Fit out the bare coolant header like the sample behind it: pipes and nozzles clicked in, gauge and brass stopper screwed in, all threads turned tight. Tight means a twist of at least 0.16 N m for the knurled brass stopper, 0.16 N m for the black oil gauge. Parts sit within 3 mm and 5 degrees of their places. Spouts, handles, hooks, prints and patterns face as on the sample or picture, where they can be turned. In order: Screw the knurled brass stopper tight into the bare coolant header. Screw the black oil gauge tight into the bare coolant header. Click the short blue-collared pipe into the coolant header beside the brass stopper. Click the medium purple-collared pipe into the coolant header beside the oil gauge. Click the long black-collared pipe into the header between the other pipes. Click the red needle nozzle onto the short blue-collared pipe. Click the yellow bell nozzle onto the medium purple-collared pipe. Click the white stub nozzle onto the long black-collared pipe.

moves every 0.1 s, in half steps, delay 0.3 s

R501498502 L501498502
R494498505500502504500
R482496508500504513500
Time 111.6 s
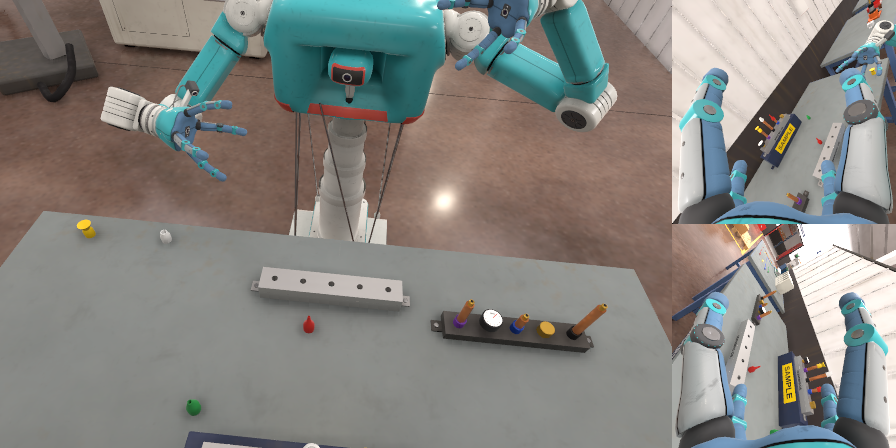C549 R449616401595507468472468409126t500427623i572500623m500572623r428500623e399657475 L556564417422508438438490578126t500573623i573500623m500427623r427500623e643616451

R476496511499506522500
R476496511498510529500
R478496510499512531500
R479496512500510533500
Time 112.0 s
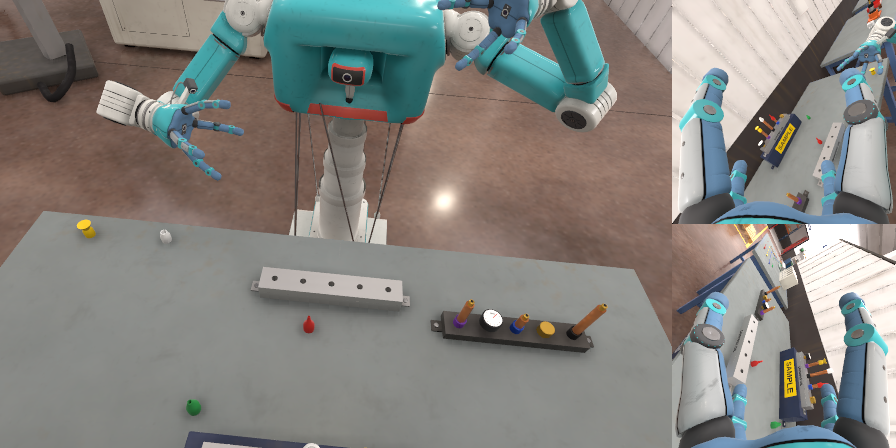C549 R446616402593513466472466410126t500427623i572500623m500572623r428500623e397655476 L556564417422508438438490578126t500573623i573500623m500427623r427500623e643616451

R479496512498510534500
R478494510498512534500
R478496510498512534500
R481496511498512534500
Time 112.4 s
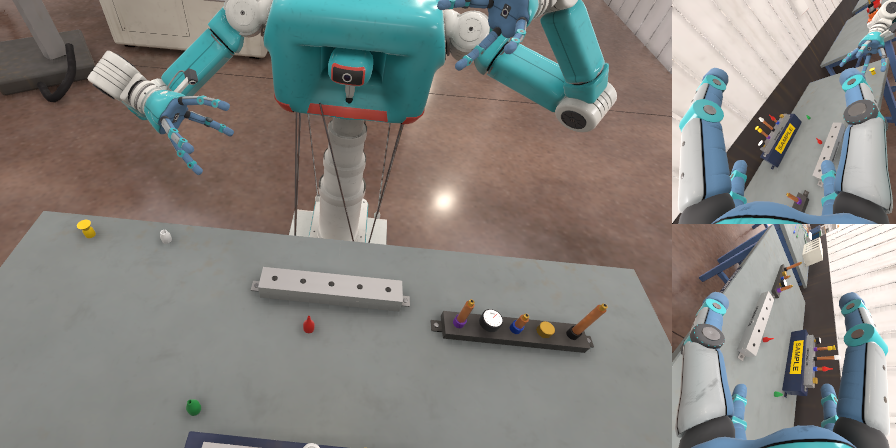C549 R441617403584535459474459412126t500427623i572500623m500572623r428500623e389648478 L556564417422508438438490578126t500573623i573500623m500427623r427500623e643616451

R481496511497512532500
R481496511496512533500
R478496510496512535500
R478496510497512532500
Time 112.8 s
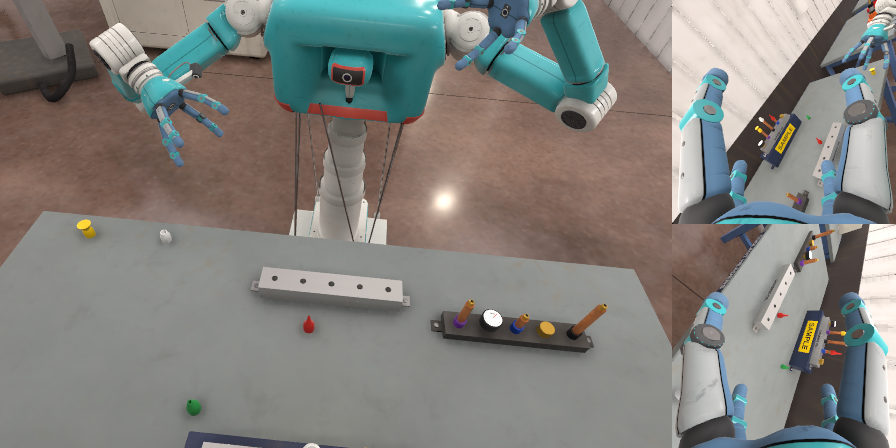C549 R436617405569554451478451416126t500427623i572500623m500572623r428500623e382639480 L556564417422508438438490578126t500573623i573500623m500427623r427500623e643616451

R481498511497512532500
R481496511496512533500
R481496511496512533500
R481498511496512533500
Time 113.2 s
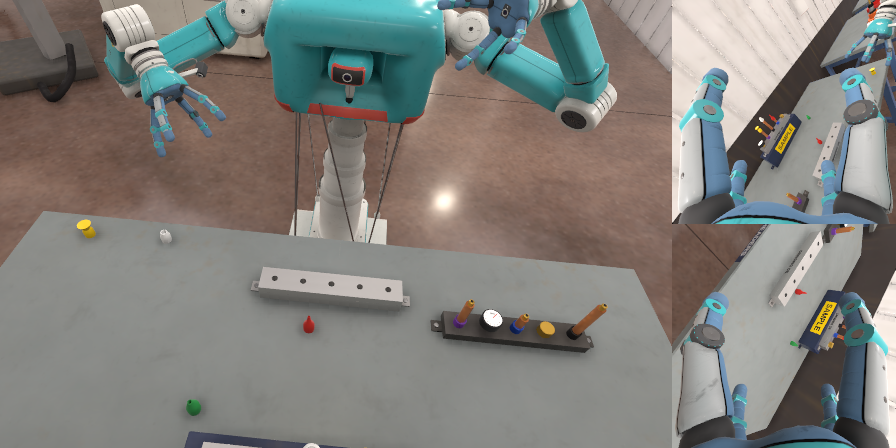C549 R431617407548567444483444419126t500427623i572500623m500572623r428500623e377631481 L556564417422508438438490578126t500573623i573500623m500427623r427500623e643616451

R480498509496512533500
R480498509496512533500
R483496510496512533500
R481498511494512534500
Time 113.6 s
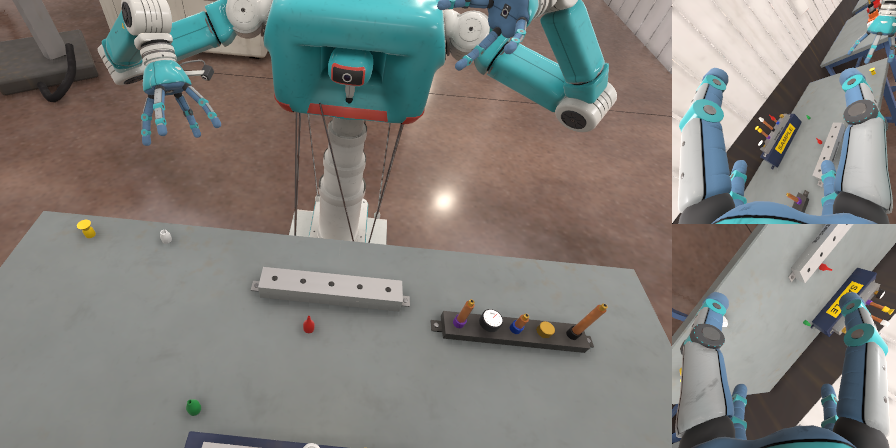C549 R426617409525574438491438422126t500427623i572500623m500572623r428500623e373623483 L556564417422508438438490578126t500573623i573500623m500427623r427500623e643616451

R481498511494512534500
R481498511495512531500
R480498509497510526500
R480500509497506517500
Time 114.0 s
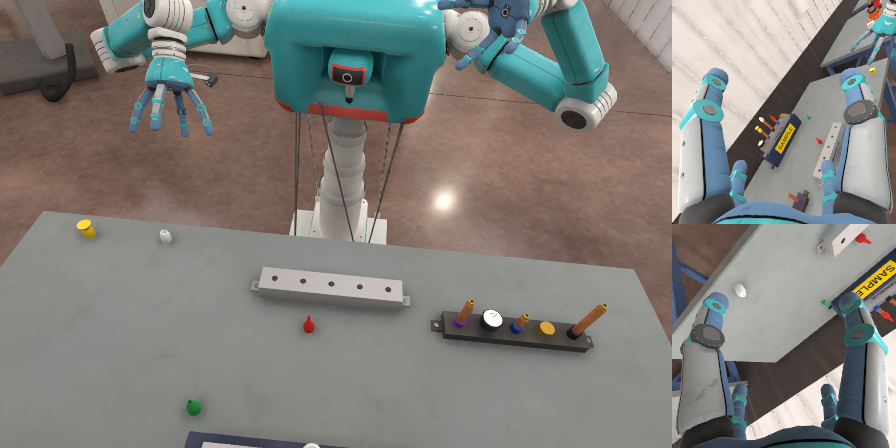C549 R421617411499575433501433425126t500427623i572500623m500572623r428500623e372616483 L556564417422508438438490578126t500573623i573500623m500427623r427500623e643616451

R486498509497504508500
R494498505499502503500
hold
hold
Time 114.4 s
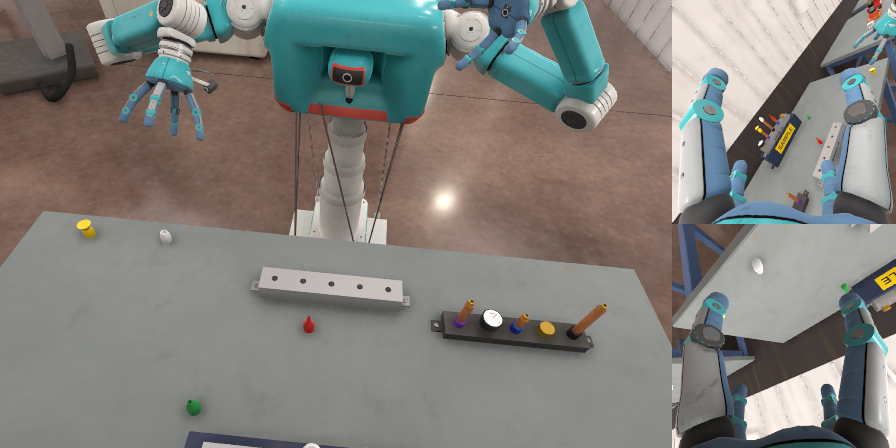C549 R417618413483571432507432427126t500427623i572500623m500572623r428500623e371611483 L556564417422508438438490578126t500573623i573500623m500427623r427500623e643616451

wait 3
R501496502
hold
R501496502
hold
hold
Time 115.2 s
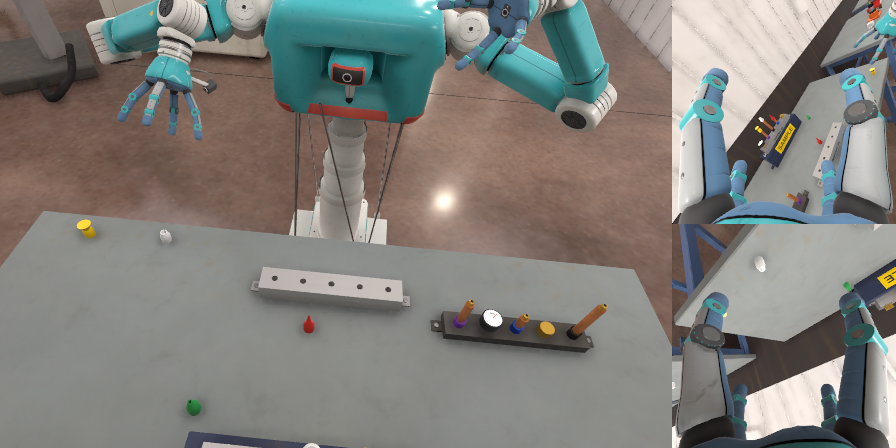C549 R416617413482571432507432427126t500427623i572500623m500572623r428500623e371611483 L556564417422508438438490578126t500573623i573500623m500427623r427500623e643616451

B501500500
B509500501
B522500503
B535500506
L498500492 B546501510
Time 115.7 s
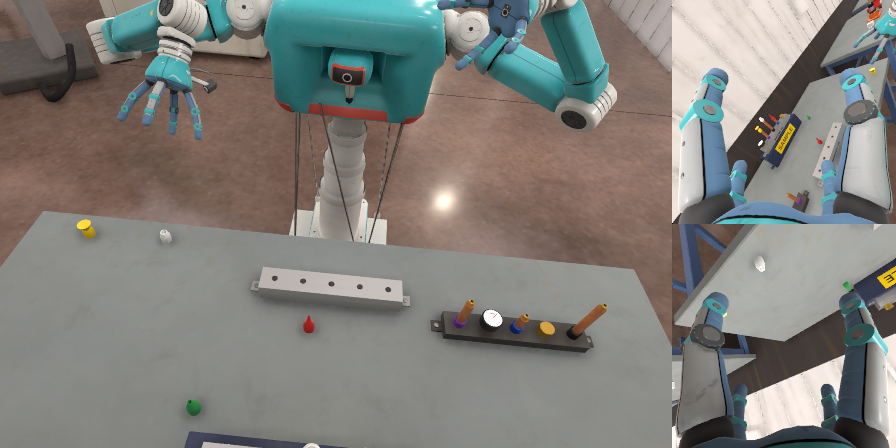C549 R417617413482571432507432427126t500427623i572500623m500572623r428500623e371611483 L556564417422508438438490578126t500573623i573500623m500427623r427500623e643616451

B554501511
B557501509
B556501508
B551502507
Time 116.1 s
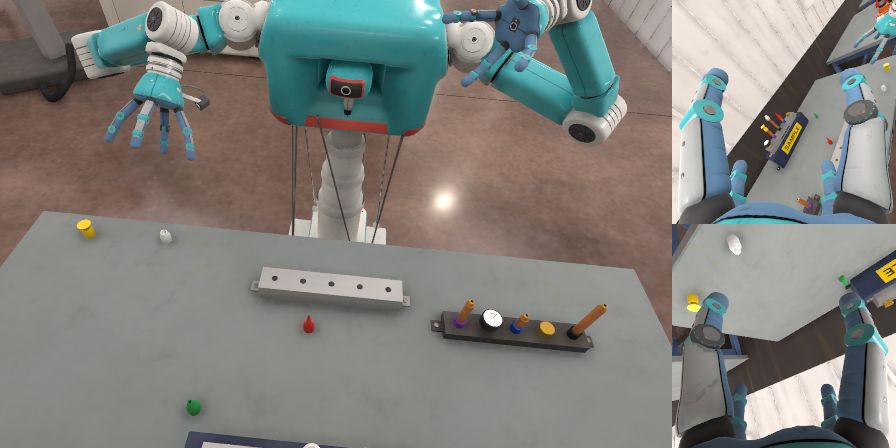C549 R417617393483571431509432428126t500427623i572500623m500572623r428500623e370611467 L556564401423508437436490576126t500573623i573500623m500427623r427500623e643616438

B542502504
B529502498
B515503494
B505503488
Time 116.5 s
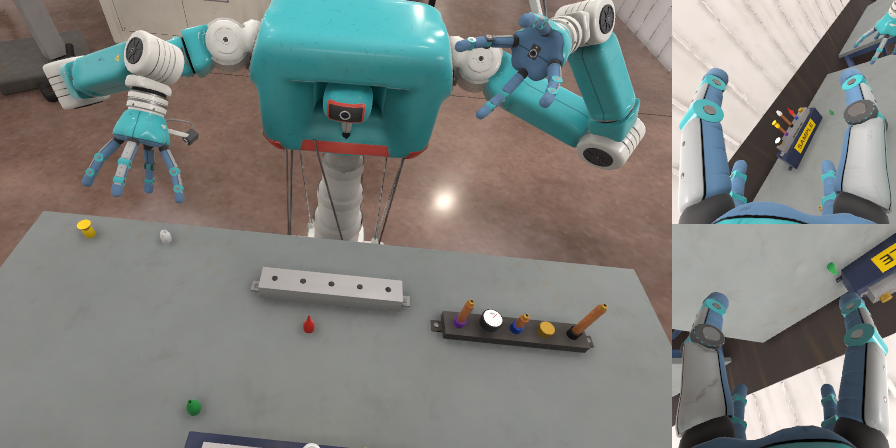C549 R419617366486571431511432428126t500427623i572500623m500572623r428500623e369611438 L558564379425508434434490574126t500573623i573500623m500427623r427500623e643616419

B501502477
R499498503 B500502462
B499501449
R498498501 L497498499 B499500439
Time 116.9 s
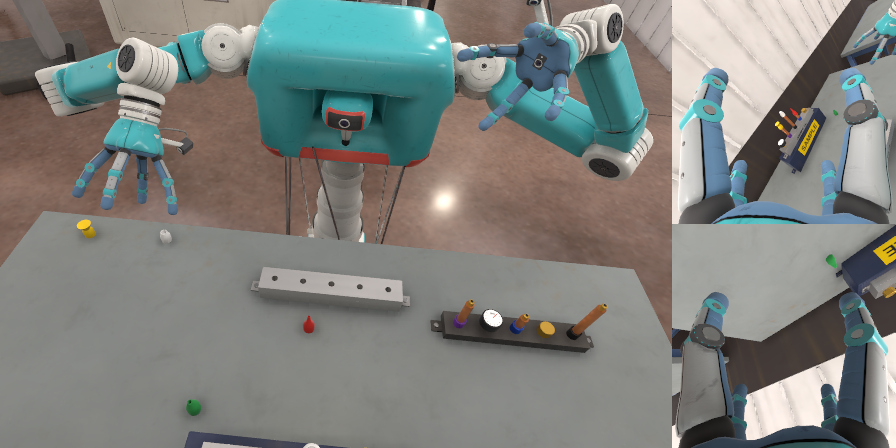C549 R417617363484571431510432428126t500427623i572500623m500572623r428500623e369611431 L556564373424508436435490575126t500573623i573500623m500427623r427500623e643616410

L498498501 B500498437
B500496440
B500495448
B501493462
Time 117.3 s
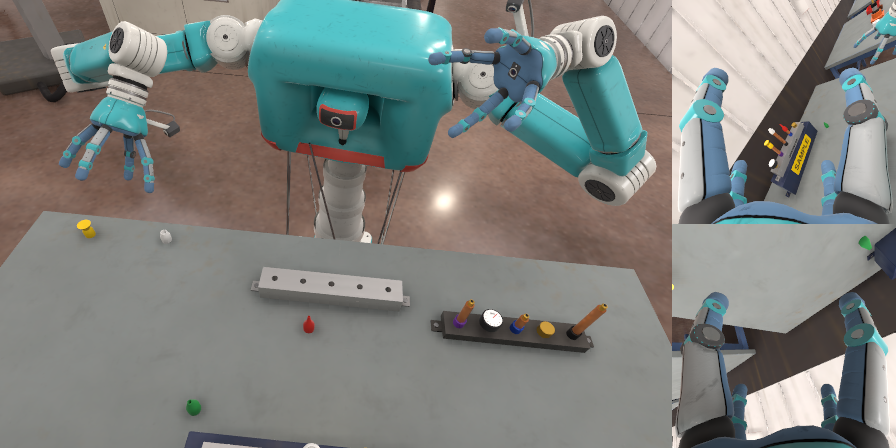C549 R403617379474571434498432427126t500427623i572500623m500572623r428500623e366611451 L542564367415508448448490585126t500573623i573500623m500427623r427500623e634616392

B501491480
hold
R502496499 L504496503
L505494506
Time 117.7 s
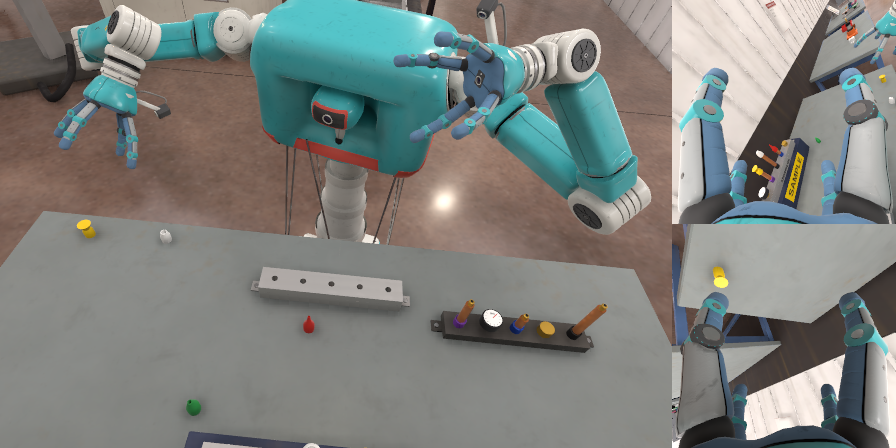C549 R392617394465571438489432428126t500427623i572500623m500572623r428500623e366611473 L528564363409508460460490591126t500573623i573500623m500427623r427500623e622616374

hold
hold
hold
hold
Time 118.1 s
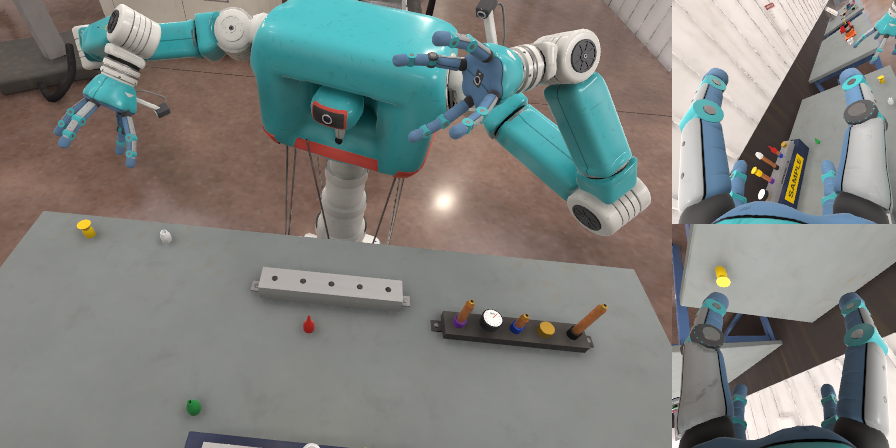C549 R392617394465571438488432428126t500427623i572500623m500572623r428500623e366611474 L529564363408508460460490591126t500573623i573500623m500427623r427500623e621616373

R501498502
hold
Lt500499500i499500500m500501500r501500500 B500500500
L507504501t500491500i491500500m500509500r509500500
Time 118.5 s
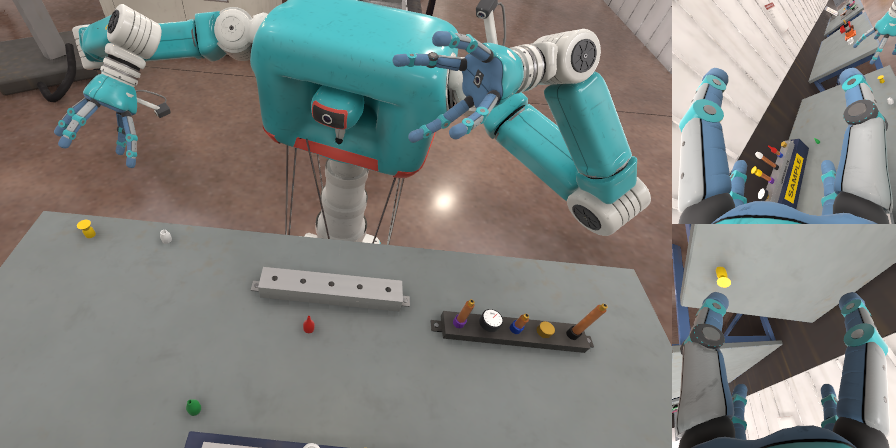C549 R392617394465571439488432428126t500427623i572500623m500572623r428500623e366611474 L529564363409508460460490591126t500573623i573500623m500427623r427500623e622616373

L520516500502500499500t500488500i488500500m500512500r512500500
L531532490512498497500t500489500i489500500m500511500r511500500
L540542486521498492500t500492500i489500500m500511500r511500500
L545544488527498492500t500494500i489500500m500511500r511500500
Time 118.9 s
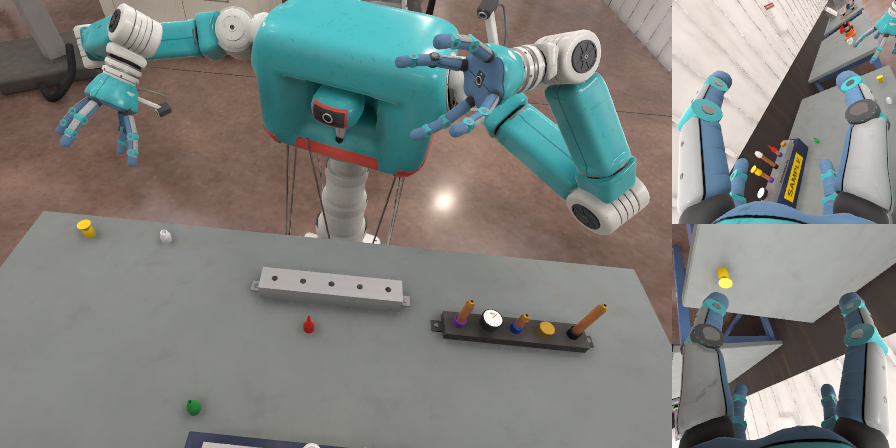C549 R393617395465571438488432428126t500427623i572500623m500572623r428500623e367611475 L530565364408508460460490591120t500567624i567500624m500433624r433500624e622617374

L543542489532496489500t500495500i489500500m500511500r511500500
L541542488536494488500t500495500i489500500m500511500r511500500
L541540488534492488500t500494500i489500500m500511500r511500500
L541540488534490488500t500492500i489500500m500511500r511500500
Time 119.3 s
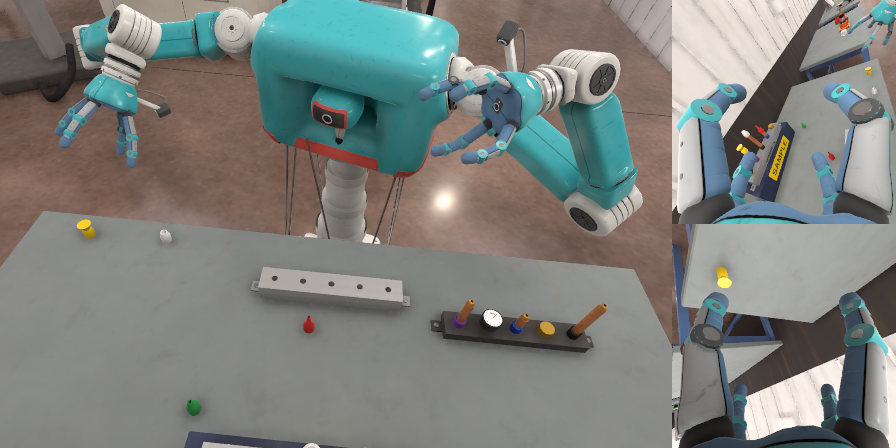C549 R393617395465571439488432428126t500427623i572500623m500572623r428500623e366611475 L539575360410519461457476587095t500556624i553500624m500447624r447500624e627624380

L541540489533490487500t500491500i488500500m500512500r512500500
L541540488533488487500t500491500i488500500m500512500r512500500
L539542488533486487500t500491500i489500500m500511500r511500500
L539542488532486487500t500488499i494500499m500506499r506500499
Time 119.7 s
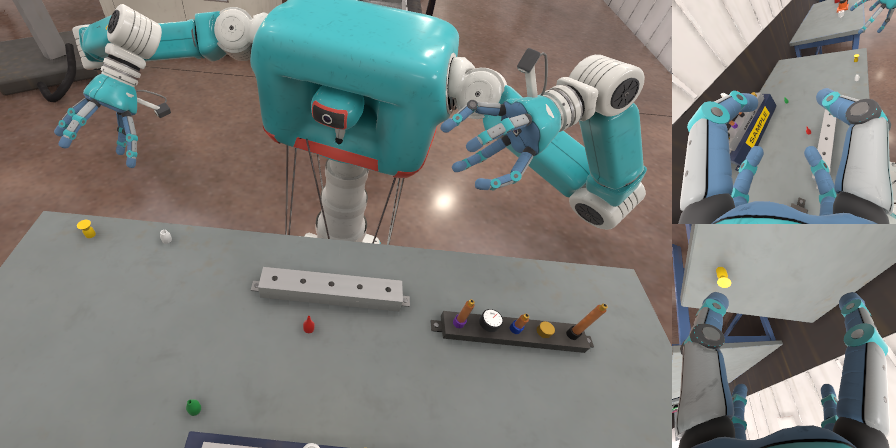C549 R392617395465571439488432428126t500427623i572500623m500572623r428500623e366611474 L548585358415537463449458575074t500548624i540500624m500460624r460500624e632625385

L541540488532486487500t500487500i496500500m500504500r504500500
L541540488532484487500t500495498i491500497m500509497r509500497
L541540488531482486500t500485494i475500489m500525489r525500489
L539540488529482486500t500495499i493500498m500507498r507500498
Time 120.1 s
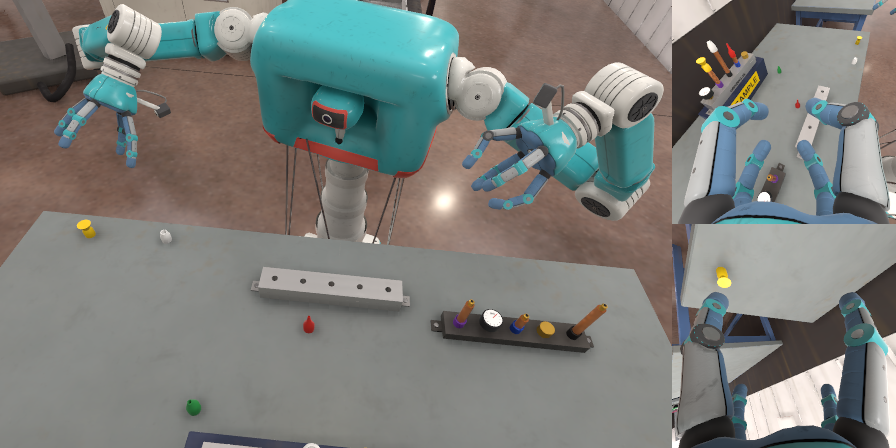C549 R392617395465571439488432428126t500427623i572500623m500572623r428500623e366611474 L557595355423554466438447558050t500535623i529500623m500471623r471500623e636625391

L539542488529480486500t500486496i486500494m500514494r514500494
L541542488528480485500t500505503i514500505m500486505r486500505
L539540488526480485500i514500505m500486505r486500505
L538540487525478484500
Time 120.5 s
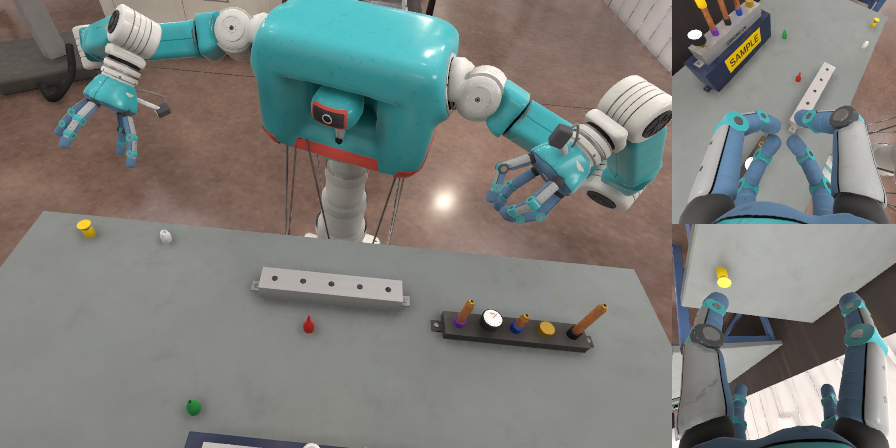C549 R392617395465571439488432428126t500427623i572500623m500572623r428500623e366611474 L566605352433568471426442535024t500523620i514500618m500486618r486500618e640623395

L538542487525476484500
L539542488524476485500
L541542488523476483500
L540542486523476483500
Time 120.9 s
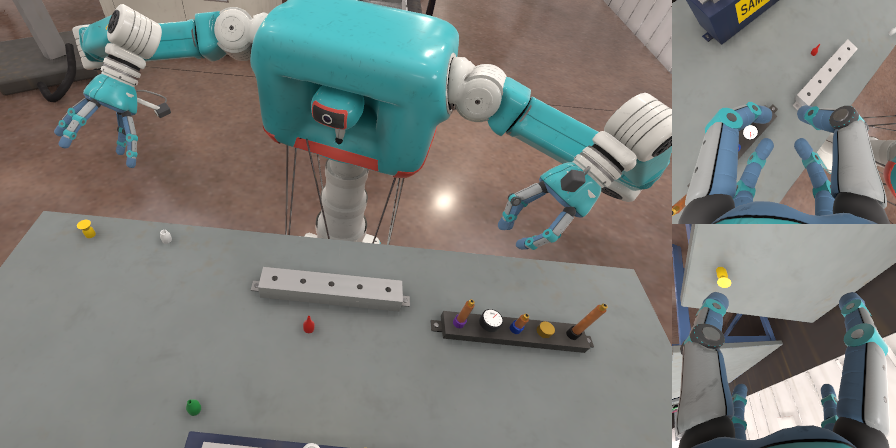C549 R392617395465571439488432428126t500427623i572500623m500572623r428500623e366611474 L575615349446581477416447510040t500527623i526500623m500474623r474500623e643620399

L539542488520474482500
L539540488520474482500e514462516
L538540487518474483500e510456511
L538542487518472481500e504468505
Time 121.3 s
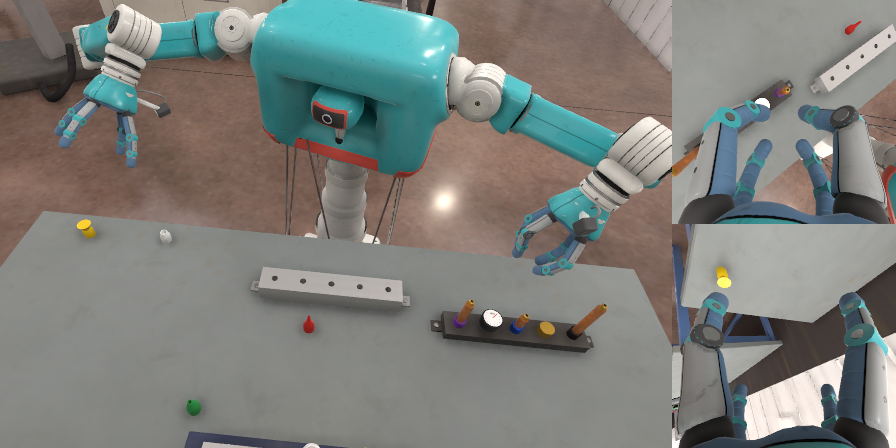C549 R392617395465571439488432428126t500427623i572500623m500572623r428500623e366611474 L584625347460590483411458485042t500528623i527500623m500473623r473500623e645616401

L539542488516472482500e503478501
L539542488515472480500e499480498
L538542487515472480500
L540542486510474480500
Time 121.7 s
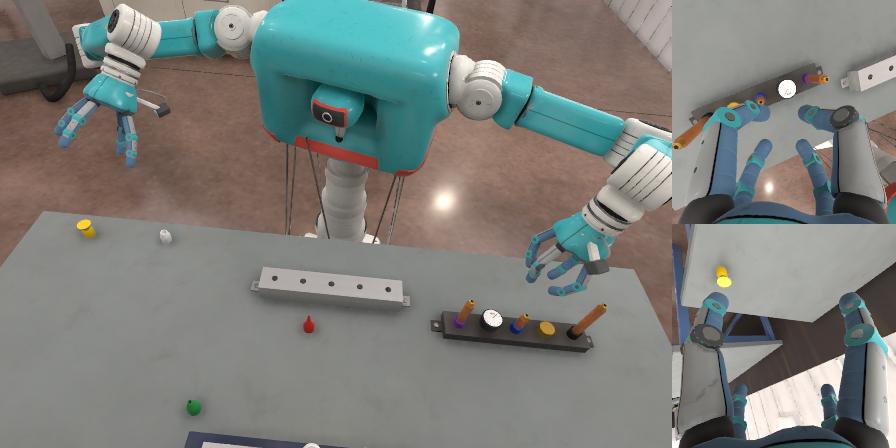C549 R392617395465571438488432428126t500427623i572500623m500572623r428500623e366610475 L593635344477597490411474461042t500528623i527500623m500473623r473500623e647609403

L542550487510474480500
L538548487508478483500
L531552490504486489500
L520546495502494495500
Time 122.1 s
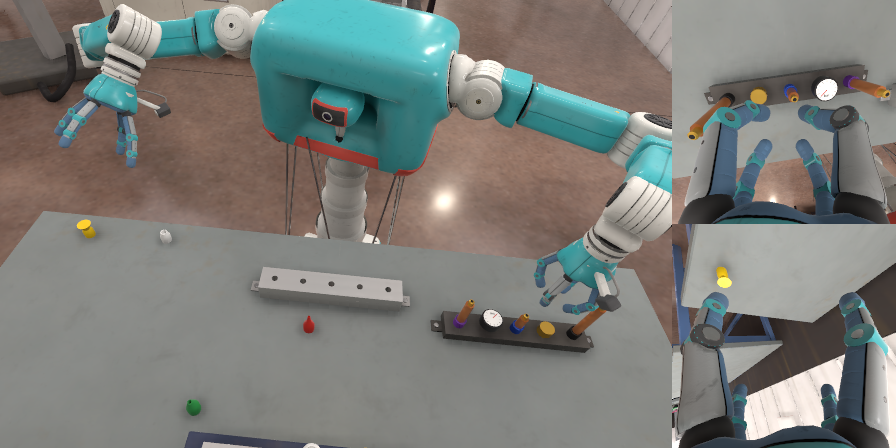C549 R392617395465571439488432428126t500427623i572500623m500572623r428500623e366610475 L603645341493600497419492442042t500528623i527500623m500473623r473500623e647605402

L511532499
L503518501
hold
hold
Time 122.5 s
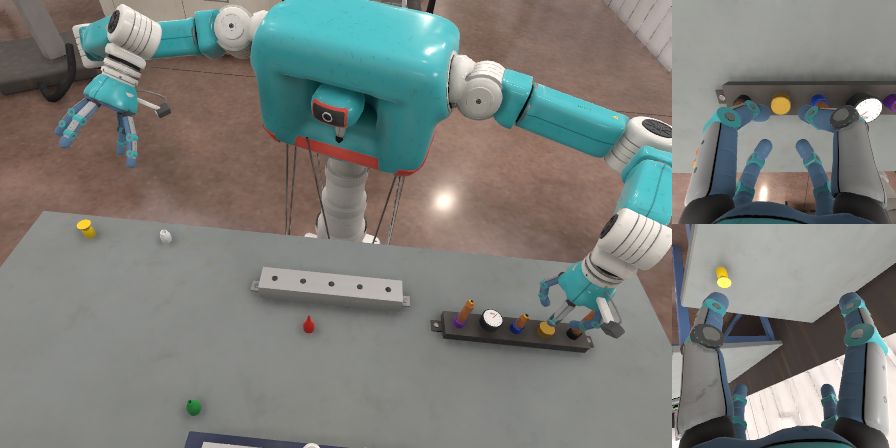C549 R393617395465571439488432428126t500427623i572500623m500572623r428500623e366611475 L609656340500600500425500434042t500528623i527500623m500473623r473500623e646608401

hold
hold
hold
L501494502
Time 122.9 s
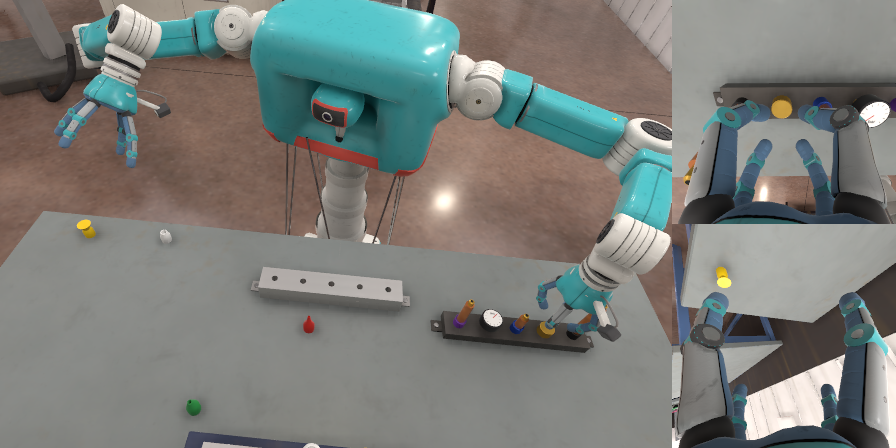C549 R392617395465571439488432428126t500427623i572500623m500572623r428500623e366610475 L609658340500600500424500434042t500528623i527500623m500473623r473500623e646609401

hold
hold
L500500500
L503510501
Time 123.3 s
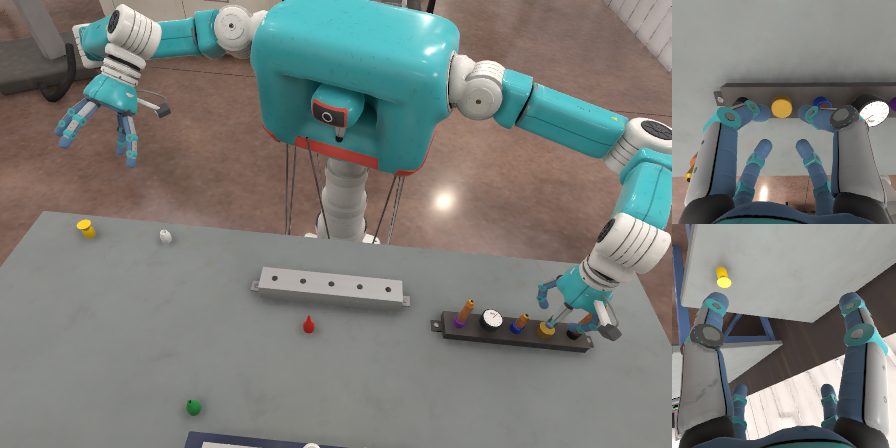C549 R392617395465571439488432428126t500427623i572500623m500572623r428500623e366610475 L609657340500600500424500435042t500528623i527500623m500473623r473500623e646608402

L504524500
L504538500
L502544499
L500538500
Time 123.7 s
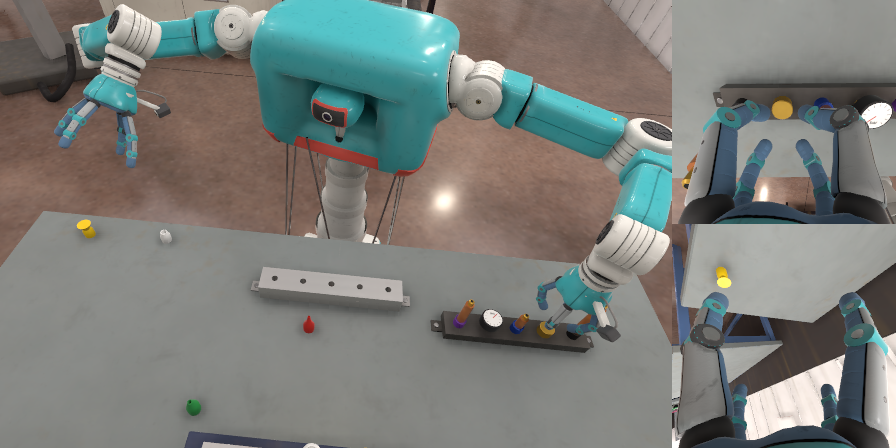C549 R392617395465571439488432428126t500427623i572500623m500572623r428500623e366610475 L609659340500600500424500435042t500528623i527500623m500473623r473500623e646609402

L500528500
L501520502
L501514502
hold
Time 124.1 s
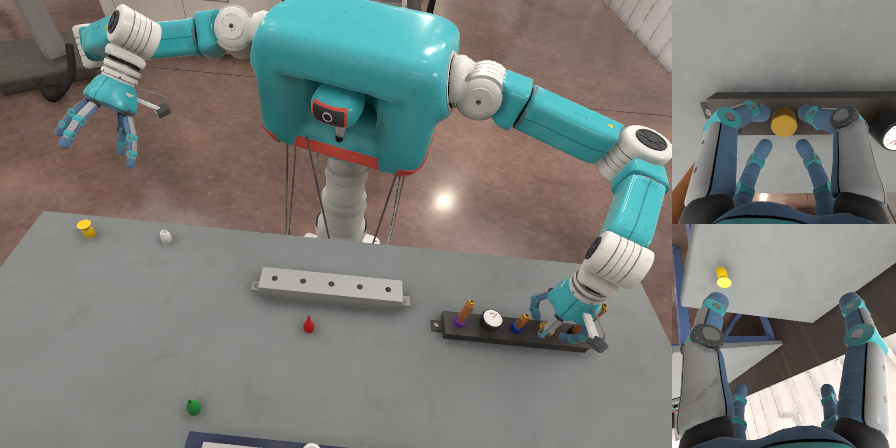C549 R392617394465571439488432428126t500427623i572500623m500572623r428500623e366611475 L610668339500600500424500435042t500528623i527500623m500473623r473500623e646613402

hold
hold
Lt500496500i495500500m500505500r505500500
hold
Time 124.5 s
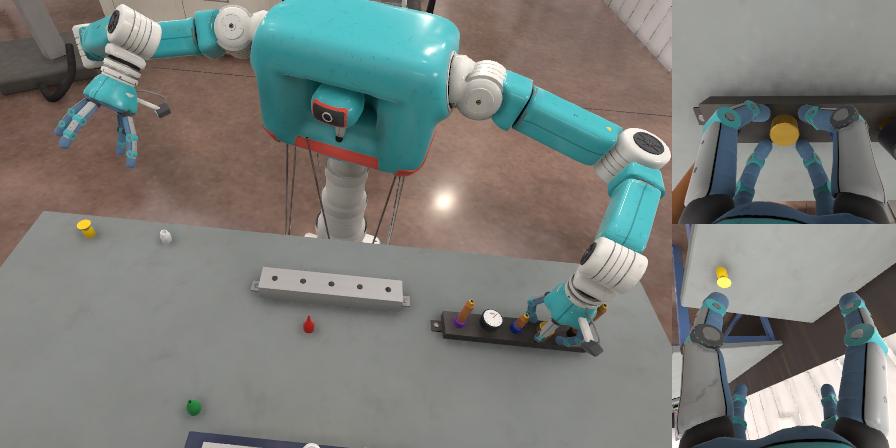C549 R392617394465571439488432428126t500427623i572500623m500572623r428500623e366610475 L610671339500600500424500435042t500528623i527500623m500473623r473500623e646615402

Lt500496500i495500500m500505500r505500500
Lt500496500i495500500m500505500r505500500
Lt500496500i495500500m500505500r505500500
Lt500496500i495500500m500505500r505500500
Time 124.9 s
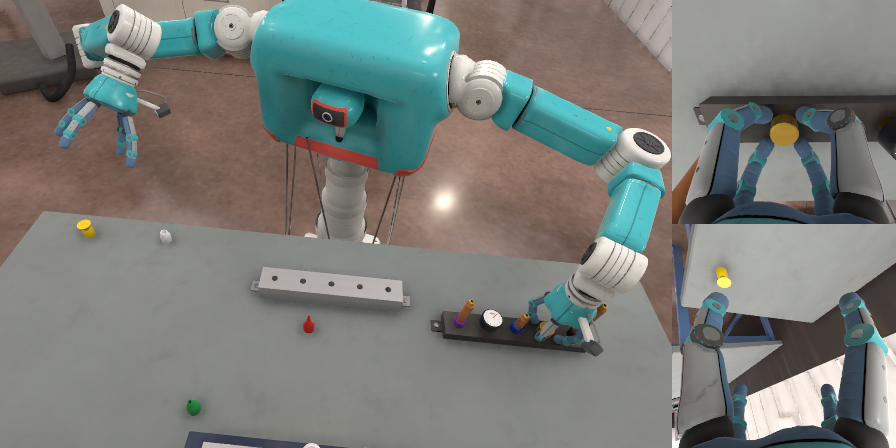C549 R392617395465571439488432428126t500427623i572500623m500572623r428500623e366610475 L610671339500600500424500435034t500524623i524500623m500476623r476500623e646615402

Lt500496500i495500500m500505500r505500500
Li499500500m500501500r500500499
Lt500491495i485500492m500515492r516500492
Lt500481489i471500481m500529481r529500481
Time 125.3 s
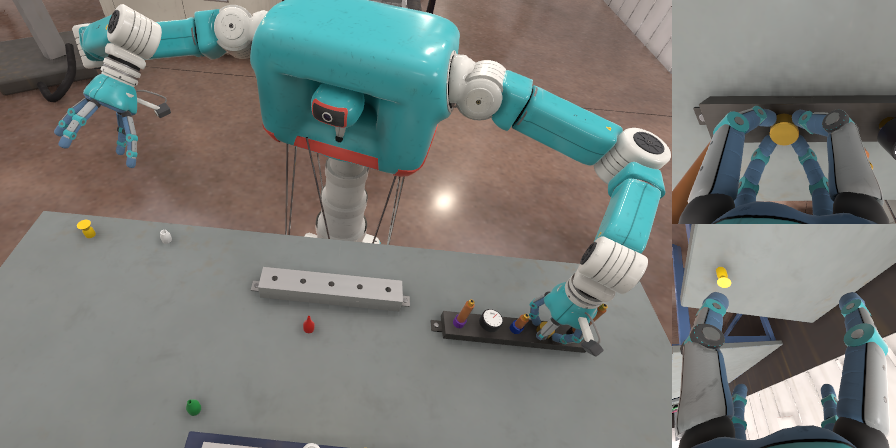C549 R392617395465571439488432428126t500427623i572500623m500572623r428500623e366610475 L610671339500600500424500435026t500520623i519500624m500481624r480500624e646615402

Lt500475483i464500471m500537471r537500472
Li465500473m500535473
L501492502i466500474m500534474r536500473
L501484502
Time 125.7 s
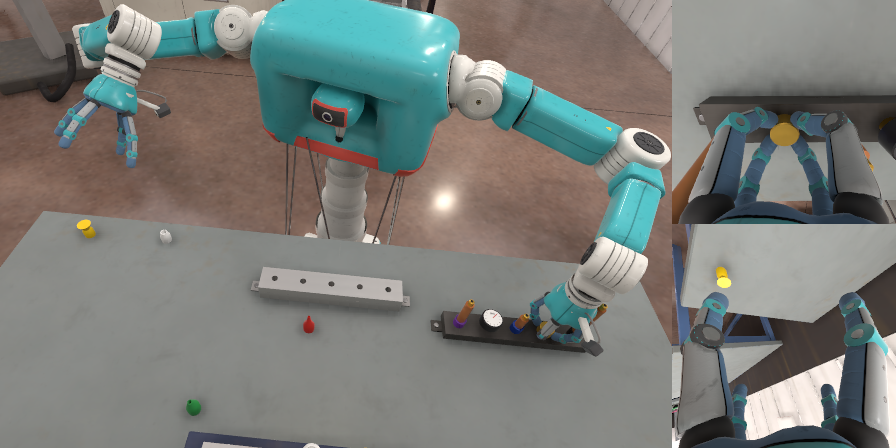C549 R392617394465571439488432428126t500427623i572500623m500572623r428500623e366611475 L610671339500600500424500435022t500518622i517500622m500483622r482500623e646615402

L500472500
L500464500
L499456503
L501448502
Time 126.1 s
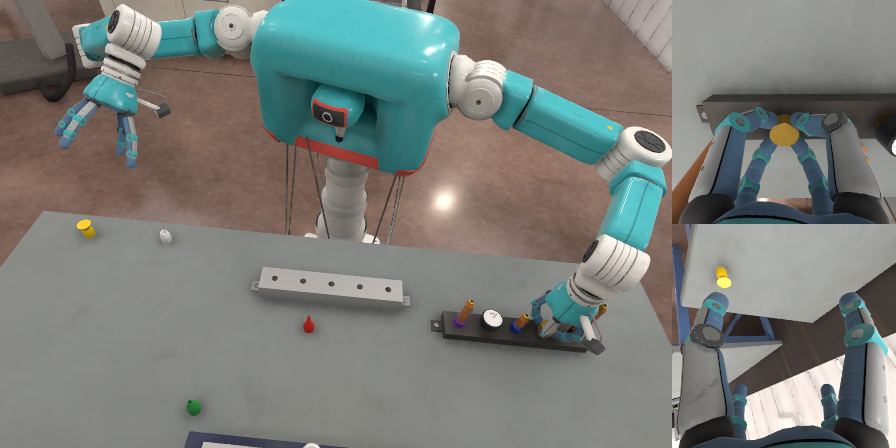C549 R392617394465571439488432428126t500427623i572500623m500572623r428500623e366610475 L610669340500600500424500435021t500518622i517500622m500483622r482500622e646614402

L501450502
L500462500
L500478500
hold
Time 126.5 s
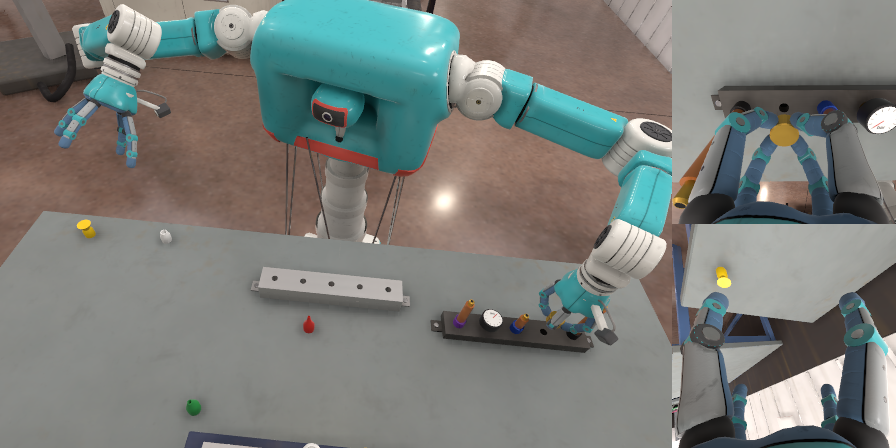C549 R392617394465571439488432428126t500427623i572500623m500572623r428500623e366610475 L610660340500600500424500435021t500518622i517500622m500483622r482500622e646609402

hold
hold
hold
L496482500
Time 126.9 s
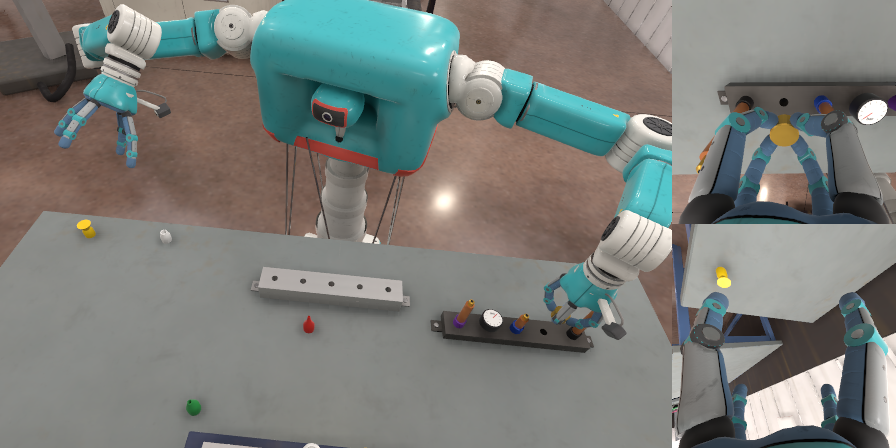C549 R392617394465571439488432428126t500427623i572500623m500572623r428500623e366610475 L610656339500600500424500435021t500518622i517500622m500483622r482500622e646607402

L490466498
L479460492500498500500
L465464486500494500500
L448474478500490500500
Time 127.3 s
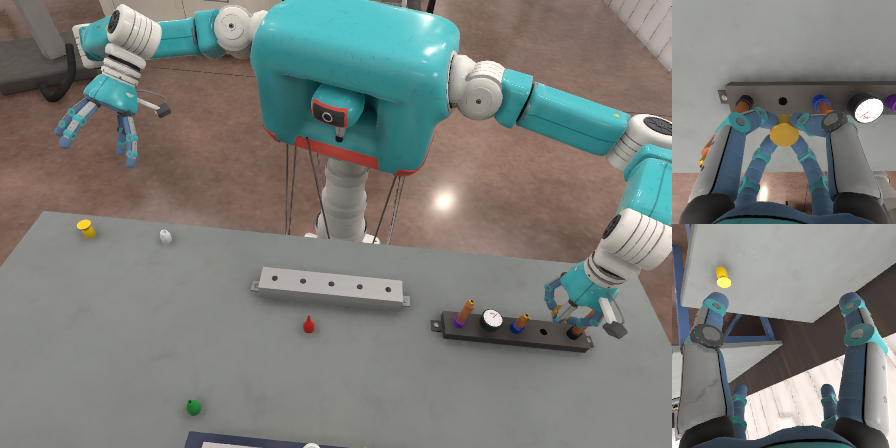C549 R393617394465571439488432428126t500427623i572500623m500572623r428500623e366611475 L609654339500600500424500434021t500518622i517500622m500483622r482500622e646606401

L436480472500484500500e463512444
L428488469500480500500e461500445
L426494473500478500500e457498445
L426496479500478500500e457500450
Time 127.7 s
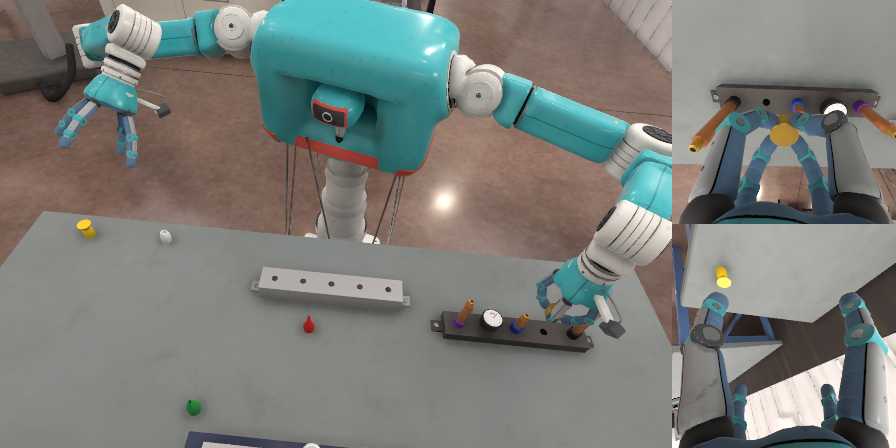C549 R393617394465571439488432428126t500427623i572500623m500572623r428500623e366610475 L600648335500600500428500430021t500518622i517500622m500483622r482500622e642607395

L426498488501478502500e456506454
L420498495499478503500e460506461
L417498501498476501500e455508461
L410498511500472500500e450504459
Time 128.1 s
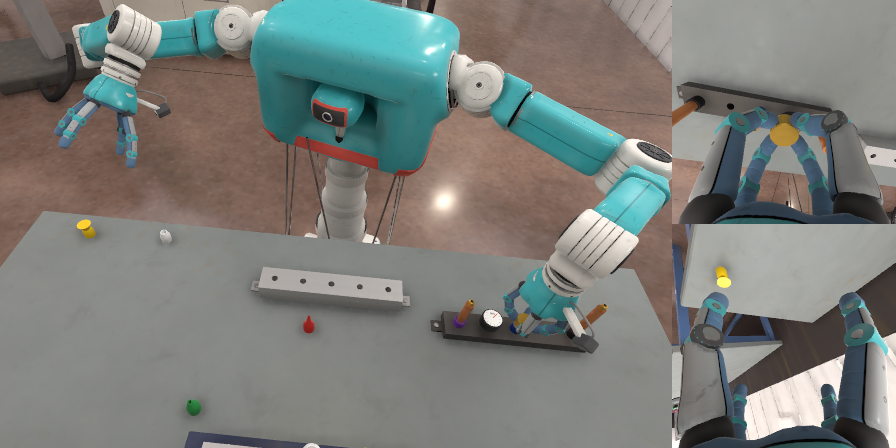C549 R392617394465571439488432428126t500427623i572500623m500572623r428500623e366610475 L584647329501600501441501419021t500518622i517500622m500483622r482500622e633607382

L403500519500472500500e446500459
L398500523500470500500e445496462
L396500529500468500500e438498463
L396500533500468500500e432502463
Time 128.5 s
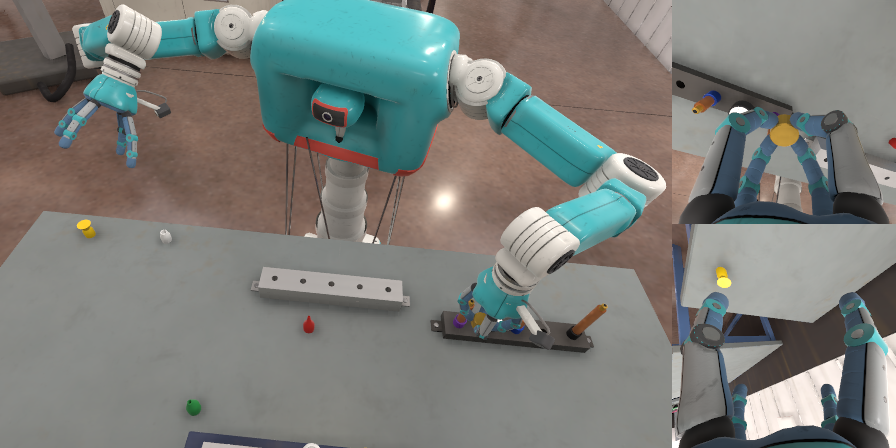C549 R393617394465571439488432428126t500427623i572500623m500572623r428500623e366610475 L565647330500600500458500409021t500518622i517500622m500483622r482500622e623608373

L398500537501468502500e429500467
L399500539501468502500e427494470
L400498540500468500500
L400500542500466500500
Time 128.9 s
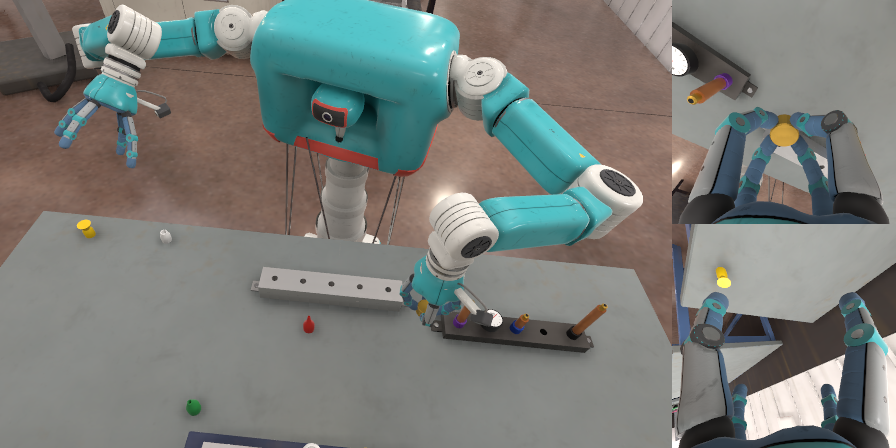C549 R393617394465571439488432428126t500427623i572500623m500572623r428500623e366611475 L541648336500600500480500402021t500518622i517500622m500483622r482500622e609608364

L400500545500466500500e415494483
L401500544500468500500e410484487
L401500544501468502500e406492493
L401500544501468502500
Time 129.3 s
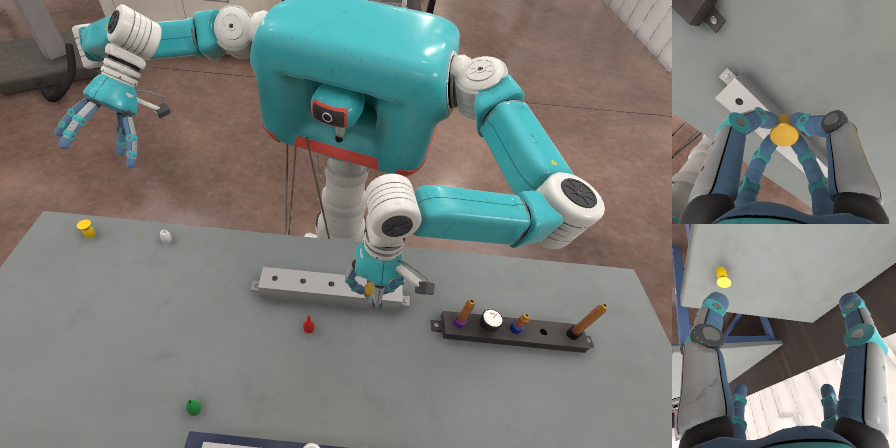C549 R392617394465571439488432428126t500427623i572500623m500572623r428500623e366611475 L519649344500600500505500400021t500518622i517500622m500483622r482500622e591608358

L401500544500468500500
L403500543500472500500
L409502541500476500500
L427508532498484501500
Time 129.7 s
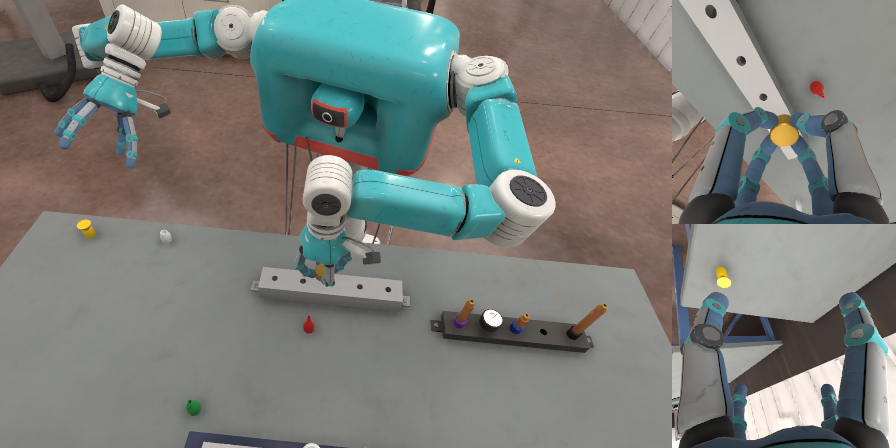C549 R392617394465571439488432428126t500427623i572500623m500572623r428500623e366611475 L497650353500600500529500404021t500517622i517500622m500483622r482500622e570606356

L447516525498492501500
L473520513
L491518504501500502500
L499510503
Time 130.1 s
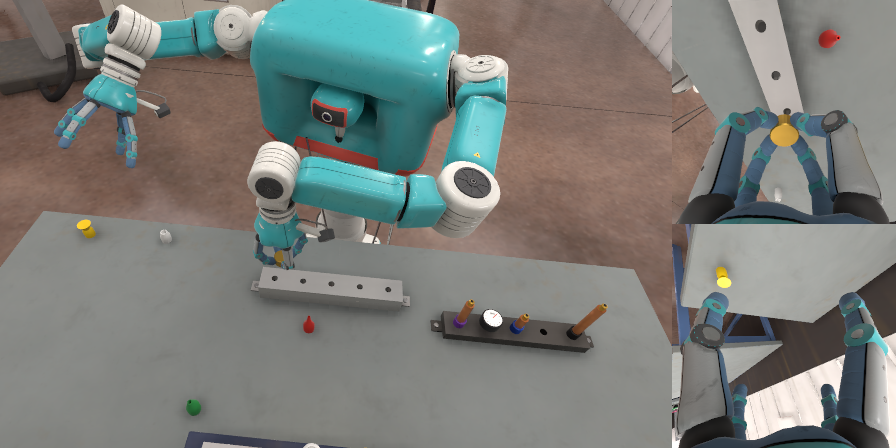C549 R392617394465571439488432428126t500427623i572500623m500572623r428500623e366610475 L478652361500600500543500410021t500517622i517500622m500483622r482500622e551606360

hold
hold
hold
L500510496i466499475m499535473
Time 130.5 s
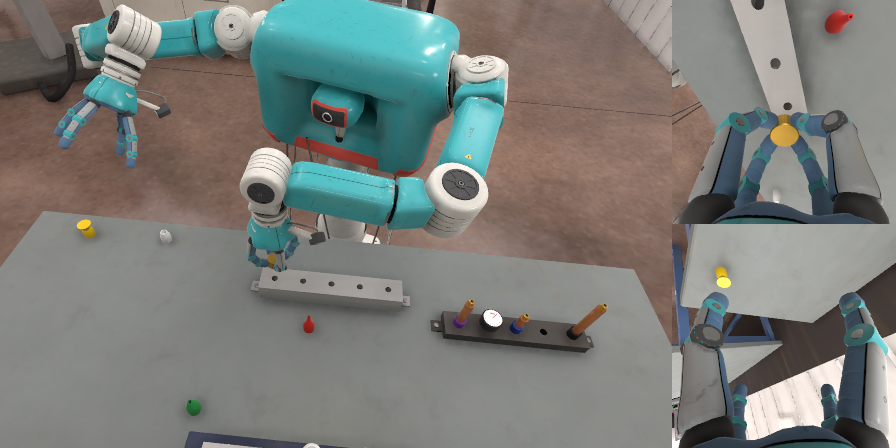C549 R392617394465571439488432428126t500427623i572500623m500572623r428500623e366611475 L476656362500600500544500410021t500517622i517500622m500483622r482500622e547608361

L501524493
L500532496
L501532497
L500524500
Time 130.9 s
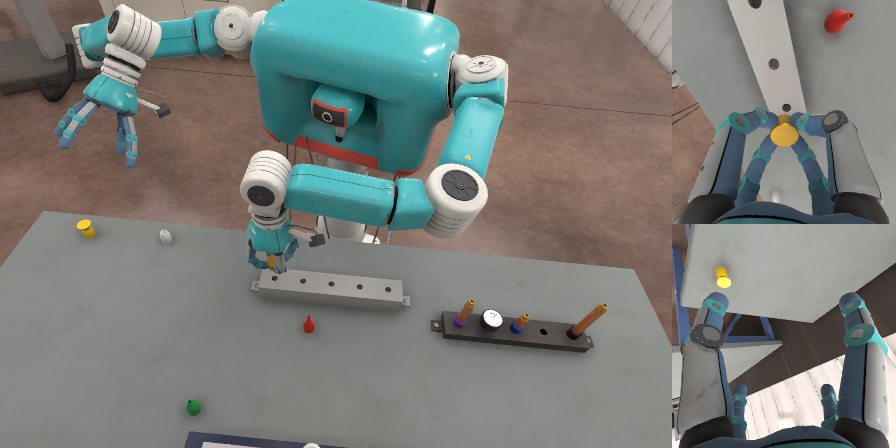C549 R392617394465571439488432428126t500427623i572500623m500572623r428500623e366610475 L476658361500600500544500410021t500518622i517500622m500483622r482500622e548609361

L500514500
L501508502
L501506502
L501504502
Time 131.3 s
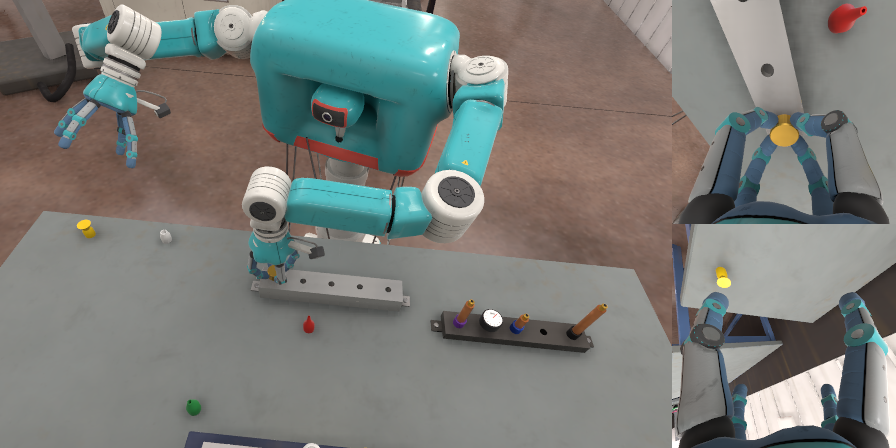C549 R392617394465571439488432428126t500427623i572500623m500572623r428500623e366611475 L476664360500600500544500410021t500518622i517500622m500483622r482500622e548612362

hold
hold
hold
L504498498499544498500
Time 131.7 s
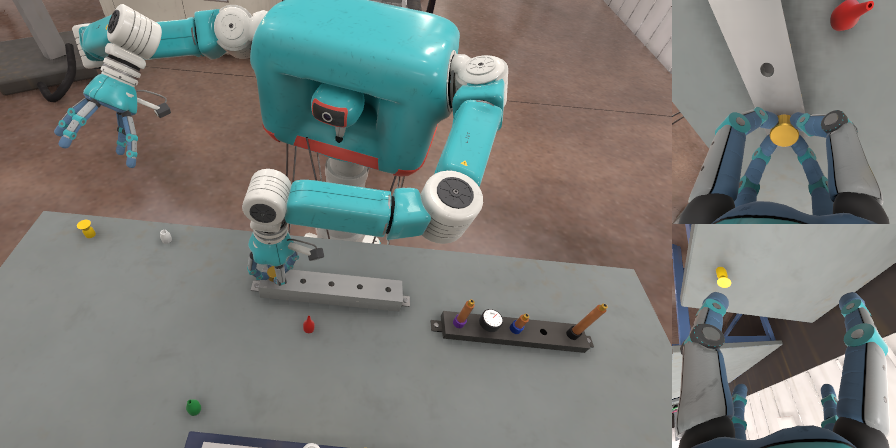C549 R392617394465571439488432428126t500427623i572500623m500572623r428500623e366610475 L475666361499600500544500410021t500517622i517500622m500483622r482500622e548613362

L504498498499590498500
L504498498500606500500
L504498498500608500500
L502498499498608501500
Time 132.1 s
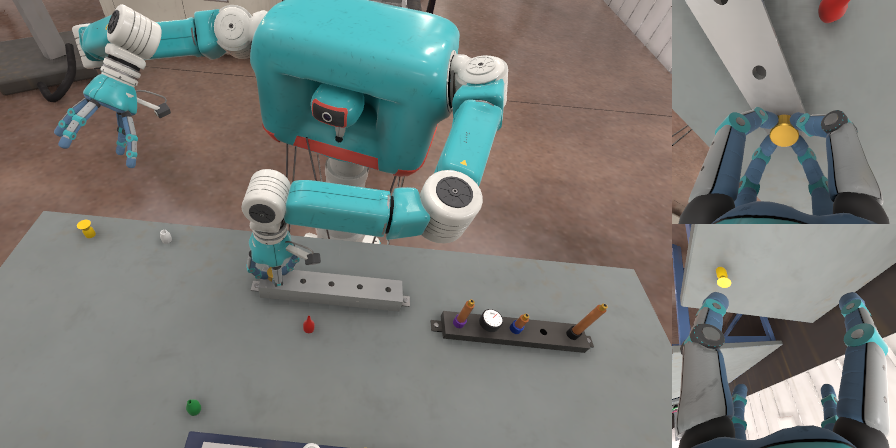C549 R392617394465571439488432428126t500427623i572500623m500572623r428500623e366611475 L475666361500600500522500403021t500517622i517500622m500483622r482500622e547613362

L502498499498608501500
L502498499498608501500
L502498499500608500500
L503498501500608500500
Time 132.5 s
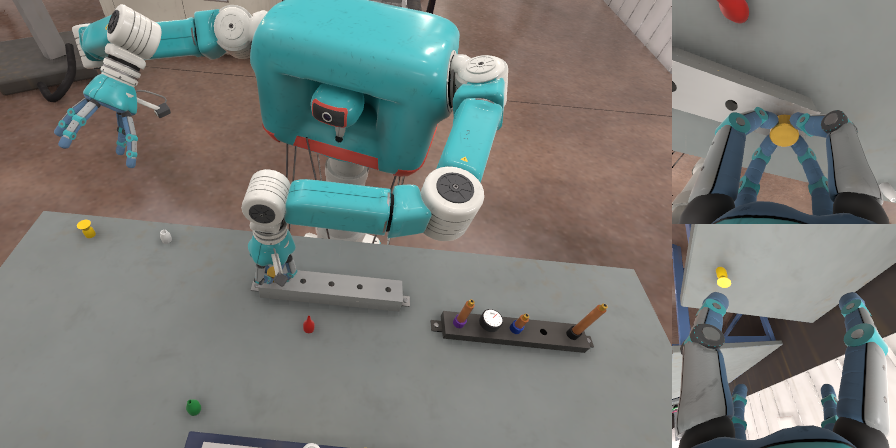C549 R392617394465571439488432428126t500427623i572500623m500572623r428500623e366611475 L475666361500600500445500417021t500517622i517500622m500483622r482500622e547611362

L503498501498608501500
L503498501498608501500
L503498501498608501500
L503498501500608500500
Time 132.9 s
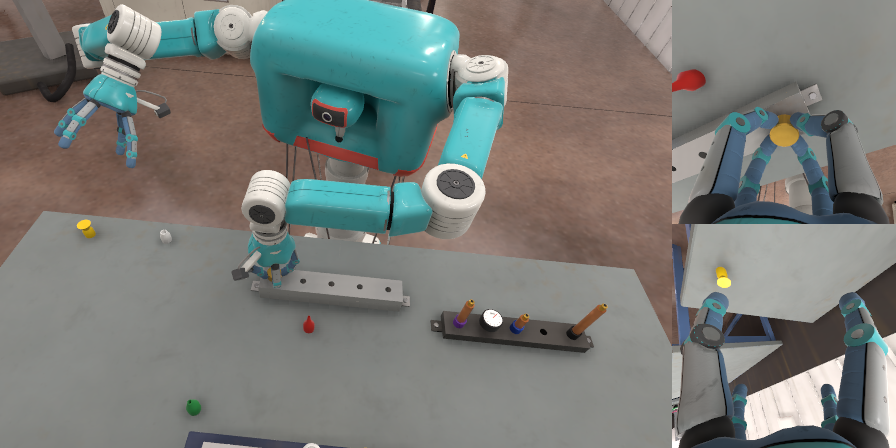C549 R392617394465571439488432428126t500427623i572500623m500572623r428500623e366611475 L475666361500600500401500483021t500518622i517500622m500483622r482500622e547609361

L503498501500606500500
L503498501498606501500
L503498501498608501500
L503498501498608501500
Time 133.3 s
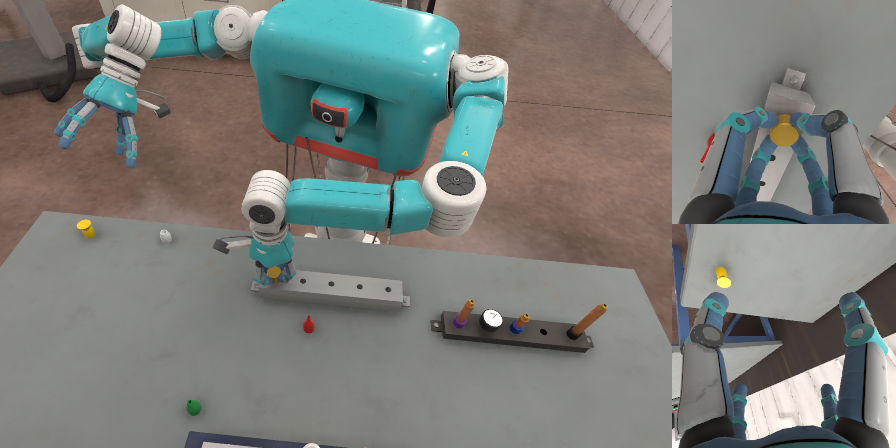C549 R392617394465571439488432428126t500427623i572500623m500572623r428500623e366611475 L475666361500600500420500560021t500518622i517500622m500483622r483500622e547607361

L503498501500608500500
L504498500500608500500
L504498500498606501500
L504498500498606501500
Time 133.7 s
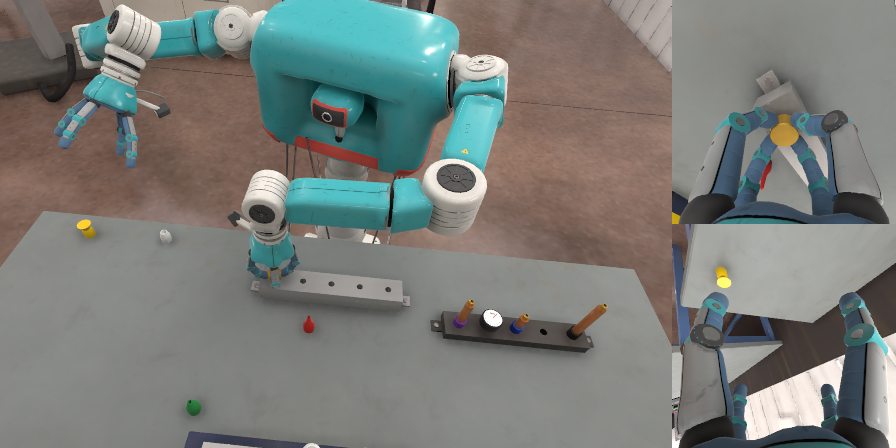C549 R392617394465571439488432428126t500427623i572500623m500572623r428500623e366611475 L475666361500600500489500599021t500518622i517500622m500483622r483500622e547606361

L504498500500608500500
L504498500500608500500
L504498500498600501500
L504498500497562499500
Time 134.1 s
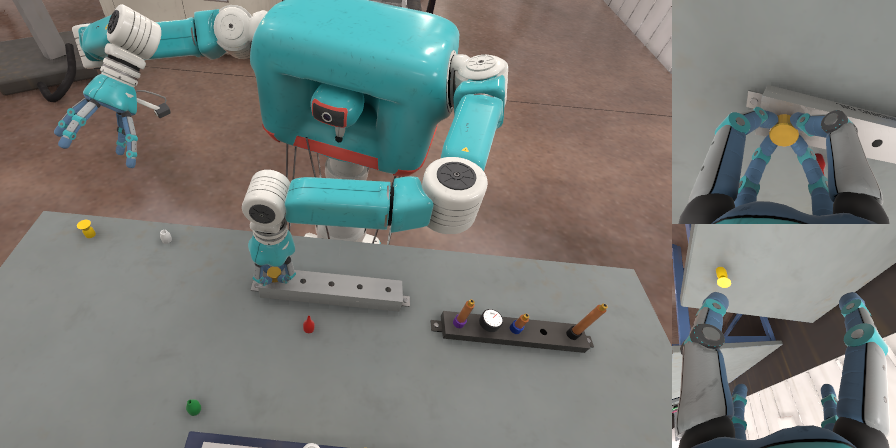C549 R392617394465571439488432428126t500427623i572500623m500572623r428500623e366611475 L475666361499600500564500577021t500517622i517500622m500483622r483500622e547605361

L504498500499522498500
hold
hold
Lt500482490i473499483m499529481r528499482
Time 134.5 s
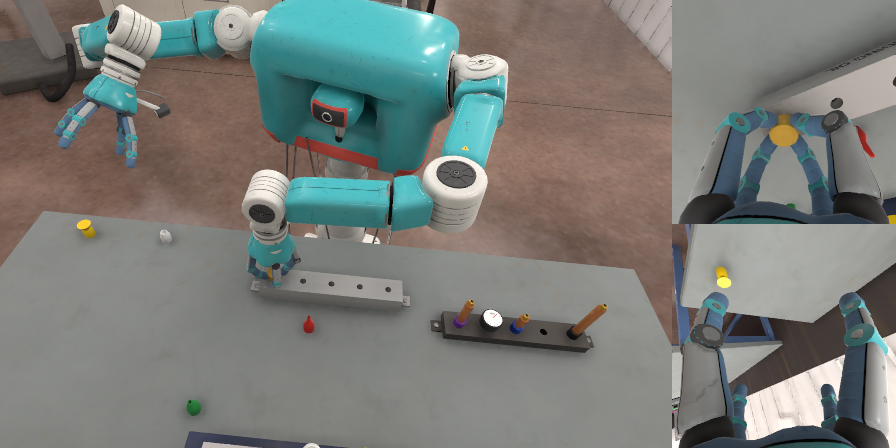C549 R392617394465571439488432428126t500427623i572500623m500572623r428500623e366611475 L475666361500600500596500528021t500517622i517500622m500483622r483500622e547604361

Lt500494497i490500495m500511495r511500495
Lt500501500i501500500m500499500r499500500
Lt500502500i502500500m500498500r498500500
Lt500503500i502500500m500498500r497500500
Lt500503500i502500500m500498500r497500500
Lt500501500
Li501500499m500499499
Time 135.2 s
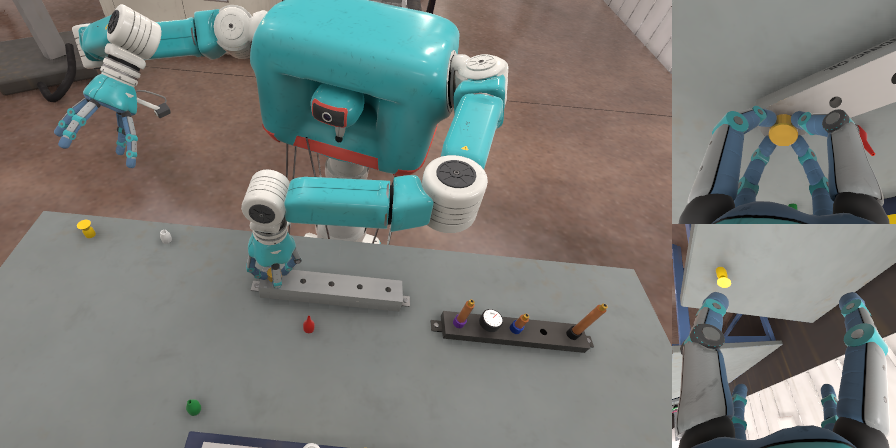C549 R392617394465571439488432428126t500427623i572500623m500572623r428500623e366611475 L475666361500600500596500528026t500519622i520500623m500480623r481500623e547604361

hold
hold
L499498503500492500500
L499496503500456500500
L500496500500418500500t500502501i502500501m500498501r498500500
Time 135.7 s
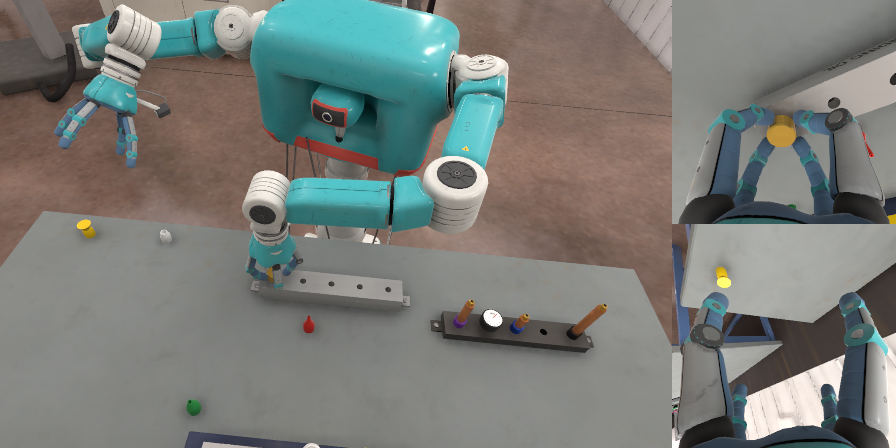C549 R392617394465571439488432428126t500427623i572500623m500572623r428500623e366611475 L476666360500600500596500528030t500521622i522500622m500478622r478500623e547605361

L500494500500400500500t500503501e504510500
L501494502500396500500t500503501i502500501r498500501
L501496502500396500500m500499500r498500500
L501496502500396500500i501500500m500499500
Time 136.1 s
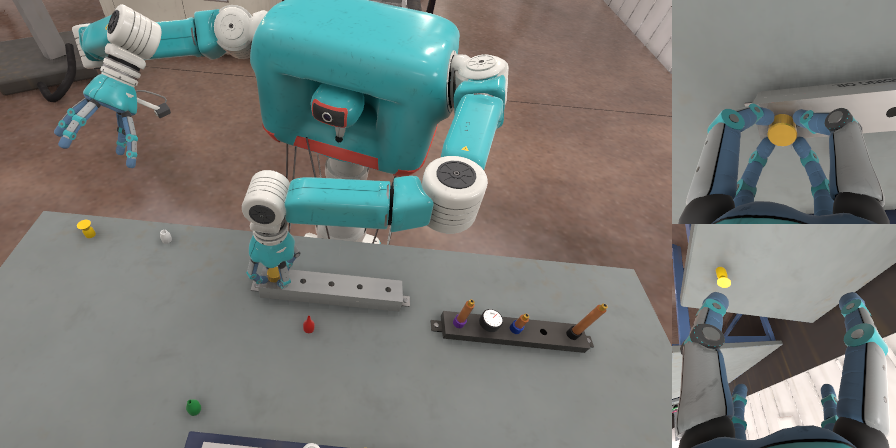C549 R392617394465571439488432428126t500427623i572500623m500572623r428500623e366611475 L476666360500600500576500565032t500522622i523500622m500477623r477500623e547605361

L501496502500396500500t500501500i501500500r499500500
L501496502500396500500
L501496502500396500500
L501496502500396500500
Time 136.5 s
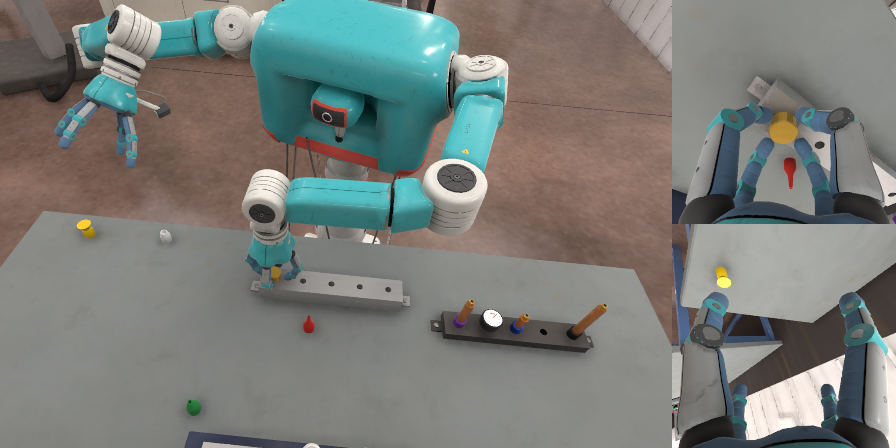C549 R392617394465571439488432428126t500427623i572500623m500572623r428500623e366611475 L476665360500600500507500600035t500524623i524500623m500475623r475500623e547606361

L501496502500396500500
L499496503500396500500
L499498503500396500500
L500498500500394500500
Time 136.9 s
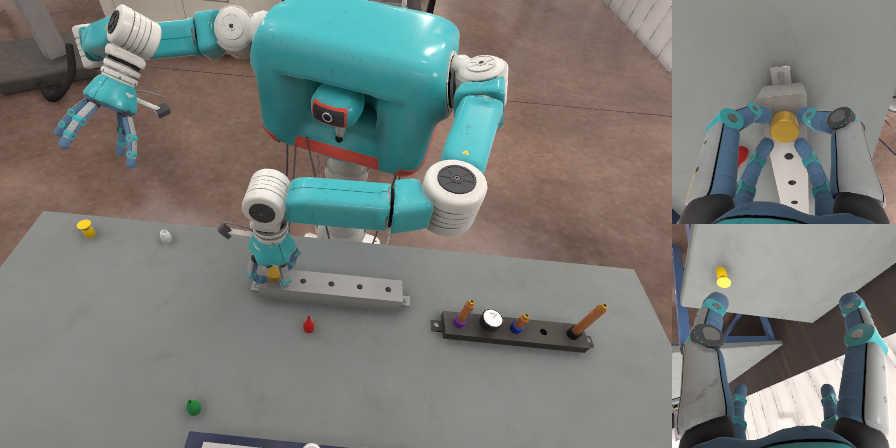C549 R392617394465571439488432428126t500427623i572500623m500572623r428500623e366611475 L476665360500600500434500576036t500525623i525500623m500475623r475500623e547607361

L502498499500394500500
L501496502500396500500
L501496502500396500500e503514501
L501498502500396500500
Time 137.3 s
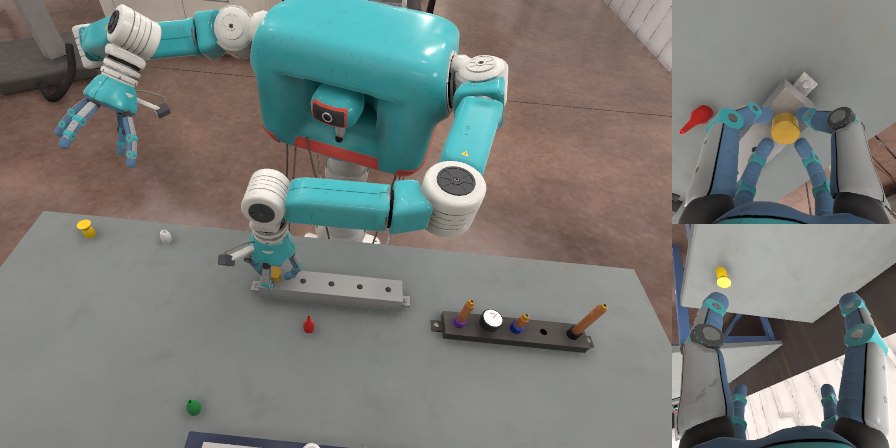C549 R392617394465571439488432428126t500427623i572500623m500572623r428500623e366611475 L475665360500600500400500506036t500525623i525500623m500475623r475500623e547607361

L501498502500396500500
L501496502500396500500
L501498502500396500500
L501498502500396500500
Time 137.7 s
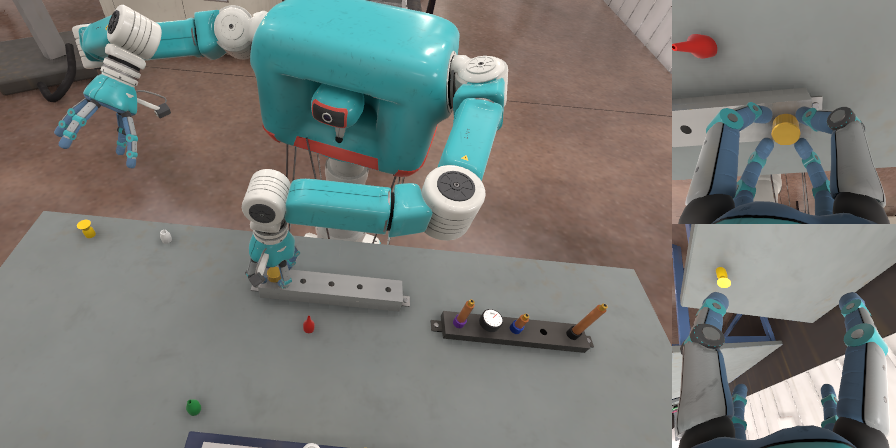C549 R392617394465571439488432428126t500427623i572500623m500572623r428500623e366611475 L476665360500600500425500433036t500525623i525500623m500475623r475500623e547610361

L501498502502396499500
L501496502502396499500
L500496500500396500500
L500498500500396500500
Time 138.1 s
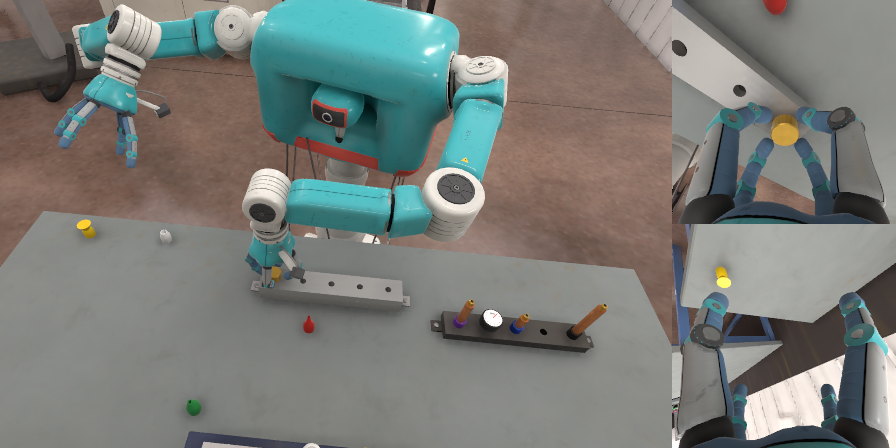C549 R392617394465571439488432428126t500427623i572500623m500572623r428500623e366611475 L476665360500600500495500400036t500525623i525500623m500475623r475500623e548611362

L501498502500396500500
L501496502500402500500
L501496502500438500500
hold
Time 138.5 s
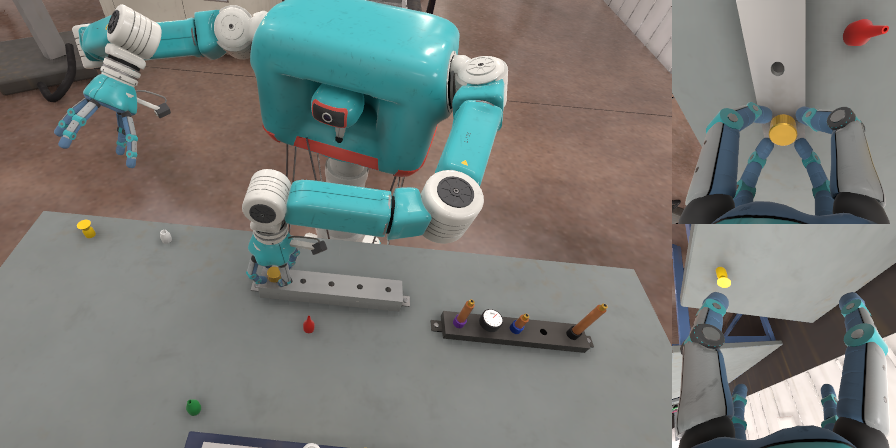C549 R392617394465571439488432428126t500427623i572500623m500572623r428500623e366611475 L476665360500600500567500426036t500525623i525500623m500475623r475500623e548613362

hold
hold
Lt500495500i495500500m500505500r505500500
hold
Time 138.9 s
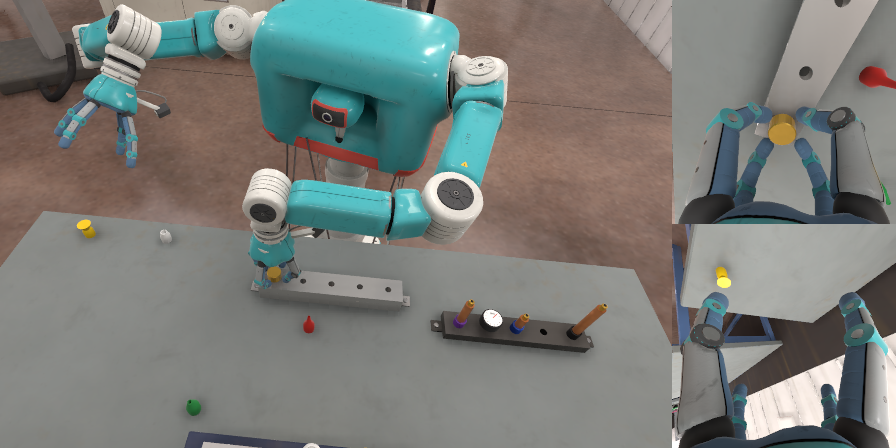C549 R392617394465571439488432428126t500427623i572500623m500572623r428500623e366611475 L476665360500600500590500455036t500525623i525500623m500475623r475500623e548614362

Lt500495500i495500500m500505500r505500500
Lt500495500i495500500m500501500r505500500
L501498502t500495500i495500500r505500500
Lt500495500i499500500r505500500
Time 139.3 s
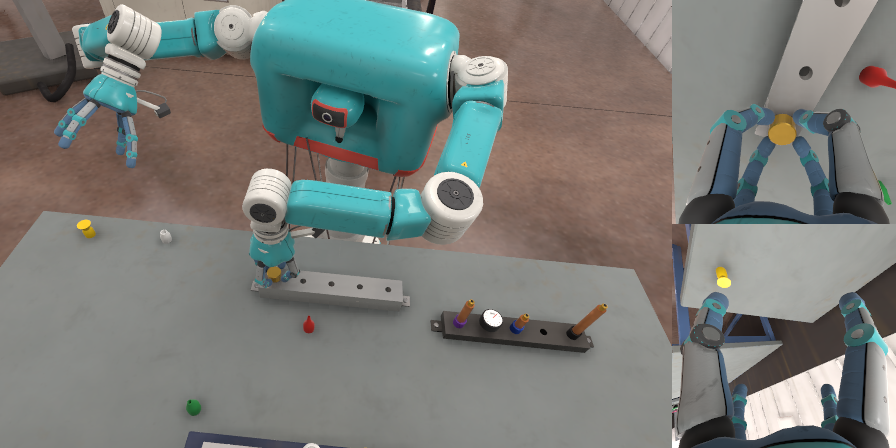C549 R392617394465571439488432428126t500427623i572500623m500572623r428500623e366611475 L476665360500600500589500455029t500521623i521500623m500478623r478500623e548614362

Lt500498499i496500498m500506498r504500498
Lt500494497i489500495m500513495r511500495
Lt500491495i484500492m500517492r515500492
Lt500493496i488500494m500513494r512500494
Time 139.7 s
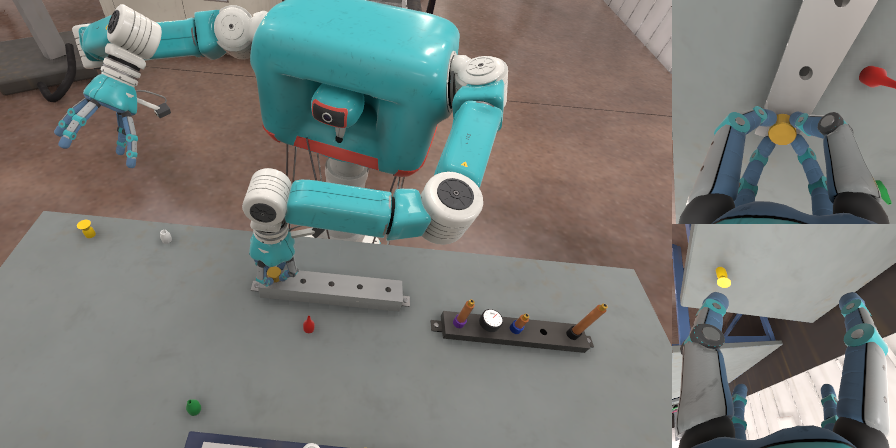C549 R392617394465571439488432428126t500427623i572500623m500572623r428500623e366611475 L476665360500600500589500455025t500517624i519500624m500478624r481500624e548614362

L501498502500522500500
L501498502500564500500m500512495
L501496502500594500500i489500495
L501496502500604500500
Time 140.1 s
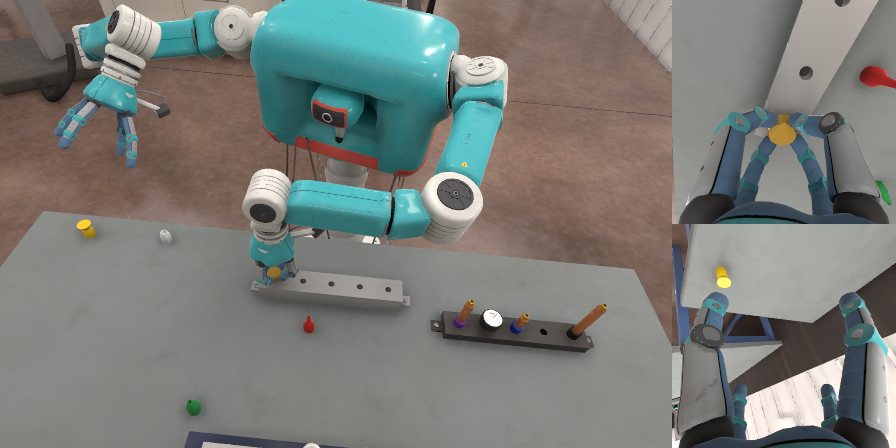C549 R392617394465571439488432428126t500427623i572500623m500572623r428500623e366611475 L476665360500600500588500453023t500516623i518500623m500480623r482500623e548614362

L501498502500606500500t500492496i487500494m500514494r514500493
L502498504498604501500t500491495i486500493m500515493r515500492
L502496504498604501500t500490495i484500492m500517492r517500491
L504496503500606500500
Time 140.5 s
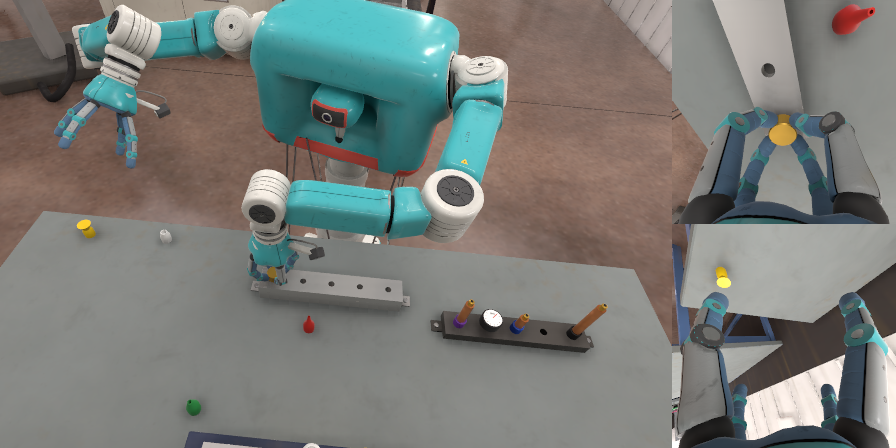C549 R392617394465571439488432428126t500427623i572500623m500572623r428500623e366611475 L475665360500600500538500407023t500517622i518500623m500480623r482500623e548612362

L504496503500606500500r517500492
L504496503500604500500i485500493
L504496503498604501500
L505498502498604501500
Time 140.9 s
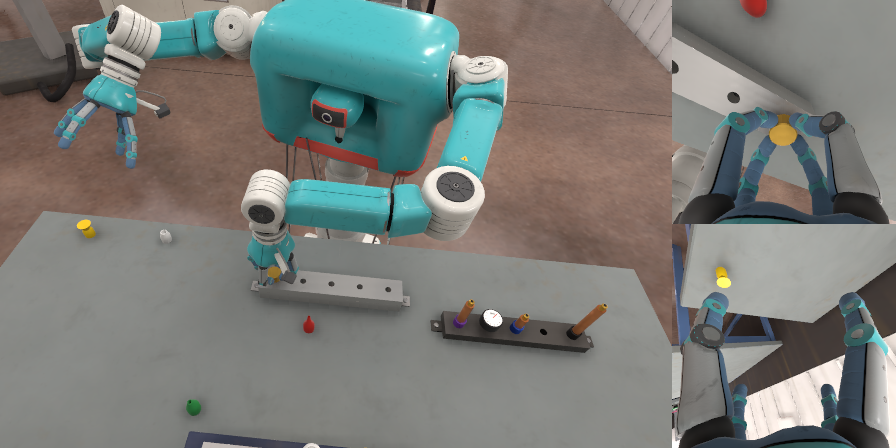C549 R392617394465571439488432428126t500427623i572500623m500572623r428500623e366611475 L475665360500600500461500408023t500516622i517500622m500480623r482500623e547610361

L505498502500604500500
L505496502499604498500
L507496501498604501500
L506498499498604501500
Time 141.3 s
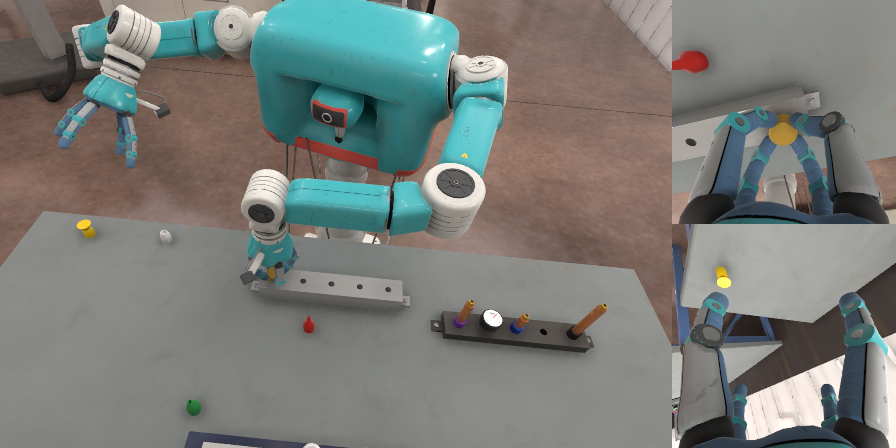C549 R392617394465571439488432428126t500427623i572500623m500572623r428500623e366611475 L475665360499600500407500463023t500517622i518500623m500481623r482500623e547608361

L506498499500604500500
L506498499499604498500
L505498497498604501500
L505496497498604501500
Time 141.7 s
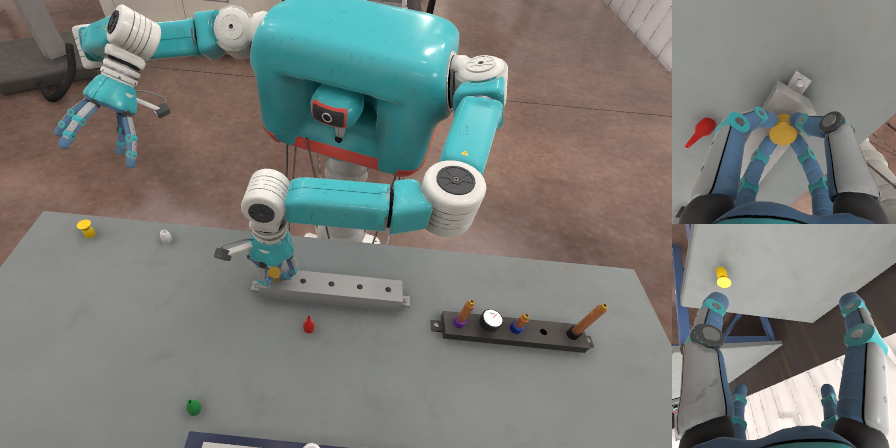C549 R392617394465571439488432428126t500427623i572500623m500572623r428500623e366611475 L475665361500600500408499540023t500517622i518500623m500481623r482500623e547607361

L505496497498604501500
L504498498498604501500
L503498496500604500500
L503496496499604498500
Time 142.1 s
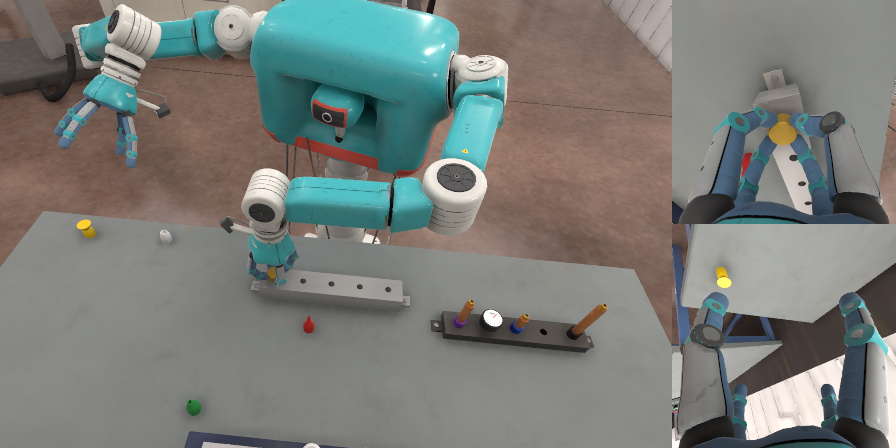C549 R392617394465571439488432428126t500427623i572500623m500572623r428500623e366611475 L475665361500600500464500593023t500517622i518500623m500481623r482500623e547606361

L503496496498604501500
L501498497498604501500
L501498497498604501500
L501496497498604501500
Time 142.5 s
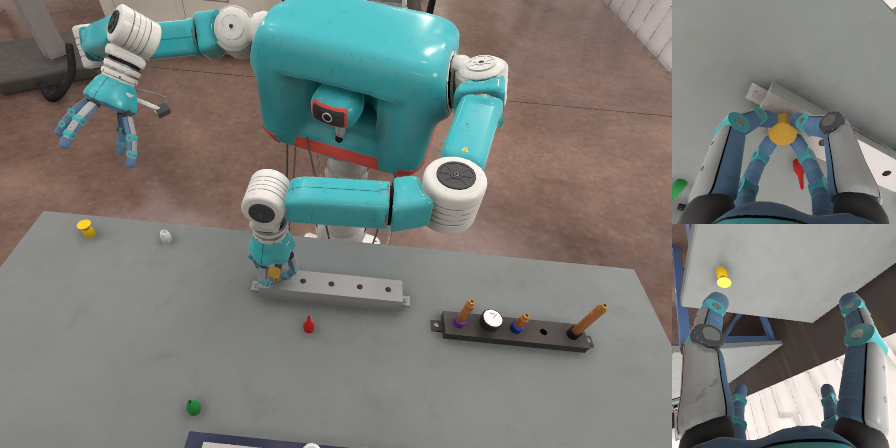C549 R392617394465571439488432428126t500427623i572500623m500572623r428500623e366611475 L475665361500600500541500591023t500517622i518500623m500481623r482500623e547605361

L501496497500582500500
L500496500500540500500
L500496500
hold
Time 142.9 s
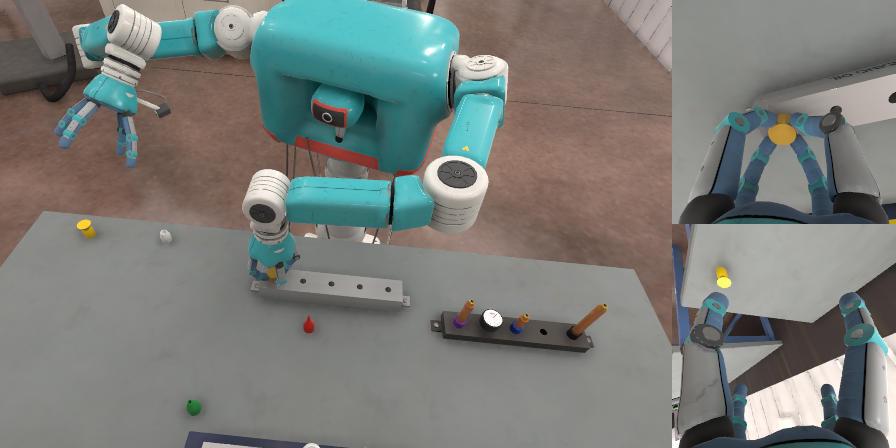C549 R392617394465571439488432428126t500427623i572500623m500572623r428500623e366611475 L476665361500600500593500537023t500517622i518500623m500480623r482500623e547604361

hold
Lt500495498i491500497m500508497r508500497
Lt500499500i499500500m500501500r501500500
Lt500502500i501500500m500499500r499500500
L500498500t500503500i502500500m500498500r497500500
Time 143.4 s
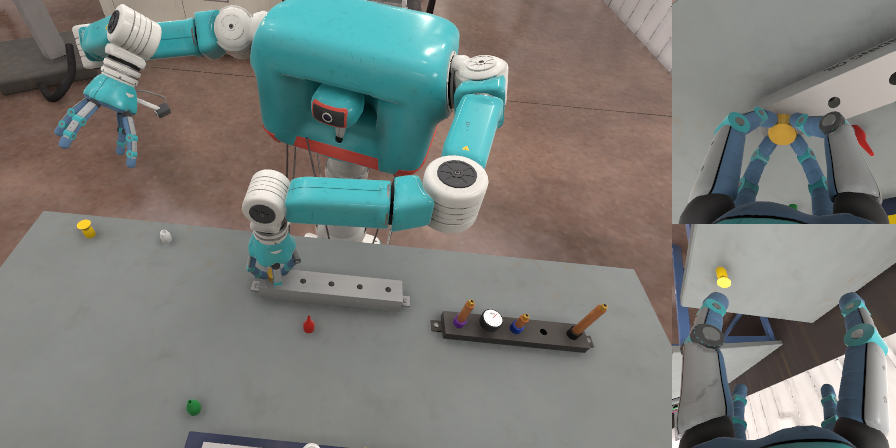C549 R392617394465571439488432428126t500427623i572500623m500572623r428500623e366611475 L476665361500600500596500528023t500517623i518500623m500480623r482500623e547604361

Lt500504499i503500499m500497499r496500499
Lt500505500i505500500m500495500r495500500
Li505500499m500497500
Lt500503500i503500500r497500500
L501498502500476500500t500502500
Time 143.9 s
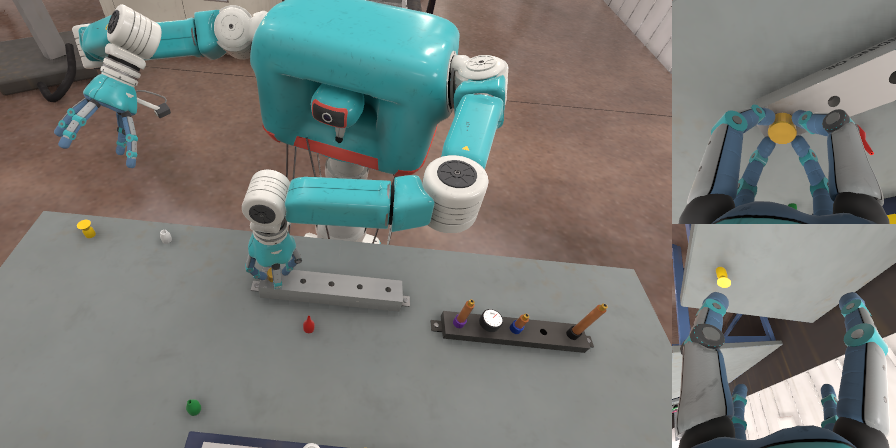C549 R392617394465571439488432428126t500427623i572500623m500572623r428500623e366611475 L475665360500600500596500528030t500521622i522500623m500477623r479500623e547604361

L501498502500434500500
L501496502500406500500e498512501
L501496502500398500500
L501498502500396500500
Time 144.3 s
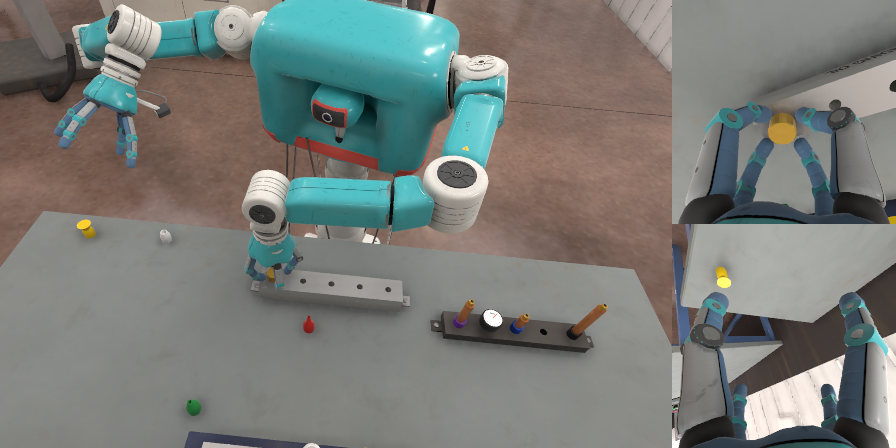C549 R392617394465571439488432428126t500427623i572500623m500572623r428500623e366611475 L476666360500600500591500541036t500525623i525500623m500475623r475500623e547604361

L501498502500396500500
L501498502500396500500
L501498502502396499500
L501496502502396499500
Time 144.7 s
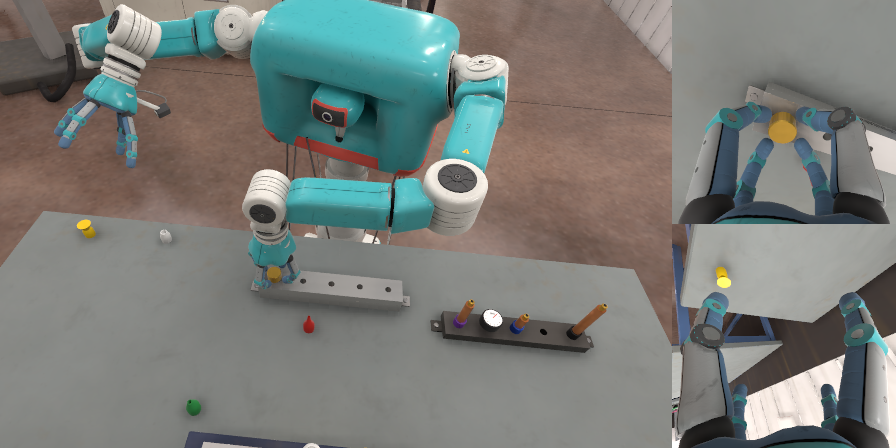C549 R392617394465571439488432428126t500427623i572500623m500572623r428500623e366610475 L476665360500600500536500593037t500525623i525500623m500475623r475500623e548606361

L500496500500396500500
L500496500500394500500
L501498502500394500500
L501498502500396500500
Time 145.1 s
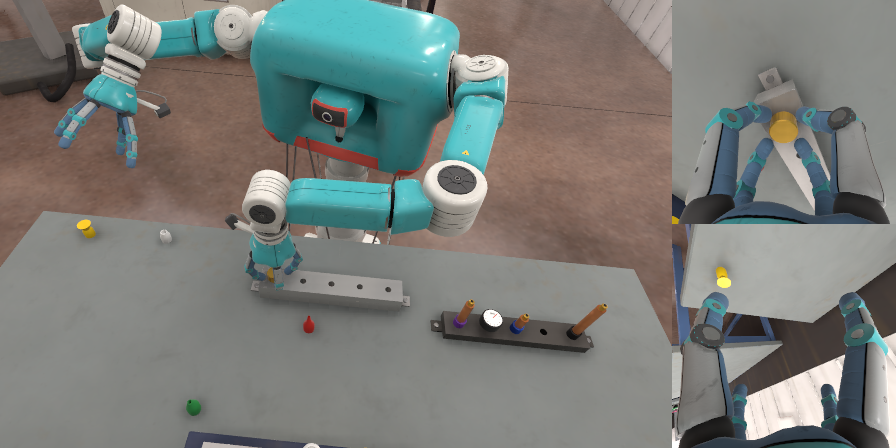C549 R392617394465571439488432428126t500427623i572500623m500572623r428500623e366611475 L476665360500600500460500592037t500525623i525500623m500475623r475500623e548607361

L501498502500396500500
L501498502502396499500
L499496503502396499500
L501496502500396500500
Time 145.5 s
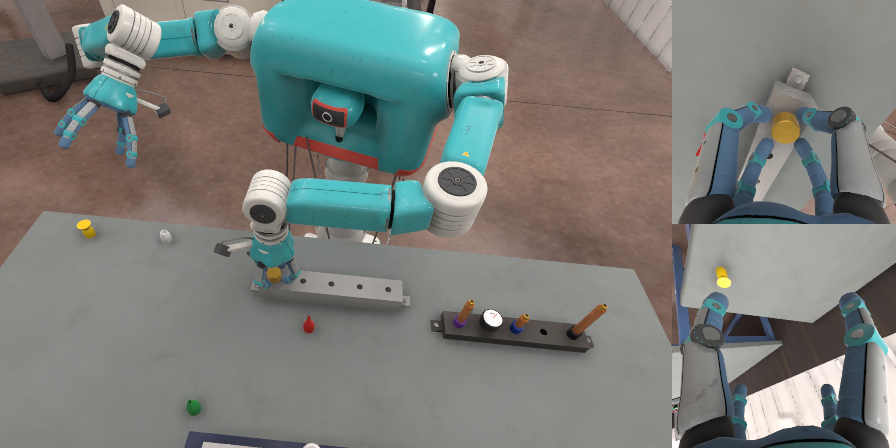C549 R392617394465571439488432428126t500427623i572500623m500572623r428500623e366611475 L476665360500600500406500535037t500525623i525500623m500475623r475500623e548607361

L501498502499396498500
L500498500499394498500
L500496500500394500500e501514502
L501496502500396500500
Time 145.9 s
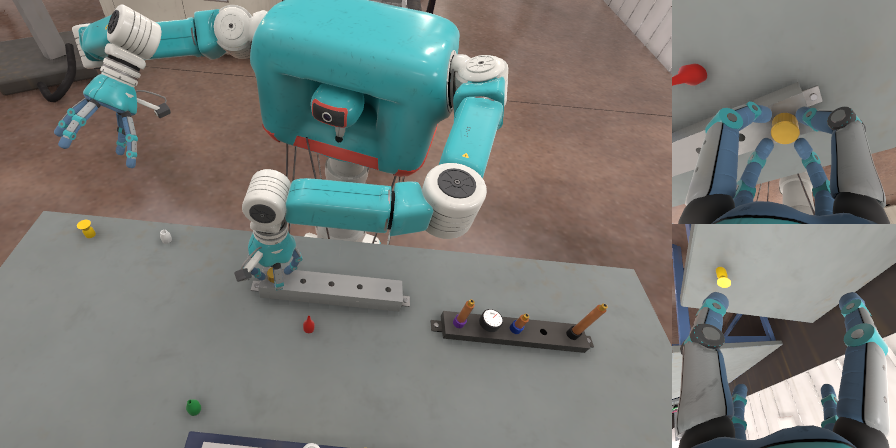C549 R392617394465571439488432428126t500427623i572500623m500572623r428500623e366610475 L476665360500600500409500458037t500525623i525500623m500475623r475500623e548608361

L501498502500396500500
L501498502500396500500
L501498502502396499500
L501496502502396499500
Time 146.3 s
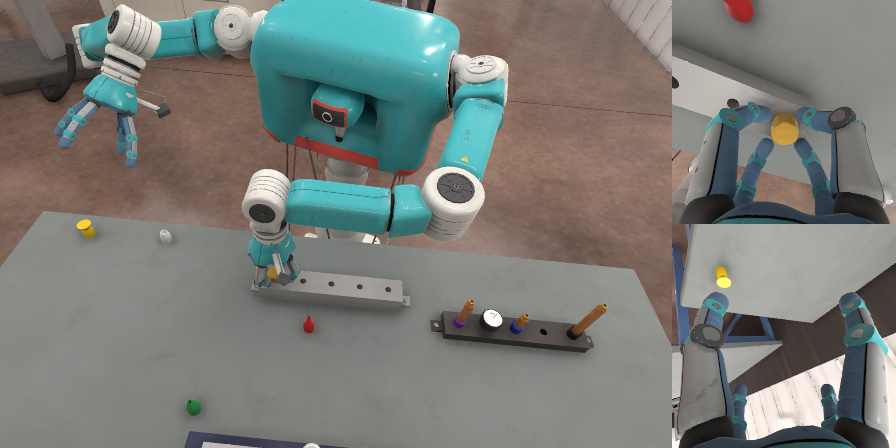C549 R392617394465571439488432428126t500427623i572500623m500572623r428500623e366610475 L475665360500600500466500406037t500525623i525500623m500475623r475500623e547610362

L501496502500396500500
L501498502500396500500
L501498502500396500500
L501498502500418500500
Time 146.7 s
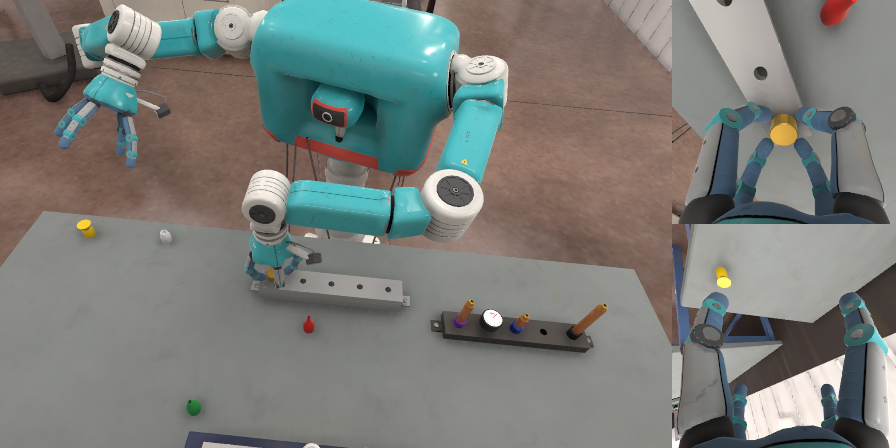C549 R392617394465571439488432428126t500427623i572500623m500572623r428500623e366610475 L476665360500600500543500410037t500525623i525500623m500475623r475500623e547612362

L500496500500462500500
L500496500500490500500
hold
L501498502
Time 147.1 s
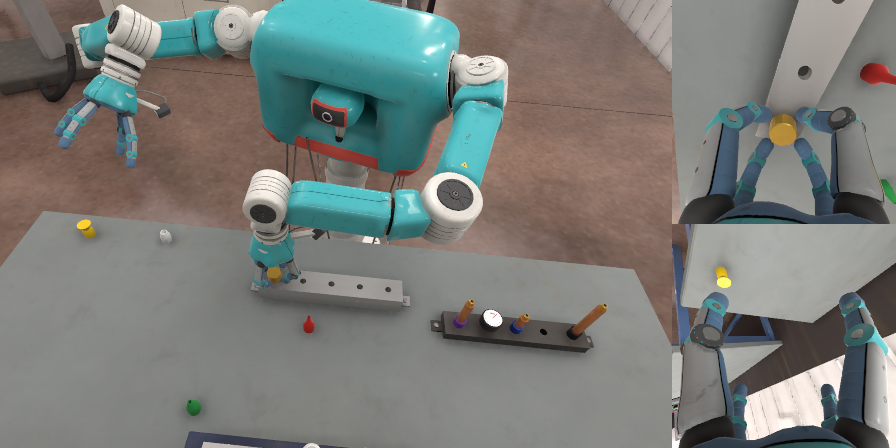C549 R392617394465571439488432428126t500427623i572500623m500572623r428500623e366610475 L476665360500600500589500455037t500525623i525500623m500475623r475500623e548614362

Lt500496500i495500500m500505500r504500500
hold
Lt500496500i495500500m500505500r504500500
Lt500496500i495500500m500505500r505500500
Lt500496500i495500500m500500499
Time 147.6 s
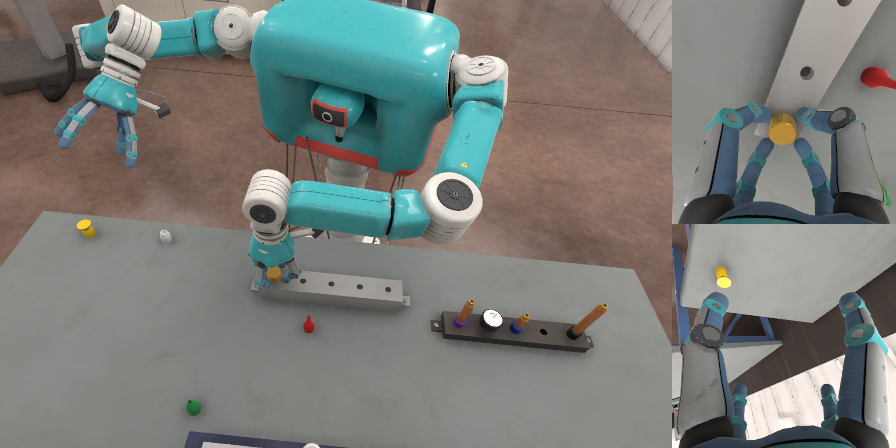C549 R392617394465571439488432428126t500427623i572500623m500572623r428500623e366610475 L476665360500600500590500456035t500524623i525500623m500476623r476500623e548614362

Lt500496500i495500500m500500499r505500500
Lt500496501i500500499r499500500
Lt500498499i494500497m500507498r505500498
Lt500494496i487500494m500514495r512500494
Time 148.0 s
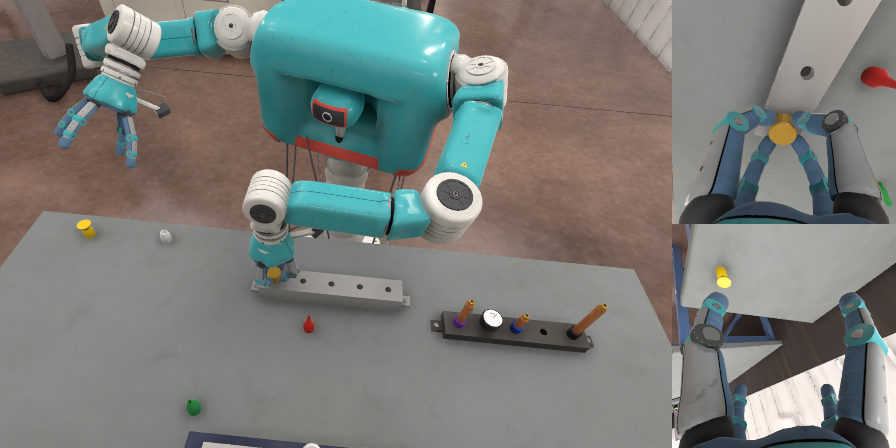C549 R392617394465571439488432428126t500427623i572500623m500572623r428500623e366610475 L476665360500600500590500456026t500518623i519500624m500479623r481500623e548614362

Lt500490494i482500491m500519492r517500491
L501496502500524500500
L501496502500566500500t500493496i485500493m500515494r513500494
L501496502500594500500t500495497i488500495m500512495r511500495
L501496502498604501500
L501496502498604501500
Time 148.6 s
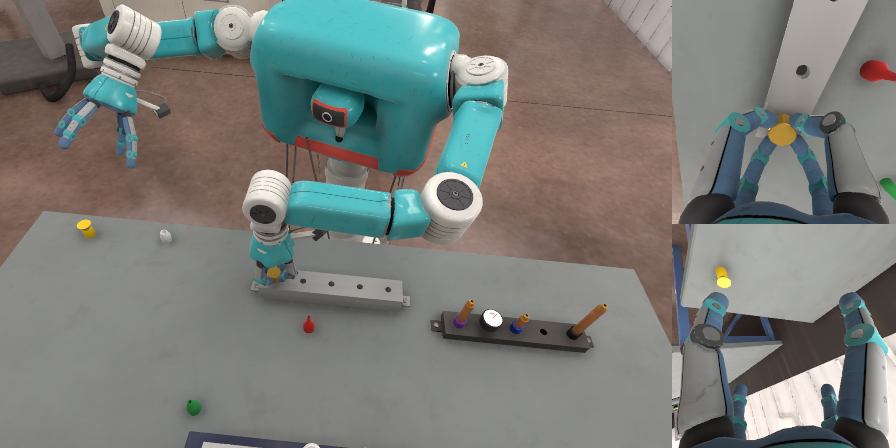C549 R392617394465571439488432428126t500427623i572500623m500572623r428500623e366610475 L476666360500600500583500444023t500516622i518500623m500480623r482500622e548614362

L501496502500604500500t500493497i486500494m500514494r513500494
L502496504500606500500t500492496i485499493m500515493r515499493
L504496503498606501500t500491496i484499492m500517492r517499492
L504496503498604501500
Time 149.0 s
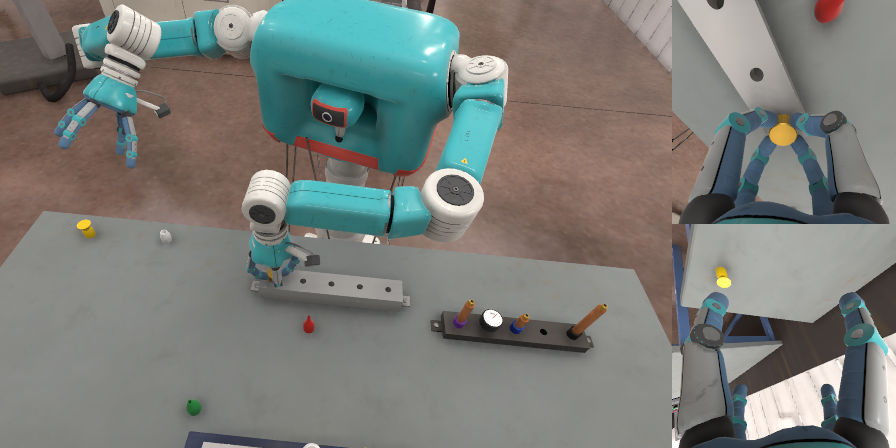C549 R392617394465571439488432428126t500427623i572500623m500572623r428500623e366610475 L475666360500600500520500402024t500517622i518500623m500480623r482500623e548612362

L504496503500604500500
L504496503500604500500
L504496503498604501500
L505496502498604501500
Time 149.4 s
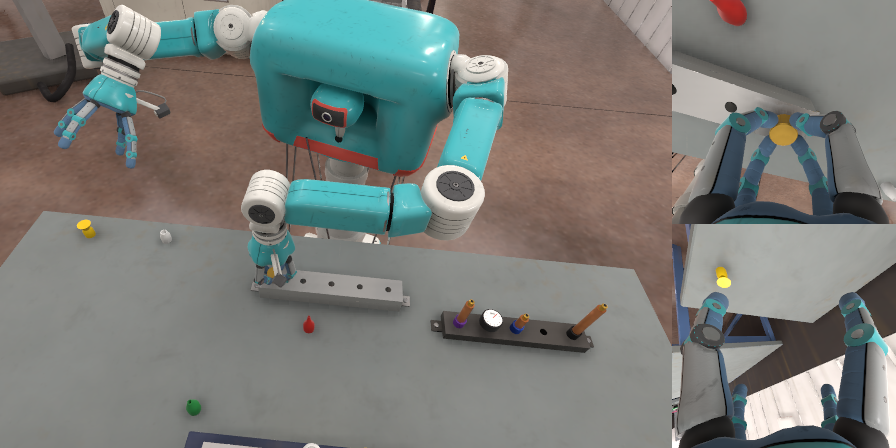C549 R392617394465571439488432428126t500427623i572500623m500572623r428500623e366610475 L475666360500600500444500417023t500517622i517500623m500481623r482500623e547610361

L505498502500606500500
L505498502500604500500
L504496500498604501500
L506496499498604501500
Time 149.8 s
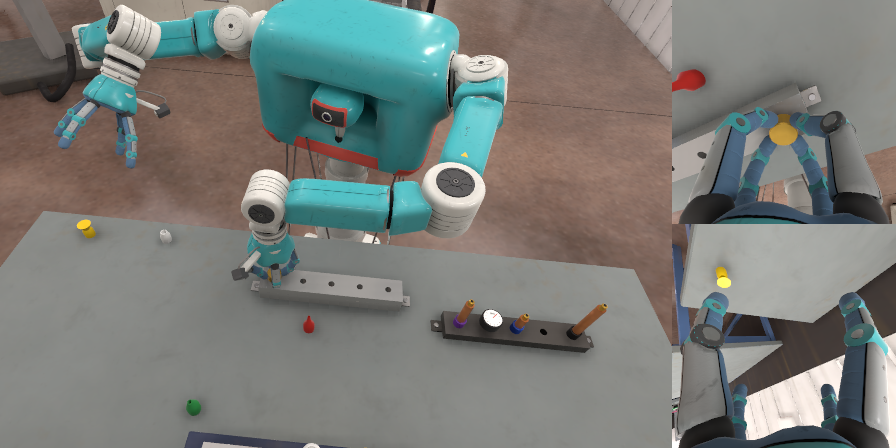C549 R392617394465571439488432428126t500427623i572500623m500572623r428500623e366610475 L475666360500600500402500482023t500517622i517500623m500481623r482500623e547608361

L506498499499604498500
L506498499499604498500
L505496497498604501500
L505496497498604501500
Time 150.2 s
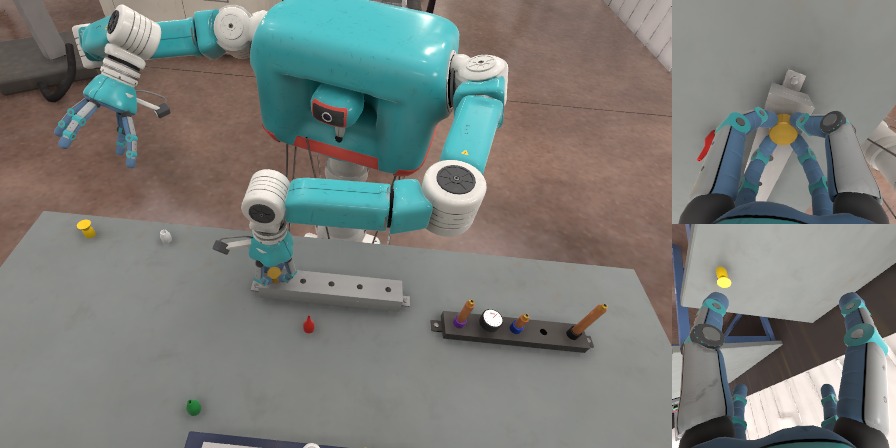C549 R392617394465571439488432428126t500427623i572500623m500572623r428500623e366610475 L475666361499600500418499557023t500517622i518500623m500481623r482500623e547607361

L504498498500604500500
L503498496500604500500
L503496496498604501500
L503496496498604501500
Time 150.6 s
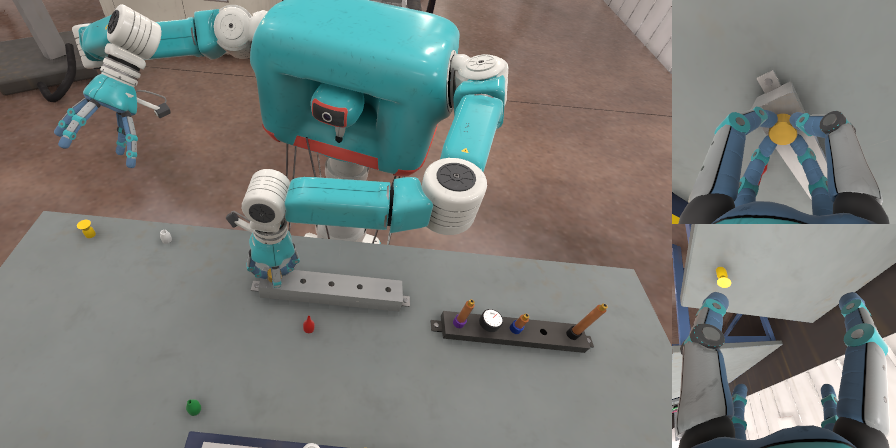C549 R392617394465571439488432428126t500427623i572500623m500572623r428500623e366610475 L475666361500600500483500599023t500517622i518500623m500481623r482500623e547606361

L501498497498604501500
L501496497498604501500
L501496497500606500500
L502498499500582500500
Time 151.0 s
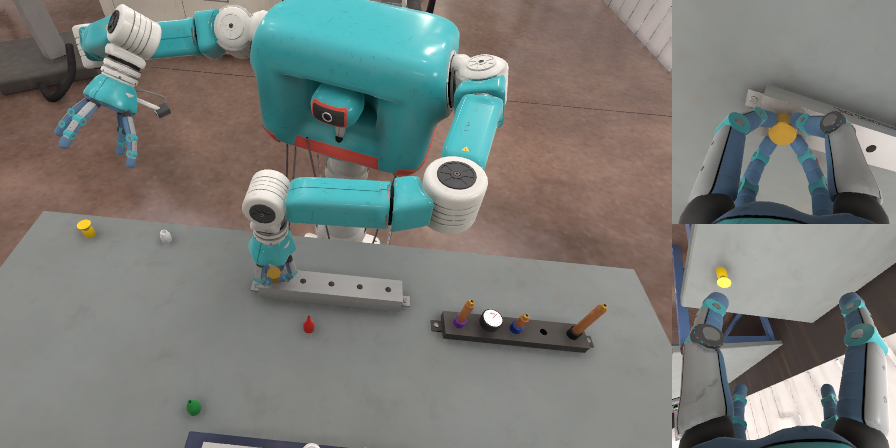C549 R392617394465571439488432428126t500427623i572500623m500572623r428500623e366610475 L475666361500600500558500581023t500517622i518500623m500481623r482500623e547605361

L500496500498538501500
Lt500492496i485500493m500514494r513500494
Lt500494497i488500495m500511495r511500495
L500496500500500500500t500493496i486500493m500513494r512500494
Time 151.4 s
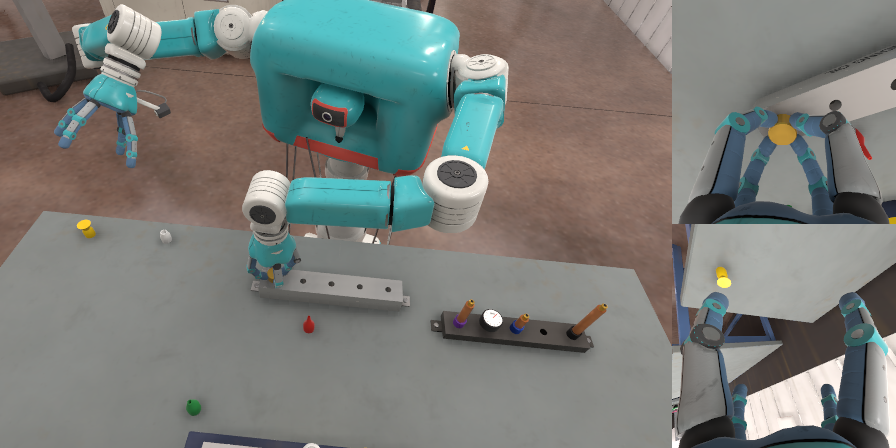C549 R392617394465571439488432428126t500427623i572500623m500572623r428500623e366610475 L476666361500600500596500529023t500517622i518500623m500480623r482500623e547604361

Lt500491496i484500492m500515493r514500493
Lt500490495i483500491m500517492r516500492
Lt500495498i491500497m500509497r508500497
Lt500501500i500500501m500500501r500500501
Lt500502500i502500500m500498500r498500500
L500498500t500503500i502500500m500497500r497500500
Lt500503500i503500499m500496499r496500499
Lt500504500i505500499r495500500
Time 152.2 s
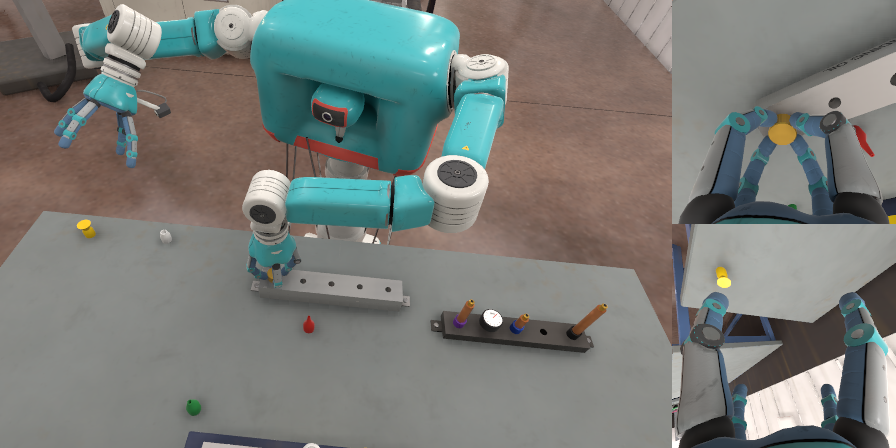C549 R392617394465571439488432428126t500427623i572500623m500572623r428500623e366610475 L476666361500600500596500528025t500518622i519500624m500479624r482500623e547604361

Lt500504500
Li503500500
L501498502500476500500i501500500
L501498502500434500500t500501500r499500500e500510500
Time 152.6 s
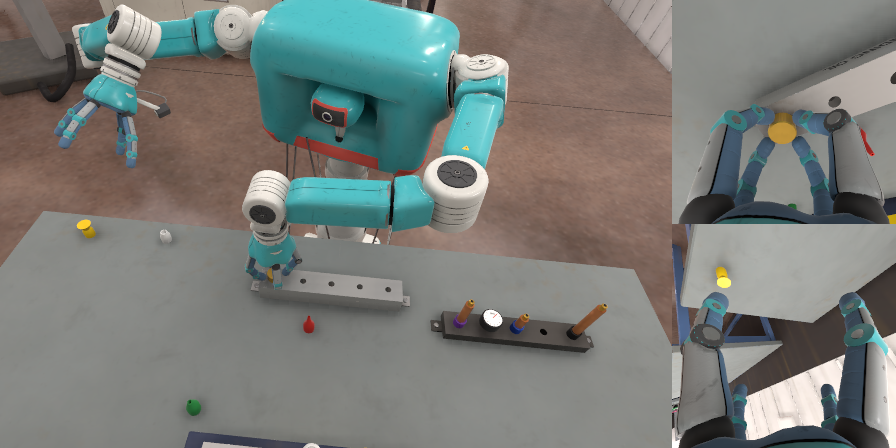C549 R392617394465571439488432428126t500427623i572500623m500572623r428500623e366610475 L475666360500600500596500528032t500522623i523500623m500476623r478500623e547604361

L501496502500406500500
L501496502502398499500t500501501
L501496502502396499500
L501498502500396500500
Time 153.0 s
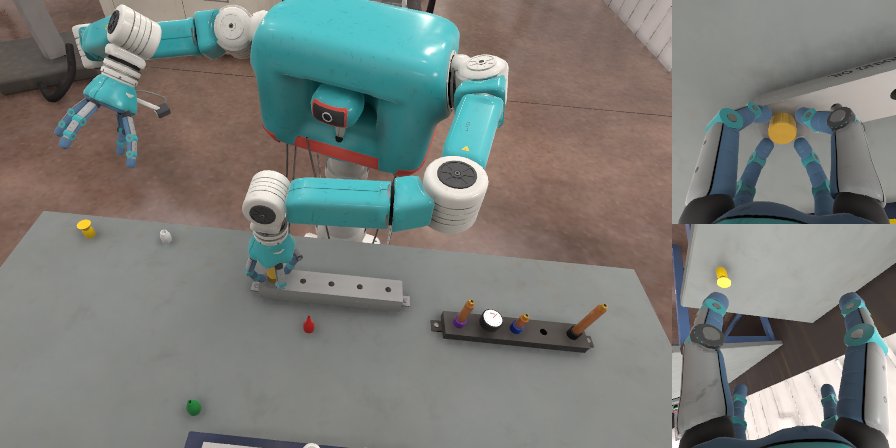C549 R392617394465571439488432428126t500427623i572500623m500572623r428500623e366611475 L475666360500600500587500550036t500524623i525500623m500475623r475500623e547605361

L501498502500396500500
L501498502500396500500
L501498502500396500500
L501498502502396499500
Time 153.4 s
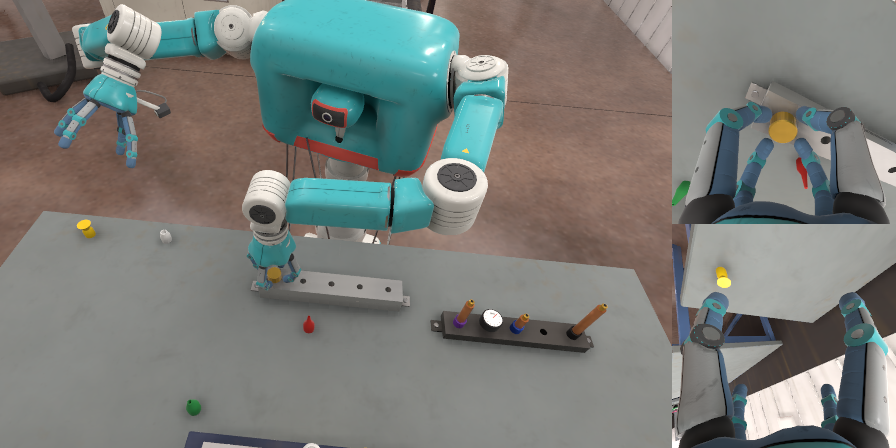C549 R392617394465571439488432428126t500427623i572500623m500572623r428500623e366611475 L476666360500600500527500596037t500525623i525500623m500475623r475500623e547606361

L501496502502396499500
L500496500500396500500
L500496500500396500500
L501498502500394500500e496512502
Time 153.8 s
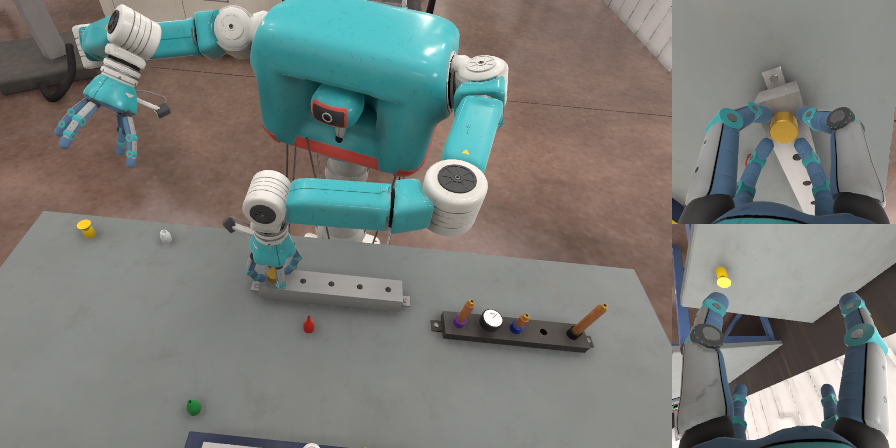C549 R392617394465571439488432428126t500427623i572500623m500572623r428500623e366611475 L476666360500600500451500587037t500525623i525500623m500475623r475500623e548606361

L501498502499394498500
L501498502500396500500
L501496502500396500500
L501496502502396499500
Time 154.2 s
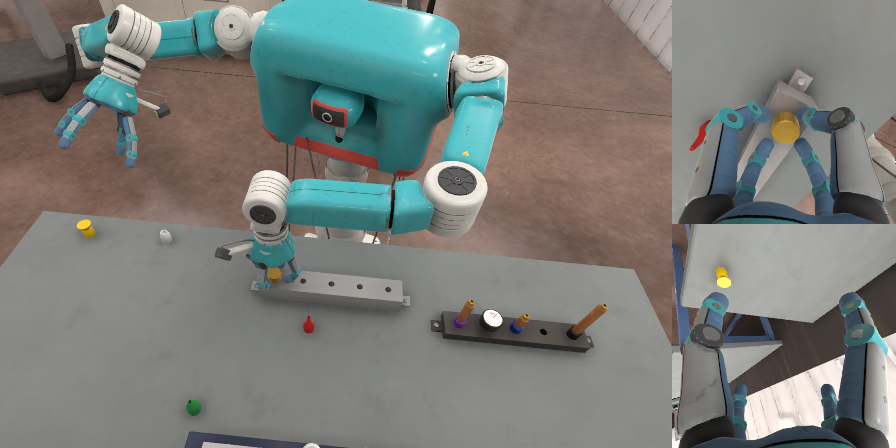C549 R392617394465571439488432428126t500427623i572500623m500572623r428500623e366610475 L476666360500600500403500526037t500525623i525500623m500475623r475500623e548608361

L501498502502396499500
L500498500500396500500
L500498500500396500500
L501496502500396500500
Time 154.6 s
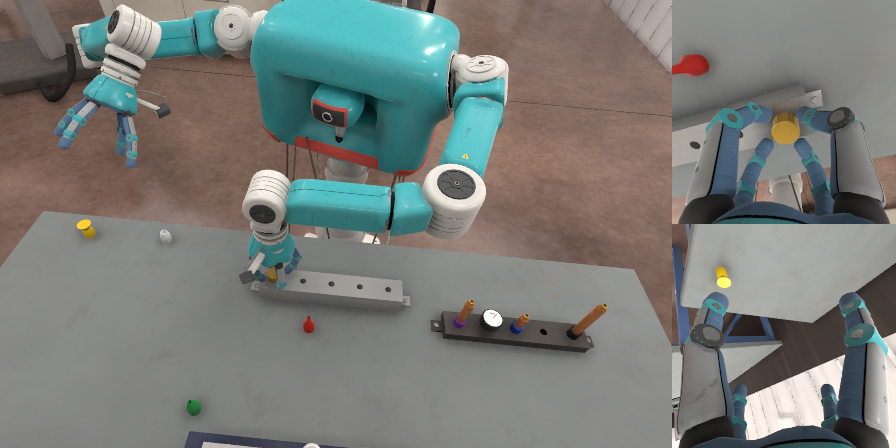C549 R392617394465571439488432428126t500427623i572500623m500572623r428500623e366610475 L476666360500600500414500450037t500525623i525500623m500475623r475500623e548609361

L501496502500394500500
L501498502502394499500e499514503
L501498502502396499500
L501498502499396498500
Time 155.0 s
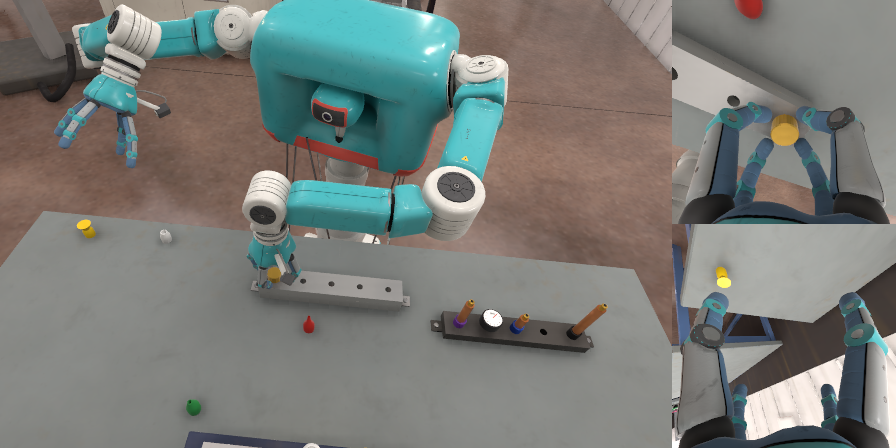C549 R392617394465571439488432428126t500427623i572500623m500572623r428500623e366610475 L476666360500600500475500403037t500525623i525500623m500475623r475500623e548610361

L501498502499396498500
L501498502500396500500
L501496502500420500500
L501496502500462500500
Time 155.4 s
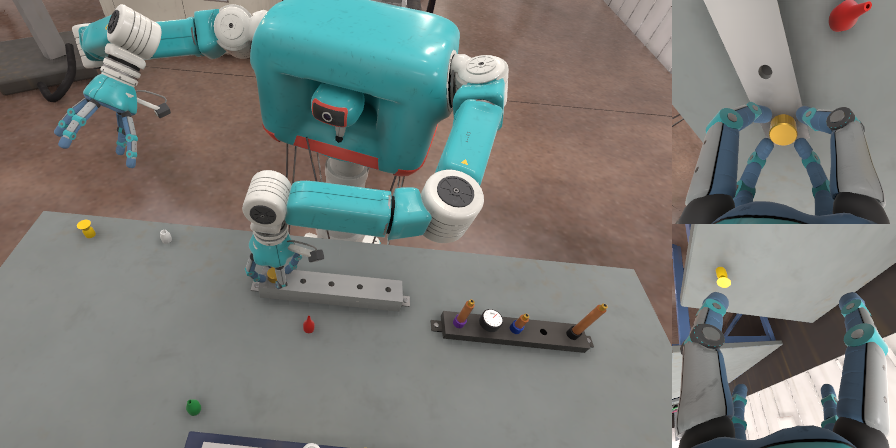C549 R392617394465571439488432428126t500427623i572500623m500572623r428500623e366610475 L476666360500600500551500414037t500525623i525500623m500475623r475500623e548612362

hold
L500498500
hold
L501496502500500500500t500494500i495500500m500504500r505500500
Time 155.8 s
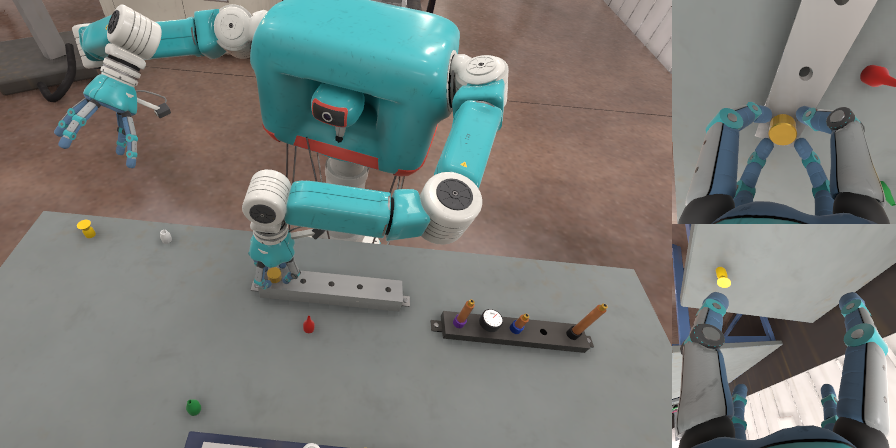C549 R392617394465571439488432428126t500427623i572500623m500572623r428500623e366610475 L476666361500600500589500455037t500525623i525500623m500475623r475500623e548614362

L501496502
Lt500494500i495500500m500504500r505500500
Lt500494500i495500500m500504500r505500500
Lt500494500i495500500m500500501r505500500
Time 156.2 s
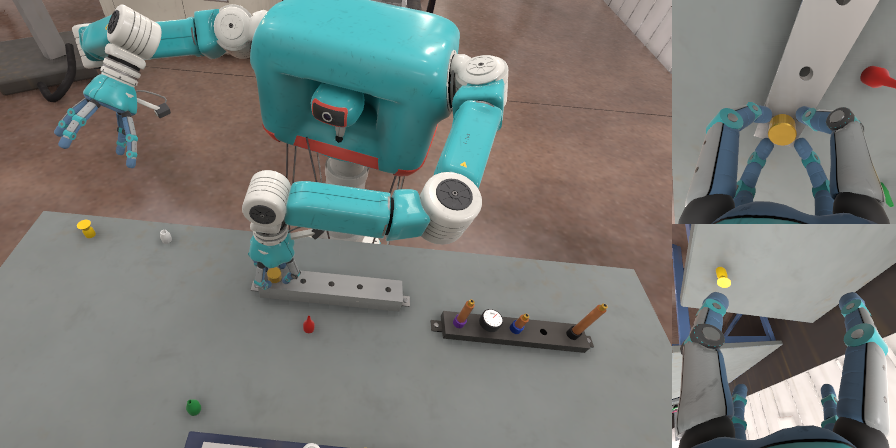C549 R392617394465571439488432428126t500427623i572500623m500572623r428500623e366610475 L476666360500600500589500455035t500524624i524500623m500476623r476500623e548614362

Lt500498500i497500500m500499500r505500500
Lt500495497i494500497m500507497r506500497
Lt500491495i488500494m500514494r512500494
Lt500488493i483500490m500519491r517500490
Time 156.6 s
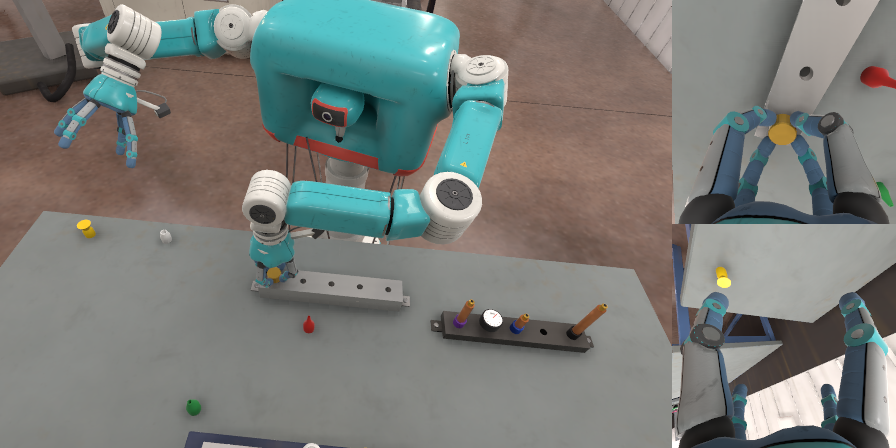C549 R392617394465571439488432428126t500427623i572500623m500572623r428500623e366610475 L476666360500600500589500455026t500517624i519500624m500478624r481500624e547614362

Li484500492m500517492
L499496503500524500500r516500492
L499496503500566500500r515500492
L499496503500594500500
L501496502501602502500
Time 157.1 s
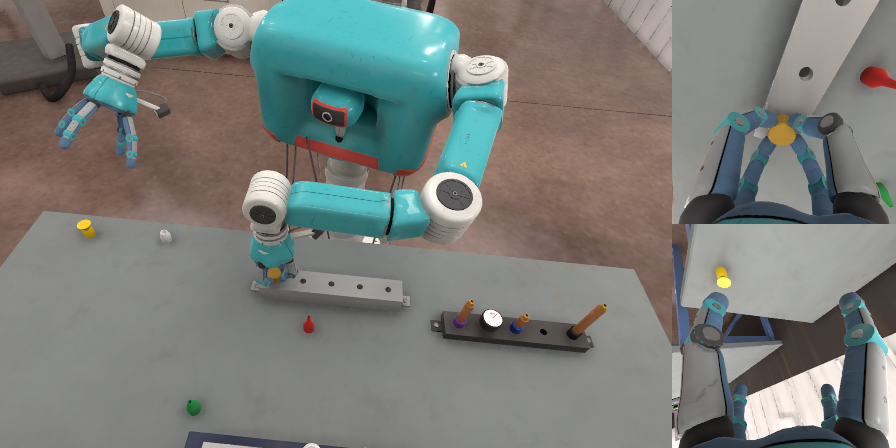C549 R392617394465571439488432428126t500427623i572500623m500572623r428500623e366610475 L476666360500600500589500455023t500516623i518500623m500480623r483500623e548614362

L502496504501604502500
L502496504498606501500
L502496504498606501500
L502496504500604500500
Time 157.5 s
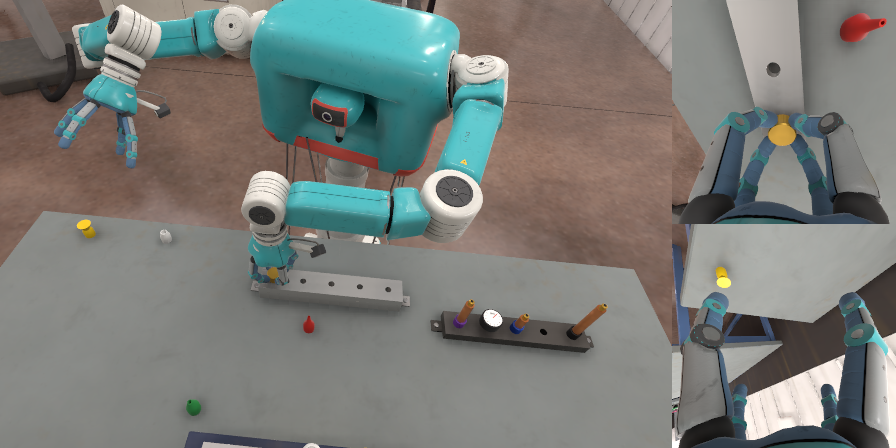C549 R392617394465571439488432428126t500427623i572500623m500572623r428500623e366610475 L475666360500600500547500412023t500516623i518500623m500480623r482500623e548612362

L504496505500604500500
L504496505498604501500
L504496505498604501500
L505496502499604498500
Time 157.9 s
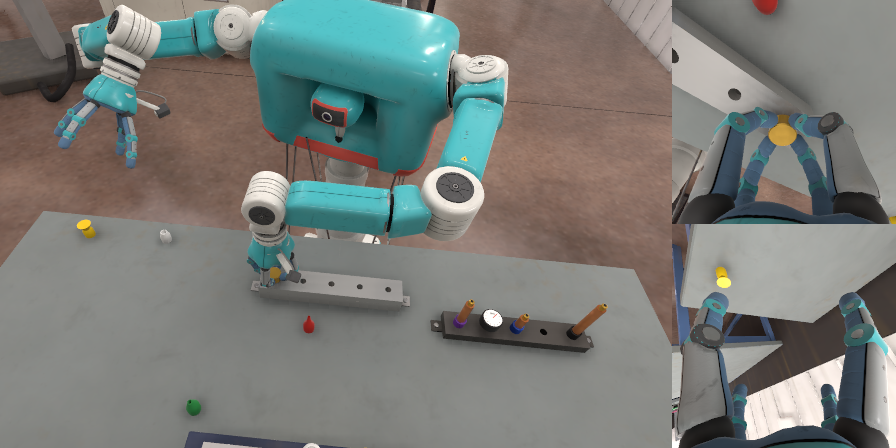C549 R392617394465571439488432428126t500427623i572500623m500572623r428500623e366610475 L475666360500600500470500405023t500516623i518500623m500480623r482500623e547610362

L505496502499606498500
L507496501500604500500
L507496501500604500500
L507496501498604501500
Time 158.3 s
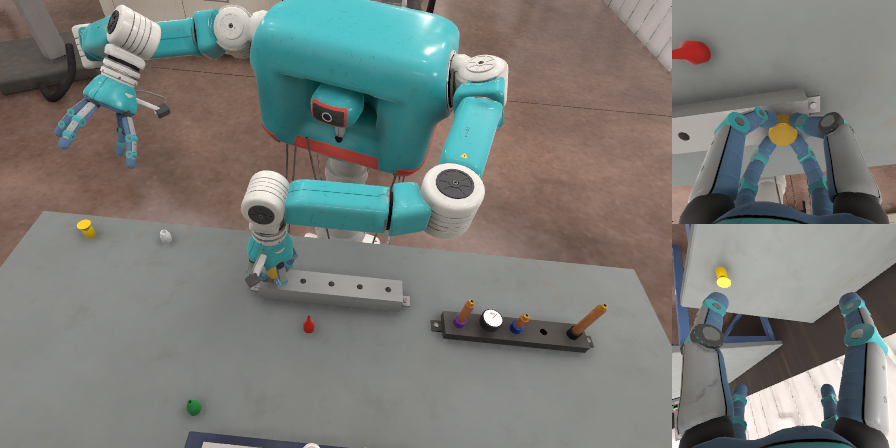C549 R392617394465571439488432428126t500427623i572500623m500572623r428500623e366610475 L475666360500600500411500454023t500516623i518500623m500480622r482500623e547608362

L506496499498604501500
L506496499500604500500
L505496497499604498500
L505496497498604501500
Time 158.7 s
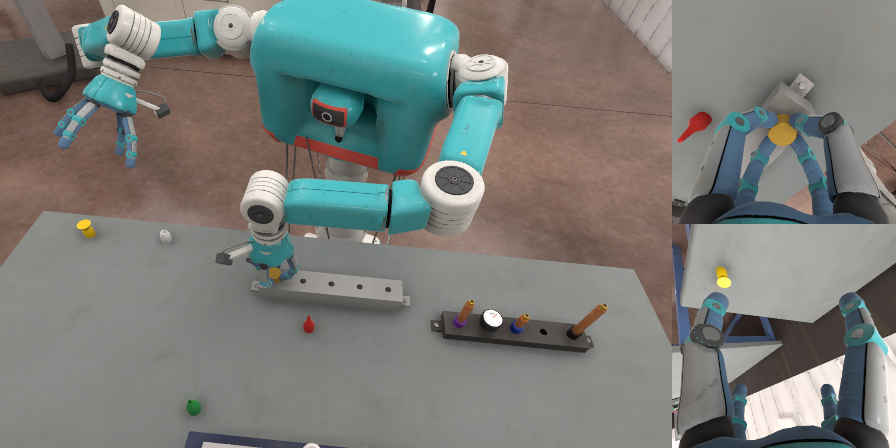C549 R392617394465571439488432428126t500427623i572500623m500572623r428500623e366610475 L475666361500600500405500531023t500516623i518500623m500480622r482500623e547607361

L505496497498604501500
L505496496498604501500
L505496496498604501500
L503496496498602501500
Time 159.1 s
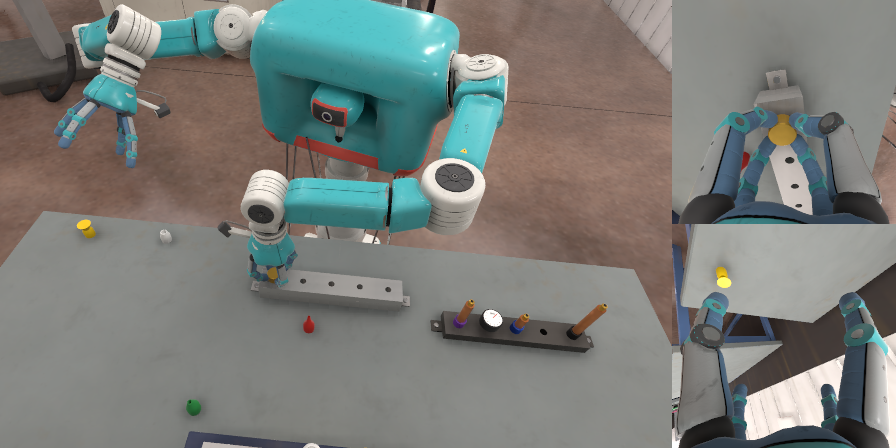C549 R392617394465571439488432428126t500427623i572500623m500572623r428500623e366610475 L475666361500600500455500589023t500516623i518500623m500480622r482500623e547606361

L503496496499602498500
L503496496499604498500
L501496497498604501500
L501496497498604501500
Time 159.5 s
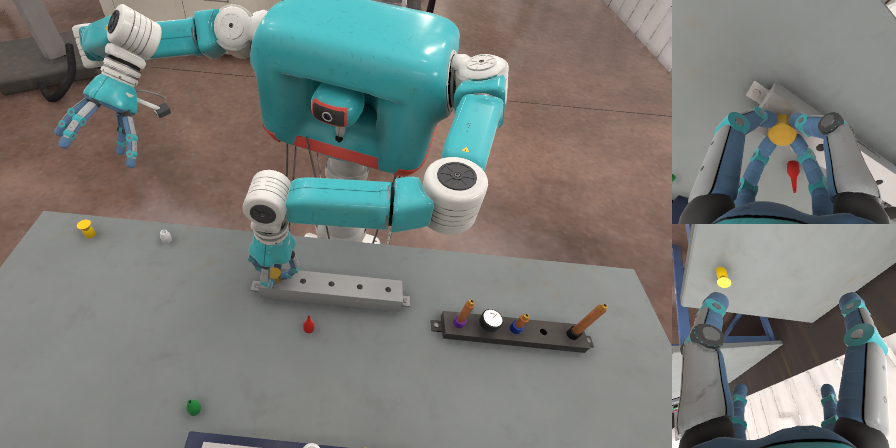C549 R392617394465571439488432428126t500427623i572500623m500572623r428500623e366610475 L475666361499600500532500595023t500516623i518500623m500480622r482500622e547605361

L499496498498582501500
L499496498500540500500
hold
hold
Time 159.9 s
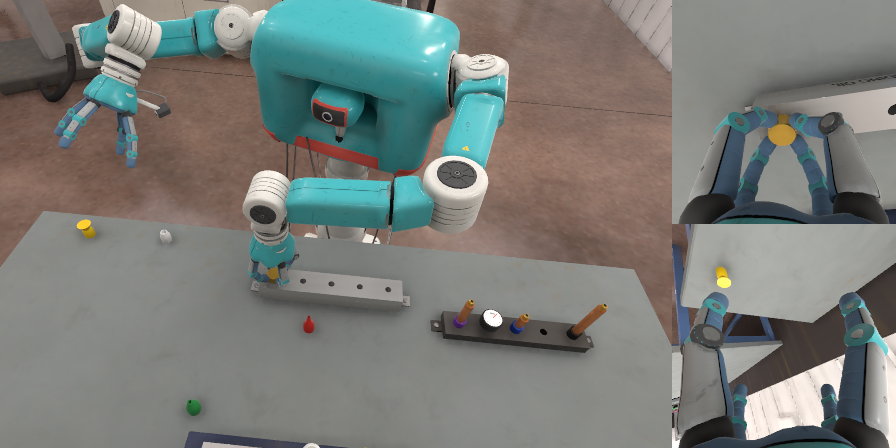C549 R393617394465571439488432428126t500427623i572500623m500572623r428500623e366610475 L476666361500600500590500544023t500516623i518500623m500480622r483500622e547604361

Lt500492497i488499495m500512495r512499495
Lt500497499i496500499m500504499r504500499
Lt500501500i501500500m500499500r499500500
Lt500502500i502500500m500498500r498500500
Lt500503499i503500499m500497499r497500499
Lt500504500i504500500m500496500r496500500
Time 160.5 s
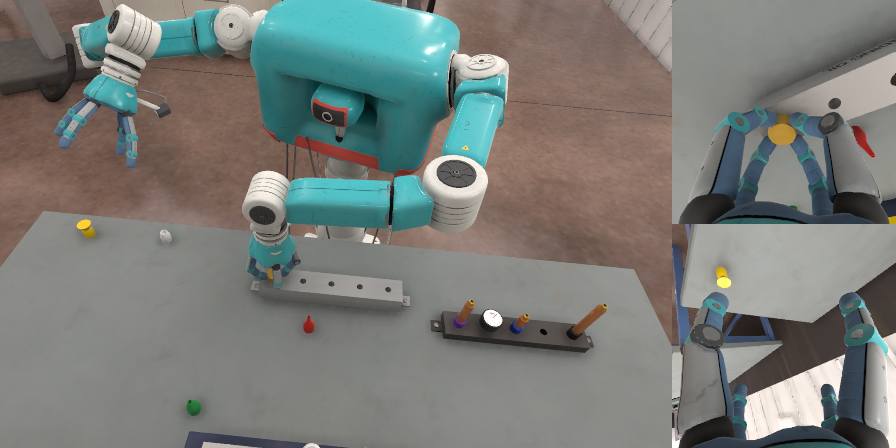C549 R392617394465571439488432428126t500427623i572500623m500572623r428500623e366610475 L476666361500600501596500527024t500517623i519500623m500479623r482500623e547604361

Lt500506500i505500500r495500500
Li503500500m500499500
hold
hold
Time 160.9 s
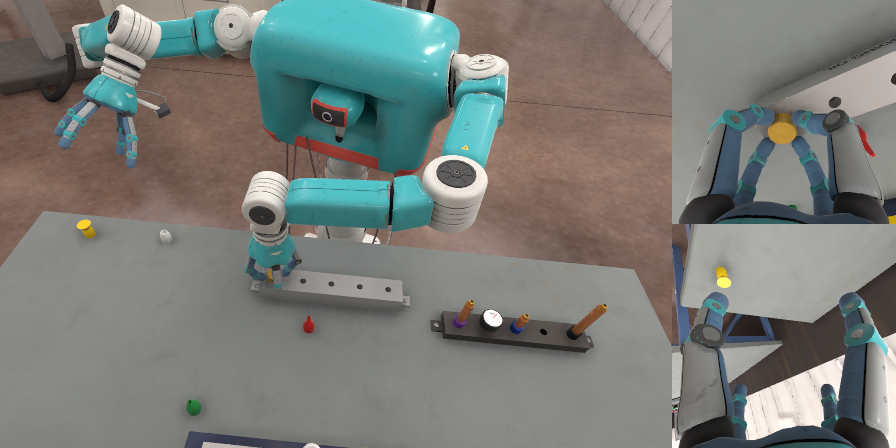C549 R392617394465571439488432428126t500427623i572500623m500572623r428500623e366610475 L475666360500600500596500528032t500521623i523500623m500476623r478500623e547604361

L501498502500492500500
L501498502500456500500e500510500
L501498502500418500500
L501498502500400500500
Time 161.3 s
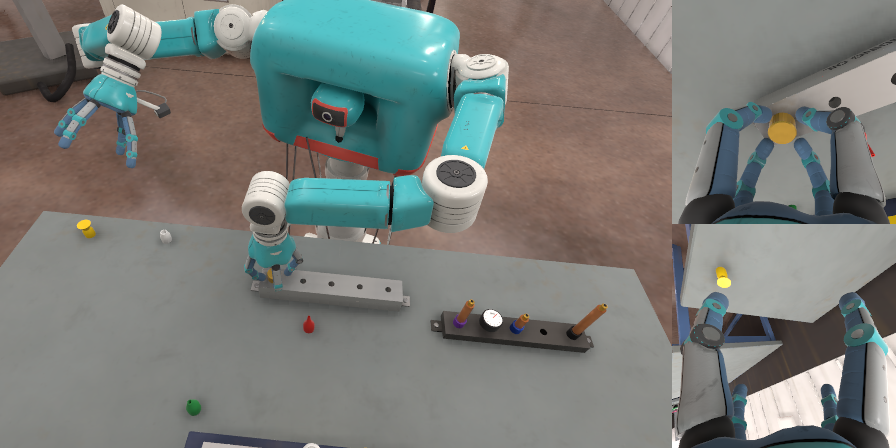C549 R392617394465571439488432428126t500427623i572500623m500572623r428500623e366610475 L475666360500600500596500529036t500525623i525500623m500475623r476500623e547604361

L501496502500396500500
L501496502500396500500
L501498502500394500500
L501498502502394499500
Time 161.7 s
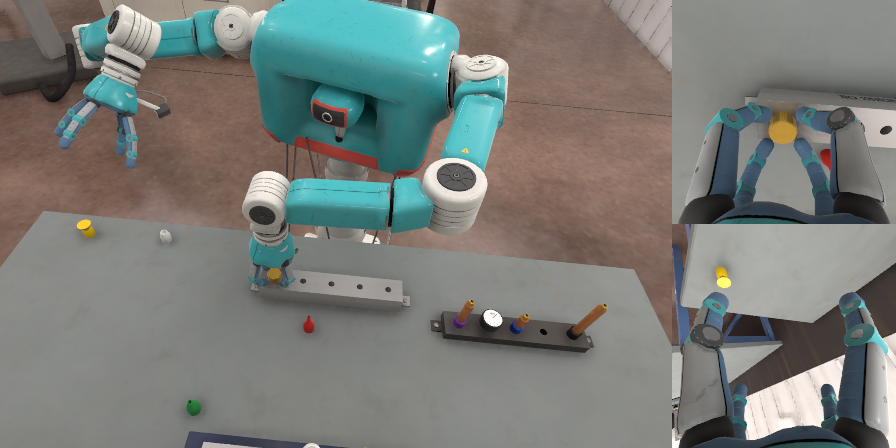C549 R392617394465571439488432428126t500427623i572500623m500572623r428500623e366611475 L475666360500600500562500579036t500525623i525500623m500475623r475500623e547606361

L501498502502396499500
L501496502500396500500
L501496502500396500500
L500498500500396500500
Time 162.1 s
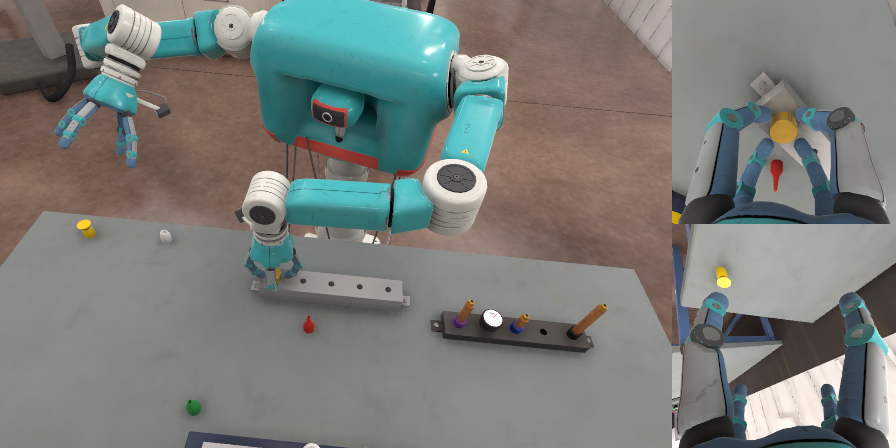C549 R392617394465571439488432428126t500427623i572500623m500572623r428500623e366611475 L476666360500600500487500599036t500525623i525500623m500475623r475500623e547606361

L500498500500396500500
L501496502500396500500
L501496502500396500500e503512501
L501498502502396499500
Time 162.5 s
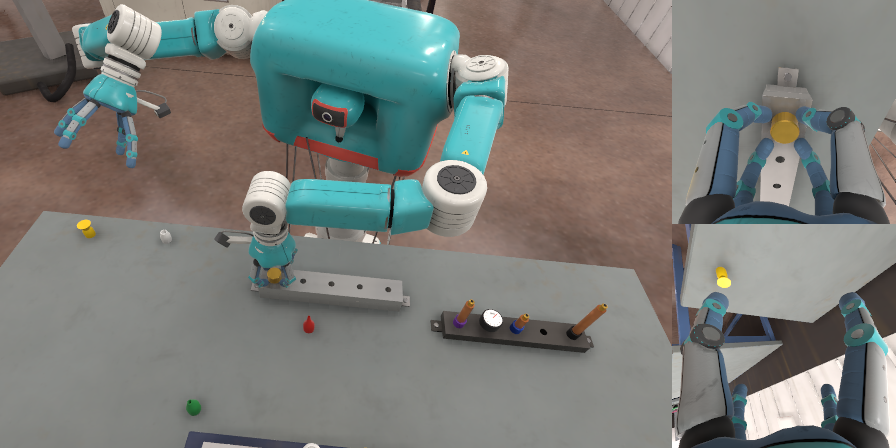C549 R392617394465571439488432428126t500427623i572500623m500572623r428500623e366611475 L475666360500600500420500561036t500525623i525500623m500475623r475500623e547607361

L501498502502394499500
L500496500499394498500
L501496502499396498500
L501498502500396500500
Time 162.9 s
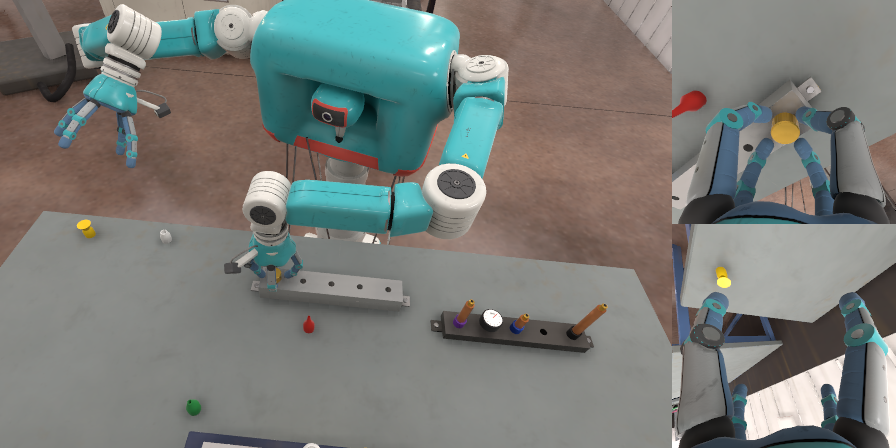C549 R392617394465571439488432428126t500427623i572500623m500572623r428500623e366610475 L476666361500600501401500486036t500525623i525500623m500475623r475500623e548609361

L501498502500396500500
L501498502500396500500
L501498502500396500500
L501496502502396499500
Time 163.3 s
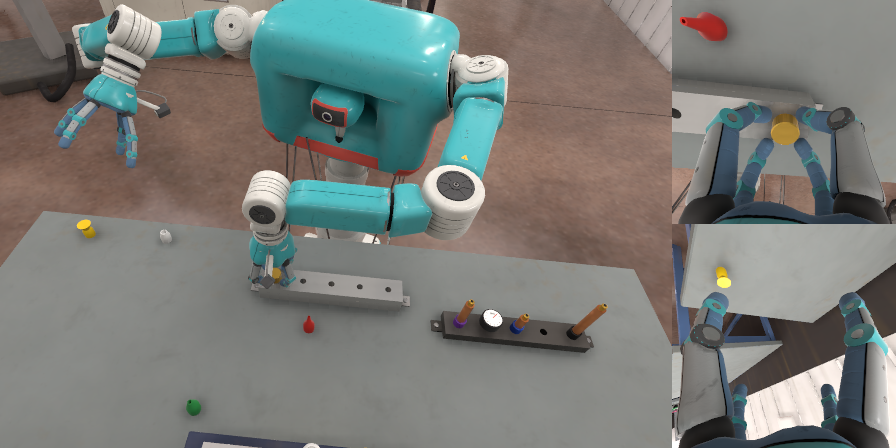C549 R392617394465571439488432428126t500427623i572500623m500572623r428500623e366610475 L476666360500600500440500420036t500525623i525500623m500475623r475500623e547610361

L500496500502396499500
L500498500500396500500
L501498502500394500500e501516502
L501496502500396500500
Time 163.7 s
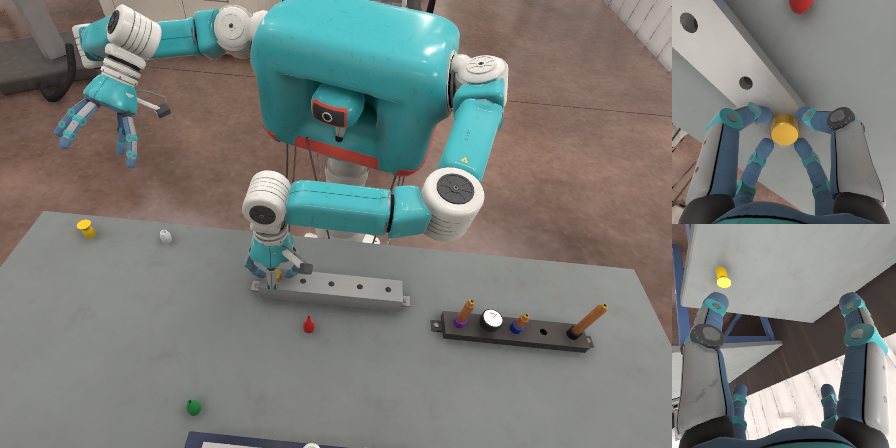C549 R392617394465571439488432428126t500427623i572500623m500572623r428500623e366610475 L476666360500600500515500401036t500525623i525500623m500475623r475500623e548611362

L501498502500404500500
L501496502500440500500
L501498502500478500500
hold
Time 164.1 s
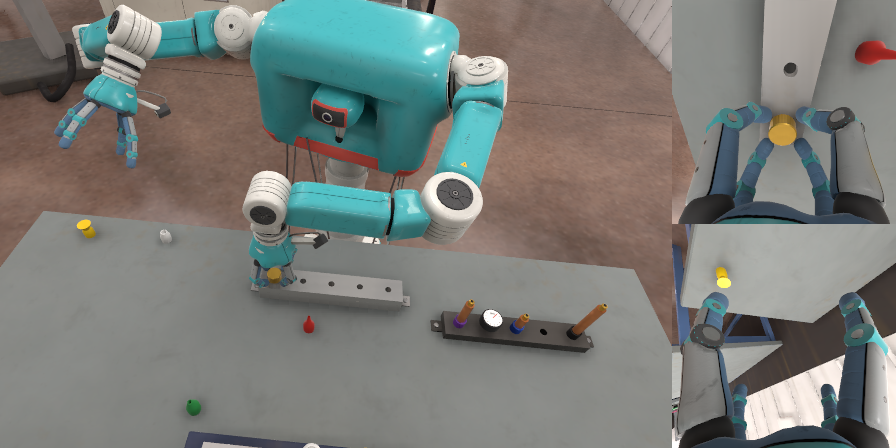C549 R392617394465571439488432428126t500427623i572500623m500572623r428500623e366611475 L476666360500600500580500441036t500525623i525500623m500475623r475500623e548614362

hold
Lt500496500i496500500m500503500r503500500
Lt500495500i495500500r504500500
Lt500495500m500504500
Lt500495500i495500500m500504500r504500500
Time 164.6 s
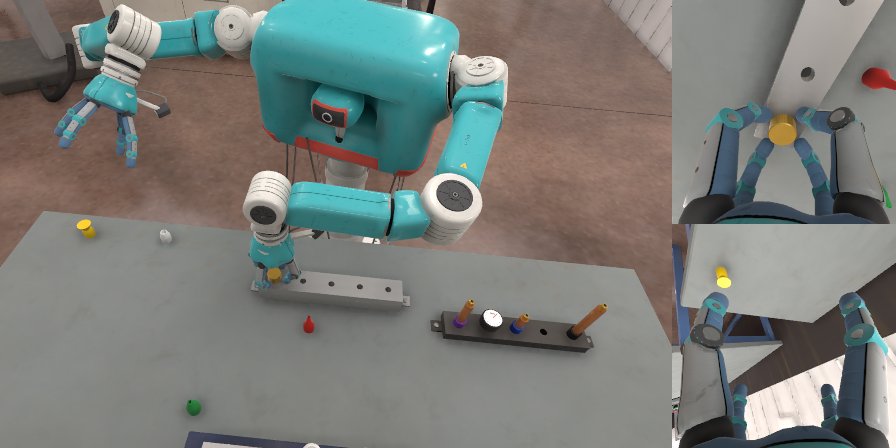C549 R392617394465571439488432428126t500427623i572500623m500572623r428500623e366611475 L476666360500600500590500456036t500525623i525500623m500475623r475500623e548614362

Lt500495500i495500500r504500500
Lt500495500i495500500m500499500r504500500
Lt500500499i500500499r502500500
Lt500494497i491500496m500509497r508500497
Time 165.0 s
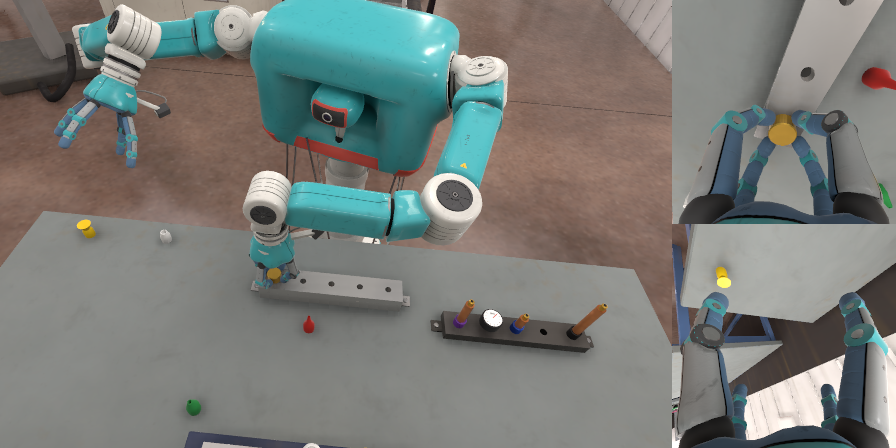C549 R392617394465571439488432428126t500427623i572500623m500572623r428500623e366611475 L476666360500600500590500456027t500519623i520500623m500479623r479500623e548614362

Lt500488493i482500490m500518492r516500491
Lt500484491i476500486m500523488r522500487
L501496502500506500500t500487493i480500489m500519491r518500490
L499496503500542500500t500490495i484500492m500515493r514500493
L499496503500580500500
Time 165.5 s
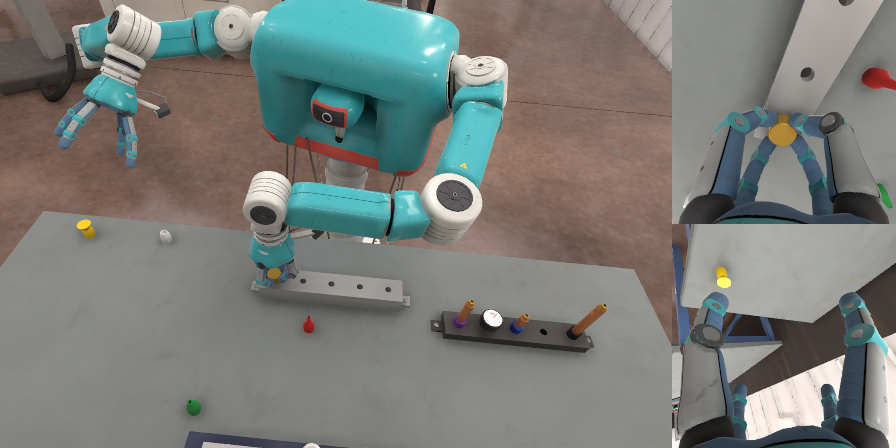C549 R392617394465571439488432428126t500427623i572500623m500572623r428500623e366611475 L476666360500600500590500456023t500516622i518500623m500480622r482500622e548614362

L501496502500598500500
L501496502500600500500t500489495i482500491m500518492r517500492
L502496504498600501500t500487493i480500489m500520490r519500490
L502496504498602501500t500485492i478500488m500522489r521500488
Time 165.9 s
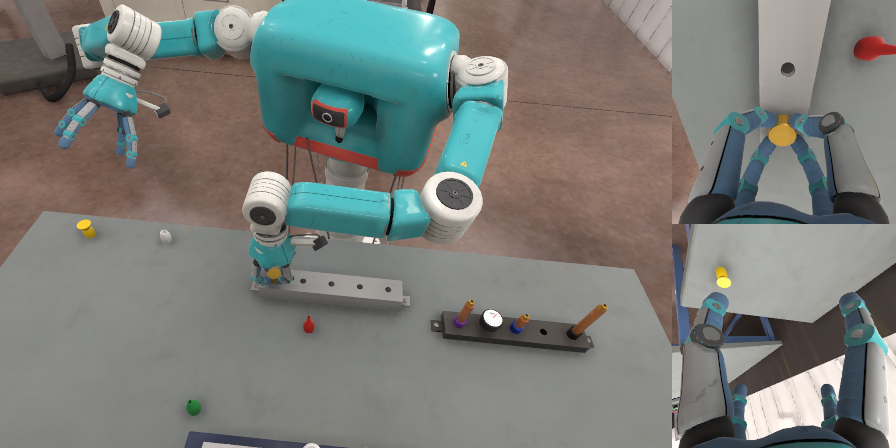C549 R392617394465571439488432428126t500427623i572500623m500572623r428500623e366611475 L476666360500600500565500424022t500516622i518500622m500480622r482500622e548613362

L502496504500602500500
L504496503500600500500
L504496503500600500500
L504496503498602501500
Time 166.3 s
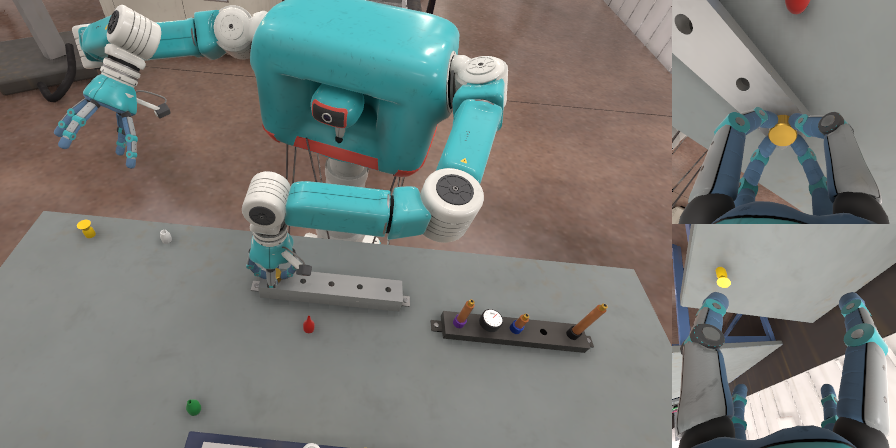C549 R392617394465571439488432428126t500427623i572500623m500572623r428500623e366611475 L475666360500600500494500400022t500516622i517500622m500480622r482500622e547611362

L504496503498602501500
L505496502500600500500
L505496502499600498500
L505496502498600501500
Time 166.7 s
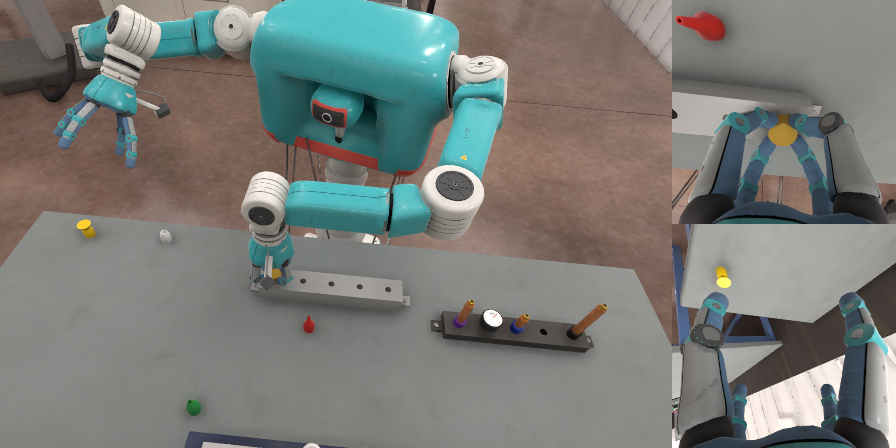C549 R392617394465571439488432428126t500427623i572500623m500572623r428500623e366611475 L475666360499600500427500432022t500516622i517500622m500480622r482500622e547610361

L507496501498600501500
L507496501500602500500
L506496499499602498500
L506496499499600498500
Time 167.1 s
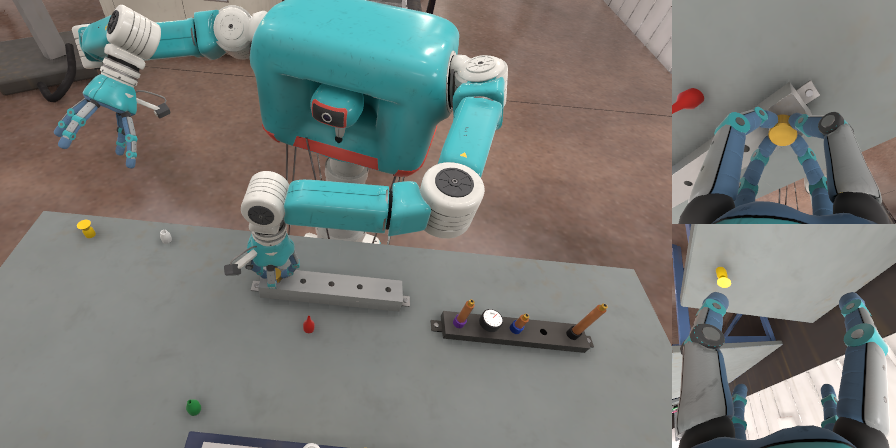C549 R392617394465571439488432428126t500427623i572500623m500572623r428500623e366611475 L475666361499600500400499501022t500516623i518500623m500481622r482500622e547608361

L506496499498600501500
L505496497498600501500
L505496497500600500500
L505496496500594500500
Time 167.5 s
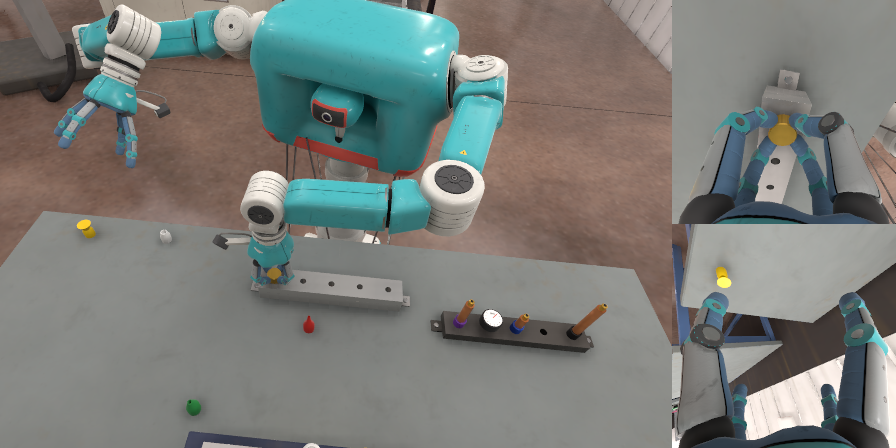C549 R392617394465571439488432428126t500427623i572500623m500572623r428500623e366611475 L475666361500600500429500570022t500516623i518500623m500480622r482500622e547607361

L504496498498560501500
L504496498497524499500
L503496496
Li478501488r520501489
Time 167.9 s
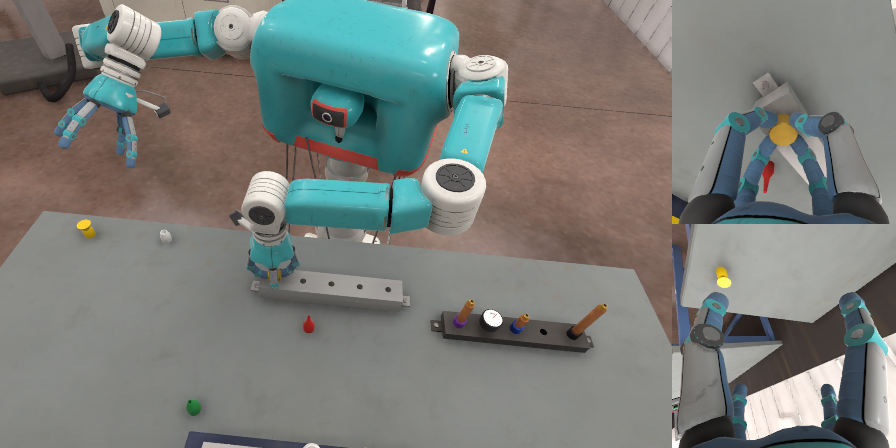C549 R392617394465571439488432428126t500427623i572500623m500572623r428500623e366611475 L475666361500600501489499599022t500516623i518500623m500481622r482500622e547606361

L503496496500508500500i478501488r520501489
L503496496500546500500i478501488r520501489
L503496496498578501500i478501488r520501489
L504496498498560501500t500485492i478502488m500520489r520502489
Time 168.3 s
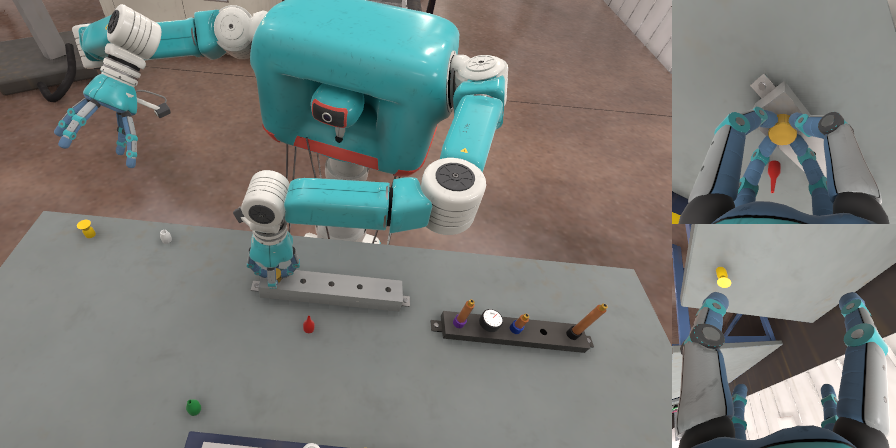C549 R392617394465571439488432428126t500427623i572500623m500572623r428500623e366611475 L475666361500600500495500600022t500516623i518500623m500481623r483500622e547606361

Li478502488r520502489
Li477502488r519502490
Li477502488r519502490
Lt500488494i482501491m501516492r514501492
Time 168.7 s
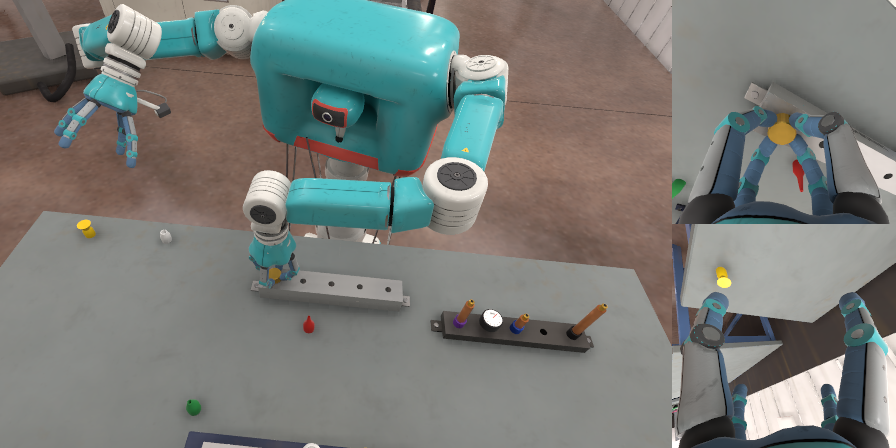C549 R393617394465571439488432428126t500427623i572500623m500572623r428500623e366611475 L476666361500600500532500595022t500516623i519500623m500481622r484500622e547605361

Lt500496499i493501498m500506498r505501498
Lt500501500i501500500m500499500r499500500
Lt500502500i502500500m500498500r498500500
Lt500503500i503500500m500497500r497500500
Lt500503500i503500500m500496500r496500500
Lt500509499i507500499m500494500r493500500
Lt500507499i505500499r493500500
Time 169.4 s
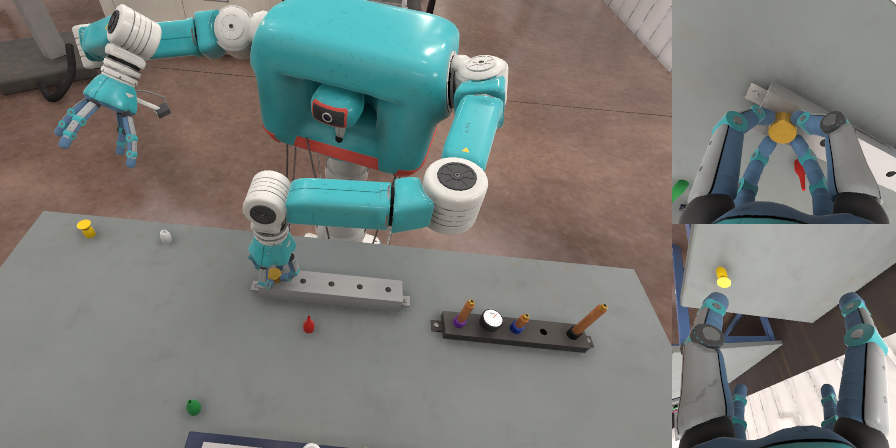C549 R392617394465571439488432428126t500427623i572500623m500572623r428500623e366611475 L476666361500600500533500594027t500519624i521500624m500479623r481500622e547605361

Lr495500501
Lt500501500r497500501
hold
L501490502
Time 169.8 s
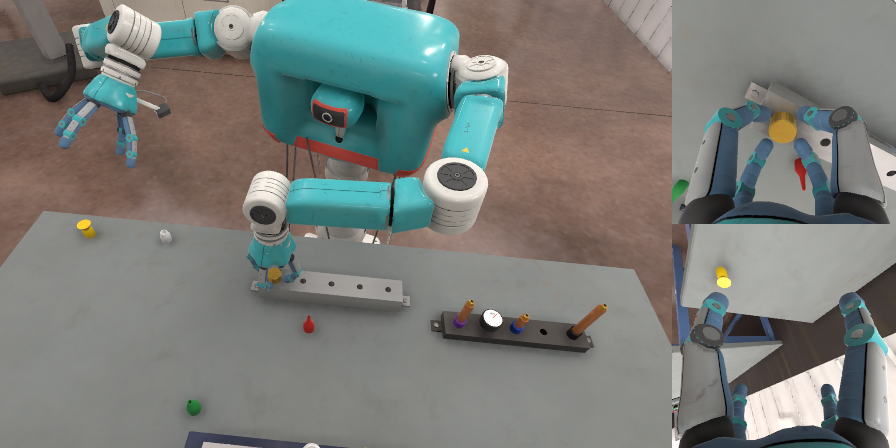C549 R392617394465571439488432428126t500427623i572500623m500572623r428500623e366611475 L476666360500600500534500594040t500527623i527500623m500474623r475500622e547605361

L501480502
L500466500
L502456499498500501500
L506446499491500509500
L509440500484500518500
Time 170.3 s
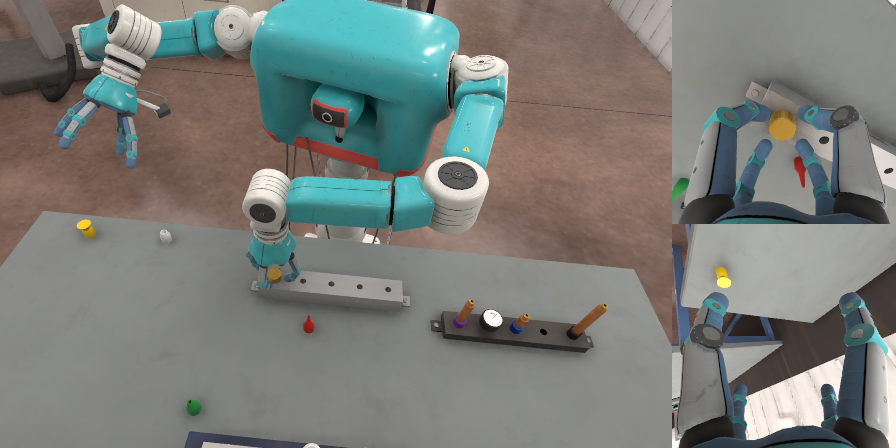C549 R392617394465571439488432428126t500427623i572500623m500572623r428500623e366611475 L476665361500600500534500594041t500527623i527500623m500473623r473500623e548604361

L511436499481500525500
L513438499479500525500
L512438497477500526500e549478491
L512440497477500526500e549480492
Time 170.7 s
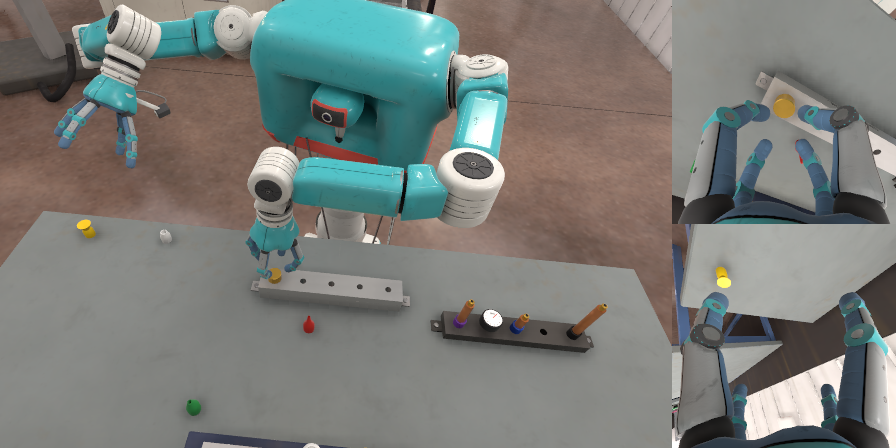C549 R392617394465571439488432428126t500427623i572500623m500572623r428500623e366611475 L476654360493600493533509594041t500527623i527500623m500473623r473500623e552598359

L514442498477500526500e547482496
L514440498477500526500
L514440496478500528500
L514440496479500525500
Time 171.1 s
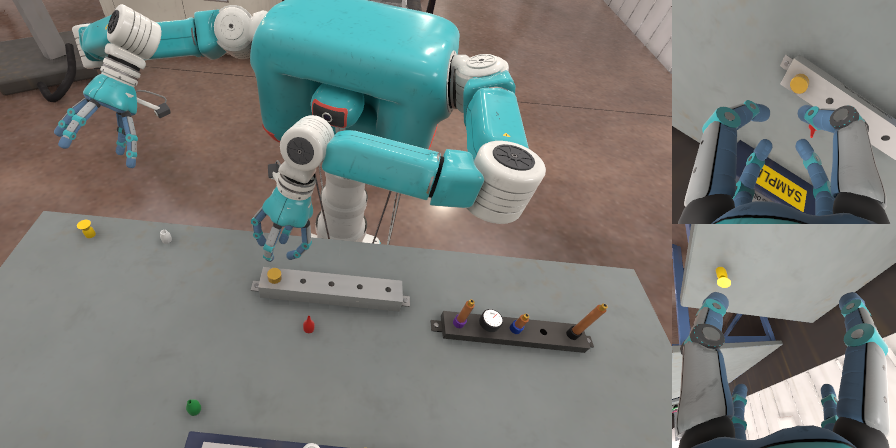C549 R392617394465571439488432428126t500427623i572500623m500572623r428500623e366611475 L478640359473594477529531590041t500527623i527500623m500473623r473500623e563593357

L512442497479500525500
L510446498480500523500
L510458498487500515500
L506472499
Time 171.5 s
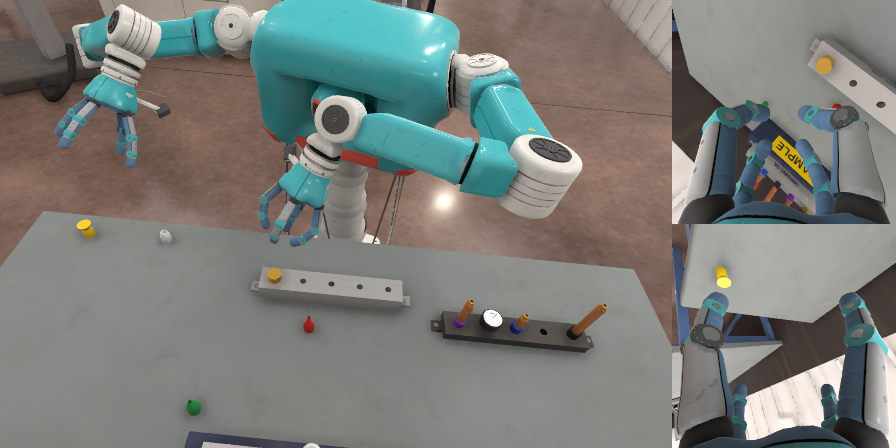C549 R392617394465571439488432428126t500427623i572500623m500572623r428500623e366610475 L481627357456581461521551583041t500527623i528500623m500473623r473500623e573589357

L503486501498500501500
hold
hold
hold
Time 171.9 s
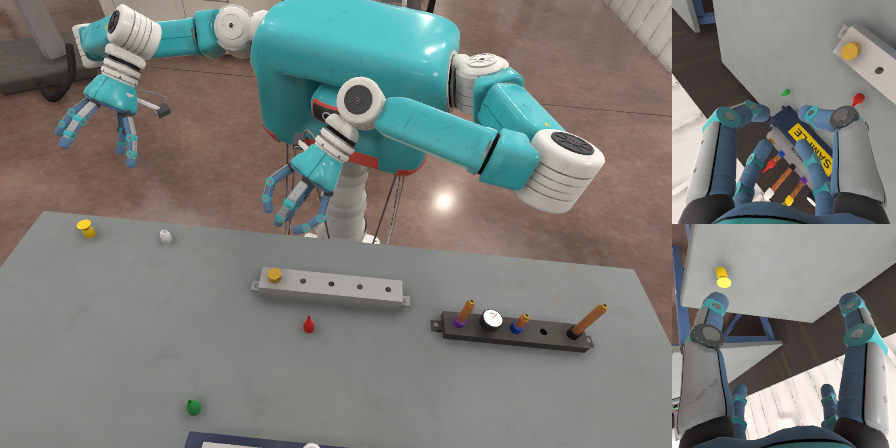C549 R393617394465571439488432428126t500427623i572500623m500572623r428500623e366610475 L482618357447571454515562577041t500527623i528500623m500473623r473500623e578586357

B501500504
B504500517
B508500536
R503498496 L502498499 B512501552
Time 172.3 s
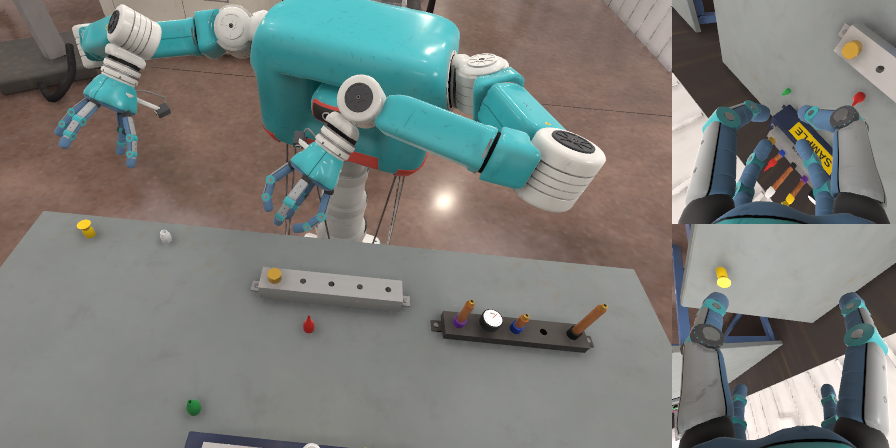C549 R392617394465571439488432428126t500427623i572500623m500572623r428500623e366610475 L483618356447571453514562577041t500527623i528500623m500473623r473500623e578586357

L503500496 B514503560
B514504561
B514506551
B512508535
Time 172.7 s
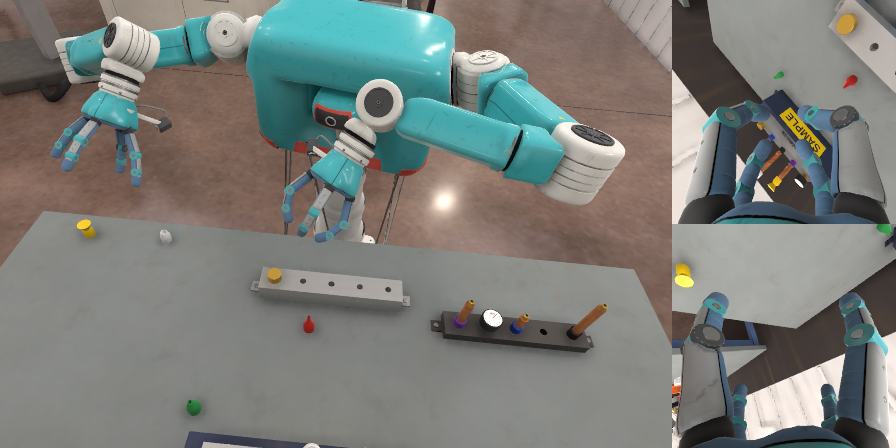C549 R400617377473571435497432427126t500427623i572500623m500572623r428500623e365610458 L494618350453571447505562578041t500527623i528500623m500473623r473500623e587586361

B508510519
R498496505 B503511504
R498494510 L497494508
hold
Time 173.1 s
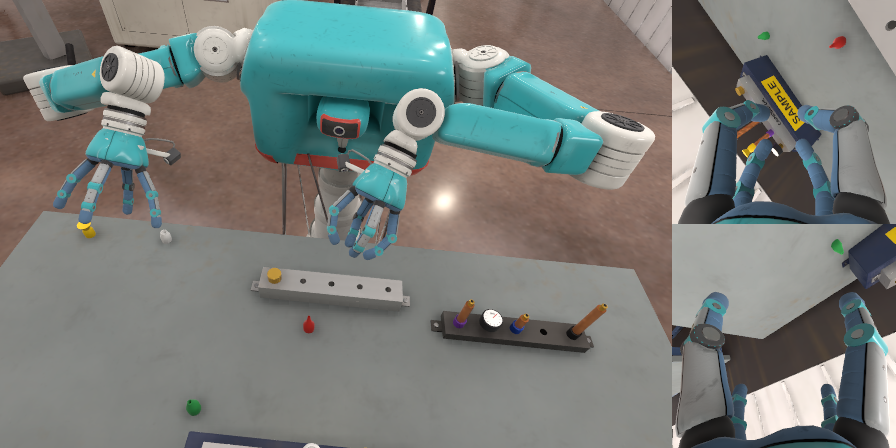C549 R414617354484571431509432427126t500427623i572500623m500572623r428500623e366611425 L511618343462571440492562578041t500527623i528500623m500473623r473500623e602586370

hold
hold
hold
hold
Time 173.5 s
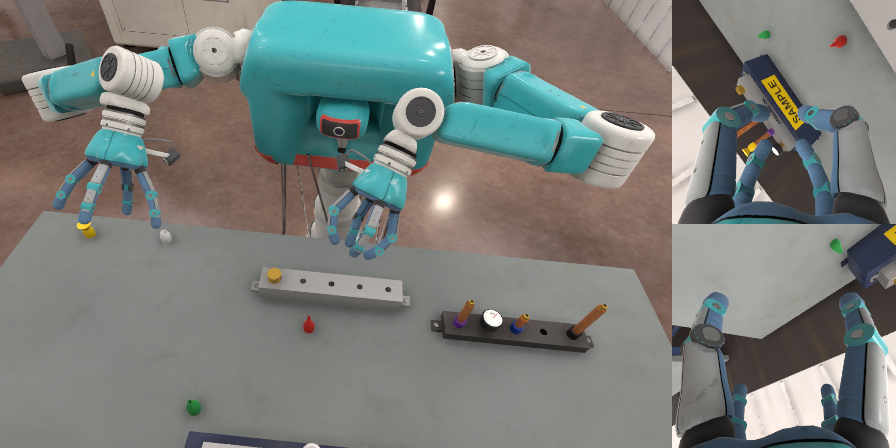C549 R413617354483571431509432428126t500427623i572500623m500572623r428500623e366610424 L510618343462571440493562578041t500527623i528500623m500473623r473500623e602586370

L516502501503498501500t500506500i506500500m500493500r493500500 B500500500
L530508499506494504500
L539510499512486507500r495500500
L542510500518478511500m500498500
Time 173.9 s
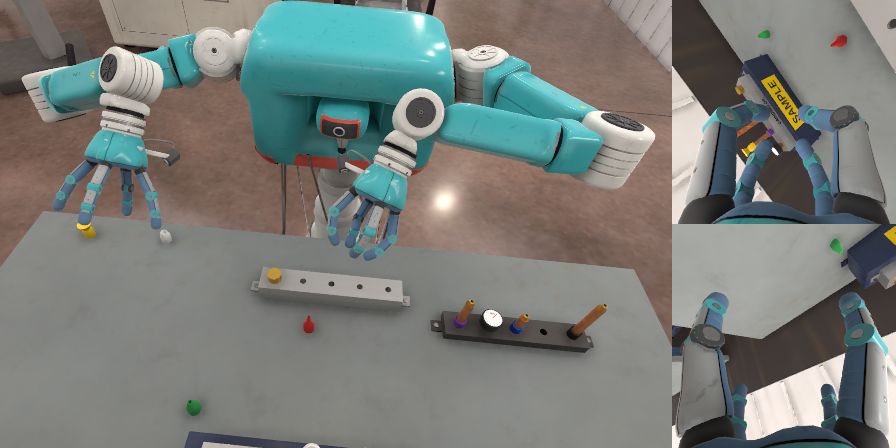C549 R413617354484571431509432428126t500427623i572500623m500572623r428500623e366610424 L510618343462571441492562578042t500528623i528500623m500473623r473500623e602586370

L540510501521474512500
L538510500521474512500
L538510500521474512500
L536508501523472511500
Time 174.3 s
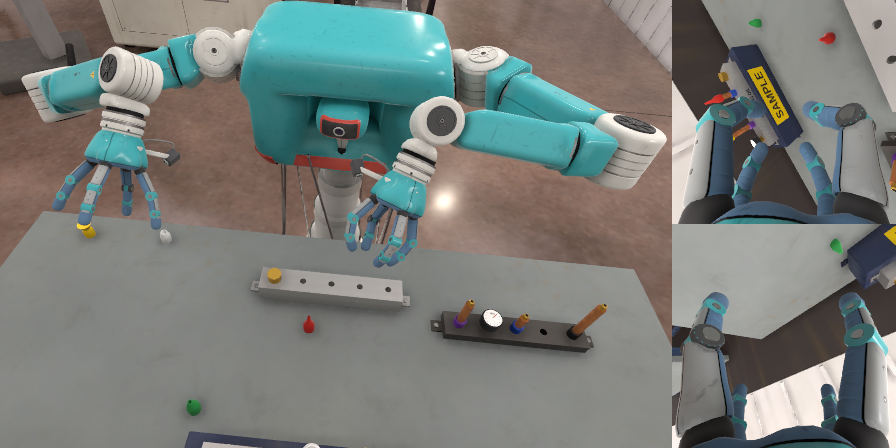C549 R413617354484571431509432428126t500427623i572500623m500572623r428500623e366610424 L519621343465575444478552583053t500533623i533500623m500466623r467500623e609588372

L535508499523472511500
L535508499520472510500
L538510500520470510500
L536508501520470510500
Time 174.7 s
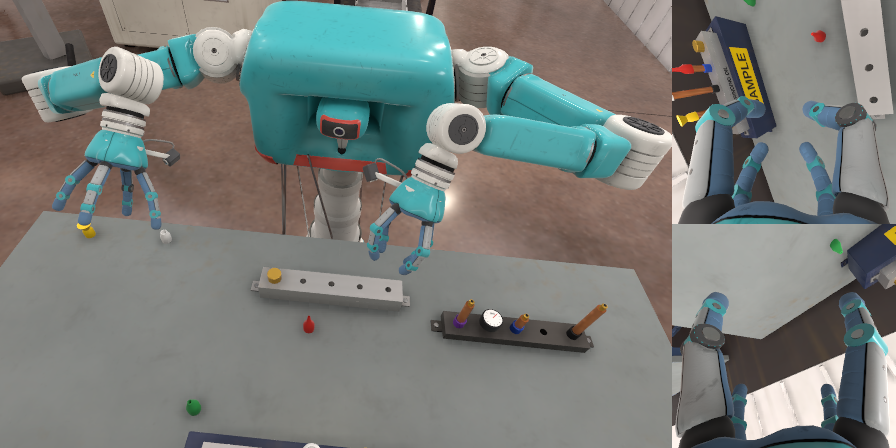C549 R413617354484571431509432428126t500427623i572500623m500572623r428500623e366610424 L527624343468581450457535583053t500533623i533500623m500466623r467500623e615590375

L535510499519470509500
L537510498519470507500
L537508498519470507500
L536508501519470507500
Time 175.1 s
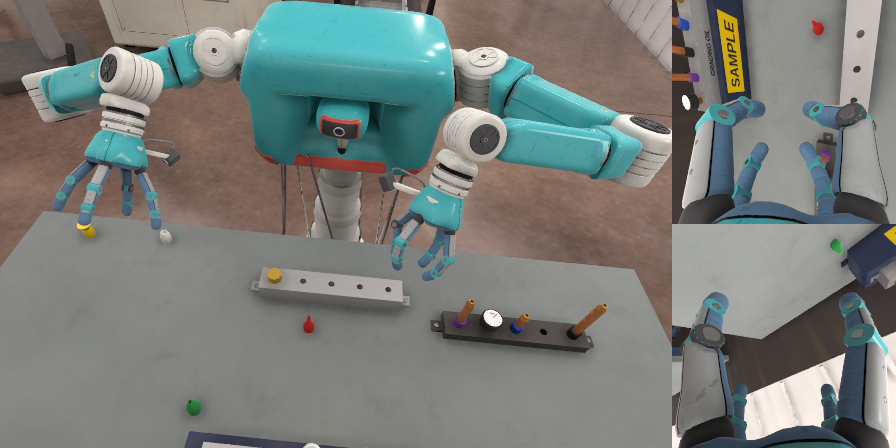C549 R413617354484571431509432428126t500427623i572500623m500572623r428500623e366610424 L535626343472585456437518575053t500533623i533500623m500467623r467500623e620592378

L536508501519470507500
L535510499519470507500
L537510498518468505500
L535508499515468504500
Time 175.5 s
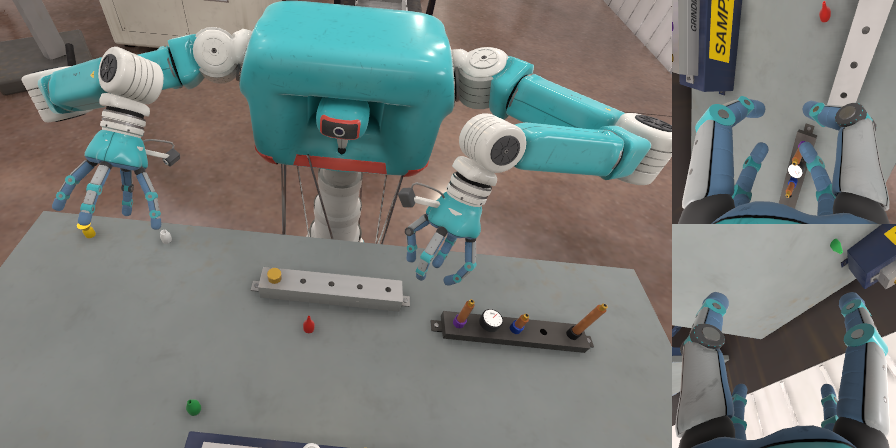C549 R413617354484571431509432428126t500427623i572500623m500572623r428500623e366610424 L544629342477590463420504560053t500533623i533500623m500466623r467500623e624593381

L535508499515468504500
L536510501517468503500
L536510501517466503500
L535510499515466504500
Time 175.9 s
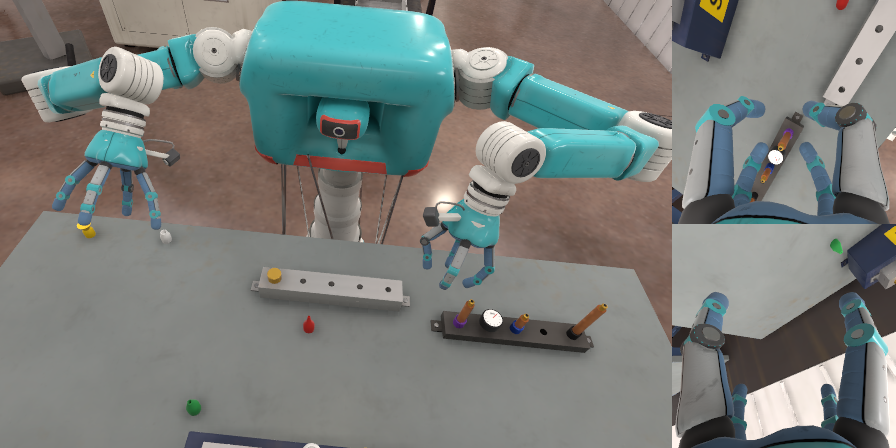C549 R413617354484571431509432428126t500427623i572500623m500572623r428500623e366610424 L552632342481593469408494539053t500533623i533500623m500467623r467500623e628593384

L537510498514468502500
L538510500515468500500
L535508499515466500500
L535508499513466500500
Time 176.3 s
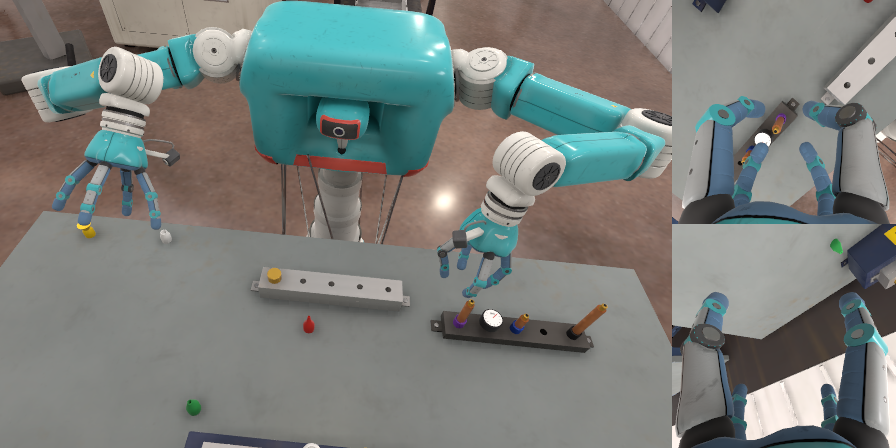C549 R413617354484571431509432428126t500427623i572500623m500572623r428500623e366610424 L560635342485596477402488513053t500533623i533500623m500467623r467500623e631594387

L536510501513466499500
L536512501513466499500e506494508
L533514500513466499500
L532516498512466497500
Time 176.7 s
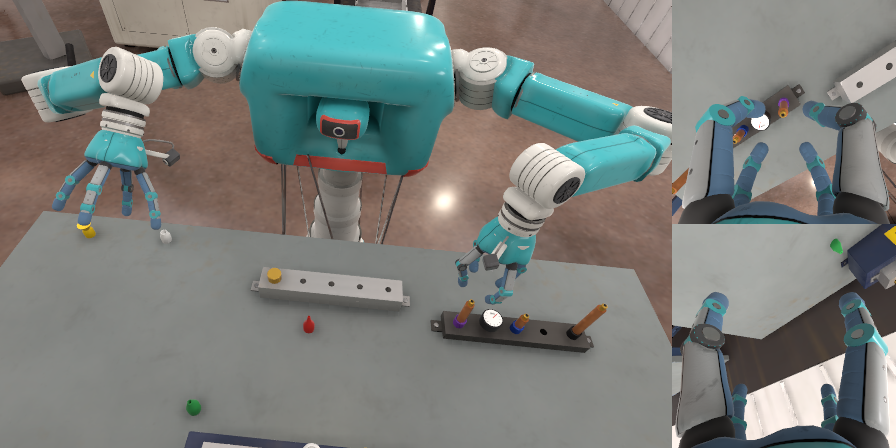C549 R413617354484571431509432428126t500427623i572500623m500572623r428500623e366610424 L568637342490598484402488486053t500533623i533500623m500466623r467500623e633594389

L530522499512464497500
L527524501512464497500
L522528501511466495500
L520536500510468493500
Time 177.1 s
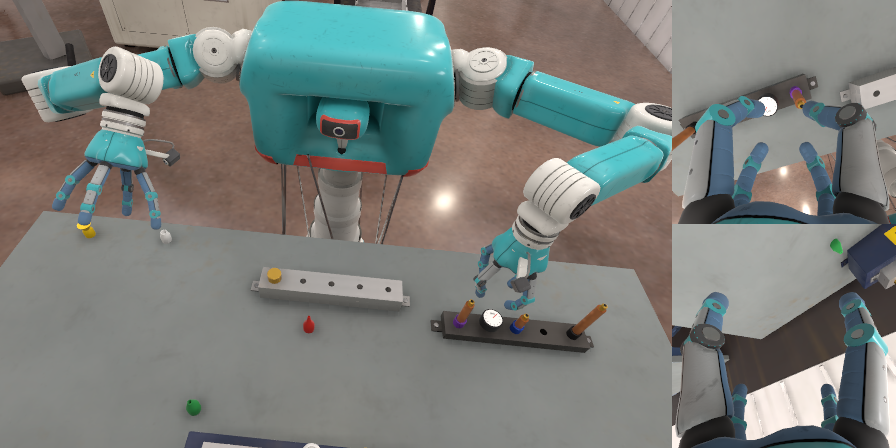C549 R413617354484571431509432428126t500427623i572500623m500572623r428500623e366610424 L575641342495600492409492459053t500533623i533500623m500467623r467500623e635594390

L518546500507476497500
L513552500504486498500
L509542500
L503526501
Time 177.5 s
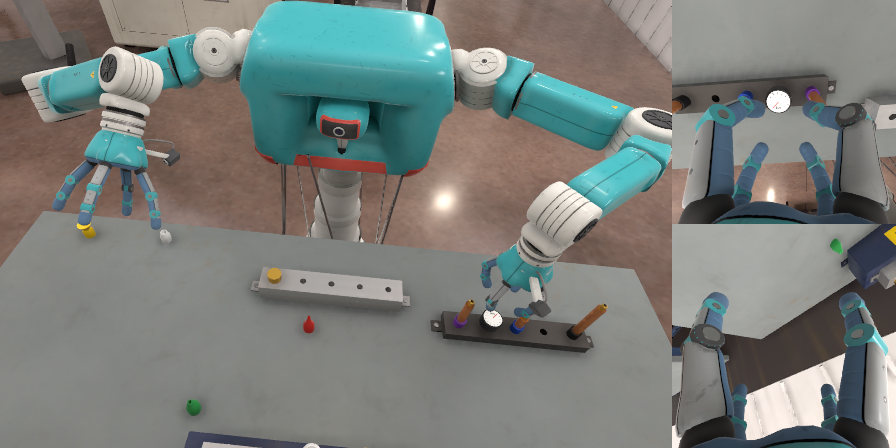C549 R413617354484571431509432428126t500427623i572500623m500572623r428500623e366610424 L580649342500600499422499437053t500533623i533500623m500467623r467500623e635596390

L501512502
L499502503500500500500
hold
hold
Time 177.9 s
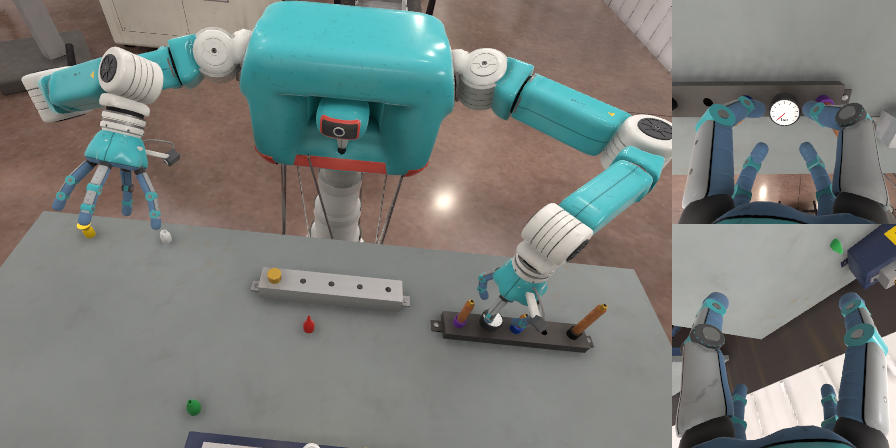C549 R413617354484571431509432427126t500427623i572500623m500572623r428500623e366610424 L582658342500600500425500434053t500533623i533500623m500466623r467500623e635600391

L499512498
L498528496
L499536498
L500536500
L500528500
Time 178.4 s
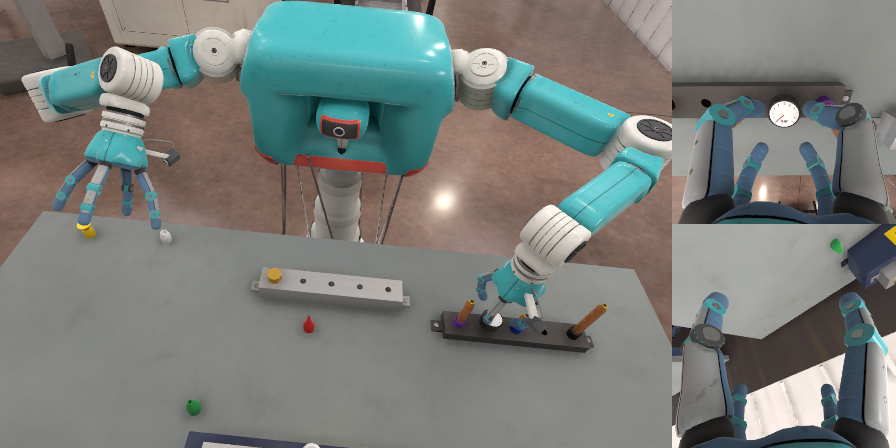C549 R413617354484571431509432428126t500427623i572500623m500572623r428500623e366610424 L582659342500600500425500434053t500533623i533500623m500467623r467500623e635601390

L501516502
L501508502
hold
hold
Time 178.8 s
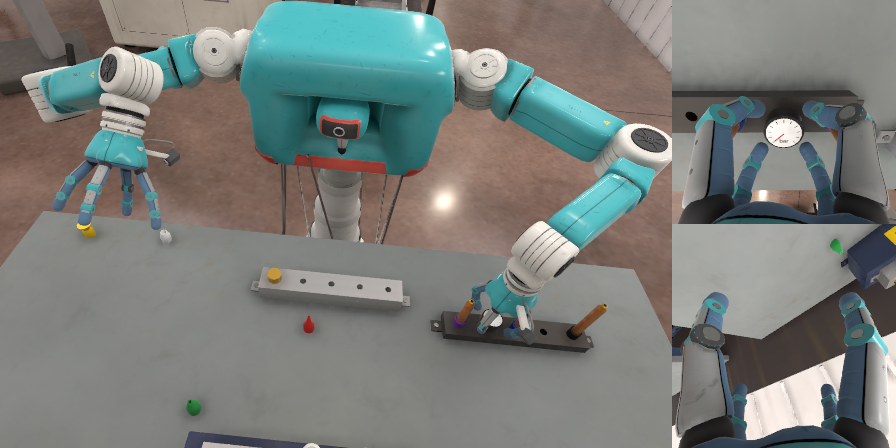C549 R413617354484571431509432428126t500427623i572500623m500572623r428500623e366610424 L582667341500600500425500434053t500533623i533500623m500467623r467500623e634605390

hold
Lt500496500i496500500m500505500r505500500
hold
Lt500496500i496500500r505500500
Lt500496500i496500500m500505500r505500500
Lt500496500i496500500r505500500
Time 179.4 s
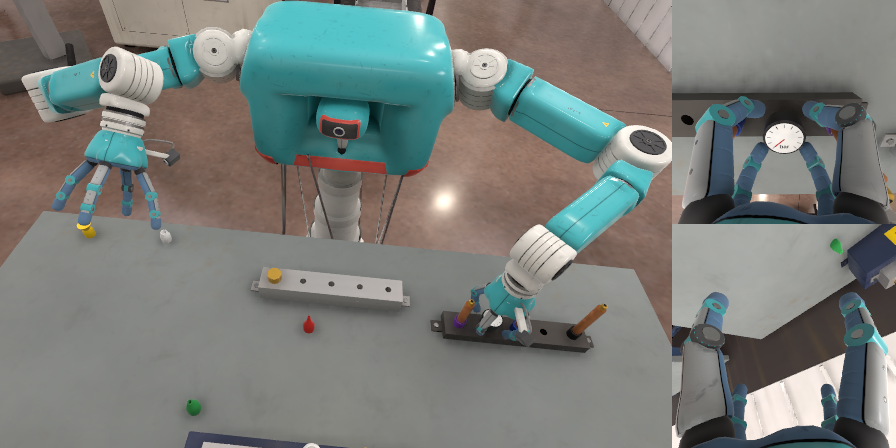C549 R413617354484571431509432428126t500427623i572500623m500572623r428500623e366610424 L582668341500600500425500434052t500532623i533500623m500467623r468500623e634606390

Lt500496500i496500500m500504500r505500500
Lt500496500i496500500m500505500r501500499
Lt500498500i496500500m500500501
Lt500496499i493500498m500507498r509500497
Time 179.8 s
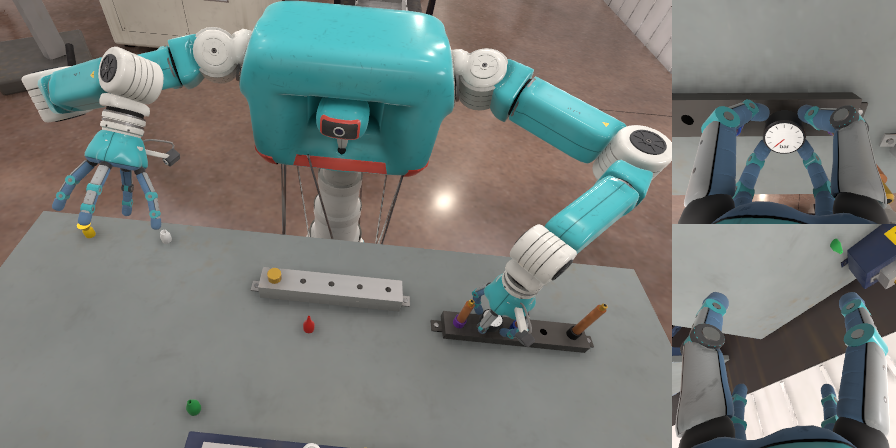C549 R413617354484571431509432428126t500427623i572500623m500572623r428500623e366610424 L582668341500600500425500434039t500526623i527500623m500474623r474500623e634605390

Lt500486494i480500491m500522490r524500490
Lt500480490i473500485m500529483r530500484
Lm500527484r528500485
L499490503t500482491m500527486
L499482503m500526486
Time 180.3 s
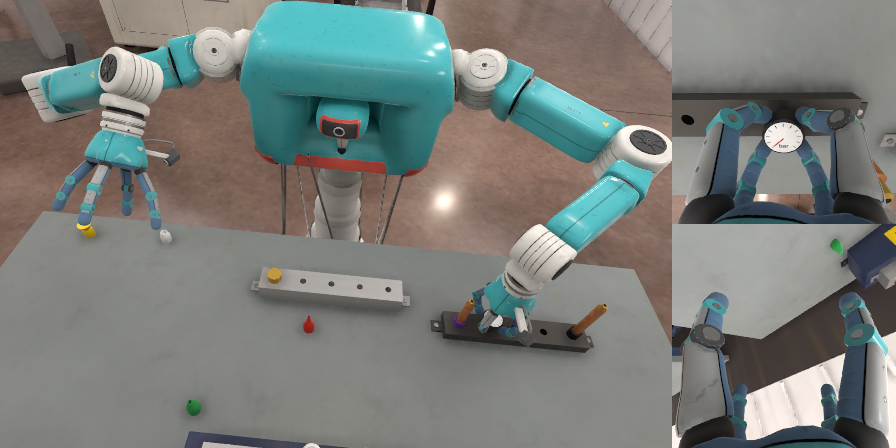C549 R413617354484571431509432428126t500427623i572500623m500572623r428500623e366610424 L582668341500600500425500434035t500524623i525500623m500476623r476500623e634605390

L500472500
L500464500
L501456502t500481490i473500485m500528484r529500484
L501446502t500478488i469500482m500531481r532500481
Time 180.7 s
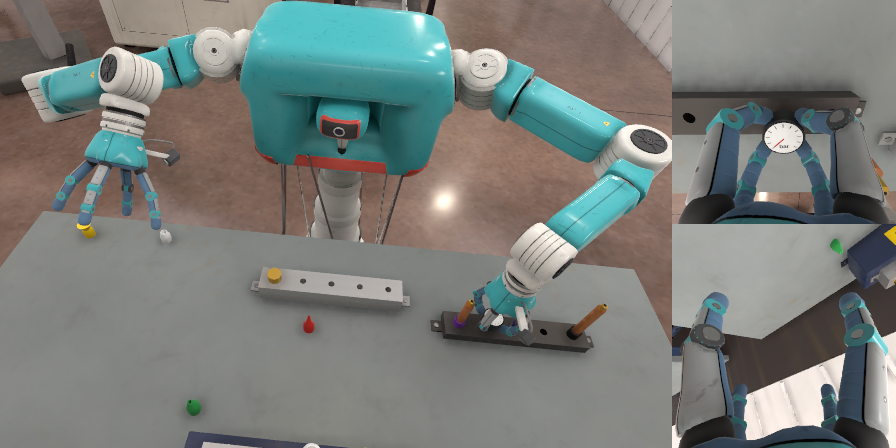C549 R413617354484571431509432428126t500427623i572500623m500572623r428500623e366610424 L582667341500600500425500434034t500523622i524500622m500476622r477500622e634605390

L501450502t500476486i467500479m500534478r535500478
L500464500t500475485i465500477m500535476r536500476
L501478502
hold
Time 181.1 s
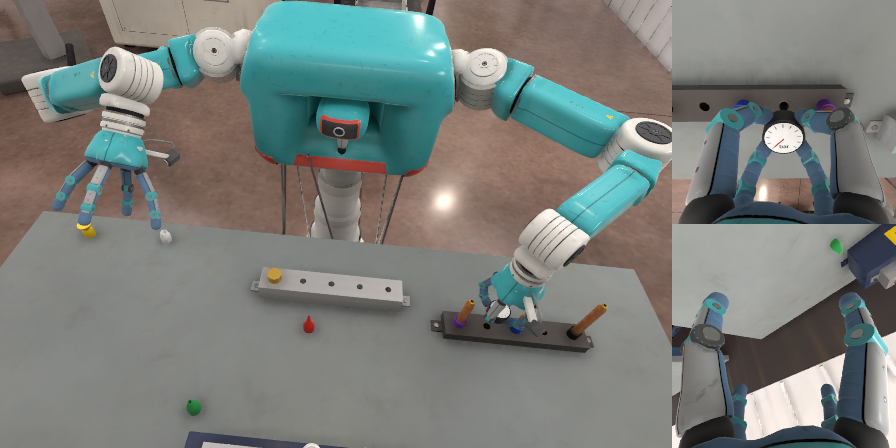C549 R413617354484571431509432428126t500427623i572500623m500572623r428500623e366610424 L582658341500600500425500434033t500523622i524500622m500476622r477500622e635601390

hold
hold
L498482501
L498464501
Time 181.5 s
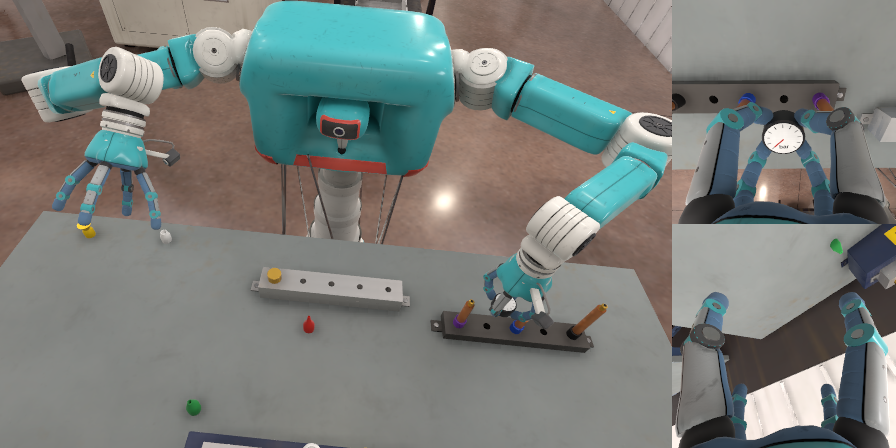C549 R413617354484571431509432428126t500427623i572500623m500572623r428500623e366610424 L582653341500600500425500434033t500523622i524500622m500476622r477500622e635599390

L495446498
L489436496
L479442492
L470456488
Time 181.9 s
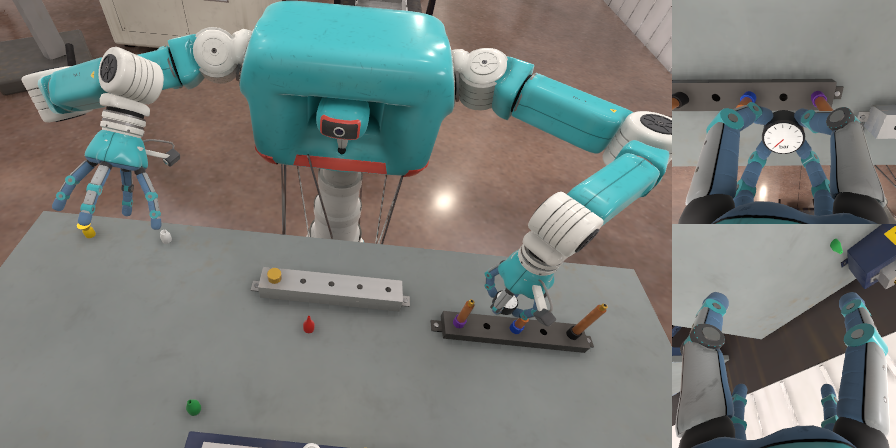C549 R413617354484571431509432427126t500427623i572500623m500572623r428500623e366610424 L582650341500600500425500434033t500523622i524500622m500476622r477500622e634597390

L460476486
L453494484e464496470
L446506492
L438510505
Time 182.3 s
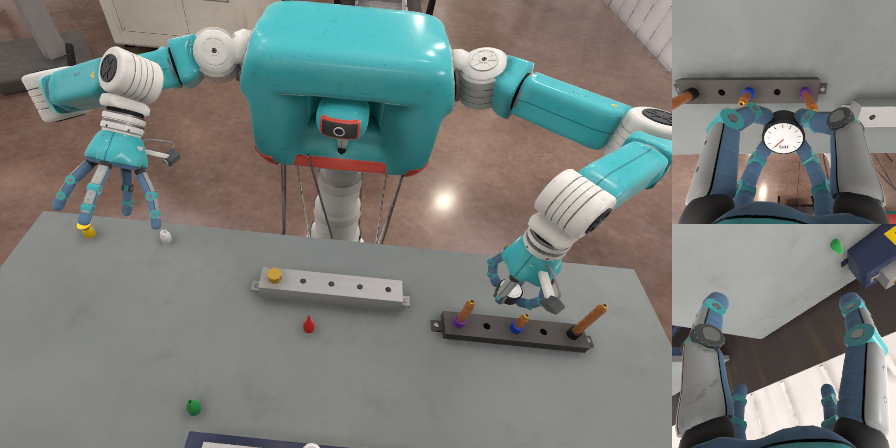C549 R413617354483571431509432428126t500427623i572500623m500572623r428500623e366610424 L577638339500600500425500434033t500523622i524500622m500476622r477500622e631593387

L432514521
L428516534
L423518547
L421520557
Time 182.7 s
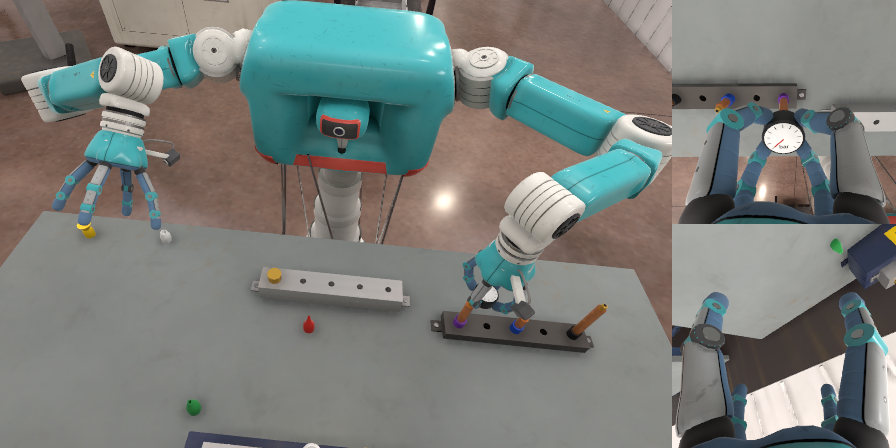C549 R413617354483571431509432428126t500427623i572500623m500572623r428500623e366610424 L566639337500600501425500434033t500523622i524500622m500476622r477500622e623594380

L421520561
L424522560
L439524549
L457528536
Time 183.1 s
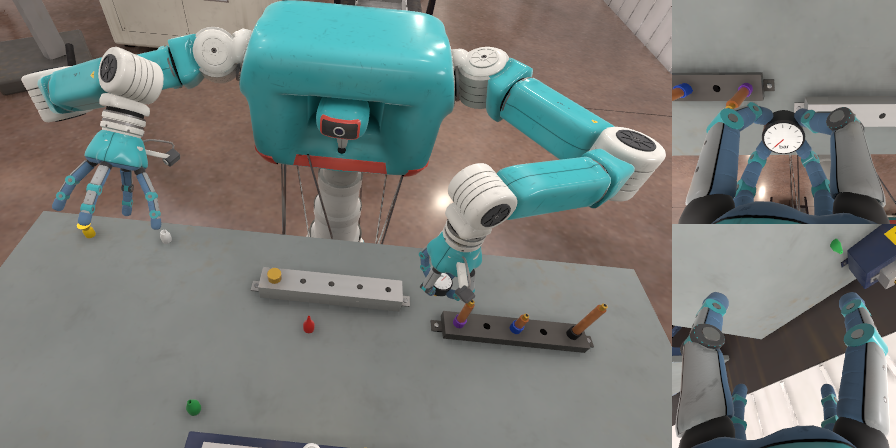C549 R413617354483571431509432427126t500427623i572500623m500572623r428500623e366610424 L548644346500600500425500434033t500523622i524500622m500476622r477500622e614597374

L476526520
L491520509
L499510503
hold
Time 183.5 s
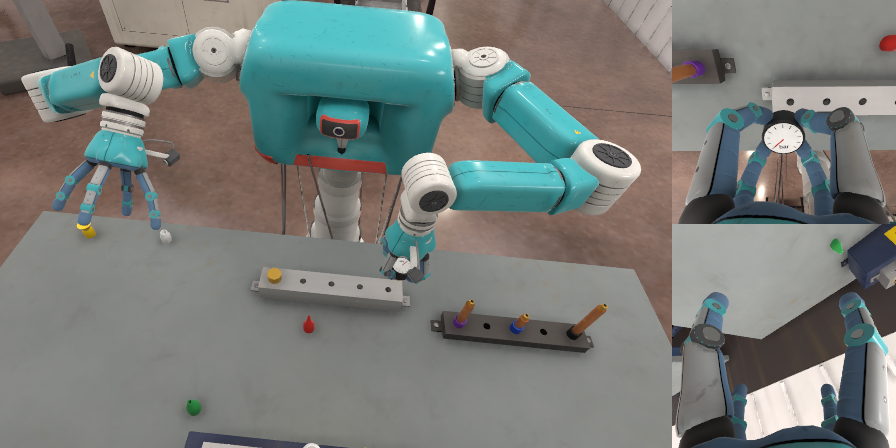C549 R413617354484571431509432428126t500427623i572500623m500572623r428500623e366610424 L535650356500600500425500434033t500523622i524500622m500476622r477500622e605601370

hold
hold
L500510500500502500500
L498524501500504500500
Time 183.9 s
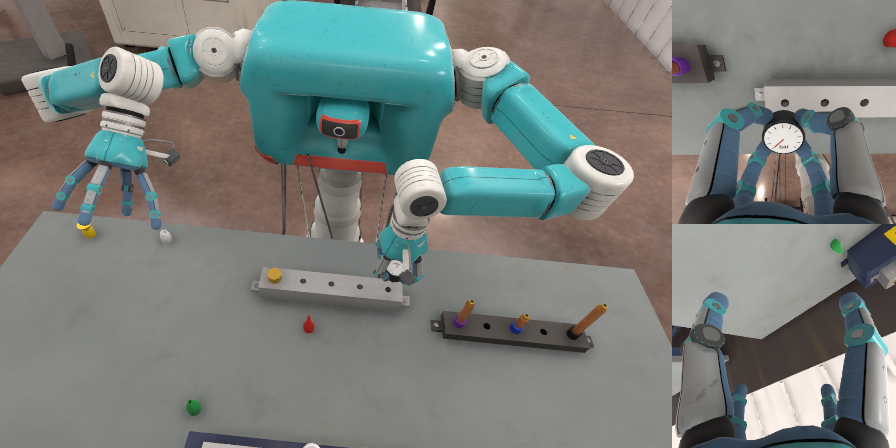C549 R413617354484571431509432428126t500427623i572500623m500572623r428500623e366610424 L534653357500600500425500434033t500523622i524500622m500476622r477500622e604602370

L498530501
L498528501500502500500
L498520501500502500500
L500514500
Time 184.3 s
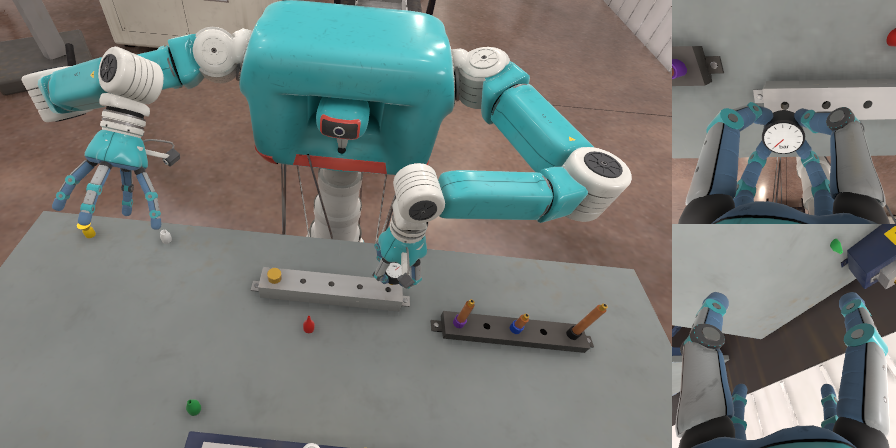C549 R413617354484571431509432428126t500427623i572500623m500572623r428500623e366610424 L533656357500600500424500435033t500523622i524500622m500476622r477500622e604604370

L501508502
L501506502
hold
hold
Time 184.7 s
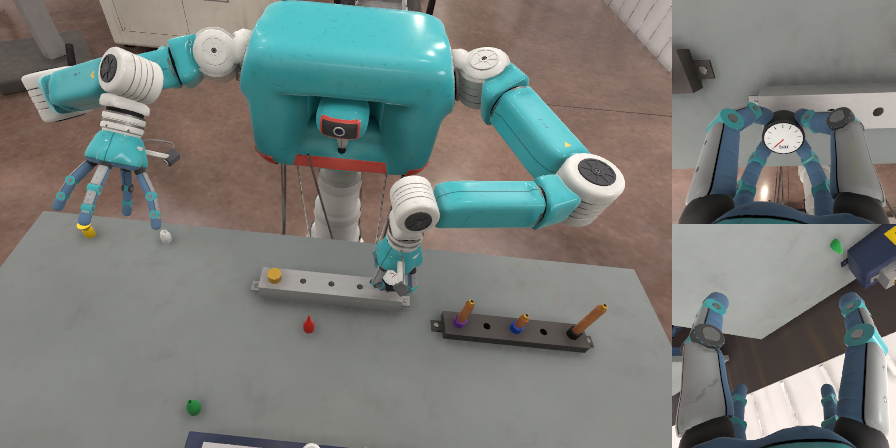C549 R413617354484571431509432427126t500427623i572500623m500572623r428500623e366610424 L533662357500600500423500436033t500523622i524500622m500476622r477500622e604607370

Lm499536476r536500478
hold
L501500502500506500500
L501500502500542500500
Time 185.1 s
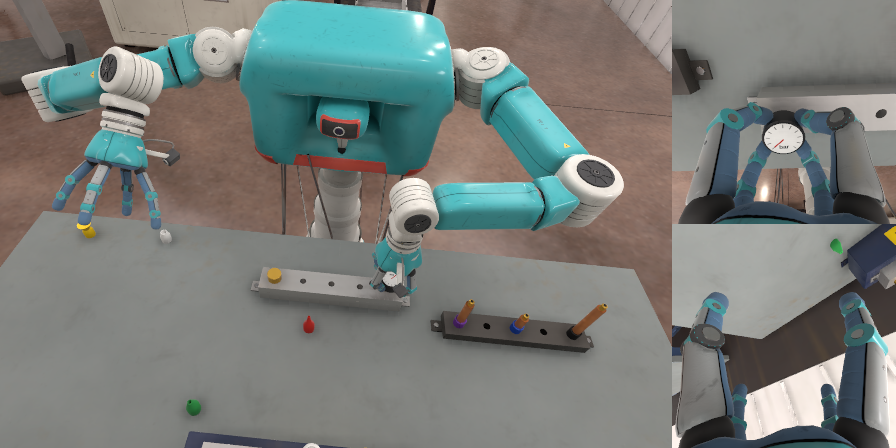C549 R413617354484571431509432428126t500427623i572500623m500572623r428500623e366610424 L533663357500600500423500436033t500523622i524500622m500476622r477500622e604608370

L501500502500580500500
L501500502498596501500
L501500502498600501500
L500500500499600498500
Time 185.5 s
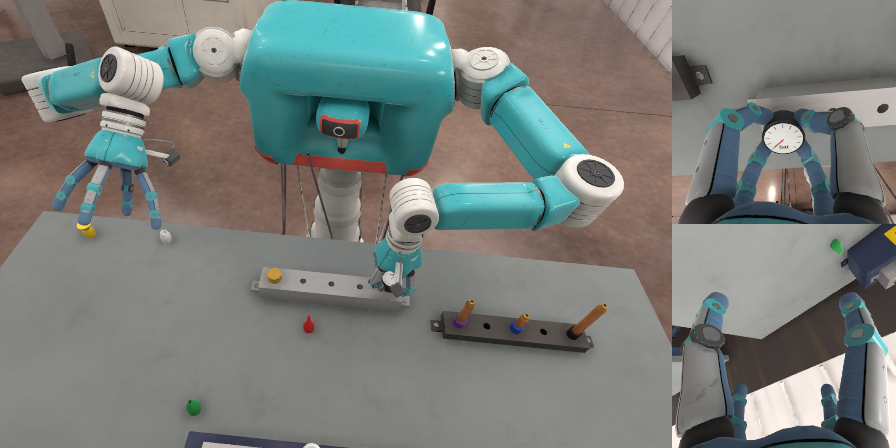C549 R413617354484571431509432428126t500427623i572500623m500572623r428500623e366610424 L533663357500600500415500447033t500523622i524500622m500476622r477500622e604608370

L500500500499600498500
L500500500498600501500
L500500500498600501500
L500500500500602500500
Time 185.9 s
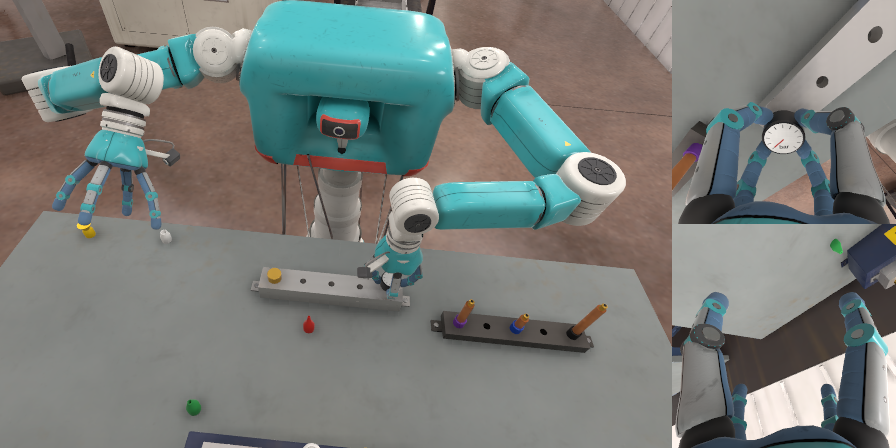C549 R413617354484571431509432428126t500427623i572500623m500572623r428500623e366610424 L533663357500600500401500517033t500523622i524500622m500476622r477500622e604606370

L500500500500602500500
L500500500498600501500
L500500500498600501500
L500500500500600500500
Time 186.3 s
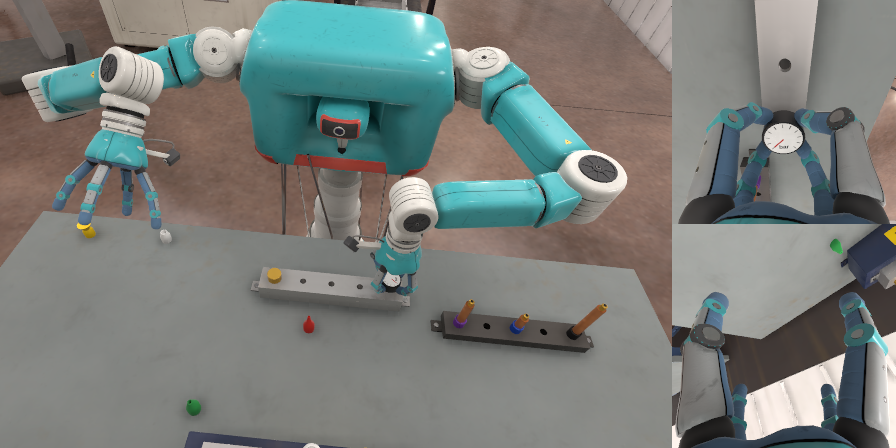C549 R413617354484571431509432428126t500427623i572500623m500572623r428500623e366610424 L533663357500600500440500580033t500523622i524500622m500476622r477500622e604605370

L500500500500600500500
L500500500498602501500
L500500500498600501500
L500500500500600500500
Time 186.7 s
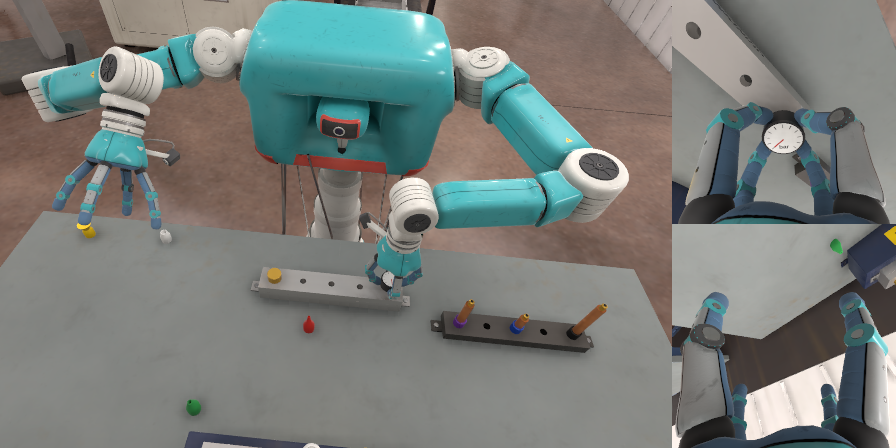C549 R413617354484571431509432428126t500427623i572500623m500572623r428500623e366610424 L533663357500600500510500599033t500523622i524500622m500476622r477500622e604604370

L498500501500594500500
L499500503500560500500
hold
hold
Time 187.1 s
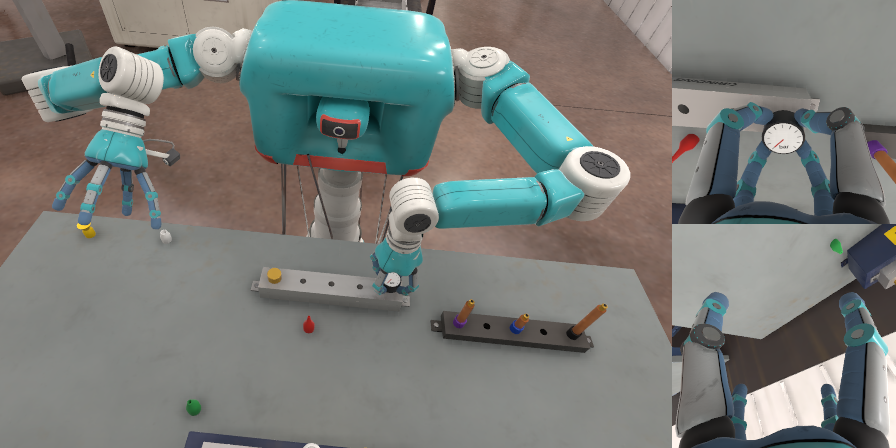C549 R413617354484571431509432428126t500427623i572500623m500572623r428500623e366610424 L533663357500600500576500565033t500523622i524500622m500476622r477500622e604603370

Lm499536476
Lt500481490i472499485m499529484r528499485
Lt500493497i490500496m500511496r511500496
Lt500501500i501500500m500499500r499500500
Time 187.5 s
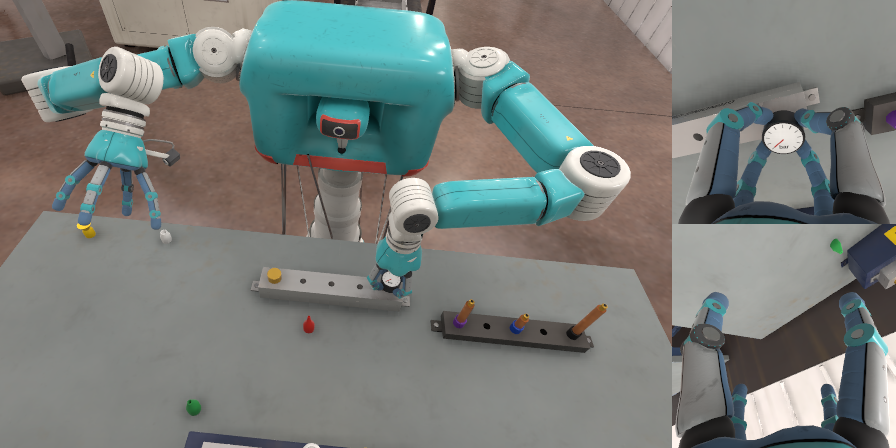C549 R413617354484571431509432428126t500427623i572500623m500572623r428500623e366610424 L533663357500600500590500544033t500523622i524500622m500476622r477500622e604603370

Lt500502500i502500500m500498500r498500500
Lt500503500i503500500m500497500r498500500
Lt500503500i503500500m500497500r497500500
Lt500503500m500497500
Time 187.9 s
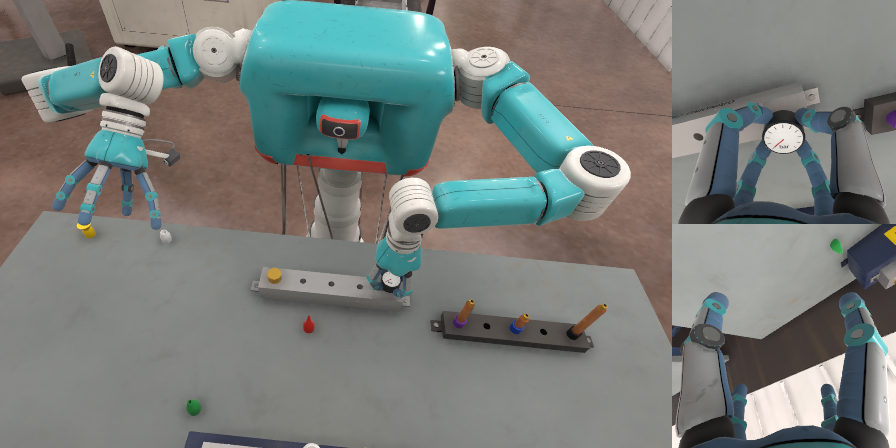C549 R413617354484571431509432428126t500427623i572500623m500572623r428500623e366610424 L533663357500600500590500544036t500524622i525500622m500475623r476500623e604603370

Lt500501500
L500496500t500501500i502500500m500498500r497500500
Lt500502500m500498500r497500500
L500496500500494500500t500502501i502500501
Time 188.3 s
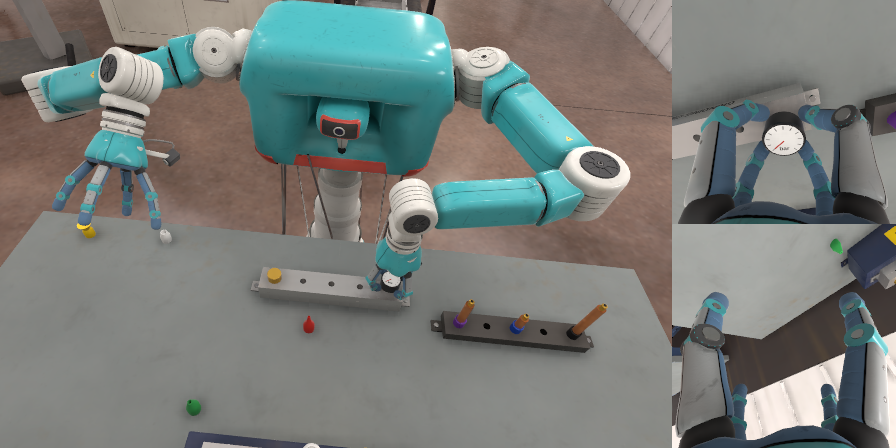C549 R413617354484571431509432428126t500427623i572500623m500572623r428500623e366610424 L533663357500600500590500544043t500528622i528500622m500471623r472500623e604603370

L501496502500456500500t500502501
L501496502500416500500e500498500
L501496502500400500500
L501496502500398500500
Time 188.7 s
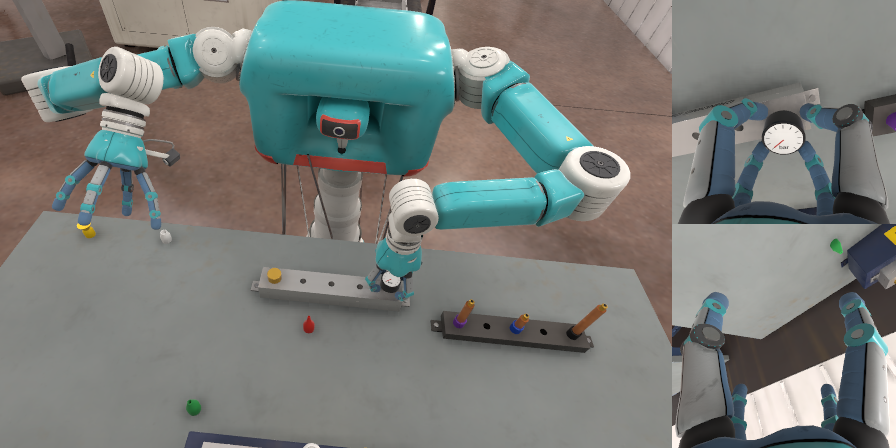C549 R413617354484571431509432428126t500427623i572500623m500572623r428500623e366610424 L533663357500600500587500549047t500530623i530500623m500469623r469500623e604603370

L499496503500396500500
L499496503500396500500
L500496500500396500500
L500496500500396500500
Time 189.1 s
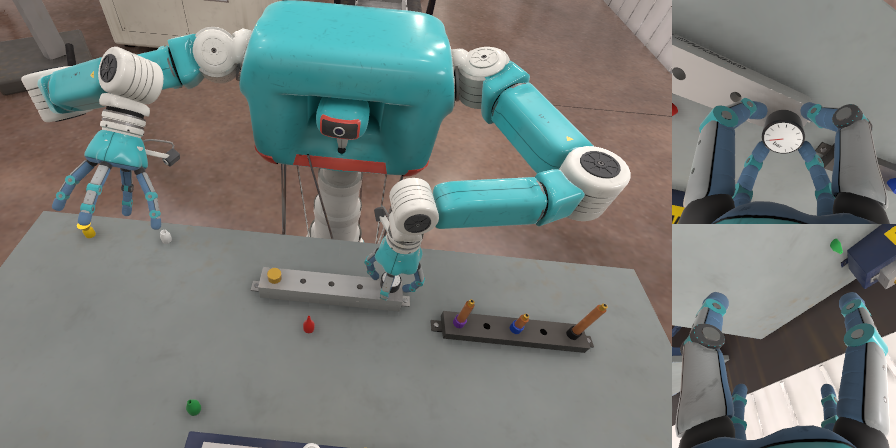C549 R413617354484571431509432428126t500427623i572500623m500572623r428500623e366610424 L533663357500600500530500595048t500531623i531500623m500469623r469500623e604603370

L501496502500396500500
L501496502500396500500
L501498502500394500500
L501498502500394500500
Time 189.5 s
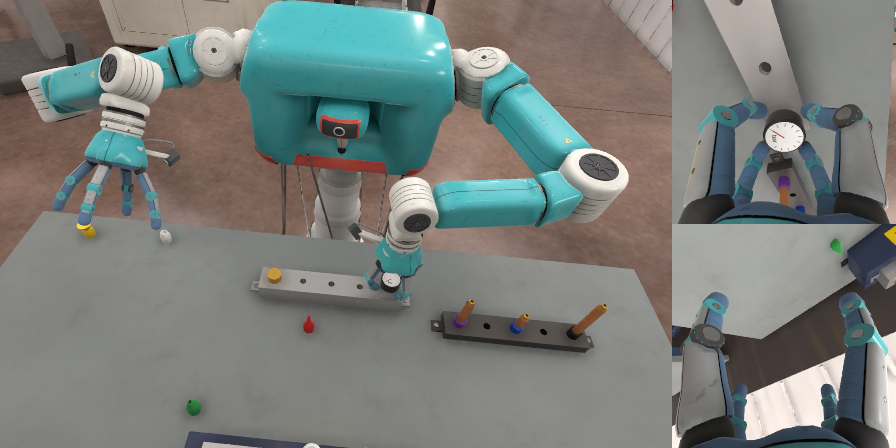C549 R413617354484571431509432428126t500427623i572500623m500572623r428500623e366610424 L533662357500600500454500589048t500531623i531500623m500469623r469500623e604604370

L501498502500396500500
L498496501500396500500e497500499
L498496501500396500500
L501498502500396500500
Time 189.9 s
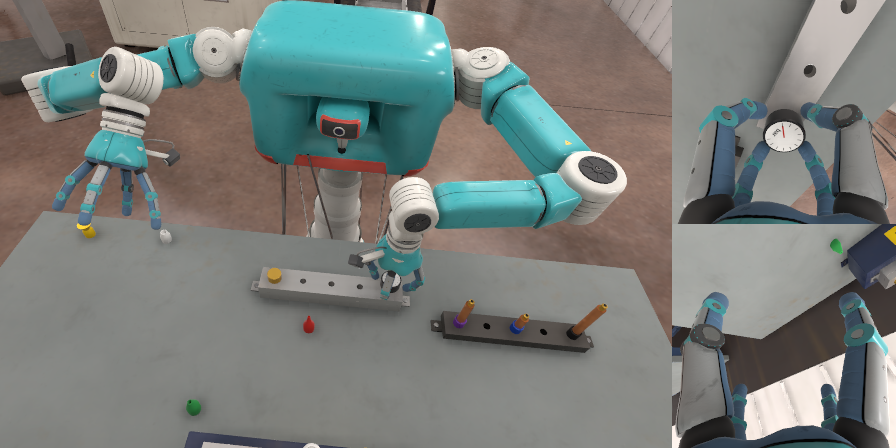C549 R413617354484571431509432428126t500427623i572500623m500572623r428500623e366610424 L533662357500600500404500529048t500531623i531500623m500469623r469500623e604606370

L501498502500396500500
L501498502500396500500
L501498502500396500500
L501498502500396500500
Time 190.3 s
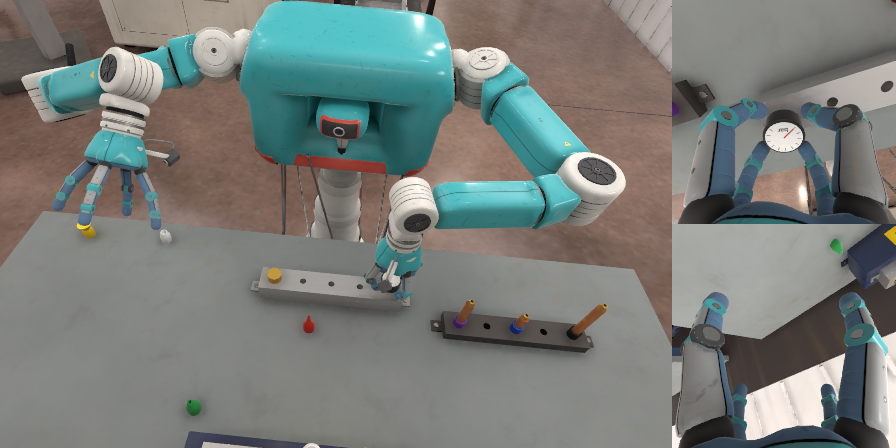C549 R413617354484571431509432428126t500427623i572500623m500572623r428500623e366610424 L533662357500600500412500452048t500531623i531500623m500469623r469500623e604606370

L500496500500396500500
L500496500500396500500
L499498503500396500500
L499498503500396500500
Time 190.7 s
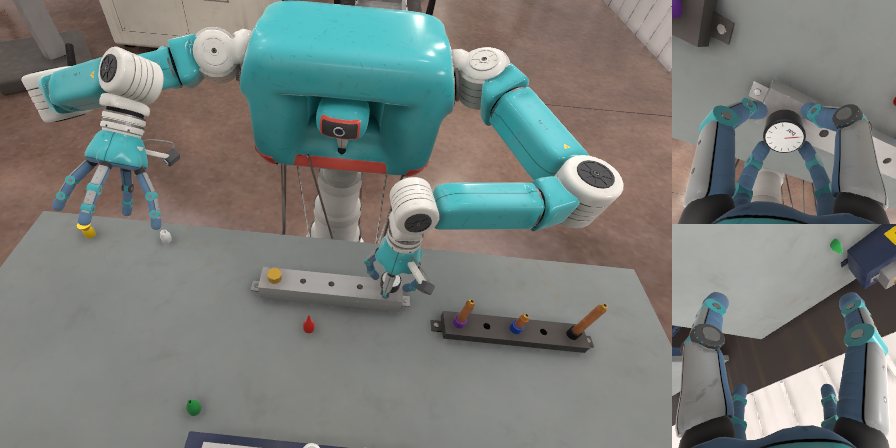C549 R413617354484571431509432428126t500427623i572500623m500572623r428500623e366610424 L533662357500600500472500404048t500531623i531500623m500469623r469500623e604608370

L501498502500394500500
L501498502503396501500
L501498502503396501500e500502500
L500496500500402500500
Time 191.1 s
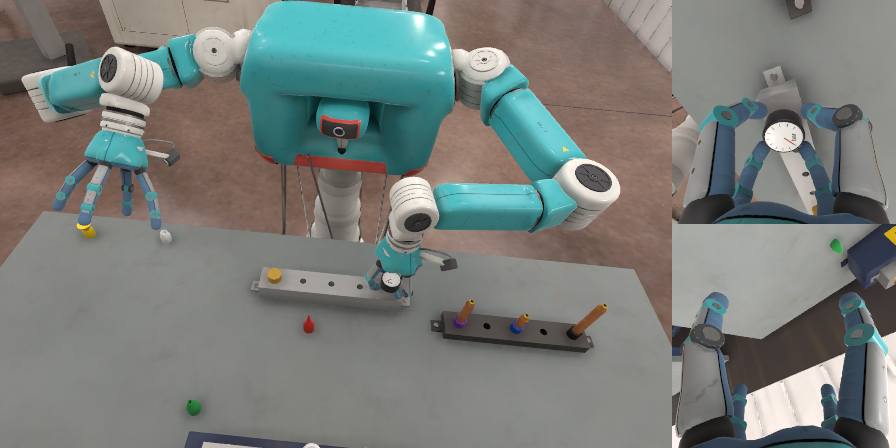C549 R413617354484571431509432428126t500427623i572500623m500572623r428500623e366610424 L533662357500600500548500413048t500531623i531500623m500469623r469500623e604610370

L498496501500440500500
L499498503500480500500
hold
hold
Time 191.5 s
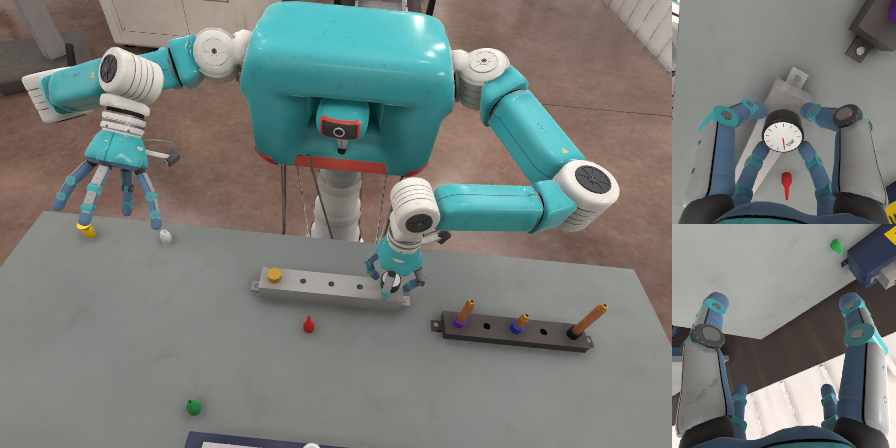C549 R413617354484571431509432427126t500427623i572500623m500572623r428500623e366611424 L533662357500600500594500467048t500531623i531500623m500469623r469500623e604611370

L501496502500500500500t500496500i495500500m500504500r504500500
Lt500495500r505500500
Lt500495500i494500500m500504500
Lt500495500i494500500m500504500r505500500
Lt500495500i494500500m500504500r505500500
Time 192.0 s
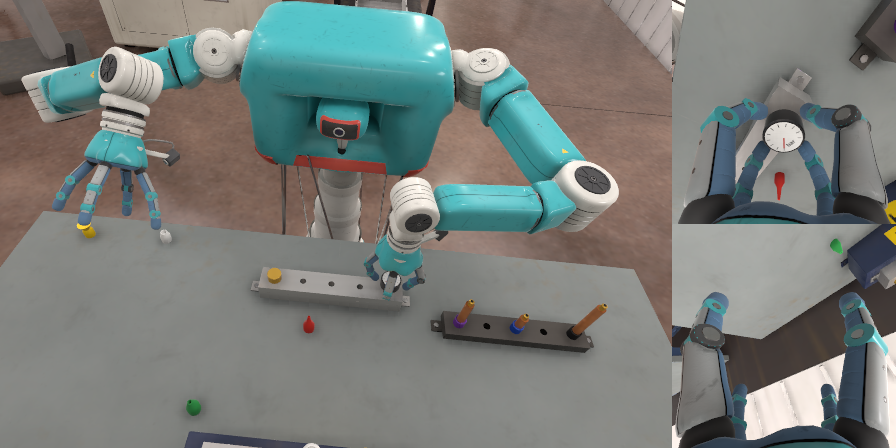C549 R413617354484571431509432428126t500427623i572500623m500572623r428500623e366611424 L533662357500600500596500471045t500529623i529500623m500471623r471500623e604611370

Lt500500499i499500499m500504500r501500500
Lt500496498i494500497m500504498r505500498
Lt500492497i487500495m500510496r511500496
Lt500487495i482500492m500516493r517500492
Li482500493r517500493
L498498501500508500500
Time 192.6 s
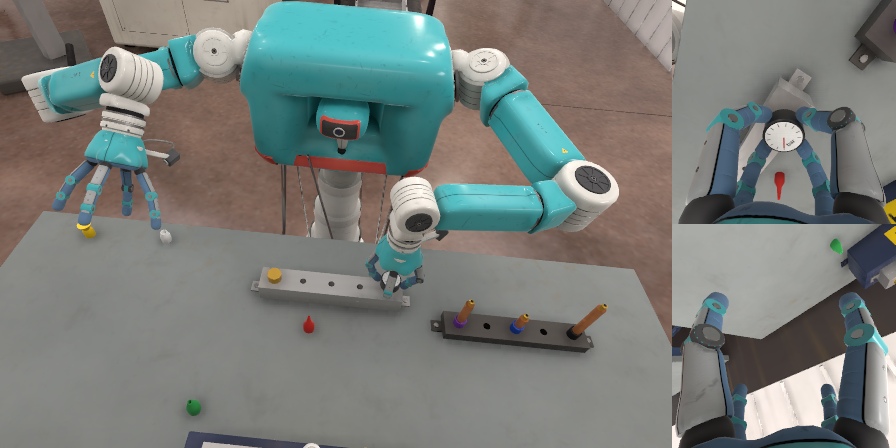C549 R413617354484571431509432428126t500427623i572500623m500572623r428500623e366611424 L533662357500600500596500470037t500525623i525500623m500475623r475500623e604611370

L498498501500544500500
L499498503498582501500
L501498502498600501500
L501498502500604500500
L499498503500604500500
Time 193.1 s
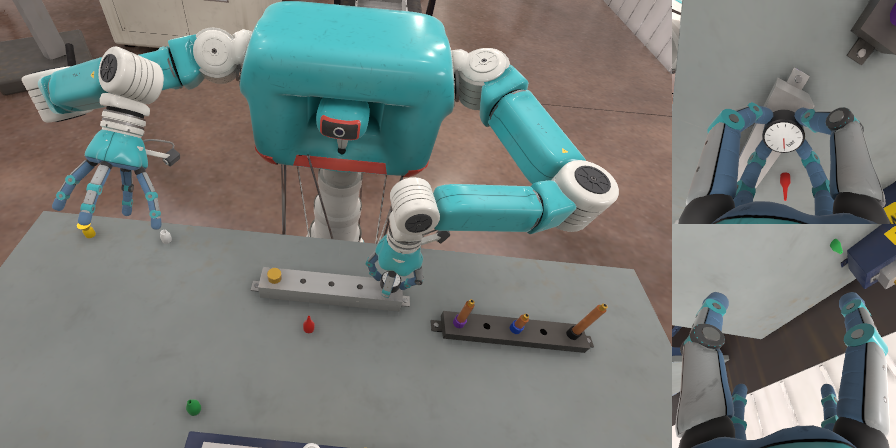C549 R413617354484571431509432428126t500427623i572500623m500572623r428500623e366611424 L533662357500600500590500457035t500524623i524500623m500475622r476500623e604611370

L499498503498604501500
L501498502498604501500
L501498502500606500500
L501498502500604500500
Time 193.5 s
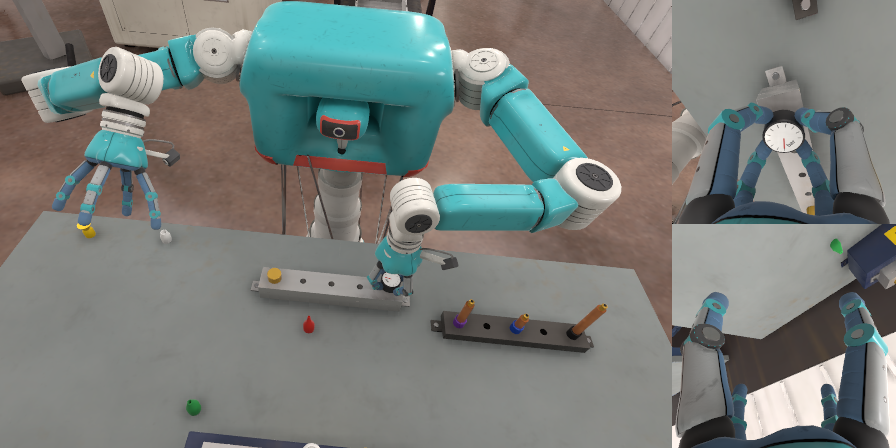C549 R413617354484571431509432428126t500427623i572500623m500572623r428500623e366611424 L533662357500600501535501406035t500524623i524500623m500476622r476500623e604609370

L501498502498604501500
L501498502498604501500
L501498502500604500500
L501498502500604500500
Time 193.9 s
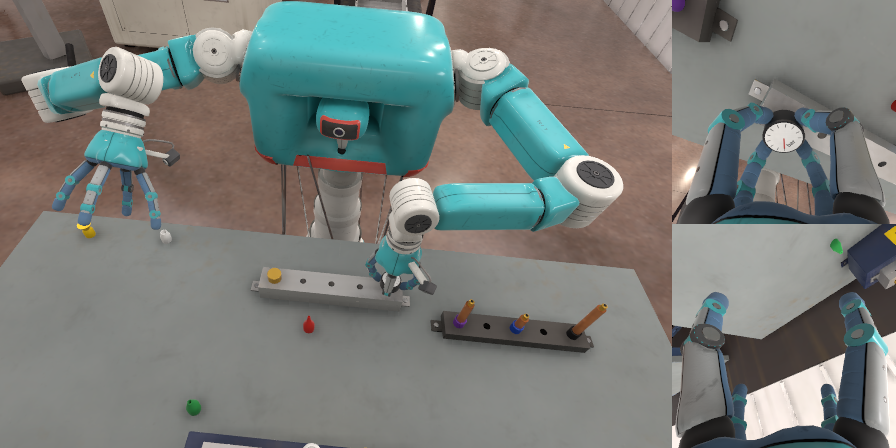C549 R413617354484571431509432428126t500427623i572500623m500572623r428500623e366611424 L533662357500600501458501409035t500524623i524500623m500475622r476500623e604608370

L501498502498606501500
L501498502498606501500
L501498502500604500500
L501498502500604500500
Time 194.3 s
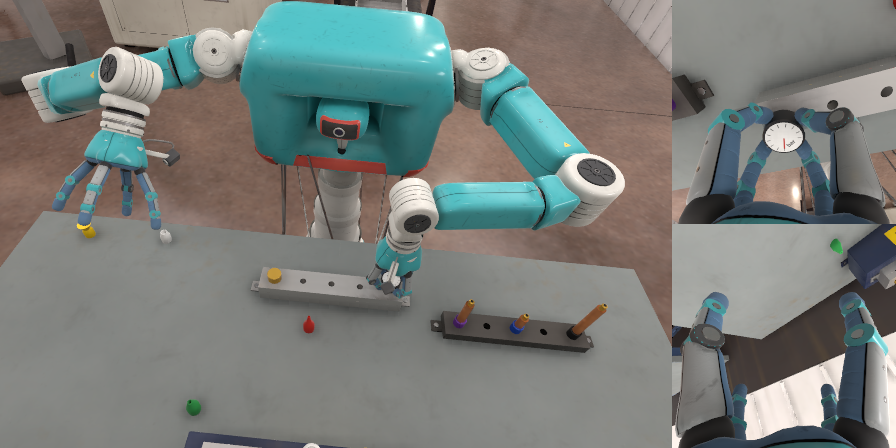C549 R413617354484571431509432428126t500427623i572500623m500572623r428500623e366611424 L533662357500600500406500466035t500524623i524500623m500476622r476500623e604607370

L501498502500604500500
L501498502500604500500e497488499
L501498502498604501500
L501498502498604501500
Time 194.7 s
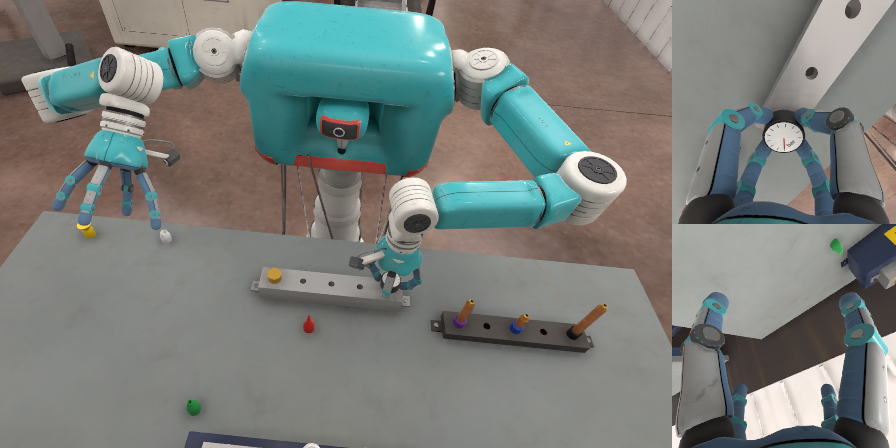C549 R413617354484571431509432428126t500427623i572500623m500572623r428500623e366611424 L533662357500600500410500543035t500524623i524500623m500476622r476500623e604606370

L501498502500604500500
L500498500500604500500
L500498500500604500500
L500498500498606501500
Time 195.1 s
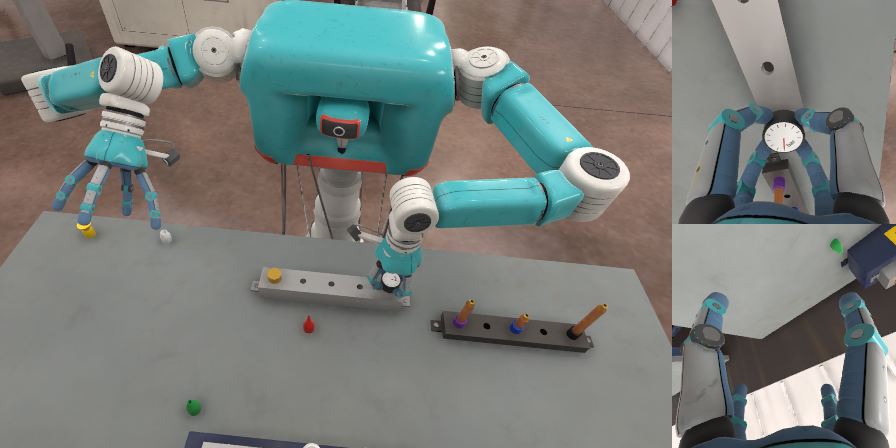C549 R413617354484571431509432428126t500427623i572500623m500572623r428500623e366610424 L533663357500600500466500594035t500524623i524500623m500476622r476500623e604604370

L500498500498606501500
L500498500500604500500
L500498500500596500500
L500498500498562501500
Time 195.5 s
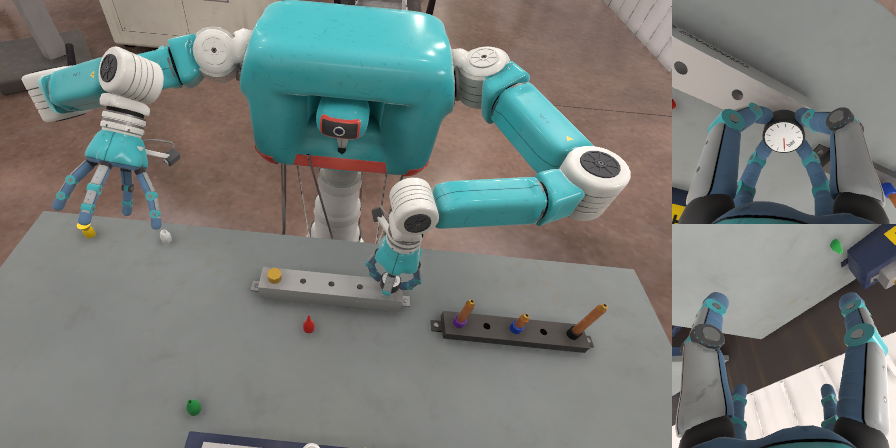C549 R413617354484571431509432428126t500427623i572500623m500572623r428500623e366610424 L533663357500600500543500590035t500524623i524500623m500476622r476500623e604603370

hold
hold
hold
Lt500494498i491500497m500508498r508500497
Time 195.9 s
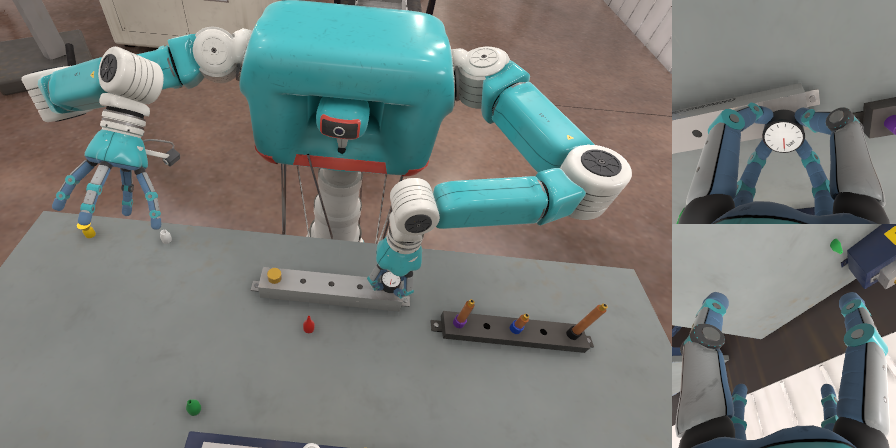C549 R413617354484571431509432428126t500427623i572500623m500572623r428500623e366610424 L533663357500600500589500545035t500524623i524500623m500476622r476500623e604602370

L500498500500500500500t500499500i499500500m500501500r501500500
Lt500502500i501500500m500499500r499500500
Lt500503500i502500500m500497500r497500500
Lt500503500i503500500m500496500r496500500
L499498503t500504500i506500500m500495500r495500500
Lt500504500i505500499m500497500
Li503500499
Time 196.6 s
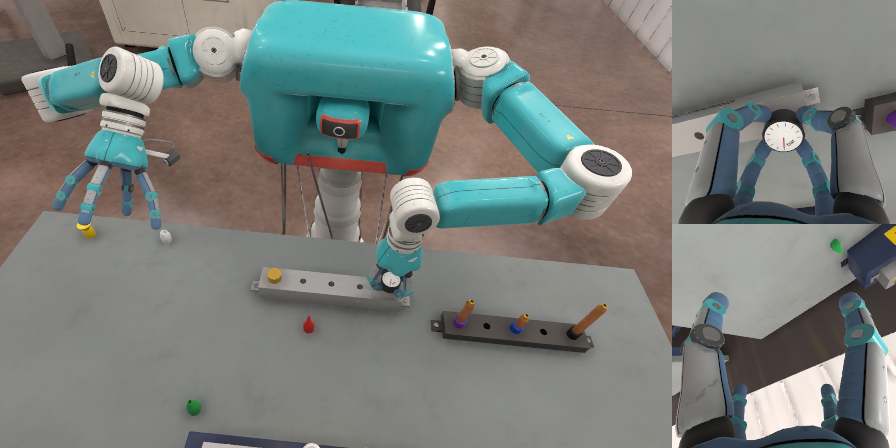C549 R413617354484571431509432428126t500427623i572500623m500572623r428500623e366610424 L533663357500600500590500544039t500526623i526500624m500474623r474500623e604602370

Li501500500m500499500
hold
L501496502500476500500
L501496502500434500500
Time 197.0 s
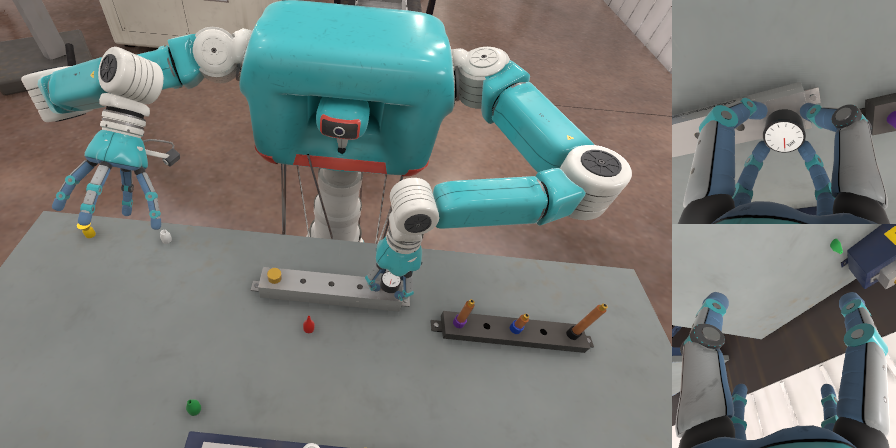C549 R413617354484571431509432428126t500427623i572500623m500572623r428500623e366610424 L533663357500600500590500544048t500531623i531500623m500470623r469500623e604602370

L501498502500406500500
L500498500500398500500
L500498500502396499500
L501498502502396499500
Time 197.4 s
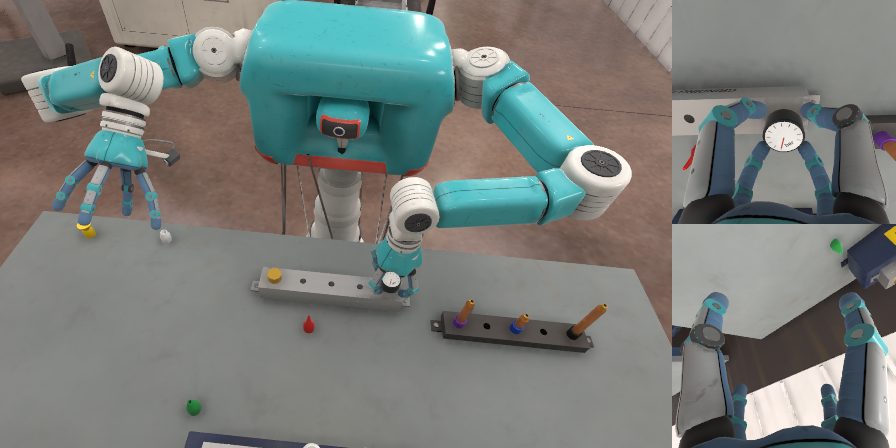C549 R413617354484571431509432428126t500427623i572500623m500572623r428500623e366610424 L533662357500600500571500570049t500531623i532500623m500469623r469500623e604603370

L501498502500396500500e500498500
L501498502500396500500
L501496502500394500500
L499496503500394500500
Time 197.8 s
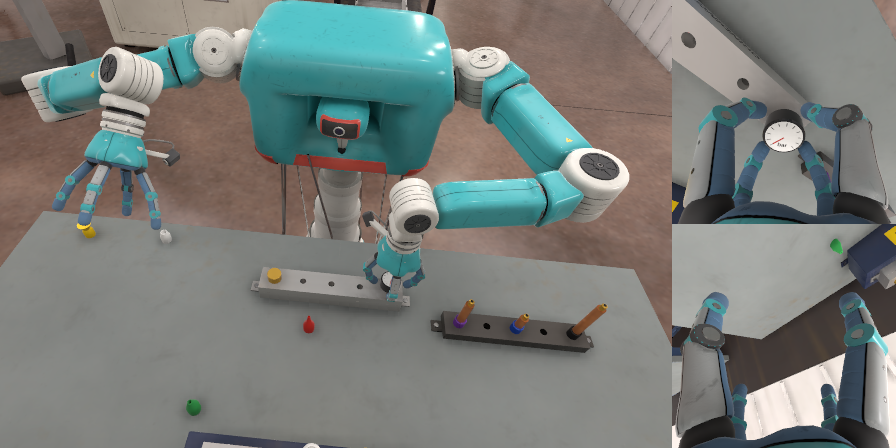C549 R413617354484571431509432428126t500427623i572500623m500572623r428500623e366610424 L533663357500600500501500600049t500531623i532500623m500469623r469500623e604604370

L499498503500396500500
L500498500500396500500
L500498500500396500500
L501498502500396500500
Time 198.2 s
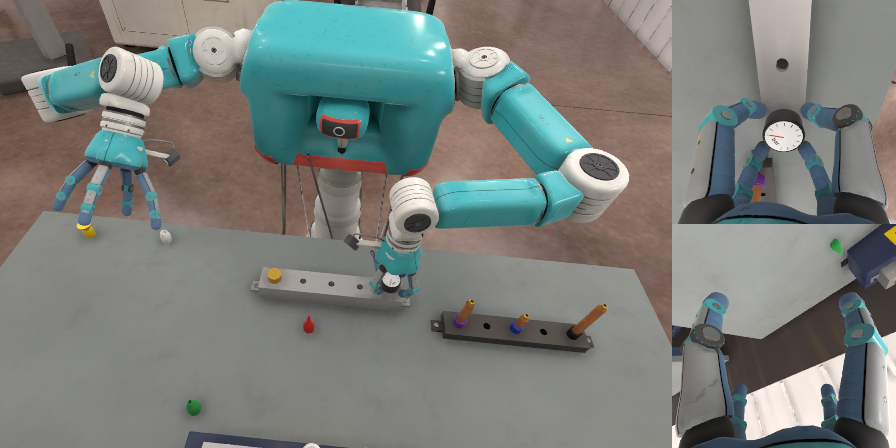C549 R413617354484571431509432428126t500427623i572500623m500572623r428500623e366610424 L533662357500600500429500570049t500531623i532500623m500469623r469500623e604604370

L501496502500396500500
L501496502500396500500
L501498502500396500500
L501498502502396499500
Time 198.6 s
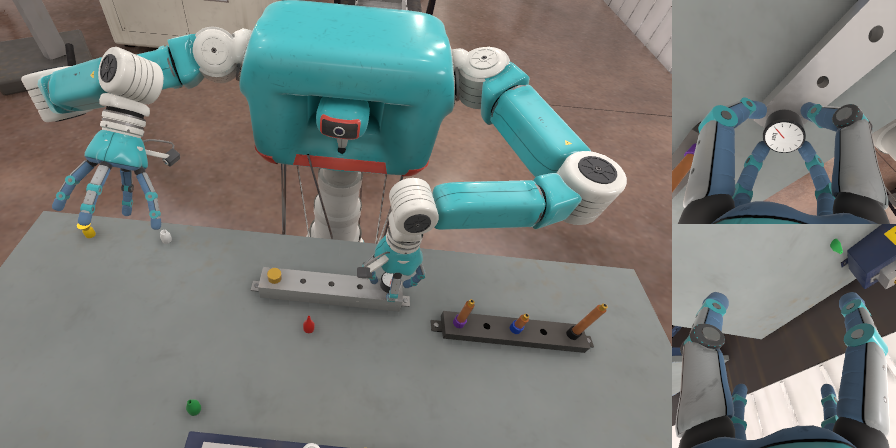C549 R413617354484571431509432428126t500427623i572500623m500572623r428500623e366610424 L533663357500600500400500499049t500531623i532500623m500469623r469500623e604606370

L498498501502396499500
L498498501500396500500
L501496502500396500500
L501496502500396500500
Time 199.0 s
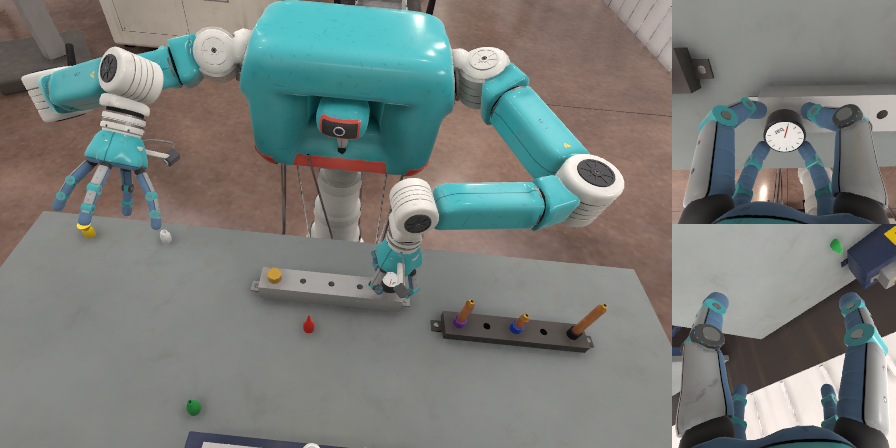C549 R413617354484571431509432428126t500427623i572500623m500572623r428500623e366610424 L533663357500600501430501428049t500531623i532500623m500469623r469500623e604607370

L501498502500396500500
L499498503500396500500e500502500
L501498502500396500500
L500496500500396500500
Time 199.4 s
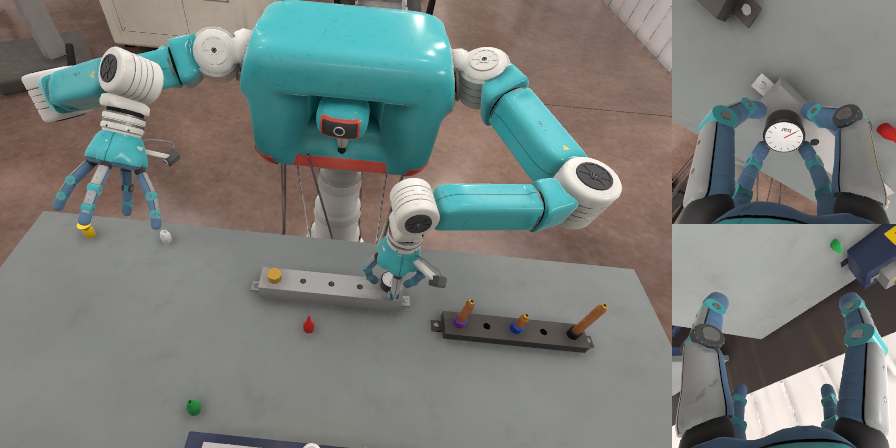C549 R413617354484571431509432428126t500427623i572500623m500572623r428500623e366610424 L533663357500600500502500400049t500531623i532500623m500469623r469500623e604609370

L500496500502394499500
L501498502502394499500
L499498503500420500500
L499498503500462500500
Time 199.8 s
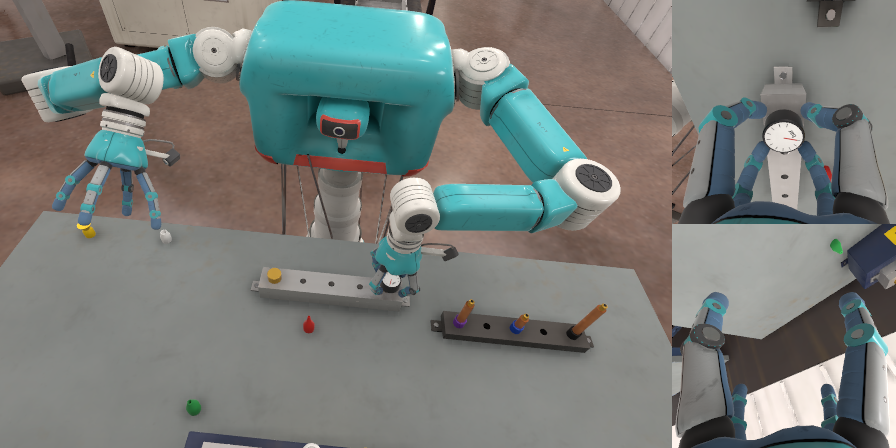C549 R413617354484571431509432428126t500427623i572500623m500572623r428500623e366610424 L533662357500600500572500431049t500531623i532500623m500469623r469500623e604610370

hold
hold
hold
Lt500495500i494500500m500504500r505500500
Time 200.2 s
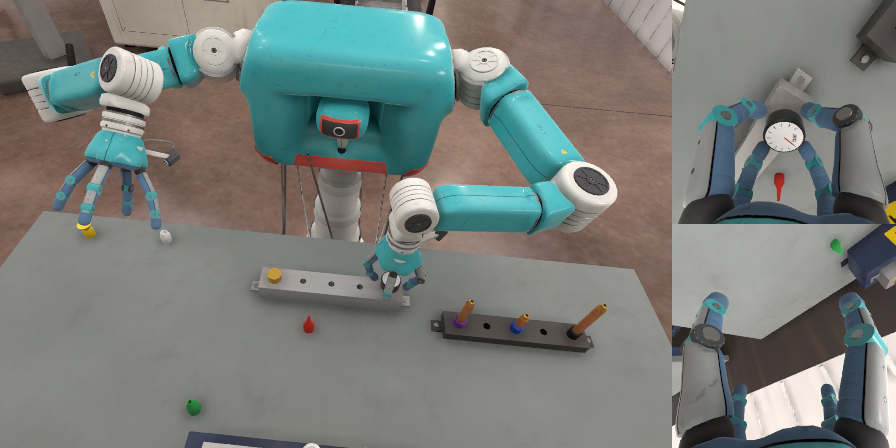C549 R413617354484571431509432428126t500427623i572500623m500572623r428500623e366610424 L533663357500600500596500471049t500531623i532500623m500469623r469500623e604612371

hold
Lt500495500i494500500m500504500r505500500
Lt500495500i494500500m500504500r505500500
Lt500495500i494500500m500504500r505500500
Lt500500499i499500500m500504501r499500500
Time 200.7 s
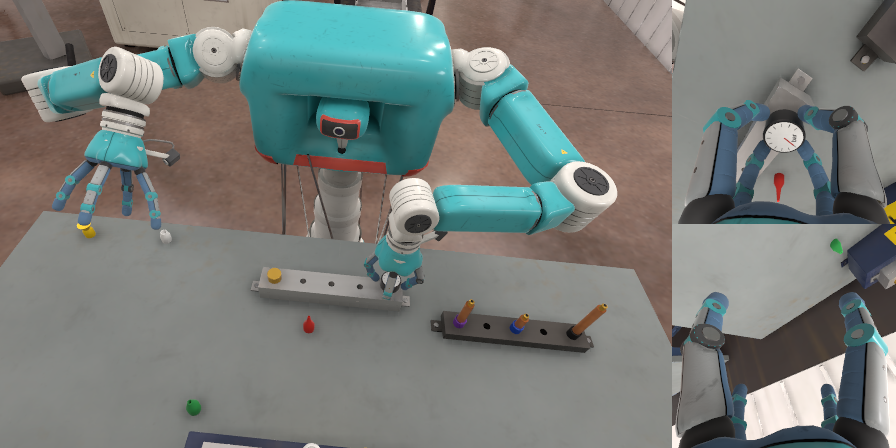C549 R413617354484571431509432428126t500427623i572500623m500572623r428500623e366610424 L533663357500600500596500471041t500527623i527500623m500472623r473500623e604612371

Lt500497499i495500498m500503499r504500499
Lt500492497i488500495m500509496r511500496
Lt500489496i486500494m500511495r514500495
hold
L500496500498524501500t500491497
L500496500498566501500m500511496
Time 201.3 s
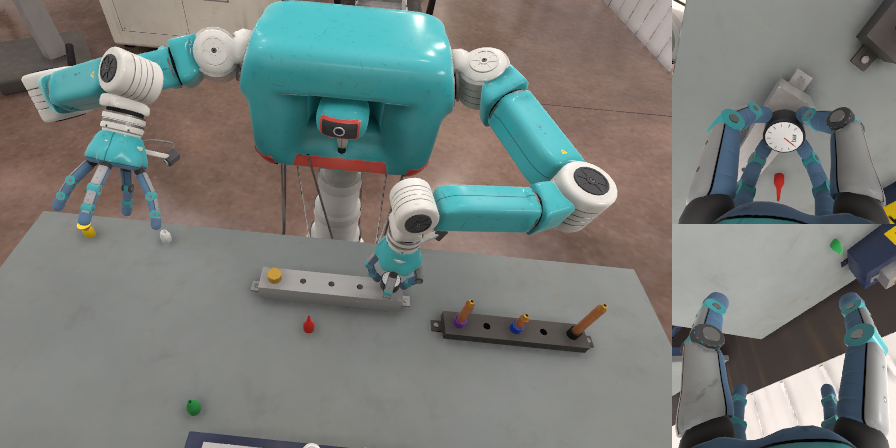C549 R413617354484571431509432428126t500427623i572500623m500572623r428500623e366610424 L533663357500600500596500471036t500524623i524500623m500475623r475500623e604612371

L500496500500594500500i486500495r513500495
L500496500500602500500
L499496503498604501500t500490496i485500494m500512495
L499496503498604501500i484500494m500513495r515500494
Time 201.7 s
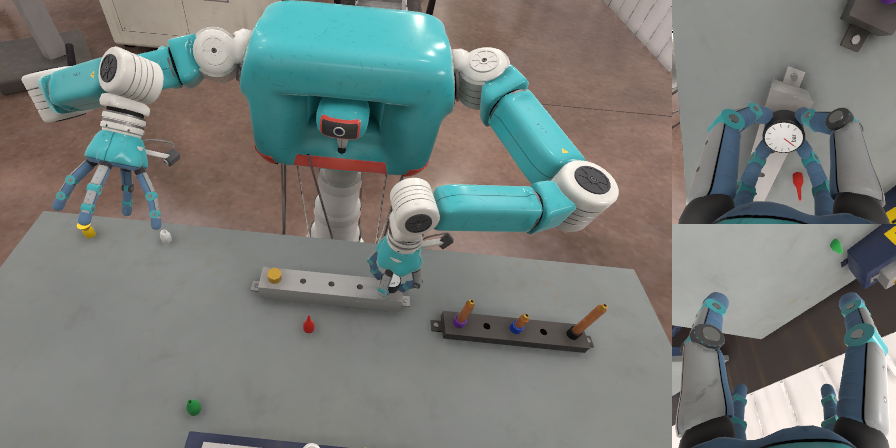C549 R413617354484571431509432428126t500427623i572500623m500572623r428500623e366610424 L533663357500600500581500442035t500524623i524500623m500475623r475500623e604611371

L499496503500604500500t500489496
L501496502500606500500m500513495
L501498502500604500500i484500493m500514494r516500493
L499498503498604501500t500489495
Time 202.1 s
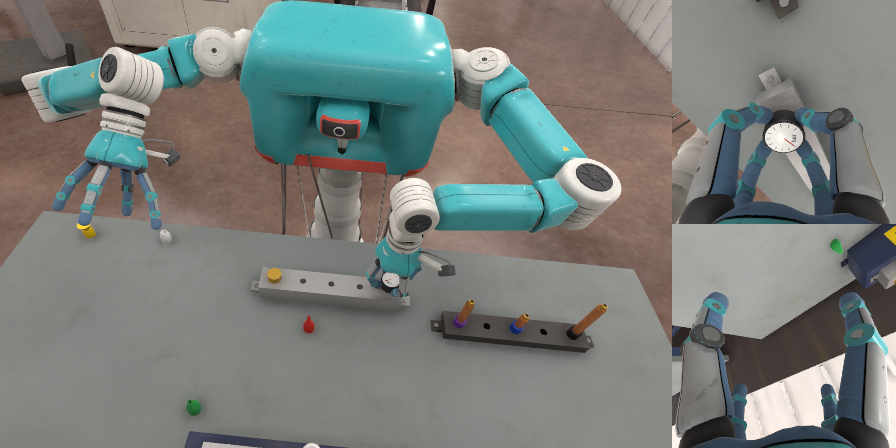C549 R413617354484571431509432427126t500427623i572500623m500572623r428500623e366610424 L533663357500600500517500401035t500524623i524500623m500475623r476500623e604610370

L499496503498604501500i483500493
L501496502500604500500t500488495m500515494
L501496502500606500500r517500493
L501496502500606500500i482500492
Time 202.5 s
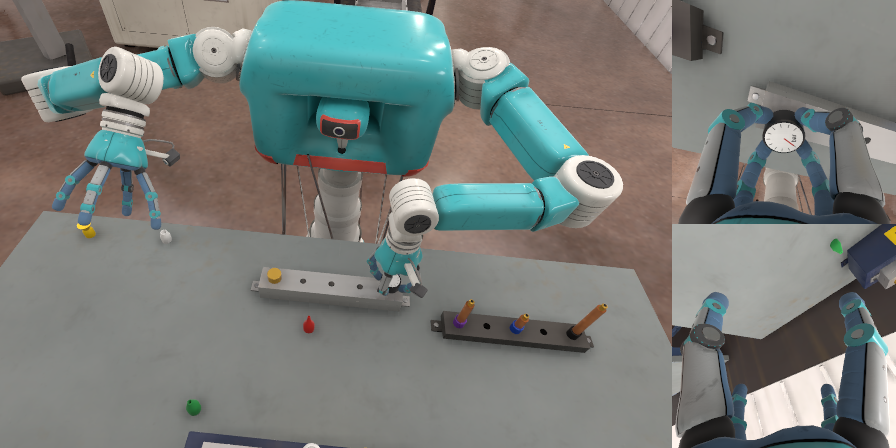C549 R413617354484571431509432428126t500427623i572500623m500572623r428500623e366610424 L533663357500600500442500419035t500524623i524500623m500476622r476500623e604608370

L501496502498604501500
L501496502498604501500
L501496502500604500500
L501496502500604500500
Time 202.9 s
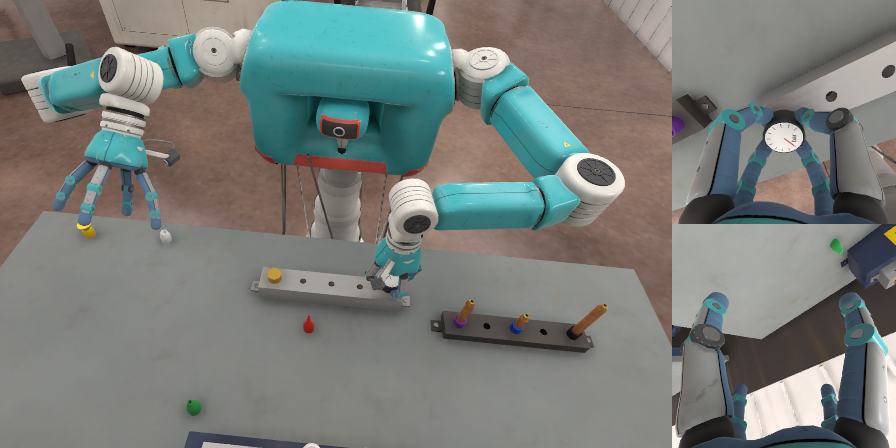C549 R413617354484571431509432427126t500427623i572500623m500572623r428500623e366610424 L533663357500600500401500485035t500524623i524500623m500476622r476500623e604607370

L501496502500604500500
L501496502500604500500e502488499
L501496502498606501500
L501496502498606501500
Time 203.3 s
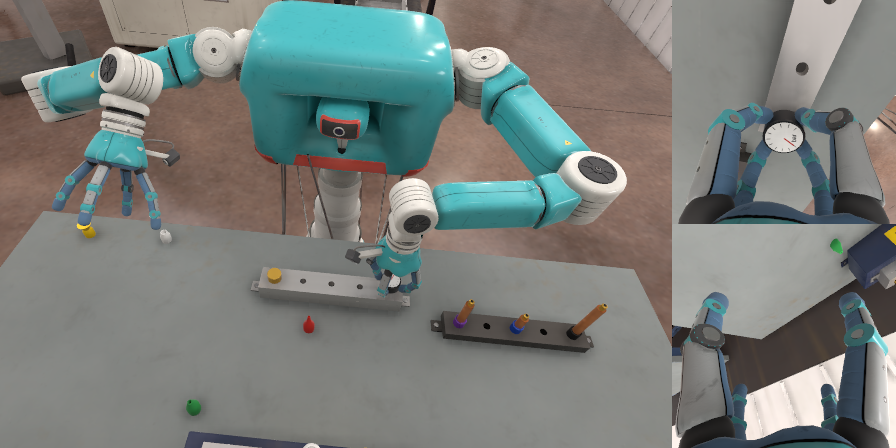C549 R413617354484571431509432428126t500427623i572500623m500572623r428500623e366610424 L533663357500600500419500559035t500524623i524500623m500476622r476500623e604606370

L501496502500604500500
L500496500500604500500
L500496500498604501500
L501496502498604501500
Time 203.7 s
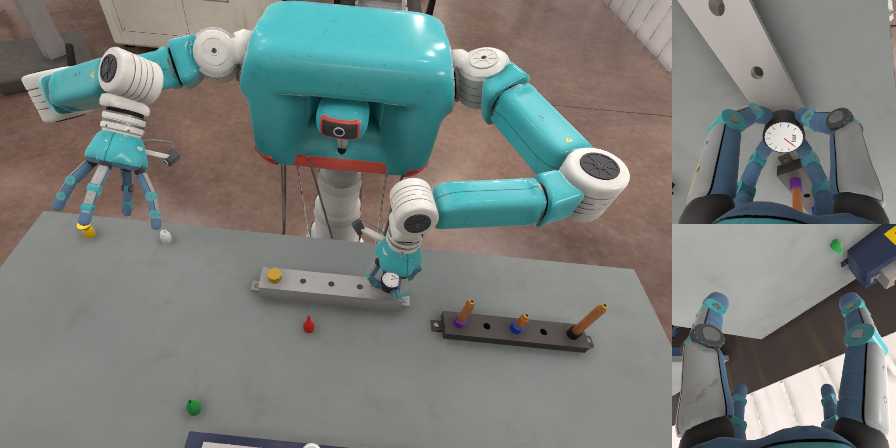C549 R413617354484571431509432427126t500427623i572500623m500572623r428500623e366610424 L533663357500600500486500599035t500524623i524500623m500476622r476500623e604604370

L500496500500606500500
L500496500500606500500
L501496502498580501500
L501496502498538501500
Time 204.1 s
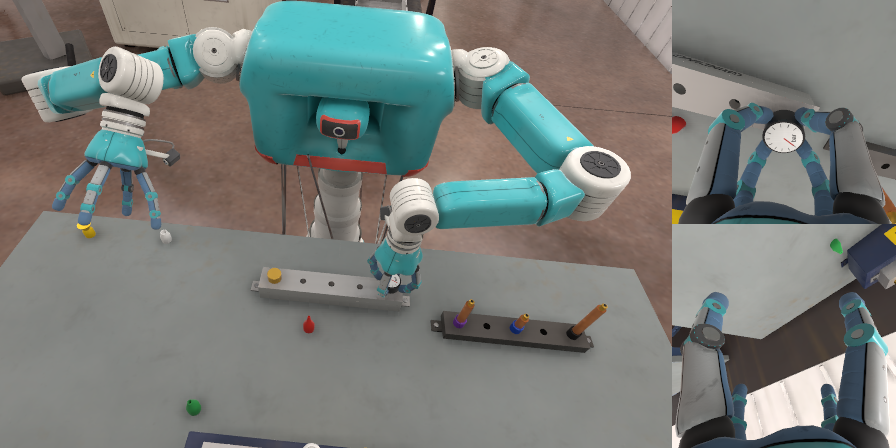C549 R413617354484571431509432428126t500427623i572500623m500572623r428500623e366610424 L533663357500600500560500580035t500524623i524500623m500476622r476500623e604603370

hold
hold
L500496500500500500500t500491497i486501495m500512496r513501495
Lt500497499i495500499m500504499r505500499
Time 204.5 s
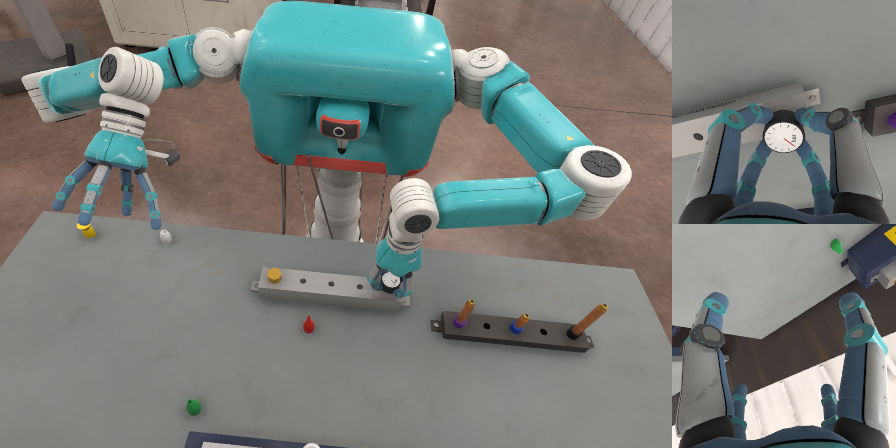C549 R413617354484571431509432428126t500427623i572500623m500572623r428500623e366610424 L533663357500600500590500544035t500524623i524500623m500476622r476500623e604603370

Lt500501500i501500500m500499500r499500500
Lt500502500i502500500m500498500r498500500
Lt500503500i503500500m500497500r497500500
Lt500504500i503500500m500496500r496500500
Lt500505500i505500499m500496500r495500500
Li504500499
hold
Li501500500m500499500
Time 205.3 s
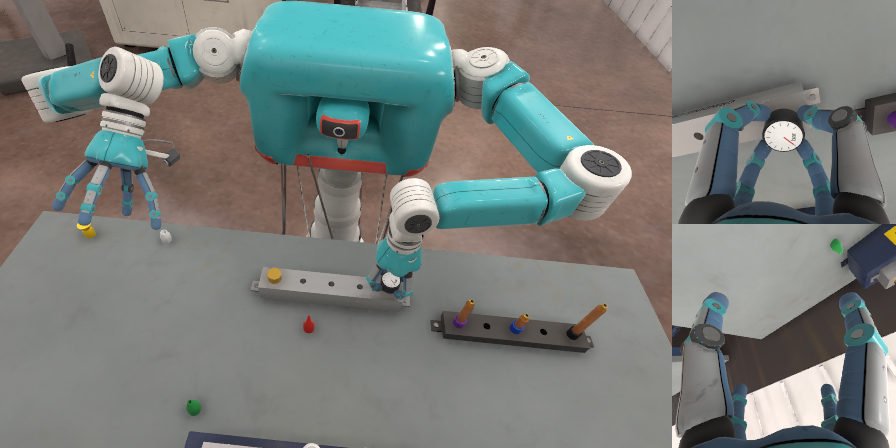C549 R413617354484571431509432428126t500427623i572500623m500572623r428500623e366610424 L533663357500600500590500544042t500528624i528500624m500472623r472500623e604603370

L499498503500494500500
L499498503500456500500
L501498502500416500500
L501498502500400500500
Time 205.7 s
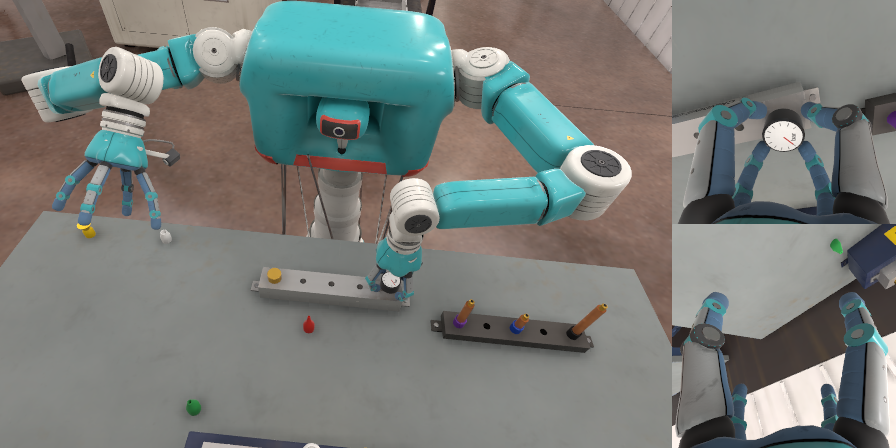C549 R413617354484571431509432428126t500427623i572500623m500572623r428500623e366610424 L533663357500600500590500544049t500531624i531500623m500469623r469500623e604603370

L501498502500398500500e500500500
L501496502502396499500
L500496500502394499500
L498498501500396500500
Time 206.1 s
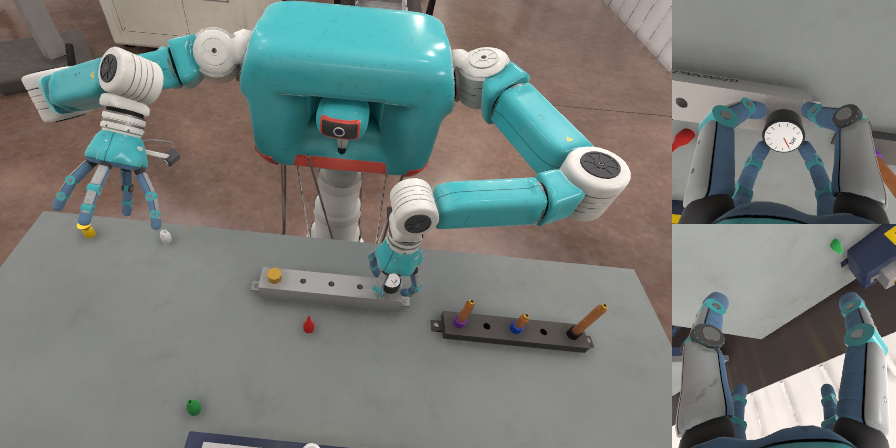C549 R413617354484571431509432428126t500427623i572500623m500572623r428500623e366610424 L533663357500600500556500583049t500532624i531500623m500469623r469500623e604603370

L501498502500396500500
L501498502500396500500
L501498502500396500500
L499496503500396500500
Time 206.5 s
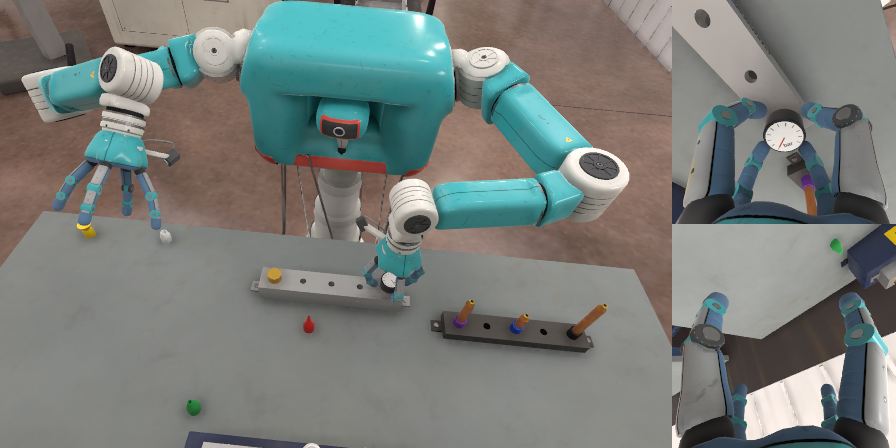C549 R413617354484571431509432428126t500427623i572500623m500572623r428500623e366610424 L533663357500600500481500598049t500532624i531500623m500469623r469500623e604604370

L499496503500396500500
L501498502500396500500
L501498502500396500500
L500496500500394500500
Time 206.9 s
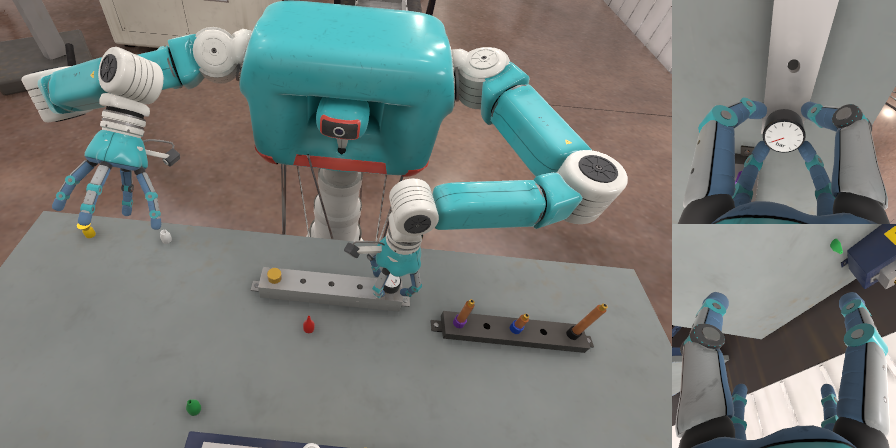C549 R413617354484571431509432428126t500427623i572500623m500572623r428500623e366610424 L533663357500600500417500555049t500532624i531500623m500469623r469500623e604605370

L500498500500394500500e500500500
L501498502502396499500
L501496502502396499500
L501498502500396500500
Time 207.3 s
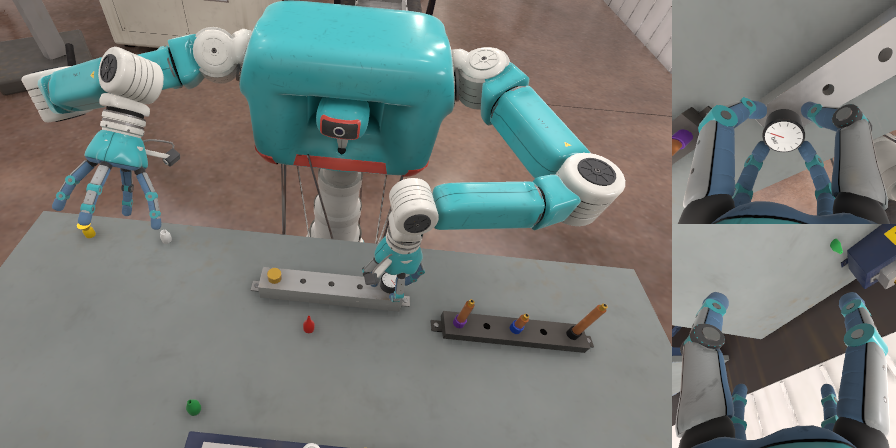C549 R413617354484571431509432428126t500427623i572500623m500572623r428500623e366610424 L533663357500600500402500480049t500532624i531500623m500469623r469500623e604607370

L501498502500396500500
L501496502500396500500
L498496501500396500500
L498498501500396500500
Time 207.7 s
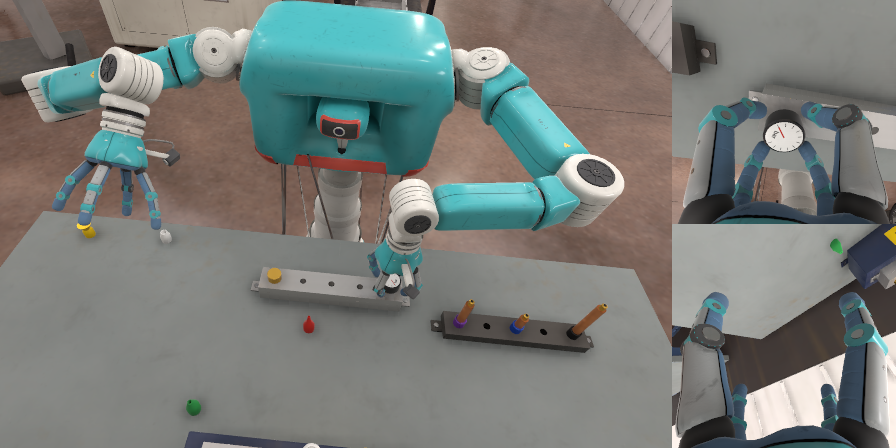C549 R413617354484571431509432428126t500427623i572500623m500572623r428500623e366610424 L533663357500600500446500416049t500532624i531500623m500469623r469500623e604608370

L501498502500396500500
L501498502500396500500
L501498502502396499500
L500498500502396499500
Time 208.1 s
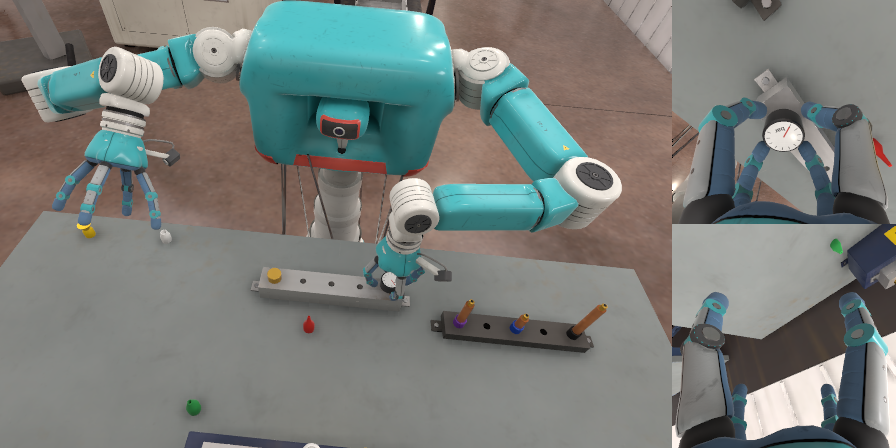C549 R413617354484571431509432428126t500427623i572500623m500572623r428500623e366610424 L533663357500600500521500402049t500532624i531500623m500469623r469500623e604609370

L498498501500402500500
L499496503500438500500
L501496502
hold
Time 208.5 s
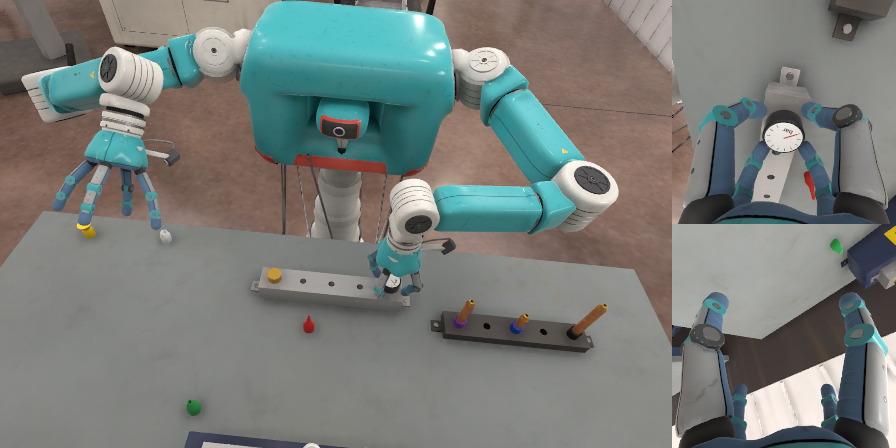C549 R413617354484571431509432428126t500427623i572500623m500572623r428500623e366610424 L533663357500600500584500446049t500532624i531500623m500469623r469500623e604612371

hold
Lt500495500i496500500m500504500r505500500
Lt500494500i495500500m500505500
Lt500494500i495500500r506500500
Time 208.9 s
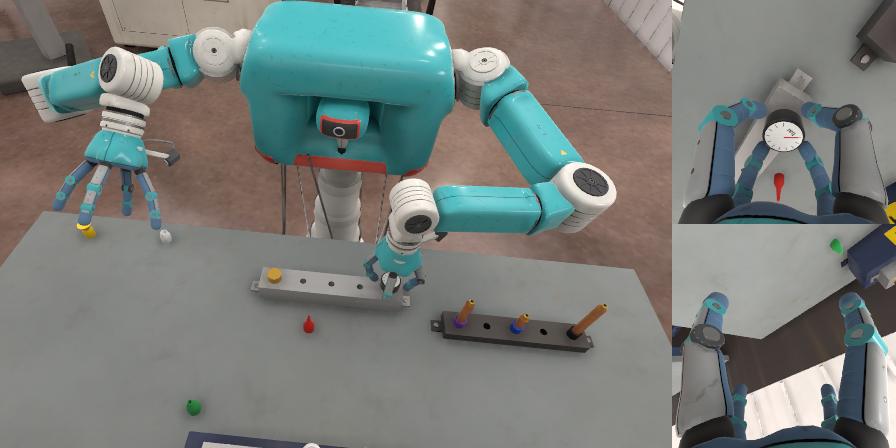C549 R413617354484571431509432428126t500427623i572500623m500572623r428500623e366610424 L533663357500600500596500471049t500532624i531500623m500469623r469500623e604612371

Lt500494500i495500500m500505500r506500500
Lt500494500i495500500m500505500r506500500
Lt500498500i499500500m500501500r502500500
Lt500494497i493500497m500507497r508500497
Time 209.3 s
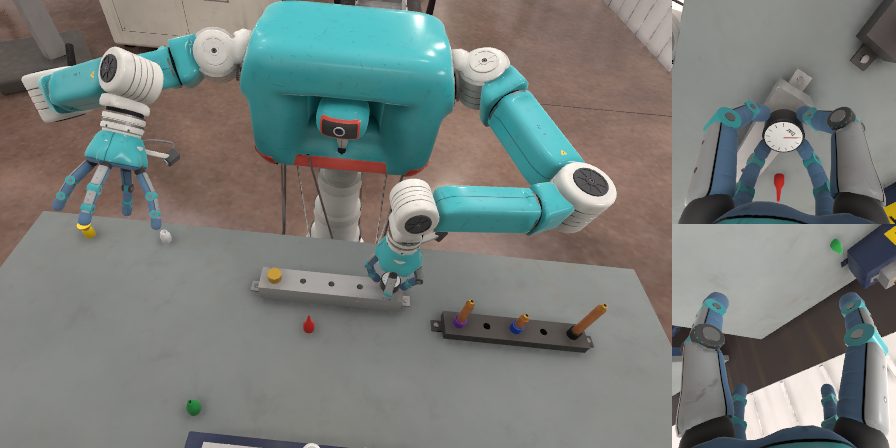C549 R413617354484571431509432428126t500427623i572500623m500572623r428500623e366610424 L533663357500600500596500471039t500526624i527500623m500473623r474500623e604612371

Lt500490495i486500494m500513494r514500494
L499498503500506500500t500487494i482500493m500517493r518500492
L499498503500544500500i483500493
L499496503498584501500
L499496503498600501500
L499496503500602500500
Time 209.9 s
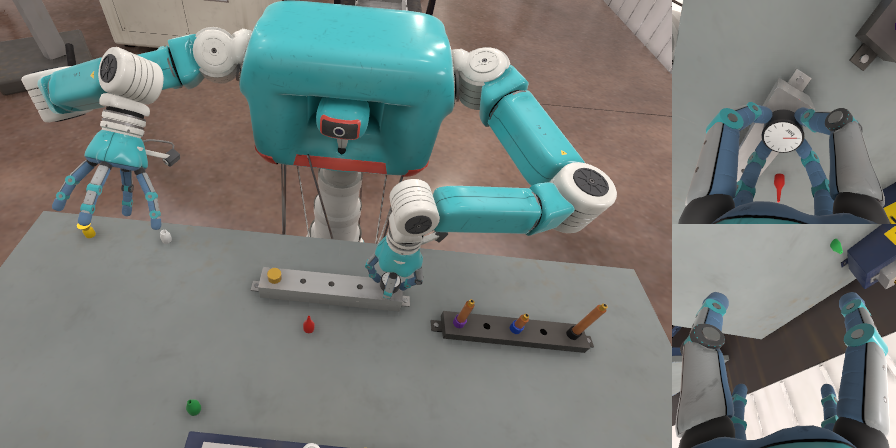C549 R413617354484571431509432427126t500427623i572500623m500572623r428500623e366610424 L533663357500600500595500469035t500523623i525500623m500475623r476500623e604612371

L499496503500604500500
L501496502500606500500
L501496502498606501500
L501496502498604501500
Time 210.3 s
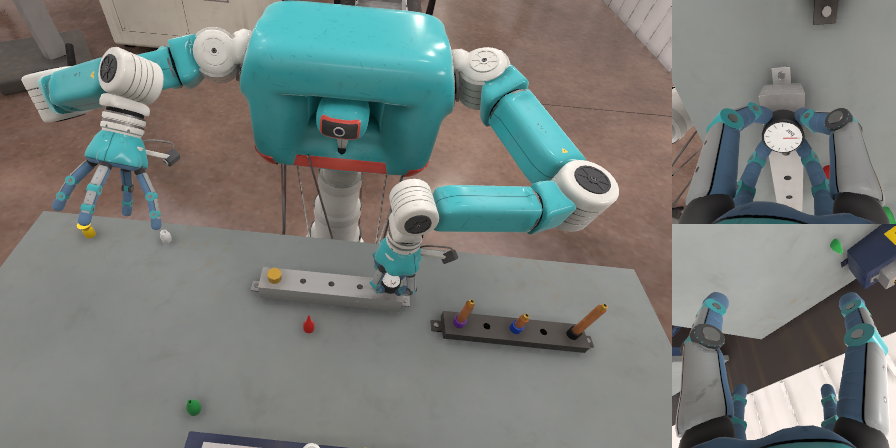C549 R413617354484571431509432427126t500427623i572500623m500572623r428500623e366610424 L533663357500600500553500415035t500523623i524500623m500475623r476500623e604611370

L501496502500604500500
L501498502500604500500
L501496502498604501500
L501496502498604501500
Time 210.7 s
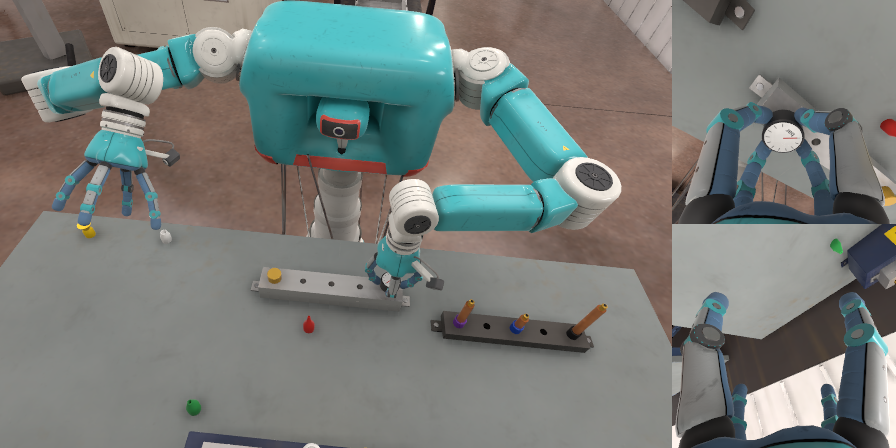C549 R413617354484571431509432428126t500427623i572500623m500572623r428500623e366610424 L533663357500600500477500403035t500523623i524500623m500475623r476500623e604609370

L501498502498604501500e502486499
L503496501500604500500
L503496501500604500500
L503498501500604500500
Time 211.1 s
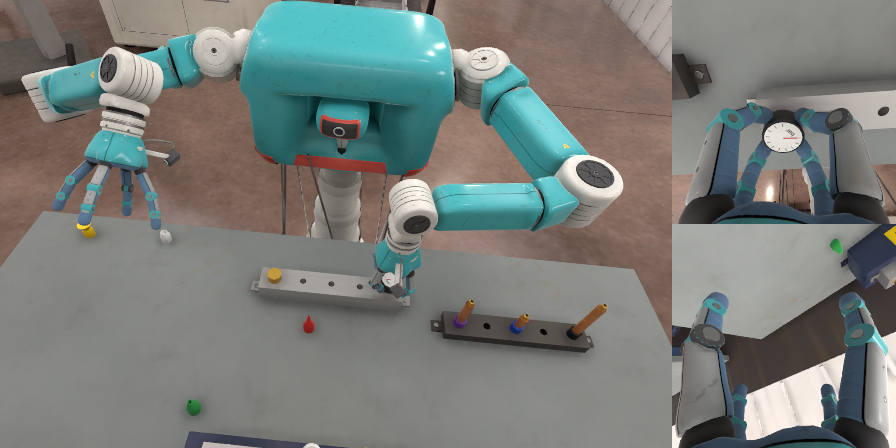C549 R413617354484571431509432428126t500427623i572500623m500572623r428500623e366610424 L533663357500600500415500448035t500523623i524500623m500475623r476500623e604608370

L503496501498604501500
L500496500498606501500
L500498500500606500500
L500496500500604500500
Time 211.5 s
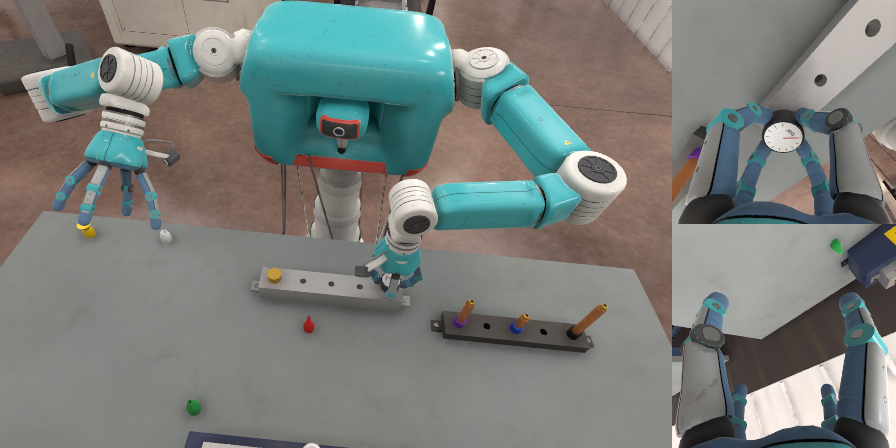C549 R413617354484571431509432428126t500427623i572500623m500572623r428500623e366610424 L533663357500600500403500523035t500523623i524500623m500475623r476500623e604605370

L500496500498604501500
L500496500498604501500
L500496500500604500500
L500496500500604500500
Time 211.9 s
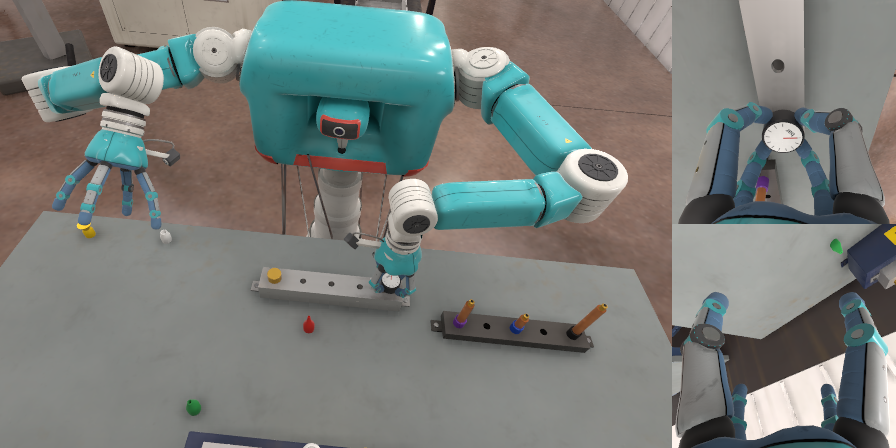C549 R413617354484571431509432428126t500427623i572500623m500572623r428500623e366610424 L533663357501600500449500586035t500523623i524500623m500475623r476500623e604604370

L500496500500604500500
L498496501498604501500
L498496501498604501500
L498496501500598500500
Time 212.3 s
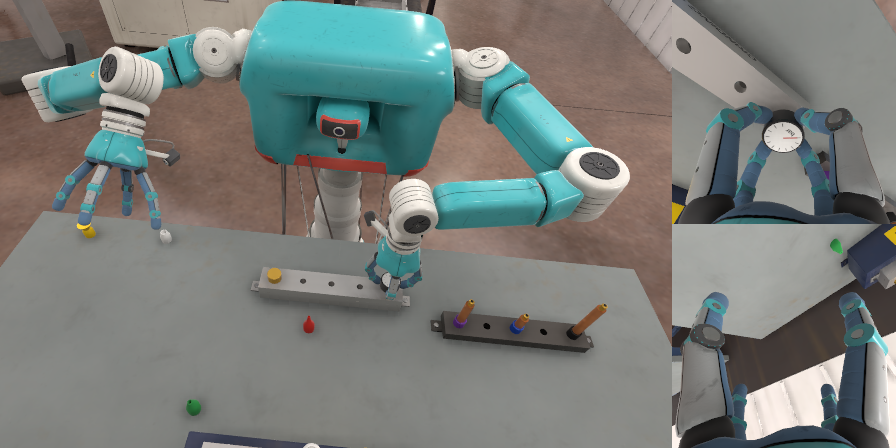C549 R413617354484571431509432428126t500427623i572500623m500572623r428500623e366610424 L533663357500600500525500597035t500523623i524500623m500475623r476500623e604603370

L498496501500562500500
hold
hold
L499496503500500500500
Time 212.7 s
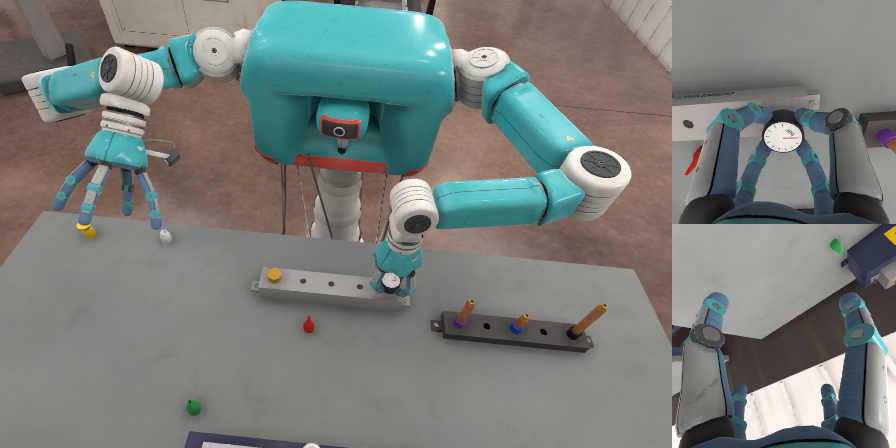C549 R413617354484571431509432428126t500427623i572500623m500572623r428500623e366610424 L533663357500600500585500553035t500523623i524500623m500475623r476500623e604603370

Lt500491496i488500495m500512495r513500494
Lt500497499i496500499m500504499r505500499
Lt500501500i501500500m500499500r499500500
Lt500502500i502500500m500498500r498500500
Lt500503500i503500500m500497500r497500500
Lt500504500i504500500m500496500r496500500
Lt500505500i504500500m500496500r495500500
hold
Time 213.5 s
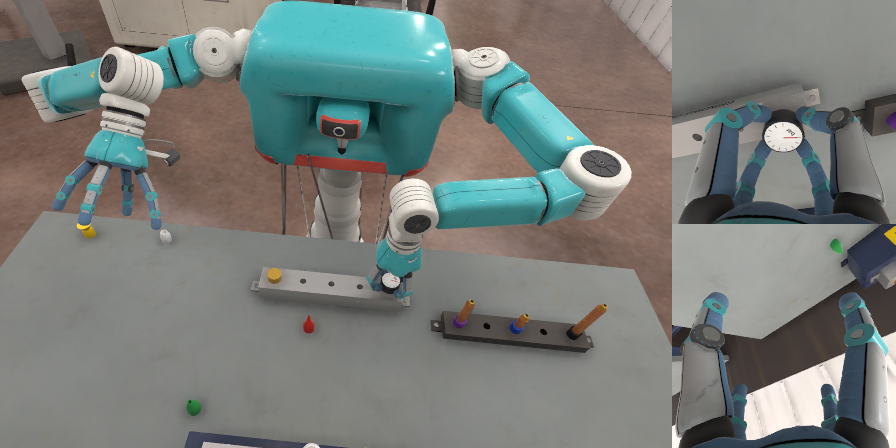C549 R413617354484571431509432428126t500427623i572500623m500572623r428500623e366610424 L533663357500600500590500544039t500526624i526500623m500473623r474500624e604603370

hold
hold
L500498500500492500500
L500498500500456500500
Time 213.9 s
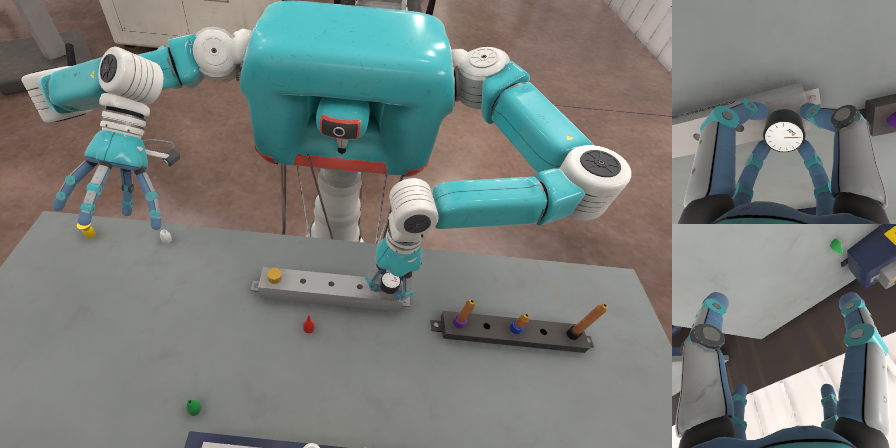C549 R413617354484571431509432428126t500427623i572500623m500572623r428500623e366610424 L533663357500600500590500544048t500531624i530500623m500469623r469500624e604603370

L501498502500418500500
L501498502500400500500e500498500
L501498502500396500500
L500496500500396500500
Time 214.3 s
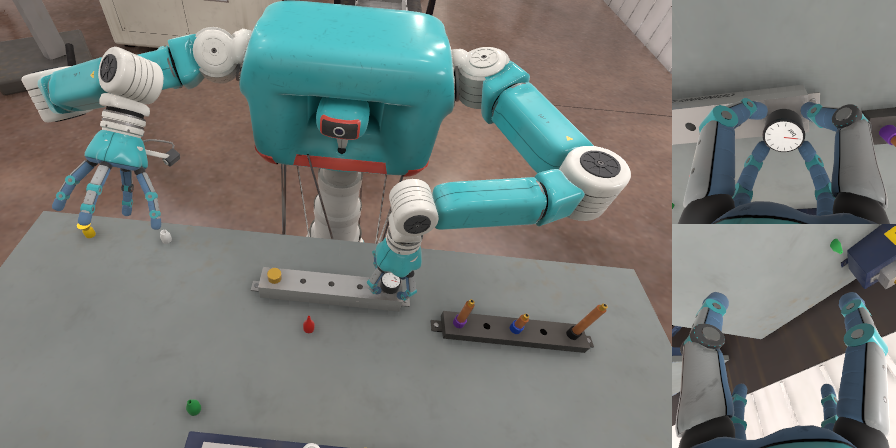C549 R413617354484571431509432428126t500427623i572500623m500572623r428500623e366610424 L533663357500600500577500564049t500531624i531500623m500469623r469500624e604603370

L501498502500396500500
L499496503500396500500
L499496503500396500500
L500498500500396500500
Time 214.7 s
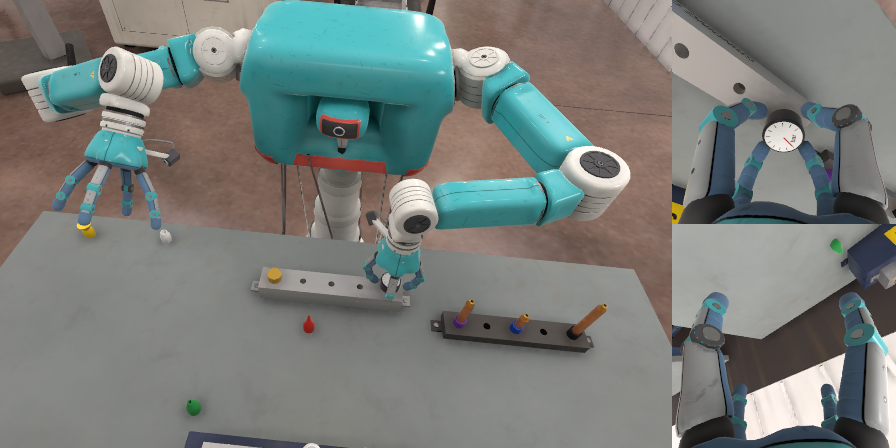C549 R413617354484571431509432428126t500427623i572500623m500572623r428500623e366610424 L533663357500600500510500599049t500531624i531500623m500469623r469500624e604603370

L500498500500396500500
L501498502500396500500
L501498502501394502500
L501498502501396502500
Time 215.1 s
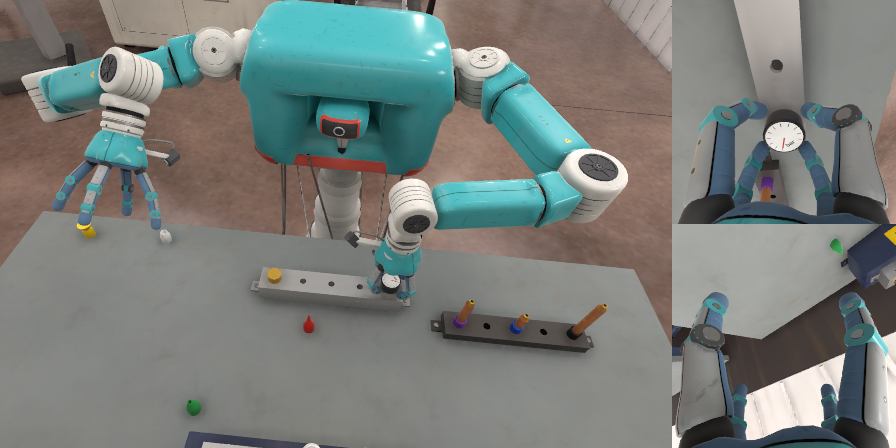C549 R413617354484571431509432428126t500427623i572500623m500572623r428500623e366610424 L533663357501600500437501577049t500531624i531500623m500469623r469500624e604604370

L501496502500396500500
L499496503502396499500
L501498502502396499500
L500498500500396500500
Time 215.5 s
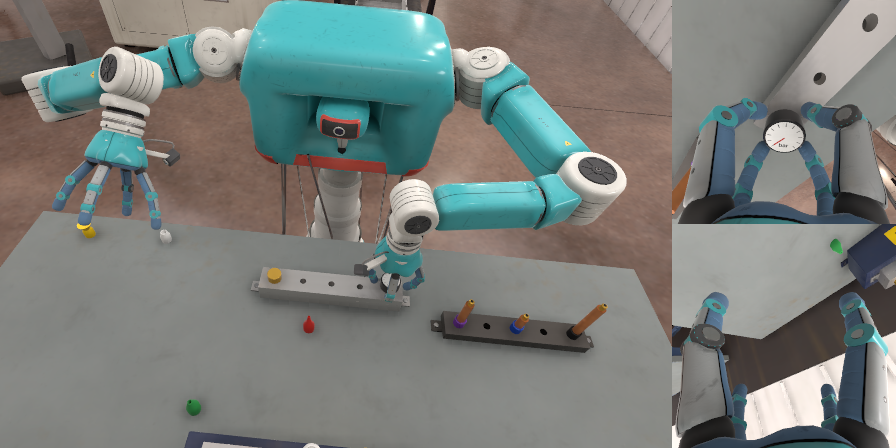C549 R413617354484571431509432428126t500427623i572500623m500572623r428500623e366610424 L533663357500600500400500509049t500531624i531500623m500469623r469500624e604606370

L500498500500396500500e500500500
L501496502500396500500
L501496502500396500500
L501498502502396499500
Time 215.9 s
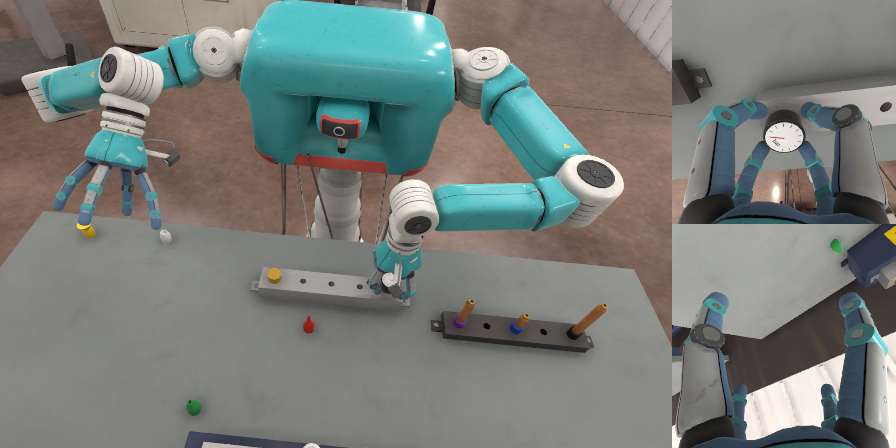C549 R413617354484571431509432428126t500427623i572500623m500572623r428500623e366610424 L533663357500600500423500436049t500531624i531500623m500469623r469500624e604608370

L498498501502394499500
L498498501500396500500
L501498502500396500500
L502498504502396499500
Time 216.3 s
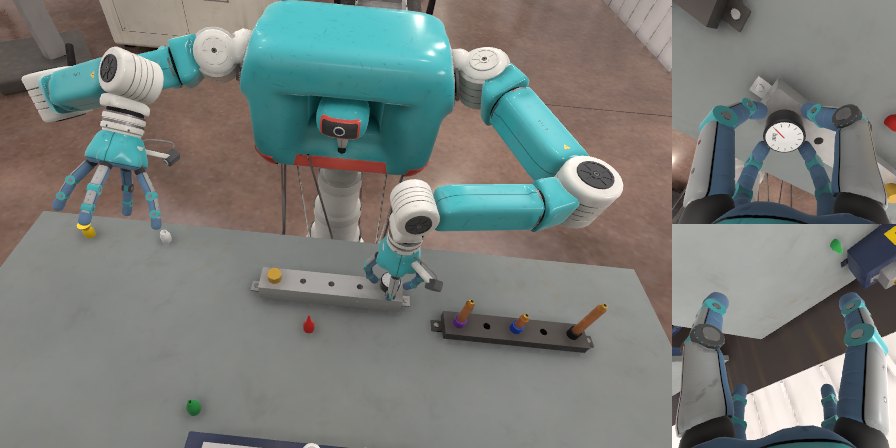C549 R413617354484571431509432428126t500427623i572500623m500572623r428500623e366610424 L533663357500600501492501400049t500531624i531500623m500469623r469500624e604609370

L499496503502396499500
L498496501500396500500
L501498502500402500500
L501498502500440500500
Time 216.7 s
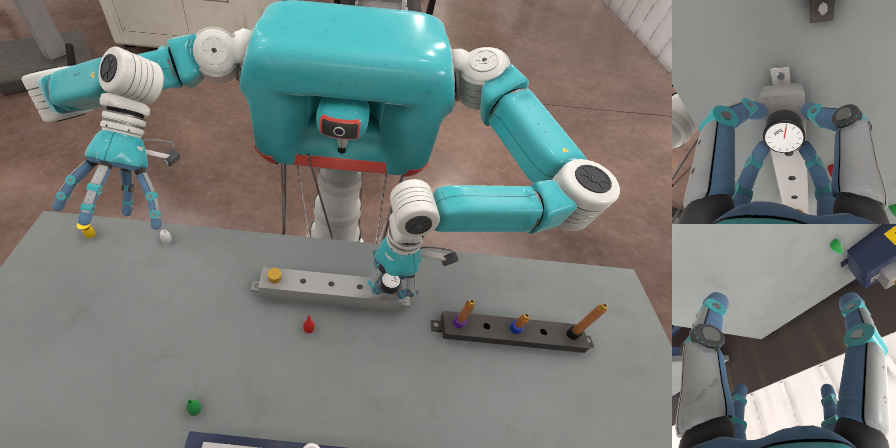C549 R413617354484571431509432428126t500427623i572500623m500572623r428500623e366610424 L533663357500600500565501424049t500531624i531500623m500469623r469500624e604611371

L500496500500480500500
hold
L501498502
L501498502
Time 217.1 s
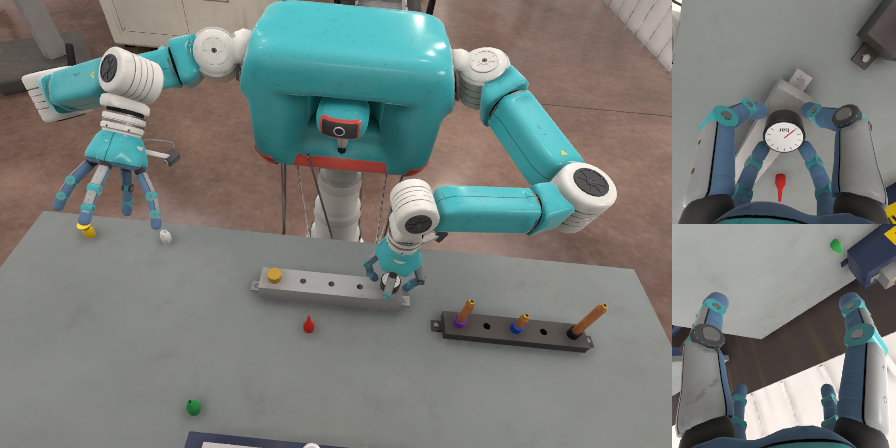C549 R413617354484571431509432428126t500427623i572500623m500572623r428500623e366610424 L533663357499600500596500471049t500531624i531500623m500469623r469500624e604612371

hold
Lt500494499i495500500m500505500r506500499
hold
Lt500494500i495500500r506500500
Lt500496500i495500500m500505500r505500500
Lt500500501i495500500m500505500r505500500
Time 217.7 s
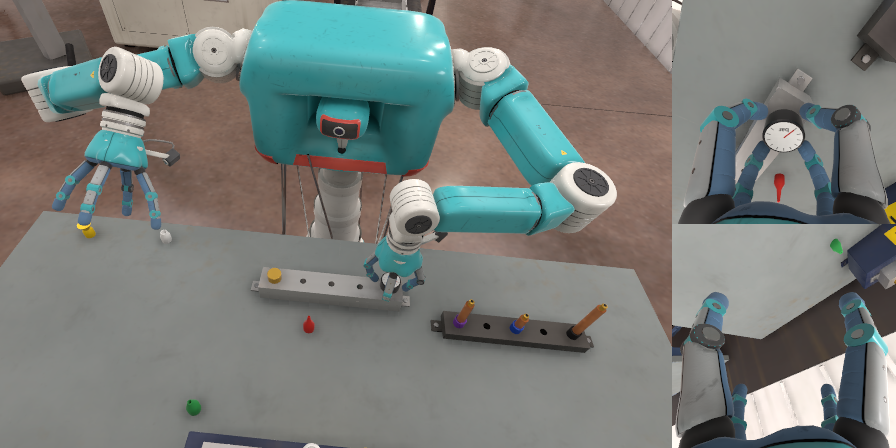C549 R413617354484571431509432428126t500427623i572500623m500572623r428500623e366610424 L533663357500600500596500471044t500528623i529500623m500471623r471500623e604612371

Lt500499500i498500500m500501500r502500500
Lt500492497i490500496m500509496r510500496
Lt500486494i482500491m500517492r518500491
Lt500483492i476500488m500523489r524500488
Li477500489r523500489
L499496503500522500500
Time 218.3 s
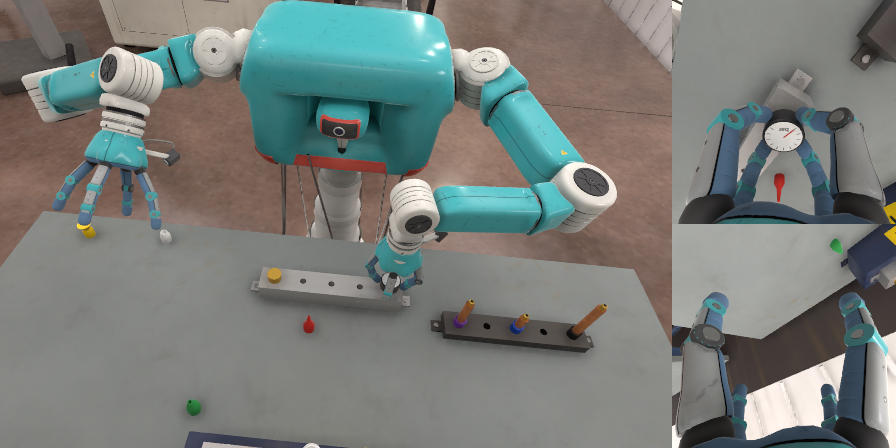C549 R413617354484571431509432428126t500427623i572500623m500572623r428500623e366610424 L533663357500600500596500471036t500524623i525500623m500475623r476500623e604612371

L499496503500564500500
L499496503500594500500i478500489
L499496503498604501500
L501496502498604501500
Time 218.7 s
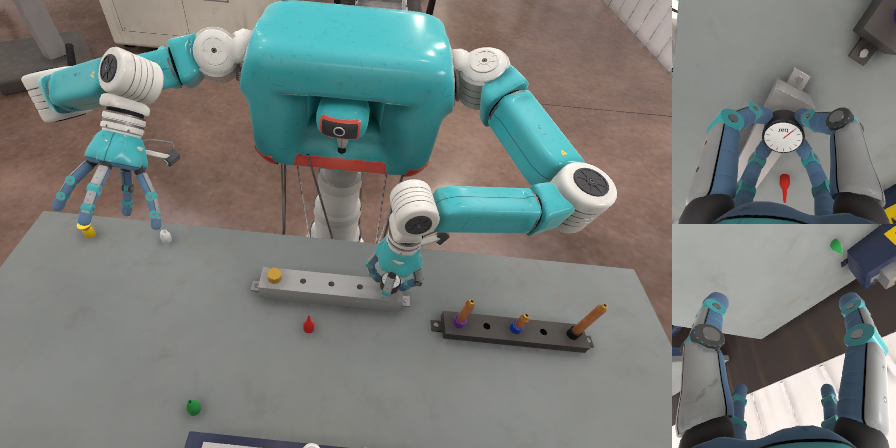C549 R413617354484571431509432427126t500427623i572500623m500572623r428500623e366610424 L533663357500600500591500458034t500523623i524500623m500476623r476500623e604612371

L501496502500604500500
L501496502500604500500
L501496502498604501500
L501496502498604501500
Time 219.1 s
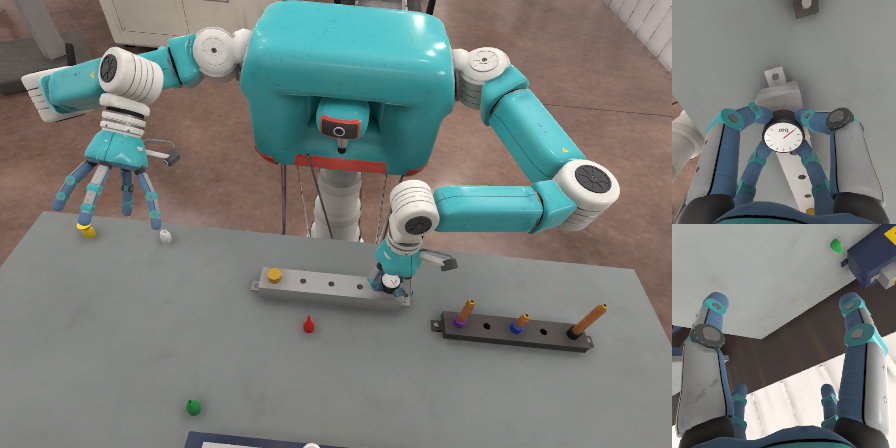C549 R413617354484571431509432428126t500427623i572500623m500572623r428500623e366610424 L533663357500600500536501407034t500523623i524500623m500476623r476500623e604611370

L501496502498604501500
L501496502498606501500
L501496502498604501500
L501496502500604500500
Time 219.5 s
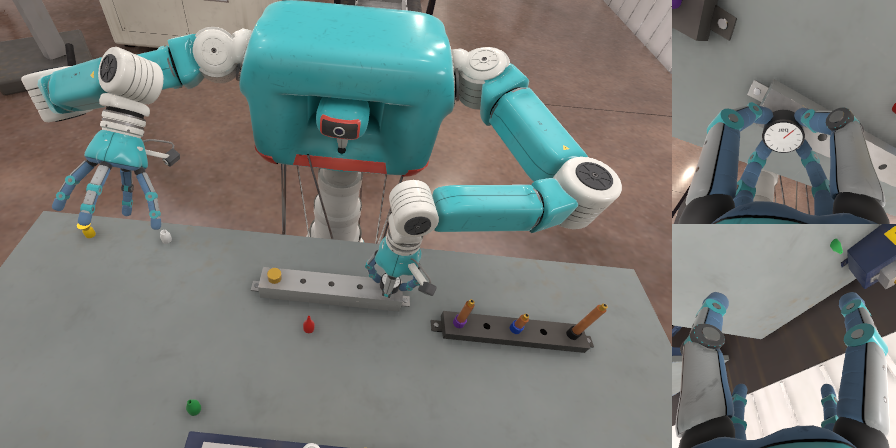C549 R413617354484571431509432428126t500427623i572500623m500572623r428500623e366610424 L533663357500600501459500409034t500523623i524500623m500476623r476500623e604609370

L501496502500604500500
L501496502498604501500e499486498
L501496502498606501500
L501496502498606501500
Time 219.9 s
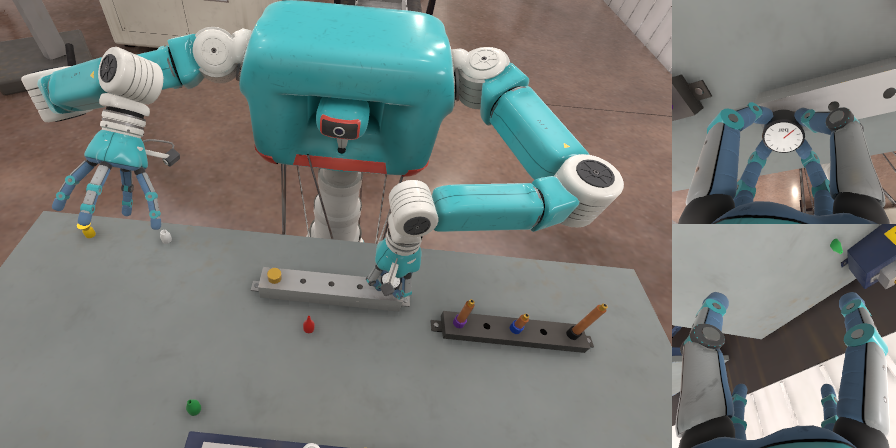C549 R413617354484571431509432428126t500427623i572500623m500572623r428500623e366610424 L533663357500600501406501465034t500523623i524500623m500476623r476500623e604608370

L501496502500604500500
L500496500500604500500
L500496500498604501500
L500496500498604501500
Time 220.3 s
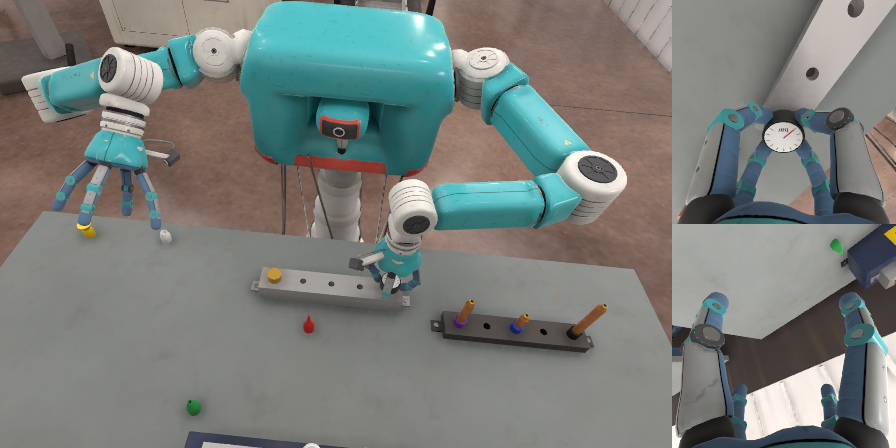C549 R413617354484571431509432427126t500427623i572500623m500572623r428500623e366610424 L533664357500600500409500542034t500523623i524500623m500476623r476500623e604605370

L500496500500604500500
L500496500500604500500
L500496500500604500500
L500496500500604500500
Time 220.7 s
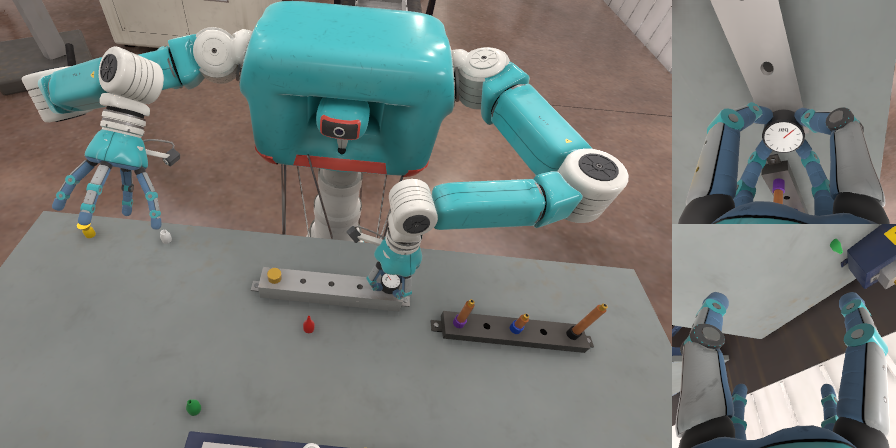C549 R413617354484571431509432428126t500427623i572500623m500572623r428500623e366610424 L533664357500600500466501594034t500523623i524500623m500476623r476500623e604604370

L500496500500604500500
L500496500498604501500
L500496500498606501500
L501496502500582500500
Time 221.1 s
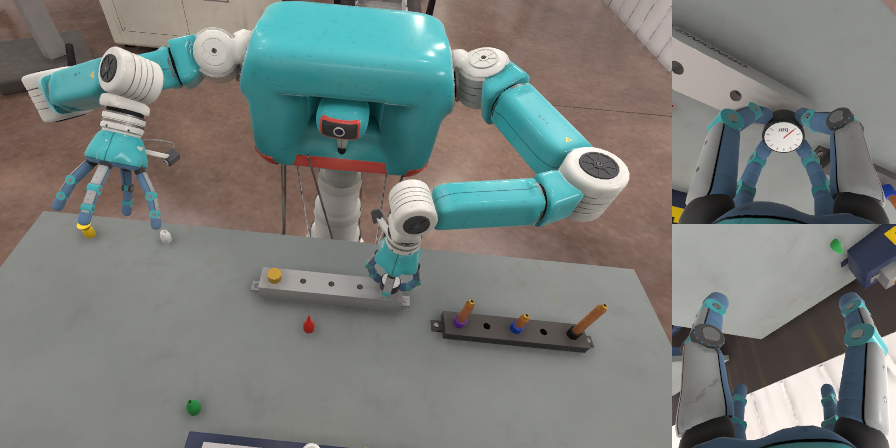C549 R413617354484571431509432428126t500427623i572500623m500572623r428500623e366610424 L533664357500600500543500590034t500523623i524500623m500476622r476500623e604603370

L499496503500540500500
hold
hold
hold
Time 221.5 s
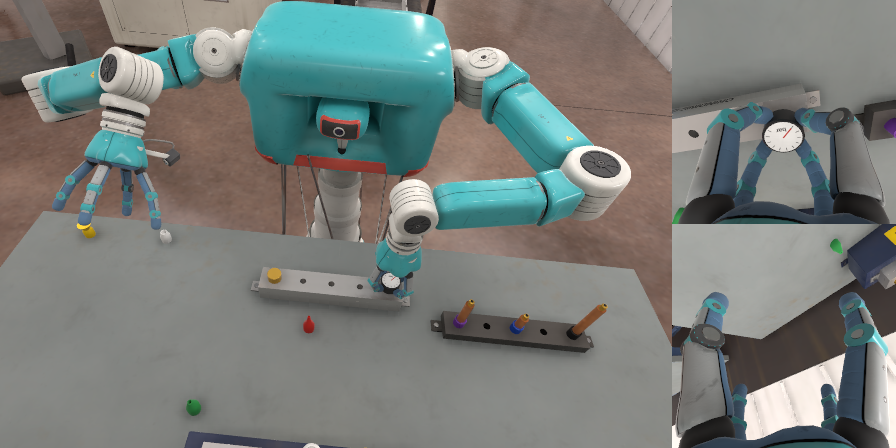C549 R413617354484571431509432428126t500427623i572500623m500572623r428500623e366610424 L533664357500600500588500547034t500523623i524500623m500476622r477500623e604603370

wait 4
Lt500492497i488500496m500511496r511500496
Lt500500501i499500500m500501500r501500500
Lt500502500i501500500m500499500r499500500
Lt500502500i503500500m500498500r498500500
Lt500503499i504500499m500497499r497500499
Lt500505500i506500500m500494500r495500500
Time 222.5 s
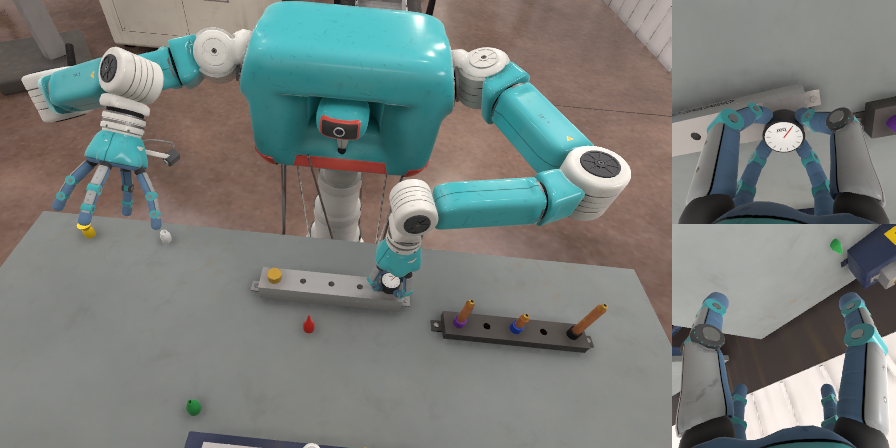C549 R413617354484571431509432428126t500427623i572500623m500572623r428500623e366610424 L533663357500600499589500546035t500524623i524500623m500476623r476500623e604603370

Lm500495500r495500500
Lt500503500
hold
Lt500501500
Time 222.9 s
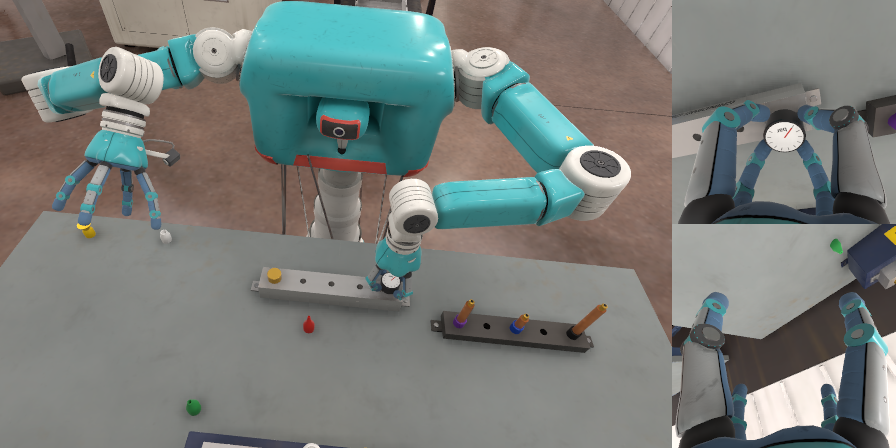C549 R413617354484571431509432428126t500427623i572500623m500572623r428500623e366610424 L533663357500600500589500545043t500528623i528500623m500472622r472500623e604603370

L501492502
L501484502
L501472502
L504464503
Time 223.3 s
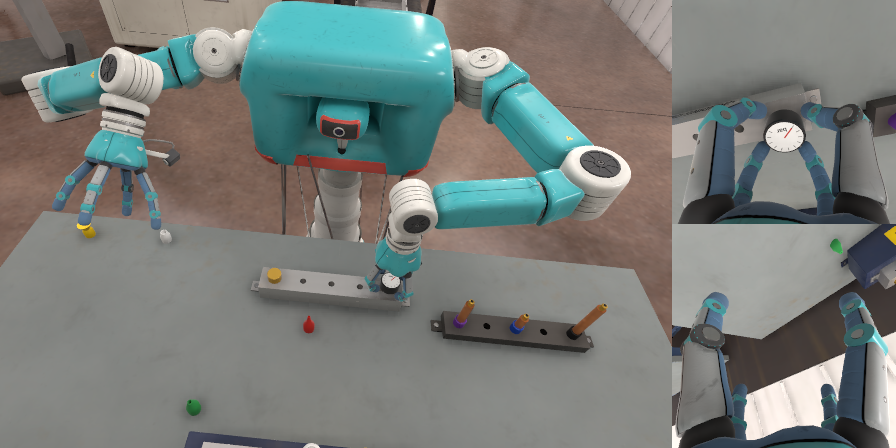C549 R413617354484571431509432428126t500427623i572500623m500572623r428500623e366610424 L533663357500600500589500545049t500531623i531500623m500469623r469500623e604603370

L514462507500496500500e516472506
L533464513500488500500
L543472517500478500500
L546482518502470499500
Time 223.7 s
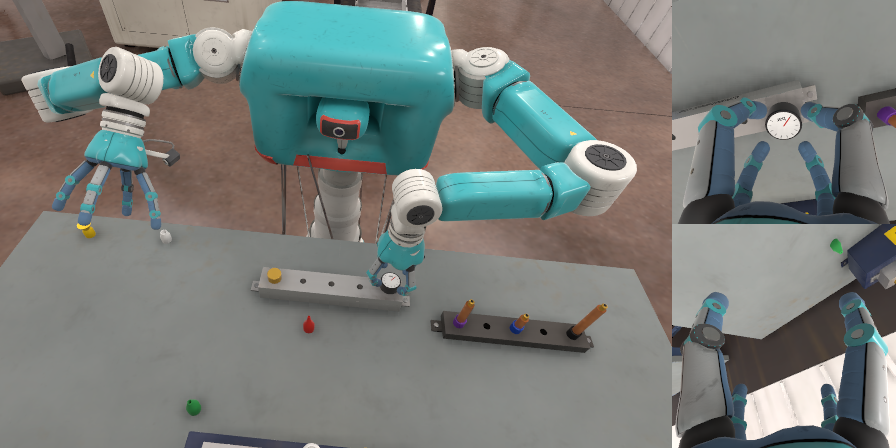C549 R413617354484571431509432428126t500427623i572500623m500572623r428500623e366610424 L534658357500600500589500545049t500531623i531500623m500469623r468500623e604600370

L545490516502464499500
L545494516500462500500
L546496518500462500500
L546496518500464500500
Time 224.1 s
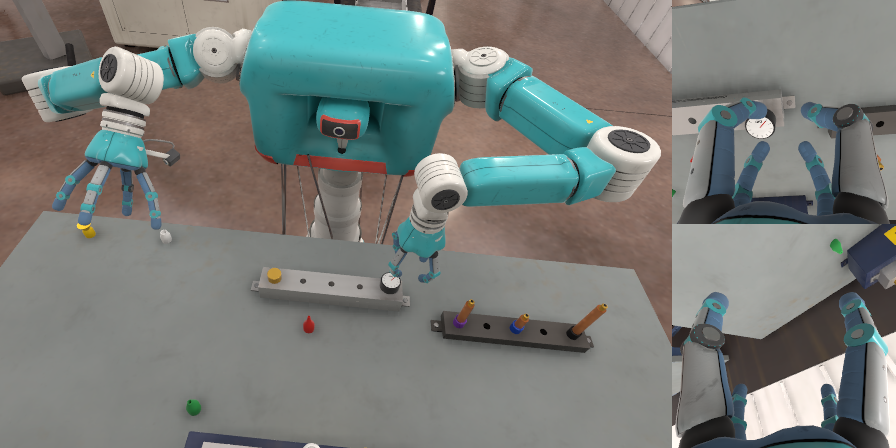C549 R413617354484571431509432428126t500427623i572500623m500572623r428500623e366610424 L543653361500600500579500561049t500531623i531500623m500469623r468500623e612595373

L544496515500464500500
L545496512500462500500
L546496509500462500500
L547496507500464500500
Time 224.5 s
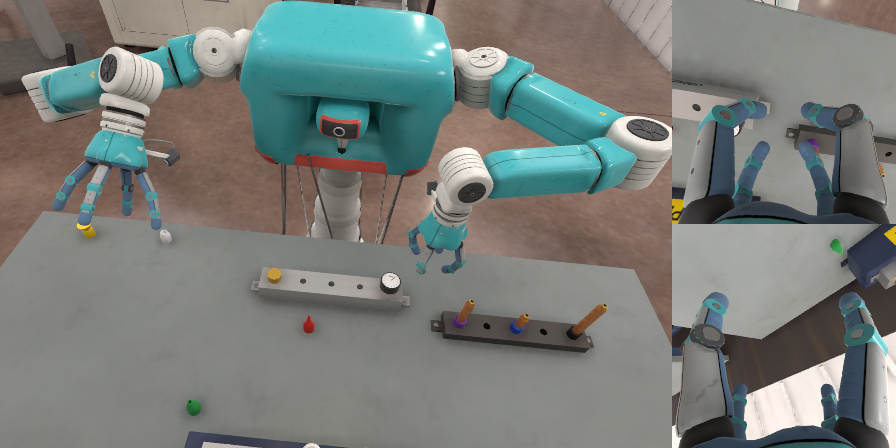C549 R413617354484571431509432428126t500427623i572500623m500572623r428500623e366610424 L553652364500600500559500581049t500531623i531500623m500469623r468500623e622594379

L547496502500464500500
L547496496500462500500
L547496491502462499500
L544496486502464499500
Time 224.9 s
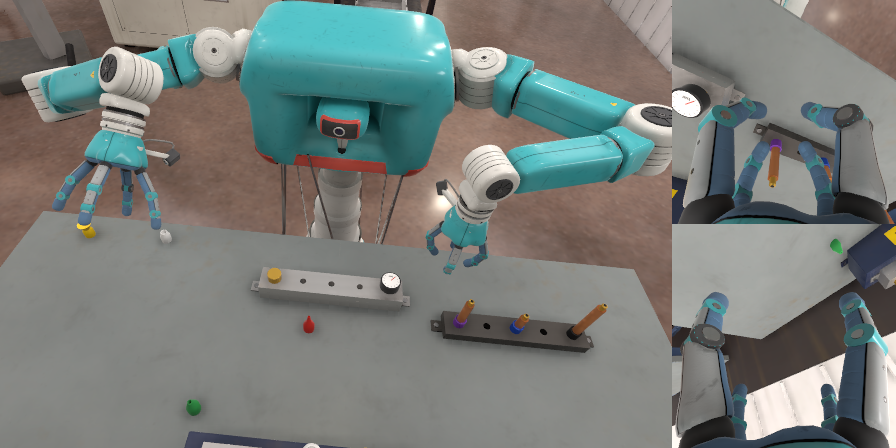C549 R413617354484571431509432428126t500427623i572500623m500572623r428500623e366610424 L563652366500600499534501594049t500531623i531500623m500469623r468500623e631592387

L542496481500464500500
L542496476500462500500
L540496472500462500500e510488517
L535496470500464500500
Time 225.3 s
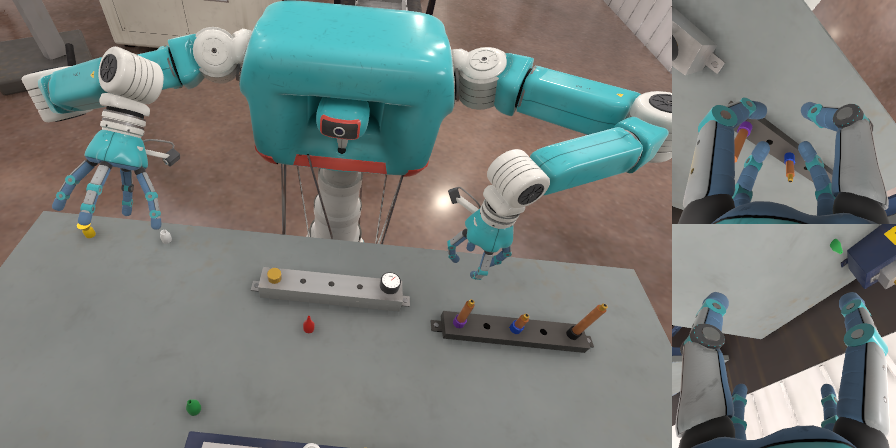C549 R413617354484571431509432428126t500427623i572500623m500572623r428500623e366610424 L573652364500600500506500600049t500531623i531500623m500469623r468500623e637591394

L534496469500464500500
L531496468500464500500
L530496466499464498500
L531496463499462498500
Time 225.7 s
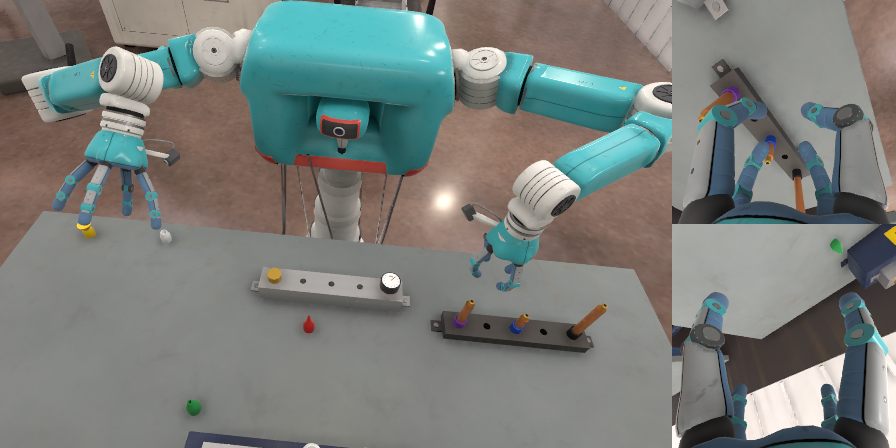C549 R413617354484571431509432428126t500427623i572500623m500572623r428500623e366610424 L582651357500600500477500597049t500531623i531500623m500469623r468500623e640589398

L531498463500462500500
L531498463500464500500
L532504465498470501500
L529514469498482501500
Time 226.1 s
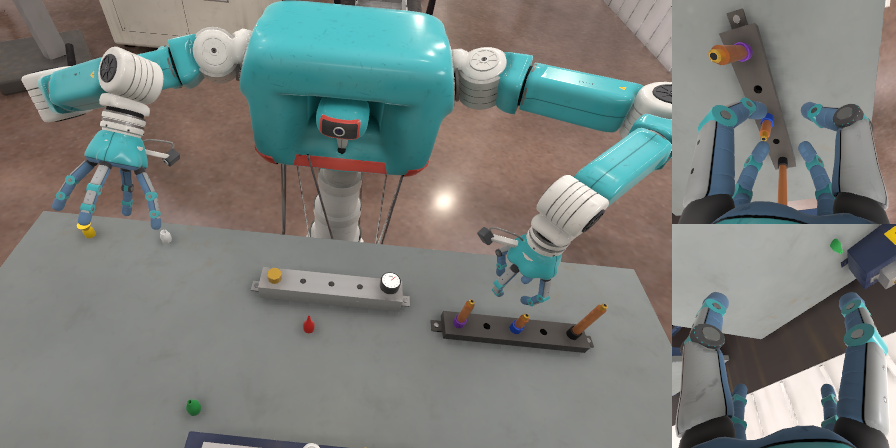C549 R413617354484571431509432428126t500427623i572500623m500572623r428500623e366610424 L589651349500600500450500587049t500531623i531500623m500469623r468500623e641589399

L520520477500492500500
L508520489
L502514499
L499506503
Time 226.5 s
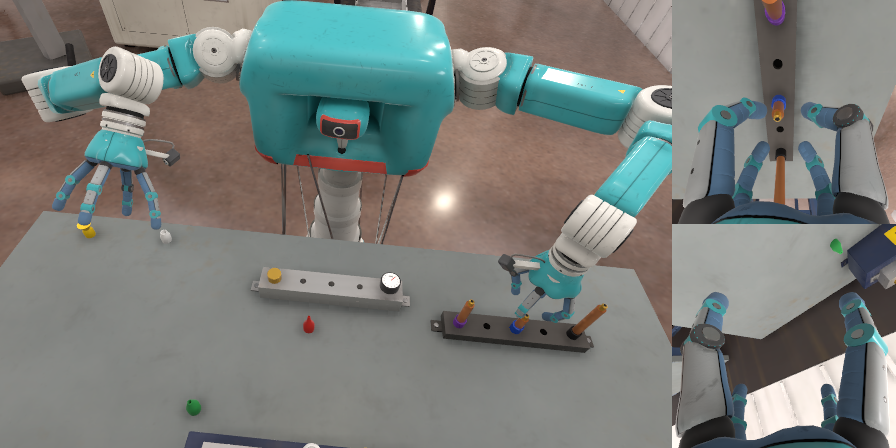C549 R413617354484571431509432428126t500427623i572500623m500572623r428500623e366610424 L596653342500600500435500576049t500531623i531500623m500469623r468500623e640590398

hold
hold
hold
hold
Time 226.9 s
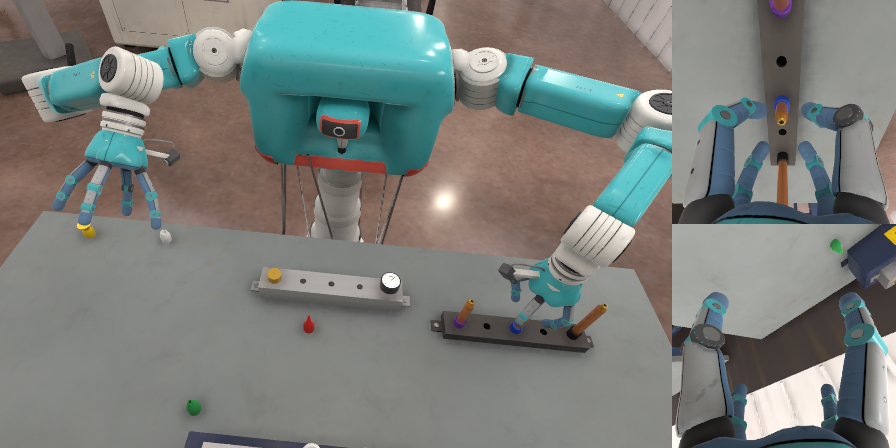C549 R413617354484571431509432428126t500427623i572500623m500572623r428500623e366610424 L596656341500600500434500576049t500531623i531500623m500469623r468500623e640592397

hold
L502496499
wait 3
L498508501
L498520501
L498532501
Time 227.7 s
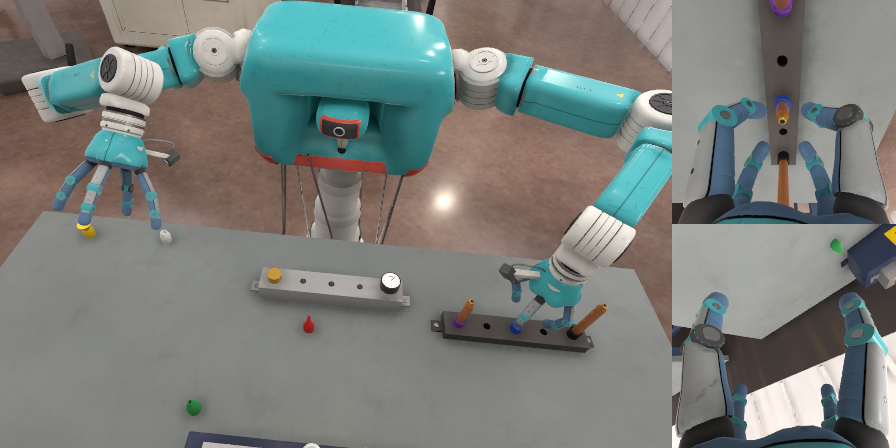C549 R413617354484571431509432428126t500427623i572500623m500572623r428500623e366610424 L596656341500600500435500576049t500531623i531500623m500469623r468500623e640592397

L498536501
L498530501
L500520500
L501514502
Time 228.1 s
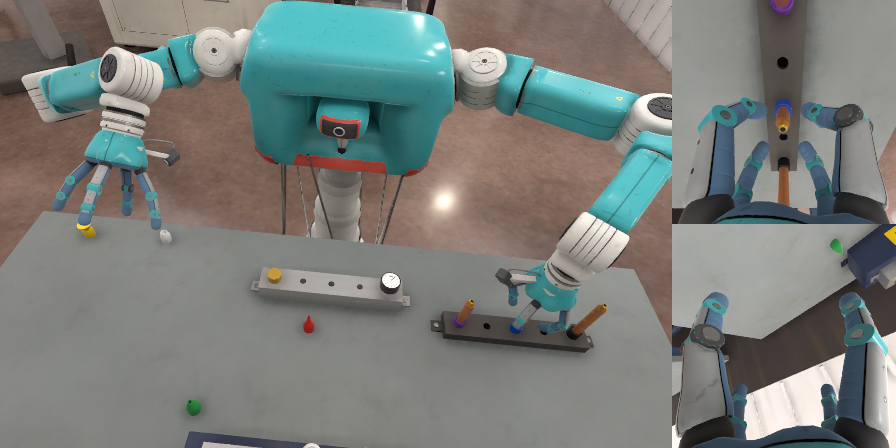C549 R413617354484571431509432428126t500427623i572500623m500572623r428500623e366610424 L596661341500600500435500576049t500531623i531500623m500469623r468500623e640594397

L499510503
hold
L500500500
hold
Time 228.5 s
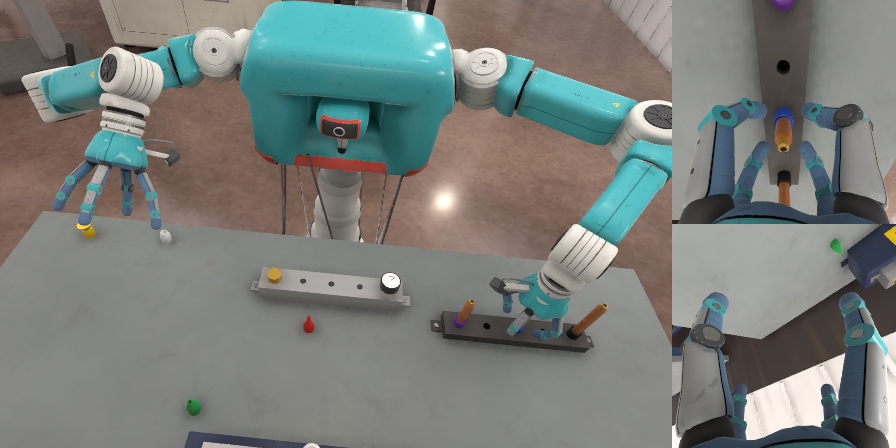C549 R413617354484571431509432428126t500427623i572500623m500572623r428500623e366610424 L596666341500600500435500576049t500531623i531500623m500469623r468500623e639597396

hold
Lt500496500i496500500m500503500r504500500
Lt500495500m500504500r505500500
Lt500495500i495500500r505500500
Lt500495500i495500500m500504500r505500500
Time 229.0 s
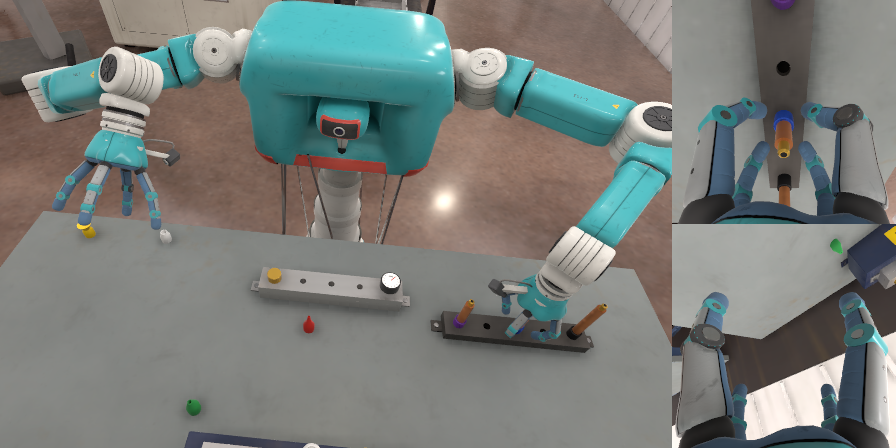C549 R413617354484571431509432428126t500427623i572500623m500572623r428500623e366610424 L596667341500600500435500576049t500531623i531500623m500469623r469500623e639597396

Lt500495500i495500500m500504500r505500500
Lt500495500i495500500m500504500r505500500
Lt500495500i495500500m500504500r505500500
Lt500495500i495500500m500504500r505500500
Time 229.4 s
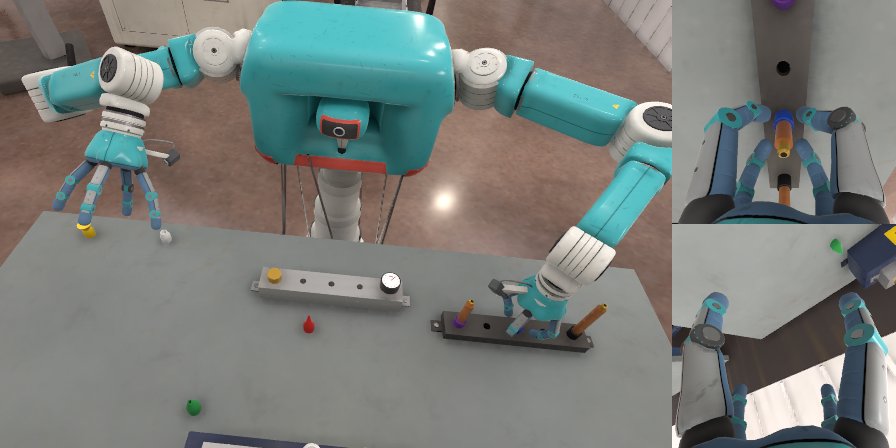C549 R413617354484571431509432428126t500427623i572500623m500572623r428500623e366610424 L596667341500600500435500576038t500525623i526500623m500473623r474500623e639597396

Lt500495500i495500500m500504500r505500500
Lt500495500i495500500m500504500r505500500
Lt500495500i495500500m500504500r505500500
Lt500495500i495500500m500504500r505500500
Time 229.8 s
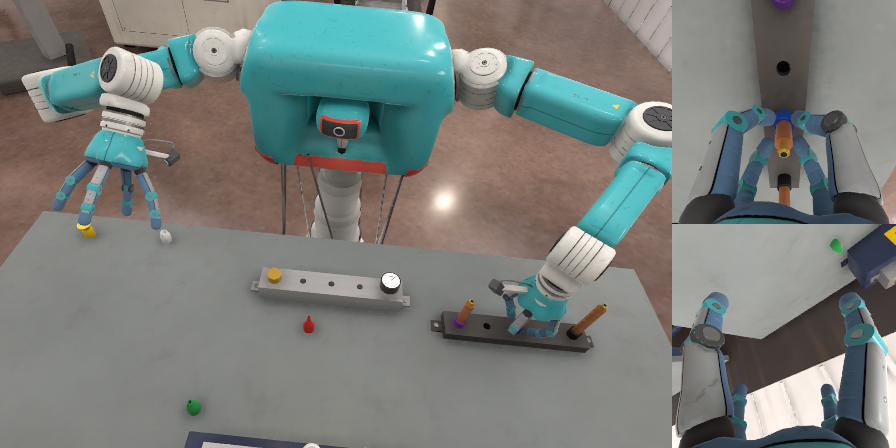C549 R413617354484571431509432428126t500427623i572500623m500572623r428500623e366610424 L596667341500600500435500576027t500518623i520500623m500478623r480500623e639597396

L501498502500498500500t500495500i495500500m500504500r506500500
Lt500495500i495500500m500504500r506500500
Lt500500499i494500500m500504501r504500500
Lt500498499i498500499m500501500r503500499
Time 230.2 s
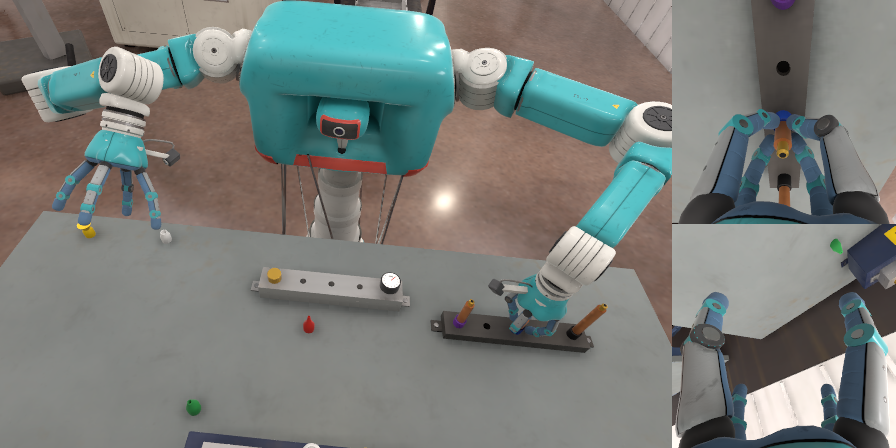C549 R413617354484571431509432428126t500427623i572500623m500572623r428500623e366610424 L596667341500600500434500576016t500512623i514500623m500482623r486500624e639597396

Lt500488493i484500490m500515491r517500489
Lt500478486i471500478m500528480r530500477
L499496503t500474480i464500468m500535471r536500467
L499486503t500475481i465500469m500534472r535500469
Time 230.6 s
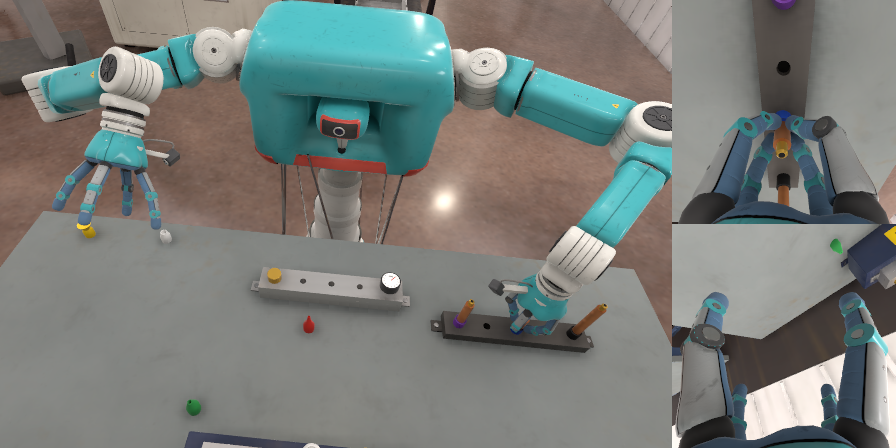C549 R413617354484571431509432428126t500427623i572500623m500572623r428500623e366610424 L596667341500600500434500575013t500511623i513500624m500484624r488500624e639597396

L500476500t500476482r534500471
L500468500
L501462502
L499452503
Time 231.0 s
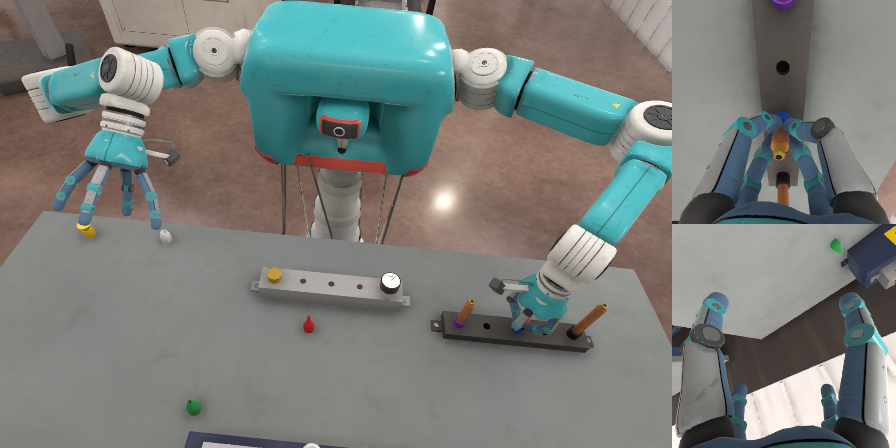C549 R413617354484571431509432428126t500427623i572500623m500572623r428500623e366610424 L596666341500600500434500575009t500508622i512500623m500486622r490500622e639597396

L501446502
L500456500e499476503
L500472500
L501484502
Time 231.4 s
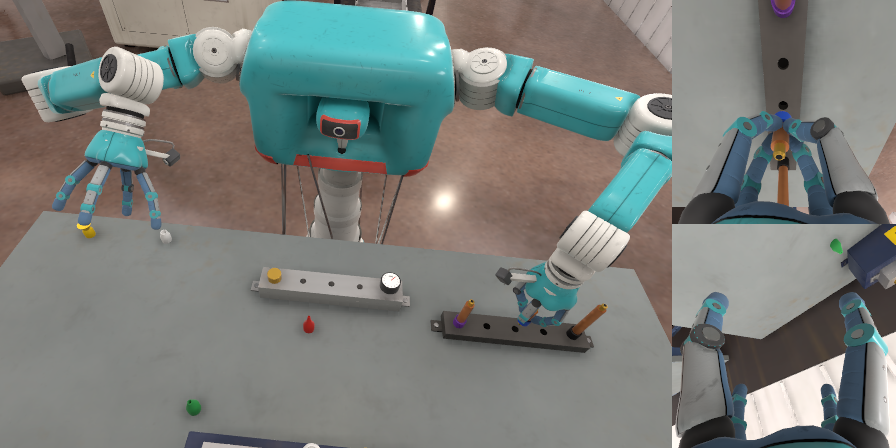C549 R413617354484571431509432428126t500427623i572500623m500572623r428500623e366610424 L596657341500600500434500575009t500508622i512500623m500486622r490500622e640594397

hold
hold
L498498501
L498496501
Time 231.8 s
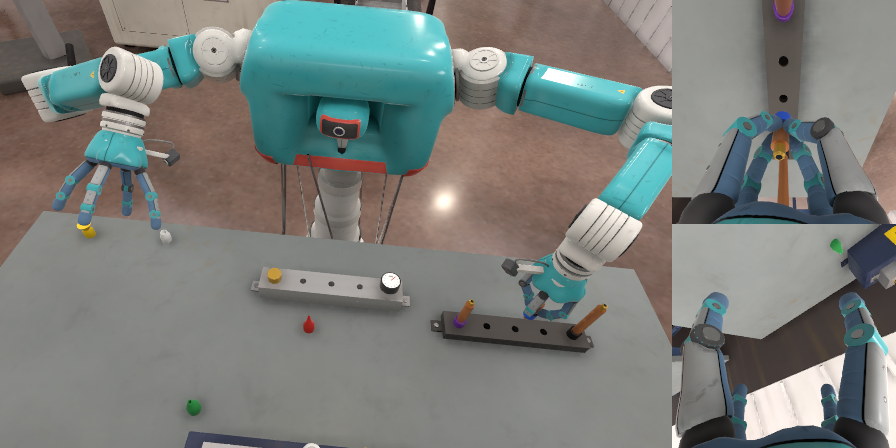C549 R413617354484571431509432428126t500427623i572500623m500572623r428500623e366610424 L596652341500600500434500575009t500508622i512500623m500486622r490500622e640590397

L495484498
L483474492499502498500
L463474482499508498500
L444480471500516500500
L433488465500526500500
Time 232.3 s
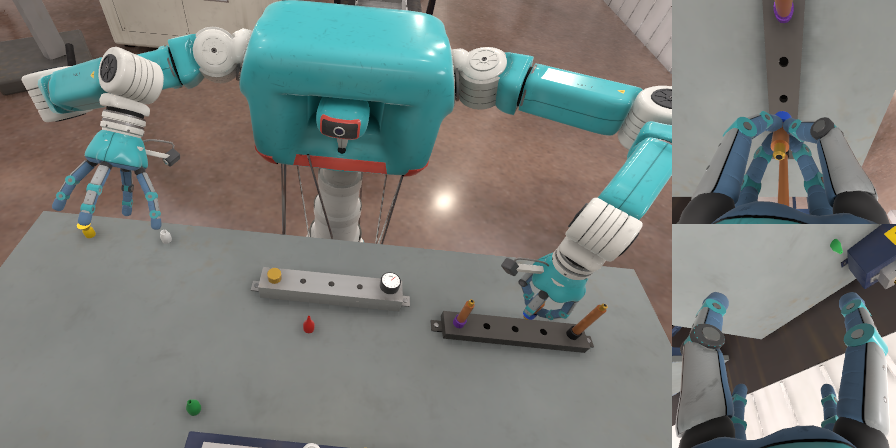C549 R413617354484571431509432428126t500427623i572500623m500572623r428500623e366610424 L595651340500600500434500575009t500508622i512500623m500486622r490500622e639590397

L430494464500532500500
L433496474498532501500
L435496484498530501500t500477483i464500468m501534471r533500472
L433496494500530500500
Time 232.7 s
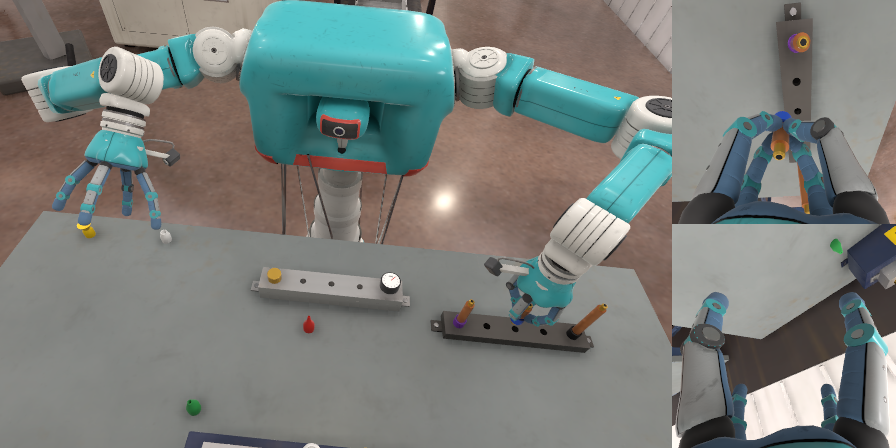C549 R413617354484571431509432428126t500427623i572500623m500572623r428500623e366610424 L584647334501600500443500582009t500508622i512500623m500486622r490500622e632590388

L428498501500532500500
L422498508498534501500
L421496515498534501500
L421496524500536500500
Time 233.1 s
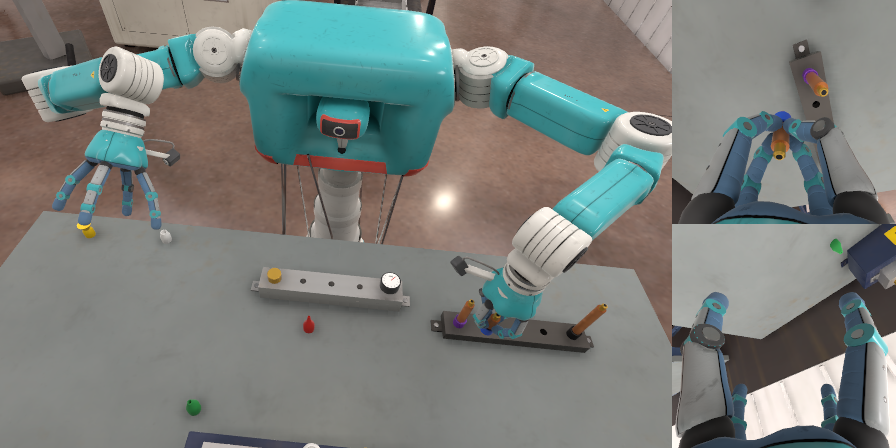C549 R413617354483571431509432428126t500427623i572500623m500572623r428500623e366610424 L569647330500600500465500594009t500508622i512500623m500486622r490500622e622592379

L421496528500536500500
L421496530500536500500
L422496532500536500500e449498480
L424496536500536500500m501534471e448496483
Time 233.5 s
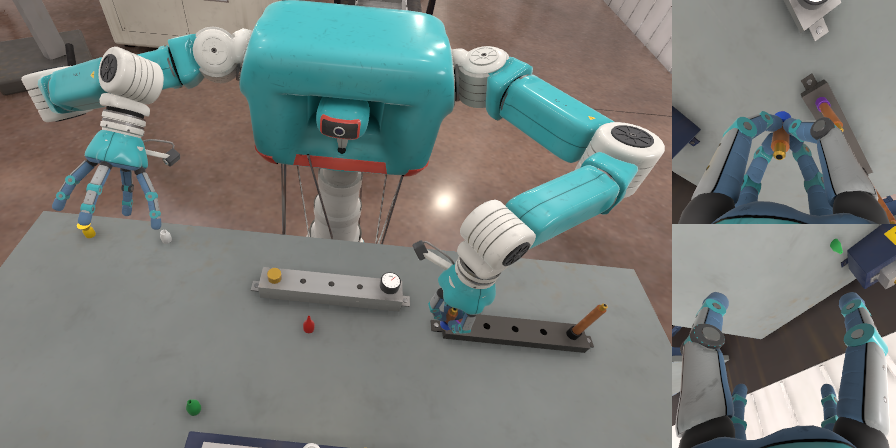C549 R413617354483571431509432428126t500427623i572500623m500572623r428500623e366610424 L552647332500600500491500600009t500508622i512500623m500486622r490500622e611594373

L425498537500536500500m501534472r533499473e449500484
L426496539499538503500i464499468m501534471r533499473e445500486
L426498541500538500500i464499468m501534471r533499473
L426494539500536500500i464499468m501534471r533499473
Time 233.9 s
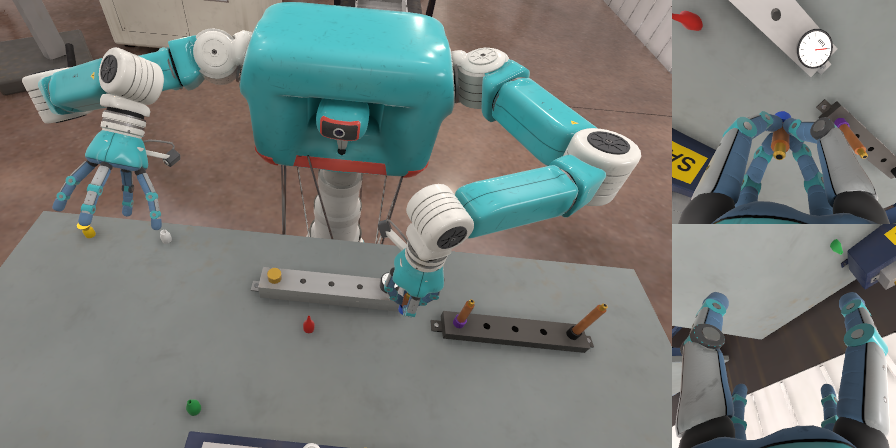C549 R413617354484571431509432427126t500427623i572500623m500572623r428500623e366611424 L535647339501600500518500598009t500508622i512500623m500486622r490500622e600593368

L426500539500536500500i464499468m501534471r533499473
L426498539500536500500i464499468m501534471r533499473
L426496539500536500500t501477483i464499468m501534471r533499473
L424496540501534502500t501477483i464499468m502534471r533499473
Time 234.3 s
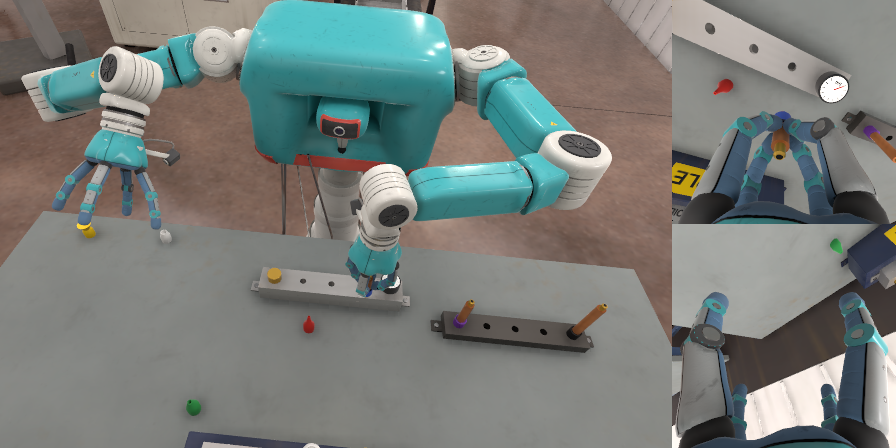C549 R413617354483571431509432428126t500427623i572500623m500572623r428500623e366610424 L518647347500600500545500589009t500508622i512500623m500486622r490500622e587593366

L426498539499530503500t501477483m502534471r533499473
L438508533498522501500t501477483m502534471r533499473
L455516526500510500500t501477483m502534471r533499473
L474518515500504500500t501477483i464499467m502534471r533499473
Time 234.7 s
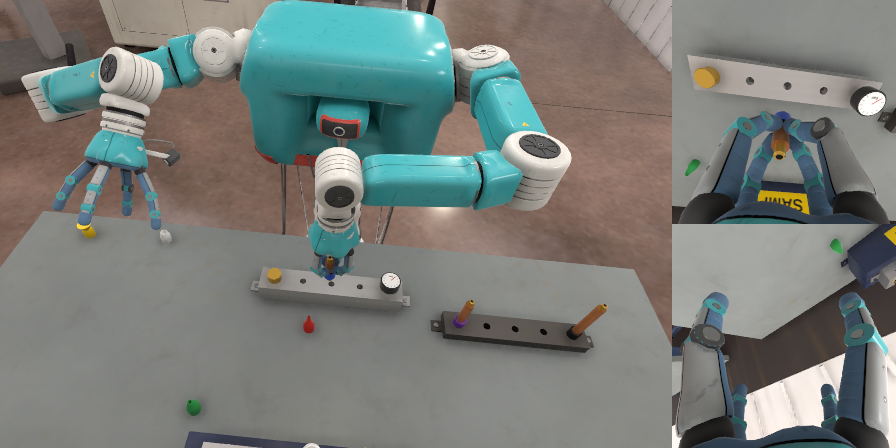C549 R413617354483571431509432428126t500427623i572500623m500572623r428500623e366610424 L501647355500600500568500573009t500508622i512500623m500486622r490500622e572594365

L492518506t501477483i464499467m502534471r533499473
L499510503t501477483i464499467m502534471r533499473
Lt501477484i464499468m502534471r533499474
Lt501477484i464499468m502534471r533499474
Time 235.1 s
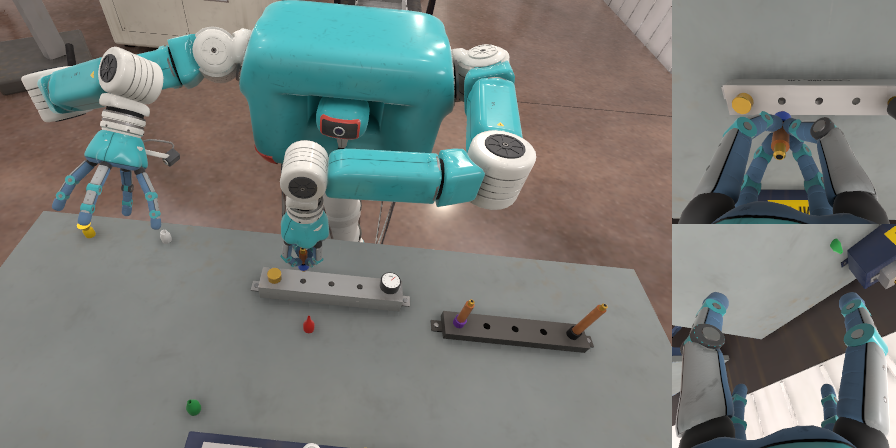C549 R413617354484571431509432428126t500427623i572500623m500572623r428500623e366610424 L490650360500600500575500566009t500508622i512500623m500486622r490500622e562595366

Lt501477484i464499468m502534471r533499474
L503500501t501477483i464499467m502534471r533499473
L503510501t501477483i464499467m502534471r533499473
L502524499501500502500t501477483i464499467m502535471r533499473
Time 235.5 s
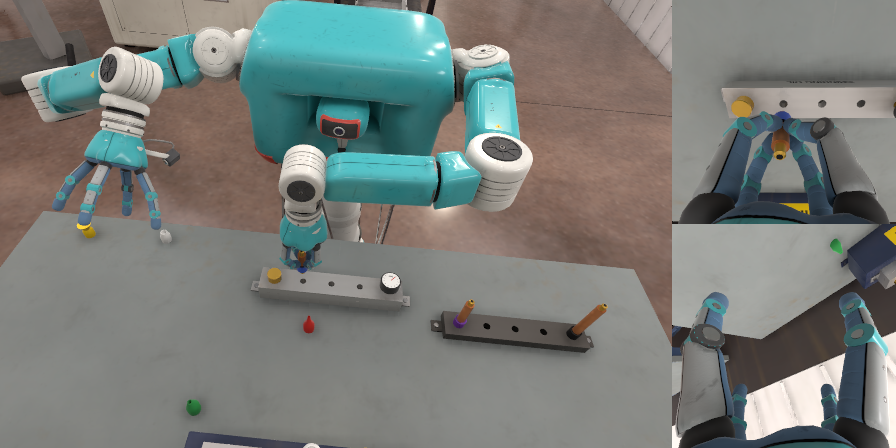C549 R413617354484571431509432428126t500427623i572500623m500572623r428500623e366610424 L490652360500600500575500566009t500508622i512500623m500486622r490500622e562596366

L502530499t501477483i464499467m502535471r533499473
L503528501501500502500t501477483i464499467m502535471r533499473
L501520502t501477483i464499467m502535470r533499473
L501514502t501477483i464499467m502535470r533499473
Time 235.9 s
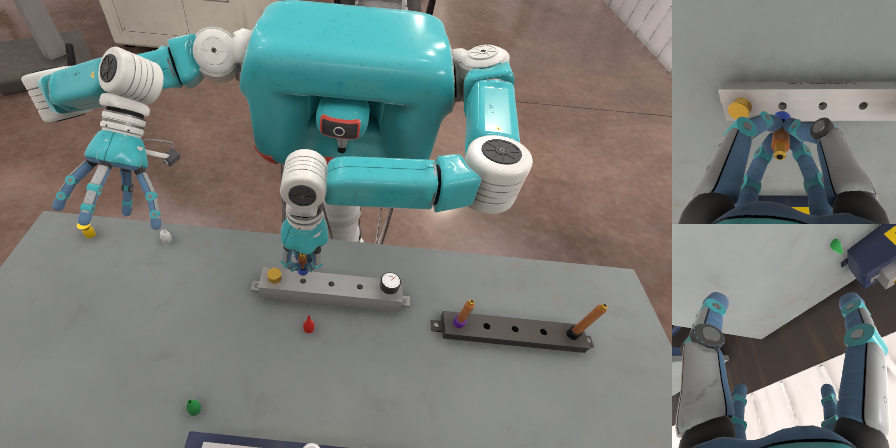C549 R413617354484571431509432428126t500427623i572500623m500572623r428500623e366610424 L490655360499600500575500566009t500508622i512500623m500486622r490500623e562598366

L498508501t501477483i464499467m502535470r533499473
L499506503t501477483i464499467m502535470r533499473
L501504502t501477483i464499467m502535470r533499473
Lt501477483i464499467m502535470r533499473
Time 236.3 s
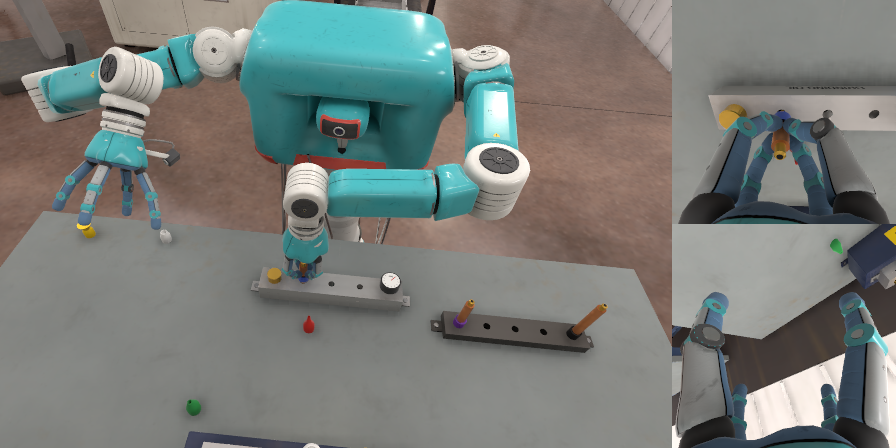C549 R413617354484571431509432428126t500427623i572500623m500572623r428500623e366610424 L491661360499600501575500566009t500508622i512500623m500486622r490500623e563601366

Lt501477483i464499467m502535470r533499473
Lt501477483i464499467m502535470r533499473
Lt501477483i464499467m502535470r533499473
L501502502t501477483i464499467m502535470r533499473
L501506502t501477483i464499467m502535470r533499473
L501510502t501477483i464499467m502535470r532499473
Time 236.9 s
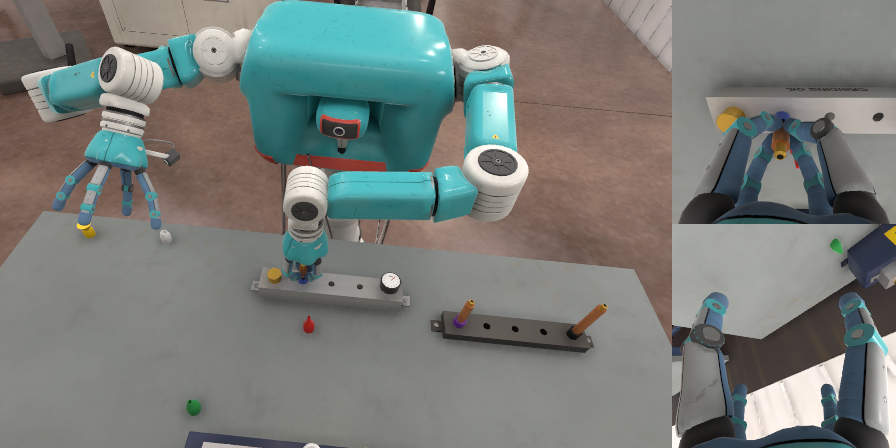C549 R413617354484571431509432428126t500427623i572500623m500572623r428500623e366610424 L490662360499600501575501566009t500508622i512500623m500486622r490500623e563602366

L500512500t501477483i464499467m502535470r532499474
L501518502t501477483i464499467m502535470r532499474
L501524502502500499500t501477483i464499467m502535470r532499474
L500528500t500476481i465500470m500533473r534500470
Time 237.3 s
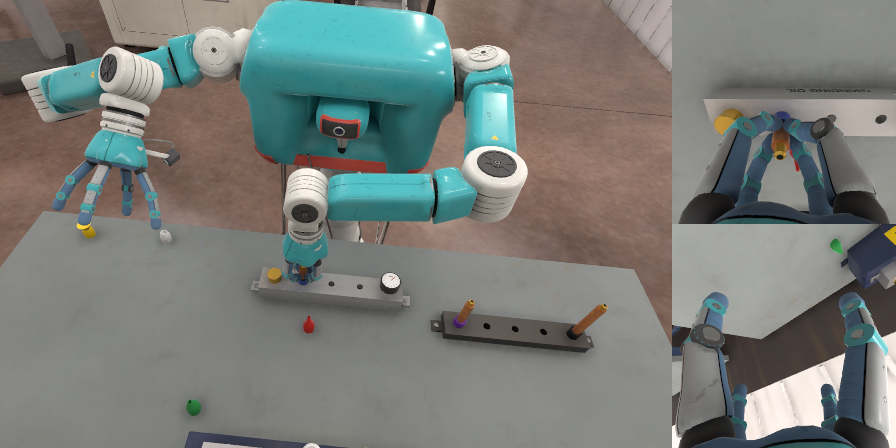C549 R413617354484571431509432428126t500427623i572500623m500572623r428500623e366610424 L490663360498600501575501566009t500508622i512500623m500486622r490500622e563603366

L500530500
hold
L500530500
L499500498500500500500
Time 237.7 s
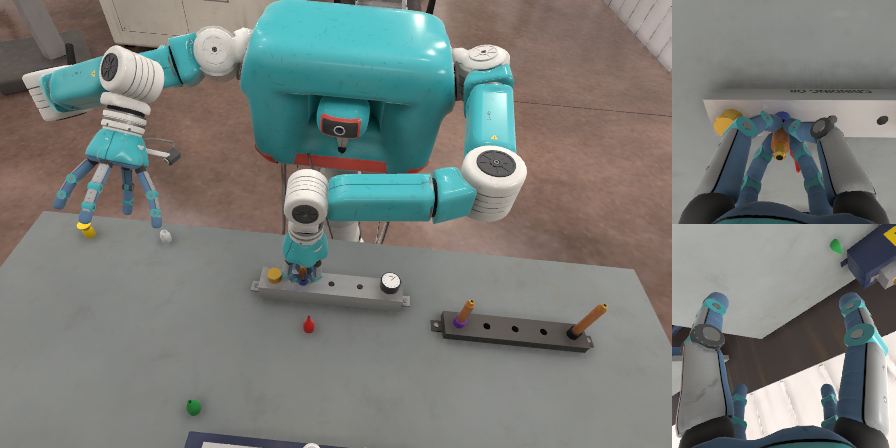C549 R413617355483571431509432428126t500427623i572500623m500572623r428500623e366610424 L490664360498600501575501566009t500508622i512500622m500486622r490500622e562603366

hold
hold
L499500498
hold
hold
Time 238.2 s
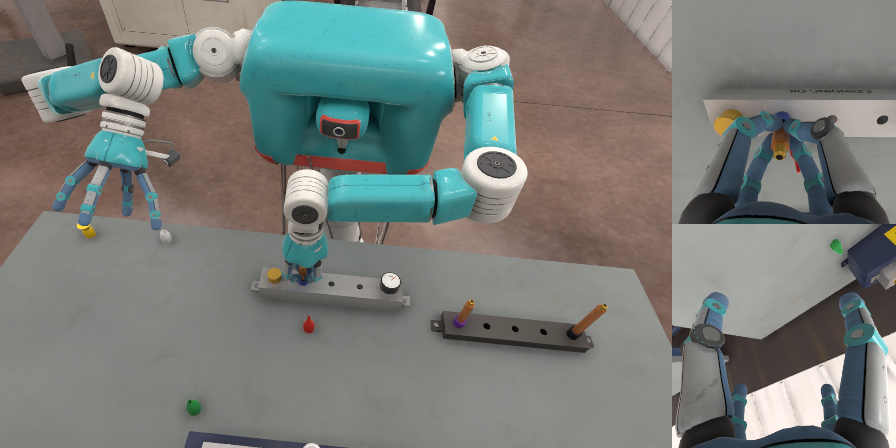C549 R413617354484571431509432428126t500427623i572500623m500572623r428500623e366610424 L490663360498600501576501565009t500508622i512500622m500486622r490500622e563603366

L499498498
hold
L499496498
hold
L499494498
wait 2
Lt500486491i478500486m500521488r521500486
Lt500499499i497500499m500502499r502500499
Lt500501500i501500500m500499500r499500500
Lt500502500i502500500m500498500r498500500
Lt500503499i503500499m500497499r497500499
Lt500508500i506500500m500493500r493500500
Lt500512500i510500499m500491500r490500500
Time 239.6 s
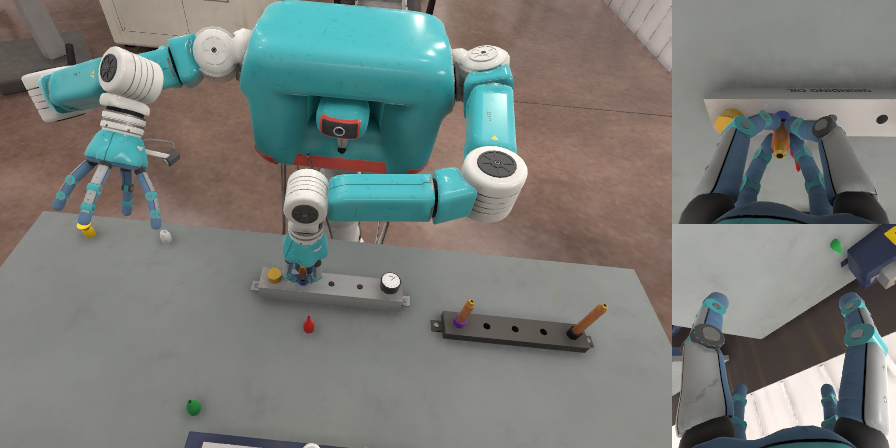C549 R413617354484571431509432428126t500427623i572500623m500572623r428500623e366610424 L490663360498600501576501566013t500511623i514500623m500484623r488500623e563603366

Li508500500m500495501r491500501
Li504500500
Lt500501501
L499492503
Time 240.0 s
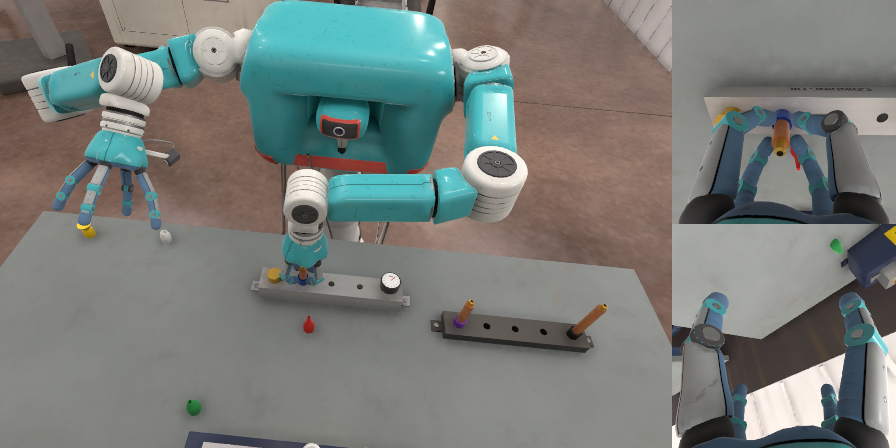C549 R413617354484571431509432428126t500427623i572500623m500572623r428500623e366610424 L490663359498600501575501566030t500521623i521500623m500477622r481500622e563603366

L499484503
L501472502
L501460502
L504452500
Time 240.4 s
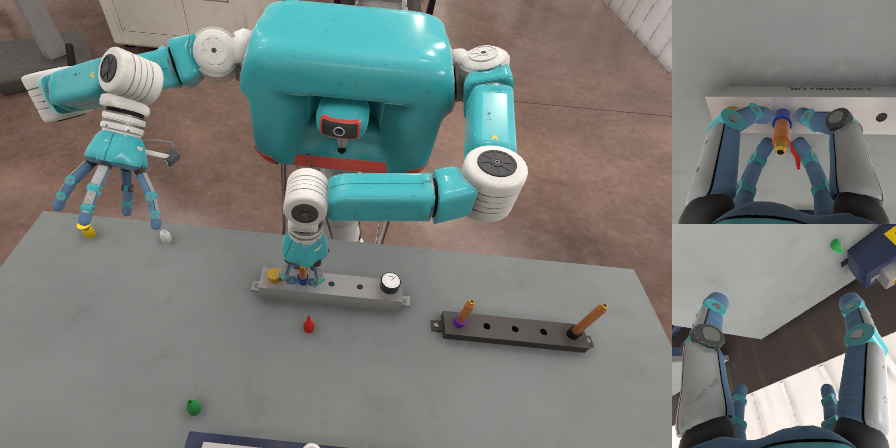C549 R413617354484571431509432428126t500427623i572500623m500572623r428500623e366610424 L490662360498600501575501566034t500523623i524500623m500476623r477500623e563602366

L510450498t500501500
L524456495500494500500
L540466492500484500500
R501498502 L554476488502474499500
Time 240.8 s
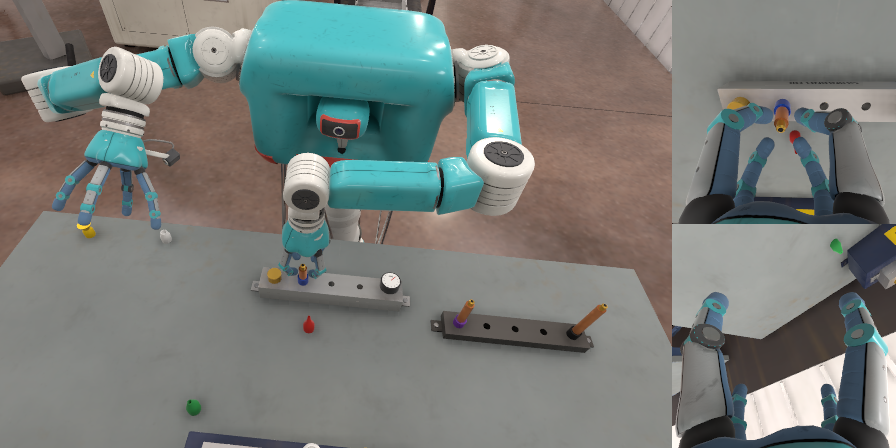C549 R413617354484571431509432428126t500427623i572500623m500572623r428500623e366610424 L491654359498600501575501566034t500523623i524500623m500476623r477500623e563598366

L558484488502466499500
L558490488501462497500
L558494488499462498500
L558494488500462500500
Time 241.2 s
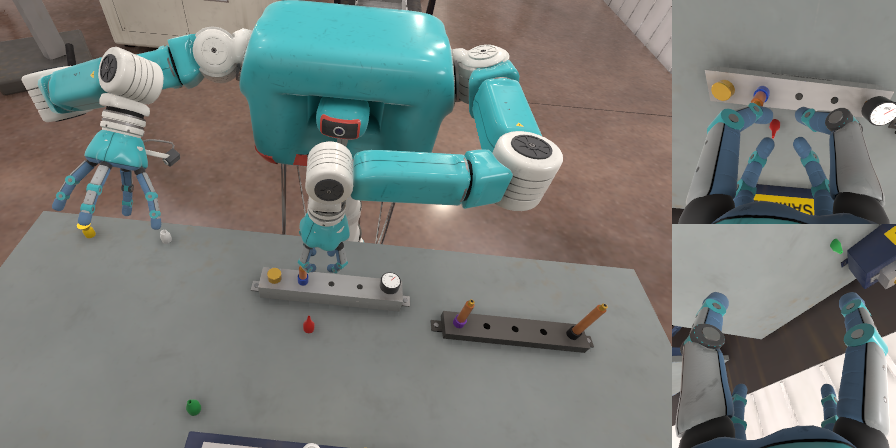C549 R413617354484571431509432428126t500427623i572500623m500572623r428500623e366610424 L500647357498600501565501576034t500524623i524500623m500476623r477500623e571594365

L558494488502462499500
L558494488502464499500
L558494486499464498500
L558496486499462498500
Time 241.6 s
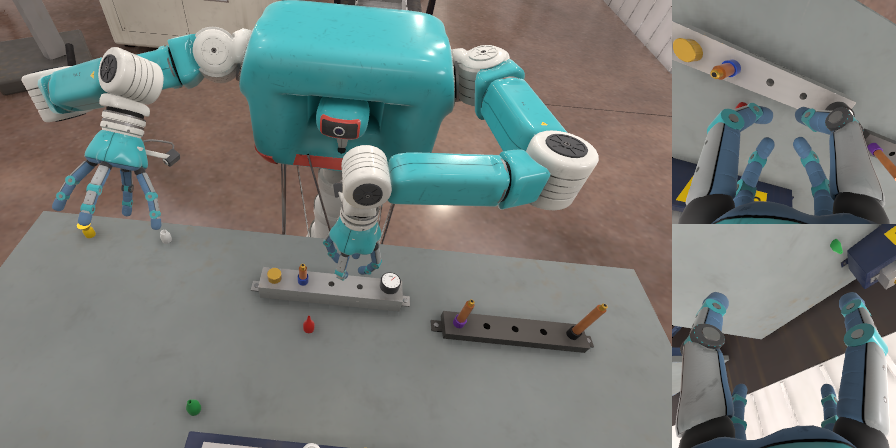C549 R413617354484571431509432428126t500427623i572500623m500572623r428500623e366610424 L513646354498600501540500592034t500524623i524500623m500476623r477500623e584593365

L558496488500462500500
L558494488500462500500
L558494488501462497500
L557494489501464497500
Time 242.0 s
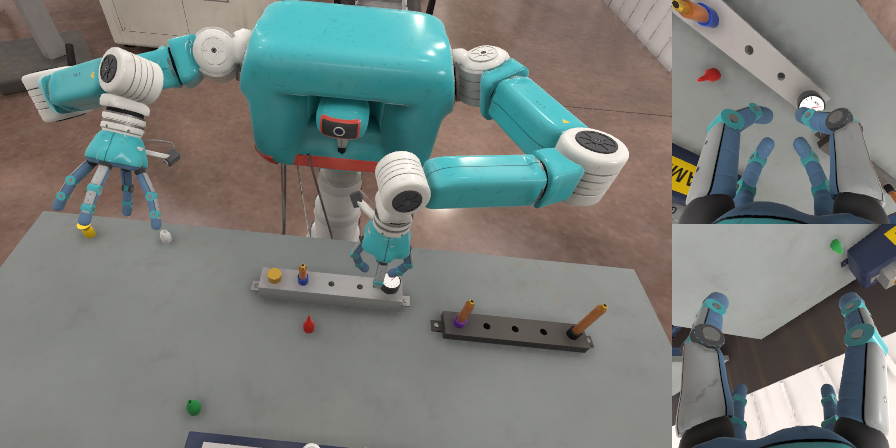C549 R413617354484571431509432428126t500427623i572500623m500572623r428500623e366610424 L526646351499600500512500599034t500524623i524500623m500476623r477500623e595592367

L557494489500464500500
L558494488500462500500
L558494486500462500500
L558494486500464500500
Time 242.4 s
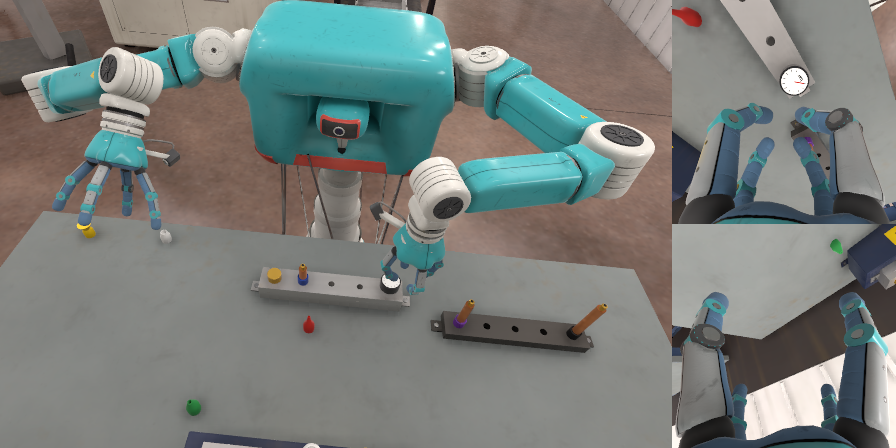C549 R413617354484571431509432428126t500427623i572500623m500572623r428500623e366610424 L539645349500600500484500599034t500524623i524500623m500476623r477500623e606592371

L558494488499464498500
L558496488499462498500
L560496487500462500500
L558502486500470500500
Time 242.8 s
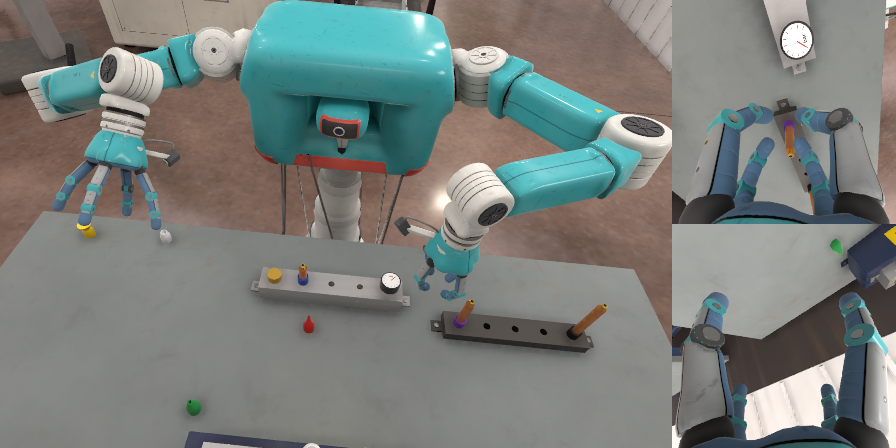C549 R413617354484571431509432428126t500427623i572500623m500572623r428500623e366610424 L552644346499600500457500590034t500524623i524500623m500476623r477500623e616591376

L550512488500482500500
L534518493500492500500
L517520499
L503516501
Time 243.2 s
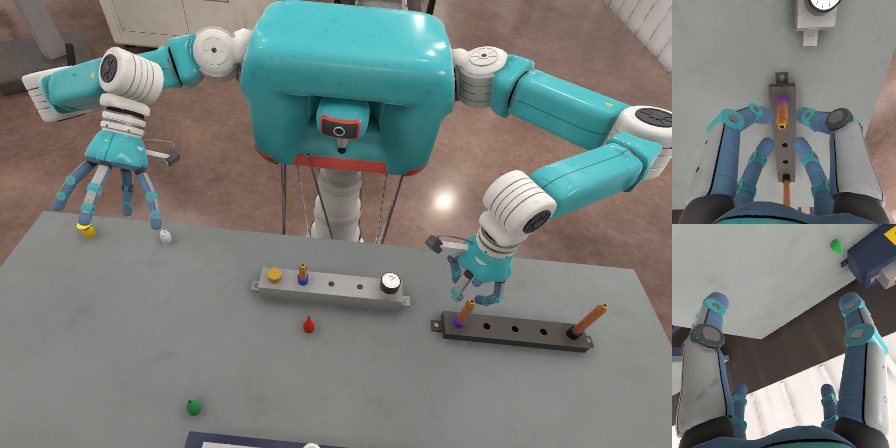C549 R413617354484571431509432428126t500427623i572500623m500572623r428500623e366610424 L565645343500600500436500577034t500524623i524500623m500476623r477500623e625590382

L499508503
hold
hold
hold
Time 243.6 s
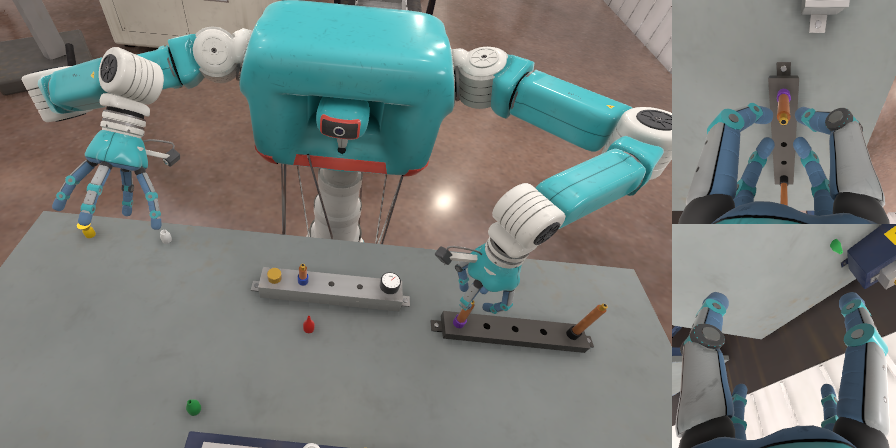C549 R413617354484571431509432428126t500427623i572500623m500572623r428500623e366610424 L568649342500600500434500575034t500524623i524500623m500476623r477500623e627592384

L498510501
L497528499
L498544501
L499550503500498500500e496518495
L499544503
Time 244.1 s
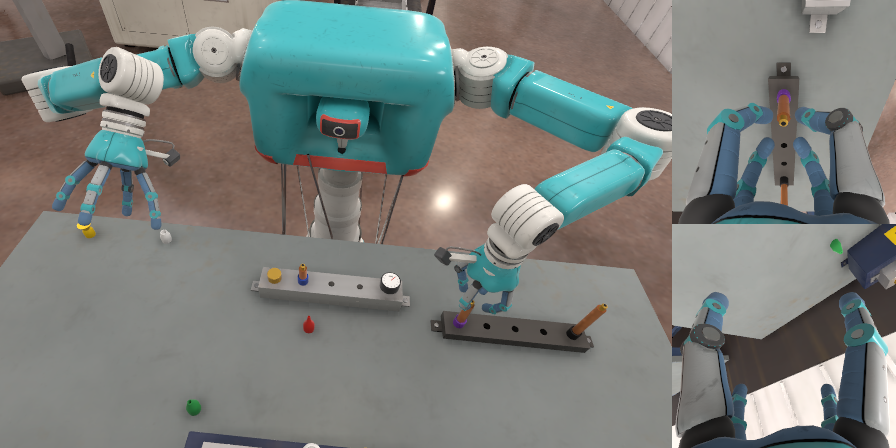C549 R413617354484571431509432428126t500427623i572500623m500572623r428500623e366610424 L568650342500600500434500575034t500524623i524500623m500476623r477500623e627593383

L500534500
L501524502
L501514502
L501506502
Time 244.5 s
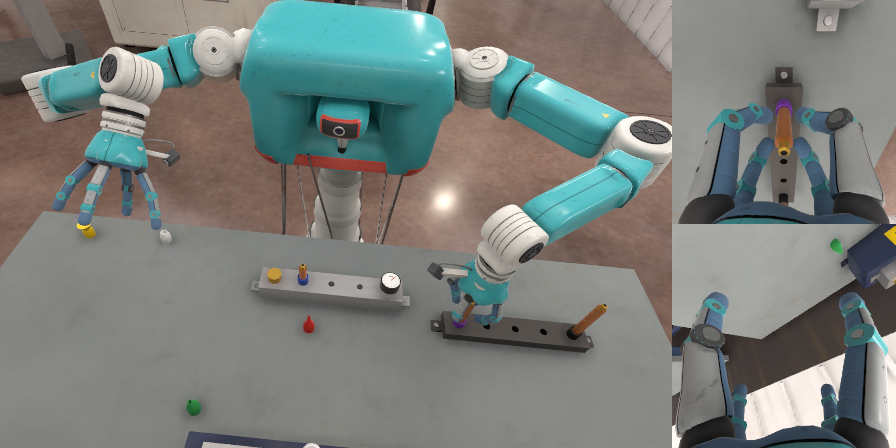C549 R413617354484571431509432428126t500427623i572500623m500572623r428500623e366610424 L568661342500600500434500575034t500524623i524500623m500476623r477500623e627597383

hold
hold
Lt500495499i496500500m500504500r504500500
Lt500494499r505500500
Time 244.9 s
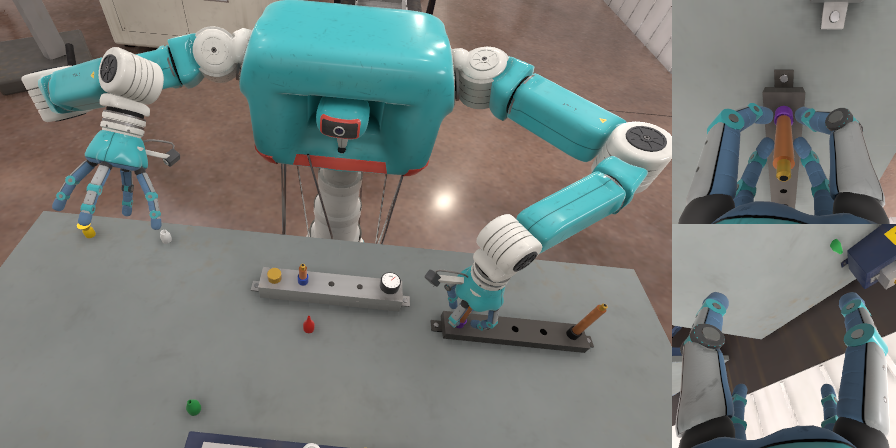C549 R413617354484571431509432428126t500427623i572500623m500572623r428500623e366610424 L568665342500600500434500575034t500524623i524500623m500476623r477500623e626599382

Lt500495500i496500500m500505500r505500500
Lt500496500i495500500m500505500r505500500
Lt500496500m500505500r505500500
Lt500495500i495500500m500505500r505500500
Lt500496500i495500500m500505500r505500500
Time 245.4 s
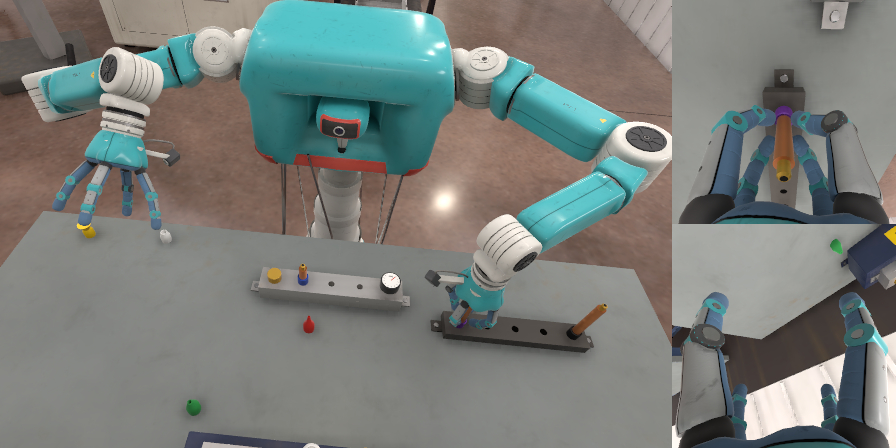C549 R413617354484571431509432428126t500427623i572500623m500572623r428500623e366610424 L568665342500600500434500575025t500518623i520500623m500480623r481500623e626599382

Lt500496500i495500500m500505500r505500500
Lt500495500i495500500m500505500r506500500
Lt500496498i493500497m500507497r507500497
Lt500486491i479500486m500521486r522500485
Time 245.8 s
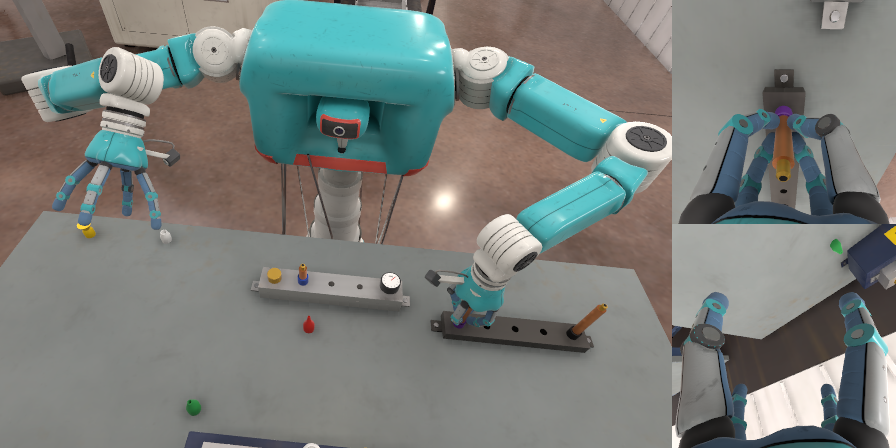C549 R413617354484571431509432428126t500427623i572500623m500572623r428500623e366610424 L568665342500600500434500575014t500513623i514500623m500486624r487500624e626599382

Lt500477483i468500474m500533473r533500473
L498496501t500475481i465500470m500535470r535500469
L498486501r533500471
L501476502t500477483
L501470502
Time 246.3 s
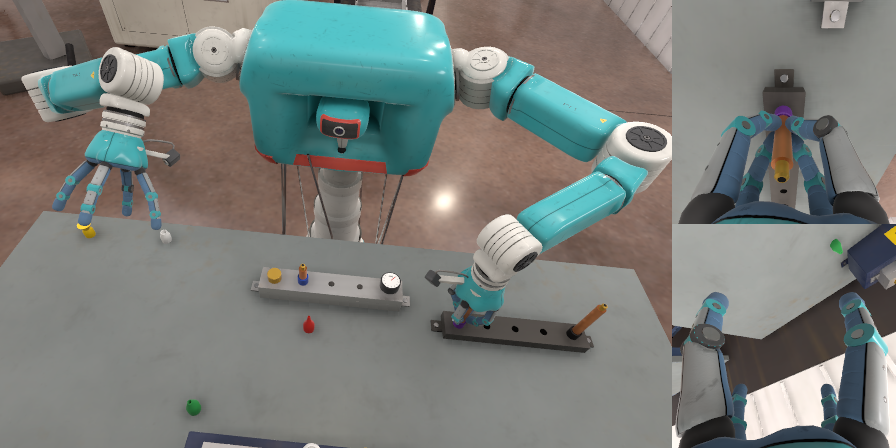C549 R413617354484571431509432427126t500427623i572500623m500572623r428500623e366610424 L568665342500600500434500575010t500511622i513500623m500488623r489500623e626599382

L499462503
L499452503
L501446502
L501456502
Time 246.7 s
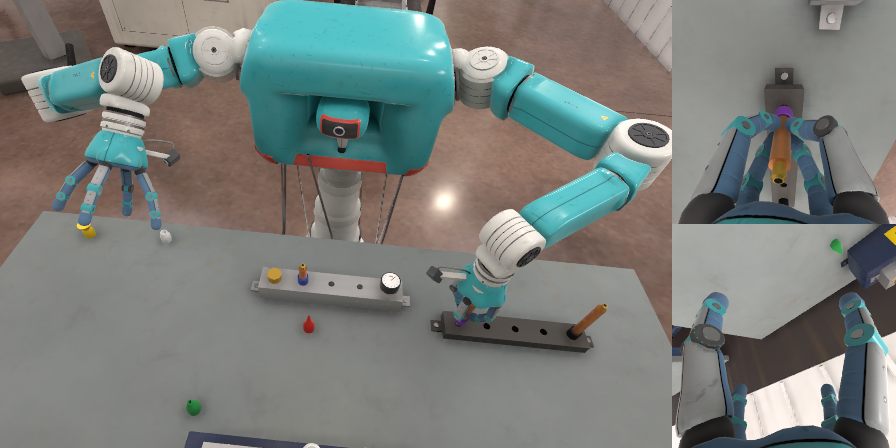C549 R413617354484571431509432428126t500427623i572500623m500572623r428500623e366610424 L568661342500600500434500575009t500510622i512500622m500488623r490500622e627597383

L501470502
hold
L500494500
hold
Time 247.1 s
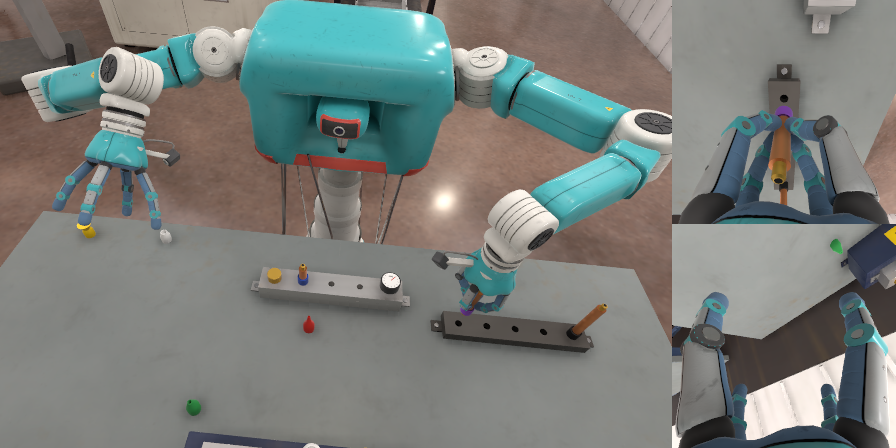C549 R413617354484571431509432428126t500427623i572500623m500572623r428500623e366610424 L568652342500600500434500575009t500510622i512500622m500488623r490500622e627593383

hold
L486494507
L470490512
L451486518
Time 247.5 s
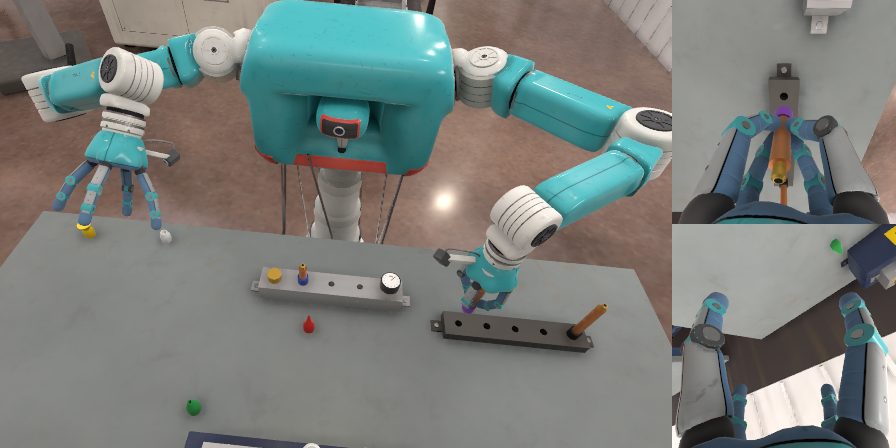C549 R413617354484571431509432428126t500427623i572500623m500572623r428500623e366610424 L568650342500600500434500575009t500510622i512500622m500488623r490500622e627592383

L436484523
L421480528
L409478532t500478484i466499470m501535469r532499472
L405476533e428488463
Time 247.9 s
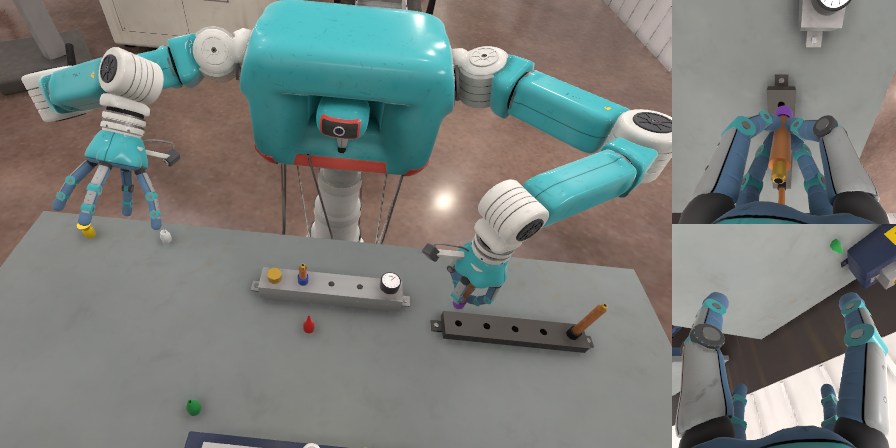C549 R413617354484571431509432428126t500427623i572500623m500572623r428500623e366610424 L562649344500600500434500575009t500510622i512500622m500488623r490500622e624592381

L405476533e425486467
L412478530e427490472
L421484528e430494478
L436492523e444496484
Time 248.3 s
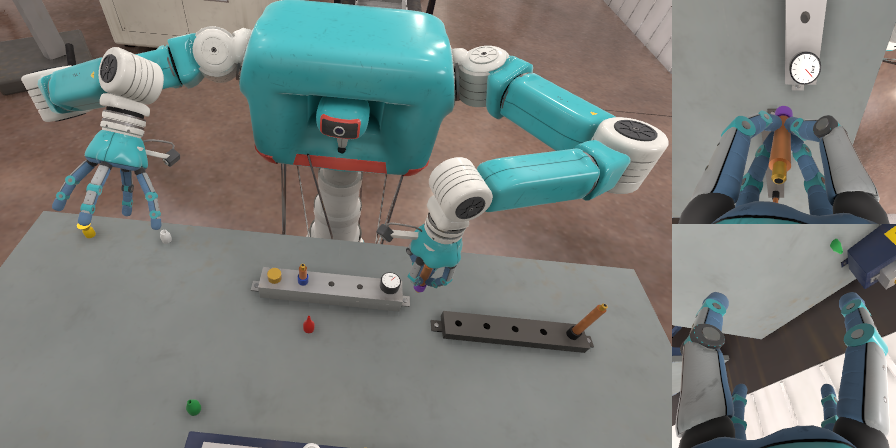C549 R413617354483571431509432427126t500427623i572500623m500572623r428500623e366610424 L542645350500600500434500575009t500510622i512500622m500488623r490500622e611590373

L449504519
L465520514
L477534508
L489532505
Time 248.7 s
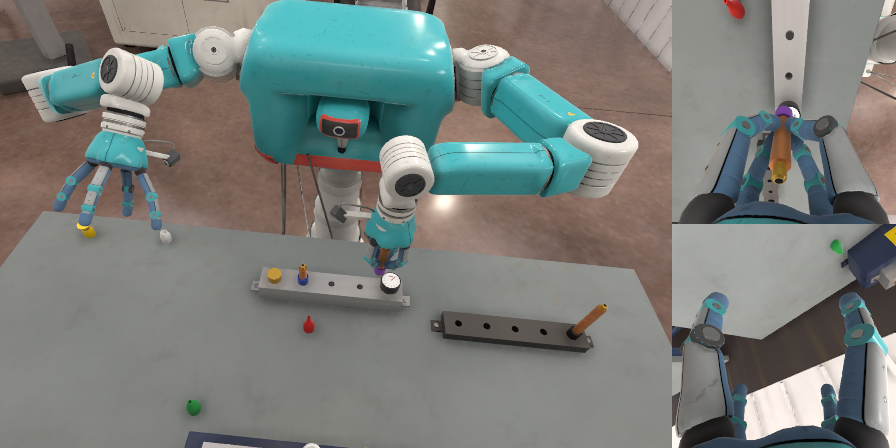C549 R413618354484571431509432427126t500427623i572500623m500572623r428500623e366610424 L525642356500600500434500575009t500510622i512500622m500488623r490500622e596589368

L497522504i466499470m501535469r532499472
L499510503i466499470m501535469r532499472
Li466499470m501535469r532499472
Li466499470m501535469r532499472
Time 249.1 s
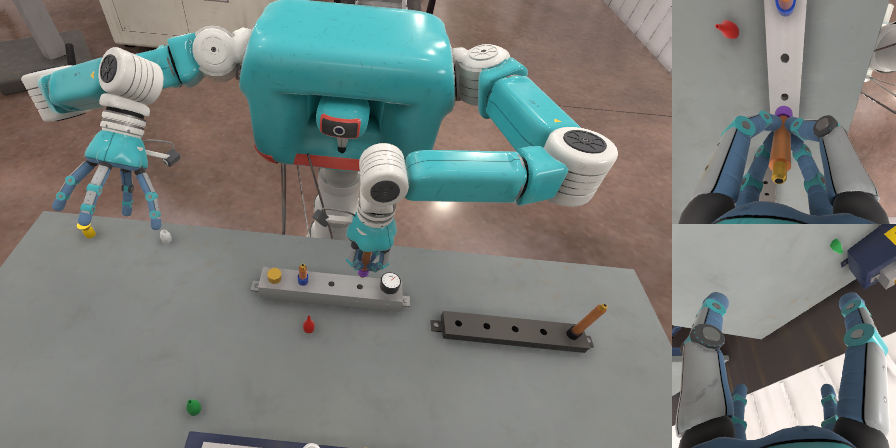C549 R413617354484571431509432427126t500427623i572500623m500572623r428500623e366610424 L519648357500600500434500575009t500510622i512500622m500488623r490500622e590592366

Li466499470m501535469r532499472
L501498502i466499470m502535469r532499473
L502510504497500499500i466499470m502535469r532499473
L501524506i466499470m502535469r532499473
L500530504495500498500t501478484i466499470m502535469r532499473
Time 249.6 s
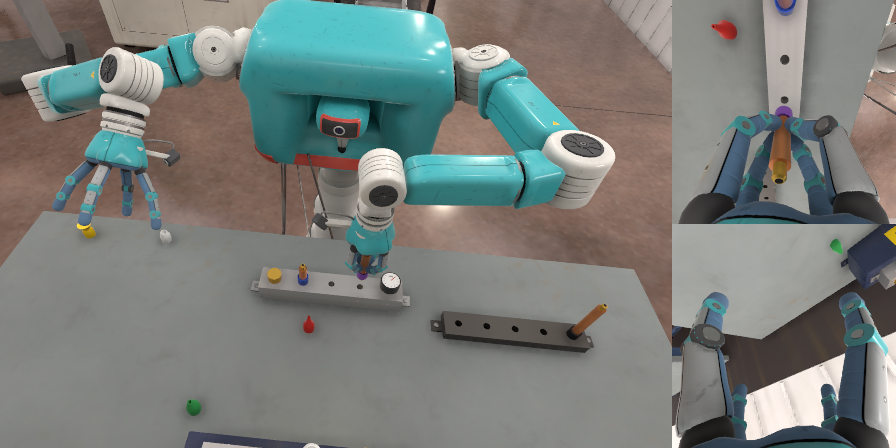C549 R413617354484571431509432428126t500427623i572500623m500572623r428500623e366610424 L519650358500600500434500575009t500510622i512500622m500488623r490500622e590593366

L501528502t501478484i466499470m502535469r532499473
L501520502t501478484i466499470m502535469r532498473
L499512503t501478484i465499470m502535469r532498473
L499508503t501478484i465498470m502535469r532498473
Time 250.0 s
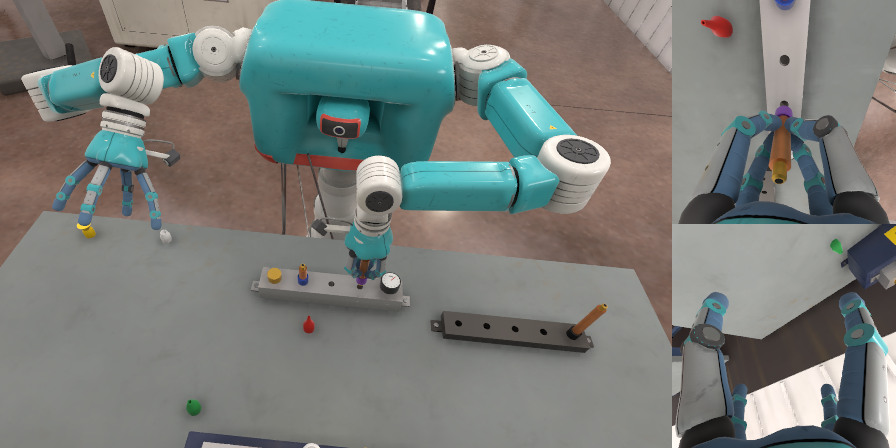C549 R413617354484571431509432427126t500427623i572500623m500572623r428500623e366610424 L519655358501600497434503575009t500510622i512500622m500488623r490500622e590595366

L501506502i465498470m502535469r532498473
L501502502t501478485i465498470m502535469r532498473
Lt501478485i465498470m502535469r532498473
Lt501478485i465498470m502535469r532498473
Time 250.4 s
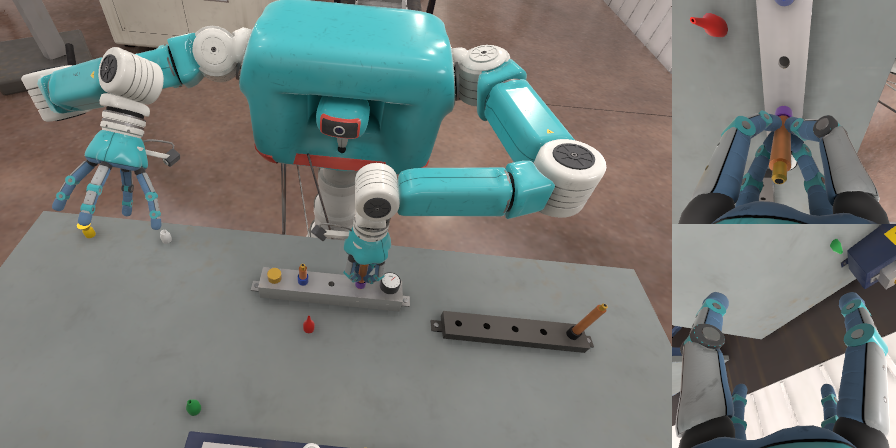C549 R413617354484571431509432428126t500427623i572500623m500572623r428500623e366610424 L519659358501600497434503575009t500510622i512500622m500488623r490500622e590597366

Li465498470m502535469r532498473
L501498502t501478484i465498470m502535468r532498473
L501502502t501478484i465498470m502535468r532498473
L501506502t501478485i465498470m502535469r532498473
L500508500t501478484i465498470m502535469r532498473
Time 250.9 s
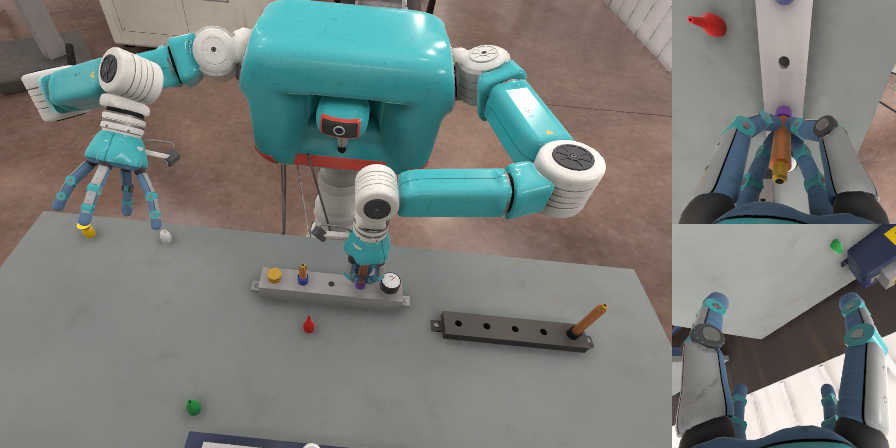C549 R413617354484571431509432428126t500427623i572500623m500572623r428500623e366610424 L519659358501600497434503575009t500510622i512500622m500488623r490500622e590598366

L500510500t501478484i465498470m502535468r532498473
L501514502t501478485i465498470m502535469r532498474
L501520502t501479485i466498470m502535469r532498474
L501522502t501479485i466498470m502535469r532498474
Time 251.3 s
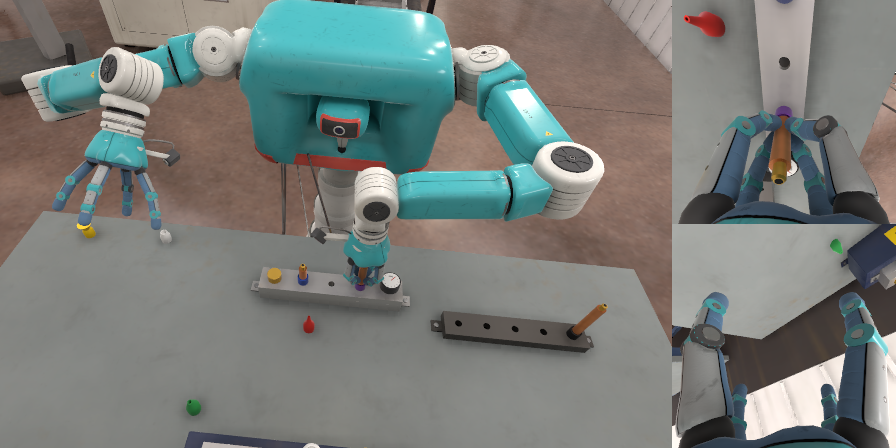C549 R413617354484571431509432428126t500427623i572500623m500572623r428500623e366610424 L519661358501600497434503575009t500510622i512500622m500488622r490500622e590599366

L503524501t500477483i466500472m500534471r533500471
L503524501
hold
hold
L503520501
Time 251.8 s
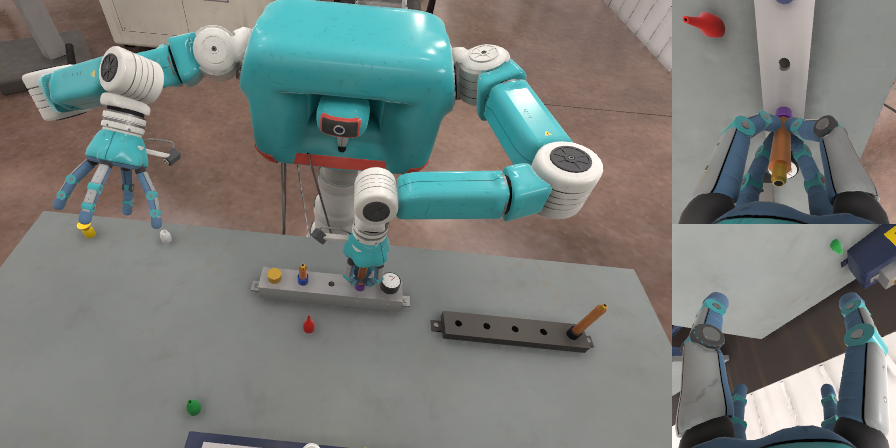C549 R413617355484571431509432428126t500427623i572500623m500572623r428500623e366610425 L519661358501600496434503575009t500510621i512500622m500488622r490500622e590599366

L503514501
L503508501
L501502502
L501496502
L501492502
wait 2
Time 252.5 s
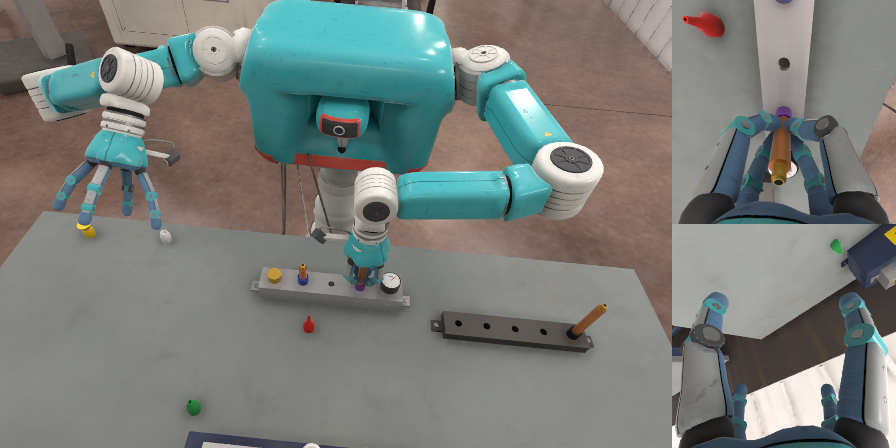C549 R413617354484571431509432428126t500427623i572500623m500572623r428500623e366610424 L519661358501600496434503575009t500510621i512500622m500488622r490500622e590599366

Lt500488493i480500488m500520488r519500488
Lt500500499i499500500m500501500r501500500
Lt500501500i501500500m500499500r499500500
Lt500502499i502500499m500498499r498500499
Lt500503500i503500499m500497499r497500499
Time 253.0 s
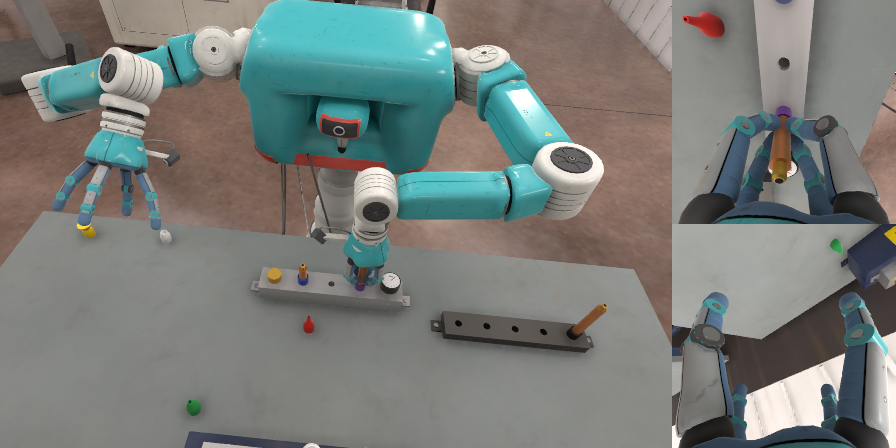C549 R413617354484571431509432428126t500427623i572500623m500572623r428500623e366610424 L519661358501600497434503575010t500511622i513500623m500487623r489500622e589599366

Lt500508500i507500499m500493499r491500499
Lt500509501i508500500m500492500r490500500
Lt500507501i506500501r492500501
Lm500496501r495500501
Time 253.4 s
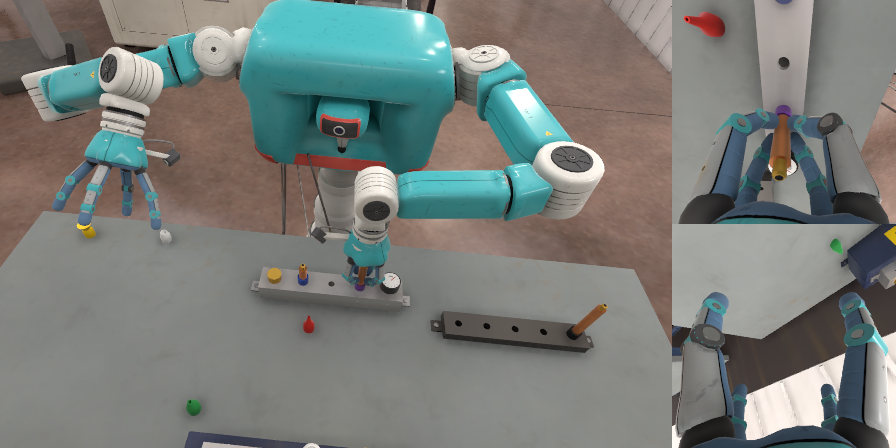C549 R413617354484571431509432428126t500427623i572500623m500572623r428500623e366610424 L519660358501600497434503575017t500515622i516500622m500484622r486500622e590599366

hold
L501492502t500501500
L501484502
L501472502
L501458502
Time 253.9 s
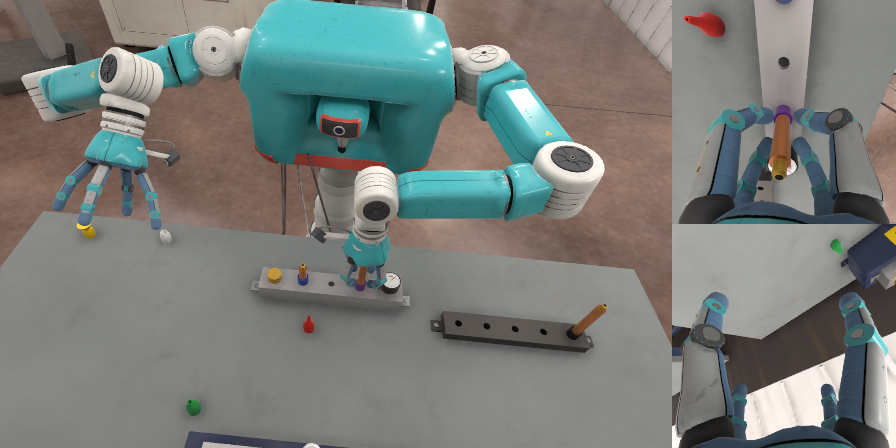C549 R413617354484571431509432428126t500427623i572500623m500572623r428500623e366610424 L519660358501600497434503575032t500523623i523500623m500477623r477500623e590598366

L501446502
L500438500
L511440499
L525452497500498500500
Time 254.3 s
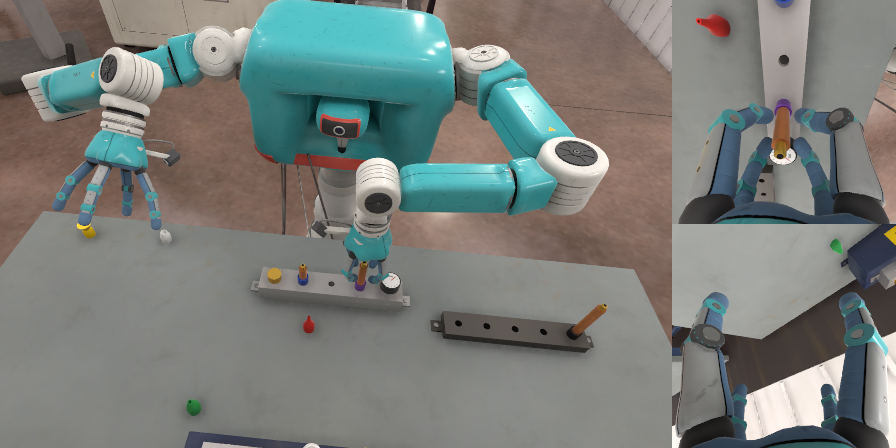C549 R413617354484571431509432428126t500427623i572500623m500572623r428500623e366610424 L519655358501600497434503575033t500523623i523500623m500477623r477500623e590595366

L545466492500490500500
L565476487500478500500
L576484487501470502500
L579490485501466502500
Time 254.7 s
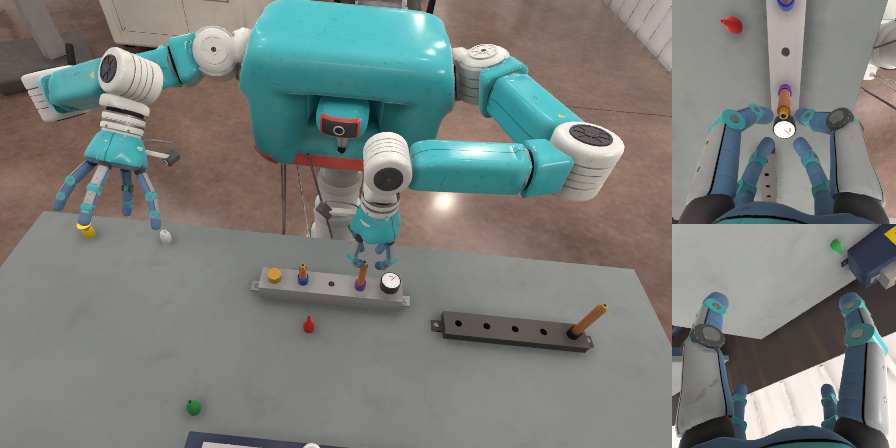C549 R413617354484571431509432428126t500427623i572500623m500572623r428500623e366610424 L521643358501600497433503574033t500523623i523500623m500477623r477500623e593589367

L579494485500462500500
L577494486500462500500e564488534
L579494485501462502500
L579494485501462502500
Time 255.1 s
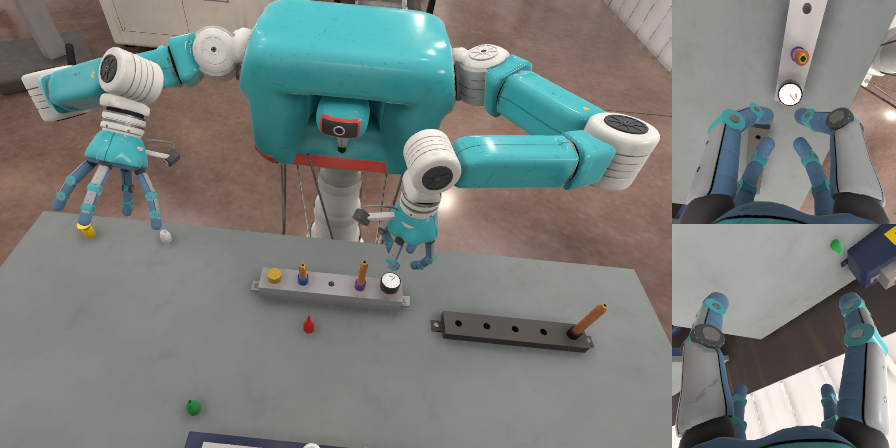C549 R413617354484571431509432428126t500427623i572500623m500572623r428500623e366610425 L537639355500600497419502559033t500523623i523500623m500477623r477500623e607587372

L577494486500464500500
L577494486500464500500
L577494486503462501500
L579494485503462501500
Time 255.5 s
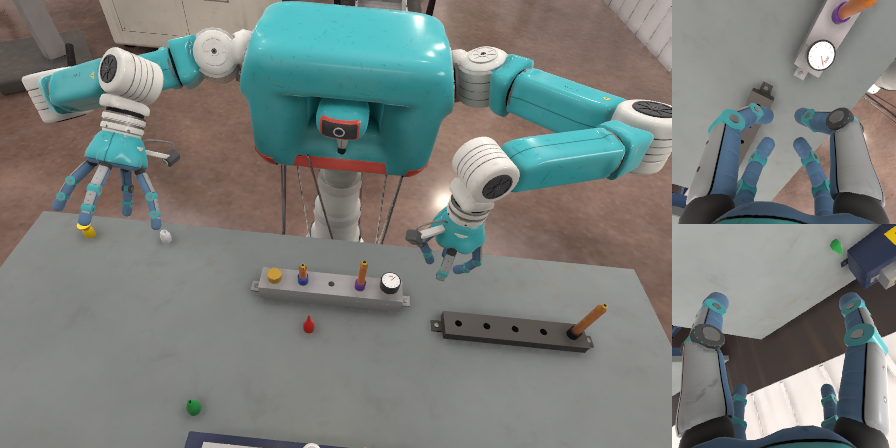C549 R413617354484571431509432428126t500427623i572500623m500572623r428500623e366611424 L555639351500600498406501533033t500523623i523500623m500477623r477500623e621585380

L579496485500464500500
L578494483500464500500
L578494483500462500500
L579494485500462500500
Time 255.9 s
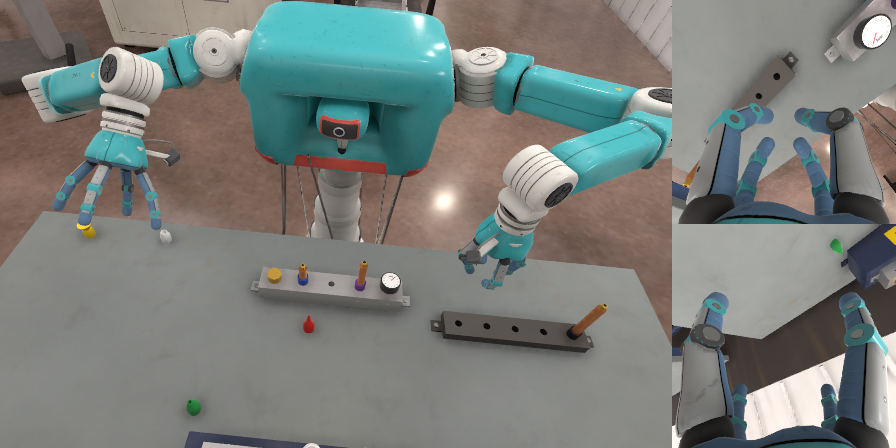C549 R413617354484571431509432428126t500427623i572500623m500572623r428500623e366611424 L572638348500600499400500505033t500523623i523500623m500477623r477500623e632585389

L577494486500464500500e522488534
L577494486500464500500
L577494486500462500500
L579496485503462501500
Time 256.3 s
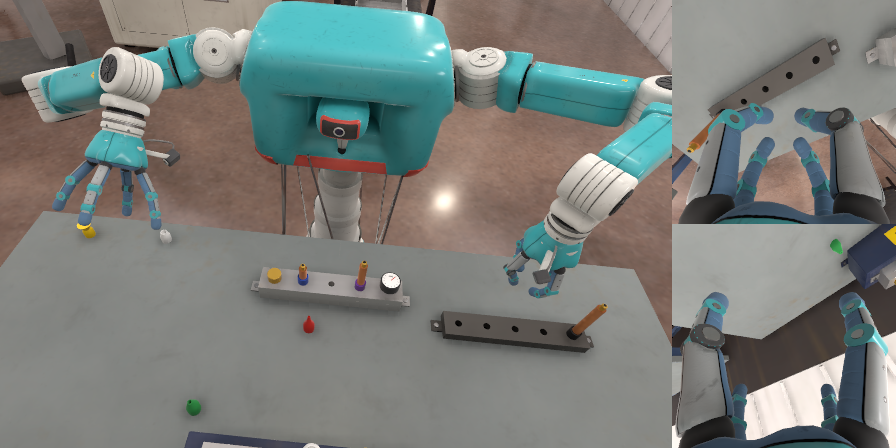C549 R413617354484571431509432428126t500427623i572500623m500572623r428500623e366611424 L590637345500600499403500476033t500523623i523500623m500477623r477500623e639584398

L581496484502464499500
L579498485500468500500
L569502487500476500500
L553512491500486500500
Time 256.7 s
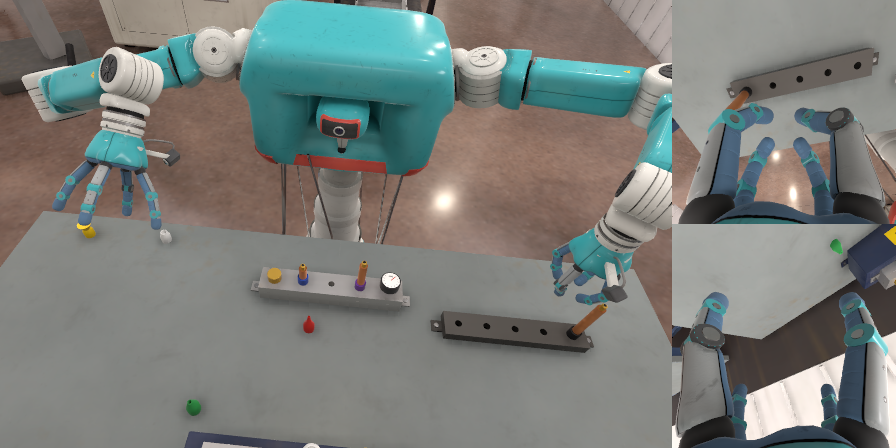C549 R413617354484571431509432428126t500427623i572500623m500572623r428500623e366610424 L607637342500600500414500450033t500523623i523500623m500477623r477500623e643583404

L534520493
L514520498
L503514501
L499506503
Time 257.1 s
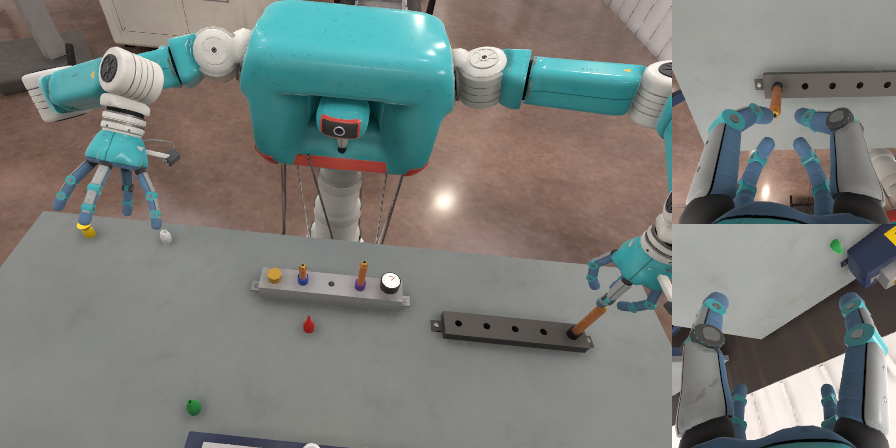C549 R413617354484571431509432428126t500427623i572500623m500572623r428500623e366610424 L622638339499600500424500434033t500523623i523500623m500477623r477500623e645583407

hold
hold
hold
L500508500
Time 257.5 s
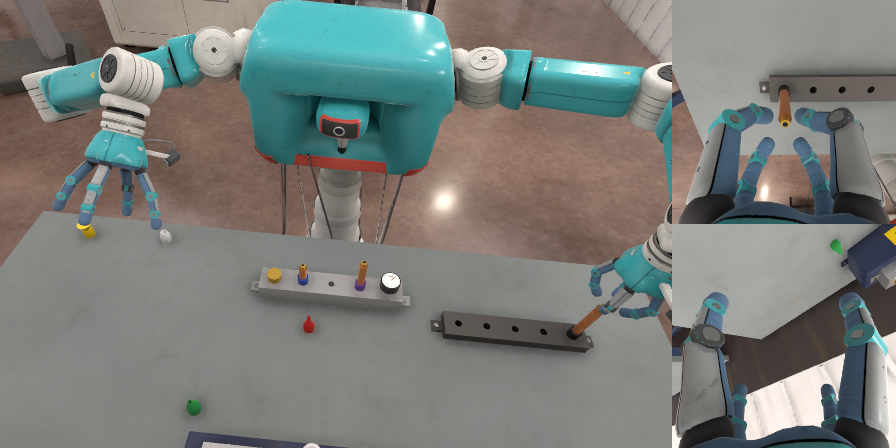C549 R413617354484571431509432428126t500427623i572500623m500572623r428500623e366610424 L624642339500600500425500434033t500523623i523500623m500477623r477500623e645584407

L499522503
L499538503
L501548502
L498550501
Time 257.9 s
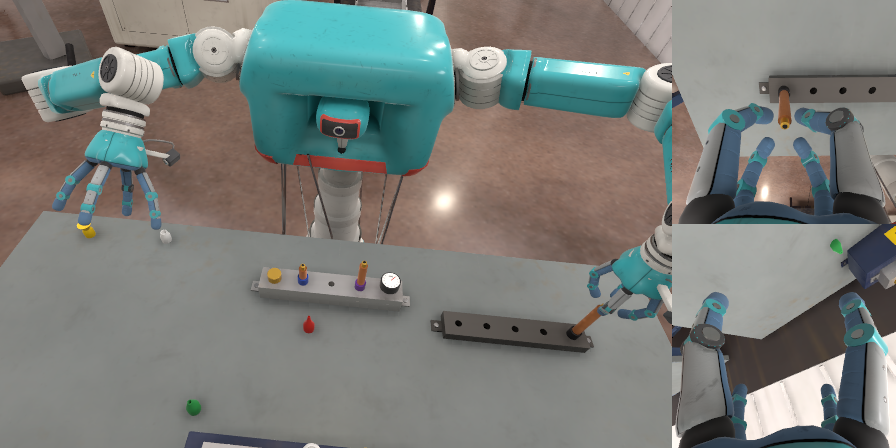C549 R413617354484571431509432428126t500427623i572500623m500572623r428500623e366610424 L624643338500600500425500434033t500523623i523500623m500477623r477500623e645585407

L498548501500498500500
L501538502
L501526502
L499518503
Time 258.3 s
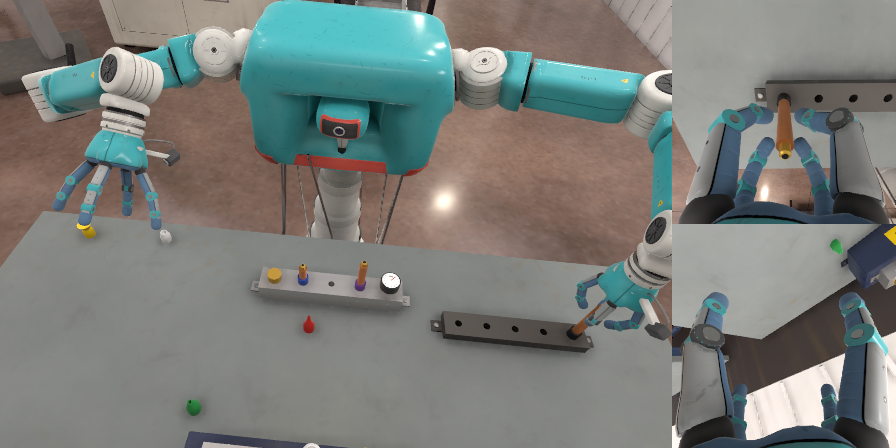C549 R413617354484571431509432428126t500427623i572500623m500572623r428500623e366610424 L624654339500600500425500434033t500523623i523500623m500477623r477500623e645588407

L501512502
L500504500
hold
hold
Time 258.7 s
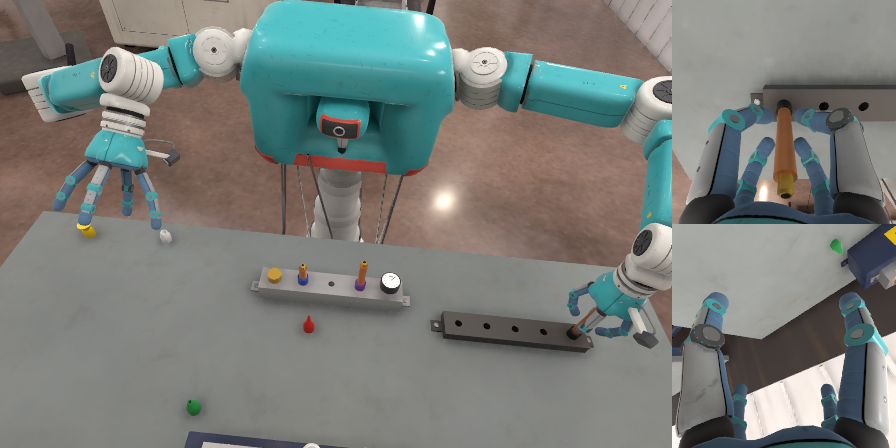C549 R413617354484571431509432428126t500427623i572500623m500572623r428500623e366610424 L624660339500600500425500434033t500523623i523500623m500477623r477500623e645591406

hold
L501498502t500496500i495500500m500505500r504500500
hold
Lt500496500i495500500m500505500r504500500
Lt500496500i495500500m500505500r504500500
Lt500496500i495500500m500505500r504500500
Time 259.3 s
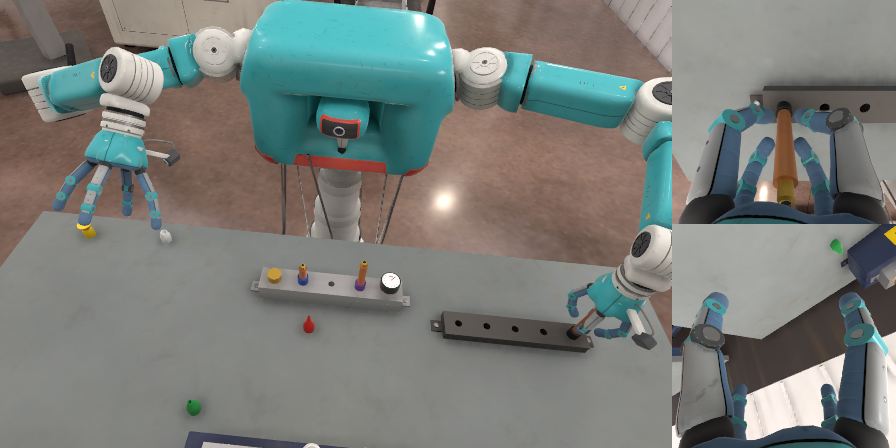C549 R413617354484571431509432428126t500427623i572500623m500572623r428500623e366610424 L624661339500600500425500434032t500523623i523500623m500477623r477500623e645591406

Lt500496500i495500500m500505500r504500500
Lt500496501i494500500m500505500r504500501
Lt500496501i494500500m500505500r504500501
Lt500495500i494500500m500506500r505500500
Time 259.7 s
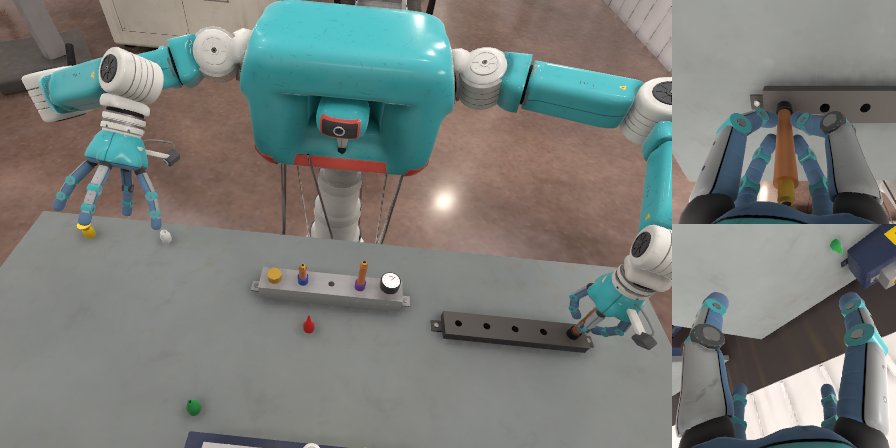C549 R413617354484571431509432428126t500427623i572500623m500572623r428500623e366610424 L624661339500600500425500434020t500517623i516500623m500483623r482500623e645591406

Lt500498499i497500499m500503499r503500499
Lt500488493i483500489m500517489r517500490
Lt500479486i470500477m500530477r530500478
Lt500474480i465500468m500535469r536500469
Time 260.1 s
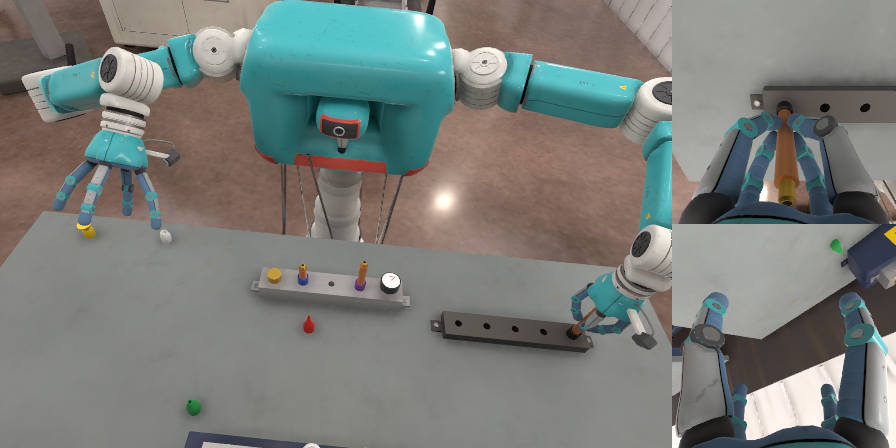C549 R413617354484571431509432428126t500427623i572500623m500572623r428500623e366610424 L624661339500600500425500434013t500513624i512500625m500487625r485500624e645591406

Li466500470
L498492501m500533471
L498482501i467500471m500533472
L501472502
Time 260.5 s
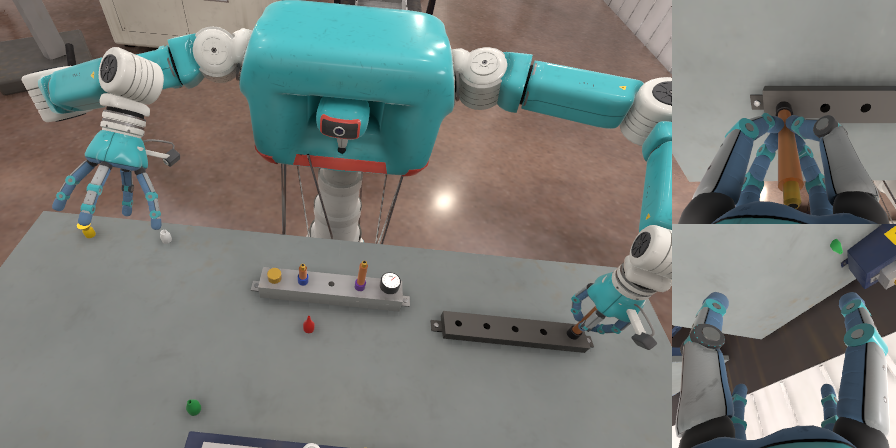C549 R413617354484571431509432428126t500427623i572500623m500572623r428500623e366610424 L624661339500600500425500434009t500512623i509500622m500490622r487500623e645591406

L501464502
L501456502e499482503
L501446502e498474505
L501450502e498478505
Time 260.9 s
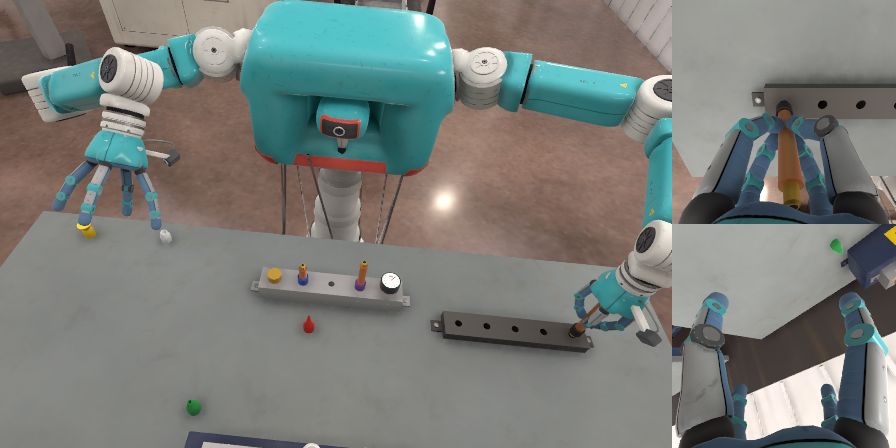C549 R413617354484571431509432428126t500427623i572500623m500572623r428500623e366610424 L624657339500600500425500434009t500512623i509500622m500490622r487500623e645590406

L499464503e499488503
L501478502e501498502
hold
hold
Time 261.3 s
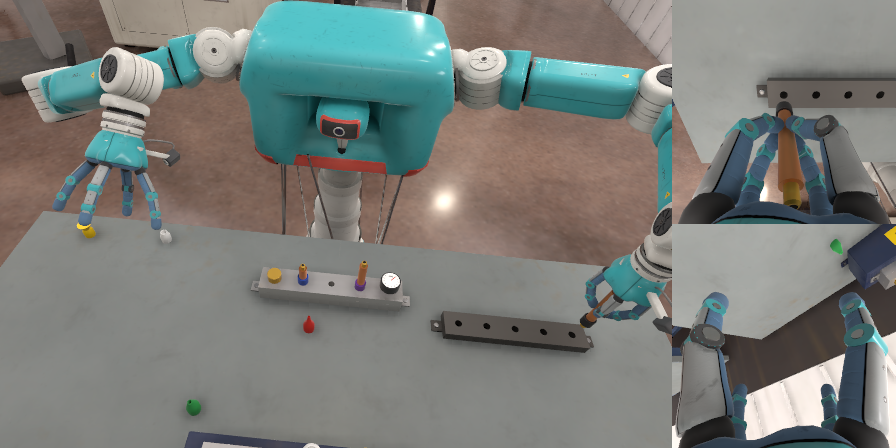C549 R413617354484571431509432428126t500427623i572500623m500572623r428500623e366611424 L624648339500600500425500434009t500512623i509500622m500490622r487500623e645585407

hold
L484494499
L466492498
L442490498
L424488498
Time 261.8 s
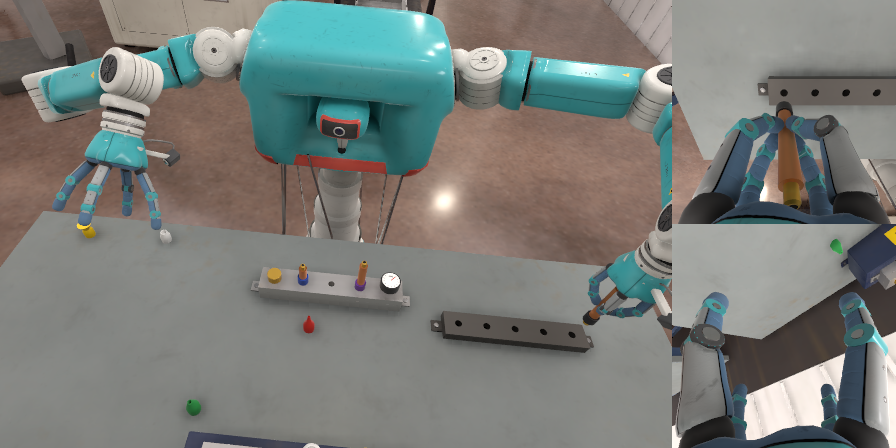C549 R413617354484571431509432427126t500427623i572500623m500572623r428500623e366610424 L624646339500600500425500434009t500512623i509500622m500490622r487500623e645585407

L408484497
L398484495
L394484495
L395484496e456494448
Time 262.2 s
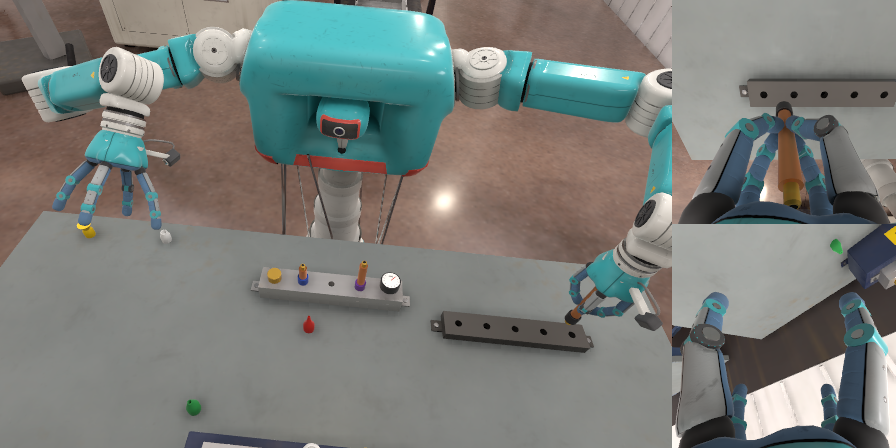C549 R413617354483571431509432428126t500427623i572500623m500572623r428500623e366610424 L612645338500600500425500434009t500512623i509500622m500490622r487500623e643586403

L395484498e451494448
L394484501
L394484501
L395484503
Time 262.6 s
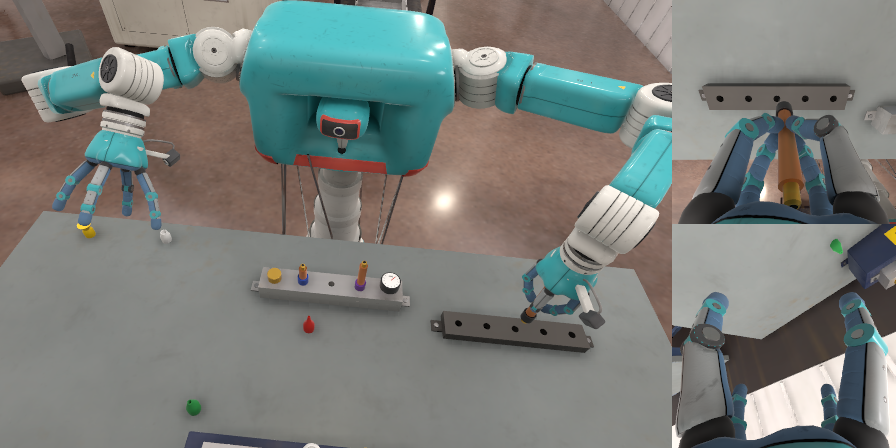C549 R413617354483571431509432428126t500427623i572500623m500572623r428500623e366610424 L589642336500600500425500434009t500512623i509500622m500490622r487500623e635586392

L394484505i467501472m499533472r536501469
L394482505i467501472m499533472r536501469
L398484508i467501472m499533472r536501469
L401484511i467501472m499533472r536501469
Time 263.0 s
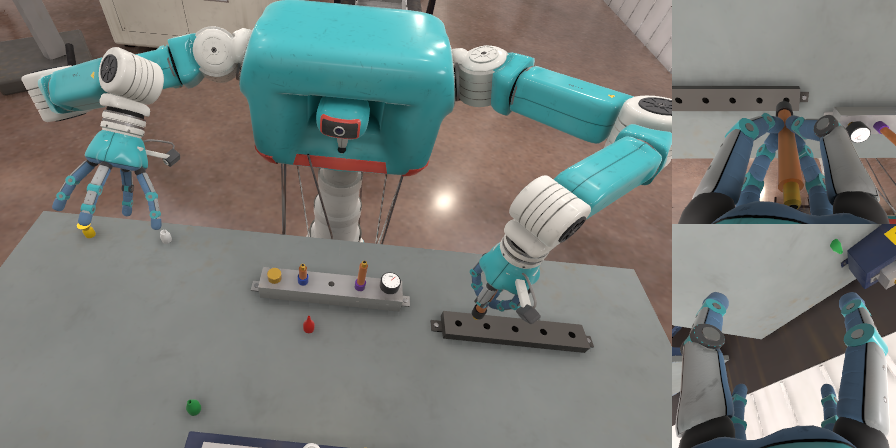C549 R413617354483571431509432427126t500427623i572500623m500572623r428500623e366610424 L566639336500600500425500434009t500512622i509500622m500490622r487500623e622586381

L407484515i467501472m499533473r536501469
L414486518i467501472m499533473r536501469
L423488520i467501472m499533473r536501469
L433488522i467501472m498533473r536501469
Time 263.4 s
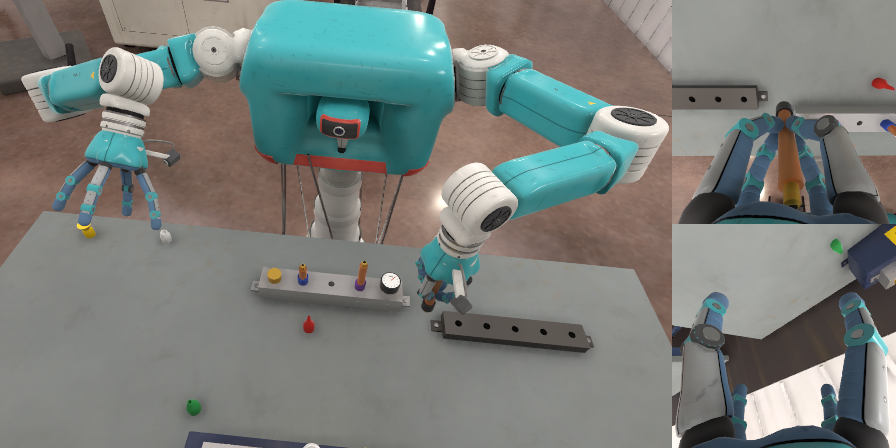C549 R413617354483571431509432427126t500427623i572500623m500572623r428500623e366610424 L543636337500600500425500434009t500512622i509500622m500490622r487500623e606585372

L444488526i467501472m498533473r536501469
L450490530i467501472m498533473r536501469e461486496
L452492538i467501472m498533473r536501469
L453494546i467501472m498533473r536501469
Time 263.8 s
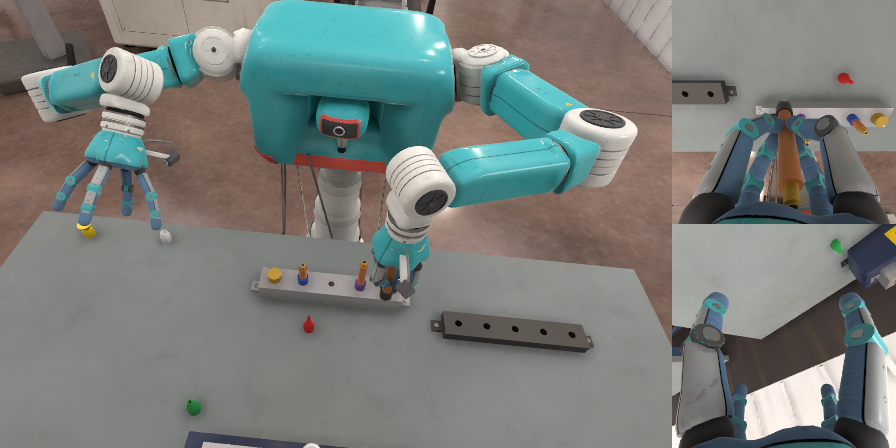C549 R413617354484571431509432427126t500427623i572500623m500572623r428500623e366610424 L526634340500600500425500434009t500512622i509500622m500490622r487500623e592584368

L455500550i467501473m498533473r536501469
L457508549i467501473m498533473r536501469
L464518541t499475481i467501472m498533472r536501468
L471528533502502499500t499475481i467501472m498532472r536501468
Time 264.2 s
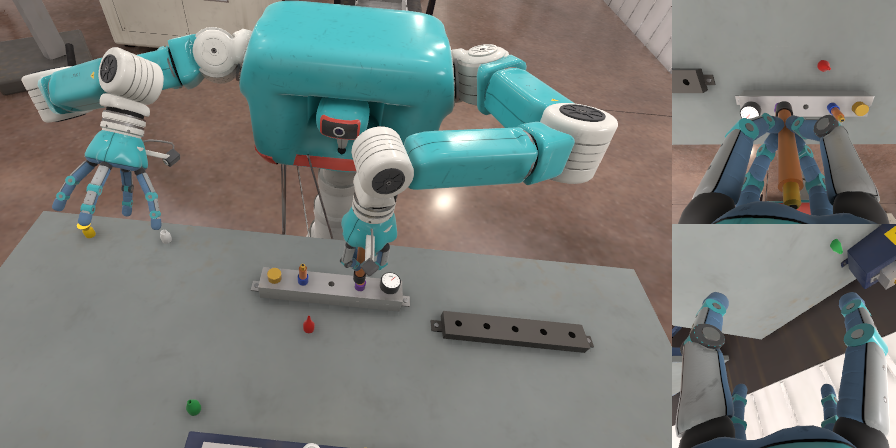C549 R413617354484571431509432428126t500427623i572500623m500572623r428500623e366610424 L514633348500600500425500434009t500512622i509500622m500490622r487500623e584581367

L481538525t499475481i467501472m498532473r536501468
L487542515t499475481i467502472m498532473r536501469
L494536507t499475481i467502472m498532473r536501468
L499524503t499475481i467502472m498532473r536501468
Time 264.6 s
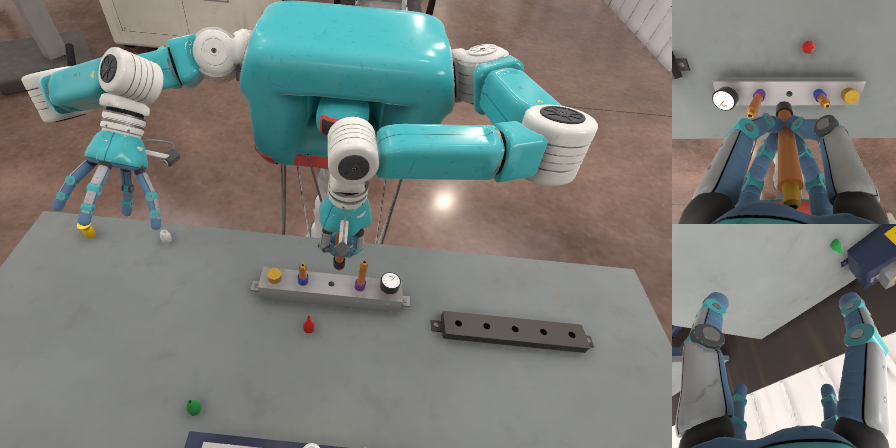C549 R413617354484571431509432428126t500427623i572500623m500572623r428500623e366610424 L506637357500600500425500434009t500512622i509500622m500490622r487500623e577583366

L502510504t499475481i467502472m498532473r536502468
Lt499475481i467502472m498532473r536502468
Lt499475481i467502472m498532473r536502468
Lt499475481i468502472m498532473r536502468
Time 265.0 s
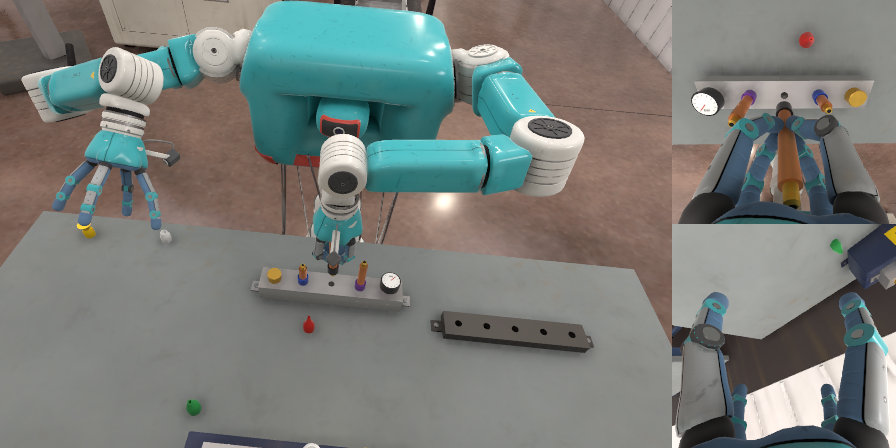C549 R413617354484571431509432427126t500427623i572500623m500572623r428500623e366610424 L504645358500600501425500434009t500512622i509500622m500490622r487500623e576587366

L500500500t499475481i468502472m498532473r536502468
L500510500499500503500t499475481i468502472m498532473r536502468
L500522500500500504500t499475481i468502472m498532473r536502468
L502528499500498504500t499475482i468502473m498532474r536502469
L502528499t499475482i468502473m498532474r536502469
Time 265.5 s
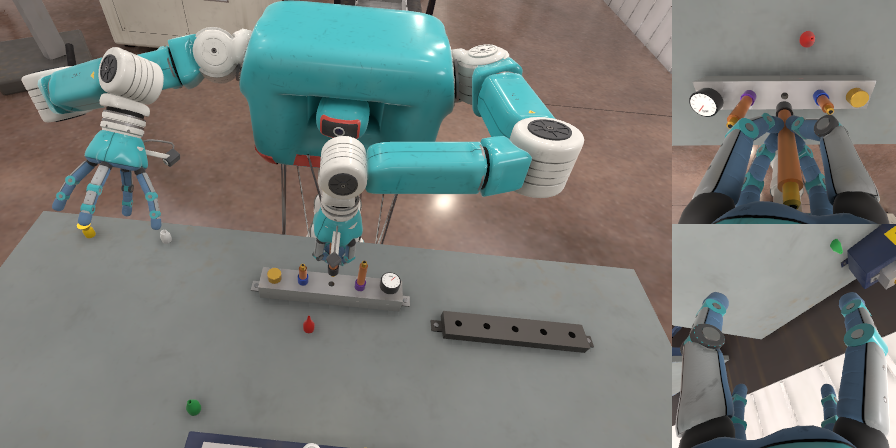C549 R413617354484571431509432428126t500427623i572500623m500572623r428500623e366610424 L504646359500600501425500434009t500512622i509500622m500490622r487500623e576587365

L501522502499500503500t499475481i468502473m498532473r536502468
L499512503i468502473m498532474r536502468
L501508502t499475481i468502473m498532473r536502468
L501506502t499475482i468502473m498532474r536502469
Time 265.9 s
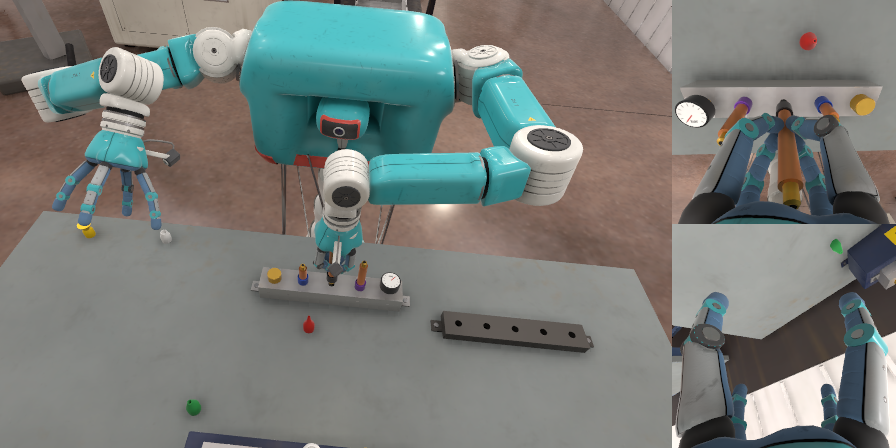C549 R413617354484571431509432427126t500427623i572500623m500572623r428500623e366610424 L505652358497600500425498434009t500512622i509500622m500490622r487500623e577591365

L501504502t499475482i468502473m498532474r536502469
Lt499475481i468502473m498532474r536502468
Lt499475481i468502473m498532474r536502468
Lt499475481i468502473m498532474r536502468
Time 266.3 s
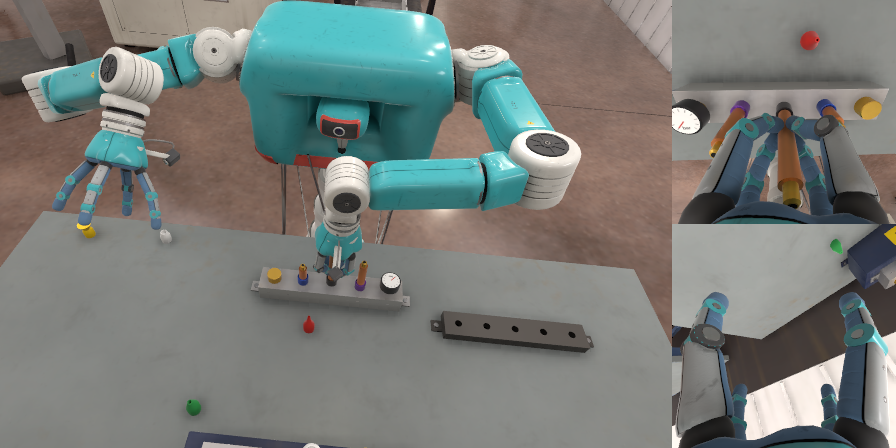C549 R413617354484571431509432428126t500427623i572500623m500572623r428500623e366610424 L505655358496600500425497434009t500512622i509500622m500490622r487500623e578593365

Lt499475481i468502473m497532474r536502468
L500502500t499475481i468502473m497532474r536502468
L500506500t499475481i468502473m497532474r536502468
L501508502t499475481i468502473m497532474r536502468
L501510502t499475481i468502473m497532474r536502468
L501514502t499475481i468502473m497532474r536502468
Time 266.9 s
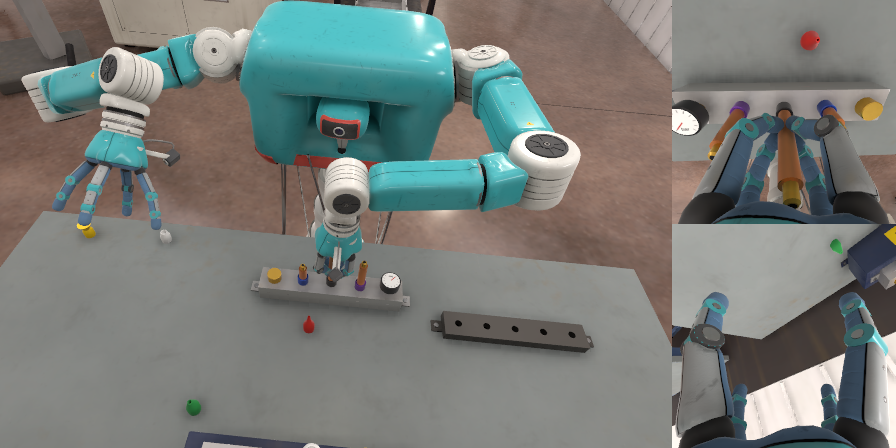C549 R413617354484571431509432428126t500427623i572500623m500572623r428500623e366610424 L505656358496600500425497434009t500512622i509500622m500490622r487500623e578593365

L500518500t499475481i468502473m497532474r536502468
L500522500t499475482i468502474m497532475r536502469
L501526502i467500470m500533471r535500471
hold
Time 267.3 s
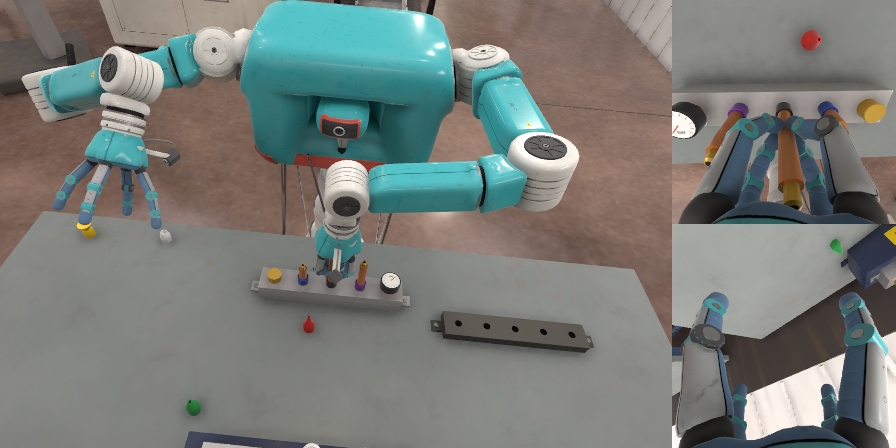C549 R413617355484571431509432428126t500427623i572500623m500572623r428500623e366610424 L505657358496600500425497434008t500512622i509500622m500490622r487500622e578594365

L500524500
hold
hold
L500518500
L500514500
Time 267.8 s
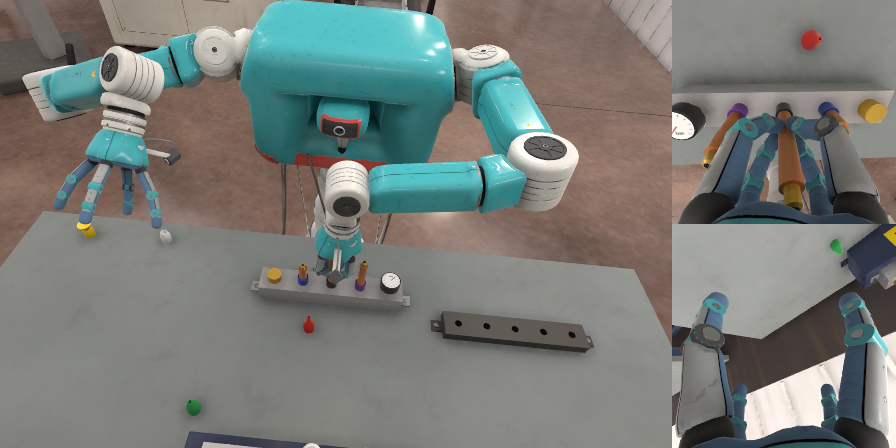C549 R413617355483571431509432428126t500427623i572500623m500572623r428500623e366610424 L505657358496600499425496434008t500512622i509500622m500490622r487500622e578594365

L500508500
L500502500
L498496501
L498492501
hold
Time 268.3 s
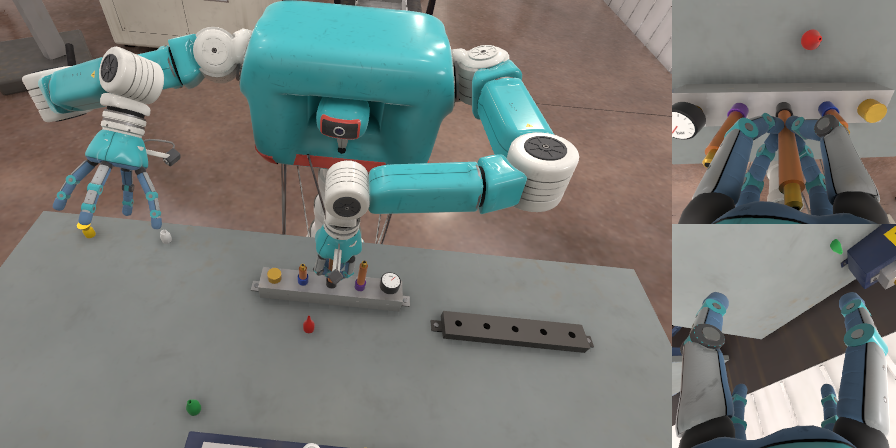C549 R413617354484571431509432428126t500427623i572500623m500572623r428500623e366611424 L505657358496600500425497434008t500512622i509500622m500490622r487500622e578594365

hold
Rt500508500i492500500m500492500r508500500 Lt500486492i481500488m500519488r520500488
Rt500512500i488500500m500488500r512500500 Lt500501500i499500500m500501500r501500500
Rt500511500i489500500m500489500r511500500 Lt500501500i501500500m500499500r499500500
Rt500508499i490500499m500490499r510500499 Lt500502499i502500499m500498499r498500499
Rt500506500i490500500m500490500r510500500 Lt500503499i502500499m500498499r497500499
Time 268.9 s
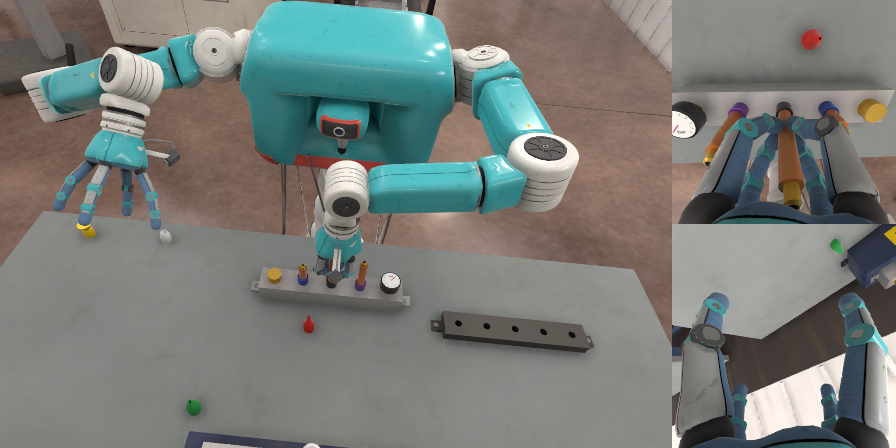C549 R413617354484571431509432428126t500430624i570500624m500570624r430500624e366610424 L505657358496600500425497434009t500512622i509500622m500490622r487500623e578594365

Rt500505500i489500500m500489500r511500500 Lt500508500i509500499m500492499r493500499
Rt500506500i488500500m500488500r512500500 Lt500508501i511500500m500489500r492500500
Rt500507500i489500500m500489500r511500500 Li509500501m500491501r494500501
Rt500508500i489500500m500489500r511500500 Lm500495501
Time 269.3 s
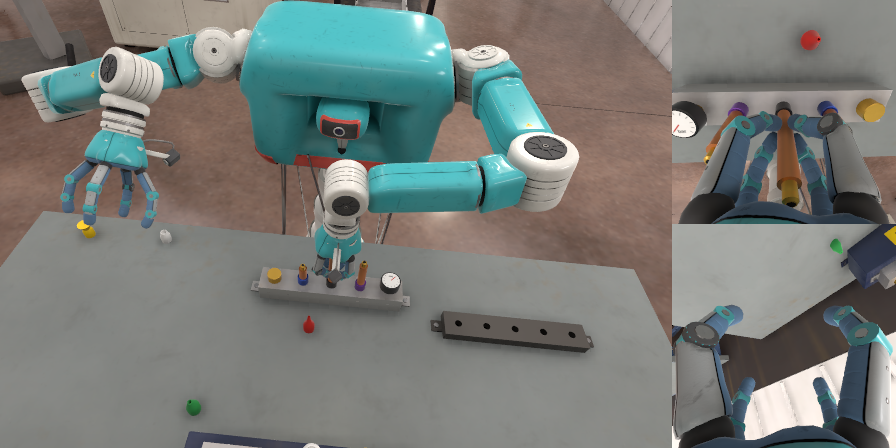C549 R413617354484571431509432428099t500443623i555500623m500555623r445500623e366610424 L504656358496600500425497434016t500515622i512500622m500486622r484500623e578594365

Rt500508500i488500500m500488500r512500500
Rt500508500i488500500m500488500r512500500 Lt500501500
Rt500509500i487500500m500487500r513500500 Li501500500
Rt500512500i494500500m500494500r506500500
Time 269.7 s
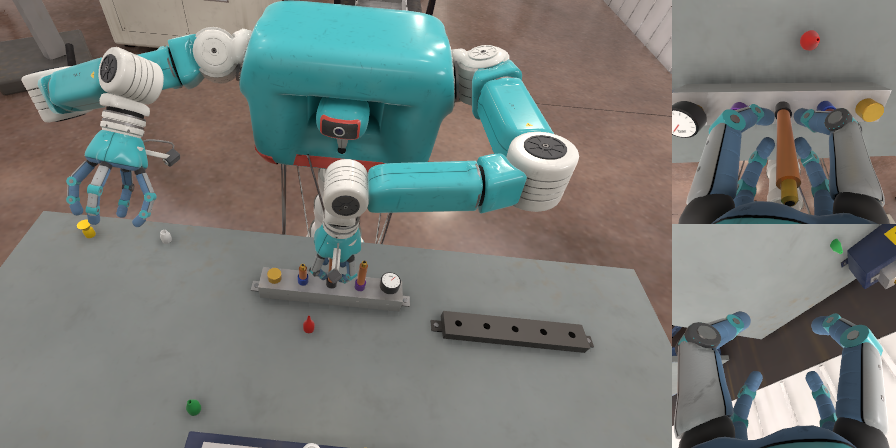C549 R413617354484571431509432428078t500451623i542500623m500542623r458500623e366610424 L504656358496600500425497434033t500523623i522500623m500477623r477500623e577594365

Rt500512500i494500500m500494500r506500500
Rt500510500i498500500m500498500r502500500
Rt500508497i484500494m500484494r516500494
Rt500503500i499500500m500499500r501500500
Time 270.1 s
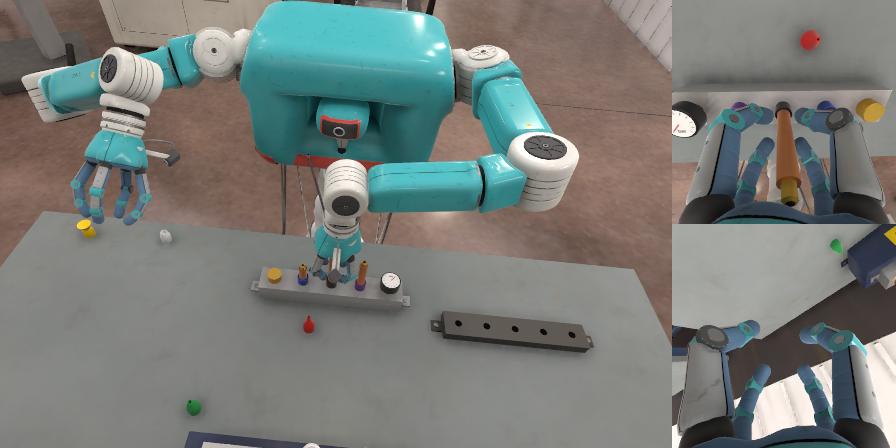C549 R413617354484571431509432428053t500462623i529500624m500529624r471500624e366610424 L504656358496600500425497434034t500524623i523500623m500476623r476500623e577594365

Rt500508497i489500496m500489496r511500496
Rt500517493i480500489m500480489r520500489 L501492502
Rt500499501i505500502m500505502r495500502 L501484502
L500472500
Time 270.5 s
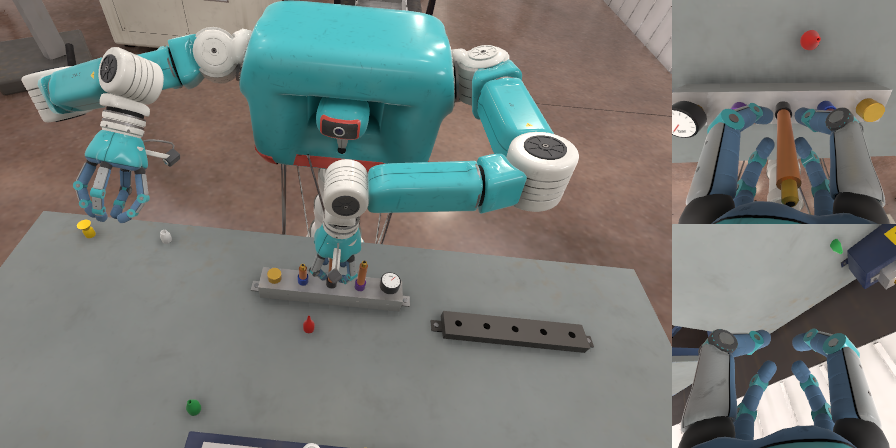C549 R413617354484571431509432428033t500473622i520500621m500520621r480500621e366610424 L504656358496600500425497434034t500524623i524500623m500476623r476500623e577594365

L501462502
Ri507500502m500507502r493500502 L501448502
L501432502
L503430501
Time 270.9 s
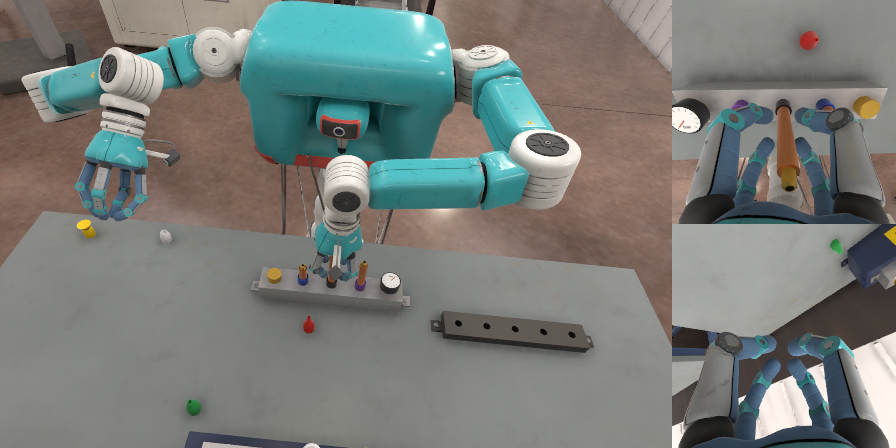C549 R413617354484571431509432428028t500478622i518500621m500518621r482500621e366610424 L504653358496600500425497434034t500524623i524500623m500476623r476500623e578592365

L507440501
L521452497497500499500
L540460492493500499500
L561468489486500498500
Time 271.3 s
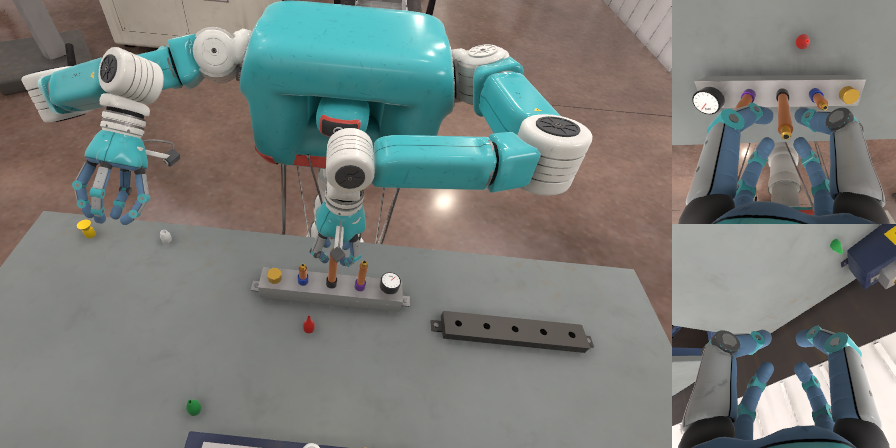C549 R413617354484571431509432428038t500474623i525500623m500525623r475500623e366610424 L505640358496600500425497434034t500524623i524500623m500476623r476500623e578585366

L582474486479500497500
R507500501 L594476485474500497500
R522506499501498502500 L598480483471500496500
R541516494506494504500e519500460 L600482482470498497500
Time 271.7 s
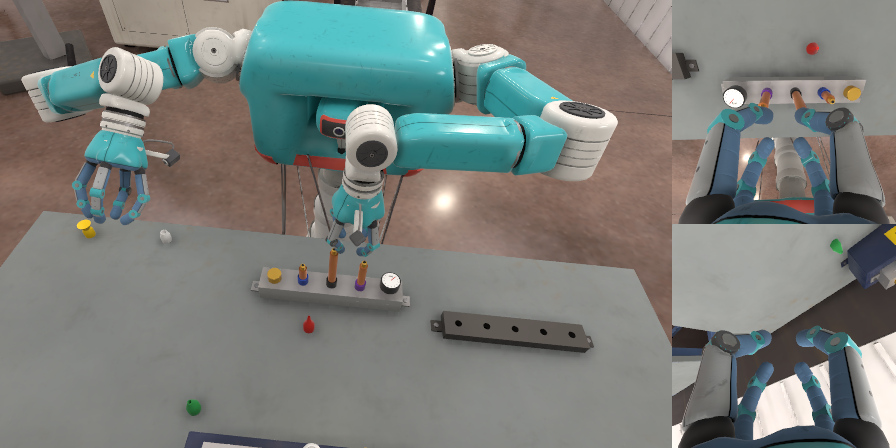C549 R413617354484571431509432428038t500474623i525500623m500525623r475500623e366610424 L513632356497600494425494434034t500524623i524500623m500476623r476500623e586580368

R557526489514490507500e524482447 L602482481470498497500
R569530487520484510500e532468436 L602482481469500495500
R574532488525480510500e538466434 L600482482469500495500
R576534487527478510500e542470434 L600482482471500496500
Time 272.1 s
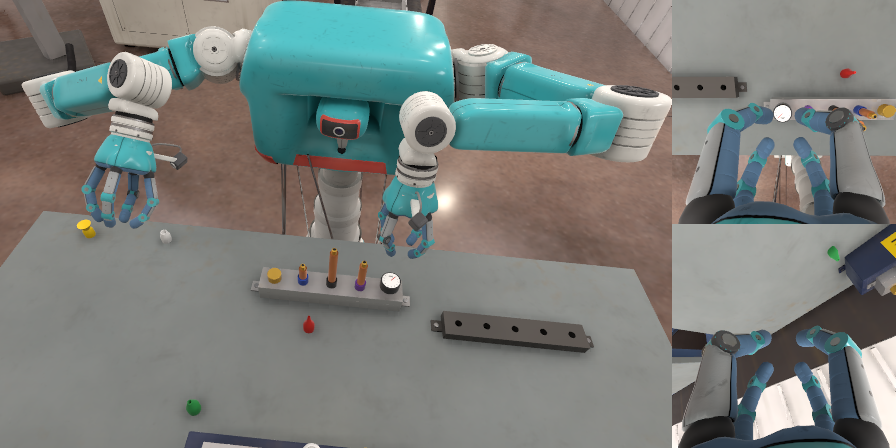C549 R418620353484572432511433426038t500474623i525500623m500525623r475500623e368611420 L534628352500596473425482436034t500524623i524500623m500476623r476500623e606576374

R575534485527476510500e547478436 L602482481471500496500
R576534487526476508500e552476441 L600482482470500497500
R576534487526476508500e554490441 L598482483470498497500
R576534487525474506500e560508445 L590484484474498497500
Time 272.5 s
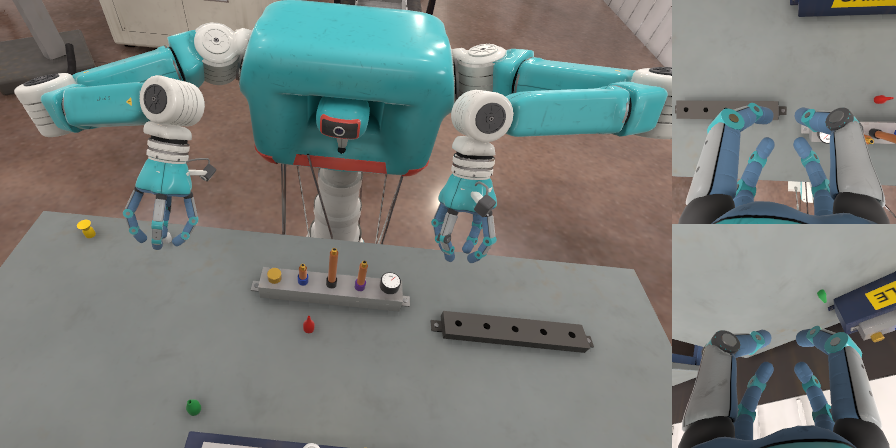C549 R434628351487582444527449418038t500474623i525500623m500525623r475500623e376604405 L557624348503587452424470442034t500524623i524500623m500476623r476500623e626574387

R575536485525474506500 L576486484481500498500
R575534485524474504500 L556486487488500499500
R576536487525472502500 L535494495495500498500
R575534485523472502500 L519494498
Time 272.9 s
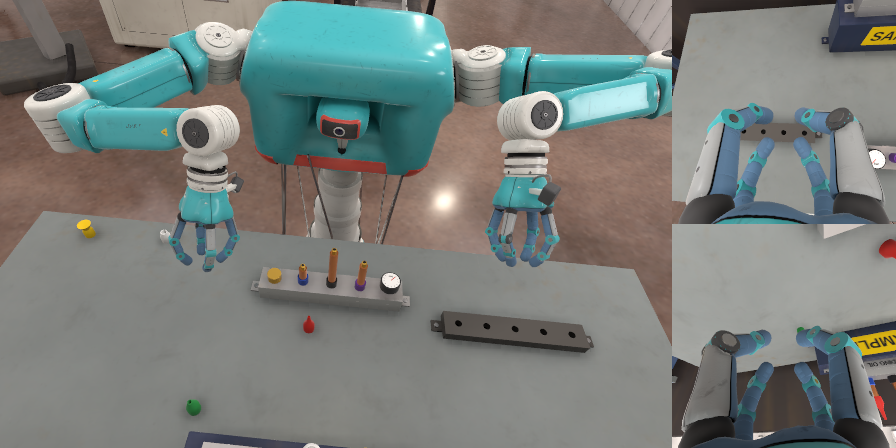C549 R451636348490591459545468417038t500474623i525500623m500525623r475500623e389602392 L579620343506575434424461449034t500524623i524500623m500476623r476500623e642575406

R575534485522472501500
R576534487524472500500
R575536485523472498500
R575534485521474497500
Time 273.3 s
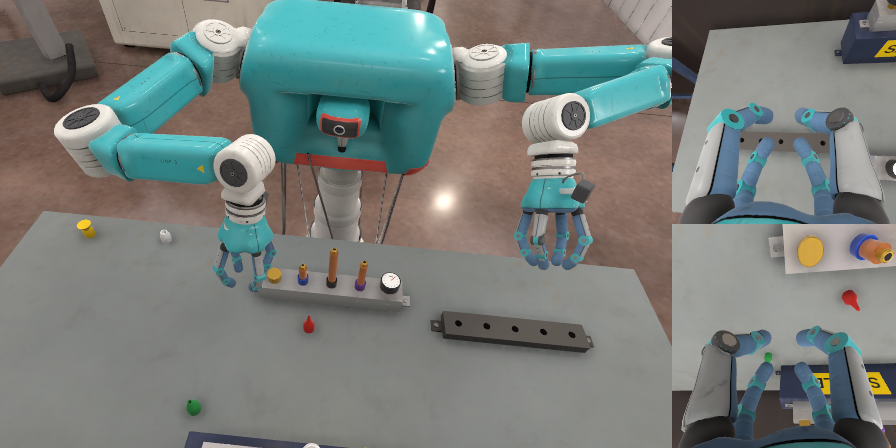C549 R467645344494597475563484424038t500474623i525500623m500525623r475500623e404606383 L587619341507571430423459451034t500524623i524500623m500476623r476500623e646575415

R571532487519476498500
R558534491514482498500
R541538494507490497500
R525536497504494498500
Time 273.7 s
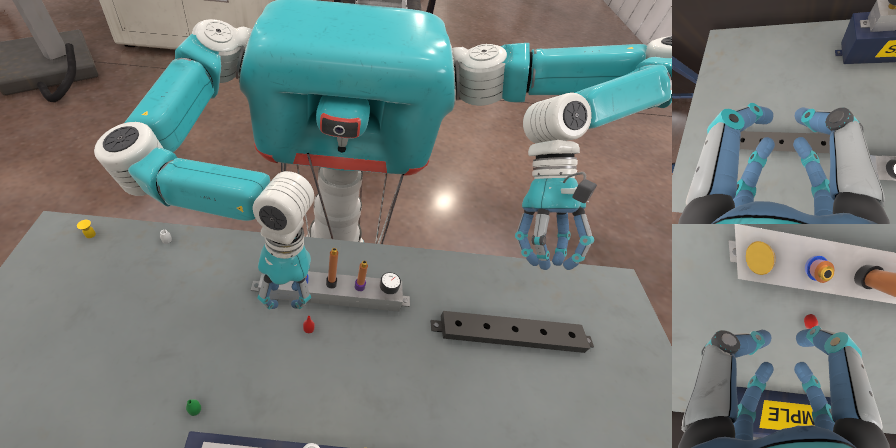C549 R484653341498600493577496437038t500474623i525500623m500525623r475500623e421609377 L588619341507571430423459451034t500524623i524500623m500476623r476500623e646575415

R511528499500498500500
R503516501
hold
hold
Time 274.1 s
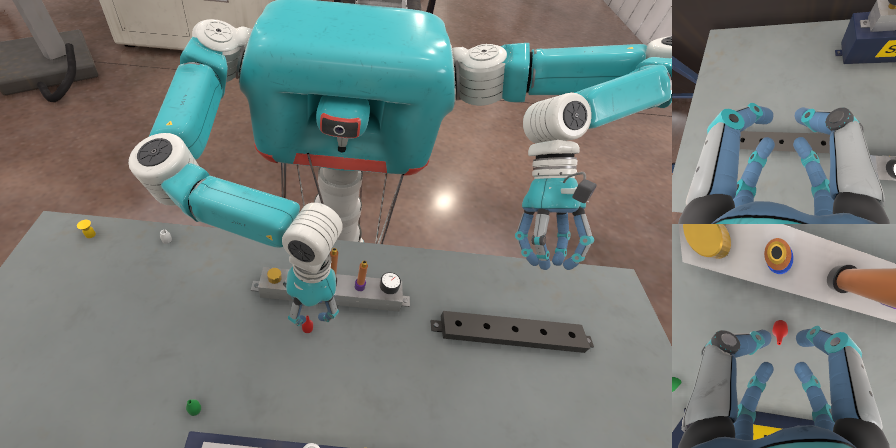C549 R494662340500600501583500445038t500474623i525500623m500525623r475500623e432613376 L588619341507571430423459451034t500524623i524500623m500476623r476500623e646575415

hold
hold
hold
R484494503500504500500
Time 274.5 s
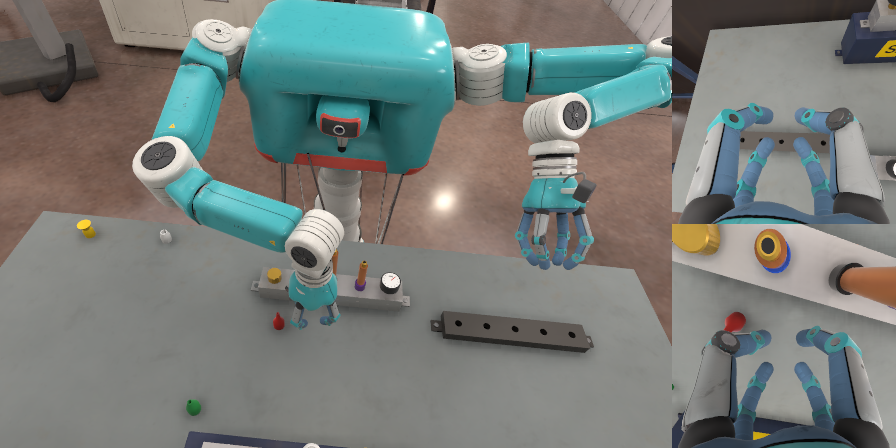C549 R495664340500600500583500445038t500474623i525500623m500525623r475500623e432614377 L588619341507571430423459451034t500524623i524500623m500476623r476500623e646575415

R466490503500508500500
R443484505500516500500
R426480508500524500500
R420480509500526500500
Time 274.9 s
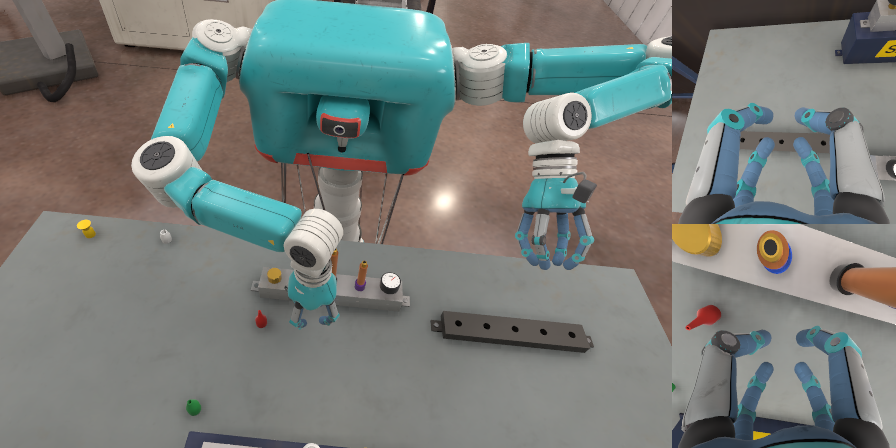C549 R493664340500600500583500444038t500474623i525500623m500525623r475500623e431614377 L588619341507571430423459451034t500524623i524500623m500476623r476500623e646575415

R426482508500524500500e436490514
R445496506500518500500
R466510503500510500500
R482518504
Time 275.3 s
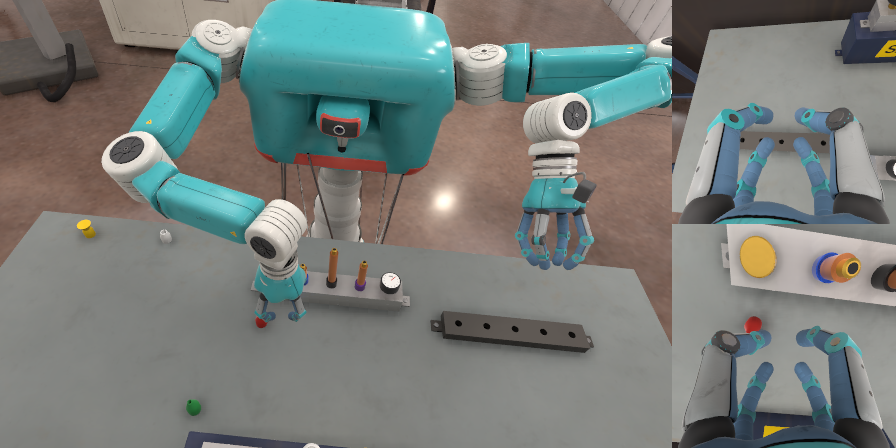C549 R479660341500600500573500431038t500474623i525500623m500525623r475500623e418614379 L588619341507571430423459451034t500524623i524500623m500476623r476500623e646575415

R493520503500502500500
R498512501
hold
hold
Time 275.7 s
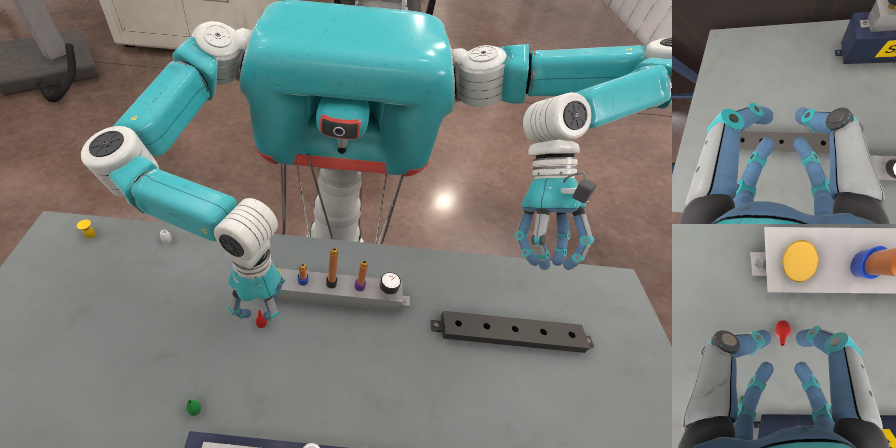C549 R470662342500600500566500425038t500474623i525500623m500525623r475500623e410615382 L588619341507571430423459451034t500524623i524500623m500476623r476500623e646575415

hold
R503510501
R502522499
R500534500
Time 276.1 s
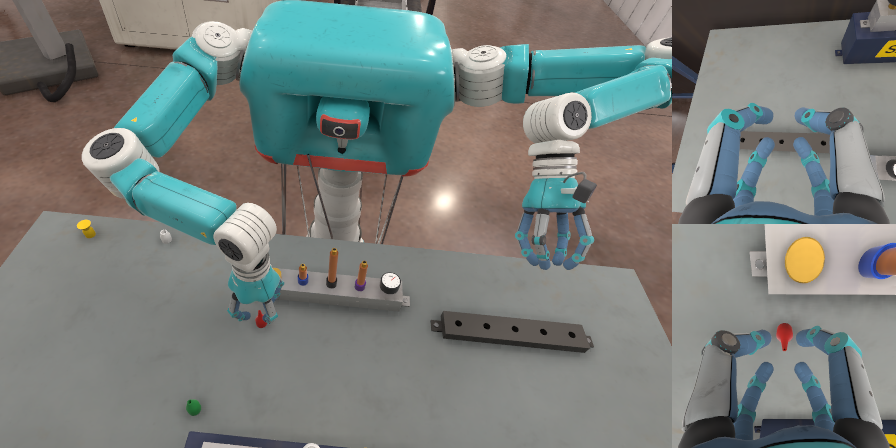C549 R469664341500600500566500425038t500474623i525500623m500525623r475500623e410616382 L588619341507571430423459451034t500524623i524500623m500476623r476500623e646575415

R500538500
R500534500
R501524502
R499518503
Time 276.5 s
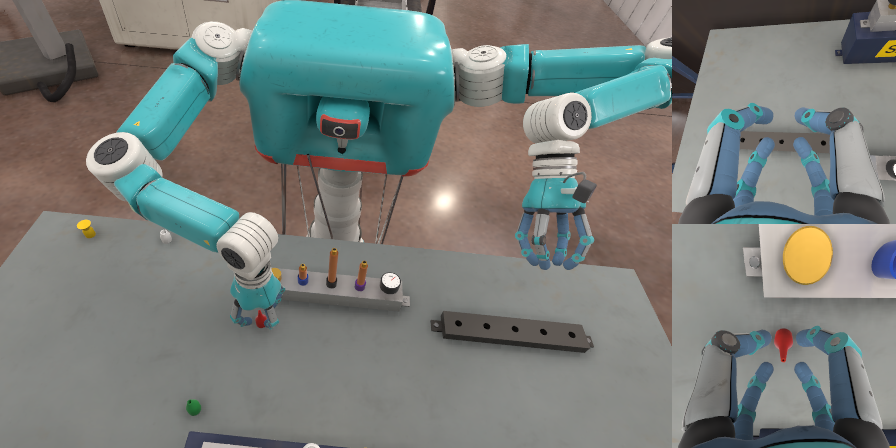C549 R470670341500600500566500425038t500474623i525500623m500525623r475500623e410618382 L588619341507571430423459451034t500524623i524500623m500476623r476500623e646575415

R499512503
R501504502
hold
hold
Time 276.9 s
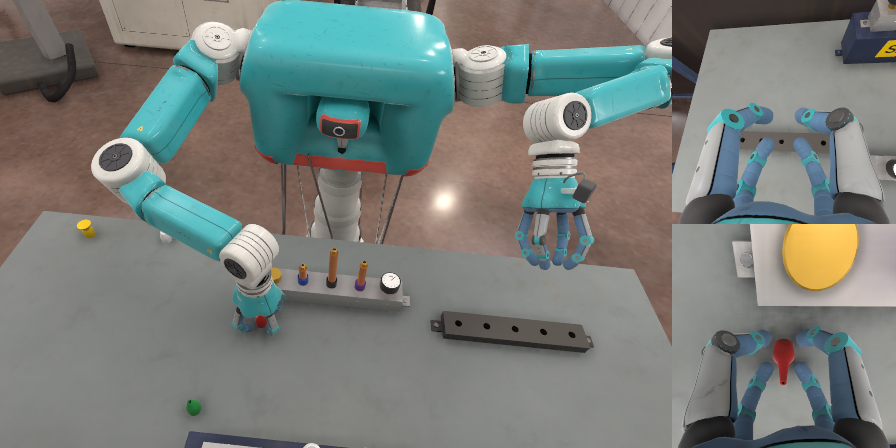C549 R470676341500600500566500425038t500474623i525500623m500525623r475500623e411621383 L588619341507571430423459451034t500524623i524500623m500476623r476500623e646575415

hold
Rt500505500i494500500m500494500r506500500
hold
Rt500505500i494500500m500494500r506500500
Rt500505500i494500500m500494500r506500500
Rt500505500i494500500m500494500r506500500
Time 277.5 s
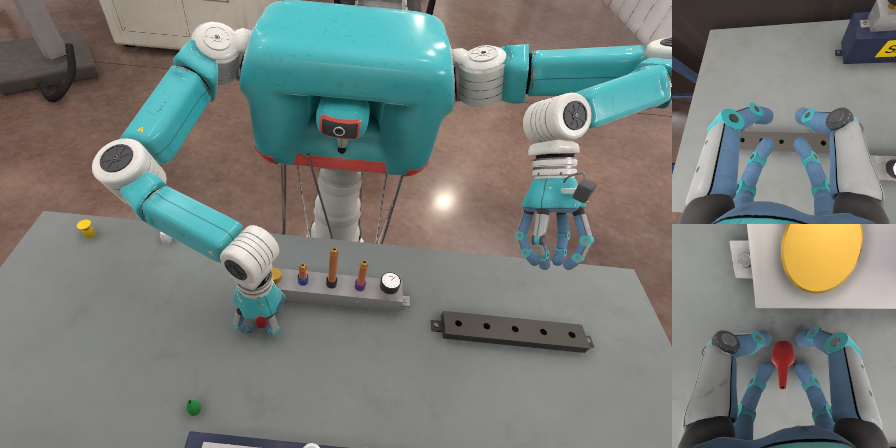C549 R470676341500600500566500425036t500475623i524500623m500524623r476500623e411622383 L588619341507571430423459451034t500524623i524500623m500476623r476500623e646575415

Rt500505500i494500500m500494500r506500500
Rt500505500i494500499m500494499r506500499
Rt500501500i497500499m500497499r503500499
Rt500508495i486500492m500486492r514500492
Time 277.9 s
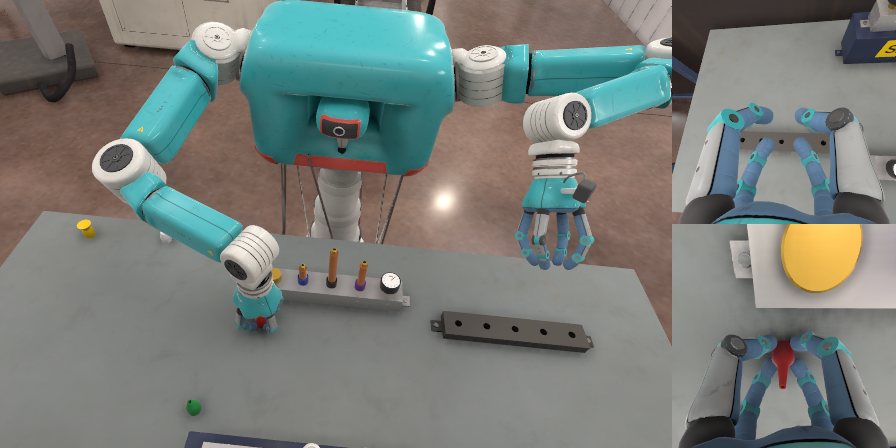C549 R470676341500600500566500425022t500482623i517500624m500517624r483500624e411622383 L588619341507571430423459451034t500524623i524500623m500476623r476500623e646575415

Rt500516490i475500484m500475484r525500484
Rt500521486i469500477m500469477r531500477
Rm500470478
R501492502m500471479
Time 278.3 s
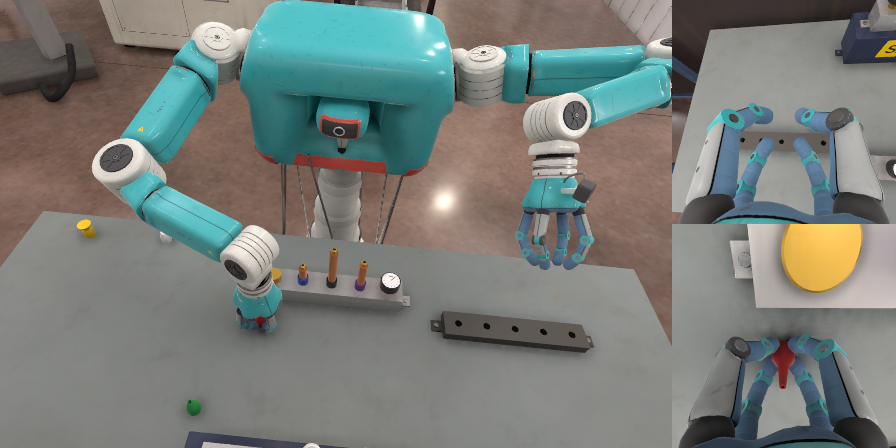C549 R470676341500600500566500425016t500485623i514500623m500514623r486500623e411622383 L588619341507571430423459451034t500524623i524500623m500476623r476500623e646575415

R501482502t500519488i470500479r530500479
R500468500
R500454500
R499448503
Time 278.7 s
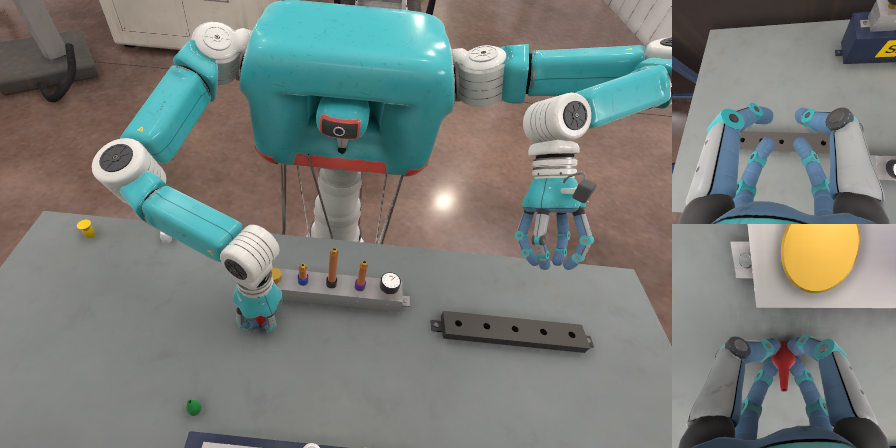C549 R470675341500600500566500425014t500486622i514500623m500513623r486500623e411622383 L588619341507571430423459451034t500524623i524500623m500476623r476500623e646575415

R499450503
R500458500
R500472500
R501484502
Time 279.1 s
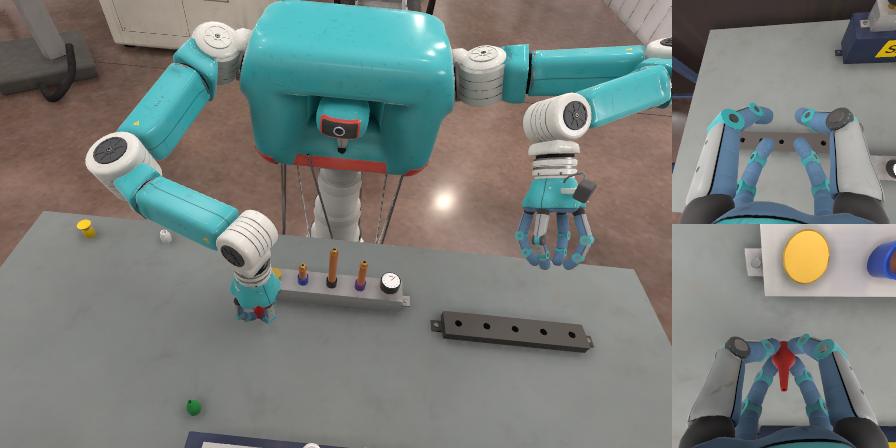C549 R470666341500600500566500425014t500486622i514500623m500513623r486500623e410618382 L588619341507571430423459451034t500524623i524500623m500476623r476500623e646575415

hold
hold
hold
R509488509
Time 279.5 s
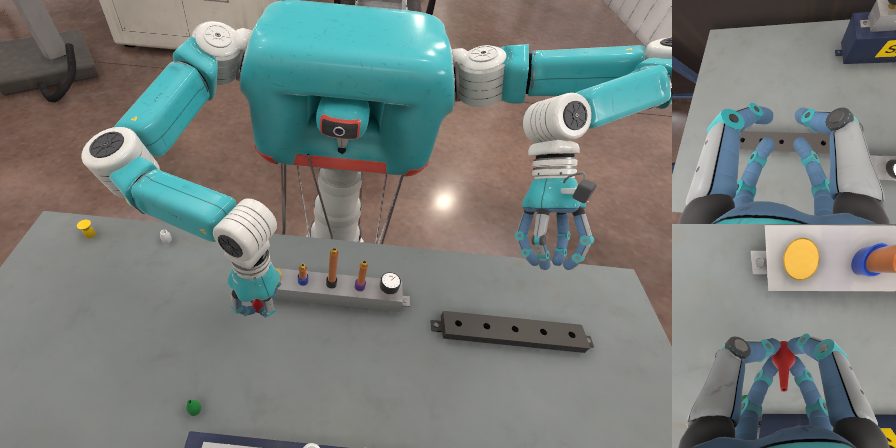C549 R470661341500600500566500425014t500486622i514500623m500513623r486500623e410615382 L588619341507571430423459451034t500524623i524500623m500476623r476500623e646575415

R520476519
R532464531
R541454540
R552442549e522456485
R558438553e525442484
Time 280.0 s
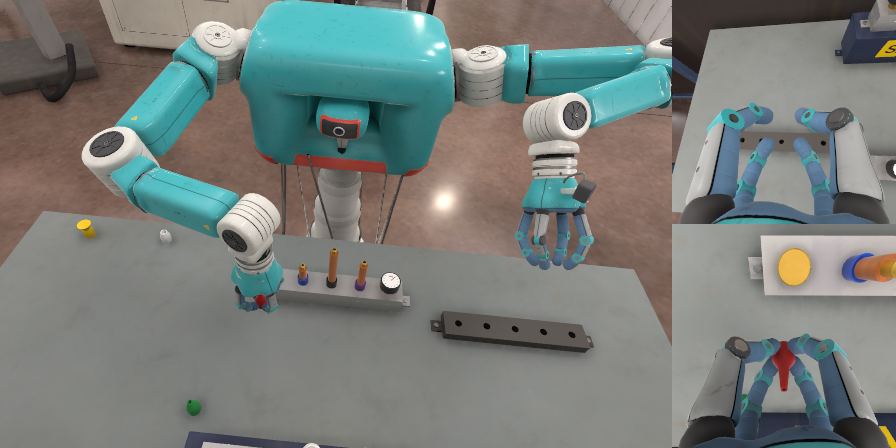C549 R472659343500600500566500425014t500486622i514500623m500513623r486500623e411614381 L588619341507571430423459451034t500524623i524500623m500476623r476500623e646575415

R551444547e529450486
R540458539e524454491
R529476528e517468494
R521494521 L501498502
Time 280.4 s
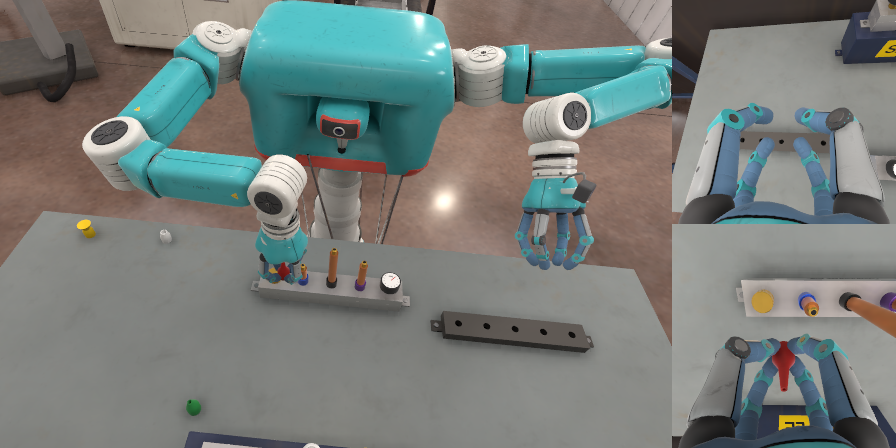C549 R483648353500600499566499425014t500486622i514500623m500513623r486500623e416606378 L588619341507571430423459451034t500524623i524500623m500476623r476500623e646576415

R512508512
R504514505
R501510502
hold
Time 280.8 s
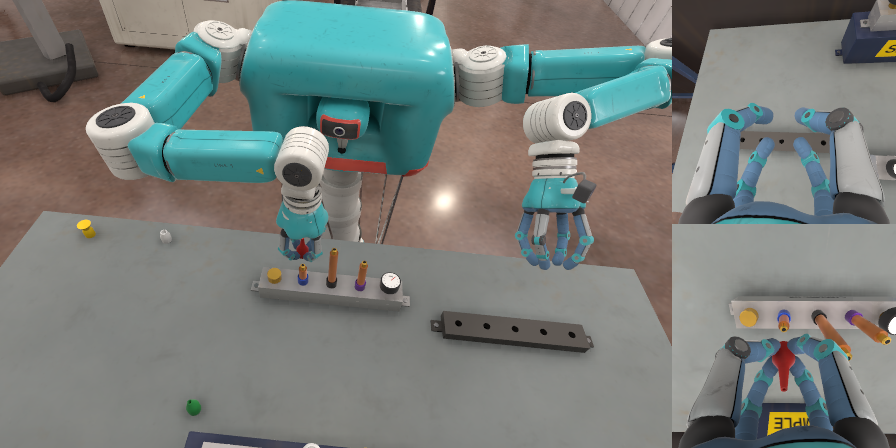C549 R490642360500600500566500425014t500486622i514500623m500513623r486500623e420599377 L588619341507571430423459451034t500524623i524500623m500476623r476500623e646576415

hold
R496508502497500499500
R495520503495500498500
R495528503495500498500
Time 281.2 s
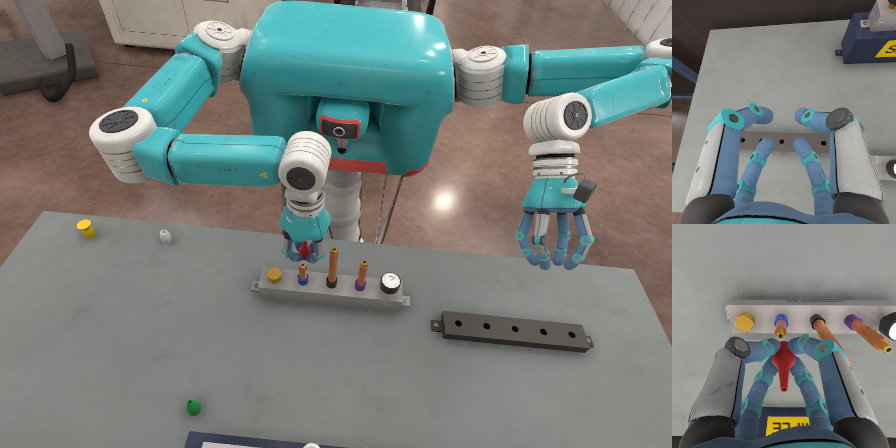C549 R490645360500600500566500425014t500486622i514500623m500513623r486500623e420601377 L588619341507571430423459451034t500524623i524500623m500476623r476500623e646576415

R495528504496500500500
R499522503497500499500
R501512502
R499508503
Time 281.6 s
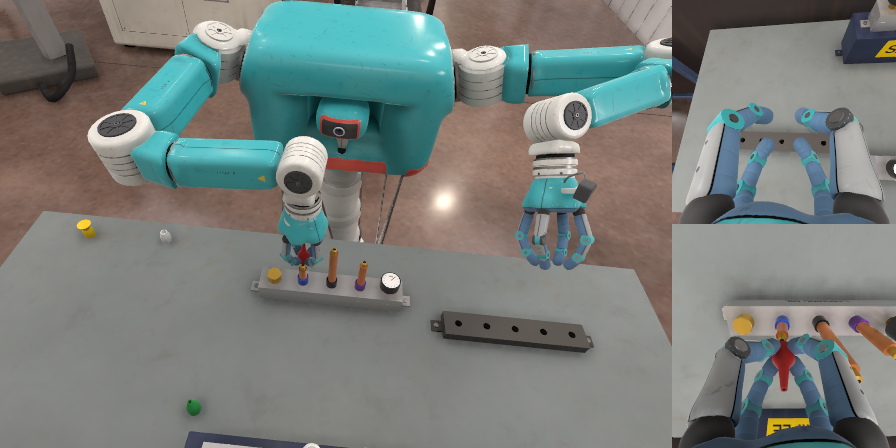C549 R489649360501600497566497425014t500486622i514500623m500513623r486500623e419603377 L588619341507571430423459451034t500524623i524500623m500476623r476500623e646576415

R499506503
hold
hold
R500506500
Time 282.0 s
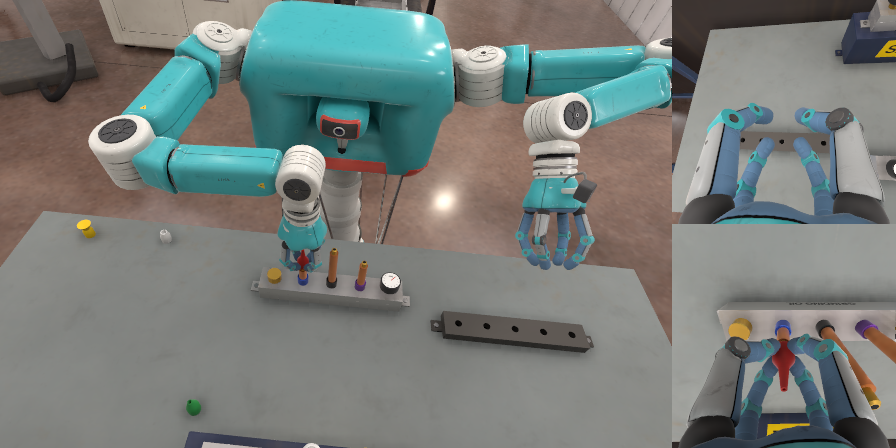C549 R489653360502600496566496425014t500486622i514500623m500513623r486500623e418605378 L588619341507571430423459451034t500524623i524500623m500476623r476500623e646576415

R500510500
R501514502
R499520503
R499522503
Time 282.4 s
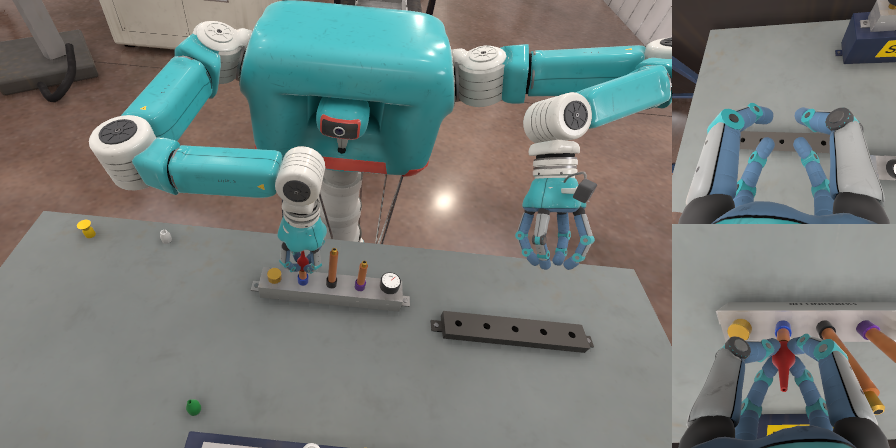C549 R489654360502600496566496425014t500486622i514500623m500513623r486500623e418606378 L588619342507571430423459451034t500524623i524500623m500476623r476500623e646576415

R499528503
R501530502
R501528502
hold
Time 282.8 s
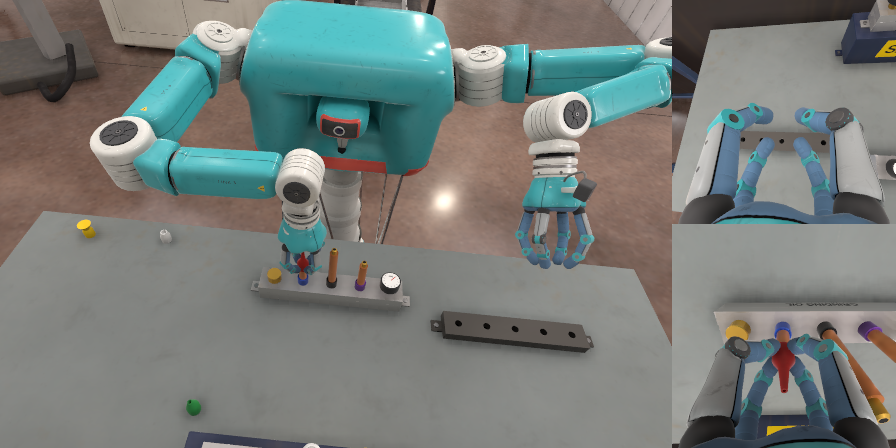C549 R489655360502600495566495425014t500486622i513500622m500513622r486500622e418607378 L588619342507571430423459451034t500524623i524500623m500476623r476500623e646575415

hold
hold
R499522503
R499516503
R499510503
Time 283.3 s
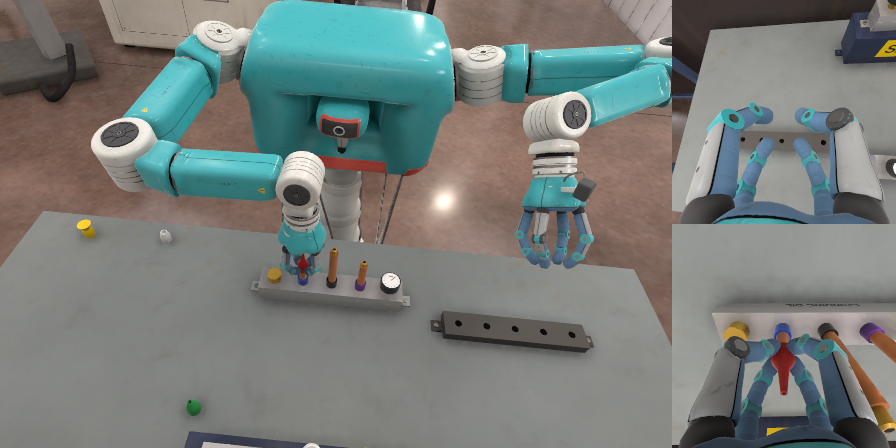C549 R489656360502600495566495425014t500486621i513500622m500513622r486500622e418607378 L588619342507571430423459451034t500524623i524500623m500476623r476500623e646576415

R499502503
R499498503
R501494502
hold
hold
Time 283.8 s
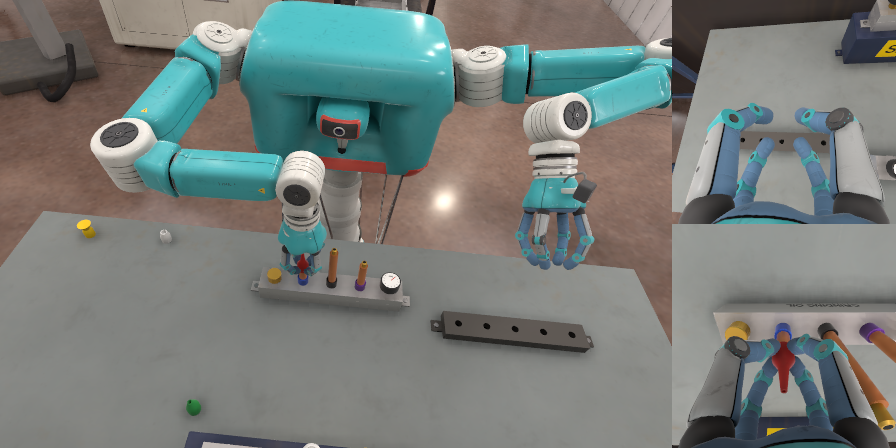C549 R489656360502600496566496425014t500486621i513500622m500513622r486500623e418607378 L588619341507571430423459451034t500524623i524500623m500476623r476500623e646576415

Rt500510495i483500491m500484491r517500491
Rt500501500i499500500m500499500r501500500
Rt500499500i501500500m500501500r499500500
Rt500498499i502500499m500502499r498500499
Rt500497499i503500499m500503499r497500499
Rt500492500i510500500m500510500r491500500
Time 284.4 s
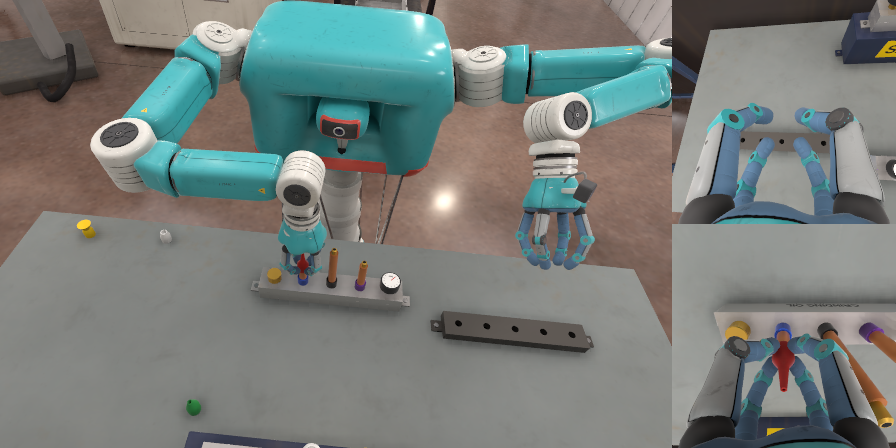C549 R489655360502600496566496425017t500484622i515500623m500515623r485500624e418607378 L588619341507571430423459451034t500524623i524500623m500476623r476500623e646576415

R498496501t500489501i512500500m500512500r488500500
Rt500493501i509500500m500509500r491500500
Ri505500500m500505500
R501498502t500499500
R501494502
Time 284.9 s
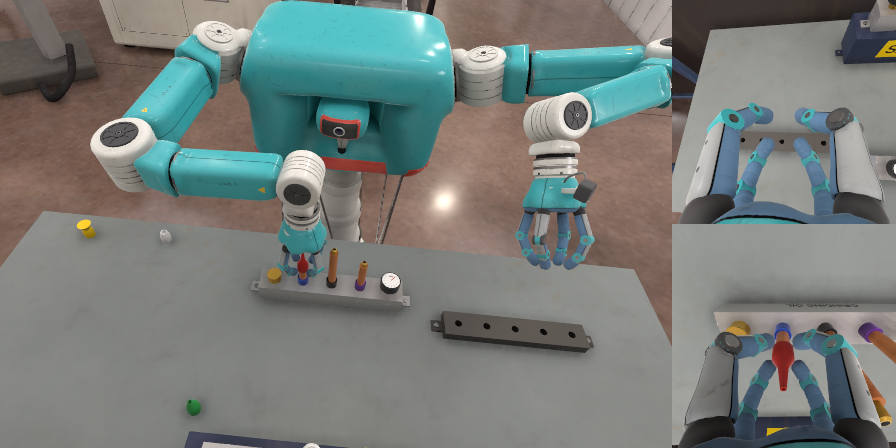C549 R489655360502600496566496425034t500476622i523500623m500523623r477500623e418607378 L588619341507571430423459451034t500524623i524500623m500476623r476500623e646576415

R501484502
R501472502
R501460502
R498450501
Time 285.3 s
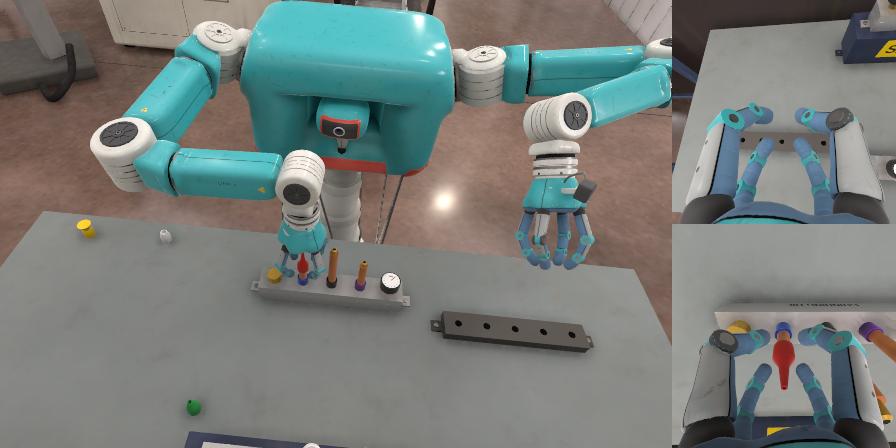C549 R489655360502600496566496425042t500473623i528500623m500527623r472500623e418607378 L588619341507571430423459451034t500524623i524500623m500476623r476500623e646576415

R496446502
R485452505
R469466510
R448482516
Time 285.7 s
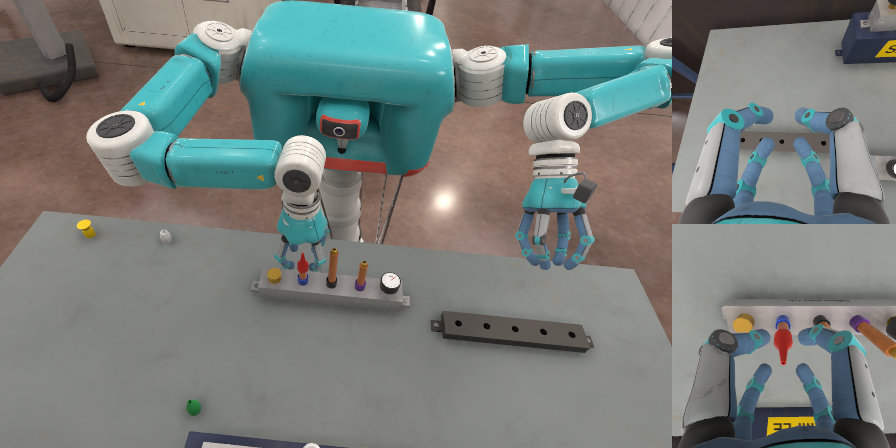C549 R489647360502600496566496425042t500473623i528500623m500528623r472500623e418602377 L588619341507571430423459451034t500524623i524500623m500476623r476500623e646576415

R426496521
R411506526e417502539
R401514529503500501500e405504551
R396518529e409502560
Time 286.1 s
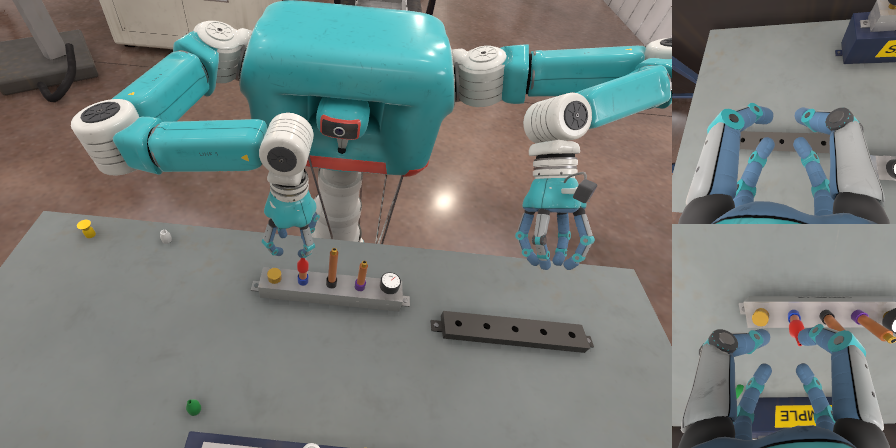C549 R482640362502600496566496425042t500473623i528500623m500528623r472500623e412599379 L588619341507571430423459451034t500524623i524500623m500476623r476500623e646576415

R399518530e411506568
R399516530e415500577
R399518530503500501500
R398516528
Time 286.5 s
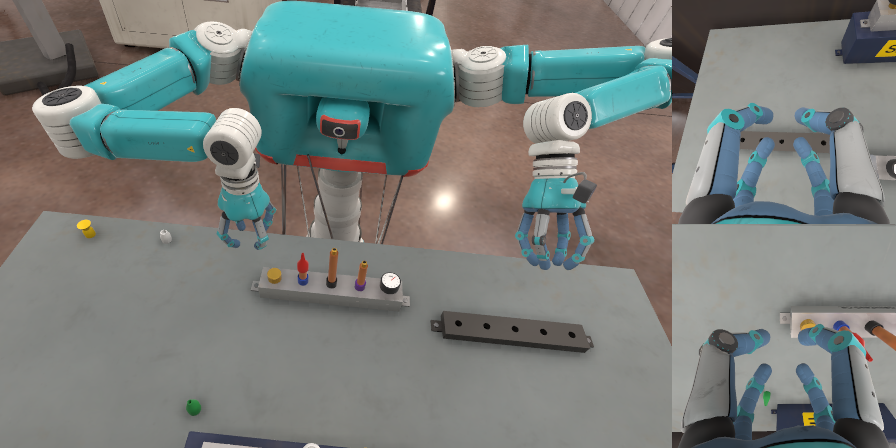C549 R461643367501600497566497425042t500473623i528500623m500528623r472500623e392599390 L588619341507571430423459451034t500524623i524500623m500476623r476500623e646575415

R399518530
R397518530
R396518529503500501500
R398518528
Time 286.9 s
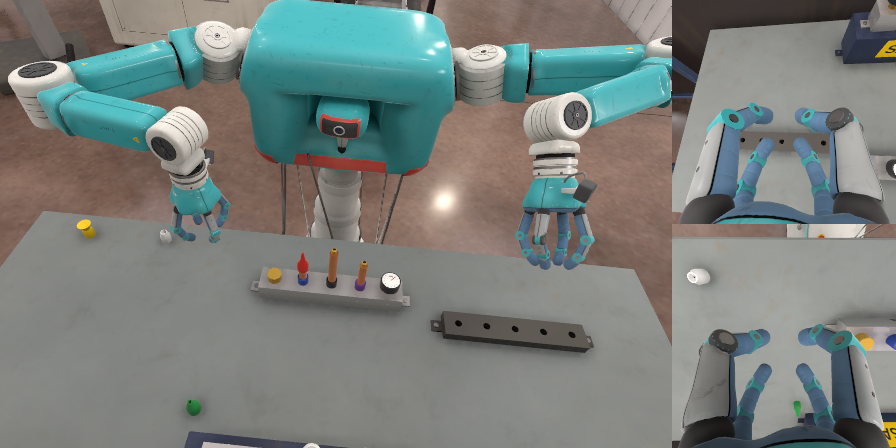C549 R439647373501600498566497425042t500473623i528500623m500528623r472500623e374599408 L588619341507571430423459451034t500524623i524500623m500476623r476500623e646575415

R398516528
R399516530
R399518530
R398518528503500501500
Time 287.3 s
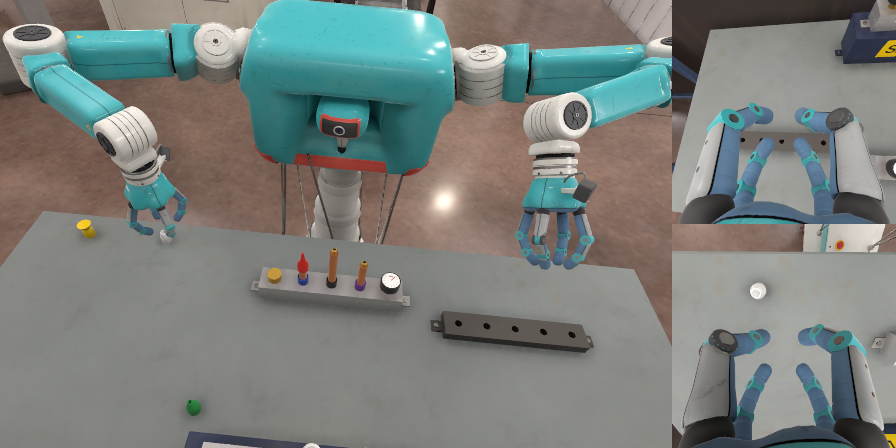C549 R416652379501600499566498425042t500473623i528500623m500528623r472500623e364593430 L588619341507571430423459451034t500524623i524500623m500476623r476500623e646575415

R398518528
R401518529
R403518528
R418520523
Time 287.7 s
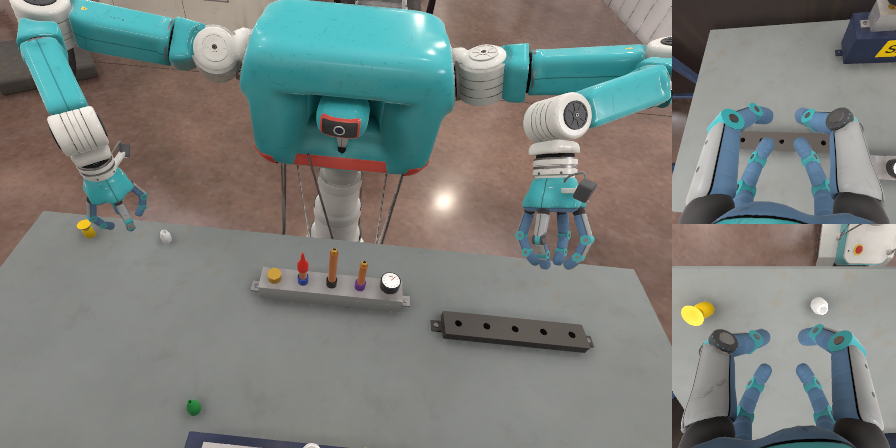C549 R393656385501600499566499425042t500473623i528500623m500528623r472500623e362583448 L588619342507571430423459451034t500524623i524500623m500476623r476500623e646575415

R441526516
R466528512 L500498500
R487526506
R498516501
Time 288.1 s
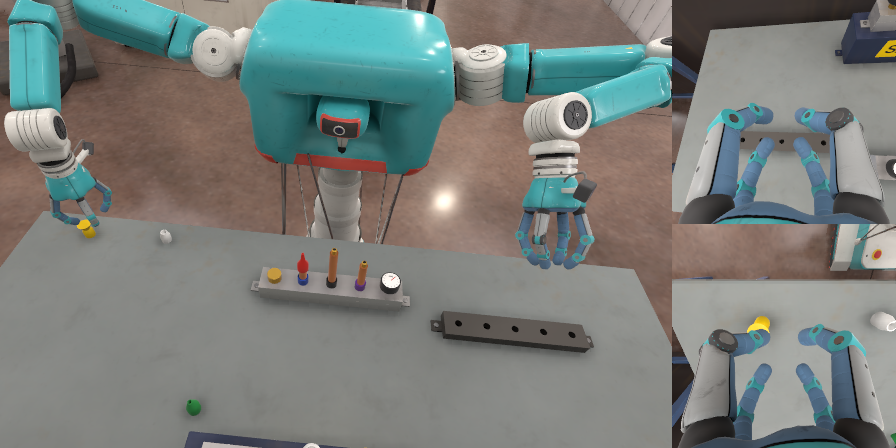C549 R372661391500600500566499425042t500473623i528500623m500528623r472500623e364577456 L588619342507571430423459451034t500524623i524500623m500476623r476500623e646575415

R500506500
R501500502500502500500
hold
hold
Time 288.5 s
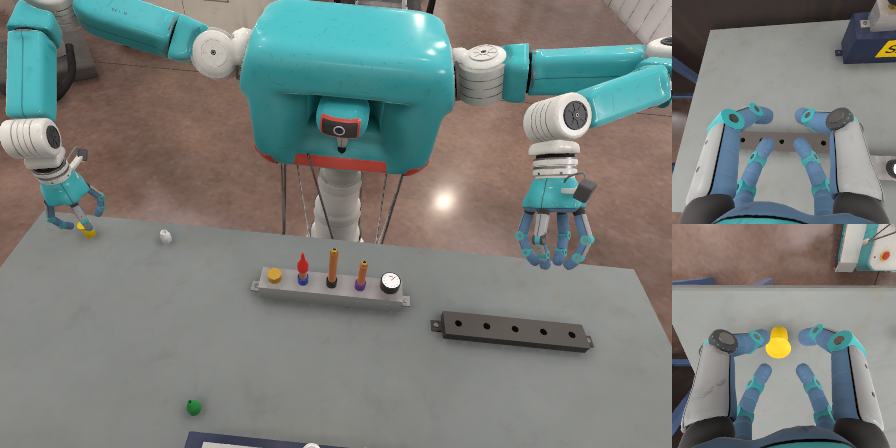C549 R368666392500600500566500425042t500473623i528500623m500528623r472500623e363578456 L588619341507571430423459451034t500524623i524500623m500476623r476500623e646575415

R495510498
R490524498
R491534500
R496532500
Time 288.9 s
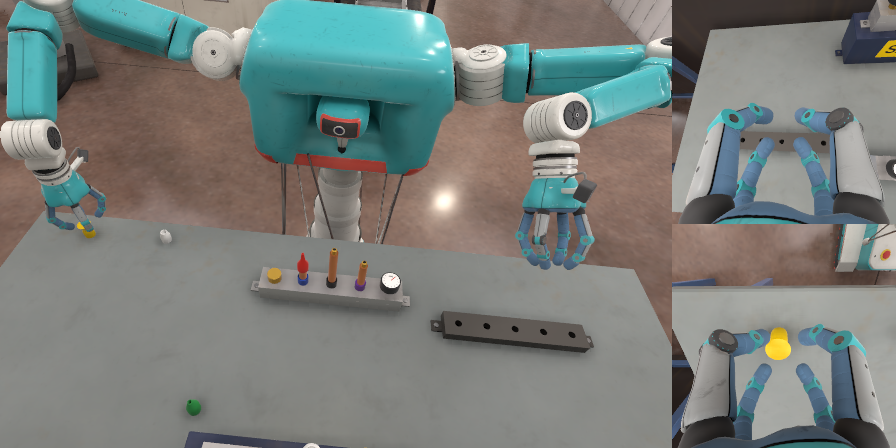C549 R368667392500600500565500424042t500473623i528500623m500528623r472500623e363578455 L588619341507571430423459451034t500524623i524500623m500476623r476500623e646575415

R500524500
R501516502
R501508502
hold
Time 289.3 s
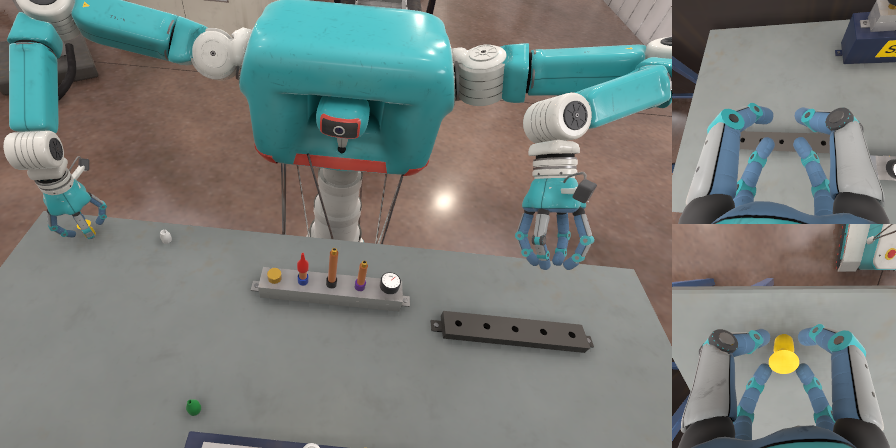C549 R366673392500600500565500424042t500473623i528500623m500528623r472500623e362582453 L588619341507571430423459451034t500524623i524500623m500476623r476500623e646575415

hold
hold
Rt500504500i496500500m500496500r504500500
hold
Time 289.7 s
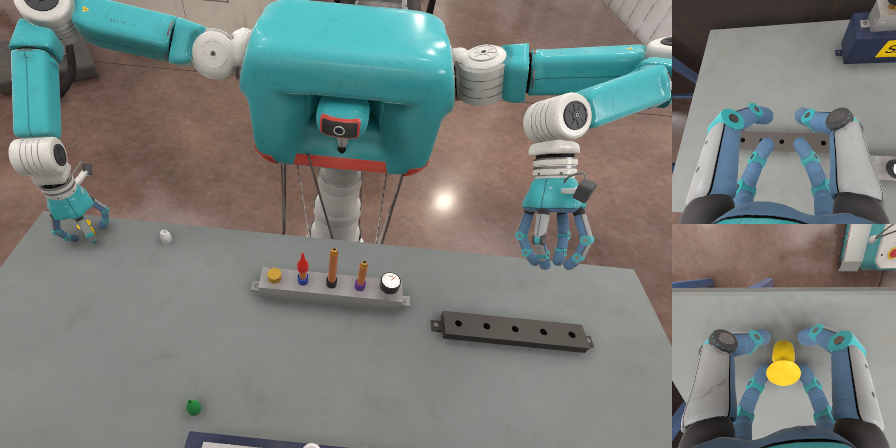C549 R366676392500600500565500424042t500473623i528500623m500528623r472500623e362584453 L588619341507571430423459451034t500524623i524500623m500476623r476500623e646575415

Ri496500500m500496500r504500500
Rt500504500i496500500m500496500r505500500
Ri496500500m500496500
Rt500504500i496500500m500496500r505500500
Rt500504500i496500500m500496500r505500500
Rt500504500i496500500m500496500r505500500
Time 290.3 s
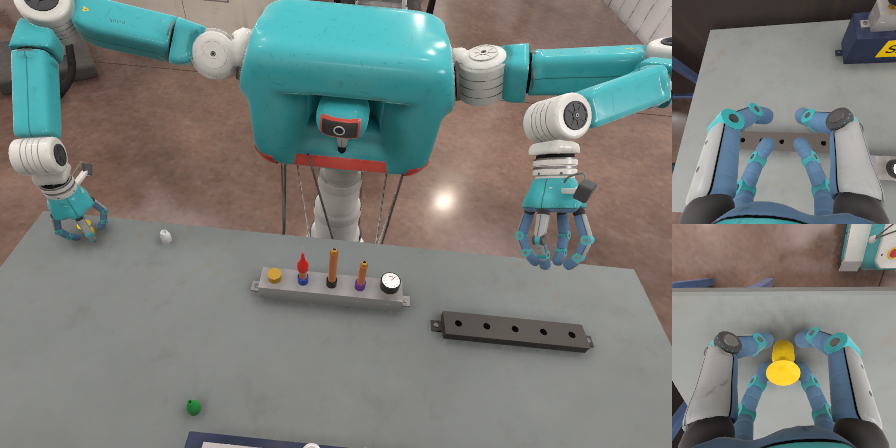C549 R366676392500600500565500424033t500477623i523500623m500523623r476500623e362584453 L588619341507571430423459451034t500524623i524500623m500476623r476500623e646575415

Rt500504500i496500500m500496500r505500500
Rt500504500i496500500m500495500r505500500
Rt500504500i496500500m500495500r505500500
Rt500499500i499500499m500499499r502500499
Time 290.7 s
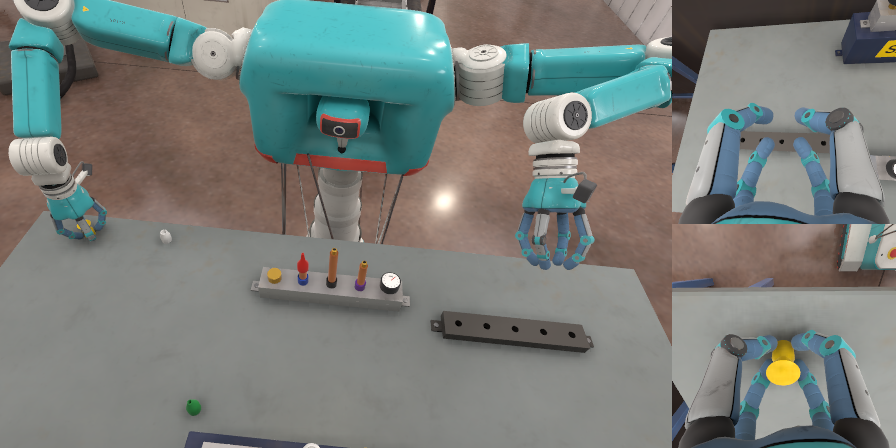C549 R366676392500600500565500424023t500482623i519500623m500519623r482500623e362584453 L588619341507571430423459451034t500524623i524500623m500476623r476500623e646575415

Rt500508496i488500494m500487493r513500493
Rt500516490i477500485m500476485r524500484
Rt500521487i471500480m500471480r530500479
hold
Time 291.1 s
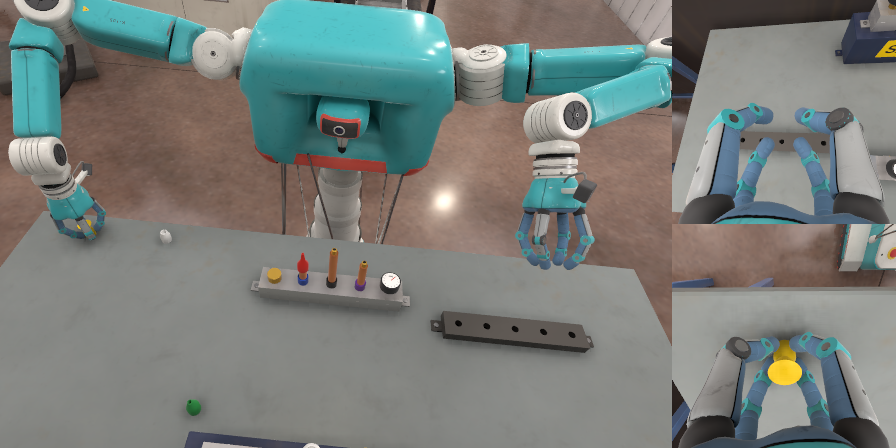C549 R366676392500600500565500424019t500484623i517500623m500516623r485500624e362584453 L588619341507571430423459451034t500524623i524500623m500476623r476500623e646575415

R500492500t500519488r528500480
R500482500
R500468500
R499454503
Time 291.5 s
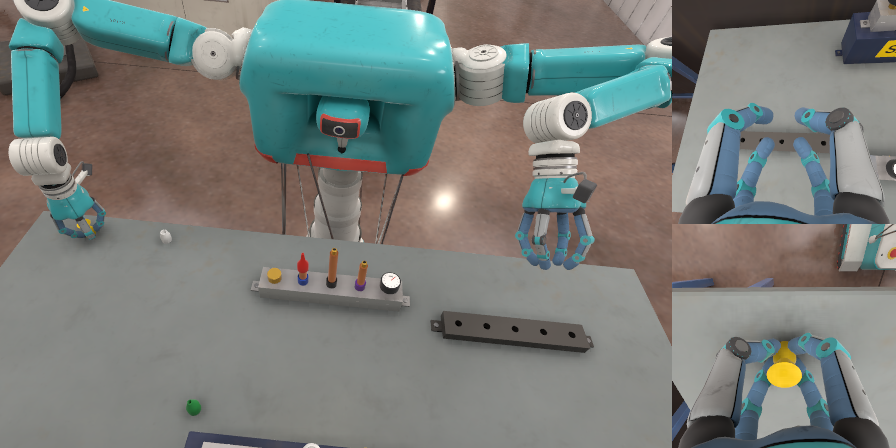C549 R366676392500600500565500424015t500486622i515500622m500514622r487500622e362584453 L588619341507571430423459451034t500524623i524500623m500476623r476500623e646575415

R499450503
R501450502
R500460500
R498472501
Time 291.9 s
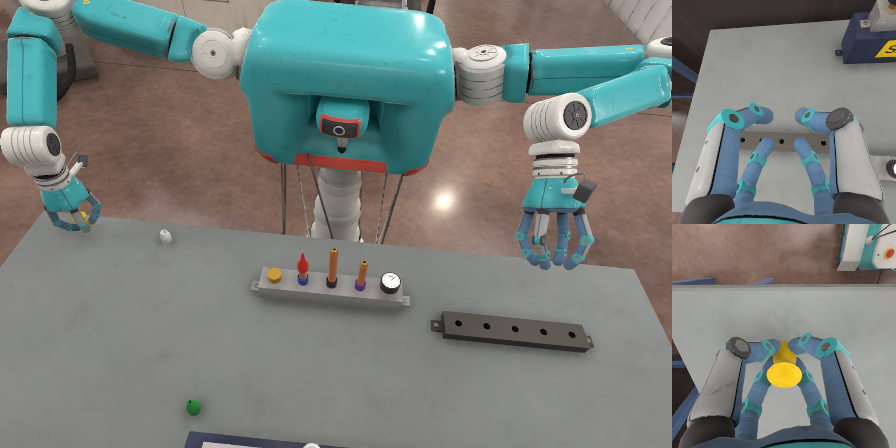C549 R366668392500600500565500424015t500486622i515500622m500514622r487500622e362580454 L588619341507571430423459451034t500524623i524500623m500476623r476500623e646575415

R500484500
hold
hold
hold
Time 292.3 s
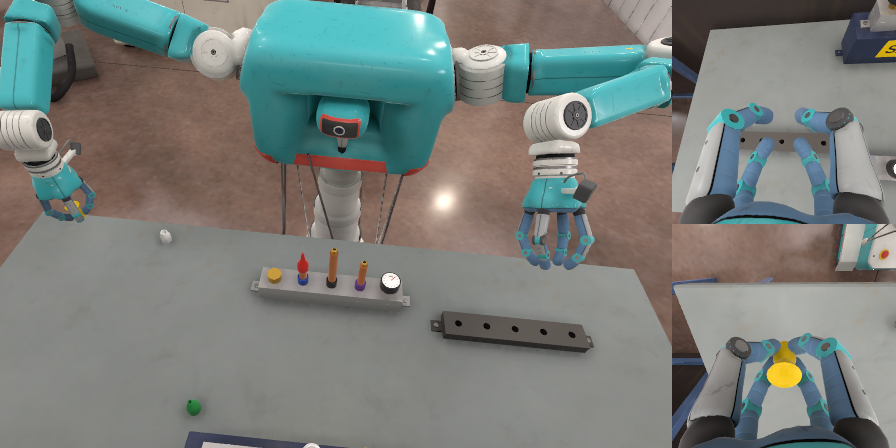C549 R366661392500600500565500424015t500486622i515500622m500514622r487500622e364576457 L588619341507571430423459451034t500524623i524500623m500476623r476500623e646575415

R514494498
R531490495
R552486489
R570482485
R586478480
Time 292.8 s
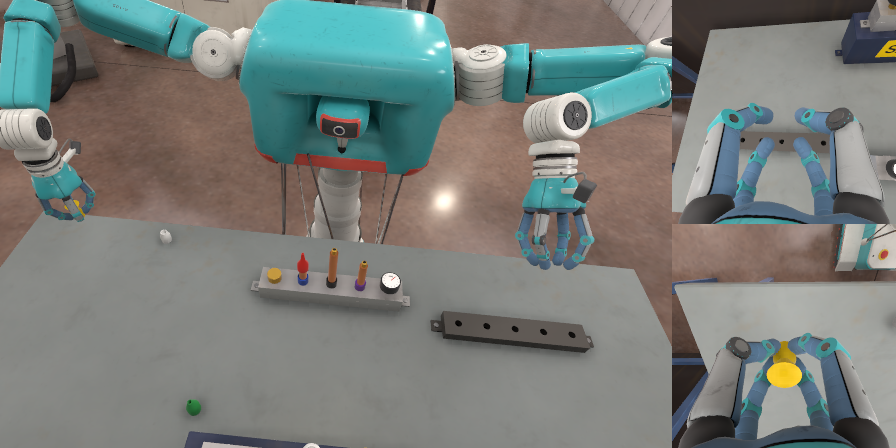C549 R367661391500600500565500424015t500486622i515500622m500514622r487500622e364576457 L588619341507571430423459451034t500524623i524500623m500476623r476500623e646575415

R596476479
R600476478
R600474478e496540440
R600474478e501536431
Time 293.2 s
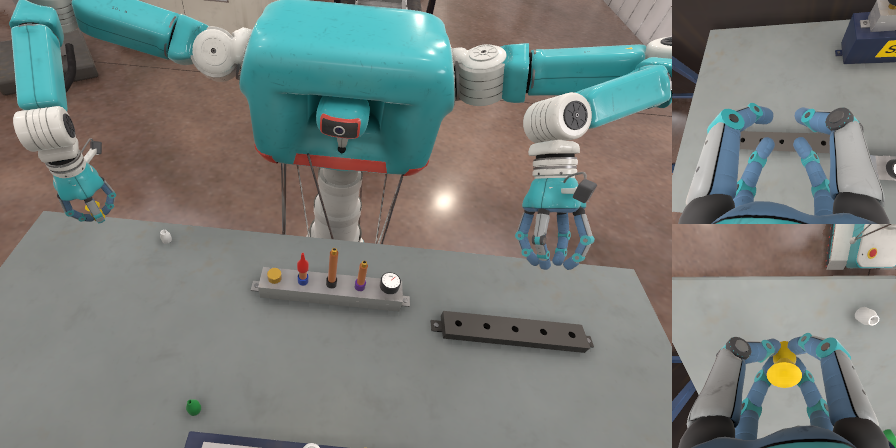C549 R382657388500600500565500424015t500486622i515500622m500514622r487500622e363579453 L588619341507571430423459451034t500524623i524500623m500476623r476500623e646575415

R600476478
R601476479
R600474478500500500500
R600476478
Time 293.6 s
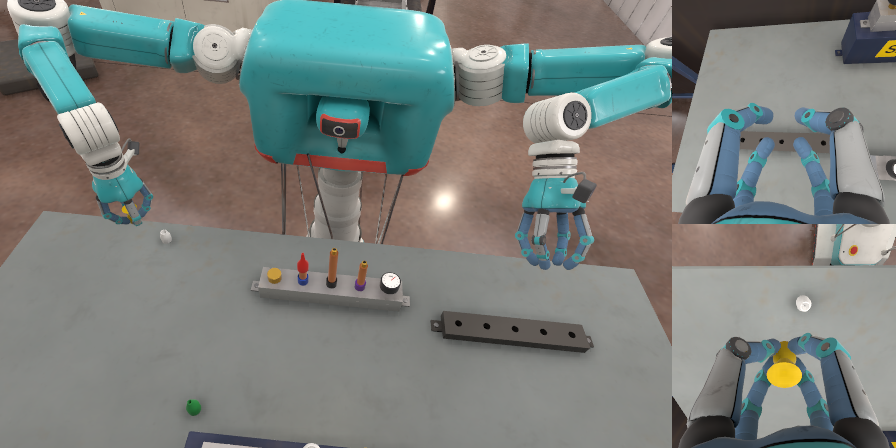C549 R404652383500600500565500424015t500486622i515500622m500514622r487500622e362587441 L588619341507571430423459451034t500524623i524500623m500476623r476500623e646575415

R600476478i473499482r528499480
R601474479
R599474480
R600476478
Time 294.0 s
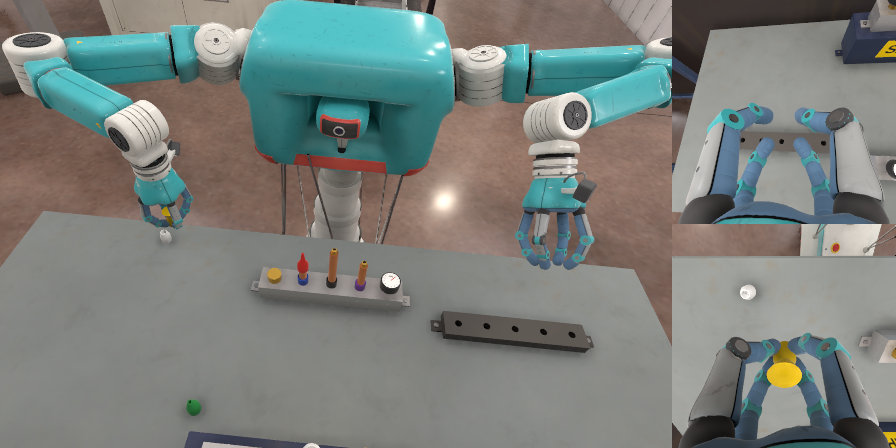C549 R426647378500600500566500424015t500486622i515500622m500514622r487500622e367596420 L588619341507571430423459451034t500524623i524500623m500476623r476500623e646575415

R600476478
R601474479e584490425
R599474480
R599476480
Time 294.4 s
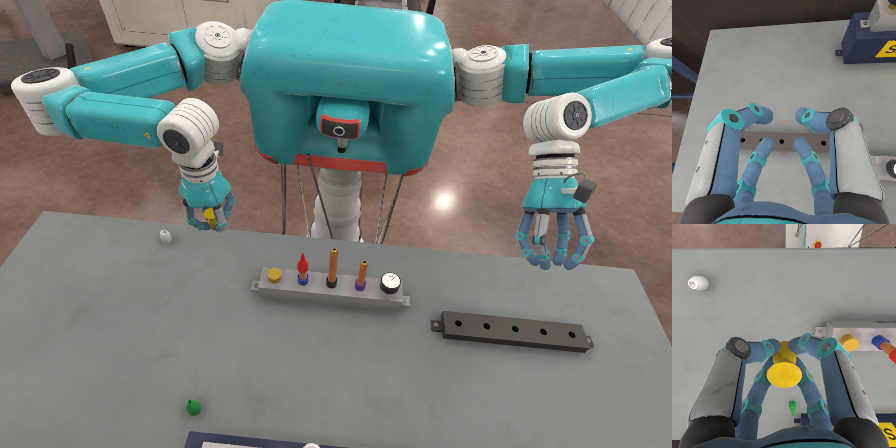C549 R449642373500600500565500424015t500486622i515500622m500514622r487500622e382599399 L588619341507571430423459451034t500524623i524500623m500476623r476500623e646575415

R601476479e590474451
R600474478e592456461 Le500502500
R600474478e595462467
R599474480497500499500
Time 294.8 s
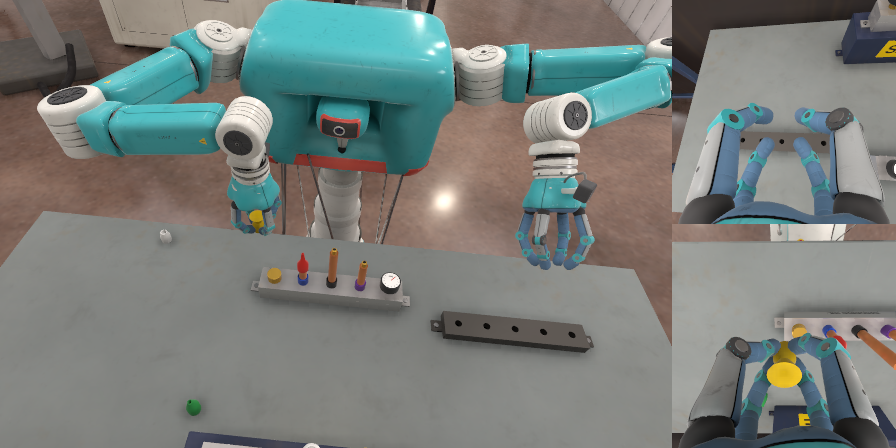C549 R471637369500600501565500424015t500486622i515500622m500514622r487500622e401597384 L588619341507571430423459451034t500524623i524500623m500476623r476500623e646575415

R596476479
R593476481
R586480482
R573490486
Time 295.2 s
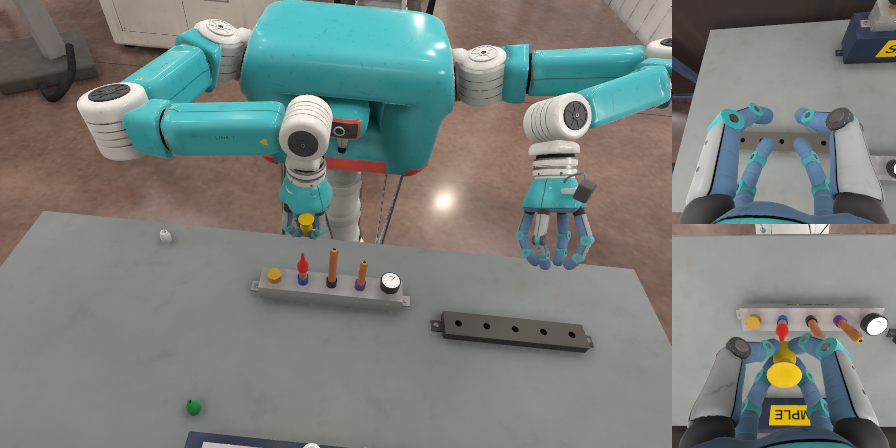C549 R493632364500600500565500424015t500486622i515500622m500514622r487500622e423589377 L588619341507571430423459451034t500524623i524500623m500476623r476500623e646575415

R557502489
R539518493
R524532495
R513532499
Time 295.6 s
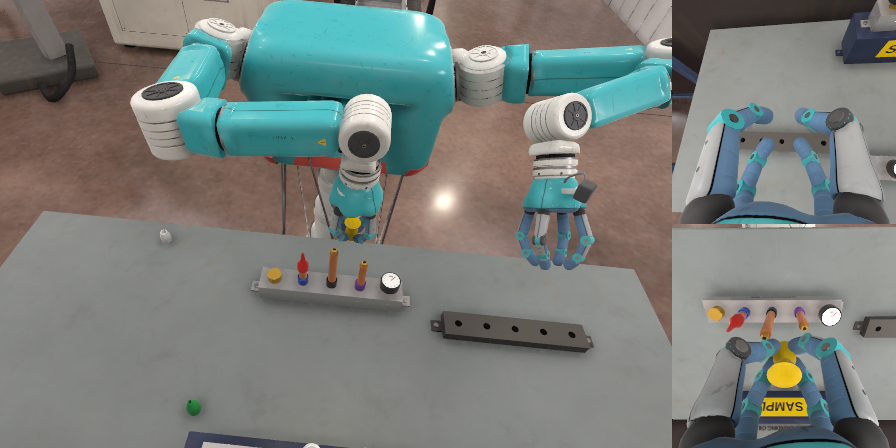C549 R512629360500600500565500424015t500486622i515500622m500514622r487500622e442587375 L588619341507571430423459451034t500524623i524500623m500476623r476500623e646575415

R504522500
R499512503
R499502503
hold
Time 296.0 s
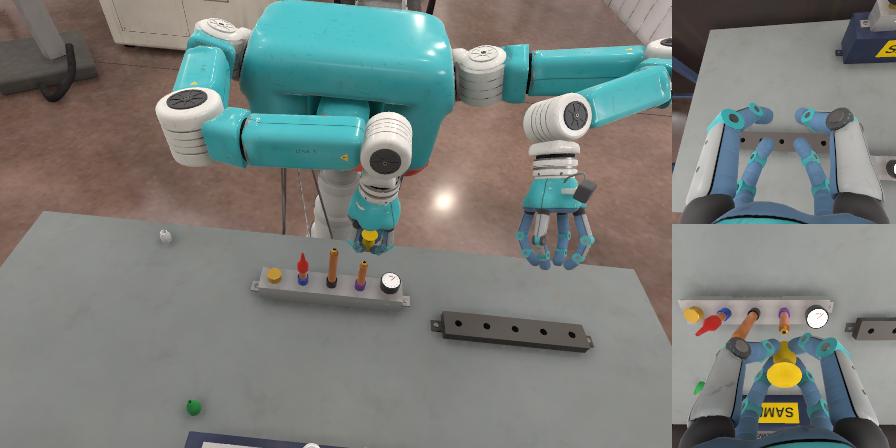C549 R518635358501600500565500424015t500486622i515500622m500514622r487500622e448590376 L588619341507571430423459451034t500524623i524500623m500476623r476500623e646575415

Rt500520487i473499482m501473481r528499480
R501498502i473499483m501473481r528499481
R500510500501500502500i473499483m501473481r528499481
R498522501i473499482m501473481r528499480
R498530501499500503500i473499482m501473481r528499480
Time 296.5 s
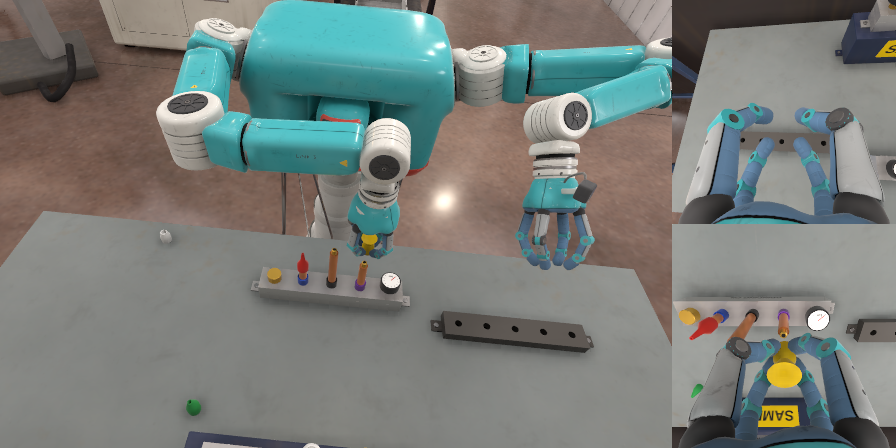C549 R518637358501600500565499424015t500486622i515500622m500514622r487500622e448591375 L588619341507571430423459451034t500524623i524500623m500476623r476500623e646575415

R500530500499500503500i473499482m501473481r528499480
R501524502i473499482m501473481r528499480
R501514502i473499482m501473481r528499480
R498508501i473499482m501473481r528499480
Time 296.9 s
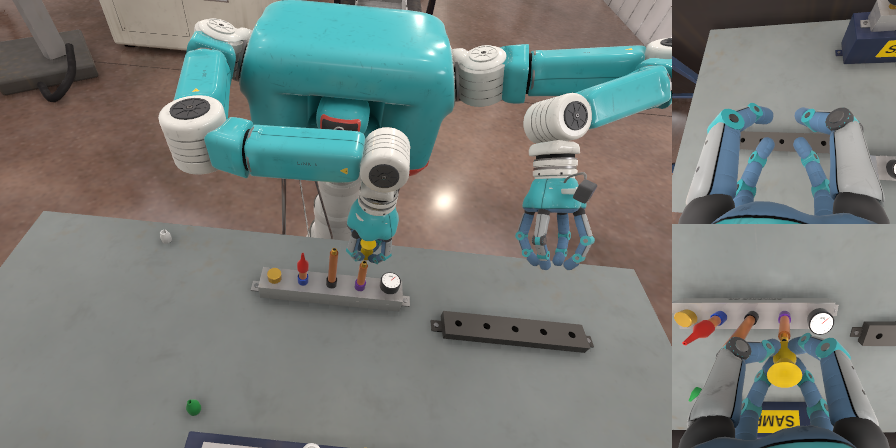C549 R518641358499600500565500424014t500486622i515500622m500514622r487500622e448593375 L588619341507571430423459451034t500524623i524500623m500476623r476500623e646575415

R498506501i473499482m501473481r528499480
Ri473499482m501473481r528499480
R501500502i473499482m501473481r528499480
Ri473499482m501473481r528499480
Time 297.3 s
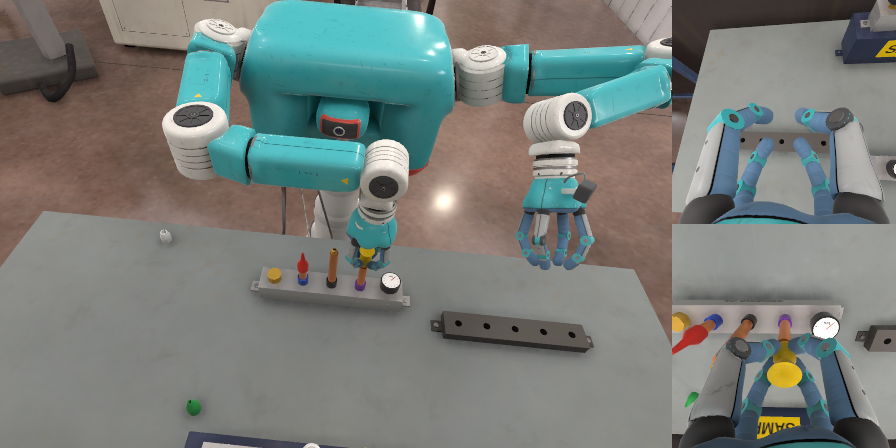C549 R518645358499600500565501424014t500486622i515500622m500514622r487500622e449596375 L588619341507571430423459451034t500524623i524500623m500476623r476500623e646575415

Ri473499482m501473481r528499480
Ri473499482m501473481r528499480
R501504502i473499482m501473481r528499480
R501510502i473499482m501473481r528499480
R501514502i473499482m501473481r528499480
R501518502i473499482m501473481r527499481
R501522502i473499483m501473482r527499481
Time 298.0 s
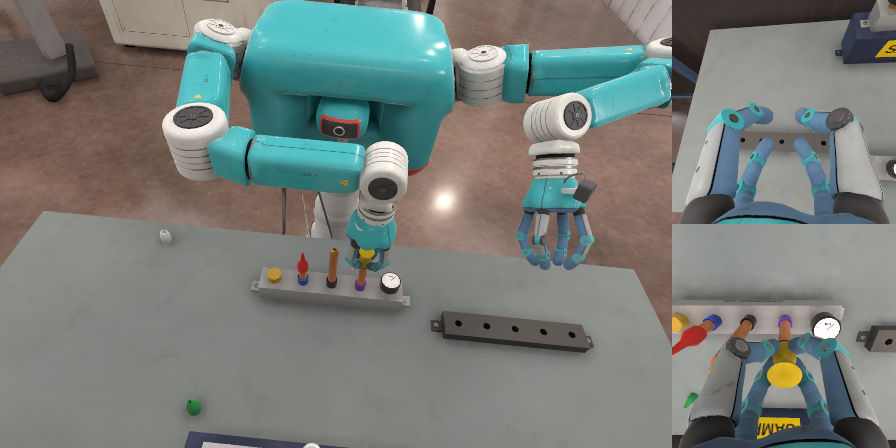C549 R518646358499600500565501424014t500487622i515500622m500514622r487500622e449596375 L588619341507571430423459451034t500524623i524500623m500476623r476500623e646575415

R501528502i474499483m501473482r527499481
R501530502t500519488i473500481m500473481r528500480
R501526502
R501528502
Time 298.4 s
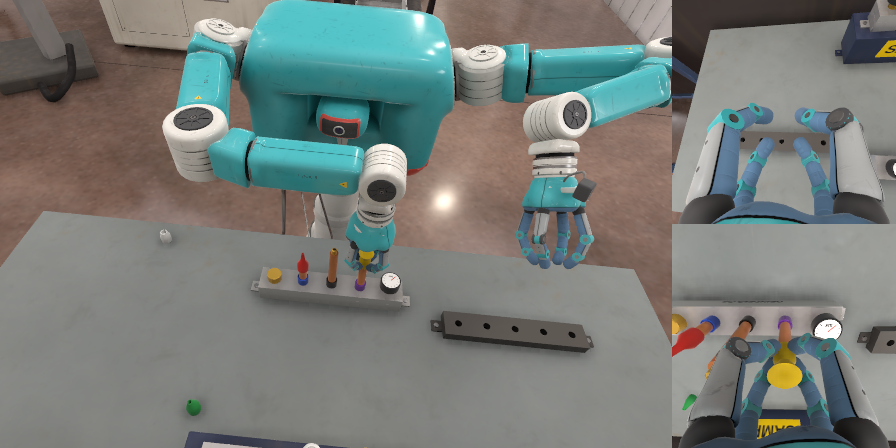C549 R518648358499600499565500424014t500487622i514500622m500514622r487500622e448597375 L588619342507571430423459451034t500524623i524500623m500476623r476500623e646575415

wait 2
R501520502e498504501
R501514502
R501508502
R501502502
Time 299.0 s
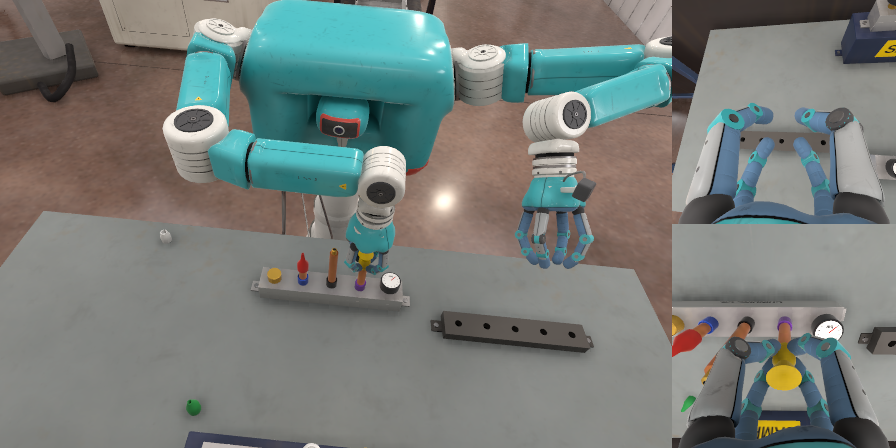C549 R518648358499600499565500424014t500487621i514500621m500514621r487500621e448598375 L588619342507571430423459451034t500524623i524500623m500476623r476500623e646575415

R501496502
R501492502
hold
hold
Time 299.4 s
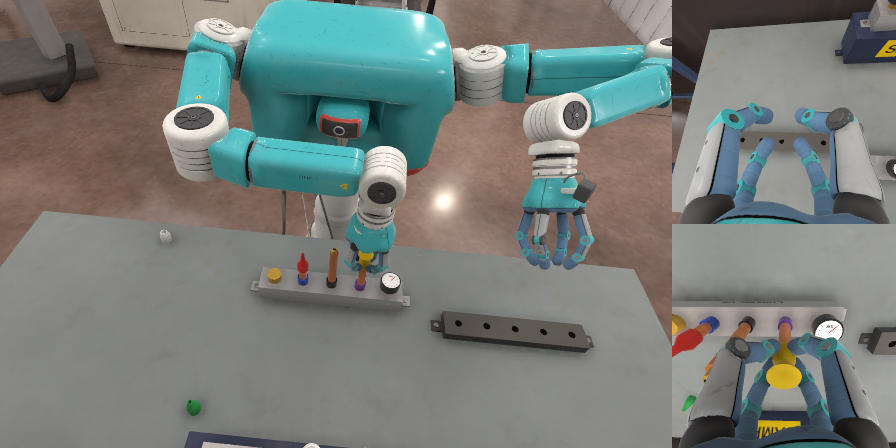C549 R518648358499600500565501424014t500486622i514500621m500514621r487500622e449597375 L588619341507571430423459451034t500524623i524500623m500476623r476500623e646575415

Rt500510495i485500492m500485492r516500492
Rt500500499i499500500m500499500r501500500
Rt500499500i501500500m500501500r499500500
Rt500498499i502500499m500502499r498500499
Rt500497499i503500499m500503499r497500499
Rt500493500i508500500m500507500r492500500
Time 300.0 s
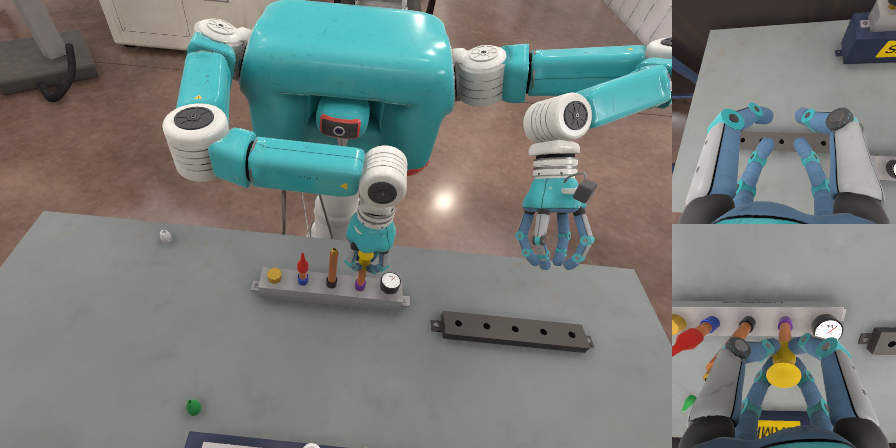C549 R518648358499600500565501424016t500485622i515500622m500515622r486500623e449596375 L588619341507571430423459451034t500524623i524500623m500476623r476500623e646575415

Rt500492501i508500501m500508501r491500500
hold
Rt500497501i503500501m500504501r496500501
hold
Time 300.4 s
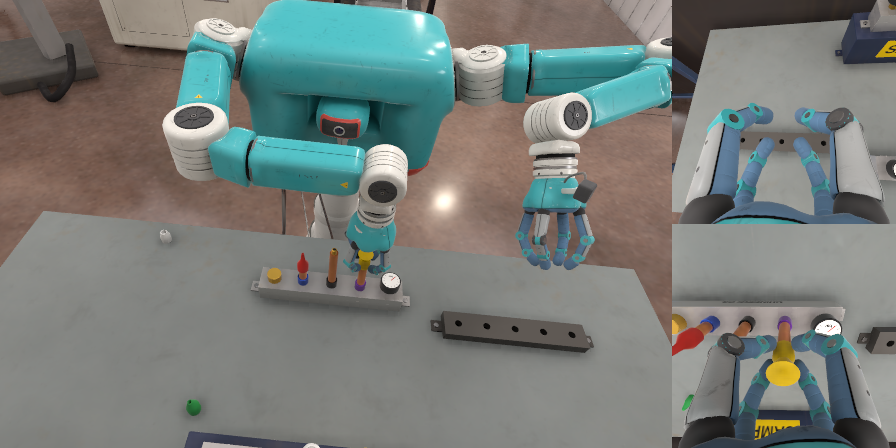C549 R518647358499600500565501424028t500479622i521500622m500520622r480500622e449596375 L588619341507571430423459451034t500524623i524500623m500476623r476500623e646575415

R498494501i501500501
R498484501
R501472502
R501460502
R497450504
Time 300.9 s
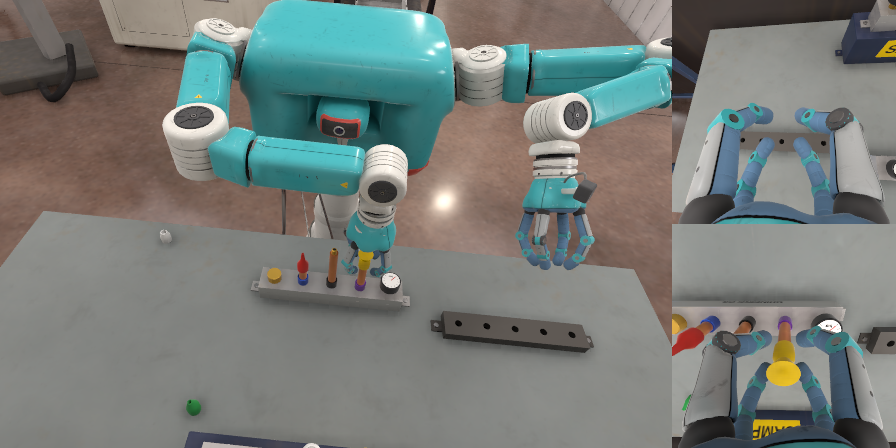C549 R518647358499600500565501424037t500475623i525500623m500525623r474500623e449596375 L588619341507571430423459451034t500524623i524500623m500476623r476500623e646575415

R493446508
R486452513
R477462522
R464478532
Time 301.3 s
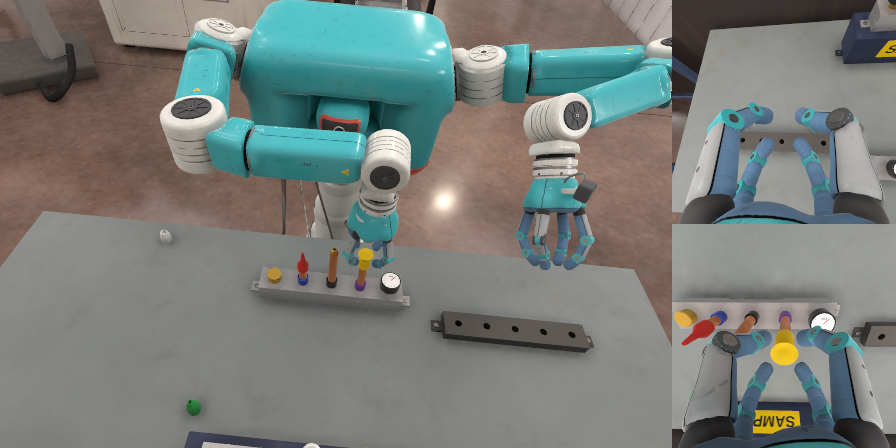C549 R518639358499600500565501424037t500475623i526500623m500525623r474500623e449592375 L588619341507571430423459451034t500524623i524500623m500476623r476500623e646575415

R455492541
R448504544
R448512544e444506502
R440516541e438506505
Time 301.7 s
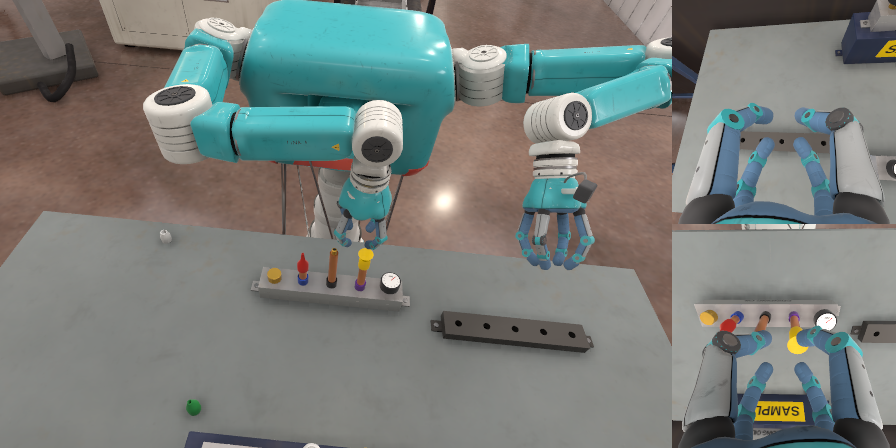C549 R513632363499600500565501424037t500475623i526500623m500525623r474500623e443588375 L588619341507571430423459451034t500524623i524500623m500476623r476500623e646575415

R428520540
R416524537502500499500
R408526534
R404526532
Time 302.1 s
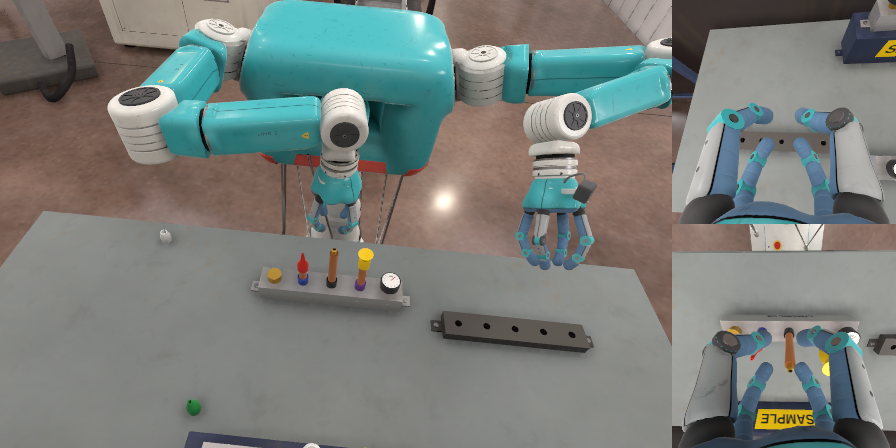C549 R500634372499600499565500424037t500475623i526500623m500525623r474500623e430590376 L588619341507571430423459451034t500524623i524500623m500476623r476500623e646575415

R403526528
R401526524
R400528522
R399528521500500500500
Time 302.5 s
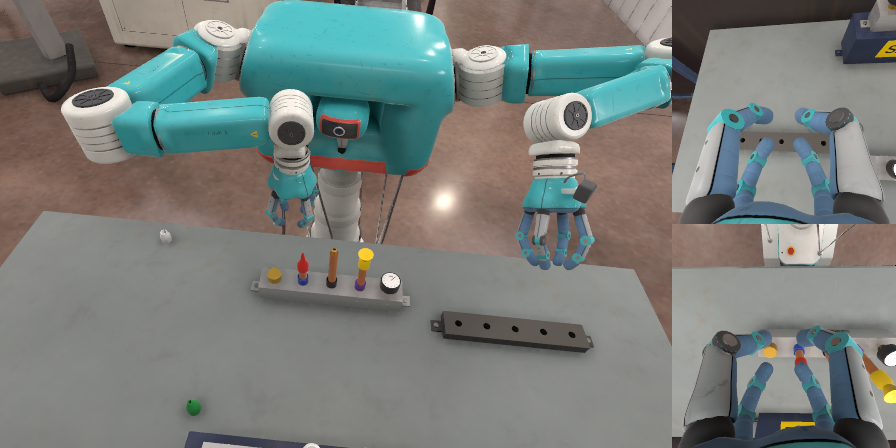C549 R481640379499600500565500424037t500475623i526500623m500525623r474500623e409594380 L588619341507571430423459451034t500524623i524500623m500476623r476500623e646575415

R398526519
R398526519502500499500
R399526516
R399528516500500500500
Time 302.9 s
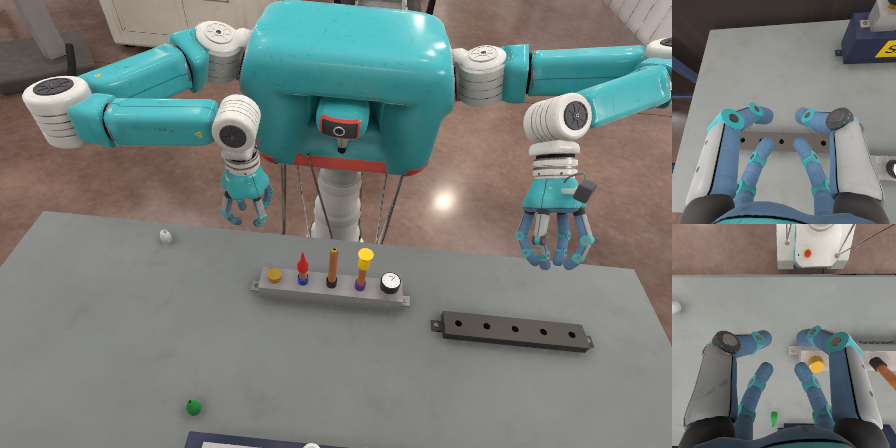C549 R458647384499600500565500424037t500475623i526500623m500525623r474500623e387598394 L588619341507571430423459451034t500524623i524500623m500476623r476500623e646575415

R400528518
R400526518
R404526516500500500500
R418528514
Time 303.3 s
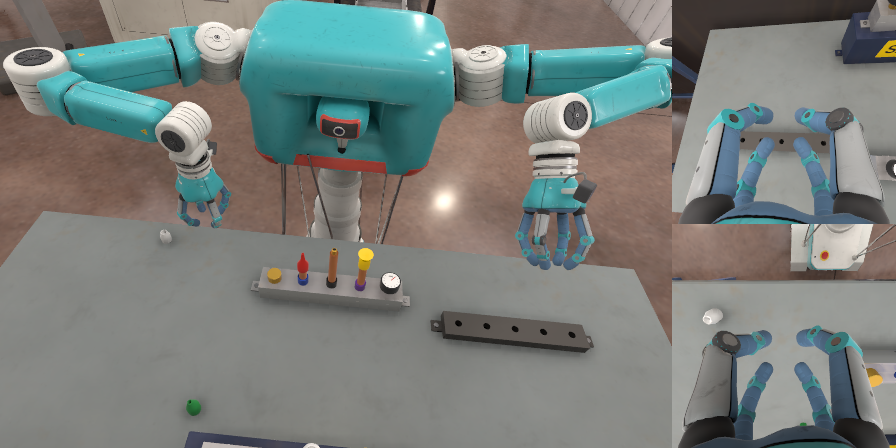C549 R436653387500600500565500424037t500475623i526500623m500525623r474500623e370596416 L588619341507571430423459451034t500524623i524500623m500476623r476500623e646575415

R439532511
R465532505
R486528502
R498516501
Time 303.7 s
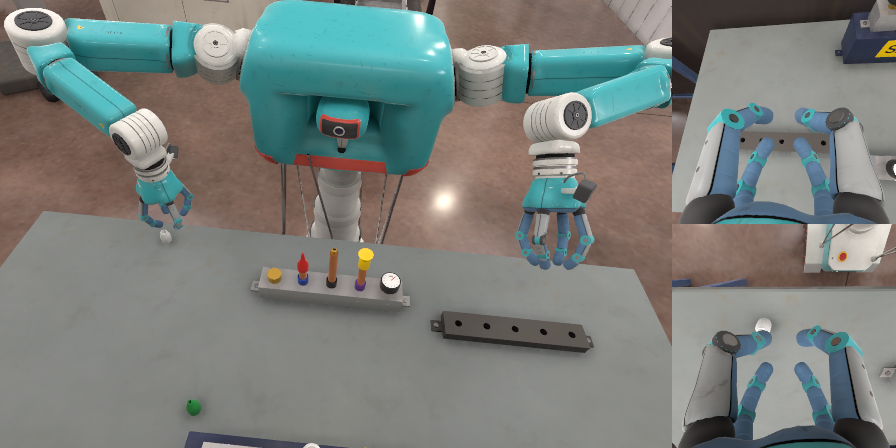C549 R415660390500600500565500424037t500475623i526500623m500525623r474500623e362590437 L588619341507571430423459451034t500524623i524500623m500476623r476500623e646575415

hold
R501500502
hold
hold
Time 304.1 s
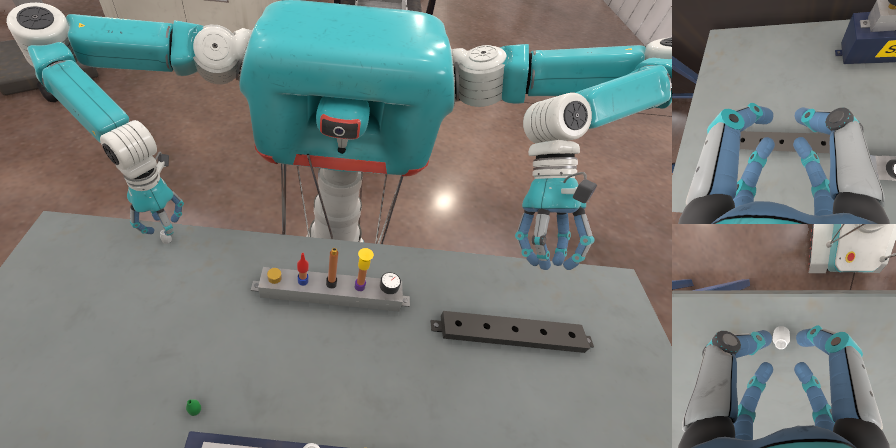C549 R410666391500600500566500424037t500475623i526500623m500525623r474500623e362591440 L588619341507571430423459451034t500524623i524500623m500476623r476500623e646575415

R497512499
R494526496
R495534498
R497532499
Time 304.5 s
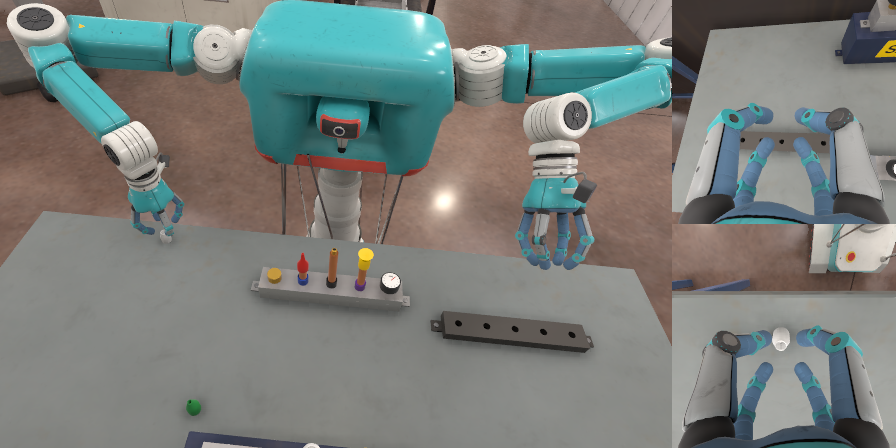C549 R410667391500600500565500424037t500475623i526500623m500525623r474500623e362591439 L588619341507571430423459451034t500524623i524500623m500476623r476500623e646575415

R500524500
R501516502
R499508503
hold
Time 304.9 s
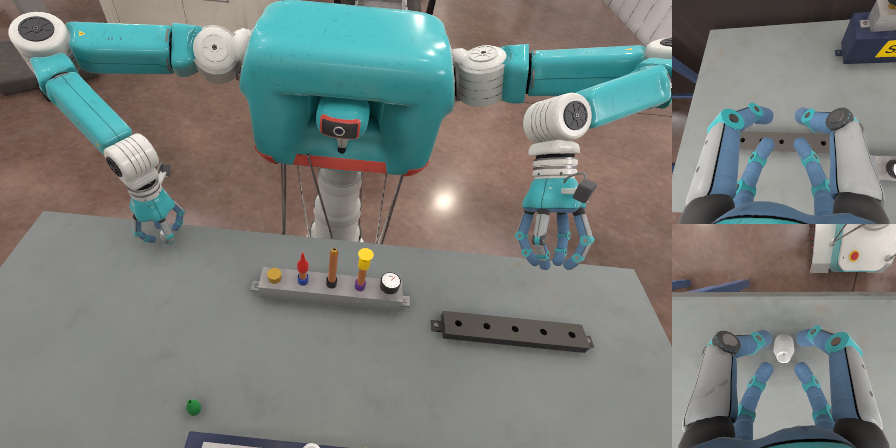C549 R409673390500600500566500424037t500475623i526500623m500525623r474500623e362595438 L588619341507571430423459451034t500524623i524500623m500476623r476500623e646575415

hold
hold
Rt500505500i495500500m500496500r506500500
hold
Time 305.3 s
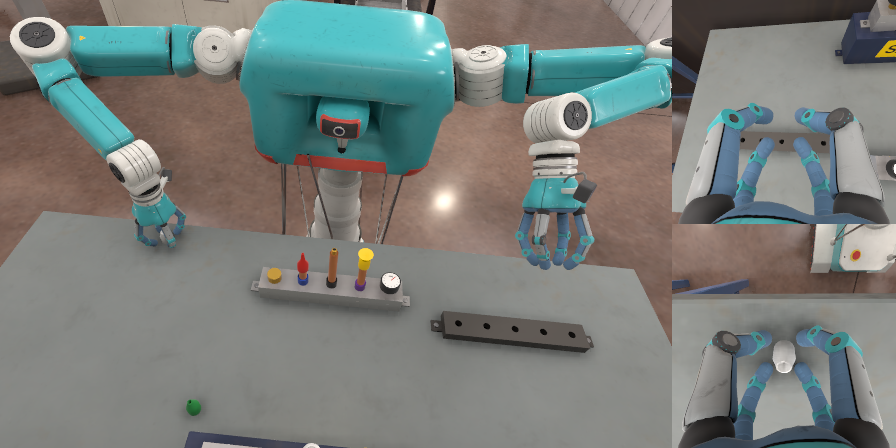C549 R409676390500600500565500424037t500475623i526500623m500525623r474500623e361596438 L588619341507571430423459451034t500524623i524500623m500476623r476500623e646575415

Rt500505500i495500500m500495500r506500500
Rt500505500i495500500m500495500r506500500
Rt500505500i495500500m500495500r506500500
Rt500505500i495500500m500495500r506500500
Rt500505500i494500500m500495500r506500500
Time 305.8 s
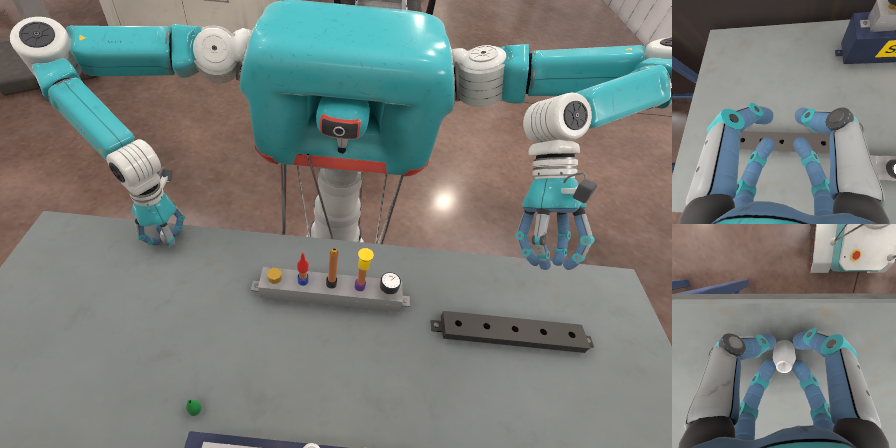C549 R409676390500600500565500424028t500480623i521500623m500521623r480500624e361596438 L588619341507571430423459451034t500524623i524500623m500476623r476500623e646575415

Rt500501500i496500500m500495500r501500499
Rt500508496i488500494m500489494r513500493
Rt500516490i477500485m500478486r524500484
Rt500522485i469500477m500470478r531500477
Rt500520487i471500479m500472480
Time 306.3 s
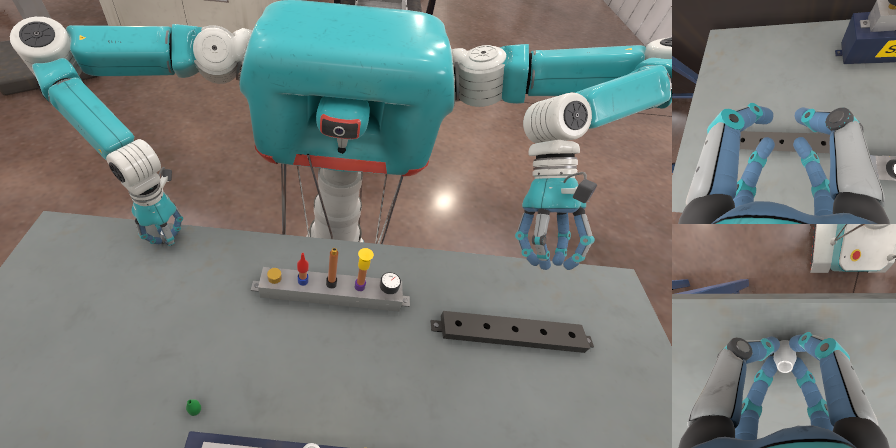C549 R409676390500600500565500424019t500485624i517500624m500517624r484500624e361596438 L588619341507571430423459451034t500524623i524500623m500476623r476500623e646575415

R501492502r530500479
R500482500
R500468500r529500480
R501456502
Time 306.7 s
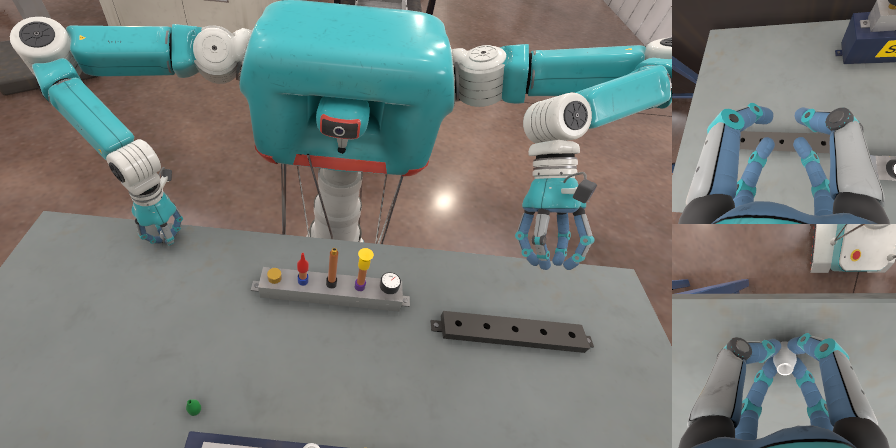C549 R409676390500600500565500424015t500487622i514500622m500515622r486500622e361596438 L588619341507571430423459451034t500524623i524500623m500476623r476500623e646575415

R501450502
R500450500
R500460500
R498472501
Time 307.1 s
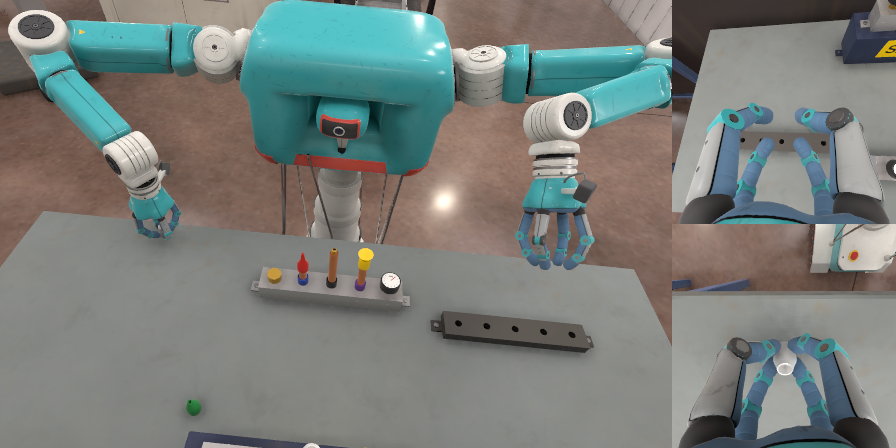C549 R409670390500600500566500424015t500487622i514500622m500515622r486500622e362593439 L588619341507571430423459451034t500524623i524500623m500476623r476500623e646575415

R500484500
hold
hold
hold
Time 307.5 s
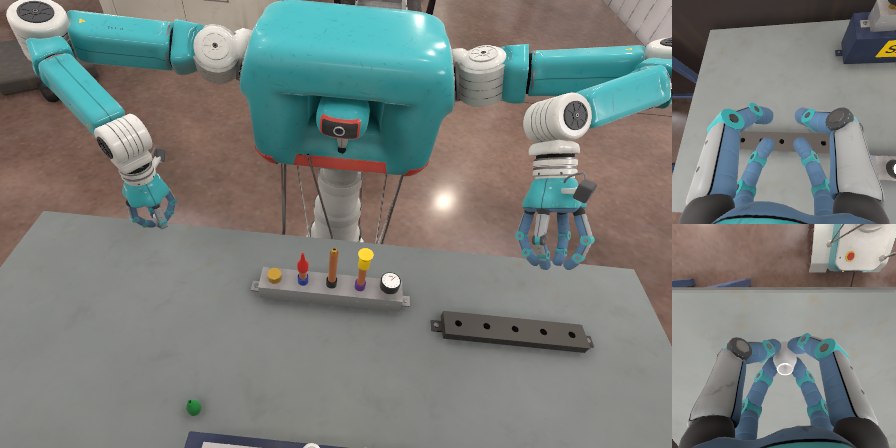C549 R409662390500600500565500424015t500487622i514500622m500515622r486500622e362588441 L588619341507571430423459451034t500524623i524500623m500476623r476500623e646575415

R513492499
R530486493e502506475
R550478483e509514449
R567472478
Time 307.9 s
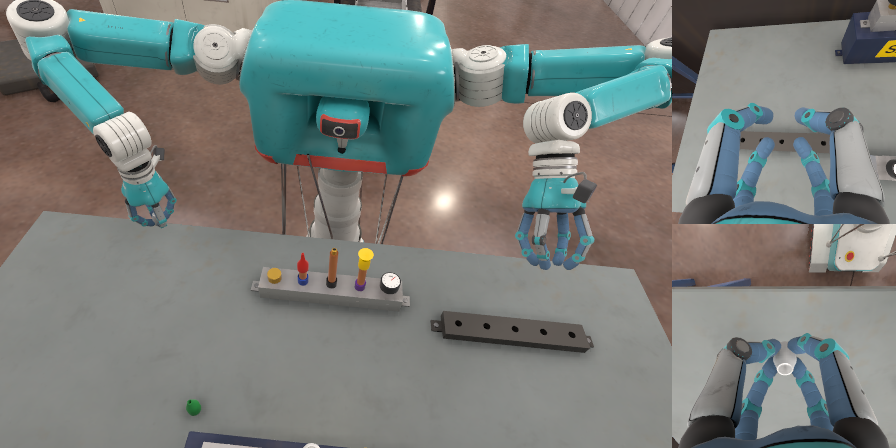C549 R410661390500600500565500424015t500487622i514500622m500515622r486500622e362588441 L588619341507571430423459451034t500524623i524500623m500476623r476500623e646575415

R580468473
R590462471
R594460469
R594460469
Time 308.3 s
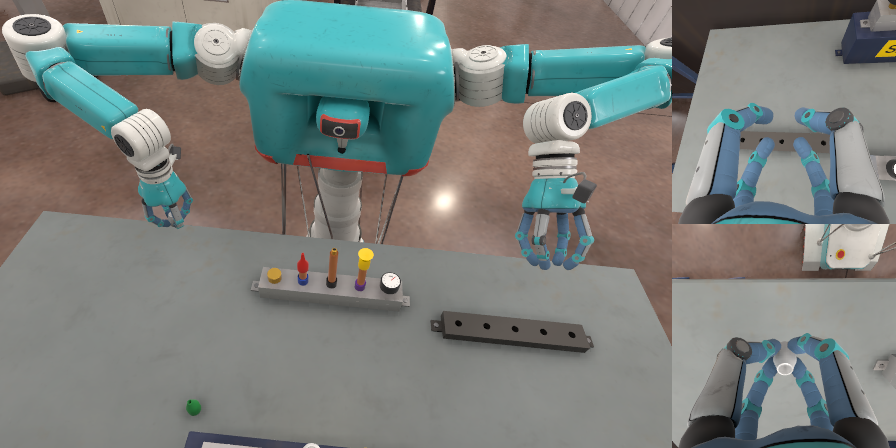C549 R422656386500600500565500424015t500487622i514500622m500515622r486500622e364591431 L588619341507571430423459451034t500524623i524500623m500476623r476500623e646575415

R594462469
R594462469
R594462469e579486419
R592460470e583482428
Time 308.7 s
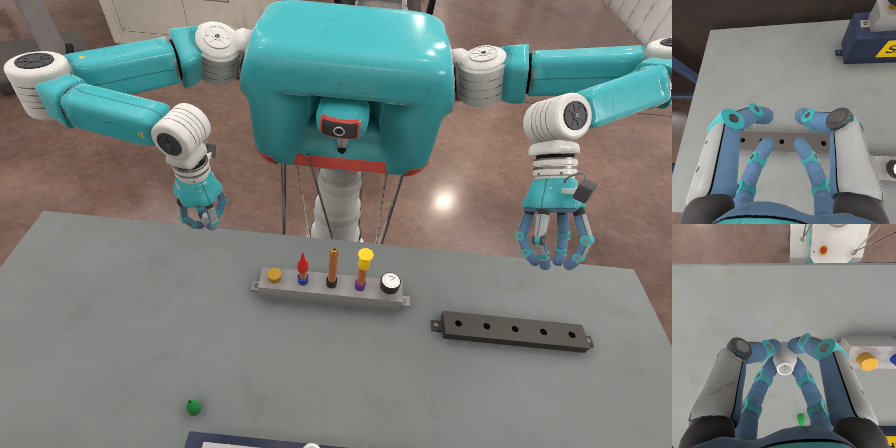C549 R443648379500600500565500424015t500487622i514500622m500515622r486500622e374596409 L588619341507571430423459451034t500524623i524500623m500476623r476500623e646575415

R592460470
R595462471
R595462471
R592462470
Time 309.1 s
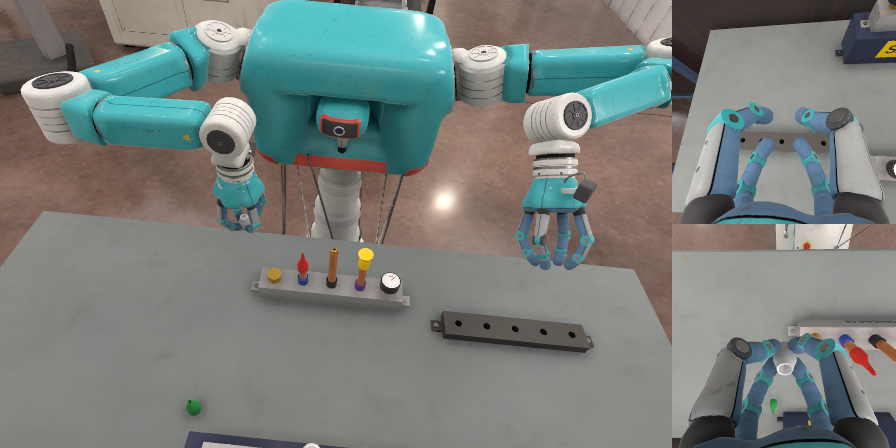C549 R463640373500600501565501424015t500487622i514500622m500515622r486500622e391595391 L588619341507571430423459451034t500524623i524500623m500476623r476500623e646575415

R592460470497500499500
R590462471
R579468476
R566474480
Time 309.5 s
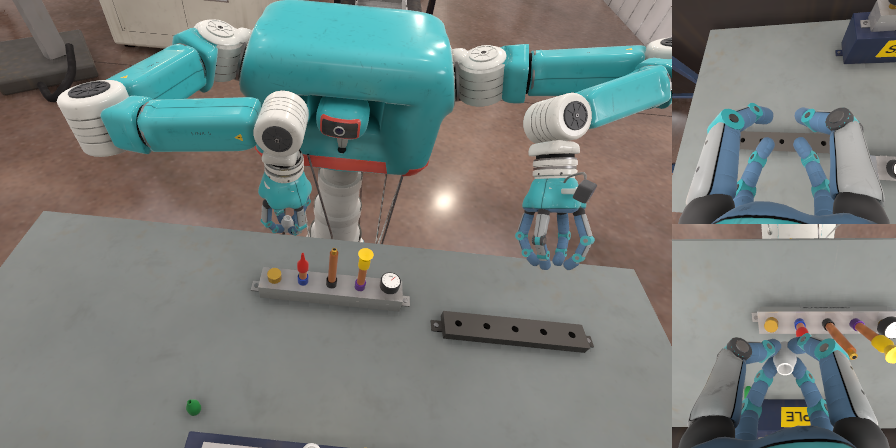C549 R484632366500600501565500424015t500487622i514500622m500515622r486500622e412591380 L588619341507571430423459451034t500524623i524500623m500476623r476500623e646575415

R546488485
R531502490
R515512495
R506516499
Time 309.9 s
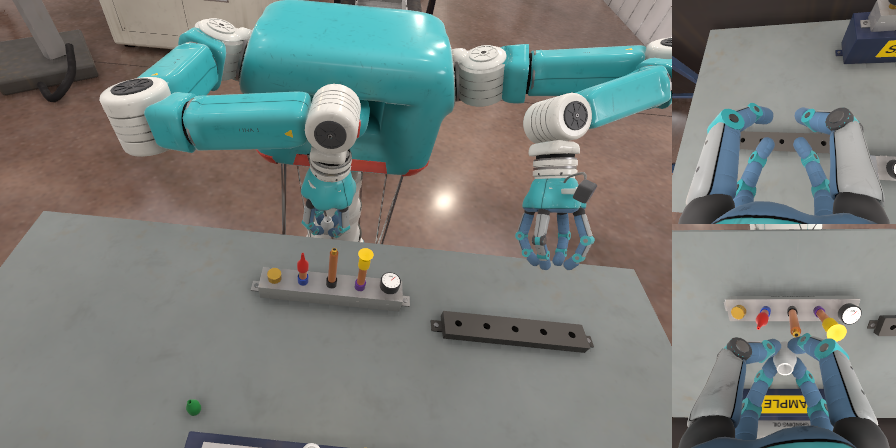C549 R501626361500600500565500424015t500487622i514500622m500515622r486500622e430586376 L588619341507571430423459451034t500524623i524500623m500476623r476500623e646575415

R503510501m499472480r528500481
R501502502
hold
hold
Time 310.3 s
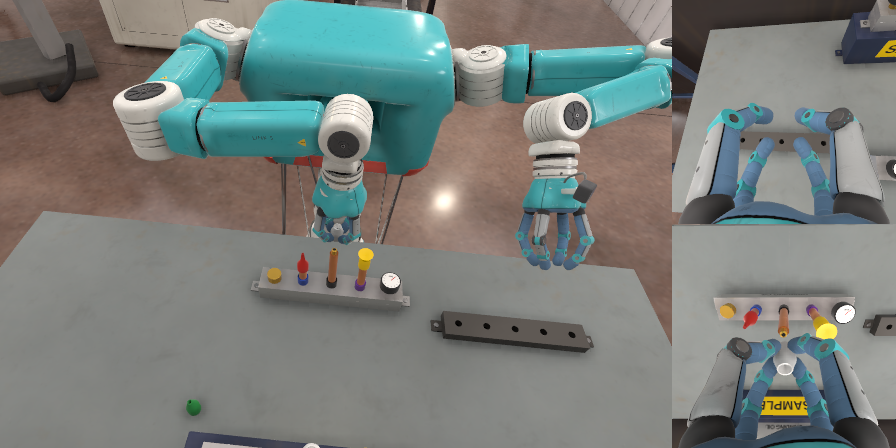C549 R504629359500600500566500424015t500487622i514500622m500515622r486500622e434587375 L588619341507571430423459451034t500524623i524500623m500476623r476500623e646575415

R497510504
R497522504
R496528502
R499528503
R499522503
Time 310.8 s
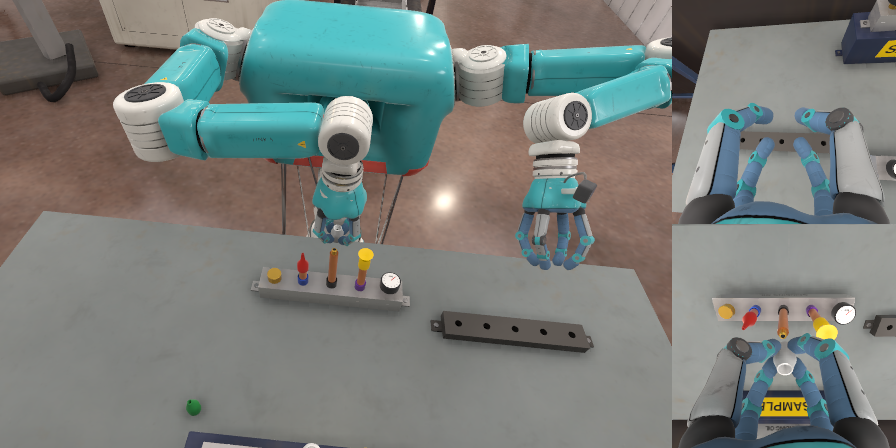C549 R504630360501600500566500424015t500487622i514500622m500515622r486500622e434588375 L588619341507571430423459451034t500524623i524500623m500476623r476500623e646575415

R501512502
R501508502
R499506503
R498502501
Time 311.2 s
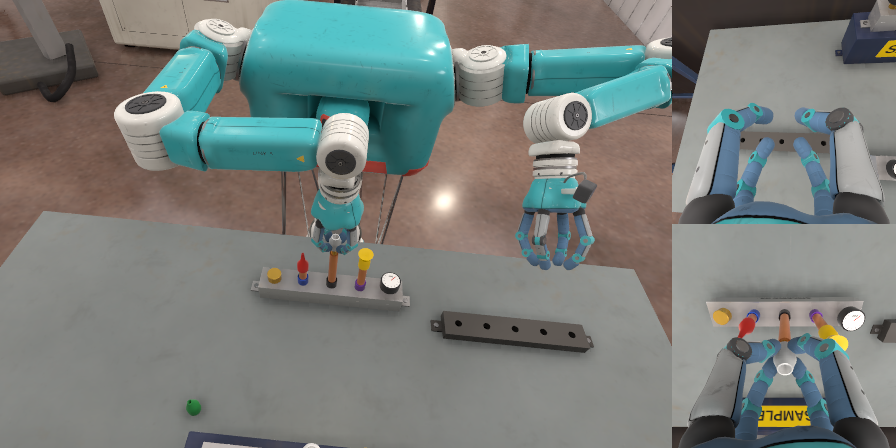C549 R503637360501600500565500424015t500487622i514500622m500515622r486500622e433592375 L588619341507571430423459451034t500524623i524500623m500476623r476500623e646575415

hold
hold
hold
R499504503i471500479m499472480r528500482
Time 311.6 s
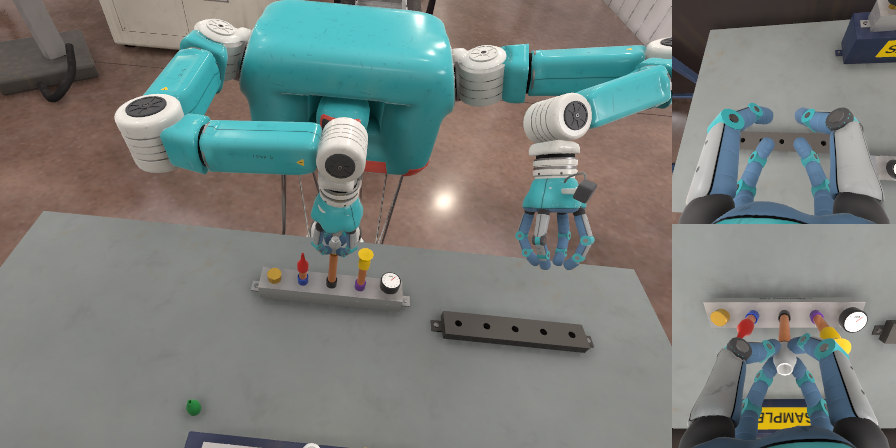C549 R503638360501600500565499424015t500487622i514500622m500515622r486500622e433593375 L588619341507571430423459451034t500524623i524500623m500476623r476500623e646575415

R499510503m499472480
R499516503m499472480
R499522503m499472481e502504499
R499524503m499472481e502506499
R500524504i472500480m499472481
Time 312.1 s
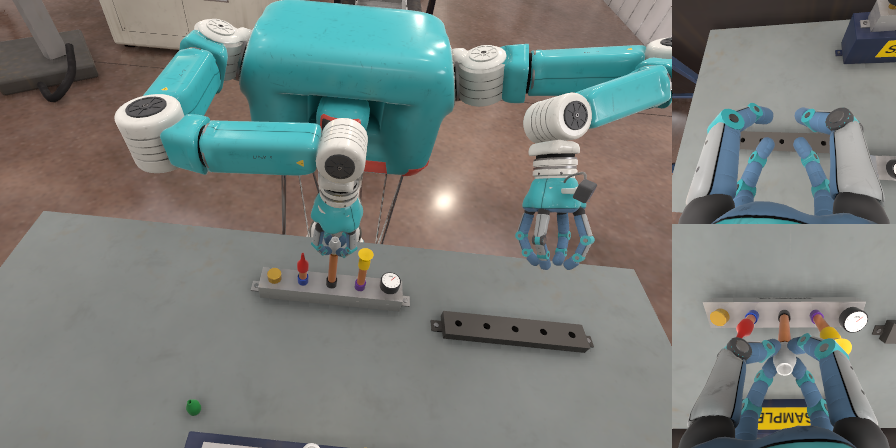C549 R503638360501600499565499424014t500487622i514500622m500514622r486500622e433593375 L588619341507571430423459451034t500524623i524500623m500476623r476500623e646575415

R500528504r530500479
R500526504
hold
hold
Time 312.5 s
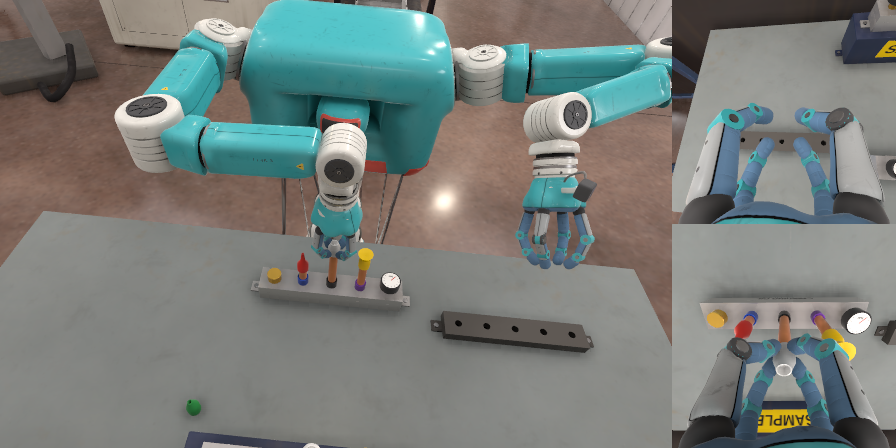C549 R503641359501600499565499424014t500487622i514500622m500515622r486500622e433593375 L588619342507571430423459451034t500524623i524500623m500476623r476500623e646575415

hold
R499520503
R499514503
R499508503
R499502503
R499498503
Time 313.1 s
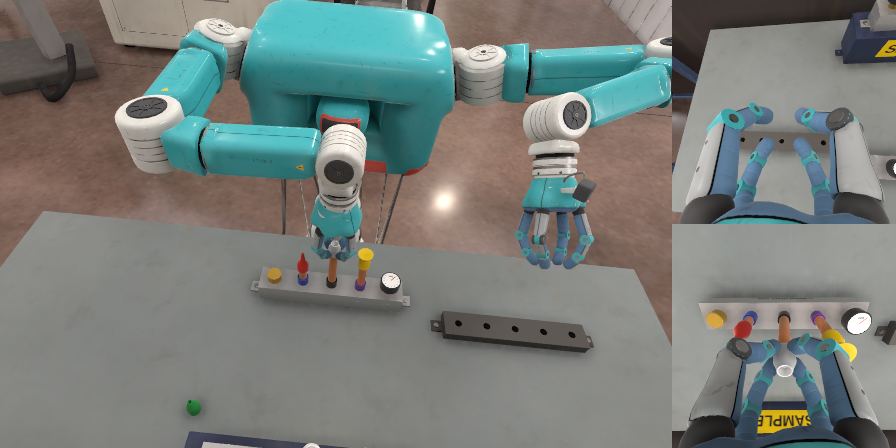C549 R503641359501600499565499424014t500487622i514500622m500515622r486500622e433594375 L588619342507571430423459451034t500524623i524500623m500476623r476500623e646575415

R501494502
R501492502
hold
hold
Rt500510495i484500492m500485492r516500492
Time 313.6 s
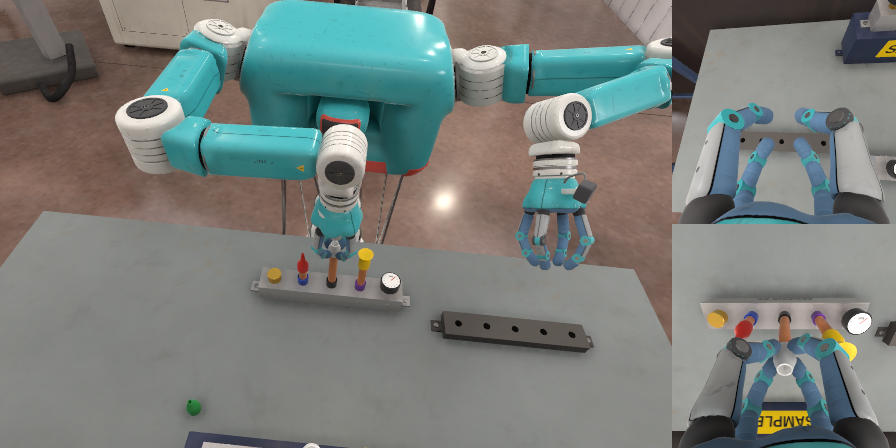C549 R503640359500600500565500424014t500487622i514500622m500515622r486500622e433593375 L588619341507571430423459451034t500524623i524500623m500476623r476500623e646575415

Rt500501500i499500500m500499500r501500500
R499494503t500499500i501500500m500501500r499500500
Rt500498499i502500499m500502499r498500499
Rt500497499i503500499m500503499r497500499
Rt500492500i508500500m500507500r491500500
Rt500491500i508500500m500509500r491500500
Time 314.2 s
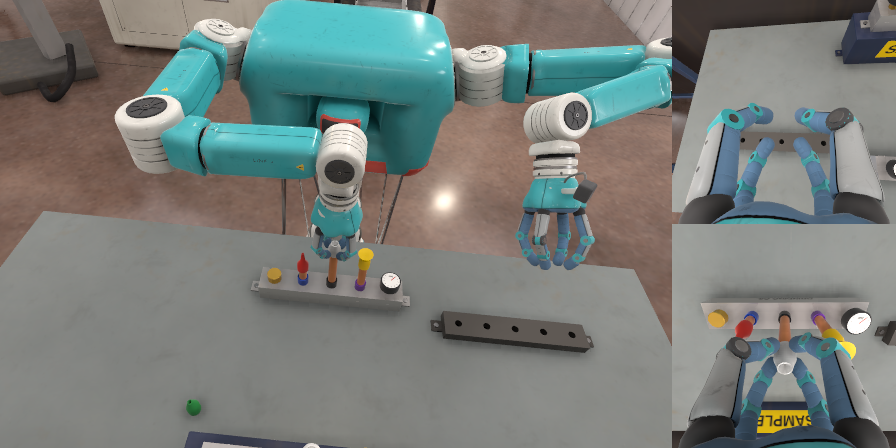C549 R503640359501600500565499424019t500485623i517500623m500517623r484500623e433593375 L588619341507571430423459451034t500524623i524500623m500476623r476500623e646575415

Rt500493501m500506501
hold
Ri502500501r499500501
R501494502
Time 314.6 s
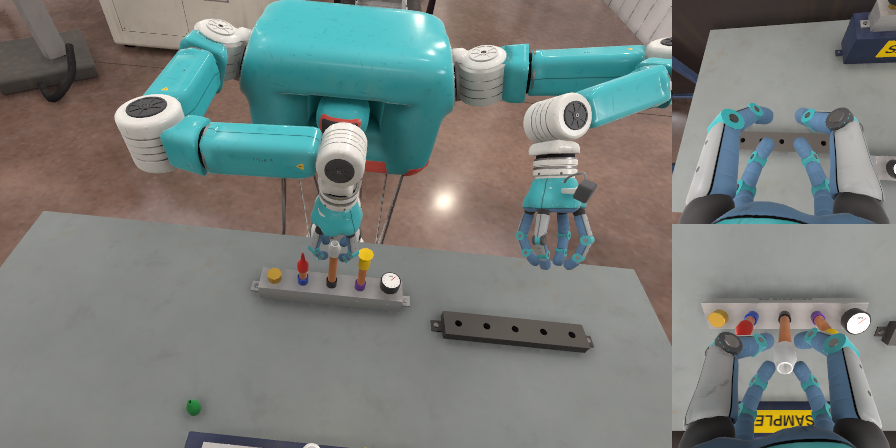C549 R503640359501600500565499424035t500476622i523500623m500524622r477500623e433593375 L588619341507571430423459451034t500524623i524500623m500476623r476500623e646575415

R501486502
R501474502
R501464502
R494458501498500501500
R483456501496500500500
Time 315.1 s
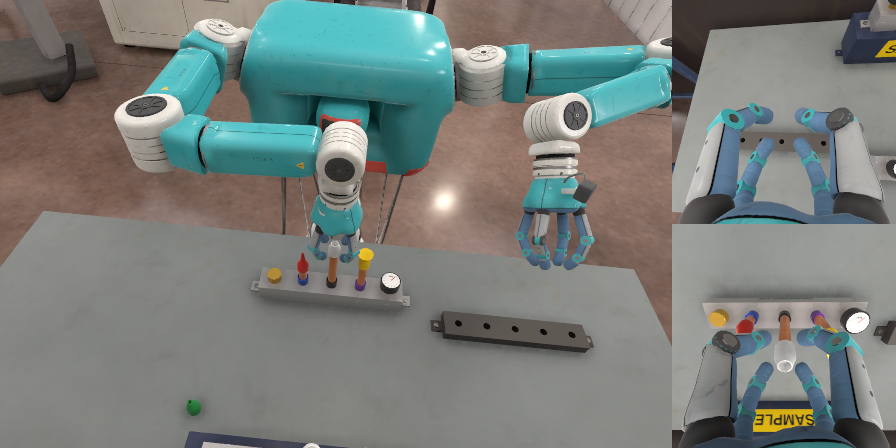C549 R503639359501600500565500424038t500474623i526500623m500526623r475500623e433592375 L588619341507571430423459451034t500524623i524500623m500476623r476500623e646575415

R467458505489500496500
R448462507479500492500
R435466508470500492500
R428470507467500491500
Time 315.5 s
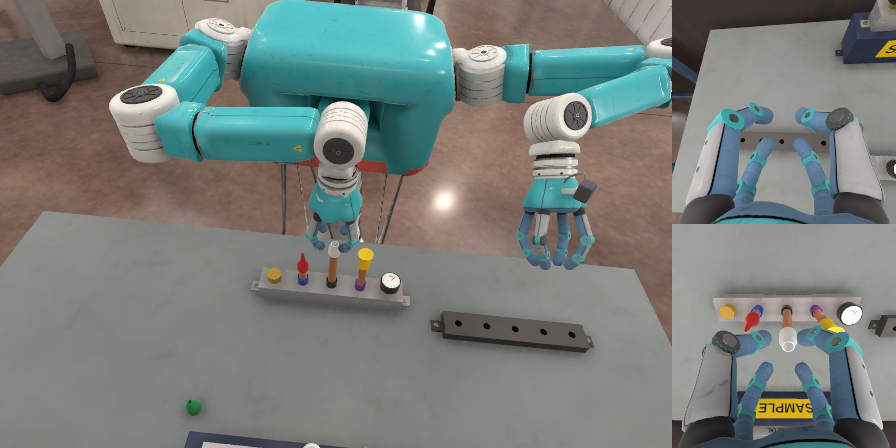C549 R502631359501600498565498424038t500474623i526500623m500526623r475500624e432588375 L588619341507571430423459451034t500524623i524500623m500476623r476500623e646575415

R428476507467500491500
R426478508469500490500
R428478507471500489500
R435482506472500493500
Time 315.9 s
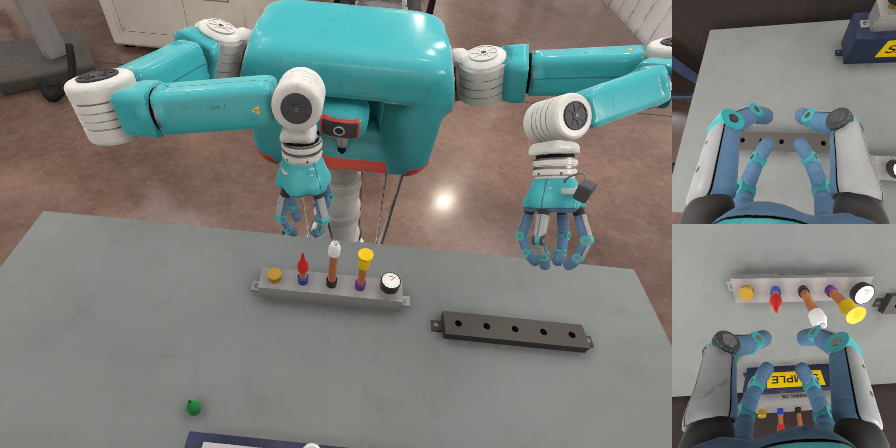C549 R489623360507597478565479427038t500474623i526500623m500526623r475500624e414584380 L588619341507571430423459451034t500524623i524500623m500476623r476500623e646575415

R449484504480500496500
R468488502490500498500
R483494501
hold
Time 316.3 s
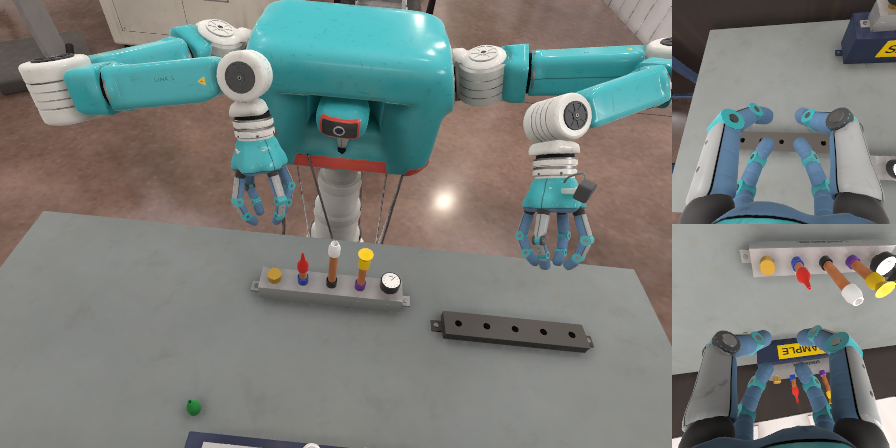C549 R473619360514589456562458434038t500474623i526500623m500526623r475500624e395584389 L588619341507571430423459451034t500524623i524500623m500476623r476500623e646575415

R499498503500500500500
hold
hold
hold
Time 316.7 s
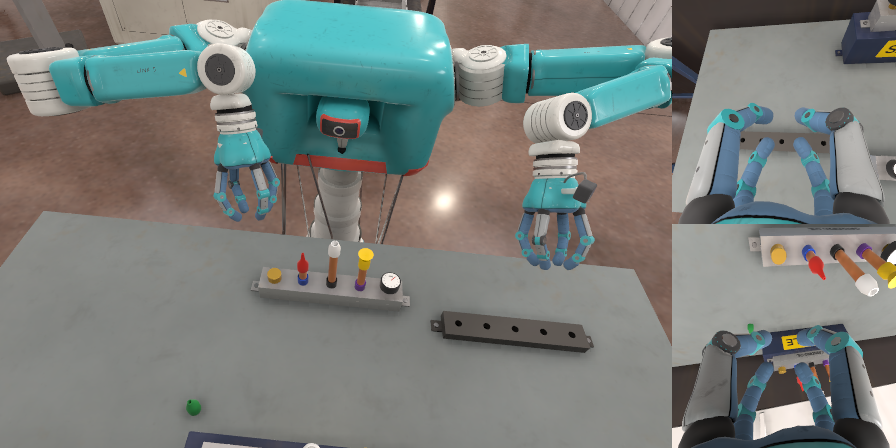C549 R468618360515587452562454436038t500474623i526500623m500526623r475500624e390584393 L588619341507571430423459451034t500524623i524500623m500476623r476500623e646575415

hold
hold
hold
hold
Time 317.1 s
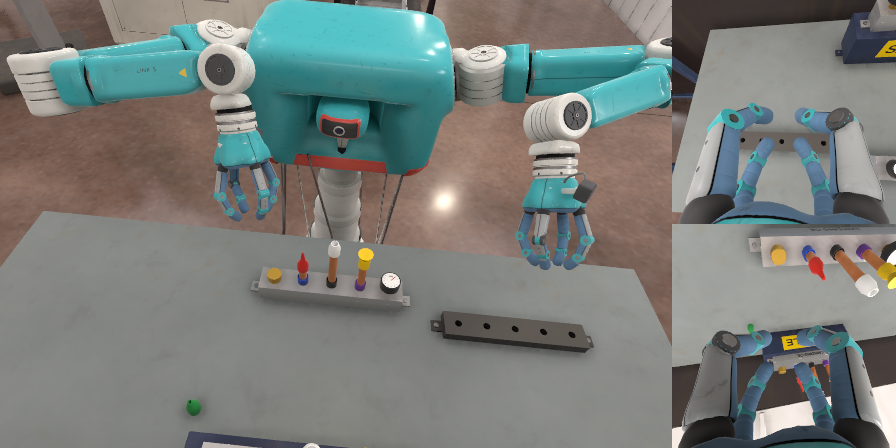C549 R468618361515587452562454436038t500474623i526500623m500526623r475500624e390584393 L588619341507571430423459451034t500524623i524500623m500476623r476500623e646575415

hold
hold
hold
hold
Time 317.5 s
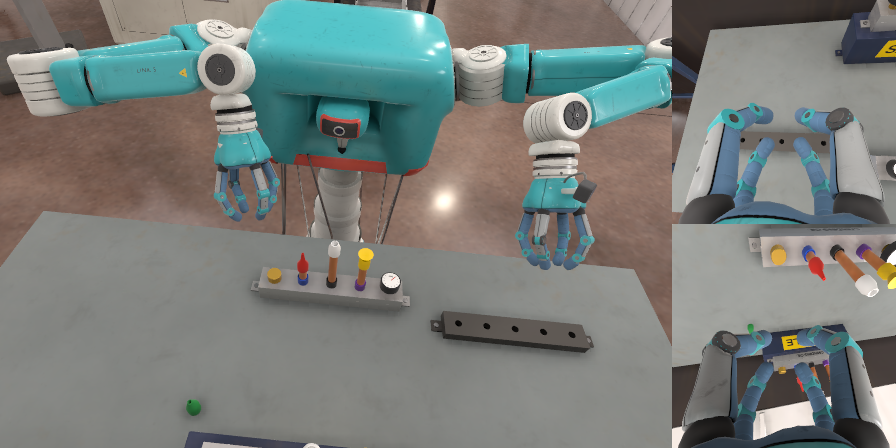C549 R468618361515587452562454436038t500474623i526500623m500526623r475500624e390584393 L588619341507571430423459451034t500524623i524500623m500476623r476500623e646575415

done
